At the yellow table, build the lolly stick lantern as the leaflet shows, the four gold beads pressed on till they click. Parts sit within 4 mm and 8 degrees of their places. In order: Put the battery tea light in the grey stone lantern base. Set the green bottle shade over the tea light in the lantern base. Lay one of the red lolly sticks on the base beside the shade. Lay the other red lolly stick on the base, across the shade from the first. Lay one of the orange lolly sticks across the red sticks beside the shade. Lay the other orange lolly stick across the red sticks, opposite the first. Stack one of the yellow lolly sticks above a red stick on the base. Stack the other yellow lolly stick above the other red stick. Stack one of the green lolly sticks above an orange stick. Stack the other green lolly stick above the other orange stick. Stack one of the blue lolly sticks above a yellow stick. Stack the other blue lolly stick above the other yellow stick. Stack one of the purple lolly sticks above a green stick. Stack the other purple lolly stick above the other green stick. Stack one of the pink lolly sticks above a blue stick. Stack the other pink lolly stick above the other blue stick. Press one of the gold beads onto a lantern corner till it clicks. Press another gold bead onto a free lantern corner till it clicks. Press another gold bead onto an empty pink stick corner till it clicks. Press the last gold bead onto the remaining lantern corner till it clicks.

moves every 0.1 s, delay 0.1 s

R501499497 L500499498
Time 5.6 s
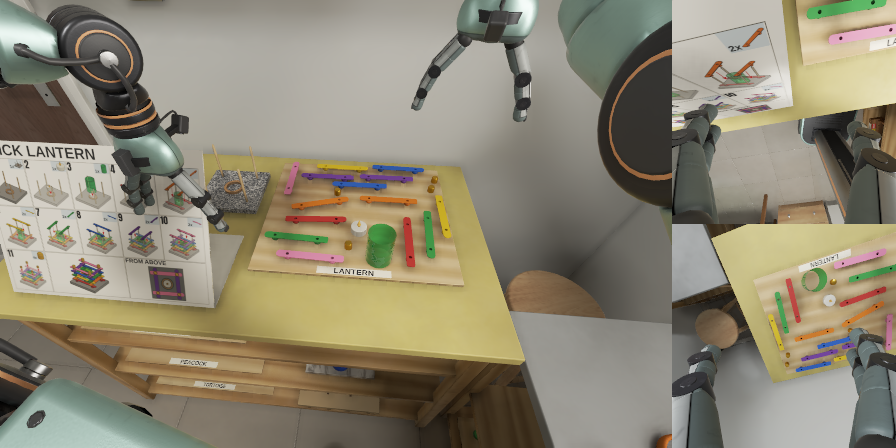C545 R551550362500600500405500533126t500425646i512574647m488574647e554516286 L439583337500600500595500467126t500575645i512426647m488426647e388503279 E519546

L500498498
R501496497e500498501 L500495499e502494501
R501492497e500492500 L501491499e502490501
R501487497e500489500 L501487498e502487502
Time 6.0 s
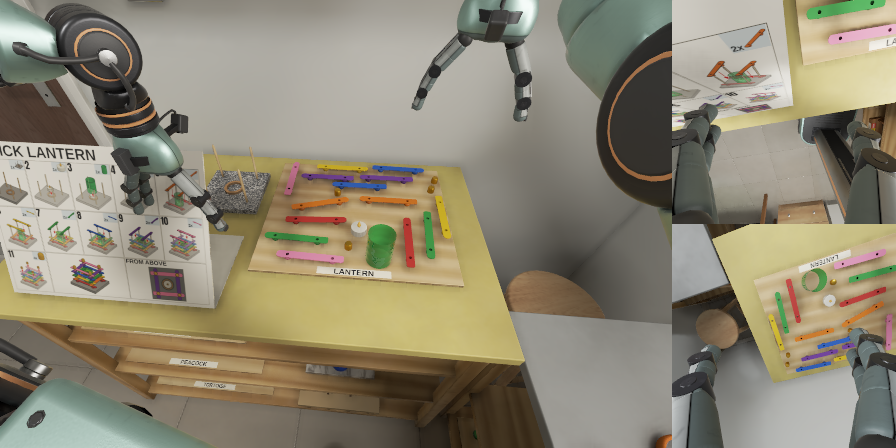C545 R551550362500600500405500533126t500425646i512574647m488574647e554516286 L439582337500600500595500467126t500575645i512426647m488426647e388503279 E519546

R500485497e500487501 L500484498e501484502
R500481498e500483501 L500481499e501480502
R501478498e501482502 L501478499e502477502
R501475498e502487504 L501475498e502475500
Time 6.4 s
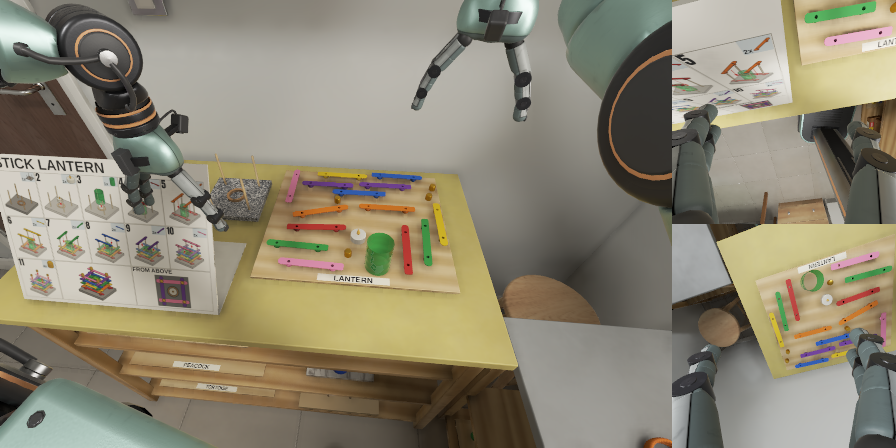C545 R551550362500600500405500533126t500425646i512574647m488574647e554516286 L439582337500600500595500467126t500575645i512426647m488426647e388503279 E519546

R501473497e502486504 L500471498e503474498
R501473497e501481502 L500471498e503474499
R501475497e500479500 L501474498e503475500
R501476497e500479501 L501477499e502476501
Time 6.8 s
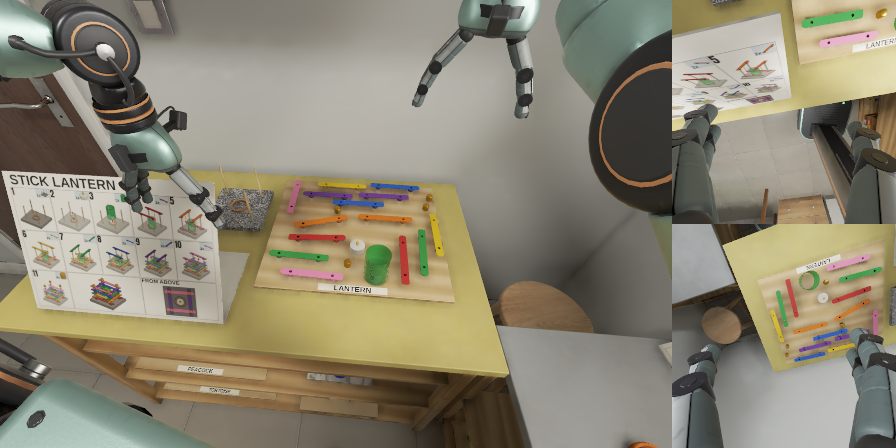C545 R551548362500600500405500533126t500425646i512574647m488574647e554518287 L439581337500600500595500467126t500575645i512426647m488426647e388502278 E519546

R501476497e500479500 L500477499e502476501
R501477498e500479501 L500476499e502476501
R501478498e500480501 L500476498e502477501
R501477497e500479501 L501476498e502477501
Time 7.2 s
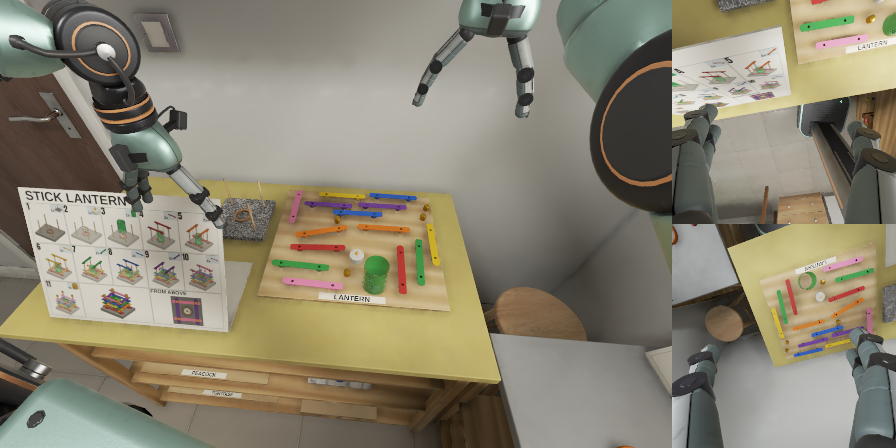C545 R551548362500600500405500533126t500425646i512574647m488574647e554518287 L439581337500600500595500467126t500575645i512426647m488426647e388502278 E519546

R500476497e500478500 L501476498e502476501
R500476497e500479500 L500476498e502476501
R501476497e500479501 L500476498e502476501
R501476497e500479501 L501476499e502476501
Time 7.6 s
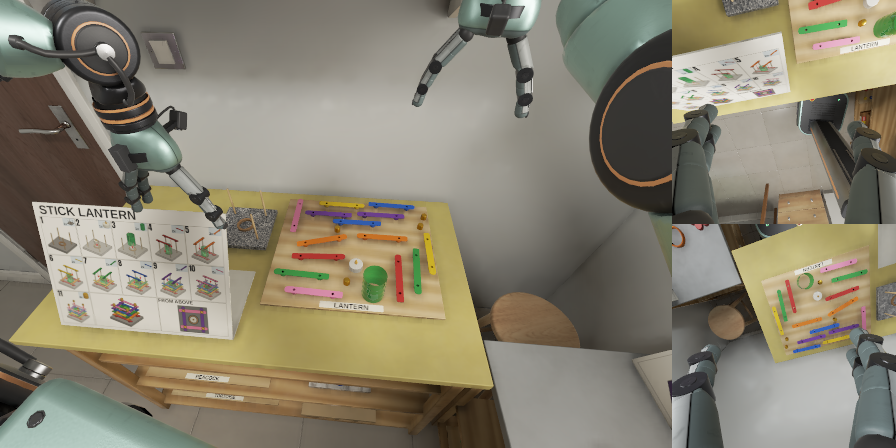C545 R551548362500600500405500533126t500425646i512574647m488574647e554519287 L439581337500600500595500467126t500575645i512426647m488426647e388504278 E519546

R501476497e500479501 L501476498e502476501
R501477497e500480501 L500477498e501477501
R501478497e500480501 L500477498e501477501
R501478497e500480501 L501477498e502476501
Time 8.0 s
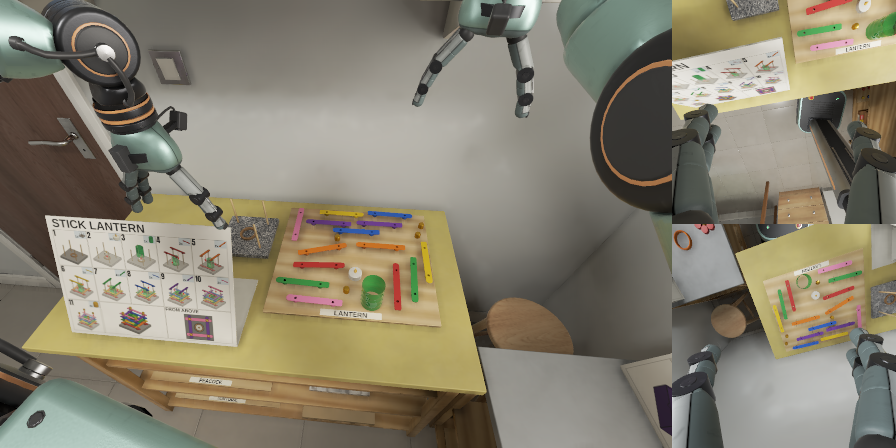C545 R551548362500600500405500533126t500425646i512574647m488574647e554518287 L439581337500600500595500467126t500575645i512426647m488426647e388503278 E519546

R501475497e500479501 L501474499e503474500
R501476497e500479501 L500475498e502476501
R501476497e500479501 L500476498e502476501
R501477497e500480501 L501477498e502476501
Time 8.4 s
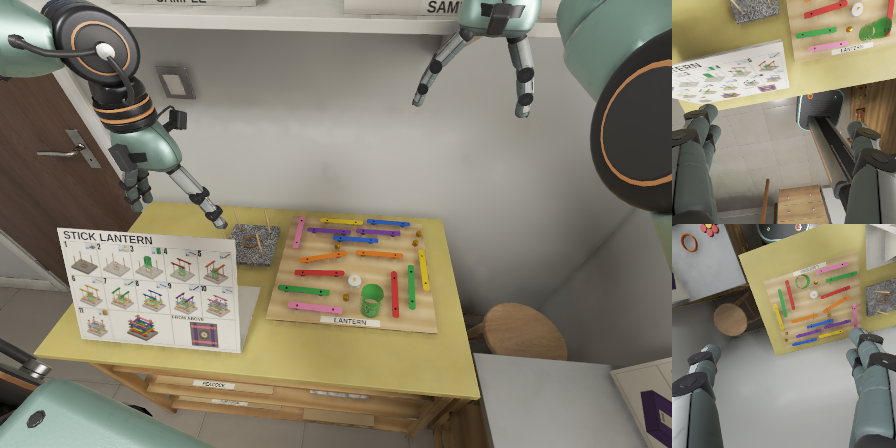C545 R551548362500600500405500533126t500425646i512574647m488574647e554518287 L439581337500600500595500467126t500575645i512426647m488426647e388503278 E519546

R501476497e500479501 L501476498e502475501
R501477497e500479501 L500476498e502476501
R501477497e500480501 L500476498e502476501
R501477497e500480501 L500476498e502476501
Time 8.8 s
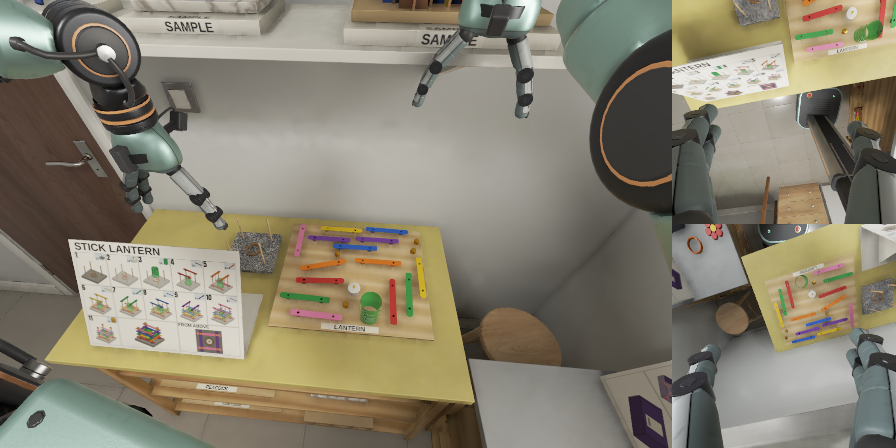C545 R551549362500600500405500533126t500425646i512574647m488574647e554518287 L439581337500600500595500467126t500575645i512426647m488426647e388503278 E519546

R501475497e500478500 L501475498e502475501
R501477497e500479501 L501476498e502476501
R501478497e500480501 L501478498e501477502
R501483496e499473498 L500482498e500480504
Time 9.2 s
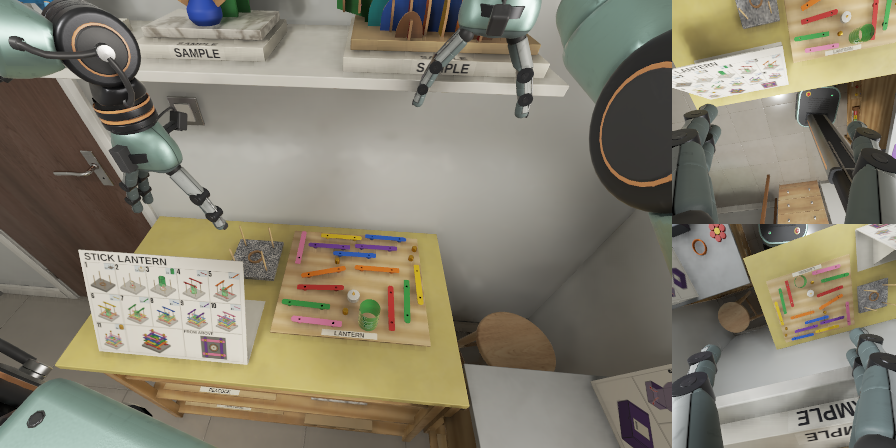C545 R551549362500600500405500533126t500425646i512574647m488574647e554519287 L439581337500600500595500467126t500575645i512426647m488426647e388504278 E519546

R500487496e499476497 L500486498e500484503
R500489497e499486499 L500489498e501488502
R501493497 L500493498
hold
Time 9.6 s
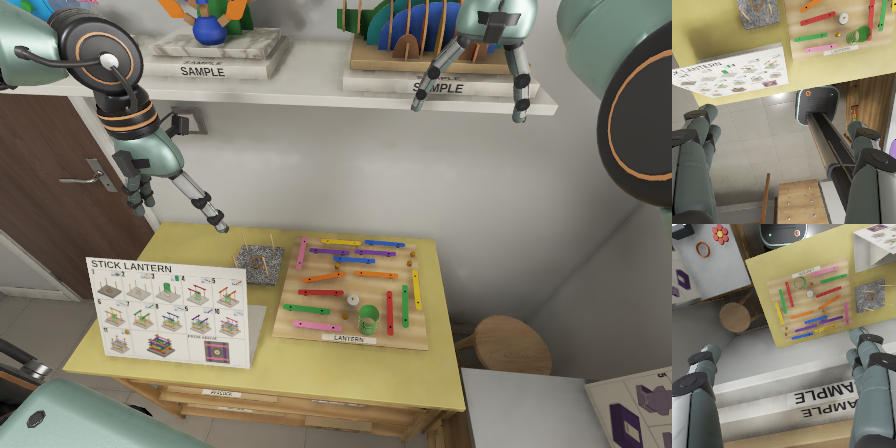C545 R551550362500600500405500533126t500425646i512574647m488574647e554516286 L439583337500600500595500467126t500575645i512426647m488426647e387504279 E519546

hold
hold
hold
hold
B500501502
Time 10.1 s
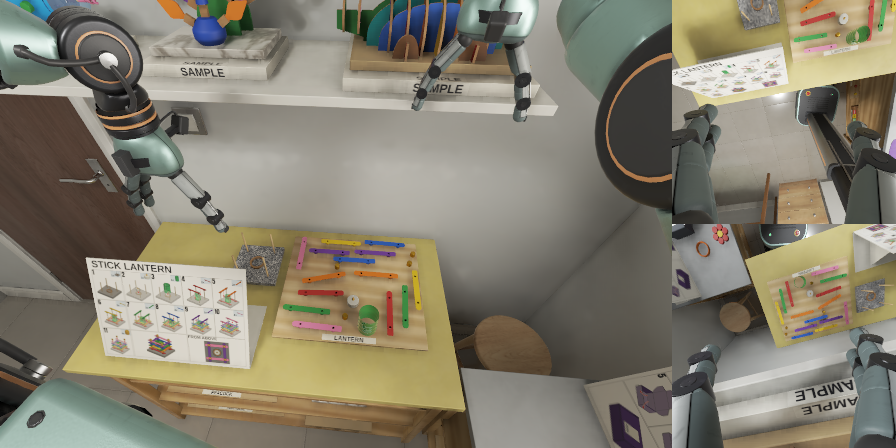C545 R551550362500600500405500533126t500425646i512574647m488574647e554517286 L439583337500600500595500467126t500575645i512426647m488426647e387504278 E519546

B499504509
B497510522
B495517537
B493523551
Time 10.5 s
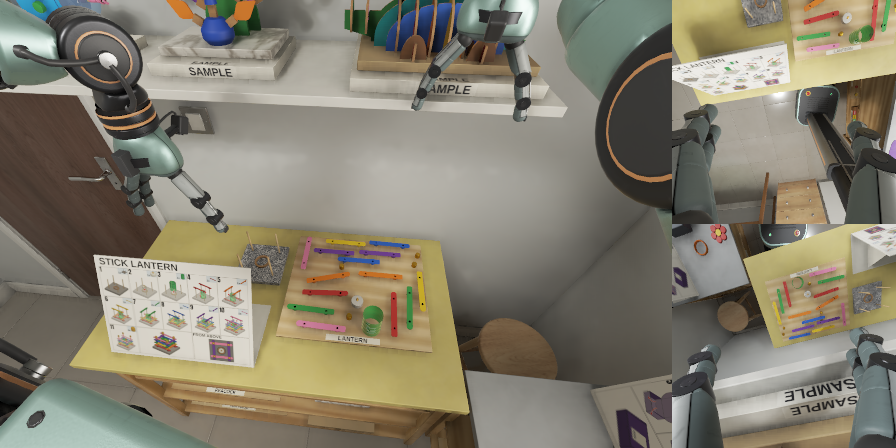C545 R551550362500600500405500533126t500425646i512574647m488572647e552517286 L438582337500600500595500467126t500575645i512426647m488426647e385504279 E519546

Rm500505498 B491527560
Rm500505498 B489531568
B489533572
Rm500501500 L500498497 B488534575
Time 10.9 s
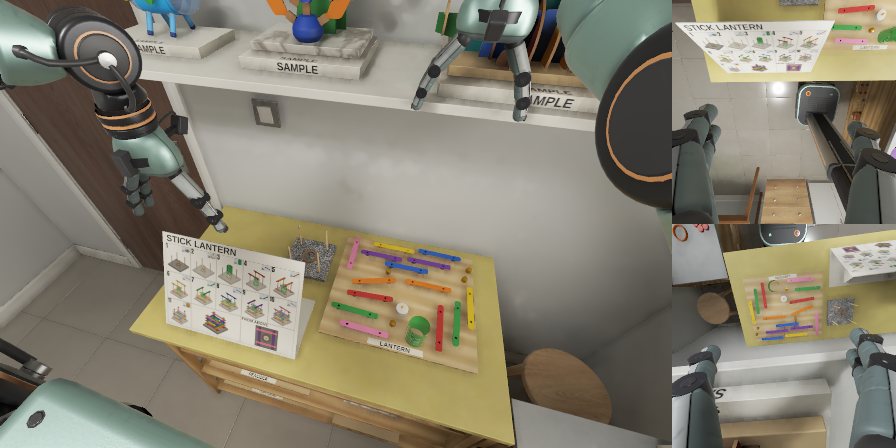C545 R551550362500600500405500532126t500425646i512574647m488574647e554516285 L438583336500600500595500467126t500575645i512426647m488426647e387504278 E519546

Rm500499500 B488533574
B489530567
B491527561
B492522552
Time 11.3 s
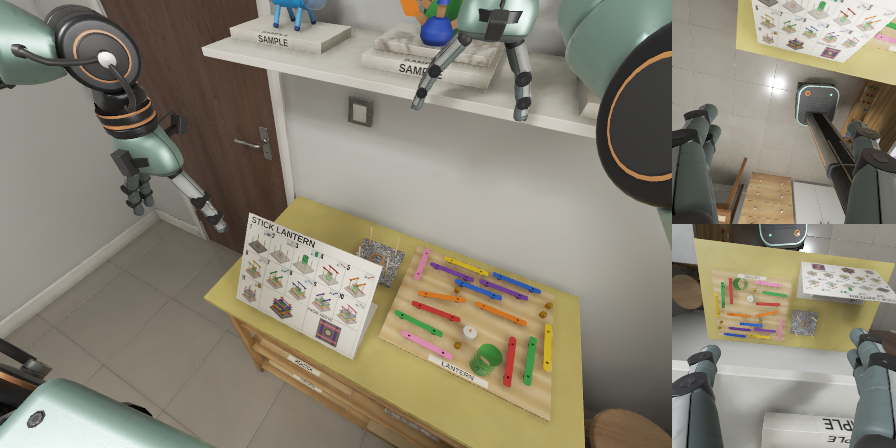C545 R551550362500600500405500533126t500425646i512574647m488574646e555516285 L439583336501600500595499467126t500575645i512426647m488426647e388504278 E519546

B494517541
B497511526
B500505511
B504504509
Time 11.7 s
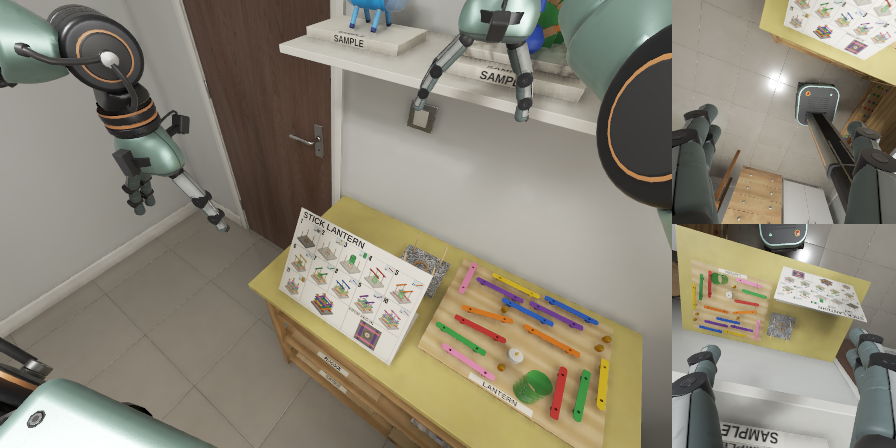C545 R552550362501600500405501533126t500425646i512574647m488574646e556517286 L439583337501600500595499467126t500575645i512426647m488426647e390503279 E519546

B512507517
B522514532
B531520546
B539526558
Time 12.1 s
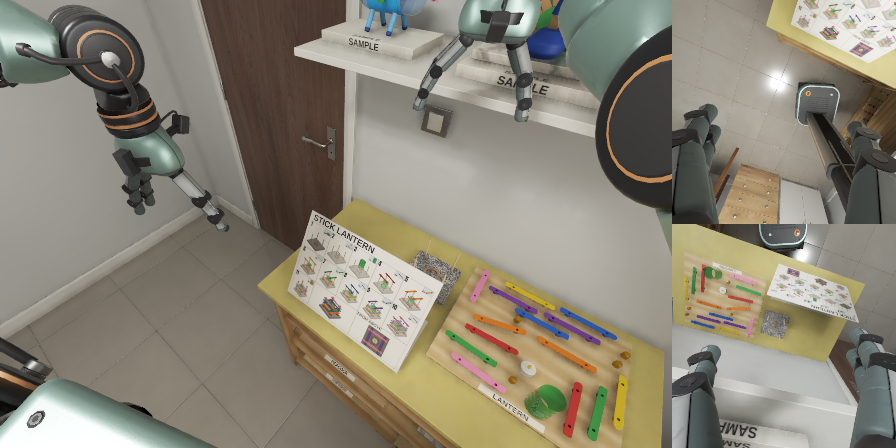C545 R551550362499600501405499533126t500425646i512574647m488574646e550517293 L438582338499600500595501467126t500575645i512426647m488426647e384503282 E519546

B544529566
B547532572
B549534575
B548533574
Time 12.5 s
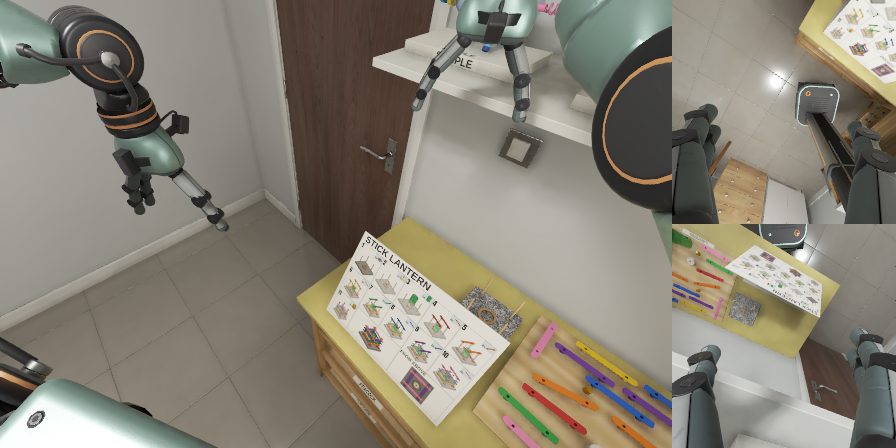C545 R551551362500600499405500533126t500425646i512574647m488574646e554517285 L438583337500600499595500467126t500575645i512426647m488426647e388503278 E519546

B545531571
B541528565
B537525557
B530519546
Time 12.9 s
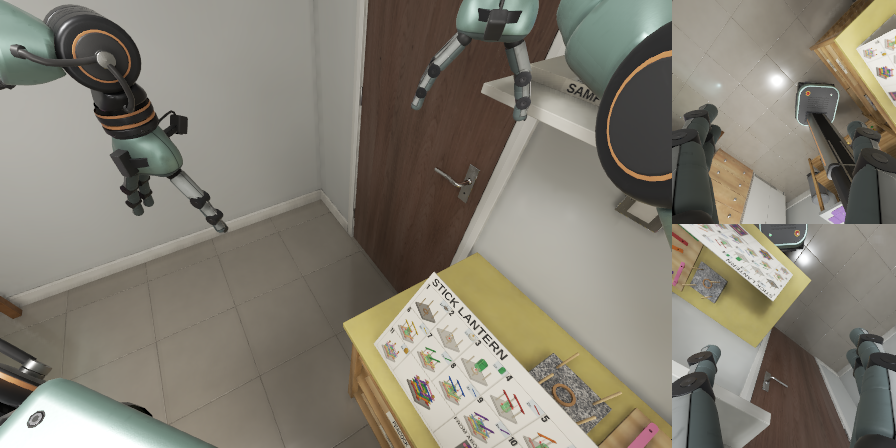C545 R551550361500600500405500533126t500425646i512574647m488574646e552516288 L439583336500600500595500467126t500575645i512426647m488426647e385504277 E519546

B521514533
B512508519
hold
hold
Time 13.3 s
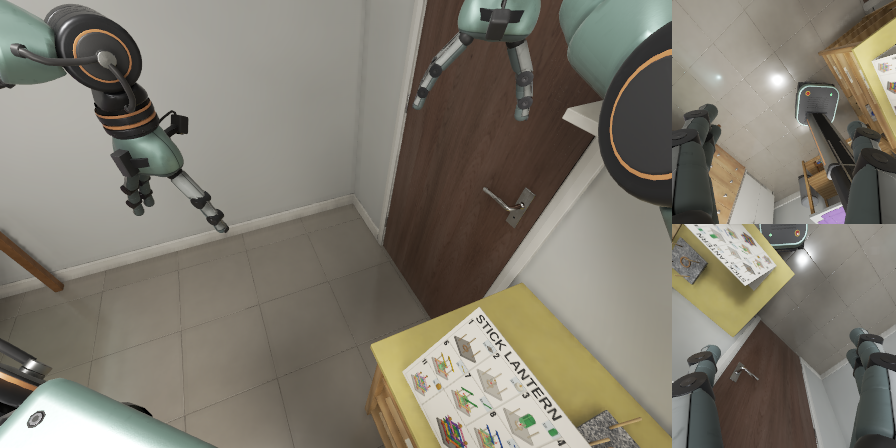C546 R552550361500600499405501533126t500425646i512574647m488574646e555516283 L439583335500600499595499467126t500575645i512426647m488426647e388503276 E519546

hold
hold
hold
hold
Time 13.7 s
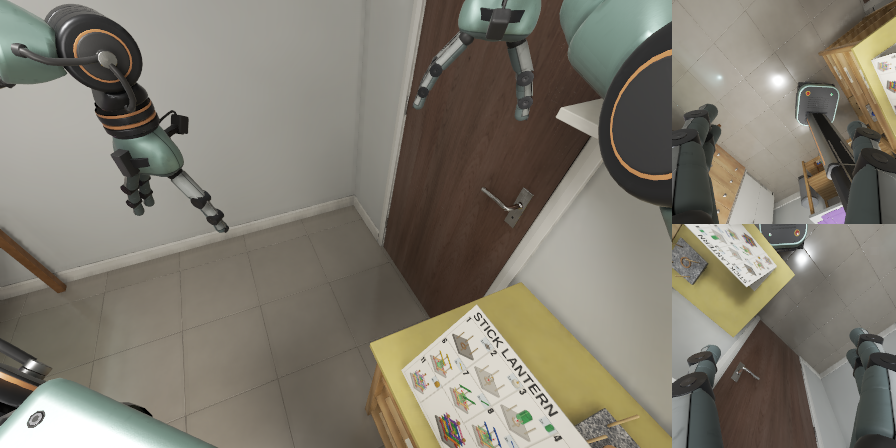C545 R551549362500600500405500533126t500425646i512574647m488574646e553517287 L439582337500600500595500467126t500575645i512426647m488426647e387504280 E519546

hold
hold
hold
hold
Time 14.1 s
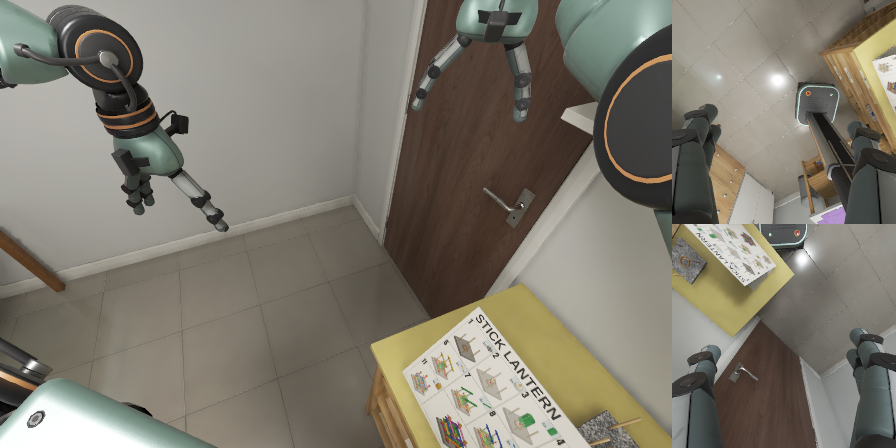C545 R551550362500600500405500533126t500425646i512574647m488574646e554516285 L439583336500600500595500467126t500575645i512426647m488426647e388504278 E519546

R502500495
R501505499
R502512503
R504519506
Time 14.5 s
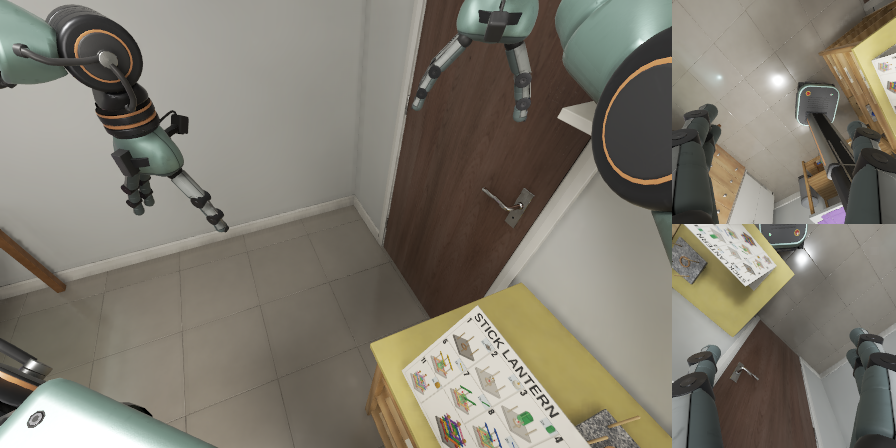C545 R551551363500600500405500533126t500425646i512574647m488574646e554519287 L439582337500600500595500467126t500575645i512426647m488426647e387504279 E519546

R507526508500501501500
R509534510
R510541511501501501500
R511547511501502501500e506533510 L501499498
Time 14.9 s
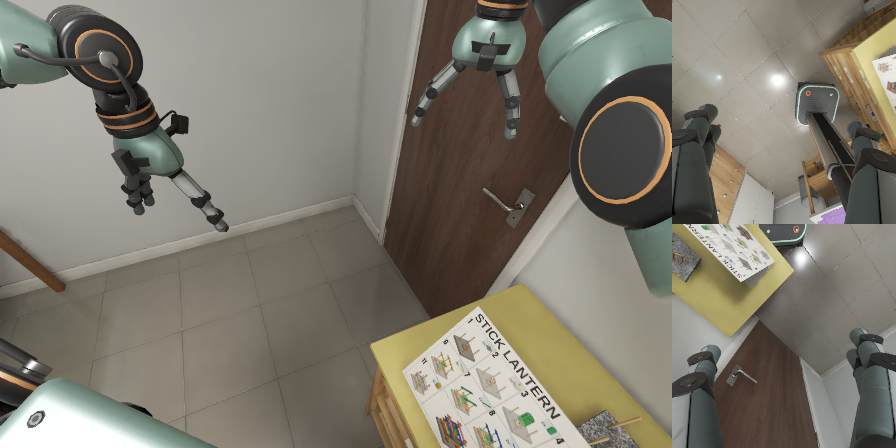C545 R554562366499600500406499533126t500425646i512574647m488574646e556526290 L439583337500600500595500467126t500575645i512426647m488426647e388504278 E519546

R511553510e506539510
R511558509500502500500e506542507
R510562506501502500500e505544506 Le501498501
R510564503501502500500
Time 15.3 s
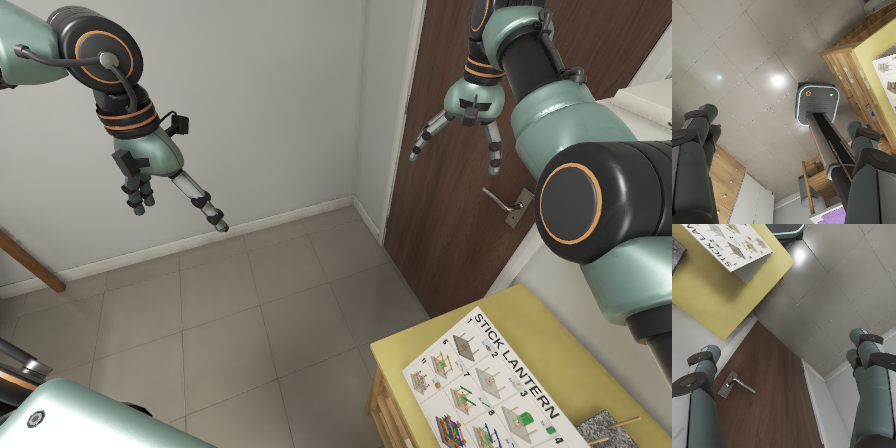C545 R558589373498600500407498536126t500425646i512574647m488574646e559548294 L438584337500600500595500467126t500575645i512426647m488426647e387505279 E519546

R511564499501502500500
R510559496501502500500
R509560492500502500500
R508556491500502499500
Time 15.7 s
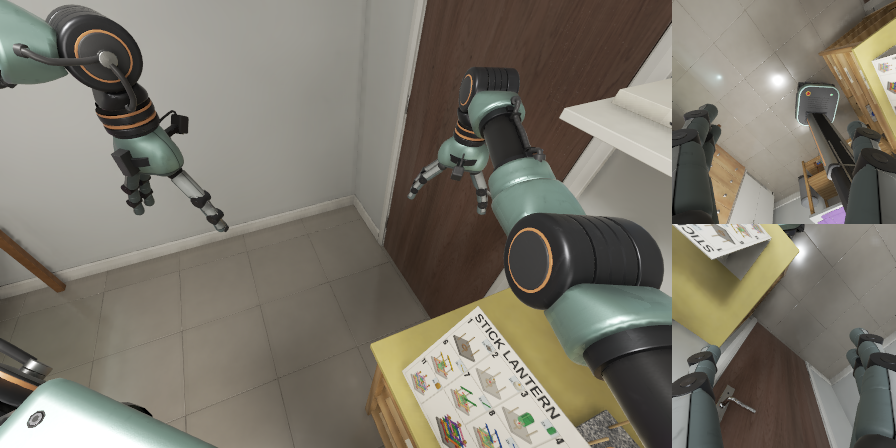C545 R562615373498600500408498539126t500425646i512574647m488574646e560567293 L439583337500600500595500467126t500575645i512426647m488426647e387504278 E519546

R507548490
R506543489500501499500
R505534490500501499500
R504525491500501499500
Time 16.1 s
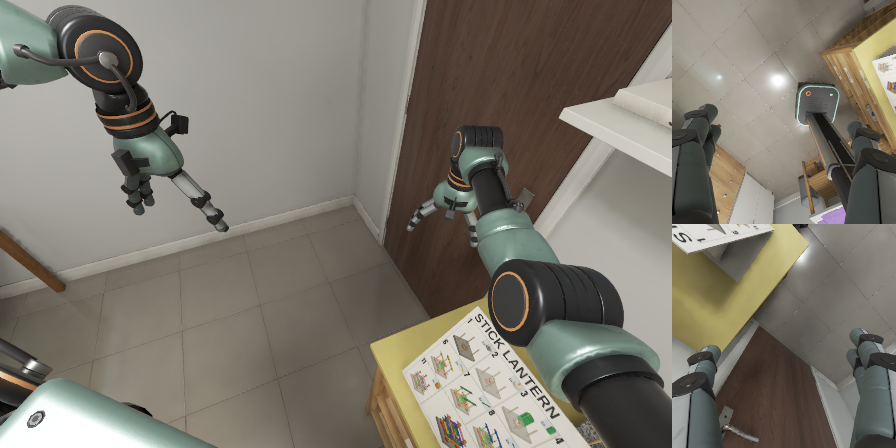C545 R565636370499600500409499541126t500425646i512574647m488574646e560579290 L439583337500600500595500467126t500575645i512426647m488426647e387504278 E519546

R502517492
R501508495
hold
R501499497
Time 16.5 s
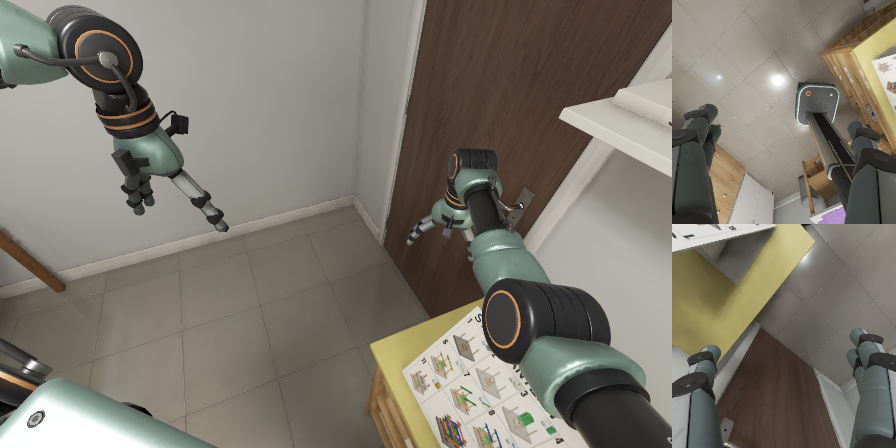C545 R566643369500600500409500541126t500425646i512574647m488574646e560582289 L439583337500600500595500467126t500575645i512426647m488426647e387504279 E519546

hold
hold
hold
hold
R501498496
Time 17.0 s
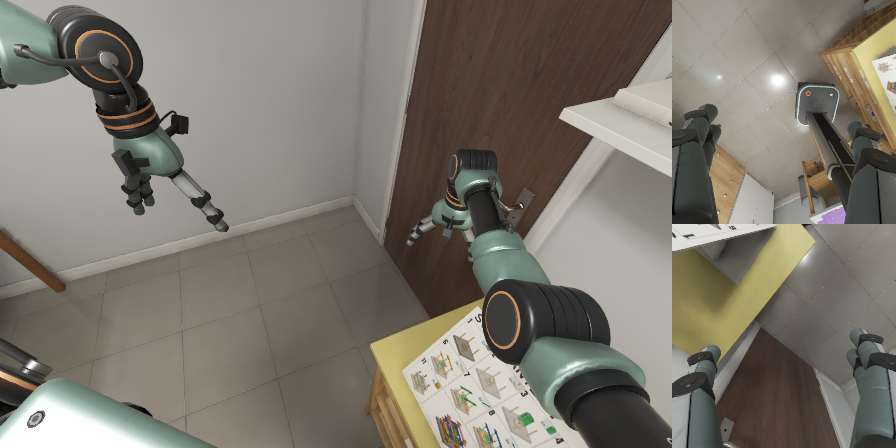C545 R566643368500600500409500541126t500425646i512574647m488574646e560583289 L439583337500600500595500467126t500575645i512426647m488426647e387504279 E519546

R501497495
hold
hold
hold
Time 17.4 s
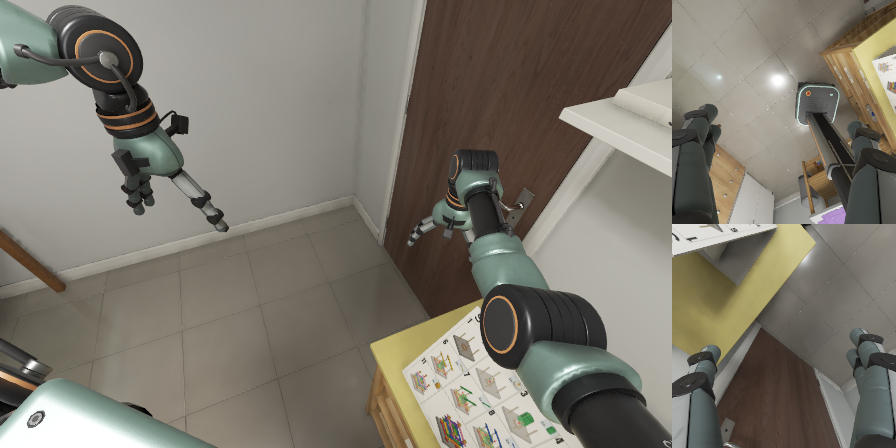C545 R566642368500600500409500541126t500425646i512574647m488574646e560584288 L439583337500600500595500467126t500575645i512426647m488426647e387504279 E519546

R512504494500496496500t500507500i500494500m500493500
R525511489499491491500t500512500i500488500m500487500
R540519484499485487500t500511500i500489500m500488500
R550522481501481483500t500509500i500490500m500488500
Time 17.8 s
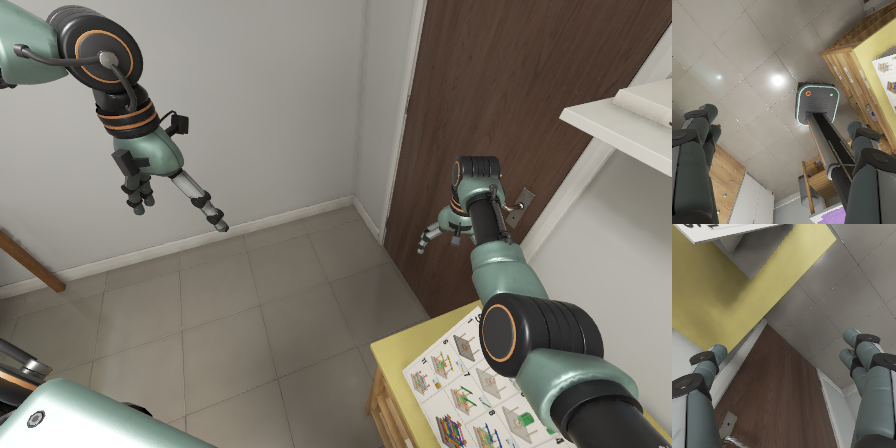C545 R573645365509600499406508533113t500434646i512565647m488564647e560587286 L439583337500600500595500467126t500575645i512426647m488426647e388504279 E519546

R557526478502479481500t500507500i500489500m500488500
R559528477503479480500t500506500i500489500m500488500
R559527474504480481500t500506499i500490499m500488500
R557526469504482483500t500507499i500489499m500488500
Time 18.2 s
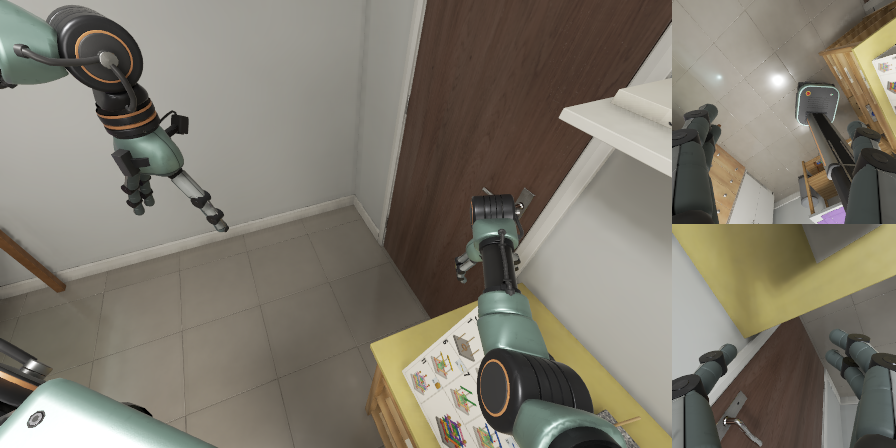C545 R597657357534594509406534505090t500443646i512552647m488550647e561604276 L439583337500600500595500467126t500575645i512426647m488426647e387504279 E519546

R549520458501489489500t500507500i500489500m500488500
R540515446497496496500t500508500i500488500m500488500
R531509439493502502500t500509500i500489500m500495500
R526506436491505506500t500509500i500495500m500495500
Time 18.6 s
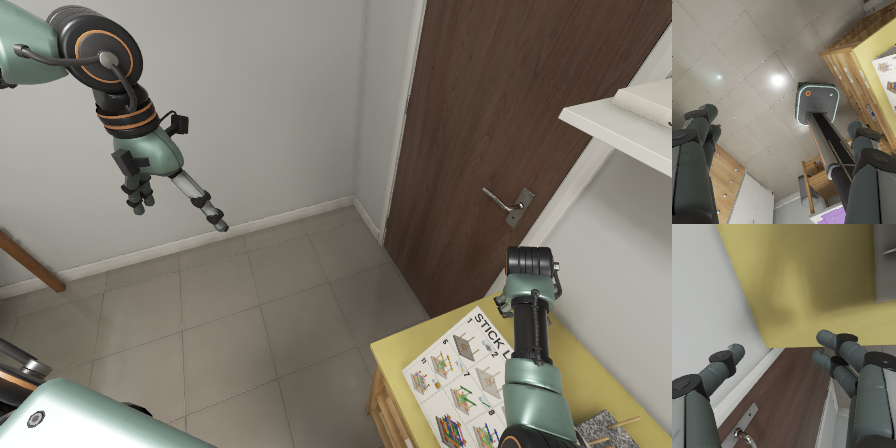C545 R618665334543590511411544492065t500454646i512537646m488535647e568623252 L438583337500600500595500467126t500575645i512426647m488426647e387504279 E519546

R523505435490507508500t500509500i500496500
R523505434489508508500t500502500i500499500m500499500
R524505433489508508500t500507499i500492499m500493499
R523505435490508508500t500503500i500498500m500499500
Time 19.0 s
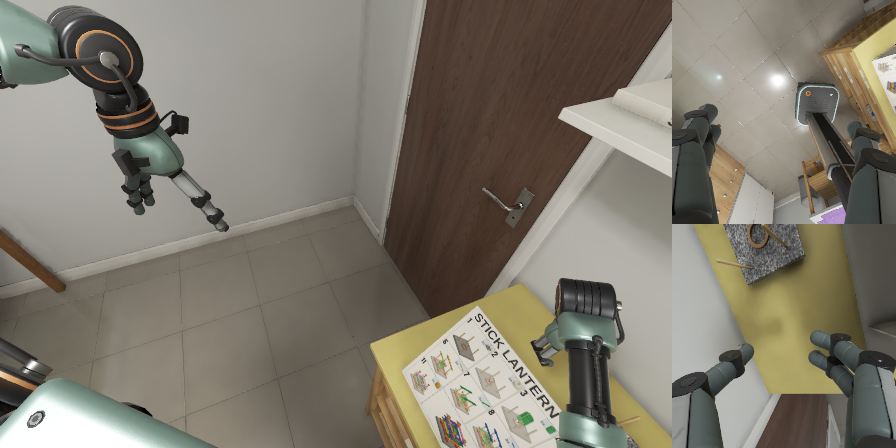C545 R628668306533594494406533496054t500461645i512533646m488532647e582626236 L438583337500600500595500467126t500575645i512426647m488426647e387504279 E519546

R523505434491509509500t500505500
R524505433491510509500t500507499i500496499m500497499
R525505433490510509500t500502500i500501500m500502500
R524506433491509509500m500502500
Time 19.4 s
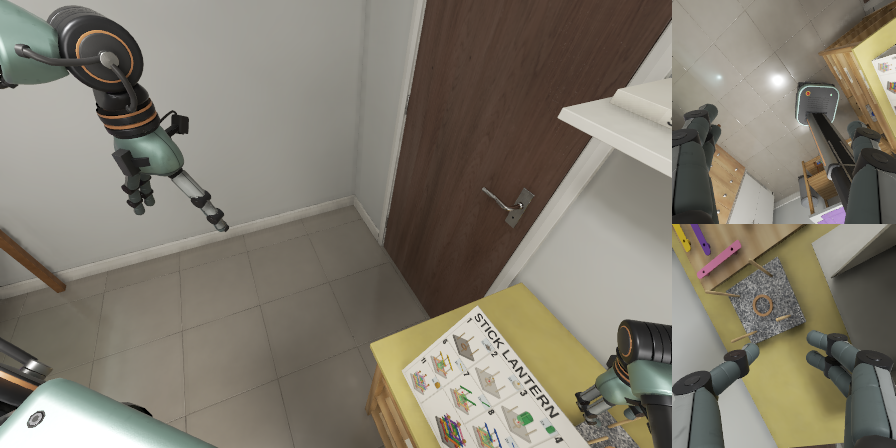C545 R636670281521596480403522504045t500467645i512530646m488530646e595624221 L438583337500600500595500467126t500575645i512426647m488426647e387504279 E519546

R523506434492509509500t500499501i500503501
R522507434493510509500
R520512434496510507500
R517518435499510504500
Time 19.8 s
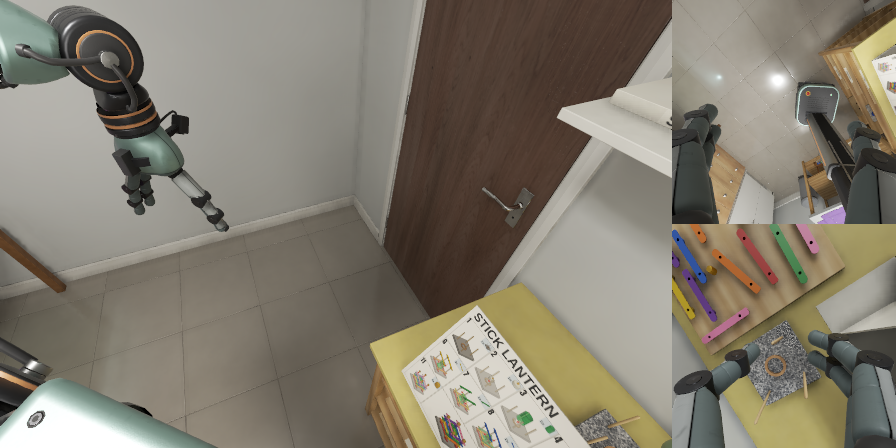C545 R646674249504594467402510517049t500467646i512532647m488532646e615606196 L438583337500600500595500467126t500575645i512426647m488426647e387504279 E519546

R514524434502509501500
R512527435505509499500
R511528437506509498500
R511528438505509497500
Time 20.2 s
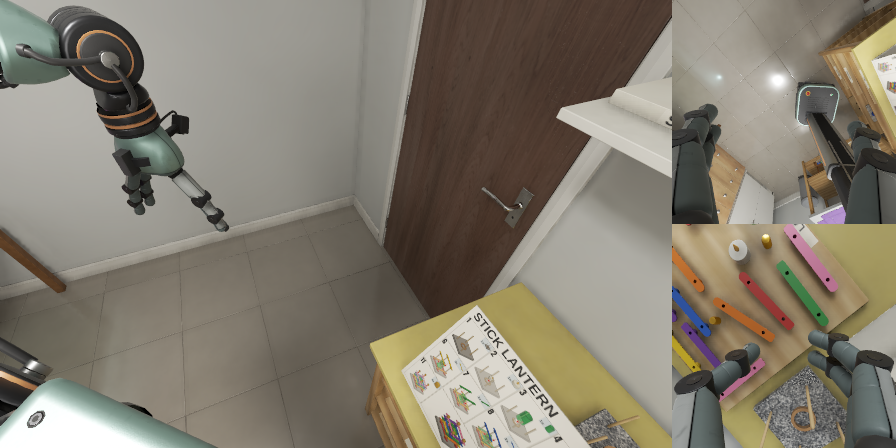C545 R651684225500596471405509529048t500467646i512532647m488532646e622589183 L438583337500600500595500467126t500575645i512426647m488426647e387504280 E519546

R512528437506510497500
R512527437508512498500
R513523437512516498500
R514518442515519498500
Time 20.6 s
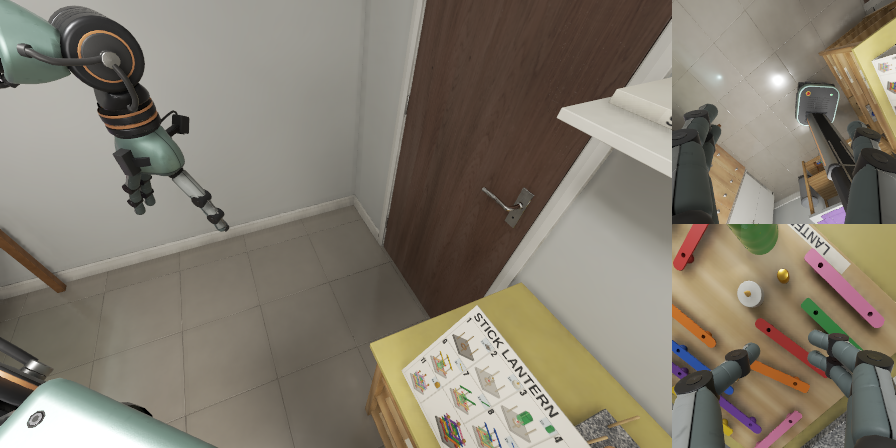C545 R656697198499598480412508546048t500467646i512532647m488532646e624577176 L438583337500600500595500467126t500575645i512426647m488426647e387503280 E519546

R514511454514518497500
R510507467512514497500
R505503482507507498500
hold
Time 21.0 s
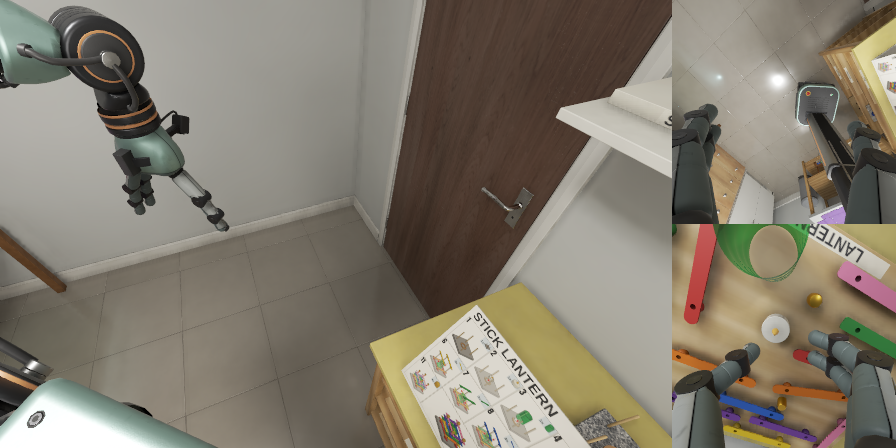C545 R662702181500600500425500566048t500467646i512532647m488532646e619577170 L438582338500600500595500467126t500575645i512426647m488426647e388503280 E519546

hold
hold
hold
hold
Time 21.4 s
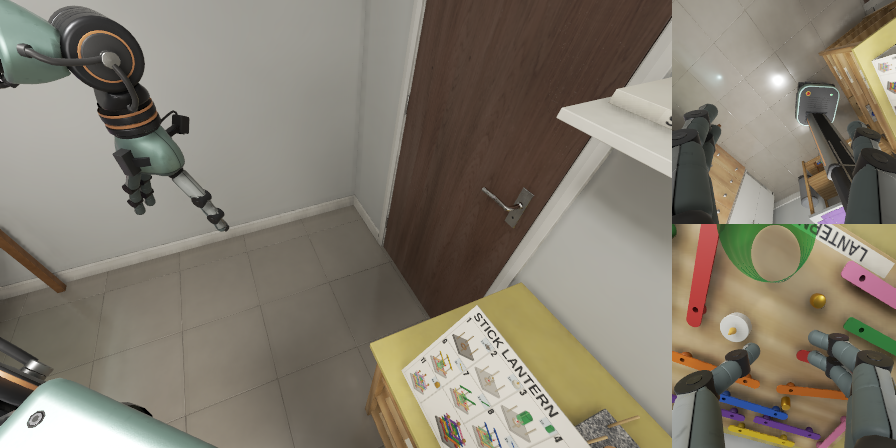C545 R662702181500600500425500566048t500467646i512532647m488532646e619577169 L438583337500600500595500467126t500575645i512426647m488426647e388503280 E519546

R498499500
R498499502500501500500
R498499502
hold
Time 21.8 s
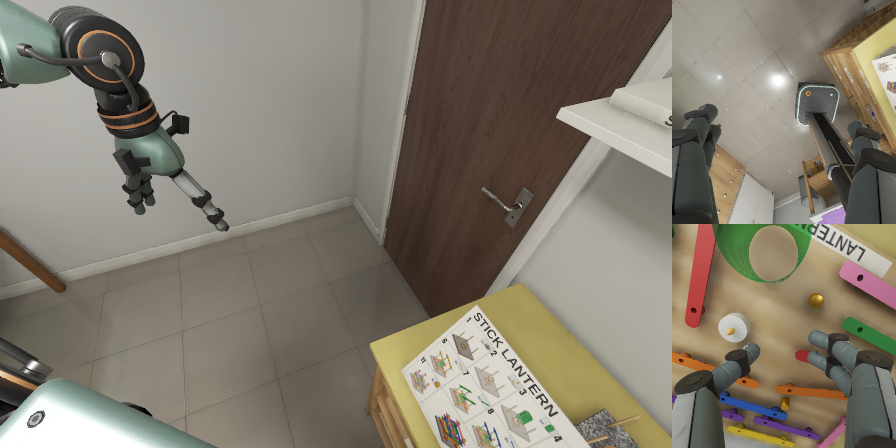C545 R662702182500600500426500567048t500467646i512532647m488532646e620577170 L438583337500600500595500467126t500575645i512426647m488426647e388503280 E519546

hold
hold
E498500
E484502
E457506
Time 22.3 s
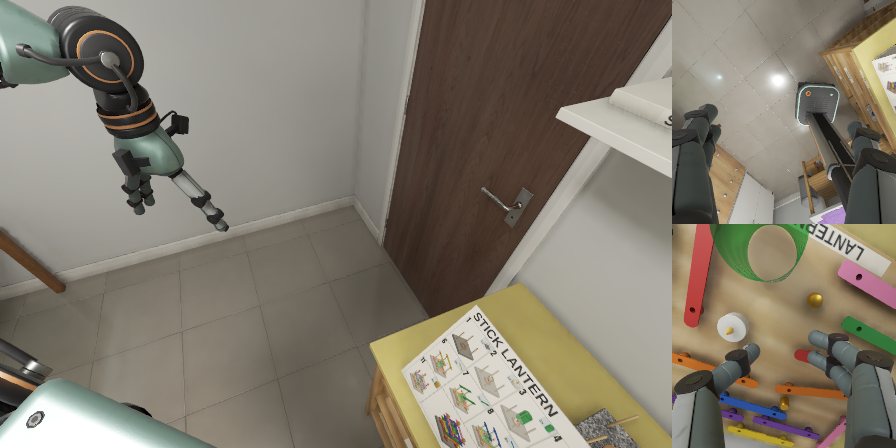C545 R662702183500600500425500566048t500467646i512532647m488532646e620577170 L438583337500600500595500468126t500575645i512426647m488426647e387503279 E518546

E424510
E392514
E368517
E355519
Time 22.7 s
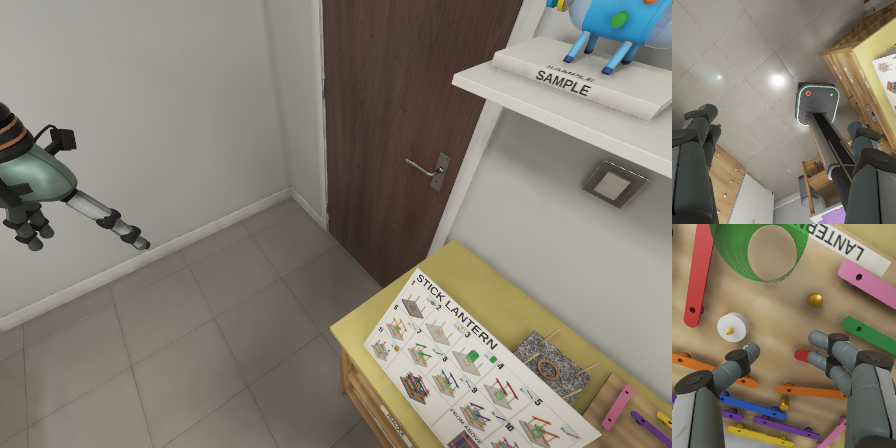C548 R667701251500600500405500531048t500467646i512532647m488532646e634575223 L401581305500600500600500508126t500575645i512426647m488426647e377502231 E495549

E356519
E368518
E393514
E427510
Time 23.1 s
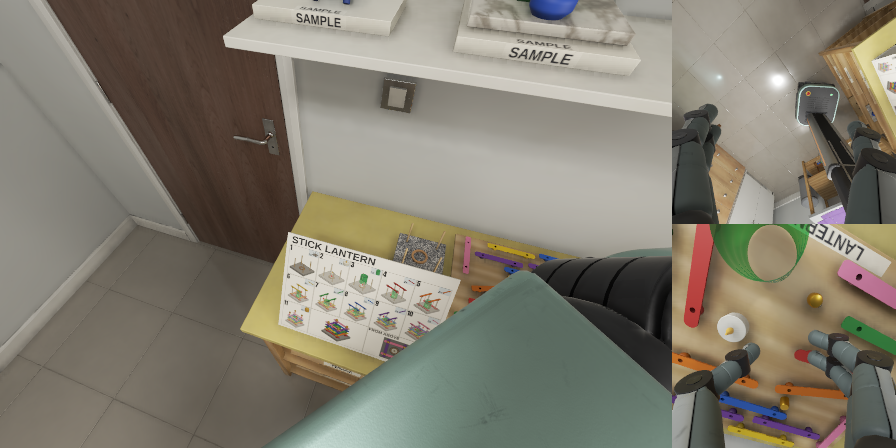C553 R629699340500600500403500475048t500467646i512532647m488532646e616574298 L376580239500600500579500561126t500575645i512426647m488426647e396501165 E462553

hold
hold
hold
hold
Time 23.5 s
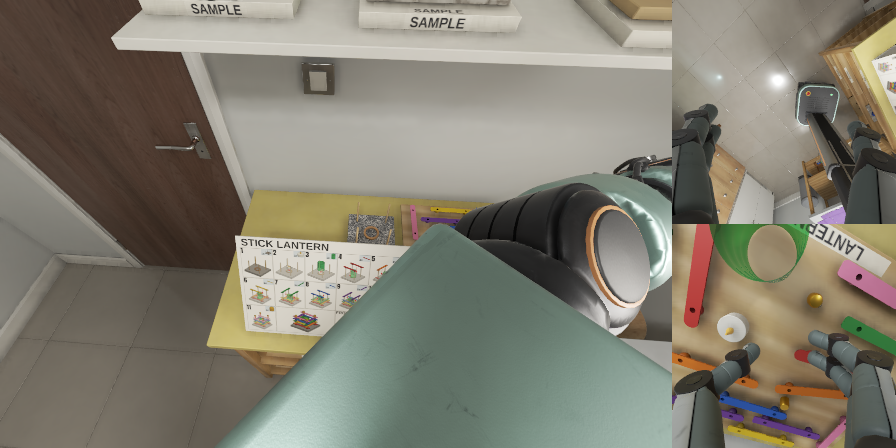C554 R613699357500600500408500461048t500467646i512532647m488532646e606574314 L376580222500600500570500571126t500575645i512426647m488426647e407500152 E454554

hold
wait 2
R505498500500509500500
R510496501500519500500
R515495503500528500500
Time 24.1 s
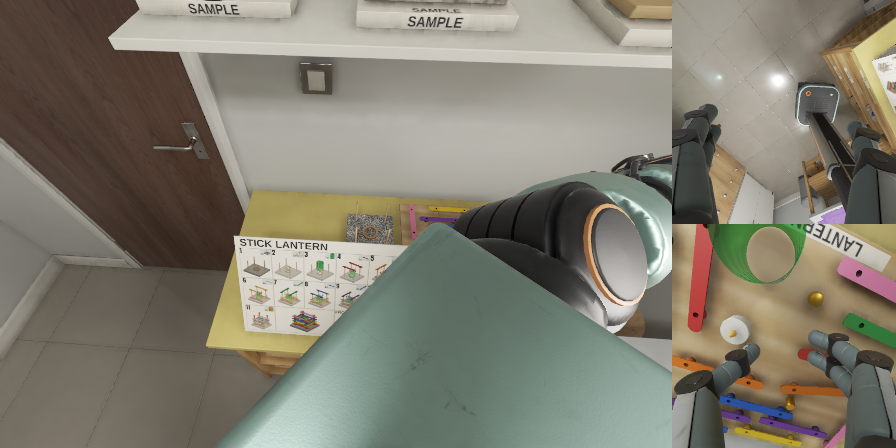C554 R614698357500600500405500470048t500467646i512532647m488532646e606574314 L376580222500600500570500571126t500575645i512426647m488426647e407500152 E454554

R518494504500535500500
R519493504500538500500
R520492504500540500500
R520493504500540500500
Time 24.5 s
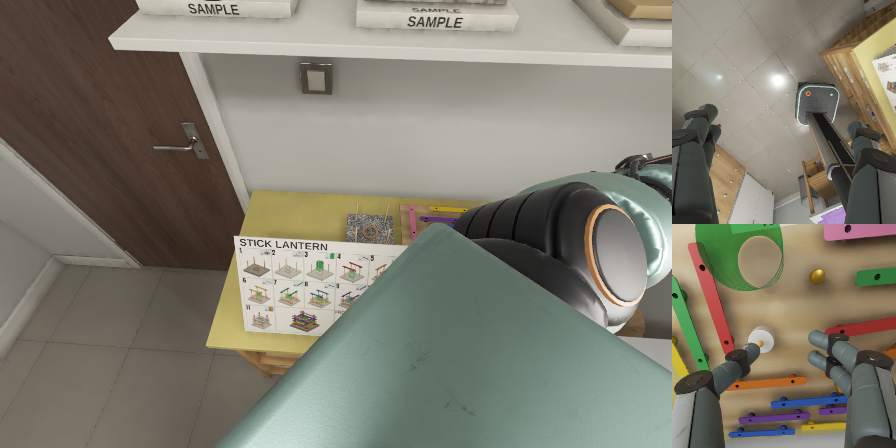C554 R622696359500600500402500521048t500467646i512532647m488532646e606574314 L376580222500600500570500571126t500575645i512426647m488426647e407500152 E454554

R519494503500537500500
R515494502500531500500
R511495502500522500500
R506497501500511500500
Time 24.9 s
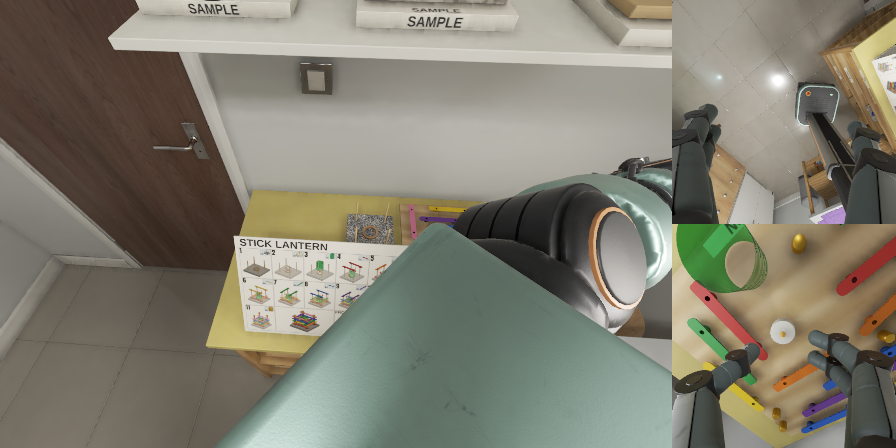C554 R629694361500600500427500568048t500467646i512532647m488532646e605576314 L376580222500600500570500571126t500575645i512426647m488426647e406500152 E454554

hold
hold
R500500499
R500504499e500504500 L500504498e500505500
R500510499e501509500 L500510498e500511500
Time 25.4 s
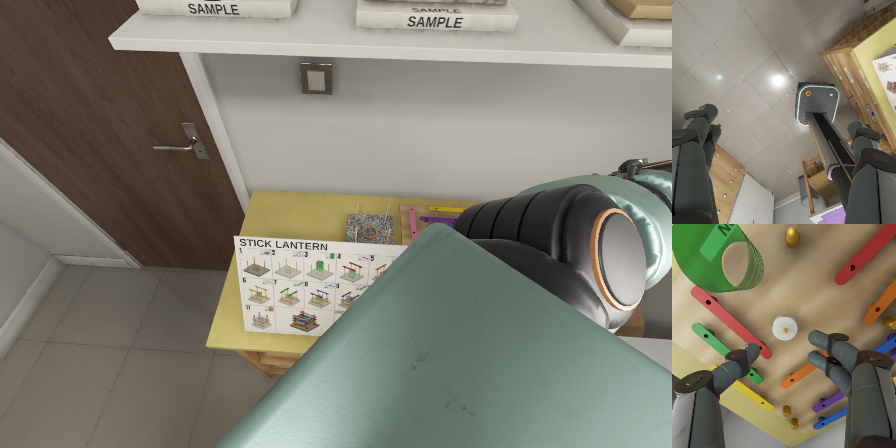C554 R630694361500600499429500570048t500467646i512532647m488532646e605577314 L376580222500600500570500571126t500575645i512426647m488426647e406501151 E454554

R500513499e501513500 L500514499e500514500
R500509500e500509500 L500510499e501510500
hold
hold
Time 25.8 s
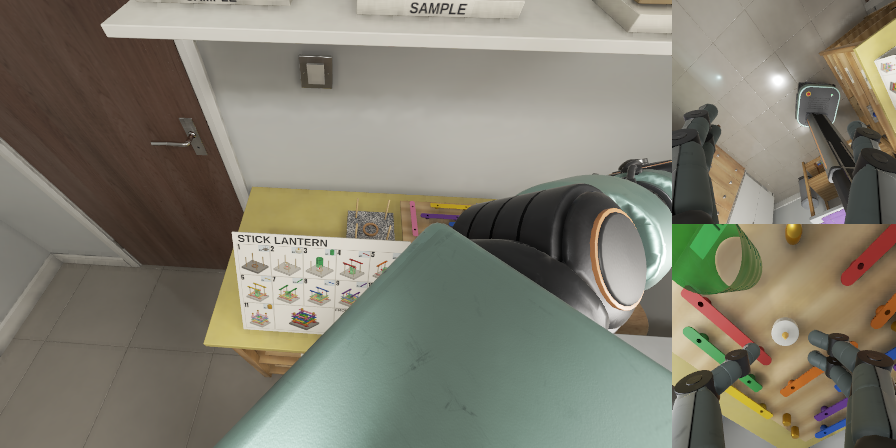C554 R630693361500600500429500570048t500467646i512532647m488532646e605576314 L376580222500600500570500571126t500575645i512426647m488426647e406500152 E454554

hold
hold
R501509499501501500500
R501518499
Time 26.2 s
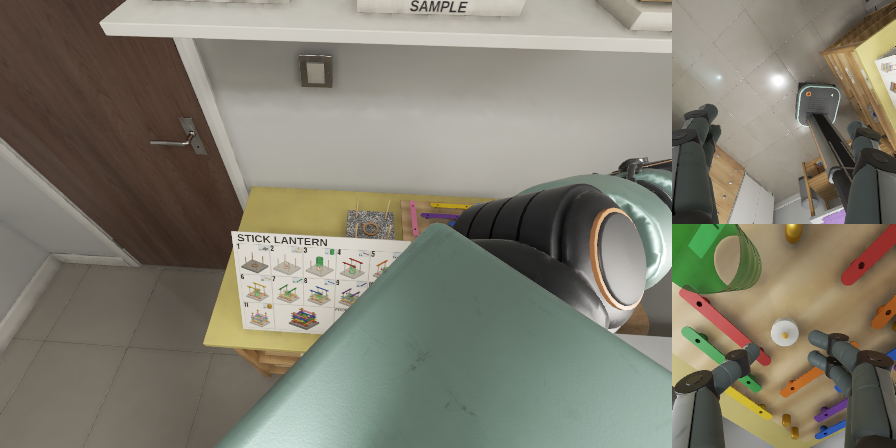C554 R630694361500600500429500570048t500467646i512532647m488532646e605578313 L376580222500600500570500571126t500575645i512426647m488426647e406501151 E454554

R500521499
R500518500
R500516500
R500514499t500505500i500496500m500496500
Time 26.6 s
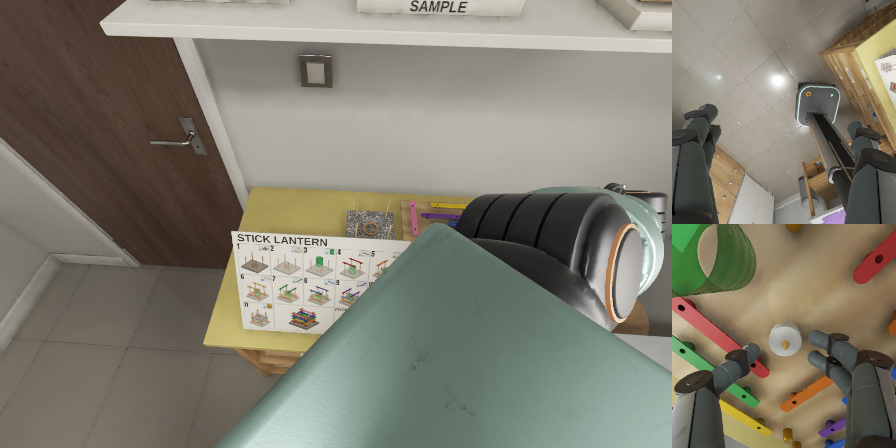C554 R630701361500600500429499571048t500467646i512532647m488532646e600588312 L376580222500600500570500571126t500575645i512426647m488426647e406501151 E454554

R499508498i500495500
Rt500506500i500495500m500495500
Rt500506500i500495500m500495500
Rt500506500i500495500m500496500
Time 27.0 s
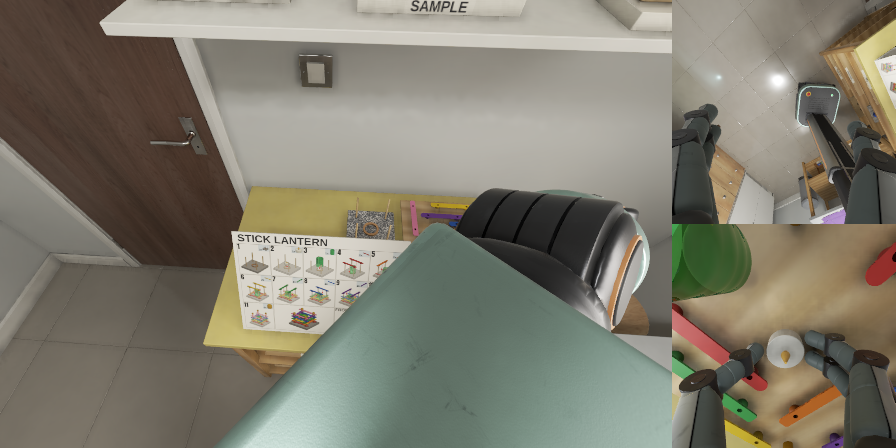C554 R630705361500600500429500571040t500471646i512528647m488529646e596594312 L377580222500600500570500571126t500575645i512426647m488426647e407501151 E454554

Rt500506500i500495500m500496500
Rt500506500i500495500m500496500
Rt500502499i500498499m500499500
Rt500505498i500496499m500497499
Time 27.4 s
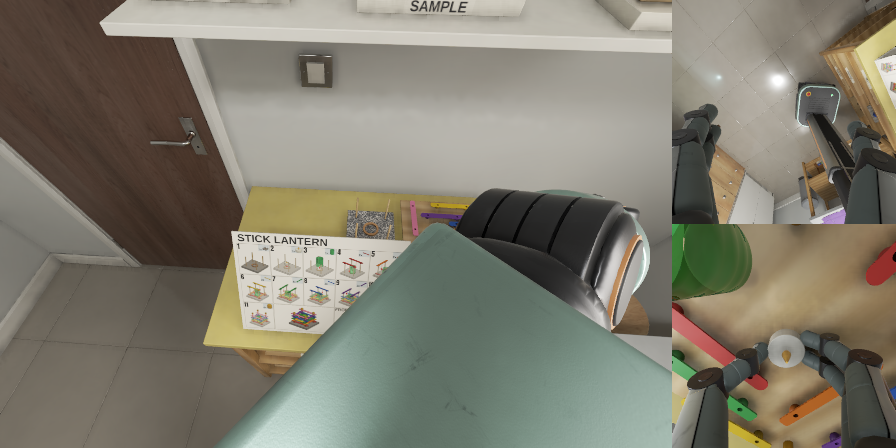C554 R630705361500600500429500571031t500476646i512524647m488525647e596593312 L376580222500600500570500571126t500575645i512426647m488426647e407501151 E454554

Rt500509497i500494498m500494499
R501497500t500510497i500493498m500494498
R501487500i500492498m500493498
R497476502500499499500
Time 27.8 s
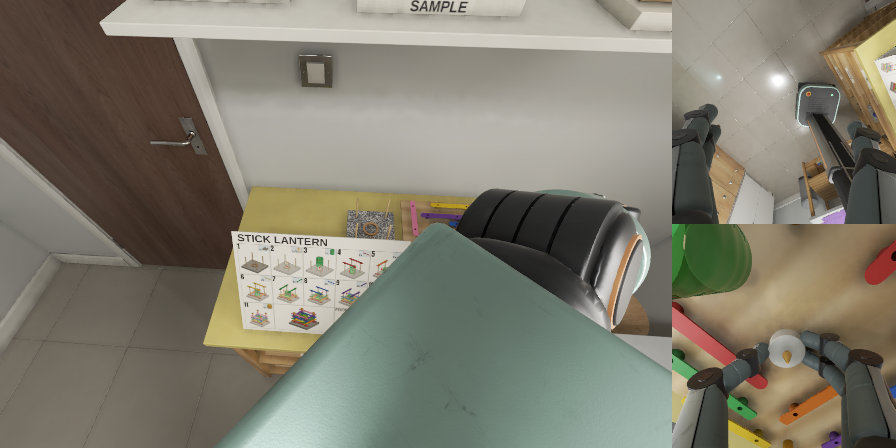C554 R630704361500600500429500571030t500478646i512524647m488525646e596593312 L376580222500600500570500571126t500575645i512426647m488426647e407501151 E454554

R482471507498496498500
R466472514496493496500
R453477520495490494500
R443480525494488493500
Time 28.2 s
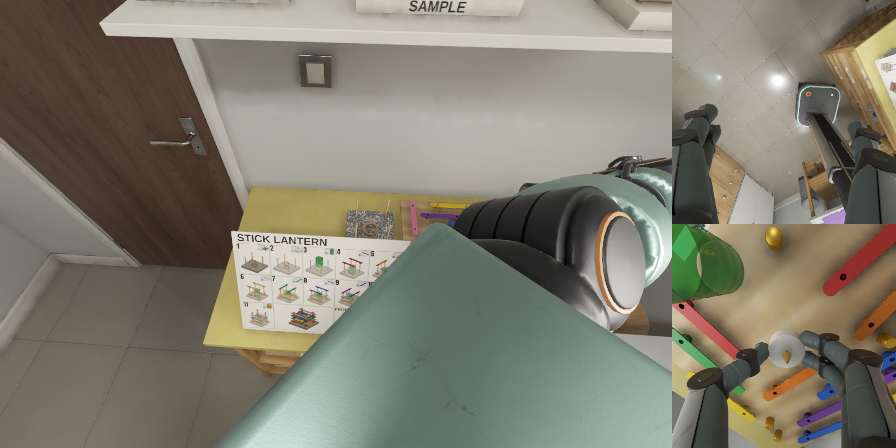C554 R618692367506600496423507563029t500478646i512524647m488525646e603574319 L376580222500600500570500571126t500575645i512426647m488426647e406501152 E454554

R440481527493487493500
R444482526494487493500
R446482525495488492500
R449483523496489492500
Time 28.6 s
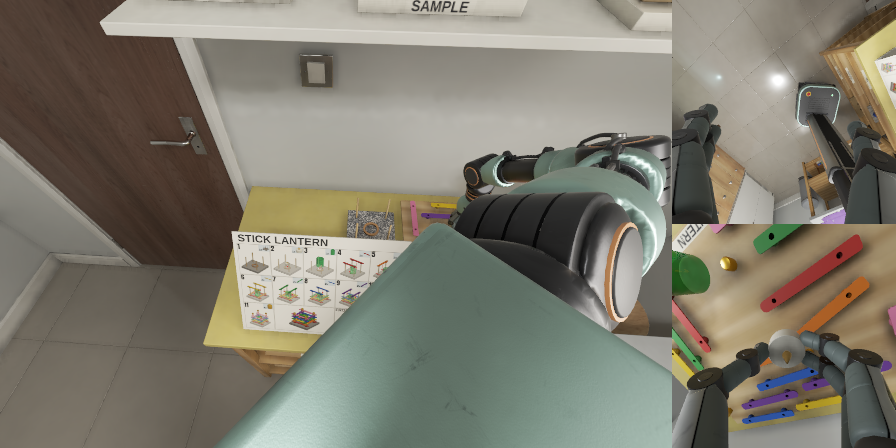C554 R594685378519598489414522546029t500478646i512524647m488525646e598578324 L377580222500600500570500571126t500575645i512426647m488426647e407500151 E454554

R448483523496488492500
R449483523496488492500
R446483524497488492500
R445483524498488492500
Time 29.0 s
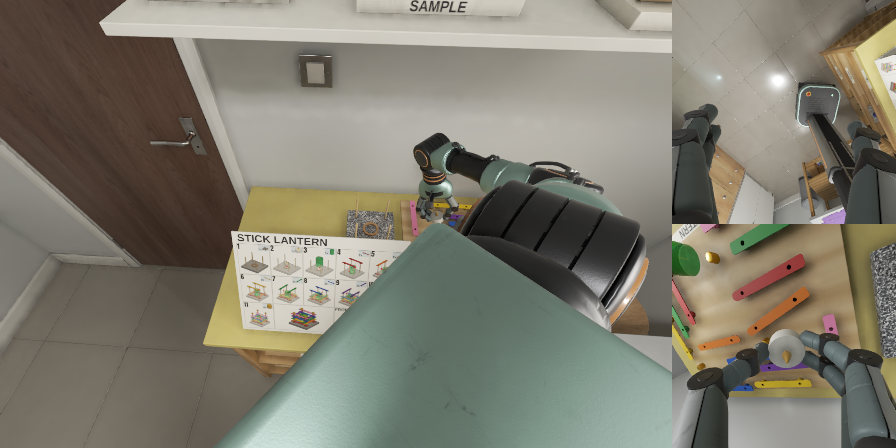C554 R572678389532594488411534529029t500478646i512524647m488525646e582596327 L376580222500600500570500571126t500575645i512426647m488426647e407500151 E454554

R441483520500488497500
R440486513502489505500
R442490506504490514500
R449495498504492522500
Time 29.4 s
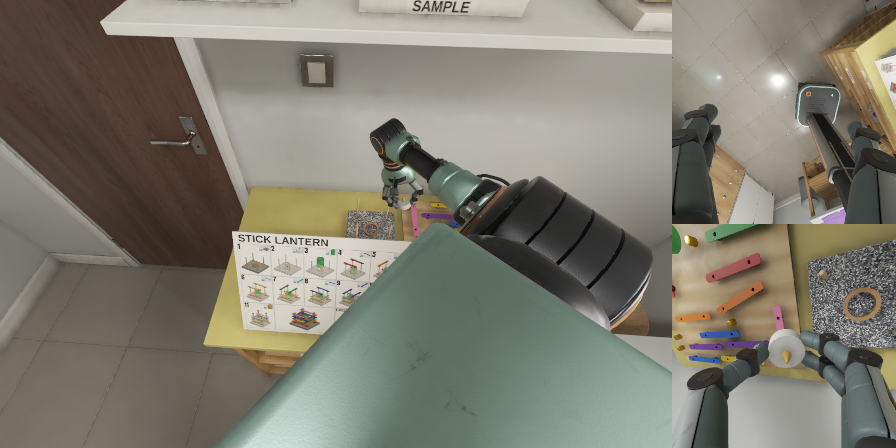C554 R550673395531595494407532516029t500478646i512524647m488525646e569603329 L377580222500600500570500571126t500575645i512426647m488426647e407501151 E454554

R458497494504494523500
R470499495503496519500
R480499497501498513500
R492499499500499506500
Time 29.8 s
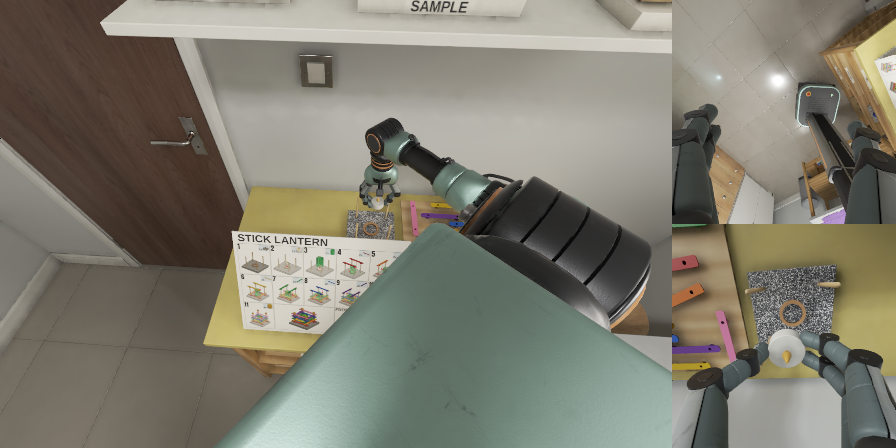C554 R531672394502600500400501509029t500478646i512524647m488525646e572602328 L377580222500600500570500571126t500575645i512426647m488426647e407501151 E454554

hold
hold
R501499498
hold
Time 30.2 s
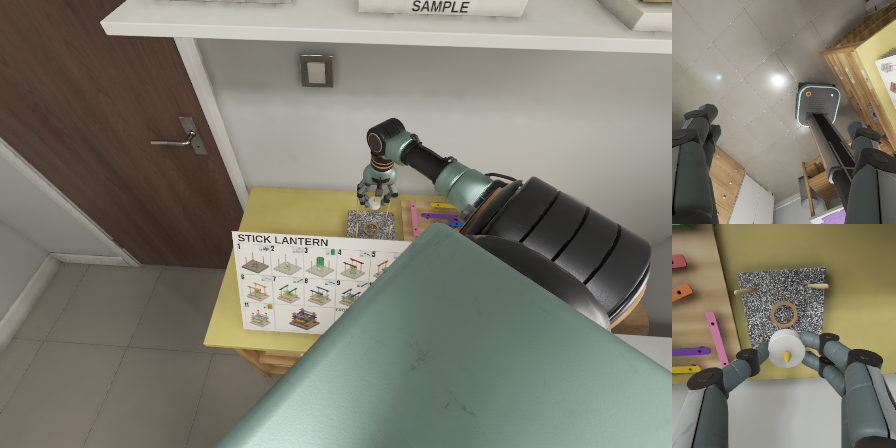C554 R531672394500600500400500509029t500478646i512524647m488525646e573602327 L377580222500600500570500571126t500575645i512426647m488426647e407501151 E454554

hold
R502499499
hold
hold
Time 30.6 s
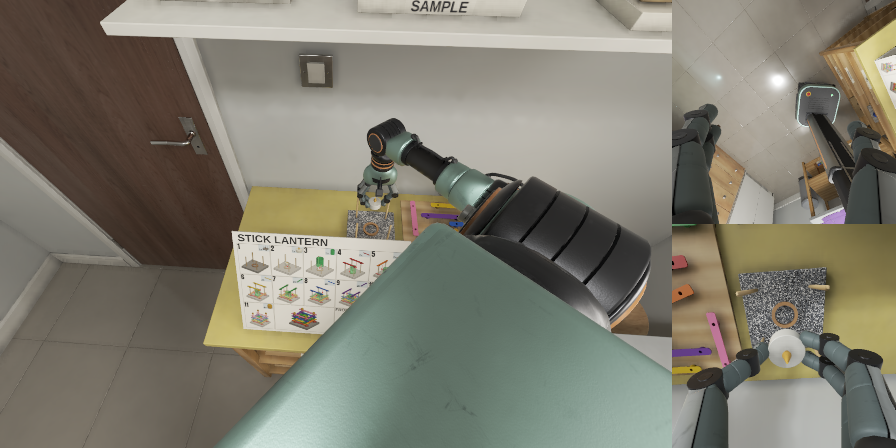C554 R531672394500600500400500509029t500478646i512524647m488525646e573602328 L377580222500600500570500571126t500575645i512426647m488426647e407501151 E454554

R500501499
R500510496501499501500
R500522494
R501532495503499500500
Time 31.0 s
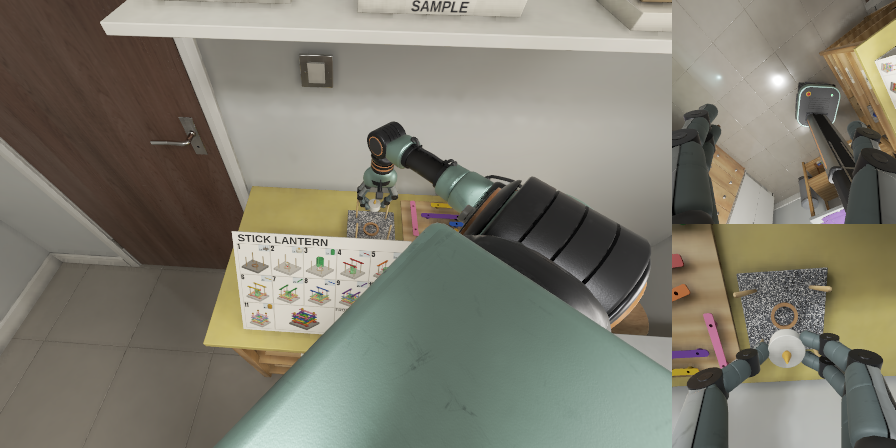C554 R531677393499600501400499508029t500478646i512524647m488525646e573604326 L377580222500600500570500571126t500575645i512426647m488426647e407501151 E454554

R501536498505500500500
R500537498506500500500
R500534498506500500500
R500526499505500500500
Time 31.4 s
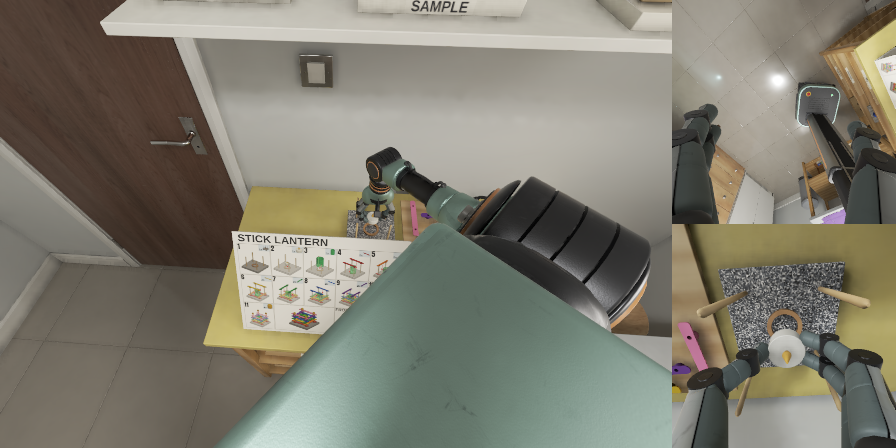C554 R531691392499600507400499507029t500478646i512524647m488525646e569609322 L377580222500600500570500571126t500575645i512426647m488426647e407501151 E454554

R501518499
R501513500
R501511500 L501499499
R500508499
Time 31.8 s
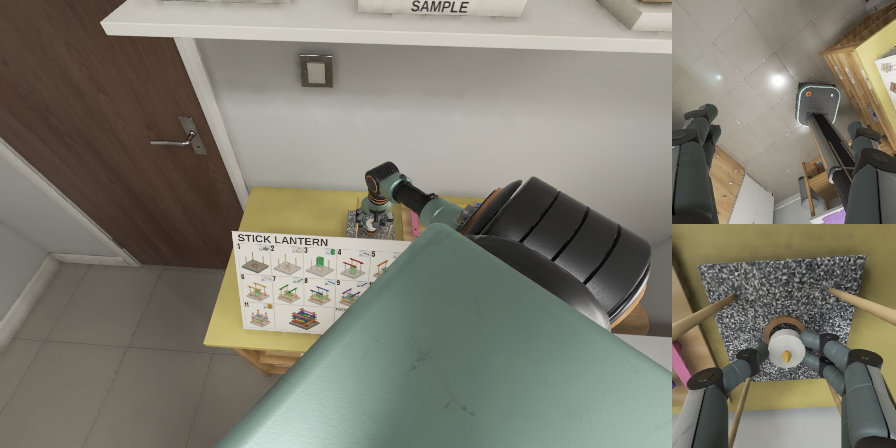C554 R531700393499599510400499507029t500478646i512524647m488525646e564613320 L377580222500600500570500571126t500575645i512426647m488426647e407501151 E454554

R500504498
R500501498
R501500497499500500500
R501500498497500500500
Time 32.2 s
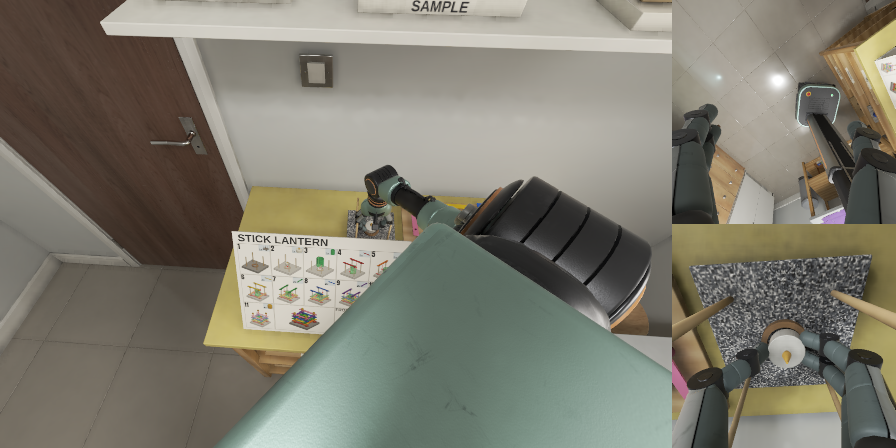C554 R531701392500599510400499508029t500478646i512524647m488525646e563614320 L377580222500600500570500571126t500575645i512426647m488426647e407501151 E454554

R501500500494500500500
R500501502493500500500
R500502502494500500500
R500501501496500500500
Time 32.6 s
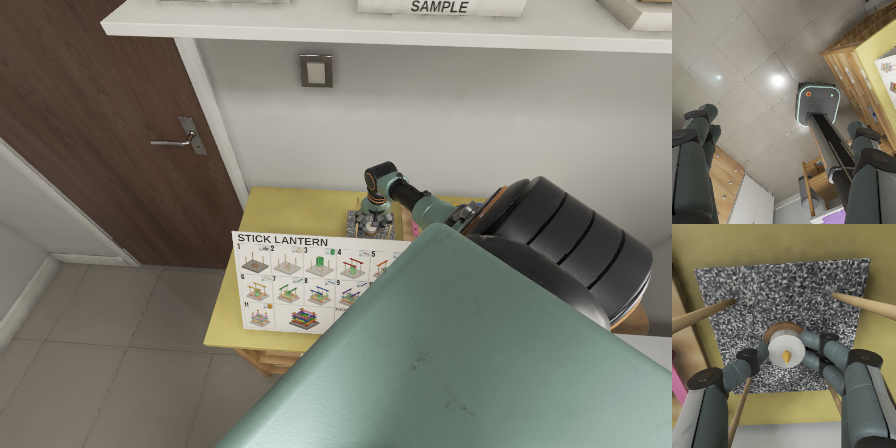C554 R531702392500600502400499507029t500478646i512523646m488525646e559613323 L377580222500600500570500571126t500575645i512426647m488426647e407501151 E454554

hold
hold
hold
Rt500505498i500497499m500497499
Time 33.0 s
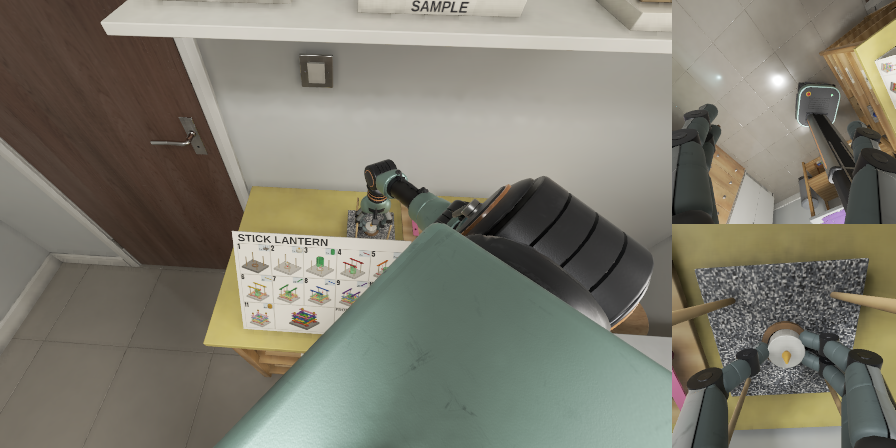C554 R531702393499600499400499508029t500477646i512523646m488524646e557612325 L377580222500600500570500571126t500575645i512426647m488426647e407501151 E454554

Rt500499500i500499500m500499500
Rt500499500i500502500m500502500
Rt500498500i500503500m500503500
Rt500497500i500505500m500505500
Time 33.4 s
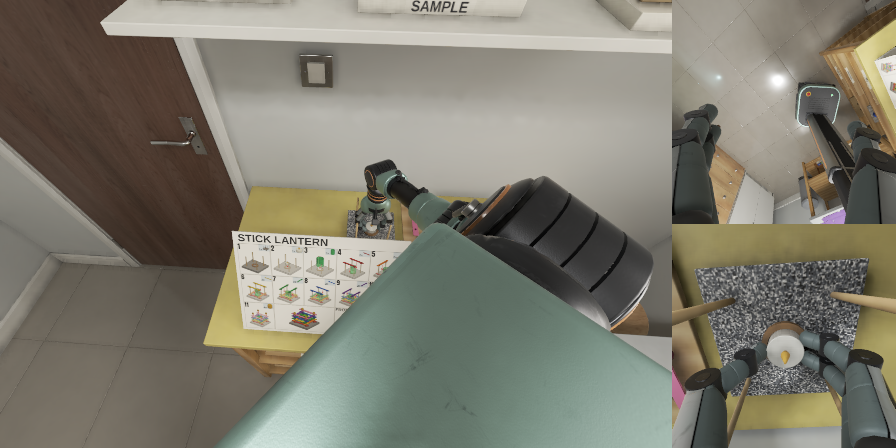C554 R531702393499600500400499508033t500475646i512524646m488525646e557612325 L377580222500600500570500571126t500575645i512426647m488426647e407501151 E454554

Rt500492499i500508500m500508500
Rt500493500i500509501m500509501
Rt500496500m500503501
Ri500501500m500499500
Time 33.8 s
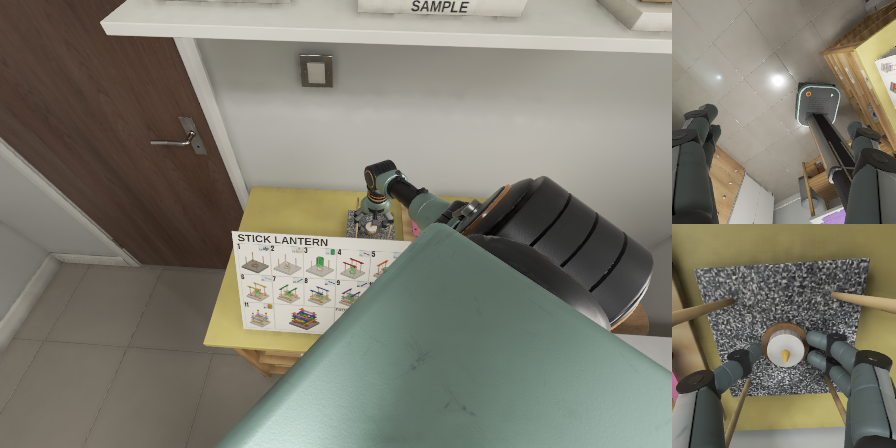C554 R531702393500600499400500508047t500468646i512532647m488533647e557612324 L377580222500600500570500571126t500575645i512426647m488426647e407501151 E454554

hold
R501493499i500498500
R501482499
R501471500
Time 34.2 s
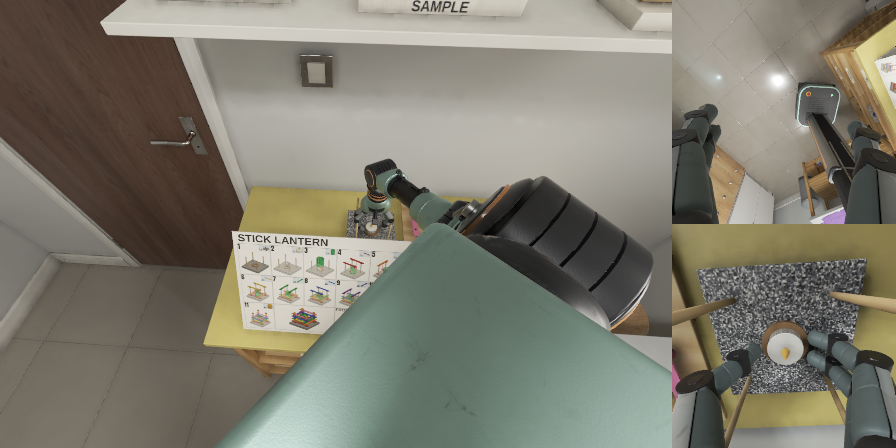C554 R531699392500600500400500508046t500468646i512531647m488531646e560612324 L377580222500600500570500571126t500575645i512426647m488426647e407501151 E454554

R501463500
R501458499
R501454499
R504458493501500499500t500492500i500508500m500508500
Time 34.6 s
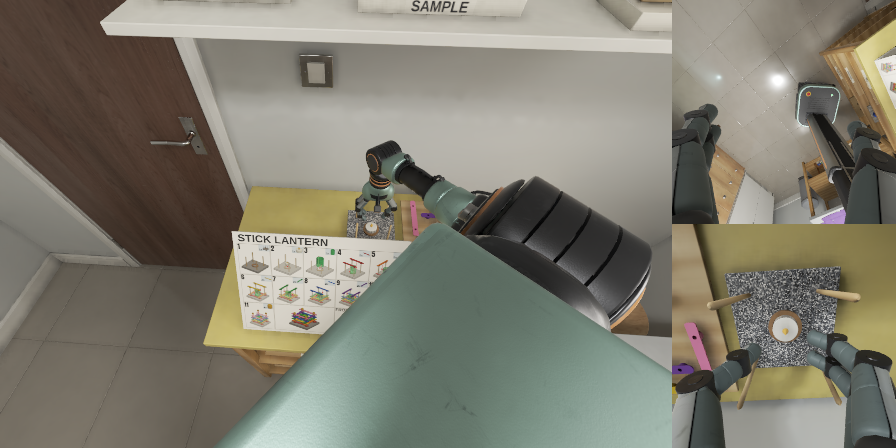C554 R531685393500600500400500508046t500468646i512531647m488531646e567608324 L377580222500600500570500571126t500575645i512426647m488426647e407501151 E454554

R509465481501500498500t500488500i500512500m500512500
R512478473501499498500t500489500i500511500
R511490473500499498500
R508497480500500498500
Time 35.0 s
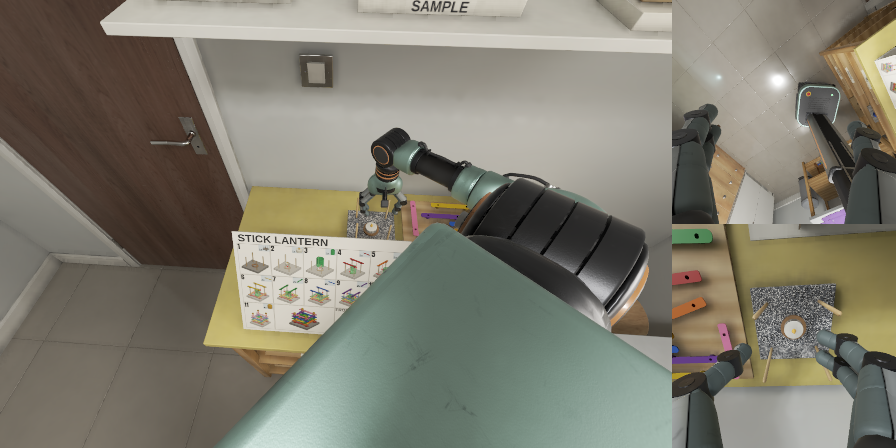C554 R535672383503600502400503507069t500456646i512542647m488542646e584597324 L377580222500600500570500571126t500575645i512426647m488426647e407501151 E454554

R504500491
R501500498
hold
hold
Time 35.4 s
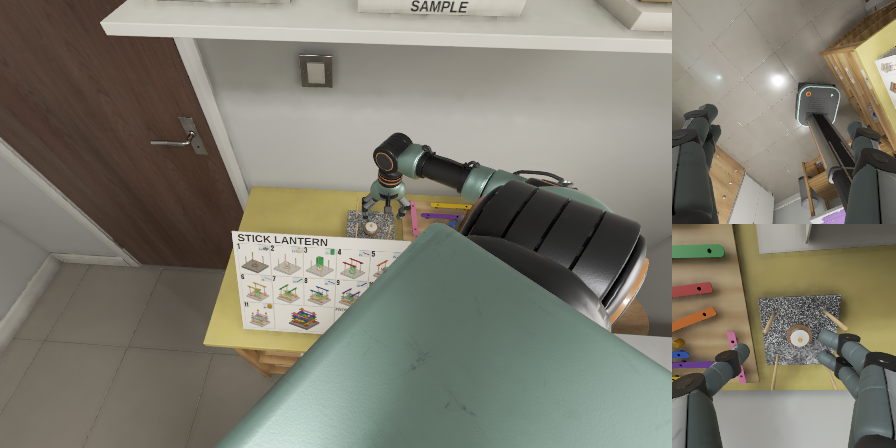C554 R536672381504600502400504507070t500456646i512543647m488543646e586595323 L377580222500600500570500571126t500575645i512426647m488426647e407500151 E454554

hold
hold
B495497500
B486492500
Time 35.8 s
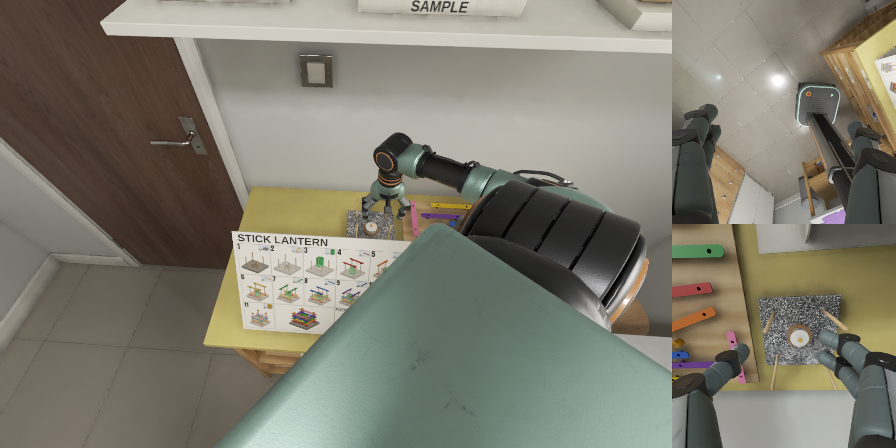C554 R536672381504600502400504507070t500456646i512543647m488543646e587595323 L377580222500600500570500571126t500575645i512426647m488426647e408501151 E454554

B475486500
B466481500
B458476500
B451473500
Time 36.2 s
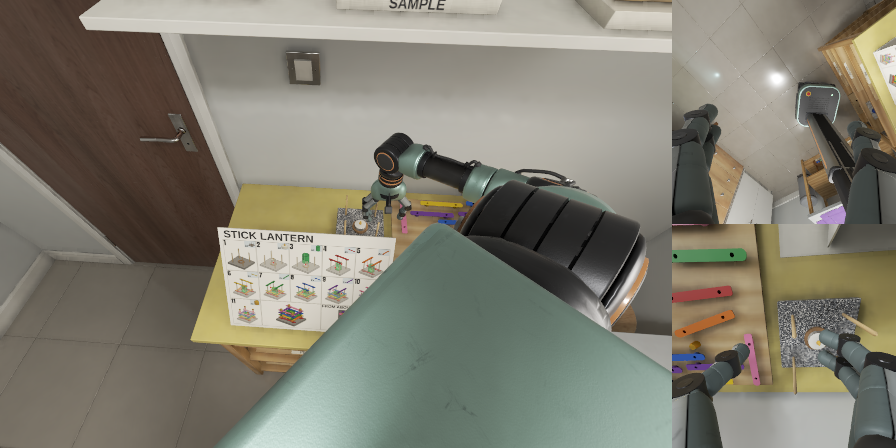C554 R537672381504600502400504507070t500456646i512543647m488543646e588594323 L378580222500600500570500571126t500575645i512426647m488426647e408501150 E454554

B446470500
B443468499
B442467499
B442468500
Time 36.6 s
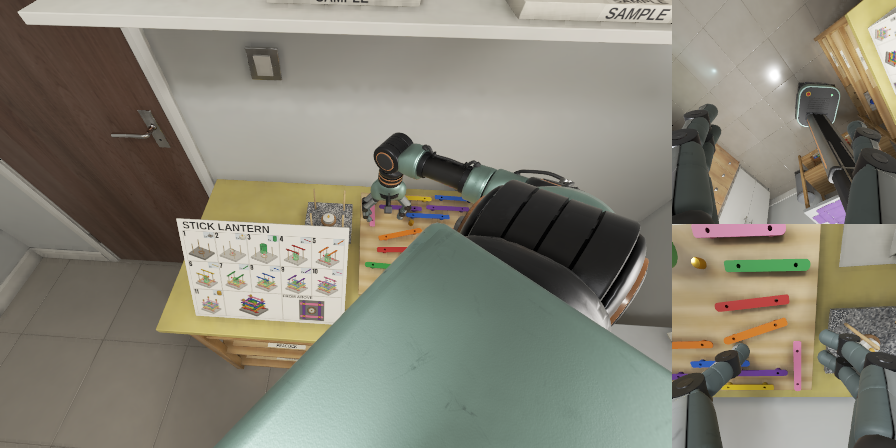C554 R536672381504600502400504507070t500456646i512543647m488543646e586595324 L377580222500600500570500571126t500575645i512426647m488426647e407501151 E454554

B445469500
B449471500
B454474500
B462479500
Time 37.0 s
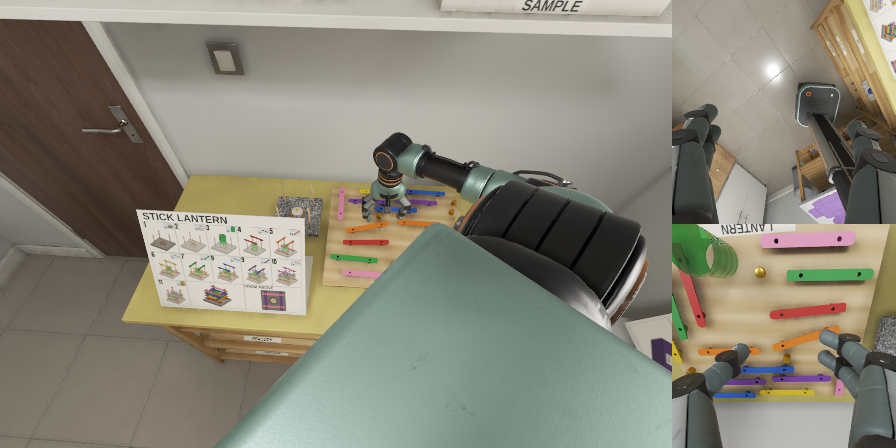C554 R535672382504600502400504507070t500456646i512543647m488543646e585596324 L376579222500600500570500571126t500575645i512426647m488426647e406500152 E454554

B470483500
B480489500
B490494500
hold
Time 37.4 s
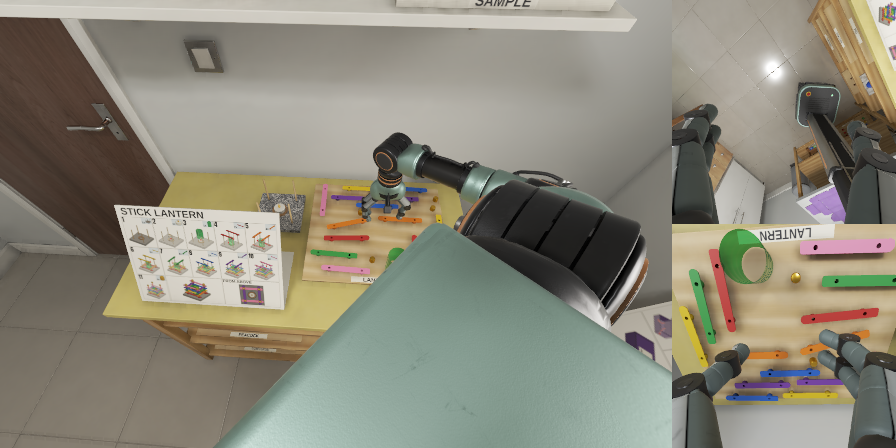C554 R535672382503600502400503507070t500456646i512543647m488543646e583596324 L376579222500600500570500571126t500575645i512426647m488426647e404501152 E454554

hold
hold
hold
hold
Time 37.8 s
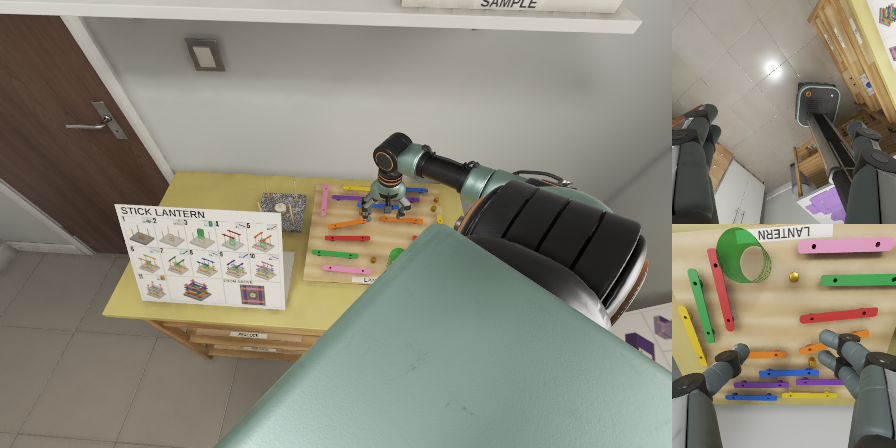C554 R536672381504600502400504507070t500456646i512543647m488543646e587595323 L377580222500600500570500571126t500575645i512426647m488426647e408500151 E454554

R504499497
R505502490
R508507482500500501500 L499500499
R513511473499500502500
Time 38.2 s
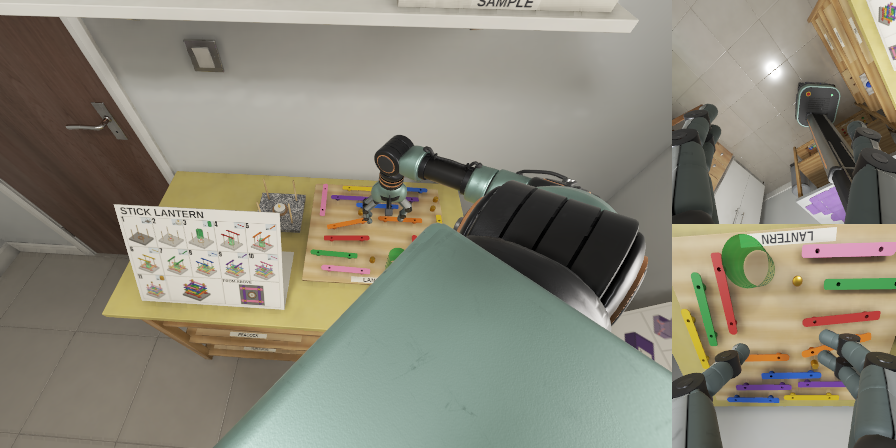C554 R537673379504600502400504507070t500456646i512543647m488543646e587594323 L377579222500600500570500571126t500575645i512426647m488426647e406501151 E454554

R518514466
R519515464499500502500
R518514465
R515510472500500502500
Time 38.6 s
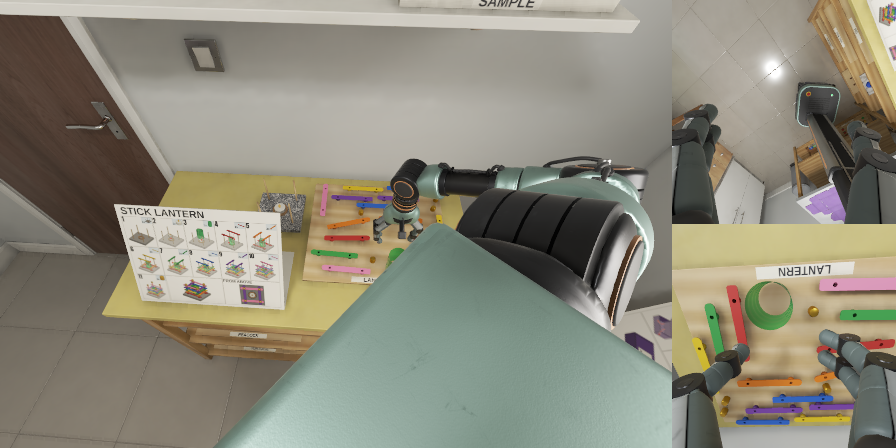C554 R545680363501600501400501507070t500456646i512543647m488543646e598581321 L376580222500600500570500571126t500575645i512426647m488426647e407501151 E454554

R511508479
R505504489499501501500
hold
hold
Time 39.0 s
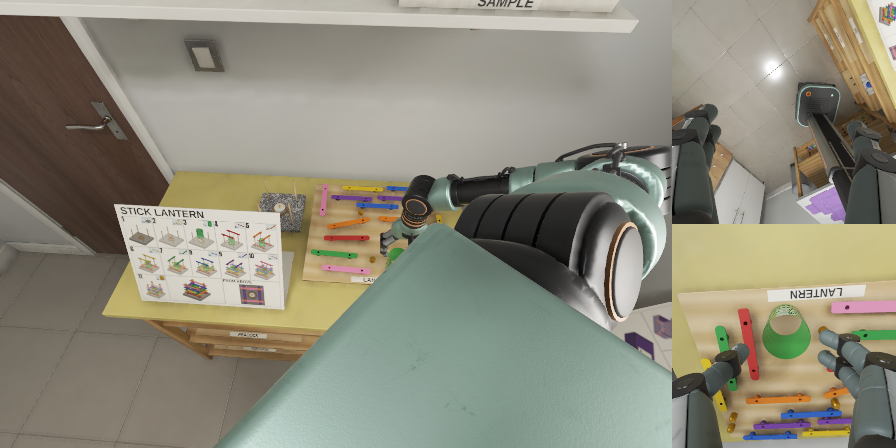C554 R547683358499600500400499508070t500456646i512543647m488543646e600576322 L376580222500600500570500571126t500575645i512426647m488426647e407500152 E454554

hold
hold
hold
hold
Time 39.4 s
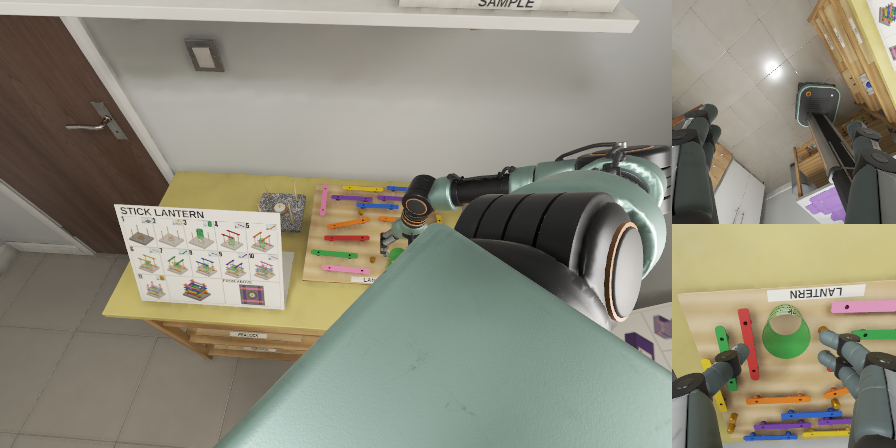C554 R547683358499600500400499508070t500456646i512543647m488543646e600576322 L376580222500600500570500571126t500575645i512426647m488426647e407500151 E454554

R500499500
hold
hold
R501499499
hold
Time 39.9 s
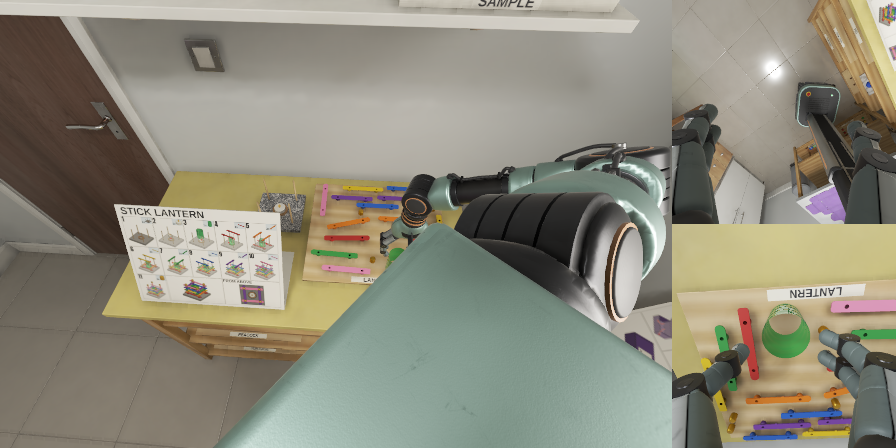C554 R547683358499600500400499508070t500456646i512543647m488543646e600577322 L376580222500600500570500571126t500575645i512426647m488426647e407500151 E454554

R501503499
R500511498
R499516497501500499500
R499516497
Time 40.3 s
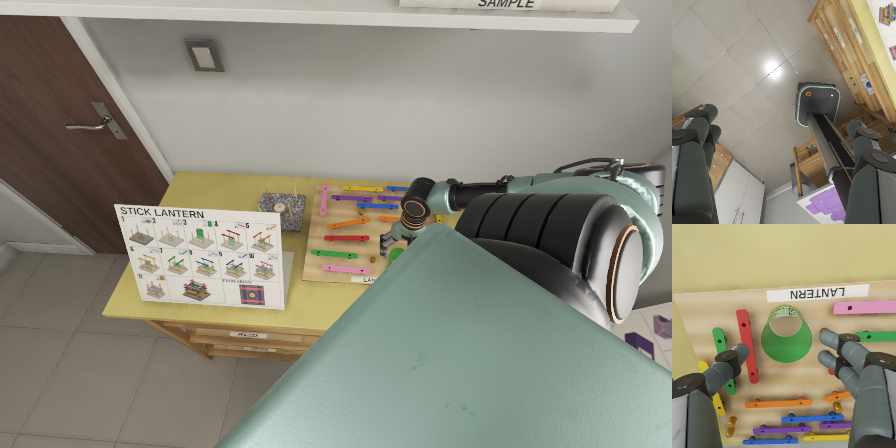C554 R547687358500600500400500508070t500456646i512543647m488543646e600585316 L376580222500600500570500571126t500575645i512426647m488426647e407500151 E454554

R500516498500500500500
R500515499
R500512499t500505500i500495500m500495500
hold
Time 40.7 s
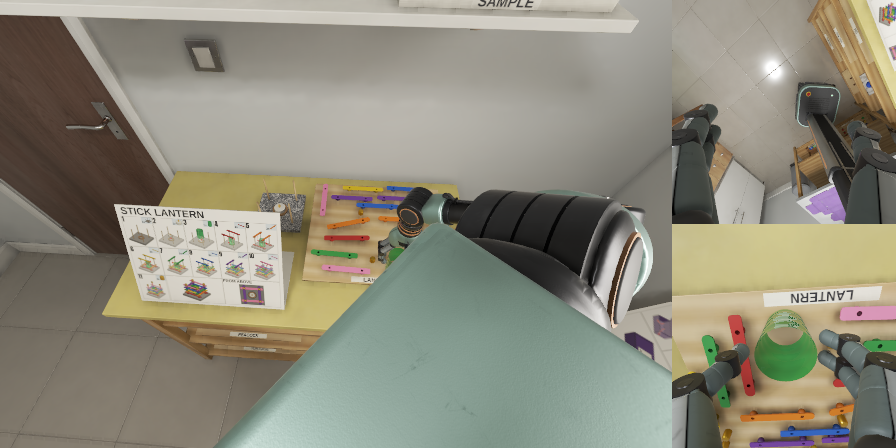C554 R547693357500600500400500508069t500456646i512542647m488542646e597594311 L376580222500600500570500571126t500575645i512426647m488426647e407500152 E454554

Rt500505500i500495500m500495500
Rt500505500i500495500m500495500
Rt500505500i500495500m500495500
Rt500505500i500495500m500495500
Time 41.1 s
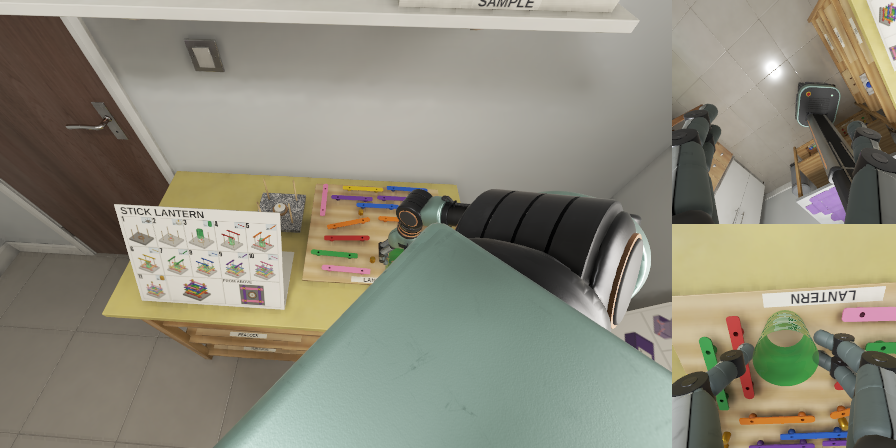C554 R547694357500600500400500508057t500462646i512537647m488537646e597595310 L376580222500600500570500571126t500575645i512426647m488426647e407500152 E454554

Rt500505500i500495500m500495500
Rt500501500i500499500m500500501
Rt500503499i500499499m500499500
hold
R501494500i500498499m500497499
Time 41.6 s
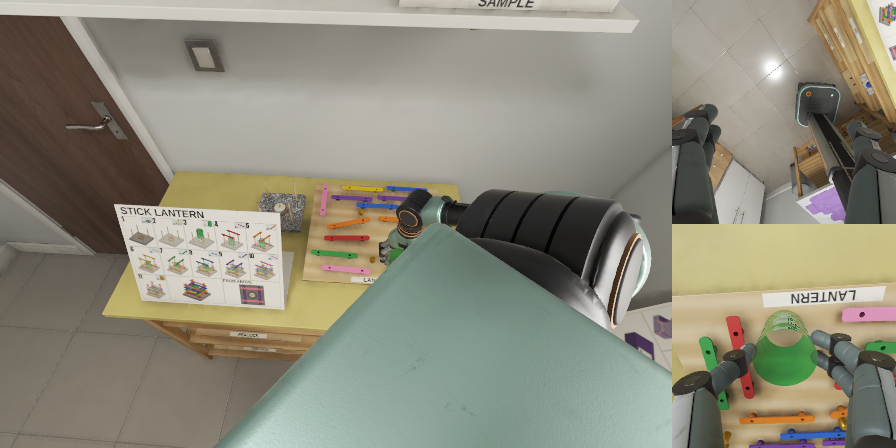C554 R547693357500600500400500508053t500464646i512535647m488535647e597595310 L376580222500600500570500571126t500575645i512426647m488426647e407500152 E454554

R501483500i500497500
R496474505
R488468515
R480467527
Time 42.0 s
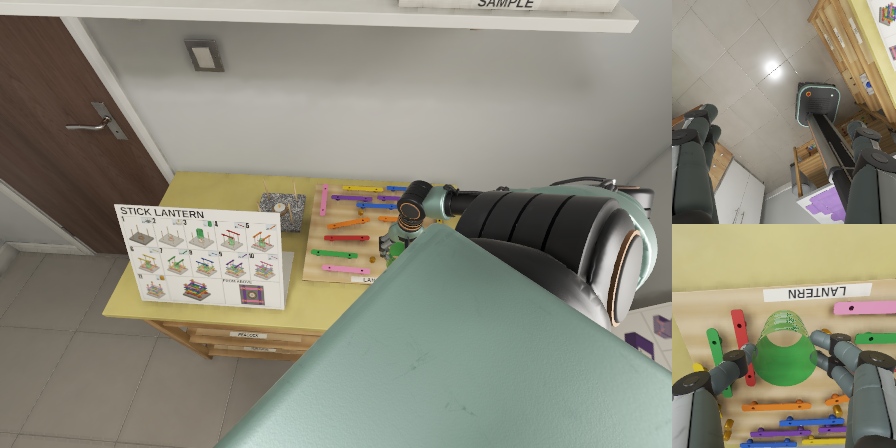C554 R545686359500600500400500508052t500464645i512534647m488534646e599588315 L376580222500600500570500571126t500575645i512426647m488426647e407500152 E454554

R474468536
R470470542
R469471543500499500500
R471473540
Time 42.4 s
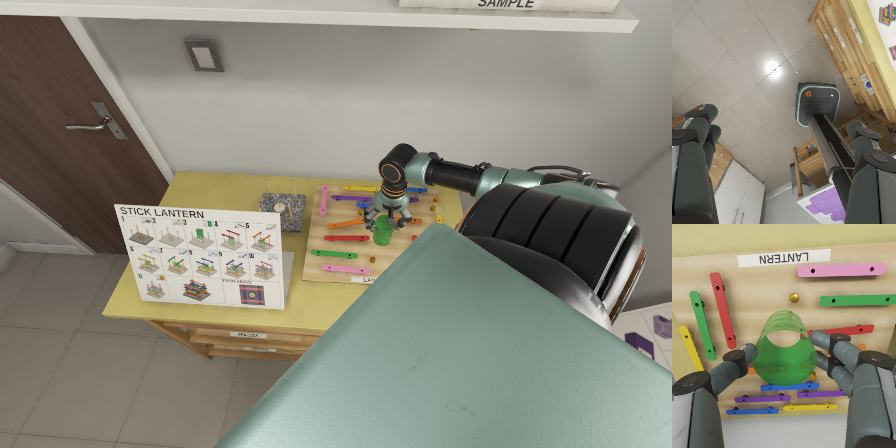C554 R534672376500600500400500508052t500465645i512534647m488534646e592590322 L376580222500600500570500571126t500575645i512426647m488426647e407500151 E454554

R474475536
R478479530
R483484522
R489489514
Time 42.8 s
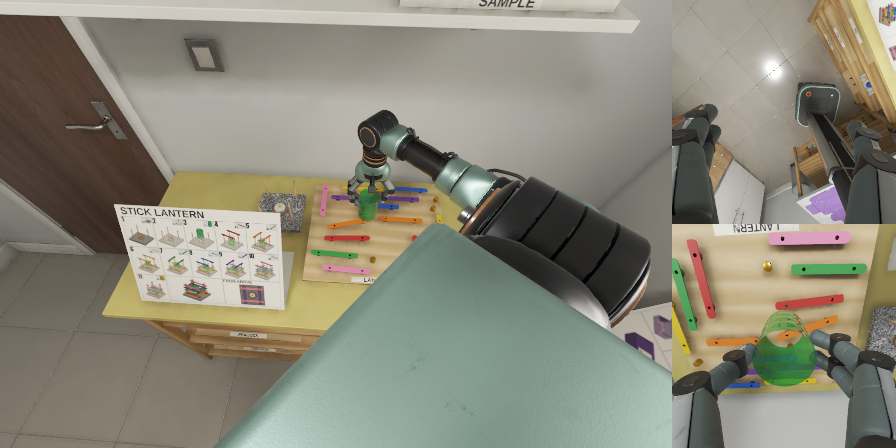C554 R523662391500600500400500507052t500465645i512534647m488534646e572602329 L377580222500600500570500571126t500575645i512426647m488426647e407501151 E454554

hold
R501498500
hold
hold
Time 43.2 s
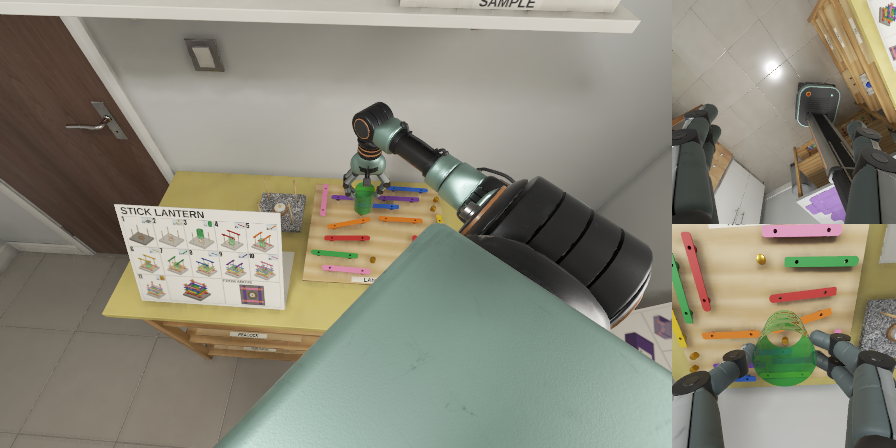C554 R522661393500600500400500507052t500465645i512534647m488534646e570602330 L377580222500600500570500571126t500575645i512426647m488426647e407501151 E454554

B503502500
B510505500
B521511500
B532517500
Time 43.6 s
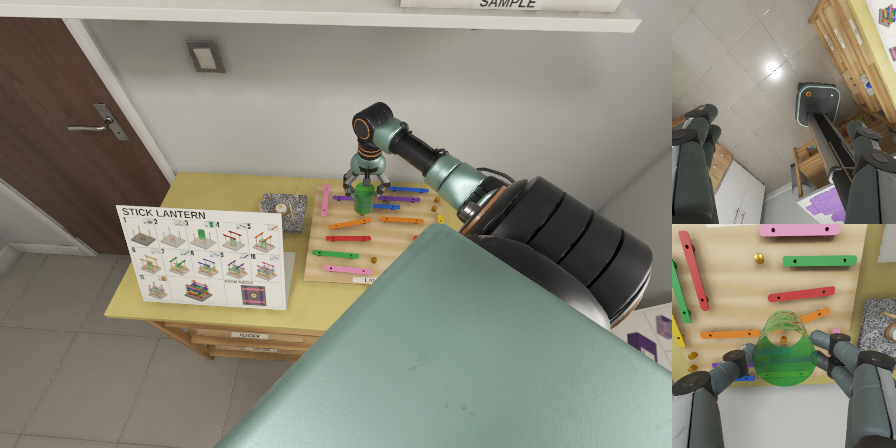C554 R521661393500600500400499507052t500465645i512534647m488534646e567602330 L376579222500600500570500571126t500575645i512426647m488426647e404500152 E454554

B542522500
B548526500
B554529501
B557530501
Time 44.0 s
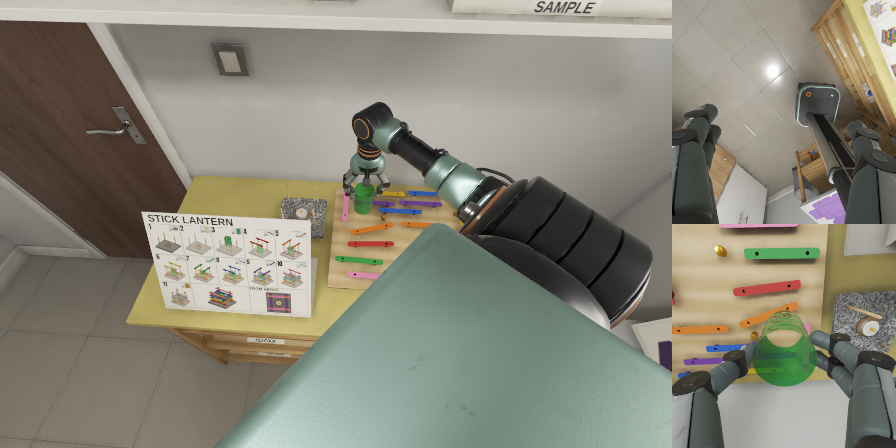C554 R521661393500600500400500507052t500465645i512534647m488534646e570602330 L376580222500600500570500571126t500575645i512426647m488426647e407501151 E454554

B557530500
B556530500
B553528500
B548525500
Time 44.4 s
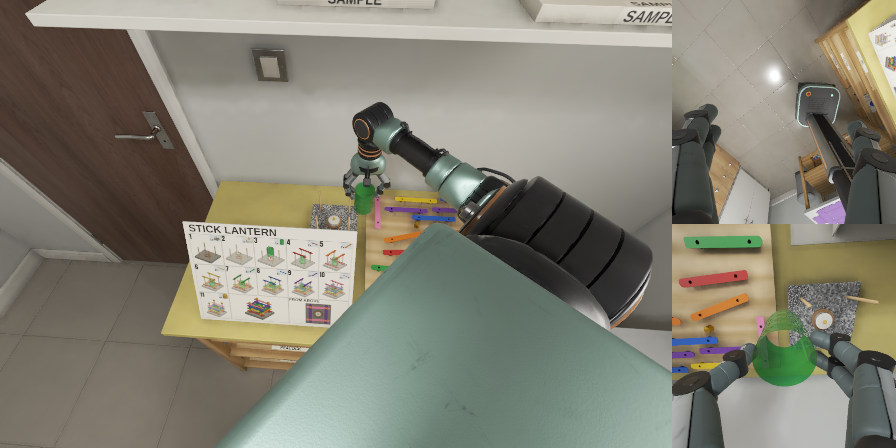C554 R522661393500600500400500507052t500465645i512534647m488534646e571602329 L377580222500600500570500571126t500575645i512426647m488426647e407501151 E454554

B540521500
B531517501
B520511501
B510505500
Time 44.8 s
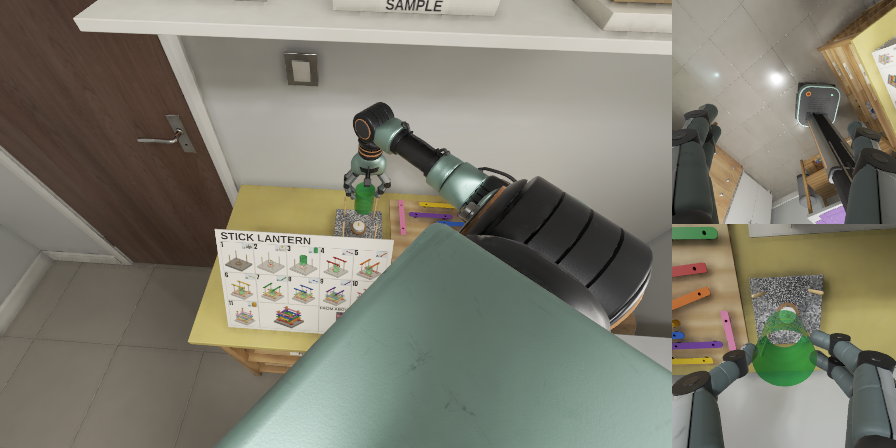C554 R523661392501600500400501507052t500465645i512534647m488534646e573602329 L378580222501600500570500571126t500575645i512426647m488426647e409501149 E454554

hold
hold
hold
hold
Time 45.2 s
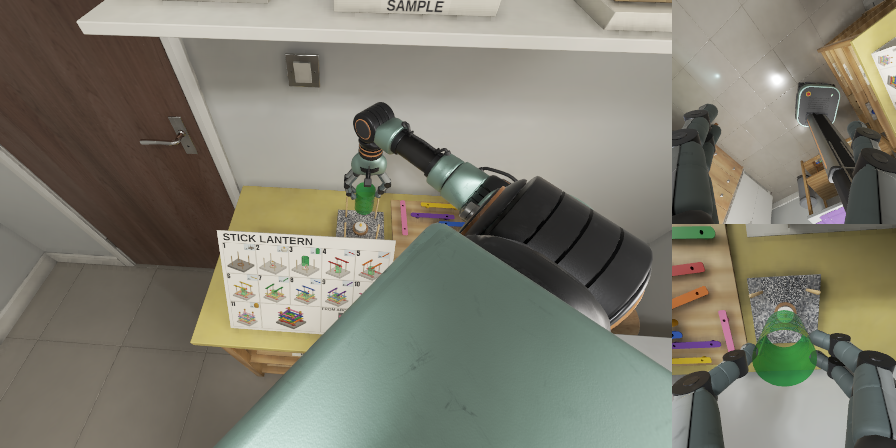C554 R522661393500600500400500507052t500465645i512534647m488534646e570602330 L377579222500600500570500571126t500575645i512426647m488426647e406501151 E454554

hold
hold
hold
R502498498
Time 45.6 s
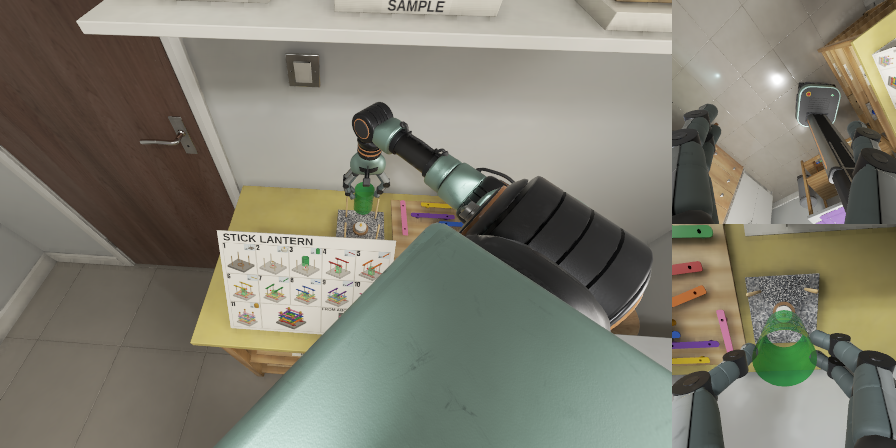C554 R522661393500600500400500507052t500465645i512534647m488534646e571602329 L377580222500600500570500571126t500575645i512426647m488426647e408500151 E454554

hold
hold
R501508499
R499520500501500500500
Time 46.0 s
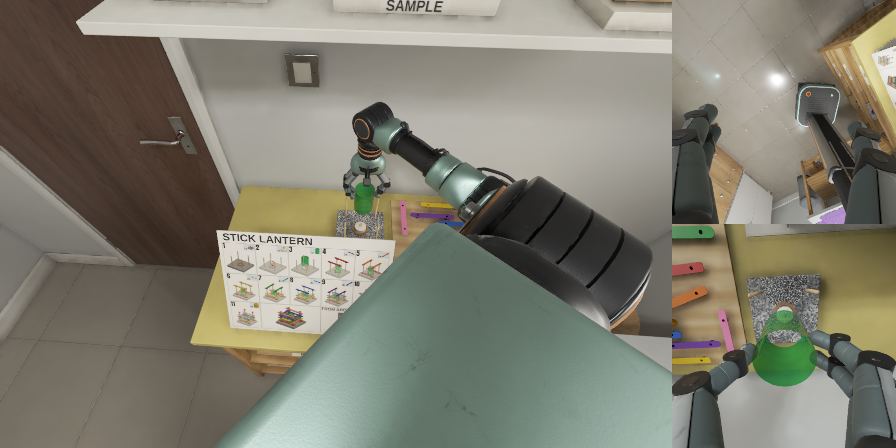C554 R522661393500600500400500507052t500465645i512534647m488534646e570602330 L377579222500600500570500571126t500575645i512426647m488426647e407501151 E454554

R499530498503501500500
R500534495505501500500
R501535493506500500500
R501534493506500500500
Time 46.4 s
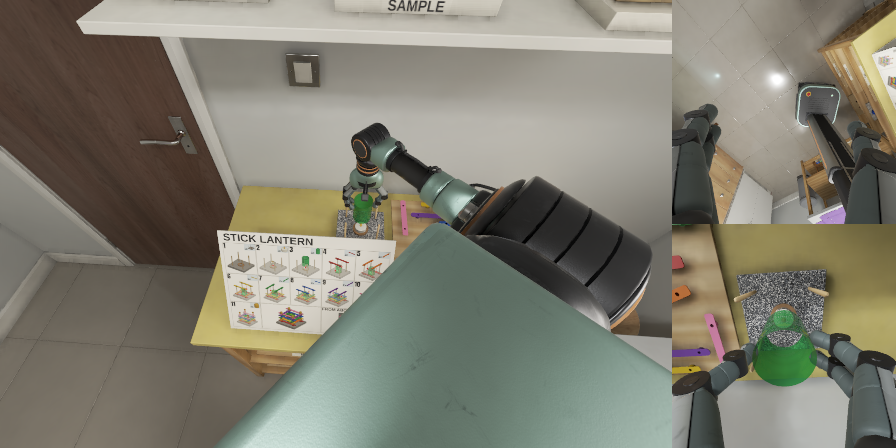C554 R522677392500600506400500508052t500465645i512534647m488534646e568609324 L377580222500600500570500571126t500575645i512426647m488426647e407501151 E454554

R501526495505500500500
R500520497
R500514499
R500512500
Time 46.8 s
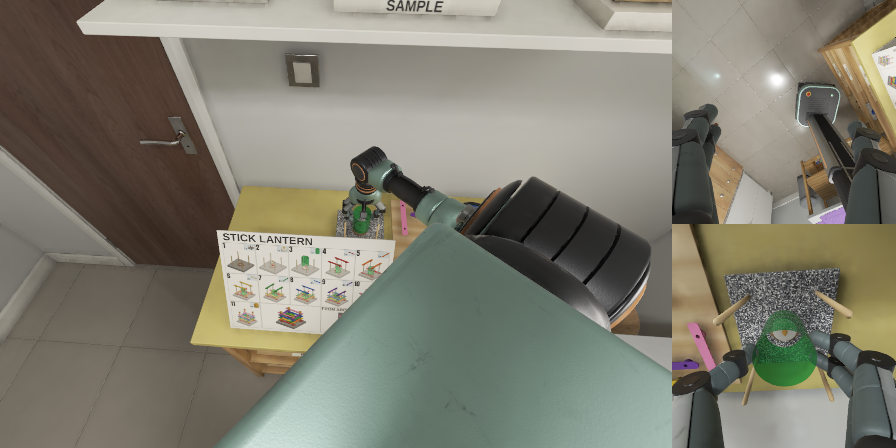C554 R521686391500599510400500508052t500465645i512534647m488534646e565612320 L377580222500600500570500571126t500575645i512426647m488426647e407501151 E454554

R500509499
R501505500
R502502501
R501500503
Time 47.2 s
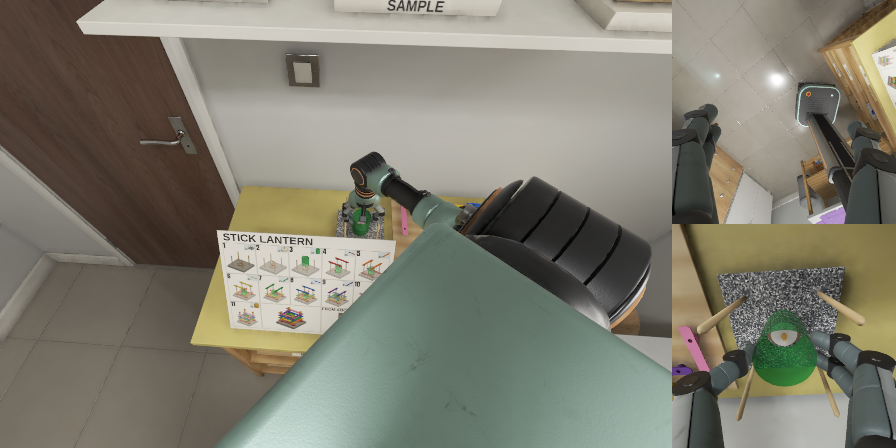C554 R522689391500599510400500508052t500465645i512534647m488534646e564613320 L377580222500600500570500571126t500575645i512426647m488426647e407501151 E454554

R501500504498500500500
R501500504496500500500
R501500504494500500500
R500500503494500501500
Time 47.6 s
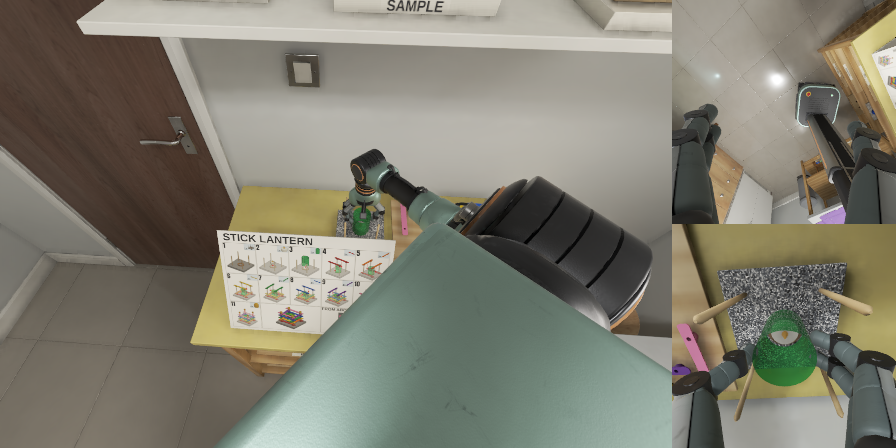C554 R522690393500600506400500508052t500465645i512534647m488534646e561613322 L377580222500600500570500571126t500575645i512426647m488426647e407501151 E454554

R500501501495500501500
R501502499497500500500
R500502499
hold
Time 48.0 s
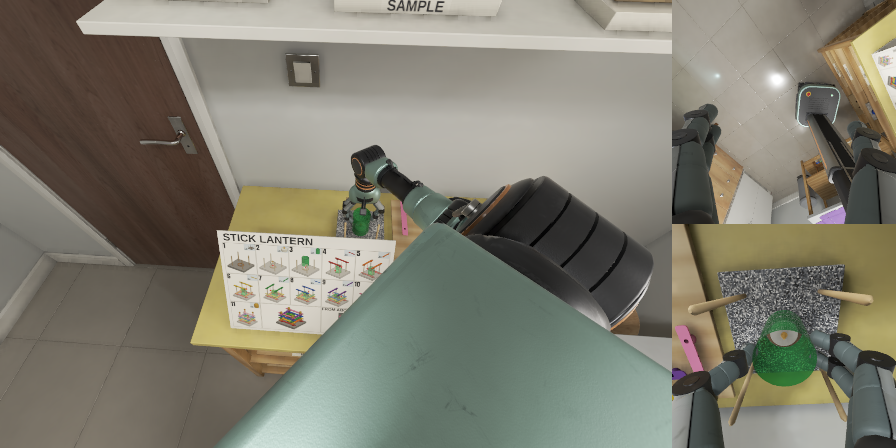C554 R522691393500600500400500508052t500465645i512534647m488534646e557612325 L377580222500600500570500571126t500575645i512426647m488426647e407501151 E454554

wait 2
Rt500502500i500499500m500499500
Rt500501500i500499500m500499500
Rt500499500i500501500m500501500
Rt500497500i500503500m500503500
Rt500496500i500504500m500504500
Rt500495500i500506500m500506500
Rt500494500i500507500m500506500
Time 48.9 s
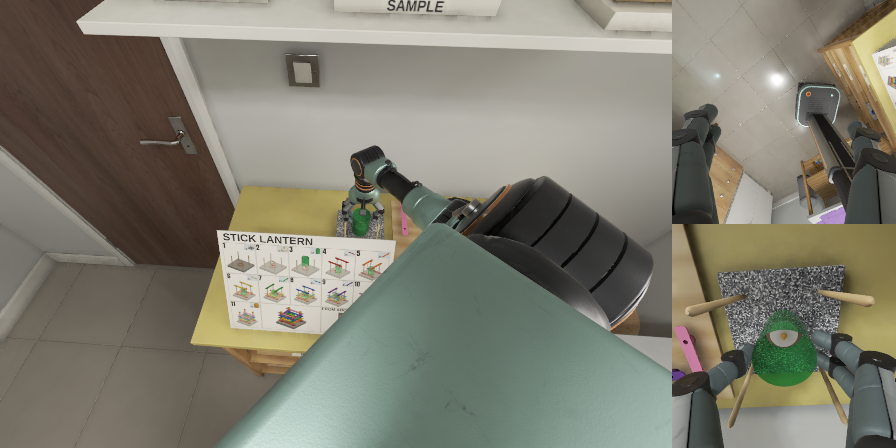C554 R522691393500600500400500508058t500461645i512537647m488537646e557612325 L377580222500600500570500571126t500575645i512426647m488426647e407501151 E454554

Rm500505500
hold
hold
R501495499
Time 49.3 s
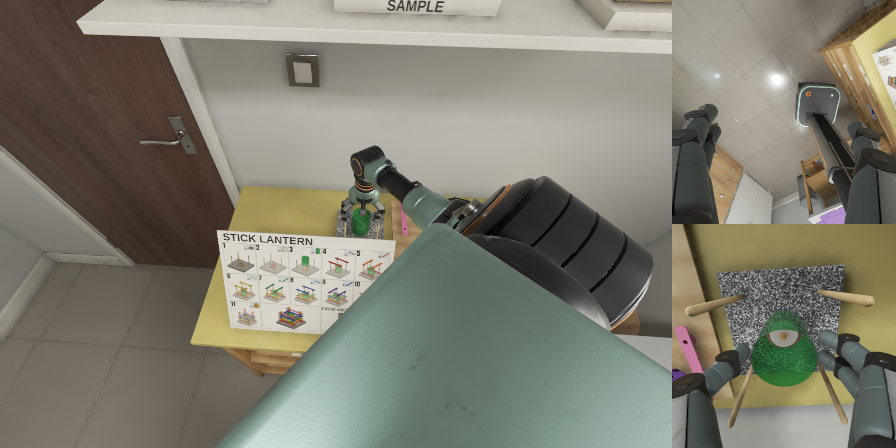C554 R522691393500600500400500508069t500456645i512542647m488542646e557612325 L377580222500600500570500571126t500575645i512426647m488426647e407501151 E454554

R501485499
R501474499
R501464499
R507461498498497500500t500506500i500494500m500494500
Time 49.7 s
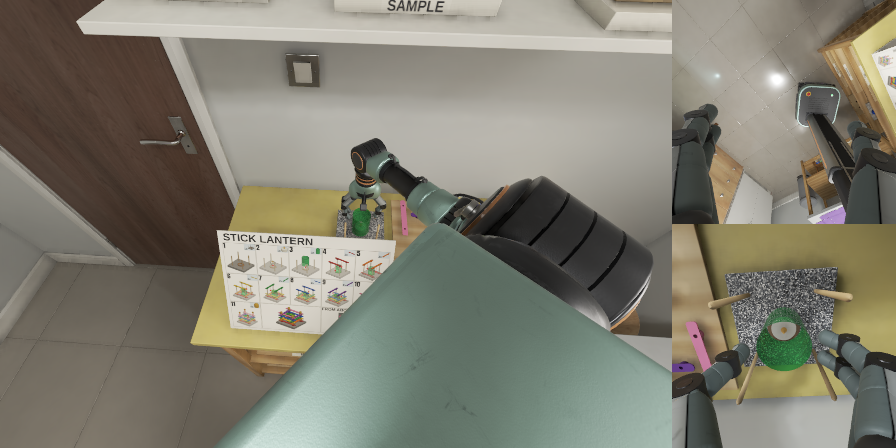C554 R522684393500600500400500508069t500456645i512543647m488543646e560611325 L377580222500600500570500571126t500575645i512426647m488426647e407501151 E454554

R523467494493487501500t500512500i500488500m500488500
R539478490489476502500t500512500i500488500m500488500
R550492486488469502500t500512500i500488500m500488500
R554505482491466501500t500512500i500488500m500488500
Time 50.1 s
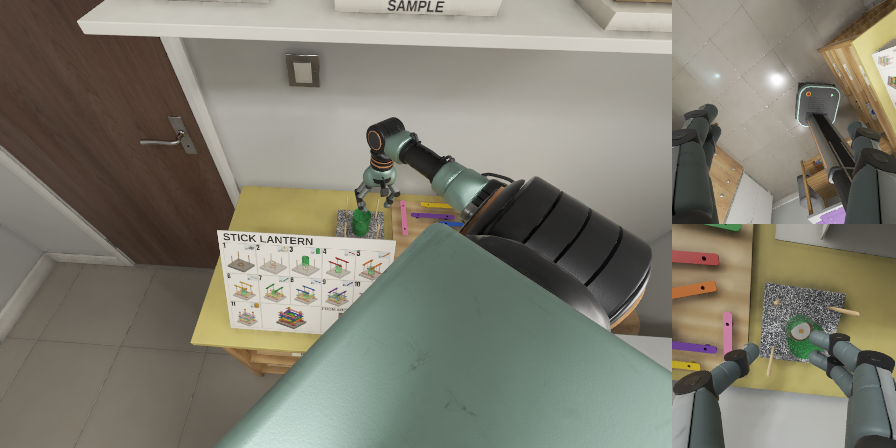C554 R533672390500599489401498483047t500467646i512532647m488532646e572603328 L377580222500600500570500571126t500575645i512426647m488426647e407501151 E454554

R555515479497464500500t500503500i500498500m500498500
R555521476502463500500t500501500i500499500m500499500
R553523475504463502500t500501500i500499500m500499500
R552523475504464503500t500504500i500497500
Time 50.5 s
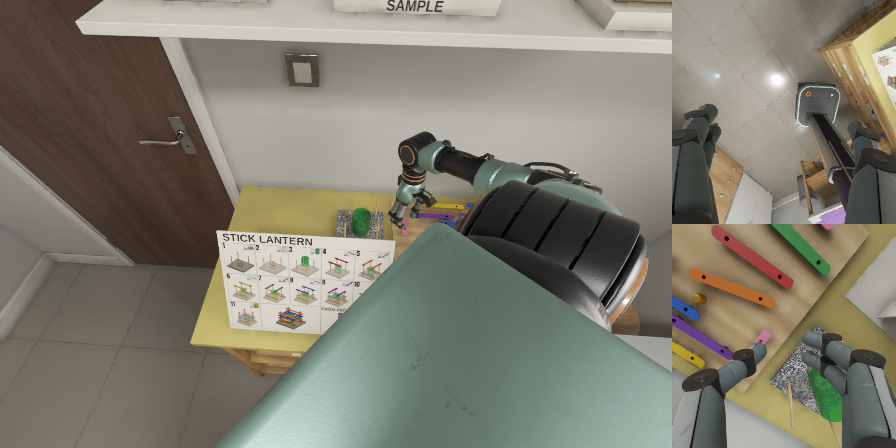C554 R559680380506599489428497431035t500474646i512526647m488526646e592588324 L377580222500600500570500571126t500575645i512426647m488426647e407501151 E454554

R553524475504464504500t500504500i500495500m500495500
R552525476504464504500i500498500m500498500
R551524477504465505500t500502500i500498500m500498500
R545520480503469505500i500498500
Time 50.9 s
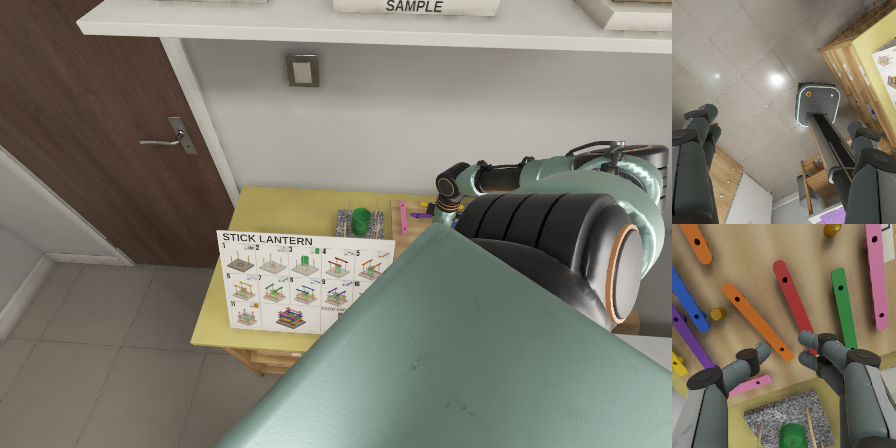C554 R580691370503600498473499404027t500478646i512522647m488522646e601575322 L376580222500600500570500571126t500575645i512426647m488426647e407500152 E454554

R536515484502476503500t500500499i500499500m500499500
R525511488501483502500t500499500m500499500
R512505494500491501500
hold
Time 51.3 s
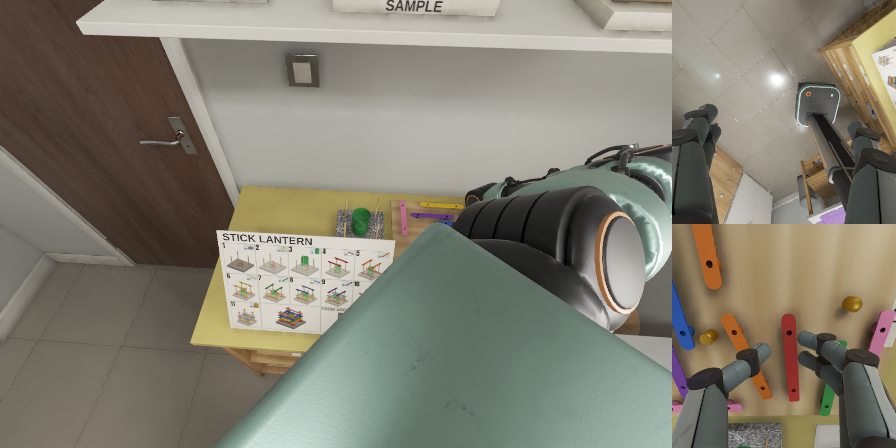C554 R591696365500600500498500400026t500478645i512521647m488522646e603574319 L376580222500600500570500571126t500575645i512426647m488426647e406500152 E454554

hold
R500499499
hold
R500502498
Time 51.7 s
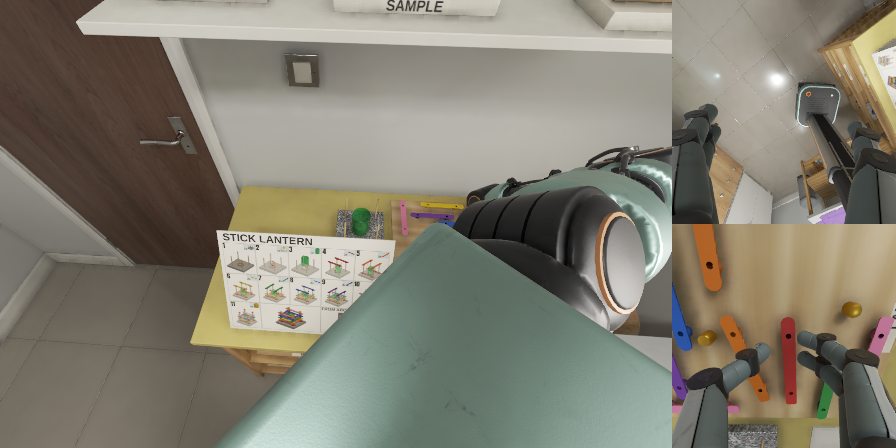C554 R592696365500600500499500400026t500477645i512521647m488521646e603575318 L376580222500600500570500571126t500575645i512426647m488426647e407500151 E454554

R500511496501500500500
R500520495
R500522496
R500519498t500505500i500495500m500496500
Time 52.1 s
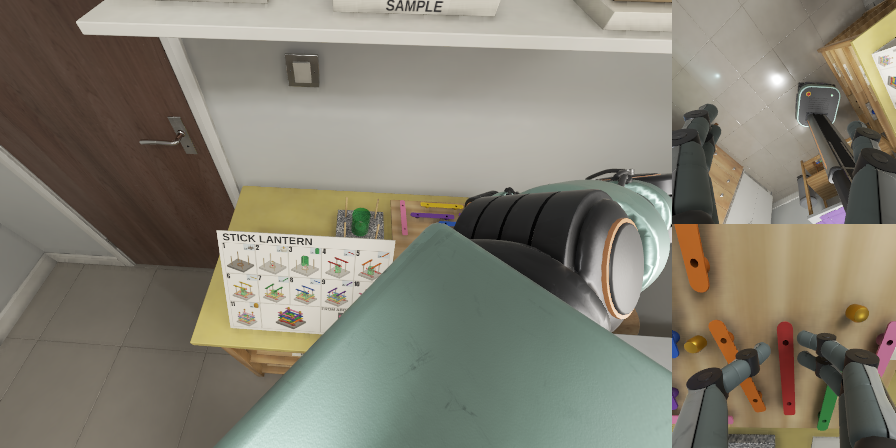C554 R591704364500600500499500400026t500477645i512521647m488521646e601585312 L376580222500600500570500571126t500575645i512426647m488426647e407500152 E454554

R500510499
Rt500505500i500495500m500496500
Rt500505500i500495500m500496500
Rt500505500i500495500m500496500
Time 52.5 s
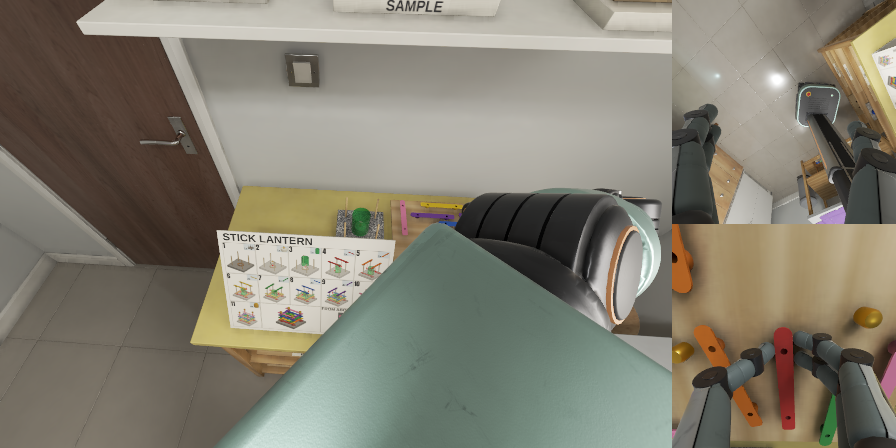C554 R591706364500600500499500400017t500483645i512517647m488517646e600589311 L376580222500600500570500571126t500575645i512426647m488426647e407500152 E454554

Rt500503500i500495500m500496500
Rt500502499i500498499m500499500
Rt500506498i500496499m500496499
Rt500510496i500494497m500494497
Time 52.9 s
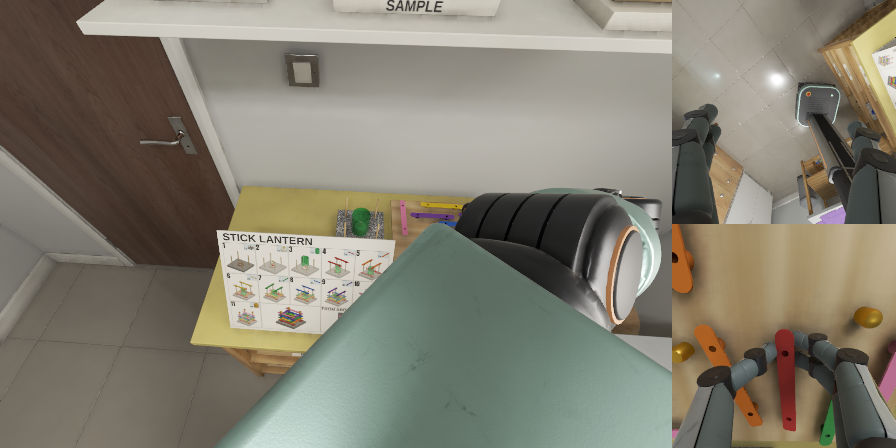C554 R591706364500600500499500400011t500485645i512513647m488515647e600589311 L376580222500600500570500571126t500575645i512426647m488426647e407500152 E454554

Ri500493497m500493497
R500496500i500493498m500493498
R500485501
R497474505500502500500m500493498
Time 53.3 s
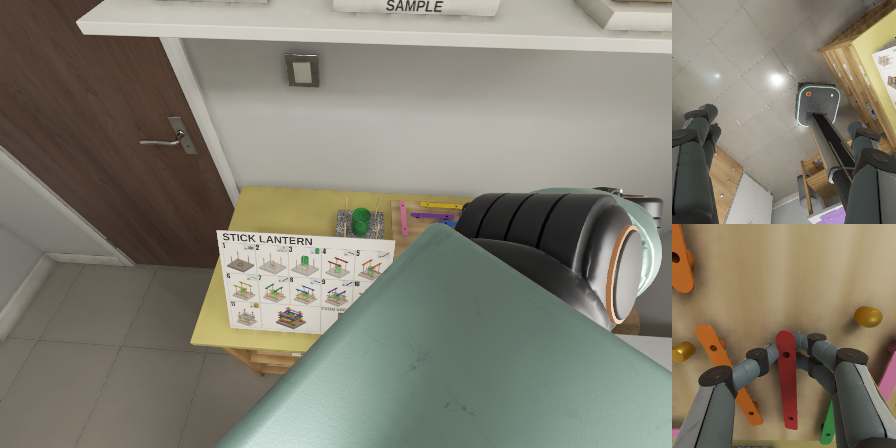C554 R591704364500600501499501400007t500488645i512512646m488513646e601586312 L376580222500600500570500571126t500575645i512426647m488426647e407500152 E454554

R488469519500507499500
R479469534499511499500
R473472545499514499500
R473477548499515498500
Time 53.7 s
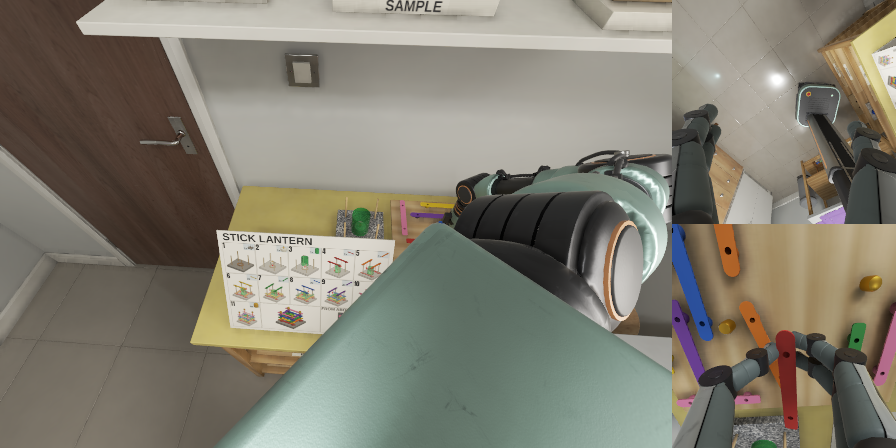C554 R584691378502600500485500401007t500488645i512512646m488513646e599579321 L376580222500600500570500571126t500575645i512426647m488426647e407500152 E454554

R474480545500514498500
R476482542500513499500
R476482540500512499500
R468481540501510499500
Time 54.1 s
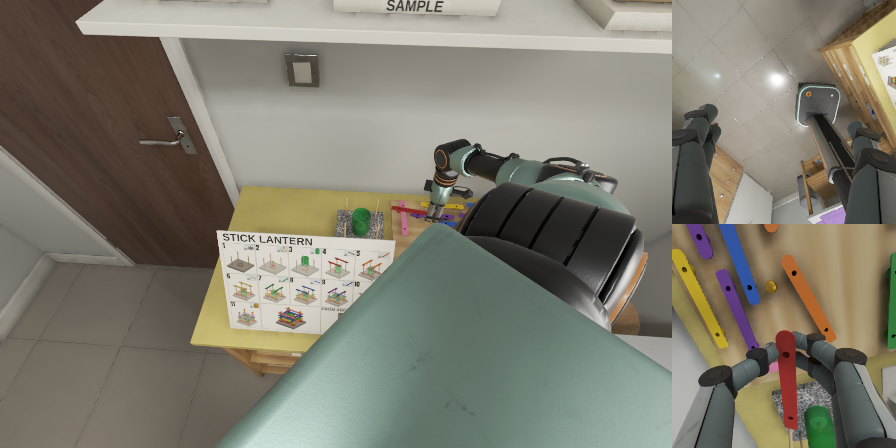C554 R573684396503600498465499406007t500488645i512511646m488513646e586591327 L376580222500600500570500571126t500575645i512426647m488426647e407500151 E454554

R460480540502507498500
R449482530506498499500
R439485516510488500500
R438488505511482501500
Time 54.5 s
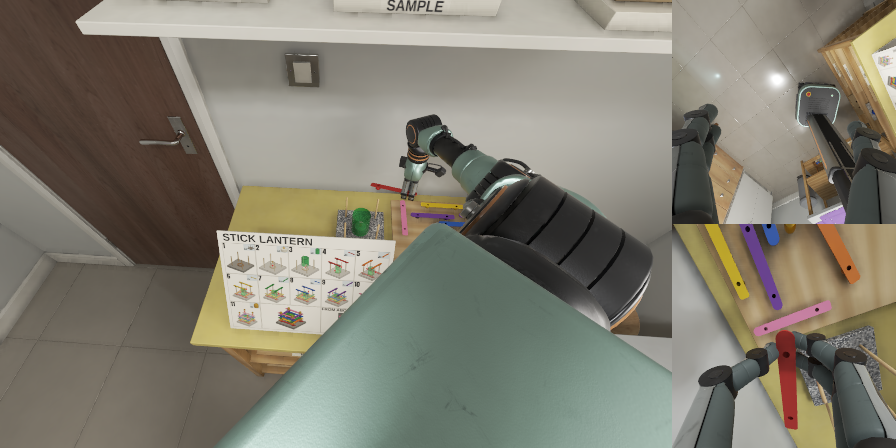C554 R556677409505600503464505407007t500488645i512511646m488513646e573597332 L377580222500600500570500571126t500575645i512426647m488426647e407500151 E454554

R441489500511481503500
R454492499509484503500
R467495499507488503500
R481497500504493502500
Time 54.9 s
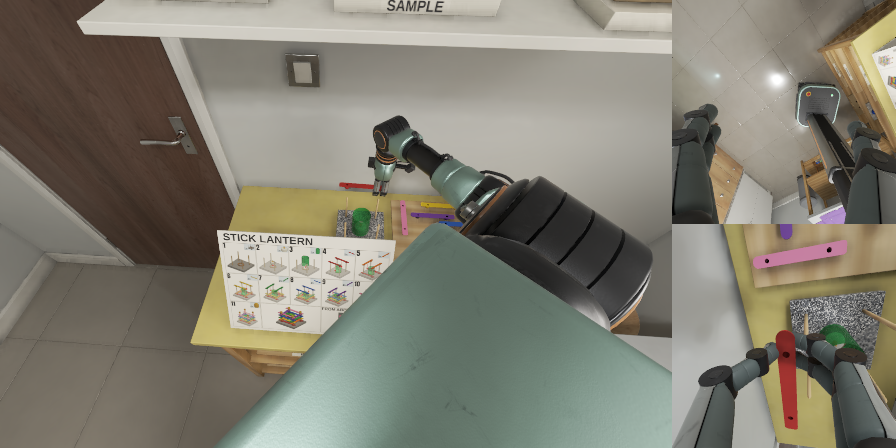C554 R532673410499598519490519402007t500488645i512511646m488513646e569603330 L377580222500600500570500571126t500575645i512426647m488426647e407501151 E454554

hold
hold
hold
hold
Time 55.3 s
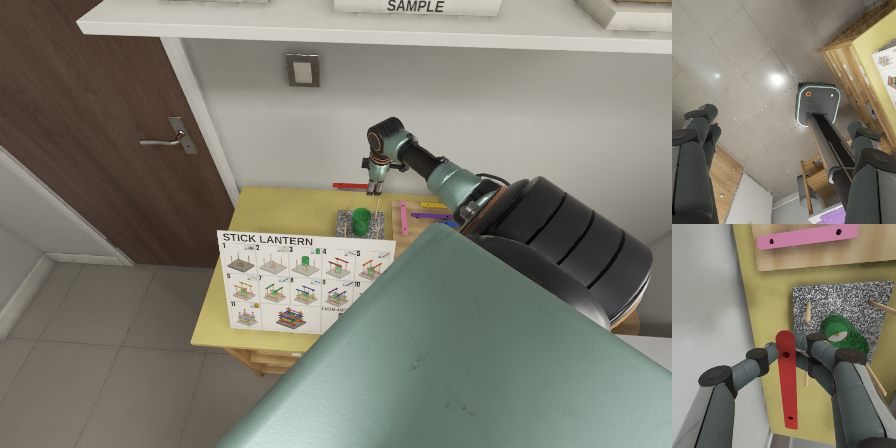C554 R530673410498598520492520402007t500488645i512511646m488513646e569603329 L377580222500600500570500571126t500575645i512426647m488426647e407501151 E454554

hold
R507501491500500498500
R513502485500500496500
R513504486500500496500
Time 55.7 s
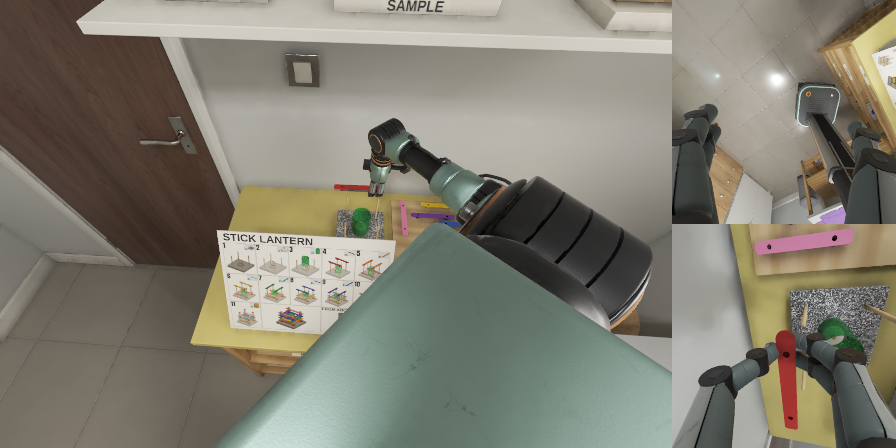C554 R533674407500598520492520402007t500488645i512511646m488513646e572603327 L377580222500600500570500571126t500575645i512426647m488426647e407501151 E454554

R509506491
R505508495500500499500
R501508498
R500507499
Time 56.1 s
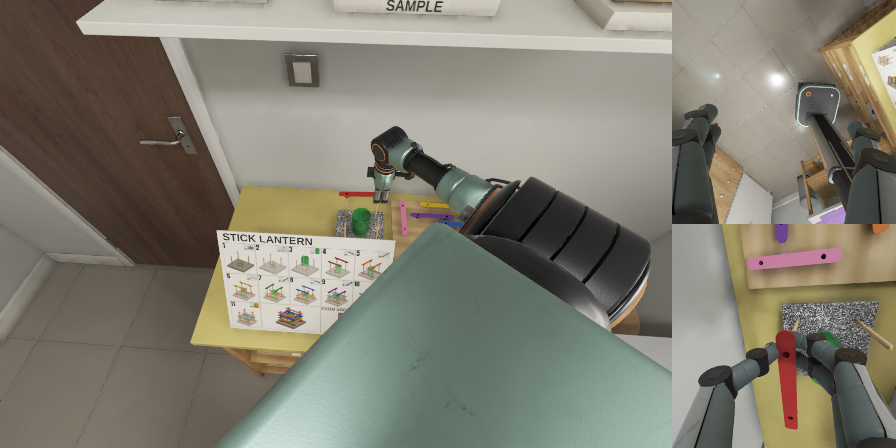C554 R535678405503598520493520402007t500488645i512511646m488513646e573604326 L376580222500600500570500571126t500575645i512426647m488426647e407501151 E454554

R500506499
R501506499500500502500
R501505499500500503500
R502503499
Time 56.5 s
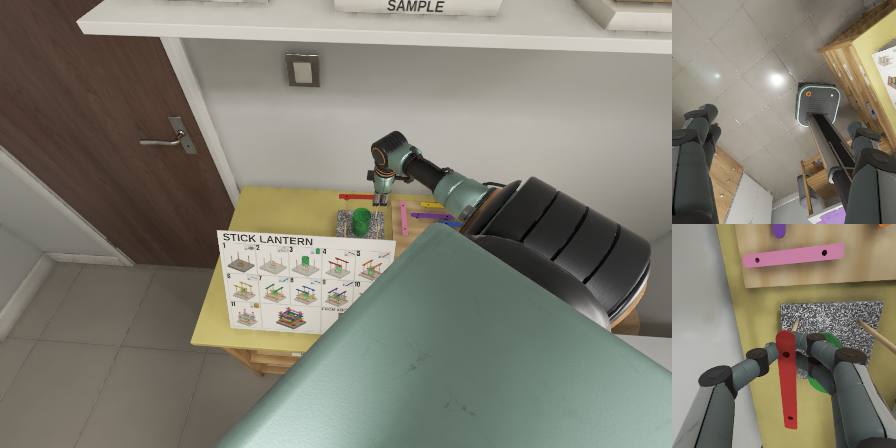C554 R535680405501598520492520402007t500488645i512511646m488513646e572605326 L377580222500600500570500571126t500575645i512426647m488426647e407501151 E454554

hold
hold
R500499499
hold
hold
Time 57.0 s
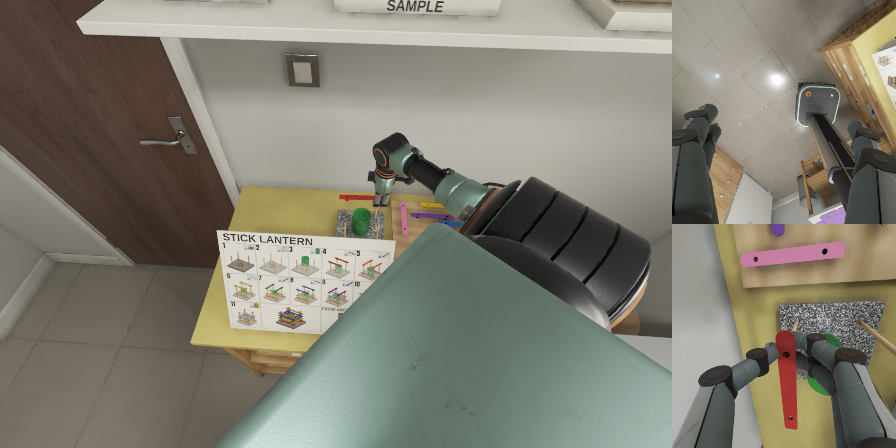C554 R535681405500598520492520402007t500488645i512511646m488513646e572605325 L377580222500600500570500571126t500575645i512426647m488426647e407501151 E454554

R501501499500500501500t500504499i500497499m500496499
R501505499500500502500t500500499i500499500m500499500
R501512499499500501500t500499500i500502500m500502500
R501518500497500500500t500498500i500502500m500502500
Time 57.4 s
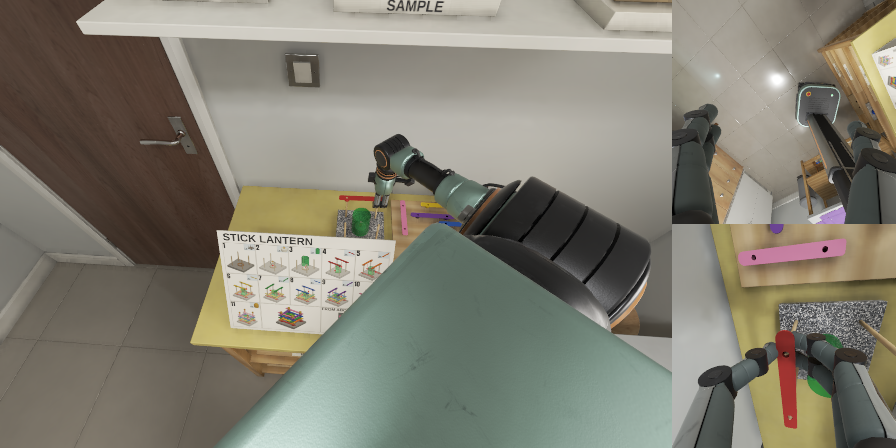C554 R535684405499598519492519402010t500486645i512512646m488514646e571606325 L377580222500600500570500571126t500575645i512426647m488426647e407501151 E454554

R500522500496500500500t500499500
R500525500495500499500i500501500
R500525500495500499500
R500524500495500499500
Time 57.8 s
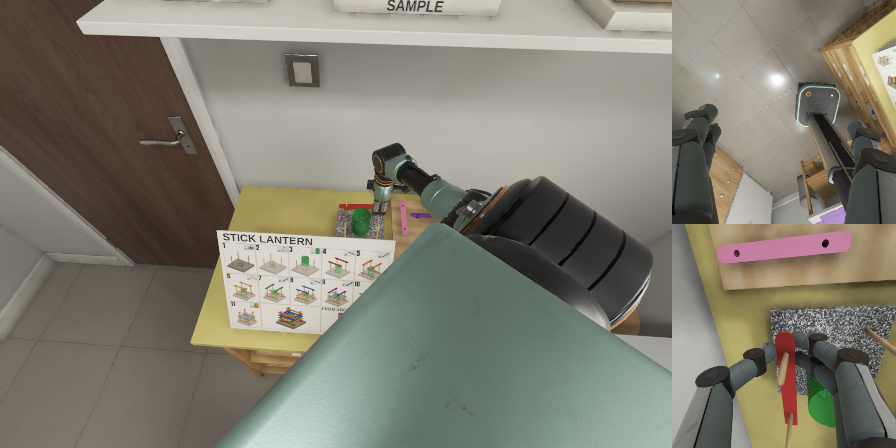C554 R535695405499599512492512401012t500485645i512514646m488516647e560609328 L377580222500600500570500571126t500575645i512426647m488426647e407501151 E454554

R500522500496500499500i500501500m500499500
R500518500497500500500t500496500i500505500m500503500
R500511499498500500500t500493500i500507500m500505500
hold
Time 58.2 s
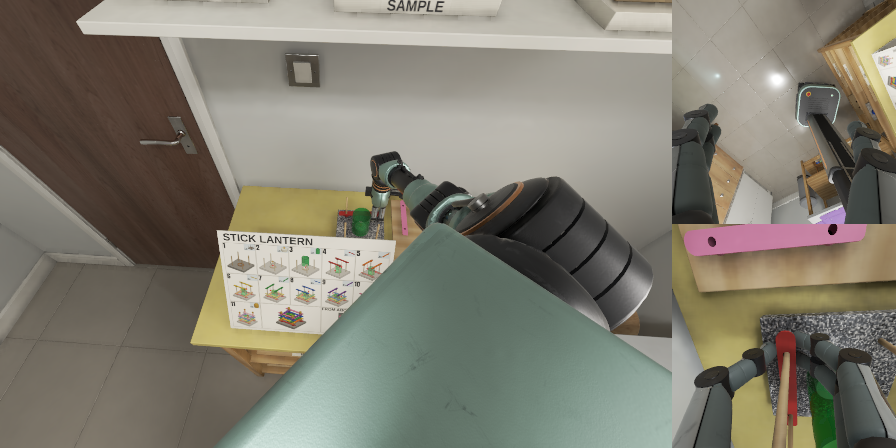C554 R535702405500600507492507401016t500483645i512516646m488517647e551608332 L377580222500600500570500571126t500575645i512426647m488426647e407501151 E454554

hold
R502498498
R504498497m500501500
R506496496
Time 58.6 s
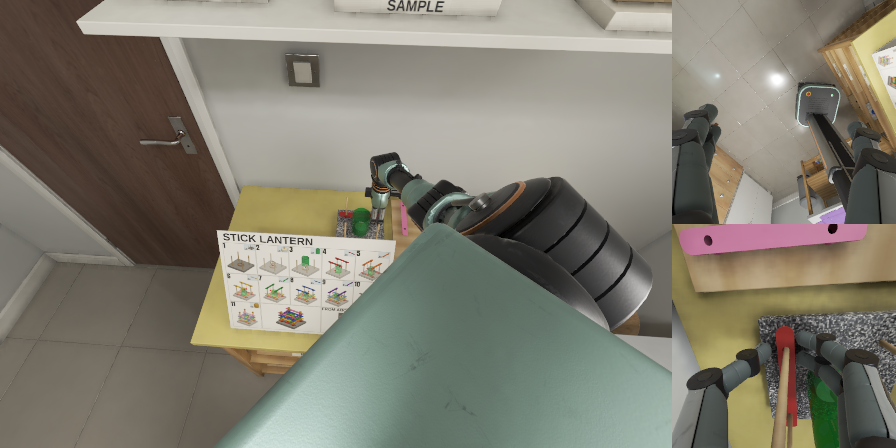C554 R536703405500600507492507401025t500478645i512521646m488520647e550608332 L377580222500600500570500571126t500575645i512426647m488426647e407501151 E454554

R505486497
R502474498
R501462499
R501455499
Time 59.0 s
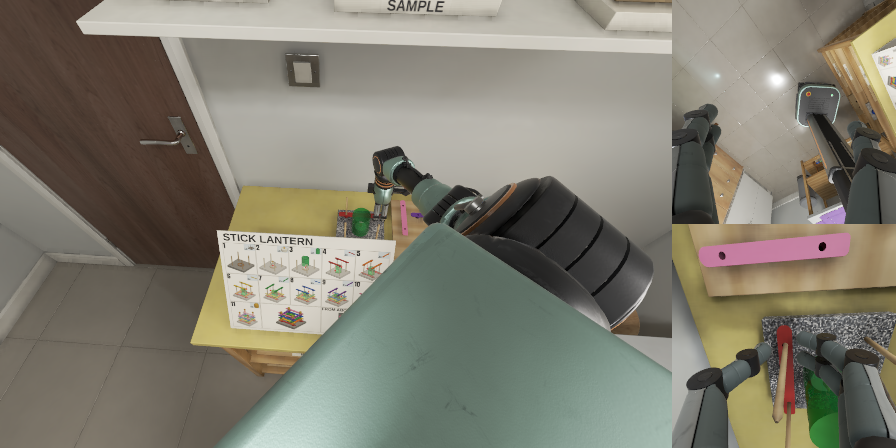C554 R537695404500600507492507401025t500478645i512521646m488521647e557608329 L377580222500600500570500571126t500575645i512426647m488426647e407501151 E454554

R501450499
R504454497499501500500
R521472488497509499500
R538493479496517498500
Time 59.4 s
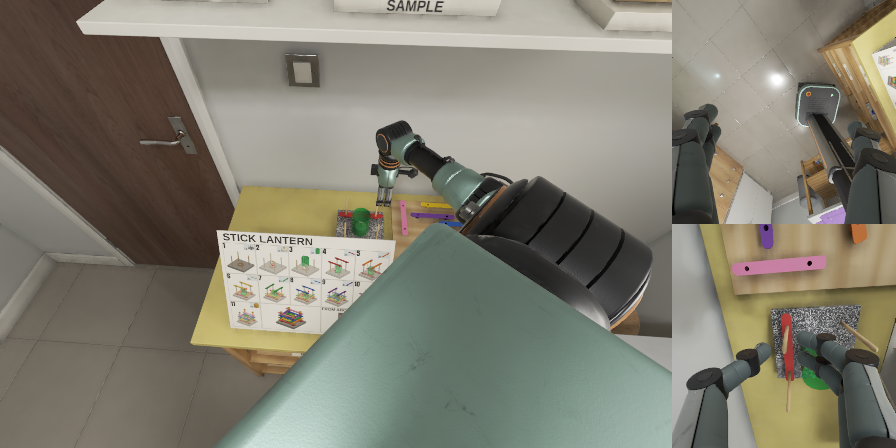C554 R540676402502600505487505401025t500478645i512521646m488521647e574601329 L377580222500600500570500571126t500575645i512426647m488426647e407501151 E454554

R550509473495522498500
R555517471494525498500
R556521470494526499500
R555521471494525499500
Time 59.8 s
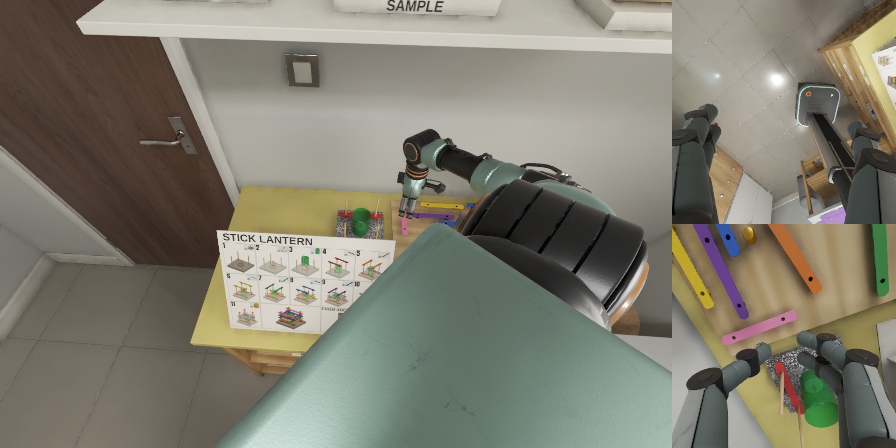C554 R562682390505600496454499411025t500478645i512521646m488521647e587592325 L377579222500600500570500571126t500575645i512426647m488426647e407501151 E454554

R555521471493525499500
R555520470493525500500
R556518469496525500500
R557516468498526501500
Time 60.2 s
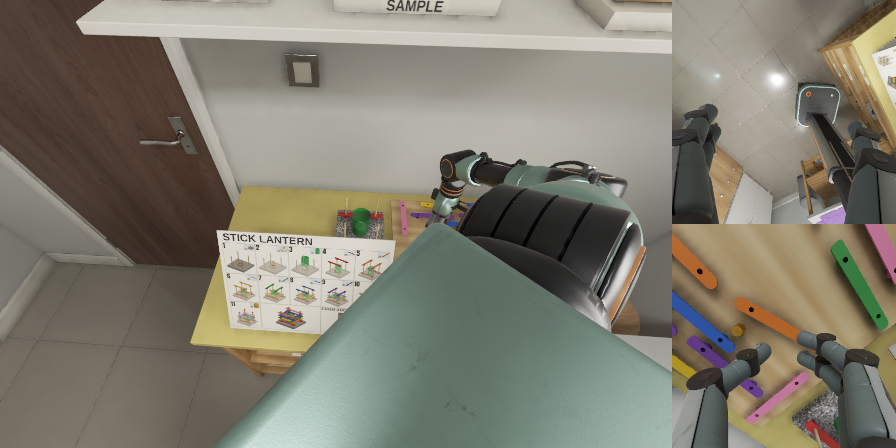C554 R585691378501599486425492435025t500478645i512521646m488521647e595587322 L376580222500600500570500571126t500575645i512426647m488426647e407500151 E454554

R558511467501527501500
R557506467504527500500
R557504466505527498500
R556503466506527498500
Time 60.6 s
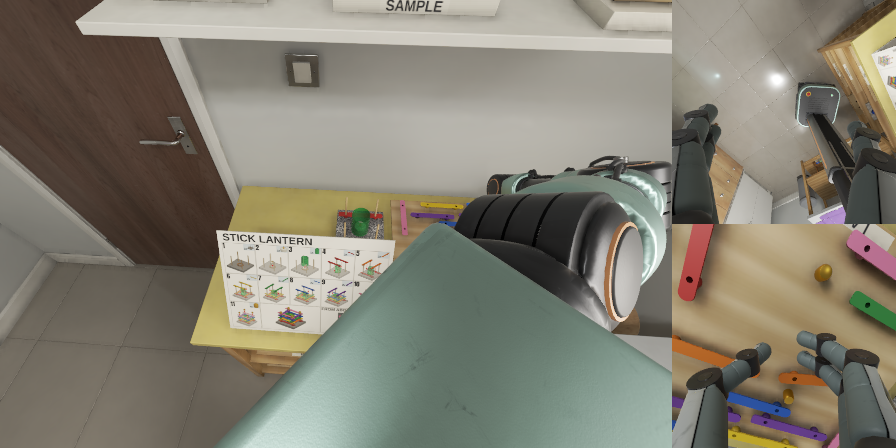C554 R607695366497599490407493465025t500478645i512521646m488521647e601580318 L376580222500600500570500571126t500575645i512426647m488426647e406501151 E454554

R552502468506526498500
R547502471505523497500
R537502476504519497500
R525501484503513498500
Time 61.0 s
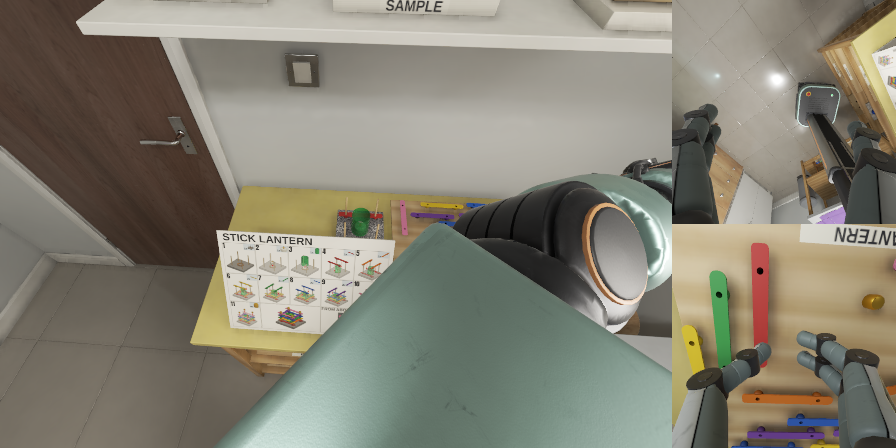C554 R630696352499600499400499503025t500478645i512521646m488521647e607574311 L376580222500600500570500571126t500575645i512426647m488426647e406500152 E454554

R514500491501507499500
hold
R499500499
hold
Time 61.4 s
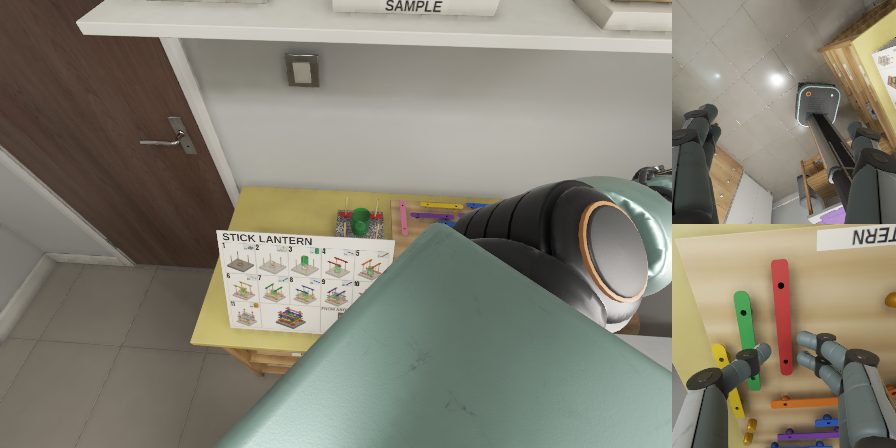C554 R633697350500600500400500509025t500478645i512521646m488521647e608575310 L376580222500600500570500571126t500575645i512426647m488426647e406500152 E454554

B499501500
B494508500
B485519500
B478528499
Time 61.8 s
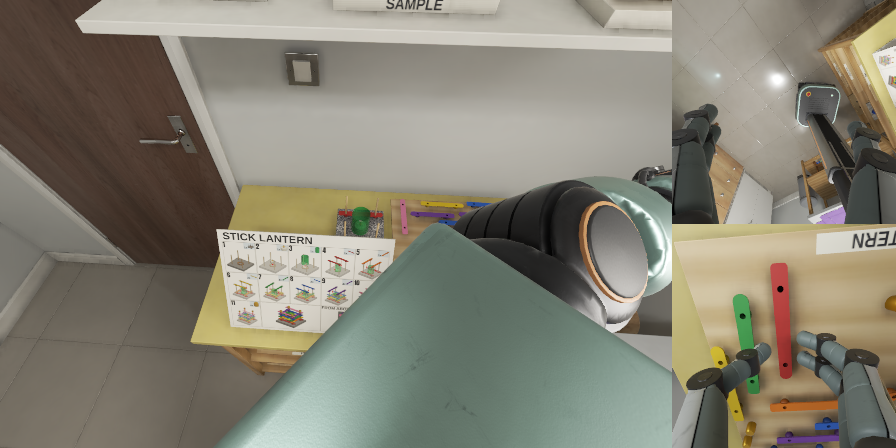C554 R633697349500600500400500509025t500478645i512521646m488521647e608575308 L376579222500600499570500571126t500575645i512426647m488426647e406500151 E454554

B478528499
B485519500
hold
hold
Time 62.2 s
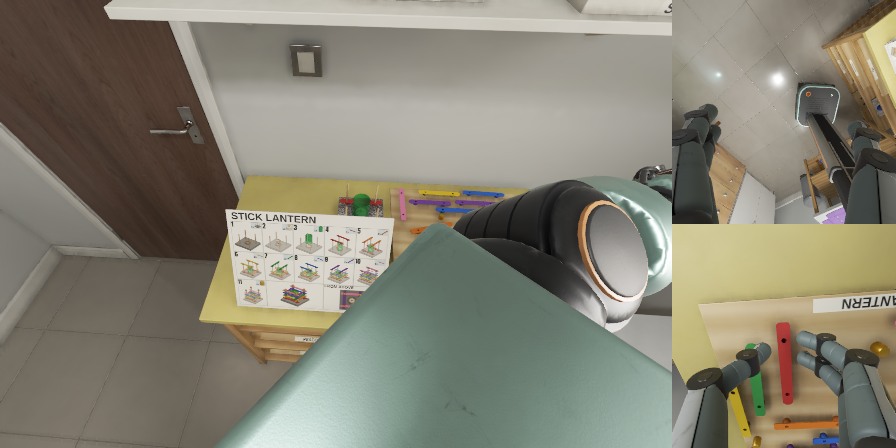C553 R634695353500600502400500509025t500478645i512521646m488521647e609575315 L376580223500600502570499571126t500575645i512426647m488426647e407501157 E454554

hold
hold
hold
hold
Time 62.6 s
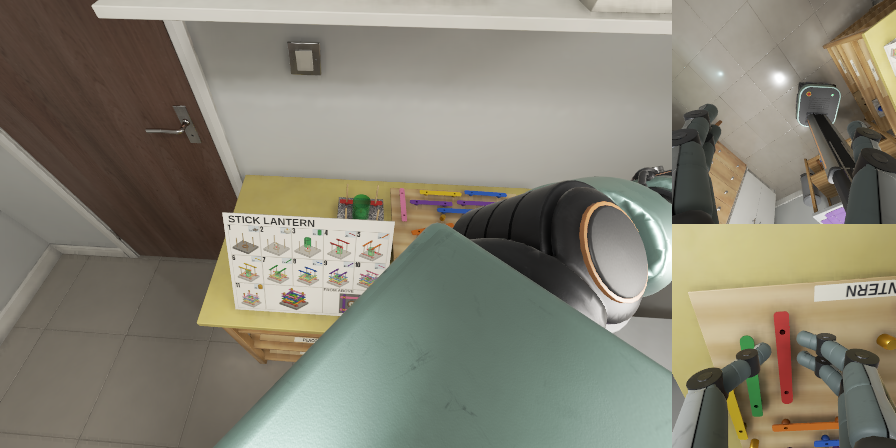C554 R633698349500600499400500509025t500478645i512521646m488521647e607574306 L376579222500600499570501571126t500575645i512426647m488426647e406500148 E454554

hold
hold
hold
hold
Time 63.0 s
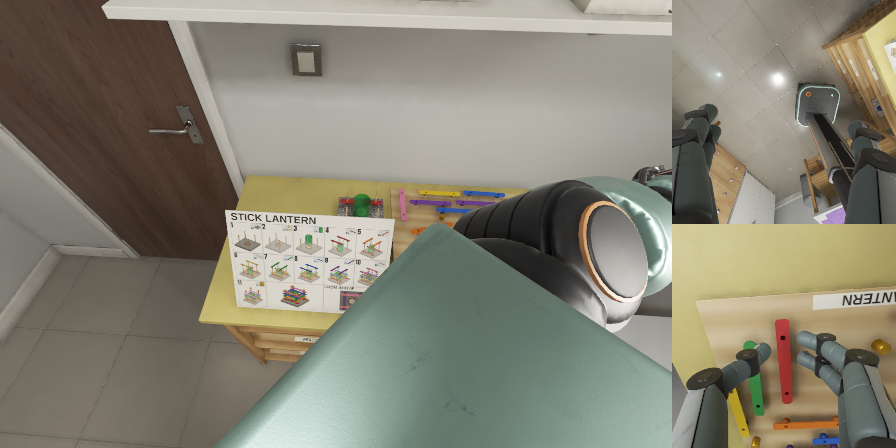C553 R633696351500600501400500509025t500478645i512521646m488521647e608575311 L376580222500600500570500571126t500575645i512426647m488426647e407500153 E454554

R502509502
R502515500
R501516498500500500500
R501514498
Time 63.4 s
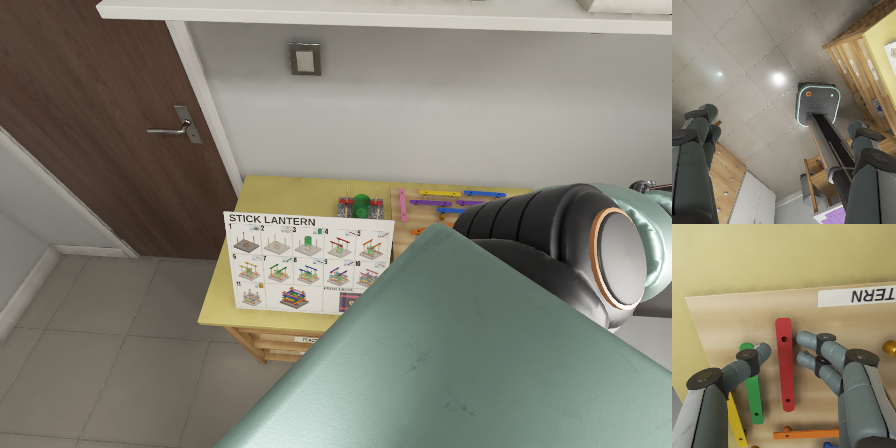C554 R633701350499600500400499509025t500478645i512521646m488521647e606580307 L376579222500600500570500571126t500575645i512426647m488426647e406500151 E454554

R500513499
R500512499t500503500i500496500m500496500
R500508499t500504500i500495500m500495500
Rm500495500
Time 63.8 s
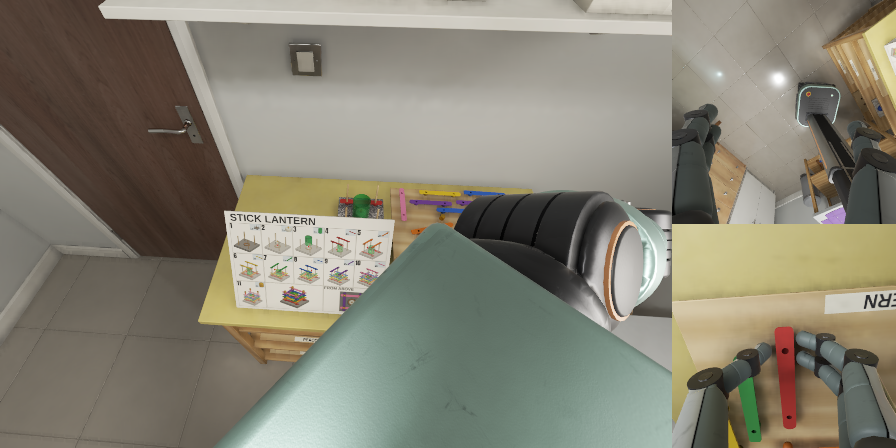C554 R634706350499600500400499509023t500479645i512519646m488519646e602590307 L376580222500600500570500571126t500575645i512426647m488426647e407500152 E454554

Rt500504500i500495500m500495500
Rt500504500i500495500m500495500
Ri500495500m500495500
Rt500499500i500499500m500499500
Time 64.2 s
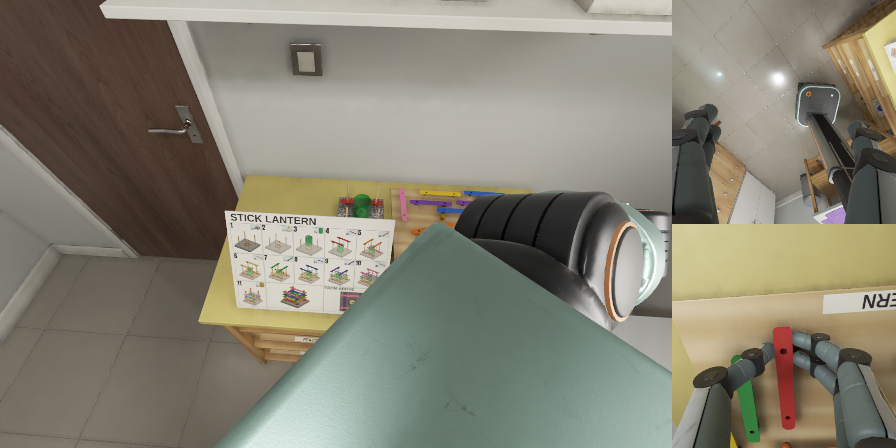C554 R634706350500600500400500509013t500484645i512514647m488514647e602590307 L376580222500600500570500571126t500575645i512426647m488426647e407500152 E454554

Rt500503499i500497499m500497499
Rt500507498i500495498m500495498
Rt500509497i500493498m500493498
R500499500
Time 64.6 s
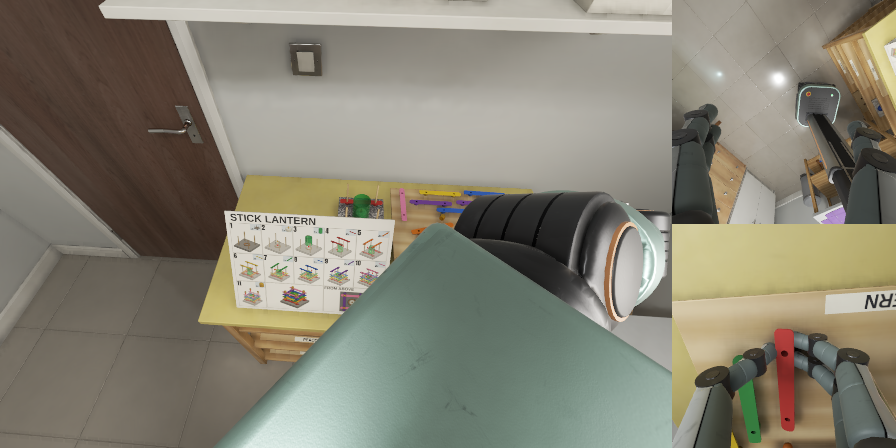C554 R634706350500600500400500509009t500486644i512512646m488513646e602590307 L376580222500600500570500571126t500575645i512426647m488426647e407500152 E454554

R499489501i500494498m500494498
R496477503500502500500t500507497
R483472509500509499500m500494498
R467474516500518499500
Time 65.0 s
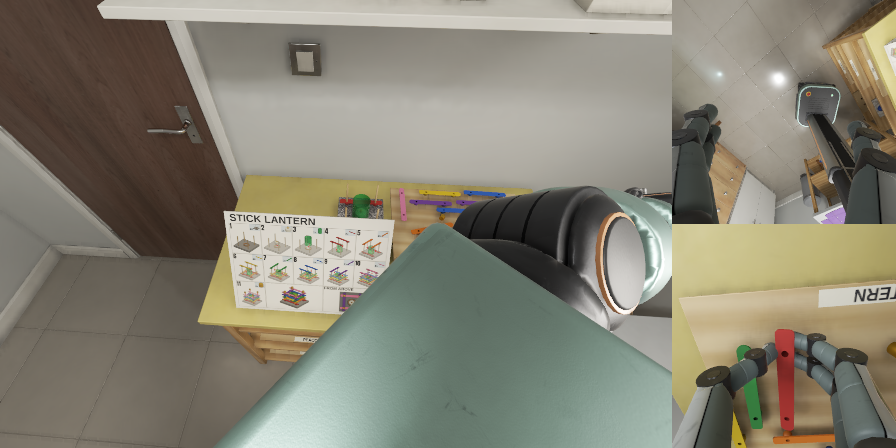C554 R632701351500600500401500512008t500487644i512512646m488512646e605583307 L376579222500600500570500571126t500575645i512426647m488426647e406500152 E454554

R455481520499524499500
R450485524499527499500
R449488526499528499500
R448488526499529499500
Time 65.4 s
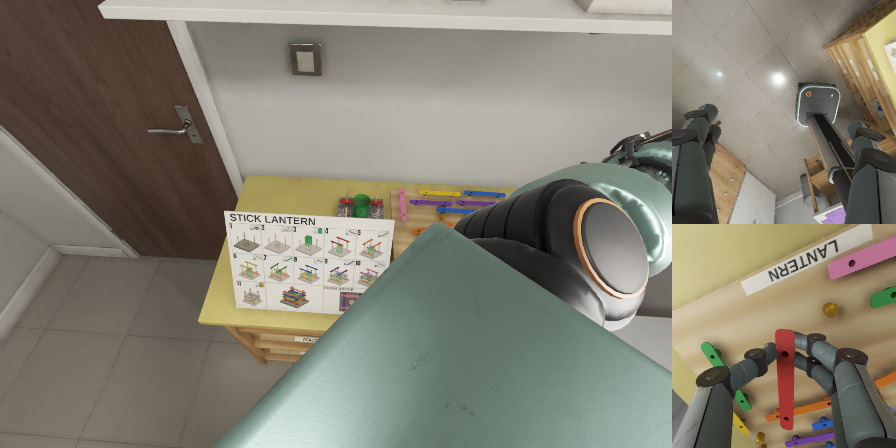C554 R614693361502600499411503545008t500487644i512512646m488512646e605568319 L376580222500600500570500571126t500575645i512426647m488426647e407500152 E454554

R449488525498529499500
R446487527498531499500
R445486528498532499500
R446486527499531499500
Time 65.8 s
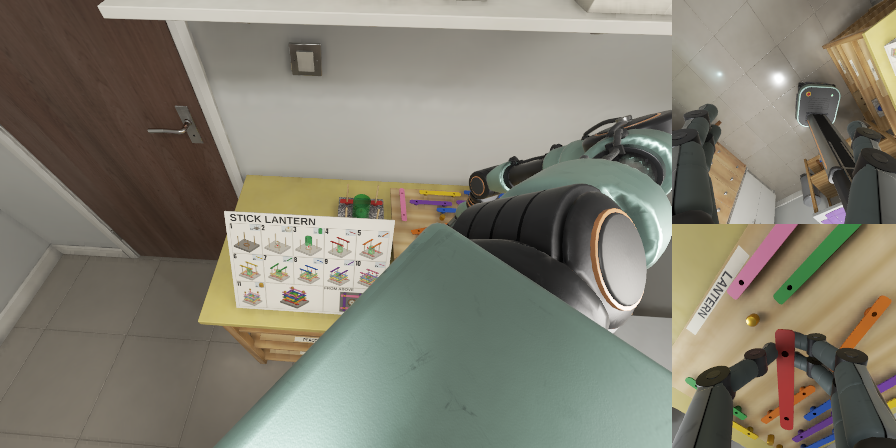C554 R588687374503600494442507581008t500487644i512512646m488512646e600570325 L376580222500600500570500571126t500575645i512426647m488426647e407500151 E454554

R446487527499531499500
R447488527498531500500
R448488526498529500500
R450488525499527500500
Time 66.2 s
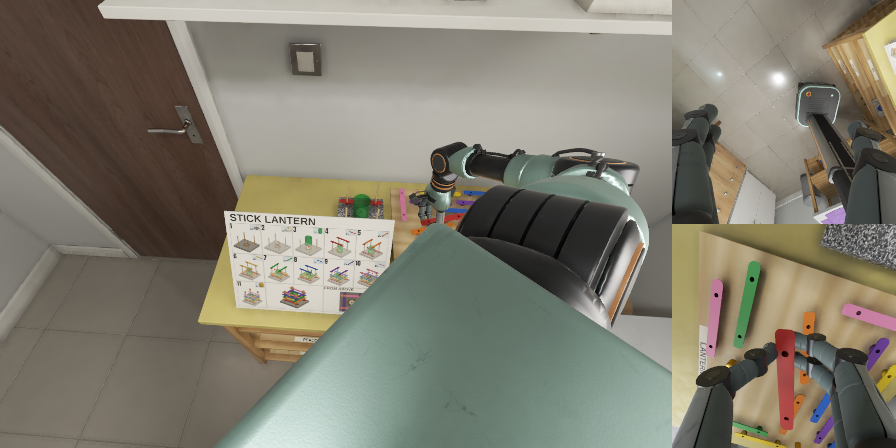C554 R565682386500600490484510598008t500487644i512512646m488512646e591588325 L376580222500600500570500571126t500575645i512426647m488426647e407500151 E454554

R456489522499524500500
R466491517499519500500
R478493510499513500500
R491496504
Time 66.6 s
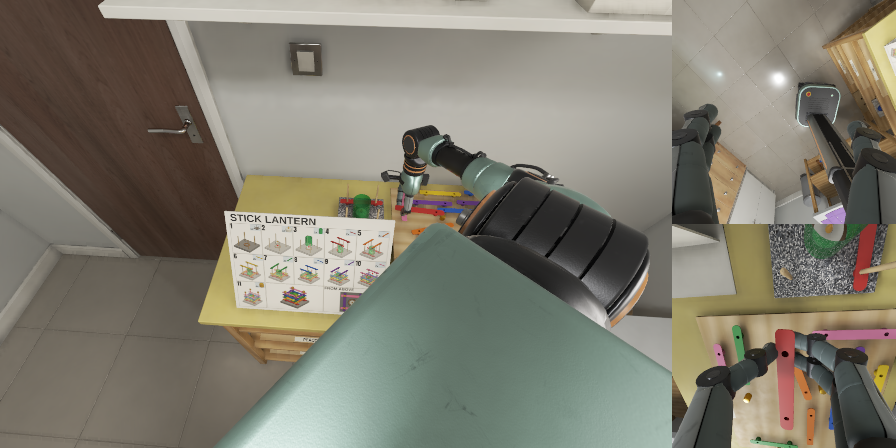C554 R551679393498599489510512599008t500487644i512512646m488512646e581596328 L377580222500600500570500571126t500575645i512426647m488426647e407500151 E454554

hold
hold
hold
B499498500
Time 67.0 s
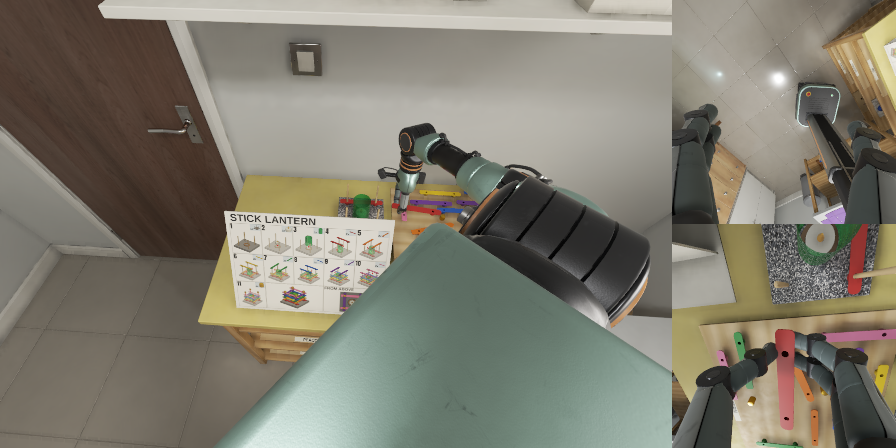C554 R550679394497599488513512598008t500487644i512512646m488512646e578597329 L377580222500600500570500571126t500575645i512426647m488426647e407501151 E454554

B495489500
B488474500
B482460500
B479452500
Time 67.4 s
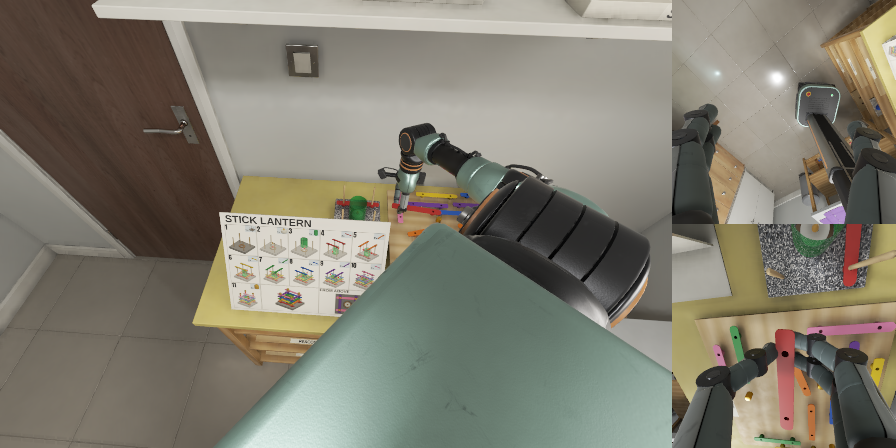C553 R552677394498599489513511599008t500487644i512512646m488512646e580597329 L378581222501600500570499571126t500575645i512426647m488426647e409501151 E454554

B478451500
B479455500
B483464500
B490478500
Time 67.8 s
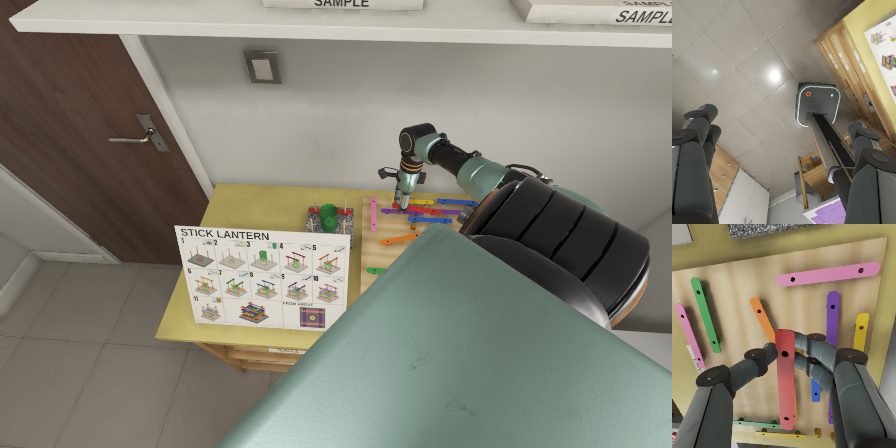C554 R549679393497599488513512598008t500487644i512512646m488512646e573597327 L376578222499600500570501571126t500575645i512426647m488426647e402501149 E454554

hold
hold
hold
hold
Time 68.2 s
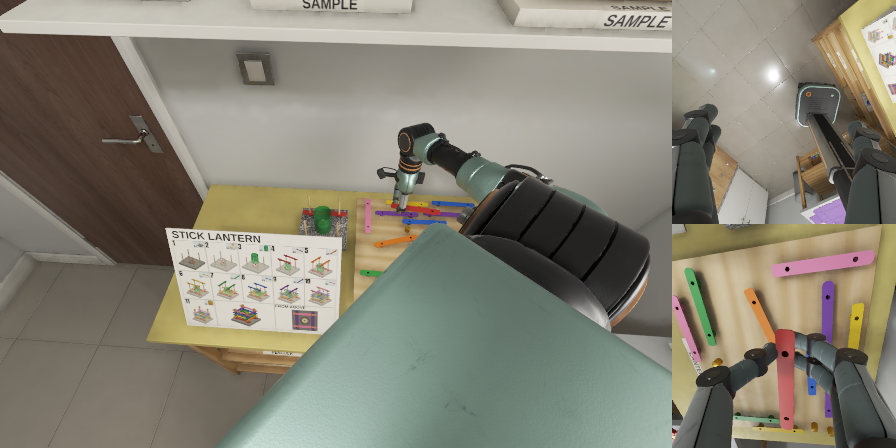C554 R550678394498599489513511599008t500487644i512512646m488512646e579597329 L376580222501600500570499571126t500575645i512426647m488426647e407501151 E454554

hold
hold
hold
hold
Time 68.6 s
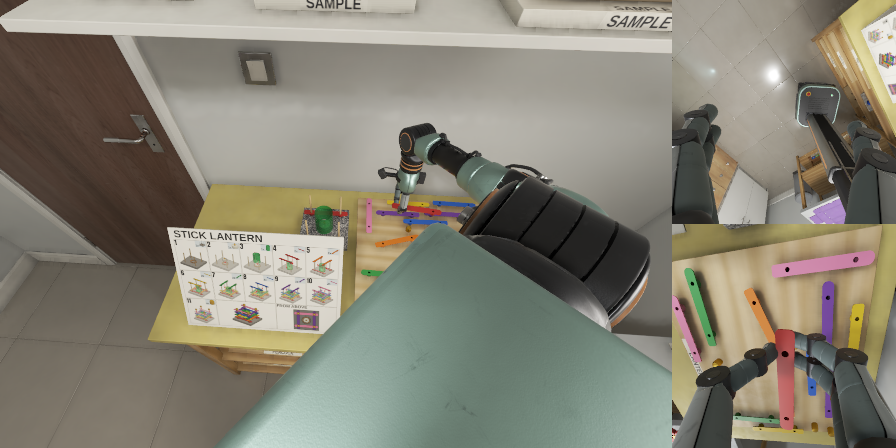C554 R550679393497599488513512598008t500487644i512512646m488512646e577597329 L376579222500600500570500571126t500575645i512426647m488426647e406501151 E454554

hold
hold
R487496496
R473494492
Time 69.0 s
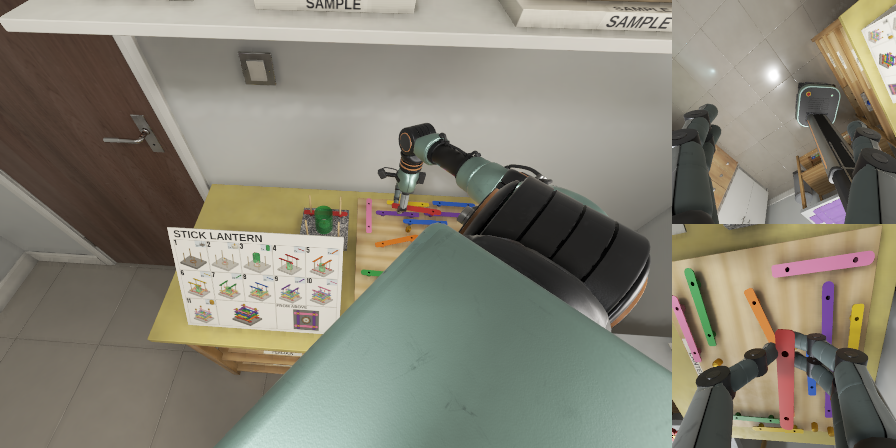C554 R550678394498599489513512598008t500487644i512512646m488512646e578597329 L377580222500600500570500571126t500575645i512426647m488426647e407500151 E454554

R457492488500500499500
R446490486499500498500
R437488484
R434487484499500499500
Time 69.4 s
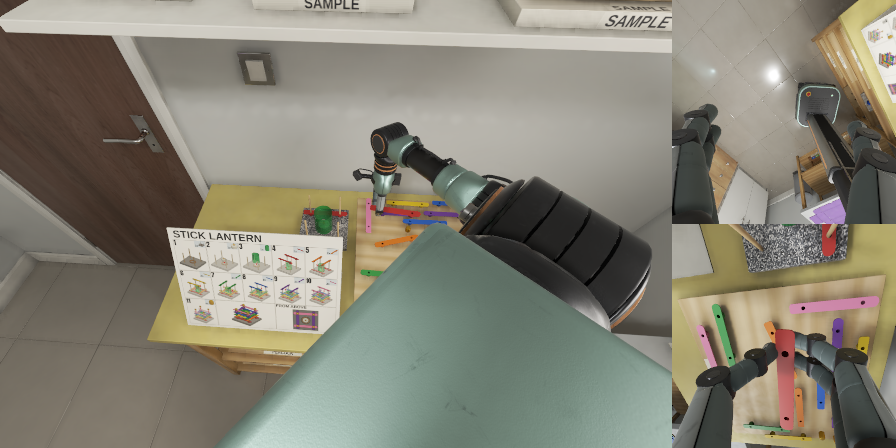C554 R526674388499599488513512598008t500487644i512512646m488512646e567606328 L376579222500600500570500571126t500575645i512426647m488426647e407500151 E454554

R433489484499500499500
R432492483498499499500
R438497484497497499500
R443502486496496499500
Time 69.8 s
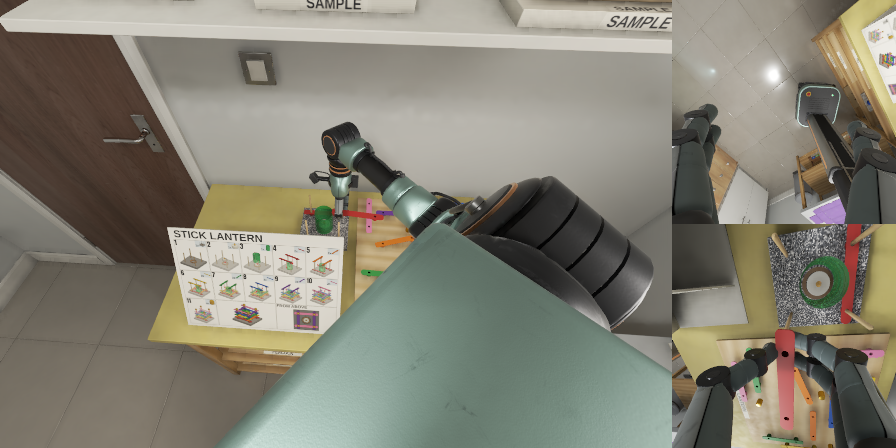C554 R498671382501599485512515598008t500487644i512512646m488512646e544614326 L377580222500600500570500571126t500575645i512426647m488426647e407501151 E454554

R454505489496496499500
R468504492
R485502496499499500500
hold
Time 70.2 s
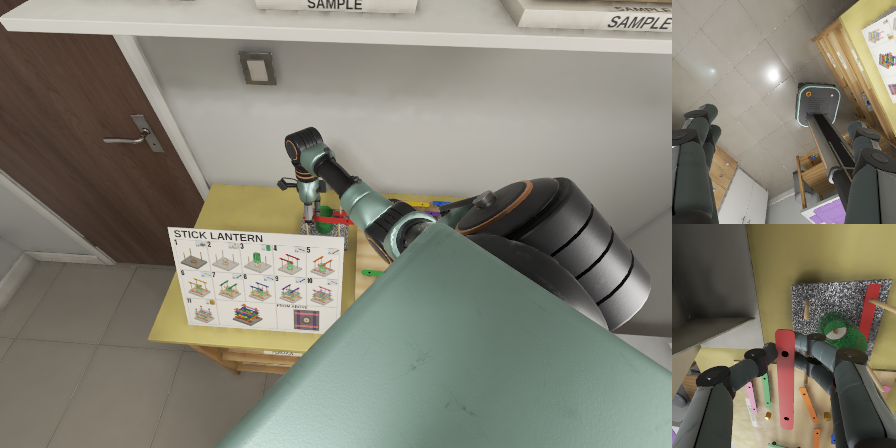C554 R483673378503598481508519598008t500487644i512512646m488512646e529614325 L377580222500600500570500571126t500575645i512426647m488426647e408501151 E454554

hold
hold
hold
hold
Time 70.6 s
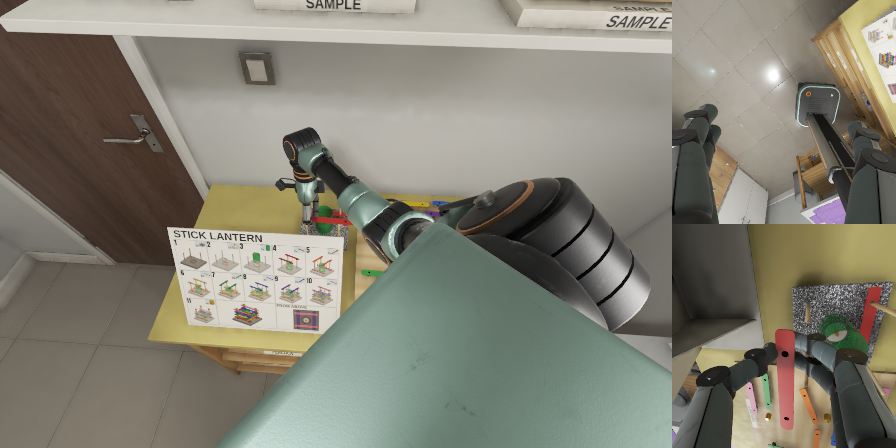C554 R483673378503598481508519598008t500487644i512512646m488512646e528614325 L377580222500600500570500571126t500575645i512426647m488426647e407501151 E454554

hold
R501500500
hold
hold
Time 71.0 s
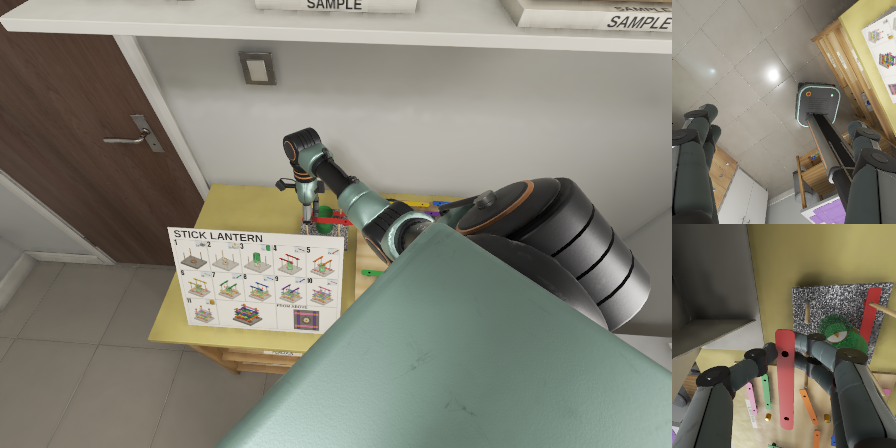C554 R483674378503598481508519598008t500487644i512512646m488512646e529614325 L377580222500600500570500571126t500575645i512426647m488426647e407501151 E454554

hold
hold
R495500507500498503500
R489501514500497506500
R489503513499498506500
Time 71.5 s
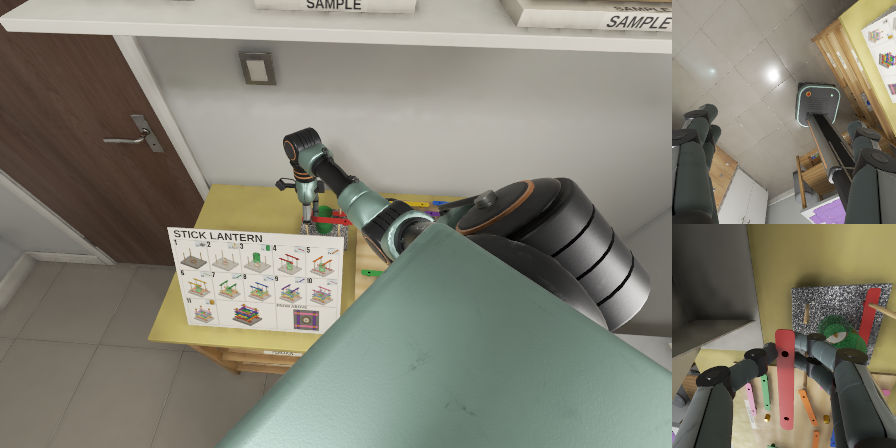C554 R482674381500598481506519598008t500487644i512512646m488512646e526612327 L377580222500600500570500571126t500575645i512426647m488426647e407501151 E454554

R493506508500498504500
R497508503
R500507501
R502506499500500500500
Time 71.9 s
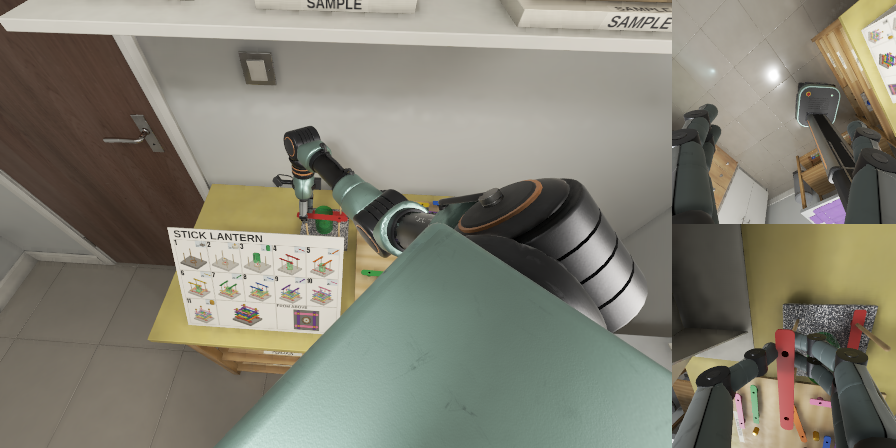C554 R479677384496598480503520598008t500487644i512512646m488512646e524610329 L377580222500600500570500571126t500575645i512426647m488426647e407501151 E454554

R501506499500500499500
R501507499500500498500
R500506500500500498500
R500503500500500498500
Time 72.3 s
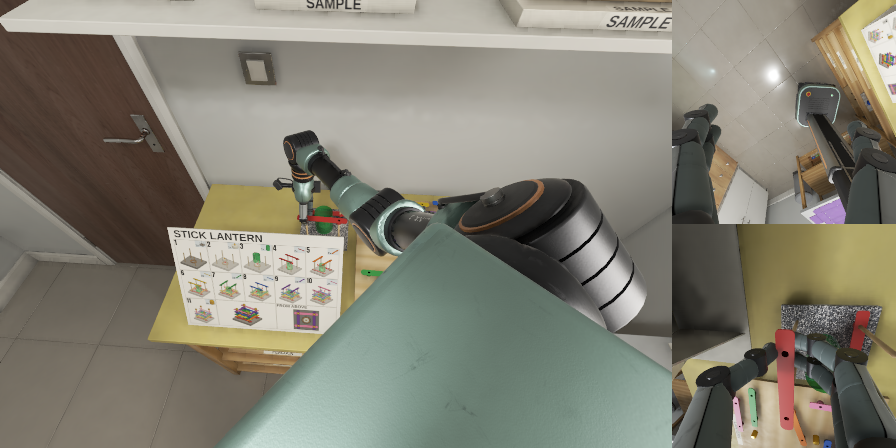C554 R479680384498598480503520598008t500487644i512512646m488512646e522609329 L377580222500600500570500571126t500575645i512426647m488426647e407501151 E454554

hold
hold
hold
hold
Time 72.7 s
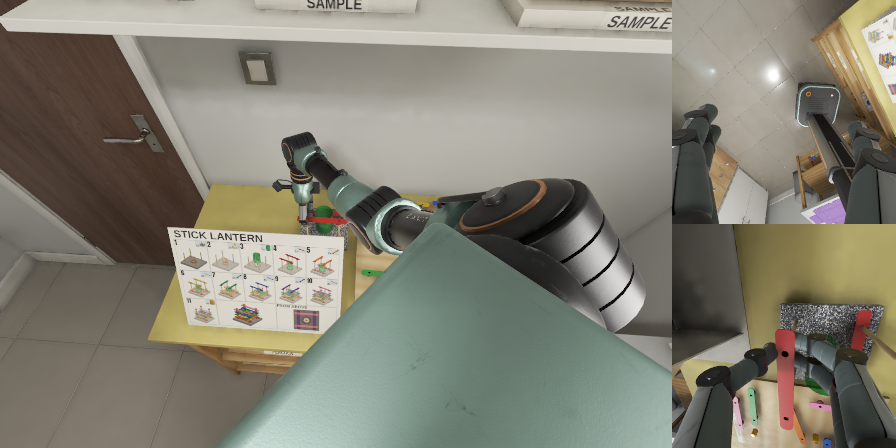C554 R479681384499598480503520598008t500487644i512512646m488512646e521608329 L377580222500600500570500571126t500575645i512426647m488426647e407501151 E454554

R501502499t500503499i500497499m500497499
R501505499500500499500t500499500i500499500m500499500
R501512499501500499500t500499500i500501500m500501500
R500518499503500500500
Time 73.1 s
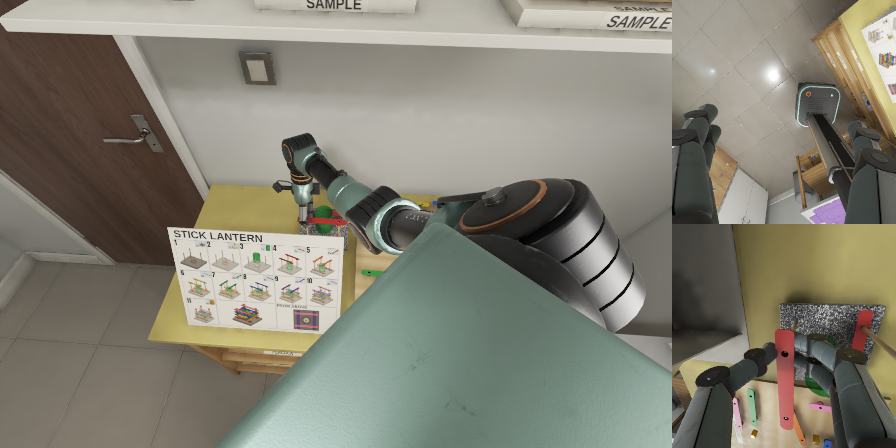C554 R478683384500598480503520598010t500485645i512512646m488512646e520608329 L377580222500600500570500571126t500575645i512426647m488426647e407501151 E454554

R501523499505500501500
R501525498506500501500
R501525498506500500500
R501525498505500500500
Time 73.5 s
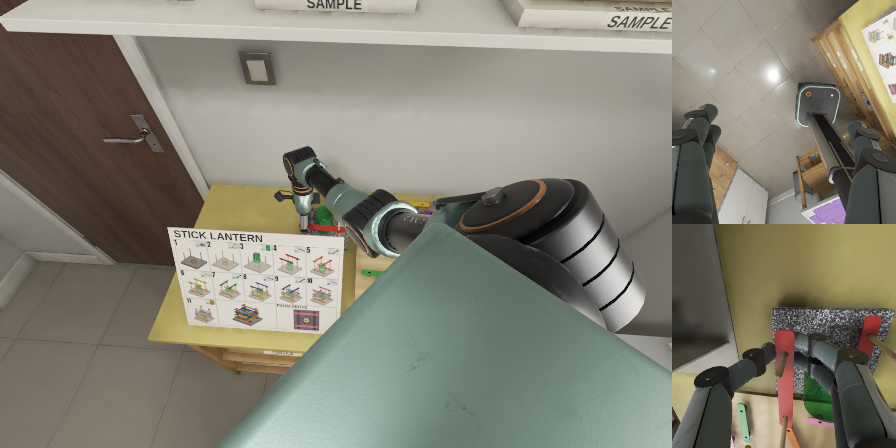C554 R478692384500599486503514599011t500485645i512513646m488513646e519609328 L377580222500600500570500571126t500575645i512426647m488426647e407501151 E454554

R501523499505500500500
R501519499505500500500t500497500i500504500m500503500
R501511499t500493500i500508500m500508500
Rt500493500i500509500m500508500
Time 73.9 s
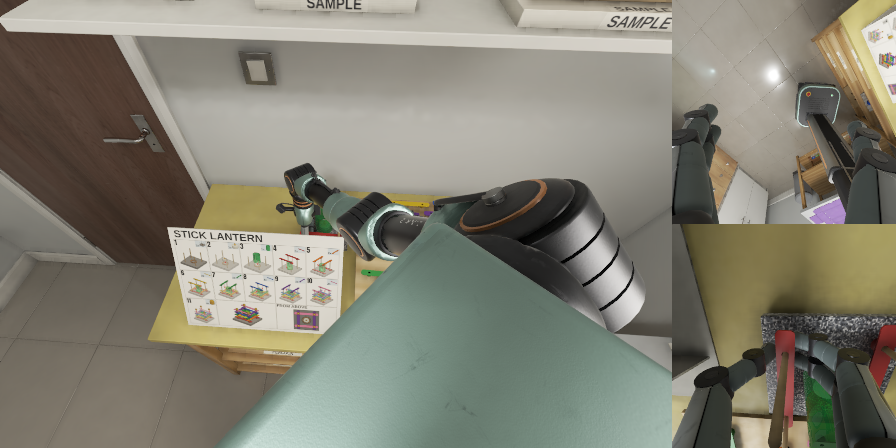C554 R478702384500600493504507600012t500484644i512514646m488514646e517609327 L377580222500600500570500571126t500575645i512426647m488426647e407501151 E454554

Rt500496501i500505501
Rm500502501
R498498500500502501500
R495496502500504501500
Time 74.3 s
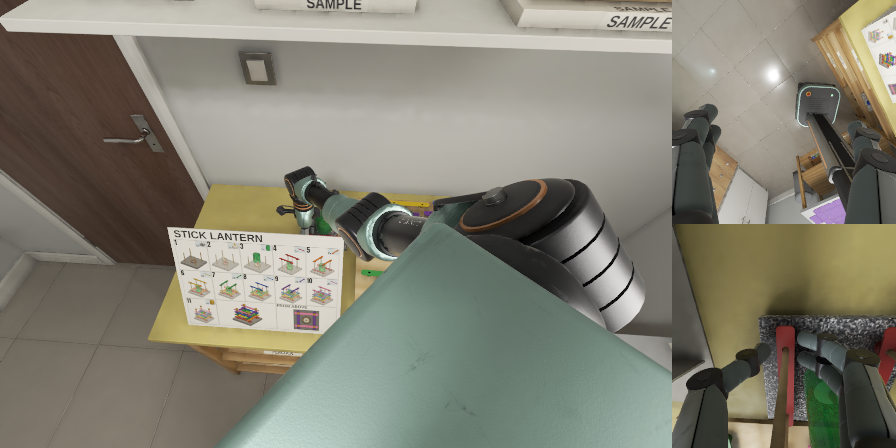C554 R478703384500600494504506600026t500478645i512521647m488522647e516609327 L377580222500600500570500571126t500575645i512426647m488426647e407501151 E454554

R495485502500504500500
R499473500
R502462499
R502455499
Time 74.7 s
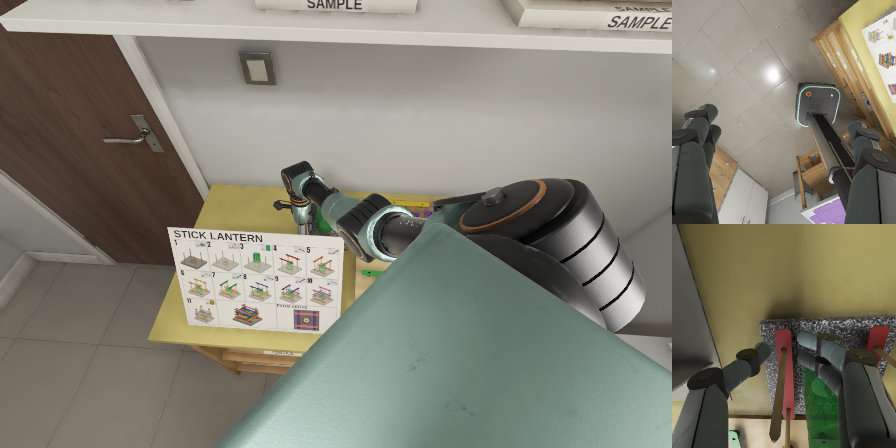C554 R477697384499600494508506599026t500478645i512521647m488521647e518610325 L377580222500600500570500571126t500575645i512426647m488426647e408501151 E454554

R502450499
R506453499500500500500
R524465498503499502500
R545478496506498503500
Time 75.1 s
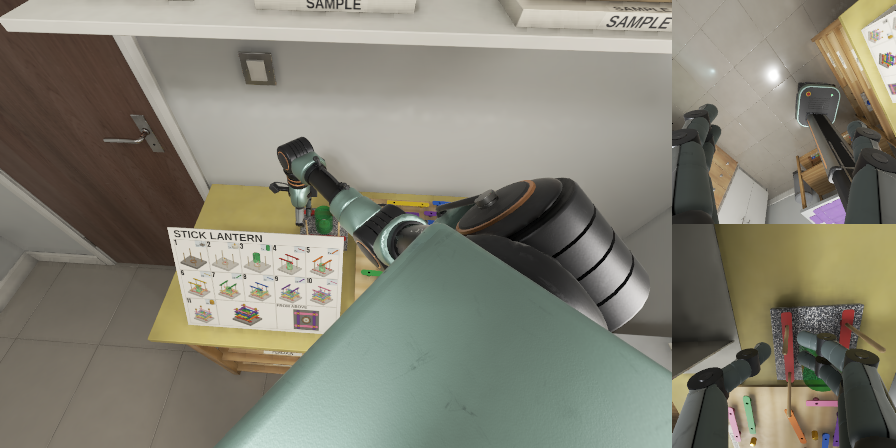C554 R477678384499600495508505600026t500478645i512521647m488521647e525614324 L377580222500600500570500571126t500575645i512426647m488426647e407501151 E454554

R561489494508498504500
R567496493508498505500
R567506492506496504500
R563516493504493502500
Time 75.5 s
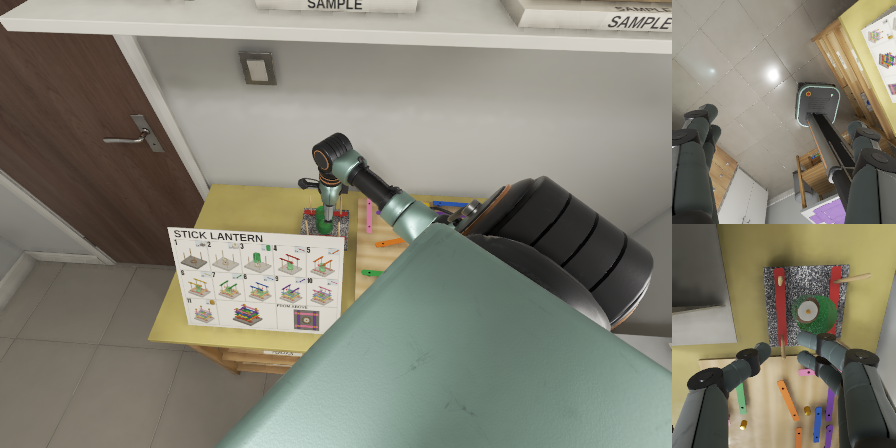C554 R503672382493600507504493600026t500478645i512521647m488521647e566613319 L377580222500600500570500571126t500575645i512426647m488426647e407501151 E454554

R555528494500491499500
R550536495497489497500
R544538495495489495500
R542536495496490495500
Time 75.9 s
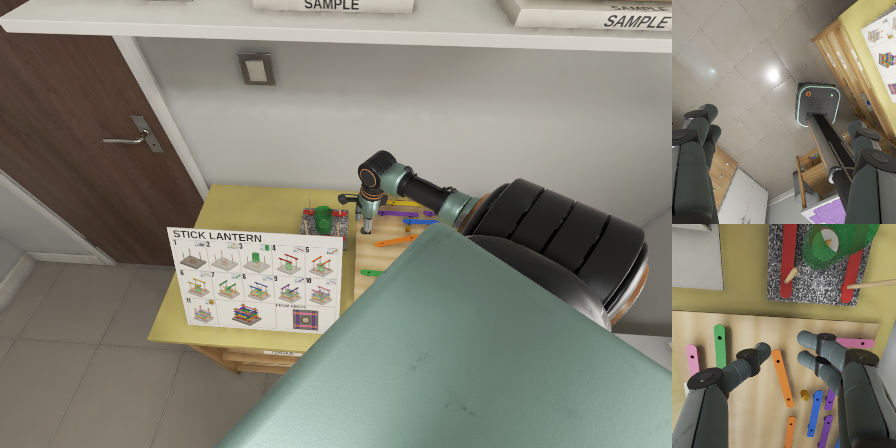C554 R526685379494600505490495599026t500478645i512521647m488521647e579607317 L376580222500600500570500571126t500575645i512426647m488426647e407500152 E454554

R533529495497492496500
R524520496498494497500
R512510498499497498500
hold
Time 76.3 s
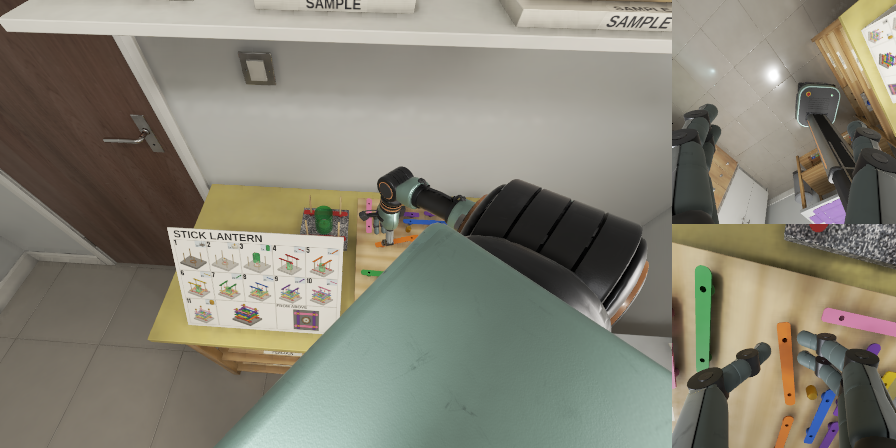C554 R539696378499600500479500598026t500478645i512521647m488521647e579608315 L377580222500600500570500571126t500575645i512426647m488426647e407501151 E454554

hold
hold
hold
hold
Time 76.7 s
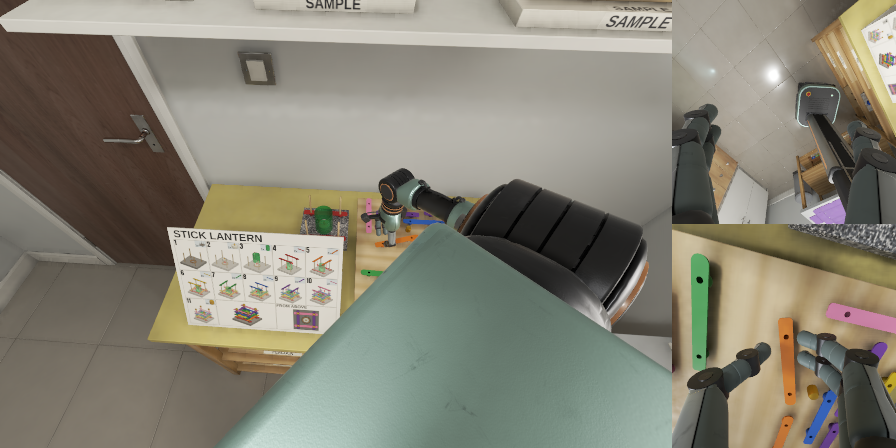C554 R539697378500600500479500598026t500478645i512521647m488521647e579608315 L376580222500600500570500571126t500575645i512426647m488426647e407500151 E454554

hold
hold
R500498499
hold
hold
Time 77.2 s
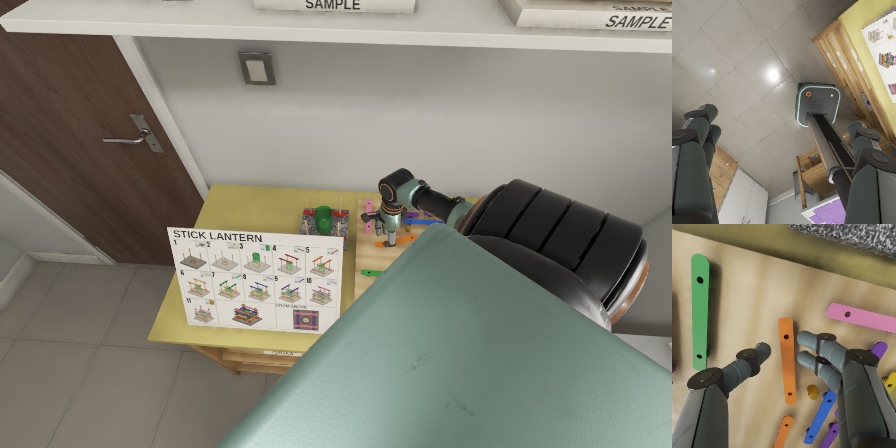C554 R539696378500600500479500598026t500478645i512521647m488521647e579608316 L376580222500600500570500571126t500575645i512426647m488426647e407501151 E454554

hold
R501510501500499500500
R501521502
R501523500500499500500
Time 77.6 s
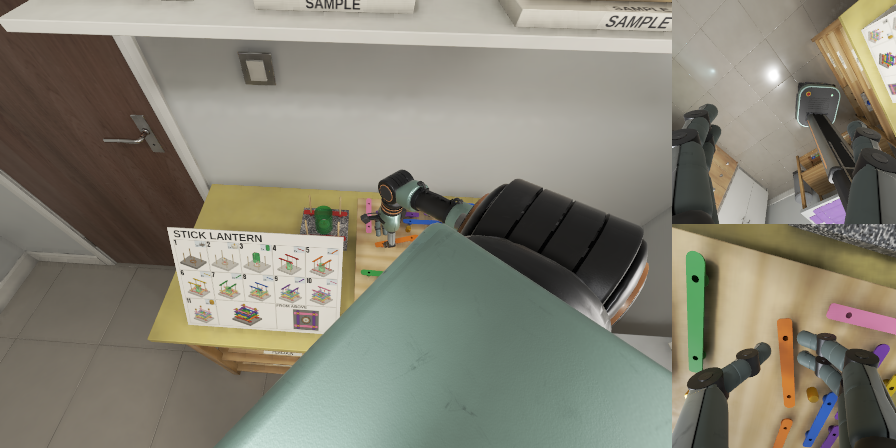C554 R539701378500600500479500598026t500478645i512521647m488521647e575611315 L376580222500600500570500571126t500575645i512426647m488426647e407501151 E454554

R500519499t500504500i500495500m500495500
R500510499t500505500i500494500m500494500
R501503499t500505500i500494500m500494500
Rt500505500i500494500m500494500
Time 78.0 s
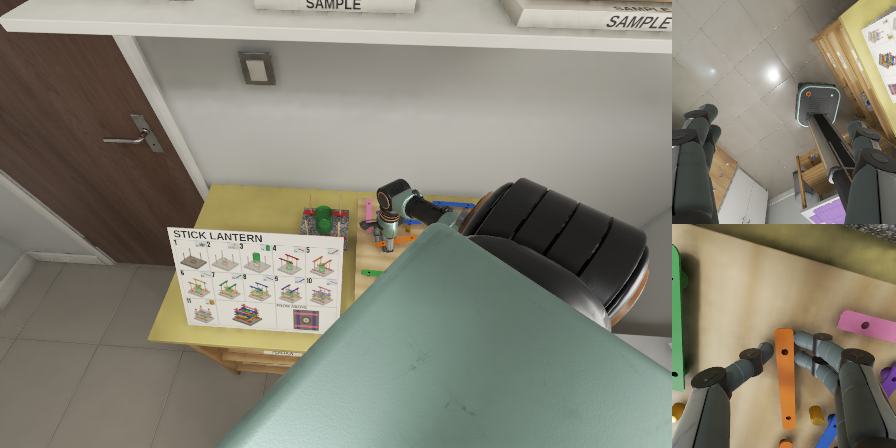C554 R539706378500600500478500598017t500482645i512516647m488517647e572613315 L377580222500600500570500571126t500575645i512426647m488426647e407501151 E454554

Rt500505500i500494500m500494500
Rt500501499i500498499m500498499
Rt500504498i500497498m500496498
Rt500509497i500493497m500493497
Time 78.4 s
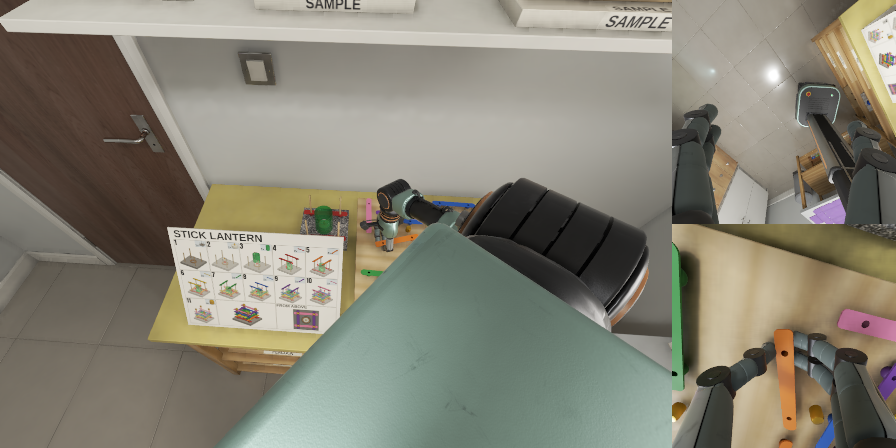C554 R539706378500600500478500598011t500485645i512513646m488514647e572613315 L377580222500600500570500571126t500575645i512426647m488426647e407501151 E454554

R500497500t500511496i500492497m500491497
R500487500
R498476500501498500500
R489465501501491500500t500508497i500494498
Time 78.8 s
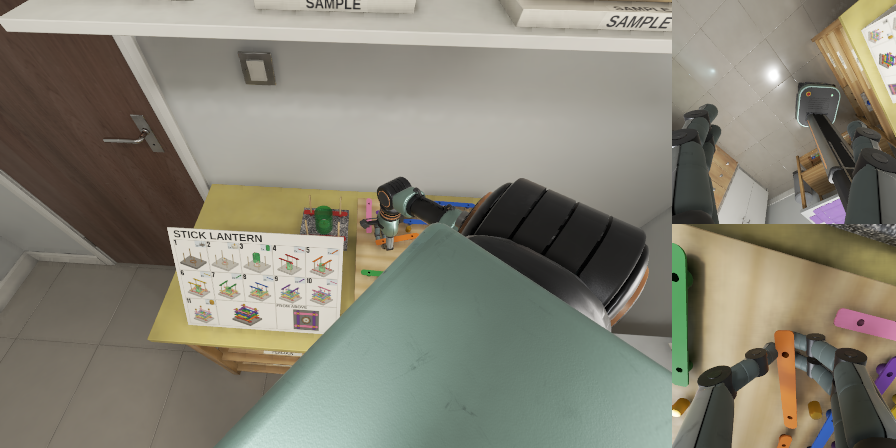C554 R539703378500600500478500597007t500487645i512511646m488512646e573612315 L377580222500600500570500571126t500575645i512426647m488426647e407500151 E454554

R478458503501482501500
R467455506502473502500
R459455508503467502500
R454458509501465501500
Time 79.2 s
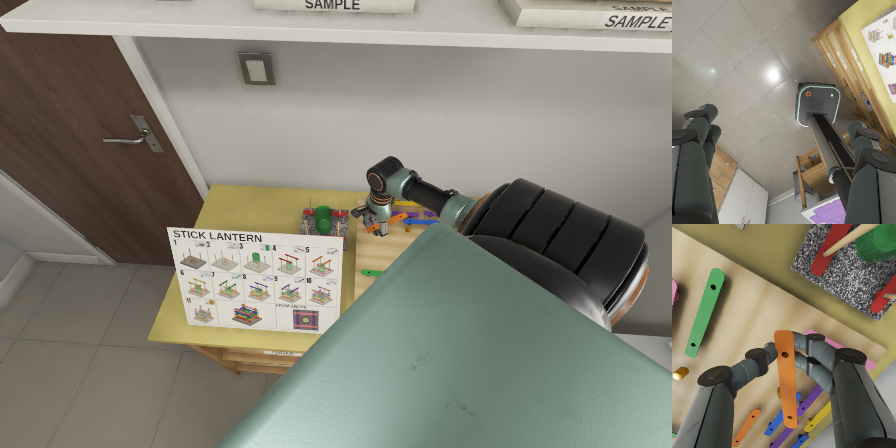C554 R525683381497600503443496582007t500487645i512511646m488512646e575608319 L376580222500600500570500571126t500575645i512426647m488426647e407500151 E454554

R451463510500465500500
R447476510498465496500
R444488510497465491500
R442497509497467488500
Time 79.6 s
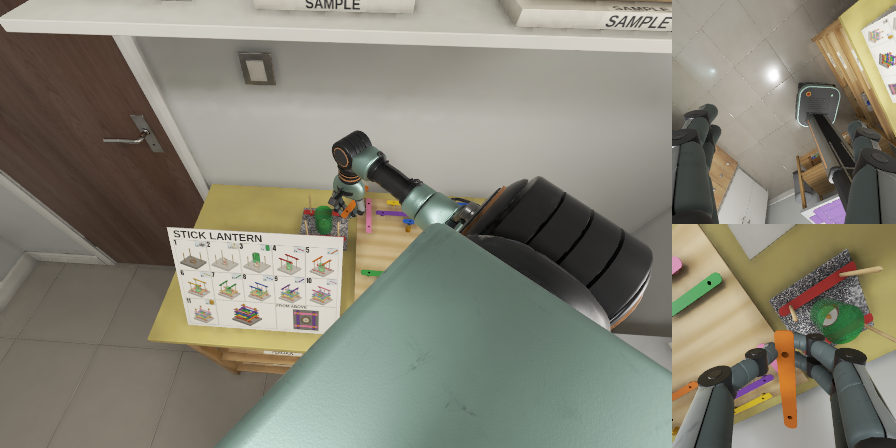C554 R503672386502600500410502544007t500487645i512511646m488512646e551615323 L376579222500600500570500571126t500575645i512426647m488426647e407500151 E454554

R445501507498471487500
R458502504500478489500
R472502503501484492500
R488501501501491496500
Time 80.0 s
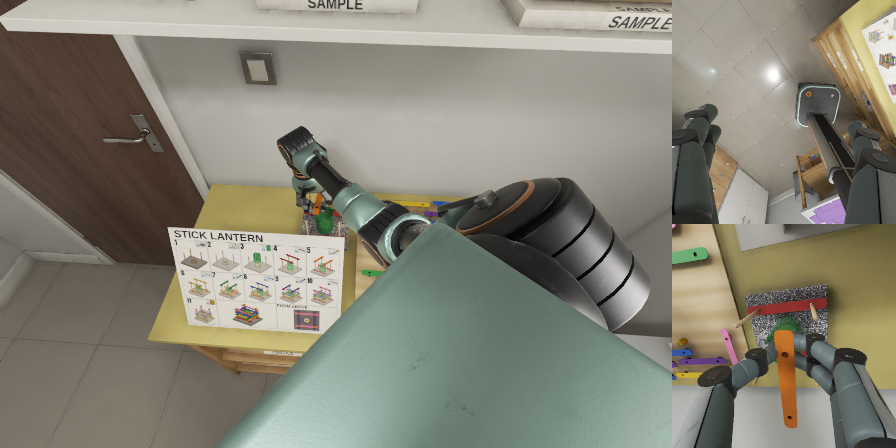C554 R486673389518598502402518511007t500487645i512511646m488512646e524613324 L377580222500600500570500571126t500575645i512426647m488426647e408501151 E454554

hold
hold
hold
hold
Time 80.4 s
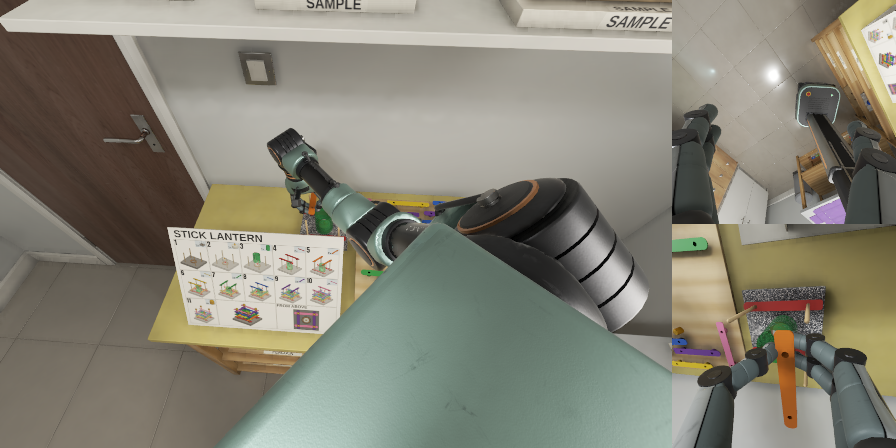C554 R484673389519598503402519508007t500487645i512511646m488512646e521613324 L377580222500600500570500571126t500575645i512426647m488426647e407501151 E454554

hold
R493501493498500499500
R486502487497501498500
R486504487497501499500
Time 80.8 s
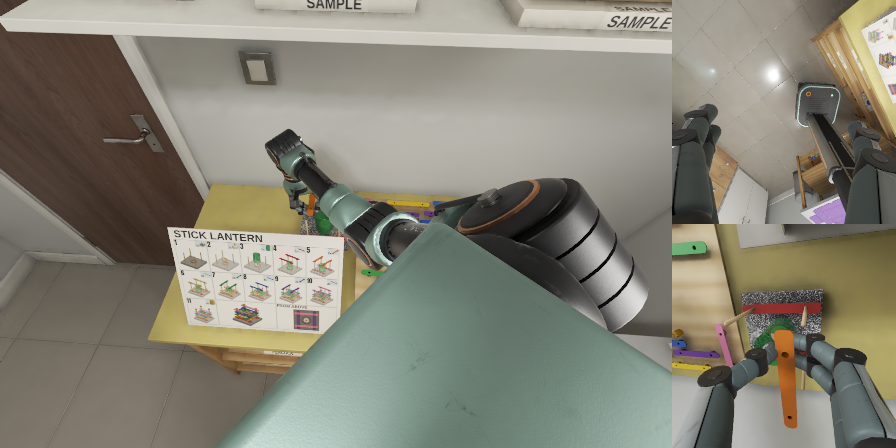C554 R481674386520598500402520508007t500487645i512511646m488512646e518612323 L377580222500600500570500571126t500575645i512426647m488426647e407501151 E454554

R492507491
R497508496499500500500
R500508499
R502507500
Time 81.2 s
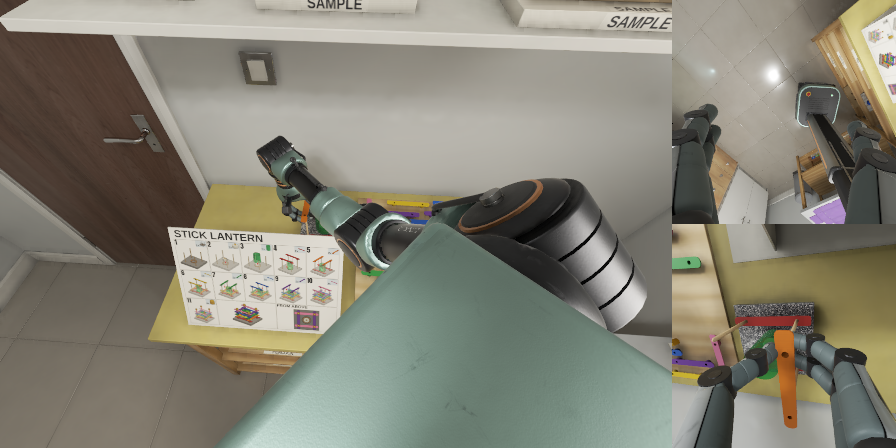C554 R479677384521598498403521508007t500487645i512511646m488512646e516612323 L377580222500600500570500571126t500575645i512426647m488426647e407501151 E454554

R502507499
R501506499502500500500
R501506499503500500500
Rt500509497i500495499
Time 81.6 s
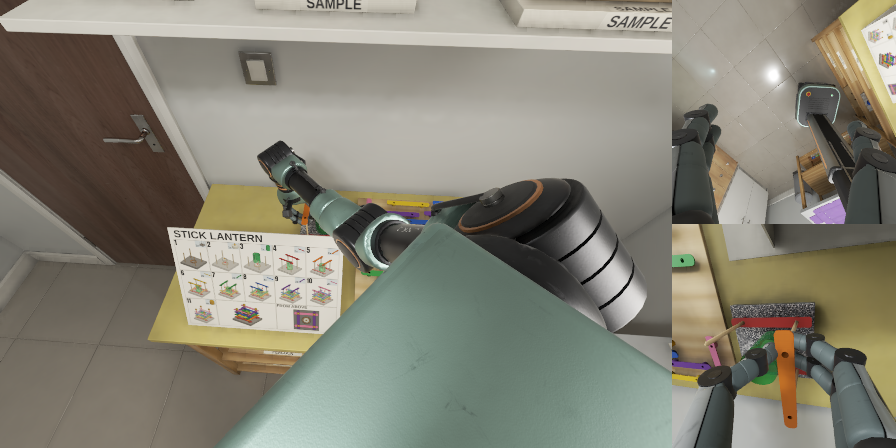C554 R479681384521598500403521508007t500487645i512511646m488512646e516612322 L377580222500600500570500571126t500575645i512426647m488426647e407501151 E454554

hold
hold
hold
R501502500t500507497i500496498m500494498
R501506500t500502499i500499499m500498499
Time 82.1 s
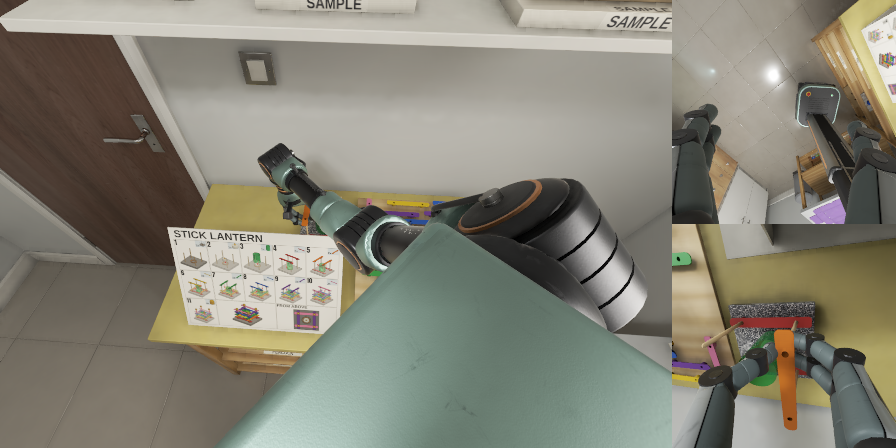C554 R479681384521598501403521509007t500487645i512511646m488512646e516612322 L377580222500600500570500571126t500575645i512426647m488426647e407501151 E454554

R501514500500500503500t500499500i500501500m500501500
R501522500500500506500t500498500i500502500m500502500
R501527500500499507500t500498500i500503500m500503500
R501529500500499507500
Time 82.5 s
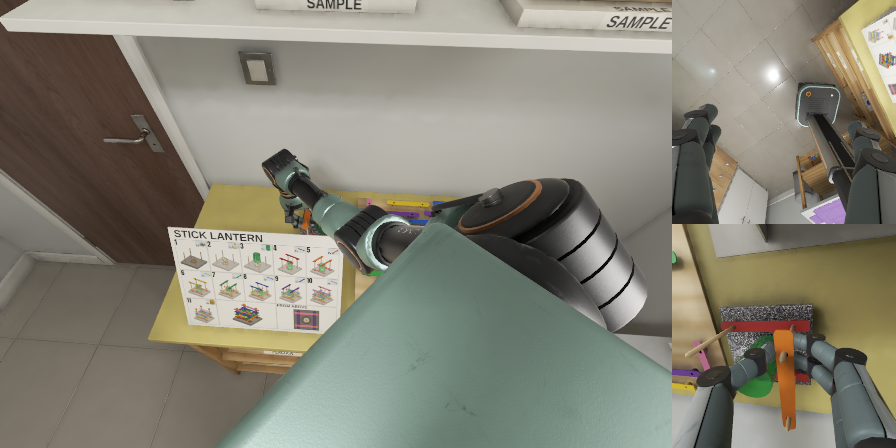C554 R478689384516599500402516508011t500484646i512512646m488514646e516613322 L377580222500600500570500571126t500575645i512426647m488426647e407501151 E454554

R501527500500500507500m500501500
R501523500500500506500t500497499i500505500m500504500
R501514500t500494499i500507500m500506500
R501504499500500502500t500495500
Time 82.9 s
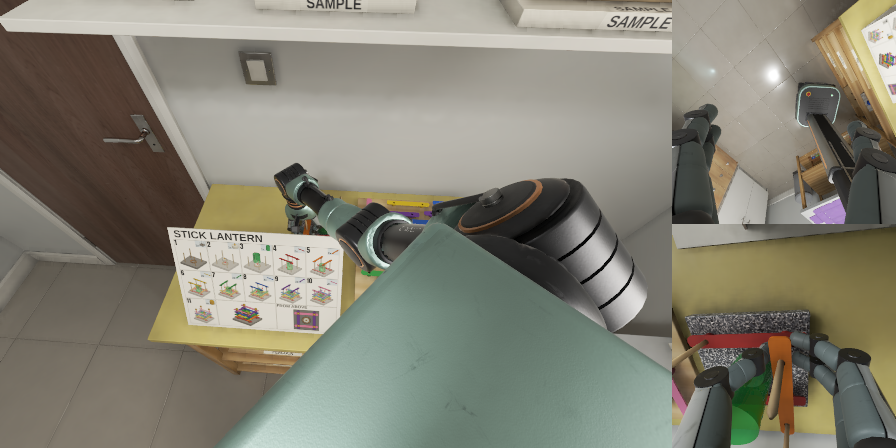C554 R478700384507600500401507508017t500482645i512516646m488517646e516611324 L377580222500600500570500571126t500575645i512426647m488426647e407501151 E454554

R501499499500500501500
R502497499
R501486499
R501473499
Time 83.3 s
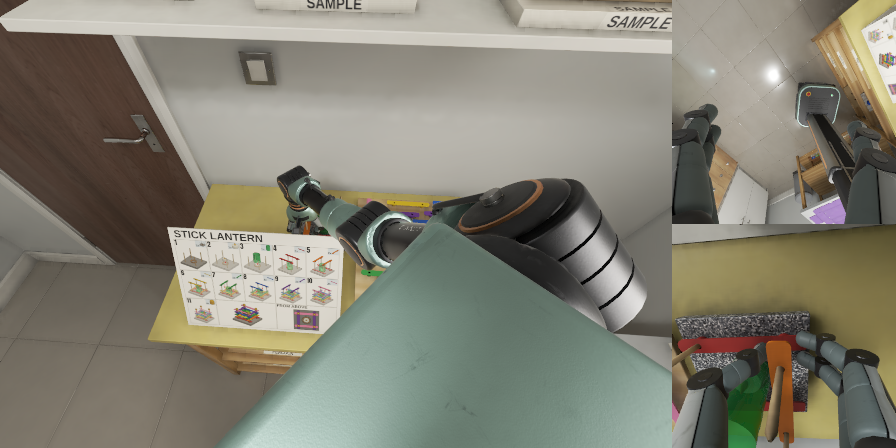C554 R478699384506600500400506508025t500478645i512520646m488521646e518612323 L377580222500600500570500571126t500575645i512426647m488426647e407501151 E454554

R501460499
R503453499
R507450500499502500500
R514453501499507501500
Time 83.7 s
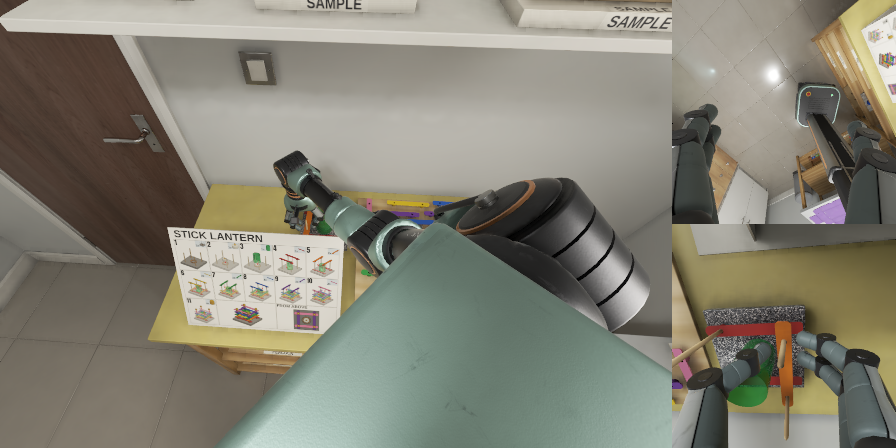C554 R479682384506600500400506508025t500478645i512521646m488521646e524615321 L377580222500600500570500571126t500575645i512426647m488426647e407501151 E454554

R536470503499517502500
R558488504499528503500
R571498505500533504500
R571501505500533504500
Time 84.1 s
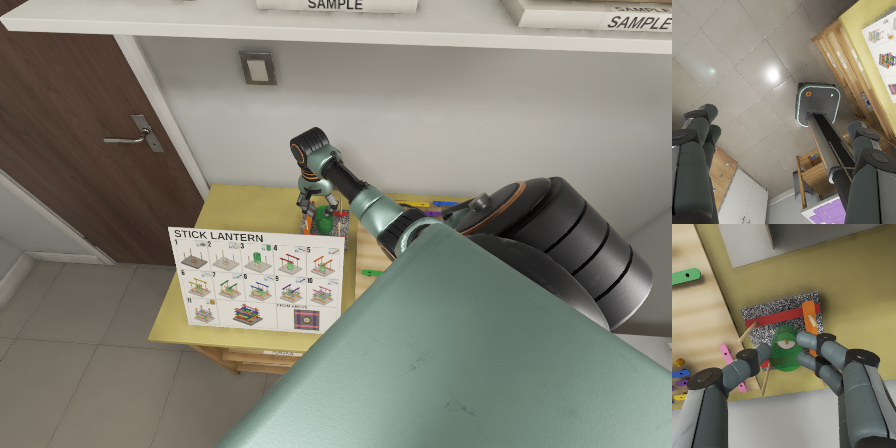C554 R496672385502600499407503537025t500478645i512521646m488521646e548615323 L377580222500600500570500571126t500575645i512426647m488426647e408501151 E454554

R570506503500532503500
R568511502500531502500
R565517501501529501500
R563520500501527500500
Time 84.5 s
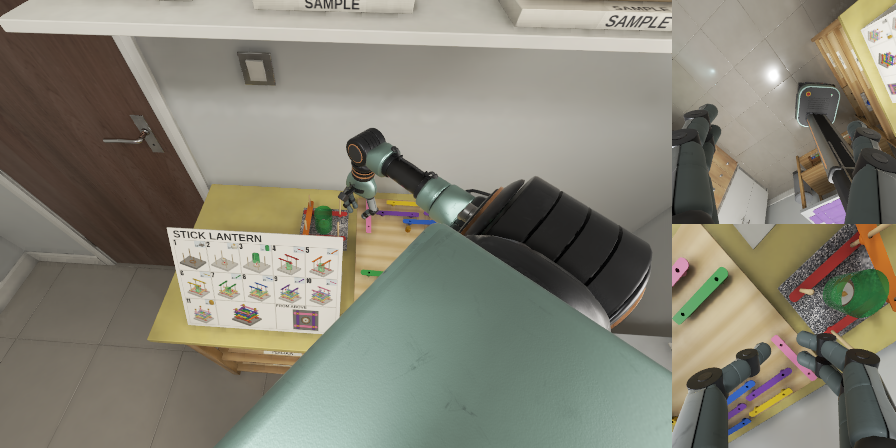C554 R521675387498600499430500571025t500478645i512521646m488521646e570607324 L377579222500600500570500571126t500575645i512426647m488426647e406501151 E454554

R565522499500526499500
R565522499500525499500
R564522499500525500500
R565522499500526500500
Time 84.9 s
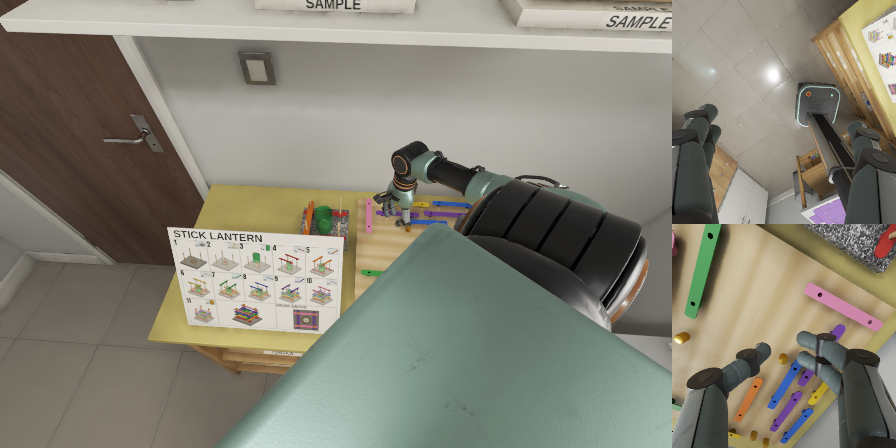C554 R552685387499600500466500594025t500478645i512521646m488521646e589594322 L376580222500600500570500571126t500575645i512426647m488426647e407501151 E454554

R561521499500525499500
R554518499500522499500
R543514499500517499500
R531510499501512499500
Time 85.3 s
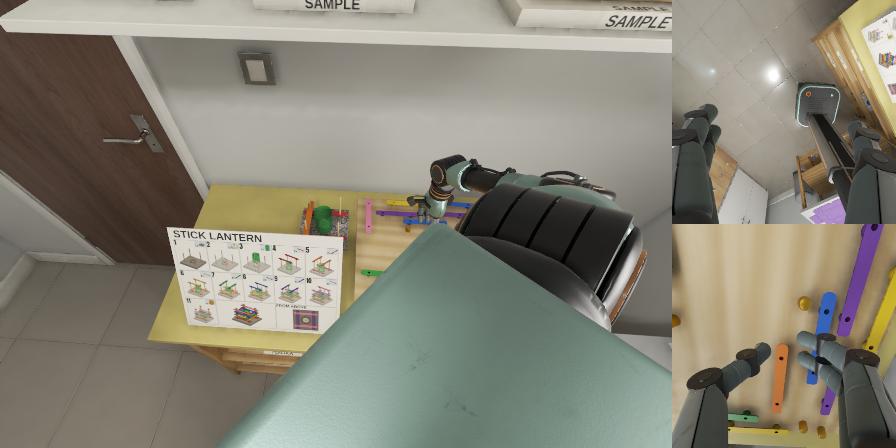C554 R577694387499600500501500600025t500478645i512521646m488521646e590592321 L376580222500600500570500571126t500575645i512426647m488426647e407500151 E454554

R515505499
R506501498500502500500
hold
hold
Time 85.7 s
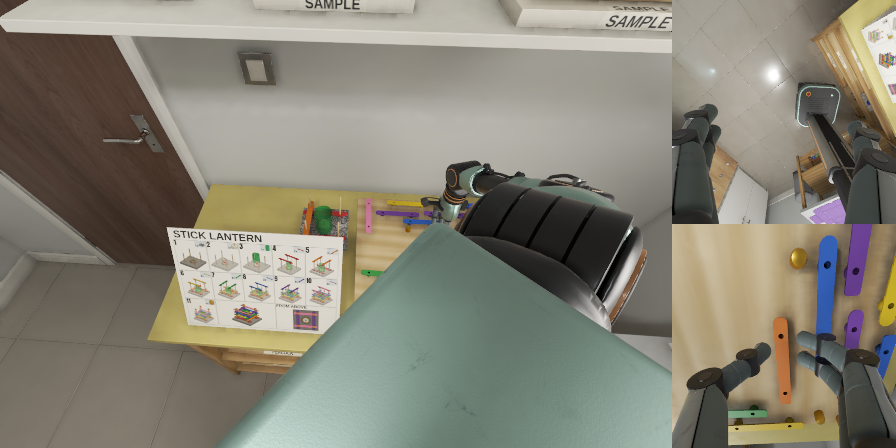C554 R583696387499600500509500600025t500478645i512521646m488521646e590593321 L376580222500600500570500571126t500575645i512426647m488426647e407500151 E454554

R500510497500499499500
R500521496
R499523496
R499518498t500504500i500497500m500497500
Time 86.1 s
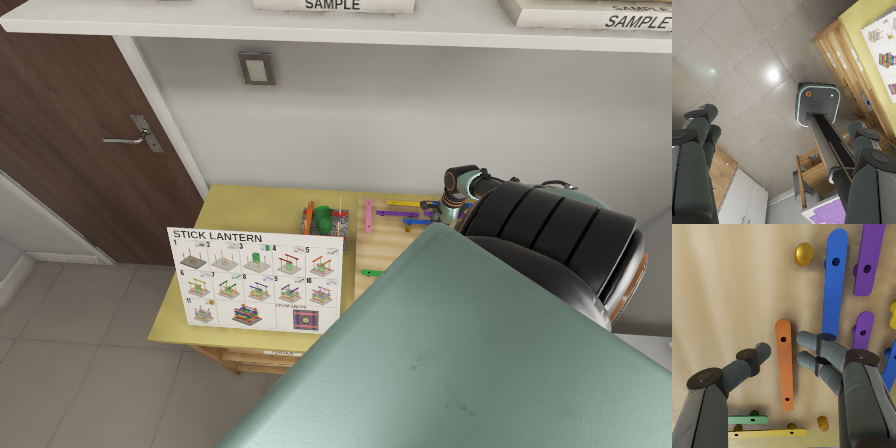C554 R583701386500600500508500600025t500478645i512521646m488521646e587597321 L376580222500600500570500571126t500575645i512426647m488426647e407500152 E454554

R500510499i500496500m500496500
R500503499t500504500m500496500
Rt500504500i500496500m500496500
Rt500504500i500496500m500496500
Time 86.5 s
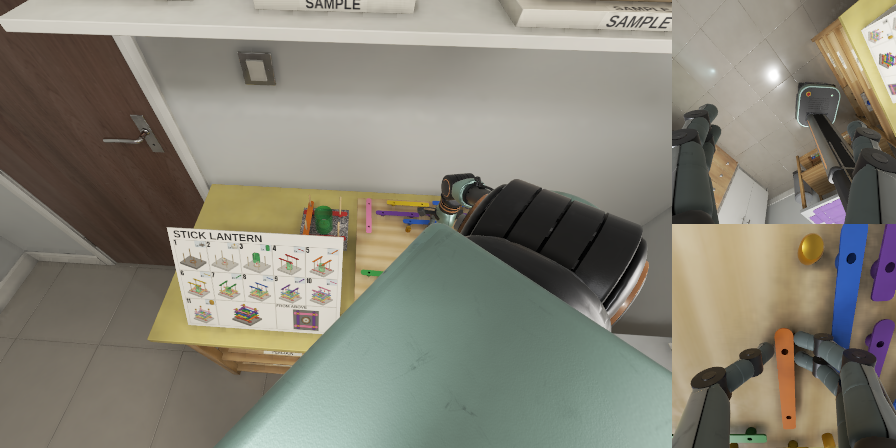C554 R583706386500600500508500600018t500482645i512517646m488518646e583601321 L376580222500600500570500571126t500575645i512426647m488426647e407500151 E454554

Rt500504500m500496500
Rt500501500i500501500m500499500
Rt500504498i500498499m500497499
Rt500508497i500495498m500494498
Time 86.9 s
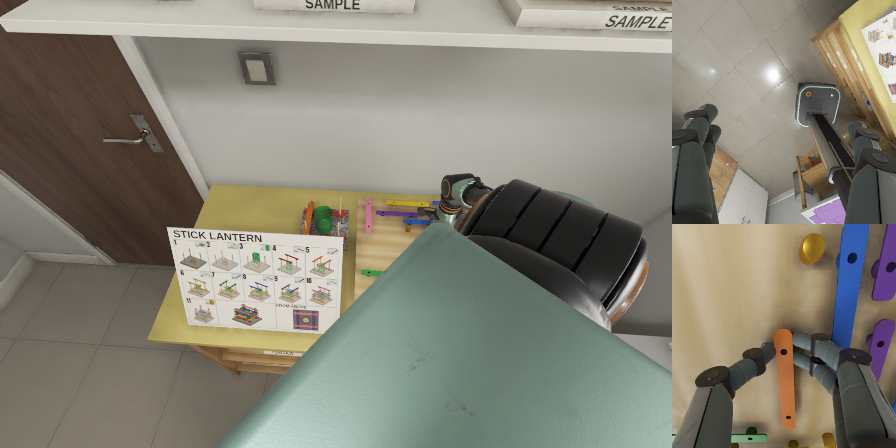C554 R582706386500600500508500600015t500484646i512516647m488516647e582601321 L376580222500600500570500571126t500575645i512426647m488426647e407500151 E454554

Rt500509496i500492497m500493497
R501497499
R500487499t500506498i500496499m500495498
R497474500500501499500
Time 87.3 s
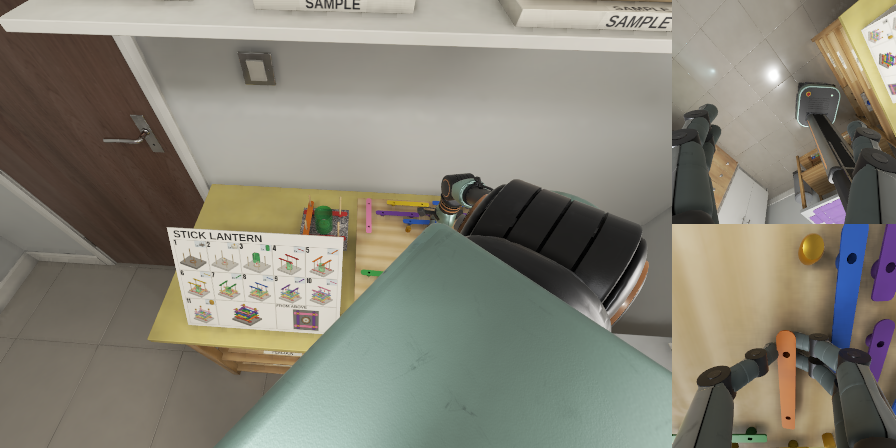C554 R583705385500600500508500600008t500488644i512513645m488513646e585600320 L376580222500600500570500571126t500575645i512426647m488426647e407500151 E454554

R485464500498507498500
R471459500495513497500i500496499m500495499
R458457502493518496500t500506498i500495499
R451457503491522495500m500494498
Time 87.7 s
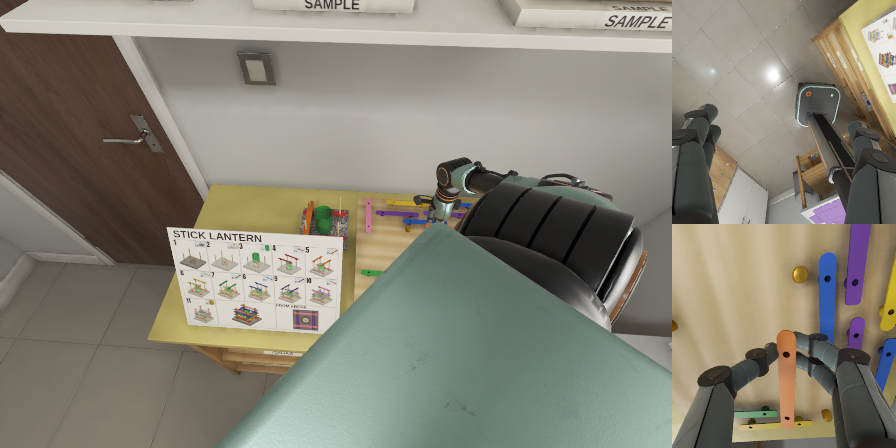C554 R574690386504600495521504598008t500488644i512513645m488513646e590591324 L376580222500600500570500571126t500575645i512426647m488426647e406500152 E454554

R447457504490524495500t500507497m500493497
R448457503490524496500i500495498
R449457503490524497500
R451458502489524498500
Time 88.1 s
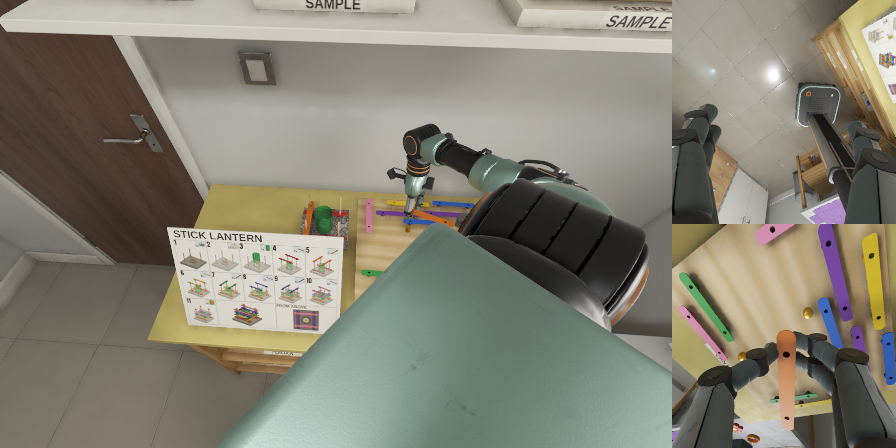C554 R552672388506598480553514584007t500488644i512512646m488513646e579595330 L376580222500600500570500571126t500575645i512426647m488426647e407500151 E454554

R452459502489523498500
R457464502491521499500
R466472501493517500500
R477479500495512500500
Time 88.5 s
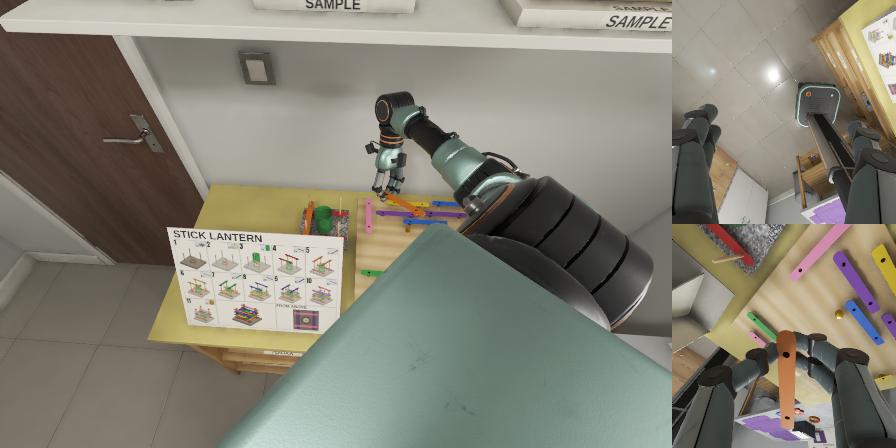C554 R534657389500594467575522562007t500488644i512512645m488513646e567597336 L377580222500600500570500571126t500575645i512426647m488426647e407501151 E454554

R489489499497506500500
hold
hold
hold
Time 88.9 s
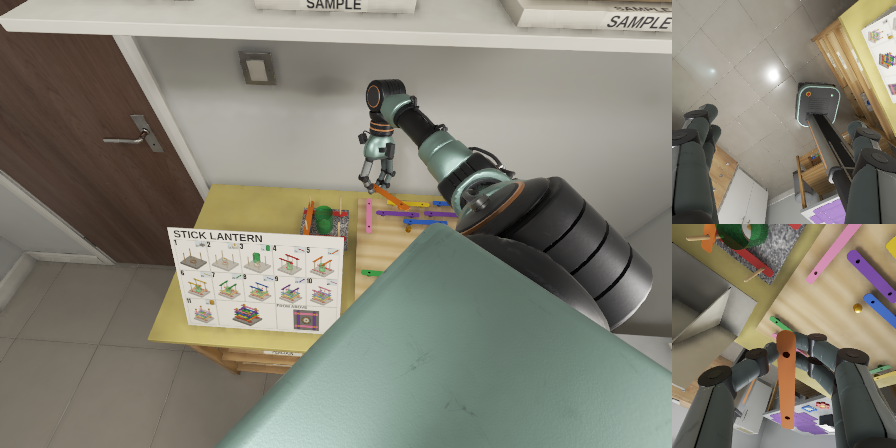C554 R528652389496592462582525552007t500488644i512512645m488513646e562597338 L377580222500600500570500571126t500575645i512426647m488426647e407501151 E454554

hold
R500502499e499503500 L500503499e500501502
R500507499e499509500 L501508499e500507502
R501514499e499515500 L501514498e500514501
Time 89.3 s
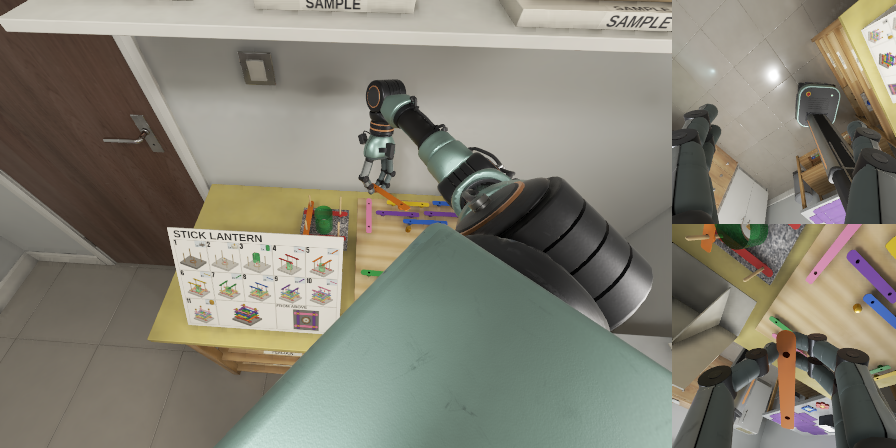C554 R528652389496592462582525552007t500488644i512512645m488513646e562597338 L377580222500600500570500571126t500575645i512426647m488426647e407501151 E454554

R501519499e498519500 L501518498e500518501
R501523499e497522500 L501523498e498522501
R500524499e497523500 L501525499e498523501
R500522499e498522500 L500523499e499522501
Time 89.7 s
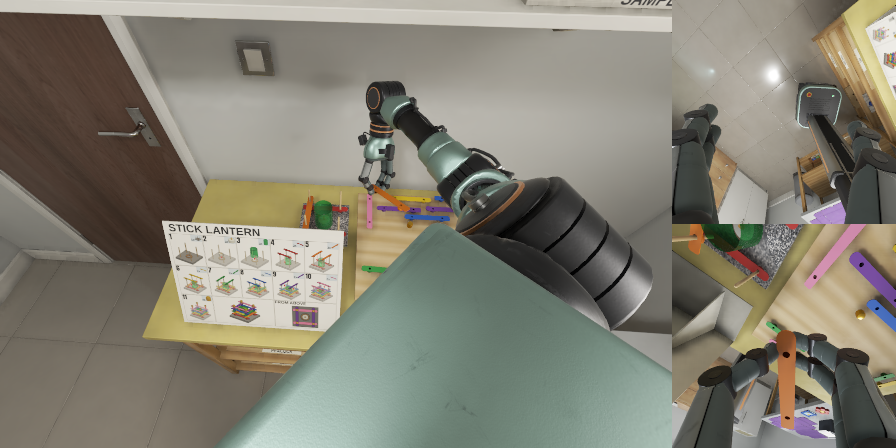C554 R528653389496592462581525552007t500488644i512512645m488513646e561599338 L377581222500600500570500571126t500575645i512426647m488426647e406503151 E454554

R501521499e499522500 L500522498e500521501
R501520499e499521500 L501520498e500520501
R501518499e499520500 L501518498e501518501
R501519499e499520500 L501519499e500518502
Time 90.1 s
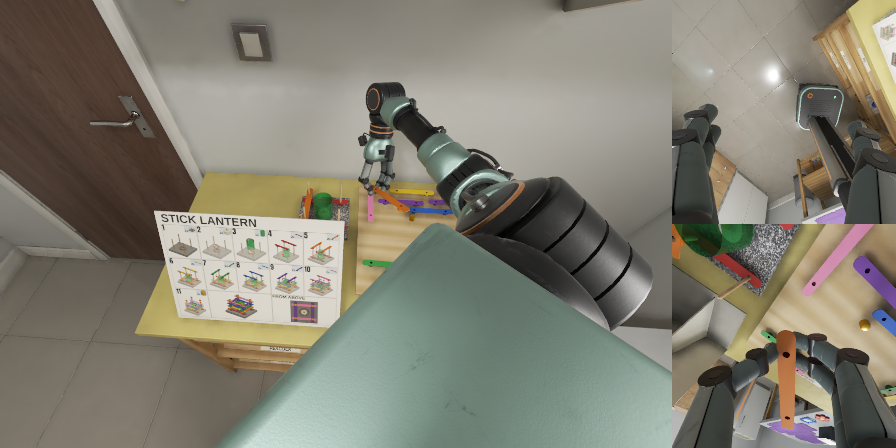C554 R528654389496592462581525552007t500488644i512512645m488513646e561599338 L377581222500600500570500571126t500575645i512426647m488426647e406503151 E454554

R501518499e499520500 L501518499e501518502
R500519499e499521500 L501520499e501519502
R500520499e498522500 L500521498e500521501
R500520499e499521500 L500521498e500521501
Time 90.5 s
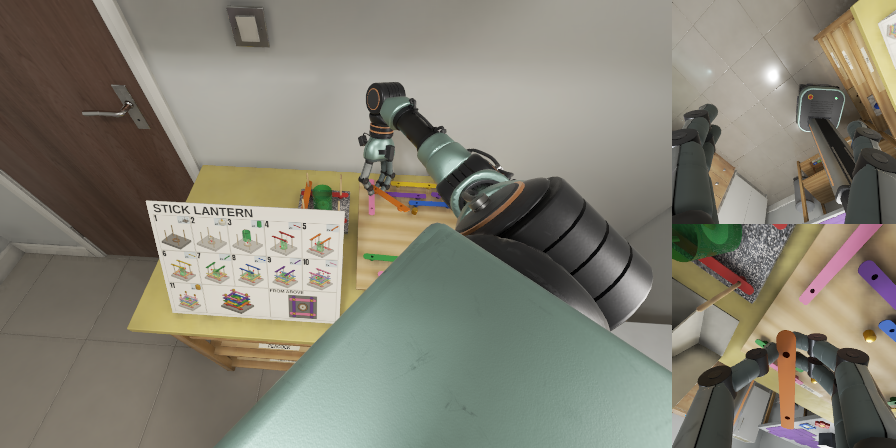C554 R528654389496592462582525552007t500488644i512512645m488513646e561599338 L377581222500600500570500571126t500575645i512426647m488426647e406503151 E454554

R501520499e499521500 L501520499e500520501
R501520499i500495498m500494498e499521500 L501520499e500519502
R501520499e499521500 L501520498e500519502
R500518499e499520500 L501519498e500519501
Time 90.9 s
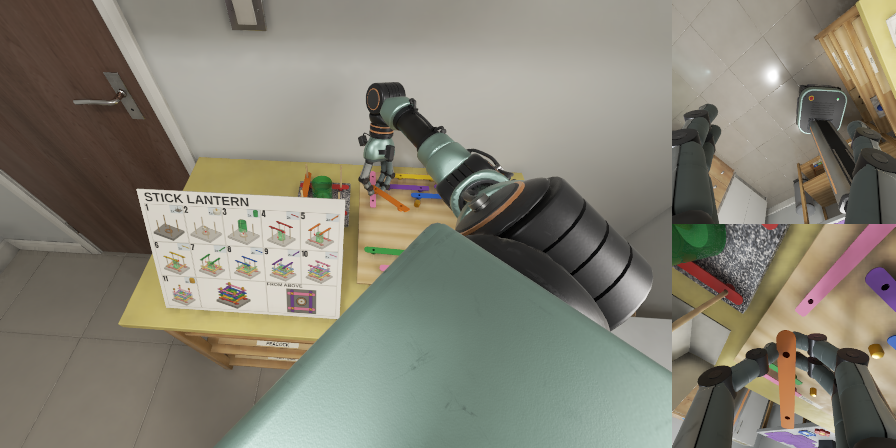C554 R528654389496592462582525552007t500488644i512512645m488513646e561599338 L377581222500600500570500571126t500575645i512426647m488426647e406503151 E454554

R500517499e499520501 L501517499e501518501
R500513499e501519501 L500513499e504514503
R501507499e501512501 L500508499e503509503
hold
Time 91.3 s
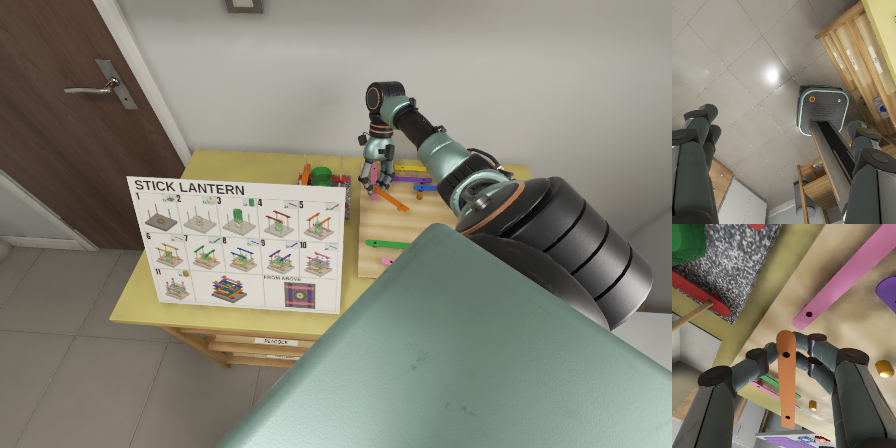C554 R528652389496592462582525552007t500488644i512512645m488513646e562597338 L377580222500600500570500571126t500575645i512426647m488426647e407501151 E454554

hold
L501500498
hold
hold
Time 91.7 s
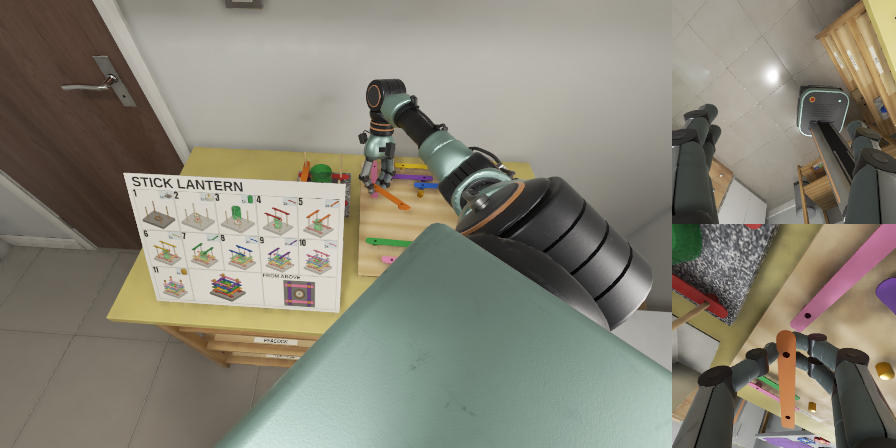C554 R528652389496592462582525552007t500488644i512512645m488513646e562597338 L377579222500600500570500571126t500575645i512426647m488426647e407501151 E454554

R496490502504505501500
R492479505509510502500
R488467507514516503500
R483459509518521503500
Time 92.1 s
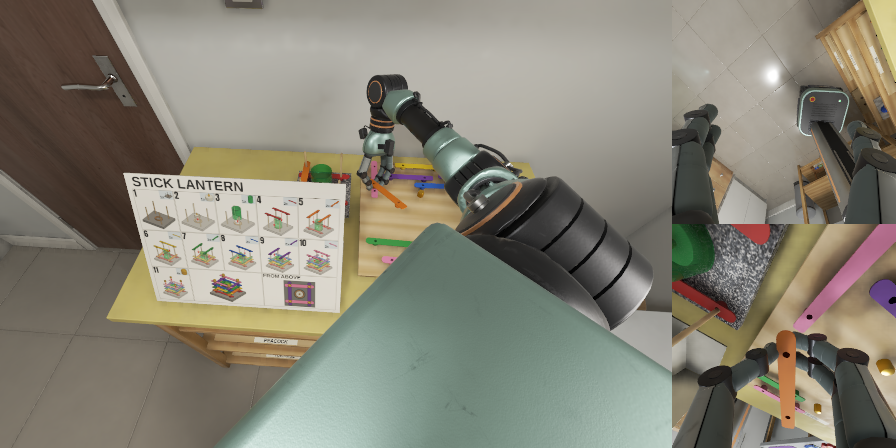C554 R526648390493595468585523548007t500488644i512512645m488513646e566595338 L377580222500600500570500571126t500575645i512426647m488426647e407501151 E454554

R475457511517525502500
R466460514514528501500
R460474516507527501500
R459489516500523502500
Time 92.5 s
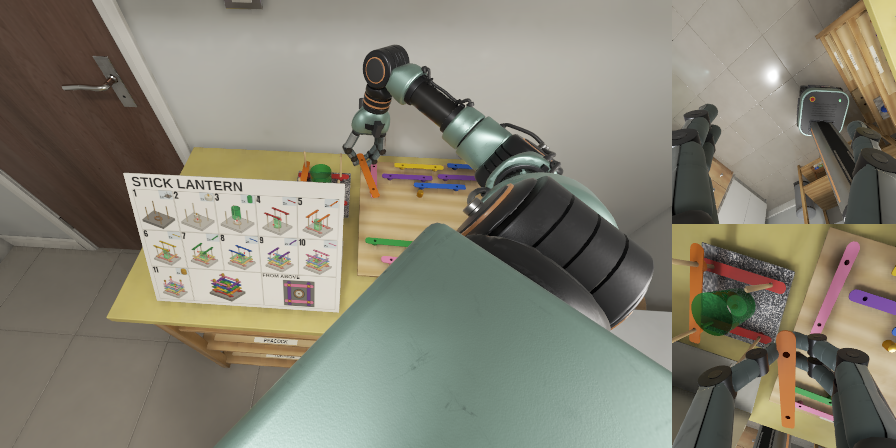C554 R513630398484599498597516516007t500488644i512512645m488513646e569591340 L376579222500600500570500571126t500575645i512426647m488426647e406500152 E454554

R465498513496517502500
R476501508496511502500
R488500503498506502500
hold
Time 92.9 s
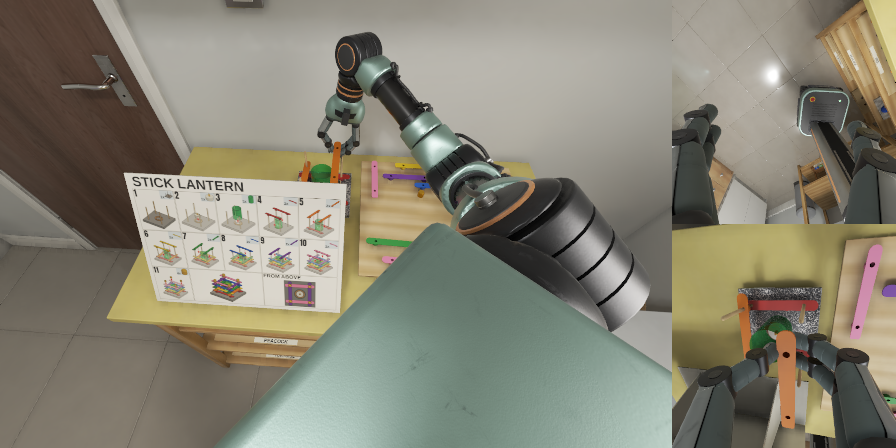C554 R501629402481598498598519494007t500488644i512512645m488513646e555595341 L377580222500600500570500571126t500575645i512426647m488426647e408501151 E454554

R502499498500500500500
hold
hold
R500500500
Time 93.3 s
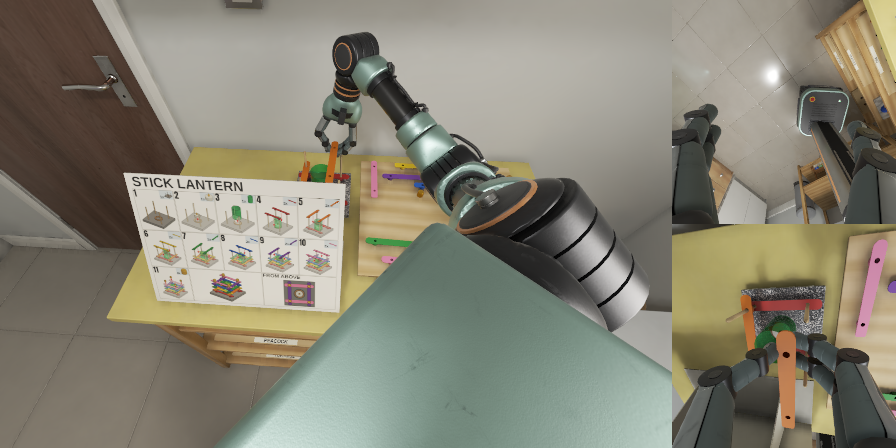C554 R499629402481598497598519492007t500488644i512512645m488513646e554596342 L377579222500600500570500571126t500575645i512426647m488426647e407501151 E454554

hold
R505500502501499500500
R512501509503498500500
R514504511503497499500
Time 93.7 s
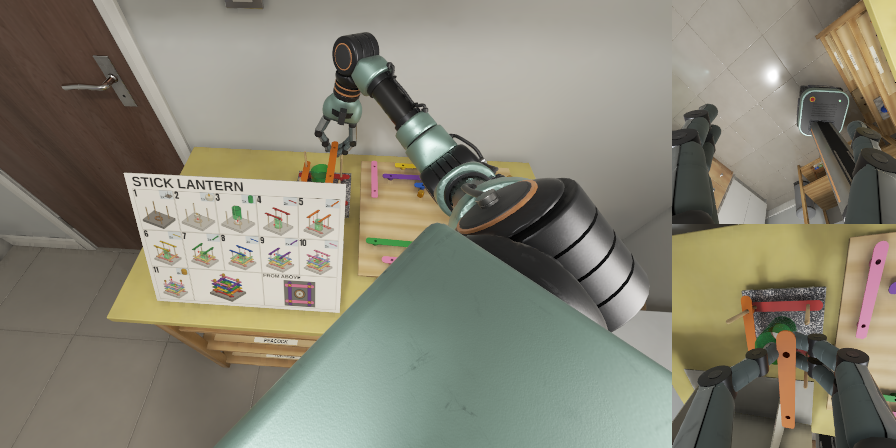C554 R501629404481598498598519493007t500488644i512512645m488513646e555595342 L377580222500600500570500571126t500575645i512426647m488426647e407501151 E454554

R511506509503498499500
R506507504
R503507501
R500507500
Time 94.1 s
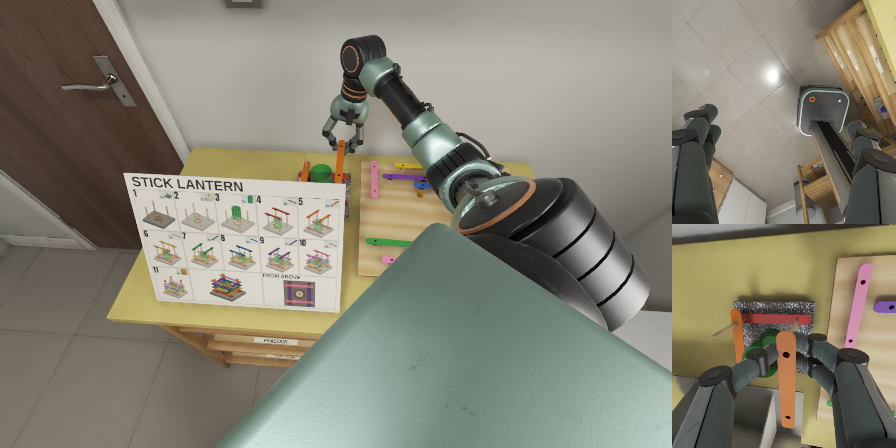C554 R504632407482598501598518496007t500488644i512512645m488513646e556595341 L377580222500600500570500571126t500575645i512426647m488426647e407501151 E454554

R500507499
R500506499499500500500
R501506499498500500500
R500504499498500500500
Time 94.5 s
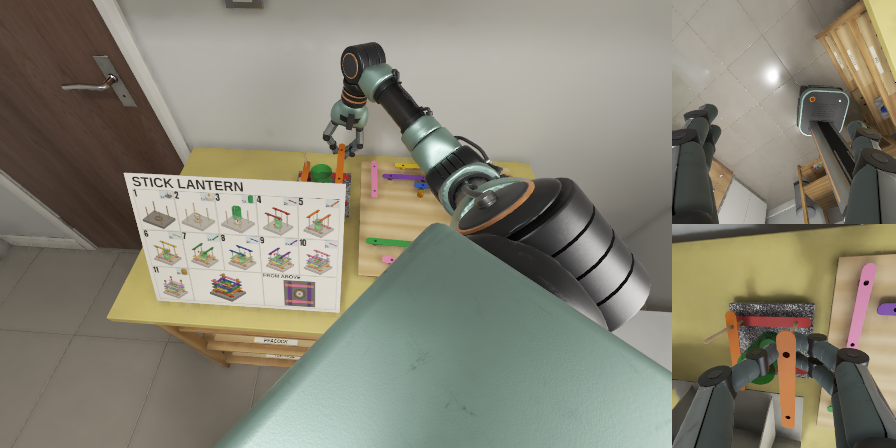C554 R504635407482598500598518496007t500488644i512512645m488513646e556596341 L377580222500600500570500571126t500575645i512426647m488426647e407501151 E454554

hold
hold
R501499499
hold
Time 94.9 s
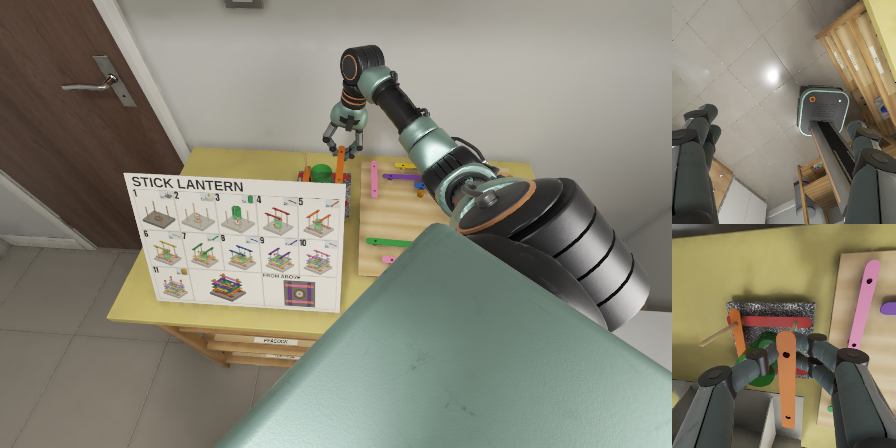C554 R504636407482598498598518496007t500488644i512512645m488513646e555596341 L377580222500600500570500571126t500575645i512426647m488426647e407501151 E454554

R501500499499500501500t500504498i500497499m500497499
R501503500t500501500i500499500m500499500
R501509500499500499500t500499500i500501500m500501500
R500518499500500496500i500501500m500501500
R500525499501501495500
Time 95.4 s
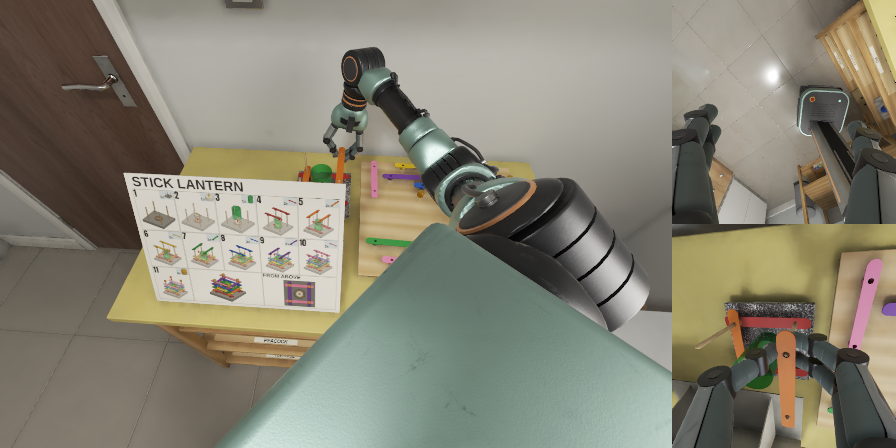C554 R504640407483598497598517495010t500486645i512513646m488514646e552597341 L377580222500600500570500571126t500575645i512426647m488426647e407501151 E454554

R501528499502502494500
R502528498502502494500
R501526498502501494500
R501519499501501495500t500493500i500507500m500505500
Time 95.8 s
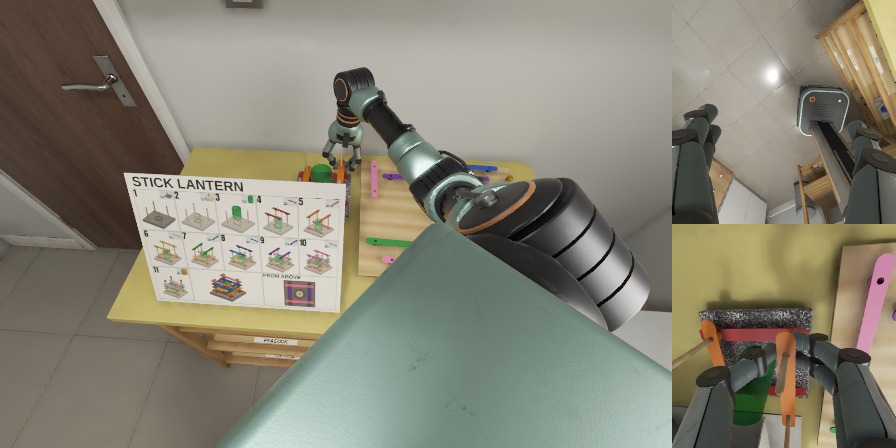C554 R505650407490599499599510494011t500486645i512513646m488515646e549601338 L377580222500600500570500571126t500575645i512426647m488426647e407501151 E454554

Rt500491500i500509500m500506500
R501501499501500500500t500491500
Rt500497501i500504501m500504501
R501492499i500501501
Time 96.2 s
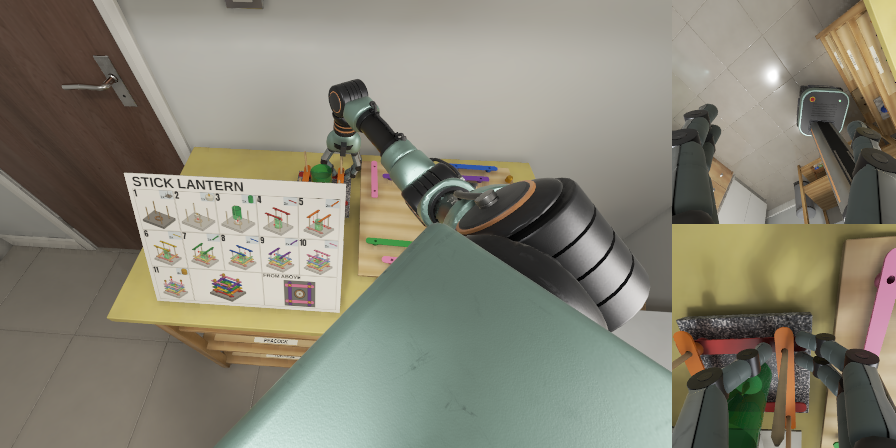C554 R505655407494600500600506493026t500477645i512521646m488519646e547603337 L377580222500600500570500571126t500575645i512426647m488426647e407501151 E454554

R500480499m500503501
R500467500m500501500
R501457500
R503451500500499500500
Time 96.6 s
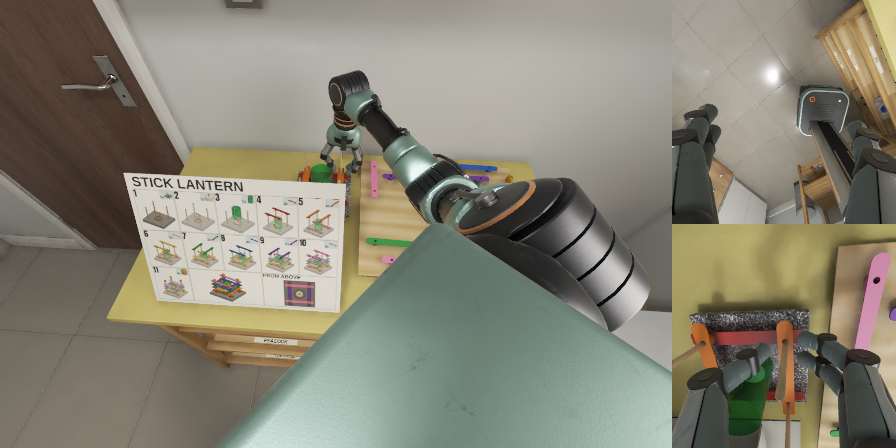C554 R505646407494600501600506493027t500478646i512522646m488522647e549600340 L377580222500600500570500571126t500575645i512426647m488426647e407501151 E454554

R505450500500497500500
R518461504501489499500
R537482509503476498500
R548500513503466498500
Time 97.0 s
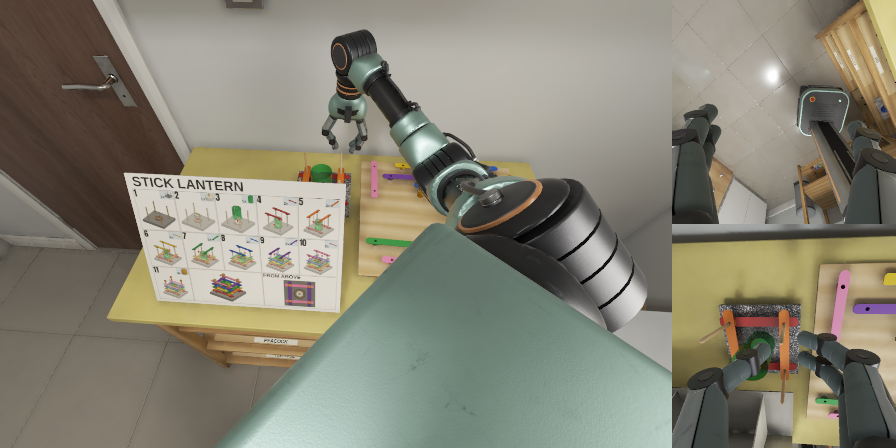C554 R508629408495600501600505500026t500478646i512521646m488521647e552594343 L377580222500600500570500571126t500575645i512426647m488426647e407501151 E454554

R549511514502462498500
R544518513501461499500
R538523512500461499500
R535525512500462499500
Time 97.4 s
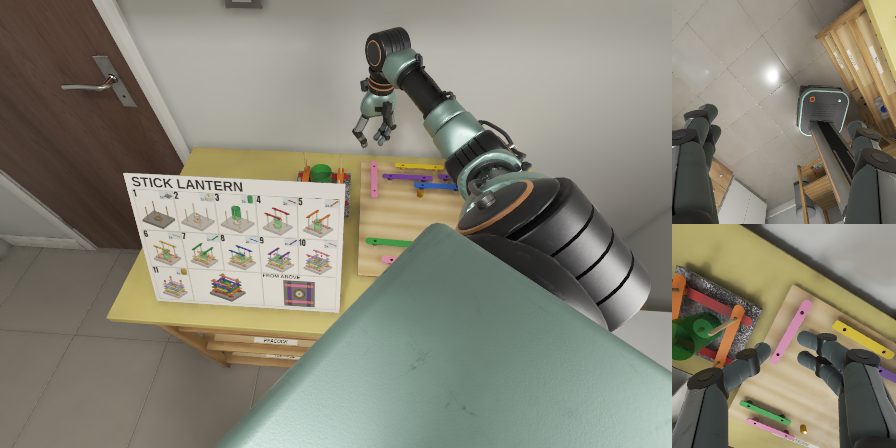C554 R529634415496600502582502557026t500478646i512521646m488521647e565588343 L377579222500600500570500571126t500575645i512426647m488426647e407501151 E454554

R535525511500462498500
R535524511501463498500
R534524511501463498500
R530521509501467498500
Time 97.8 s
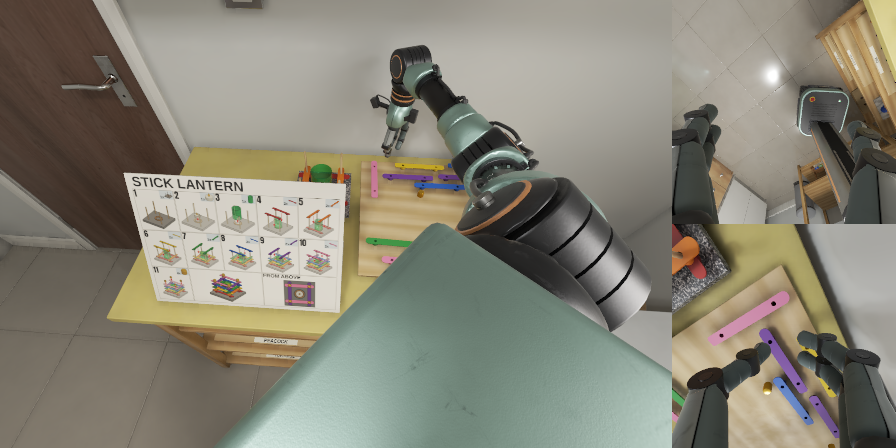C554 R545645420498600500540501592026t500478646i512521646m488521647e565587343 L377580222500600500570500571126t500575645i512426647m488426647e407501151 E454554

R522516507501474499500
R514509504501484499500
R506503501
R502500499500498500500
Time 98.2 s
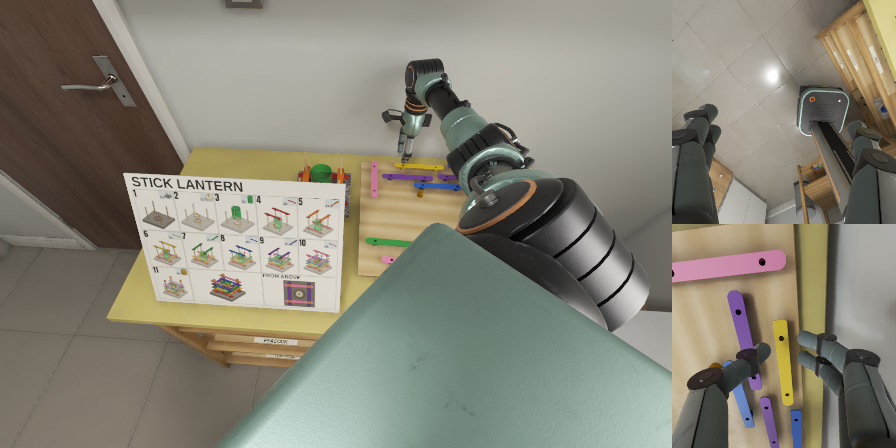C554 R552651423499600500510500599026t500478646i512521646m488521647e564587344 L377580222500600500570500571126t500575645i512426647m488426647e407501151 E454554

hold
hold
hold
R500509496501501499500
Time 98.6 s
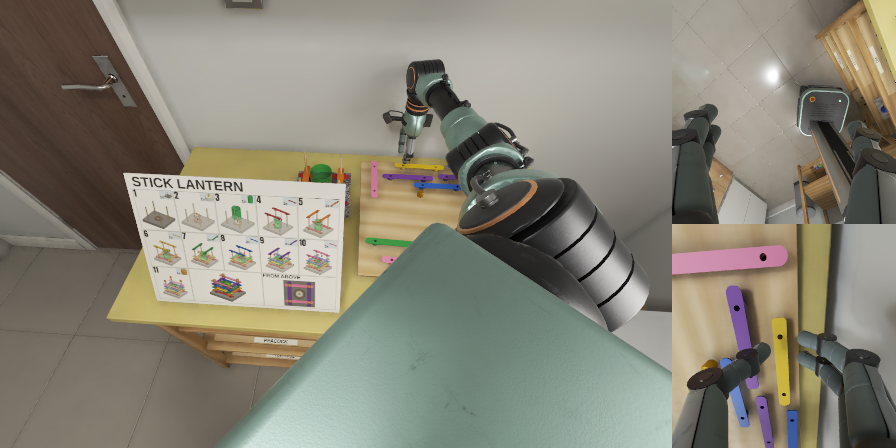C554 R553652423499600500508500600026t500478646i512521646m488521647e563587344 L377580222500600500570500571126t500575645i512426647m488426647e407501151 E454554

R499519493
R499522494
R500517497
R500509499
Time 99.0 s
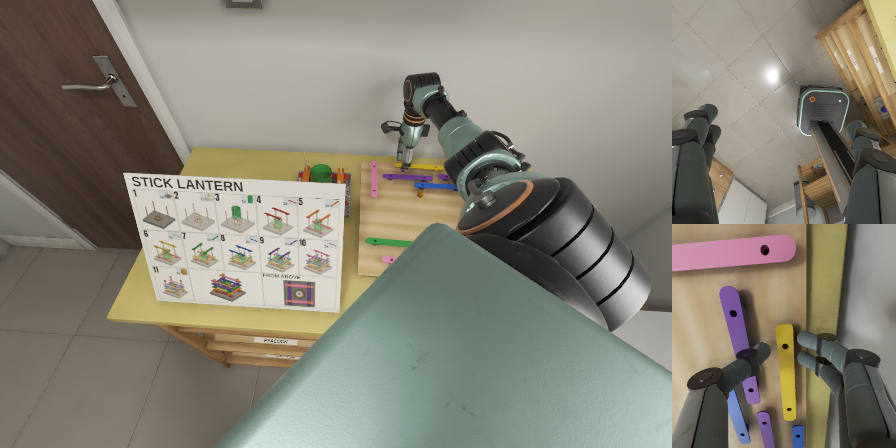C554 R553660421500600500509500600026t500478646i512521646m488521647e562590343 L377580222500600500570500571126t500575645i512426647m488426647e407501151 E454554

R500503499
hold
Rt500504500i500496500m500496500
Rt500505500i500495500m500495500
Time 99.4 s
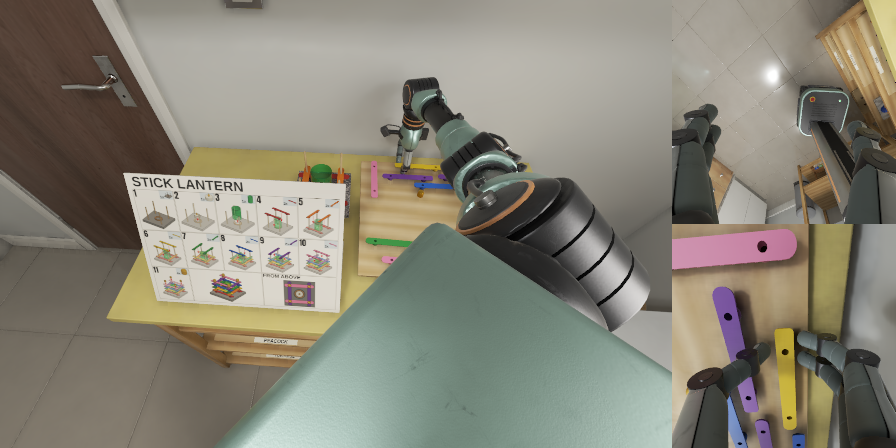C554 R553661421500600500509500600025t500479646i512521647m488521647e562590343 L377580222500600500570500571126t500575645i512426647m488426647e407501151 E454554

Rt500505500i500495500m500495500
Rt500505500i500495500m500495500
Rt500505500i500495500m500495500
Rt500501500i500495500m500495500
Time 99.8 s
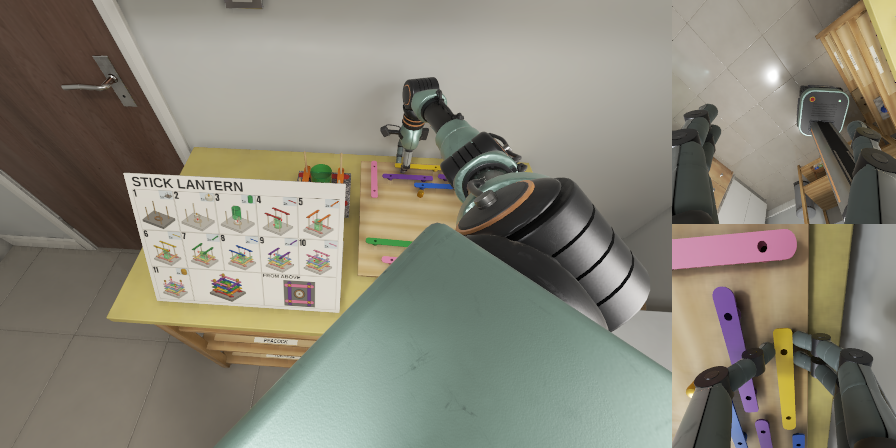C554 R553661421500600500509500600015t500484646i512515647m488516647e562590343 L377580222500600500570500571126t500575645i512426647m488426647e407501151 E454554

Rt500503498i500498499m500498499
Rt500508497i500495498m500494498
Rt500511496i500493497m500493497
Rt500507498i500495498m500495498
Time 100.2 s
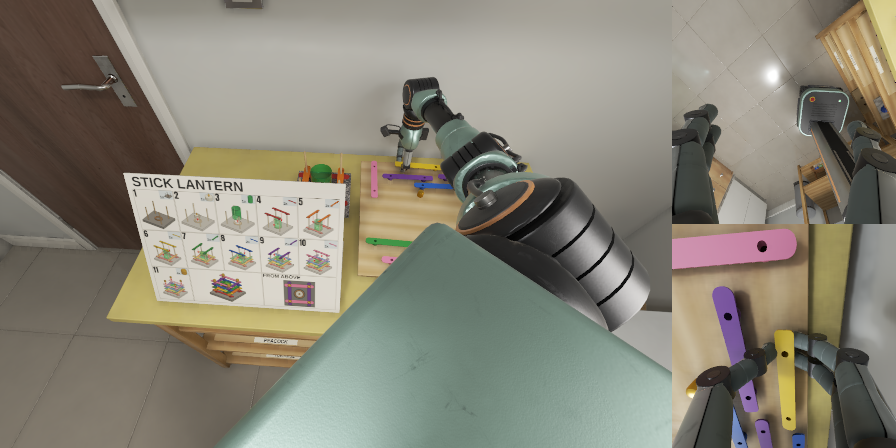C554 R553661421500600500509500600008t500487645i512512646m488513646e562590343 L377580222500600500570500571126t500575645i512426647m488426647e407501151 E454554

R500496499m500494498
R500487499
R497477497501500499500i500496499
R487478489503502498500
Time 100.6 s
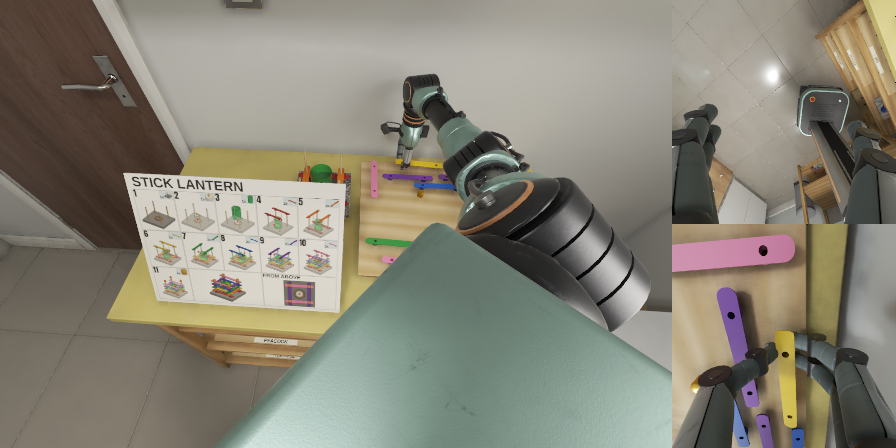C554 R552656421501600501509499600008t500487645i512512646m488513646e565589342 L377580222500600500570500571126t500575645i512426647m488426647e407501151 E454554

R477484482505503497500t500506498
R469490476507504497500t500507498m500493498
R461495471508505496500t500508497i500495498m500493497
R460500470508505496500i500494498m500492497
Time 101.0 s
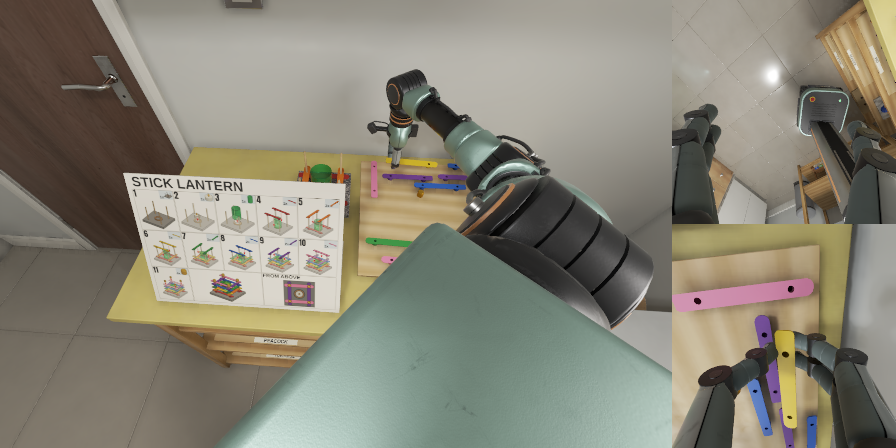C554 R542652414505599509514490599008t500487645i512512646m488513646e572591338 L377580222500600500570500571126t500575645i512426647m488426647e407501151 E454554

R467500476507504496500t500508497
R479499485505503498500i500494498
R490499493
R498499498500500500500
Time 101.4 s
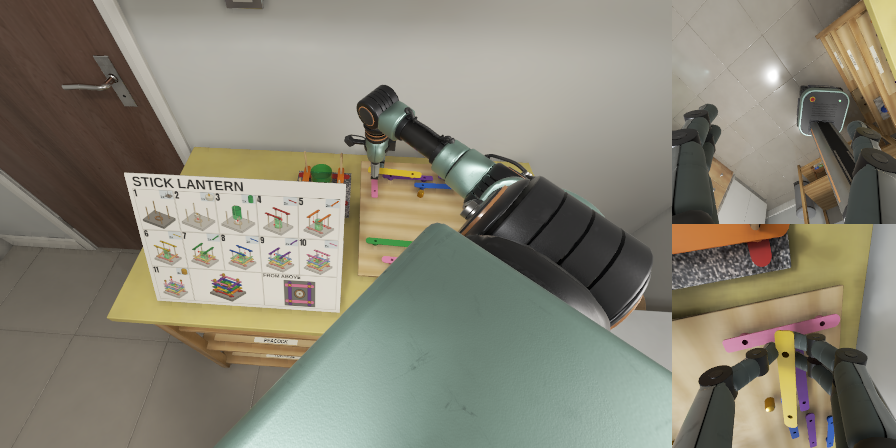C554 R530652405511598518518481596007t500487645i512511646m488513646e573598333 L377580222500600500570500571126t500575645i512426647m488426647e407500151 E454554

hold
hold
L500498499
R500494499e499496500 L500495499e500494501
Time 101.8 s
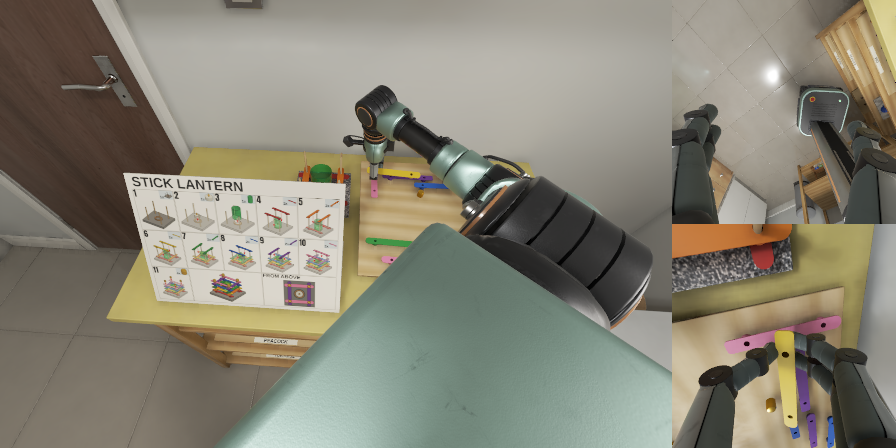C554 R529652405511598517518481596007t500487645i512511646m488513646e572598332 L377580222500600500570500571126t500575645i512426647m488426647e407501151 E454554

R500488499e499489500 L501489499e500489501
R501481499e499483500 L501482498e500482501
R501477499e499479501 L501477498e501477501
R501472499e500476501 L501472499e503474502
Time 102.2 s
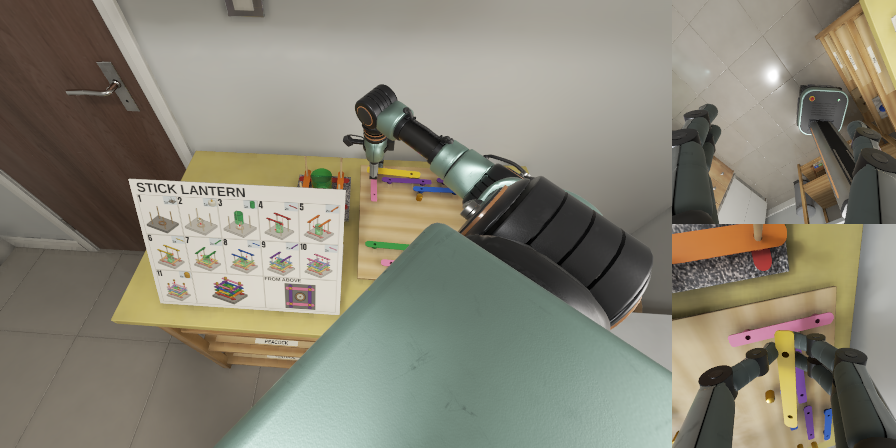C554 R529652405511598517518481596007t500487645i512511646m488513646e572598332 L377579222500600500570500571126t500575645i512426647m488426647e407500151 E454554

R501475499e500478501 L501475499e502476502
R501478499e499480500 L501478499e500478502
R500479499e498481500 L500480499e499479501
R500478499e498480500 L500479499e500478501
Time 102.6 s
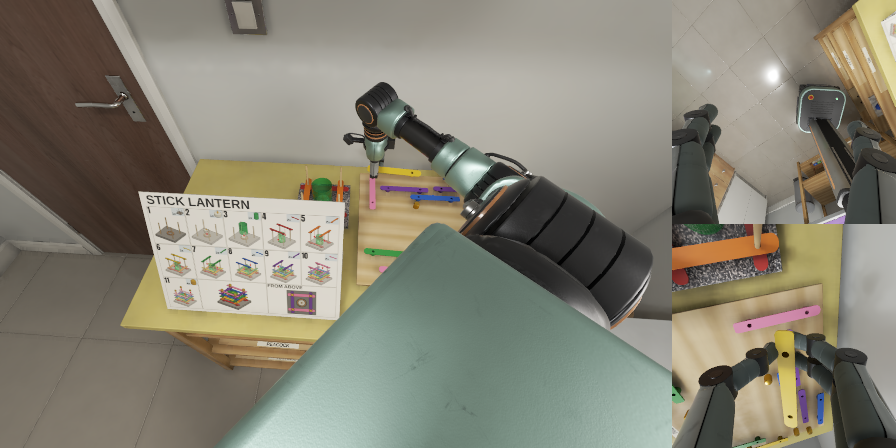C554 R529651405511598517518481597007t500487645i512511646m488513646e572597333 L377578222500600500570500571126t500575645i512426647m488426647e408499151 E454554

R500478499e499479500 L500478498e500478501
R501479499e499480500 L501479498e500479501
R501478499e499480500 L501479499e500478501
R501479499e499481500 L501480499e500479501
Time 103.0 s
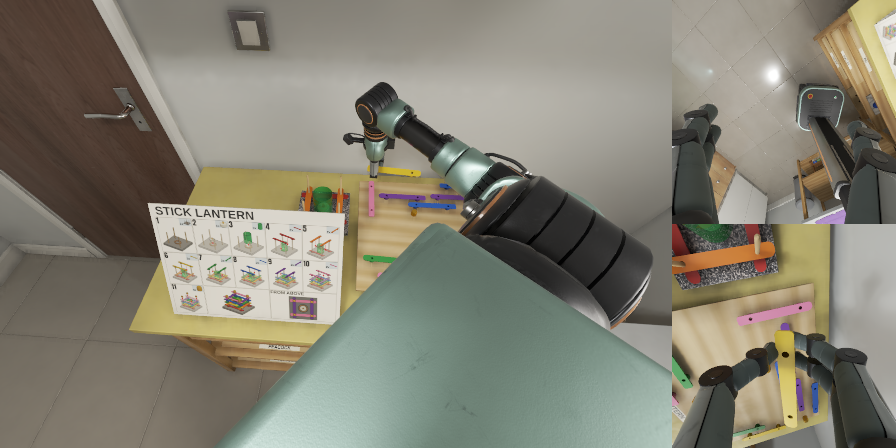C554 R529651405511598517518481596007t500487645i512511646m488513646e572597333 L377578222500600500570500571126t500575645i512426647m488426647e408499151 E454554

R500478499e499480500 L501479499e500478501
R500479499e498480500 L501479498e500479501
R501478499e499480500 L501479498e500478501
R501479499e499481500 L500480499e500479501
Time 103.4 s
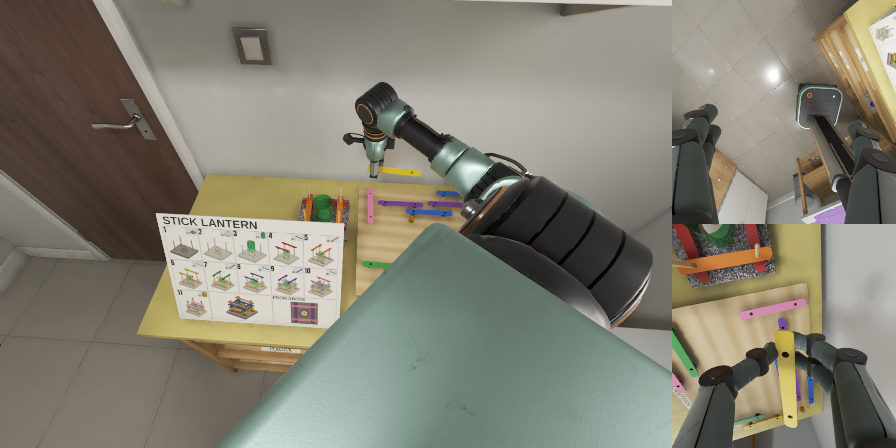C554 R529651405511598517518481597007t500487645i512511646m488513646e572597333 L377578222500600500570500571126t500575645i512426647m488426647e408499151 E454554

R501483499e498483499 L500483499e498481501
R500488499e496487498 L501488499e496486500
hold
hold
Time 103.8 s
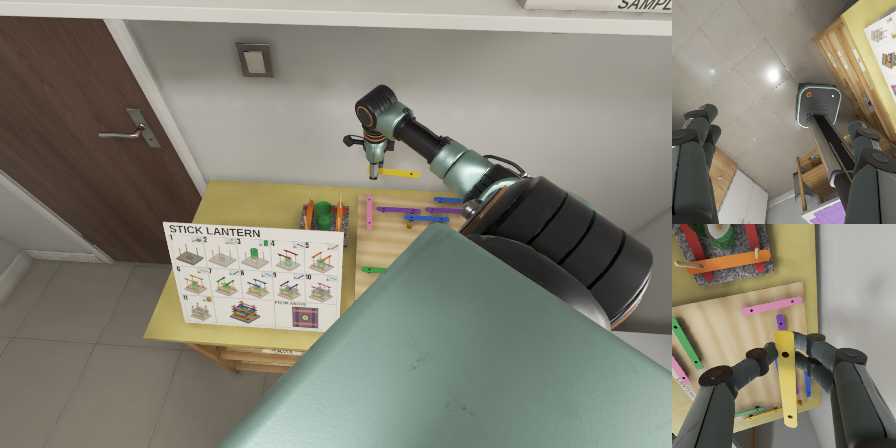C554 R529653405511598517518481597007t500487645i512511646m488513646e572598332 L377580222500600500570500571126t500575645i512426647m488426647e407501151 E454554

L500499498
hold
hold
R490502492497499501500
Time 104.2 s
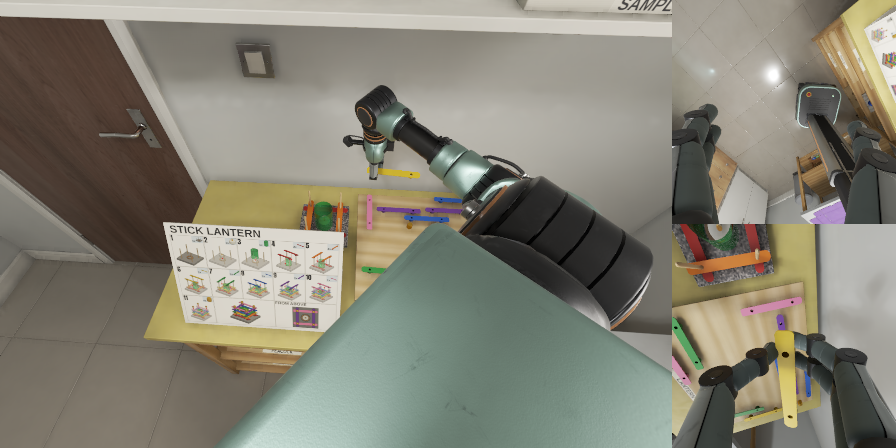C554 R529652405511598517518481597007t500487645i512511646m488513646e572598332 L377580222500600500570500571126t500575645i512426647m488426647e407501151 E454554

R477507485494498502500
R462513477492498502500
R451516472489497502500
R446518469487497503500
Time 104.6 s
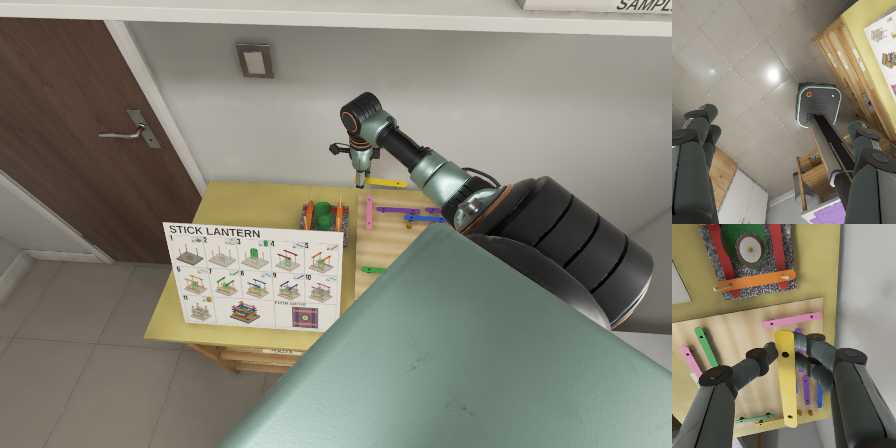C554 R514658397508600506515493599007t500487645i512511646m488513646e558607330 L377580222500600500570500571126t500575645i512426647m488426647e407501151 E454554

R443519466486496504500
R446518467487496503500
R450516470489496502500
R462512477491497502500
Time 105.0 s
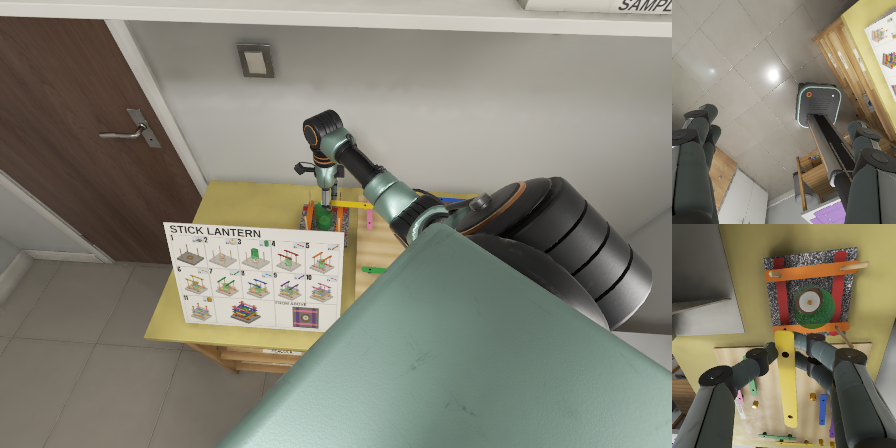C554 R491666383504599487510513599007t500487645i512511646m488513646e537613327 L377580222500600500570500571126t500575645i512426647m488426647e407501151 E454554

R473509483493498502500
R487504491
hold
hold
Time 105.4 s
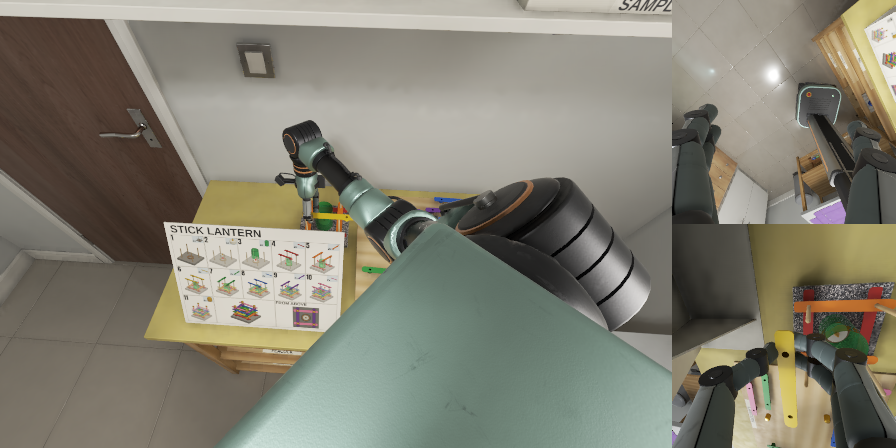C554 R483669378503598481508519598007t500487645i512511646m488513646e530613326 L377580222500600500570500571126t500575645i512426647m488426647e407501151 E454554

R502499500
hold
hold
R494500507499501501500
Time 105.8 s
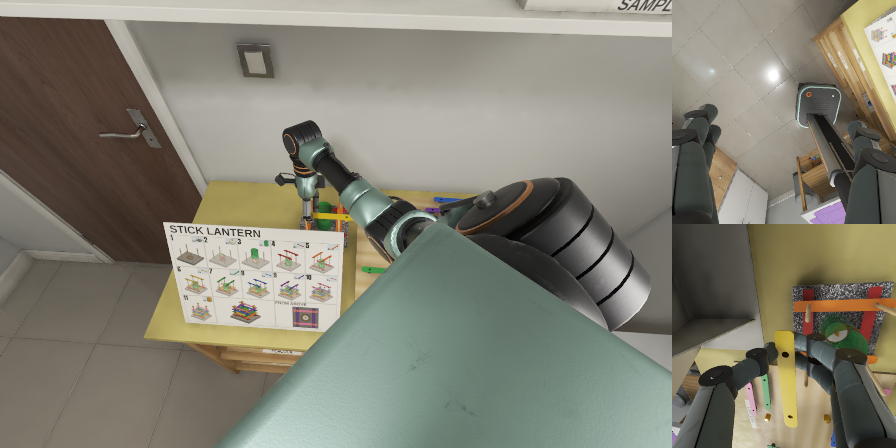C554 R483669378502598481508519598007t500487645i512511646m488513646e530613326 L377580222500600500570500571126t500575645i512426647m488426647e407501151 E454554

R488501514498501503500
R488503514
R492506509500500502500
R496507504500500501500
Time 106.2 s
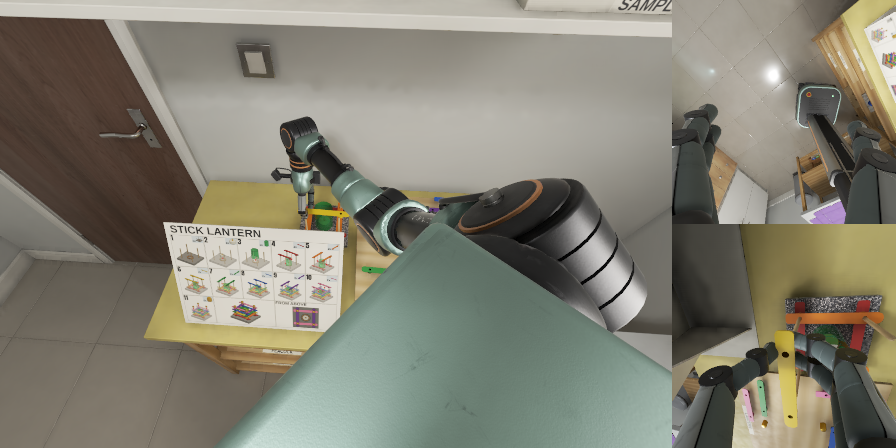C554 R479671384499598479508521597007t500487645i512511646m488513646e524609330 L377580222500600500570500571126t500575645i512426647m488426647e407501151 E454554

R500507500
R501506499
R502507499
R501506499500500498500
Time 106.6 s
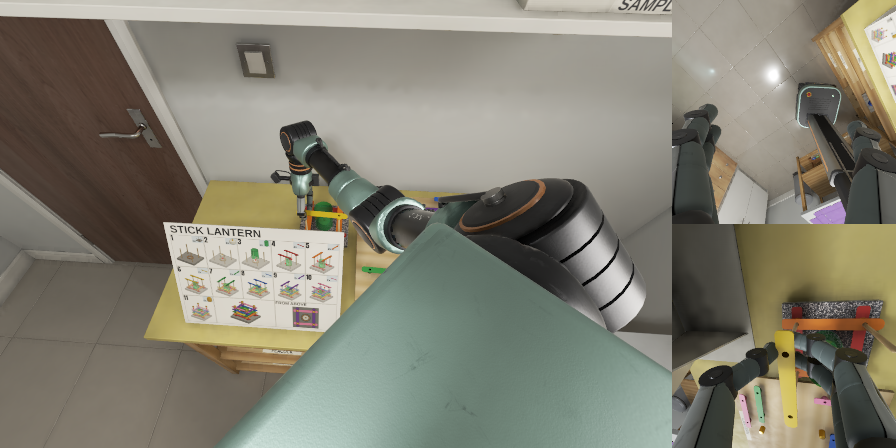C554 R478673384499598479508521597007t500487645i512511646m488513646e523608330 L377580222500600500570500571126t500575645i512426647m488426647e407501151 E454554

R500506499500500497500
hold
hold
hold
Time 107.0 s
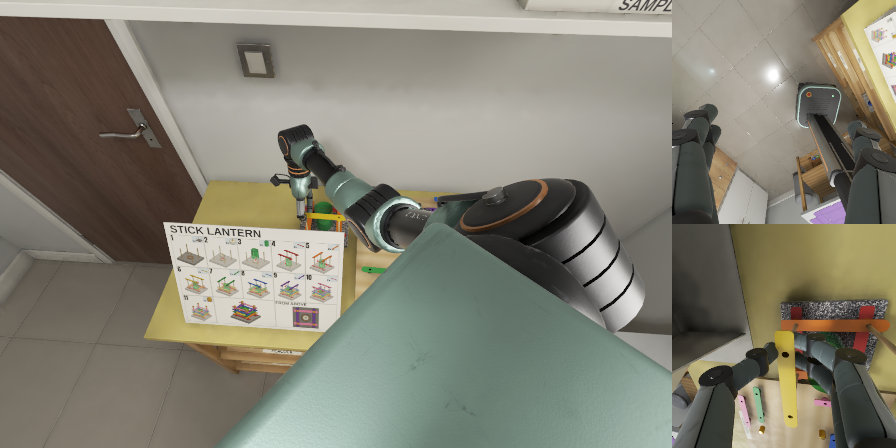C554 R478676384502598479508521597007t500487645i512511646m488513646e521607330 L377580222500600500570500571126t500575645i512426647m488426647e407501151 E454554

R502499499
hold
hold
R500502500500500499500t500504499i500497499m500496499
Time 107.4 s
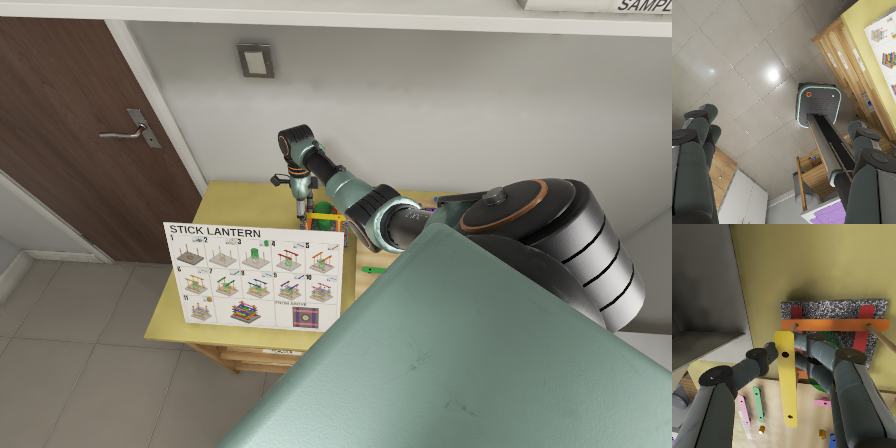C554 R478676384502598479508521597007t500487645i512511646m488513646e521608330 L377580222500600500570500571126t500575645i512426647m488426647e407501151 E454554

R500505500t500501500i500499500m500499500
R501512499502500500500t500499500i500502500m500502500
R502518499505500501500t500498500i500503500m500502500
R502523498508500502500
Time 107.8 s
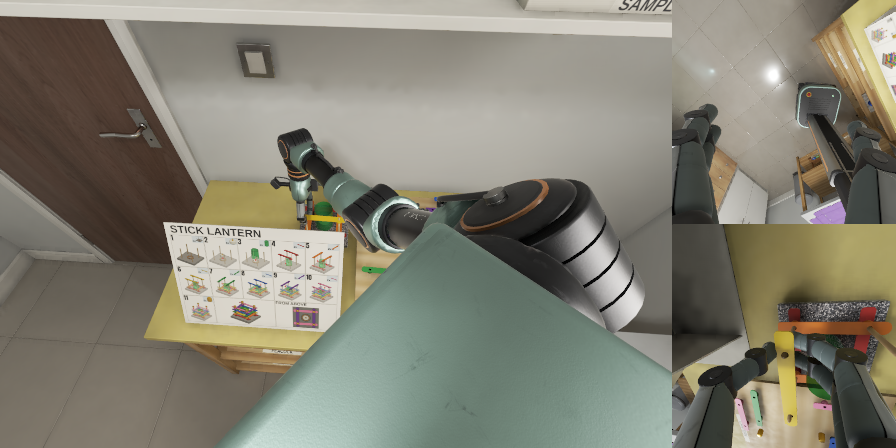C554 R478681384502598482508518598011t500485646i512513646m488515647e520608329 L377580222500600500570500571126t500575645i512426647m488426647e407501151 E454554

R501524498508500502500
R501523498507500502500
R501520498506500501500t500497500i500503500m500503500
R501511499504500501500t500494500i500506501m500506500
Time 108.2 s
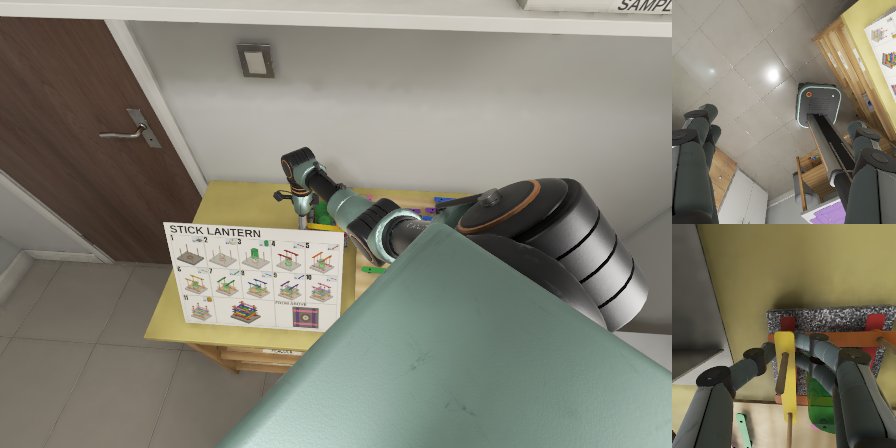C554 R478691384500600492508508599014t500484646i512515646m488515647e522613324 L377580222500600500570500571126t500575645i512426647m488426647e407501151 E454554

hold
Ri500504500
Rt500498500i500503500m500503500
hold
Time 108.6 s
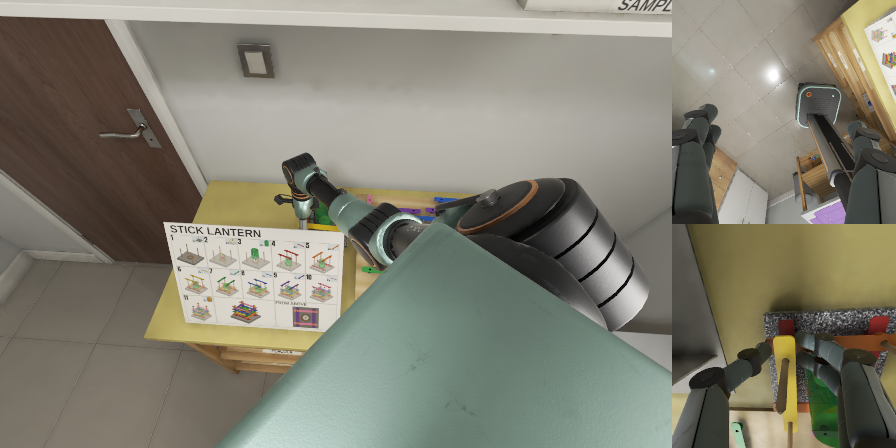C554 R478692384499600493508507599024t500479646i512519646m488520646e522613324 L377580222500600500570500571126t500575645i512426647m488426647e407501151 E454554

Rm500502500
R498499501
R495496502
R496485502501499500500
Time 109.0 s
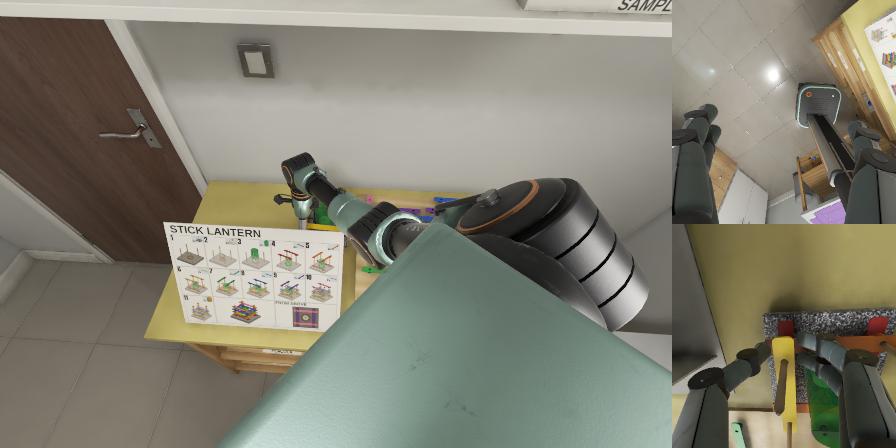C554 R477691384499600493508507599026t500478646i512521646m488522646e521612325 L377580222500600500570500571126t500575645i512426647m488426647e407501151 E454554

R500472500
R502459499500500500500m500499500
R504453500500499500500t500501499m500501500
R517459501500494501500m500499500
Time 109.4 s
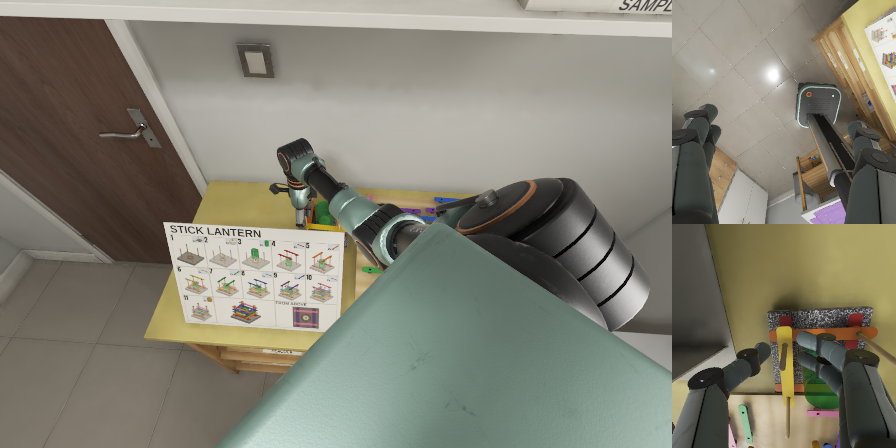C554 R477676384499600494507506600026t500478646i512521646m488521646e525614324 L377580222500600500570500571126t500575645i512426647m488426647e407501151 E454554

R535470503500489503500
R553488505501482505500
R566501506501477506500
R572508507500475506500
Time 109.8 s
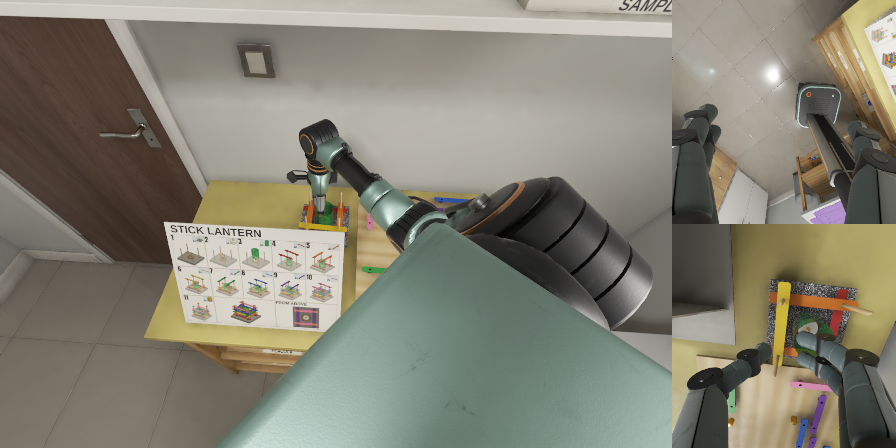C554 R497669386495600495482504598024t500479645i512521646m488521646e549613325 L377580222500600500570500571126t500575645i512426647m488426647e408501151 E454554

R570508507500476506500
R571508507500475506500
R569508506499476506500
R569508506498476506500
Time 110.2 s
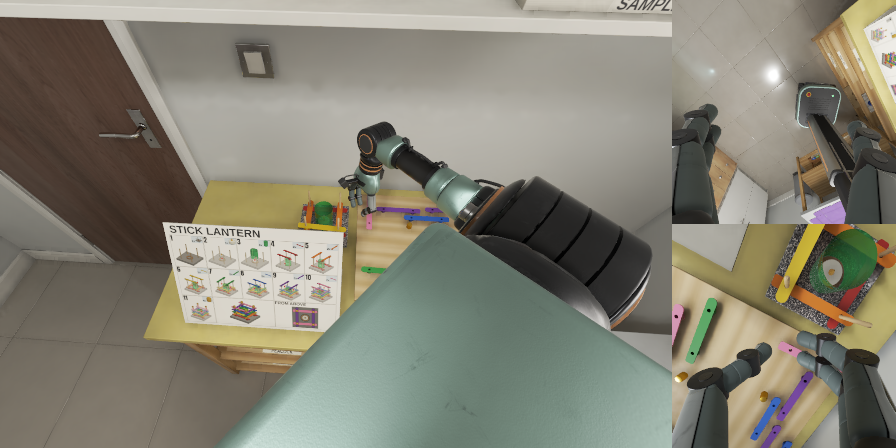C554 R527673389489599492448501585024t500479645i512521646m488521646e574602327 L377579222500600500570500571126t500575645i512426647m488426647e407501151 E454554

R568508507498476506500
R570508507498475506500
R570508506498475506500
R570508502498476504500
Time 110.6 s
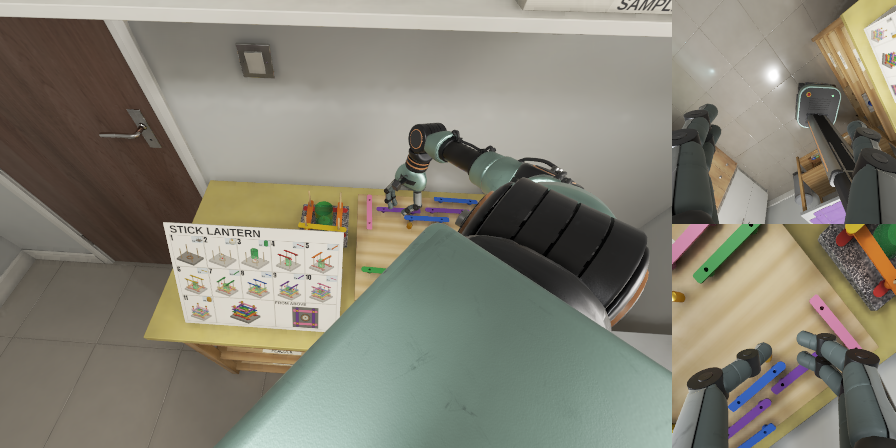C554 R556677392484597484422498562024t500479645i512521646m488521646e583592329 L376580222500600500570500571126t500575645i512426647m488426647e407501151 E454554

R567509495499478502500
R562510484501481500500
R557509475504485498500
R552508471506488497500
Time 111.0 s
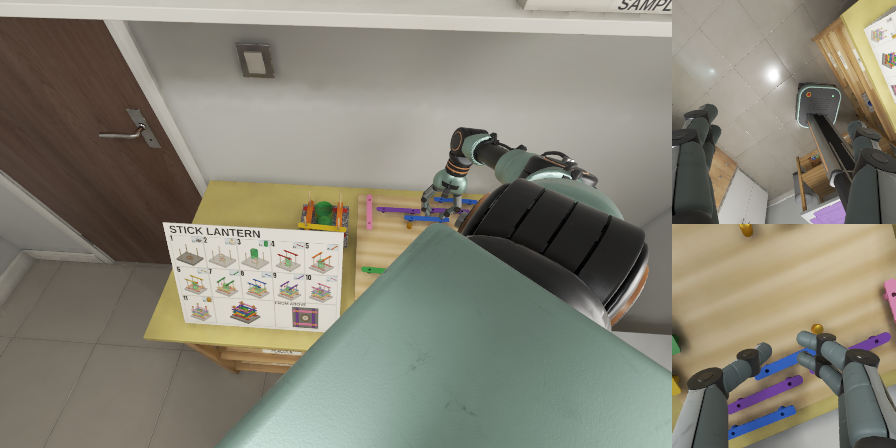C554 R580681388487597480409496540024t500479645i512521646m488521646e585589329 L377580222500600500570500571126t500575645i512426647m488426647e407501151 E454554

R544508471506491497500
R542508471505492497500
R541508471505492497500
R544509470506491497500
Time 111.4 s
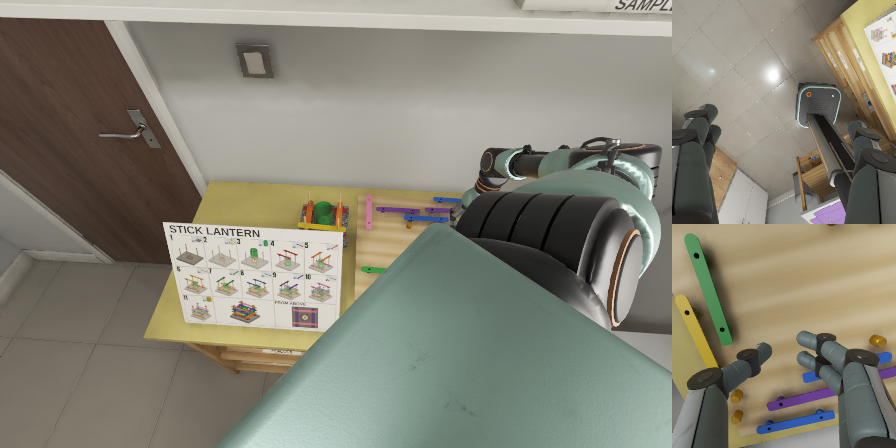C554 R599685377494599487404497527024t500479645i512521646m488521646e598577324 L376579222500600500570500571126t500575645i512426647m488426647e406501152 E454554

R545509469506491497500
R548509467507491497500
R546508469506492498500
R536506476505494499500
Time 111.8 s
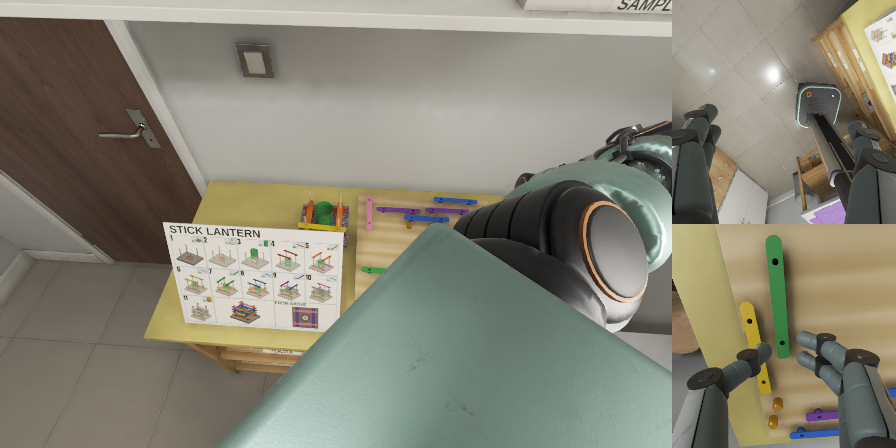C554 R621690362499600497401499512024t500479645i512521646m488521646e605567320 L376580222500600500570500571126t500575645i512426647m488426647e407500151 E454554

R522504484503496499500
R510502492501498499500
hold
R499499500
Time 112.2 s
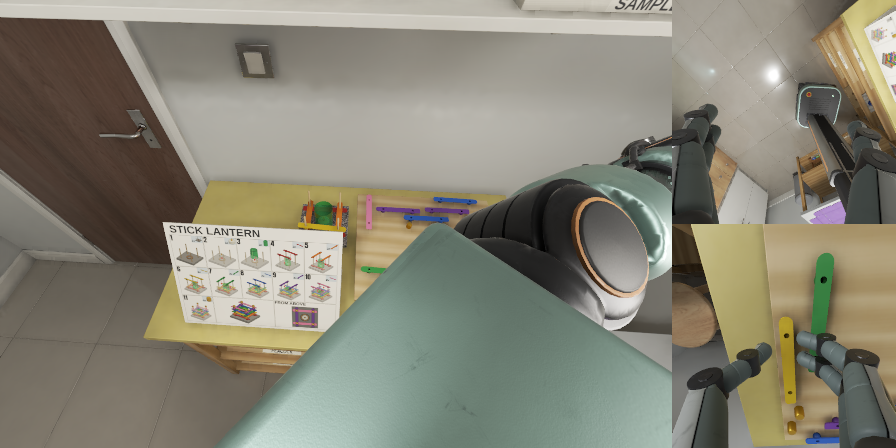C554 R627691359500600500400500509024t500479645i512521646m488521646e606568317 L376579222500600500570500571126t500575645i512426647m488426647e406500152 E454554

hold
hold
hold
R501509499501499500500
R501520499
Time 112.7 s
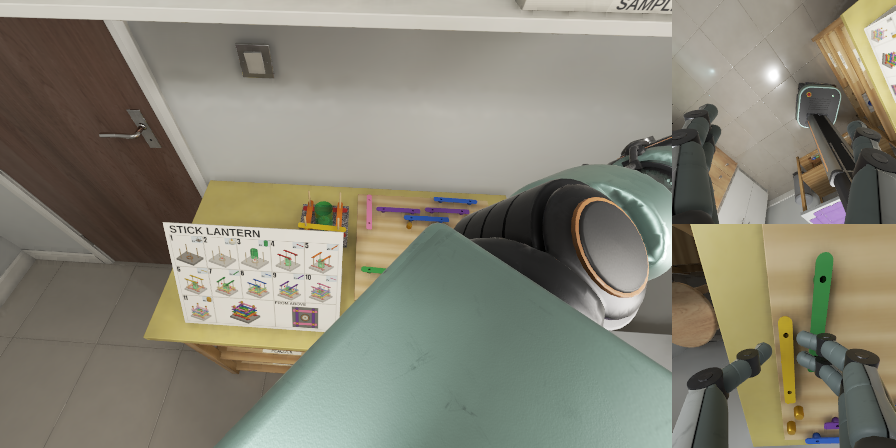C554 R627691359500600500400500508024t500479645i512521646m488521646e606571315 L376580222500600500570500571126t500575645i512426647m488426647e407500151 E454554

R500524498500499500500
R500520498t500503500i500496500m500497500
R500511499m500496500
Rt500503500i500495500m500496500
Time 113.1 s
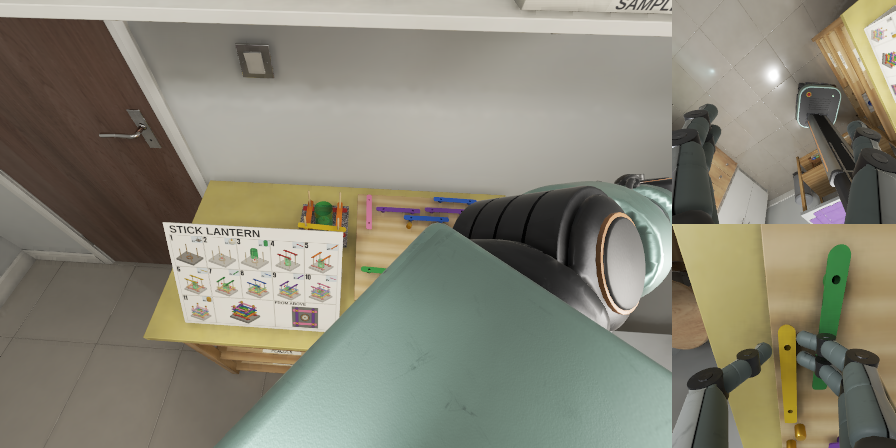C554 R627701358500600500400500507022t500480645i512519646m488519646e603584310 L376579222500600500570500571126t500575645i512426647m488426647e406500151 E454554

Rt500503500i500495500m500496500
Rt500503500i500496500m500496500
R500499499t500503500i500495500m500496500
Rt500499500i500499500m500499500
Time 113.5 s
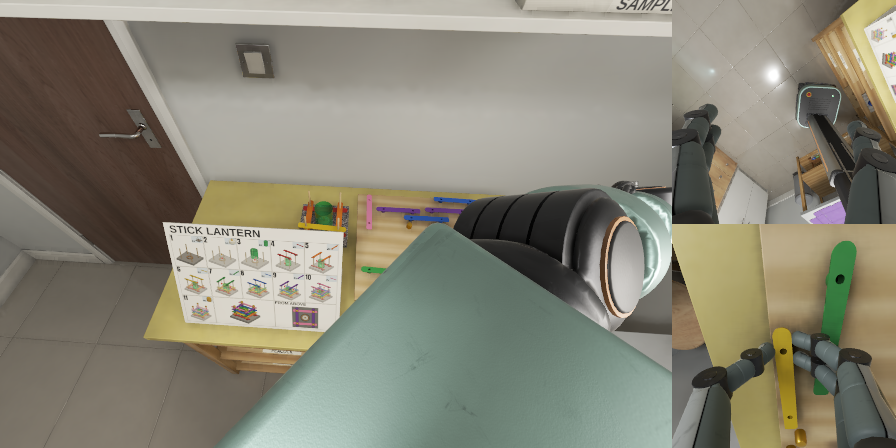C554 R627701358500600500400500507015t500483645i512515647m488516646e604584310 L376580222500600500570500571126t500575645i512426647m488426647e407500151 E454554

R500499499t500503499i500497499m500498499
Rt500508497i500495498m500495498
Rt500510496i500494497m500494497
R500497500t500509497i500493498m500493498
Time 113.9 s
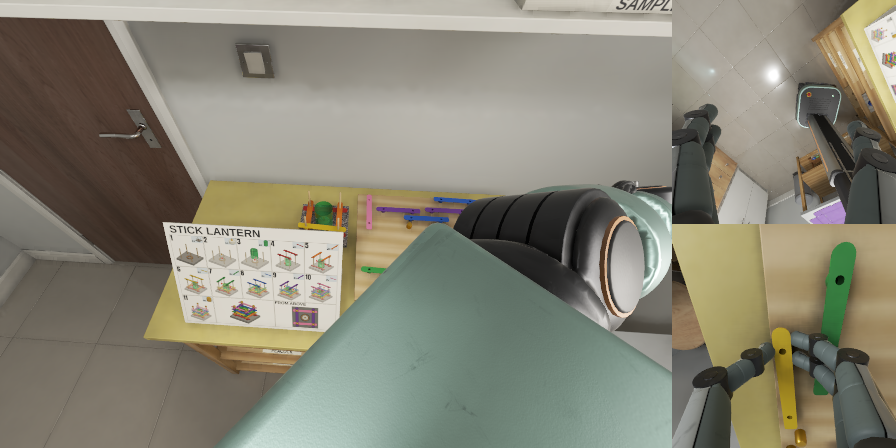C554 R627701358500600500400500507010t500486644i512512646m488513646e604583310 L376580222500600500570500571126t500575645i512426647m488426647e407500151 E454554

R500486501i500494498m500494498
R497475504500498501500
R484473516501493503500m500494498
R471477530501488504500
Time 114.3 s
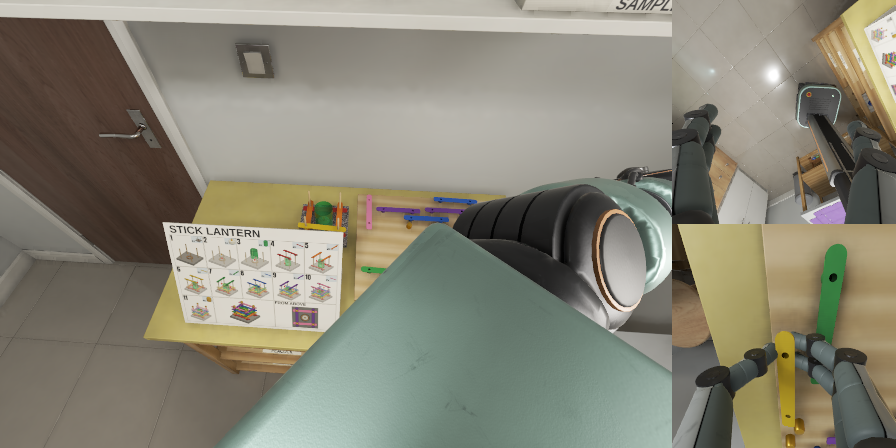C554 R626694360499600500400499505008t500487644i512511646m488513646e605573315 L376579222500600500570500571126t500575645i512426647m488426647e406500152 E454554

R464483541501484505500
R462488545501482506500
R465491540501484506500
R470492533501486505500
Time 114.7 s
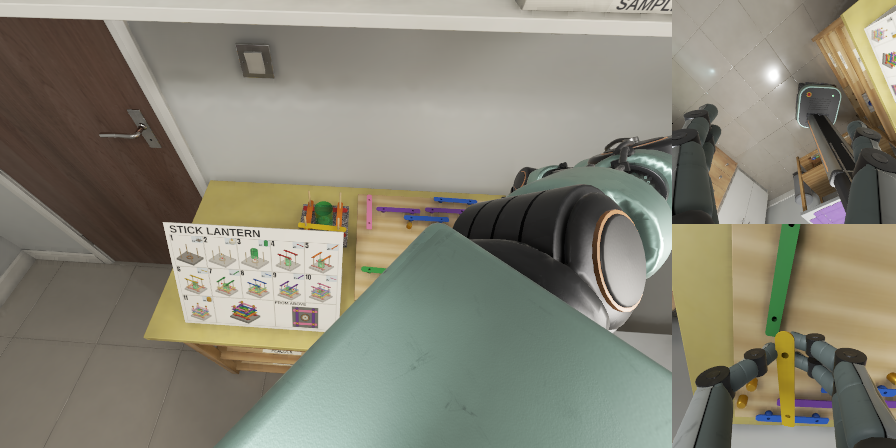C554 R611688377491600501402492481008t500487644i512511646m488513646e601576321 L376580222500600500570500571126t500575645i512426647m488426647e407500151 E454554

R473492532501487505500 L501499498
R468492530500486503500
R457491532501483502500
R447489530502481500500
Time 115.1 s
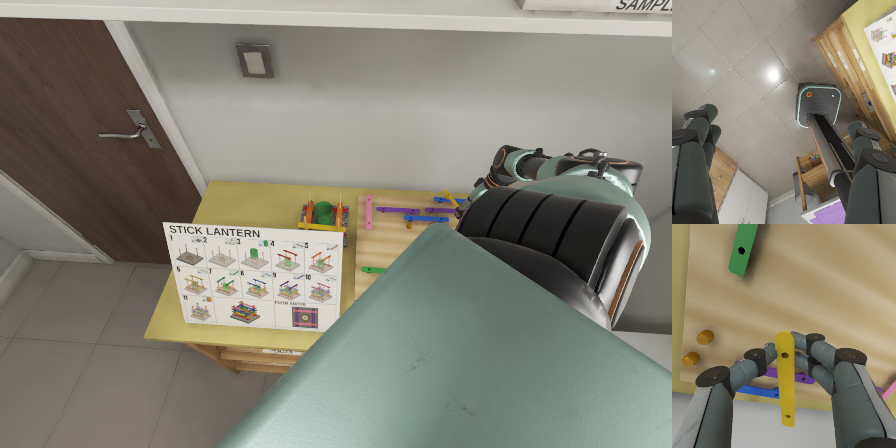C554 R599685390486599499408486464008t500487644i512510646m488513646e593584325 L376579222500600500570500571126t500575645i512426647m488426647e406500152 E454554

R440488522502480497500
R436488514503480495500
R435487510505480495500
R434487509506479495500
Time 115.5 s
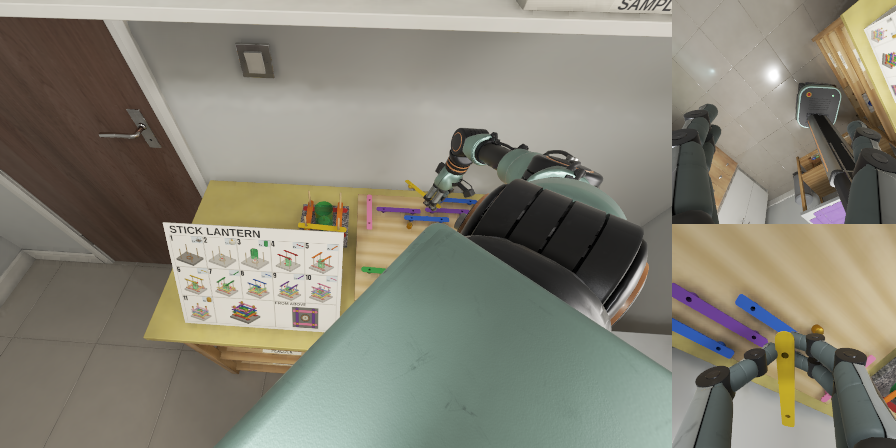C554 R575681400490599498422491438008t500487644i512510646m488513646e586589329 L376580222500600500570500571126t500575645i512426647m488426647e407500151 E454554

R435488509505479495500
R434488509505480496500
R432488510506479496500
R435488509507479496500
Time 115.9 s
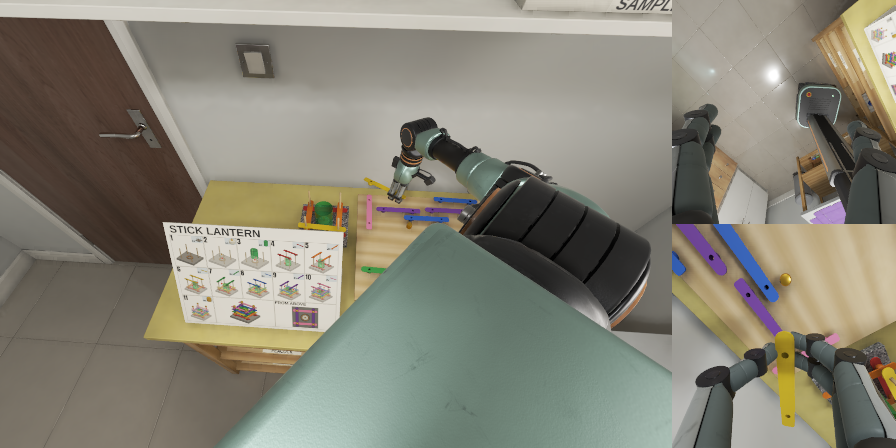C554 R542675405497600505448503415008t500487644i512510646m488513646e571600331 L377579222500600500570500571126t500575645i512426647m488426647e407500151 E454554

R435488509507480497500
R436488508507480498500
R441489507507481498500
R450491506506484499500
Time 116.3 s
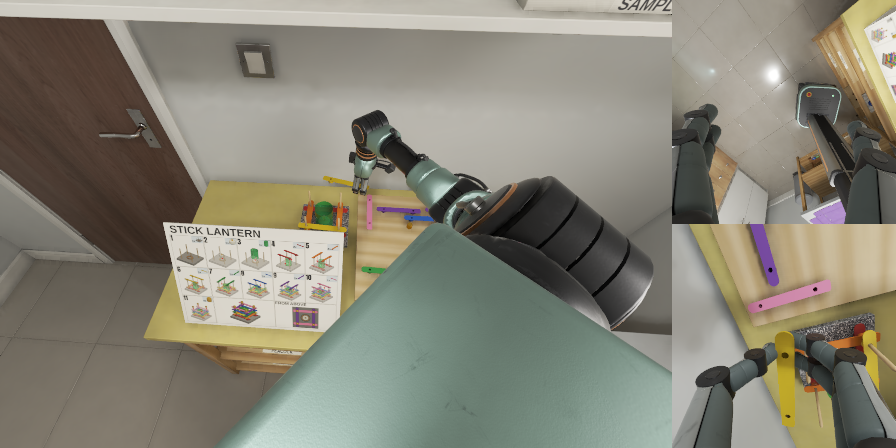C554 R518671409499599513473512405008t500487644i512510646m488513646e556606332 L377579222500600500570500571126t500575645i512426647m488426647e407500151 E454554

R460492505505487499500
R476495503503492499500
R490498501
hold
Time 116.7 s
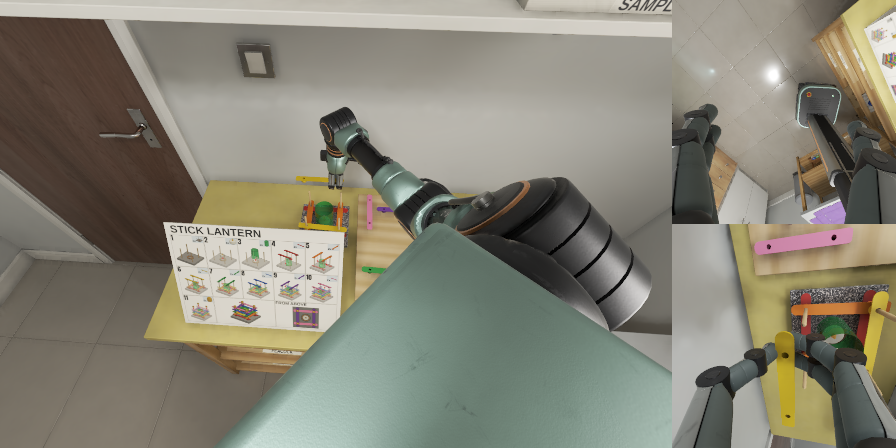C554 R500668412498598519492519402008t500487644i512510646m488513646e542609332 L377580222500600500570500571126t500575645i512426647m488426647e407501151 E454554

hold
R502499499
hold
R502499498
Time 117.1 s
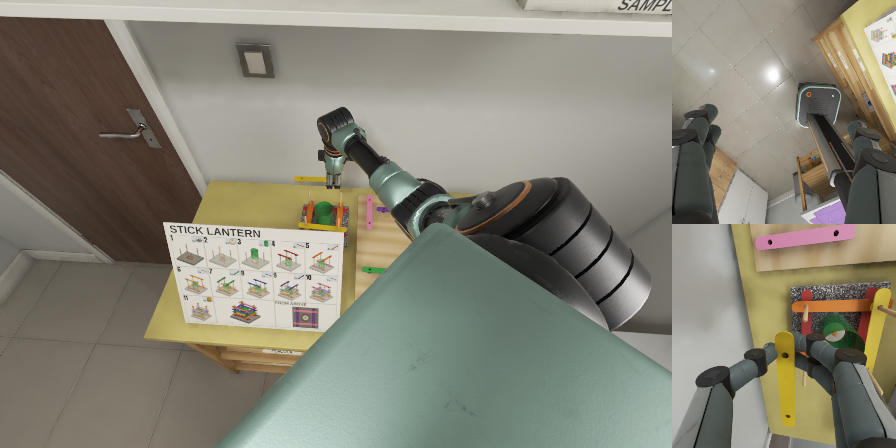C554 R500668412498598520492519402008t500487644i512510646m488513646e542609332 L377579222500600500570500571126t500575645i512426647m488426647e407501151 E454554

R507501493500499500500
R514503488500498499500
R515505487499498499500
R510507491
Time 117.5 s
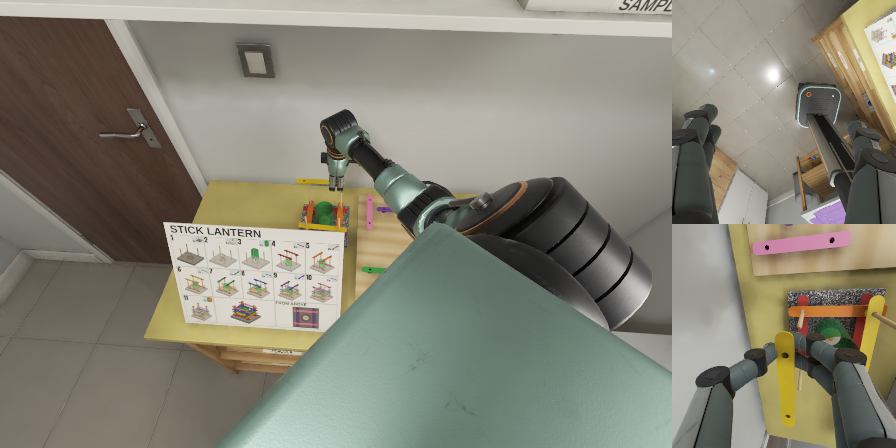C554 R504669409498598520494519402008t500487644i512510646m488513646e548610330 L377580222500600500570500571126t500575645i512426647m488426647e407501151 E454554

R505508495
R501508498
R500507500t500507498i500496499m500494498
R500506500
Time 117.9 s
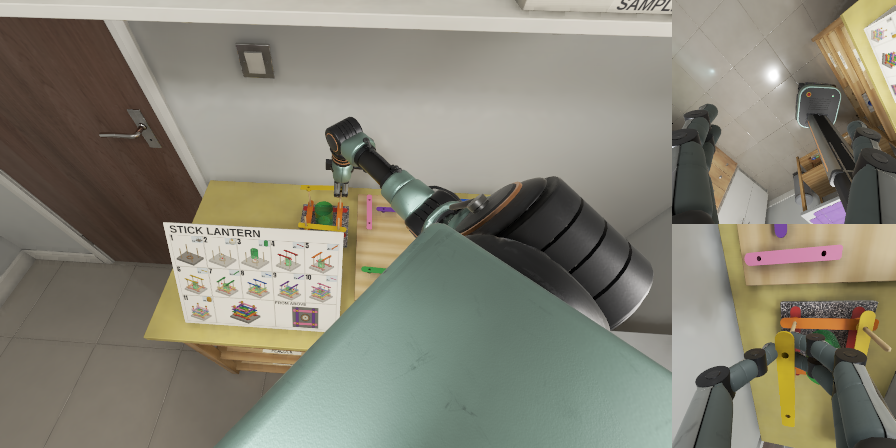C554 R505673407498598519494519402008t500487644i512510646m488513646e548611329 L377579222500600500570500571126t500575645i512426647m488426647e407501151 E454554

R501506499500499501500
R502506499501500503500
R502504499t500507497i500495498m500493498
R501500499500500501500
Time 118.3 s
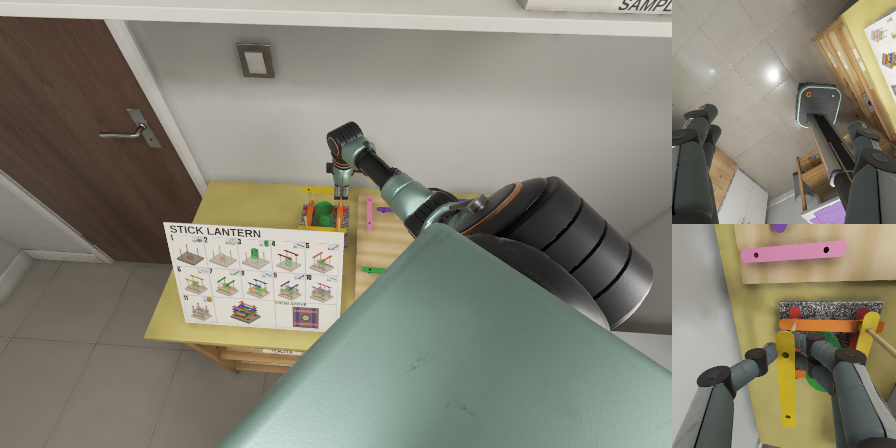C554 R505676407497598519494519402008t500487644i512511646m488513646e548611328 L377580222500600500570500571126t500575645i512426647m488426647e407501151 E454554

R500499499
hold
Rt500506498i500496499m500494498
R501501499t500502499i500498499m500498499
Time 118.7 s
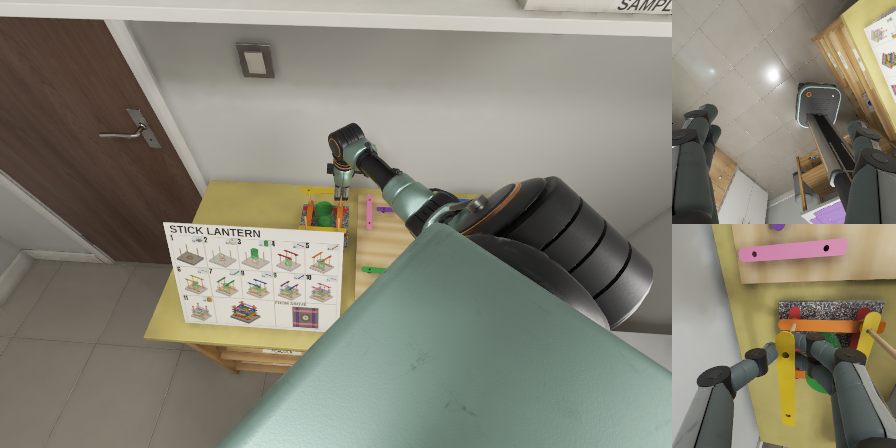C554 R505676407496598519494519402007t500487644i512511646m488513646e549611328 L377580222500600500570500571126t500575645i512426647m488426647e407501151 E454554

R501504499500500501500t500499500i500501500m500501500
R501511500498500500500t500498500i500502500m500502500
R501517500496500499500t500499500
R500522501494500498500
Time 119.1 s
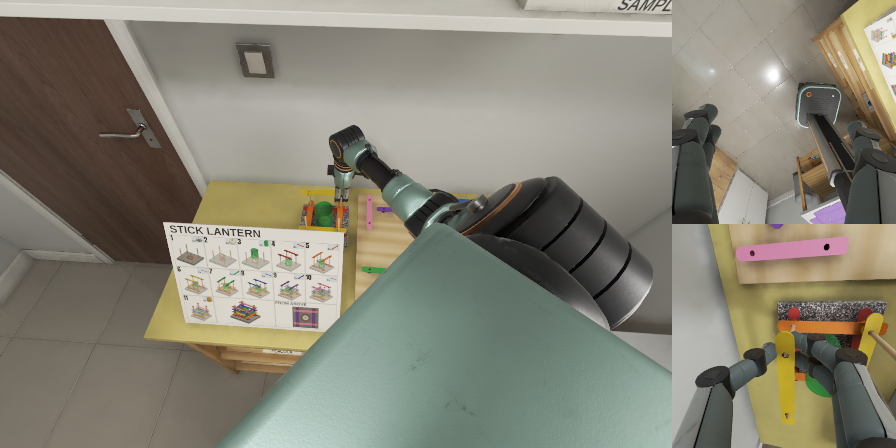C554 R505679408496598518494517402011t500485645i512512646m488514646e547611329 L377579222500600500570500571126t500575645i512426647m488426647e407501151 E454554

R500524501494500497500
R499523500494499497500
R500519499495499497500t500498500i500503500m500503500
R500510499497500499500t500494500i500508500m500505500
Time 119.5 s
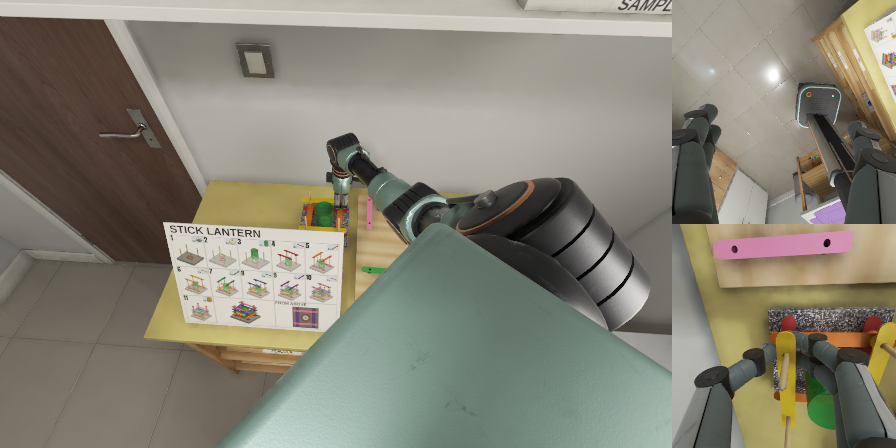C554 R505690408500600508496507400012t500485645i512513646m488515646e534607334 L377580222500600500570500571126t500575645i512426647m488426647e407501151 E454554

Ri500508500m500505500
hold
R502499498t500498501
R504499497500501500500
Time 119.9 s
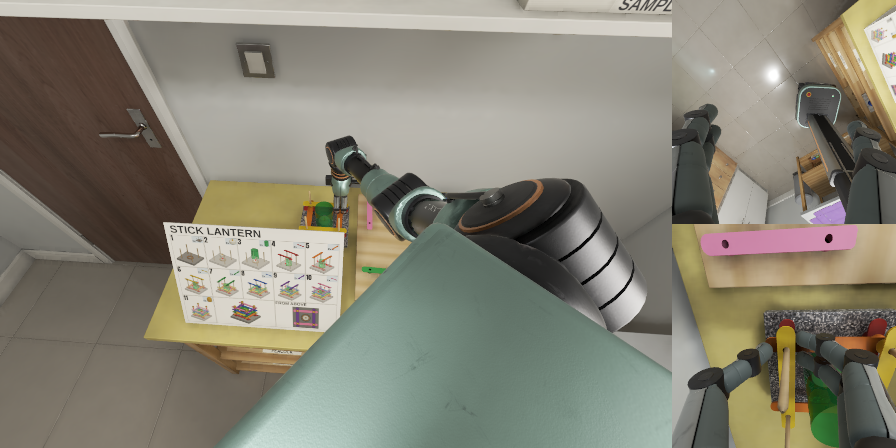C554 R505692408500600506495506400024t500479645i512521646m488520646e533606335 L377579222500600500570500571126t500575645i512426647m488426647e407501151 E454554

R506497497500502500500
R505487498500502500500
R503476499
R502464499
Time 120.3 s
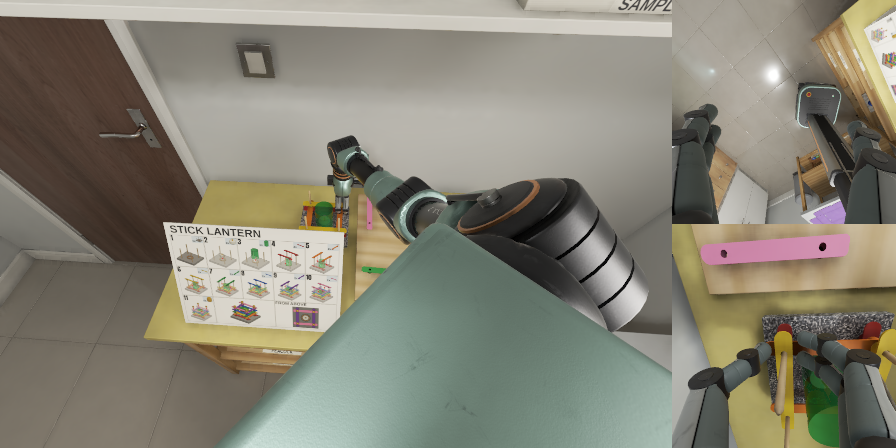C554 R507690407500600506493506400025t500478646i512521646m488520646e536607333 L377580222500600500570500571126t500575645i512426647m488426647e407501151 E454554

R502458498
R506457493
R511466485
R522485471499501500500
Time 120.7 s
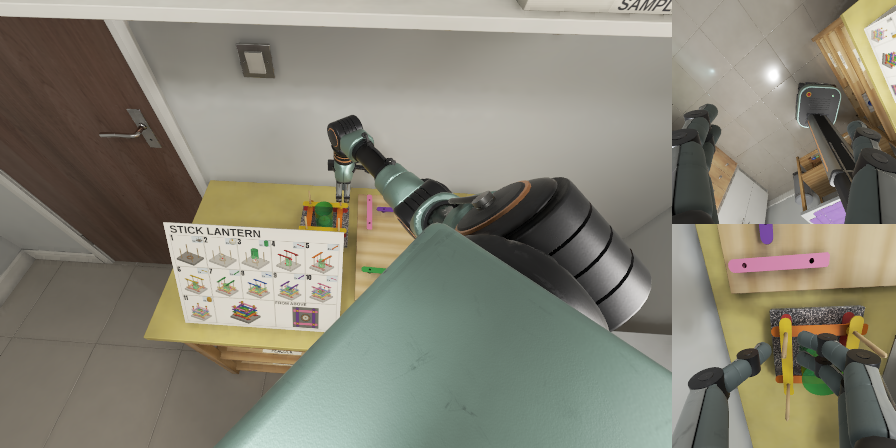C554 R508674406500600506493506400025t500478646i512521646m488520646e545608332 L377579222500600500570500571126t500575645i512426647m488426647e407501151 E454554

R532507459
R537519452498501500500
R539521451498501500500
R538520452498502501500
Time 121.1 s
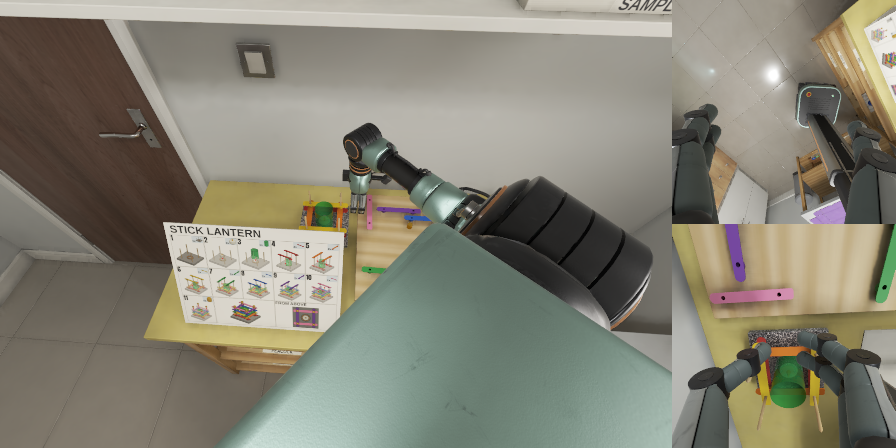C554 R521675388501600505492505400025t500478646i512521646m488520646e573608322 L377579222500600500570500571126t500575645i512426647m488426647e407501151 E454554

R537520452
R536520452498501500500
R537520452498501500500
R534518455498501500500
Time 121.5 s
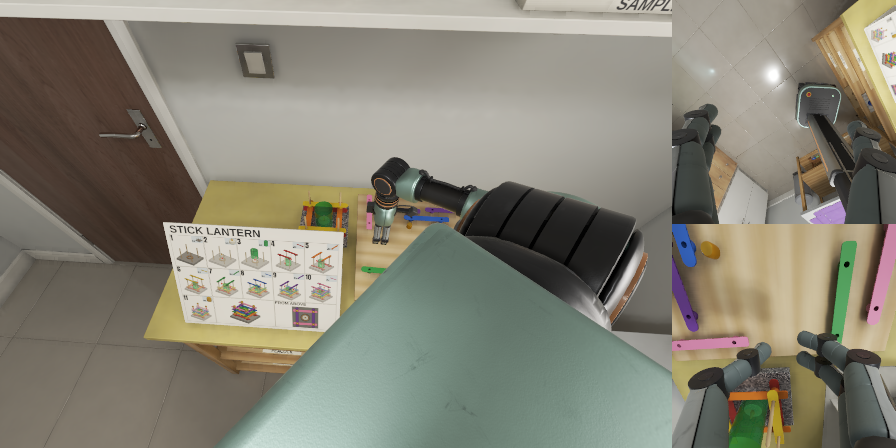C554 R536684367501600503490503401025t500478646i512521646m488520646e593596315 L377579222500600500570500571126t500575645i512426647m488426647e407500151 E454554

R531516460498501500500
R525512468
R519509477
R510505487499500501500
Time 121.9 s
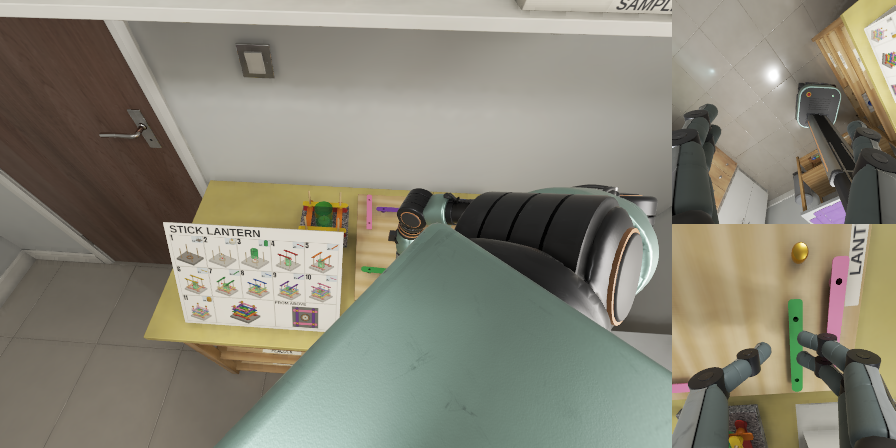C554 R547690353501600501488501401025t500478646i512521646m488520646e600588313 L376580222500600500570500571126t500575645i512426647m488426647e407500152 E454554

hold
hold
hold
hold
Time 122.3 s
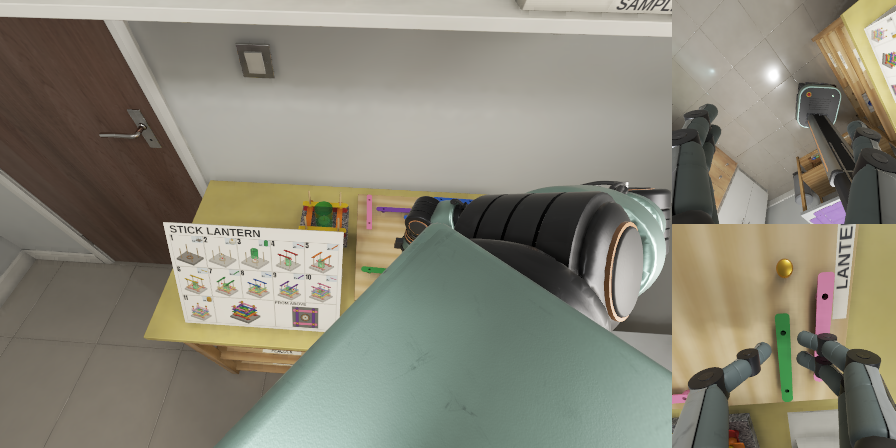C554 R550691350500600500488500401025t500478646i512521646m488520646e602586312 L376580222500600500570500571126t500575645i512426647m488426647e407500152 E454554

R503510500500500499500
R505520500
R504523499
R502519499t500505500i500497501m500497501
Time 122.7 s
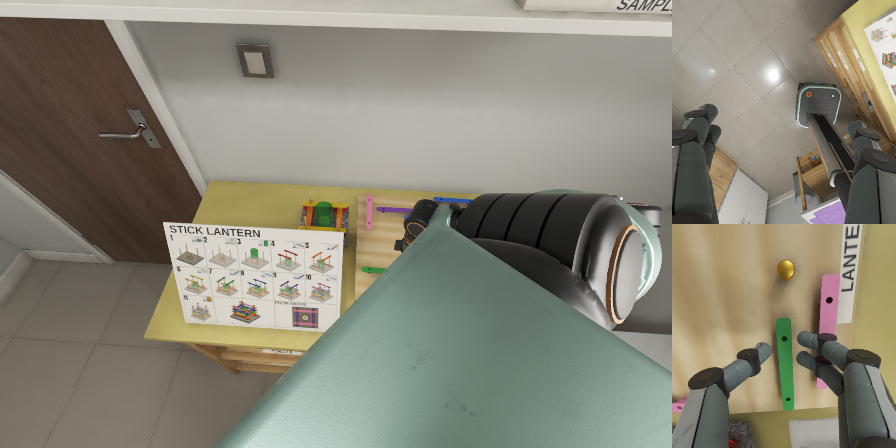C554 R551697350500600500488500401025t500478646i512521646m488520646e599595306 L376580222500600500570500571126t500575645i512426647m488426647e407500152 E454554

R500510500t500506500i500496501m500496501
R500503500t500506500i500496500m500495500
Rt500506500i500494500m500494500
Rt500506500i500494500m500494500
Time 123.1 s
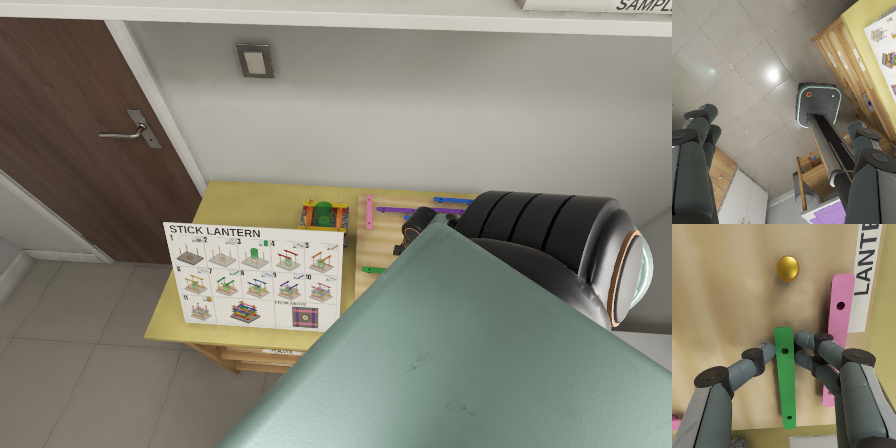C554 R551701350501600500488500401016t500484646i512518647m488517647e597598304 L376580222500600500570500571126t500575645i512426647m488426647e407500152 E454554

Rt500501500i500499500m500499500
Rt500505498i500497499m500496499
Rt500508496i500494497m500494497
R501497499t500511496i500492497m500492497
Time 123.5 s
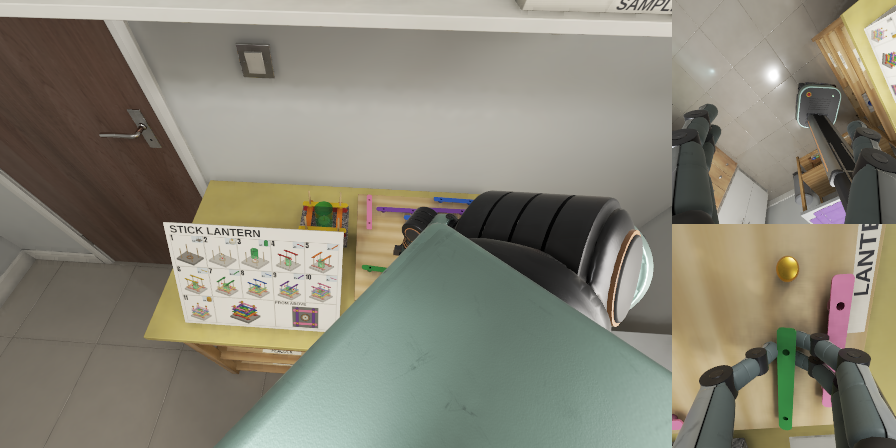C554 R551701350501600500488500401010t500487646i512515647m488514647e597598304 L376580222500600500570500571126t500575645i512426647m488426647e407500152 E454554

R500487500t500509496
R498475502500503500500
R490467509500514501500
R482464516499525503500
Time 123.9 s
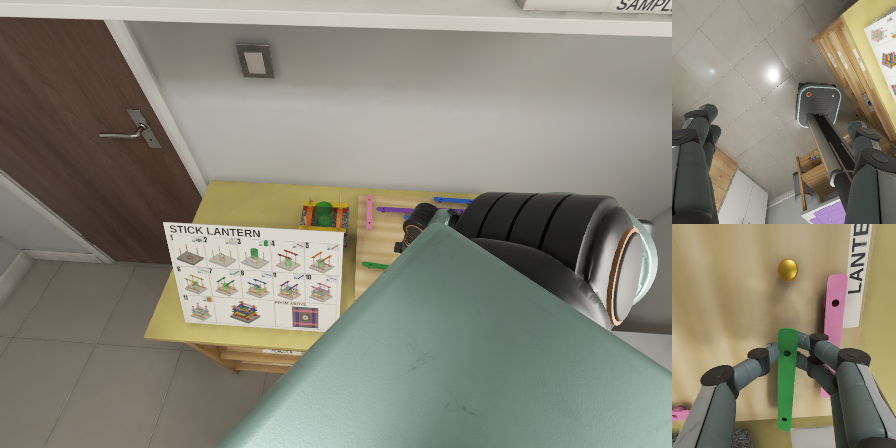C554 R551696351501600500487500401007t500489645i512514646m488513646e600592308 L376580222500600500570500571126t500575645i512426647m488426647e407500152 E454554

R475466521499533504500
R473470523500537504500
R472472524500539504500
R472472524501538503500
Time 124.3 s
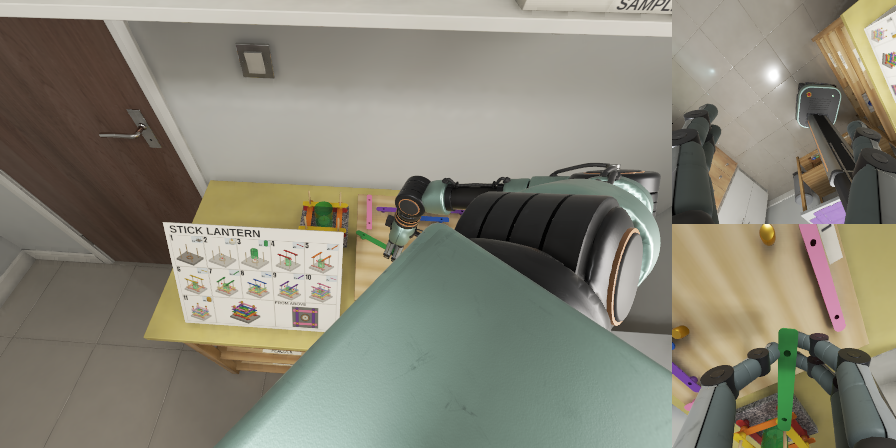C554 R539680360496600501439498421007t500489645i512514646m488513646e598583320 L376580222500600500570500571126t500575645i512426647m488426647e407500151 E454554

R470472525502538503500
R467474524502537502500
R463481523502532499500
R458488522502526497500
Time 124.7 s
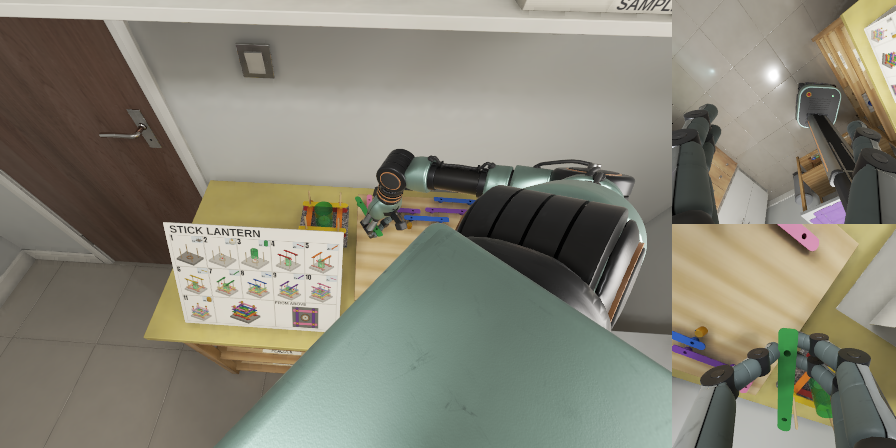C554 R526669372494600506407497464007t500489645i512514646m488513646e588596321 L377579222500600500570500571126t500575645i512426647m488426647e407500151 E454554

R455493520502520495500
R451498519501516493500
R448501519500513491500
R446502518499512490500
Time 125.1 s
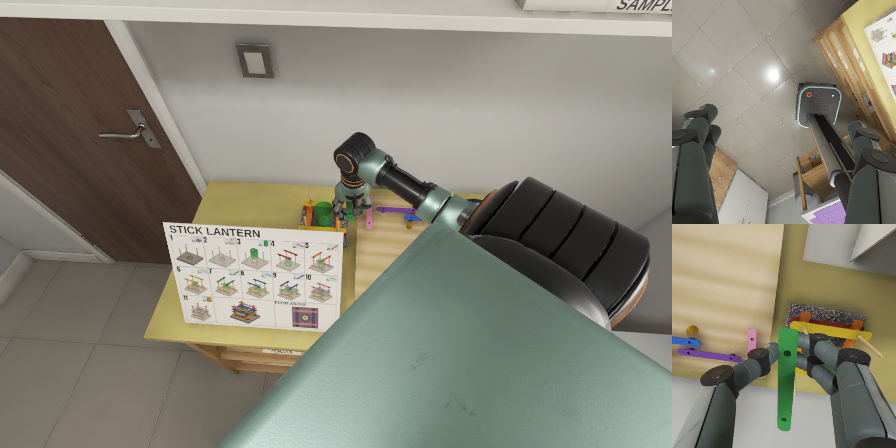C554 R506668381504600507400505492007t500489645i512514646m488513646e553616320 L376579222500600500570500571126t500575645i512426647m488426647e407500151 E454554

R448502517499511490500
R457501514499509492500
R471501510500506494500
R485500506500503497500
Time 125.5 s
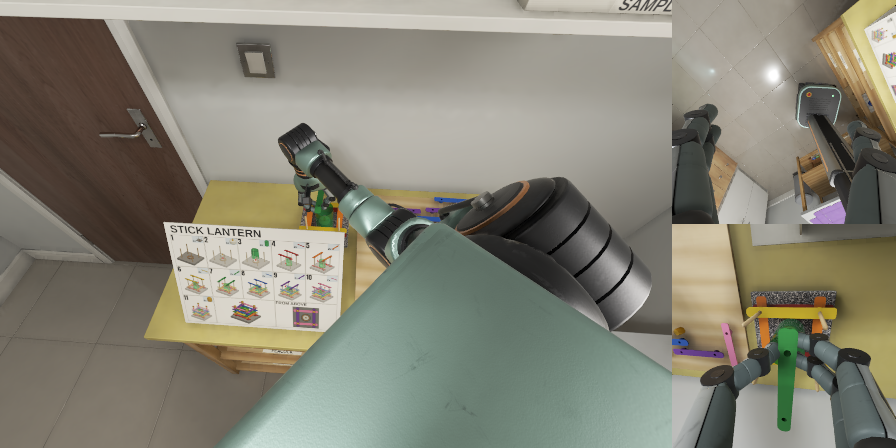C554 R487668388518598503402518507007t500489645i512514646m488513646e524613324 L377580222500600500570500571126t500575645i512426647m488426647e408501151 E454554

hold
hold
hold
hold
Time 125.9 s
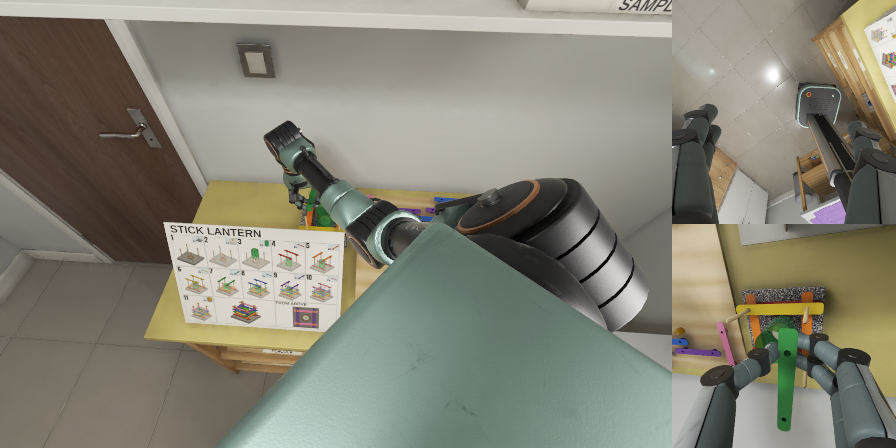C554 R484668389520598502402520508007t500489645i512514646m488513646e521612325 L377579222500600500570500571126t500575645i512426647m488426647e407501151 E454554

hold
R501500500
hold
hold
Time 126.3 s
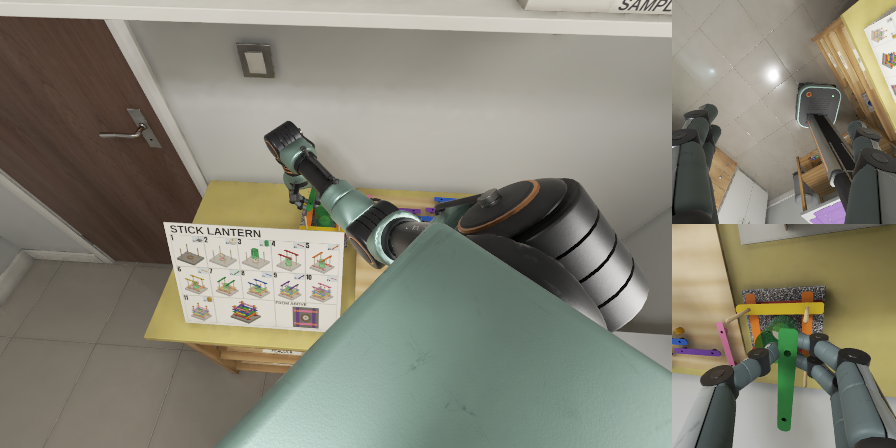C554 R484669389520598502402520508007t500489645i512514646m488513646e521612324 L377580222500600500570500571126t500575645i512426647m488426647e407501151 E454554

R495500493496496501500
R489502487492493502500
R489504488493493502500
R494506494496496501500
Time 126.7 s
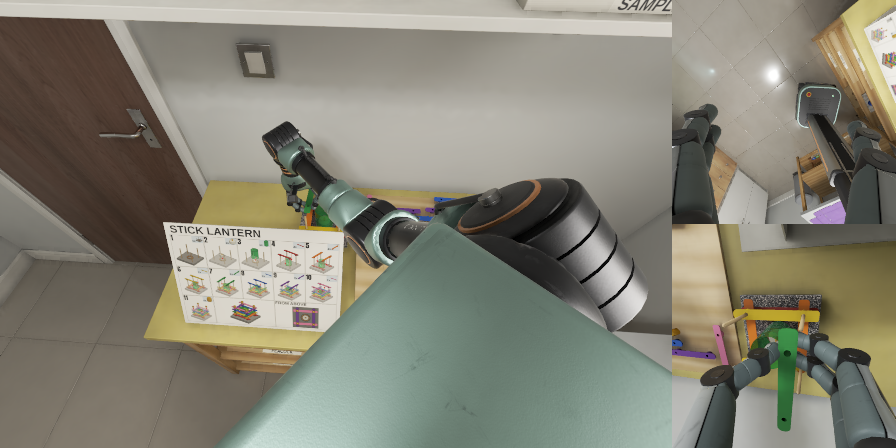C554 R481669386518598497402518501007t500489645i512514646m488513646e519612325 L377579222500600500570500571126t500575645i512426647m488426647e407501151 E454554

R497508497
R500507499
R502507499
R502506499501500500500
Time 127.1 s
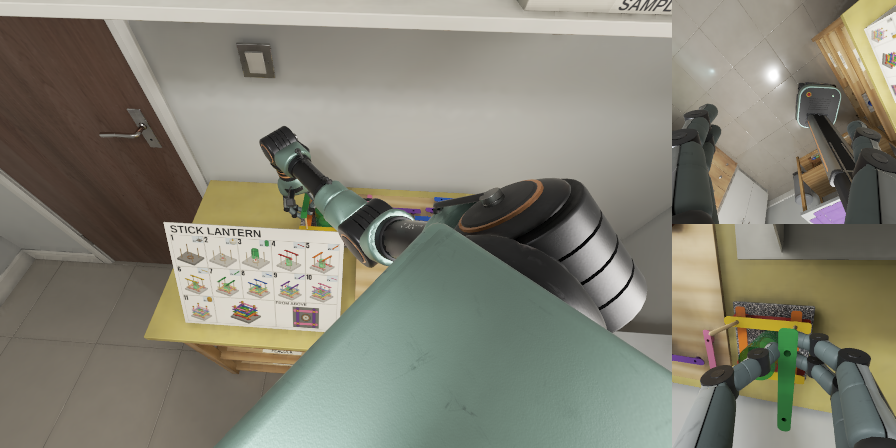C554 R479672385518598495402518498007t500489645i512514646m488513646e518611325 L377580222500600500570500571126t500575645i512426647m488426647e408501151 E454554

R501506499502500500500
R501506499503500500500
hold
hold
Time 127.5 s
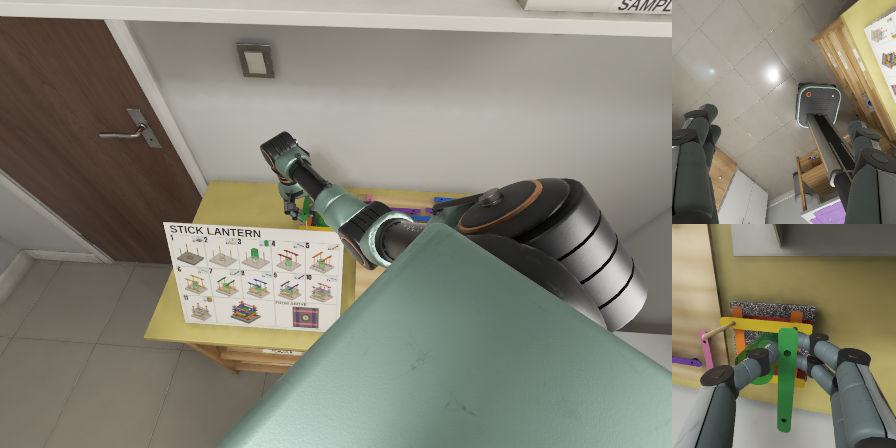C554 R479675385518598497402518498007t500489645i512514646m488512646e518612323 L377580222500600500570500571126t500575645i512426647m488426647e407501151 E454554

hold
hold
R501502499t500505498i500494498m500495498
R501506499501501501500t500502499i500498499m500498499
R501514499502503504500t500499500i500501500m500501500
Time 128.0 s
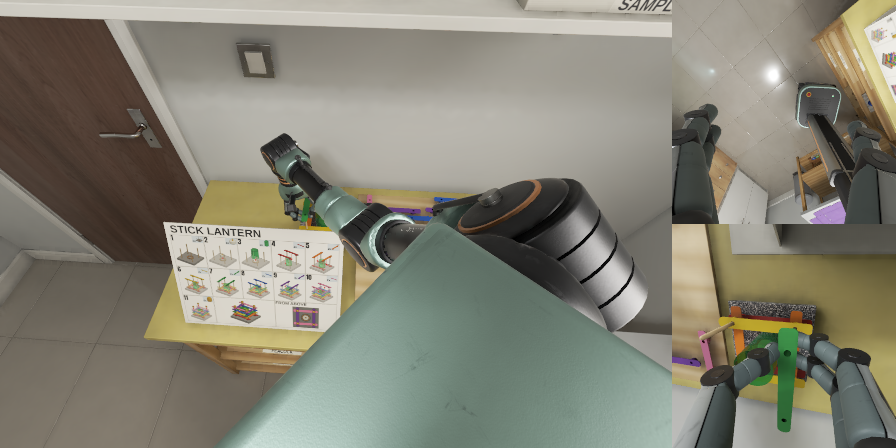C554 R479676385518598498402518498007t500489645i512514646m488512646e518612323 L377580222500600500570500571126t500575645i512426647m488426647e407501151 E454554

R500522499502504507500t500498500i500502500m500502500
R500526499501505508500i500502500m500502500
R500524500501505508500t500501500i500501500
R501514499501503505500t500495500i500505500m500505500
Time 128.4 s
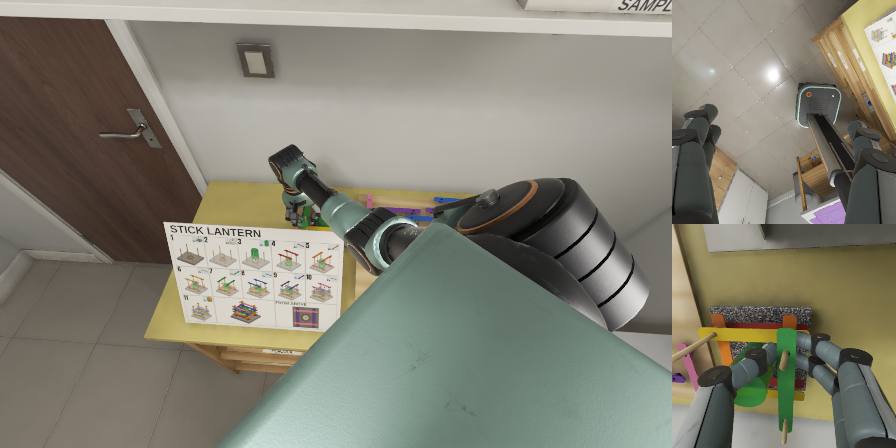C554 R479686384509600499401509505012t500486645i512516646m488514646e521614322 L377579222500600500570500571126t500575645i512426647m488426647e407501151 E454554

R501505499t500492500m500506500
hold
Rm500504500
hold
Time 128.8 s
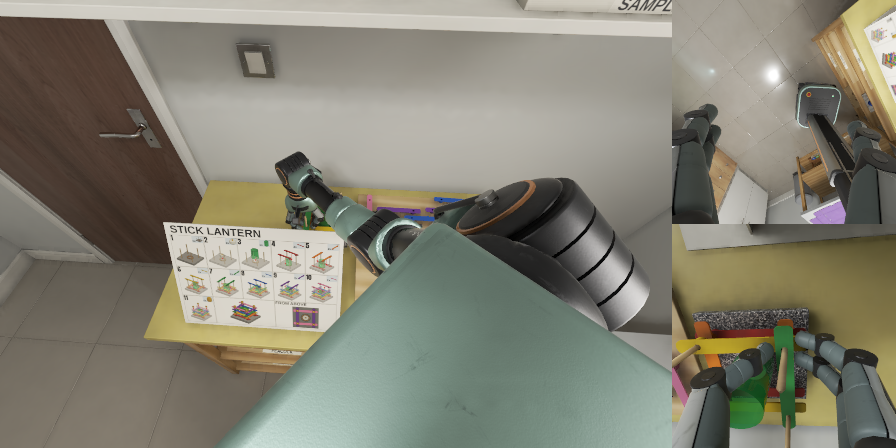C554 R479689384506600500400506507023t500479645i512520646m488519646e522615322 L377580222500600500570500571126t500575645i512426647m488426647e407501151 E454554

R501497499
R501486499
R501473500
R501460500
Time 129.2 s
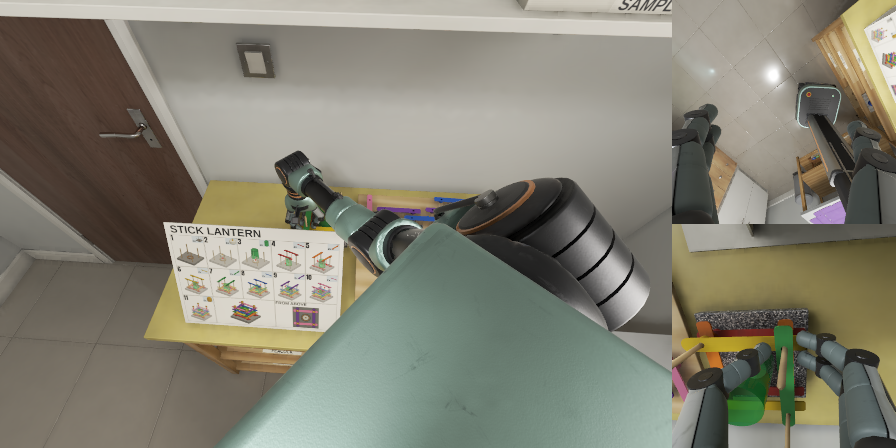C554 R479687384506600500400506507025t500478645i512521646m488521646e523615321 L377580222500600500570500571126t500575645i512426647m488426647e407501151 E454554

R505455499500502500500
R523465502500511500500
R543479505499521499500
R559493507498528497500
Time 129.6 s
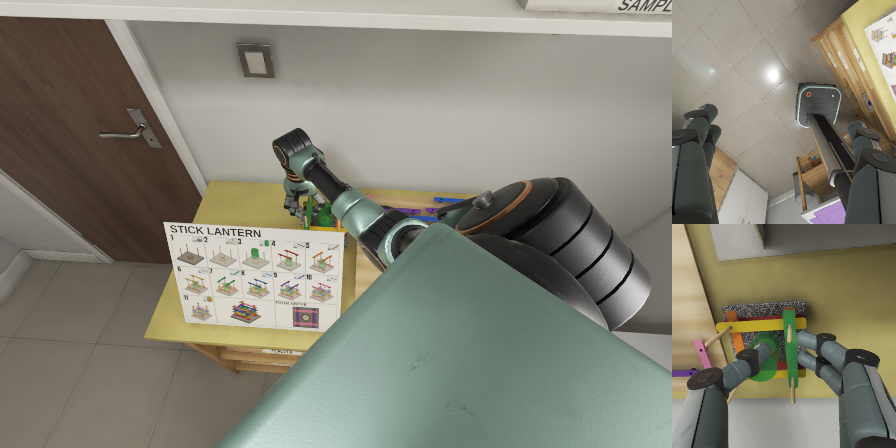C554 R485669385506600500402506517025t500478645i512521646m488521646e534615324 L377580222500600500570500571126t500575645i512426647m488426647e408501151 E454554

R566502507498531497500
R569506507498533498500
R569507507498533498500
R569506508498533498500
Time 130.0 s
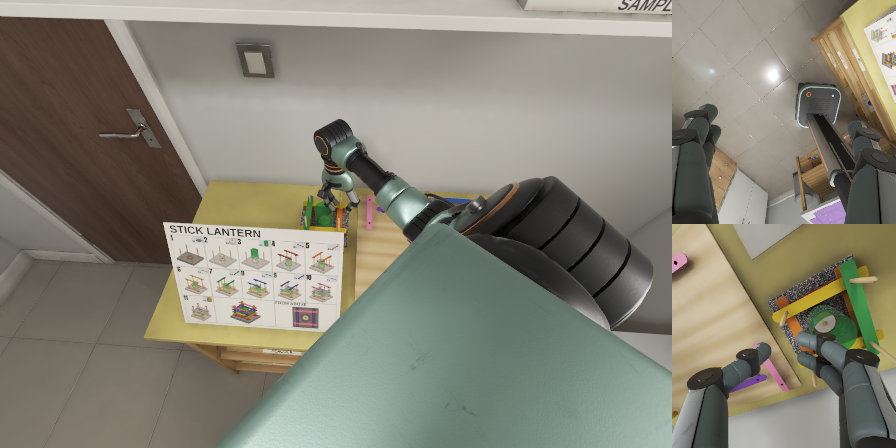C554 R512670388508599494420510559025t500478645i512521646m488521646e557610327 L377579222500600500570500571126t500575645i512426647m488426647e407501151 E454554

R567506507498533498500
R567506507498533498500
R567506507497533498500
R567506507497532499500
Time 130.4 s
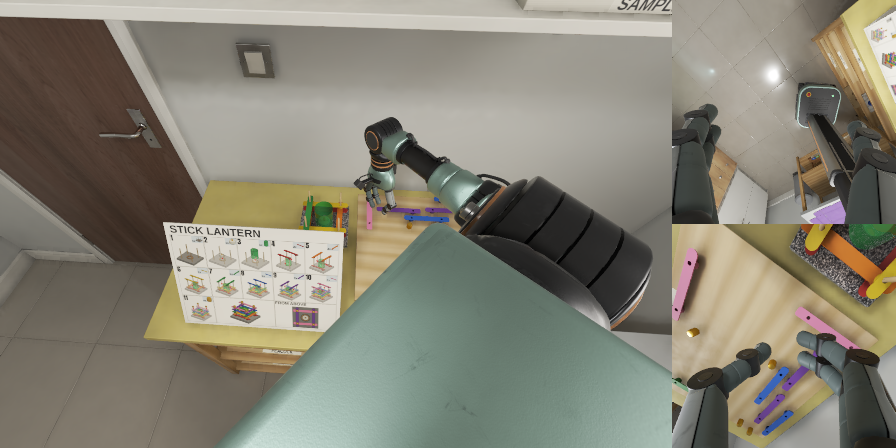C554 R541673391506599487458515589025t500478645i512521646m488521646e575599330 L377579222500600500570500571126t500575645i512426647m488426647e407501151 E454554

R567506507497532500500
R569506507497533500500
R566506505497533500500
R564507500499534500500
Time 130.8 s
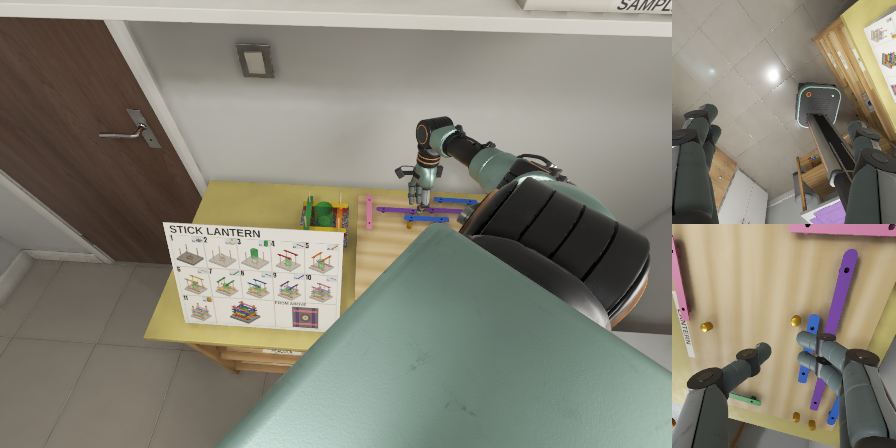C554 R566676394499598481499519598025t500478645i512521646m488521646e581592331 L377579222500600500570500571126t500575645i512426647m488426647e407501151 E454554

R559508495500535499500
R551509488502536498500
R541510482503536498500
R532509477504533497500
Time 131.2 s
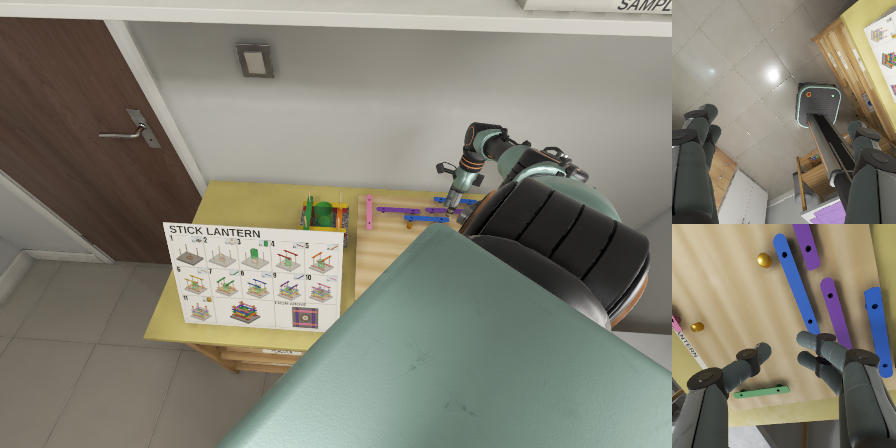C554 R593681391489598484554519582025t500478645i512521646m488521646e588587329 L377579222500600500570500571126t500575645i512426647m488426647e407501151 E454554

R524508477504529496500
R522509476503530496500
R524511474503533496500
R527512471503537494500
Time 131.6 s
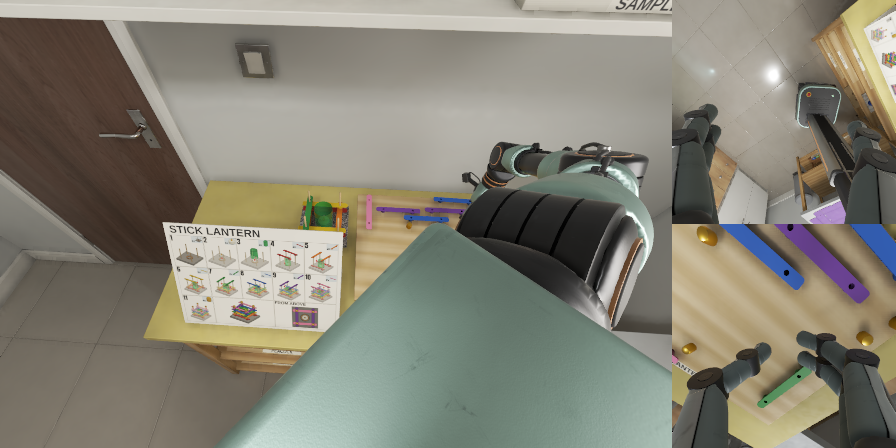C554 R603685382490599494586512550025t500478645i512521646m488521646e599577323 L376579222500600500570500571126t500575645i512426647m488426647e406500152 E454554

R528511471502537494500
R526510473501535494500
R521508478500528495500
R515506483500521496500
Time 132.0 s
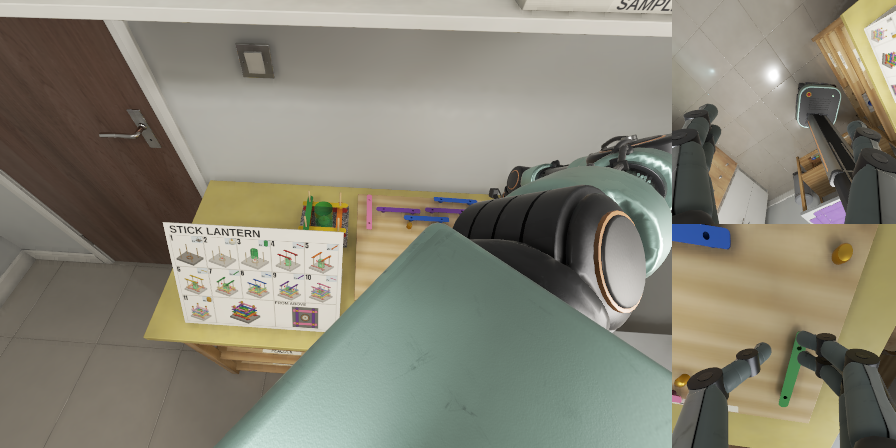C554 R613689372496600500600504506025t500478645i512521646m488521646e603572320 L376579222500600500570500571126t500575645i512426647m488426647e407500152 E454554

R507503492500510498500
hold
R500499499500500500500
hold
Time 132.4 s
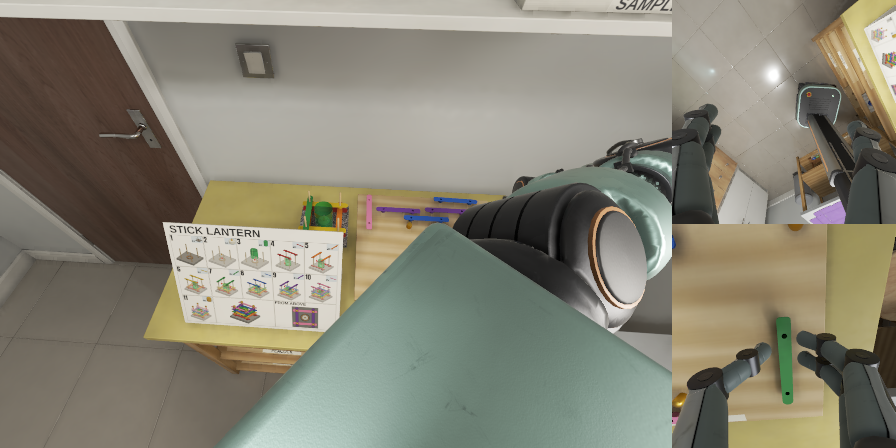C554 R617691368500600500599500487025t500478645i512521646m488521646e604572319 L376579222500600500570500571126t500575645i512426647m488426647e407500152 E454554

hold
hold
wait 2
R500498499
hold
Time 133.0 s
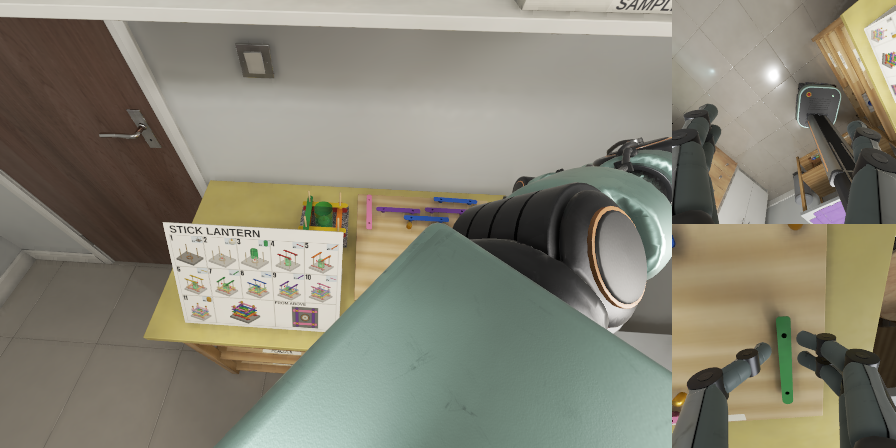C554 R617691368500600500599500487025t500478645i512521646m488521646e604571319 L376579222500600500570500571126t500575645i512426647m488426647e407500152 E454554

hold
R500501499
R500510500
R500520500
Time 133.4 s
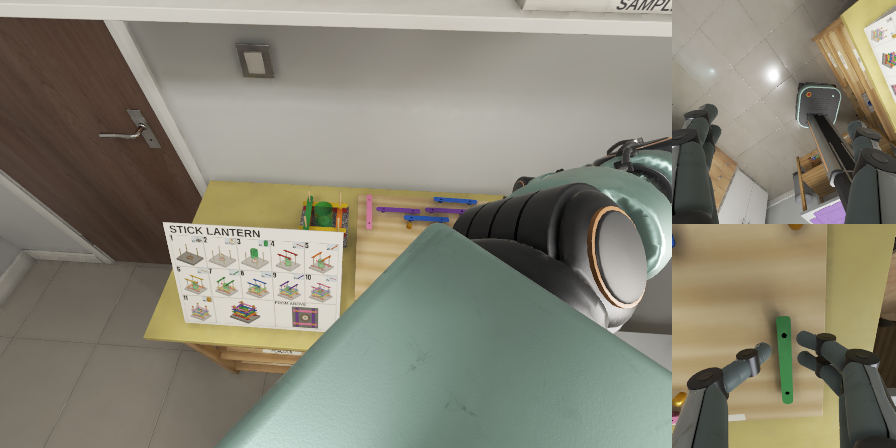C554 R618693368500600500599500488025t500478645i512521646m488521646e604574318 L376579222500600500570500571126t500575645i512426647m488426647e407500152 E454554

R499523500500501500500
R499519499t500504500i500497500m500497500
R499511499i500496500m500496500
Rt500504500i500496500m500496500
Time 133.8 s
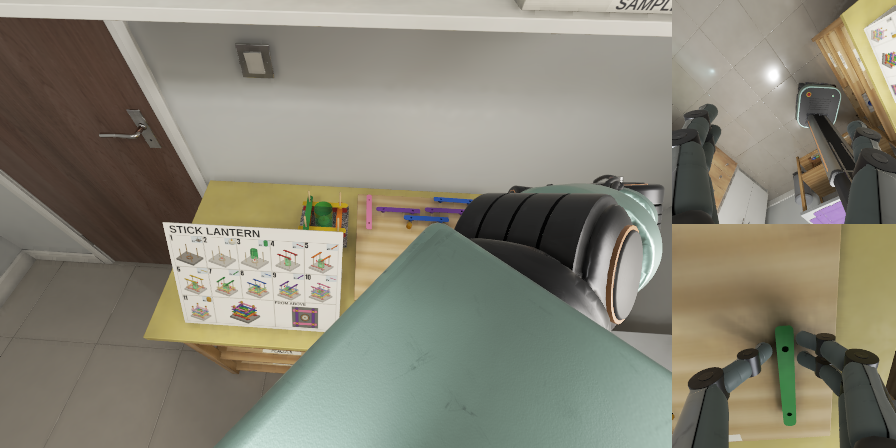C554 R617701368500600500599500487022t500480645i512519646m488520646e600585314 L376579222500600500570500571126t500575645i512426647m488426647e406500151 E454554

Rt500504500i500496500m500496500
Rt500504500i500496500m500496500
Rt500504500i500496500m500496500
Rt500501500i500499500m500499500
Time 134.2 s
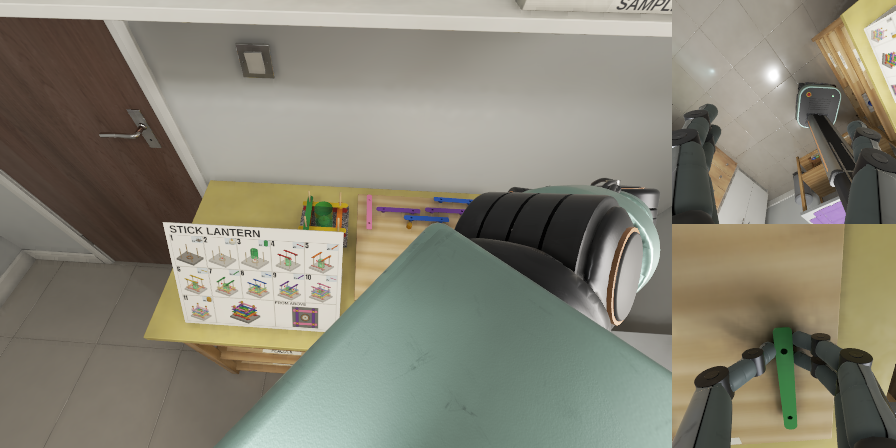C554 R617701368500600500599500487015t500484646i512515647m488516647e600587314 L376579222500600500570500571126t500575645i512426647m488426647e407500152 E454554

Rt500504498i500498499m500498499
Rt500508497i500495498m500495498
Rt500510496i500493497m500493497
R500497499t500507497
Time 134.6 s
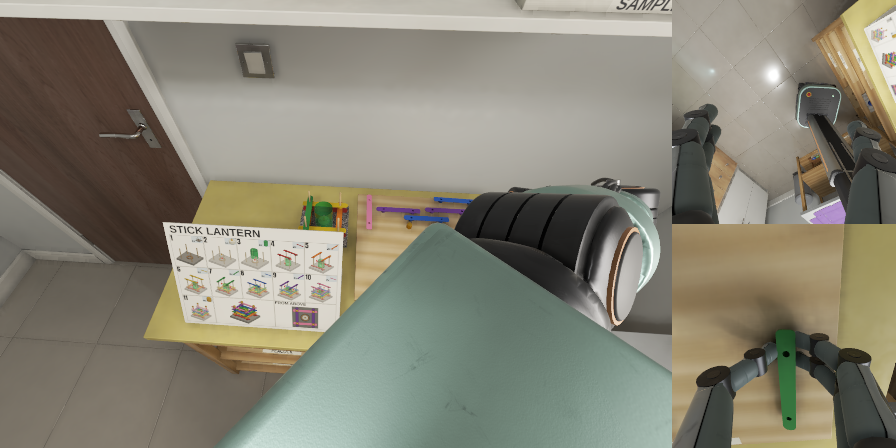C554 R617701368500600500599500487009t500487644i512514646m488514646e600587314 L376579222500600500570500571126t500575645i512426647m488426647e407500151 E454554

R500487500500499500500t500507497i500494498m500494498
R496476501499496500500t500506498
R481474506494487501500i500495499
R465478510489476502500
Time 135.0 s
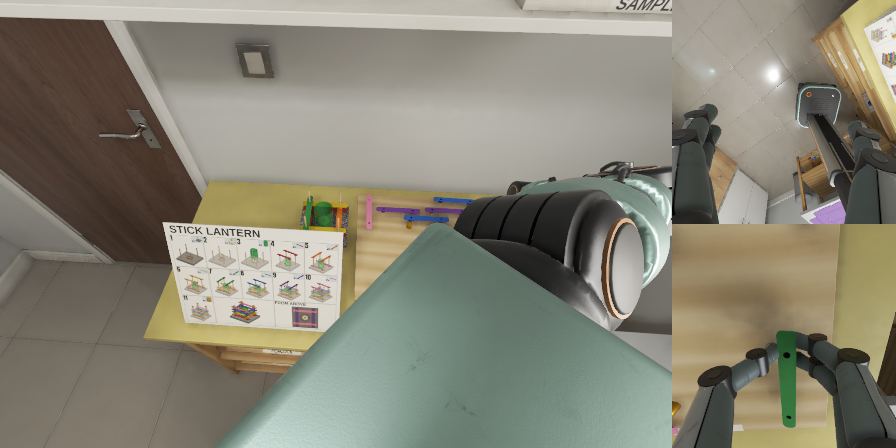C554 R614694369500600497600500495008t500488644i512512645m488514645e602578318 L376579222500600500570500571126t500575645i512426647m488426647e406500152 E454554

R454483514488468501500
R451488514489464500500
R452490511493463500500
R453489508497462501500
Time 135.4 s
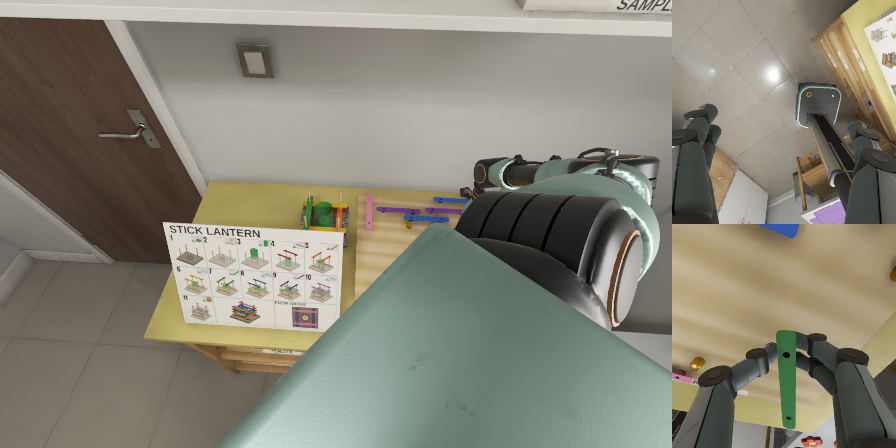C554 R597689374504598483593503538008t500488644i512512646m488514645e598580322 L376579222500600500570500571126t500575645i512426647m488426647e407500151 E454554

R455489506499462502500
R456489505500462503500
R456489505499462504500
R457489505499463504500
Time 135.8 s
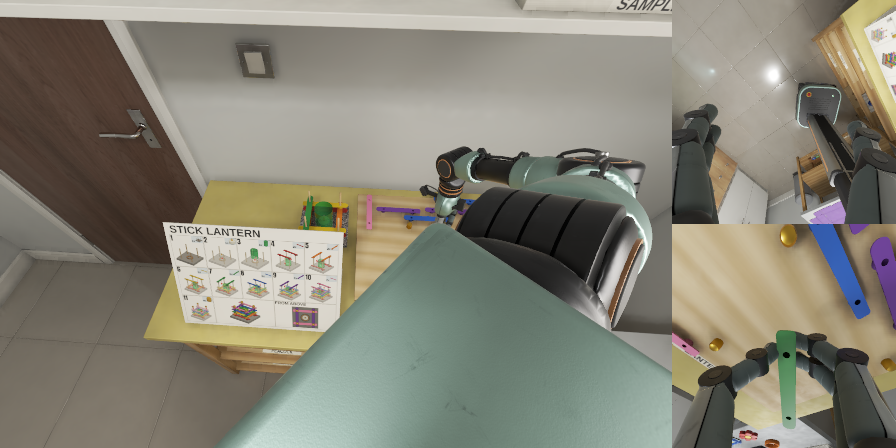C554 R575684378511598486551507586008t500488644i512512646m488514645e595584324 L377579222500600500570500571126t500575645i512426647m488426647e407500151 E454554

R455489505499463503500
R456490505498463503500
R456489505498462503500
R457489505498462502500
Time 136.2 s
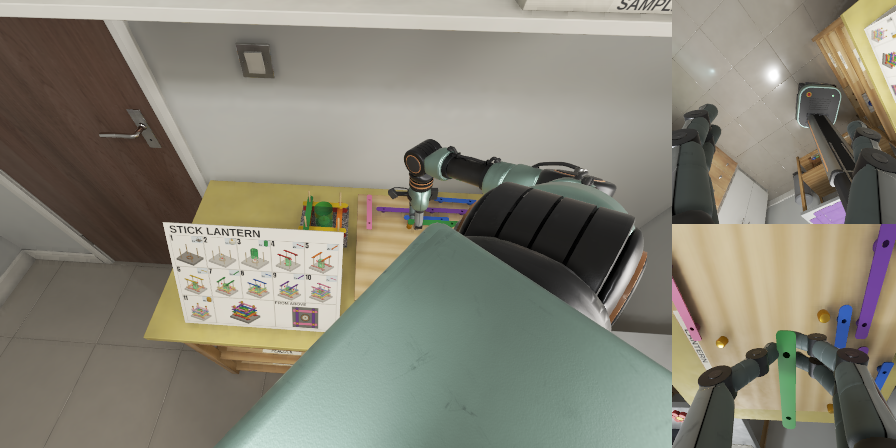C554 R558680380512599489505510599008t500488644i512512646m488514645e590590324 L376579222500600500570500571126t500575645i512426647m488426647e407500151 E454554

R456489505498462502500
R456489505497461502500
R458489505497462501500
R457489505497462500500
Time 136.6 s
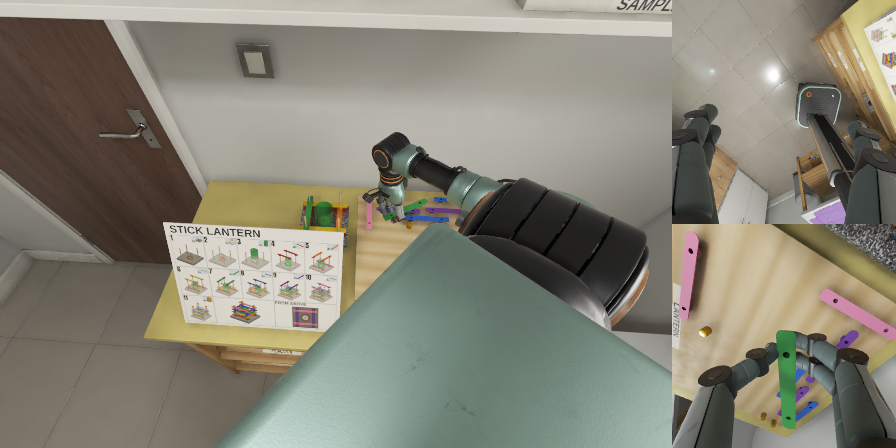C554 R537675384515599494444513582008t500488644i512512646m488514645e576604324 L377579222500600500570500571126t500575645i512426647m488426647e407500151 E454554

R456489505497462500500
R456490504497462499500
R458490504497463499500
R460490504497464499500
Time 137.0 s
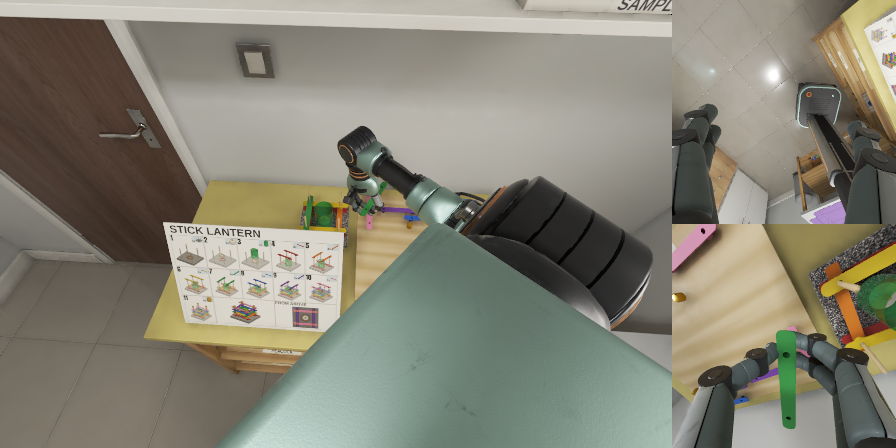C554 R521671386518598498412516545008t500488644i512512646m488514645e562611324 L377579222500600500570500571126t500575645i512426647m488426647e407500151 E454554

R470492504498472499500
R477494502499479499500
R489496501500489499500
R497498500
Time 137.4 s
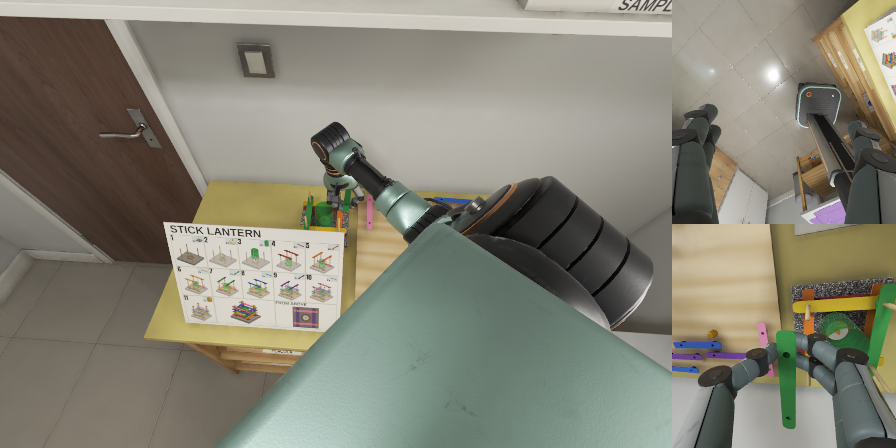C554 R509668387519598502402519509008t500488644i512512646m488514645e548615324 L377580222500600500570500571126t500575645i512426647m488426647e407501151 E454554

hold
hold
hold
hold
R502500499
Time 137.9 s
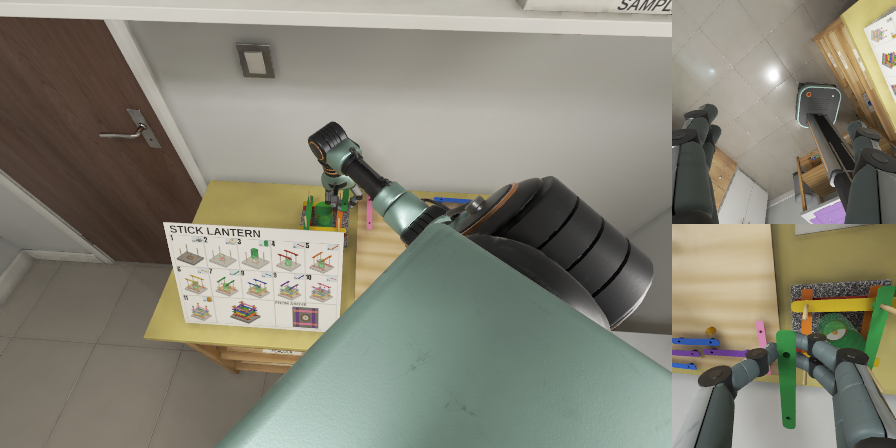C554 R508668388519598503402519509008t500488644i512512646m488514645e546615324 L377579222500600500570500571126t500575645i512426647m488426647e407501151 E454554

hold
hold
hold
R494500492498498501500
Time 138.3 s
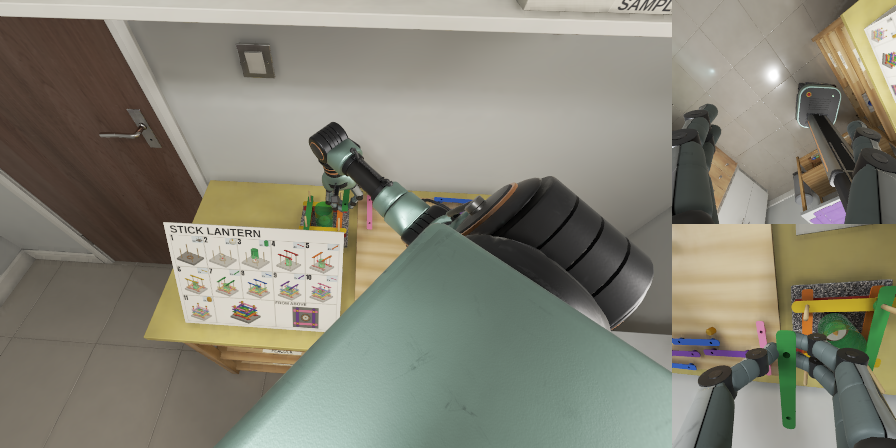C554 R509668388519598503402519509008t500488644i512512646m488514645e547615324 L377579222500600500570500571126t500575645i512426647m488426647e407501151 E454554

R488502485496497501500
R489505485496498500500
R493506491497499500500
R497507495
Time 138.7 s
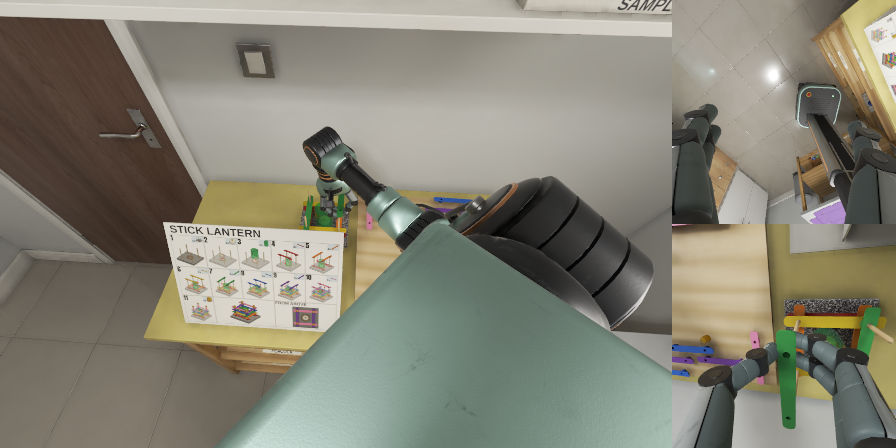C554 R504671383519598498402519505008t500488644i512512646m488514645e544617322 L377580222500600500570500571126t500575645i512426647m488426647e407501151 E454554

R500507498
R501508500
R501507500
R501506499502499500500
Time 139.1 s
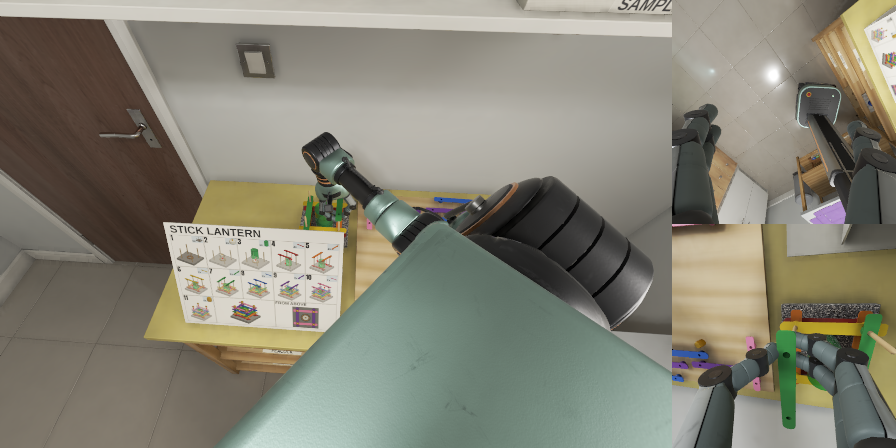C554 R504674382519598498402519505008t500488644i512512646m488514645e542617321 L377579222500600500570500571126t500575645i512426647m488426647e407501151 E454554

R501505498503499500500
R500503499
hold
R501499500
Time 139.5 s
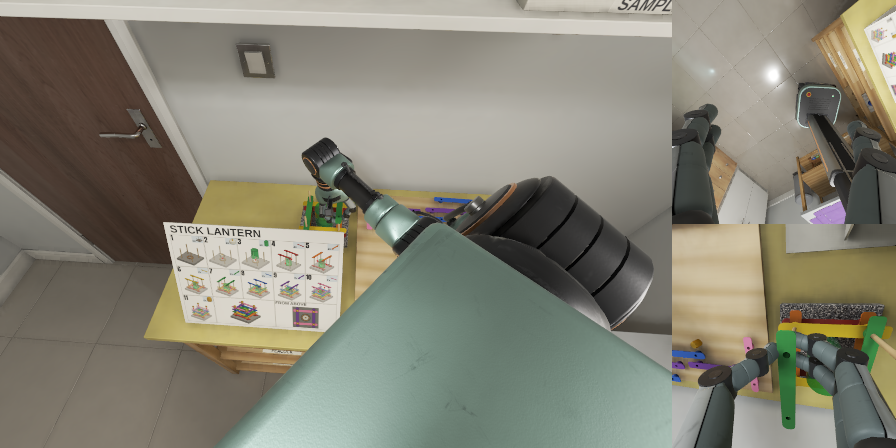C554 R504676382519598500402519504008t500488644i512512646m488514645e543618320 L377580222500600500570500571126t500575645i512426647m488426647e407501151 E454554

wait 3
R501502499501500500500t500504498i500497499m500497499
R501506499502500500500t500501500i500499500m500499500
R501514499501500504500t500499500i500501500m500501500
R502522499500500508500t500499500i500501500
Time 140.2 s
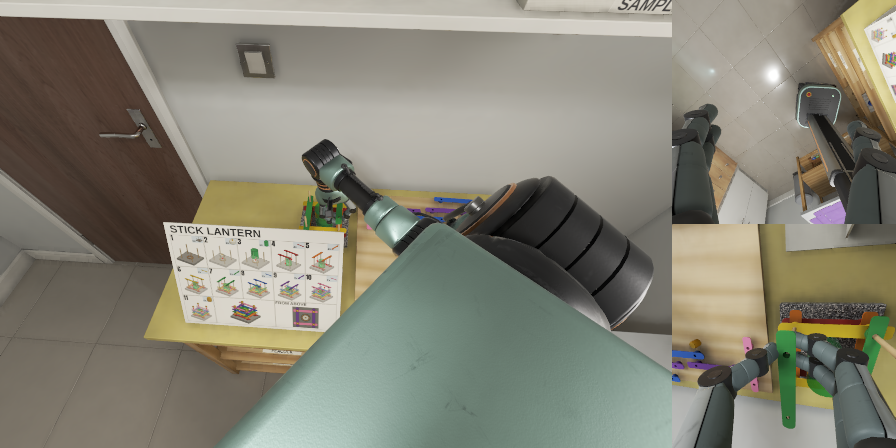C554 R504677382519598502402519505008t500488644i512512646m488514646e543618319 L377580222500600500570500571126t500575645i512426647m488426647e407501151 E454554

R503526500499500509500
R503524500499500508500
R502514500499500505500t500493500i500507500m500506500
Rt500492500i500509500m500509500
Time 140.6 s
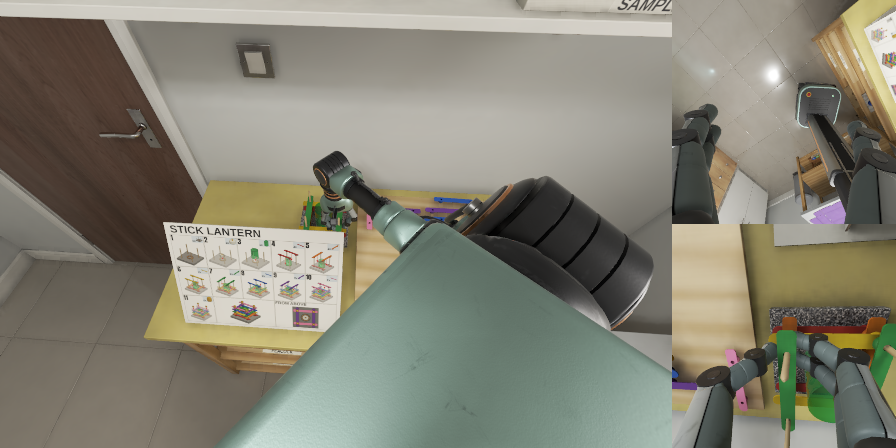C554 R504688382507600500400507505011t500486645i512514646m488515646e547619318 L377579222500600500570500571126t500575645i512426647m488426647e407501151 E454554

Rt500493501m500508501
Ri500503501m500502501
hold
R500499499m500498500
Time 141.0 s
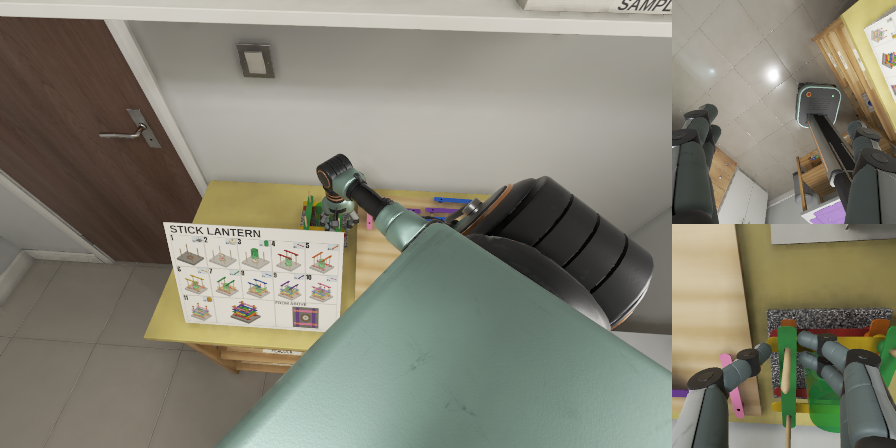C554 R504689382506600500400506505027t500478645i512522646m488523647e547619318 L377580222500600500570500571126t500575645i512426647m488426647e407501151 E454554

R499499496500502500500
R497497494500503500500
R498487495
R500474497
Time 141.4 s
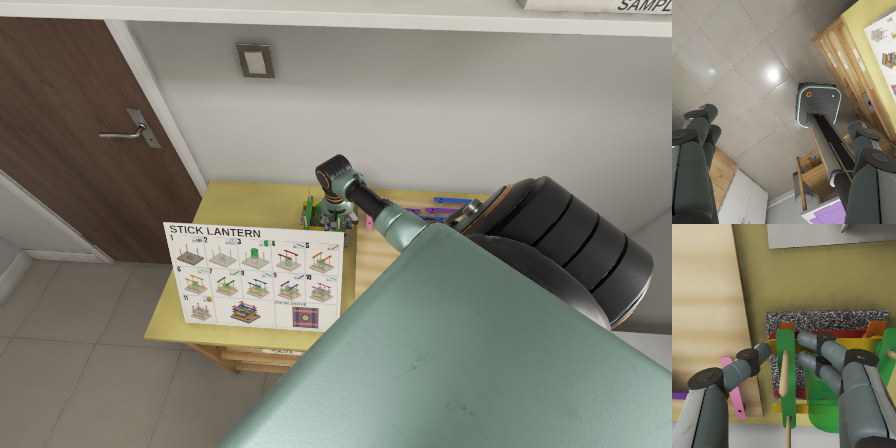C554 R503688381506600500400506507026t500478646i512521647m488521646e547619317 L377580222500600500570500571126t500575645i512426647m488426647e407501151 E454554

R501461499
R504457500500502501500
R520463504501512503500
R538476508502523505500
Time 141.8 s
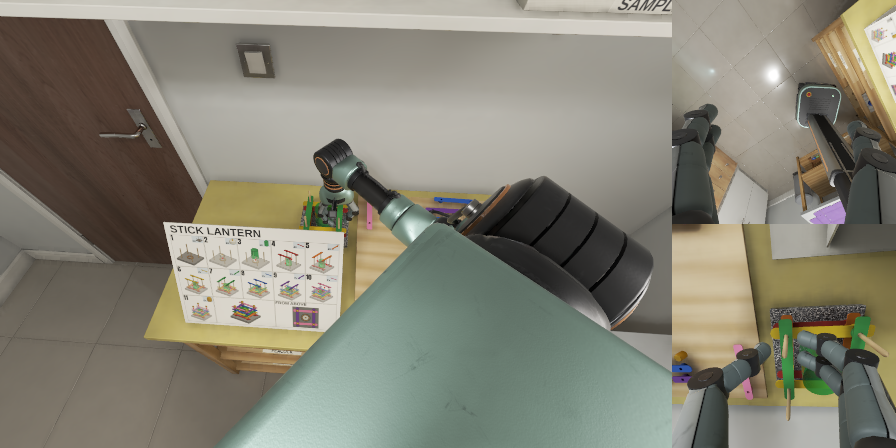C554 R503674381506600500400505508026t500478646i512521647m488521646e552617320 L377580222500600500570500571126t500575645i512426647m488426647e407501151 E454554

R552493511503531506500
R559507513503536505500
R560518514501537503500
R558524515500537501500
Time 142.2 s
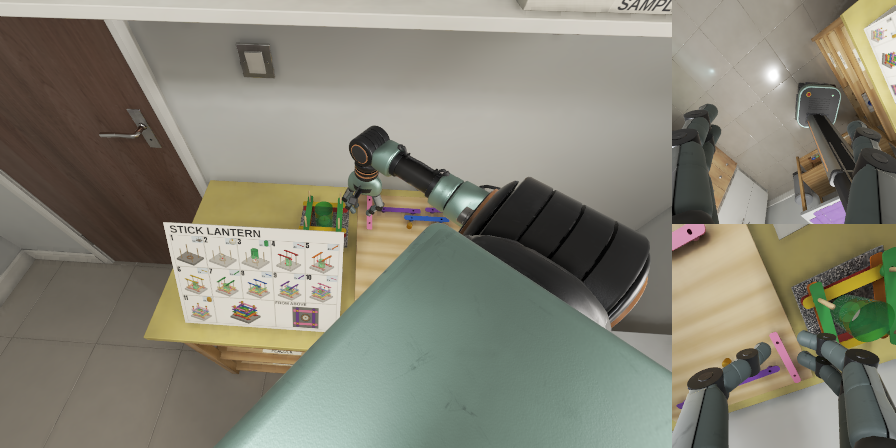C554 R526671386499600504416497554026t500478646i512521647m488521646e579601324 L377579222500600500570500571126t500575645i512426647m488426647e407501151 E454554

R557528515499536500500
R556529515499535500500
R553528513499533500500
R548525511499530500500
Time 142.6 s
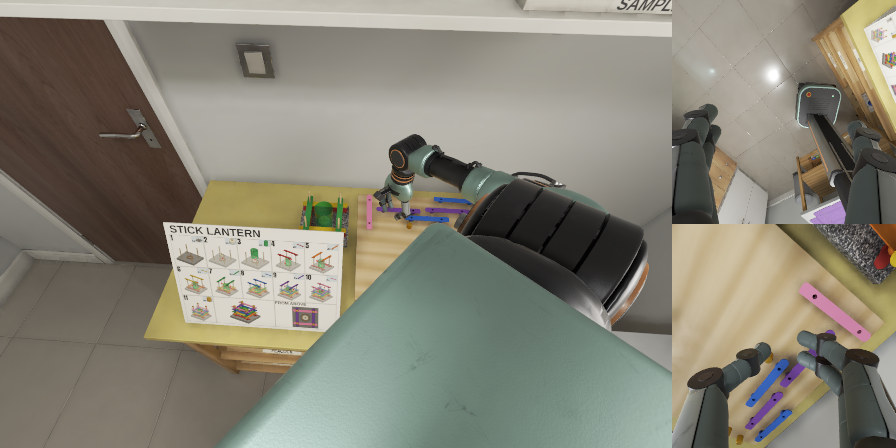C554 R550683392500600502455498589026t500478646i512521647m488521646e584597324 L377580222500600500570500571126t500575645i512426647m488426647e407500151 E454554

R538519508499524501500
R527513505499517500500
R514506503500509500500
hold
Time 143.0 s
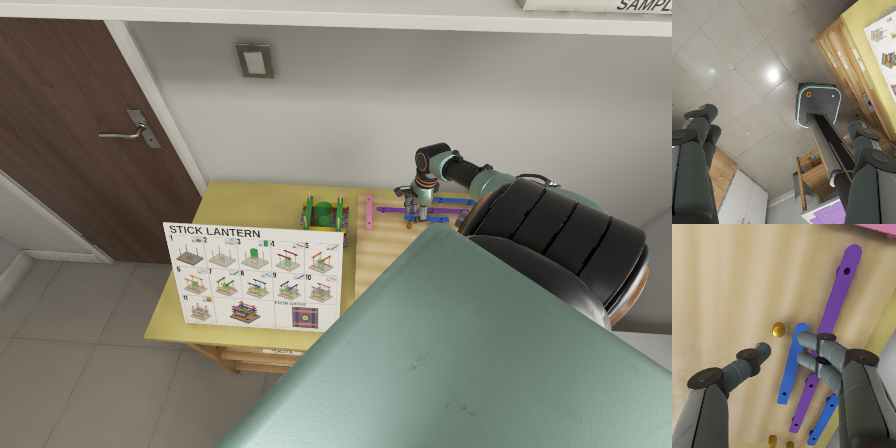C554 R565691396500600500486500599026t500478646i512521647m488521646e580598326 L377579222500600500570500571126t500575645i512426647m488426647e407500151 E454554

hold
hold
hold
hold
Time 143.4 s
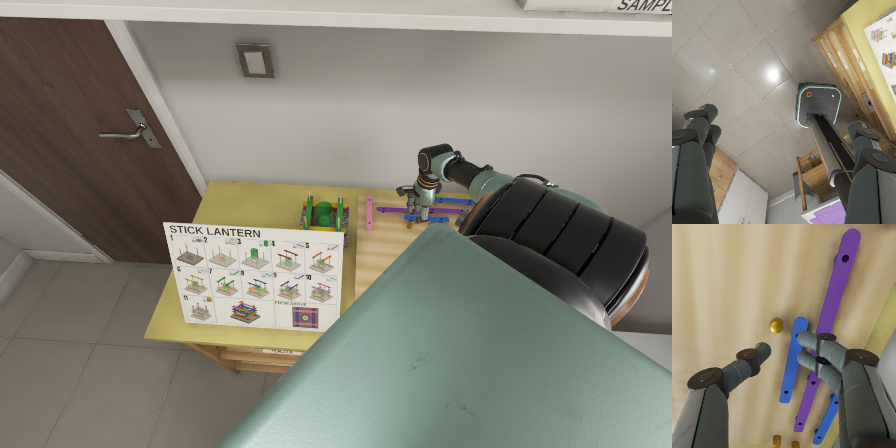C554 R565691396500600500486500599026t500478646i512521647m488521646e581598326 L377579222500600500570500571126t500575645i512426647m488426647e407500151 E454554

hold
hold
R500498499
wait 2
R500499499
R500502501500503500500
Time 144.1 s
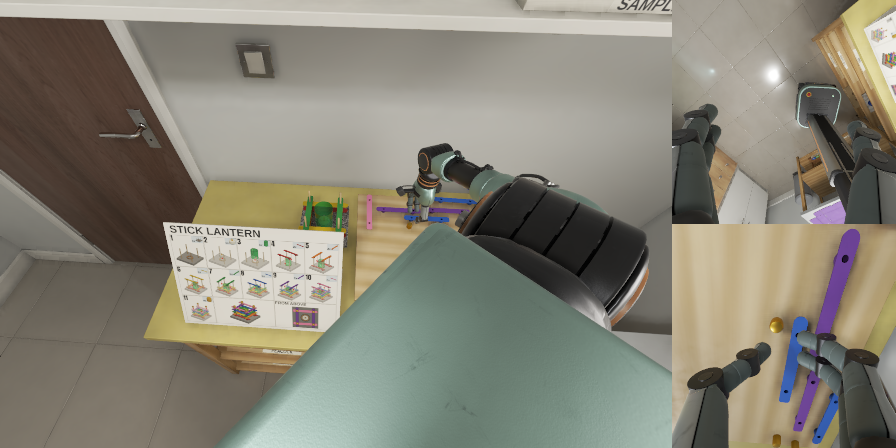C554 R565691396500600500486499599026t500478646i512521647m488521646e581598326 L377579222500600500570500571126t500575645i512426647m488426647e407500151 E454554

R499507505500509500500
R499511507500513500500
R499514506500513500500
R499513505500510500500
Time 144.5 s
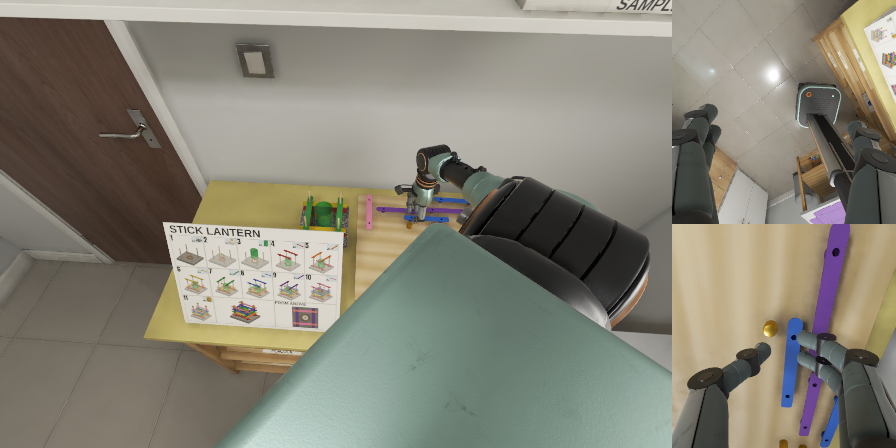C554 R565694398500600500497500600026t500478646i512521647m488521646e576601327 L377579222500600500570500571126t500575645i512426647m488426647e407500151 E454554

R499511502500505500500
R500508498500500499500
R501508493500496499500
R501507492500493500500t500497502
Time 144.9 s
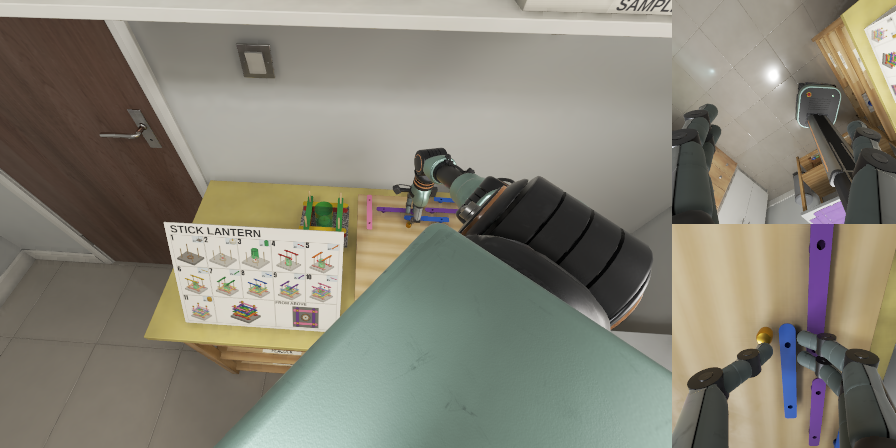C554 R564697400500600500506500600023t500481644i512521647m488521646e570602330 L377580222500600500570500571126t500575645i512426647m488426647e407501152 E454554

R501507491500492500500t500494503
R501506491500492500500t500491503
R502506489500493500500t500488504
R501503491500493500500t500493502
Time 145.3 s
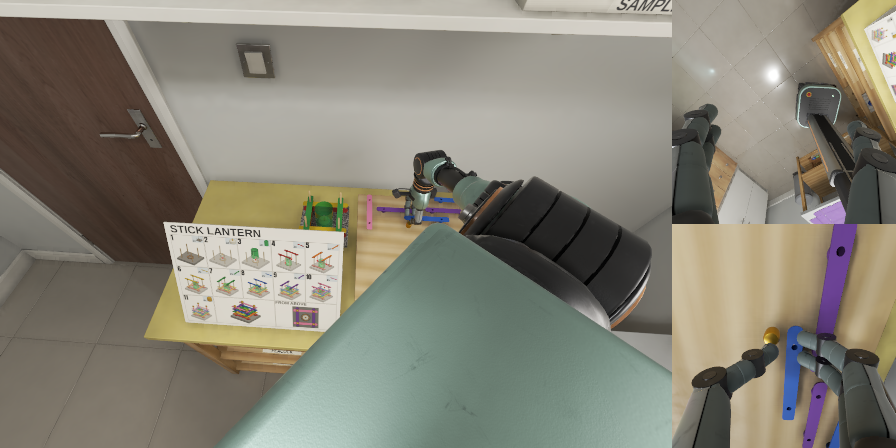C554 R564698397500600500496500600022t500482644i512521647m488521646e573603328 L376580222500600500570500571126t500575645i512426647m488426647e407500152 E454554

R501503490500492500500t500501500
R501501493500493500500
R503497498m500501501
R503495502
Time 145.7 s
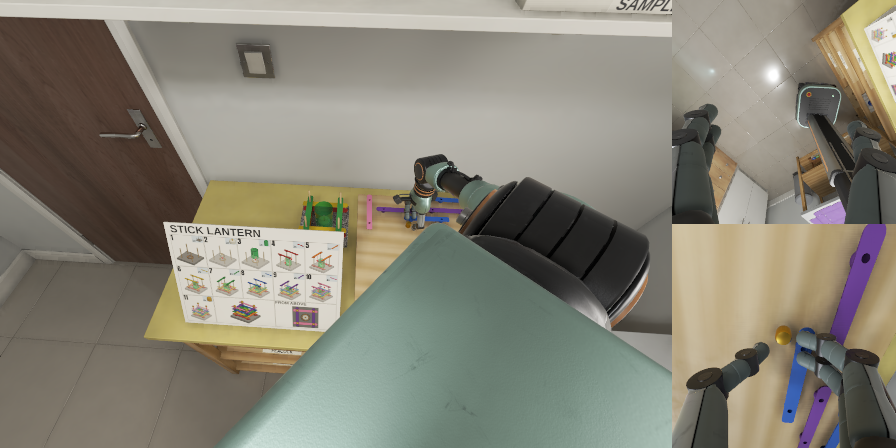C554 R564698395500600501486499599026t500477646i512521646m488520646e576603325 L377580222500600500570500571126t500575645i512426647m488426647e407500152 E454554

hold
hold
hold
hold
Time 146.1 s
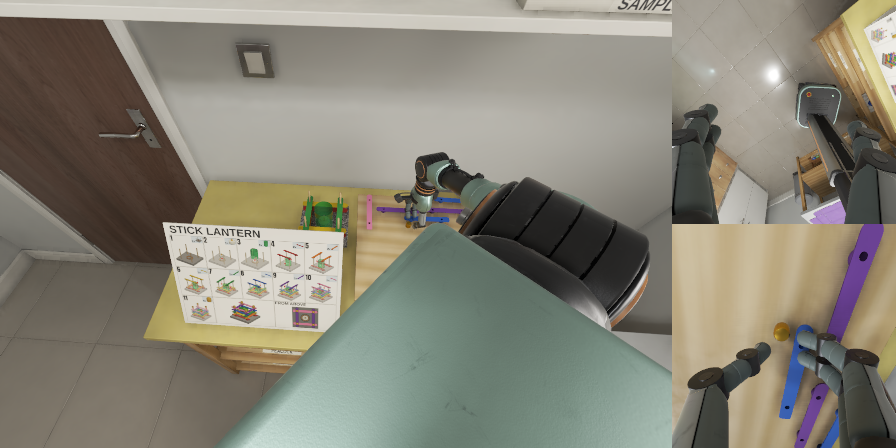C554 R564697395500600500485500599026t500478646i512521647m488522647e577602325 L377579222500600500570500571126t500575645i512426647m488426647e407500151 E454554

hold
R501498503500506500500
R501498507500512500500
R500500508500514500500
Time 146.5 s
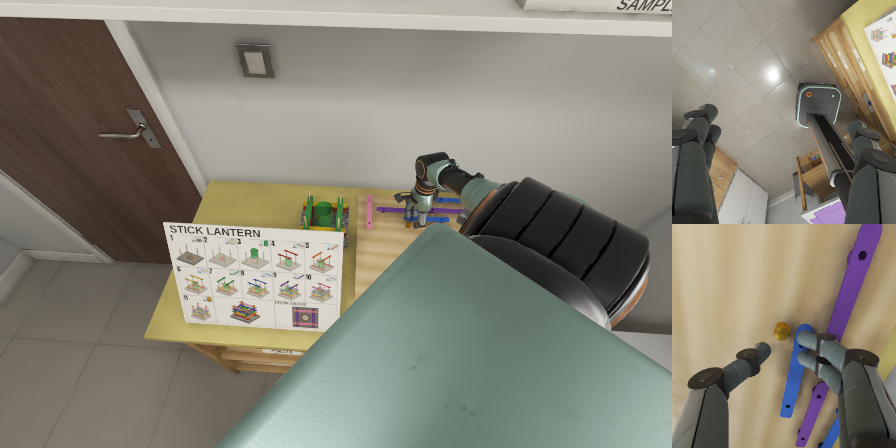C554 R565697396500600500491500600026t500478646i512521647m488522647e575602327 L377579222500600500570500571126t500575645i512426647m488426647e407500151 E454554

R499502507499513500500
R500504504500508500500
R500506500
R501505496500497500500
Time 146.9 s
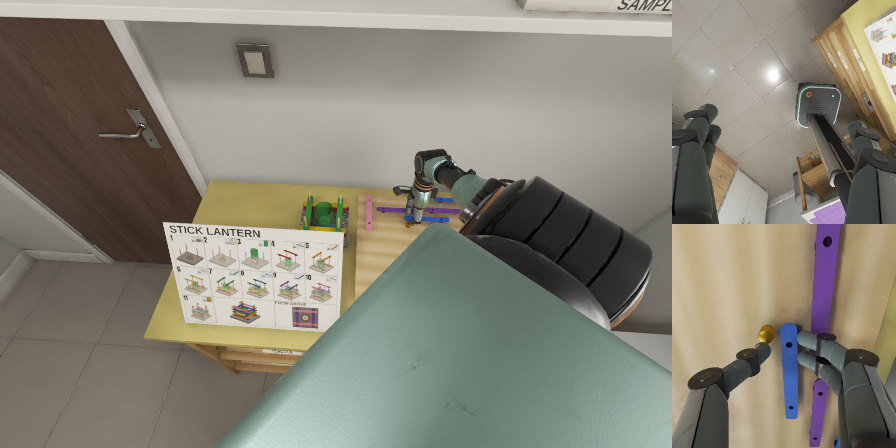C554 R565698399500600500506500600026t500478646i512521647m488522647e571603329 L377579222500600500570500571126t500575645i512426647m488426647e407500151 E454554

R500501495500494500500
R500499493500493500500
R500499493500494500500
R500499493500494500500
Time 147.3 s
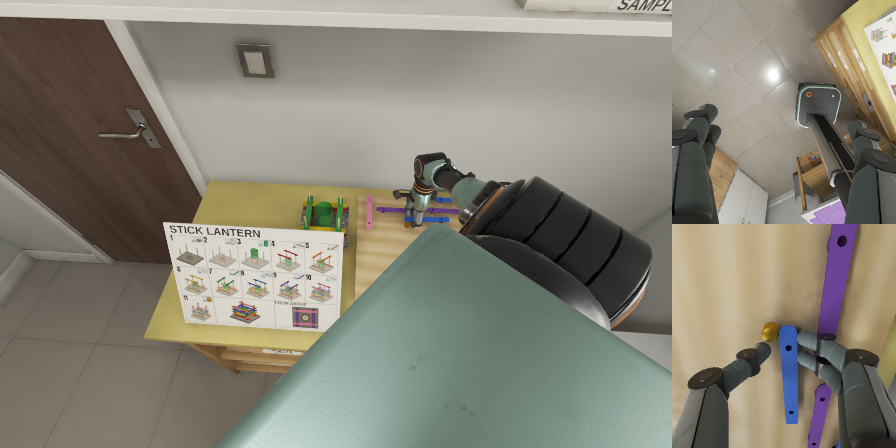C554 R564699397500600500498500600026t500478646i512521647m488522647e572603327 L377579222500600500570500571126t500575645i512426647m488426647e407501151 E454554

R500498495500494500500
R501495498500496500500
R502492501
hold
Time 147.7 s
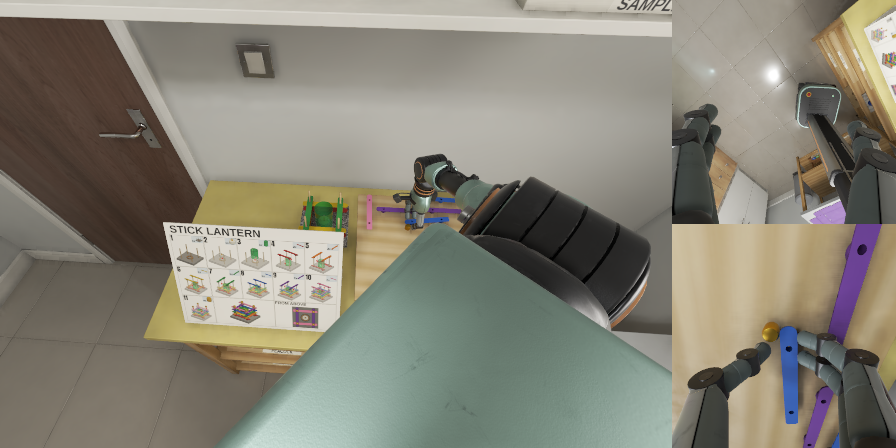C554 R564699396500600500491500600026t500478646i512521647m488522647e574603326 L377579222500600500570500571126t500575645i512426647m488426647e407500151 E454554

hold
R500499499
hold
R500500499
R500506500
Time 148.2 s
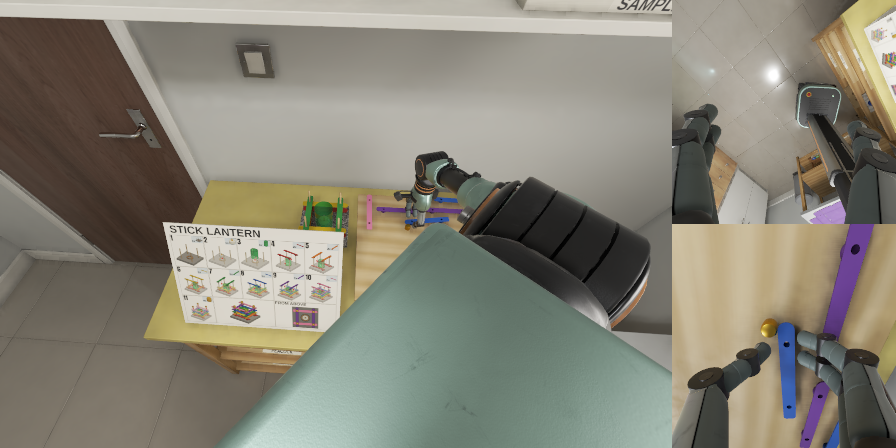C554 R565697396500600499491501600026t500478646i512521647m488522647e574602326 L377579222500600500570500571126t500575645i512426647m488426647e407500151 E454554

R500511501501500501500t500505500i500495500m500495500
R500508500t500506500i500494500m500494500
R500502500t500506500i500494500m500494500
Rt500506500i500494500m500494500
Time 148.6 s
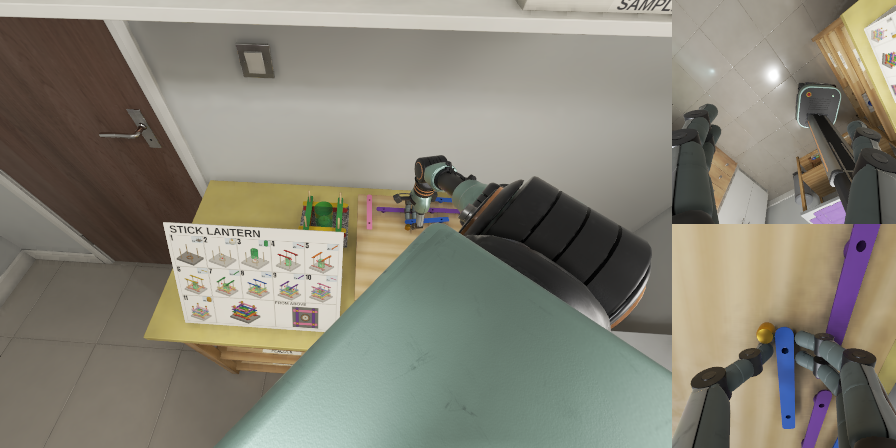C554 R565701397499600500491500600017t500482646i512517647m488517647e571604327 L377579222500600500570500571126t500575645i512426647m488426647e407500151 E454554

Rt500503500i500494500m500494500
Rt500503499i500498499m500498499
Rt500507497i500496498m500496498
Rt500511496i500492497m500492497
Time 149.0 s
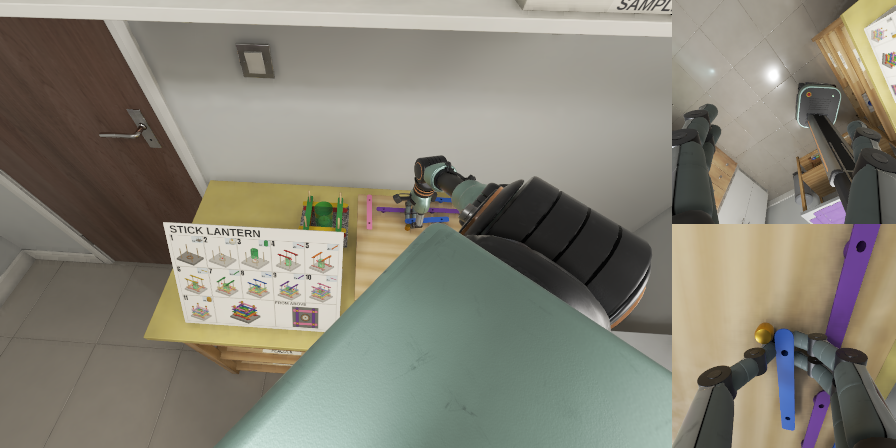C554 R564701397500600500491500600011t500485646i512513647m488514647e571604327 L377579222500600500570500571126t500575645i512426647m488426647e407501151 E454554

R500497499t500511496i500491497m500491497
R500486499
R498475499500496499500
R490471501500484499500
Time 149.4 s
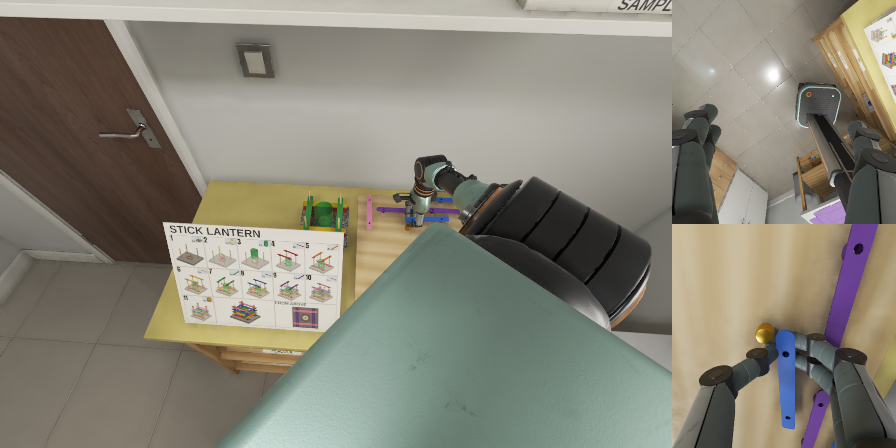C554 R564697397500600500491500600007t500488645i512511646m488512646e576602326 L377580222500600500570500571126t500575645i512426647m488426647e407500151 E454554

R480472501499472499500
R475477502499466498500
R473482503500463498500
R471484504500461498500
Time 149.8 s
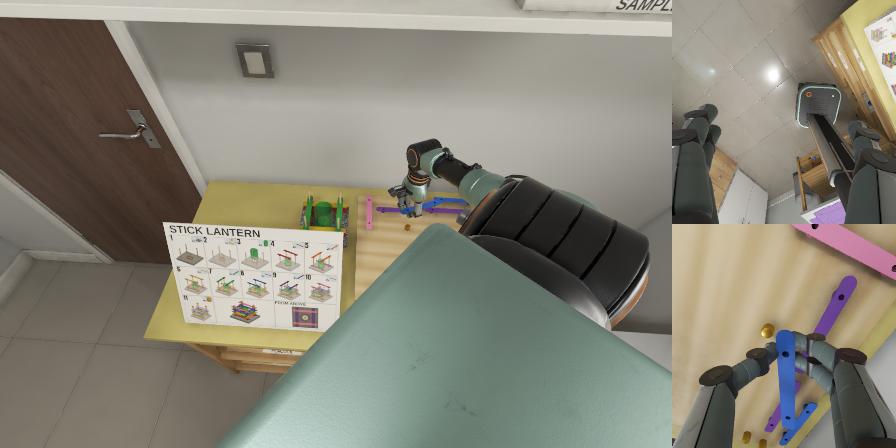C554 R555687398502600500451501587007t500488645i512511646m488512646e576600327 L376579222500600500570500571126t500575645i512426647m488426647e407500151 E454554

R473485503500461498500
R473485502501461498500
R474485502501462498500
R473484503501461498500
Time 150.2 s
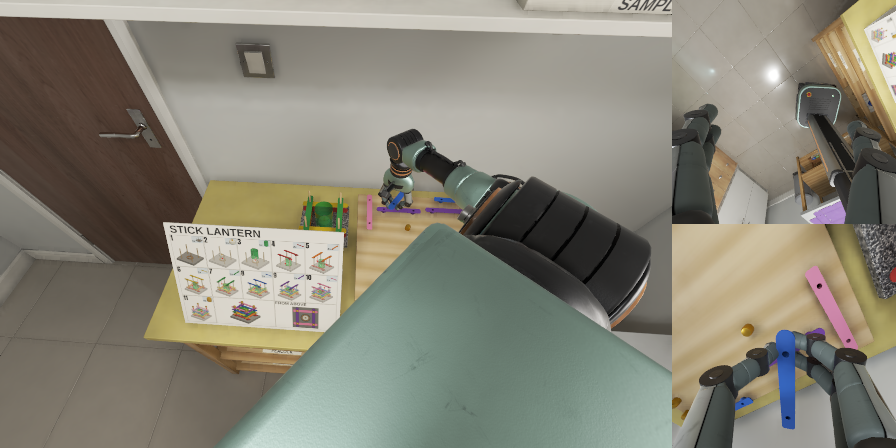C554 R545682399504600502415503552007t500488645i512511646m488512646e574602327 L377580222500600500570500571126t500575645i512426647m488426647e407500151 E454554

R473485503501461498500
R473484503502461498500
R472485502502461499500
R473485502502462499500
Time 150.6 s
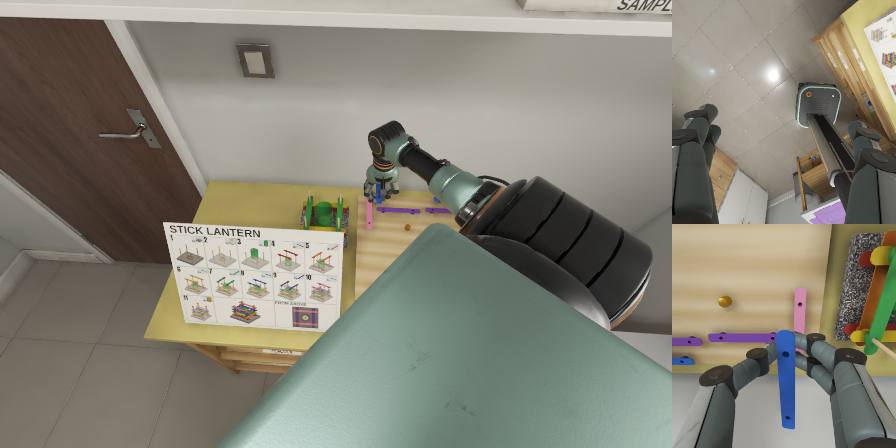C554 R532674401505600508401505490007t500488645i512511646m488512646e568605328 L377580222500600500570500571126t500575645i512426647m488426647e407500151 E454554

R473485503502461499500
R473486504502461499500
R472488506503461498500
R470492509503461497500
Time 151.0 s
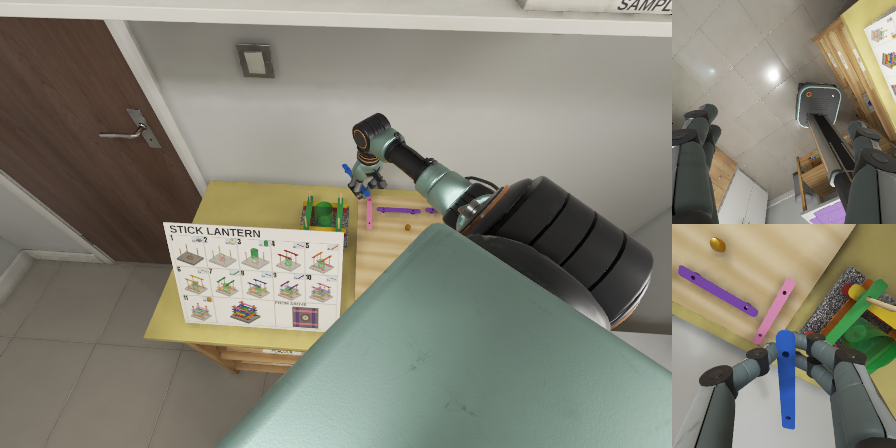C554 R520669403500599513422508438007t500488645i512511646m488512646e562607329 L377579222500600500570500571126t500575645i512426647m488426647e407501151 E454554

R469495511503462496500
R468498513503463496500
R470501514504465495500
R476501512504471496500
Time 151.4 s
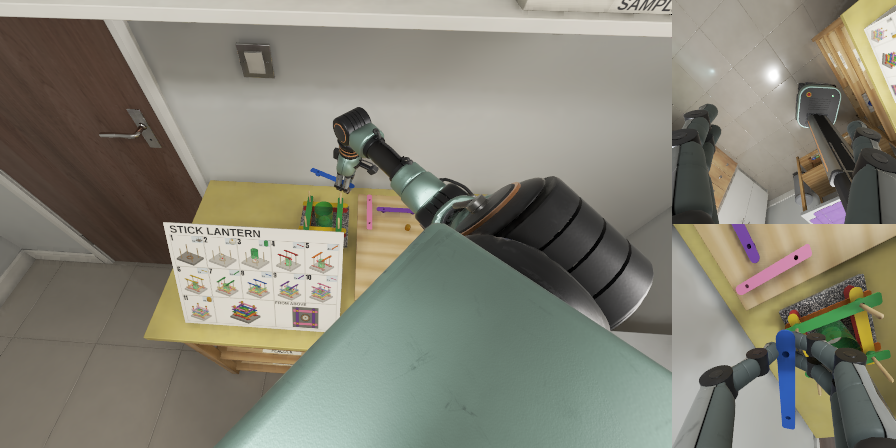C554 R508667408498599516460514409007t500488645i512511646m488512646e551608331 L377579222500600500570500571126t500575645i512426647m488426647e407501151 E454554

R482501508503479497500
R491500504502489499500
hold
R502499499501500500500
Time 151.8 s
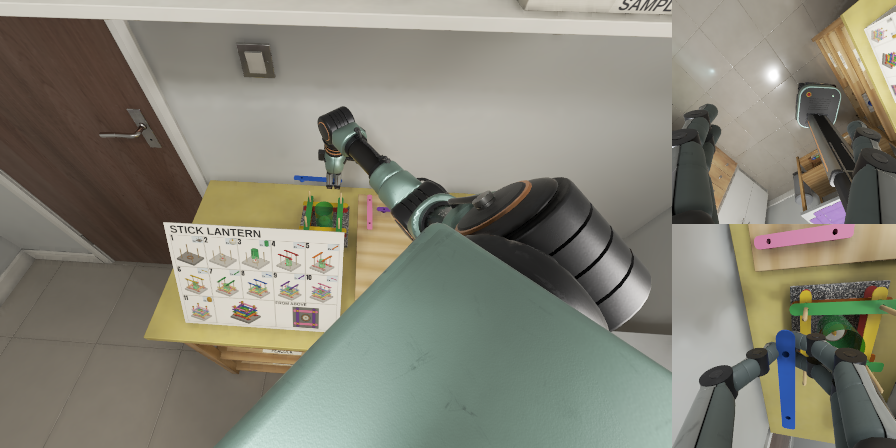C554 R500668412497598519492519402007t500488645i512511646m488512646e542608332 L377580222500600500570500571126t500575645i512426647m488426647e407501151 E454554

hold
hold
R507501493500499498500
R514503486500498496500
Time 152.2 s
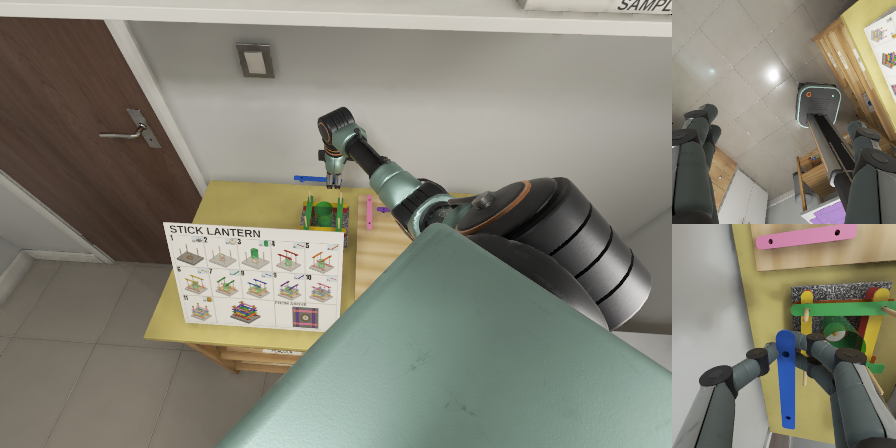C554 R500668412497598520492520402007t500488645i512511646m488512646e542609332 L377579222500600500570500571126t500575645i512426647m488426647e407501151 E454554

R514505487500499496500
R509506492500499497500
R504507496
R501508498
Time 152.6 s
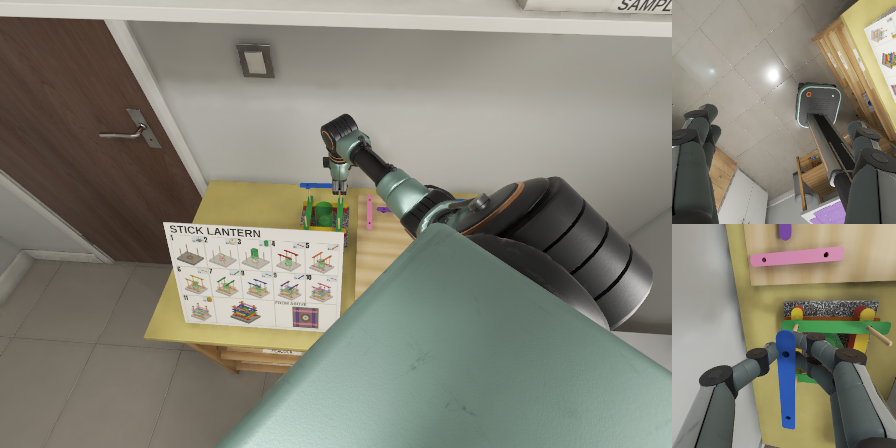C554 R505671408502598520496520402007t500488645i512511646m488512646e546611329 L377579222500600500570500571126t500575645i512426647m488426647e407501151 E454554

R500508499
R500506500
R501505500500500502500
R502505499500500503500
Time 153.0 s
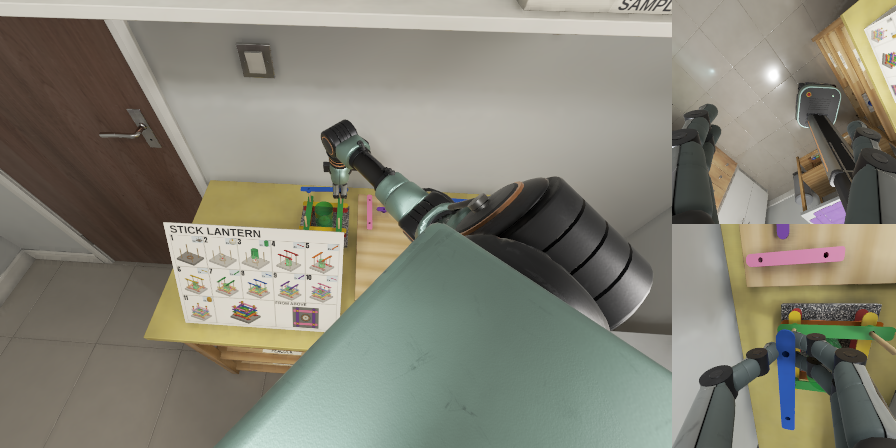C554 R505674408503598520496520402007t500488645i512511646m488512646e546611328 L377580222500600500570500571126t500575645i512426647m488426647e407501151 E454554

hold
R501501499501500501500
hold
hold
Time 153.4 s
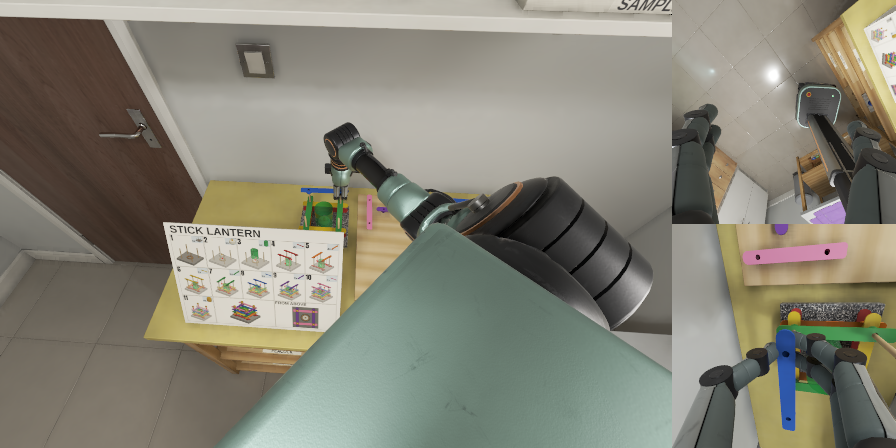C554 R505676408500598520495520402007t500488645i512511646m488512646e547612328 L377579222500600500570500571126t500575645i512426647m488426647e407501151 E454554

R501501500t500507497i500495498m500494498
R501504500499500500500t500502499i500498499m500498499
R500511500496500500500t500499500i500501500m500501500
R500516500493500500500t500498500i500502500m500502500
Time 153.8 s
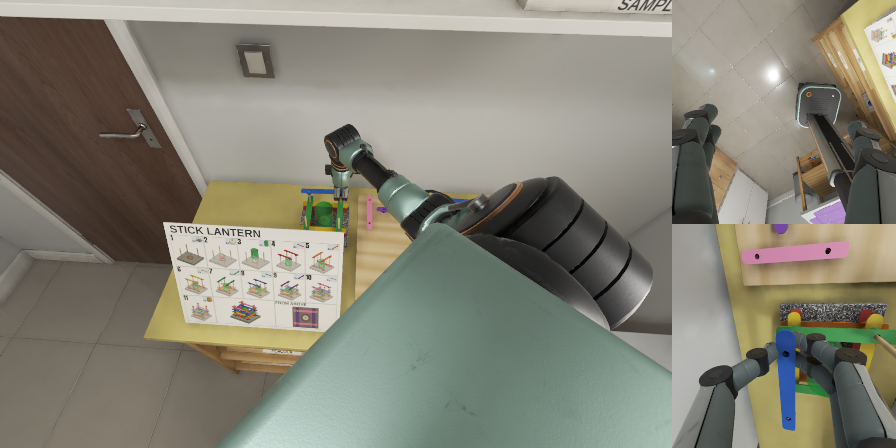C554 R505677408500598519495519402008t500487645i512512646m488512646e545611329 L377579222500600500570500571126t500575645i512426647m488426647e407501151 E454554

R500518501491500500500t500498500i500503500m500502500
R500516500491500499500t500500499i500501500m500500499
R500509499495500499500t500495500i500505500m500505500
R500502499498500500500t500493500i500507500m500507500
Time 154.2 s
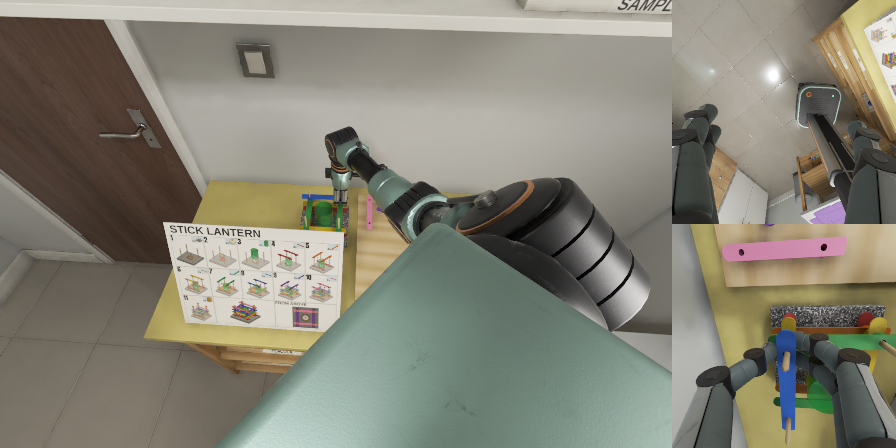C554 R505685408500600507495507400012t500485645i512514646m488514646e536607333 L377580222500600500570500571126t500575645i512426647m488426647e407501151 E454554

Ri500506500
hold
hold
R502499499
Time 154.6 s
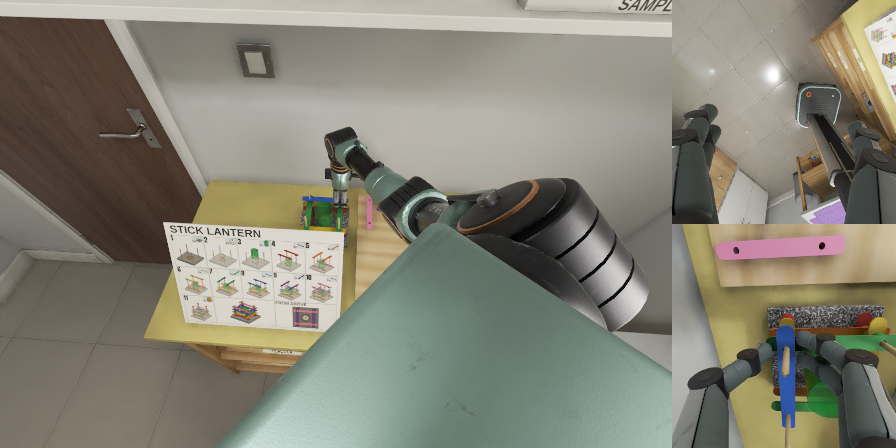C554 R505685408500600506495506400025t500479645i512521646m488521646e536607334 L377579222500600500570500571126t500575645i512426647m488426647e407501151 E454554

R504499498500501500500
R507496496500502500500
R506484497500502500500
R504472498500502500500
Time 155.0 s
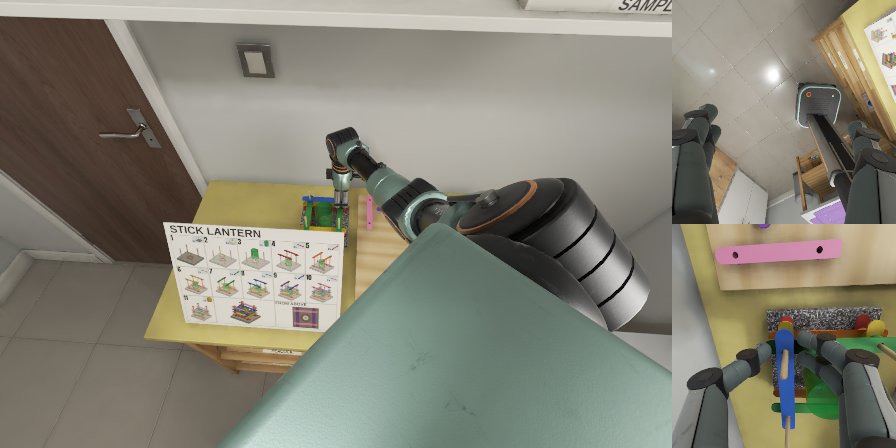C554 R507684407501600506493506400025t500478645i512521646m488521646e540608333 L377580222500600500570500571126t500575645i512426647m488426647e407501151 E454554

R503459500500504501500
R504454500500509502500
R510463502501521503500
R516479503501532505500
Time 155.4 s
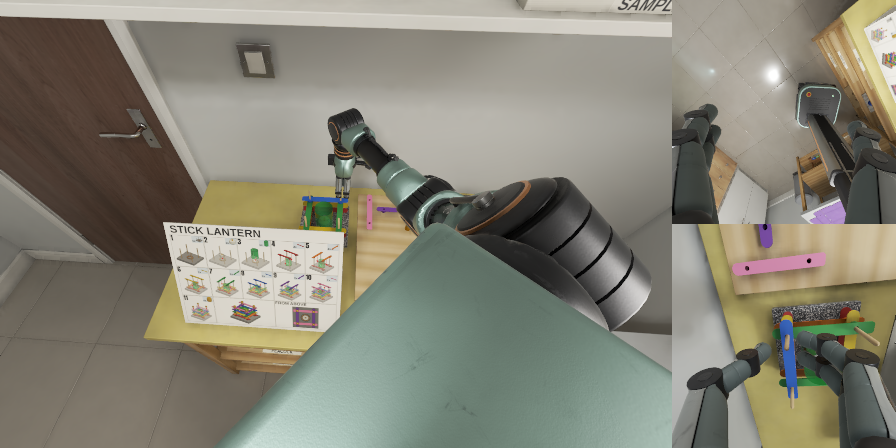C554 R507669407500600506486506401026t500478645i512521646m488521646e546607333 L377579222500600500570500571126t500575645i512426647m488426647e407501151 E454554

R519486504501538507500
R519489504502539507500
R519489503504539506500
R518488503505540506500
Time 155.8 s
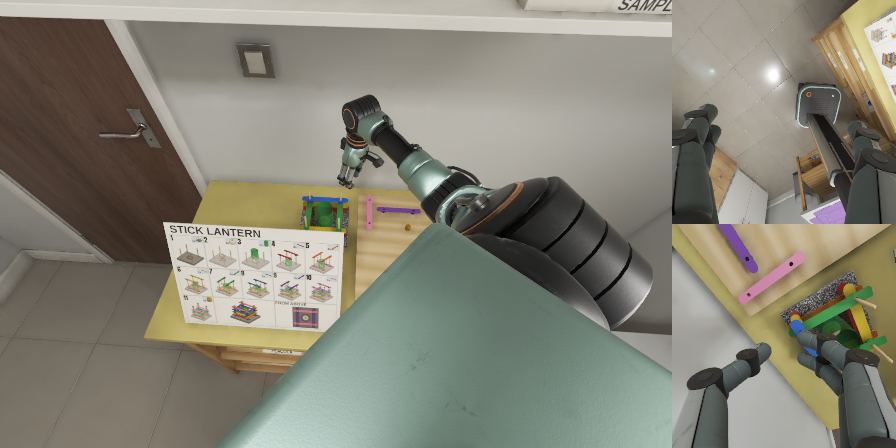C554 R515662409495599511433505426026t500478645i512521646m488521646e560603333 L377579222500600500570500571126t500575645i512426647m488426647e407501151 E454554

R518488503505540505500
R518489503505540504500
R517489503506539503500
R517489503507539502500
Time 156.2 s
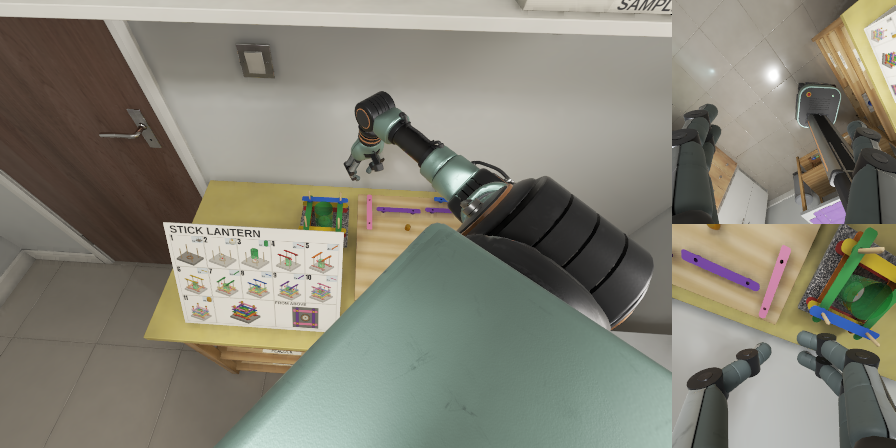C554 R523657411498598521403503475026t500478645i512521646m488521646e569600332 L377579222500600500570500571126t500575645i512426647m488426647e407501151 E454554

R517489503507540501500
R517488504507540500500
R517488504507540499500
R517489503507539498500
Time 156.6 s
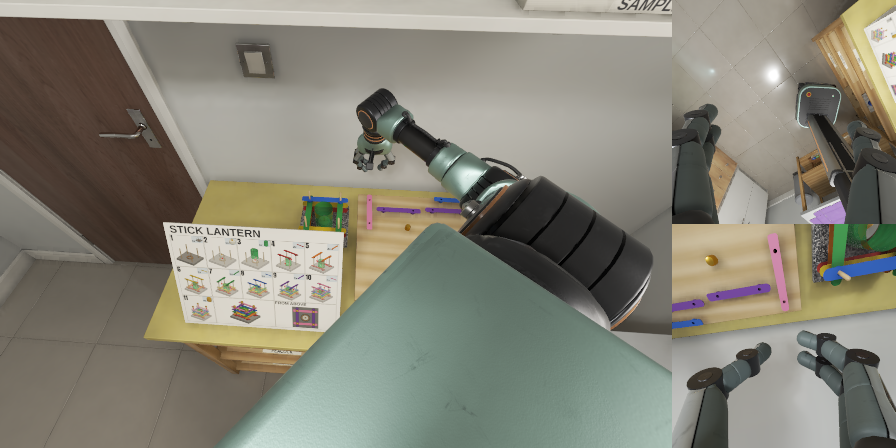C554 R530652413512595529406502533026t500478645i512521646m488521646e570599332 L377579222500600500570500571126t500575645i512426647m488426647e407501151 E454554

R517489503506539497500
R517489504506540496500
R516489505505540495500
R516489505505539494500
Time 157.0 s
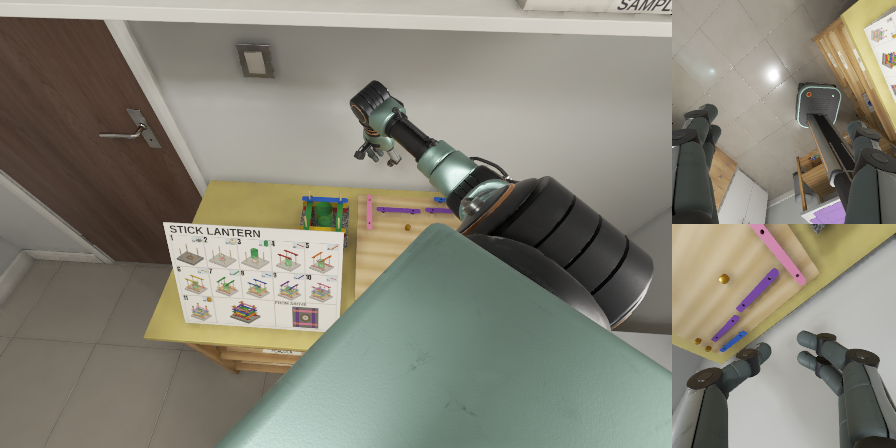C554 R538648415532592524440501580026t500478645i512521646m488521646e561601335 L377579222500600500570500571126t500575645i512426647m488426647e407501151 E454554

R516489505504537494500
R516489504503536494500
R513491503502529495500
R509493502501521496500
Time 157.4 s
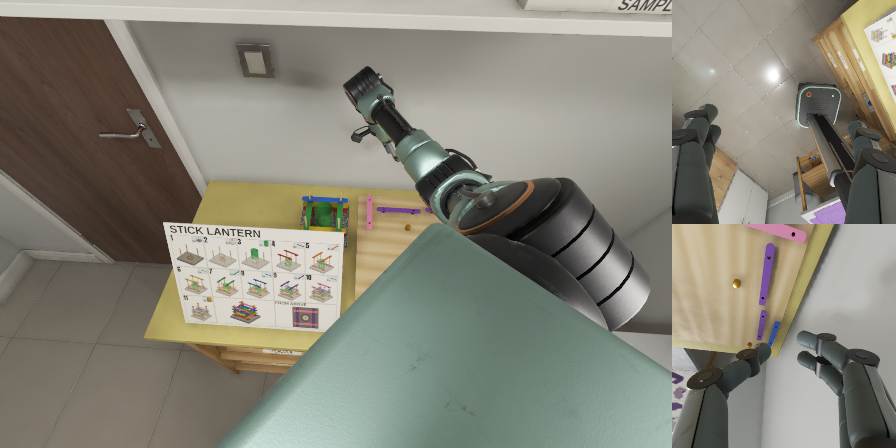C554 R545644417548587506489499599026t500478645i512521646m488521646e548597342 L377580222500600500570500571126t500575645i512426647m488426647e407501151 E454554

R505496500500511498500
hold
hold
hold
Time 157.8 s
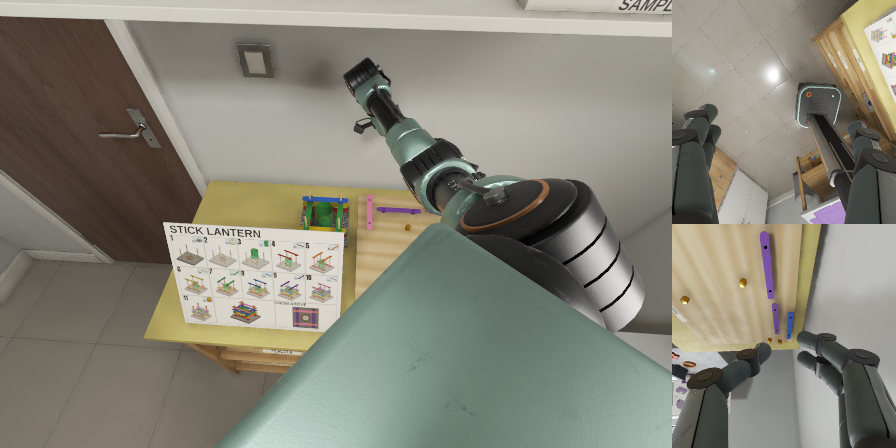C554 R546643417551586499504500600026t500478645i512521646m488521646e545595343 L377579222500600500570500571126t500575645i512426647m488426647e407501151 E454554

hold
B499499500
B492493500
B481484500
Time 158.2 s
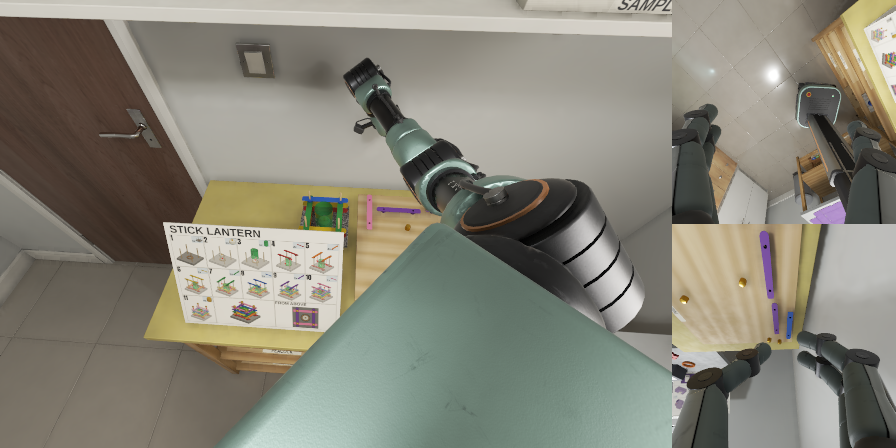C554 R546643417551586499503499600026t500478645i512521646m488521646e545595343 L377580222500600500570500571126t500575645i512426647m488426647e407501151 E454554

B469474500
B464469500
B464470500
B471476500
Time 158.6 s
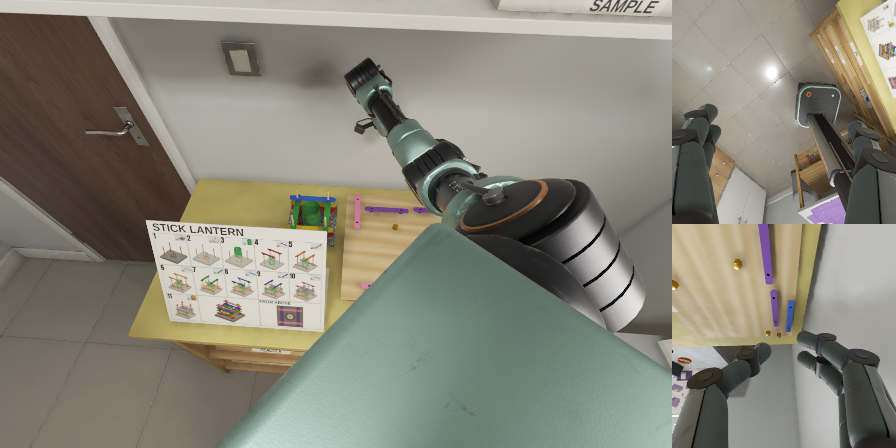C554 R547642417551586499503499600026t500478645i512521646m488521646e549595343 L378579222500600500570500571126t500575645i512426647m488426647e411501150 E454554

B484487500
hold
R487498500500500498500
hold
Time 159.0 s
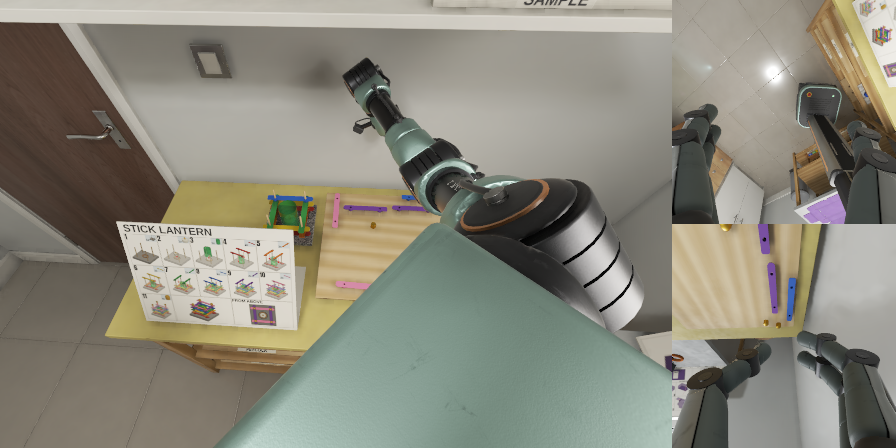C554 R544643418550587499503499600026t500478645i512521646m488521646e540595344 L375578222499600500570501571126t500575645i512426647m488426647e402501151 E454554

hold
hold
hold
hold
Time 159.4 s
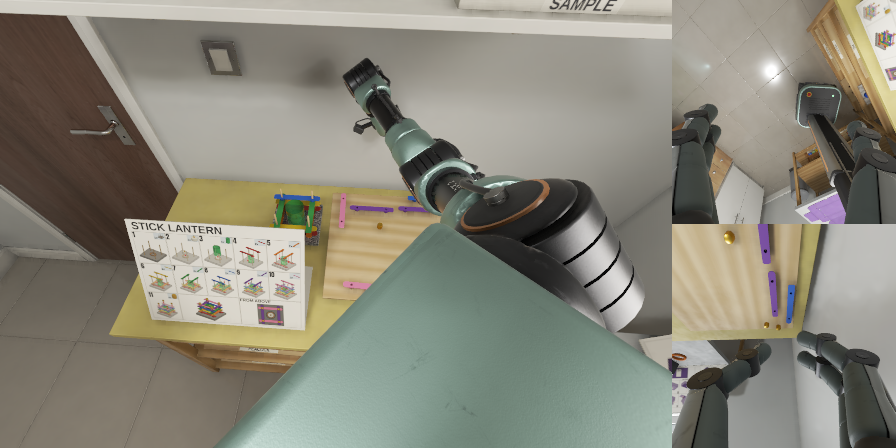C554 R547643417552586499503499600026t500478645i512521646m488521646e547595343 L377580222501600500570500571126t500575645i512426647m488426647e409501150 E454554

hold
hold
R497499499
R501500498 L501501498
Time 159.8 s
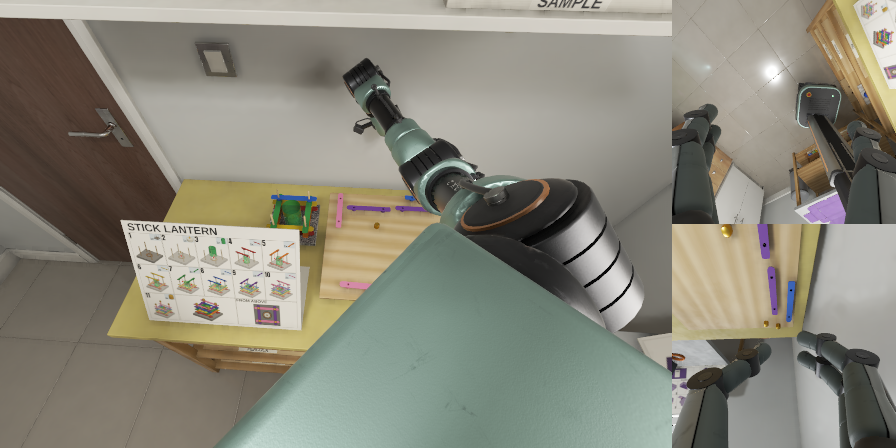C554 R546643418551586499503499600026t500478645i512521646m488521646e544595344 L377580222500600500570500571126t500575645i512426647m488426647e407500151 E454554

R504504498e500505500 L504503498e500505500
R503510498e499511501 L504509498e501510501
R502516499e498517501 L502515498e501515502
R500520500e497520501 L499521499e500519502
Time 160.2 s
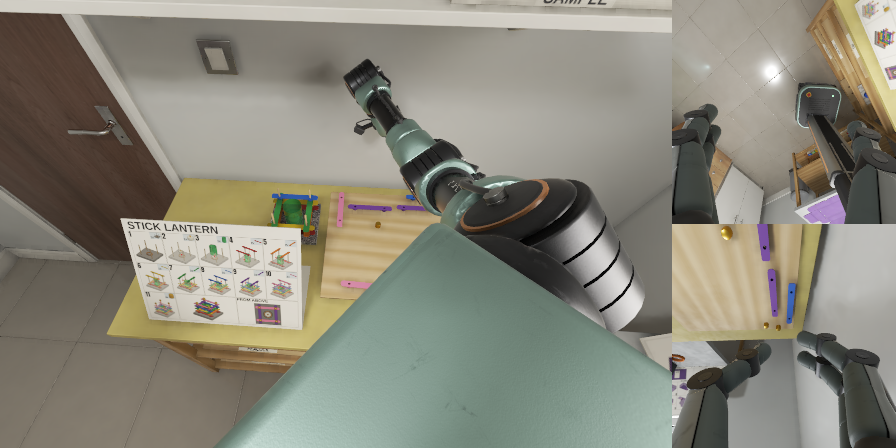C554 R547643417551586499503499600026t500478645i512521646m488521646e544596344 L377580222500600500570500571126t500575645i512426647m488426647e407502151 E454554

R499524500e497522500 L499526499e498523502
R499525499e498522500 L500526499e498523501
R500524498e498522500 L501524498e498523500
R501520498e499521500 L501520498e500520501
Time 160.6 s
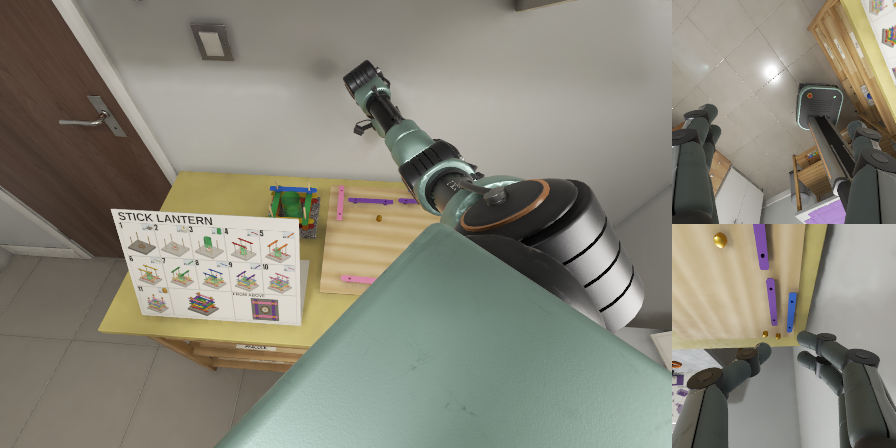C554 R547645418551586499503499600026t500478645i512521646m488521646e544596343 L377581222500600500570500571126t500575645i512426647m488426647e406503150 E454554

R502518498e499521500 L502519498e501519502
R501519499e499521500 L501519499e501519502
R500521499e498521500 L501521499e500520502
R500521499e498521500 L500521499e500520502
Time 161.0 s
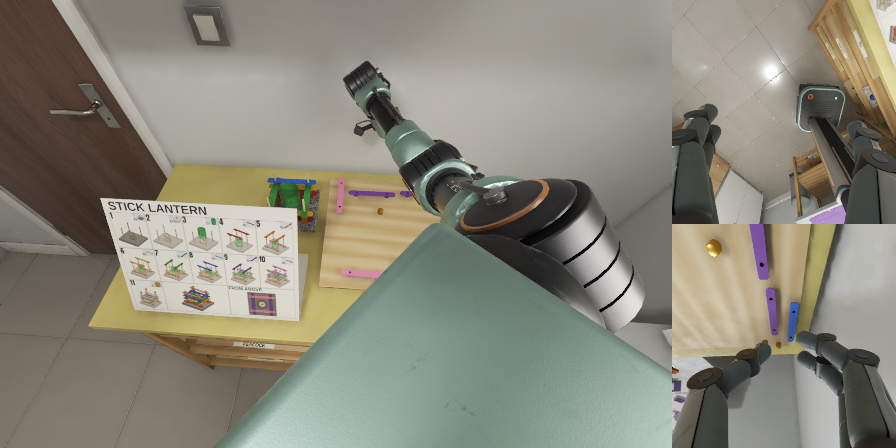C554 R547644418551586499503499600026t500478645i512521646m488521646e544595343 L377581222500600500570500571126t500575645i512426647m488426647e406502151 E454554

R501521499e498521500 L500521499e500520501
R501521499e498521500 L501521498e500521501
R501520499e498521500 L501521498e500520501
R500518499e499520500 L501519499e500519502
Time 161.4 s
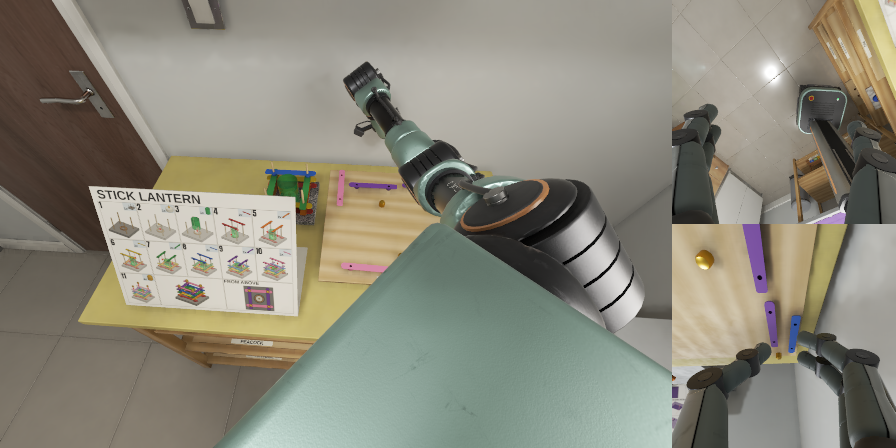C554 R547645417551586499503499600026t500478645i512521646m488521646e544596343 L377581222500600500570500571126t500575645i512426647m488426647e406503150 E454554

R500518499e499520500 L501519499e501518502
R501519499e499520501 L501519499e501519502
R501520499e498521500 L501521498e500520501
R501521499e498521500 L500521498e500521501
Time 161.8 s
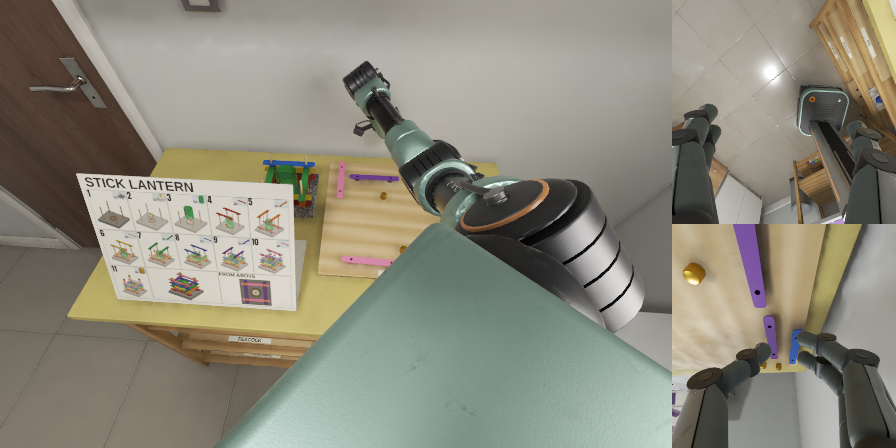C554 R547644418551586499503499600026t500478645i512521646m488521646e544595343 L377581222500600500570500571126t500575645i512426647m488426647e406502151 E454554

R500519499e499520500 L500519499e501519502
R500515499e500520501 L501515499e503516503
R501509499e500515501 L501510499e504511502
R501503499
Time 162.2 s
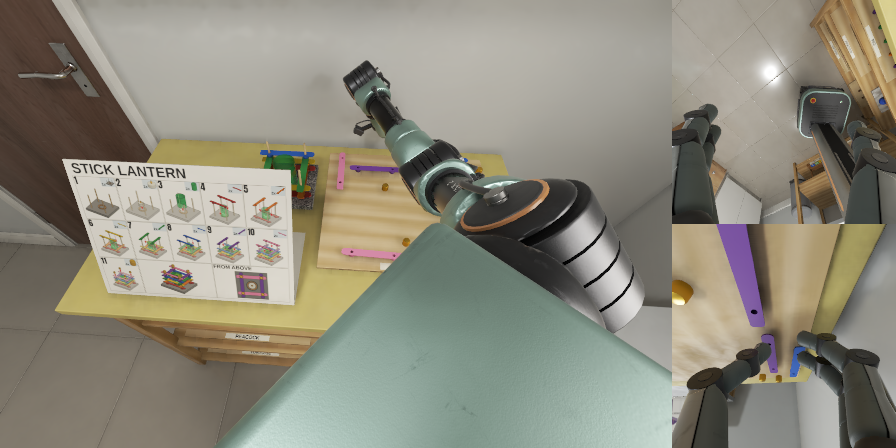C554 R547643418551586499503499600026t500478645i512521646m488521646e545595344 L377580222500600500570500571126t500575645i512426647m488426647e407501151 E454554

hold
L501501498
hold
hold
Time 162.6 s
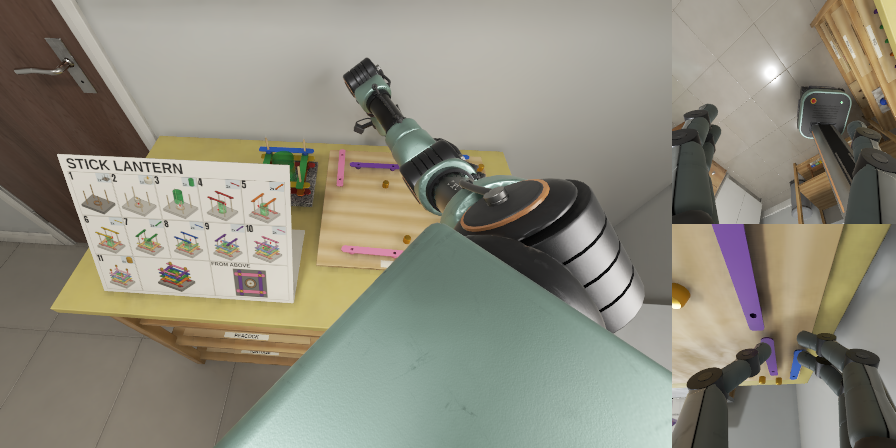C554 R547643418551586499503499600026t500478645i512521646m488521646e544595344 L377579222500600500570500571126t500575645i512426647m488426647e407501151 E454554

R514499502500501508500
R528498506501502517500
R540496509501503524500
R543496509501504528500
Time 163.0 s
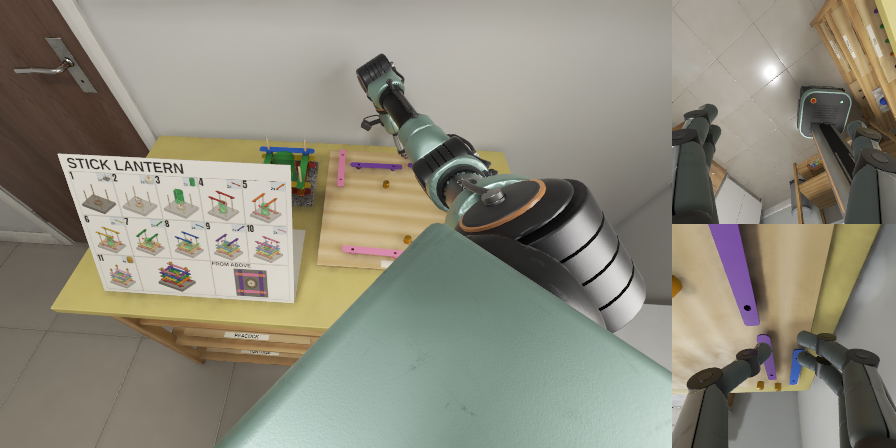C554 R554643419537593499505499600026t500478645i512521646m488521646e559590344 L377580222500600500570500571126t500575645i512426647m488426647e407501150 E454554

R540495509502504526500
R532496508502503522500
R521497505501502515500
R509498502501501507500 L499500499
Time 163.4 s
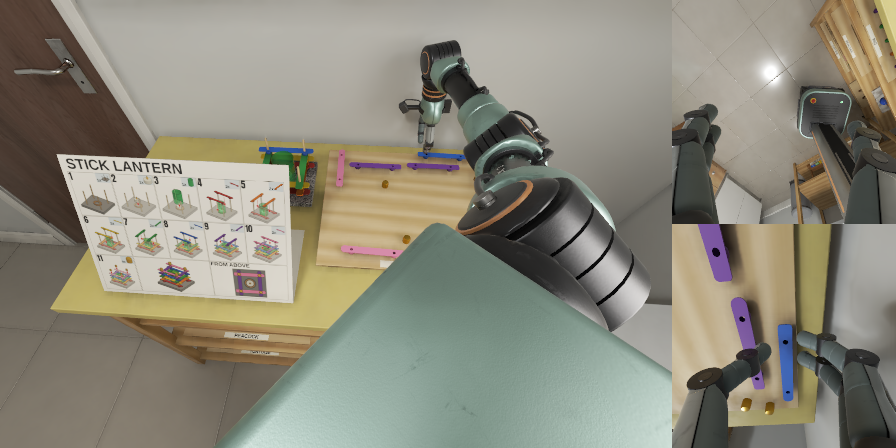C554 R568642423503600499510500599026t500478645i512521646m488521646e571580344 L377579222500600500570500571126t500575645i512426647m488426647e406501151 E454554

hold
R500499498
hold
hold
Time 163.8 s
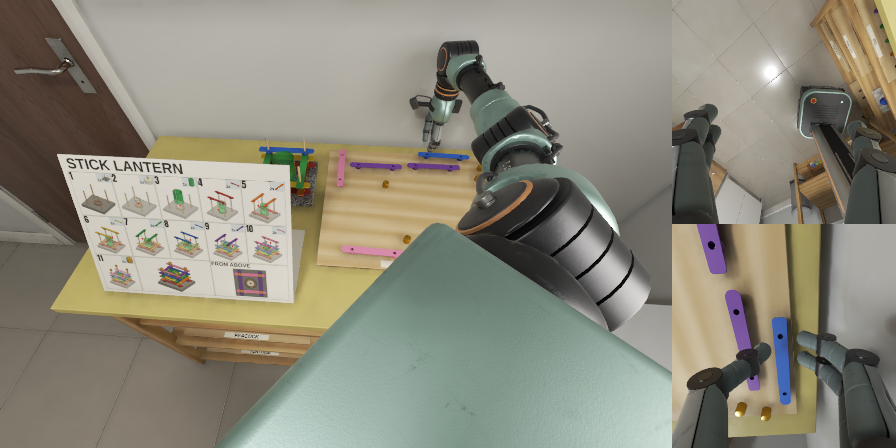C554 R569642424500600500511500599026t500478645i512521646m488521646e572579344 L377580222500600500570500571126t500575645i512426647m488426647e407500151 E454554

hold
hold
R500499498
hold
hold
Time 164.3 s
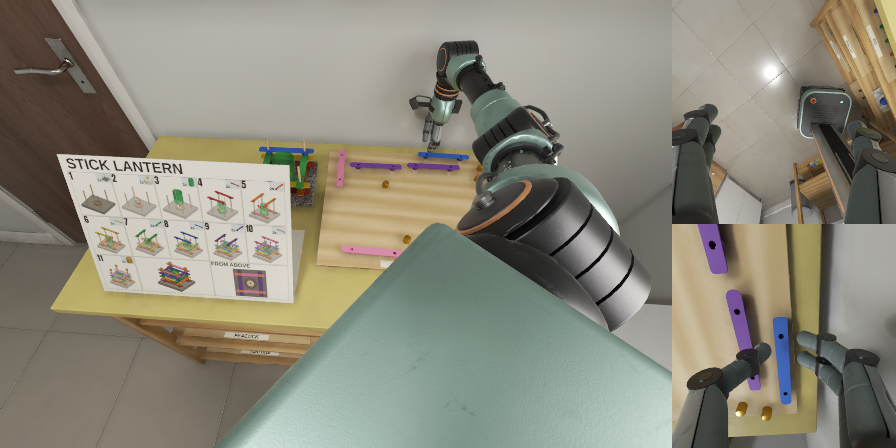C554 R569642423500600500511500599026t500478645i512521646m488521646e572579344 L377579222500600500570500571126t500575645i512426647m488426647e407500151 E454554

R500501498
R500510496
R499519495500499500500
R499521496
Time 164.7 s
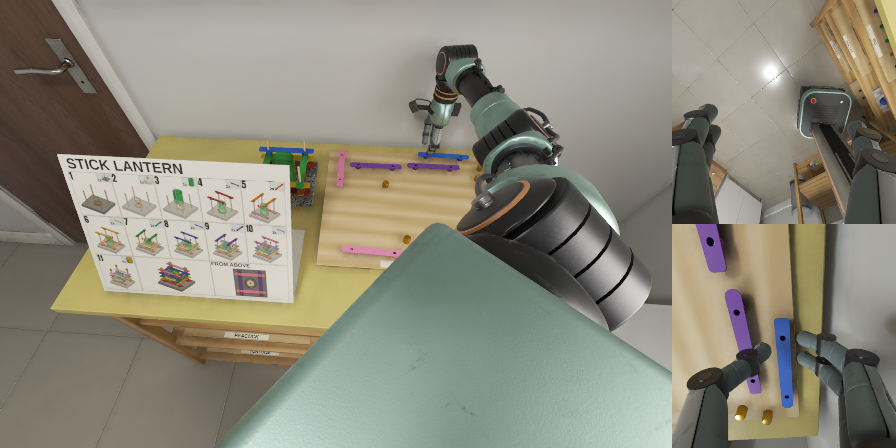C554 R569646423500600500510500599026t500478645i512521646m488521646e572581343 L377580222500600500570500571126t500575645i512426647m488426647e407501151 E454554

R500518498t500503500i500496500m500496500
R500510499t500504500i500495500m500495500
Rt500504500
Rt500504500i500495500m500495500
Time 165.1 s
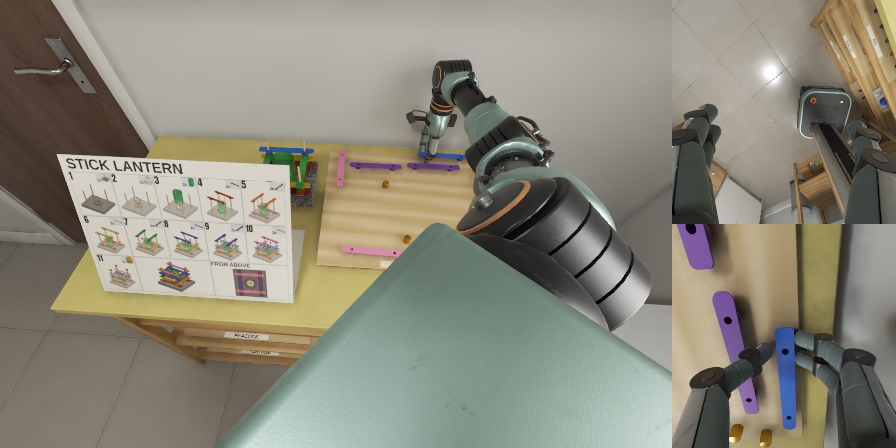C554 R569651422500600500510500600018t500482645i512517647m488517646e570583343 L377580222500600500570500571126t500575645i512426647m488426647e407500151 E454554

Rt500504500i500495500m500495500
Rt500501500i500495500m500495500
Rt500501499i500499499m500499499
Rt500505498i500497498m500497498
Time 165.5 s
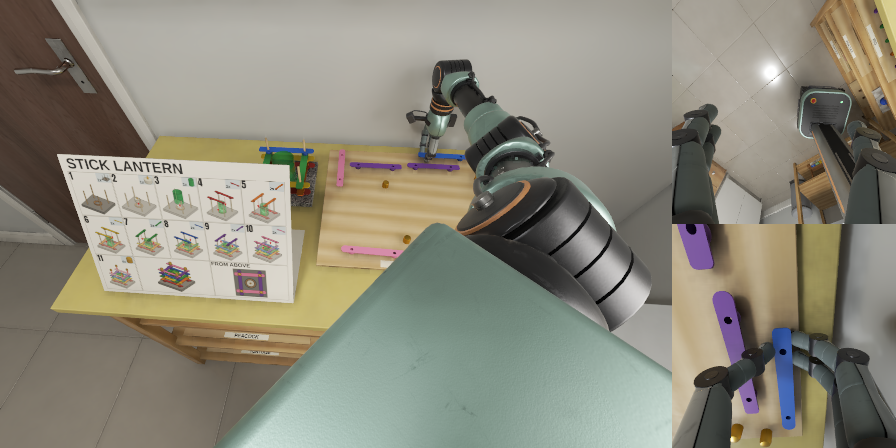C554 R569651422500600500510500600013t500483645i512514647m488514647e570583343 L377580222500600500570500571126t500575645i512426647m488426647e407501151 E454554

Rt500510497i500494498m500494498
Rt500508497
R500497498t500506498m500494498
R500487498i500495498m500494498
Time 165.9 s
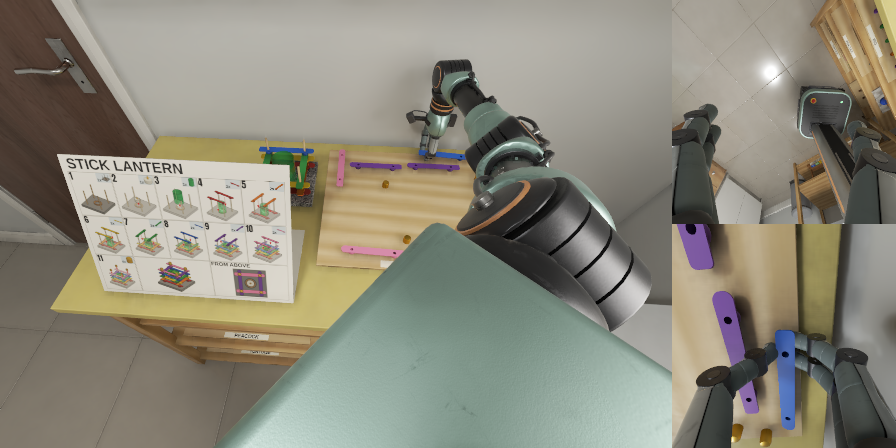C554 R569651422500600500510500600008t500487644i512512646m488513646e570583343 L377580222500600500570500571126t500575645i512426647m488426647e407501151 E454554

R496477497t500506498i500495498m500493498
R480476492500498500500
R461482485500496500500
R447490480499496500500t500507497i500495498
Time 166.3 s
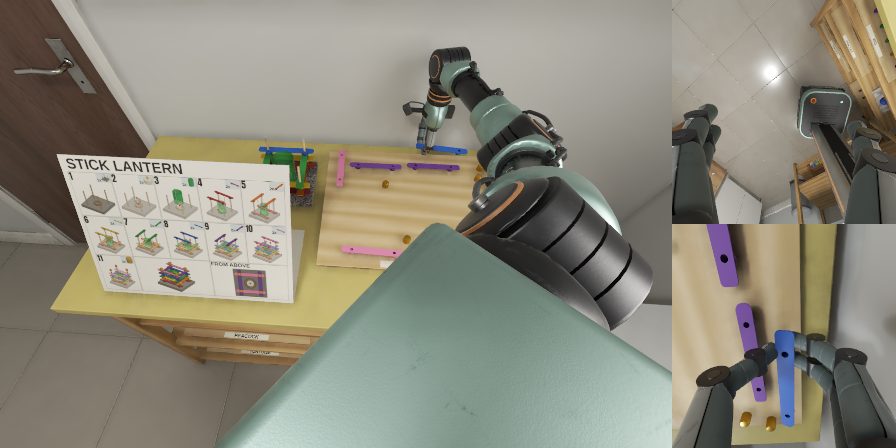C554 R563643420500600500508500600008t500486644i512511646m488512646e574581342 L377579222500600500570500571126t500575645i512426647m488426647e407501151 E454554

R440496478499496500500t500508497m500493497
R437499478499495500500
R439499478499495500500
R437499477499495501500
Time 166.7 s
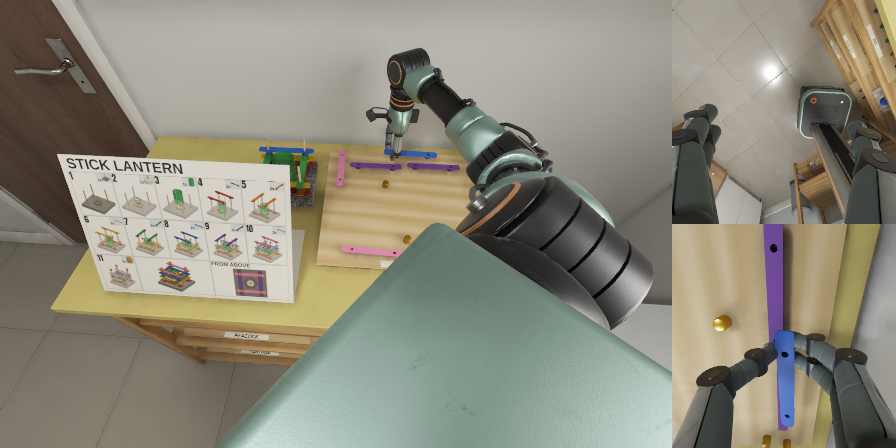C554 R537642412501600499501501600008t500487644i512511646m488512646e572587340 L377580222500600500570500571126t500575645i512426647m488426647e407500151 E454554

R439499478500495500500
R443499479500495500500
R448499481499495500500
R460499485499497500500
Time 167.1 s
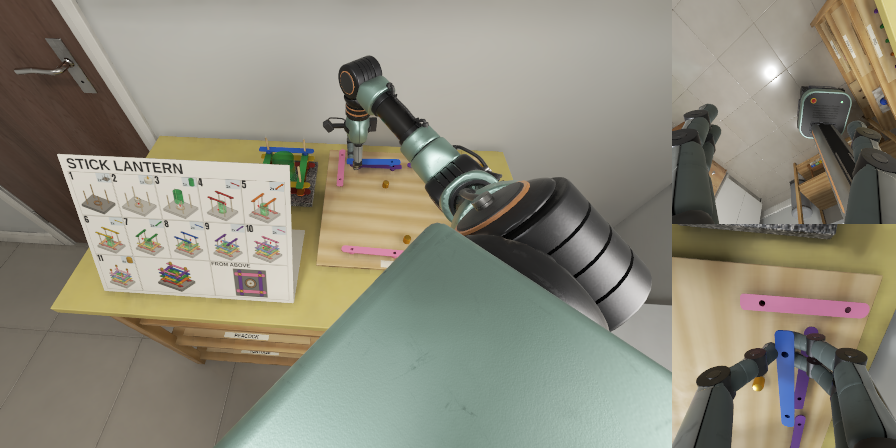C554 R509642402501600499493501600008t500487644i512511646m488512646e552600338 L377580222500600500570500571126t500575645i512426647m488426647e407501151 E454554

R473499489500498500500
R486499494
R496499498
hold
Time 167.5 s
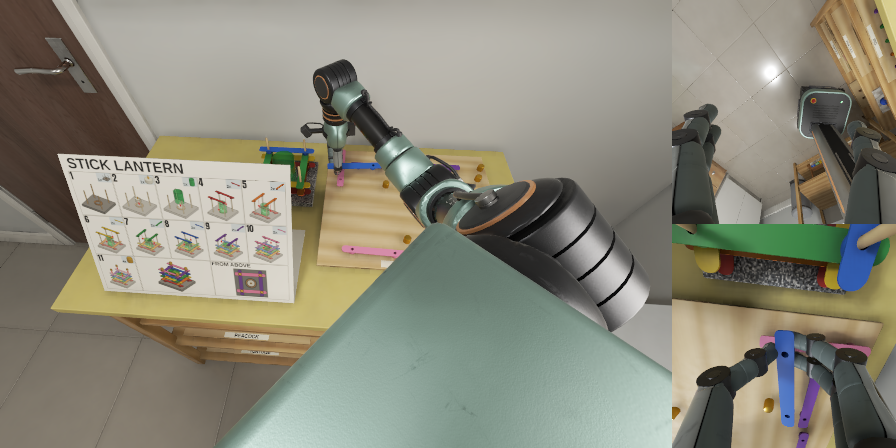C554 R501642399501600499491501600008t500487644i512511646m488512646e546603337 L377580222500600500570500571126t500575645i512426647m488426647e407501151 E454554

hold
hold
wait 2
R502499500
hold
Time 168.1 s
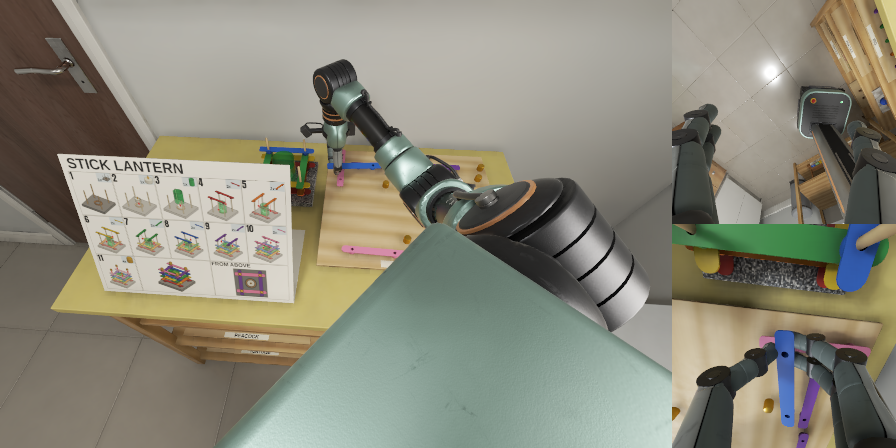C554 R501642399501600499491502600008t500487644i512511646m488512646e546603337 L377580222500600500570500571126t500575645i512426647m488426647e407501151 E454554

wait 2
R500498499 L501498499
R500493499e498494500 L501493499e500493501
R501486499e498487500 L501486499e500486501
R501479500e499480501 L501480499e500480501
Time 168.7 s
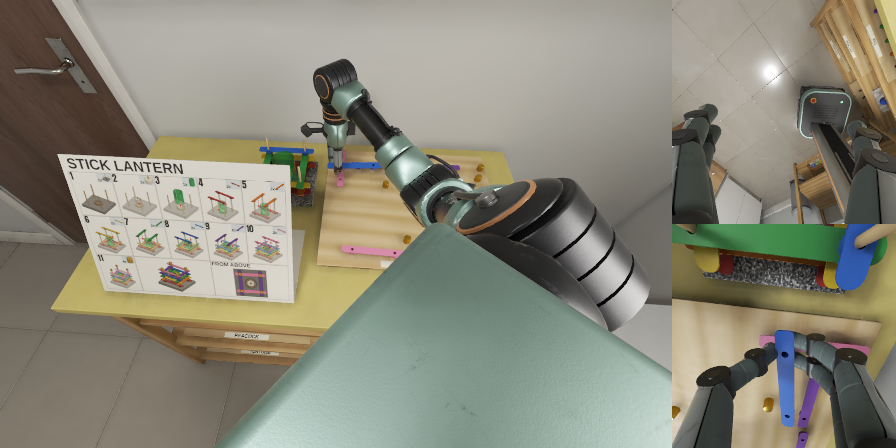C554 R502642399501600499491502600008t500487644i512511646m488512646e546602337 L377579222500600500570500571126t500575645i512426647m488426647e407499151 E454554

R501475499e499478501 L501475498e502476502
R501473499e499477502 L501473499e503474502
R501476499e499479501 L501477499e501476502
R501478499e498479500 L500479499e500478502
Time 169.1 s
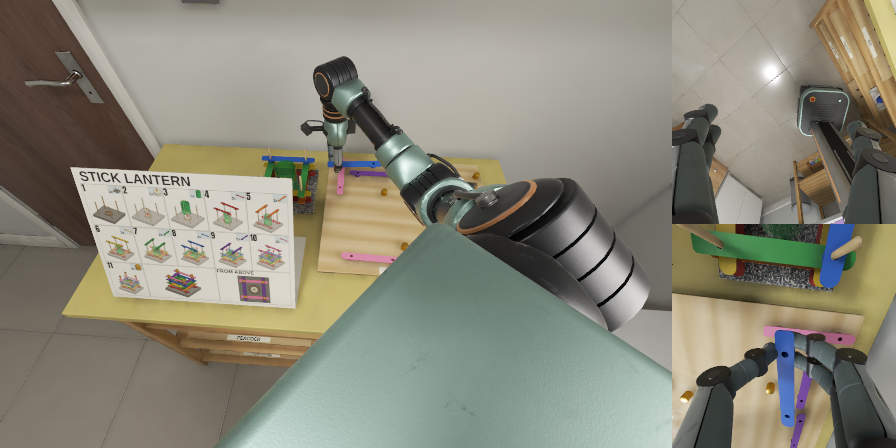C554 R502640399501600499491501600008t500487644i512511646m488512646e546602338 L377578222500600500570500571126t500575645i512426647m488426647e408500151 E454554

R501480499e498480500 L500480499e499479501
R500478499e498479500 L501477499e501477502
R500478499e498479500 L501478499e501477502
R501479499e498480500 L501480499e499479501
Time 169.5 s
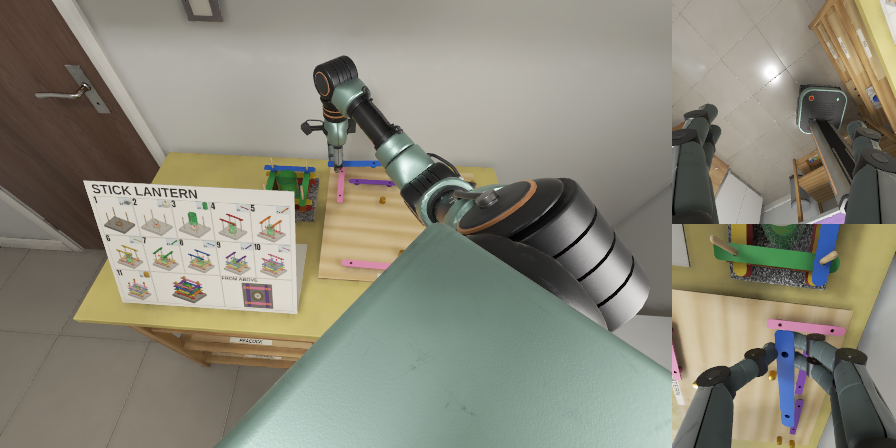C554 R502640399501600499491502600008t500487644i512511646m488512646e546602338 L377578222500600500570500571126t500575645i512426647m488426647e408499151 E454554

R501479499e499479500 L501480499e499479501
R501478499e499478500 L501479499e500478501
R501478499e498479500 L501478499e500478501
R501480499e498479500 L501480499e499479501
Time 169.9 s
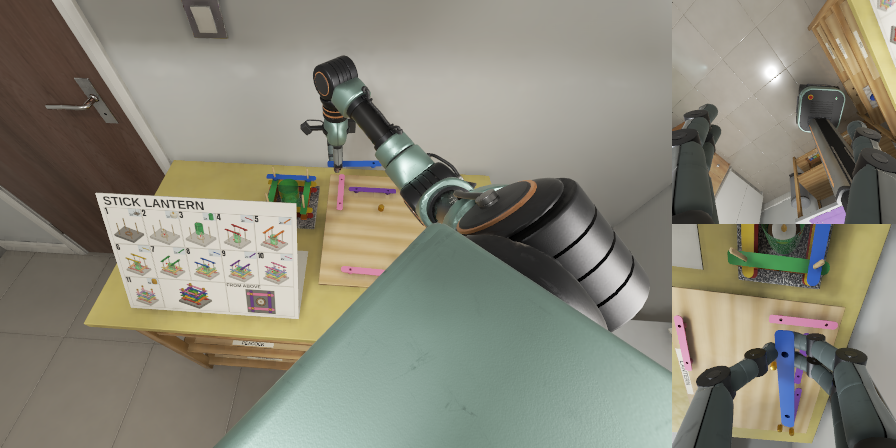C554 R502640399501600499491502600008t500487644i512511646m488512646e546601338 L377578222500600500570500571126t500575645i512426647m488426647e408498151 E454554

R501486499e498482499 L501486498e496484500
R501493499 L501493498
hold
hold
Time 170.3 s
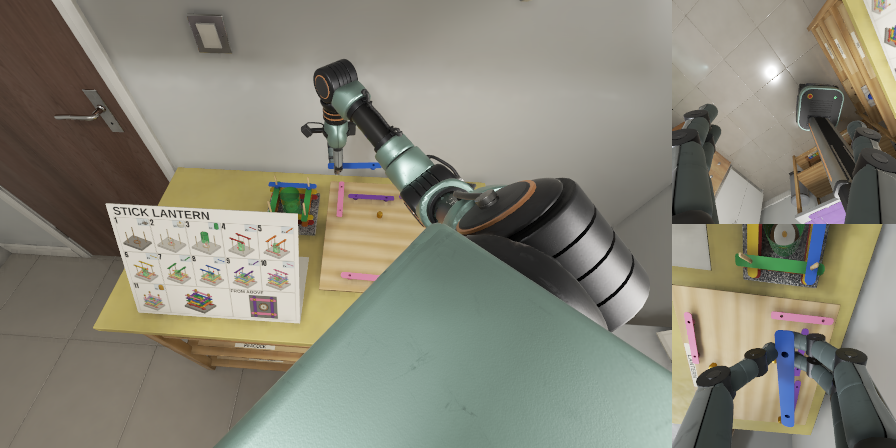C554 R502642399501600499491502600008t500487644i512511646m488512646e546603337 L377580222500600500570500571126t500575645i512426647m488426647e407501151 E454554

hold
hold
R490501495499501500500
R478505489497502500500 L501499499
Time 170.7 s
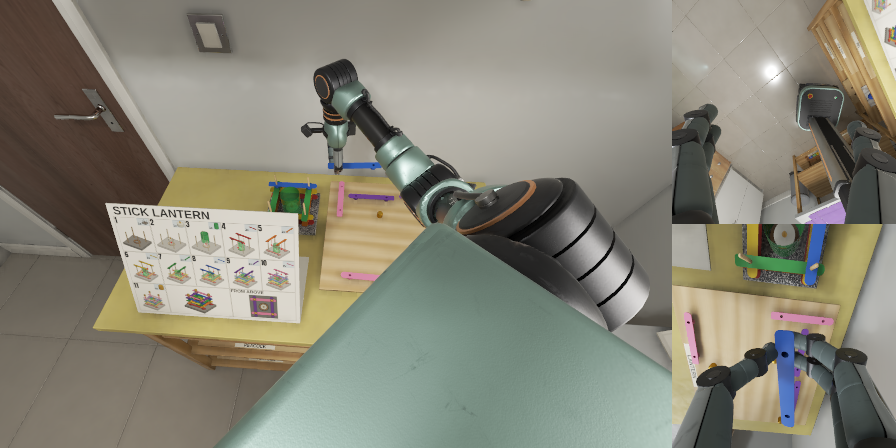C554 R501642399501600498491502600008t500487644i512511646m488512646e544603337 L377579222500600500570500571126t500575645i512426647m488426647e407501151 E454554

R464509483496504499500
R454511479495505498500
R447512476494506498500
R446513475494506499500
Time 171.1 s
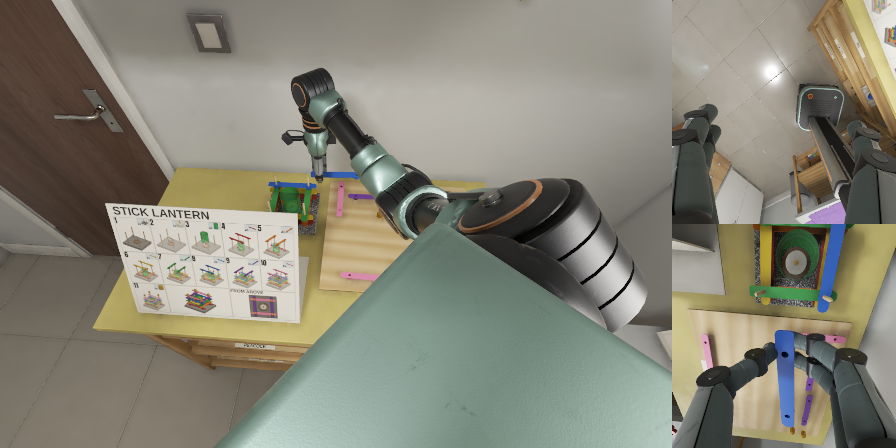C554 R485646392503600491497509600008t500487644i512511646m488512646e526606334 L377579222500600500570500571126t500575645i512426647m488426647e407500151 E454554

R448513476494506499500
R454511478495505500500
R464508483496504500500
R475506488497503500500
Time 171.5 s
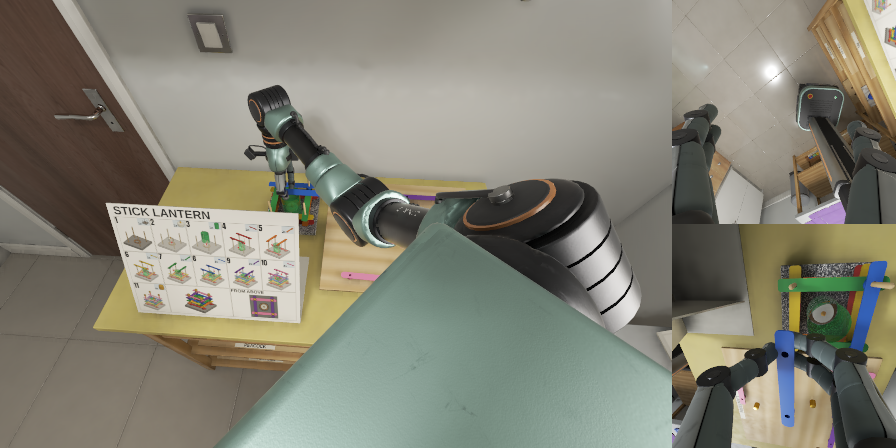C554 R466651383503599484505516599008t500487644i512511646m488512646e513604331 L377579222500600500570500571126t500575645i512426647m488426647e408500151 E454554

R489502494
R497500498
hold
R502499499
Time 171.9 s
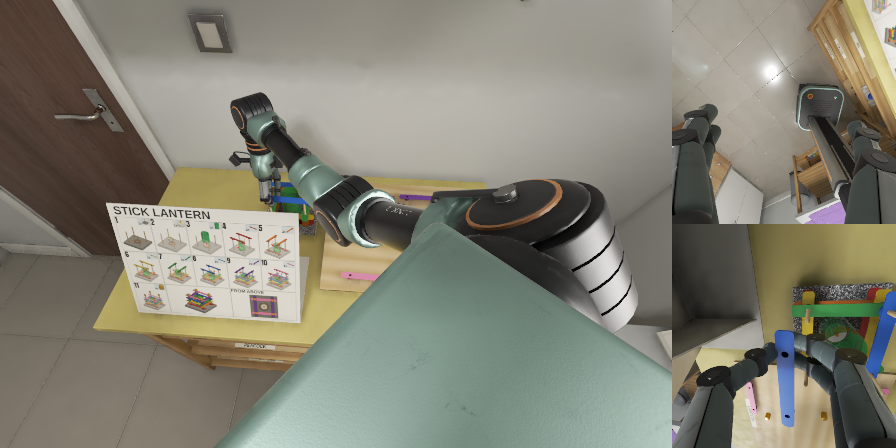C554 R459653380503598481507519598008t500487644i512511646m488512646e507602330 L377579222500600500570500571126t500575645i512426647m488426647e408500151 E454554

hold
hold
R495501508499500502500
R489503515499499503500
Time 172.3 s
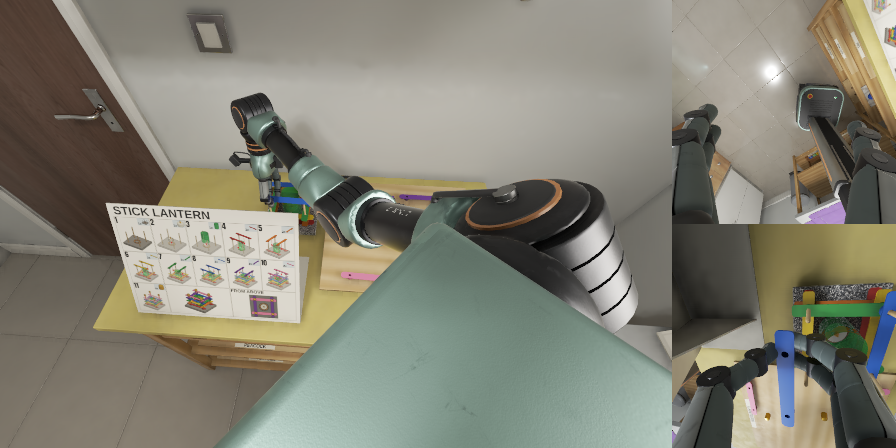C554 R458653380502598481507519598008t500487644i512511646m488512646e506600331 L377579222500600500570500571126t500575645i512426647m488426647e408500151 E454554

R489504514499499503500
R493506508499499502500
R497507504
R500507500
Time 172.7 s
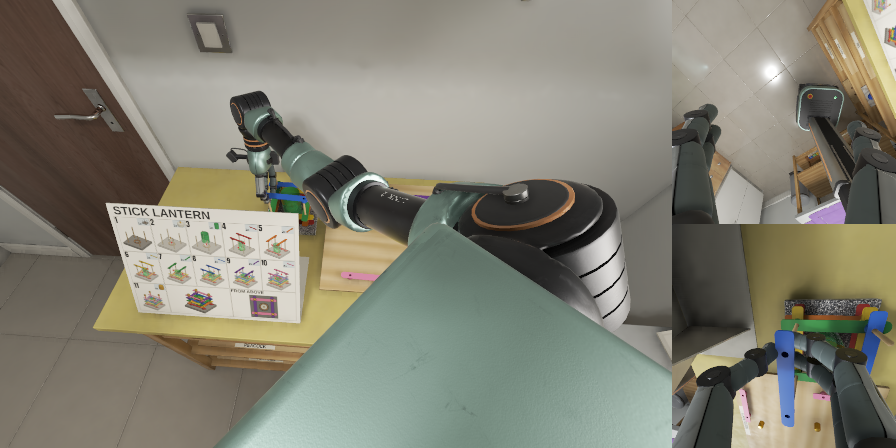C554 R454656385499598479505521598008t500487644i512511646m488512646e503593334 L377579222500600500570500571126t500575645i512426647m488426647e408500151 E454554

R502506498
R502506499
R501506500500500498500
R500506500500500497500
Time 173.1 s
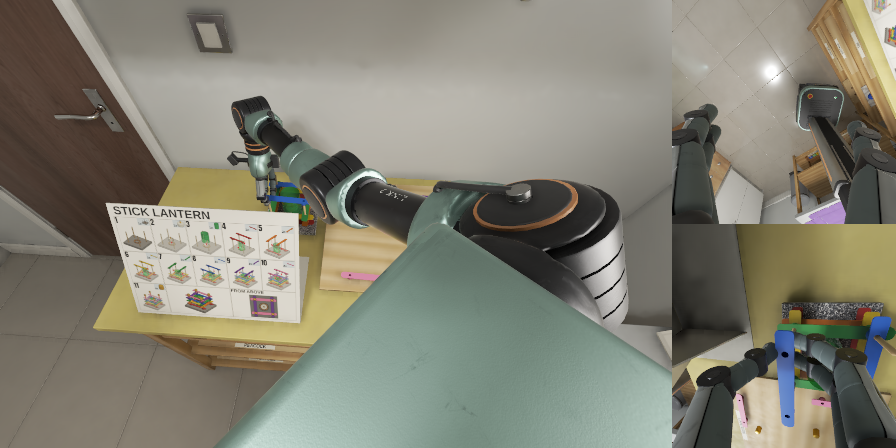C554 R454659386499598479505521598008t500487644i512511646m488512646e502592335 L377579222500600500570500571126t500575645i512426647m488426647e408501151 E454554

hold
hold
R502498499
hold
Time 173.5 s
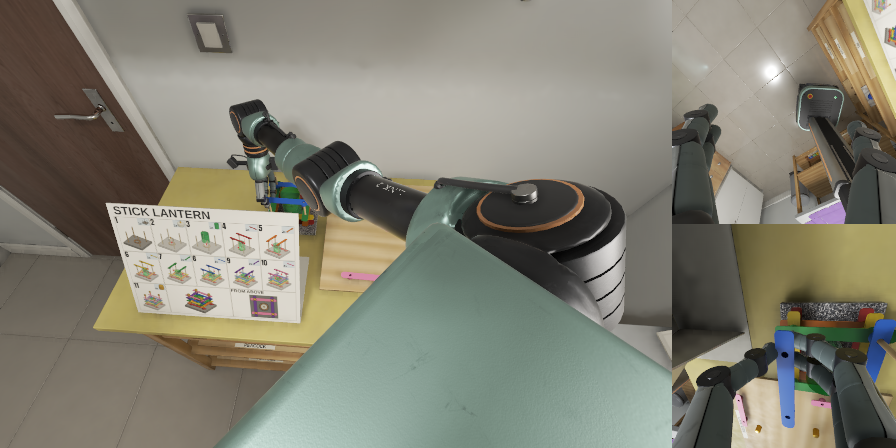C554 R454661386502598479506521598007t500487644i512511646m488512646e499588335 L377579222500600500570500571126t500575645i512426647m488426647e408500151 E454554

hold
hold
hold
R502498499
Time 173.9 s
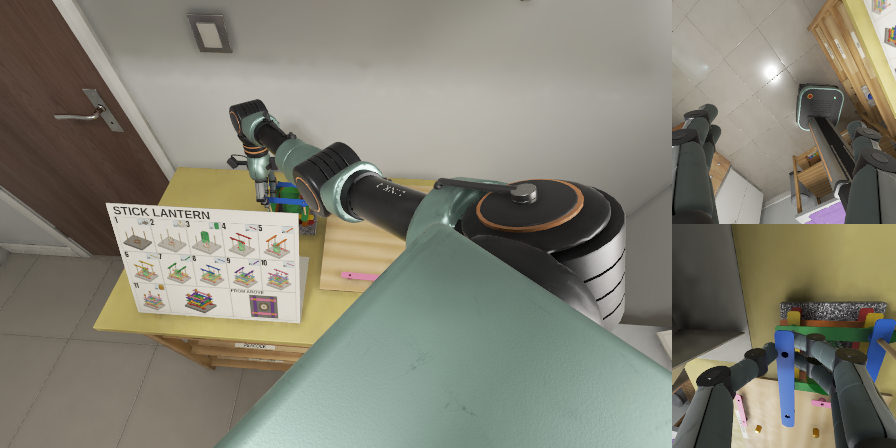C554 R454661386502598479506521598007t500487644i512511646m488512646e499588335 L377579222500600500570500571126t500575645i512426647m488426647e408500151 E454554

hold
hold
hold
R502501499500500499500t500503499i500497499m500496499
R502505499501500499500t500499500i500499500m500499500
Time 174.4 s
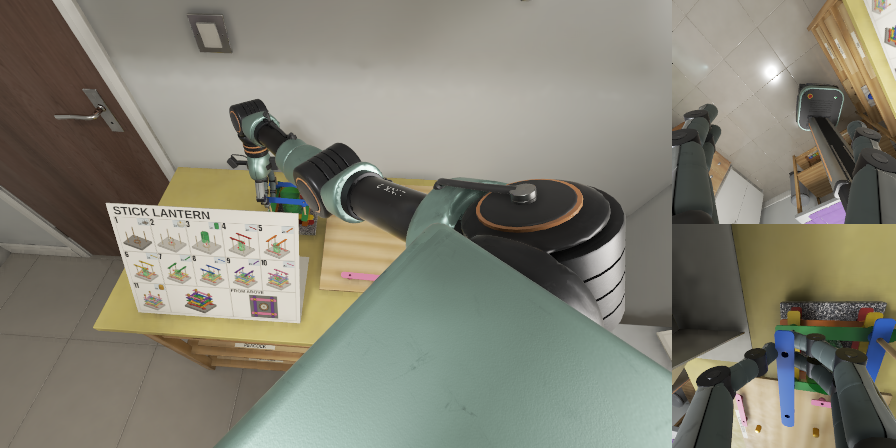C554 R454661386502598479506521598008t500487644i512511646m488512646e499588335 L377579222500600500570500571126t500575645i512426647m488426647e408500151 E454554

R502511498505500500500t500499500i500502500m500502500
R502517497509499502500
R502518497510499503500
R502516497509500502500
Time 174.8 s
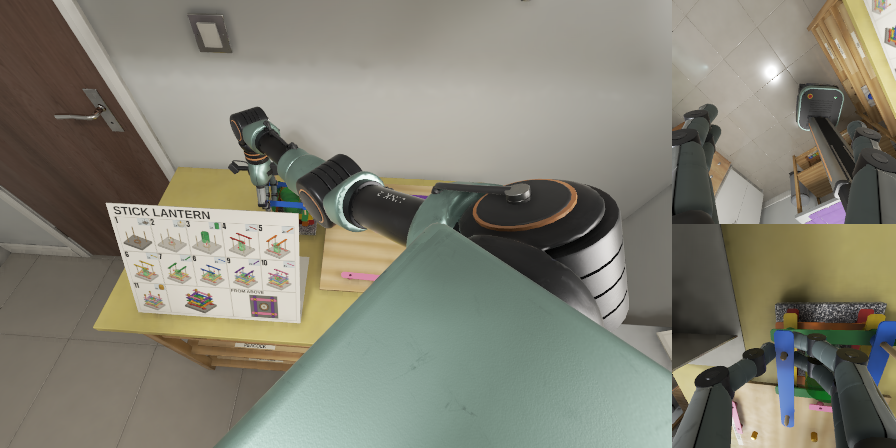C554 R454666386501599487505513599011t500485645i512513646m488514646e503598330 L377579222500600500570500571126t500575645i512426647m488426647e408500151 E454554

R502509498505500501500t500493500i500507500m500506500
R501502499502500501500i500509500m500507500
Ri500509501
Ri500504501
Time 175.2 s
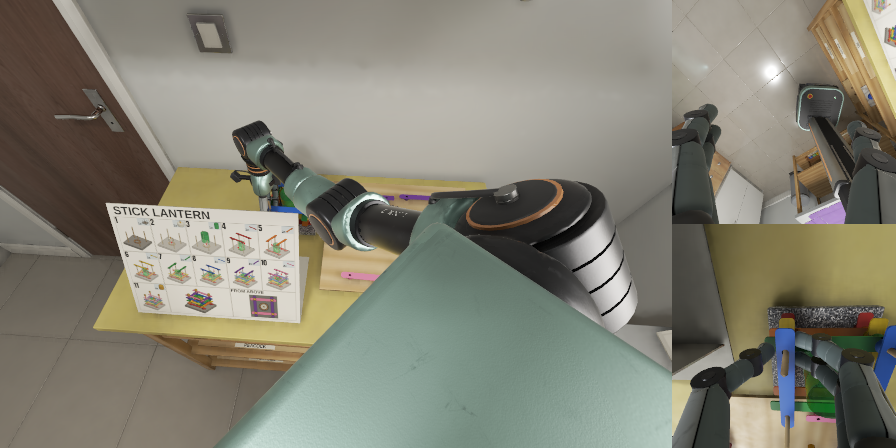C554 R454670386500600494505506600023t500479645i512519646m488519646e504602328 L377579222500600500570500571126t500575645i512426647m488426647e408500151 E454554

Ri500501501
Ri500499500
R498499501500502500500t500500501
R496496502500503500500
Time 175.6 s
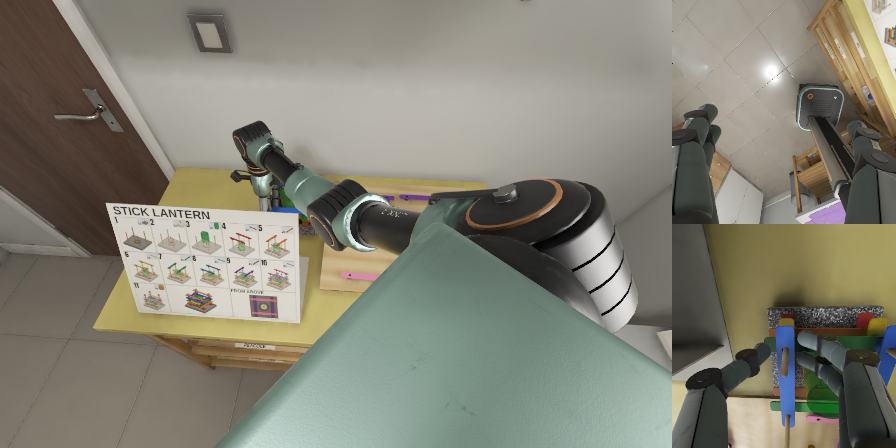C554 R454670386500600494505506600026t500478645i512522647m488521646e504602328 L377579222500600500570500571126t500575645i512426647m488426647e408500151 E454554

R496486501
R499474500
R503463500
R509458501
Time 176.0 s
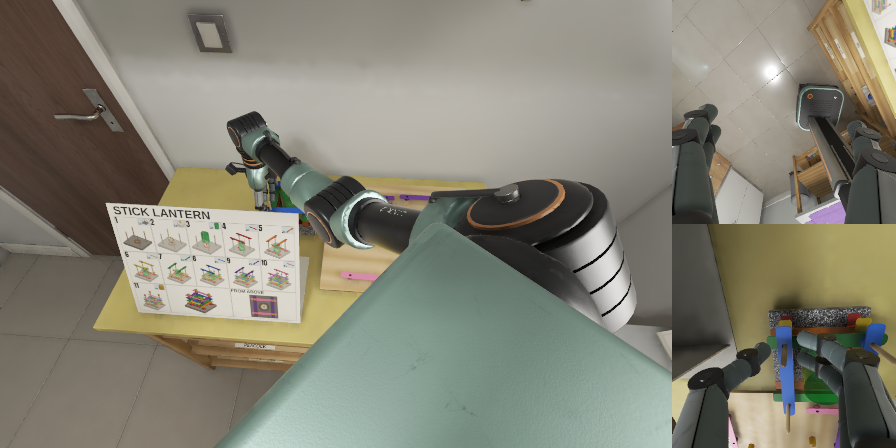C554 R452662386500600494507506600026t500478646i512521646m488521646e503601328 L377579222500600500570500571126t500575645i512426647m488426647e408500151 E454554

R528469506501501501500
R549484512502502502500
R562495516502503503500
R565498518502503503500
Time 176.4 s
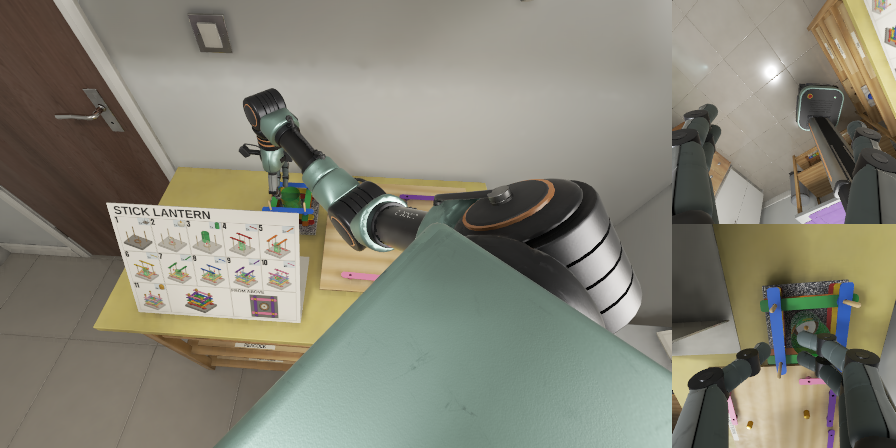C554 R470651391497600497510503599026t500478646i512521646m488521646e520607331 L377579222500600500570500571126t500575645i512426647m488426647e408501151 E454554

R565503517502502502500
R563507515502501502500
R563511514
R561515513501500499500
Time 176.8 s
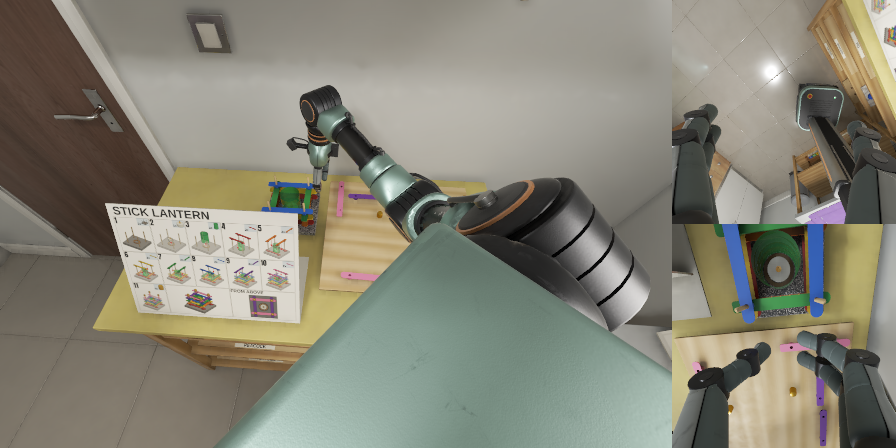C554 R496654398494600500512501599026t500478646i512521646m488521646e545607333 L377579222500600500570500571126t500575645i512426647m488426647e407500151 E454554

R561518513500499498500
R560519512
R560519512500499499500
R560519512501499498500
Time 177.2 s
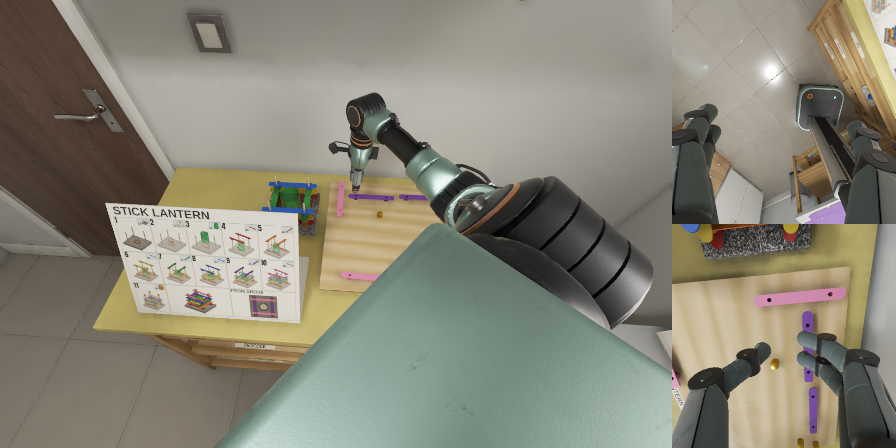C554 R519662402496600500511501599026t500478646i512521646m488521646e559603334 L377579222500600500570500571126t500575645i512426647m488426647e407500151 E454554

R560519512501498498500
R559519511500498498500
R556518510500499498500
R549516509
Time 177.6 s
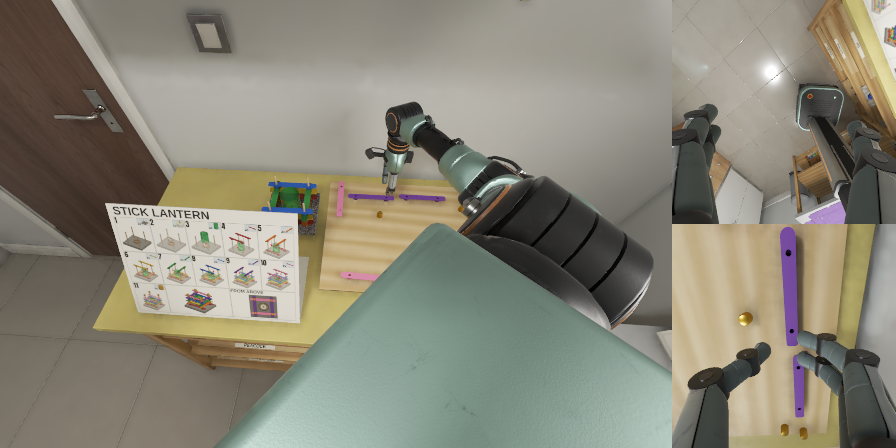C554 R547671408499600500508500600026t500478646i512521646m488521646e571597334 L377579222500600500570500571126t500575645i512426647m488426647e407500151 E454554

R540512507501499499500
R527508505
R515504502
R504500499500500499500
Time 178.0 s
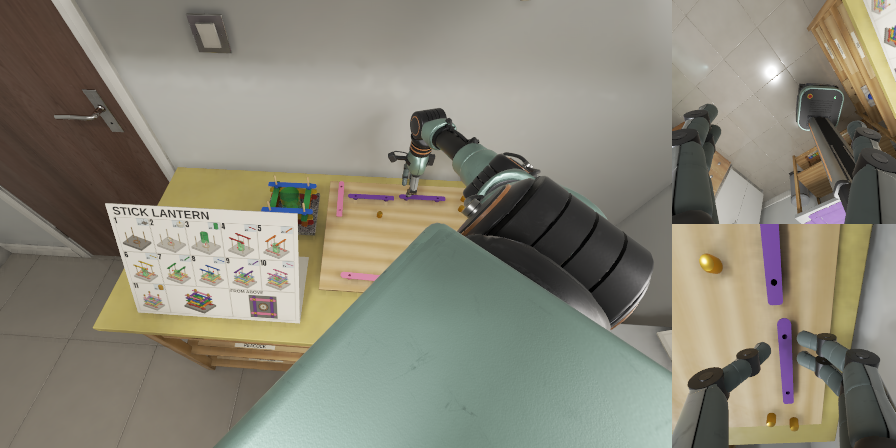C554 R559676411499600500507500600026t500478646i512521646m488521646e572595335 L377579222500600500570500571126t500575645i512426647m488426647e407500151 E454554

hold
hold
R500499499
hold
R500503499
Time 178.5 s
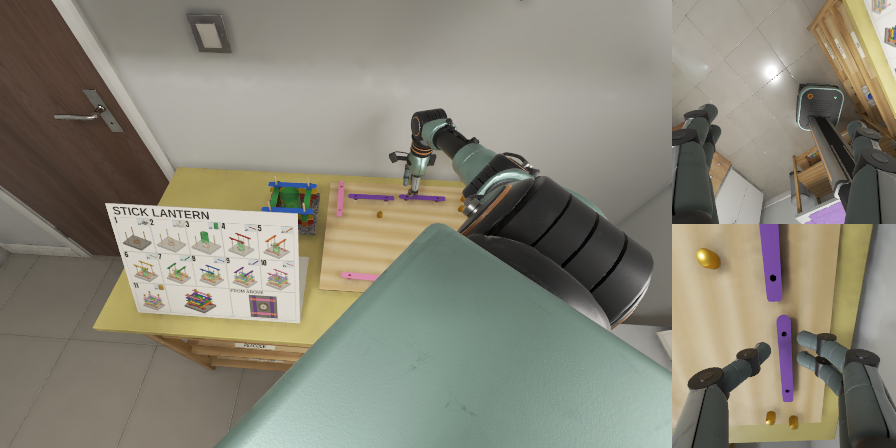C554 R560676411500600500507500600026t500478646i512521646m488521646e571595335 L377579222500600500570500571126t500575645i512426647m488426647e407500151 E454554

R499511499
R498516499
R499516499
R500514499
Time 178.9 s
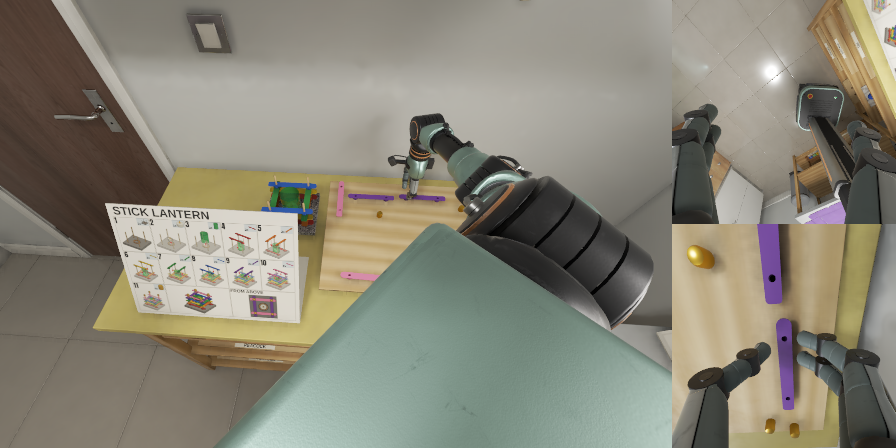C554 R559681411500600500508500600026t500478646i512521646m488521646e567597336 L377579222500600500570500571126t500575645i512426647m488426647e407500151 E454554

R500513499
R501509499t500506499i500495500m500496500
hold
R500500499t500505500i500495500
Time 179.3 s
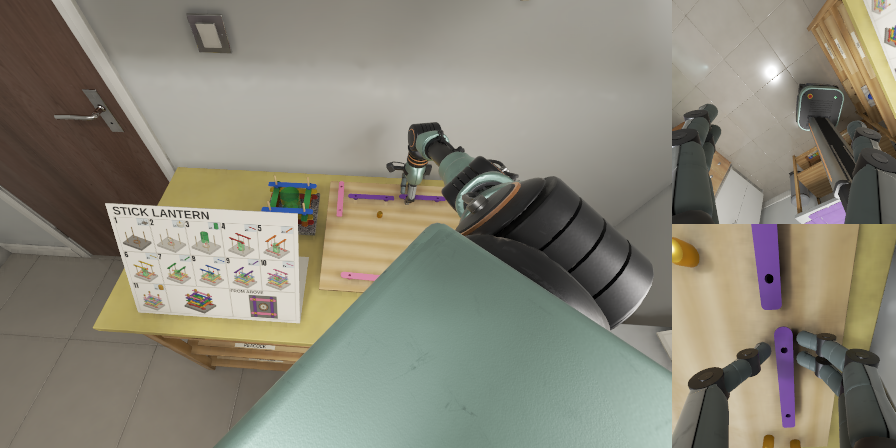C554 R559686411500600500508500600021t500481645i512519647m488519646e563598337 L377579222500600500570500571126t500575645i512426647m488426647e407500151 E454554

Rt500504500i500495500m500496500
Rt500504500i500495500m500496500
Rt500499500i500499500
Rt500503499i500498499m500499500
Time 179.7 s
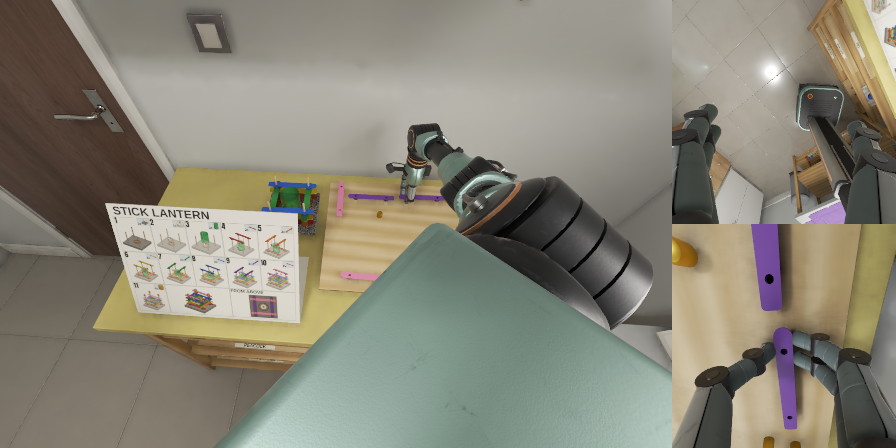C554 R559686411500600500507500600014t500484646i512515647m488516647e563598337 L377579222500600500570500571126t500575645i512426647m488426647e407500151 E454554

Rt500507497i500496498m500497499
Rt500511496i500492497m500494497
hold
R500492499t500507498m500494498
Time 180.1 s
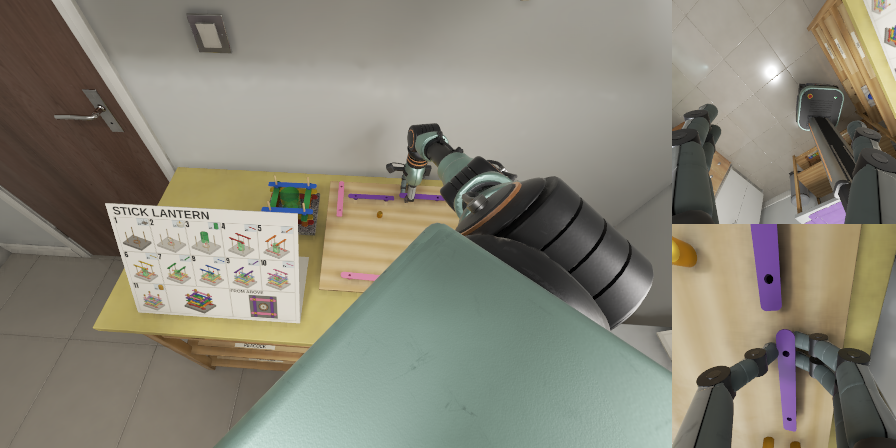C554 R559686411500600500508500600008t500488644i512513646m488514646e563598337 L377579222500600500570500571126t500575645i512426647m488426647e407500151 E454554

R499480499500501500500
R489471498500507500500
R470468496499517500500i500494498m500494498
R452469494498526500500
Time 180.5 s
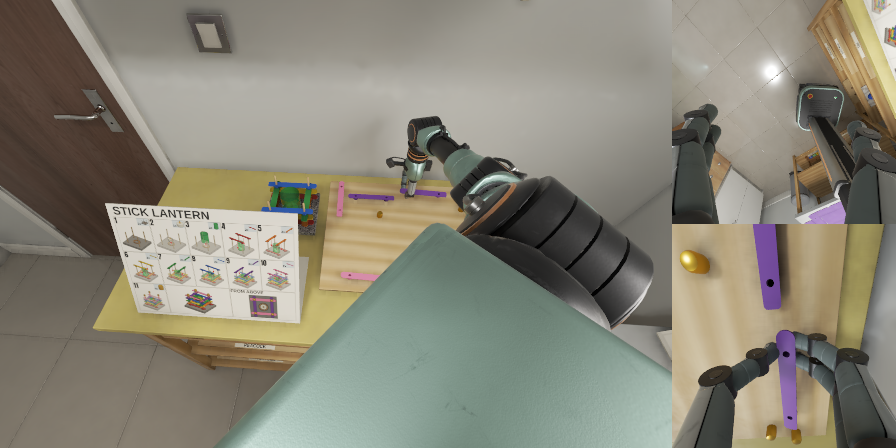C554 R555678411500600500515500599008t500488645i512512646m488514646e568597335 L377579222500600500570500571126t500575645i512426647m488426647e407500151 E454554

R441472494498532500500
R436476494498535501500
R436477494498536501500
R438476494498536501500
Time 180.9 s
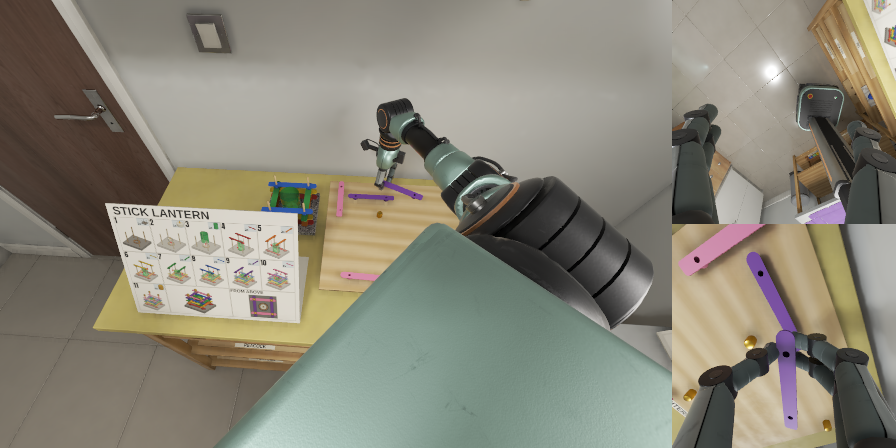C554 R530667409499600497558503581008t500488645i512512646m488514646e558600337 L377579222500600500570500571126t500575645i512426647m488426647e407500151 E454554

R438476494498536501500
R436476493498537502500
R437478493498536502500
R438482494498534504500
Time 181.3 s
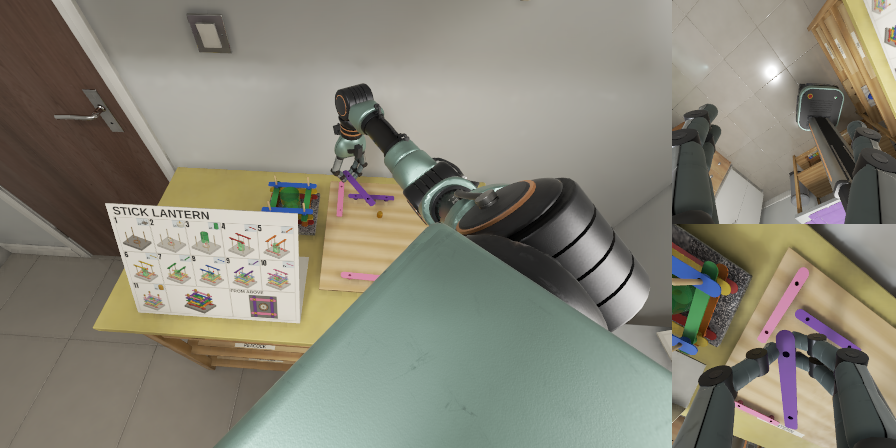C554 R506658407496600496589505546008t500488645i512512646m488514646e545602338 L377579222500600500570500571126t500575645i512426647m488426647e407500151 E454554

R441489495497531507500
R451495495498526508500
R464499496499519507500
R478500497500512506500
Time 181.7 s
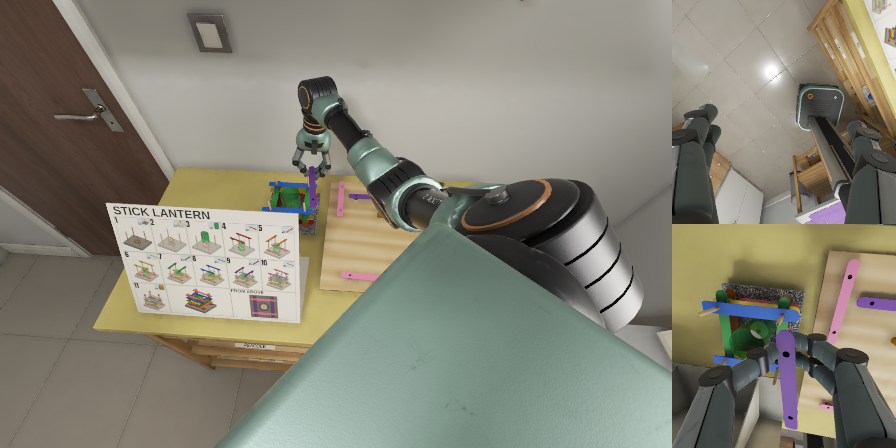C554 R480653404485599496599515499008t500488645i512512646m488514646e528601338 L377579222500600500570500571126t500575645i512426647m488426647e408500151 E454554

R491500498
hold
hold
R501499500
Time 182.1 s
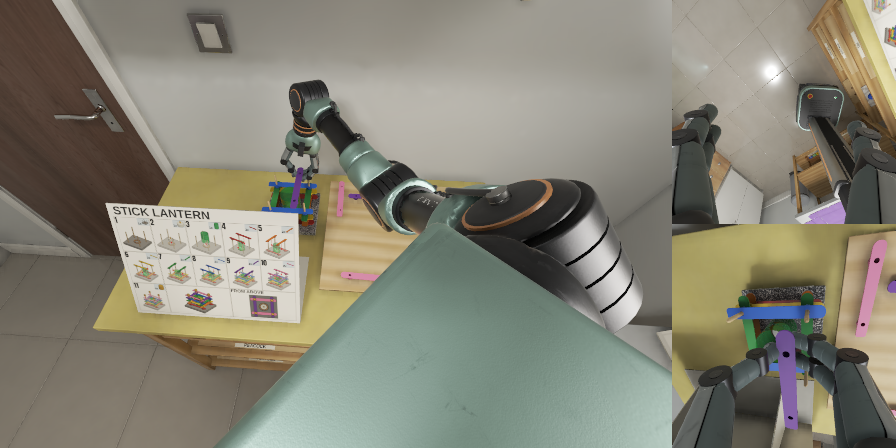C554 R475653404481598498598519492008t500488645i512512646m488514646e527602337 L377579222500600500570500571126t500575645i512426647m488426647e407500151 E454554

hold
hold
R509500506502500502500
R515502512504500503500
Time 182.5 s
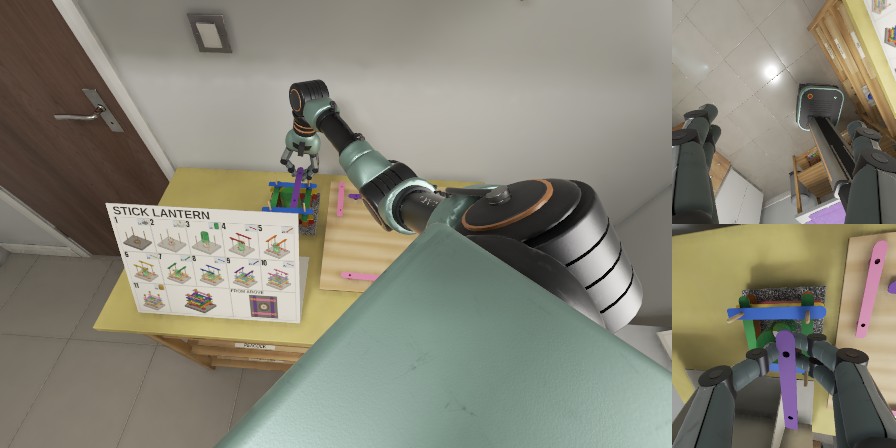C554 R475653405480598498598519492008t500488645i512512646m488514646e527602337 L377579222500600500570500571126t500575645i512426647m488426647e408500151 E454554

R515505511504500503500
R509507506503500502500
R505507503
R501507500
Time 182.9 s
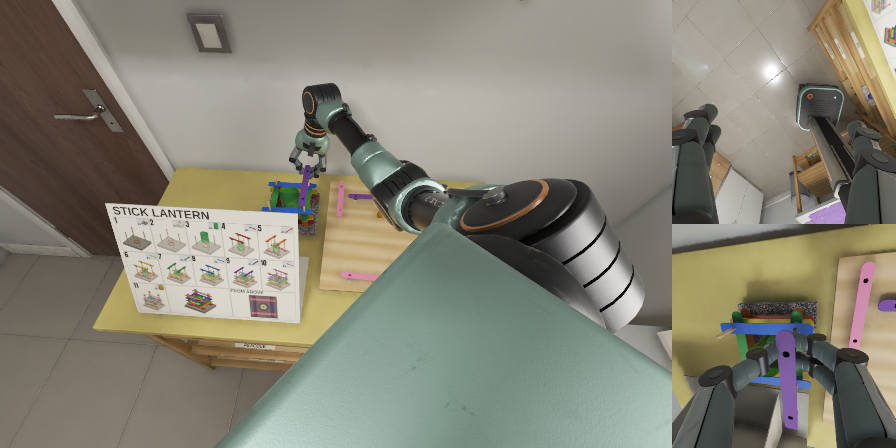C554 R480656409477597503597523493008t500488645i512512646m488514646e532602338 L377579222500600500570500571126t500575645i512426647m488426647e407500151 E454554

R500507499
R500507499
R501506499498500501500
R501505499497500501500
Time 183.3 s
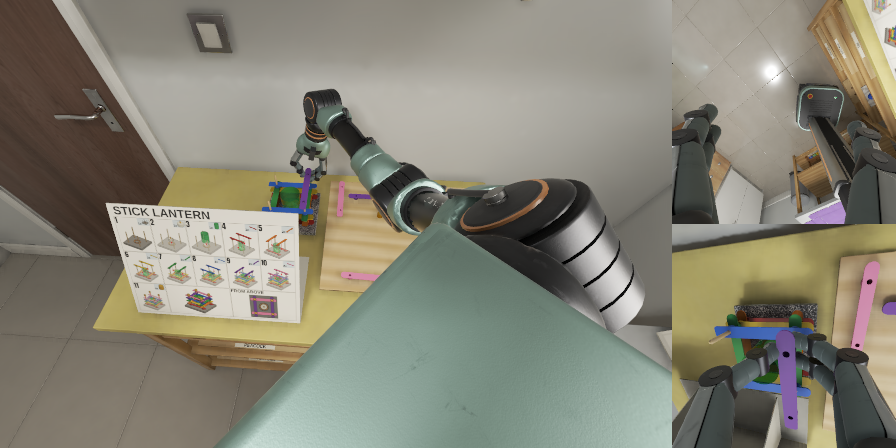C554 R480659409477597503597523493008t500488645i512512646m488514646e532603337 L377579222500600500570500571126t500575645i512426647m488426647e408500151 E454554

hold
R500500499
hold
R501499499
Rt500506498i500496499m500495499
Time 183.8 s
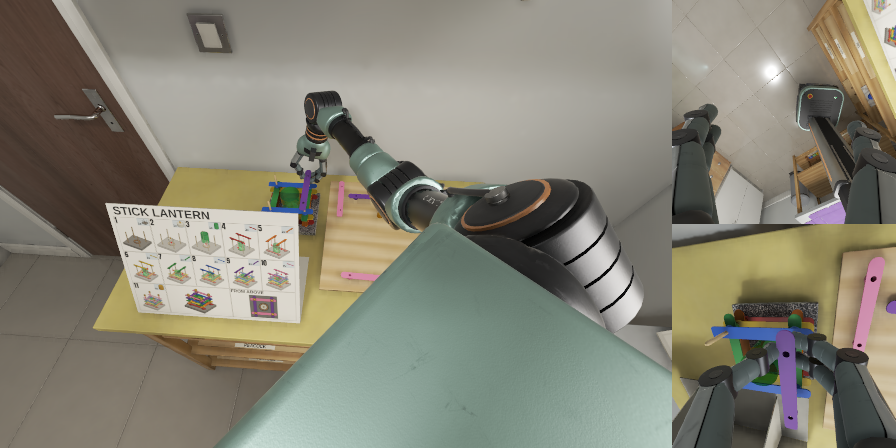C554 R480661409476597500597524492008t500488645i512512646m488514646e531602338 L377579222500600500570500571126t500575645i512426647m488426647e407500151 E454554

R501501500499500500500t500502500i500499500m500498500
R501504500t500499500i500501500m500501500
R501507499500500495500t500499500i500501500m500501500
R501510498501500490500
R500510498501500489500
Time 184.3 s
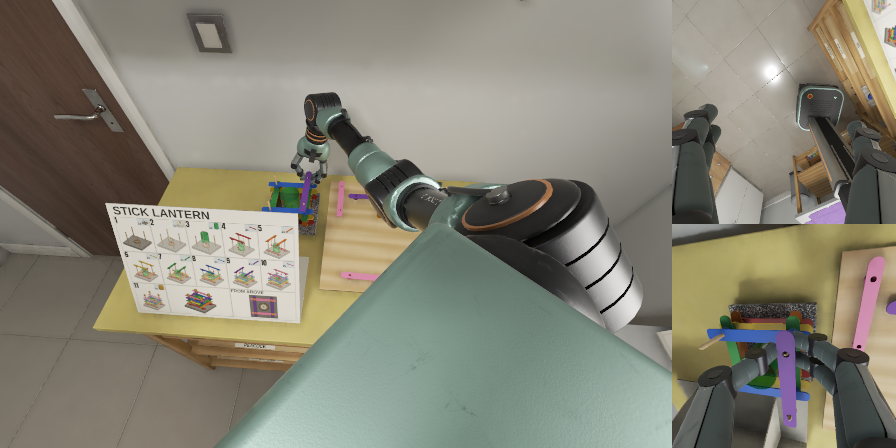C554 R480663409479598499597521492011t500486645i512513646m488515646e528601338 L377579222500600500570500571126t500575645i512426647m488426647e407500151 E454554

R501509499501500490500t500497500i500503500m500503500
R501505499501500493500t500492500i500507500m500505500
Rt500491499i500507500
Rt500495500m500503500
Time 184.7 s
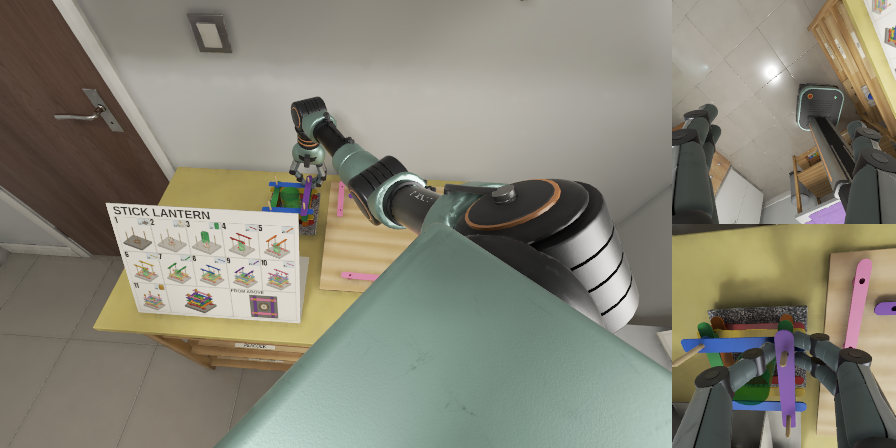C554 R481667409493600501599507492020t500481645i512517646m488518646e521599338 L377579222500600500570500571126t500575645i512426647m488426647e408500151 E454554

Rm500502500
R501499499
R501497499
R501486499
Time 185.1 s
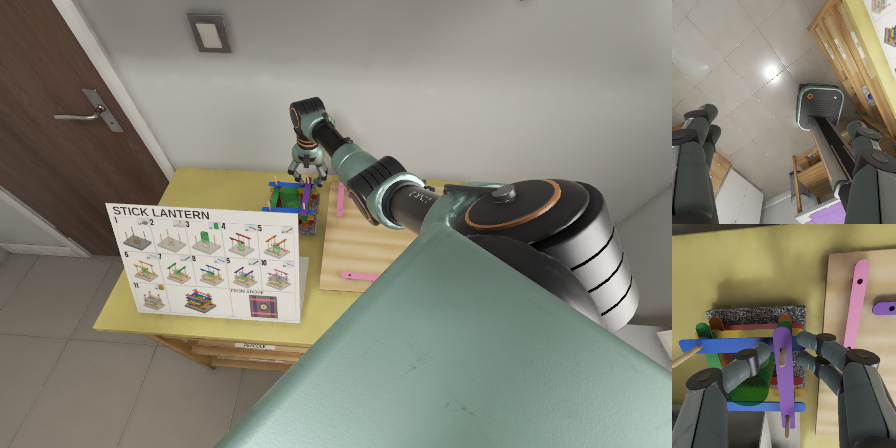C554 R480667409493600501599507492026t500477645i512521646m488520646e521599338 L377579222500600500570500571126t500575645i512426647m488426647e407500151 E454554

R501473499500498500500
R505467499500491500500
R510467500500483500500
R515482500499473500500
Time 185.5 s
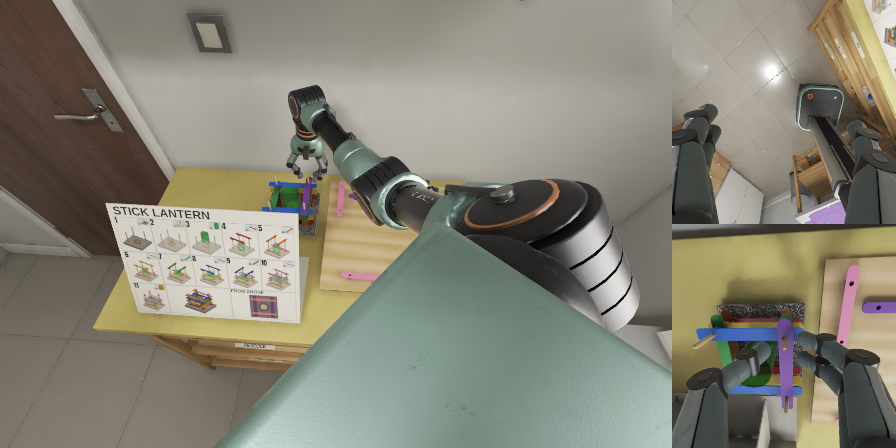C554 R481658409493600501600507498026t500477645i512521646m488521646e524599339 L377579222500600500570500571126t500575645i512426647m488426647e408500151 E454554

R517498500499465500500
R519506500500461499500
R519507500500460499500
R519506500500460500500
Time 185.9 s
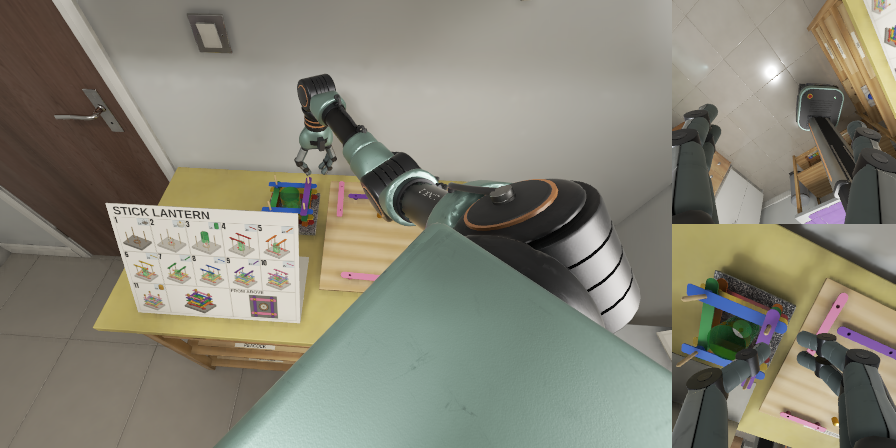C554 R488655409494600497590506544026t500477645i512521646m488521646e528598340 L377579222500600500570500571126t500575645i512426647m488426647e407500151 E454554

R519505499500460500500
R519506499501459500500
R519506499501459500500
R519506500501460500500
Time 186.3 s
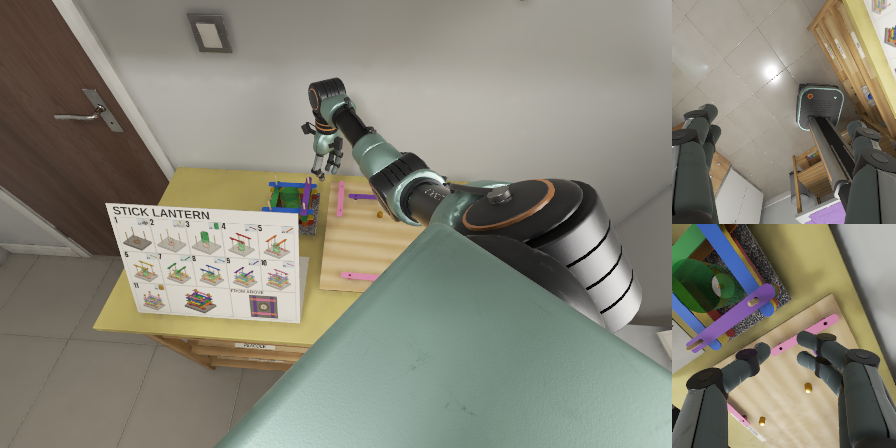C554 R496658409498600495543505590026t500477645i512521646m488521646e533599340 L377579222500600500570500571126t500575645i512426647m488426647e407500151 E454554

R518506500501460500500
R518506500501460500500
R519506499500461500500
R519506499500460500500
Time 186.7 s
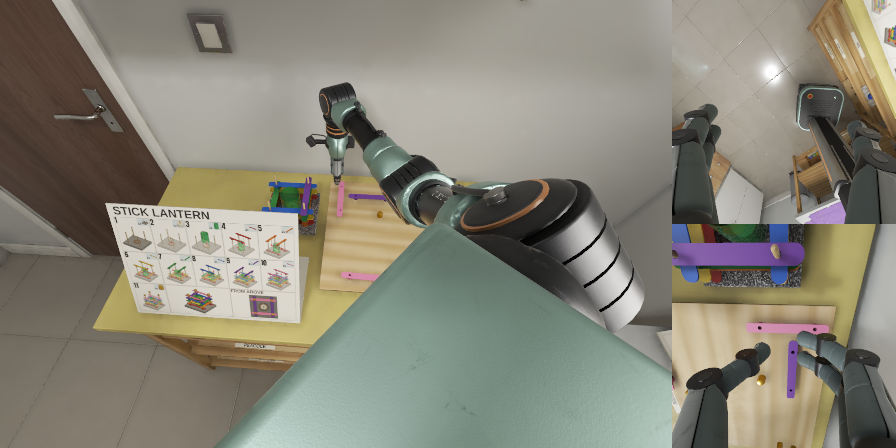C554 R504661410501600496486504599026t500477645i512521646m488521646e538601339 L377579222500600500570500571126t500575645i512426647m488426647e407500151 E454554

R519505500501460500500
R519506500501460500500
R519506499500460501500
R519506499500460501500
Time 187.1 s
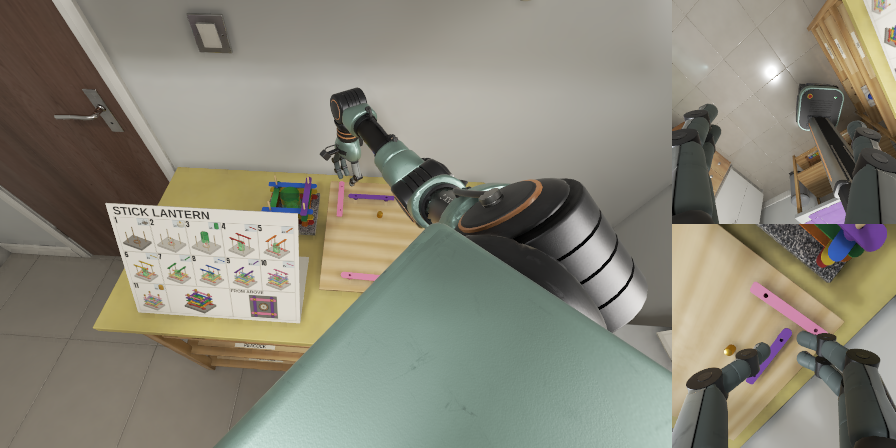C554 R511664410503600497439504579026t500477645i512521646m488521646e542602339 L377579222500600500570500571126t500575645i512426647m488426647e407500151 E454554

R519506499501459500500
R519506499500460500500
R519506500500461501500
R519506500500460501500
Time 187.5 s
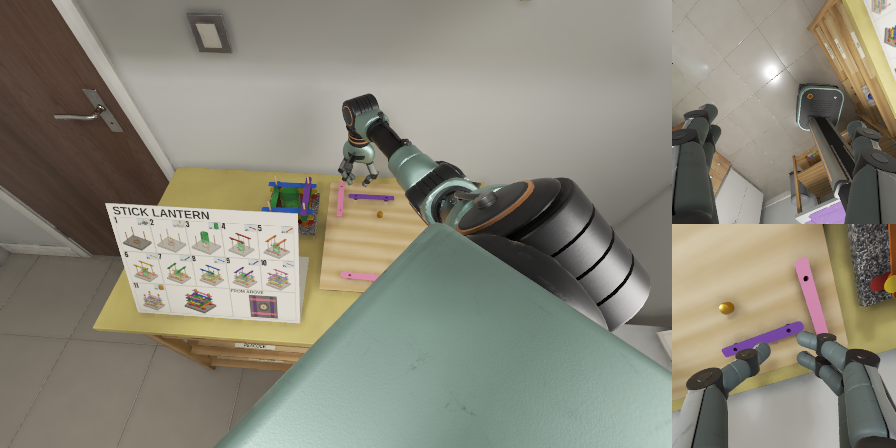C554 R520667410503600499403503525026t500477645i512521646m488521646e550602337 L377579222500600500570500571126t500575645i512426647m488426647e407500151 E454554

R519506499500459501500
R519506499500459501500
R519506500500460501500
R518506500500461500500
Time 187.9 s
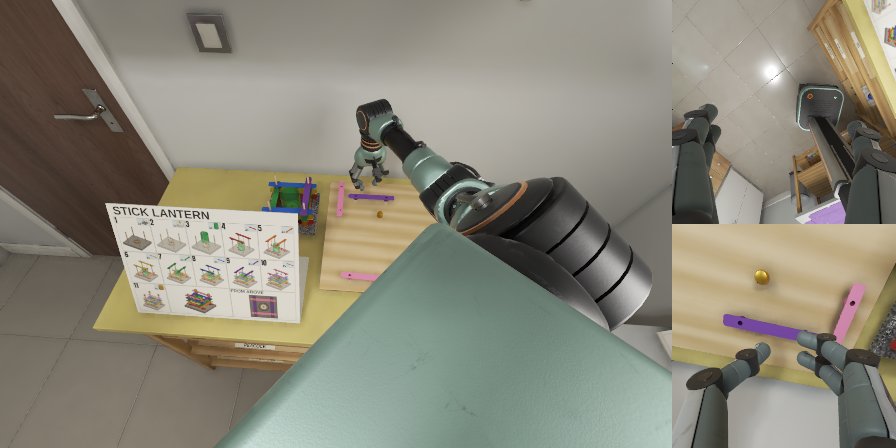C554 R528670410501600501406502466026t500477645i512521646m488521646e556602336 L377579222500600500570500571126t500575645i512426647m488426647e407500151 E454554

R519506499500460500500
R519505499500460501500
R519505499499460500500
R518506500499461500500
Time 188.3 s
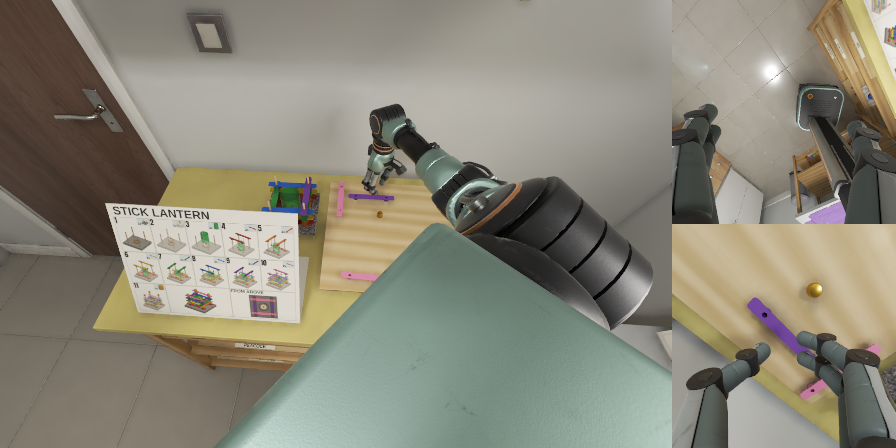C554 R535673410500600501440501420026t500477645i512521646m488521646e561601335 L377579222500600500570500571126t500575645i512426647m488426647e407500151 E454554

R517506500500463500500
R514504499500470500500
R510502499500478500500
R505501499500488500500
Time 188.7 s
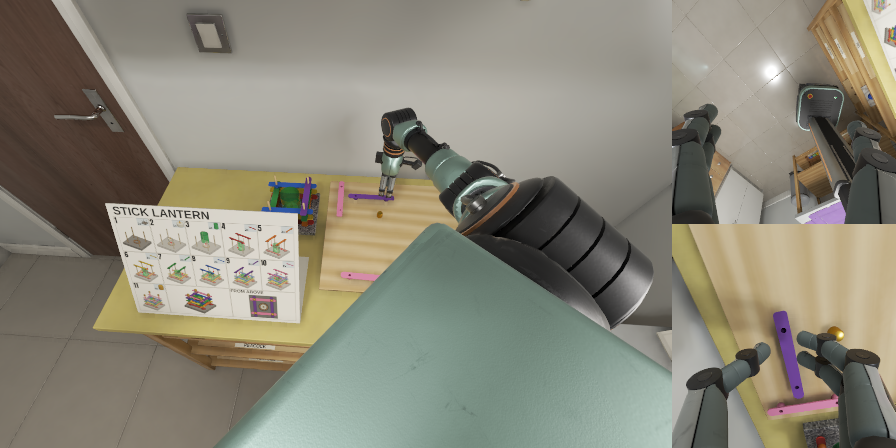C554 R542675410500600500485500401026t500477645i512521646m488521646e563600335 L377579222500600500570500571126t500575645i512426647m488426647e407500151 E454554

R502500499
hold
hold
hold
hold
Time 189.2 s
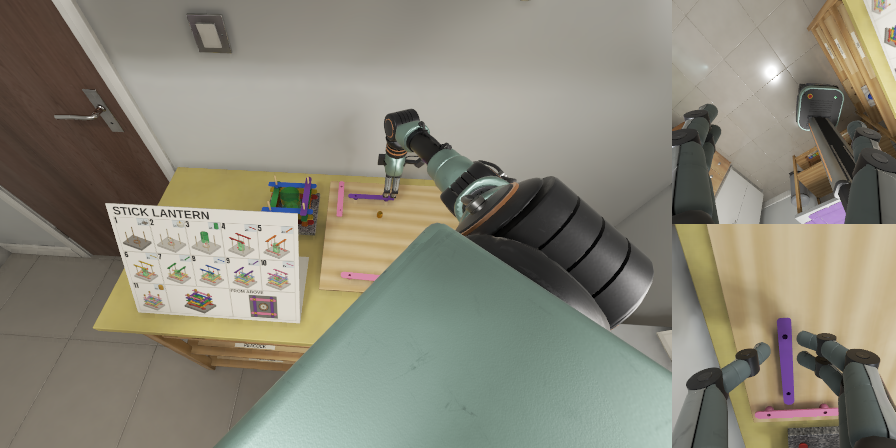C554 R543676410501600500492500400026t500477645i512521646m488521646e563600335 L377579222500600500570500571126t500575645i512426647m488426647e407500151 E454554

R499499499
hold
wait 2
R501510498
R501520499500499501500
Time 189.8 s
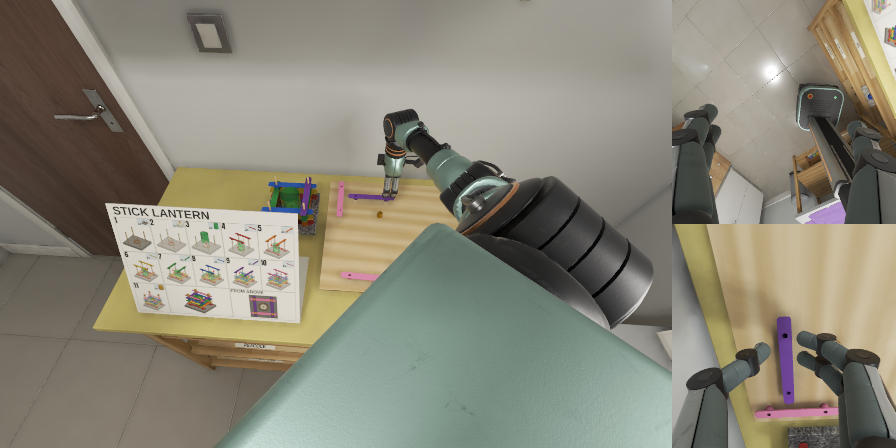C554 R542676410501600500492500400026t500477645i512521646m488521646e563600335 L377579222500600500570500571126t500575645i512426647m488426647e407500151 E454554

R500523499
R500518499t500504500i500497500m500497500
R500510498t500505500i500496500m500496500
Rt500505500m500496500
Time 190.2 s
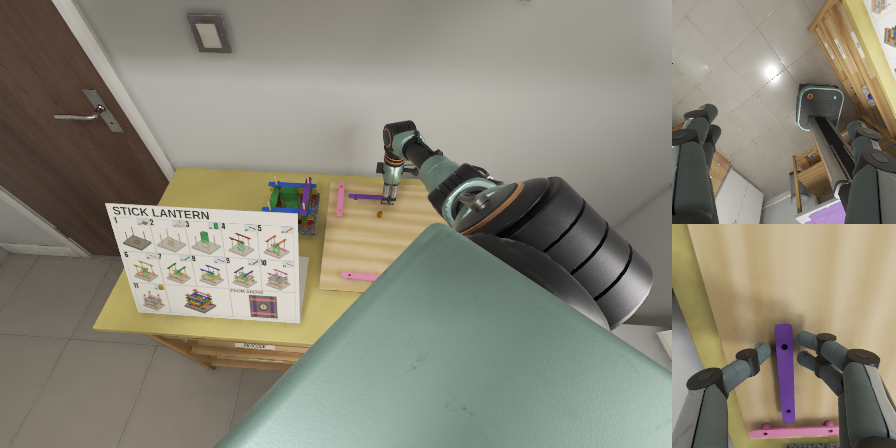C554 R542685410500600500492500400023t500479645i512520646m488519646e557601336 L377579222500600500570500571126t500575645i512426647m488426647e407500151 E454554

R501499499t500505500i500496500m500496500
Rt500505500i500496500m500496500
Rt500502500i500496500m500496500
Rt500502499i500499500m500499500
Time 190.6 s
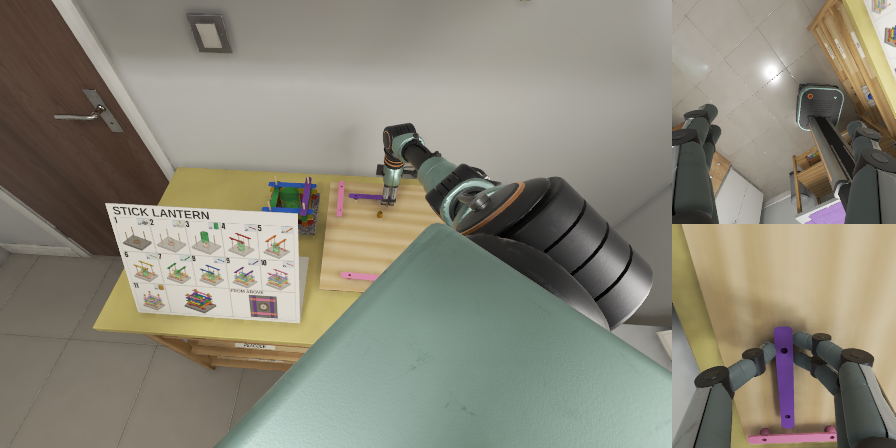C554 R542686410500600500492500400015t500484646i512516647m488516647e557602336 L377579222500600500570500571126t500575645i512426647m488426647e407500151 E454554

Rt500506498i500497499m500497499
Rt500510496i500494498m500494498
Ri500494497m500493497
R500497499t500510496i500492497m500492497
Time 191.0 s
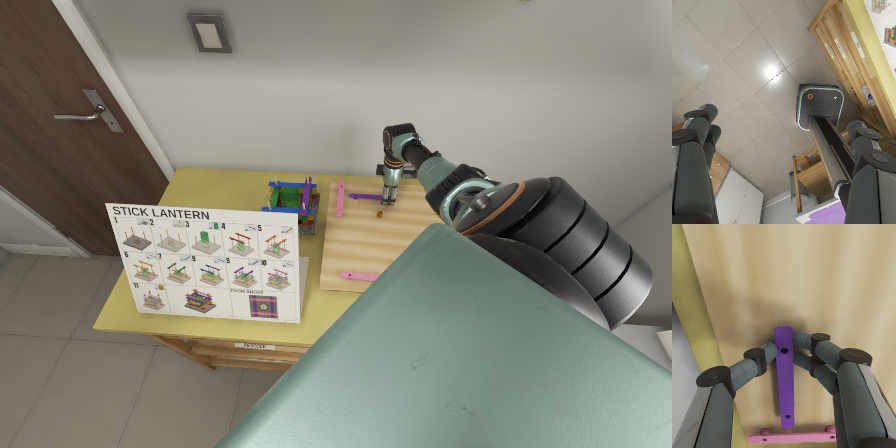C554 R542686410500600500492500400013t500485645i512516647m488516647e557602336 L377579222500600500570500571126t500575645i512426647m488426647e407500151 E454554

R499486499500501500500
R496473498500503500500
R482465495500513501500
R464463491500525502500
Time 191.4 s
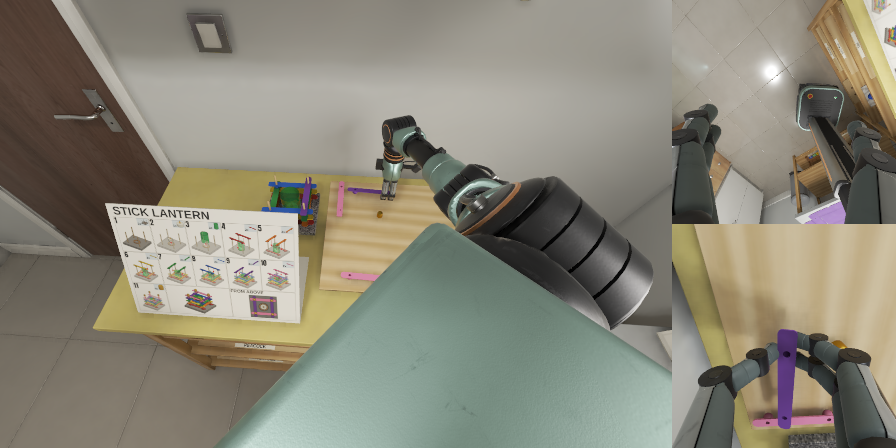C554 R539676409499600500484500401008t500488644i512513645m488513646e562601335 L377579222500600500570500571126t500575645i512426647m488426647e407500151 E454554

R450464488500534503500
R443466486500539503500
R439466485501541503500
R441468485502540502500
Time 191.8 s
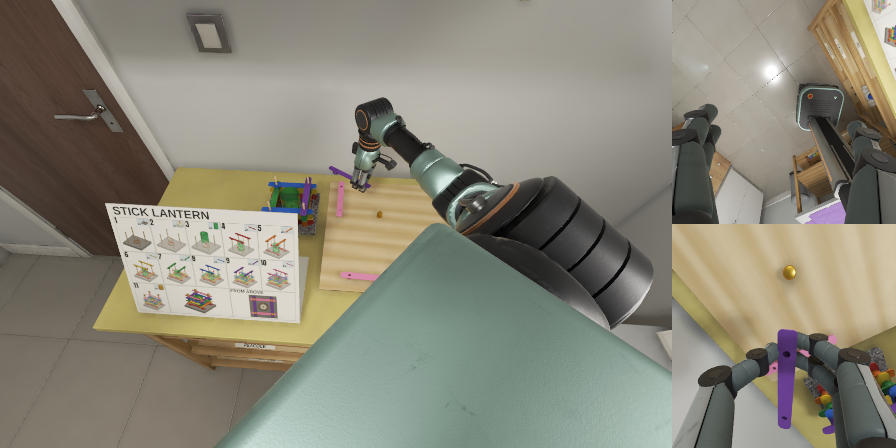C554 R519664405496600502442499419008t500488644i512513645m488513646e560603334 L377579222500600500570500571126t500575645i512426647m488426647e407500151 E454554

R439471484502540501500
R437476484502538499500
R435486484502534496500
R432494483502530492500
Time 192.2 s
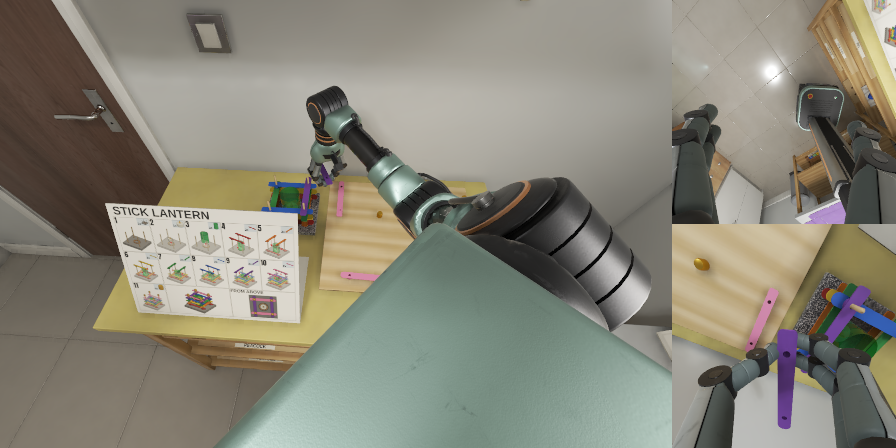C554 R488652398501600508405503469008t500488644i512513645m488513646e535609331 L377579222500600500570500571126t500575645i512426647m488426647e407500151 E454554

R435499483500526490500
R439501483499523490500
R454501487500518492500
R468501490500513495500
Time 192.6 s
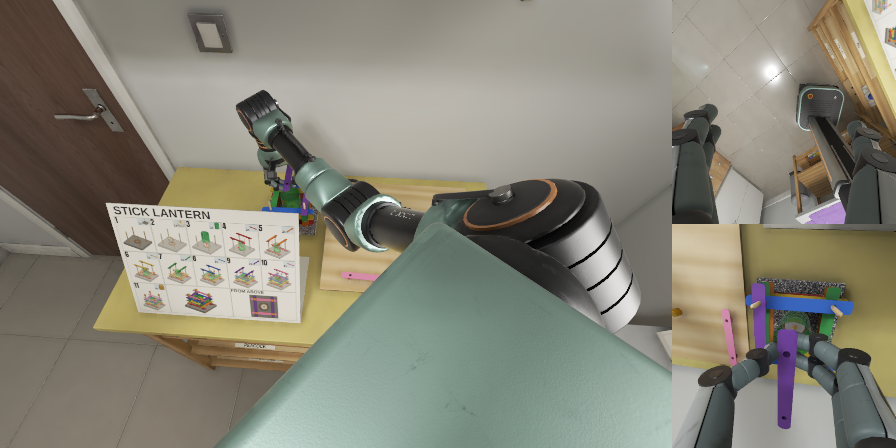C554 R464653392517598504401517502007t500488644i512513645m488513646e506601328 L377579222500600500570500571126t500575645i512426647m488426647e408500151 E454554

R485500495500507498500
hold
hold
hold
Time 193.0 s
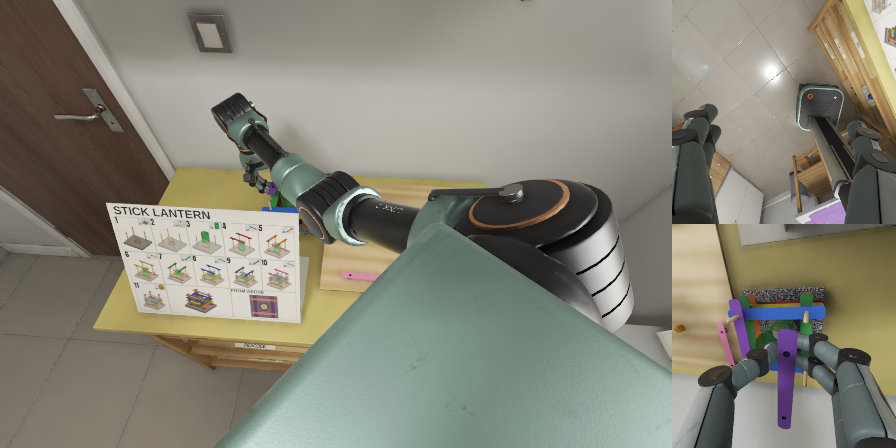C554 R459653390519598503402519508007t500488644i512513645m488513646e500598329 L377579222500600500570500571126t500575645i512426647m488426647e408501151 E454554

hold
hold
R502500500
Rt500506498m500494498
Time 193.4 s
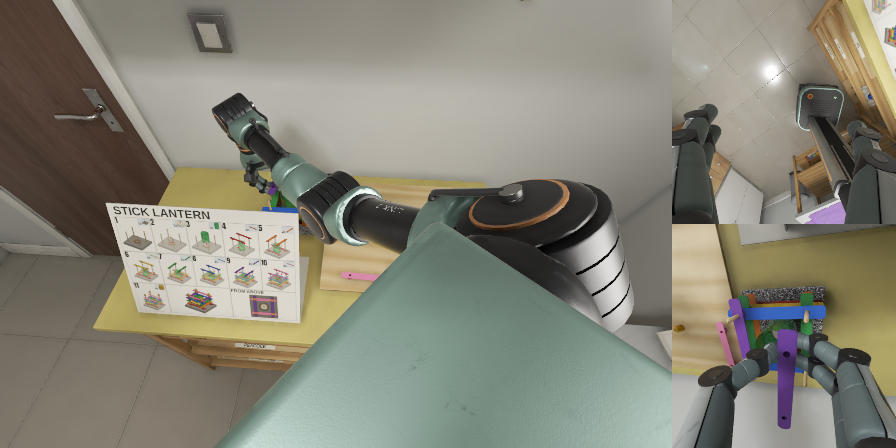C554 R459653391519598503402519508007t500488644i512513645m488513646e501598329 L377579222500600500570500571126t500575645i512426647m488426647e408500151 E454554

hold
R502499500
hold
hold
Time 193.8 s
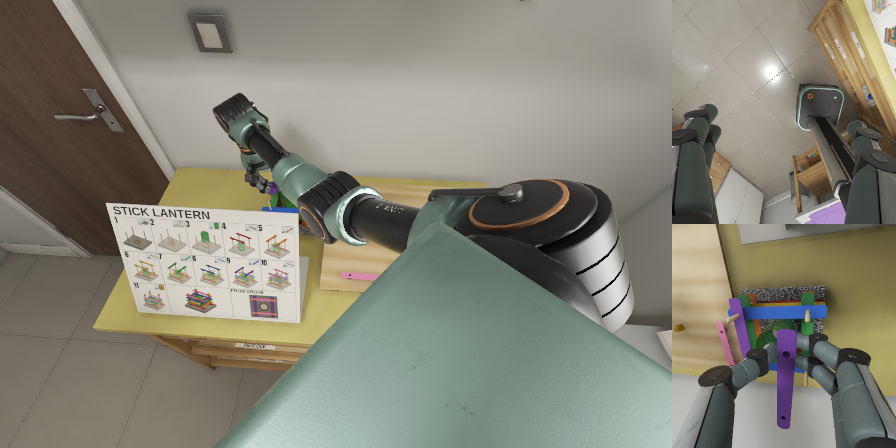C554 R460653391519598503402519508007t500488644i512513645m488513646e501598329 L377579222500600500570500571126t500575645i512426647m488426647e408501151 E454554

R494501493497496500500
R487503487495493500500
R488505488495494500500
R493507493497496500500
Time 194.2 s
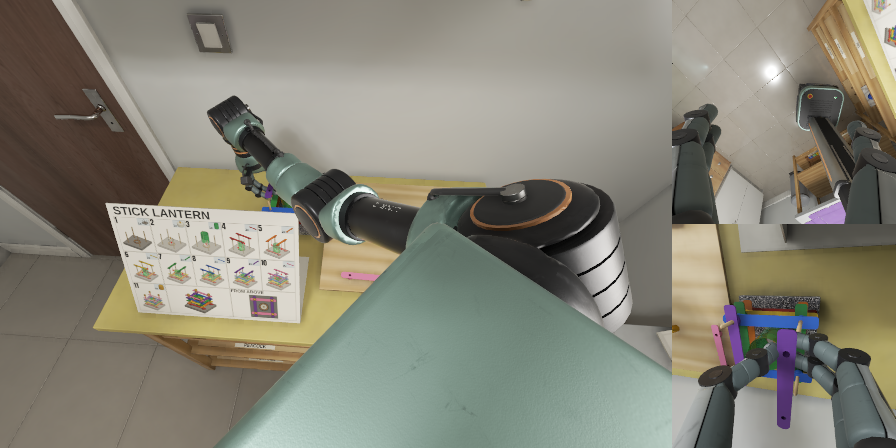C554 R456655387519598499402519500007t500488645i512513645m488512646e497596328 L377579222500600500570500571126t500575645i512426647m488426647e408500151 E454554

R497507496
R500507499
R502507500
R502506500
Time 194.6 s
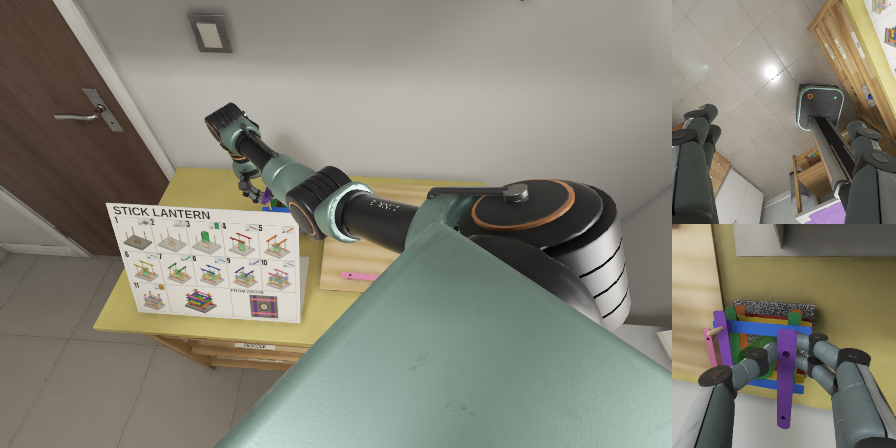C554 R454658386519598498402519498007t500488645i512513645m488512646e496595328 L377579222500600500570500571126t500575645i512426647m488426647e408501151 E454554

R502506499502500500500
R502506499503500500500
hold
hold
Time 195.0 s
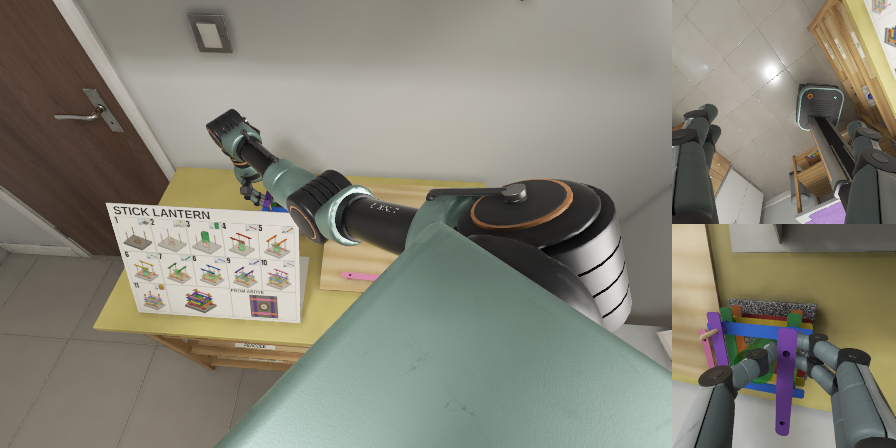C554 R455661386519598500402519499007t500488644i512513645m488512645e497596327 L377579222500600500570500571126t500575645i512426647m488426647e408501151 E454554

hold
R501502499500500501500t500503499i500497499m500498499
R501504500500500502500t500499500i500499500m500499500
R502507500500503505500t500499500i500502500m500502500
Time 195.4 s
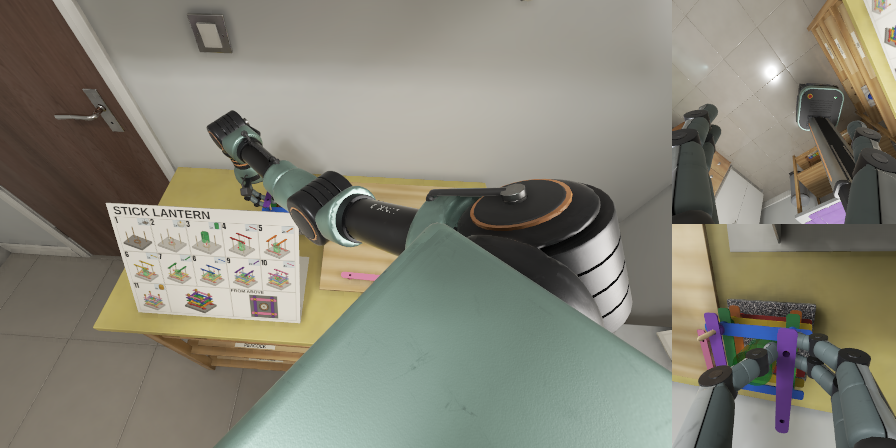C554 R454662386518598500402518499008t500487645i512513646m488512645e497597327 L377579222500600500570500571126t500575645i512426647m488426647e408500151 E454554

R502510499500505508500m500501500
R501511499500506508500i500501500
R500509499501505508500
R500505499501503505500t500493500i500506500m500507500
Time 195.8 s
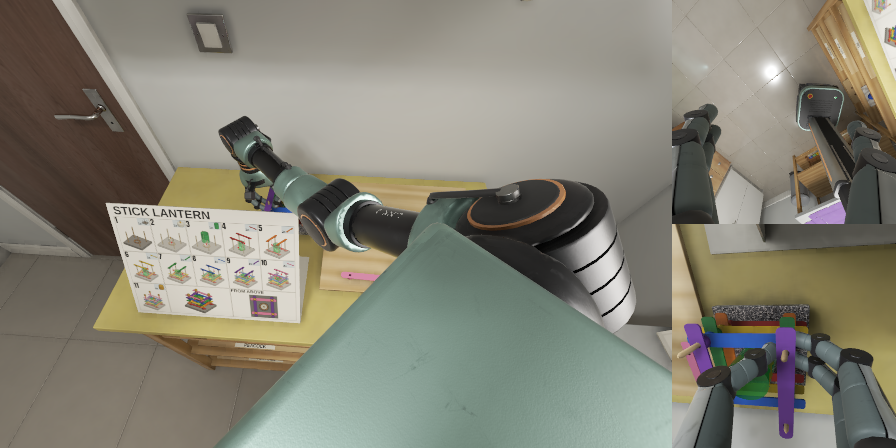C554 R454666386509600500401509506011t500486645i512515646m488513645e501600327 L377579222500600500570500571126t500575645i512426647m488426647e408501151 E454554

R501502499t500491500i500505501m500507501
Rt500491500m500506501
Rt500497501i500502501m500503501
hold
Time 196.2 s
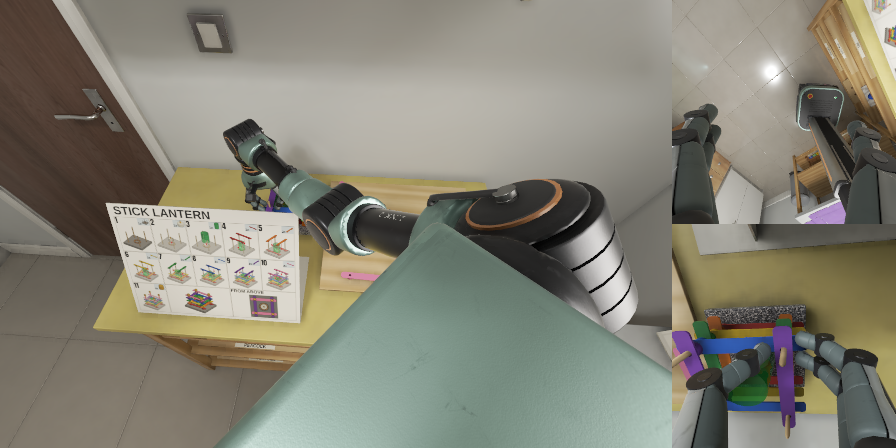C554 R454667386506600500400506507025t500477645i512519646m488520646e503602326 L377579222500600500570500571126t500575645i512426647m488426647e408500151 E454554

R502497499t500501500i500502500
R502486499m500501500
R503474500
R510465501500500501500
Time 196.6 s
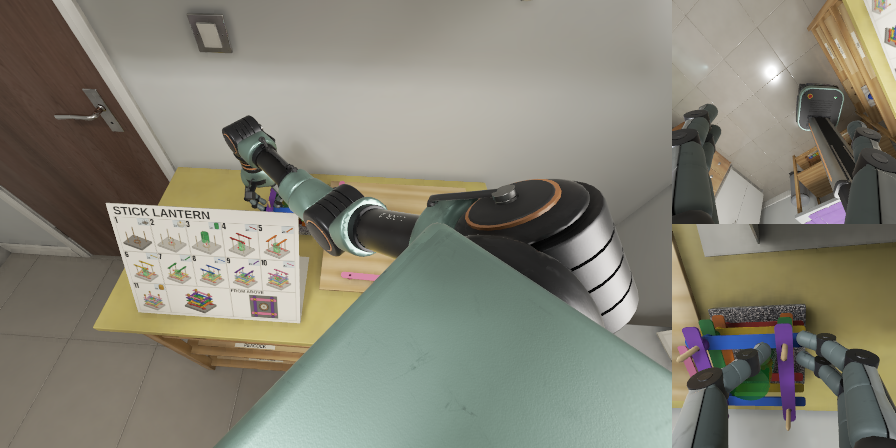C554 R454663386506600500400506507025t500478645i512521646m488520647e503603326 L377579222500600500570500571126t500575645i512426647m488426647e408500151 E454554

R522463502500501501500
R542476505499501502500
R560490508499501502500
R568499509499501503500
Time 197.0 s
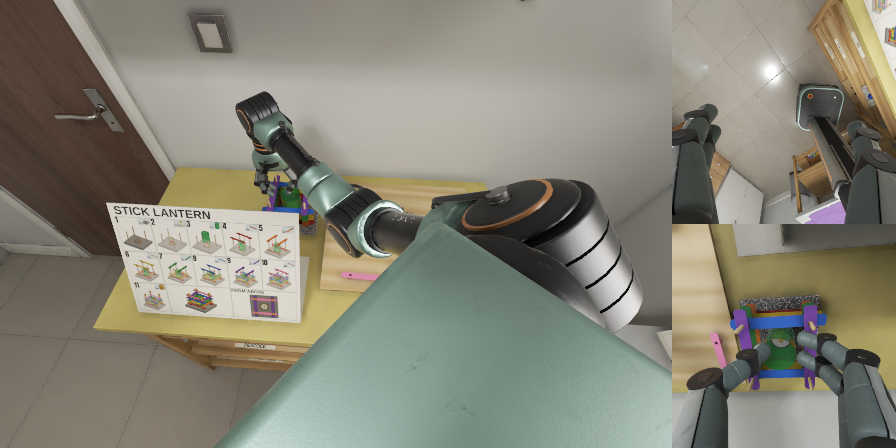C554 R471651388503600500400503509026t500478645i512521646m488521646e519609328 L377579222500600500570500571126t500575645i512426647m488426647e408501151 E454554

R567503509500502503500
R563516510500501502500
R554530512
R539541512500499501500
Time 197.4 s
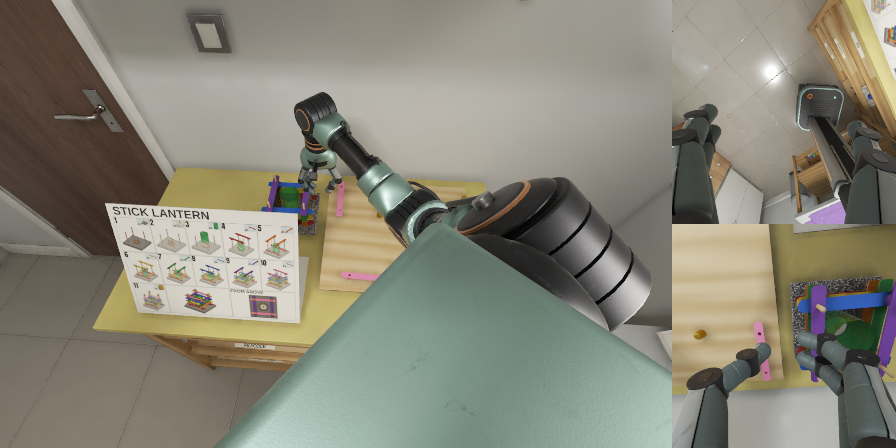C554 R496658393500600500400500510026t500478645i512521646m488521646e543611330 L377579222500600500570500571126t500575645i512426647m488426647e407500151 E454554

R526545512500498500500
R517539509
R510527506501499500500
R506513503
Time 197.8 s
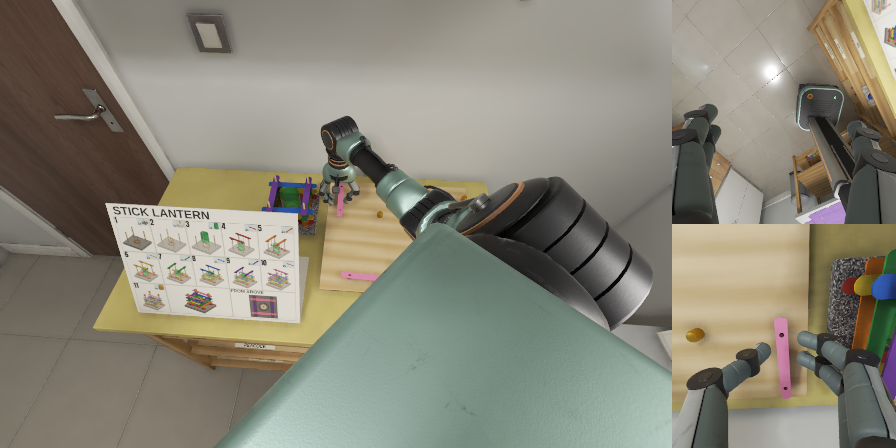C554 R504674396500600499400500508026t500478645i512521646m488521646e546611329 L377579222500600500570500571126t500575645i512426647m488426647e407500151 E454554

R503504500
hold
hold
hold
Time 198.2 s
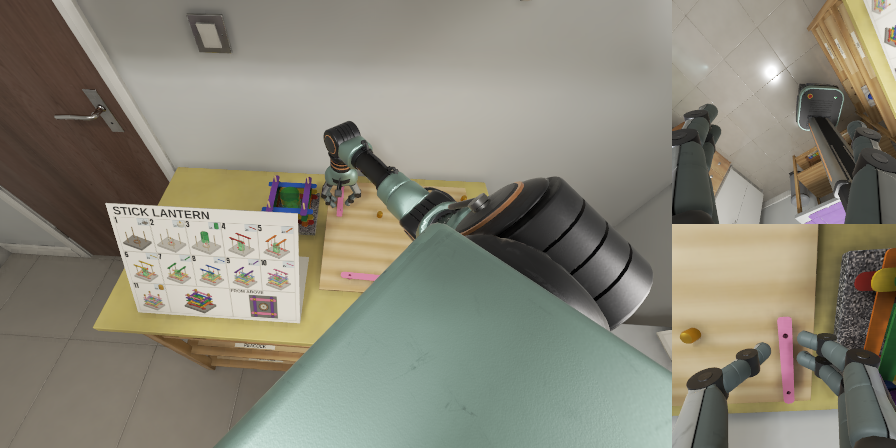C554 R505676397500600501400500508026t500478645i512521646m488521646e546611329 L377579222500600500570500571126t500575645i512426647m488426647e407500151 E454554

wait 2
R500498499
hold
R500499499
hold
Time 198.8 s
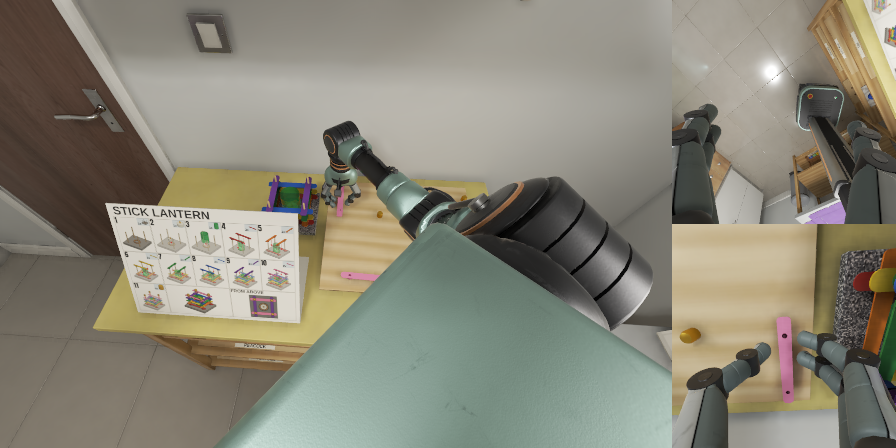C554 R504676397500600501400500508026t500478645i512521646m488521646e546611329 L377579222500600500570500571126t500575645i512426647m488426647e407500151 E454554

hold
R501510500
R501521500499499499500
R500524499
R500519499500500500500t500504500i500496500m500496500
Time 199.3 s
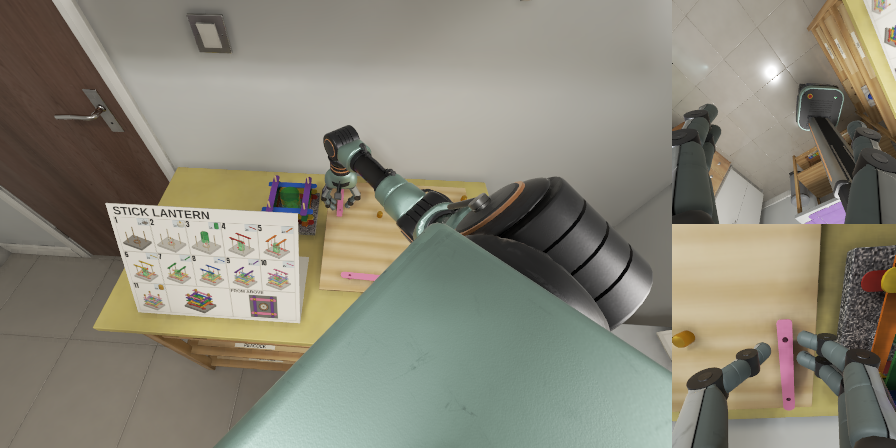C554 R505680397500600500400500507026t500478645i512521646m488521646e543611329 L377579222500600500570500571126t500575645i512426647m488426647e407500151 E454554

R501511499m500495500
Rt500504500i500496500
Rt500504500i500495500m500495500
Rt500504500m500495500
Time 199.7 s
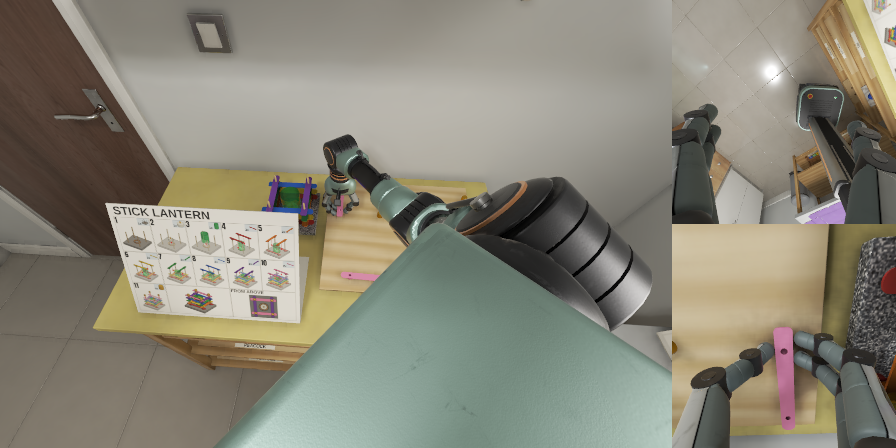C554 R504686397500600500400500507018t500482645i512517646m488516646e541612328 L377579222500600500570500571126t500575645i512426647m488426647e407500151 E454554

Rt500504500i500495500m500495500
Rt500501500i500499500m500499500
Rt500505498i500497499m500497499
Rt500509496i500494497m500494497
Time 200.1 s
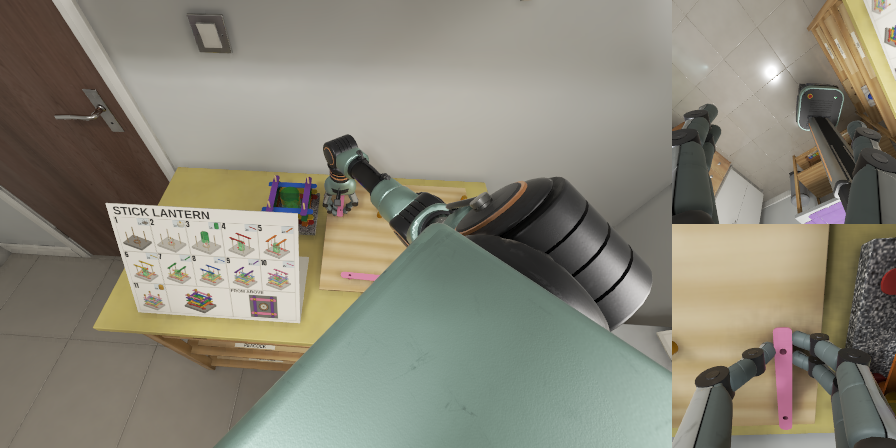C554 R504686397500600500400500507014t500483646i512515647m488514647e541612329 L377579222500600500570500571126t500575645i512426647m488426647e407500151 E454554

Rt500510496i500493497m500493497
R501497499t500508497i500493498m500493497
R500487499
R499476498500502500500
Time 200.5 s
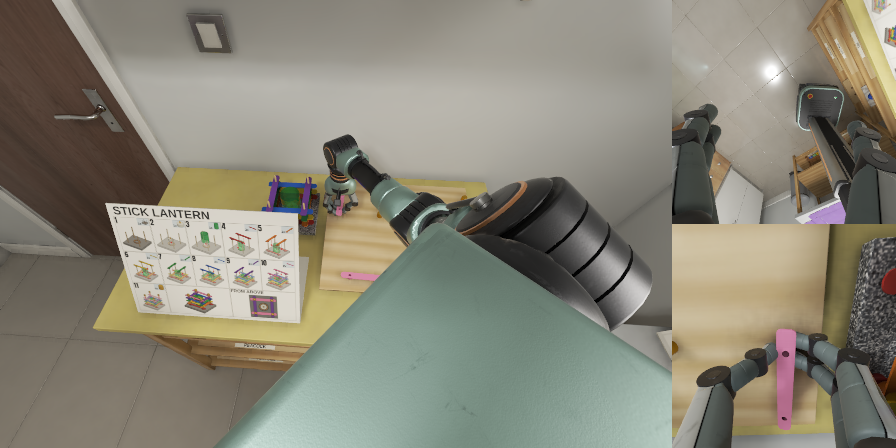C554 R505685397500600500400500507008t500487644i512513646m488512646e542612328 L377579222500600500570500571126t500575645i512426647m488426647e407500151 E454554

R496465495500509500500m500494498
R492457490500517500500
R487451486500526500500
R483450482499533499500
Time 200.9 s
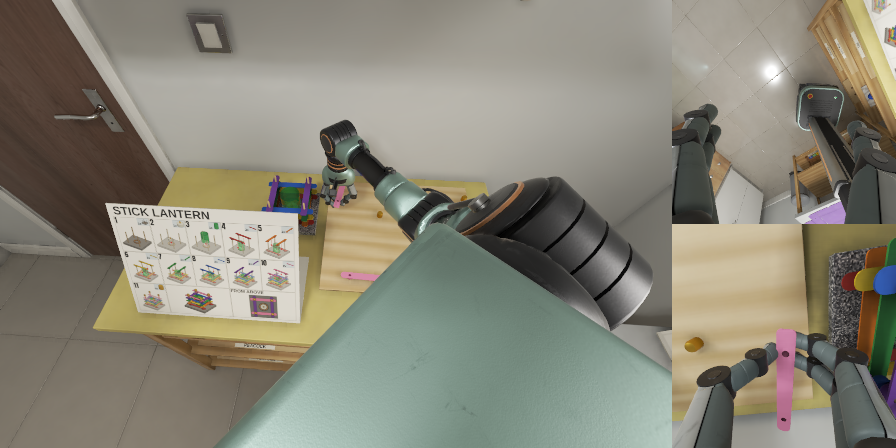C554 R501669394500600500403500525007t500487644i512512646m488512646e546611328 L377579222500600500570500571126t500575645i512426647m488426647e407500151 E454554

R477458482498535498500
R471469484498536498500
R464480487497536497500
R460490489496536495500
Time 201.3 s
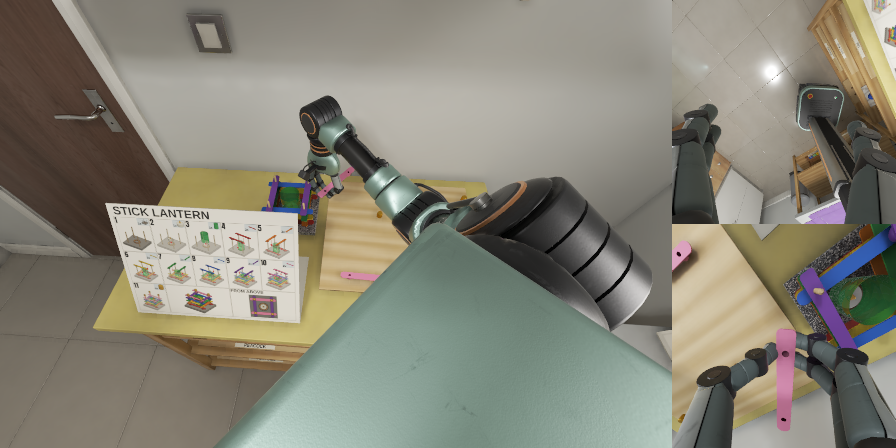C554 R492654388502600498424503565007t500487644i512512646m488512646e541611329 L377579222500600500570500571126t500575645i512426647m488426647e407500151 E454554

R455497489496536495500
R454501490496535495500
R456502491495533496500
R460502492495531498500
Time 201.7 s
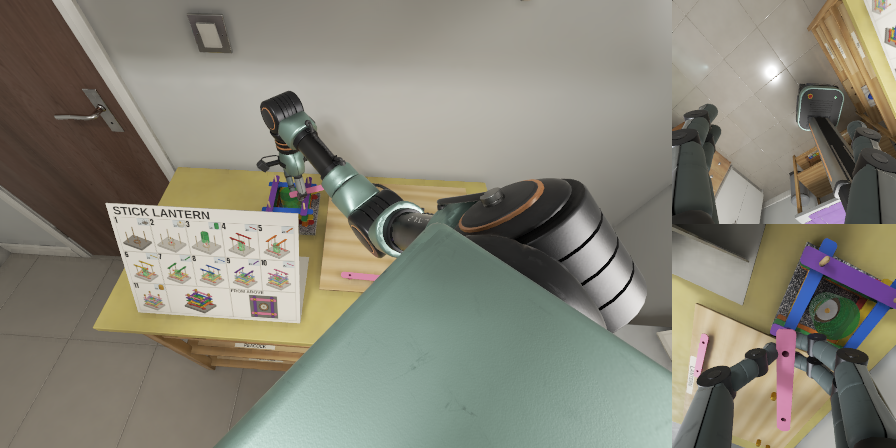C554 R474652384506599490468512594007t500487644i512512646m488512646e520609328 L377579222500600500570500571126t500575645i512426647m488426647e408500151 E454554

R469502493496525499500
R478501495497518499500
R489500497499510500500
hold
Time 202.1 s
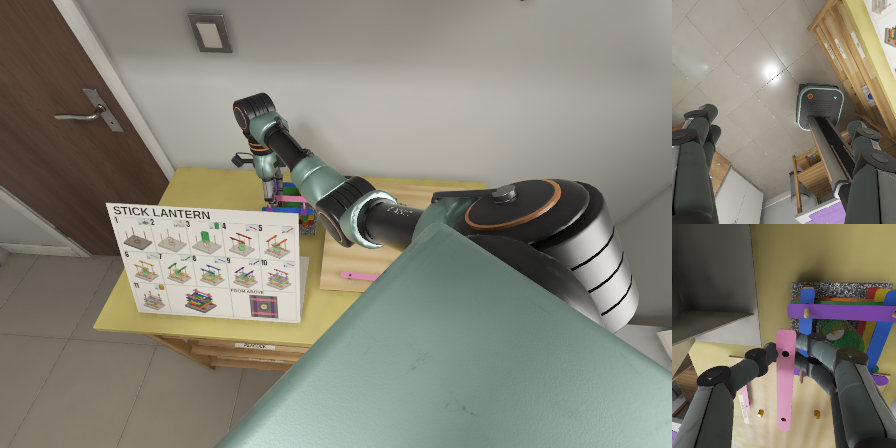C554 R459653381504598481507519598007t500487644i512512646m488512646e507601330 L377579222500600500570500571126t500575645i512426647m488426647e408501151 E454554

hold
hold
hold
hold
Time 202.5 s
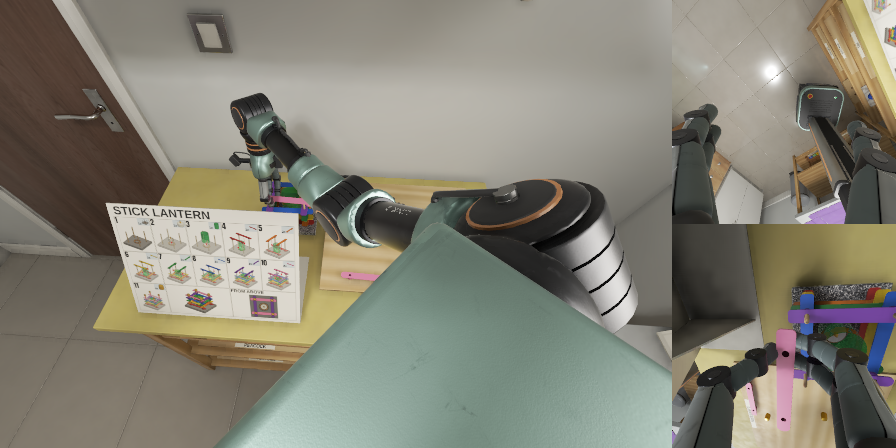C554 R458653381503598481508519598007t500487644i512512646m488512646e507602330 L377579222500600500570500571126t500575645i512426647m488426647e408500151 E454554

R502499500
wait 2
R502499499
hold
R500500501
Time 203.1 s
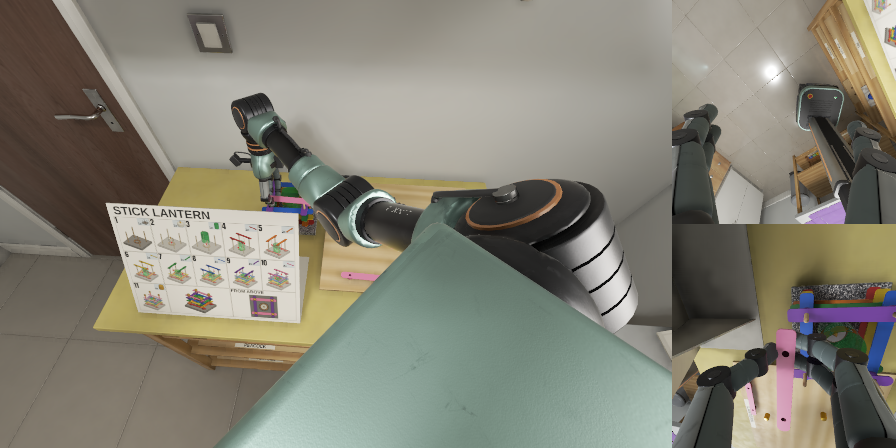C554 R459653381503598481507519598007t500487644i512512646m488512646e507602330 L377579222500600500570500571126t500575645i512426647m488426647e408500151 E454554

R495501507500497504500
R489502512501495507500
R490504512501495507500
R494506507501497504500
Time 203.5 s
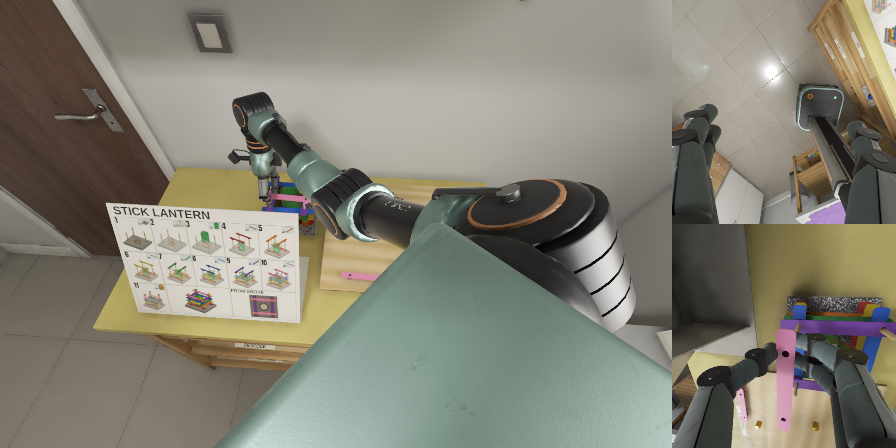C554 R455655385497598482501518598007t500487644i512512646m488512646e506598332 L377579222500600500570500571126t500575645i512426647m488426647e408500151 E454554

R499507503500499502500
R501507500
R501506499
R501506499
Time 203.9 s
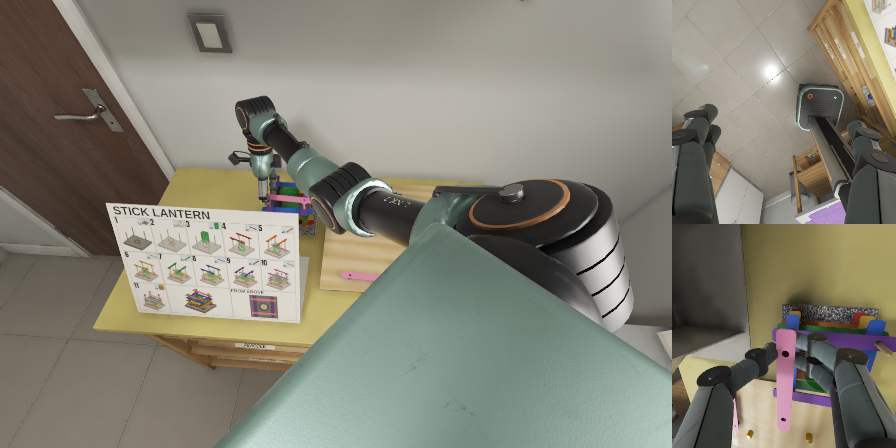C554 R454658386495598481499519598007t500487644i512512646m488512646e505597333 L377579222500600500570500571126t500575645i512426647m488426647e408501151 E454554

R501506499500500498500
R501505499500500497500
R501503499i500493497m500495499
hold
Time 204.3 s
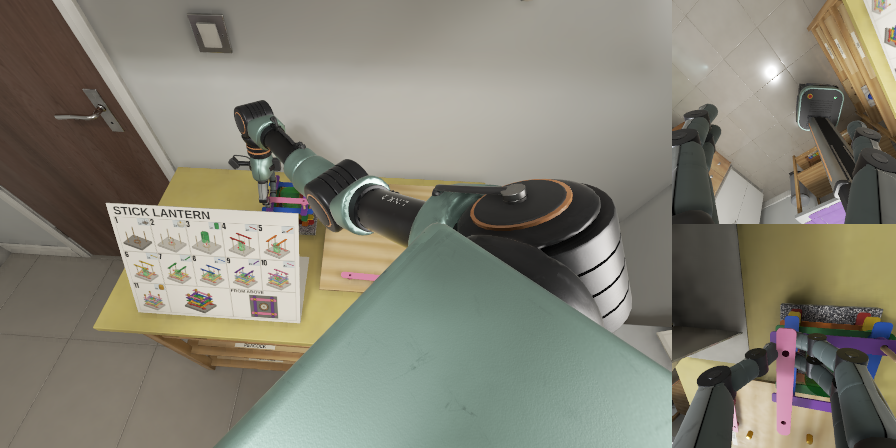C554 R454661385498598481500519598007t500487644i512512646m488511646e504595333 L377579222500600500570500571126t500575645i512426647m488426647e408500151 E454554

hold
hold
R501501499501500499500t500504499i500497499m500498499
R501504499502500499500t500501500i500500501m500500499
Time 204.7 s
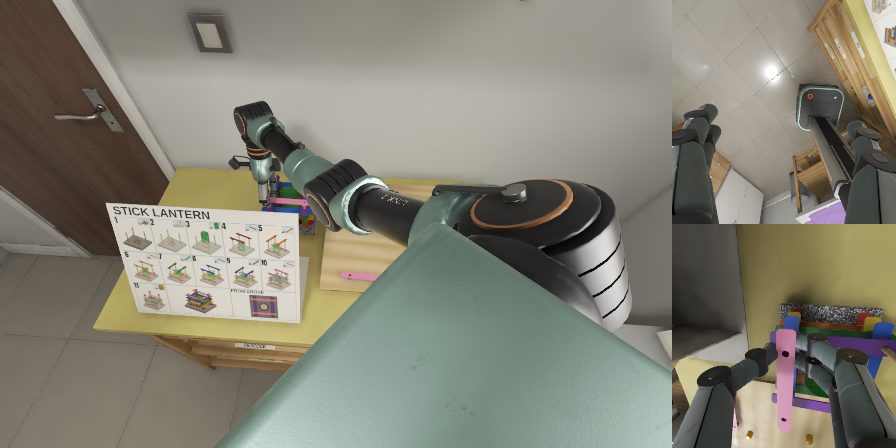C554 R454661385499598482500518598007t500487644i512512646m488511646e503595333 L377579222500600500570500571126t500575645i512426647m488426647e408500151 E454554

R501504500504502499500t500499500i500502500m500502500
R501503500507504499500t500499500
R501503499508505499500
R501502500508504500500
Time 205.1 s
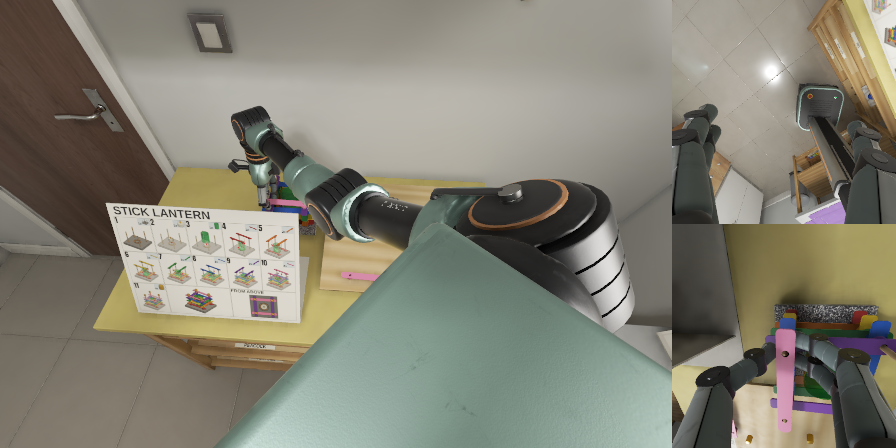C554 R454663386500599489504511599011t500485645i512514646m488513646e504598331 L377579222500600500570500571126t500575645i512426647m488426647e408500151 E454554

R501501500505503500500t500493500i500506500m500507500
R501500500502501500500t500491500
Rm500506500
Rt500498500i500503500
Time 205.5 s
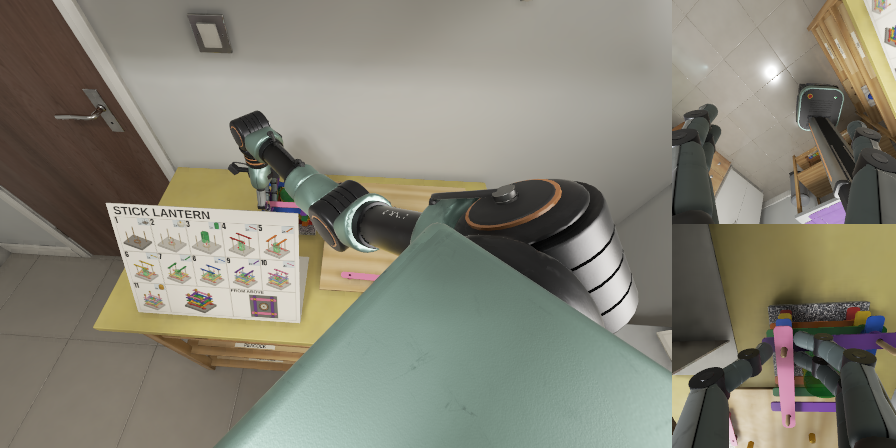C554 R454664386500600495507505600024t500477645i512519646m488519646e505602328 L377579222500600500570500571126t500575645i512426647m488426647e408500151 E454554

Ri500502501
R501496499m500501501
R501485499
R504474498500501500500m500501500
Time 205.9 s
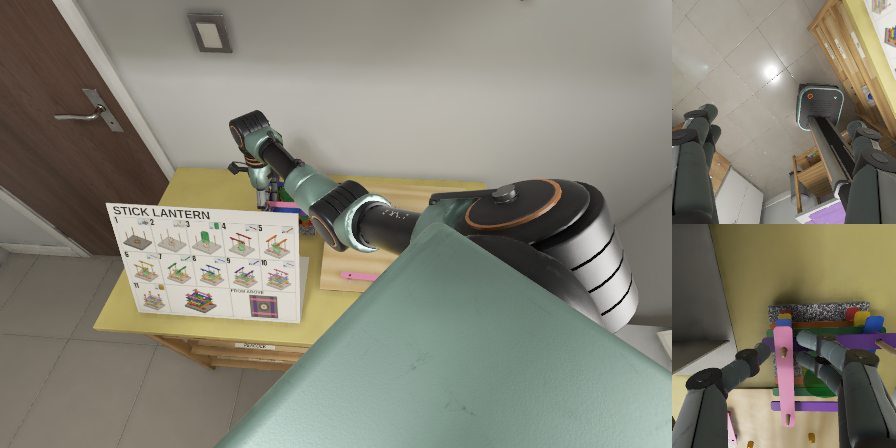C554 R454661386499600495507505600026t500478645i512521647m488521647e505602328 L377579222500600500570500571126t500575645i512426647m488426647e408500151 E454554

R517473494501504501500
R531479490502506502500
R544487486502509503500
R554494482503511504500
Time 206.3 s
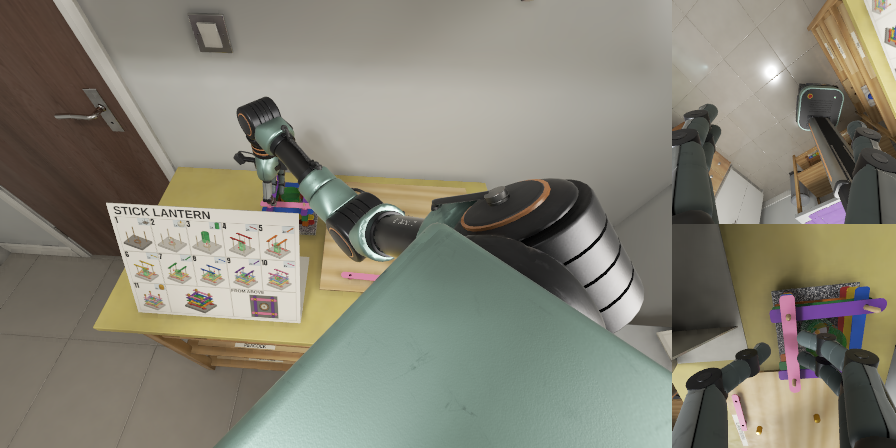C554 R465652382496600498516503599026t500478645i512521647m488521646e518611325 L377579222500600500570500571126t500575645i512426647m488426647e408501151 E454554

R562500479503513504500
R566502477504514505500
R564503476504513504500
R559505475503510503500
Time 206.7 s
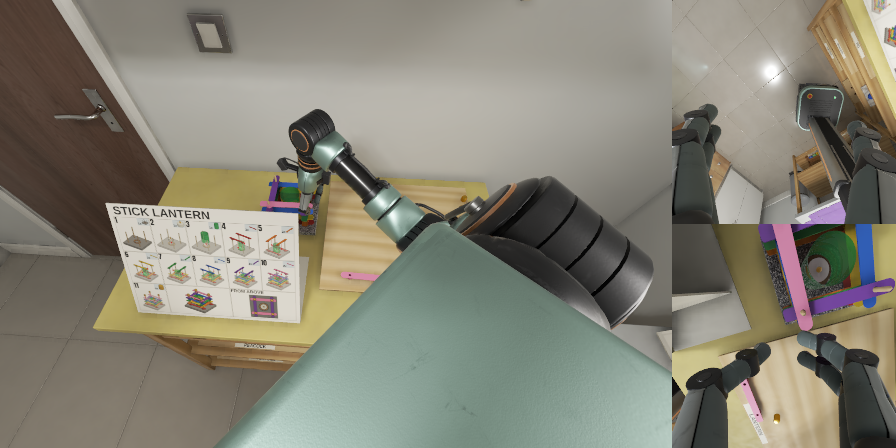C554 R488653374491599505532498595026t500478645i512521647m488521646e545617321 L377579222500600500570500571126t500575645i512426647m488426647e407501151 E454554

R552509472502507502500
R539521462499498499500
R524533454497489496500
R514539451496484494500
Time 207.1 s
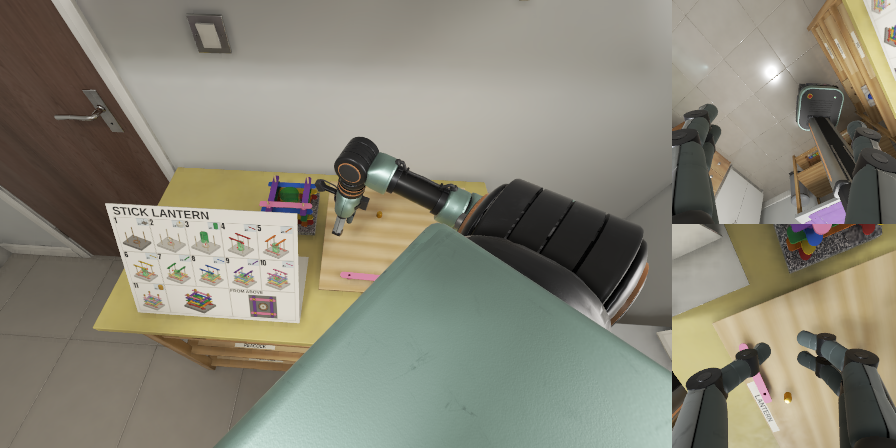C554 R506660360491599507535497594026t500478645i512521647m488521646e579607318 L377579222500600500570500571126t500575645i512426647m488426647e407500151 E454554

R507537454496483493500
R504529464497486494500
R503520475498490496500
R503511487499494497500
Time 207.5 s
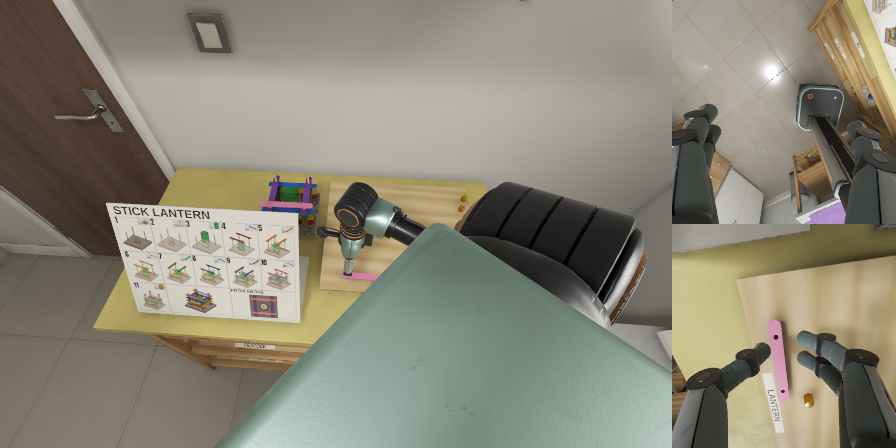C554 R510675342499600501512500599026t500478645i512521647m488521646e577618298 L377579222500600500570500571126t500575645i512426647m488426647e407500152 E454554

hold
hold
hold
hold
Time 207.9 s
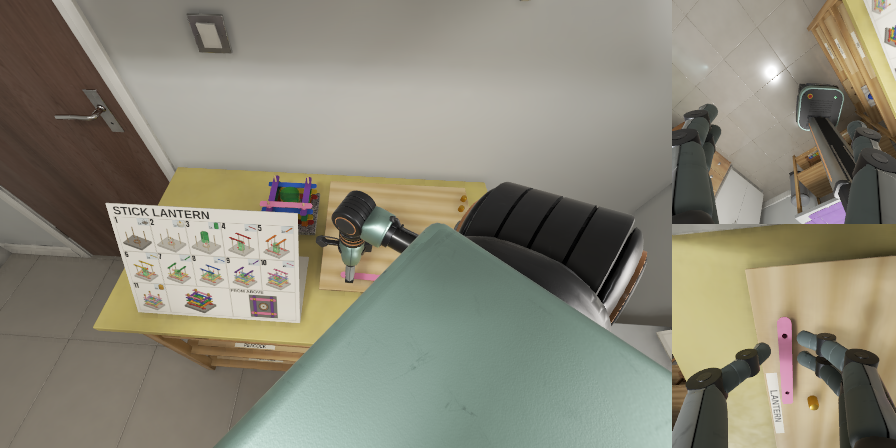C554 R510676341500600500510500600026t500478645i512521647m488521646e575619295 L377579222500600500570500571126t500575645i512426647m488426647e407500152 E454554

hold
R500499499
hold
hold
hold
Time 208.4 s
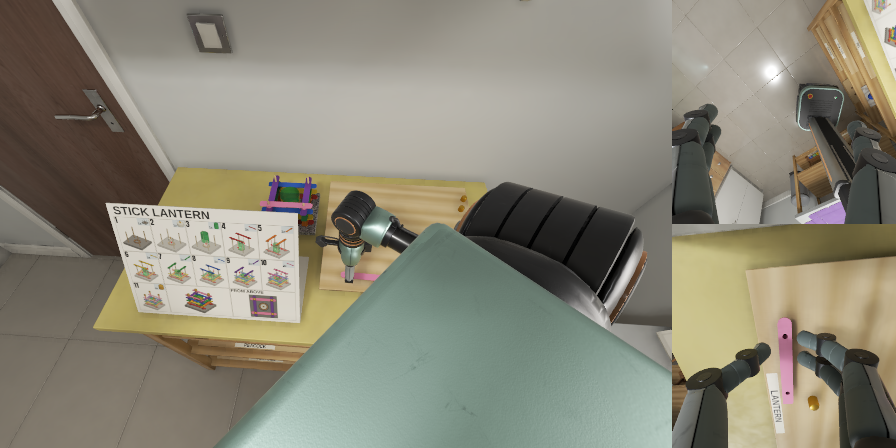C554 R510676341500600500510500599026t500478645i512521647m488521646e575619295 L377579222500600500570500571126t500575645i512426647m488426647e407500152 E454554

R501510500500501501500
R501521500
R501523499
R501519500t500503500i500495499m500496500
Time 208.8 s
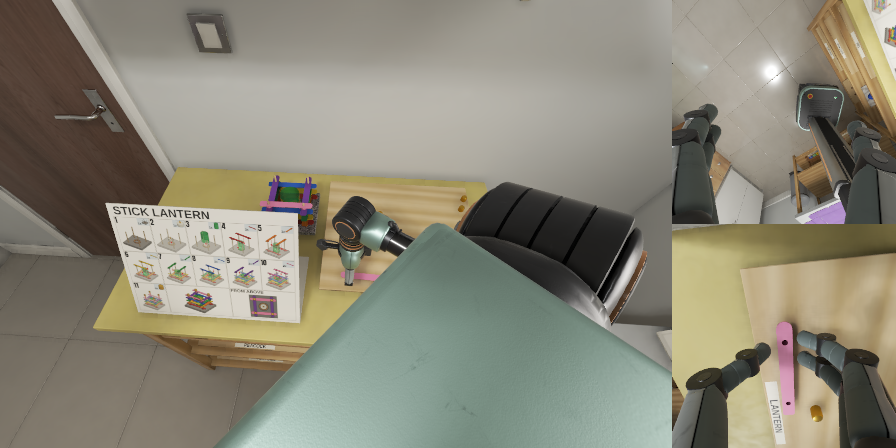C554 R510683341500600500511500599026t500478645i512521647m488521646e573621293 L377579222500600500570500571126t500575645i512426647m488426647e407500152 E454554

R501510500t500504500
Ri500495500m500496500
Rt500504500i500496500m500495500
Rt500504500i500496500
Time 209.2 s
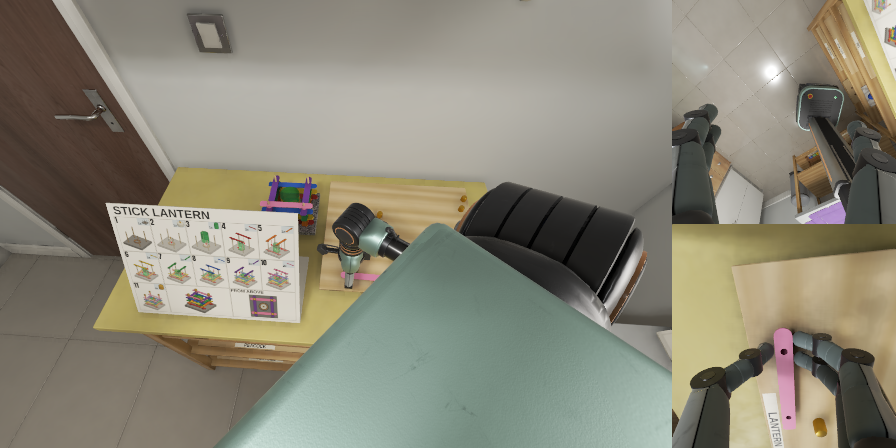C554 R510686341500600500511500599018t500482645i512516646m488517646e573621292 L377579222500600500570500571126t500575645i512426647m488426647e407500152 E454554

Rt500504500i500495500m500495500
Rt500501500i500499500m500499500
Rt500504499i500497499m500497499
Rt500507497i500495498m500494498
Rt500509496i500493497m500493497
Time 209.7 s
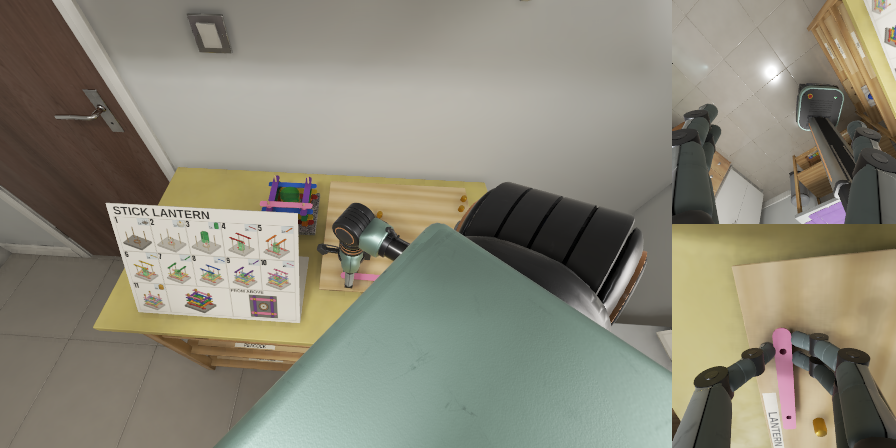C554 R510686341500600500511500599014t500483645i512514647m488515647e573621292 L377579222500600500570500571126t500575645i512426647m488426647e407500152 E454554

R501498500
R501488500500499500500t500509497i500492497m500492497
R501476502500496500500t500505499i500496499m500495499
R500470510501486500500
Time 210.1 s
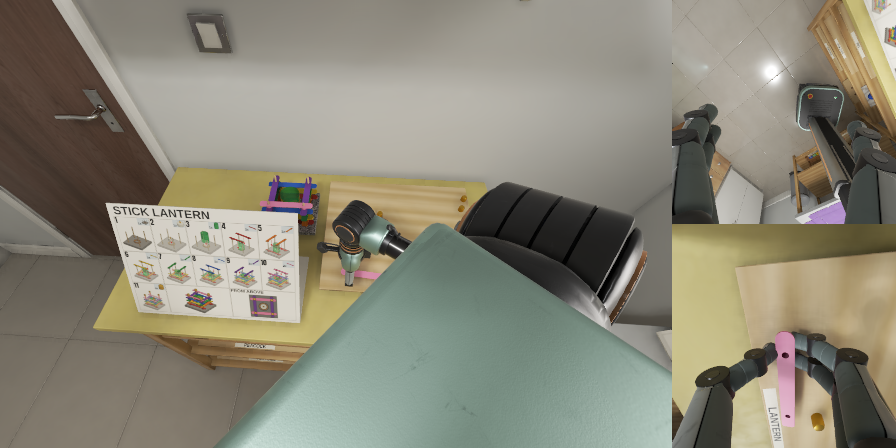C554 R510682341500600500510500600008t500487644i512511645m488513646e573621292 L377579222500600500570500571126t500575645i512426647m488426647e407500152 E454554

R500469519502474500500t500506498i500496499m500494498
R500473525502467501500
R500477527502463501500
R499478528502462501500t500507498i500495499m500493498
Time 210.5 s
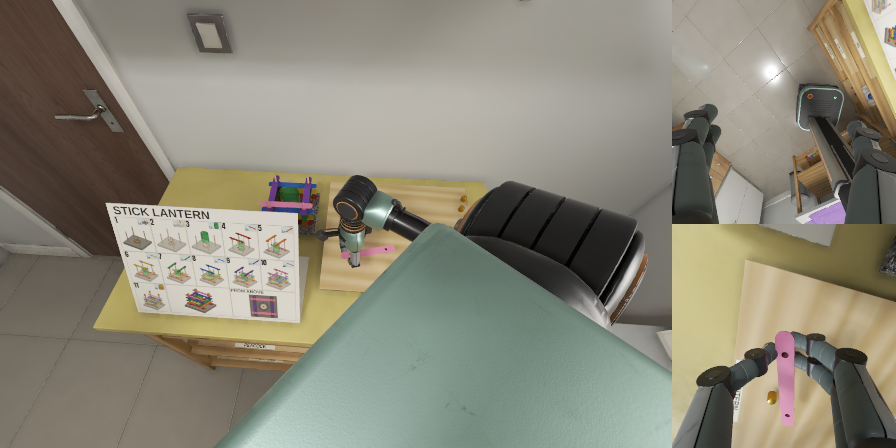C554 R510670350498600503470497595008t500487645i512511646m488512646e577616303 L377579222500600500570500571126t500575645i512426647m488426647e407500152 E454554

R499479527501463501500t500508497i500495498
R500479527501462501500
R500479527502461502500i500494498m500492497
R499480528502461502500
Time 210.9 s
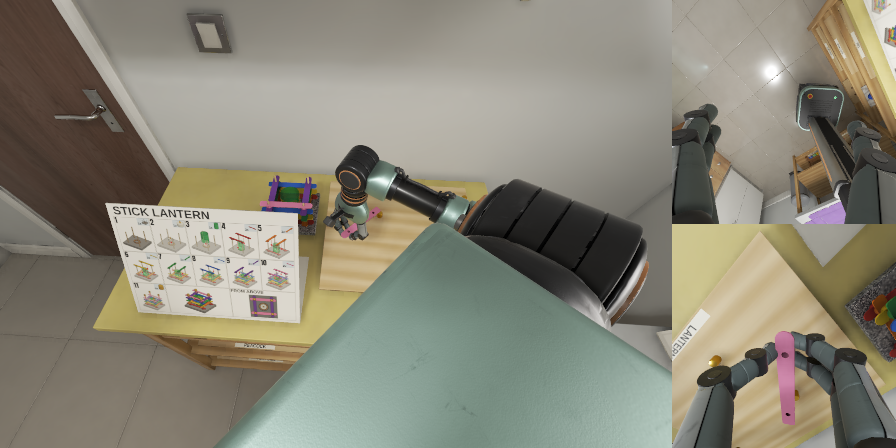C554 R509662361495600503425495565007t500487645i512511646m488512646e579609315 L377579222500600500570500571126t500575645i512426647m488426647e407500151 E454554

R498481528501461502500
R495483528500462501500
R492485530501462499500
R486489530501462498500
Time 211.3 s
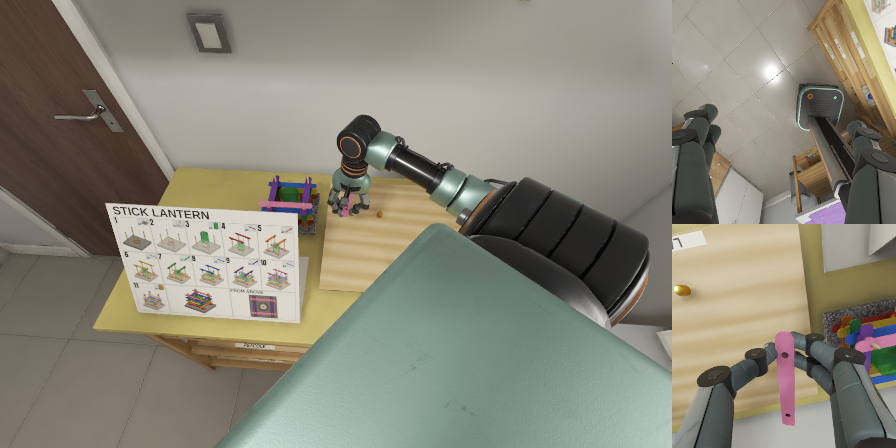C554 R507654374492600500401492514007t500487645i512510646m488512646e576604324 L377579222500600500570500571126t500575645i512426647m488426647e407500151 E454554

R481493530502462496500
R476496530503462495500
R473498531504462494500
R472500532506462494500
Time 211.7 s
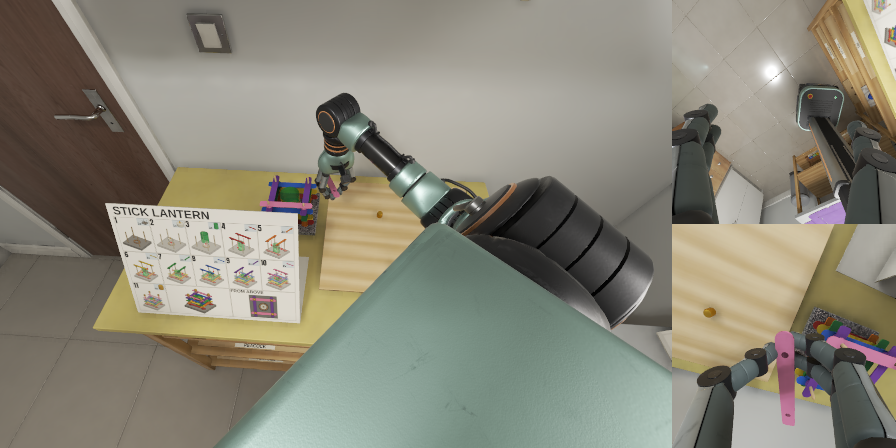C554 R497652389499600500412499453007t500487645i512510646m488512646e548610330 L377579222500600500570500571126t500575645i512426647m488426647e407500151 E454554

R472501531507462495500
R472501531507462496500
R473500531508463497500
R474500531508463498500
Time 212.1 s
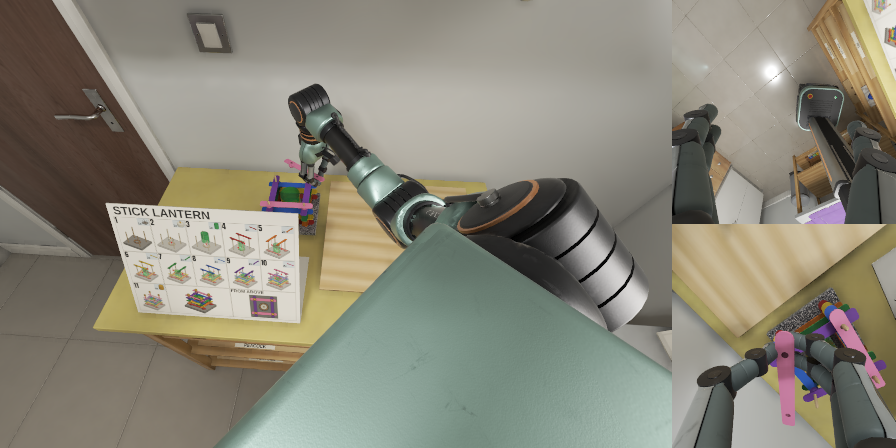C554 R485652403502599510449510414007t500487645i512510646m488512646e530607333 L377579222500600500570500571126t500575645i512426647m488426647e408500151 E454554

R476501530508466498500
R481501523507473499500
R486500517505480500500
R494499508503489501500
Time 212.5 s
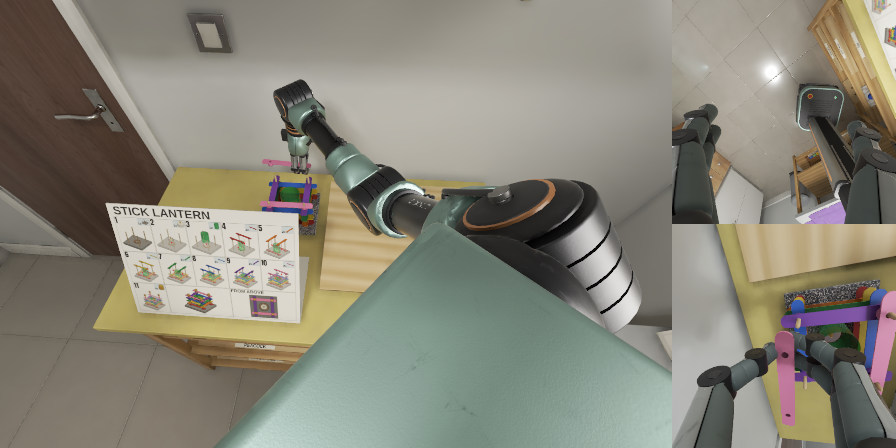C554 R477653414498598518488518402007t500487645i512510646m488512646e521601336 L377579222500600500570500571126t500575645i512426647m488426647e408500151 E454554

hold
hold
hold
R501499500
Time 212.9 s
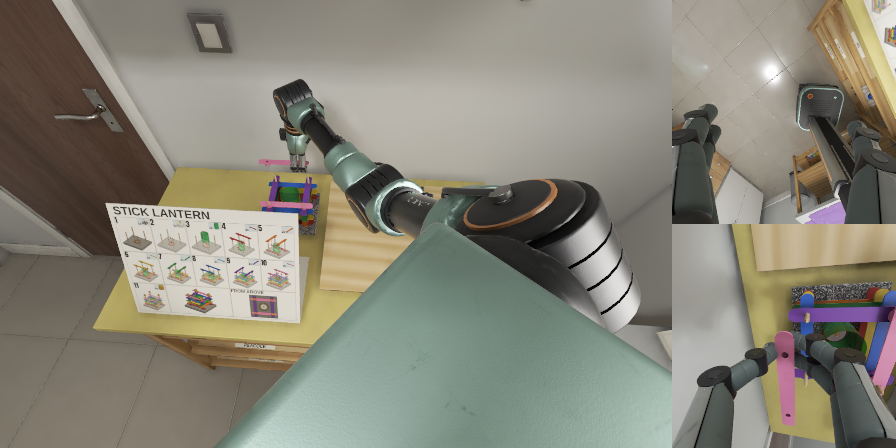C554 R476653415497598520492519402007t500487645i512510646m488512646e521601336 L377579222500600500570500571126t500575645i512426647m488426647e407501151 E454554

hold
R504500495500500499500
R511502488500499498500
R514505485500498498500
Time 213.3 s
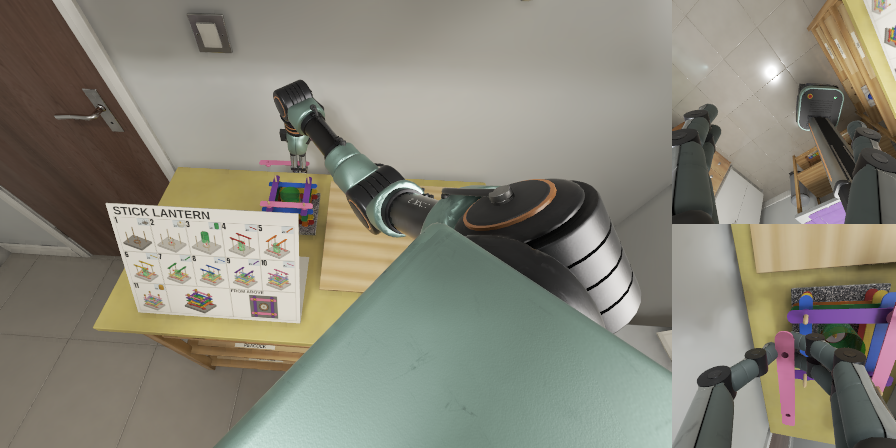C554 R478653412498598520493519402007t500487645i512510646m488512646e523603335 L377579222500600500570500571126t500575645i512426647m488426647e408500151 E454554

R512507488
R506507494500499500500
R502508498
R501508499
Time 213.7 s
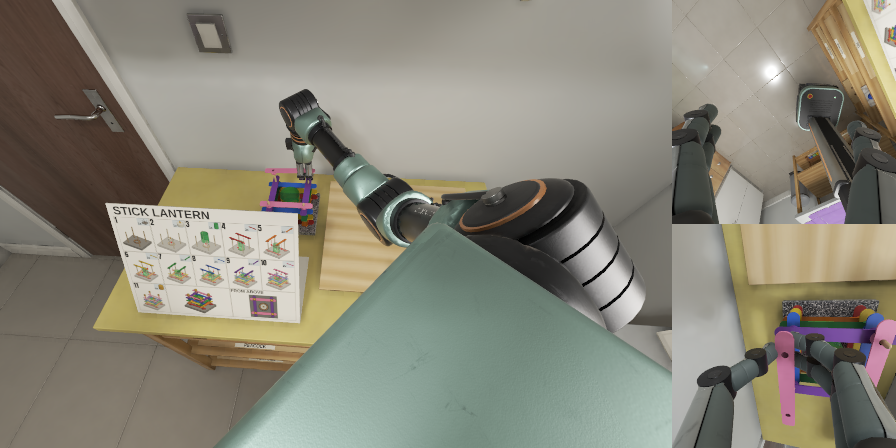C554 R480657410499598520494520402007t500487645i512510646m488512646e526607333 L377579222500600500570500571126t500575645i512426647m488426647e407500151 E454554

R501507499
R501506499500500501500
R502506499500500503500
R502504499
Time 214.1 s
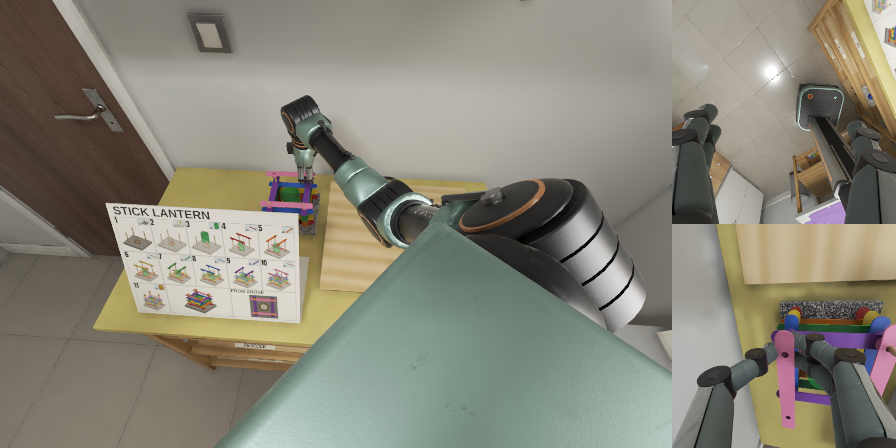C554 R481660409497598519494519402007t500487645i512510646m488512646e527607332 L377579222500600500570500571126t500575645i512426647m488426647e408500151 E454554

hold
R500500500
hold
hold
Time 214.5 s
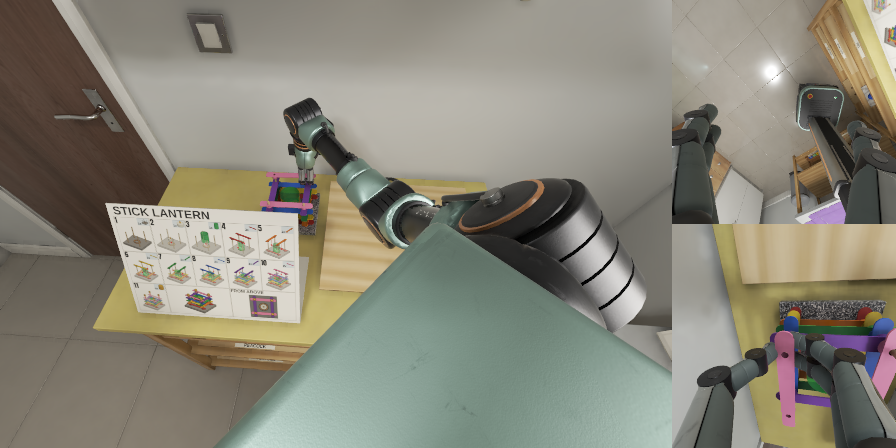C554 R481661409496598519494519402007t500487645i512510646m488512646e527607332 L377579222500600500570500571126t500575645i512426647m488426647e407500151 E454554

R501501499501500501500t500504499i500497499m500496499
R501504499t500499500i500499500m500499500
R501504499496500500500t500498500i500502500m500501500
R501503500492501498500i500502500m500502500
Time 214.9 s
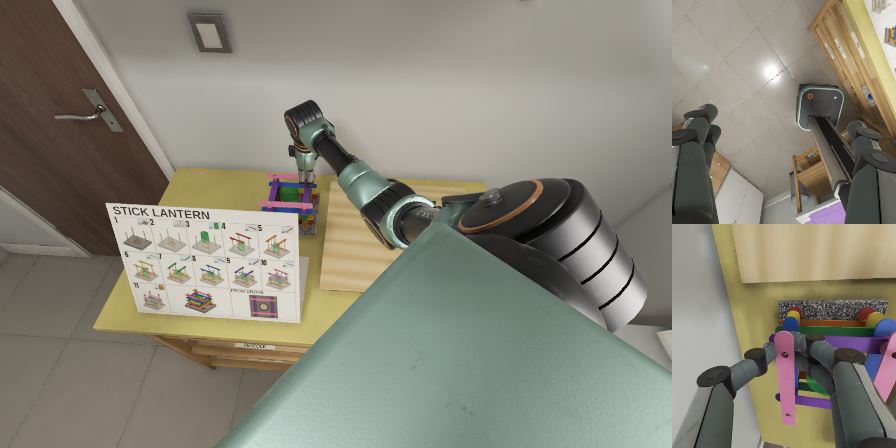C554 R480662409496598518494517402010t500485645i512511646m488513647e527607332 L377579222500600500570500571126t500575645i512426647m488426647e407500151 E454554

R500502500491501497500
R500502499492501497500m500500499
R500500499495500498500t500494500i500508500m500506500
R500499499498500499500t500493500i500510500
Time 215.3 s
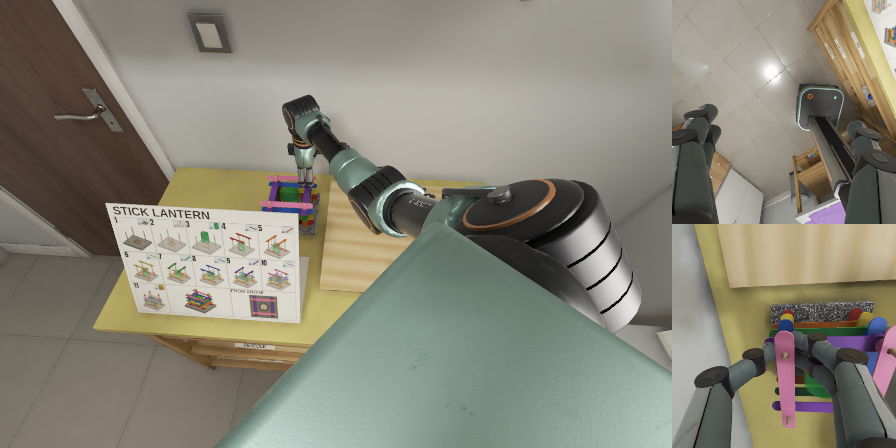C554 R481664409500600507493507400014t500483645i512514646m488515646e521601336 L377579222500600500570500571126t500575645i512426647m488426647e408500151 E454554

Rt500495500m500506500
Ri500504500m500503500
Ri500501500
R501498499
R501488499
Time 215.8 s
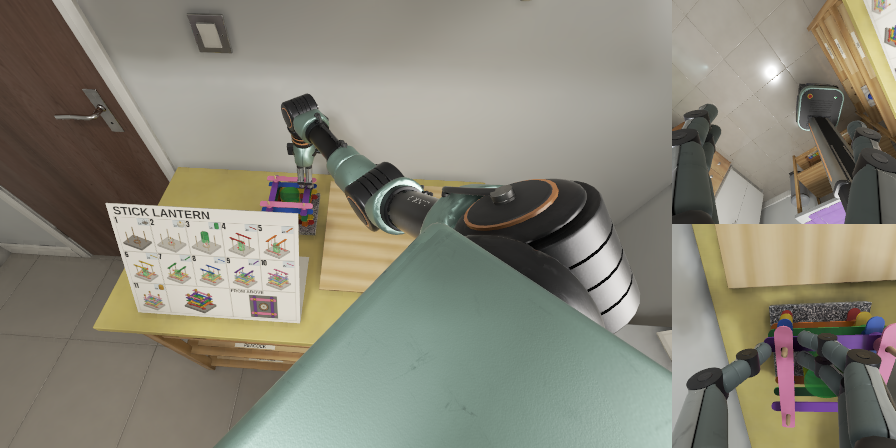C554 R480663409500600506493506400025t500478645i512522646m488520646e520601337 L377579222500600500570500571126t500575645i512426647m488426647e407500151 E454554

R504477499
R515471497497500501500
R529474494494500501500
R544491491493500501500
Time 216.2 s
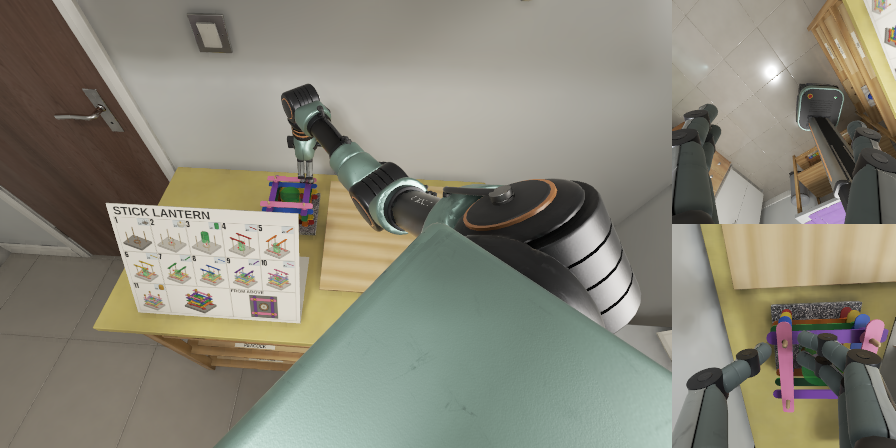C554 R483656409500600505493505400025t500478645i512522646m488521646e524601337 L377579222500600500570500571126t500575645i512426647m488426647e408500151 E454554

R554510488495500501500
R557522486
R556526485500499500500
R553527485
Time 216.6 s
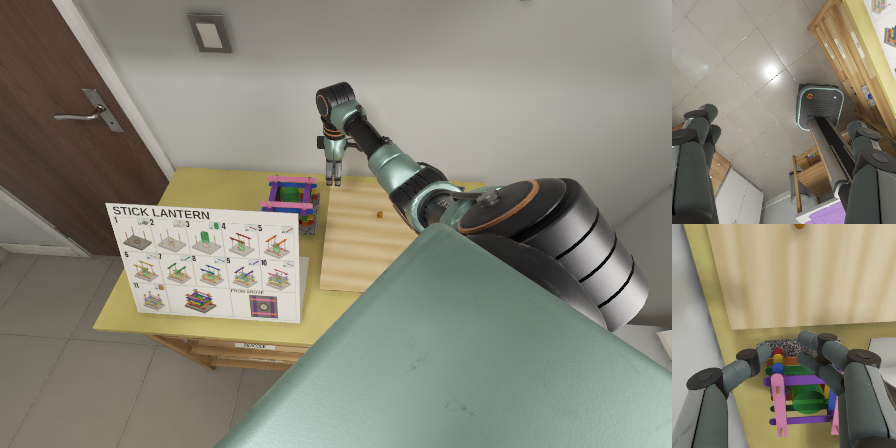C554 R503658404499600498493498400025t500478645i512522646m488521646e544604336 L377579222500600500570500571126t500575645i512426647m488426647e407501151 E454554

R552527485501499500500
R548524486
R543521488501500499500
R534517491501500499500
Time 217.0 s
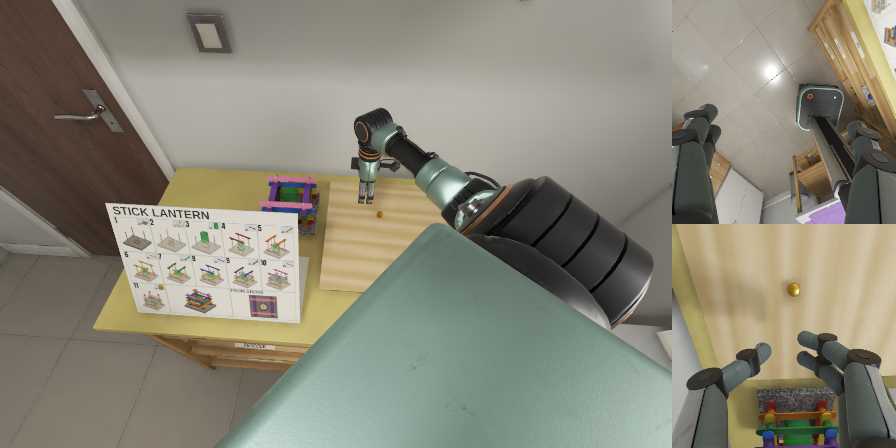C554 R525669398499600500495499400025t500478645i512522646m488521646e566604330 L377579222500600500570500571126t500575645i512426647m488426647e407500151 E454554

R524512493
R512505496
R505501498
hold
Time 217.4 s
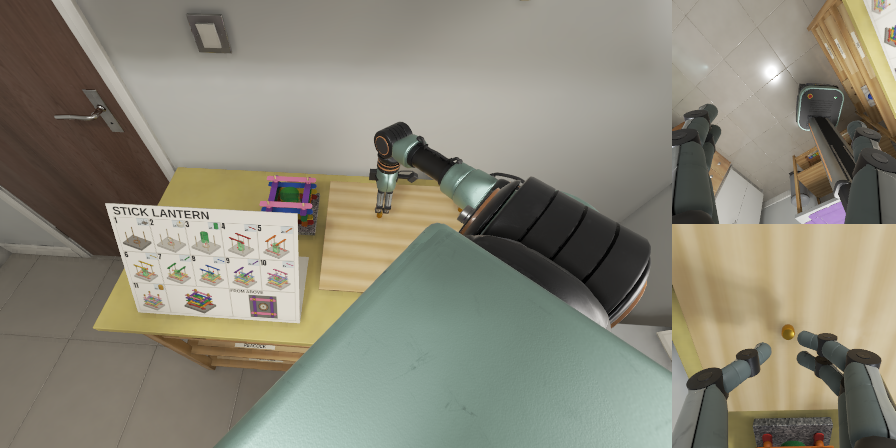C554 R535675395500600500495500400025t500478645i512522646m488521646e575601327 L377579222500600500570500571126t500575645i512426647m488426647e407500151 E454554

hold
R500510498
R500520497
R500522497
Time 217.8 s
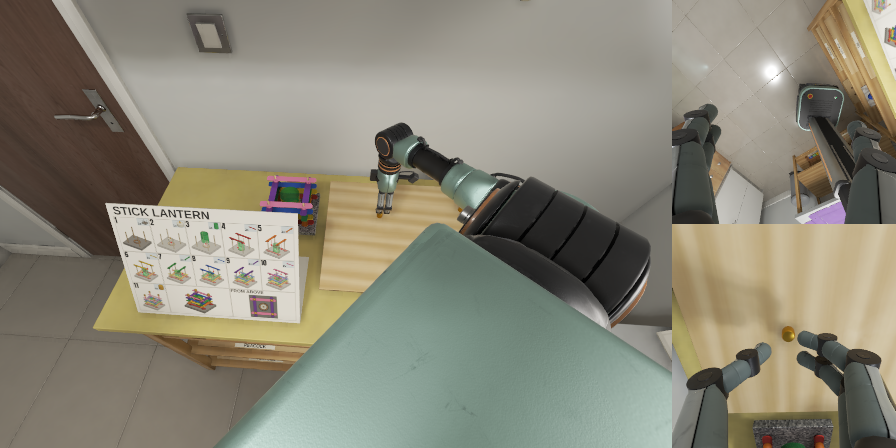C554 R536677395500600500495500400025t500478645i512522646m488521646e574602327 L377579222500600500570500571126t500575645i512426647m488426647e407500151 E454554

R500518498t500503500i500497500m500496500
R500510499i500496500
R500503500t500504500m500496500
Rt500504500i500496500m500496500
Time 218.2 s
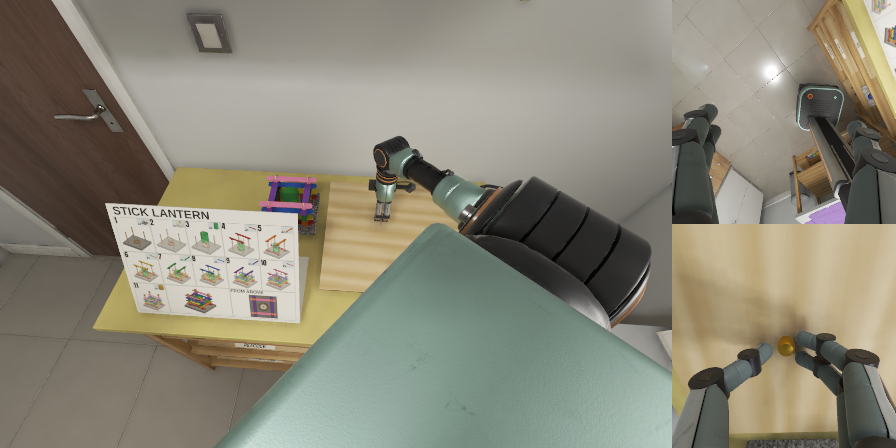C554 R536685394500600500495500400020t500481645i512519646m488518646e570606325 L377579222500600500570500571126t500575645i512426647m488426647e407500151 E454554

Ri500496500m500496500
Rt500504500i500496500m500496500
Ri500496500m500496500
Rt500504500i500496500m500495500
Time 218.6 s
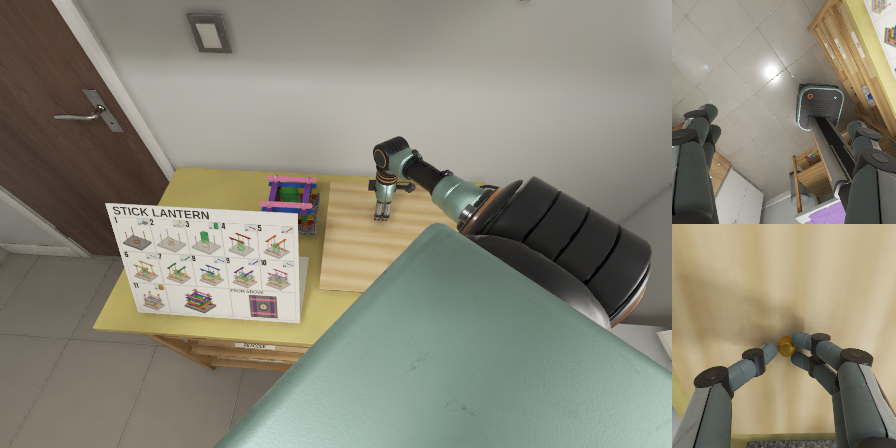C554 R535685394500600500495500400012t500485645i512515646m488513646e570606326 L377579222500600500570500571126t500575645i512426647m488426647e407500151 E454554

Rt500499500i500501500m500495500
Rt500502499i500499499m500498499
Rt500506497i500496498m500497498
Rt500508497
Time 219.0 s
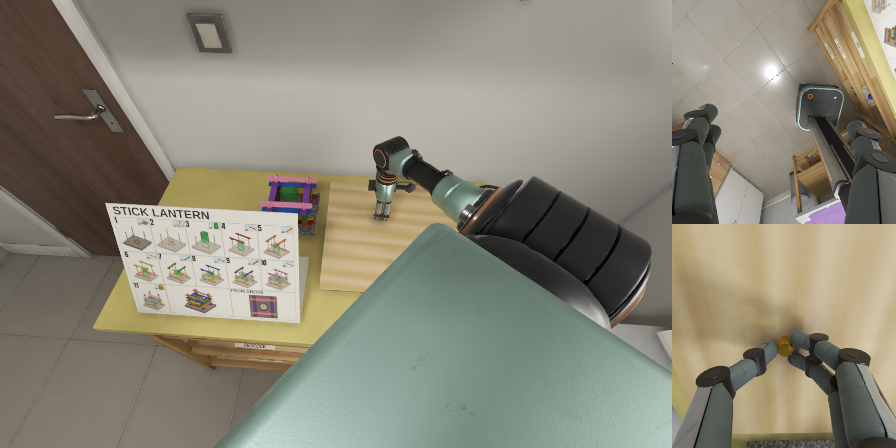C554 R535685394500600500495500400011t500485645i512514646m488511647e570606326 L377579222500600500570500571126t500575645i512426647m488426647e407500151 E454554

R500497499t500505498i500497499
R500487499t500505499i500496499
R497476498i500495499m500497499
R485469496500501500500t500505498m500496498
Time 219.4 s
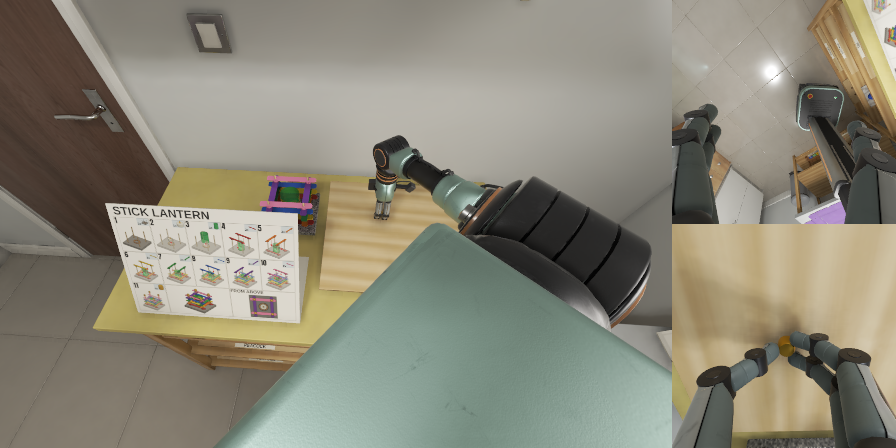C554 R535682394500600500495500400009t500487645i512514646m488511646e573604326 L377579222500600500570500571126t500575645i512426647m488426647e407500151 E454554

R470466494500502500500t500506497i500494498
R456466492500503501500
R447469490500503501500t500506498m500496499
R445471490500503501500
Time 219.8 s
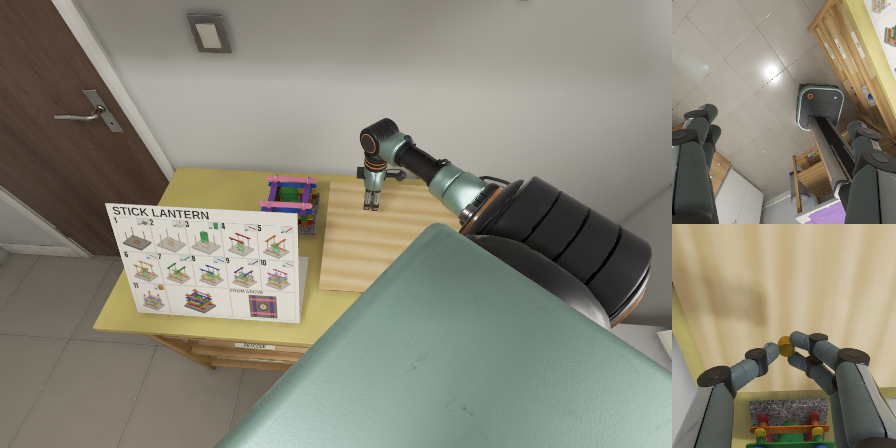C554 R523669392499600501492501400008t500487644i512514646m488511646e570604327 L377579222500600500570500571126t500575645i512426647m488426647e407500151 E454554

R443470489500503501500i500494498
R443471489499503501500t500507498
R444474490500502500500t500507497m500495498
R446481491500499499500i500493498
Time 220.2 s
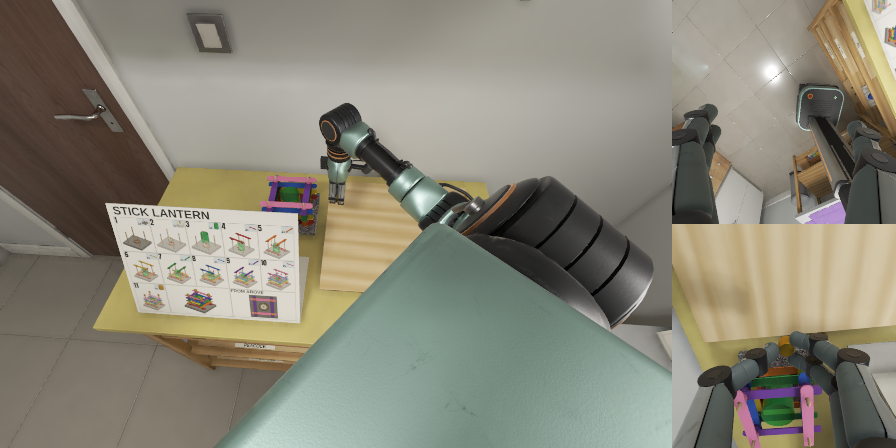C554 R496656388498600500487500401008t500487645i512514646m488511646e545612328 L377579222500600500570500571126t500575645i512426647m488426647e407500151 E454554

R449487492500497499500
R459493494500496499500
R472497496500496499500t500507497i500493497
R486499498
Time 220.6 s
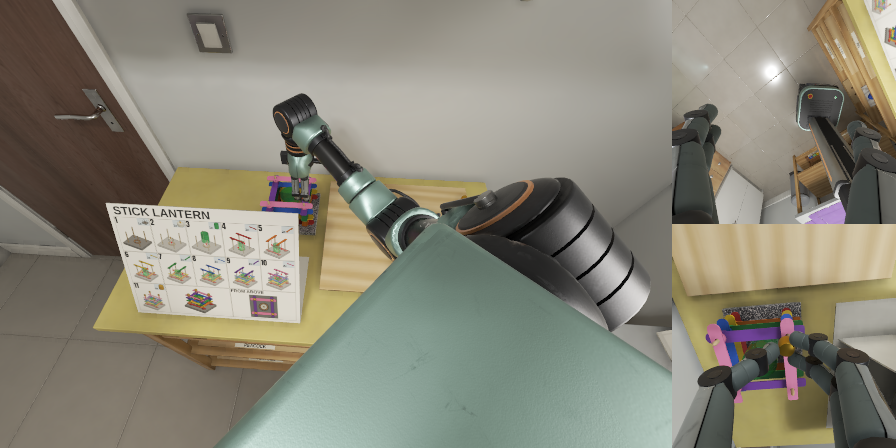C554 R477651385500600500491500400008t500487645i512513646m488511646e526612326 L377579222500600500570500571126t500575645i512426647m488426647e408500151 E454554

Rt500508497i500492497m500494498
Ri500493497
hold
hold
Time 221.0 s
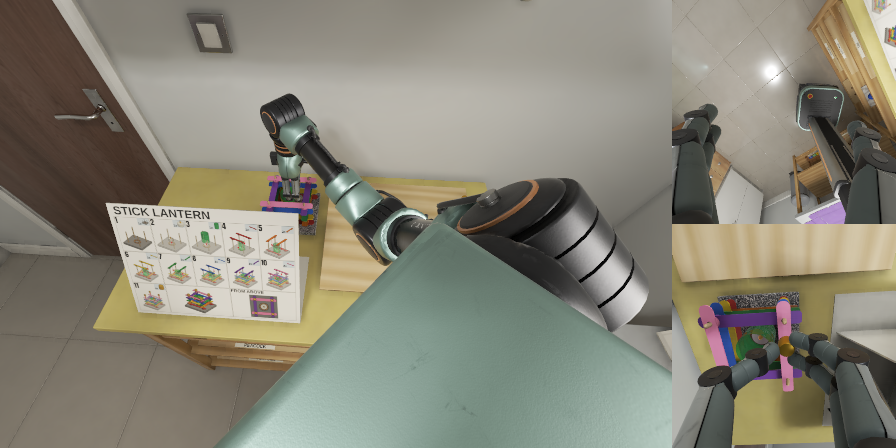C554 R474651385500600500492500400007t500487645i512513646m488511646e524612326 L377579222500600500570500571126t500575645i512426647m488426647e407500151 E454554

hold
R507504499500499499500t500512495i500490496m500492497
R513509499500500498500i500489496m500491497
R512511499500500498500t500513494m500491496
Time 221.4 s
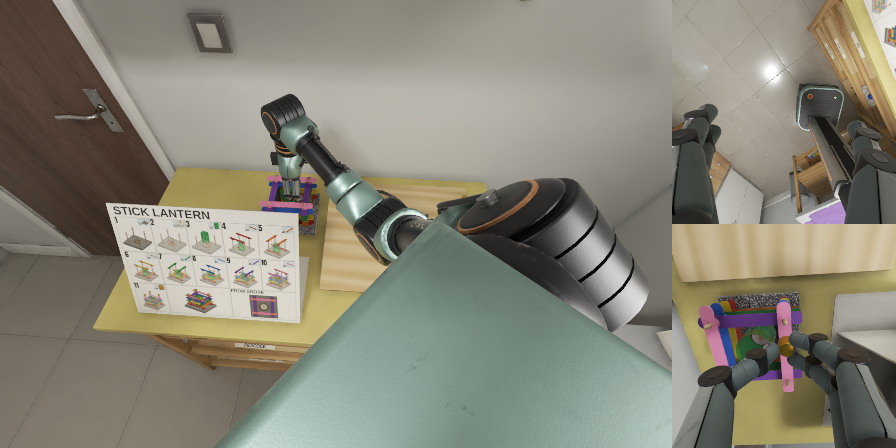C554 R476653385501600500493500400007t500488645i512513646m488510646e526613326 L377579222500600500570500571126t500575645i512426647m488426647e408500151 E454554

R507510500i500488495
R503508500
R501507500
R500507499
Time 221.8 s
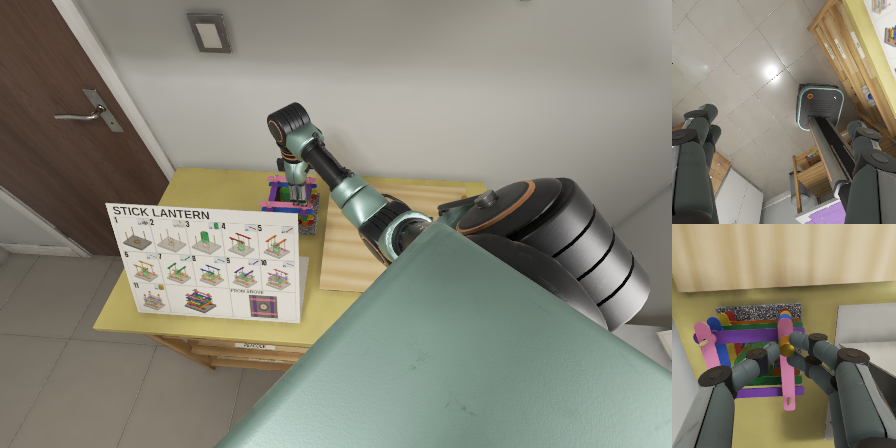C554 R478657385503600500493500400006t500488645i512513646m488510646e527613325 L377579222500600500570500571126t500575645i512426647m488426647e407500151 E454554

R500507499t500510496i500491497m500493498
R501504499t500503499i500497499m500498499
Rt500499500i500501500m500501500
Rt500498500i500502500m500502500
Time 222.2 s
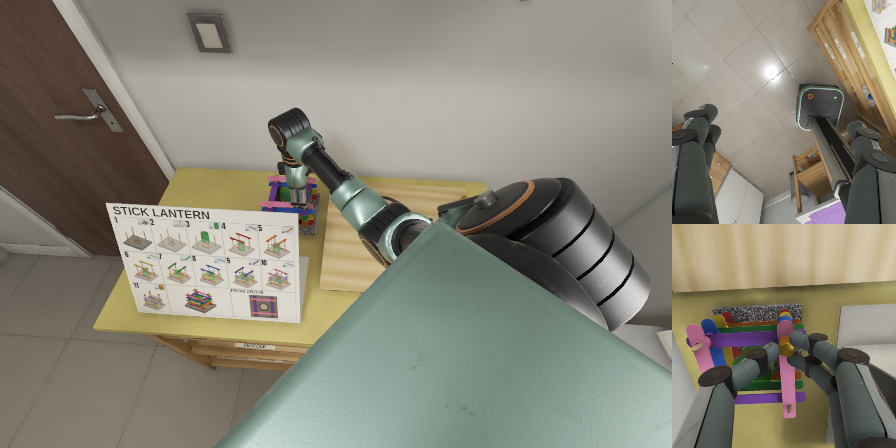C554 R478659385503600500493500400007t500487645i512513646m488510646e527614325 L377579222500600500570500571126t500575645i512426647m488426647e407500151 E454554

Rt500497500i500503500m500503500
Rm500503500
Ri500502500
Rt500499500i500501500m500503500
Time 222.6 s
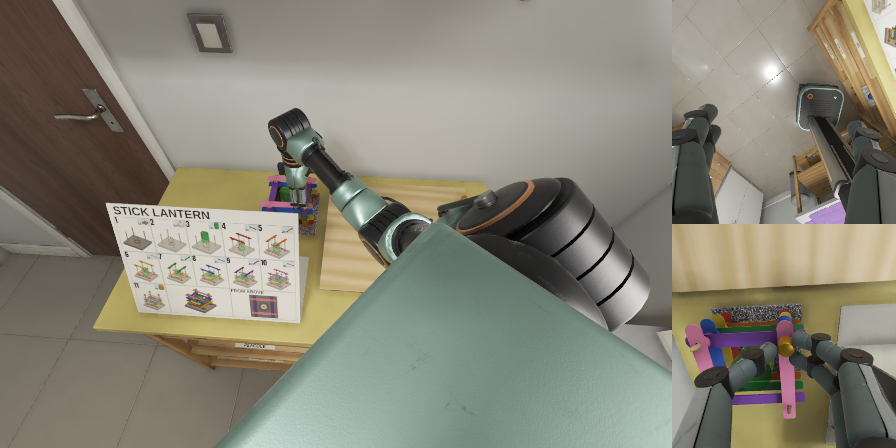C554 R478660385503600500493500400013t500484645i512516646m488513646e527614324 L377579222500600500570500571126t500575645i512426647m488426647e408500151 E454554

Rt500499500m500503500
R502496500500500501500t500498500
R503493500500500503500t500503500i500497500m500497500
Ri500496500
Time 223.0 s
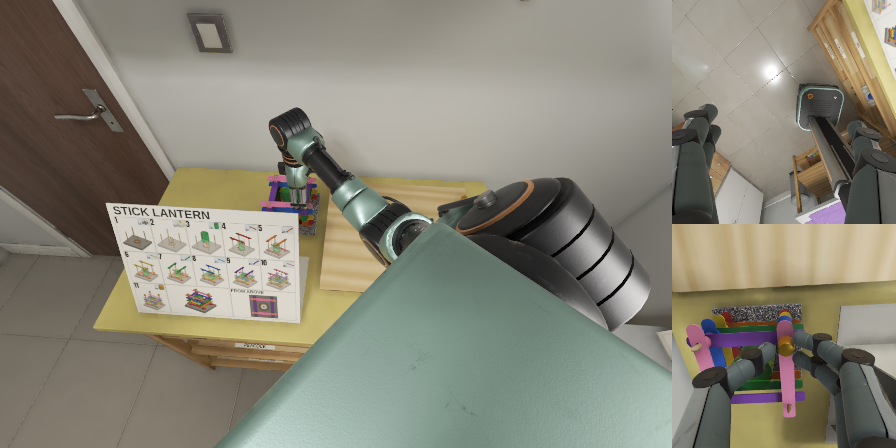C554 R478659385502600500493500400017t500482645i512517646m488516646e527614324 L377579222500600500570500571126t500575645i512426647m488426647e408500151 E454554

Rt500504500
Rt500504500i500496500m500496500
Rt500504500i500496500
Rt500502500i500496500m500501500
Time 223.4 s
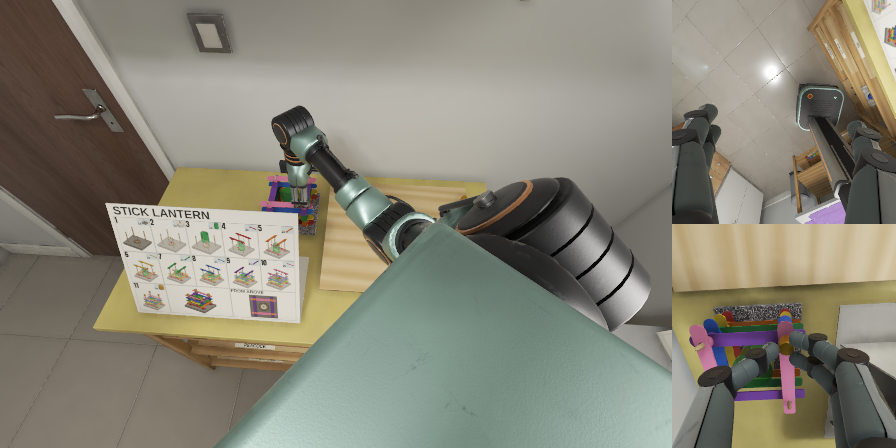C554 R479658385500600500493500400008t500487645i512512646m488512646e529614325 L377579222500600500570500571126t500575645i512426647m488426647e407500151 E454554

Rt500501500i500500499m500499500
Rt500505498i500497499m500496499
hold
R501503500t500505498
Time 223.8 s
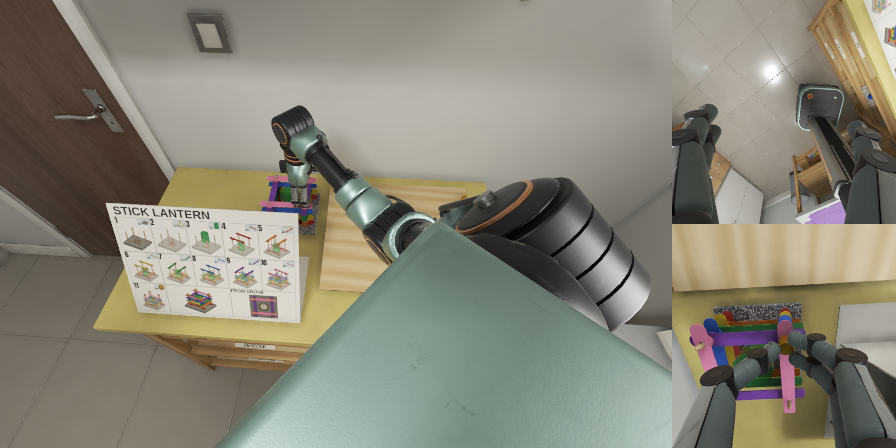C554 R478658385500600500493500400005t500489645i512511646m488511646e529614325 L377579222500600500570500571126t500575645i512426647m488426647e407500151 E454554

R501508500i500497499m500496499
R502512499t500503499
R502514499500500500500
R501514500
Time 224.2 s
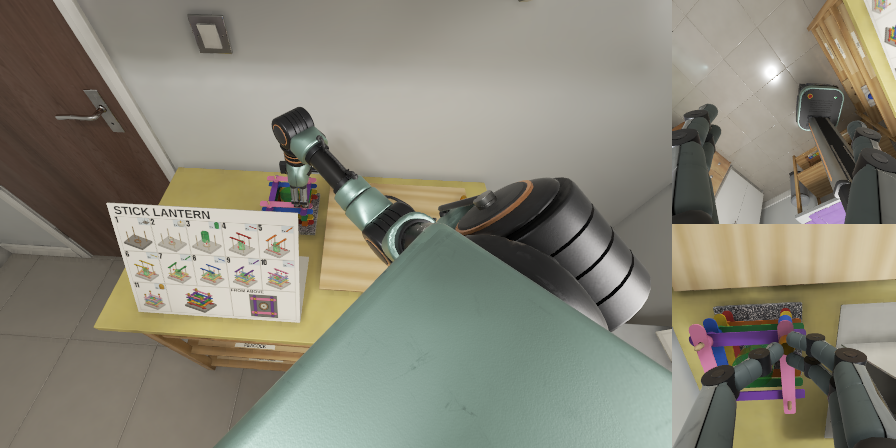C553 R478659386500600501493501400002t500491644i512511645m488509646e528614326 L377579222500600500570500571126t500575645i512426647m488426647e407500153 E454554

R502512500
R502507499
R502502499t500502500m500499500
R502502500t500501500i500499500
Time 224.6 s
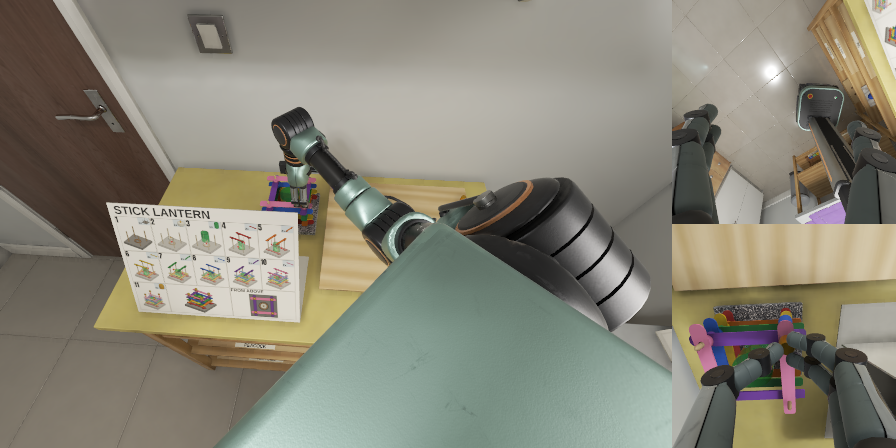C554 R478659386500600501493501400002t500491644i512511645m488509646e528614326 L377580222500600500570500571126t500575645i512426647m488426647e407500152 E454554

R502502499t500499500i500501500m500501500
Rt500497500i500502500m500502500
Rt500496500i500504500m500503500
Rt500495500i500505500m500505500
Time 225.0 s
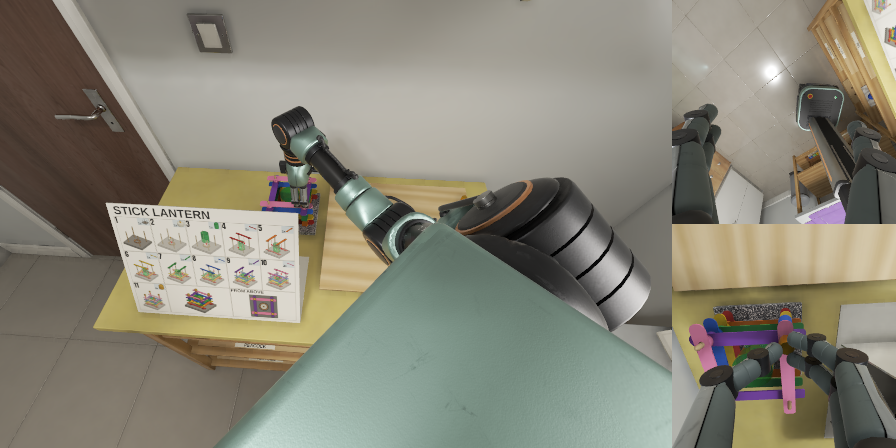C554 R478658385500600501493501400005t500489644i512512645m488510645e529614325 L377579222500600500570500571126t500575645i512426647m488426647e407500151 E454554

Ri500505500m500505500
Rt500497500i500504500m500505500
Rt500499500i500501500
Ri500499500
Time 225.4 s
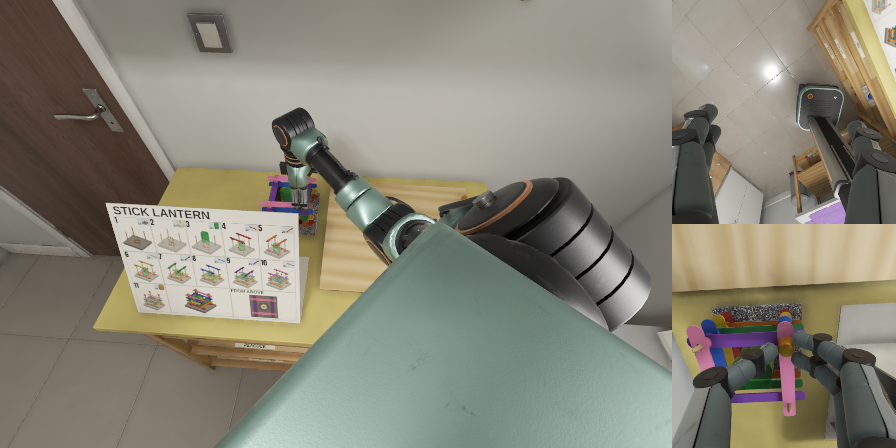C554 R479659385500600500493500400014t500485644i512517645m488516645e529614324 L377579222500600500570500571126t500575645i512426647m488426647e408500151 E454554

Rt500498501i500500501m500502501
Rt500497501
Rt500497501i500501501
Rt500498501
R500501500
R500502501t500503500i500496500m500497500
Rt500505500i500495500m500496500
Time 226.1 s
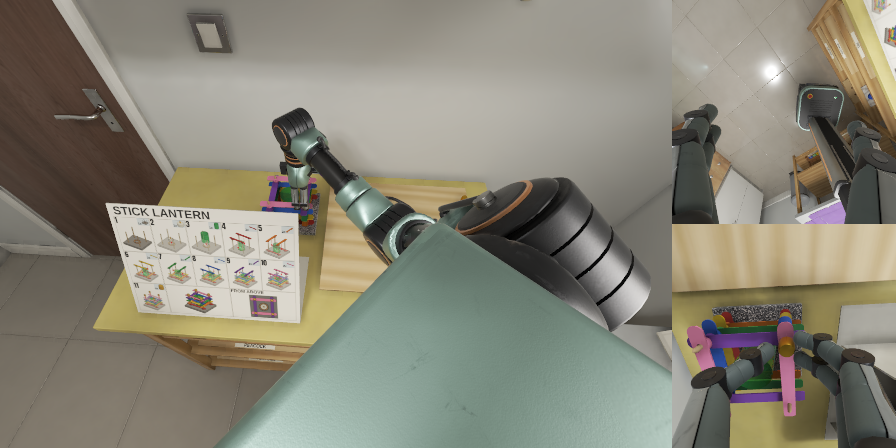C554 R479660385500600500493500400019t500481645i512518647m488517646e529614324 L377579222500600500570500571126t500575645i512426647m488426647e407500151 E454554

R501500500i500495500m500496500
Rt500504500i500500499m500496500
Rt500504500i500501499m500501500
Rt500501500i500498500m500499500
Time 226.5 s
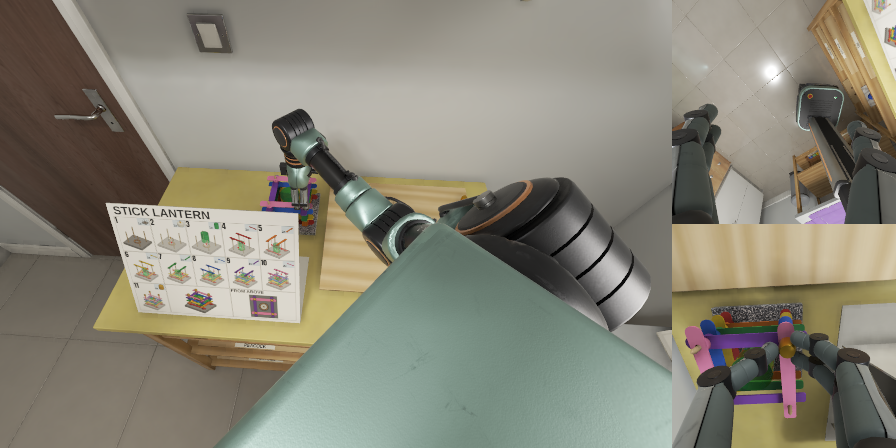C554 R478660385500600500493500400011t500487646i512516646m488515647e529614325 L377579222500600500570500571126t500575645i512426647m488426647e407500151 E454554

R501499500i500496500
R501497499
R501494499i500497499
Rm500498499
Rt500501499
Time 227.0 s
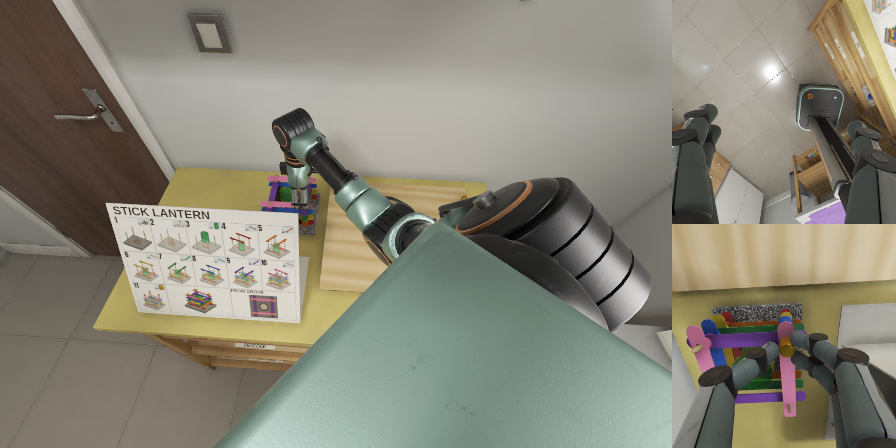C554 R479659385500600500493500400011t500486646i512514647m488514647e529614325 L377579222500600500570500571126t500575645i512426647m488426647e408500151 E454554

Rm500499499
hold
R501498500i500499500
R501493500
R502487500500501500500t500499500i500501500m500501500
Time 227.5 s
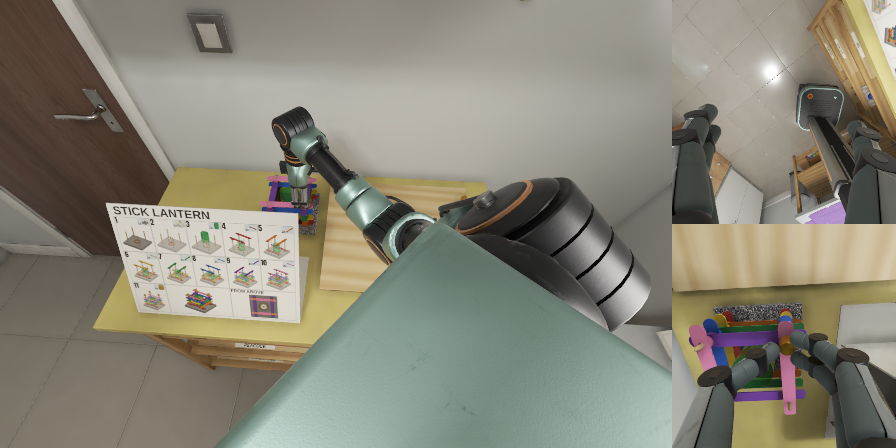C554 R479658385500600501493501400009t500487645i512514647m488514646e529614325 L377579222500600500570500571126t500575645i512426647m488426647e407500151 E454554

R510483501500505500500t500496501i500503500m500503501
R522483502500511499500t500491501i500508500m500507501
R542493505500520498500
R558504508500529497500t500495500
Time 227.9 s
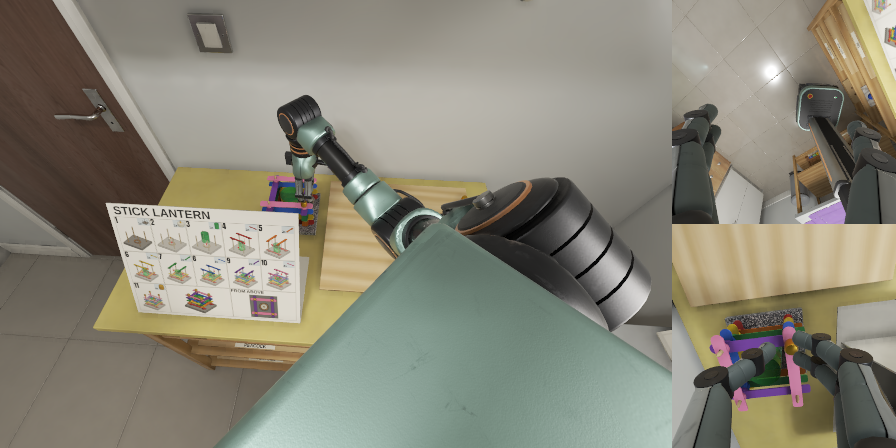C554 R485652386501600501481501402020t500481646i512518647m488518647e533613327 L377579222500600500570500571126t500575645i512426647m488426647e408500151 E454554

R567510509499533497500i500502500
R568510509499534497500
R569510509499535496500
R569510509498536496500
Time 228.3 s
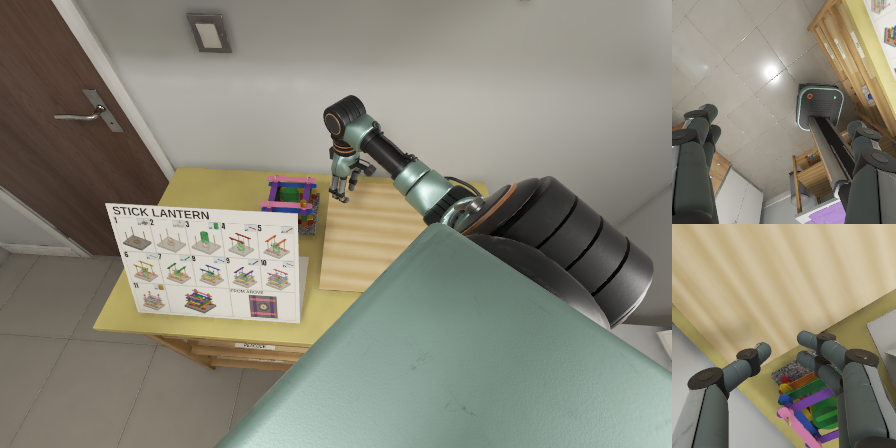C554 R516657390506600498433503426025t500478646i512521647m488521647e562606330 L377579222500600500570500571126t500575645i512426647m488426647e407500151 E454554

R569509509498536497500
R569509509498535497500
R568510509497534498500
R568510509497535498500
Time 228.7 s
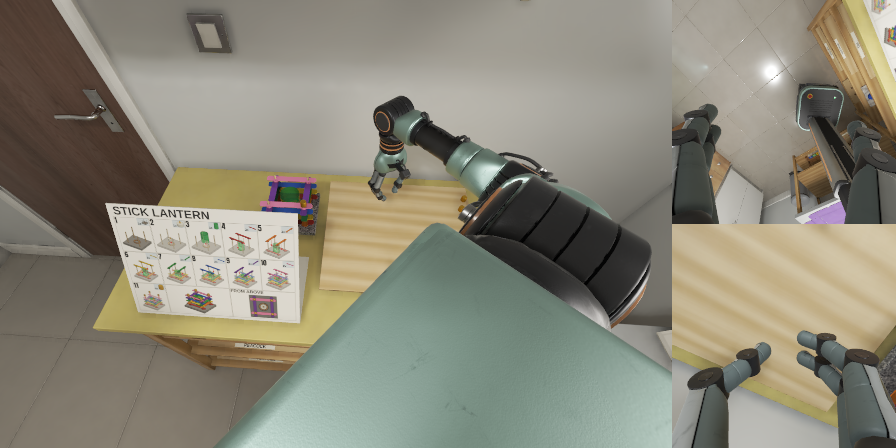C554 R545661394507599490405504469026t500478646i512521647m488521647e580592332 L377579222500600500570500571126t500575645i512426647m488426647e407500151 E454554

R570511508499537499500
R567513506502537500500
R567515505505539500500
R564515504507539500500
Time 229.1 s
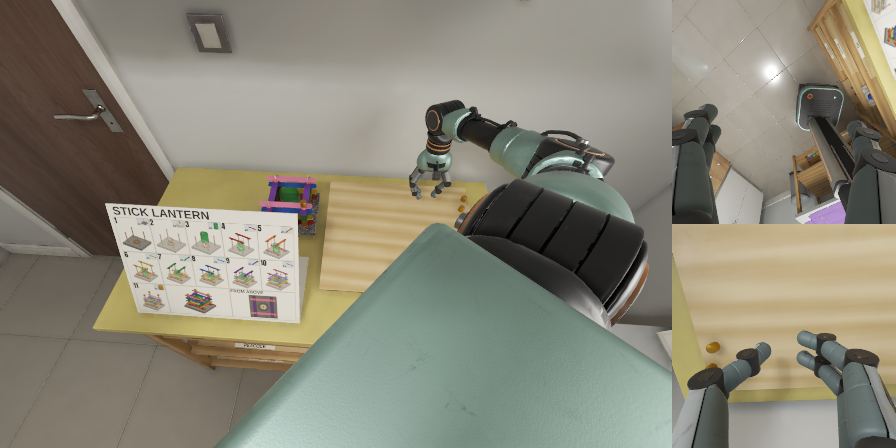C554 R574668397501599489403504526026t500478646i512521647m488521647e590580331 L377579222500600500570500571126t500575645i512426647m488426647e407500151 E454554

R560515503507537500500
R557514503507535499500
R545512501505528498500
R531508500503519498500
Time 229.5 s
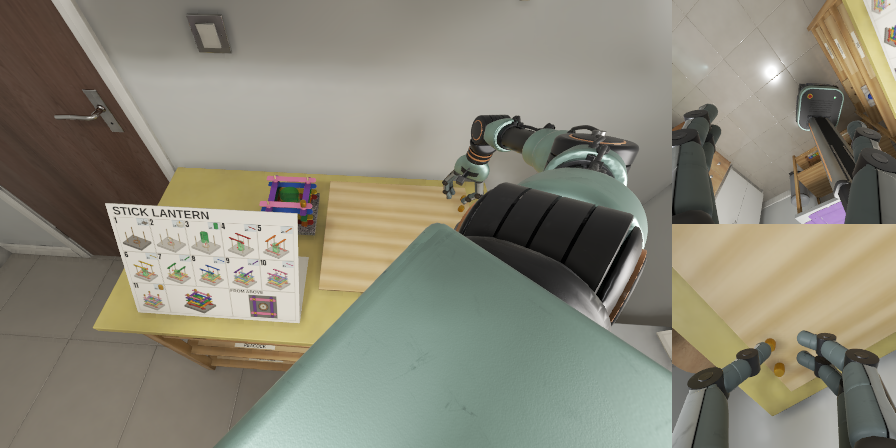C554 R596673399499600498425501566026t500478646i512521647m488521647e592578330 L377579222500600500570500571126t500575645i512426647m488426647e407500151 E454554

R516504500502511499500
hold
hold
hold
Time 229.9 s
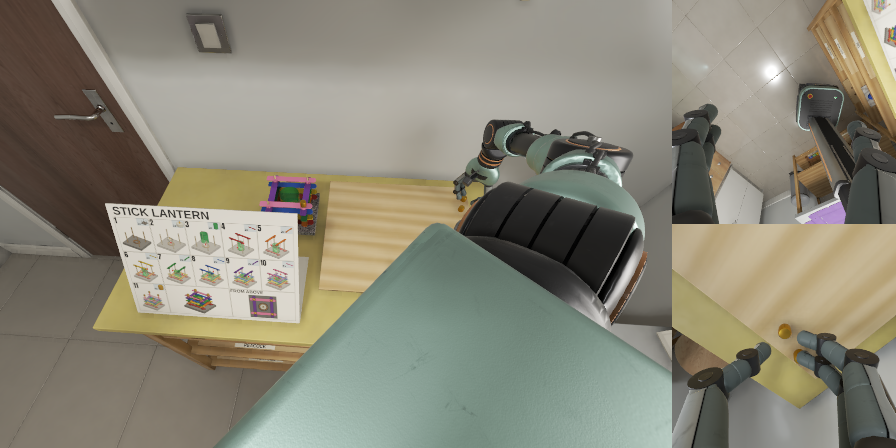C554 R602675399499600500435500576026t500478646i512521647m488521647e592580329 L376579222500600500570500571126t500575645i512426647m488426647e407500151 E454554

hold
hold
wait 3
R499510497
R499520496500500499500
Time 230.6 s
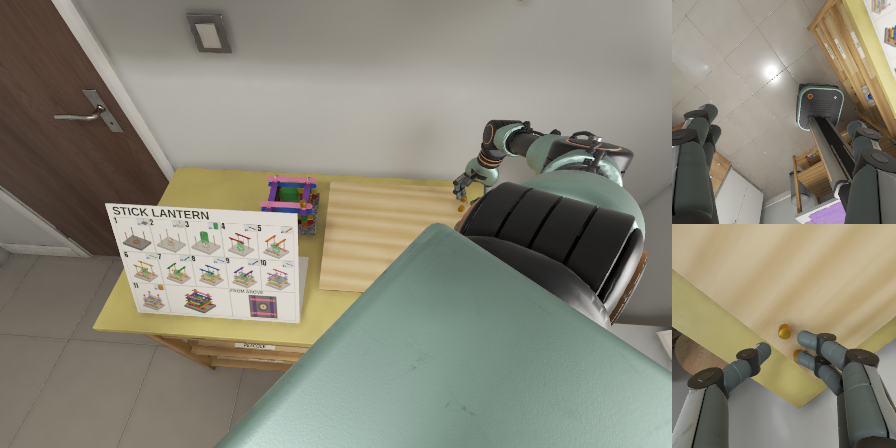C554 R602675399500600500435500576026t500478646i512521647m488521647e591582329 L377579222500600500570500571126t500575645i512426647m488426647e407500151 E454554

R499523497
R500519499t500504500i500495500m500495500
R500511498t500505500i500494500m500494500
Rt500505500i500494500m500494500
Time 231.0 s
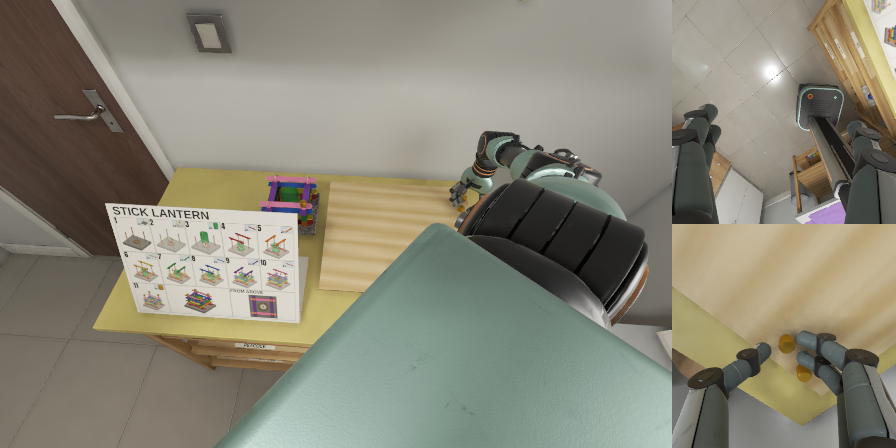C554 R601685399500600500435500576022t500480646i512519647m488519647e584589330 L376579222500600500570500571126t500575645i512426647m488426647e407500151 E454554

Rt500505500i500494500m500494500
Rt500505500i500494500m500494500
Rt500505500i500494500m500494500
Rt500500499i500494500m500499499
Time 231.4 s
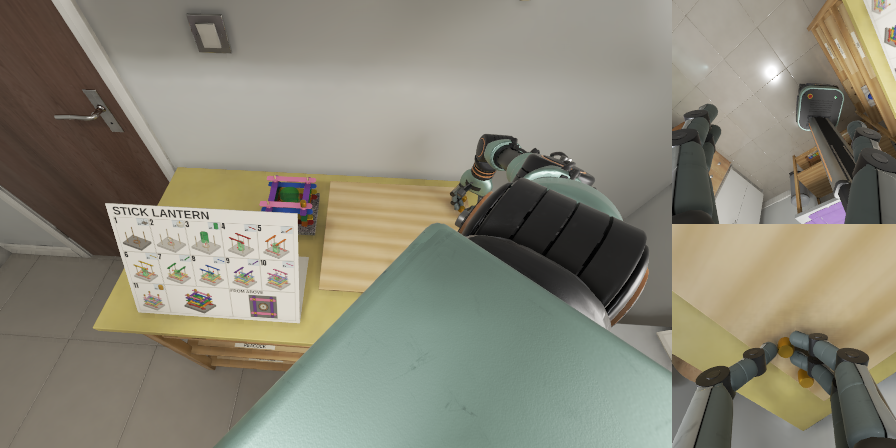C554 R602685399500600500435501576010t500485646i512512647m488513648e584589330 L377579222500600500570500571126t500575645i512426647m488426647e407500151 E454554

Rt500503498i500498498m500496498
Rt500508497i500496497m500494497
R500499499t500510497m500493498
R500497499t500508497i500495498
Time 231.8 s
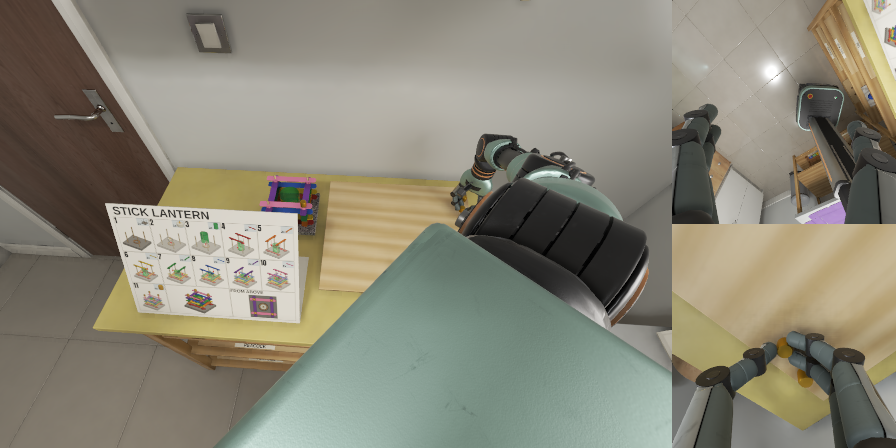C554 R602685398501600500435501576008t500486645i512511646m488512647e584589330 L377579222500600500570500571126t500575645i512426647m488426647e407500151 E454554

R499486500501500500500
R495474500m500493497
R477471501
R456474503
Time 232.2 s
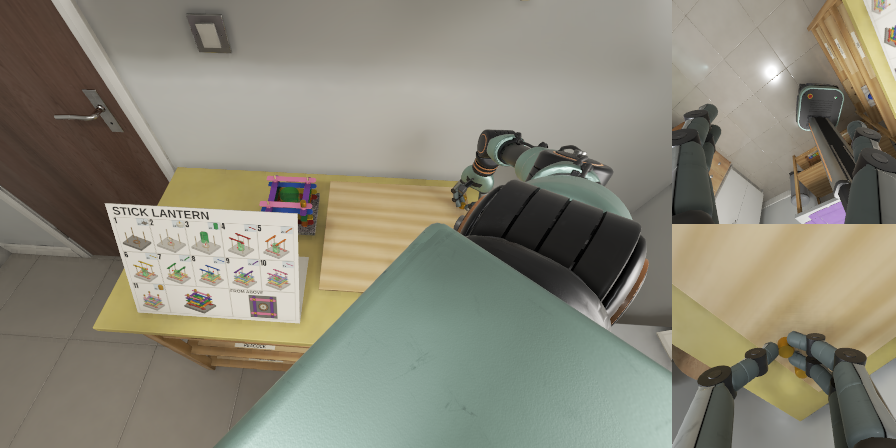C554 R600678399501600501435500576008t500486645i512511646m488512647e592580329 L377579222500600500570500571126t500575645i512426647m488426647e407500151 E454554

R440480504
R434483505
R433485506t500508497m500493497
R432485506i500494498m500492497
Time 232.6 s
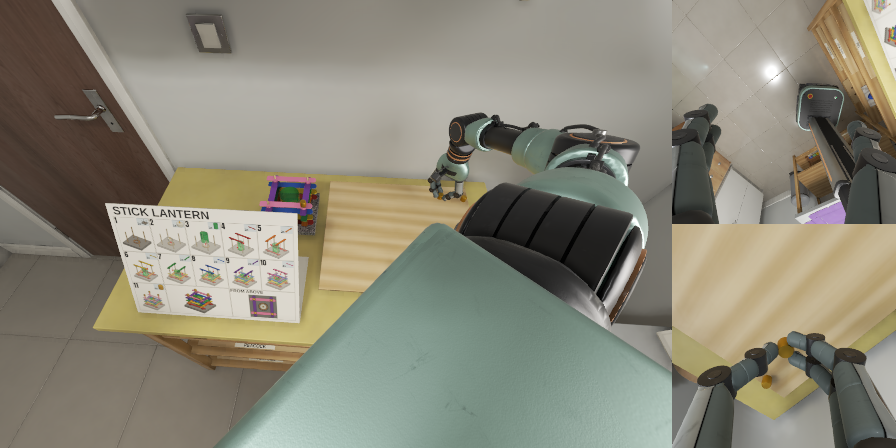C554 R574670401501600500435500576008t500486645i512511646m488512647e590581331 L377579222500600500570500571126t500575645i512426647m488426647e407500152 E454554

R434486505t500509497
R432485505
R432485506
R431485506
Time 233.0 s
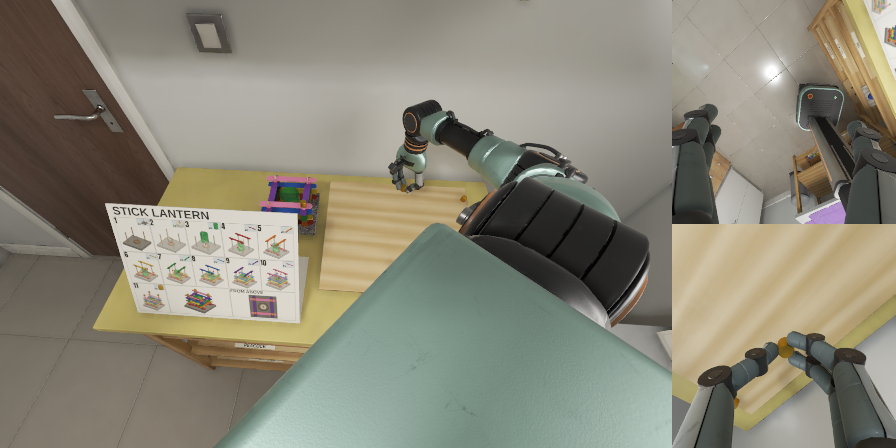C554 R545664404501600500435500576008t500486645i512511646m488512647e575595333 L377579222500600500570500571126t500575645i512426647m488426647e407500151 E454554

R431486506
R433486506
R433486505
R433485505
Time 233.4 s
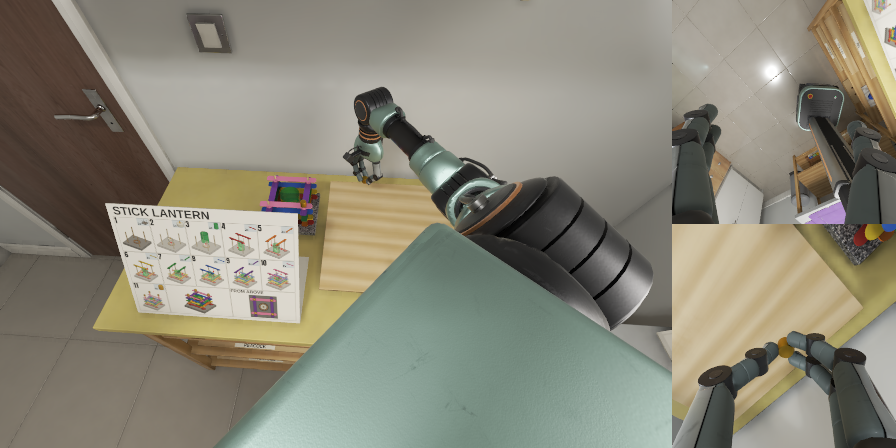C554 R516659407501600500435500576008t500486645i512511646m488512647e549602337 L377579222500600500570500571126t500575645i512426647m488426647e407500151 E454554

R436486505
R443487505500500500500t500510496i500493498m500491497
R454489503
R468492502
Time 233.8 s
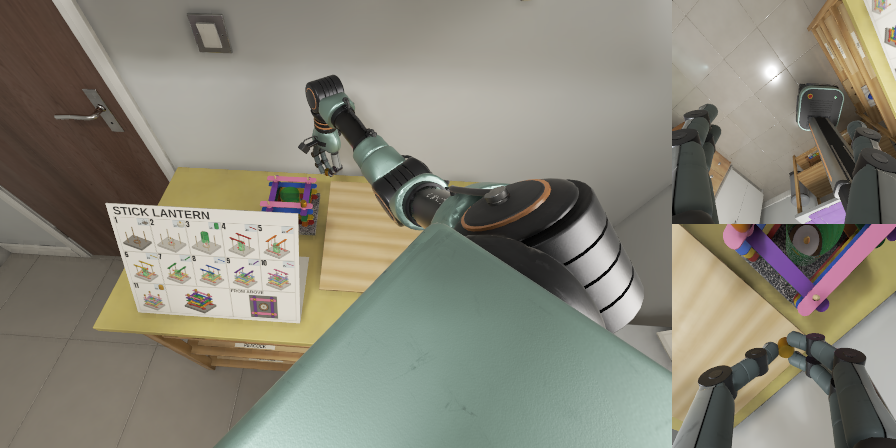C554 R490653410501600500435500576007t500487645i512511647m488512647e526598340 L377579222500600500570500571126t500575645i512426647m488426647e408500151 E454554

R484496500i500493497
hold
hold
hold
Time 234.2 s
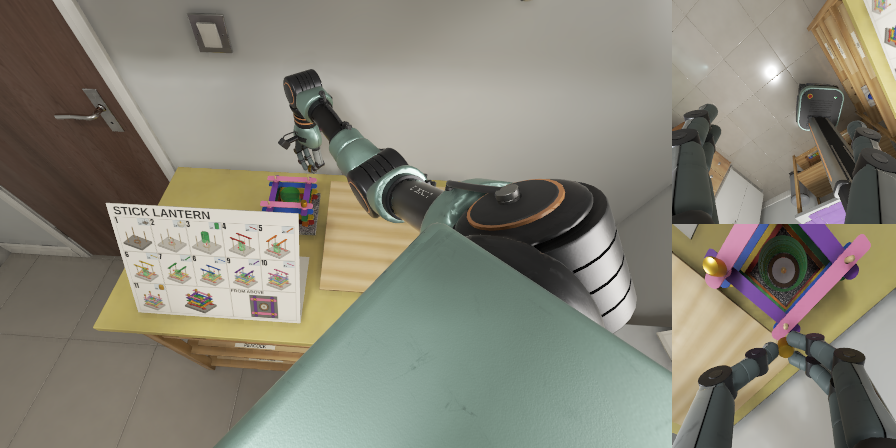C554 R483652410501600500435500576007t500487645i512511647m488512647e522596340 L377579222500600500570500571126t500575645i512426647m488426647e408501151 E454554

hold
hold
R502500500
hold
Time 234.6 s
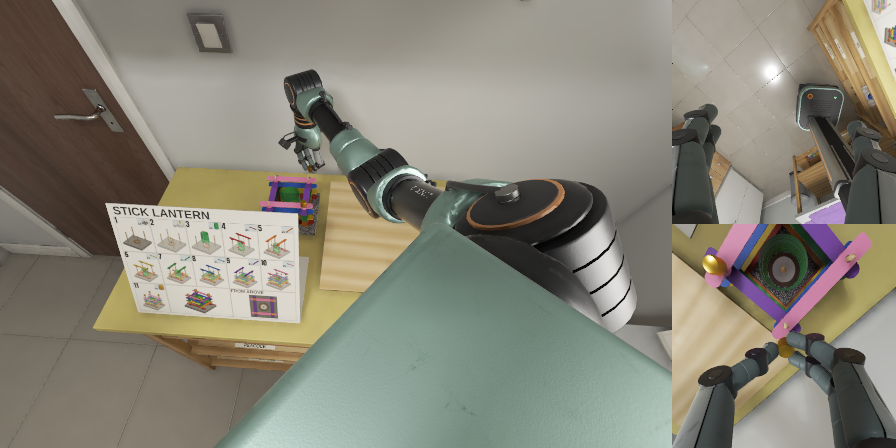C554 R483652410501600500435500576007t500487645i512511647m488512647e522596340 L377579222500600500570500571126t500575645i512426647m488426647e408500151 E454554

hold
hold
R496504496500500502500t500514494i500490496m500488495
R491510493500500503500m500487495
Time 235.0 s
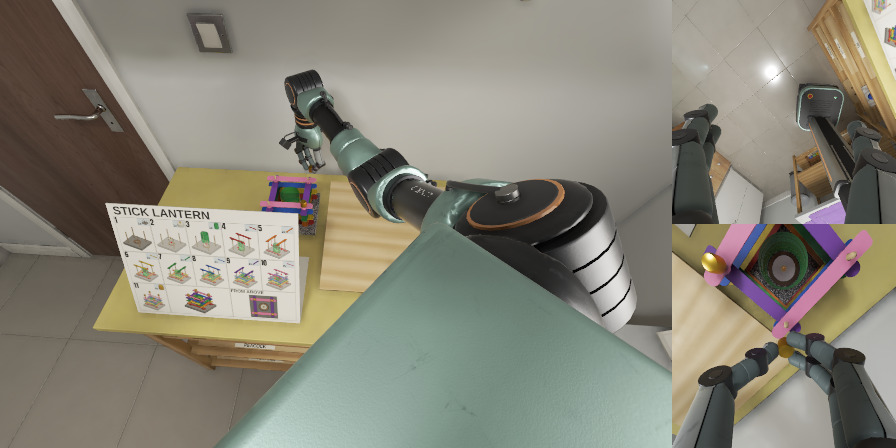C554 R483652411500600500435500576007t500487645i512511647m488511647e522596340 L377579222500600500570500571126t500575645i512426647m488426647e407500151 E454554

R493511494i500489496
R498510497
R501510498
R501509499t500511495i500492497m500491496
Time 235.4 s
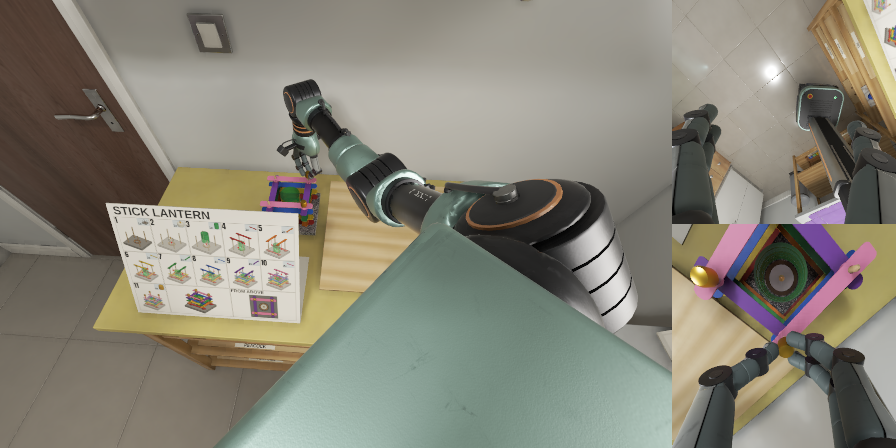C554 R481658409498600500435499576007t500487645i512510647m488511647e521598339 L377579222500600500570500571126t500575645i512426647m488426647e408500151 E454554

R501505499t500504499i500497499m500497499
Rt500499500i500501500m500501500
Rt500498500i500502500m500502500
Rt500497500i500503500m500503500
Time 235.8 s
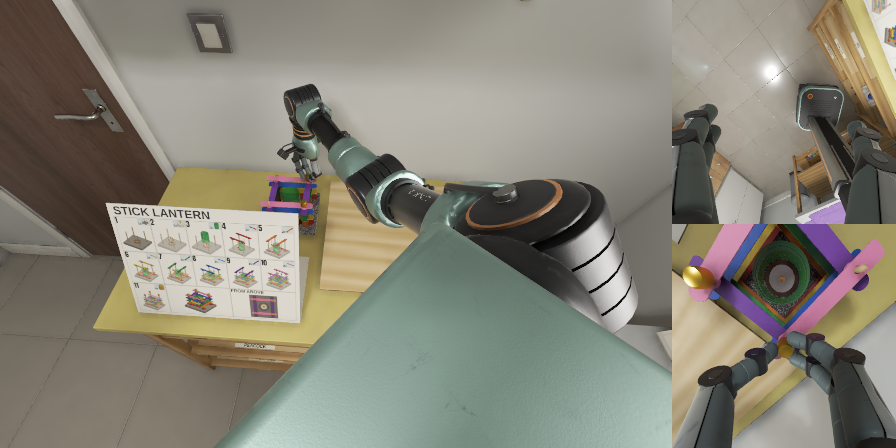C554 R481659409498600500435498576010t500485646i512512647m488513647e521598339 L377579222500600500570500571126t500575645i512426647m488426647e408500151 E454554

Rt500496500i500504500m500504500
Rt500496500i500506500m500505500
Rt500499500i500504500
hold
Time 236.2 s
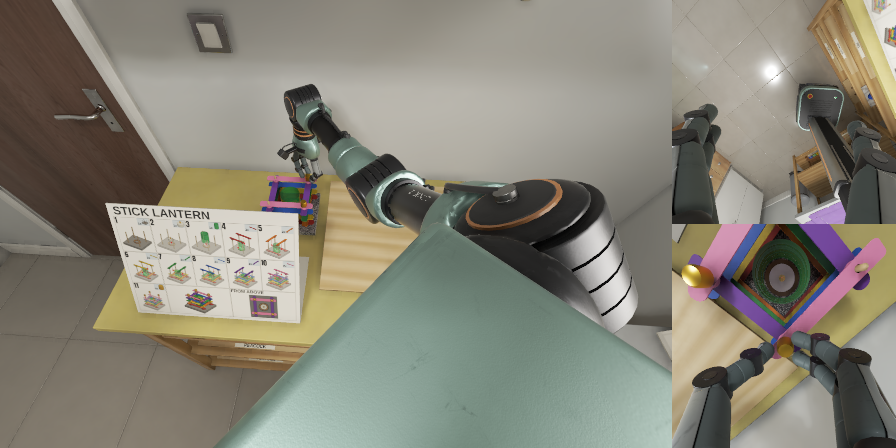C554 R481659409498600500435499576019t500481646i512518647m488518647e521598339 L377579222500600500570500571126t500575645i512426647m488426647e408500151 E454554

Rm500500499
hold
R501496499500500499500
R501493499500500498500t500505500i500495500m500496500
Rt500506500i500494500
Rt500506500i500494500m500495500
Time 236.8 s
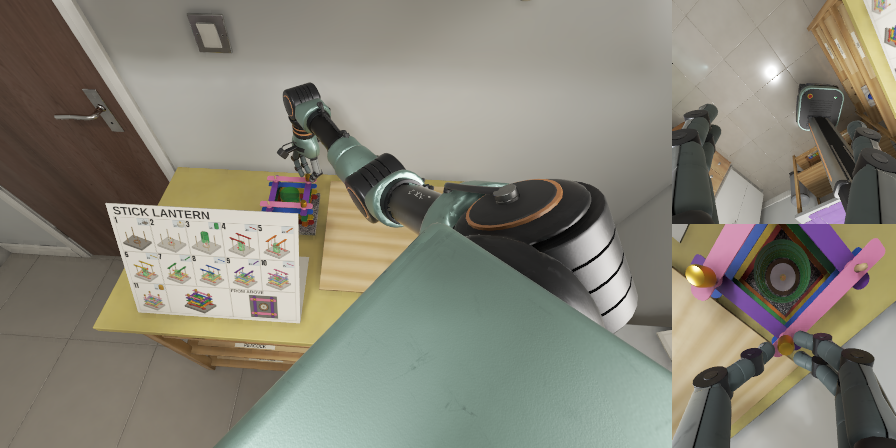C554 R481658409500600500435500576017t500483646i512517647m488517646e520598339 L377579222500600500570500571126t500575645i512426647m488426647e408500151 E454554

Rt500506500i500494500m500495500
Rt500501499i500499499m500495500
R501499499t500500499m500495500
Rm500495500
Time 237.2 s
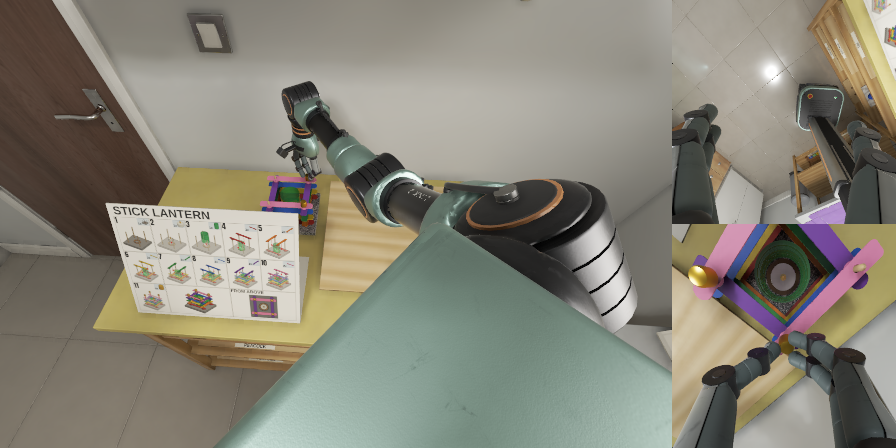C554 R481658409500600500435500576007t500488646i512513648m488511647e520598339 L377579222500600500570500571126t500575645i512426647m488426647e408500151 E454554

Rm500494500
Rt500503499i500498500m500498499
Rt500506498i500496499m500496498
R501500498
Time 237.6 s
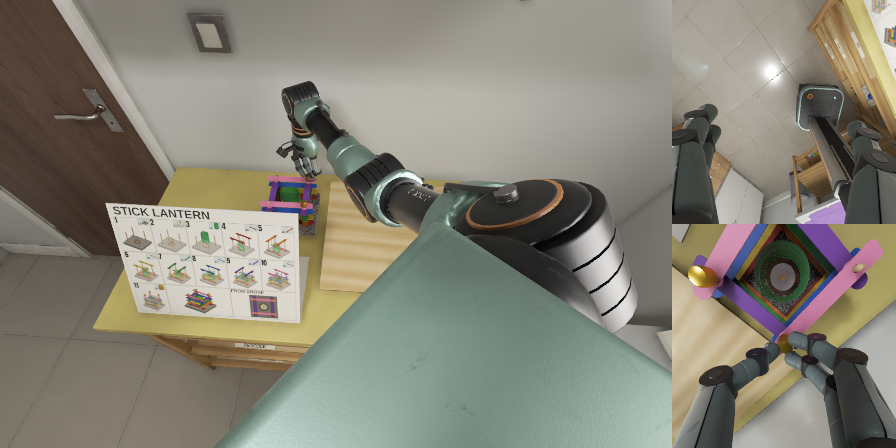C554 R481658409500600500435500576005t500488645i512512646m488507647e520598339 L377579222500600500570500571126t500575645i512426647m488426647e408500151 E454554

R501503498i500496499
R501508499t500504499
R501511498t500503499
R501514498
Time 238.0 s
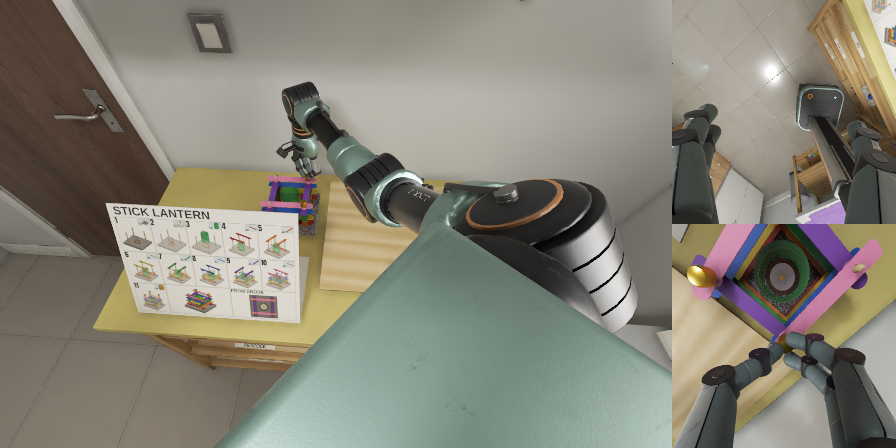C554 R481658410500600501435499576000t500491644i512510646m488506646e520597340 L377579222500600500570500571126t500575645i512426647m488426647e407500152 E454554

R501514498
R501513498
R501508498
R502503498i500498500
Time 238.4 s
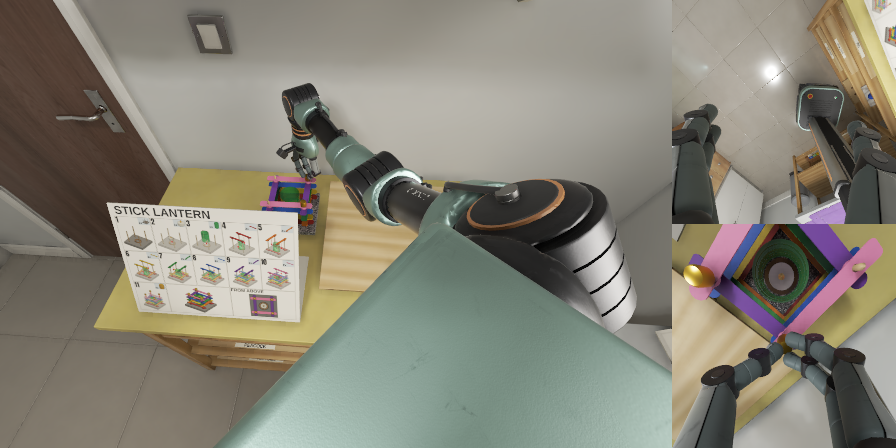C553 R480658410499600501435499576000t500490644i512510645m488506646e519597341 L376580222500600500570500571126t500575645i512426647m488426647e407500153 E454554

R502502498t500501500i500499500m500499500
Rt500499500i500501500m500501500
Rt500498500i500502500m500502500
R501502498t500496500i500504500m500504500
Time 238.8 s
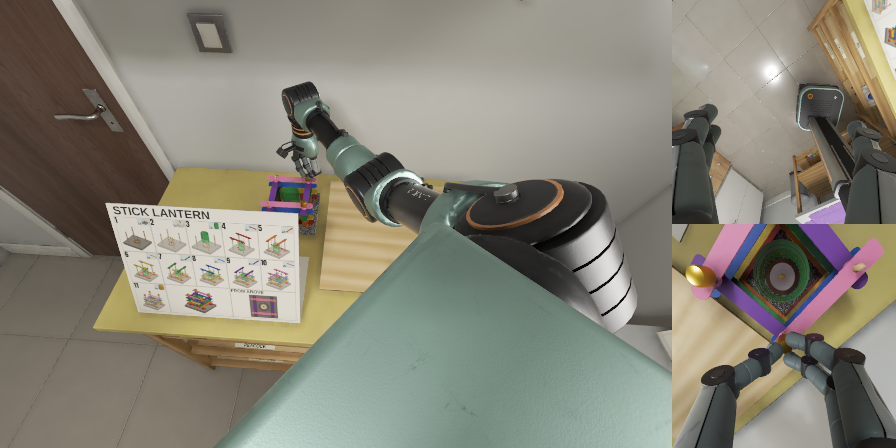C554 R481658409500600500435500576001t500490644i512510646m488507646e520598339 L377579222500600500570500571126t500575645i512426647m488426647e408500151 E454554

R501502498t500495500i500505500m500505500
Rt500491501i500508501m500511501
Rt500494501i500509501m500513501
Ri500508501m500512501
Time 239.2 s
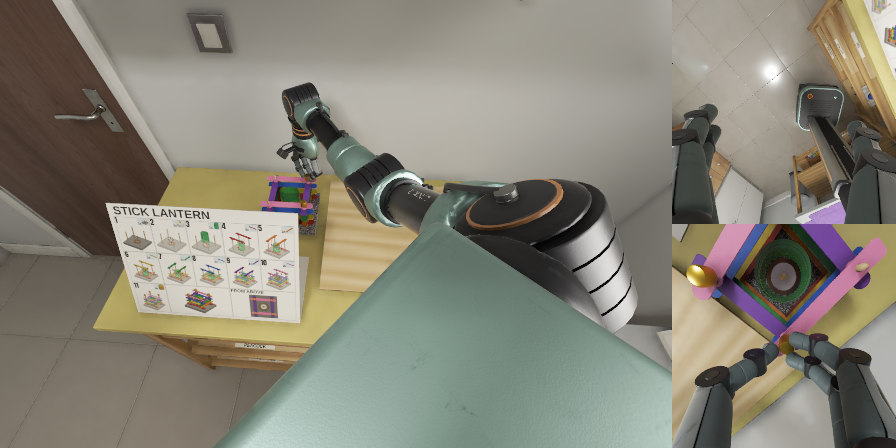C554 R481658409500600500435500576011t500485644i512515645m488511645e520598339 L377579222500600500570500571126t500575645i512426647m488426647e407500151 E454554

Ri500501501m500504501
Rm500499500
Ri500497500
Rm500498500
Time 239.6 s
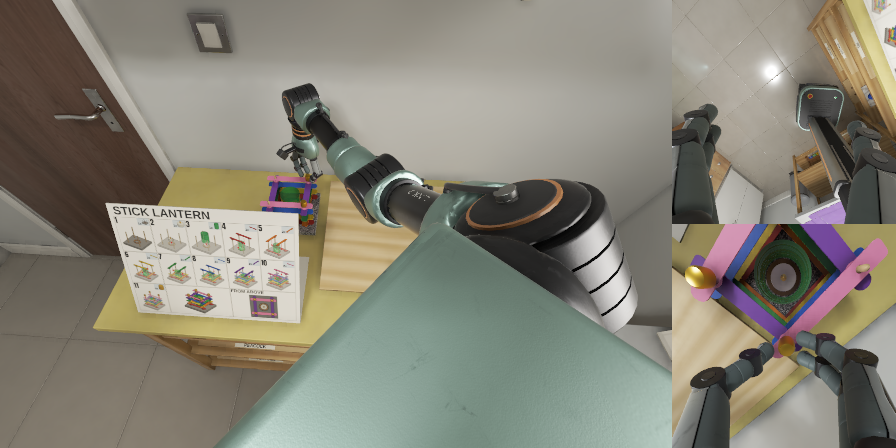C554 R481659409500600500435500576021t500481645i512519647m488519646e520598339 L377579222500600500570500571126t500575645i512426647m488426647e408500151 E454554

hold
hold
R500501499
R500503499t500503500i500496500m500496500
Rt500504500i500495500m500495500
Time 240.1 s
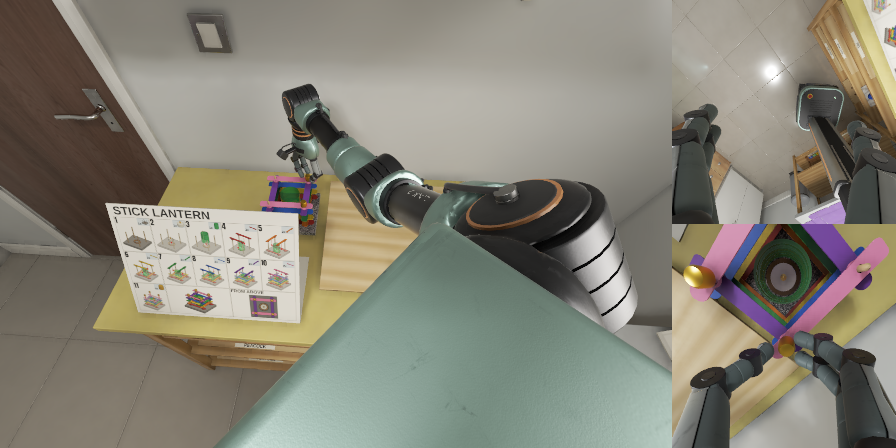C554 R481660408500600500435500576019t500482645i512517646m488518647e520598339 L377579222500600500570500571126t500575645i512426647m488426647e408500151 E454554

Ri500495500m500495500
Rt500504500i500495500m500495500
Rt500504500i500495500m500495500
Rt500499500i500499500m500499500
Rt500500499i500499499m500499499
R501497499t500501499
R501495499
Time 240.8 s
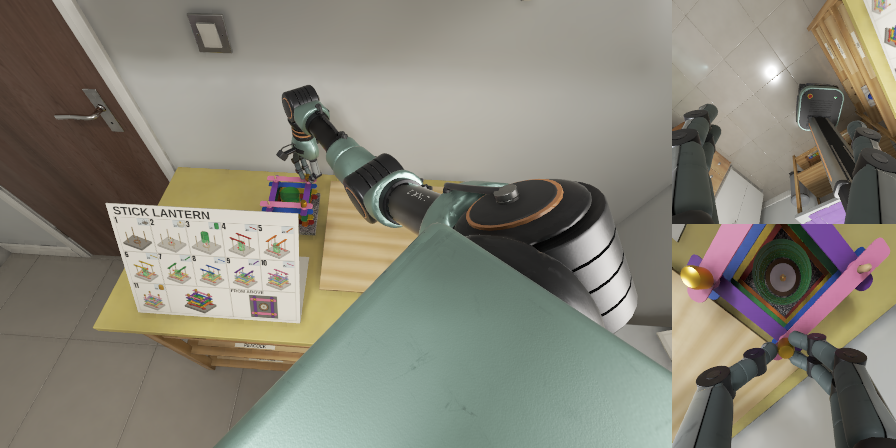C554 R481660409500600500435500576011t500485645i512513647m488513647e520598339 L377579222500600500570500571126t500575645i512426647m488426647e408500151 E454554

R501495499
hold
R502498499
hold
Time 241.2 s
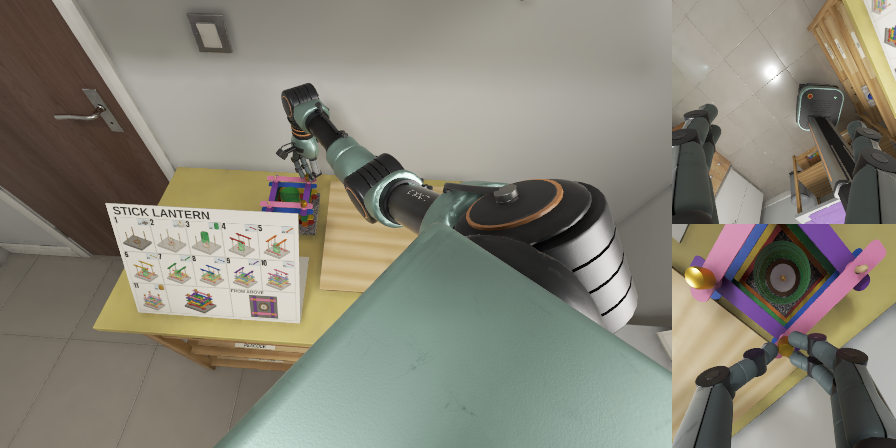C554 R481659409500600500435500576010t500486645i512513646m488513647e520598339 L377579222500600500570500571126t500575645i512426647m488426647e408500151 E454554

R501498499
R501493499t500498500i500501500m500501500
R502486498t500495501i500505500m500505500
R509481493501500501500t500493501i500508500m500508500
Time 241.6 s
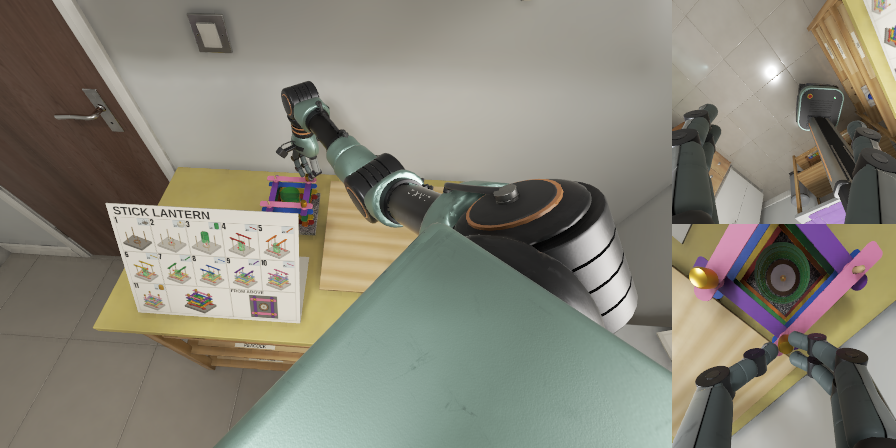C554 R481657409500600500435500576011t500485645i512513646m488513647e520598339 L377579222500600500570500571126t500575645i512426647m488426647e408500151 E454554

R517481485502500502500t500494500i500507500
R526488477503500503500t500496500
R532496472504500504500
R534500470504500504500
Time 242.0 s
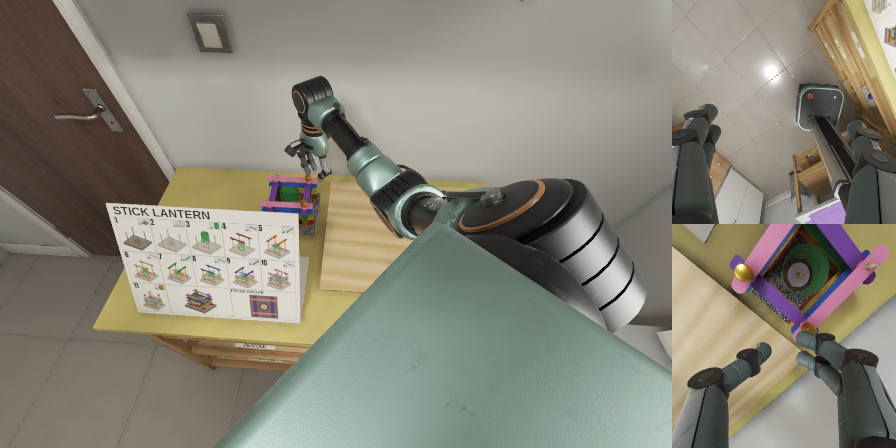C554 R489651402497600504435495576025t500478645i512520646m488521647e532605335 L377579222500600500570500571126t500575645i512426647m488426647e408500151 E454554

R528501474503500504500
R519500482502500503500
R509500491
hold
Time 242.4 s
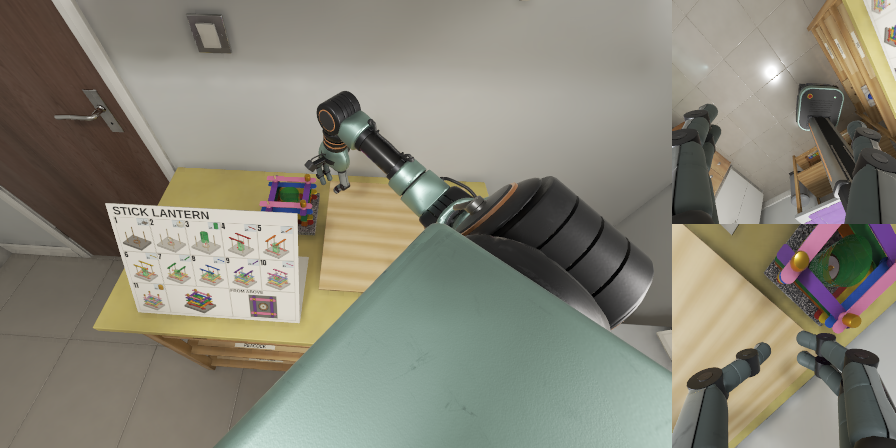C554 R498651392492599509435488575026t500478645i512521646m488521647e554609330 L377579222500600500570500571126t500575645i512426647m488426647e407500151 E454554

hold
hold
hold
hold
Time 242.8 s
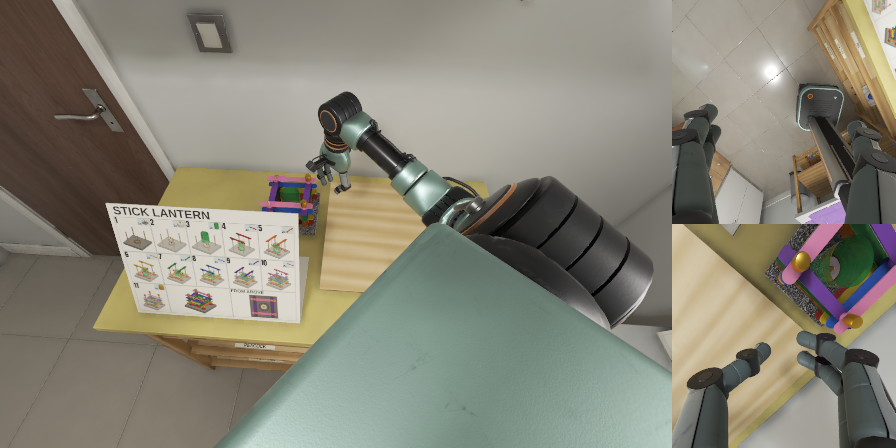C554 R499651392492599509435488575026t500478645i512521646m488521647e556609329 L377579222500600500570500571126t500575645i512426647m488426647e407500151 E454554

R501498499
R501498499
hold
hold
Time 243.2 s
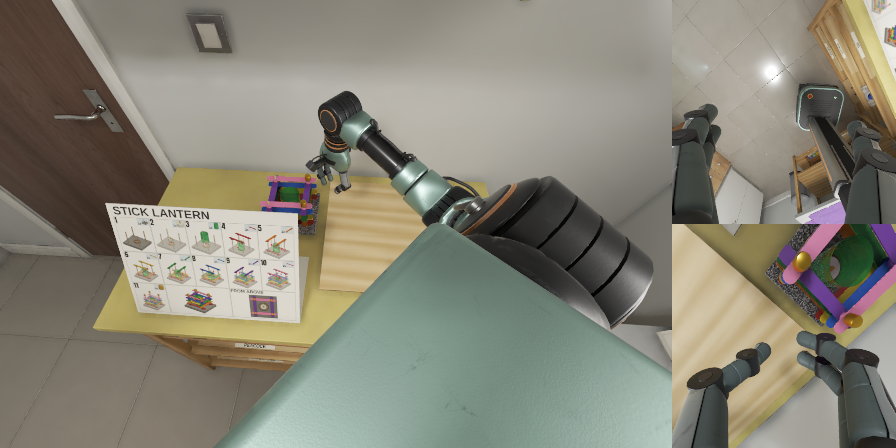C554 R499651392492599509435488575026t500478645i512521646m488521647e556609329 L377579222500600500570500571126t500575645i512426647m488426647e407500151 E454554

hold
hold
R501494499e499495500 L501494499e499495500
R501486499e499487500 L501487499e499487501
R501480499e499481500 L501480499e500480501
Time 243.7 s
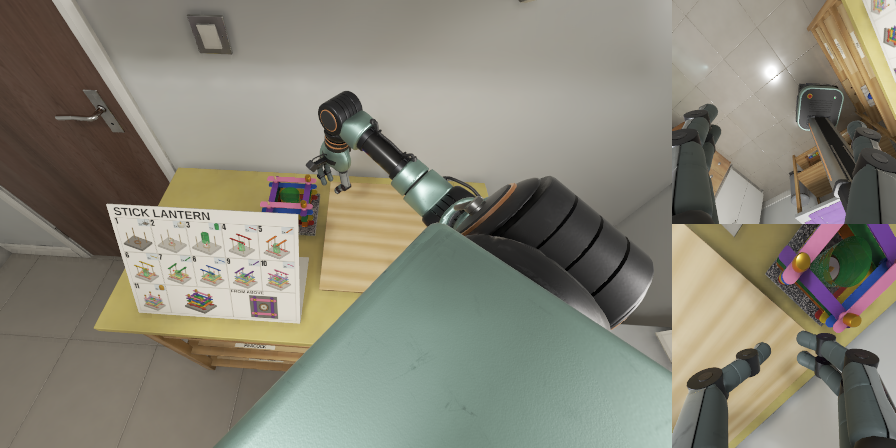C554 R499651392492599509435488575026t500478645i512521646m488521647e556608329 L377579222500600500570500571126t500575645i512426647m488426647e407500151 E454554

R501479499e499480500 L501478498e500478501
R501481499e498481499 L501481498e499480501
R501488500e498488499 L501489499e499487501
hold
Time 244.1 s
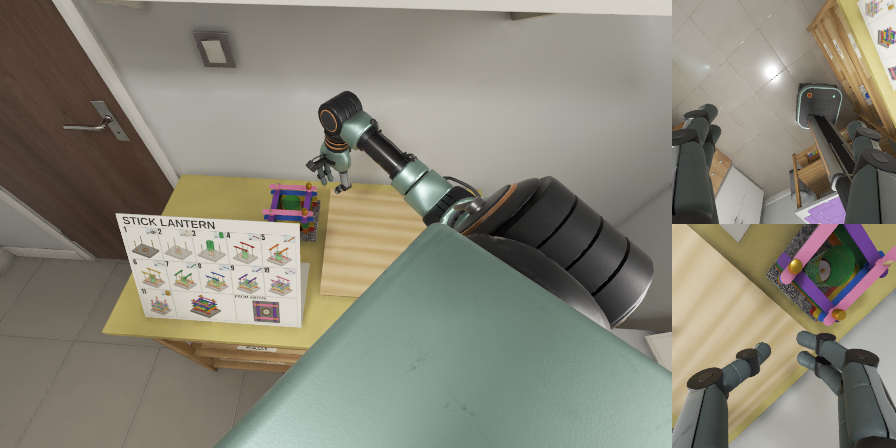C554 R499651392492599509435488575026t500478645i512521646m488521647e556609329 L377579222500600500570500571126t500575645i512426647m488426647e407501151 E454554

R500499499
hold
hold
R502499498
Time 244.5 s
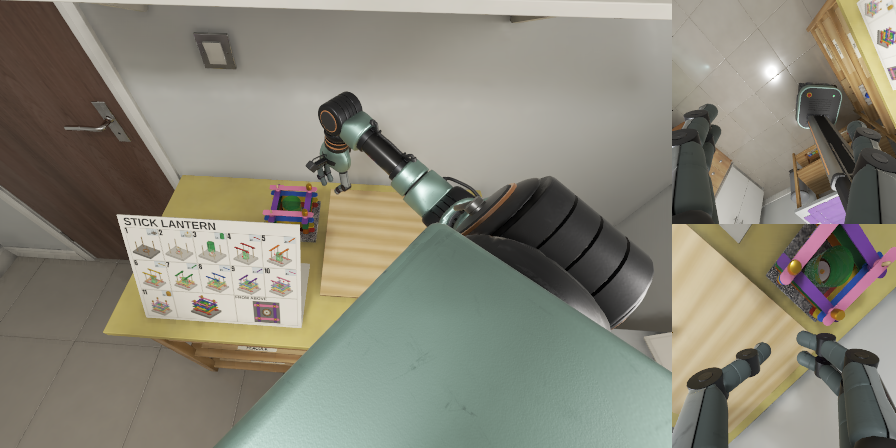C554 R499651392492599508435488575026t500478645i512521646m488521647e556609329 L377580222500600500570500571126t500575645i512426647m488426647e407501151 E454554

R508504492
R516510485500500499500
R525517477499500499500
R532522471498500499500
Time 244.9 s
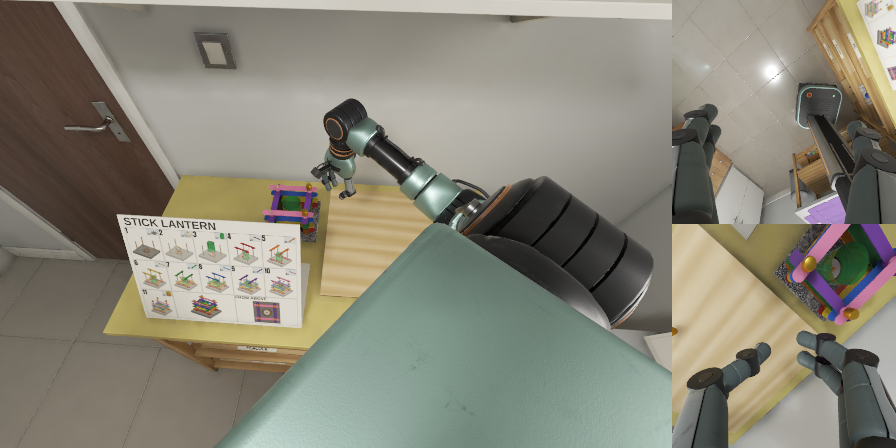C554 R505656386493599508435489575026t500478645i512521646m488521647e565608326 L377580222500600500570500571126t500575645i512426647m488426647e407501151 E454554

R537525466498500498500
R539527463498500498500
R539528462498500498500
R540528462497500498500
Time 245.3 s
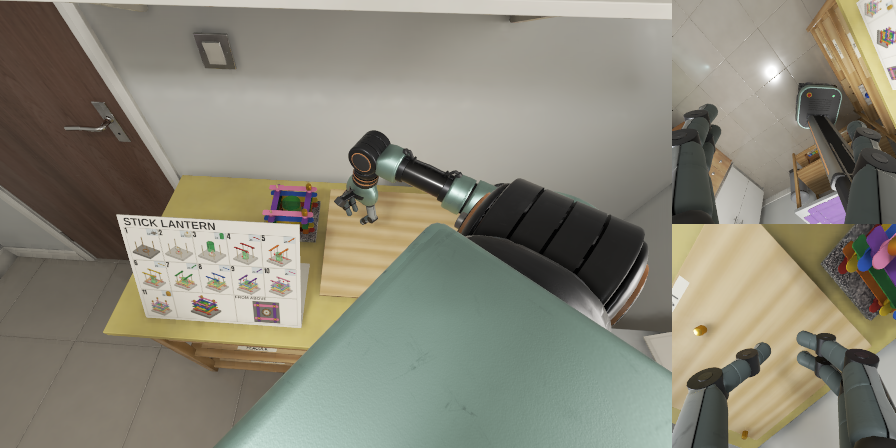C554 R520668371496600506435493576026t500478645i512521646m488521647e585599320 L377579222500600500570500571126t500575645i512426647m488426647e407501151 E454554

R539528462497500499500
R539528463497500499500
R536525466498500498500 L501499499
R532522469498500498500
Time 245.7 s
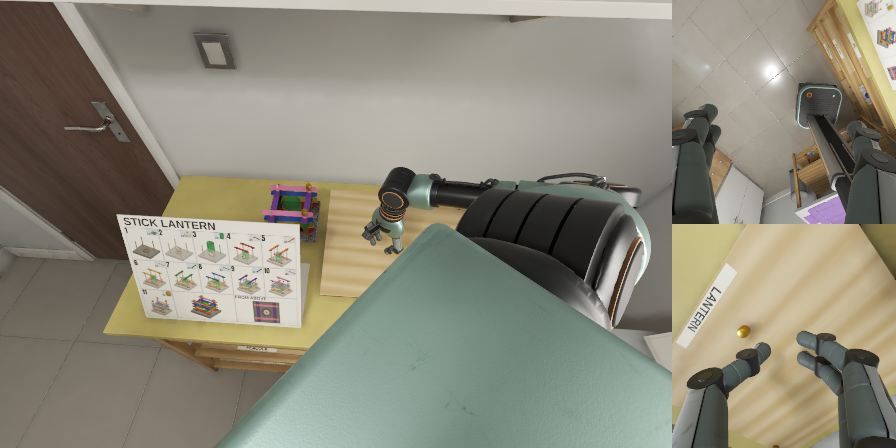C554 R535678357498600502435497576026t500478645i512521646m488521647e596589318 L377579222500600500570500571126t500575645i512426647m488426647e407500151 E454554

R525517475
R518511483499500499500
R510506491
hold
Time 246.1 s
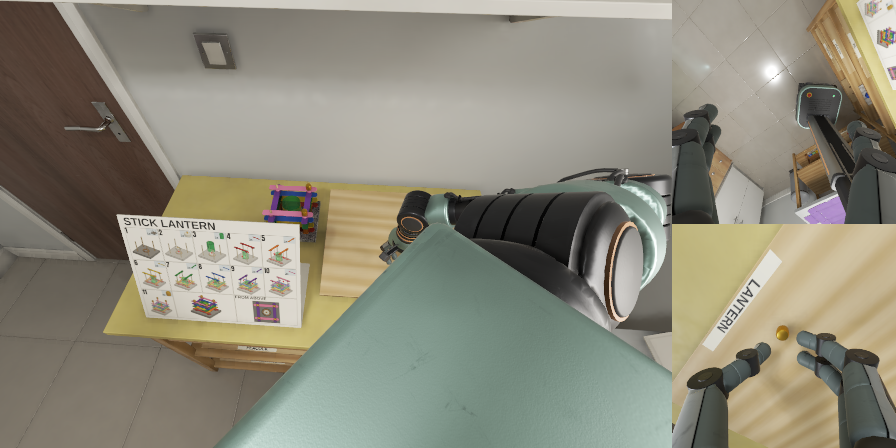C554 R544685348500600501435499576026t500478645i512521646m488521647e601583315 L377579222500600500570500571126t500575645i512426647m488426647e407500152 E454554

hold
hold
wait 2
R500500499
hold
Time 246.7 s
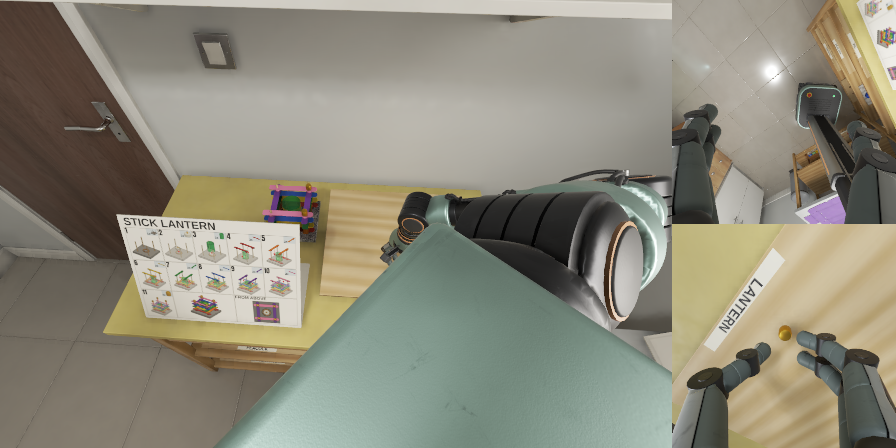C554 R544685348500600500435500576026t500478645i512521646m488521647e602583315 L377579222500600500570500571126t500575645i512426647m488426647e407500152 E454554

hold
hold
R501509499
R501519499
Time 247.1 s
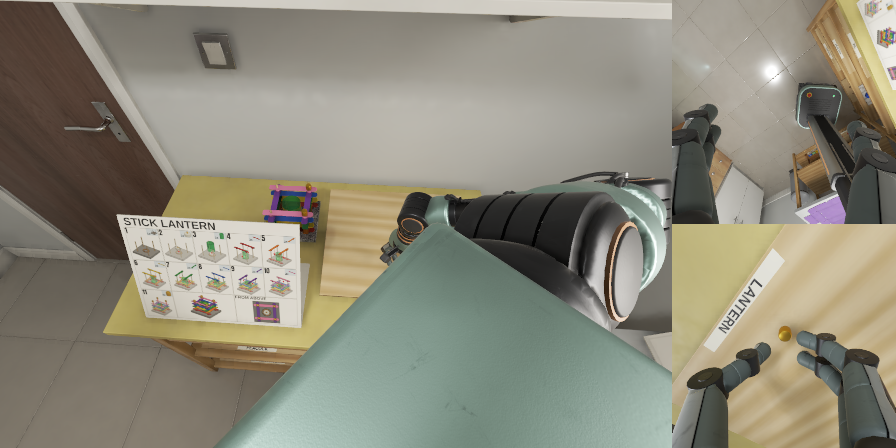C554 R544686348500600500435500576026t500478645i512521646m488521647e602583314 L377579222500600500570500571126t500575645i512426647m488426647e407500152 E454554

R501522498
R500518499t500504500i500496500m500496500
R500510499t500505500i500495500m500495500
Rt500505500m500495500
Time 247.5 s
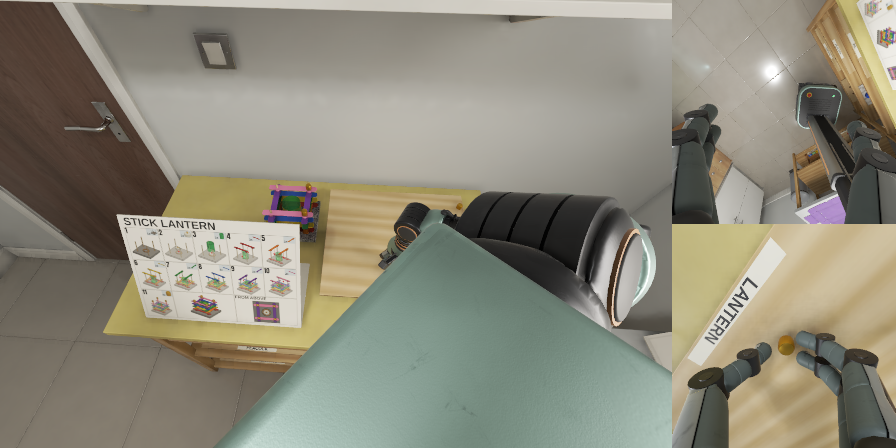C554 R544695348500600500435500576020t500481645i512518647m488518647e598596305 L377579222500600500570500571126t500575645i512426647m488426647e407500152 E454554

Rt500505500i500495500m500495500
Rt500505500i500495500m500495500
Rt500505500i500495500m500495500
Rt500502500i500495500m500495500
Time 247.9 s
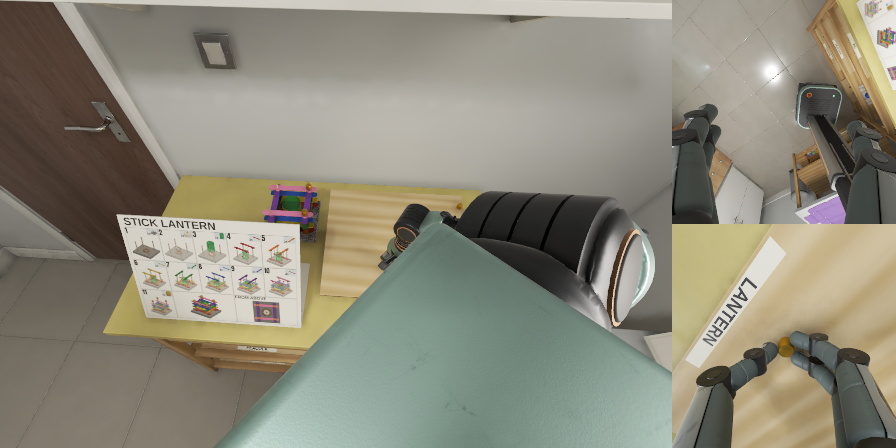C554 R544695348500600500435500576010t500486646i512513647m488513647e598596305 L377579222500600500570500571126t500575645i512426647m488426647e407500152 E454554

Rt500502499i500499499m500498499
Rt500506497i500497498m500496498
Rt500510496i500494497m500494497
R500498499t500510496m500493497
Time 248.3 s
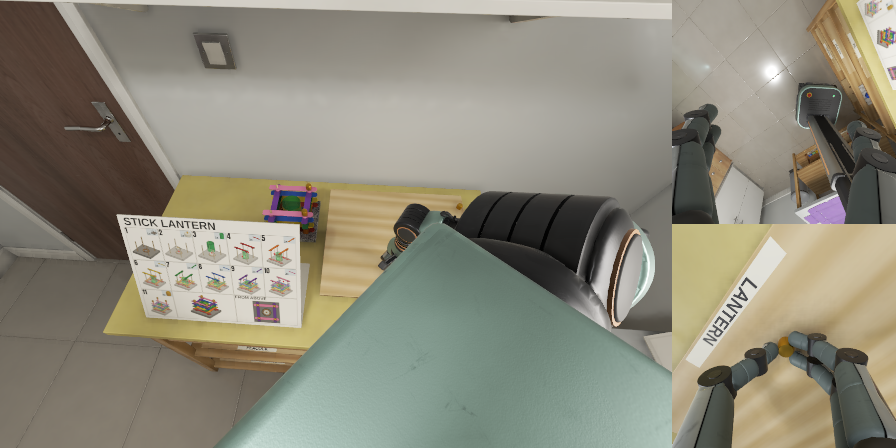C554 R544695348500600500435500576009t500486645i512512646m488513647e598596305 L377579222500600500570500571126t500575645i512426647m488426647e407500152 E454554

R500487500i500493497
R497475502m500493497
R483469509499501501500
R467468517498503502500i500494498
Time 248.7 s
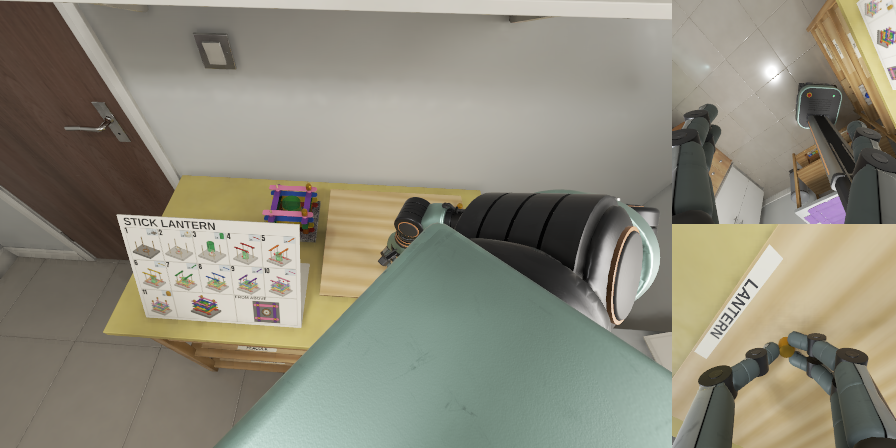C554 R543688349500600500435500576008t500487645i512512646m488512646e600591309 L377579222500600500570500571126t500575645i512426647m488426647e407500152 E454554

R454470524497503503500
R448473526497503503500
R445474528497504503500
R446475528497504503500
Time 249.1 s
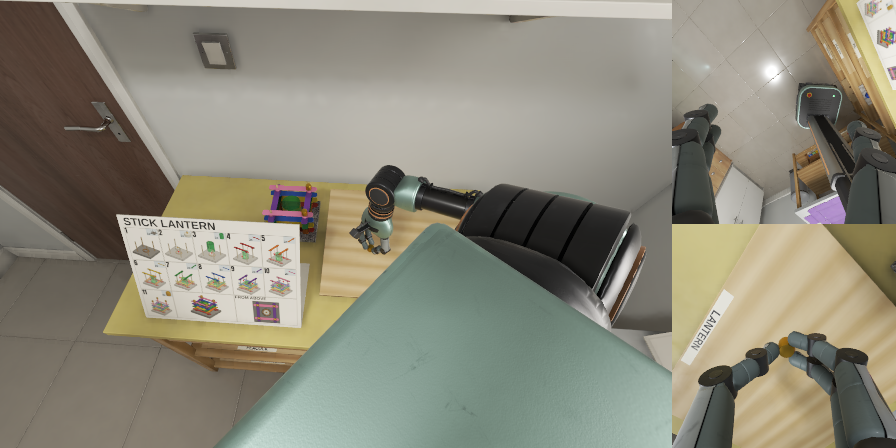C554 R523676359496600496439500579008t500487645i512512646m488512646e590599314 L377579222500600500570500571126t500575645i512426647m488426647e407500152 E454554

R445474529498504503500
R446475528498503503500
R444476529498503502500
R444479527499502501500
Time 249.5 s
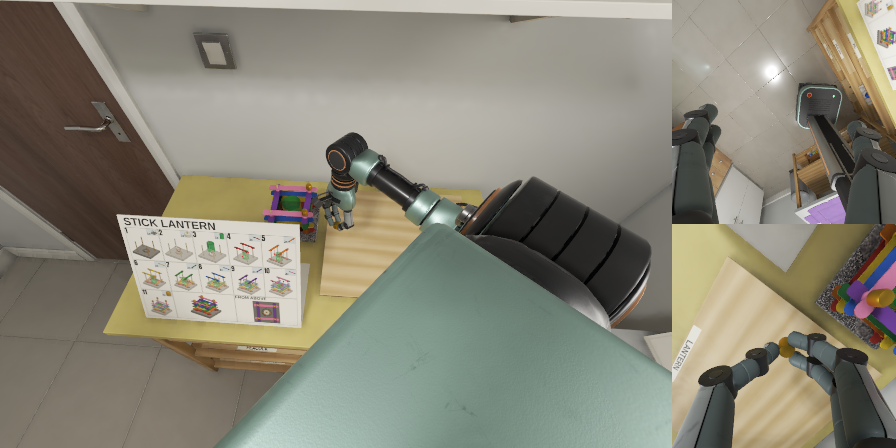C554 R497665373491599492444502582008t500487645i512512646m488512646e557615321 L377579222500600500570500571126t500575645i512426647m488426647e407500151 E454554

R439484526502499500500
R438491524504496497500
R441498520505494495500
R445501517506493495500
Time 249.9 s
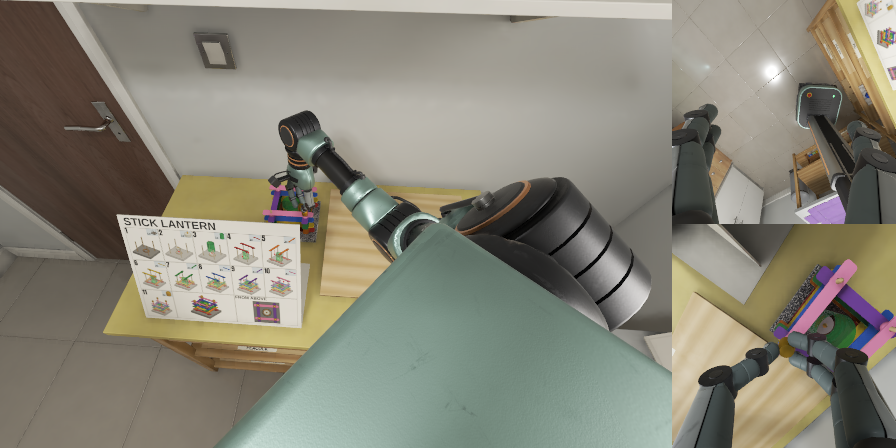C554 R471661384495600494440502580008t500487645i512512646m488512646e524612325 L377579222500600500570500571126t500575645i512426647m488426647e407500151 E454554

R457502513506494496500
R472501509505496497500
R486500505
hold
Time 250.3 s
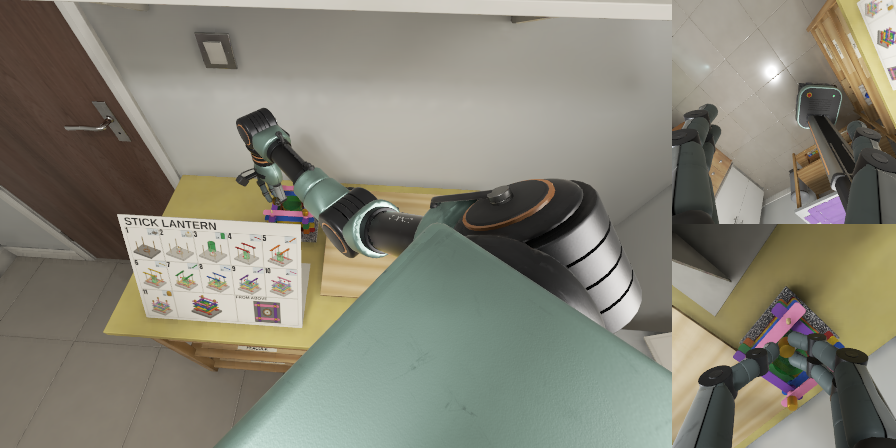C554 R458662388500600499435501576008t500487645i512512646m488512646e510606327 L377580222500600500570500571126t500575645i512426647m488426647e408501151 E454554

hold
hold
hold
hold
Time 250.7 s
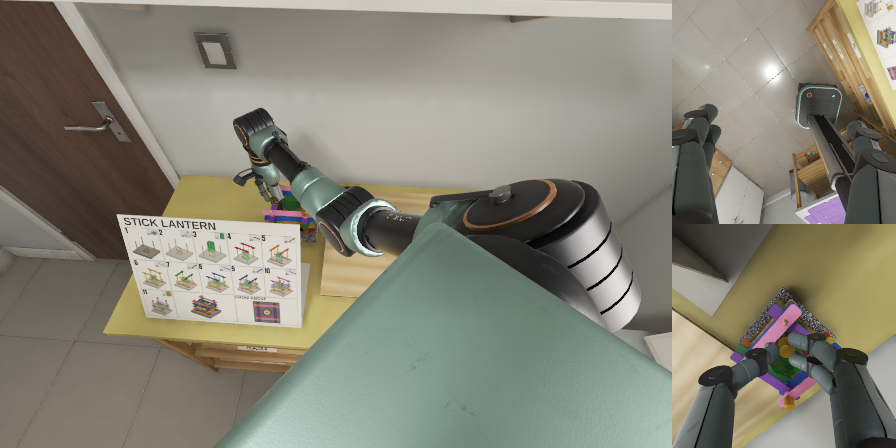C554 R457662388500600500435500576008t500487645i512512646m488512646e508605327 L377579222500600500570500571126t500575645i512426647m488426647e407501151 E454554

hold
R502500500
hold
hold
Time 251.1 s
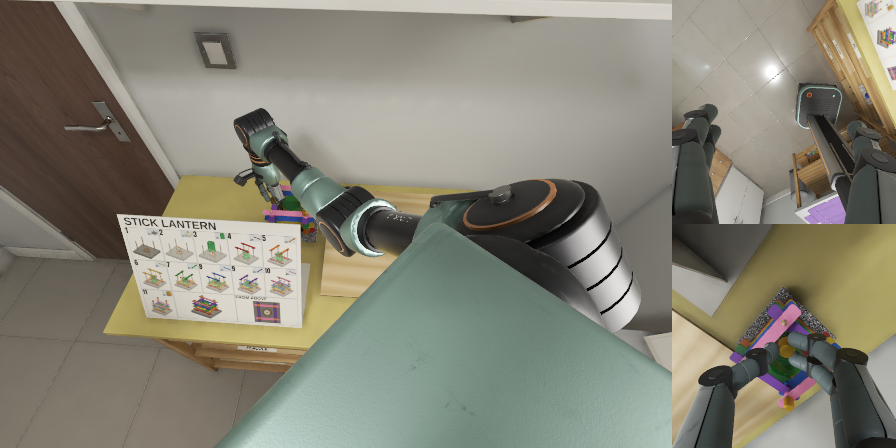C554 R457662388500600500435500576008t500487645i512512646m488512646e508605327 L377579222500600500570500571126t500575645i512426647m488426647e408501151 E454554

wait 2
R497503495499499501500t500513494i500490497m500490496
R493507491498499501500t500514494m500489496
R494509492i500490496
R497509496i500490496
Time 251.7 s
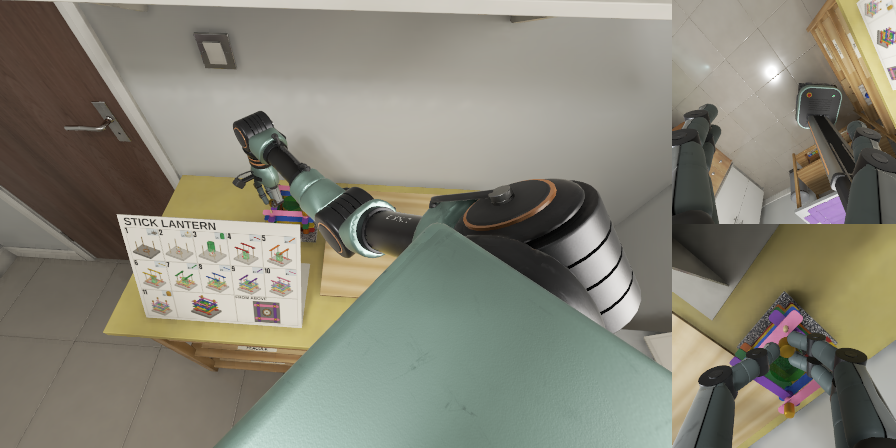C554 R455664386499600498434501576007t500488645i512512646m488512646e507605326 L377579222500600500570500571126t500575645i512426647m488426647e407501151 E454554

R499508498
R501507499
R501506500
R501506500t500510496i500492497m500491497
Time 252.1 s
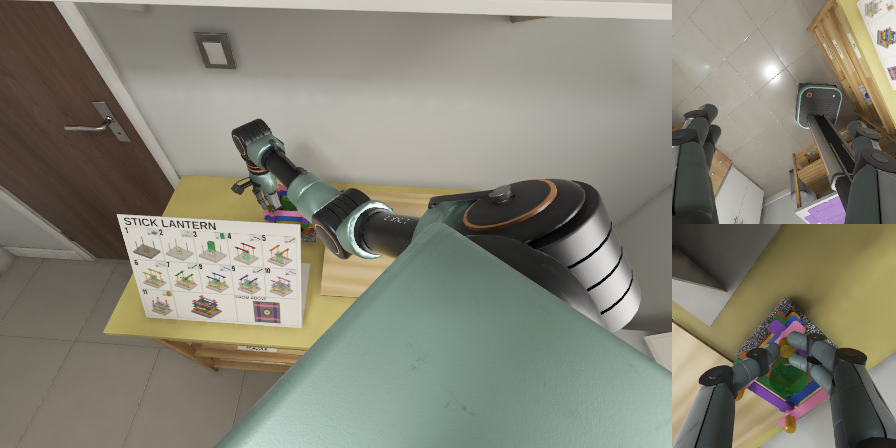C554 R454668386499600498434501576007t500488645i512512646m488512646e506605326 L377579222500600500570500571126t500575645i512426647m488426647e408501151 E454554

R502504500t500503499i500497499m500497499
Rt500499500i500501500m500501500
Rt500498500i500502500m500502500
Rt500497500i500503500m500503500
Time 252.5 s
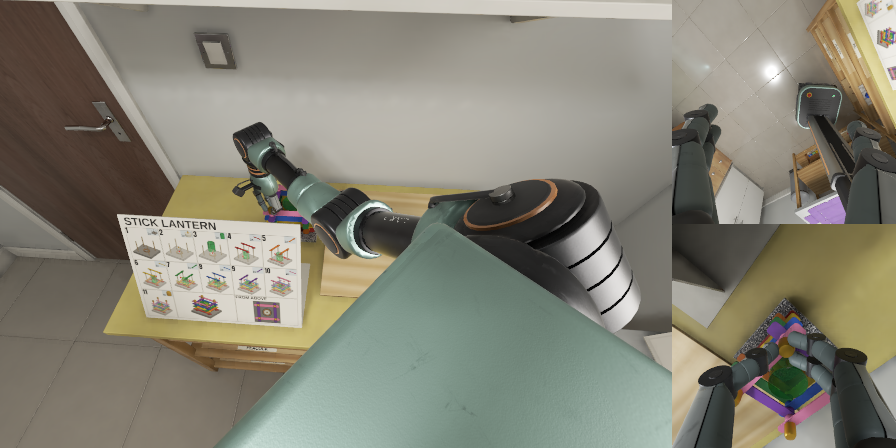C554 R454669386499600498434501575009t500486645i512512646m488513647e506605326 L377579222500600500570500571126t500575645i512426647m488426647e408501151 E454554

Ri500503500m500504500
Ri500503500
Rm500502500
R501498499
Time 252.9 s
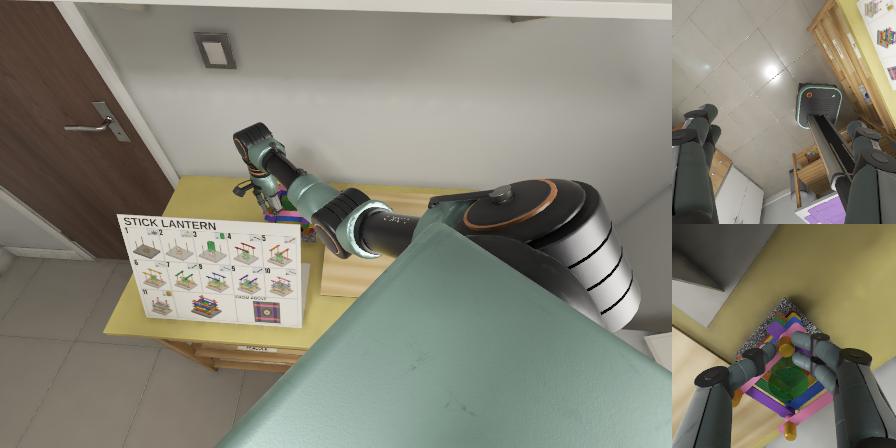C554 R455670386499600498434501576015t500484645i512516647m488517647e506605325 L377579222500600500570500571126t500575645i512426647m488426647e408501151 E454554

R501495498501501500500t500499500i500501500
R500493498502501499500t500498500
hold
hold
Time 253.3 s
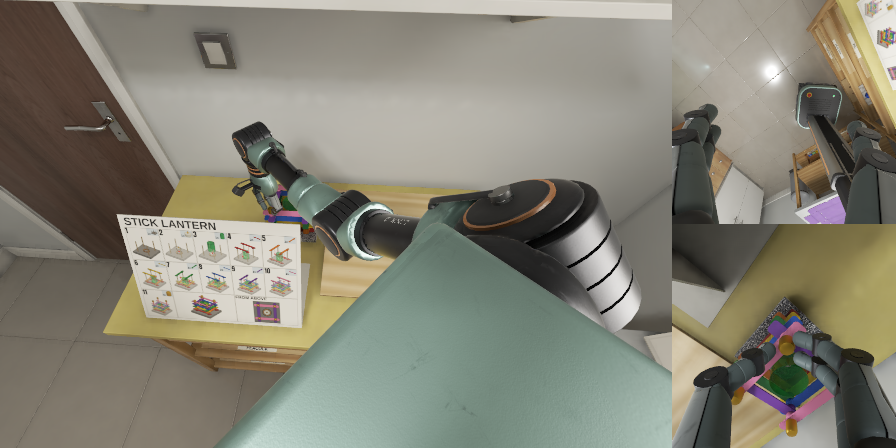C554 R454668385500600500435500576017t500483645i512517647m488517647e506606325 L377579222500600500570500571126t500575645i512426647m488426647e408501151 E454554

hold
Rt500505500i500495500m500495500
hold
Rt500505500i500495500m500495500
Rt500505500i500495500m500495500
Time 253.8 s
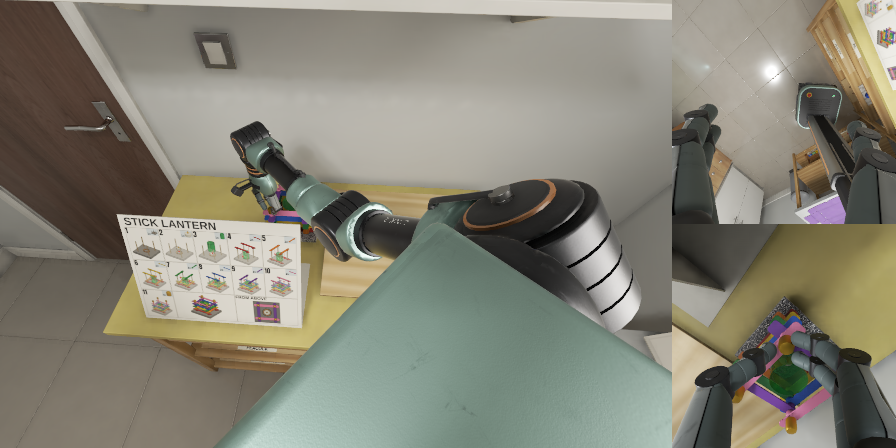C554 R454668385500600500435500576010t500486645i512513647m488513647e506606325 L377579222500600500570500571126t500575645i512426647m488426647e408501151 E454554

Rt500505500i500495500m500495500
Rt500501500i500495500m500499500
R502499499i500494499
Rt500502499i500498499m500498499
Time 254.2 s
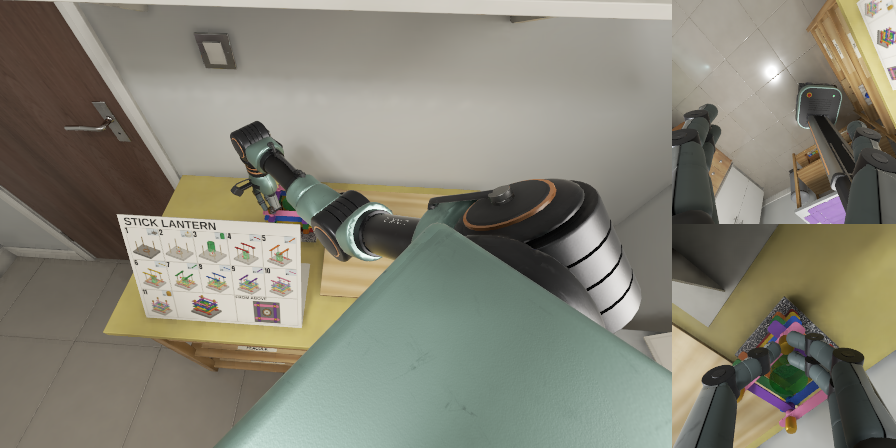C554 R454668385500600500435500576006t500488646i512510647m488511647e506606325 L377579222500600500570500571126t500575645i512426647m488426647e408501151 E454554

Rt500507497i500495497m500493497
R502500500t500508497i500496498
R502502500t500505498m500495498
R502506500
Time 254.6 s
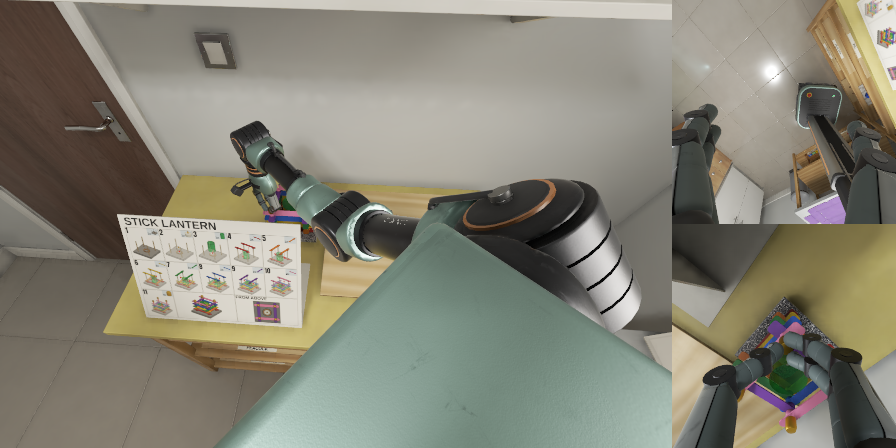C554 R454668385500600500435500576000t500492644i512508646m488510646e506606325 L377579222500600500570500571126t500575645i512426647m488426647e408501151 E454554

R502510499i500497499
R502513499m500496499
R503514499
hold
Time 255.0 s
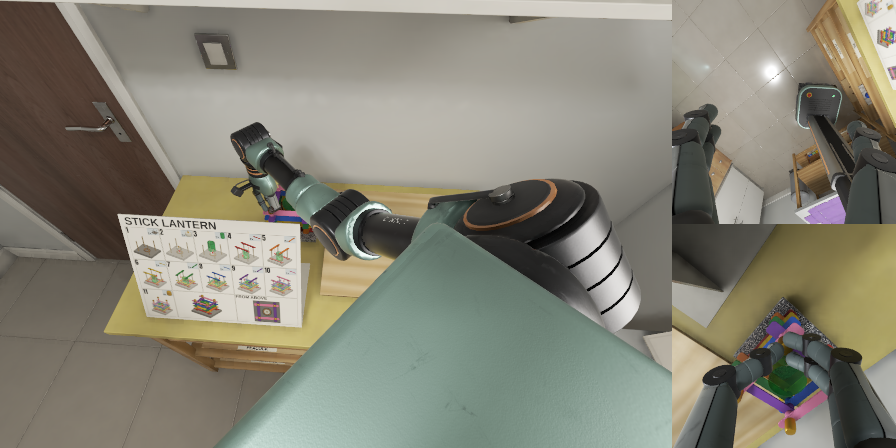C553 R453669387500600501435499576000t500491644i512507646m488509646e505605326 L377580222500600500570500571126t500575645i512426647m488426647e407501152 E454554

R503510499
R503505499
R503502499t500502500i500499500m500498500
R503502499t500499500i500499500m500499500
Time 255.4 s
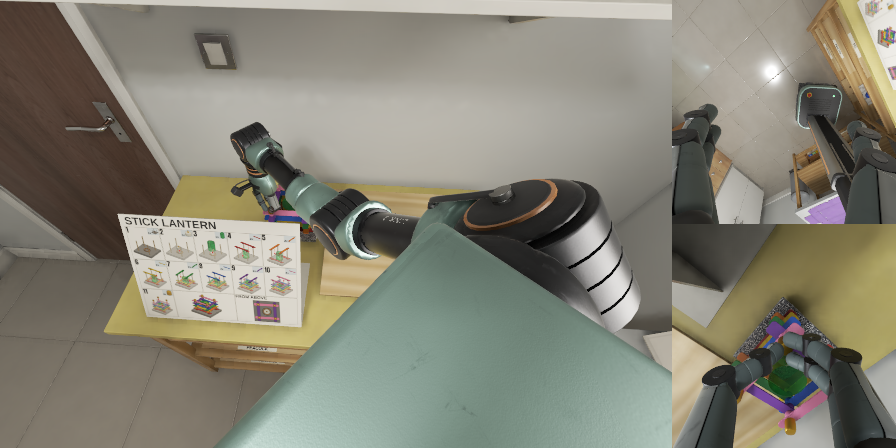C554 R454668386500600501435499576000t500491644i512508646m488509646e506605326 L377580222500600500570500571126t500575645i512426647m488426647e407500152 E454554

Rt500498500i500501500m500501500
Rt500497500i500503500m500503500
R503502499t500496500i500504500m500505500
Rt500492501i500509500m500507500
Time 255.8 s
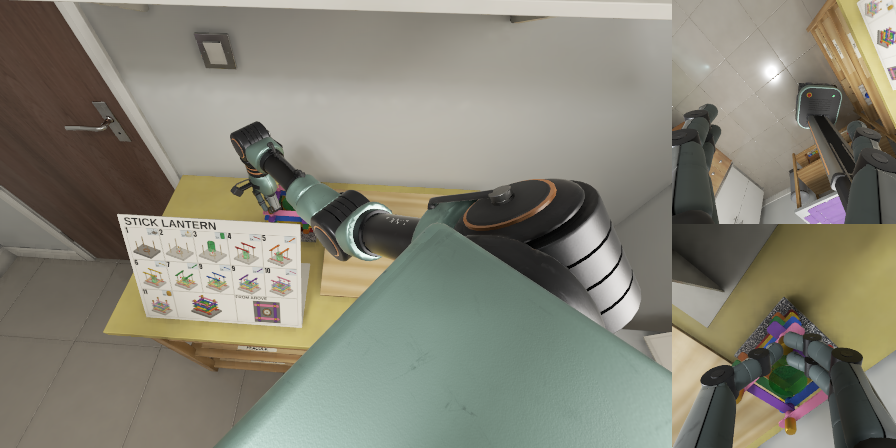C554 R454668386500600500435500576003t500489644i512509646m488511646e506606325 L377579222500600500570500571126t500575645i512426647m488426647e408501151 E454554

Rt500492501i500510501m500509501
Rt500495501i500511501m500509501
Ri500508501m500504501
Ri500502500m500500501
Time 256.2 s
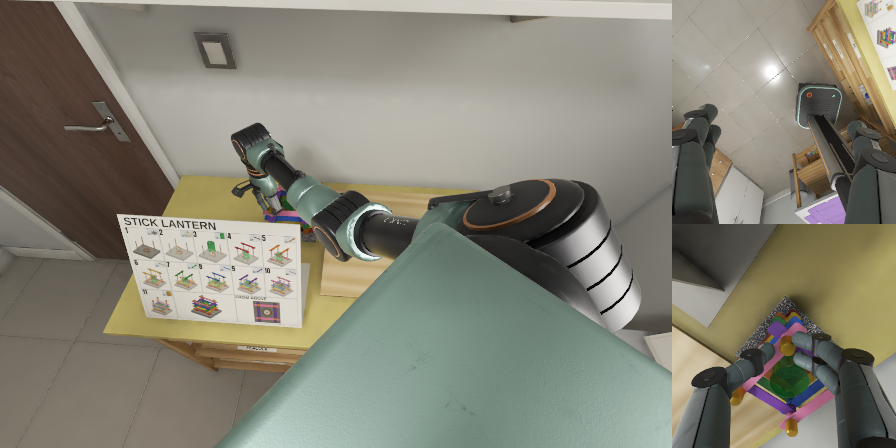C554 R455669385500600500435500576020t500482645i512519646m488520646e506606325 L377579222500600500570500571126t500575645i512426647m488426647e408501151 E454554

Rt500499500i500498500m500498500
hold
hold
hold
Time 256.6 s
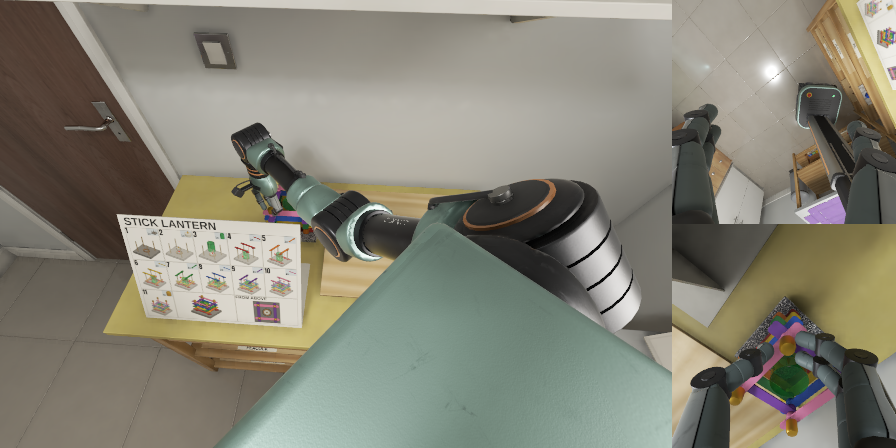C554 R455669385500600500435500576020t500481645i512519646m488519647e506606325 L377579222500600500570500571126t500575645i512426647m488426647e408501151 E454554

R500502500
R500504500t500503500i500497500m500496500
Rt500504500i500496500m500495500
Rt500504500m500495500
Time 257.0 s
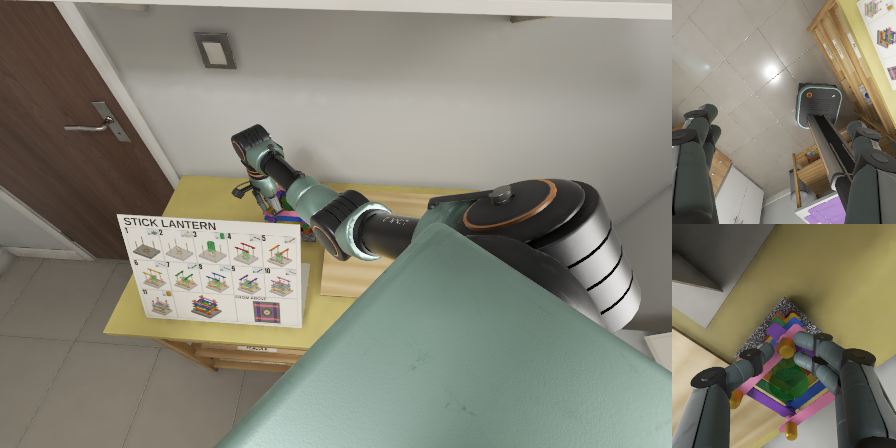C554 R454670385500600500435500576017t500482645i512517646m488517647e506605325 L377579222500600500570500571126t500575645i512426647m488426647e408501151 E454554

Rt500504500i500496500m500495500
Rt500504500i500496500m500495500
Rt500499500i500496500m500500499
Rt500501500i500499500m500498499
Rt500502499
Ri500500499
R501497499
R501494500
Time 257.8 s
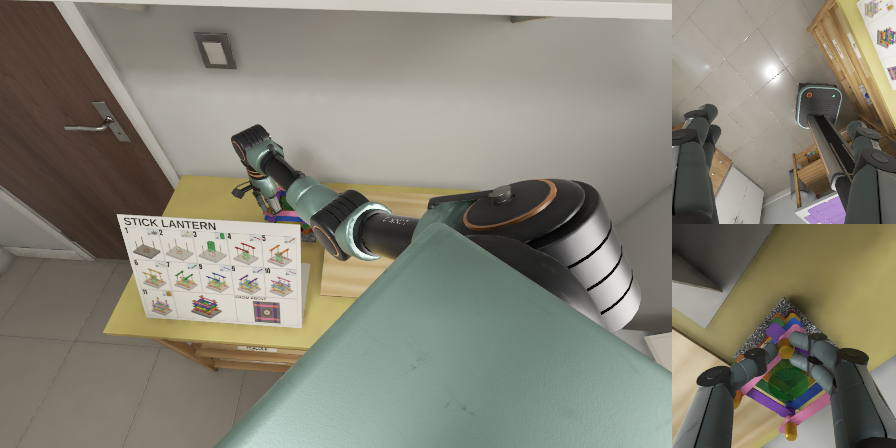C554 R454670385500600500435500576010t500486645i512514646m488513647e506605325 L377579222500600500570500571126t500575645i512426647m488426647e408501151 E454554

Rt500501500
Ri500499500
hold
hold
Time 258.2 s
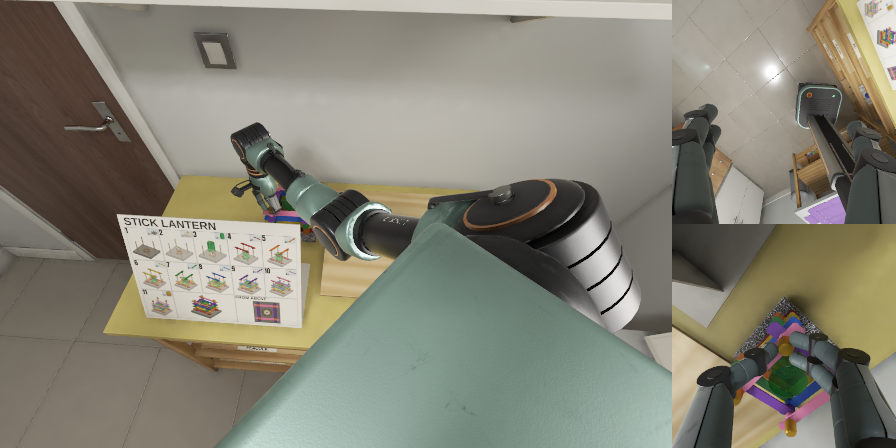C554 R454669386500600500435500576010t500485646i512513646m488513647e506605325 L377579222500600500570500571126t500575645i512426647m488426647e408501151 E454554

R501493499m500499500
R502487499t500500499i500500499m500501500
R507481501500499501500t500497500i500503500m500504500
R515478503t500492500i500508500m500509500
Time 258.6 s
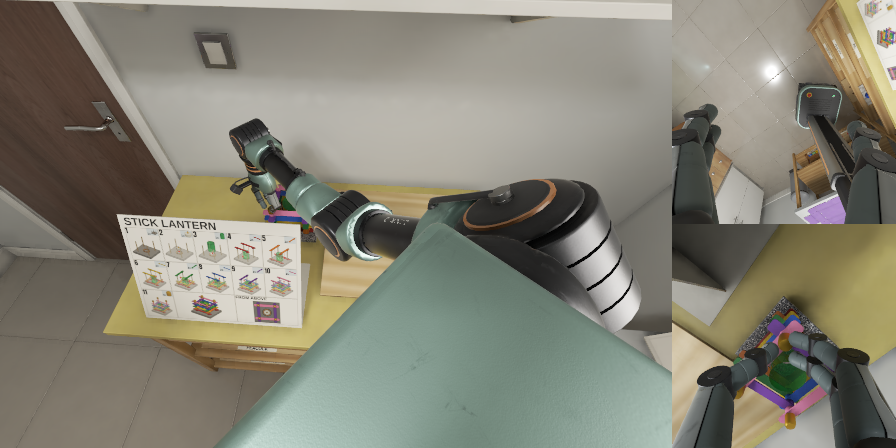C554 R454665386500600500435500576010t500486645i512513646m488513647e506606325 L377579222500600500570500571126t500575645i512426647m488426647e408501151 E454554

R531483508499499502500i500507501
R547490513498499503500
R559493517497499504500
R561493517497498504500i500501500
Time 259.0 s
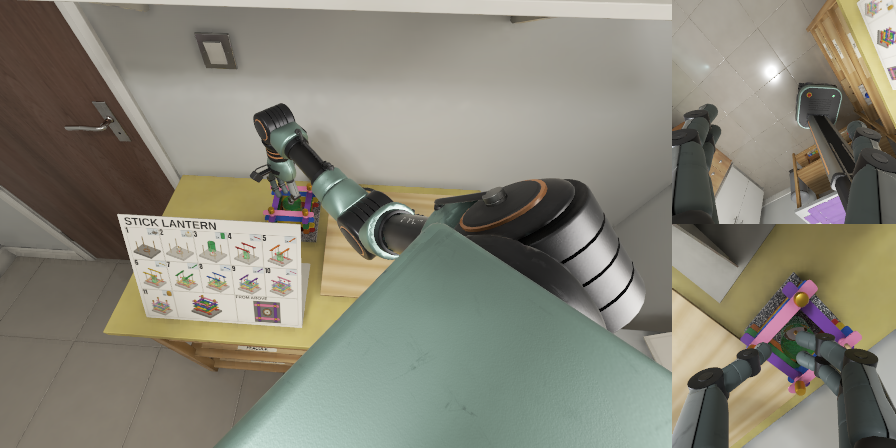C554 R469659390497600499434499575025t500478645i512520647m488521647e518609327 L377580222500600500570500571126t500575645i512426647m488426647e408501151 E454554

R564493518498498504500
R561493517498498504500
R562493517498499504500
R561493517498498504500
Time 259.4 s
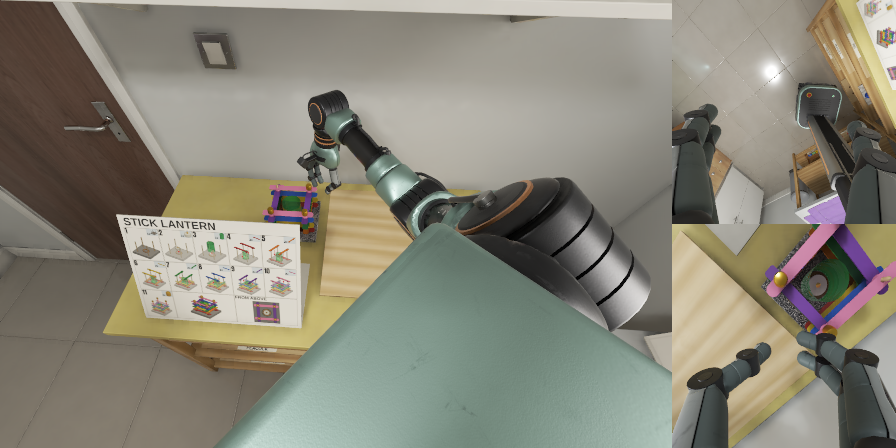C554 R495656397491599495432497573025t500478645i512521647m488521647e541608333 L377579222500600500570500571126t500575645i512426647m488426647e407501151 E454554

R563493517498498504500
R560493516498499504500
R557493515498499503500
R551493514498499503500
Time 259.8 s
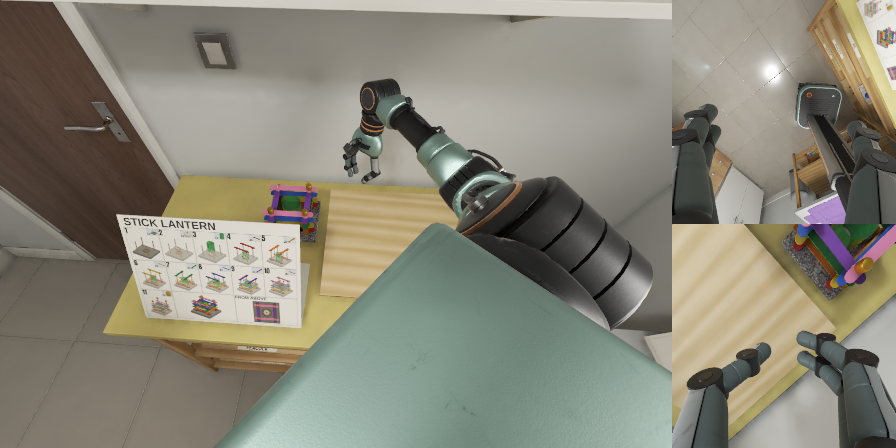C554 R523653405485598492430495571025t500478645i512521647m488521647e566595338 L377579222500600500570500571126t500575645i512426647m488426647e407501151 E454554

R540494511498499502500
R528496507499499502500
R514498503
hold
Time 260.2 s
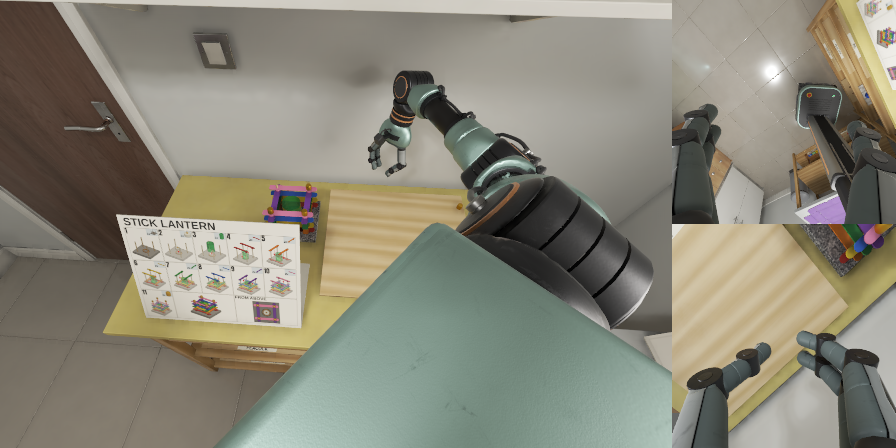C554 R536652409482598490429494571025t500478645i512521647m488521647e571590339 L377579222500600500570500571126t500575645i512426647m488426647e407500151 E454554

hold
hold
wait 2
R500498498
hold
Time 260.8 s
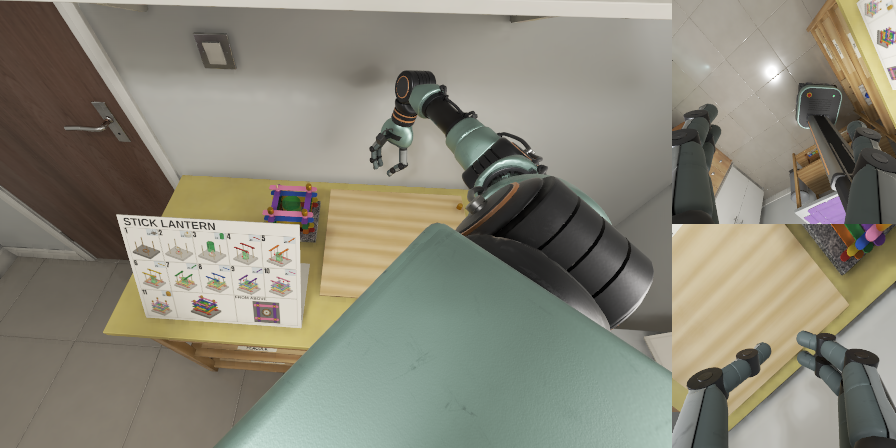C554 R536652409482598490429494571025t500478645i512521647m488521647e571590339 L377579222500600500570500571126t500575645i512426647m488426647e407500151 E454554

R500499498
R500499498
hold
hold
R500502499e498504501 L500503498e500503501
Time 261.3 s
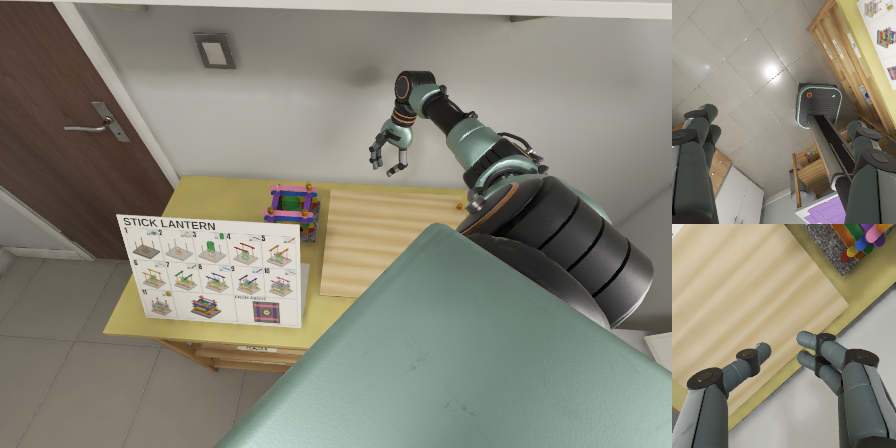C554 R536652409482598490429494571025t500478645i512521647m488521647e571590339 L377579222500600500570500571126t500575645i512426647m488426647e407500151 E454554

R500509499e498510501 L500509498e500509501
R500516499e498517501 L501516499e500516501
R501521499e498521500 L501521499e499520501
R501525499e497524500 L501526499e497524500
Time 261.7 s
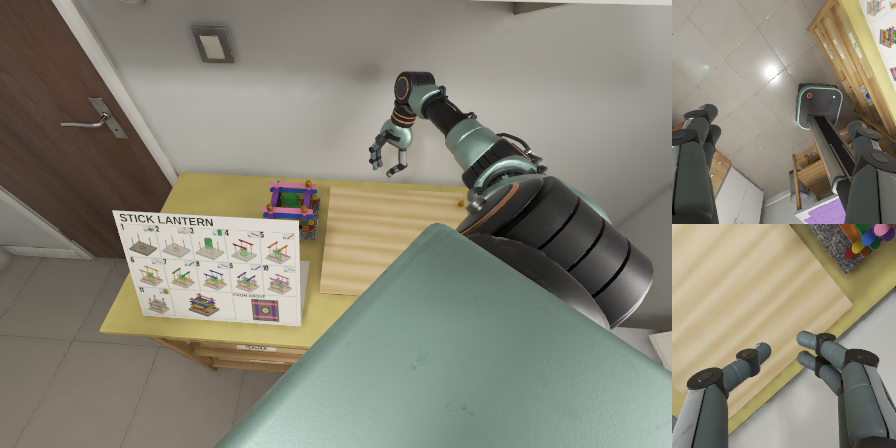C554 R536653409482598490429494571025t500478645i512521647m488521647e571590339 L377580222500600500570500571126t500575645i512426647m488426647e407501151 E454554

R500524498e497523500 L500524498e498523500
R500520499e498521500 L500520498e500520501
R501518499e499520501 L500518498e500519501
R501519499e499521501 L501520499e500520501
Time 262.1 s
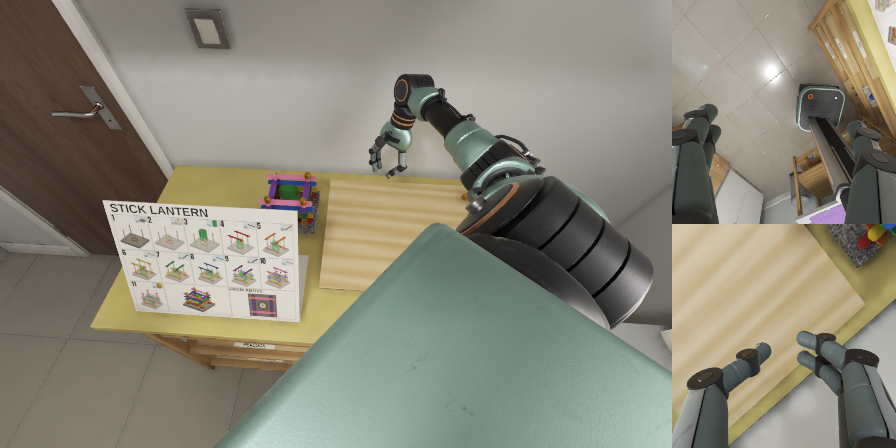C554 R536654409482598490429494571025t500478645i512521647m488521647e570591339 L377581222500600500570500571126t500575645i512426647m488426647e406502151 E454554

R501519499e499521500 L501520499e500520501
R500519499e499521501 L501520499e500519501
R500518499e499521501 L501519498e501519501
R500519498e499522500 L500520498e500520501
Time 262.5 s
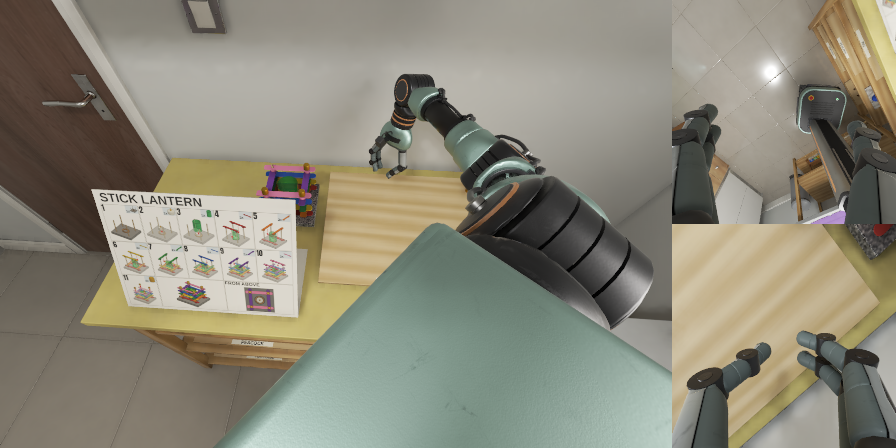C554 R536654409482598490429494571025t500478645i512521647m488521647e570590339 L377581222500600500570500571126t500575645i512426647m488426647e406501151 E454554

R501519499e499521500 L500520498e500520501
R501519499e498521501 L501519499e500519501
R500517499e499520501 L501517499e502517502
R500511499e501517501 L500511499e504513502
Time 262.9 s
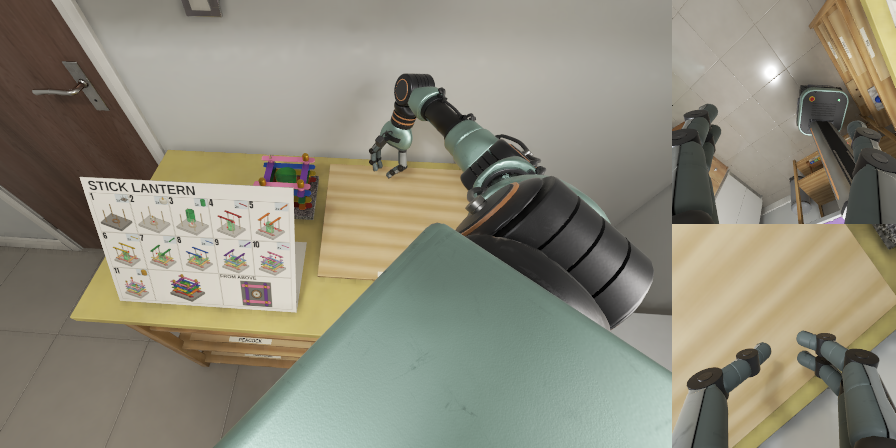C554 R536653409482598490429494571025t500478645i512521647m488521647e570591339 L377581222500600500570500571126t500575645i512426647m488426647e406501151 E454554

hold
hold
L501500498
hold
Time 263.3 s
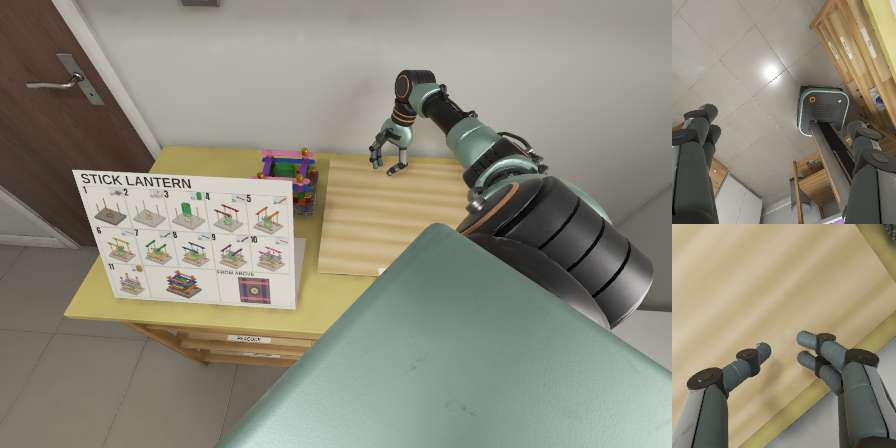C554 R536652409482598490429494571025t500478645i512521647m488521647e571590339 L377579222500600500570500571126t500575645i512426647m488426647e407500151 E454554

hold
R514499499500494500500
R530499499501487499500
R548498499501479499500
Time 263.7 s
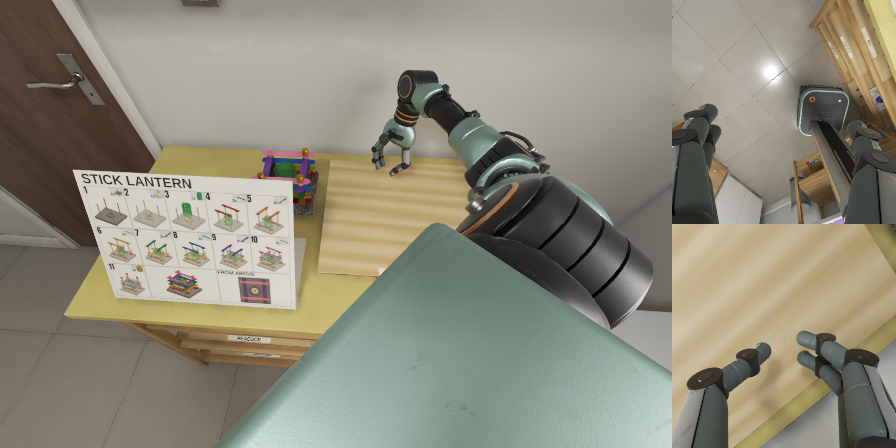C554 R542652409483598489423494564025t500478645i512521647m488521647e574588339 L377579222500600500570500571126t500575645i512426647m488426647e407501151 E454554

R559498498501474500500
R567498499502471500500
R568498499503469499500
R571497500504468498500
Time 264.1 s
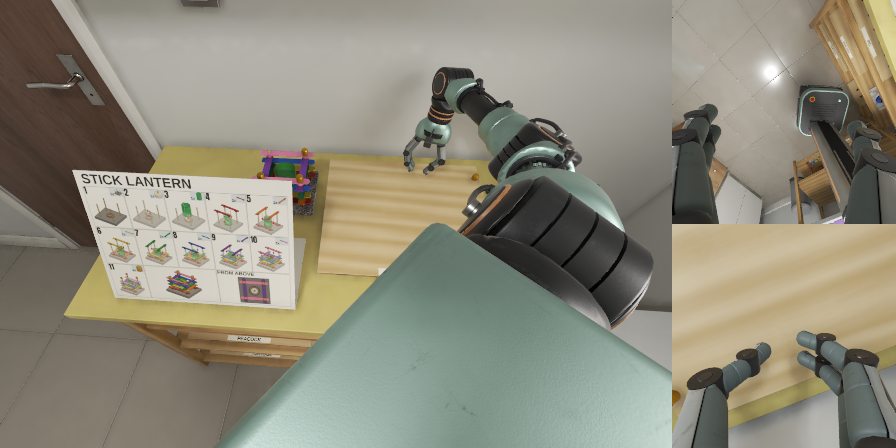C554 R565652409488598486406494533025t500478645i512521647m488521647e579582339 L377579222500600500570500571126t500575645i512426647m488426647e407501151 E454554

R568497500505469498500
R566497500508470497500
R560497501510472496500
R549496501509477497500
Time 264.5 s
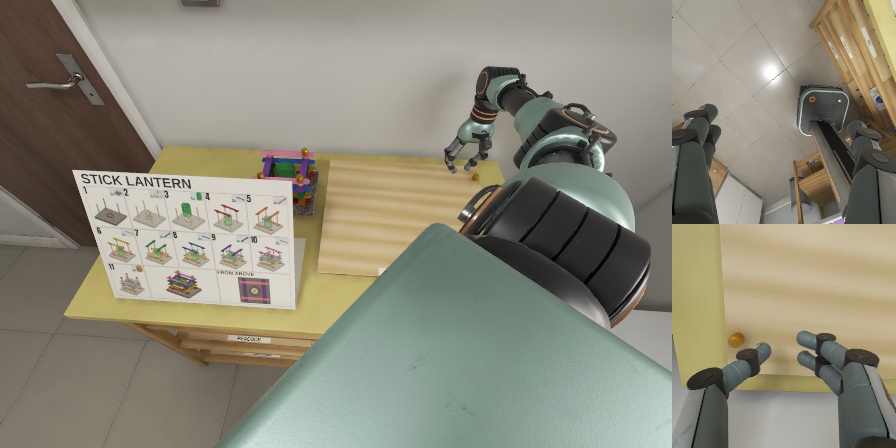C554 R597651409498600493401497484025t500478645i512521647m488521647e588572337 L377579222500600500570500571126t500575645i512426647m488426647e407500151 E454554

R534497501507484498500
R518498500504491499500
hold
R500499499
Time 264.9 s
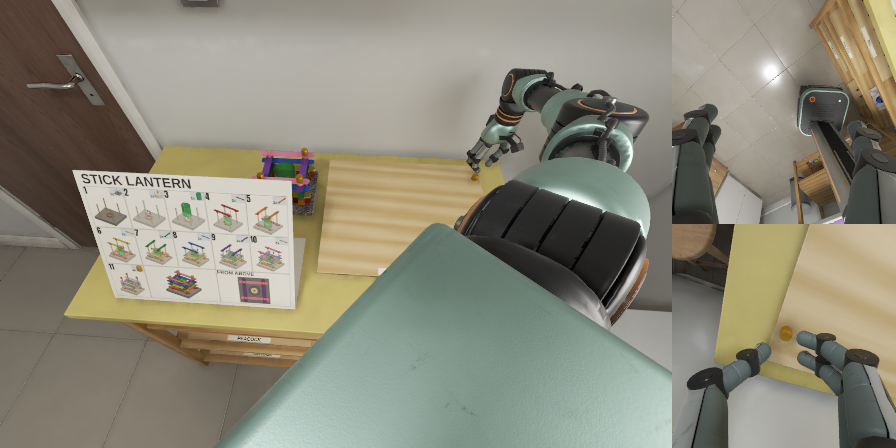C554 R606650410500600500405500469025t500478645i512521647m488521647e590568336 L376579222500600500570500571126t500575645i512426647m488426647e407500151 E454554

hold
R500501499
R501510498501500500500
R500520498
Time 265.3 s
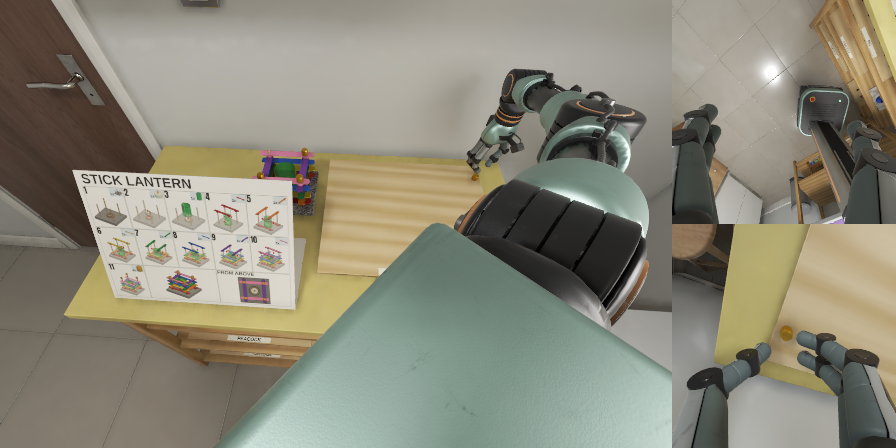C554 R607652410500600500405500469025t500478645i512521647m488521647e590570336 L377579222500600500570500571126t500575645i512426647m488426647e407500151 E454554

R500522498
R499519499t500504500i500496500m500496500
R500510499i500495500m500495500
Rt500504500i500495500m500495500
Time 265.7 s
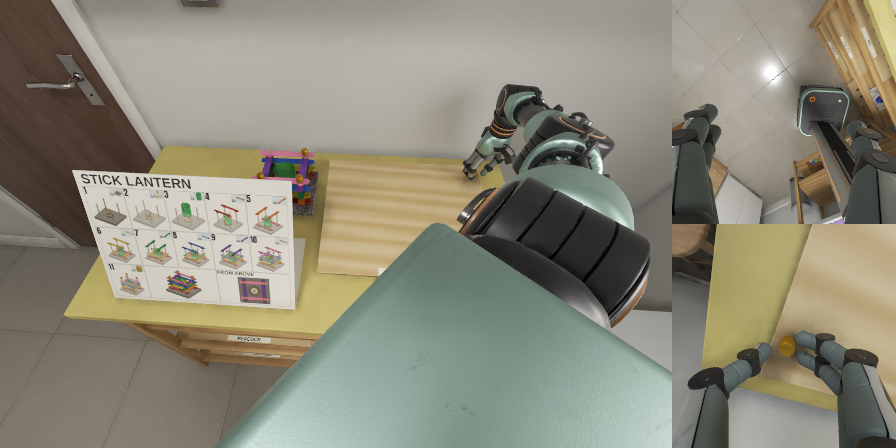C554 R606660410500600500405500469022t500480645i512519647m488519647e585577337 L376579222500600500570500571126t500575645i512426647m488426647e407500151 E454554

Rt500504500i500495500m500495500
R500498499t500504500i500495500m500495500
Rt500504500i500495500m500495500
Rt500504500i500495500m500494500
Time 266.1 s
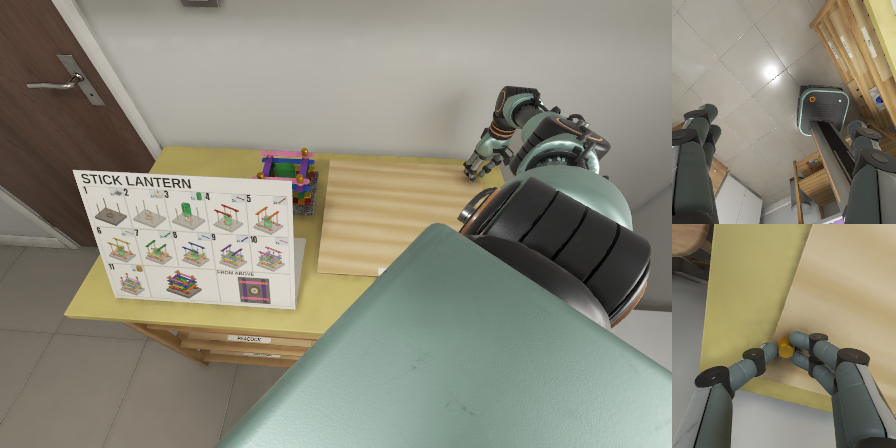C554 R606660410500600500405500469012t500485645i512513647m488514647e585578337 L377579222500600500570500571126t500575645i512426647m488426647e407500151 E454554

Rt500501500i500499500m500499500
Rt500504498i500497498m500497498
Rt500508496i500495497m500495497
R500497499t500510496i500493497m500492497
R500486499500501500500
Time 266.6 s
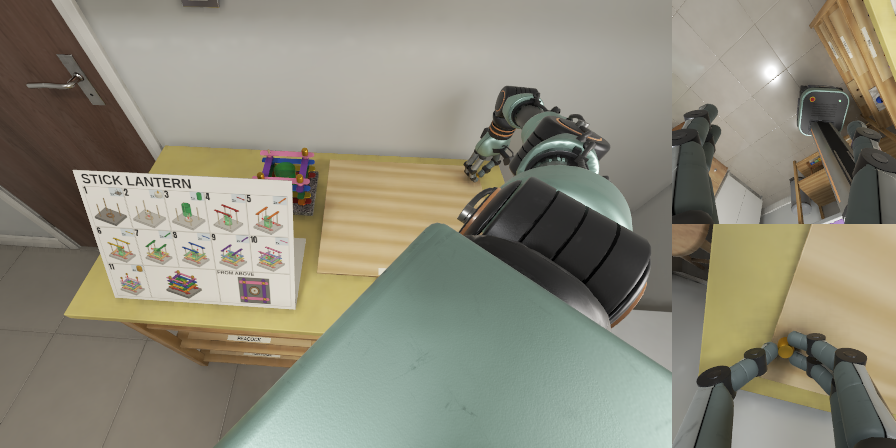C554 R606660410500600500405500469009t500486645i512512646m488512647e585578337 L377579222500600500570500571126t500575645i512426647m488426647e407500151 E454554

R496474501500502501500
R481467507501506503500t500508497
R463467514502511505500
R451471520502515506500
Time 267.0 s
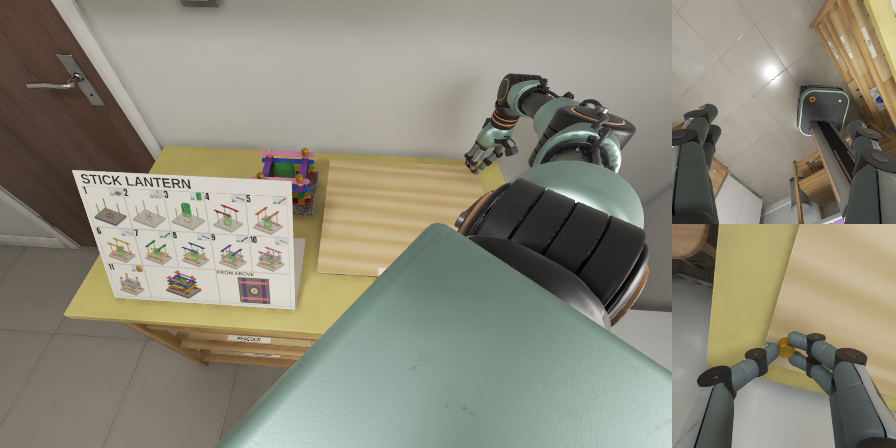C554 R603651412498600501404499473008t500487645i512511646m488512647e589571336 L376579222500600500570500571126t500575645i512426647m488426647e407500151 E454554

R443474524502517507500
R439479520502517506500
R436481514502517505500
R436485504501517502500 L501499498
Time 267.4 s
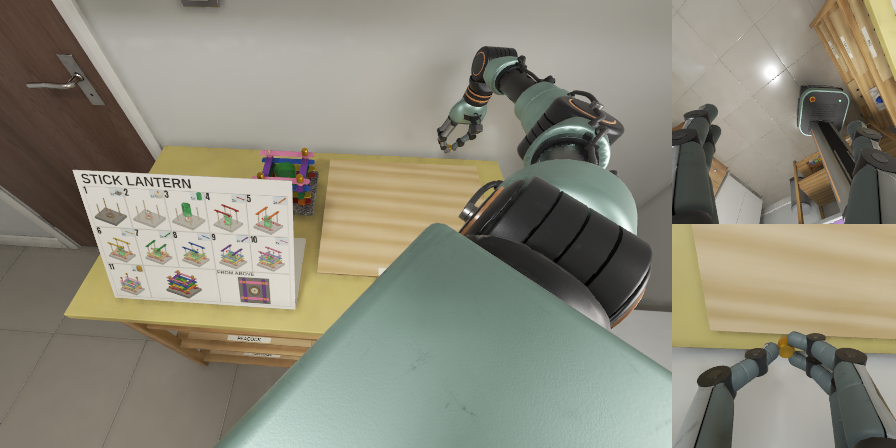C554 R579641421491599505401491496008t500487645i512511646m488512647e585572339 L376579222500600500570500571126t500575645i512426647m488426647e407500151 E454554

R432488498500517500500
R431491493499516499500
R432492492499515499500
R432492492499515499500
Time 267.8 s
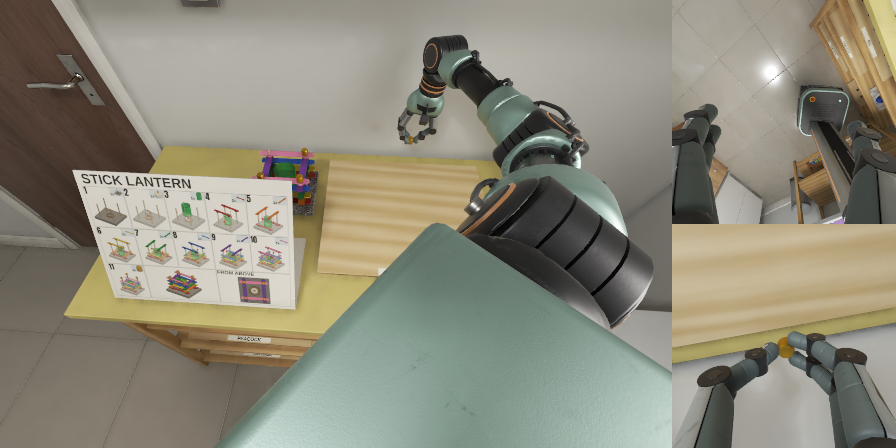C554 R547635421492599508403491522008t500487645i512511646m488512647e574582342 L377579222500600500570500571126t500575645i512426647m488426647e407500151 E454554

R432492492498515498500
R432492492498515499500
R432492492498515499500
R432493492498515499500
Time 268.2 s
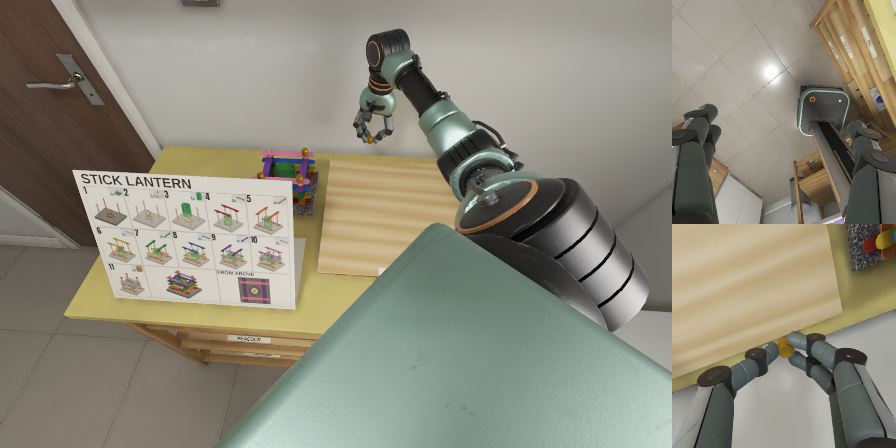C554 R522633419495600507409493541008t500487645i512511646m488512647e557590344 L377579222500600500570500571126t500575645i512426647m488426647e407500151 E454554

R431493492498515499500
R433492492498514498500
R433492492498514499500
R438493492498514499500
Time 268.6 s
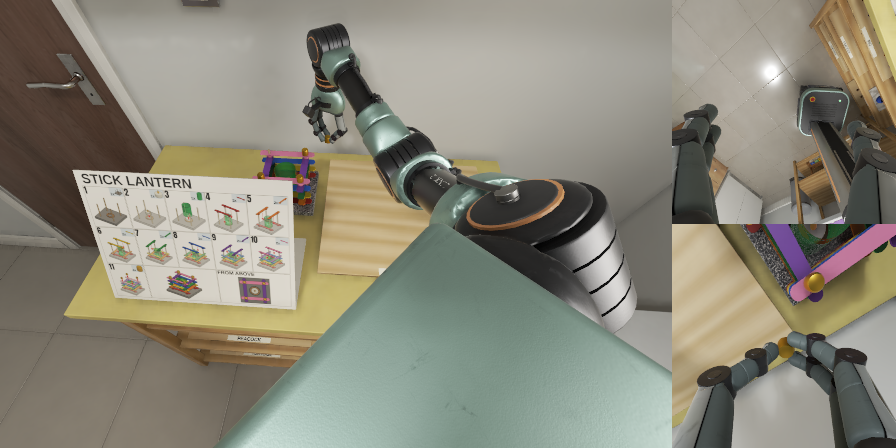C554 R489630416499600503422497562008t500487645i512511646m488512647e523589345 L377579222500600500570500571126t500575645i512426647m488426647e407500151 E454554

R442493492498513499500
R456494494499510500500
R470496496500507500500
R485498498
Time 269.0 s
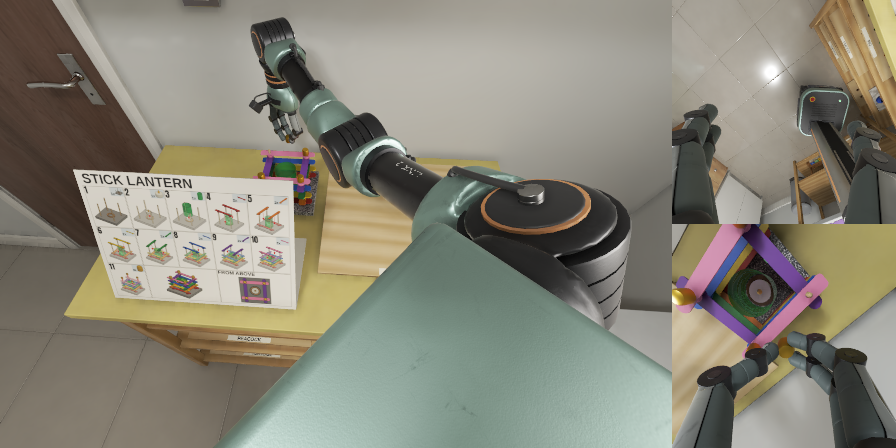C554 R467627413501600501434500575008t500487645i512511646m488512647e506578345 L377580222500600500570500571126t500575645i512426647m488426647e408501151 E454554

hold
hold
R502499499
hold
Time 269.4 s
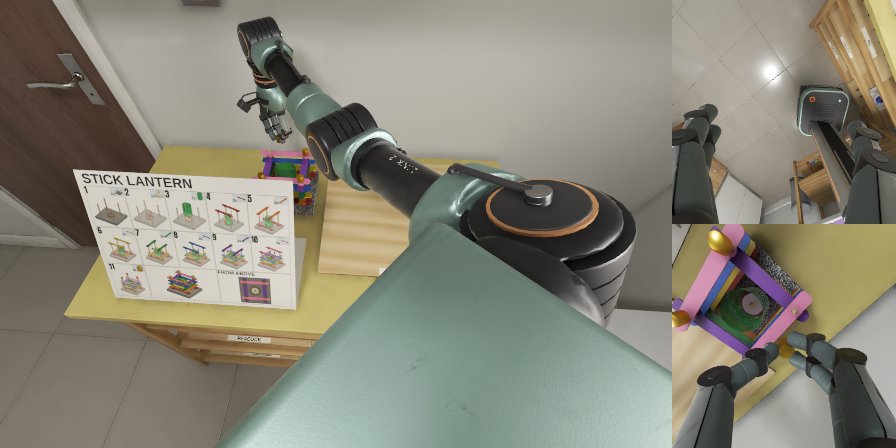C554 R464627413501600501435500576008t500487645i512511646m488512647e504577344 L377579222500600500570500571126t500575645i512426647m488426647e407501151 E454554

B504504500
B510508499
B512509499
hold
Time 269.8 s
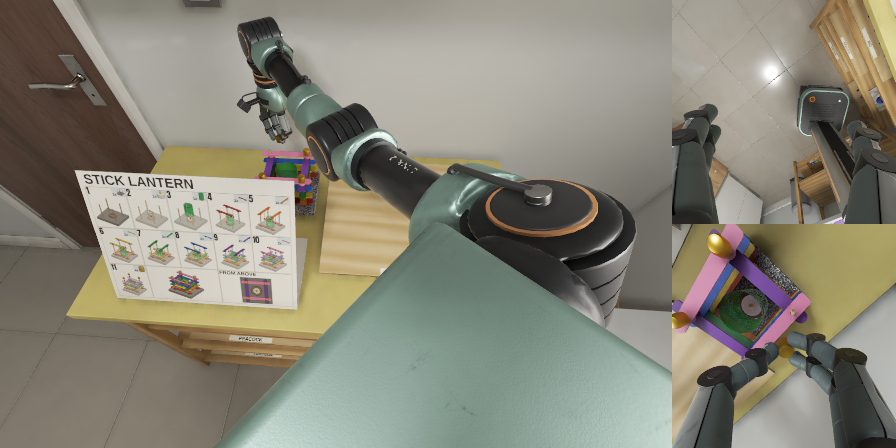C554 R463627413500600501435499576008t500487645i512511646m488512647e503577345 L377579222500600500570500571126t500575645i512426647m488426647e406501151 E454554

hold
hold
hold
hold
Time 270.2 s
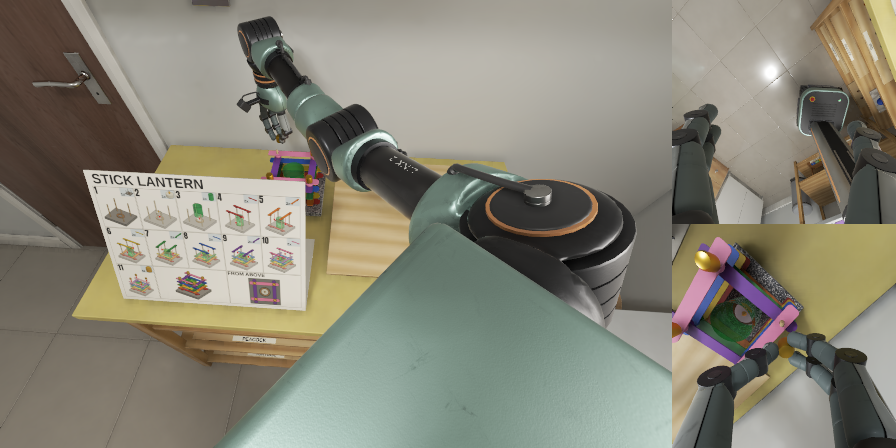C554 R464627413500600501435500576008t500487645i512511646m488512647e505578344 L377579222500600500570500571126t500575645i512426647m488426647e408501150 E454554

R499501500499500500500
hold
R499499499
hold
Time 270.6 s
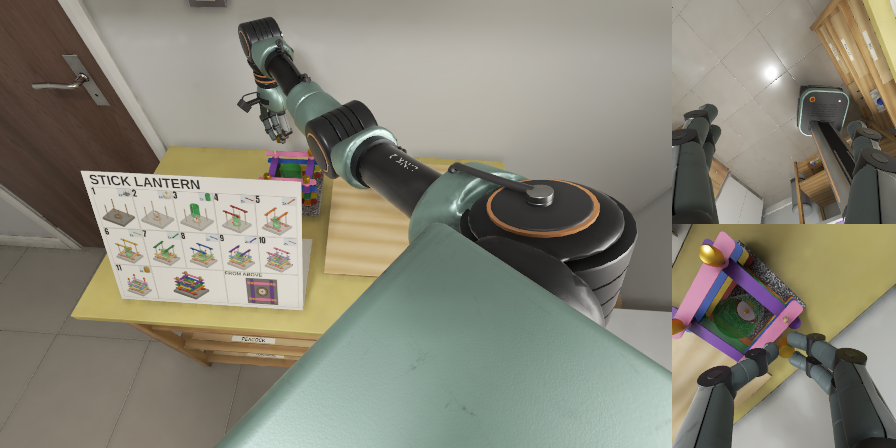C554 R464627413501600500435500576008t500487645i512511646m488512647e504576345 L377580222500600500570500571126t500575645i512426647m488426647e408500151 E454554

hold
R497502494500500501500t500510496i500493497m500491496
R491506490500500502500t500513495i500490497m500489495
R491508491500500502500t500513494i500490496m500488495
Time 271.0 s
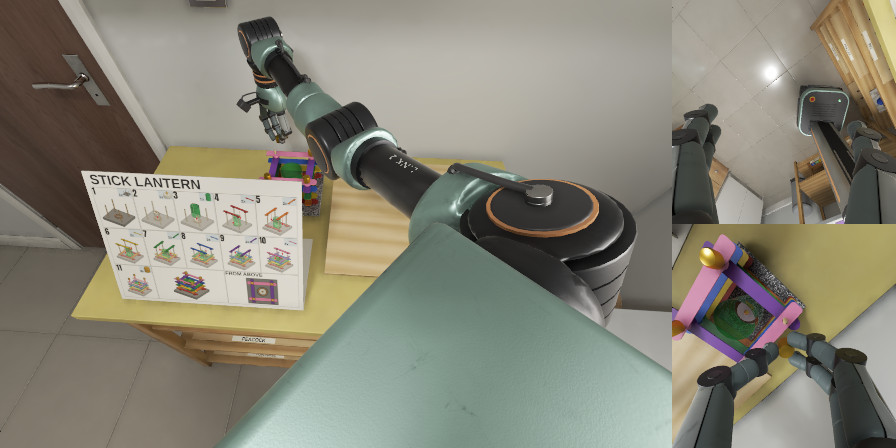C554 R462628412499600500435500576007t500487645i512511646m488512646e504579344 L377579222500600500570500571126t500575645i512426647m488426647e407501151 E454554

R495508495t500513494
R499508497500500501500i500490496
R501508498
R502507499
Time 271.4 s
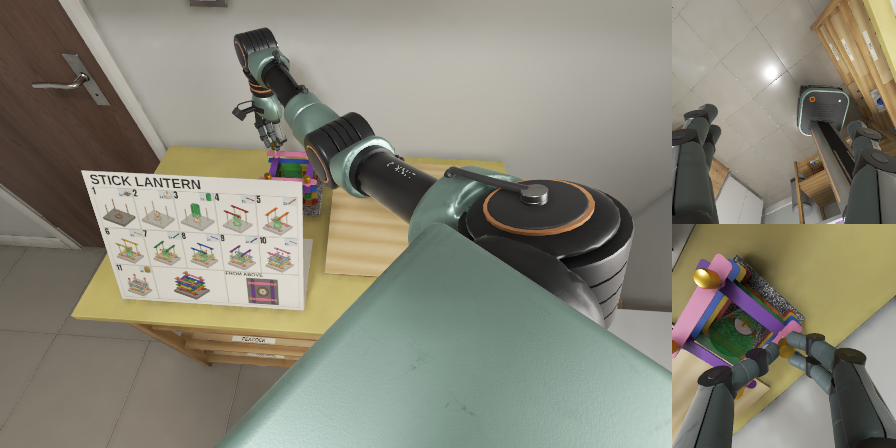C554 R460631410498600500435499576007t500487645i512511646m488511646e504580343 L377579222500600500570500571126t500575645i512426647m488426647e408501151 E454554

R501506499t500510496i500492497m500491496
R501504499t500503499i500497499m500497499
Rt500499500i500501500m500501500
Rt500498500i500502500m500502500
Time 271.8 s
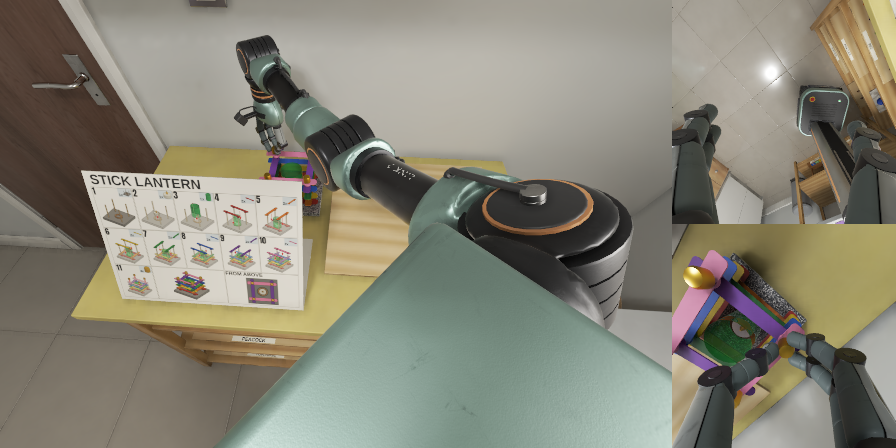C554 R460634410498600500435498576008t500487645i512511646m488512646e504581343 L377579222500600500570500571126t500575645i512426647m488426647e407501151 E454554

Rt500497500i500503500m500503500
Ri500503500m500503500
Ri500503500
Ri500503500m500502500
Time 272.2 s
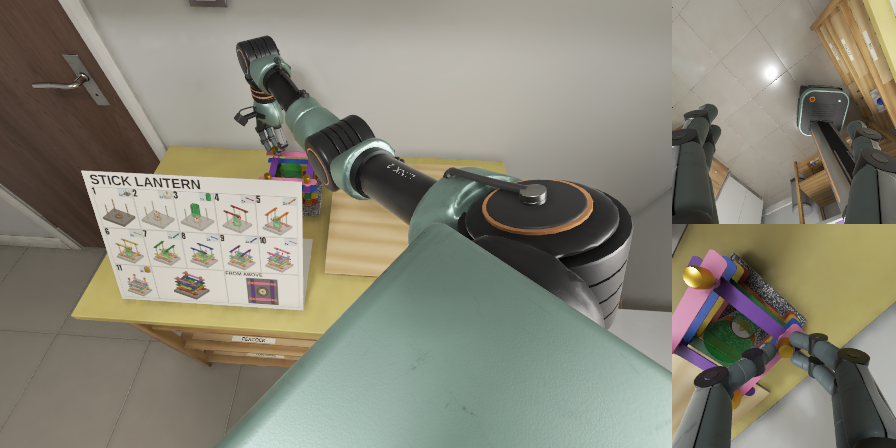C554 R460634410498600500435498576014t500483645i512514646m488515647e504581343 L377579222500600500570500571126t500575645i512426647m488426647e407501151 E454554

R501498499m500502500
R501495498500500499500t500499500
R501493498500500498500t500504500i500496500m500496500
R501494498m500495500
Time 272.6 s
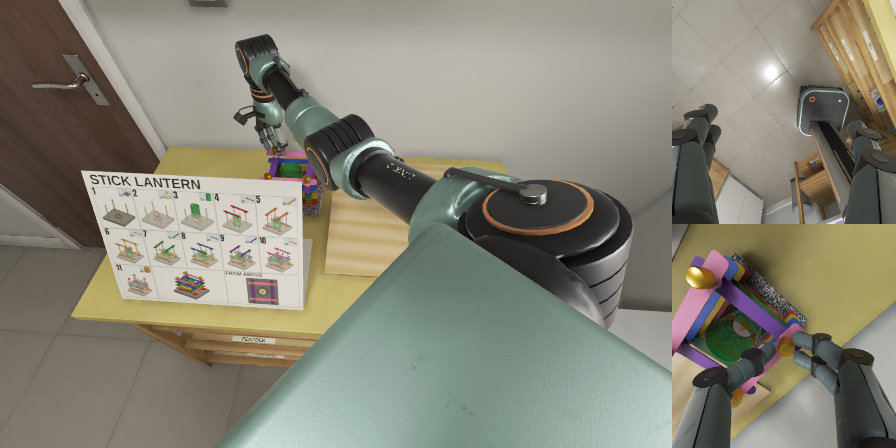C554 R460633410499600500435499576016t500483645i512516646m488516647e503580342 L377579222500600500570500571126t500575645i512426647m488426647e407501151 E454554

Rt500504500i500495500m500495500
Rt500504500i500495500m500495500
Rt500504500i500495500m500495500
Rt500504500i500495500m500495500
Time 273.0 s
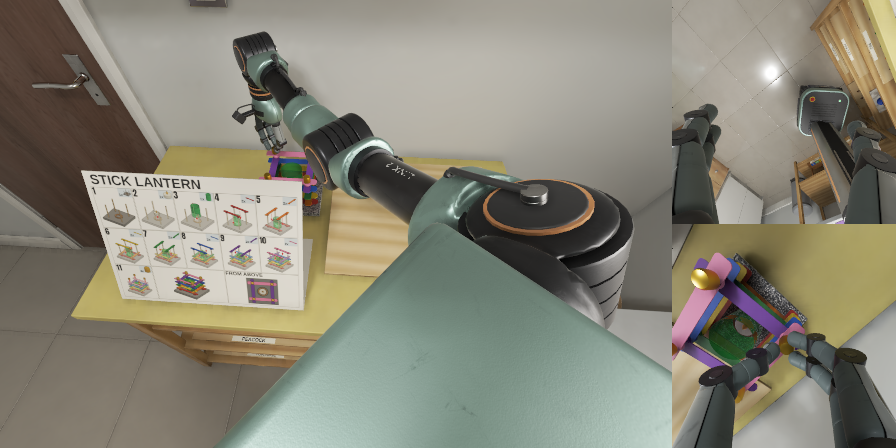C554 R460633410500600500435500576005t500489645i512510647m488511647e503580342 L377579222500600500570500571126t500575645i512426647m488426647e408501151 E454554

Rt500504500i500495500m500494499
Rt500501500i500499500m500498499
Rt500505498i500496498m500495498
hold
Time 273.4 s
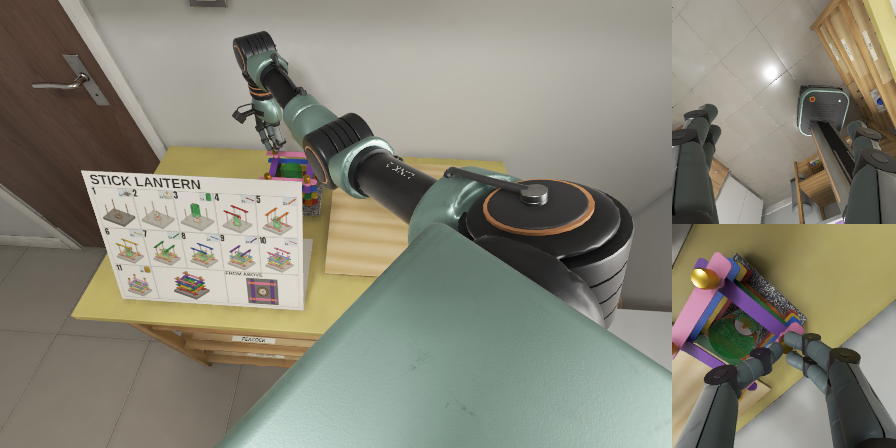C554 R460632410499600500435500576001t500491645i512508647m488509647e503580343 L377579222500600500570500571126t500575645i512426647m488426647e407501151 E454554

R502501499t500505498i500495498m500494498
R502504499m500493498
R502508498
R502512498m500494498
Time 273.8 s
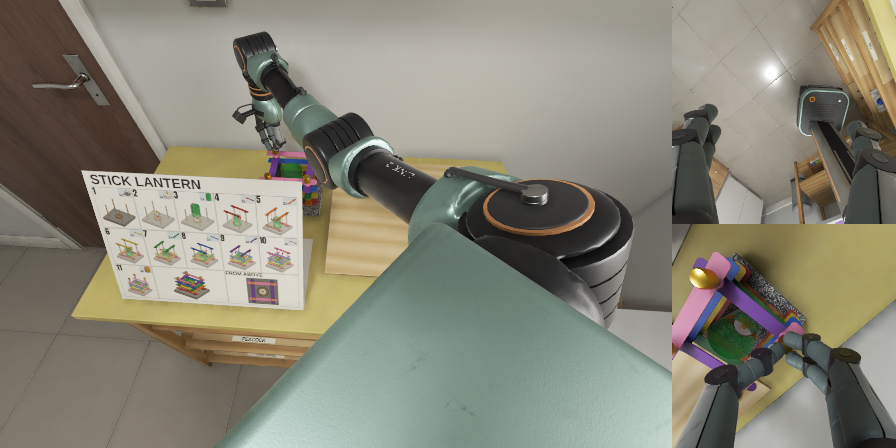C554 R460633410499600501435499576000t500492645i512508647m488509647e503580343 L377579222500600500570500571126t500575645i512426647m488426647e407501151 E454554

R502515498
R502515498
R502514498
R502508498
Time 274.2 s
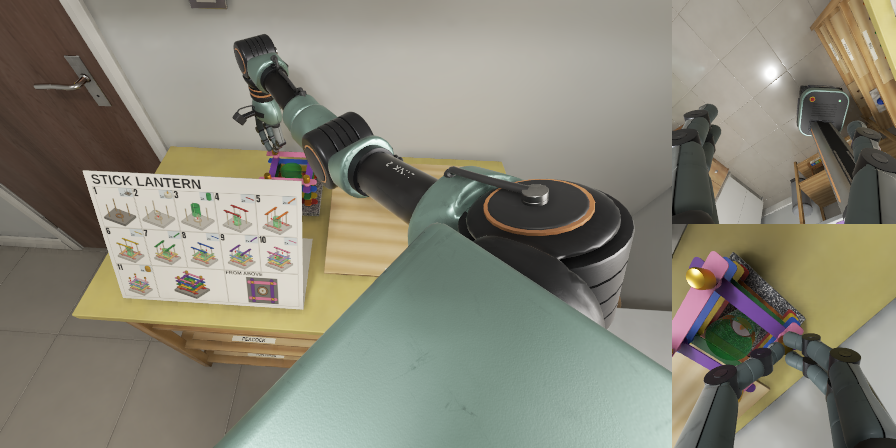C553 R459633411499600502435498576000t500492645i512507646m488508647e503580344 L377580222500600500570500571126t500575645i512426647m488426647e407500153 E454554

R502503498t500503499i500497499m500496499
R502502498t500501500i500499500m500498500
Rt500499500i500501500m500501500
Rt500498500i500502500m500502500
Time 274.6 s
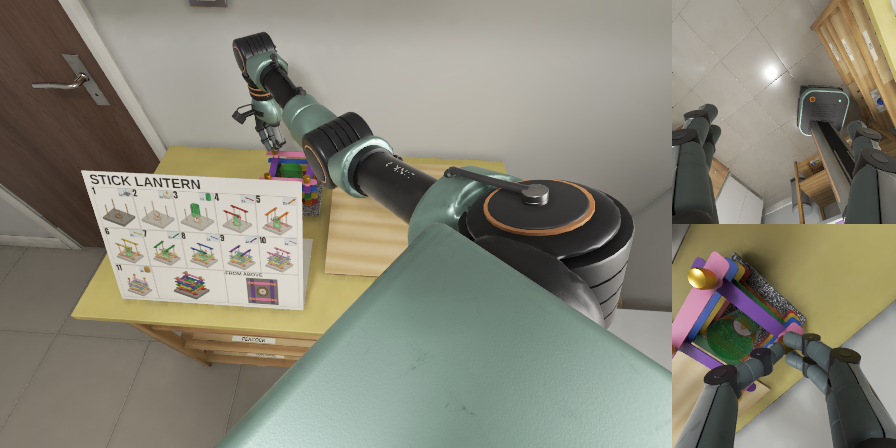C554 R460633410499600500435499576000t500492645i512508647m488509647e503580343 L377579222500600500570500571126t500575645i512426647m488426647e407500151 E454554

Rt500496500i500504500m500504500
Rt500495500i500505500m500505500
Rt500490501i500510500m500509500
Rt500492501i500511500m500510501
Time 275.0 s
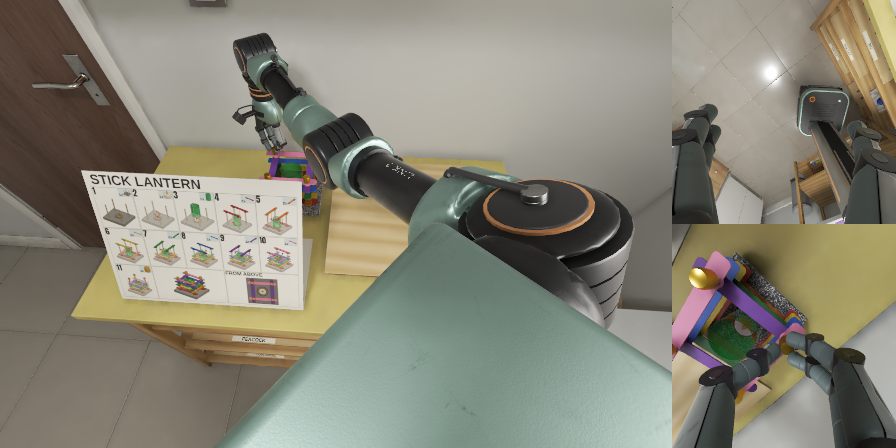C554 R460633410500600500435500576007t500487645i512511646m488511646e503580343 L377579222500600500570500571126t500575645i512426647m488426647e407501151 E454554

Ri500508500m500509500
Ri500502500m500503500
Ri500499500m500499500
hold
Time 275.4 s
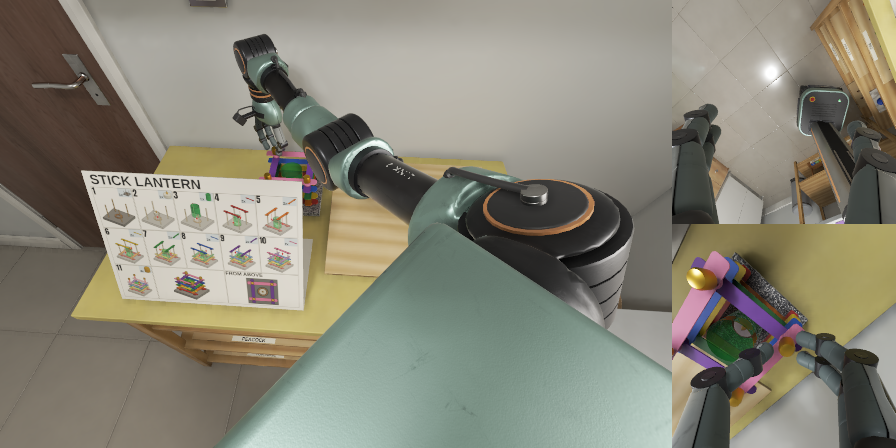C554 R460634410500600500435500576022t500481646i512520646m488520646e503580342 L377579222500600500570500571126t500575645i512426647m488426647e408501151 E454554

hold
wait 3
R502499500
hold
hold
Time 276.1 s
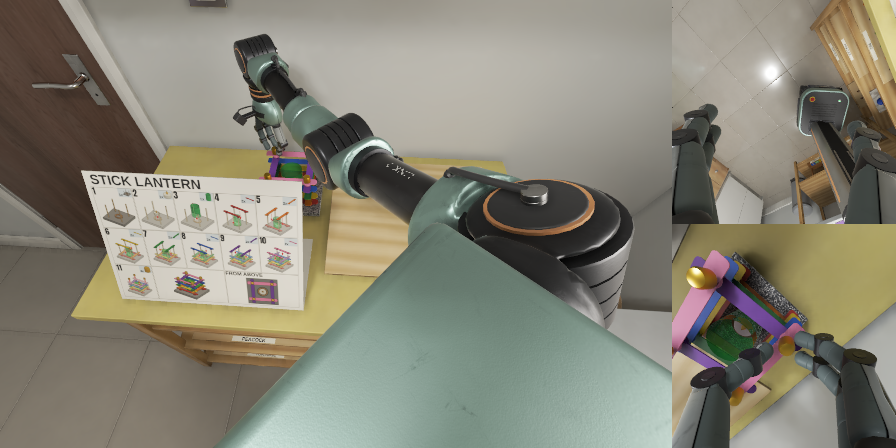C554 R460634410500600500435500576021t500481646i512519646m488518647e503580342 L377579222500600500570500571126t500575645i512426647m488426647e408501151 E454554

hold
R501501499
R501504498500500499500t500504500i500497500m500496500
R501503498t500505500i500496500m500495500
Rt500505500i500496500m500495500
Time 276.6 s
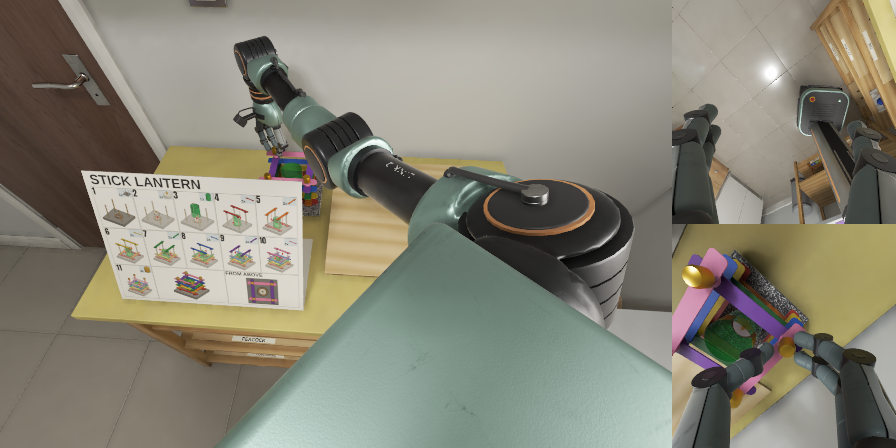C554 R460635410501600500435500576017t500482646i512517646m488517647e503580342 L377579222500600500570500571126t500575645i512426647m488426647e407501151 E454554

Rt500505500i500496500m500495500
Rt500505500i500496500m500495500
Rt500500499i500496500m500500499
Rt500502499i500499500m500498499
hold
Ri500500499
R501496499
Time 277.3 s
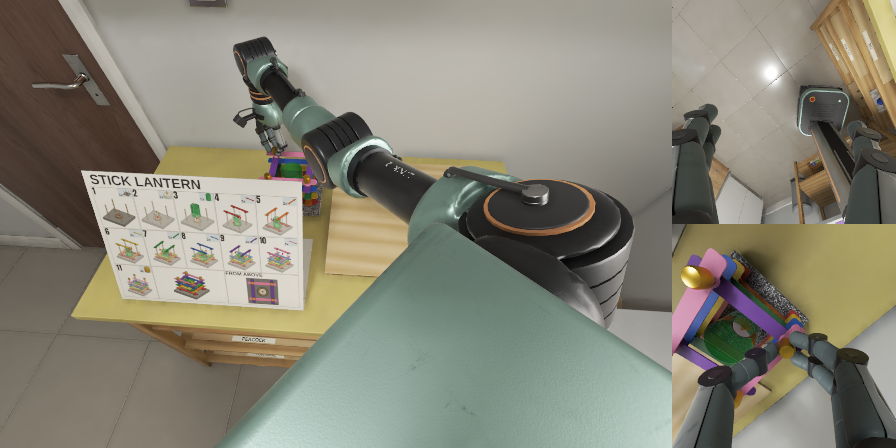C554 R460635410501600500435500576010t500486646i512514647m488514647e503580342 L377579222500600500570500571126t500575645i512426647m488426647e408501151 E454554

R501494499
hold
hold
hold
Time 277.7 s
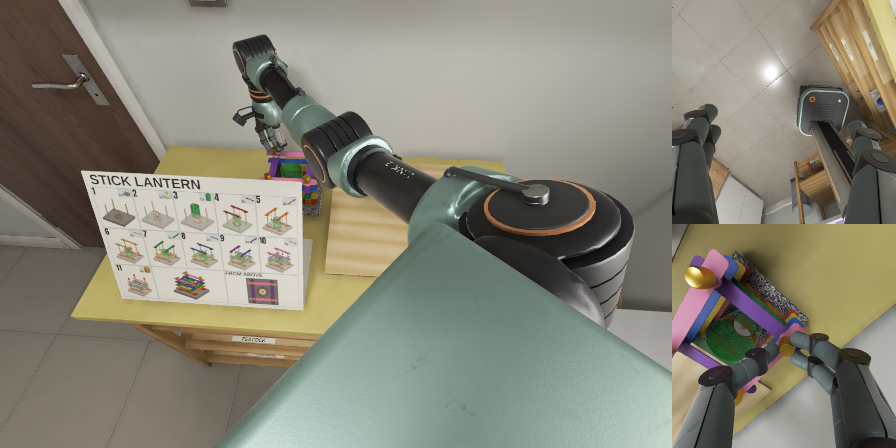C554 R460634410501600500435501576011t500486646i512514646m488514647e503579342 L377579222500600500570500571126t500575645i512426647m488426647e408501151 E454554

hold
hold
R501498498
hold
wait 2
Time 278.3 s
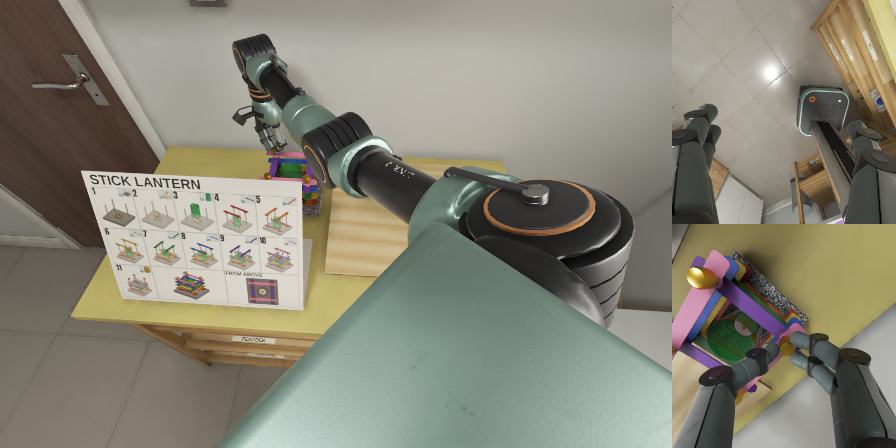C554 R460634410501600500435500576010t500487646i512514646m488513647e503580342 L377579222500600500570500571126t500575645i512426647m488426647e407501151 E454554

R501493499t500501500m500499500
R501486499t500499500m500499500
R501478498t500497500i500502500m500502500
R502471497t500490500i500508500m500509500
R503462497t500492500i500507501m500508500
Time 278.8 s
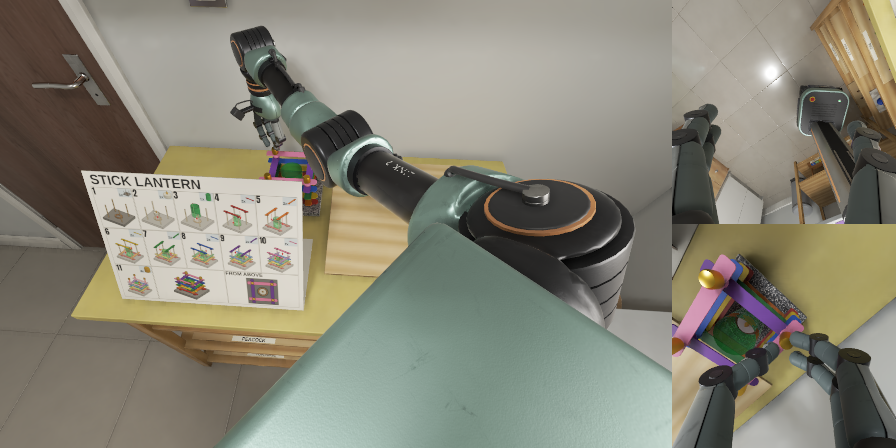C554 R460629409500600500435500576010t500486646i512514646m488513647e503579343 L377579222500600500570500571126t500575645i512426647m488426647e408501151 E454554

R504456496500500501500
R504461495
R504472496
R502484498
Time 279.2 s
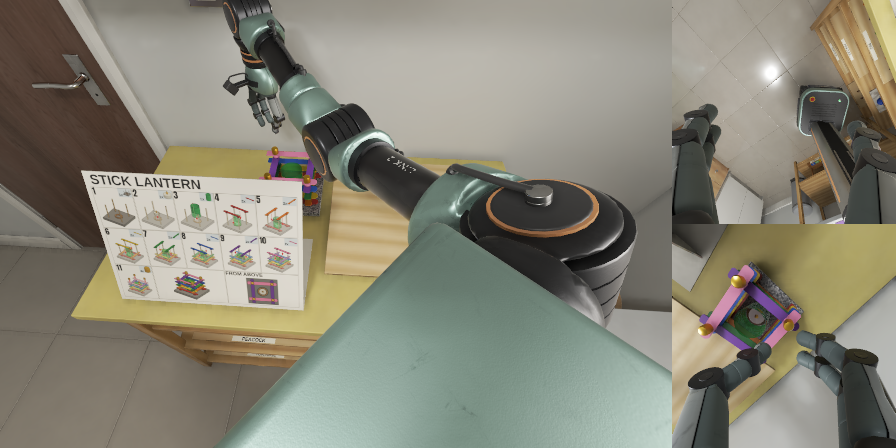C554 R461611408499600500435499576025t500478646i512521647m488521647e503576344 L377579222500600500570500571126t500575645i512426647m488426647e407501151 E454554

hold
hold
hold
hold
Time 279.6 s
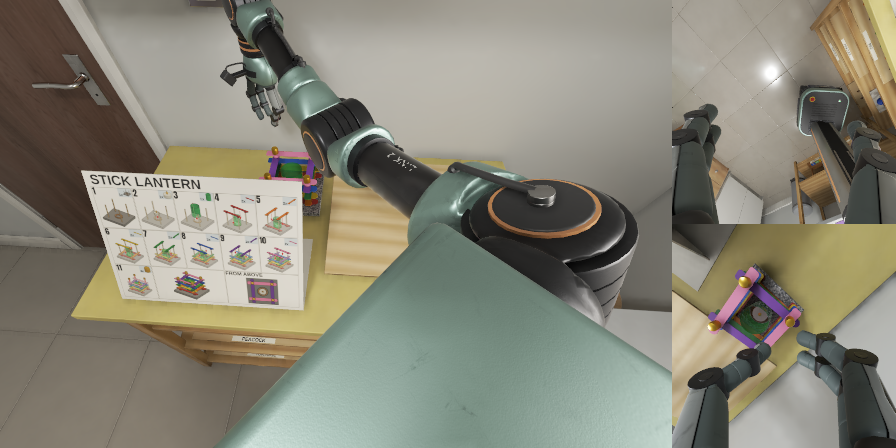C554 R461609408500600500435500576025t500478646i512521647m488521647e503575344 L377579222500600500570500571126t500575645i512426647m488426647e407501151 E454554

hold
hold
R502500499
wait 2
R501499499
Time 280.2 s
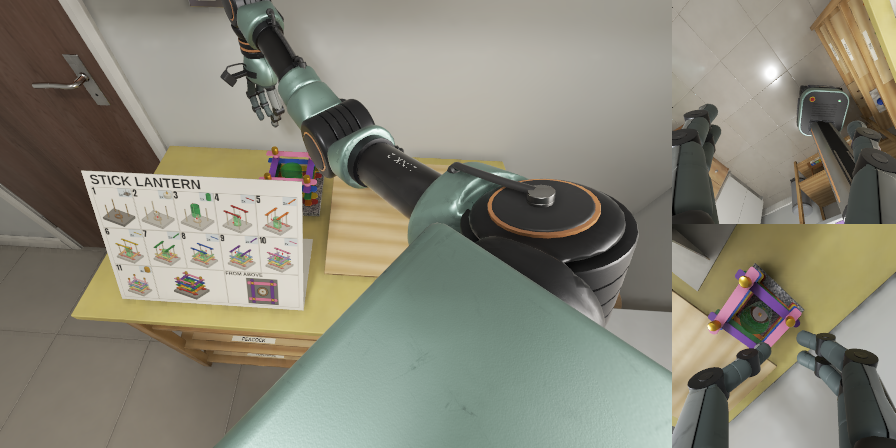C554 R461609408500600500435500576025t500478646i512521647m488521647e503575344 L377579222500600500570500571126t500575645i512426647m488426647e407501151 E454554

hold
hold
hold
hold
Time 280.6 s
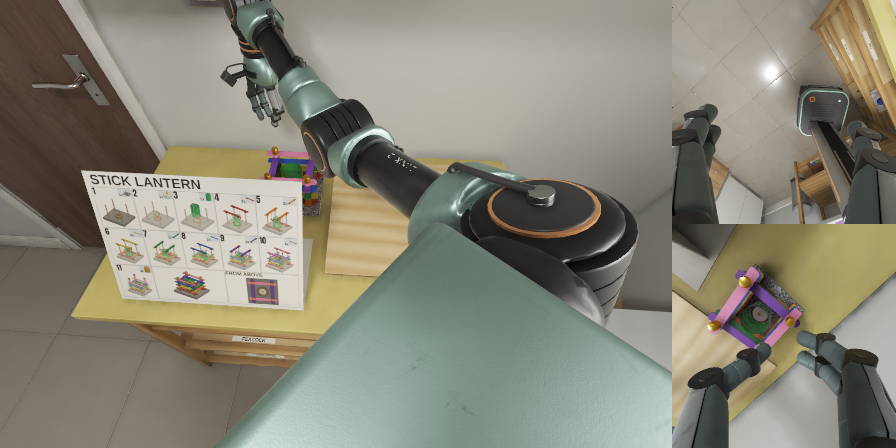C554 R461609408500600500435500576025t500478646i512521647m488521647e503575344 L377579222500600500570500571126t500575645i512426647m488426647e407501151 E454554

hold
hold
hold
hold
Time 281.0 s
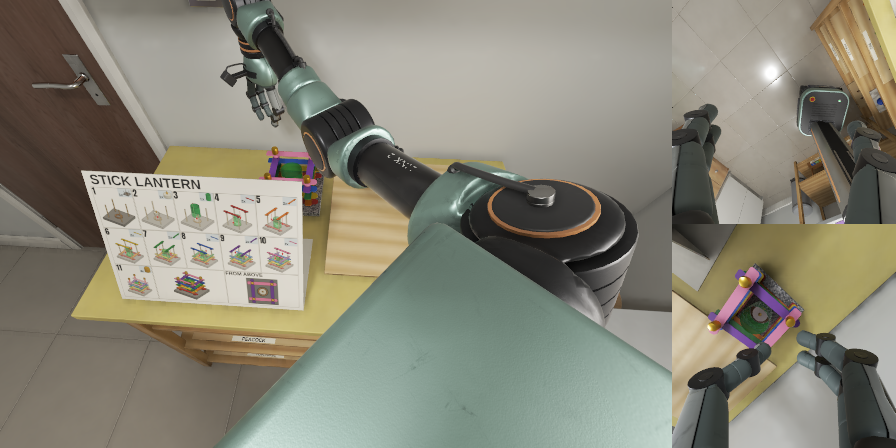C554 R461609408500600500435500576025t500478646i512521647m488521647e503575344 L377579222500600500570500571126t500575645i512426647m488426647e407501151 E454554

done
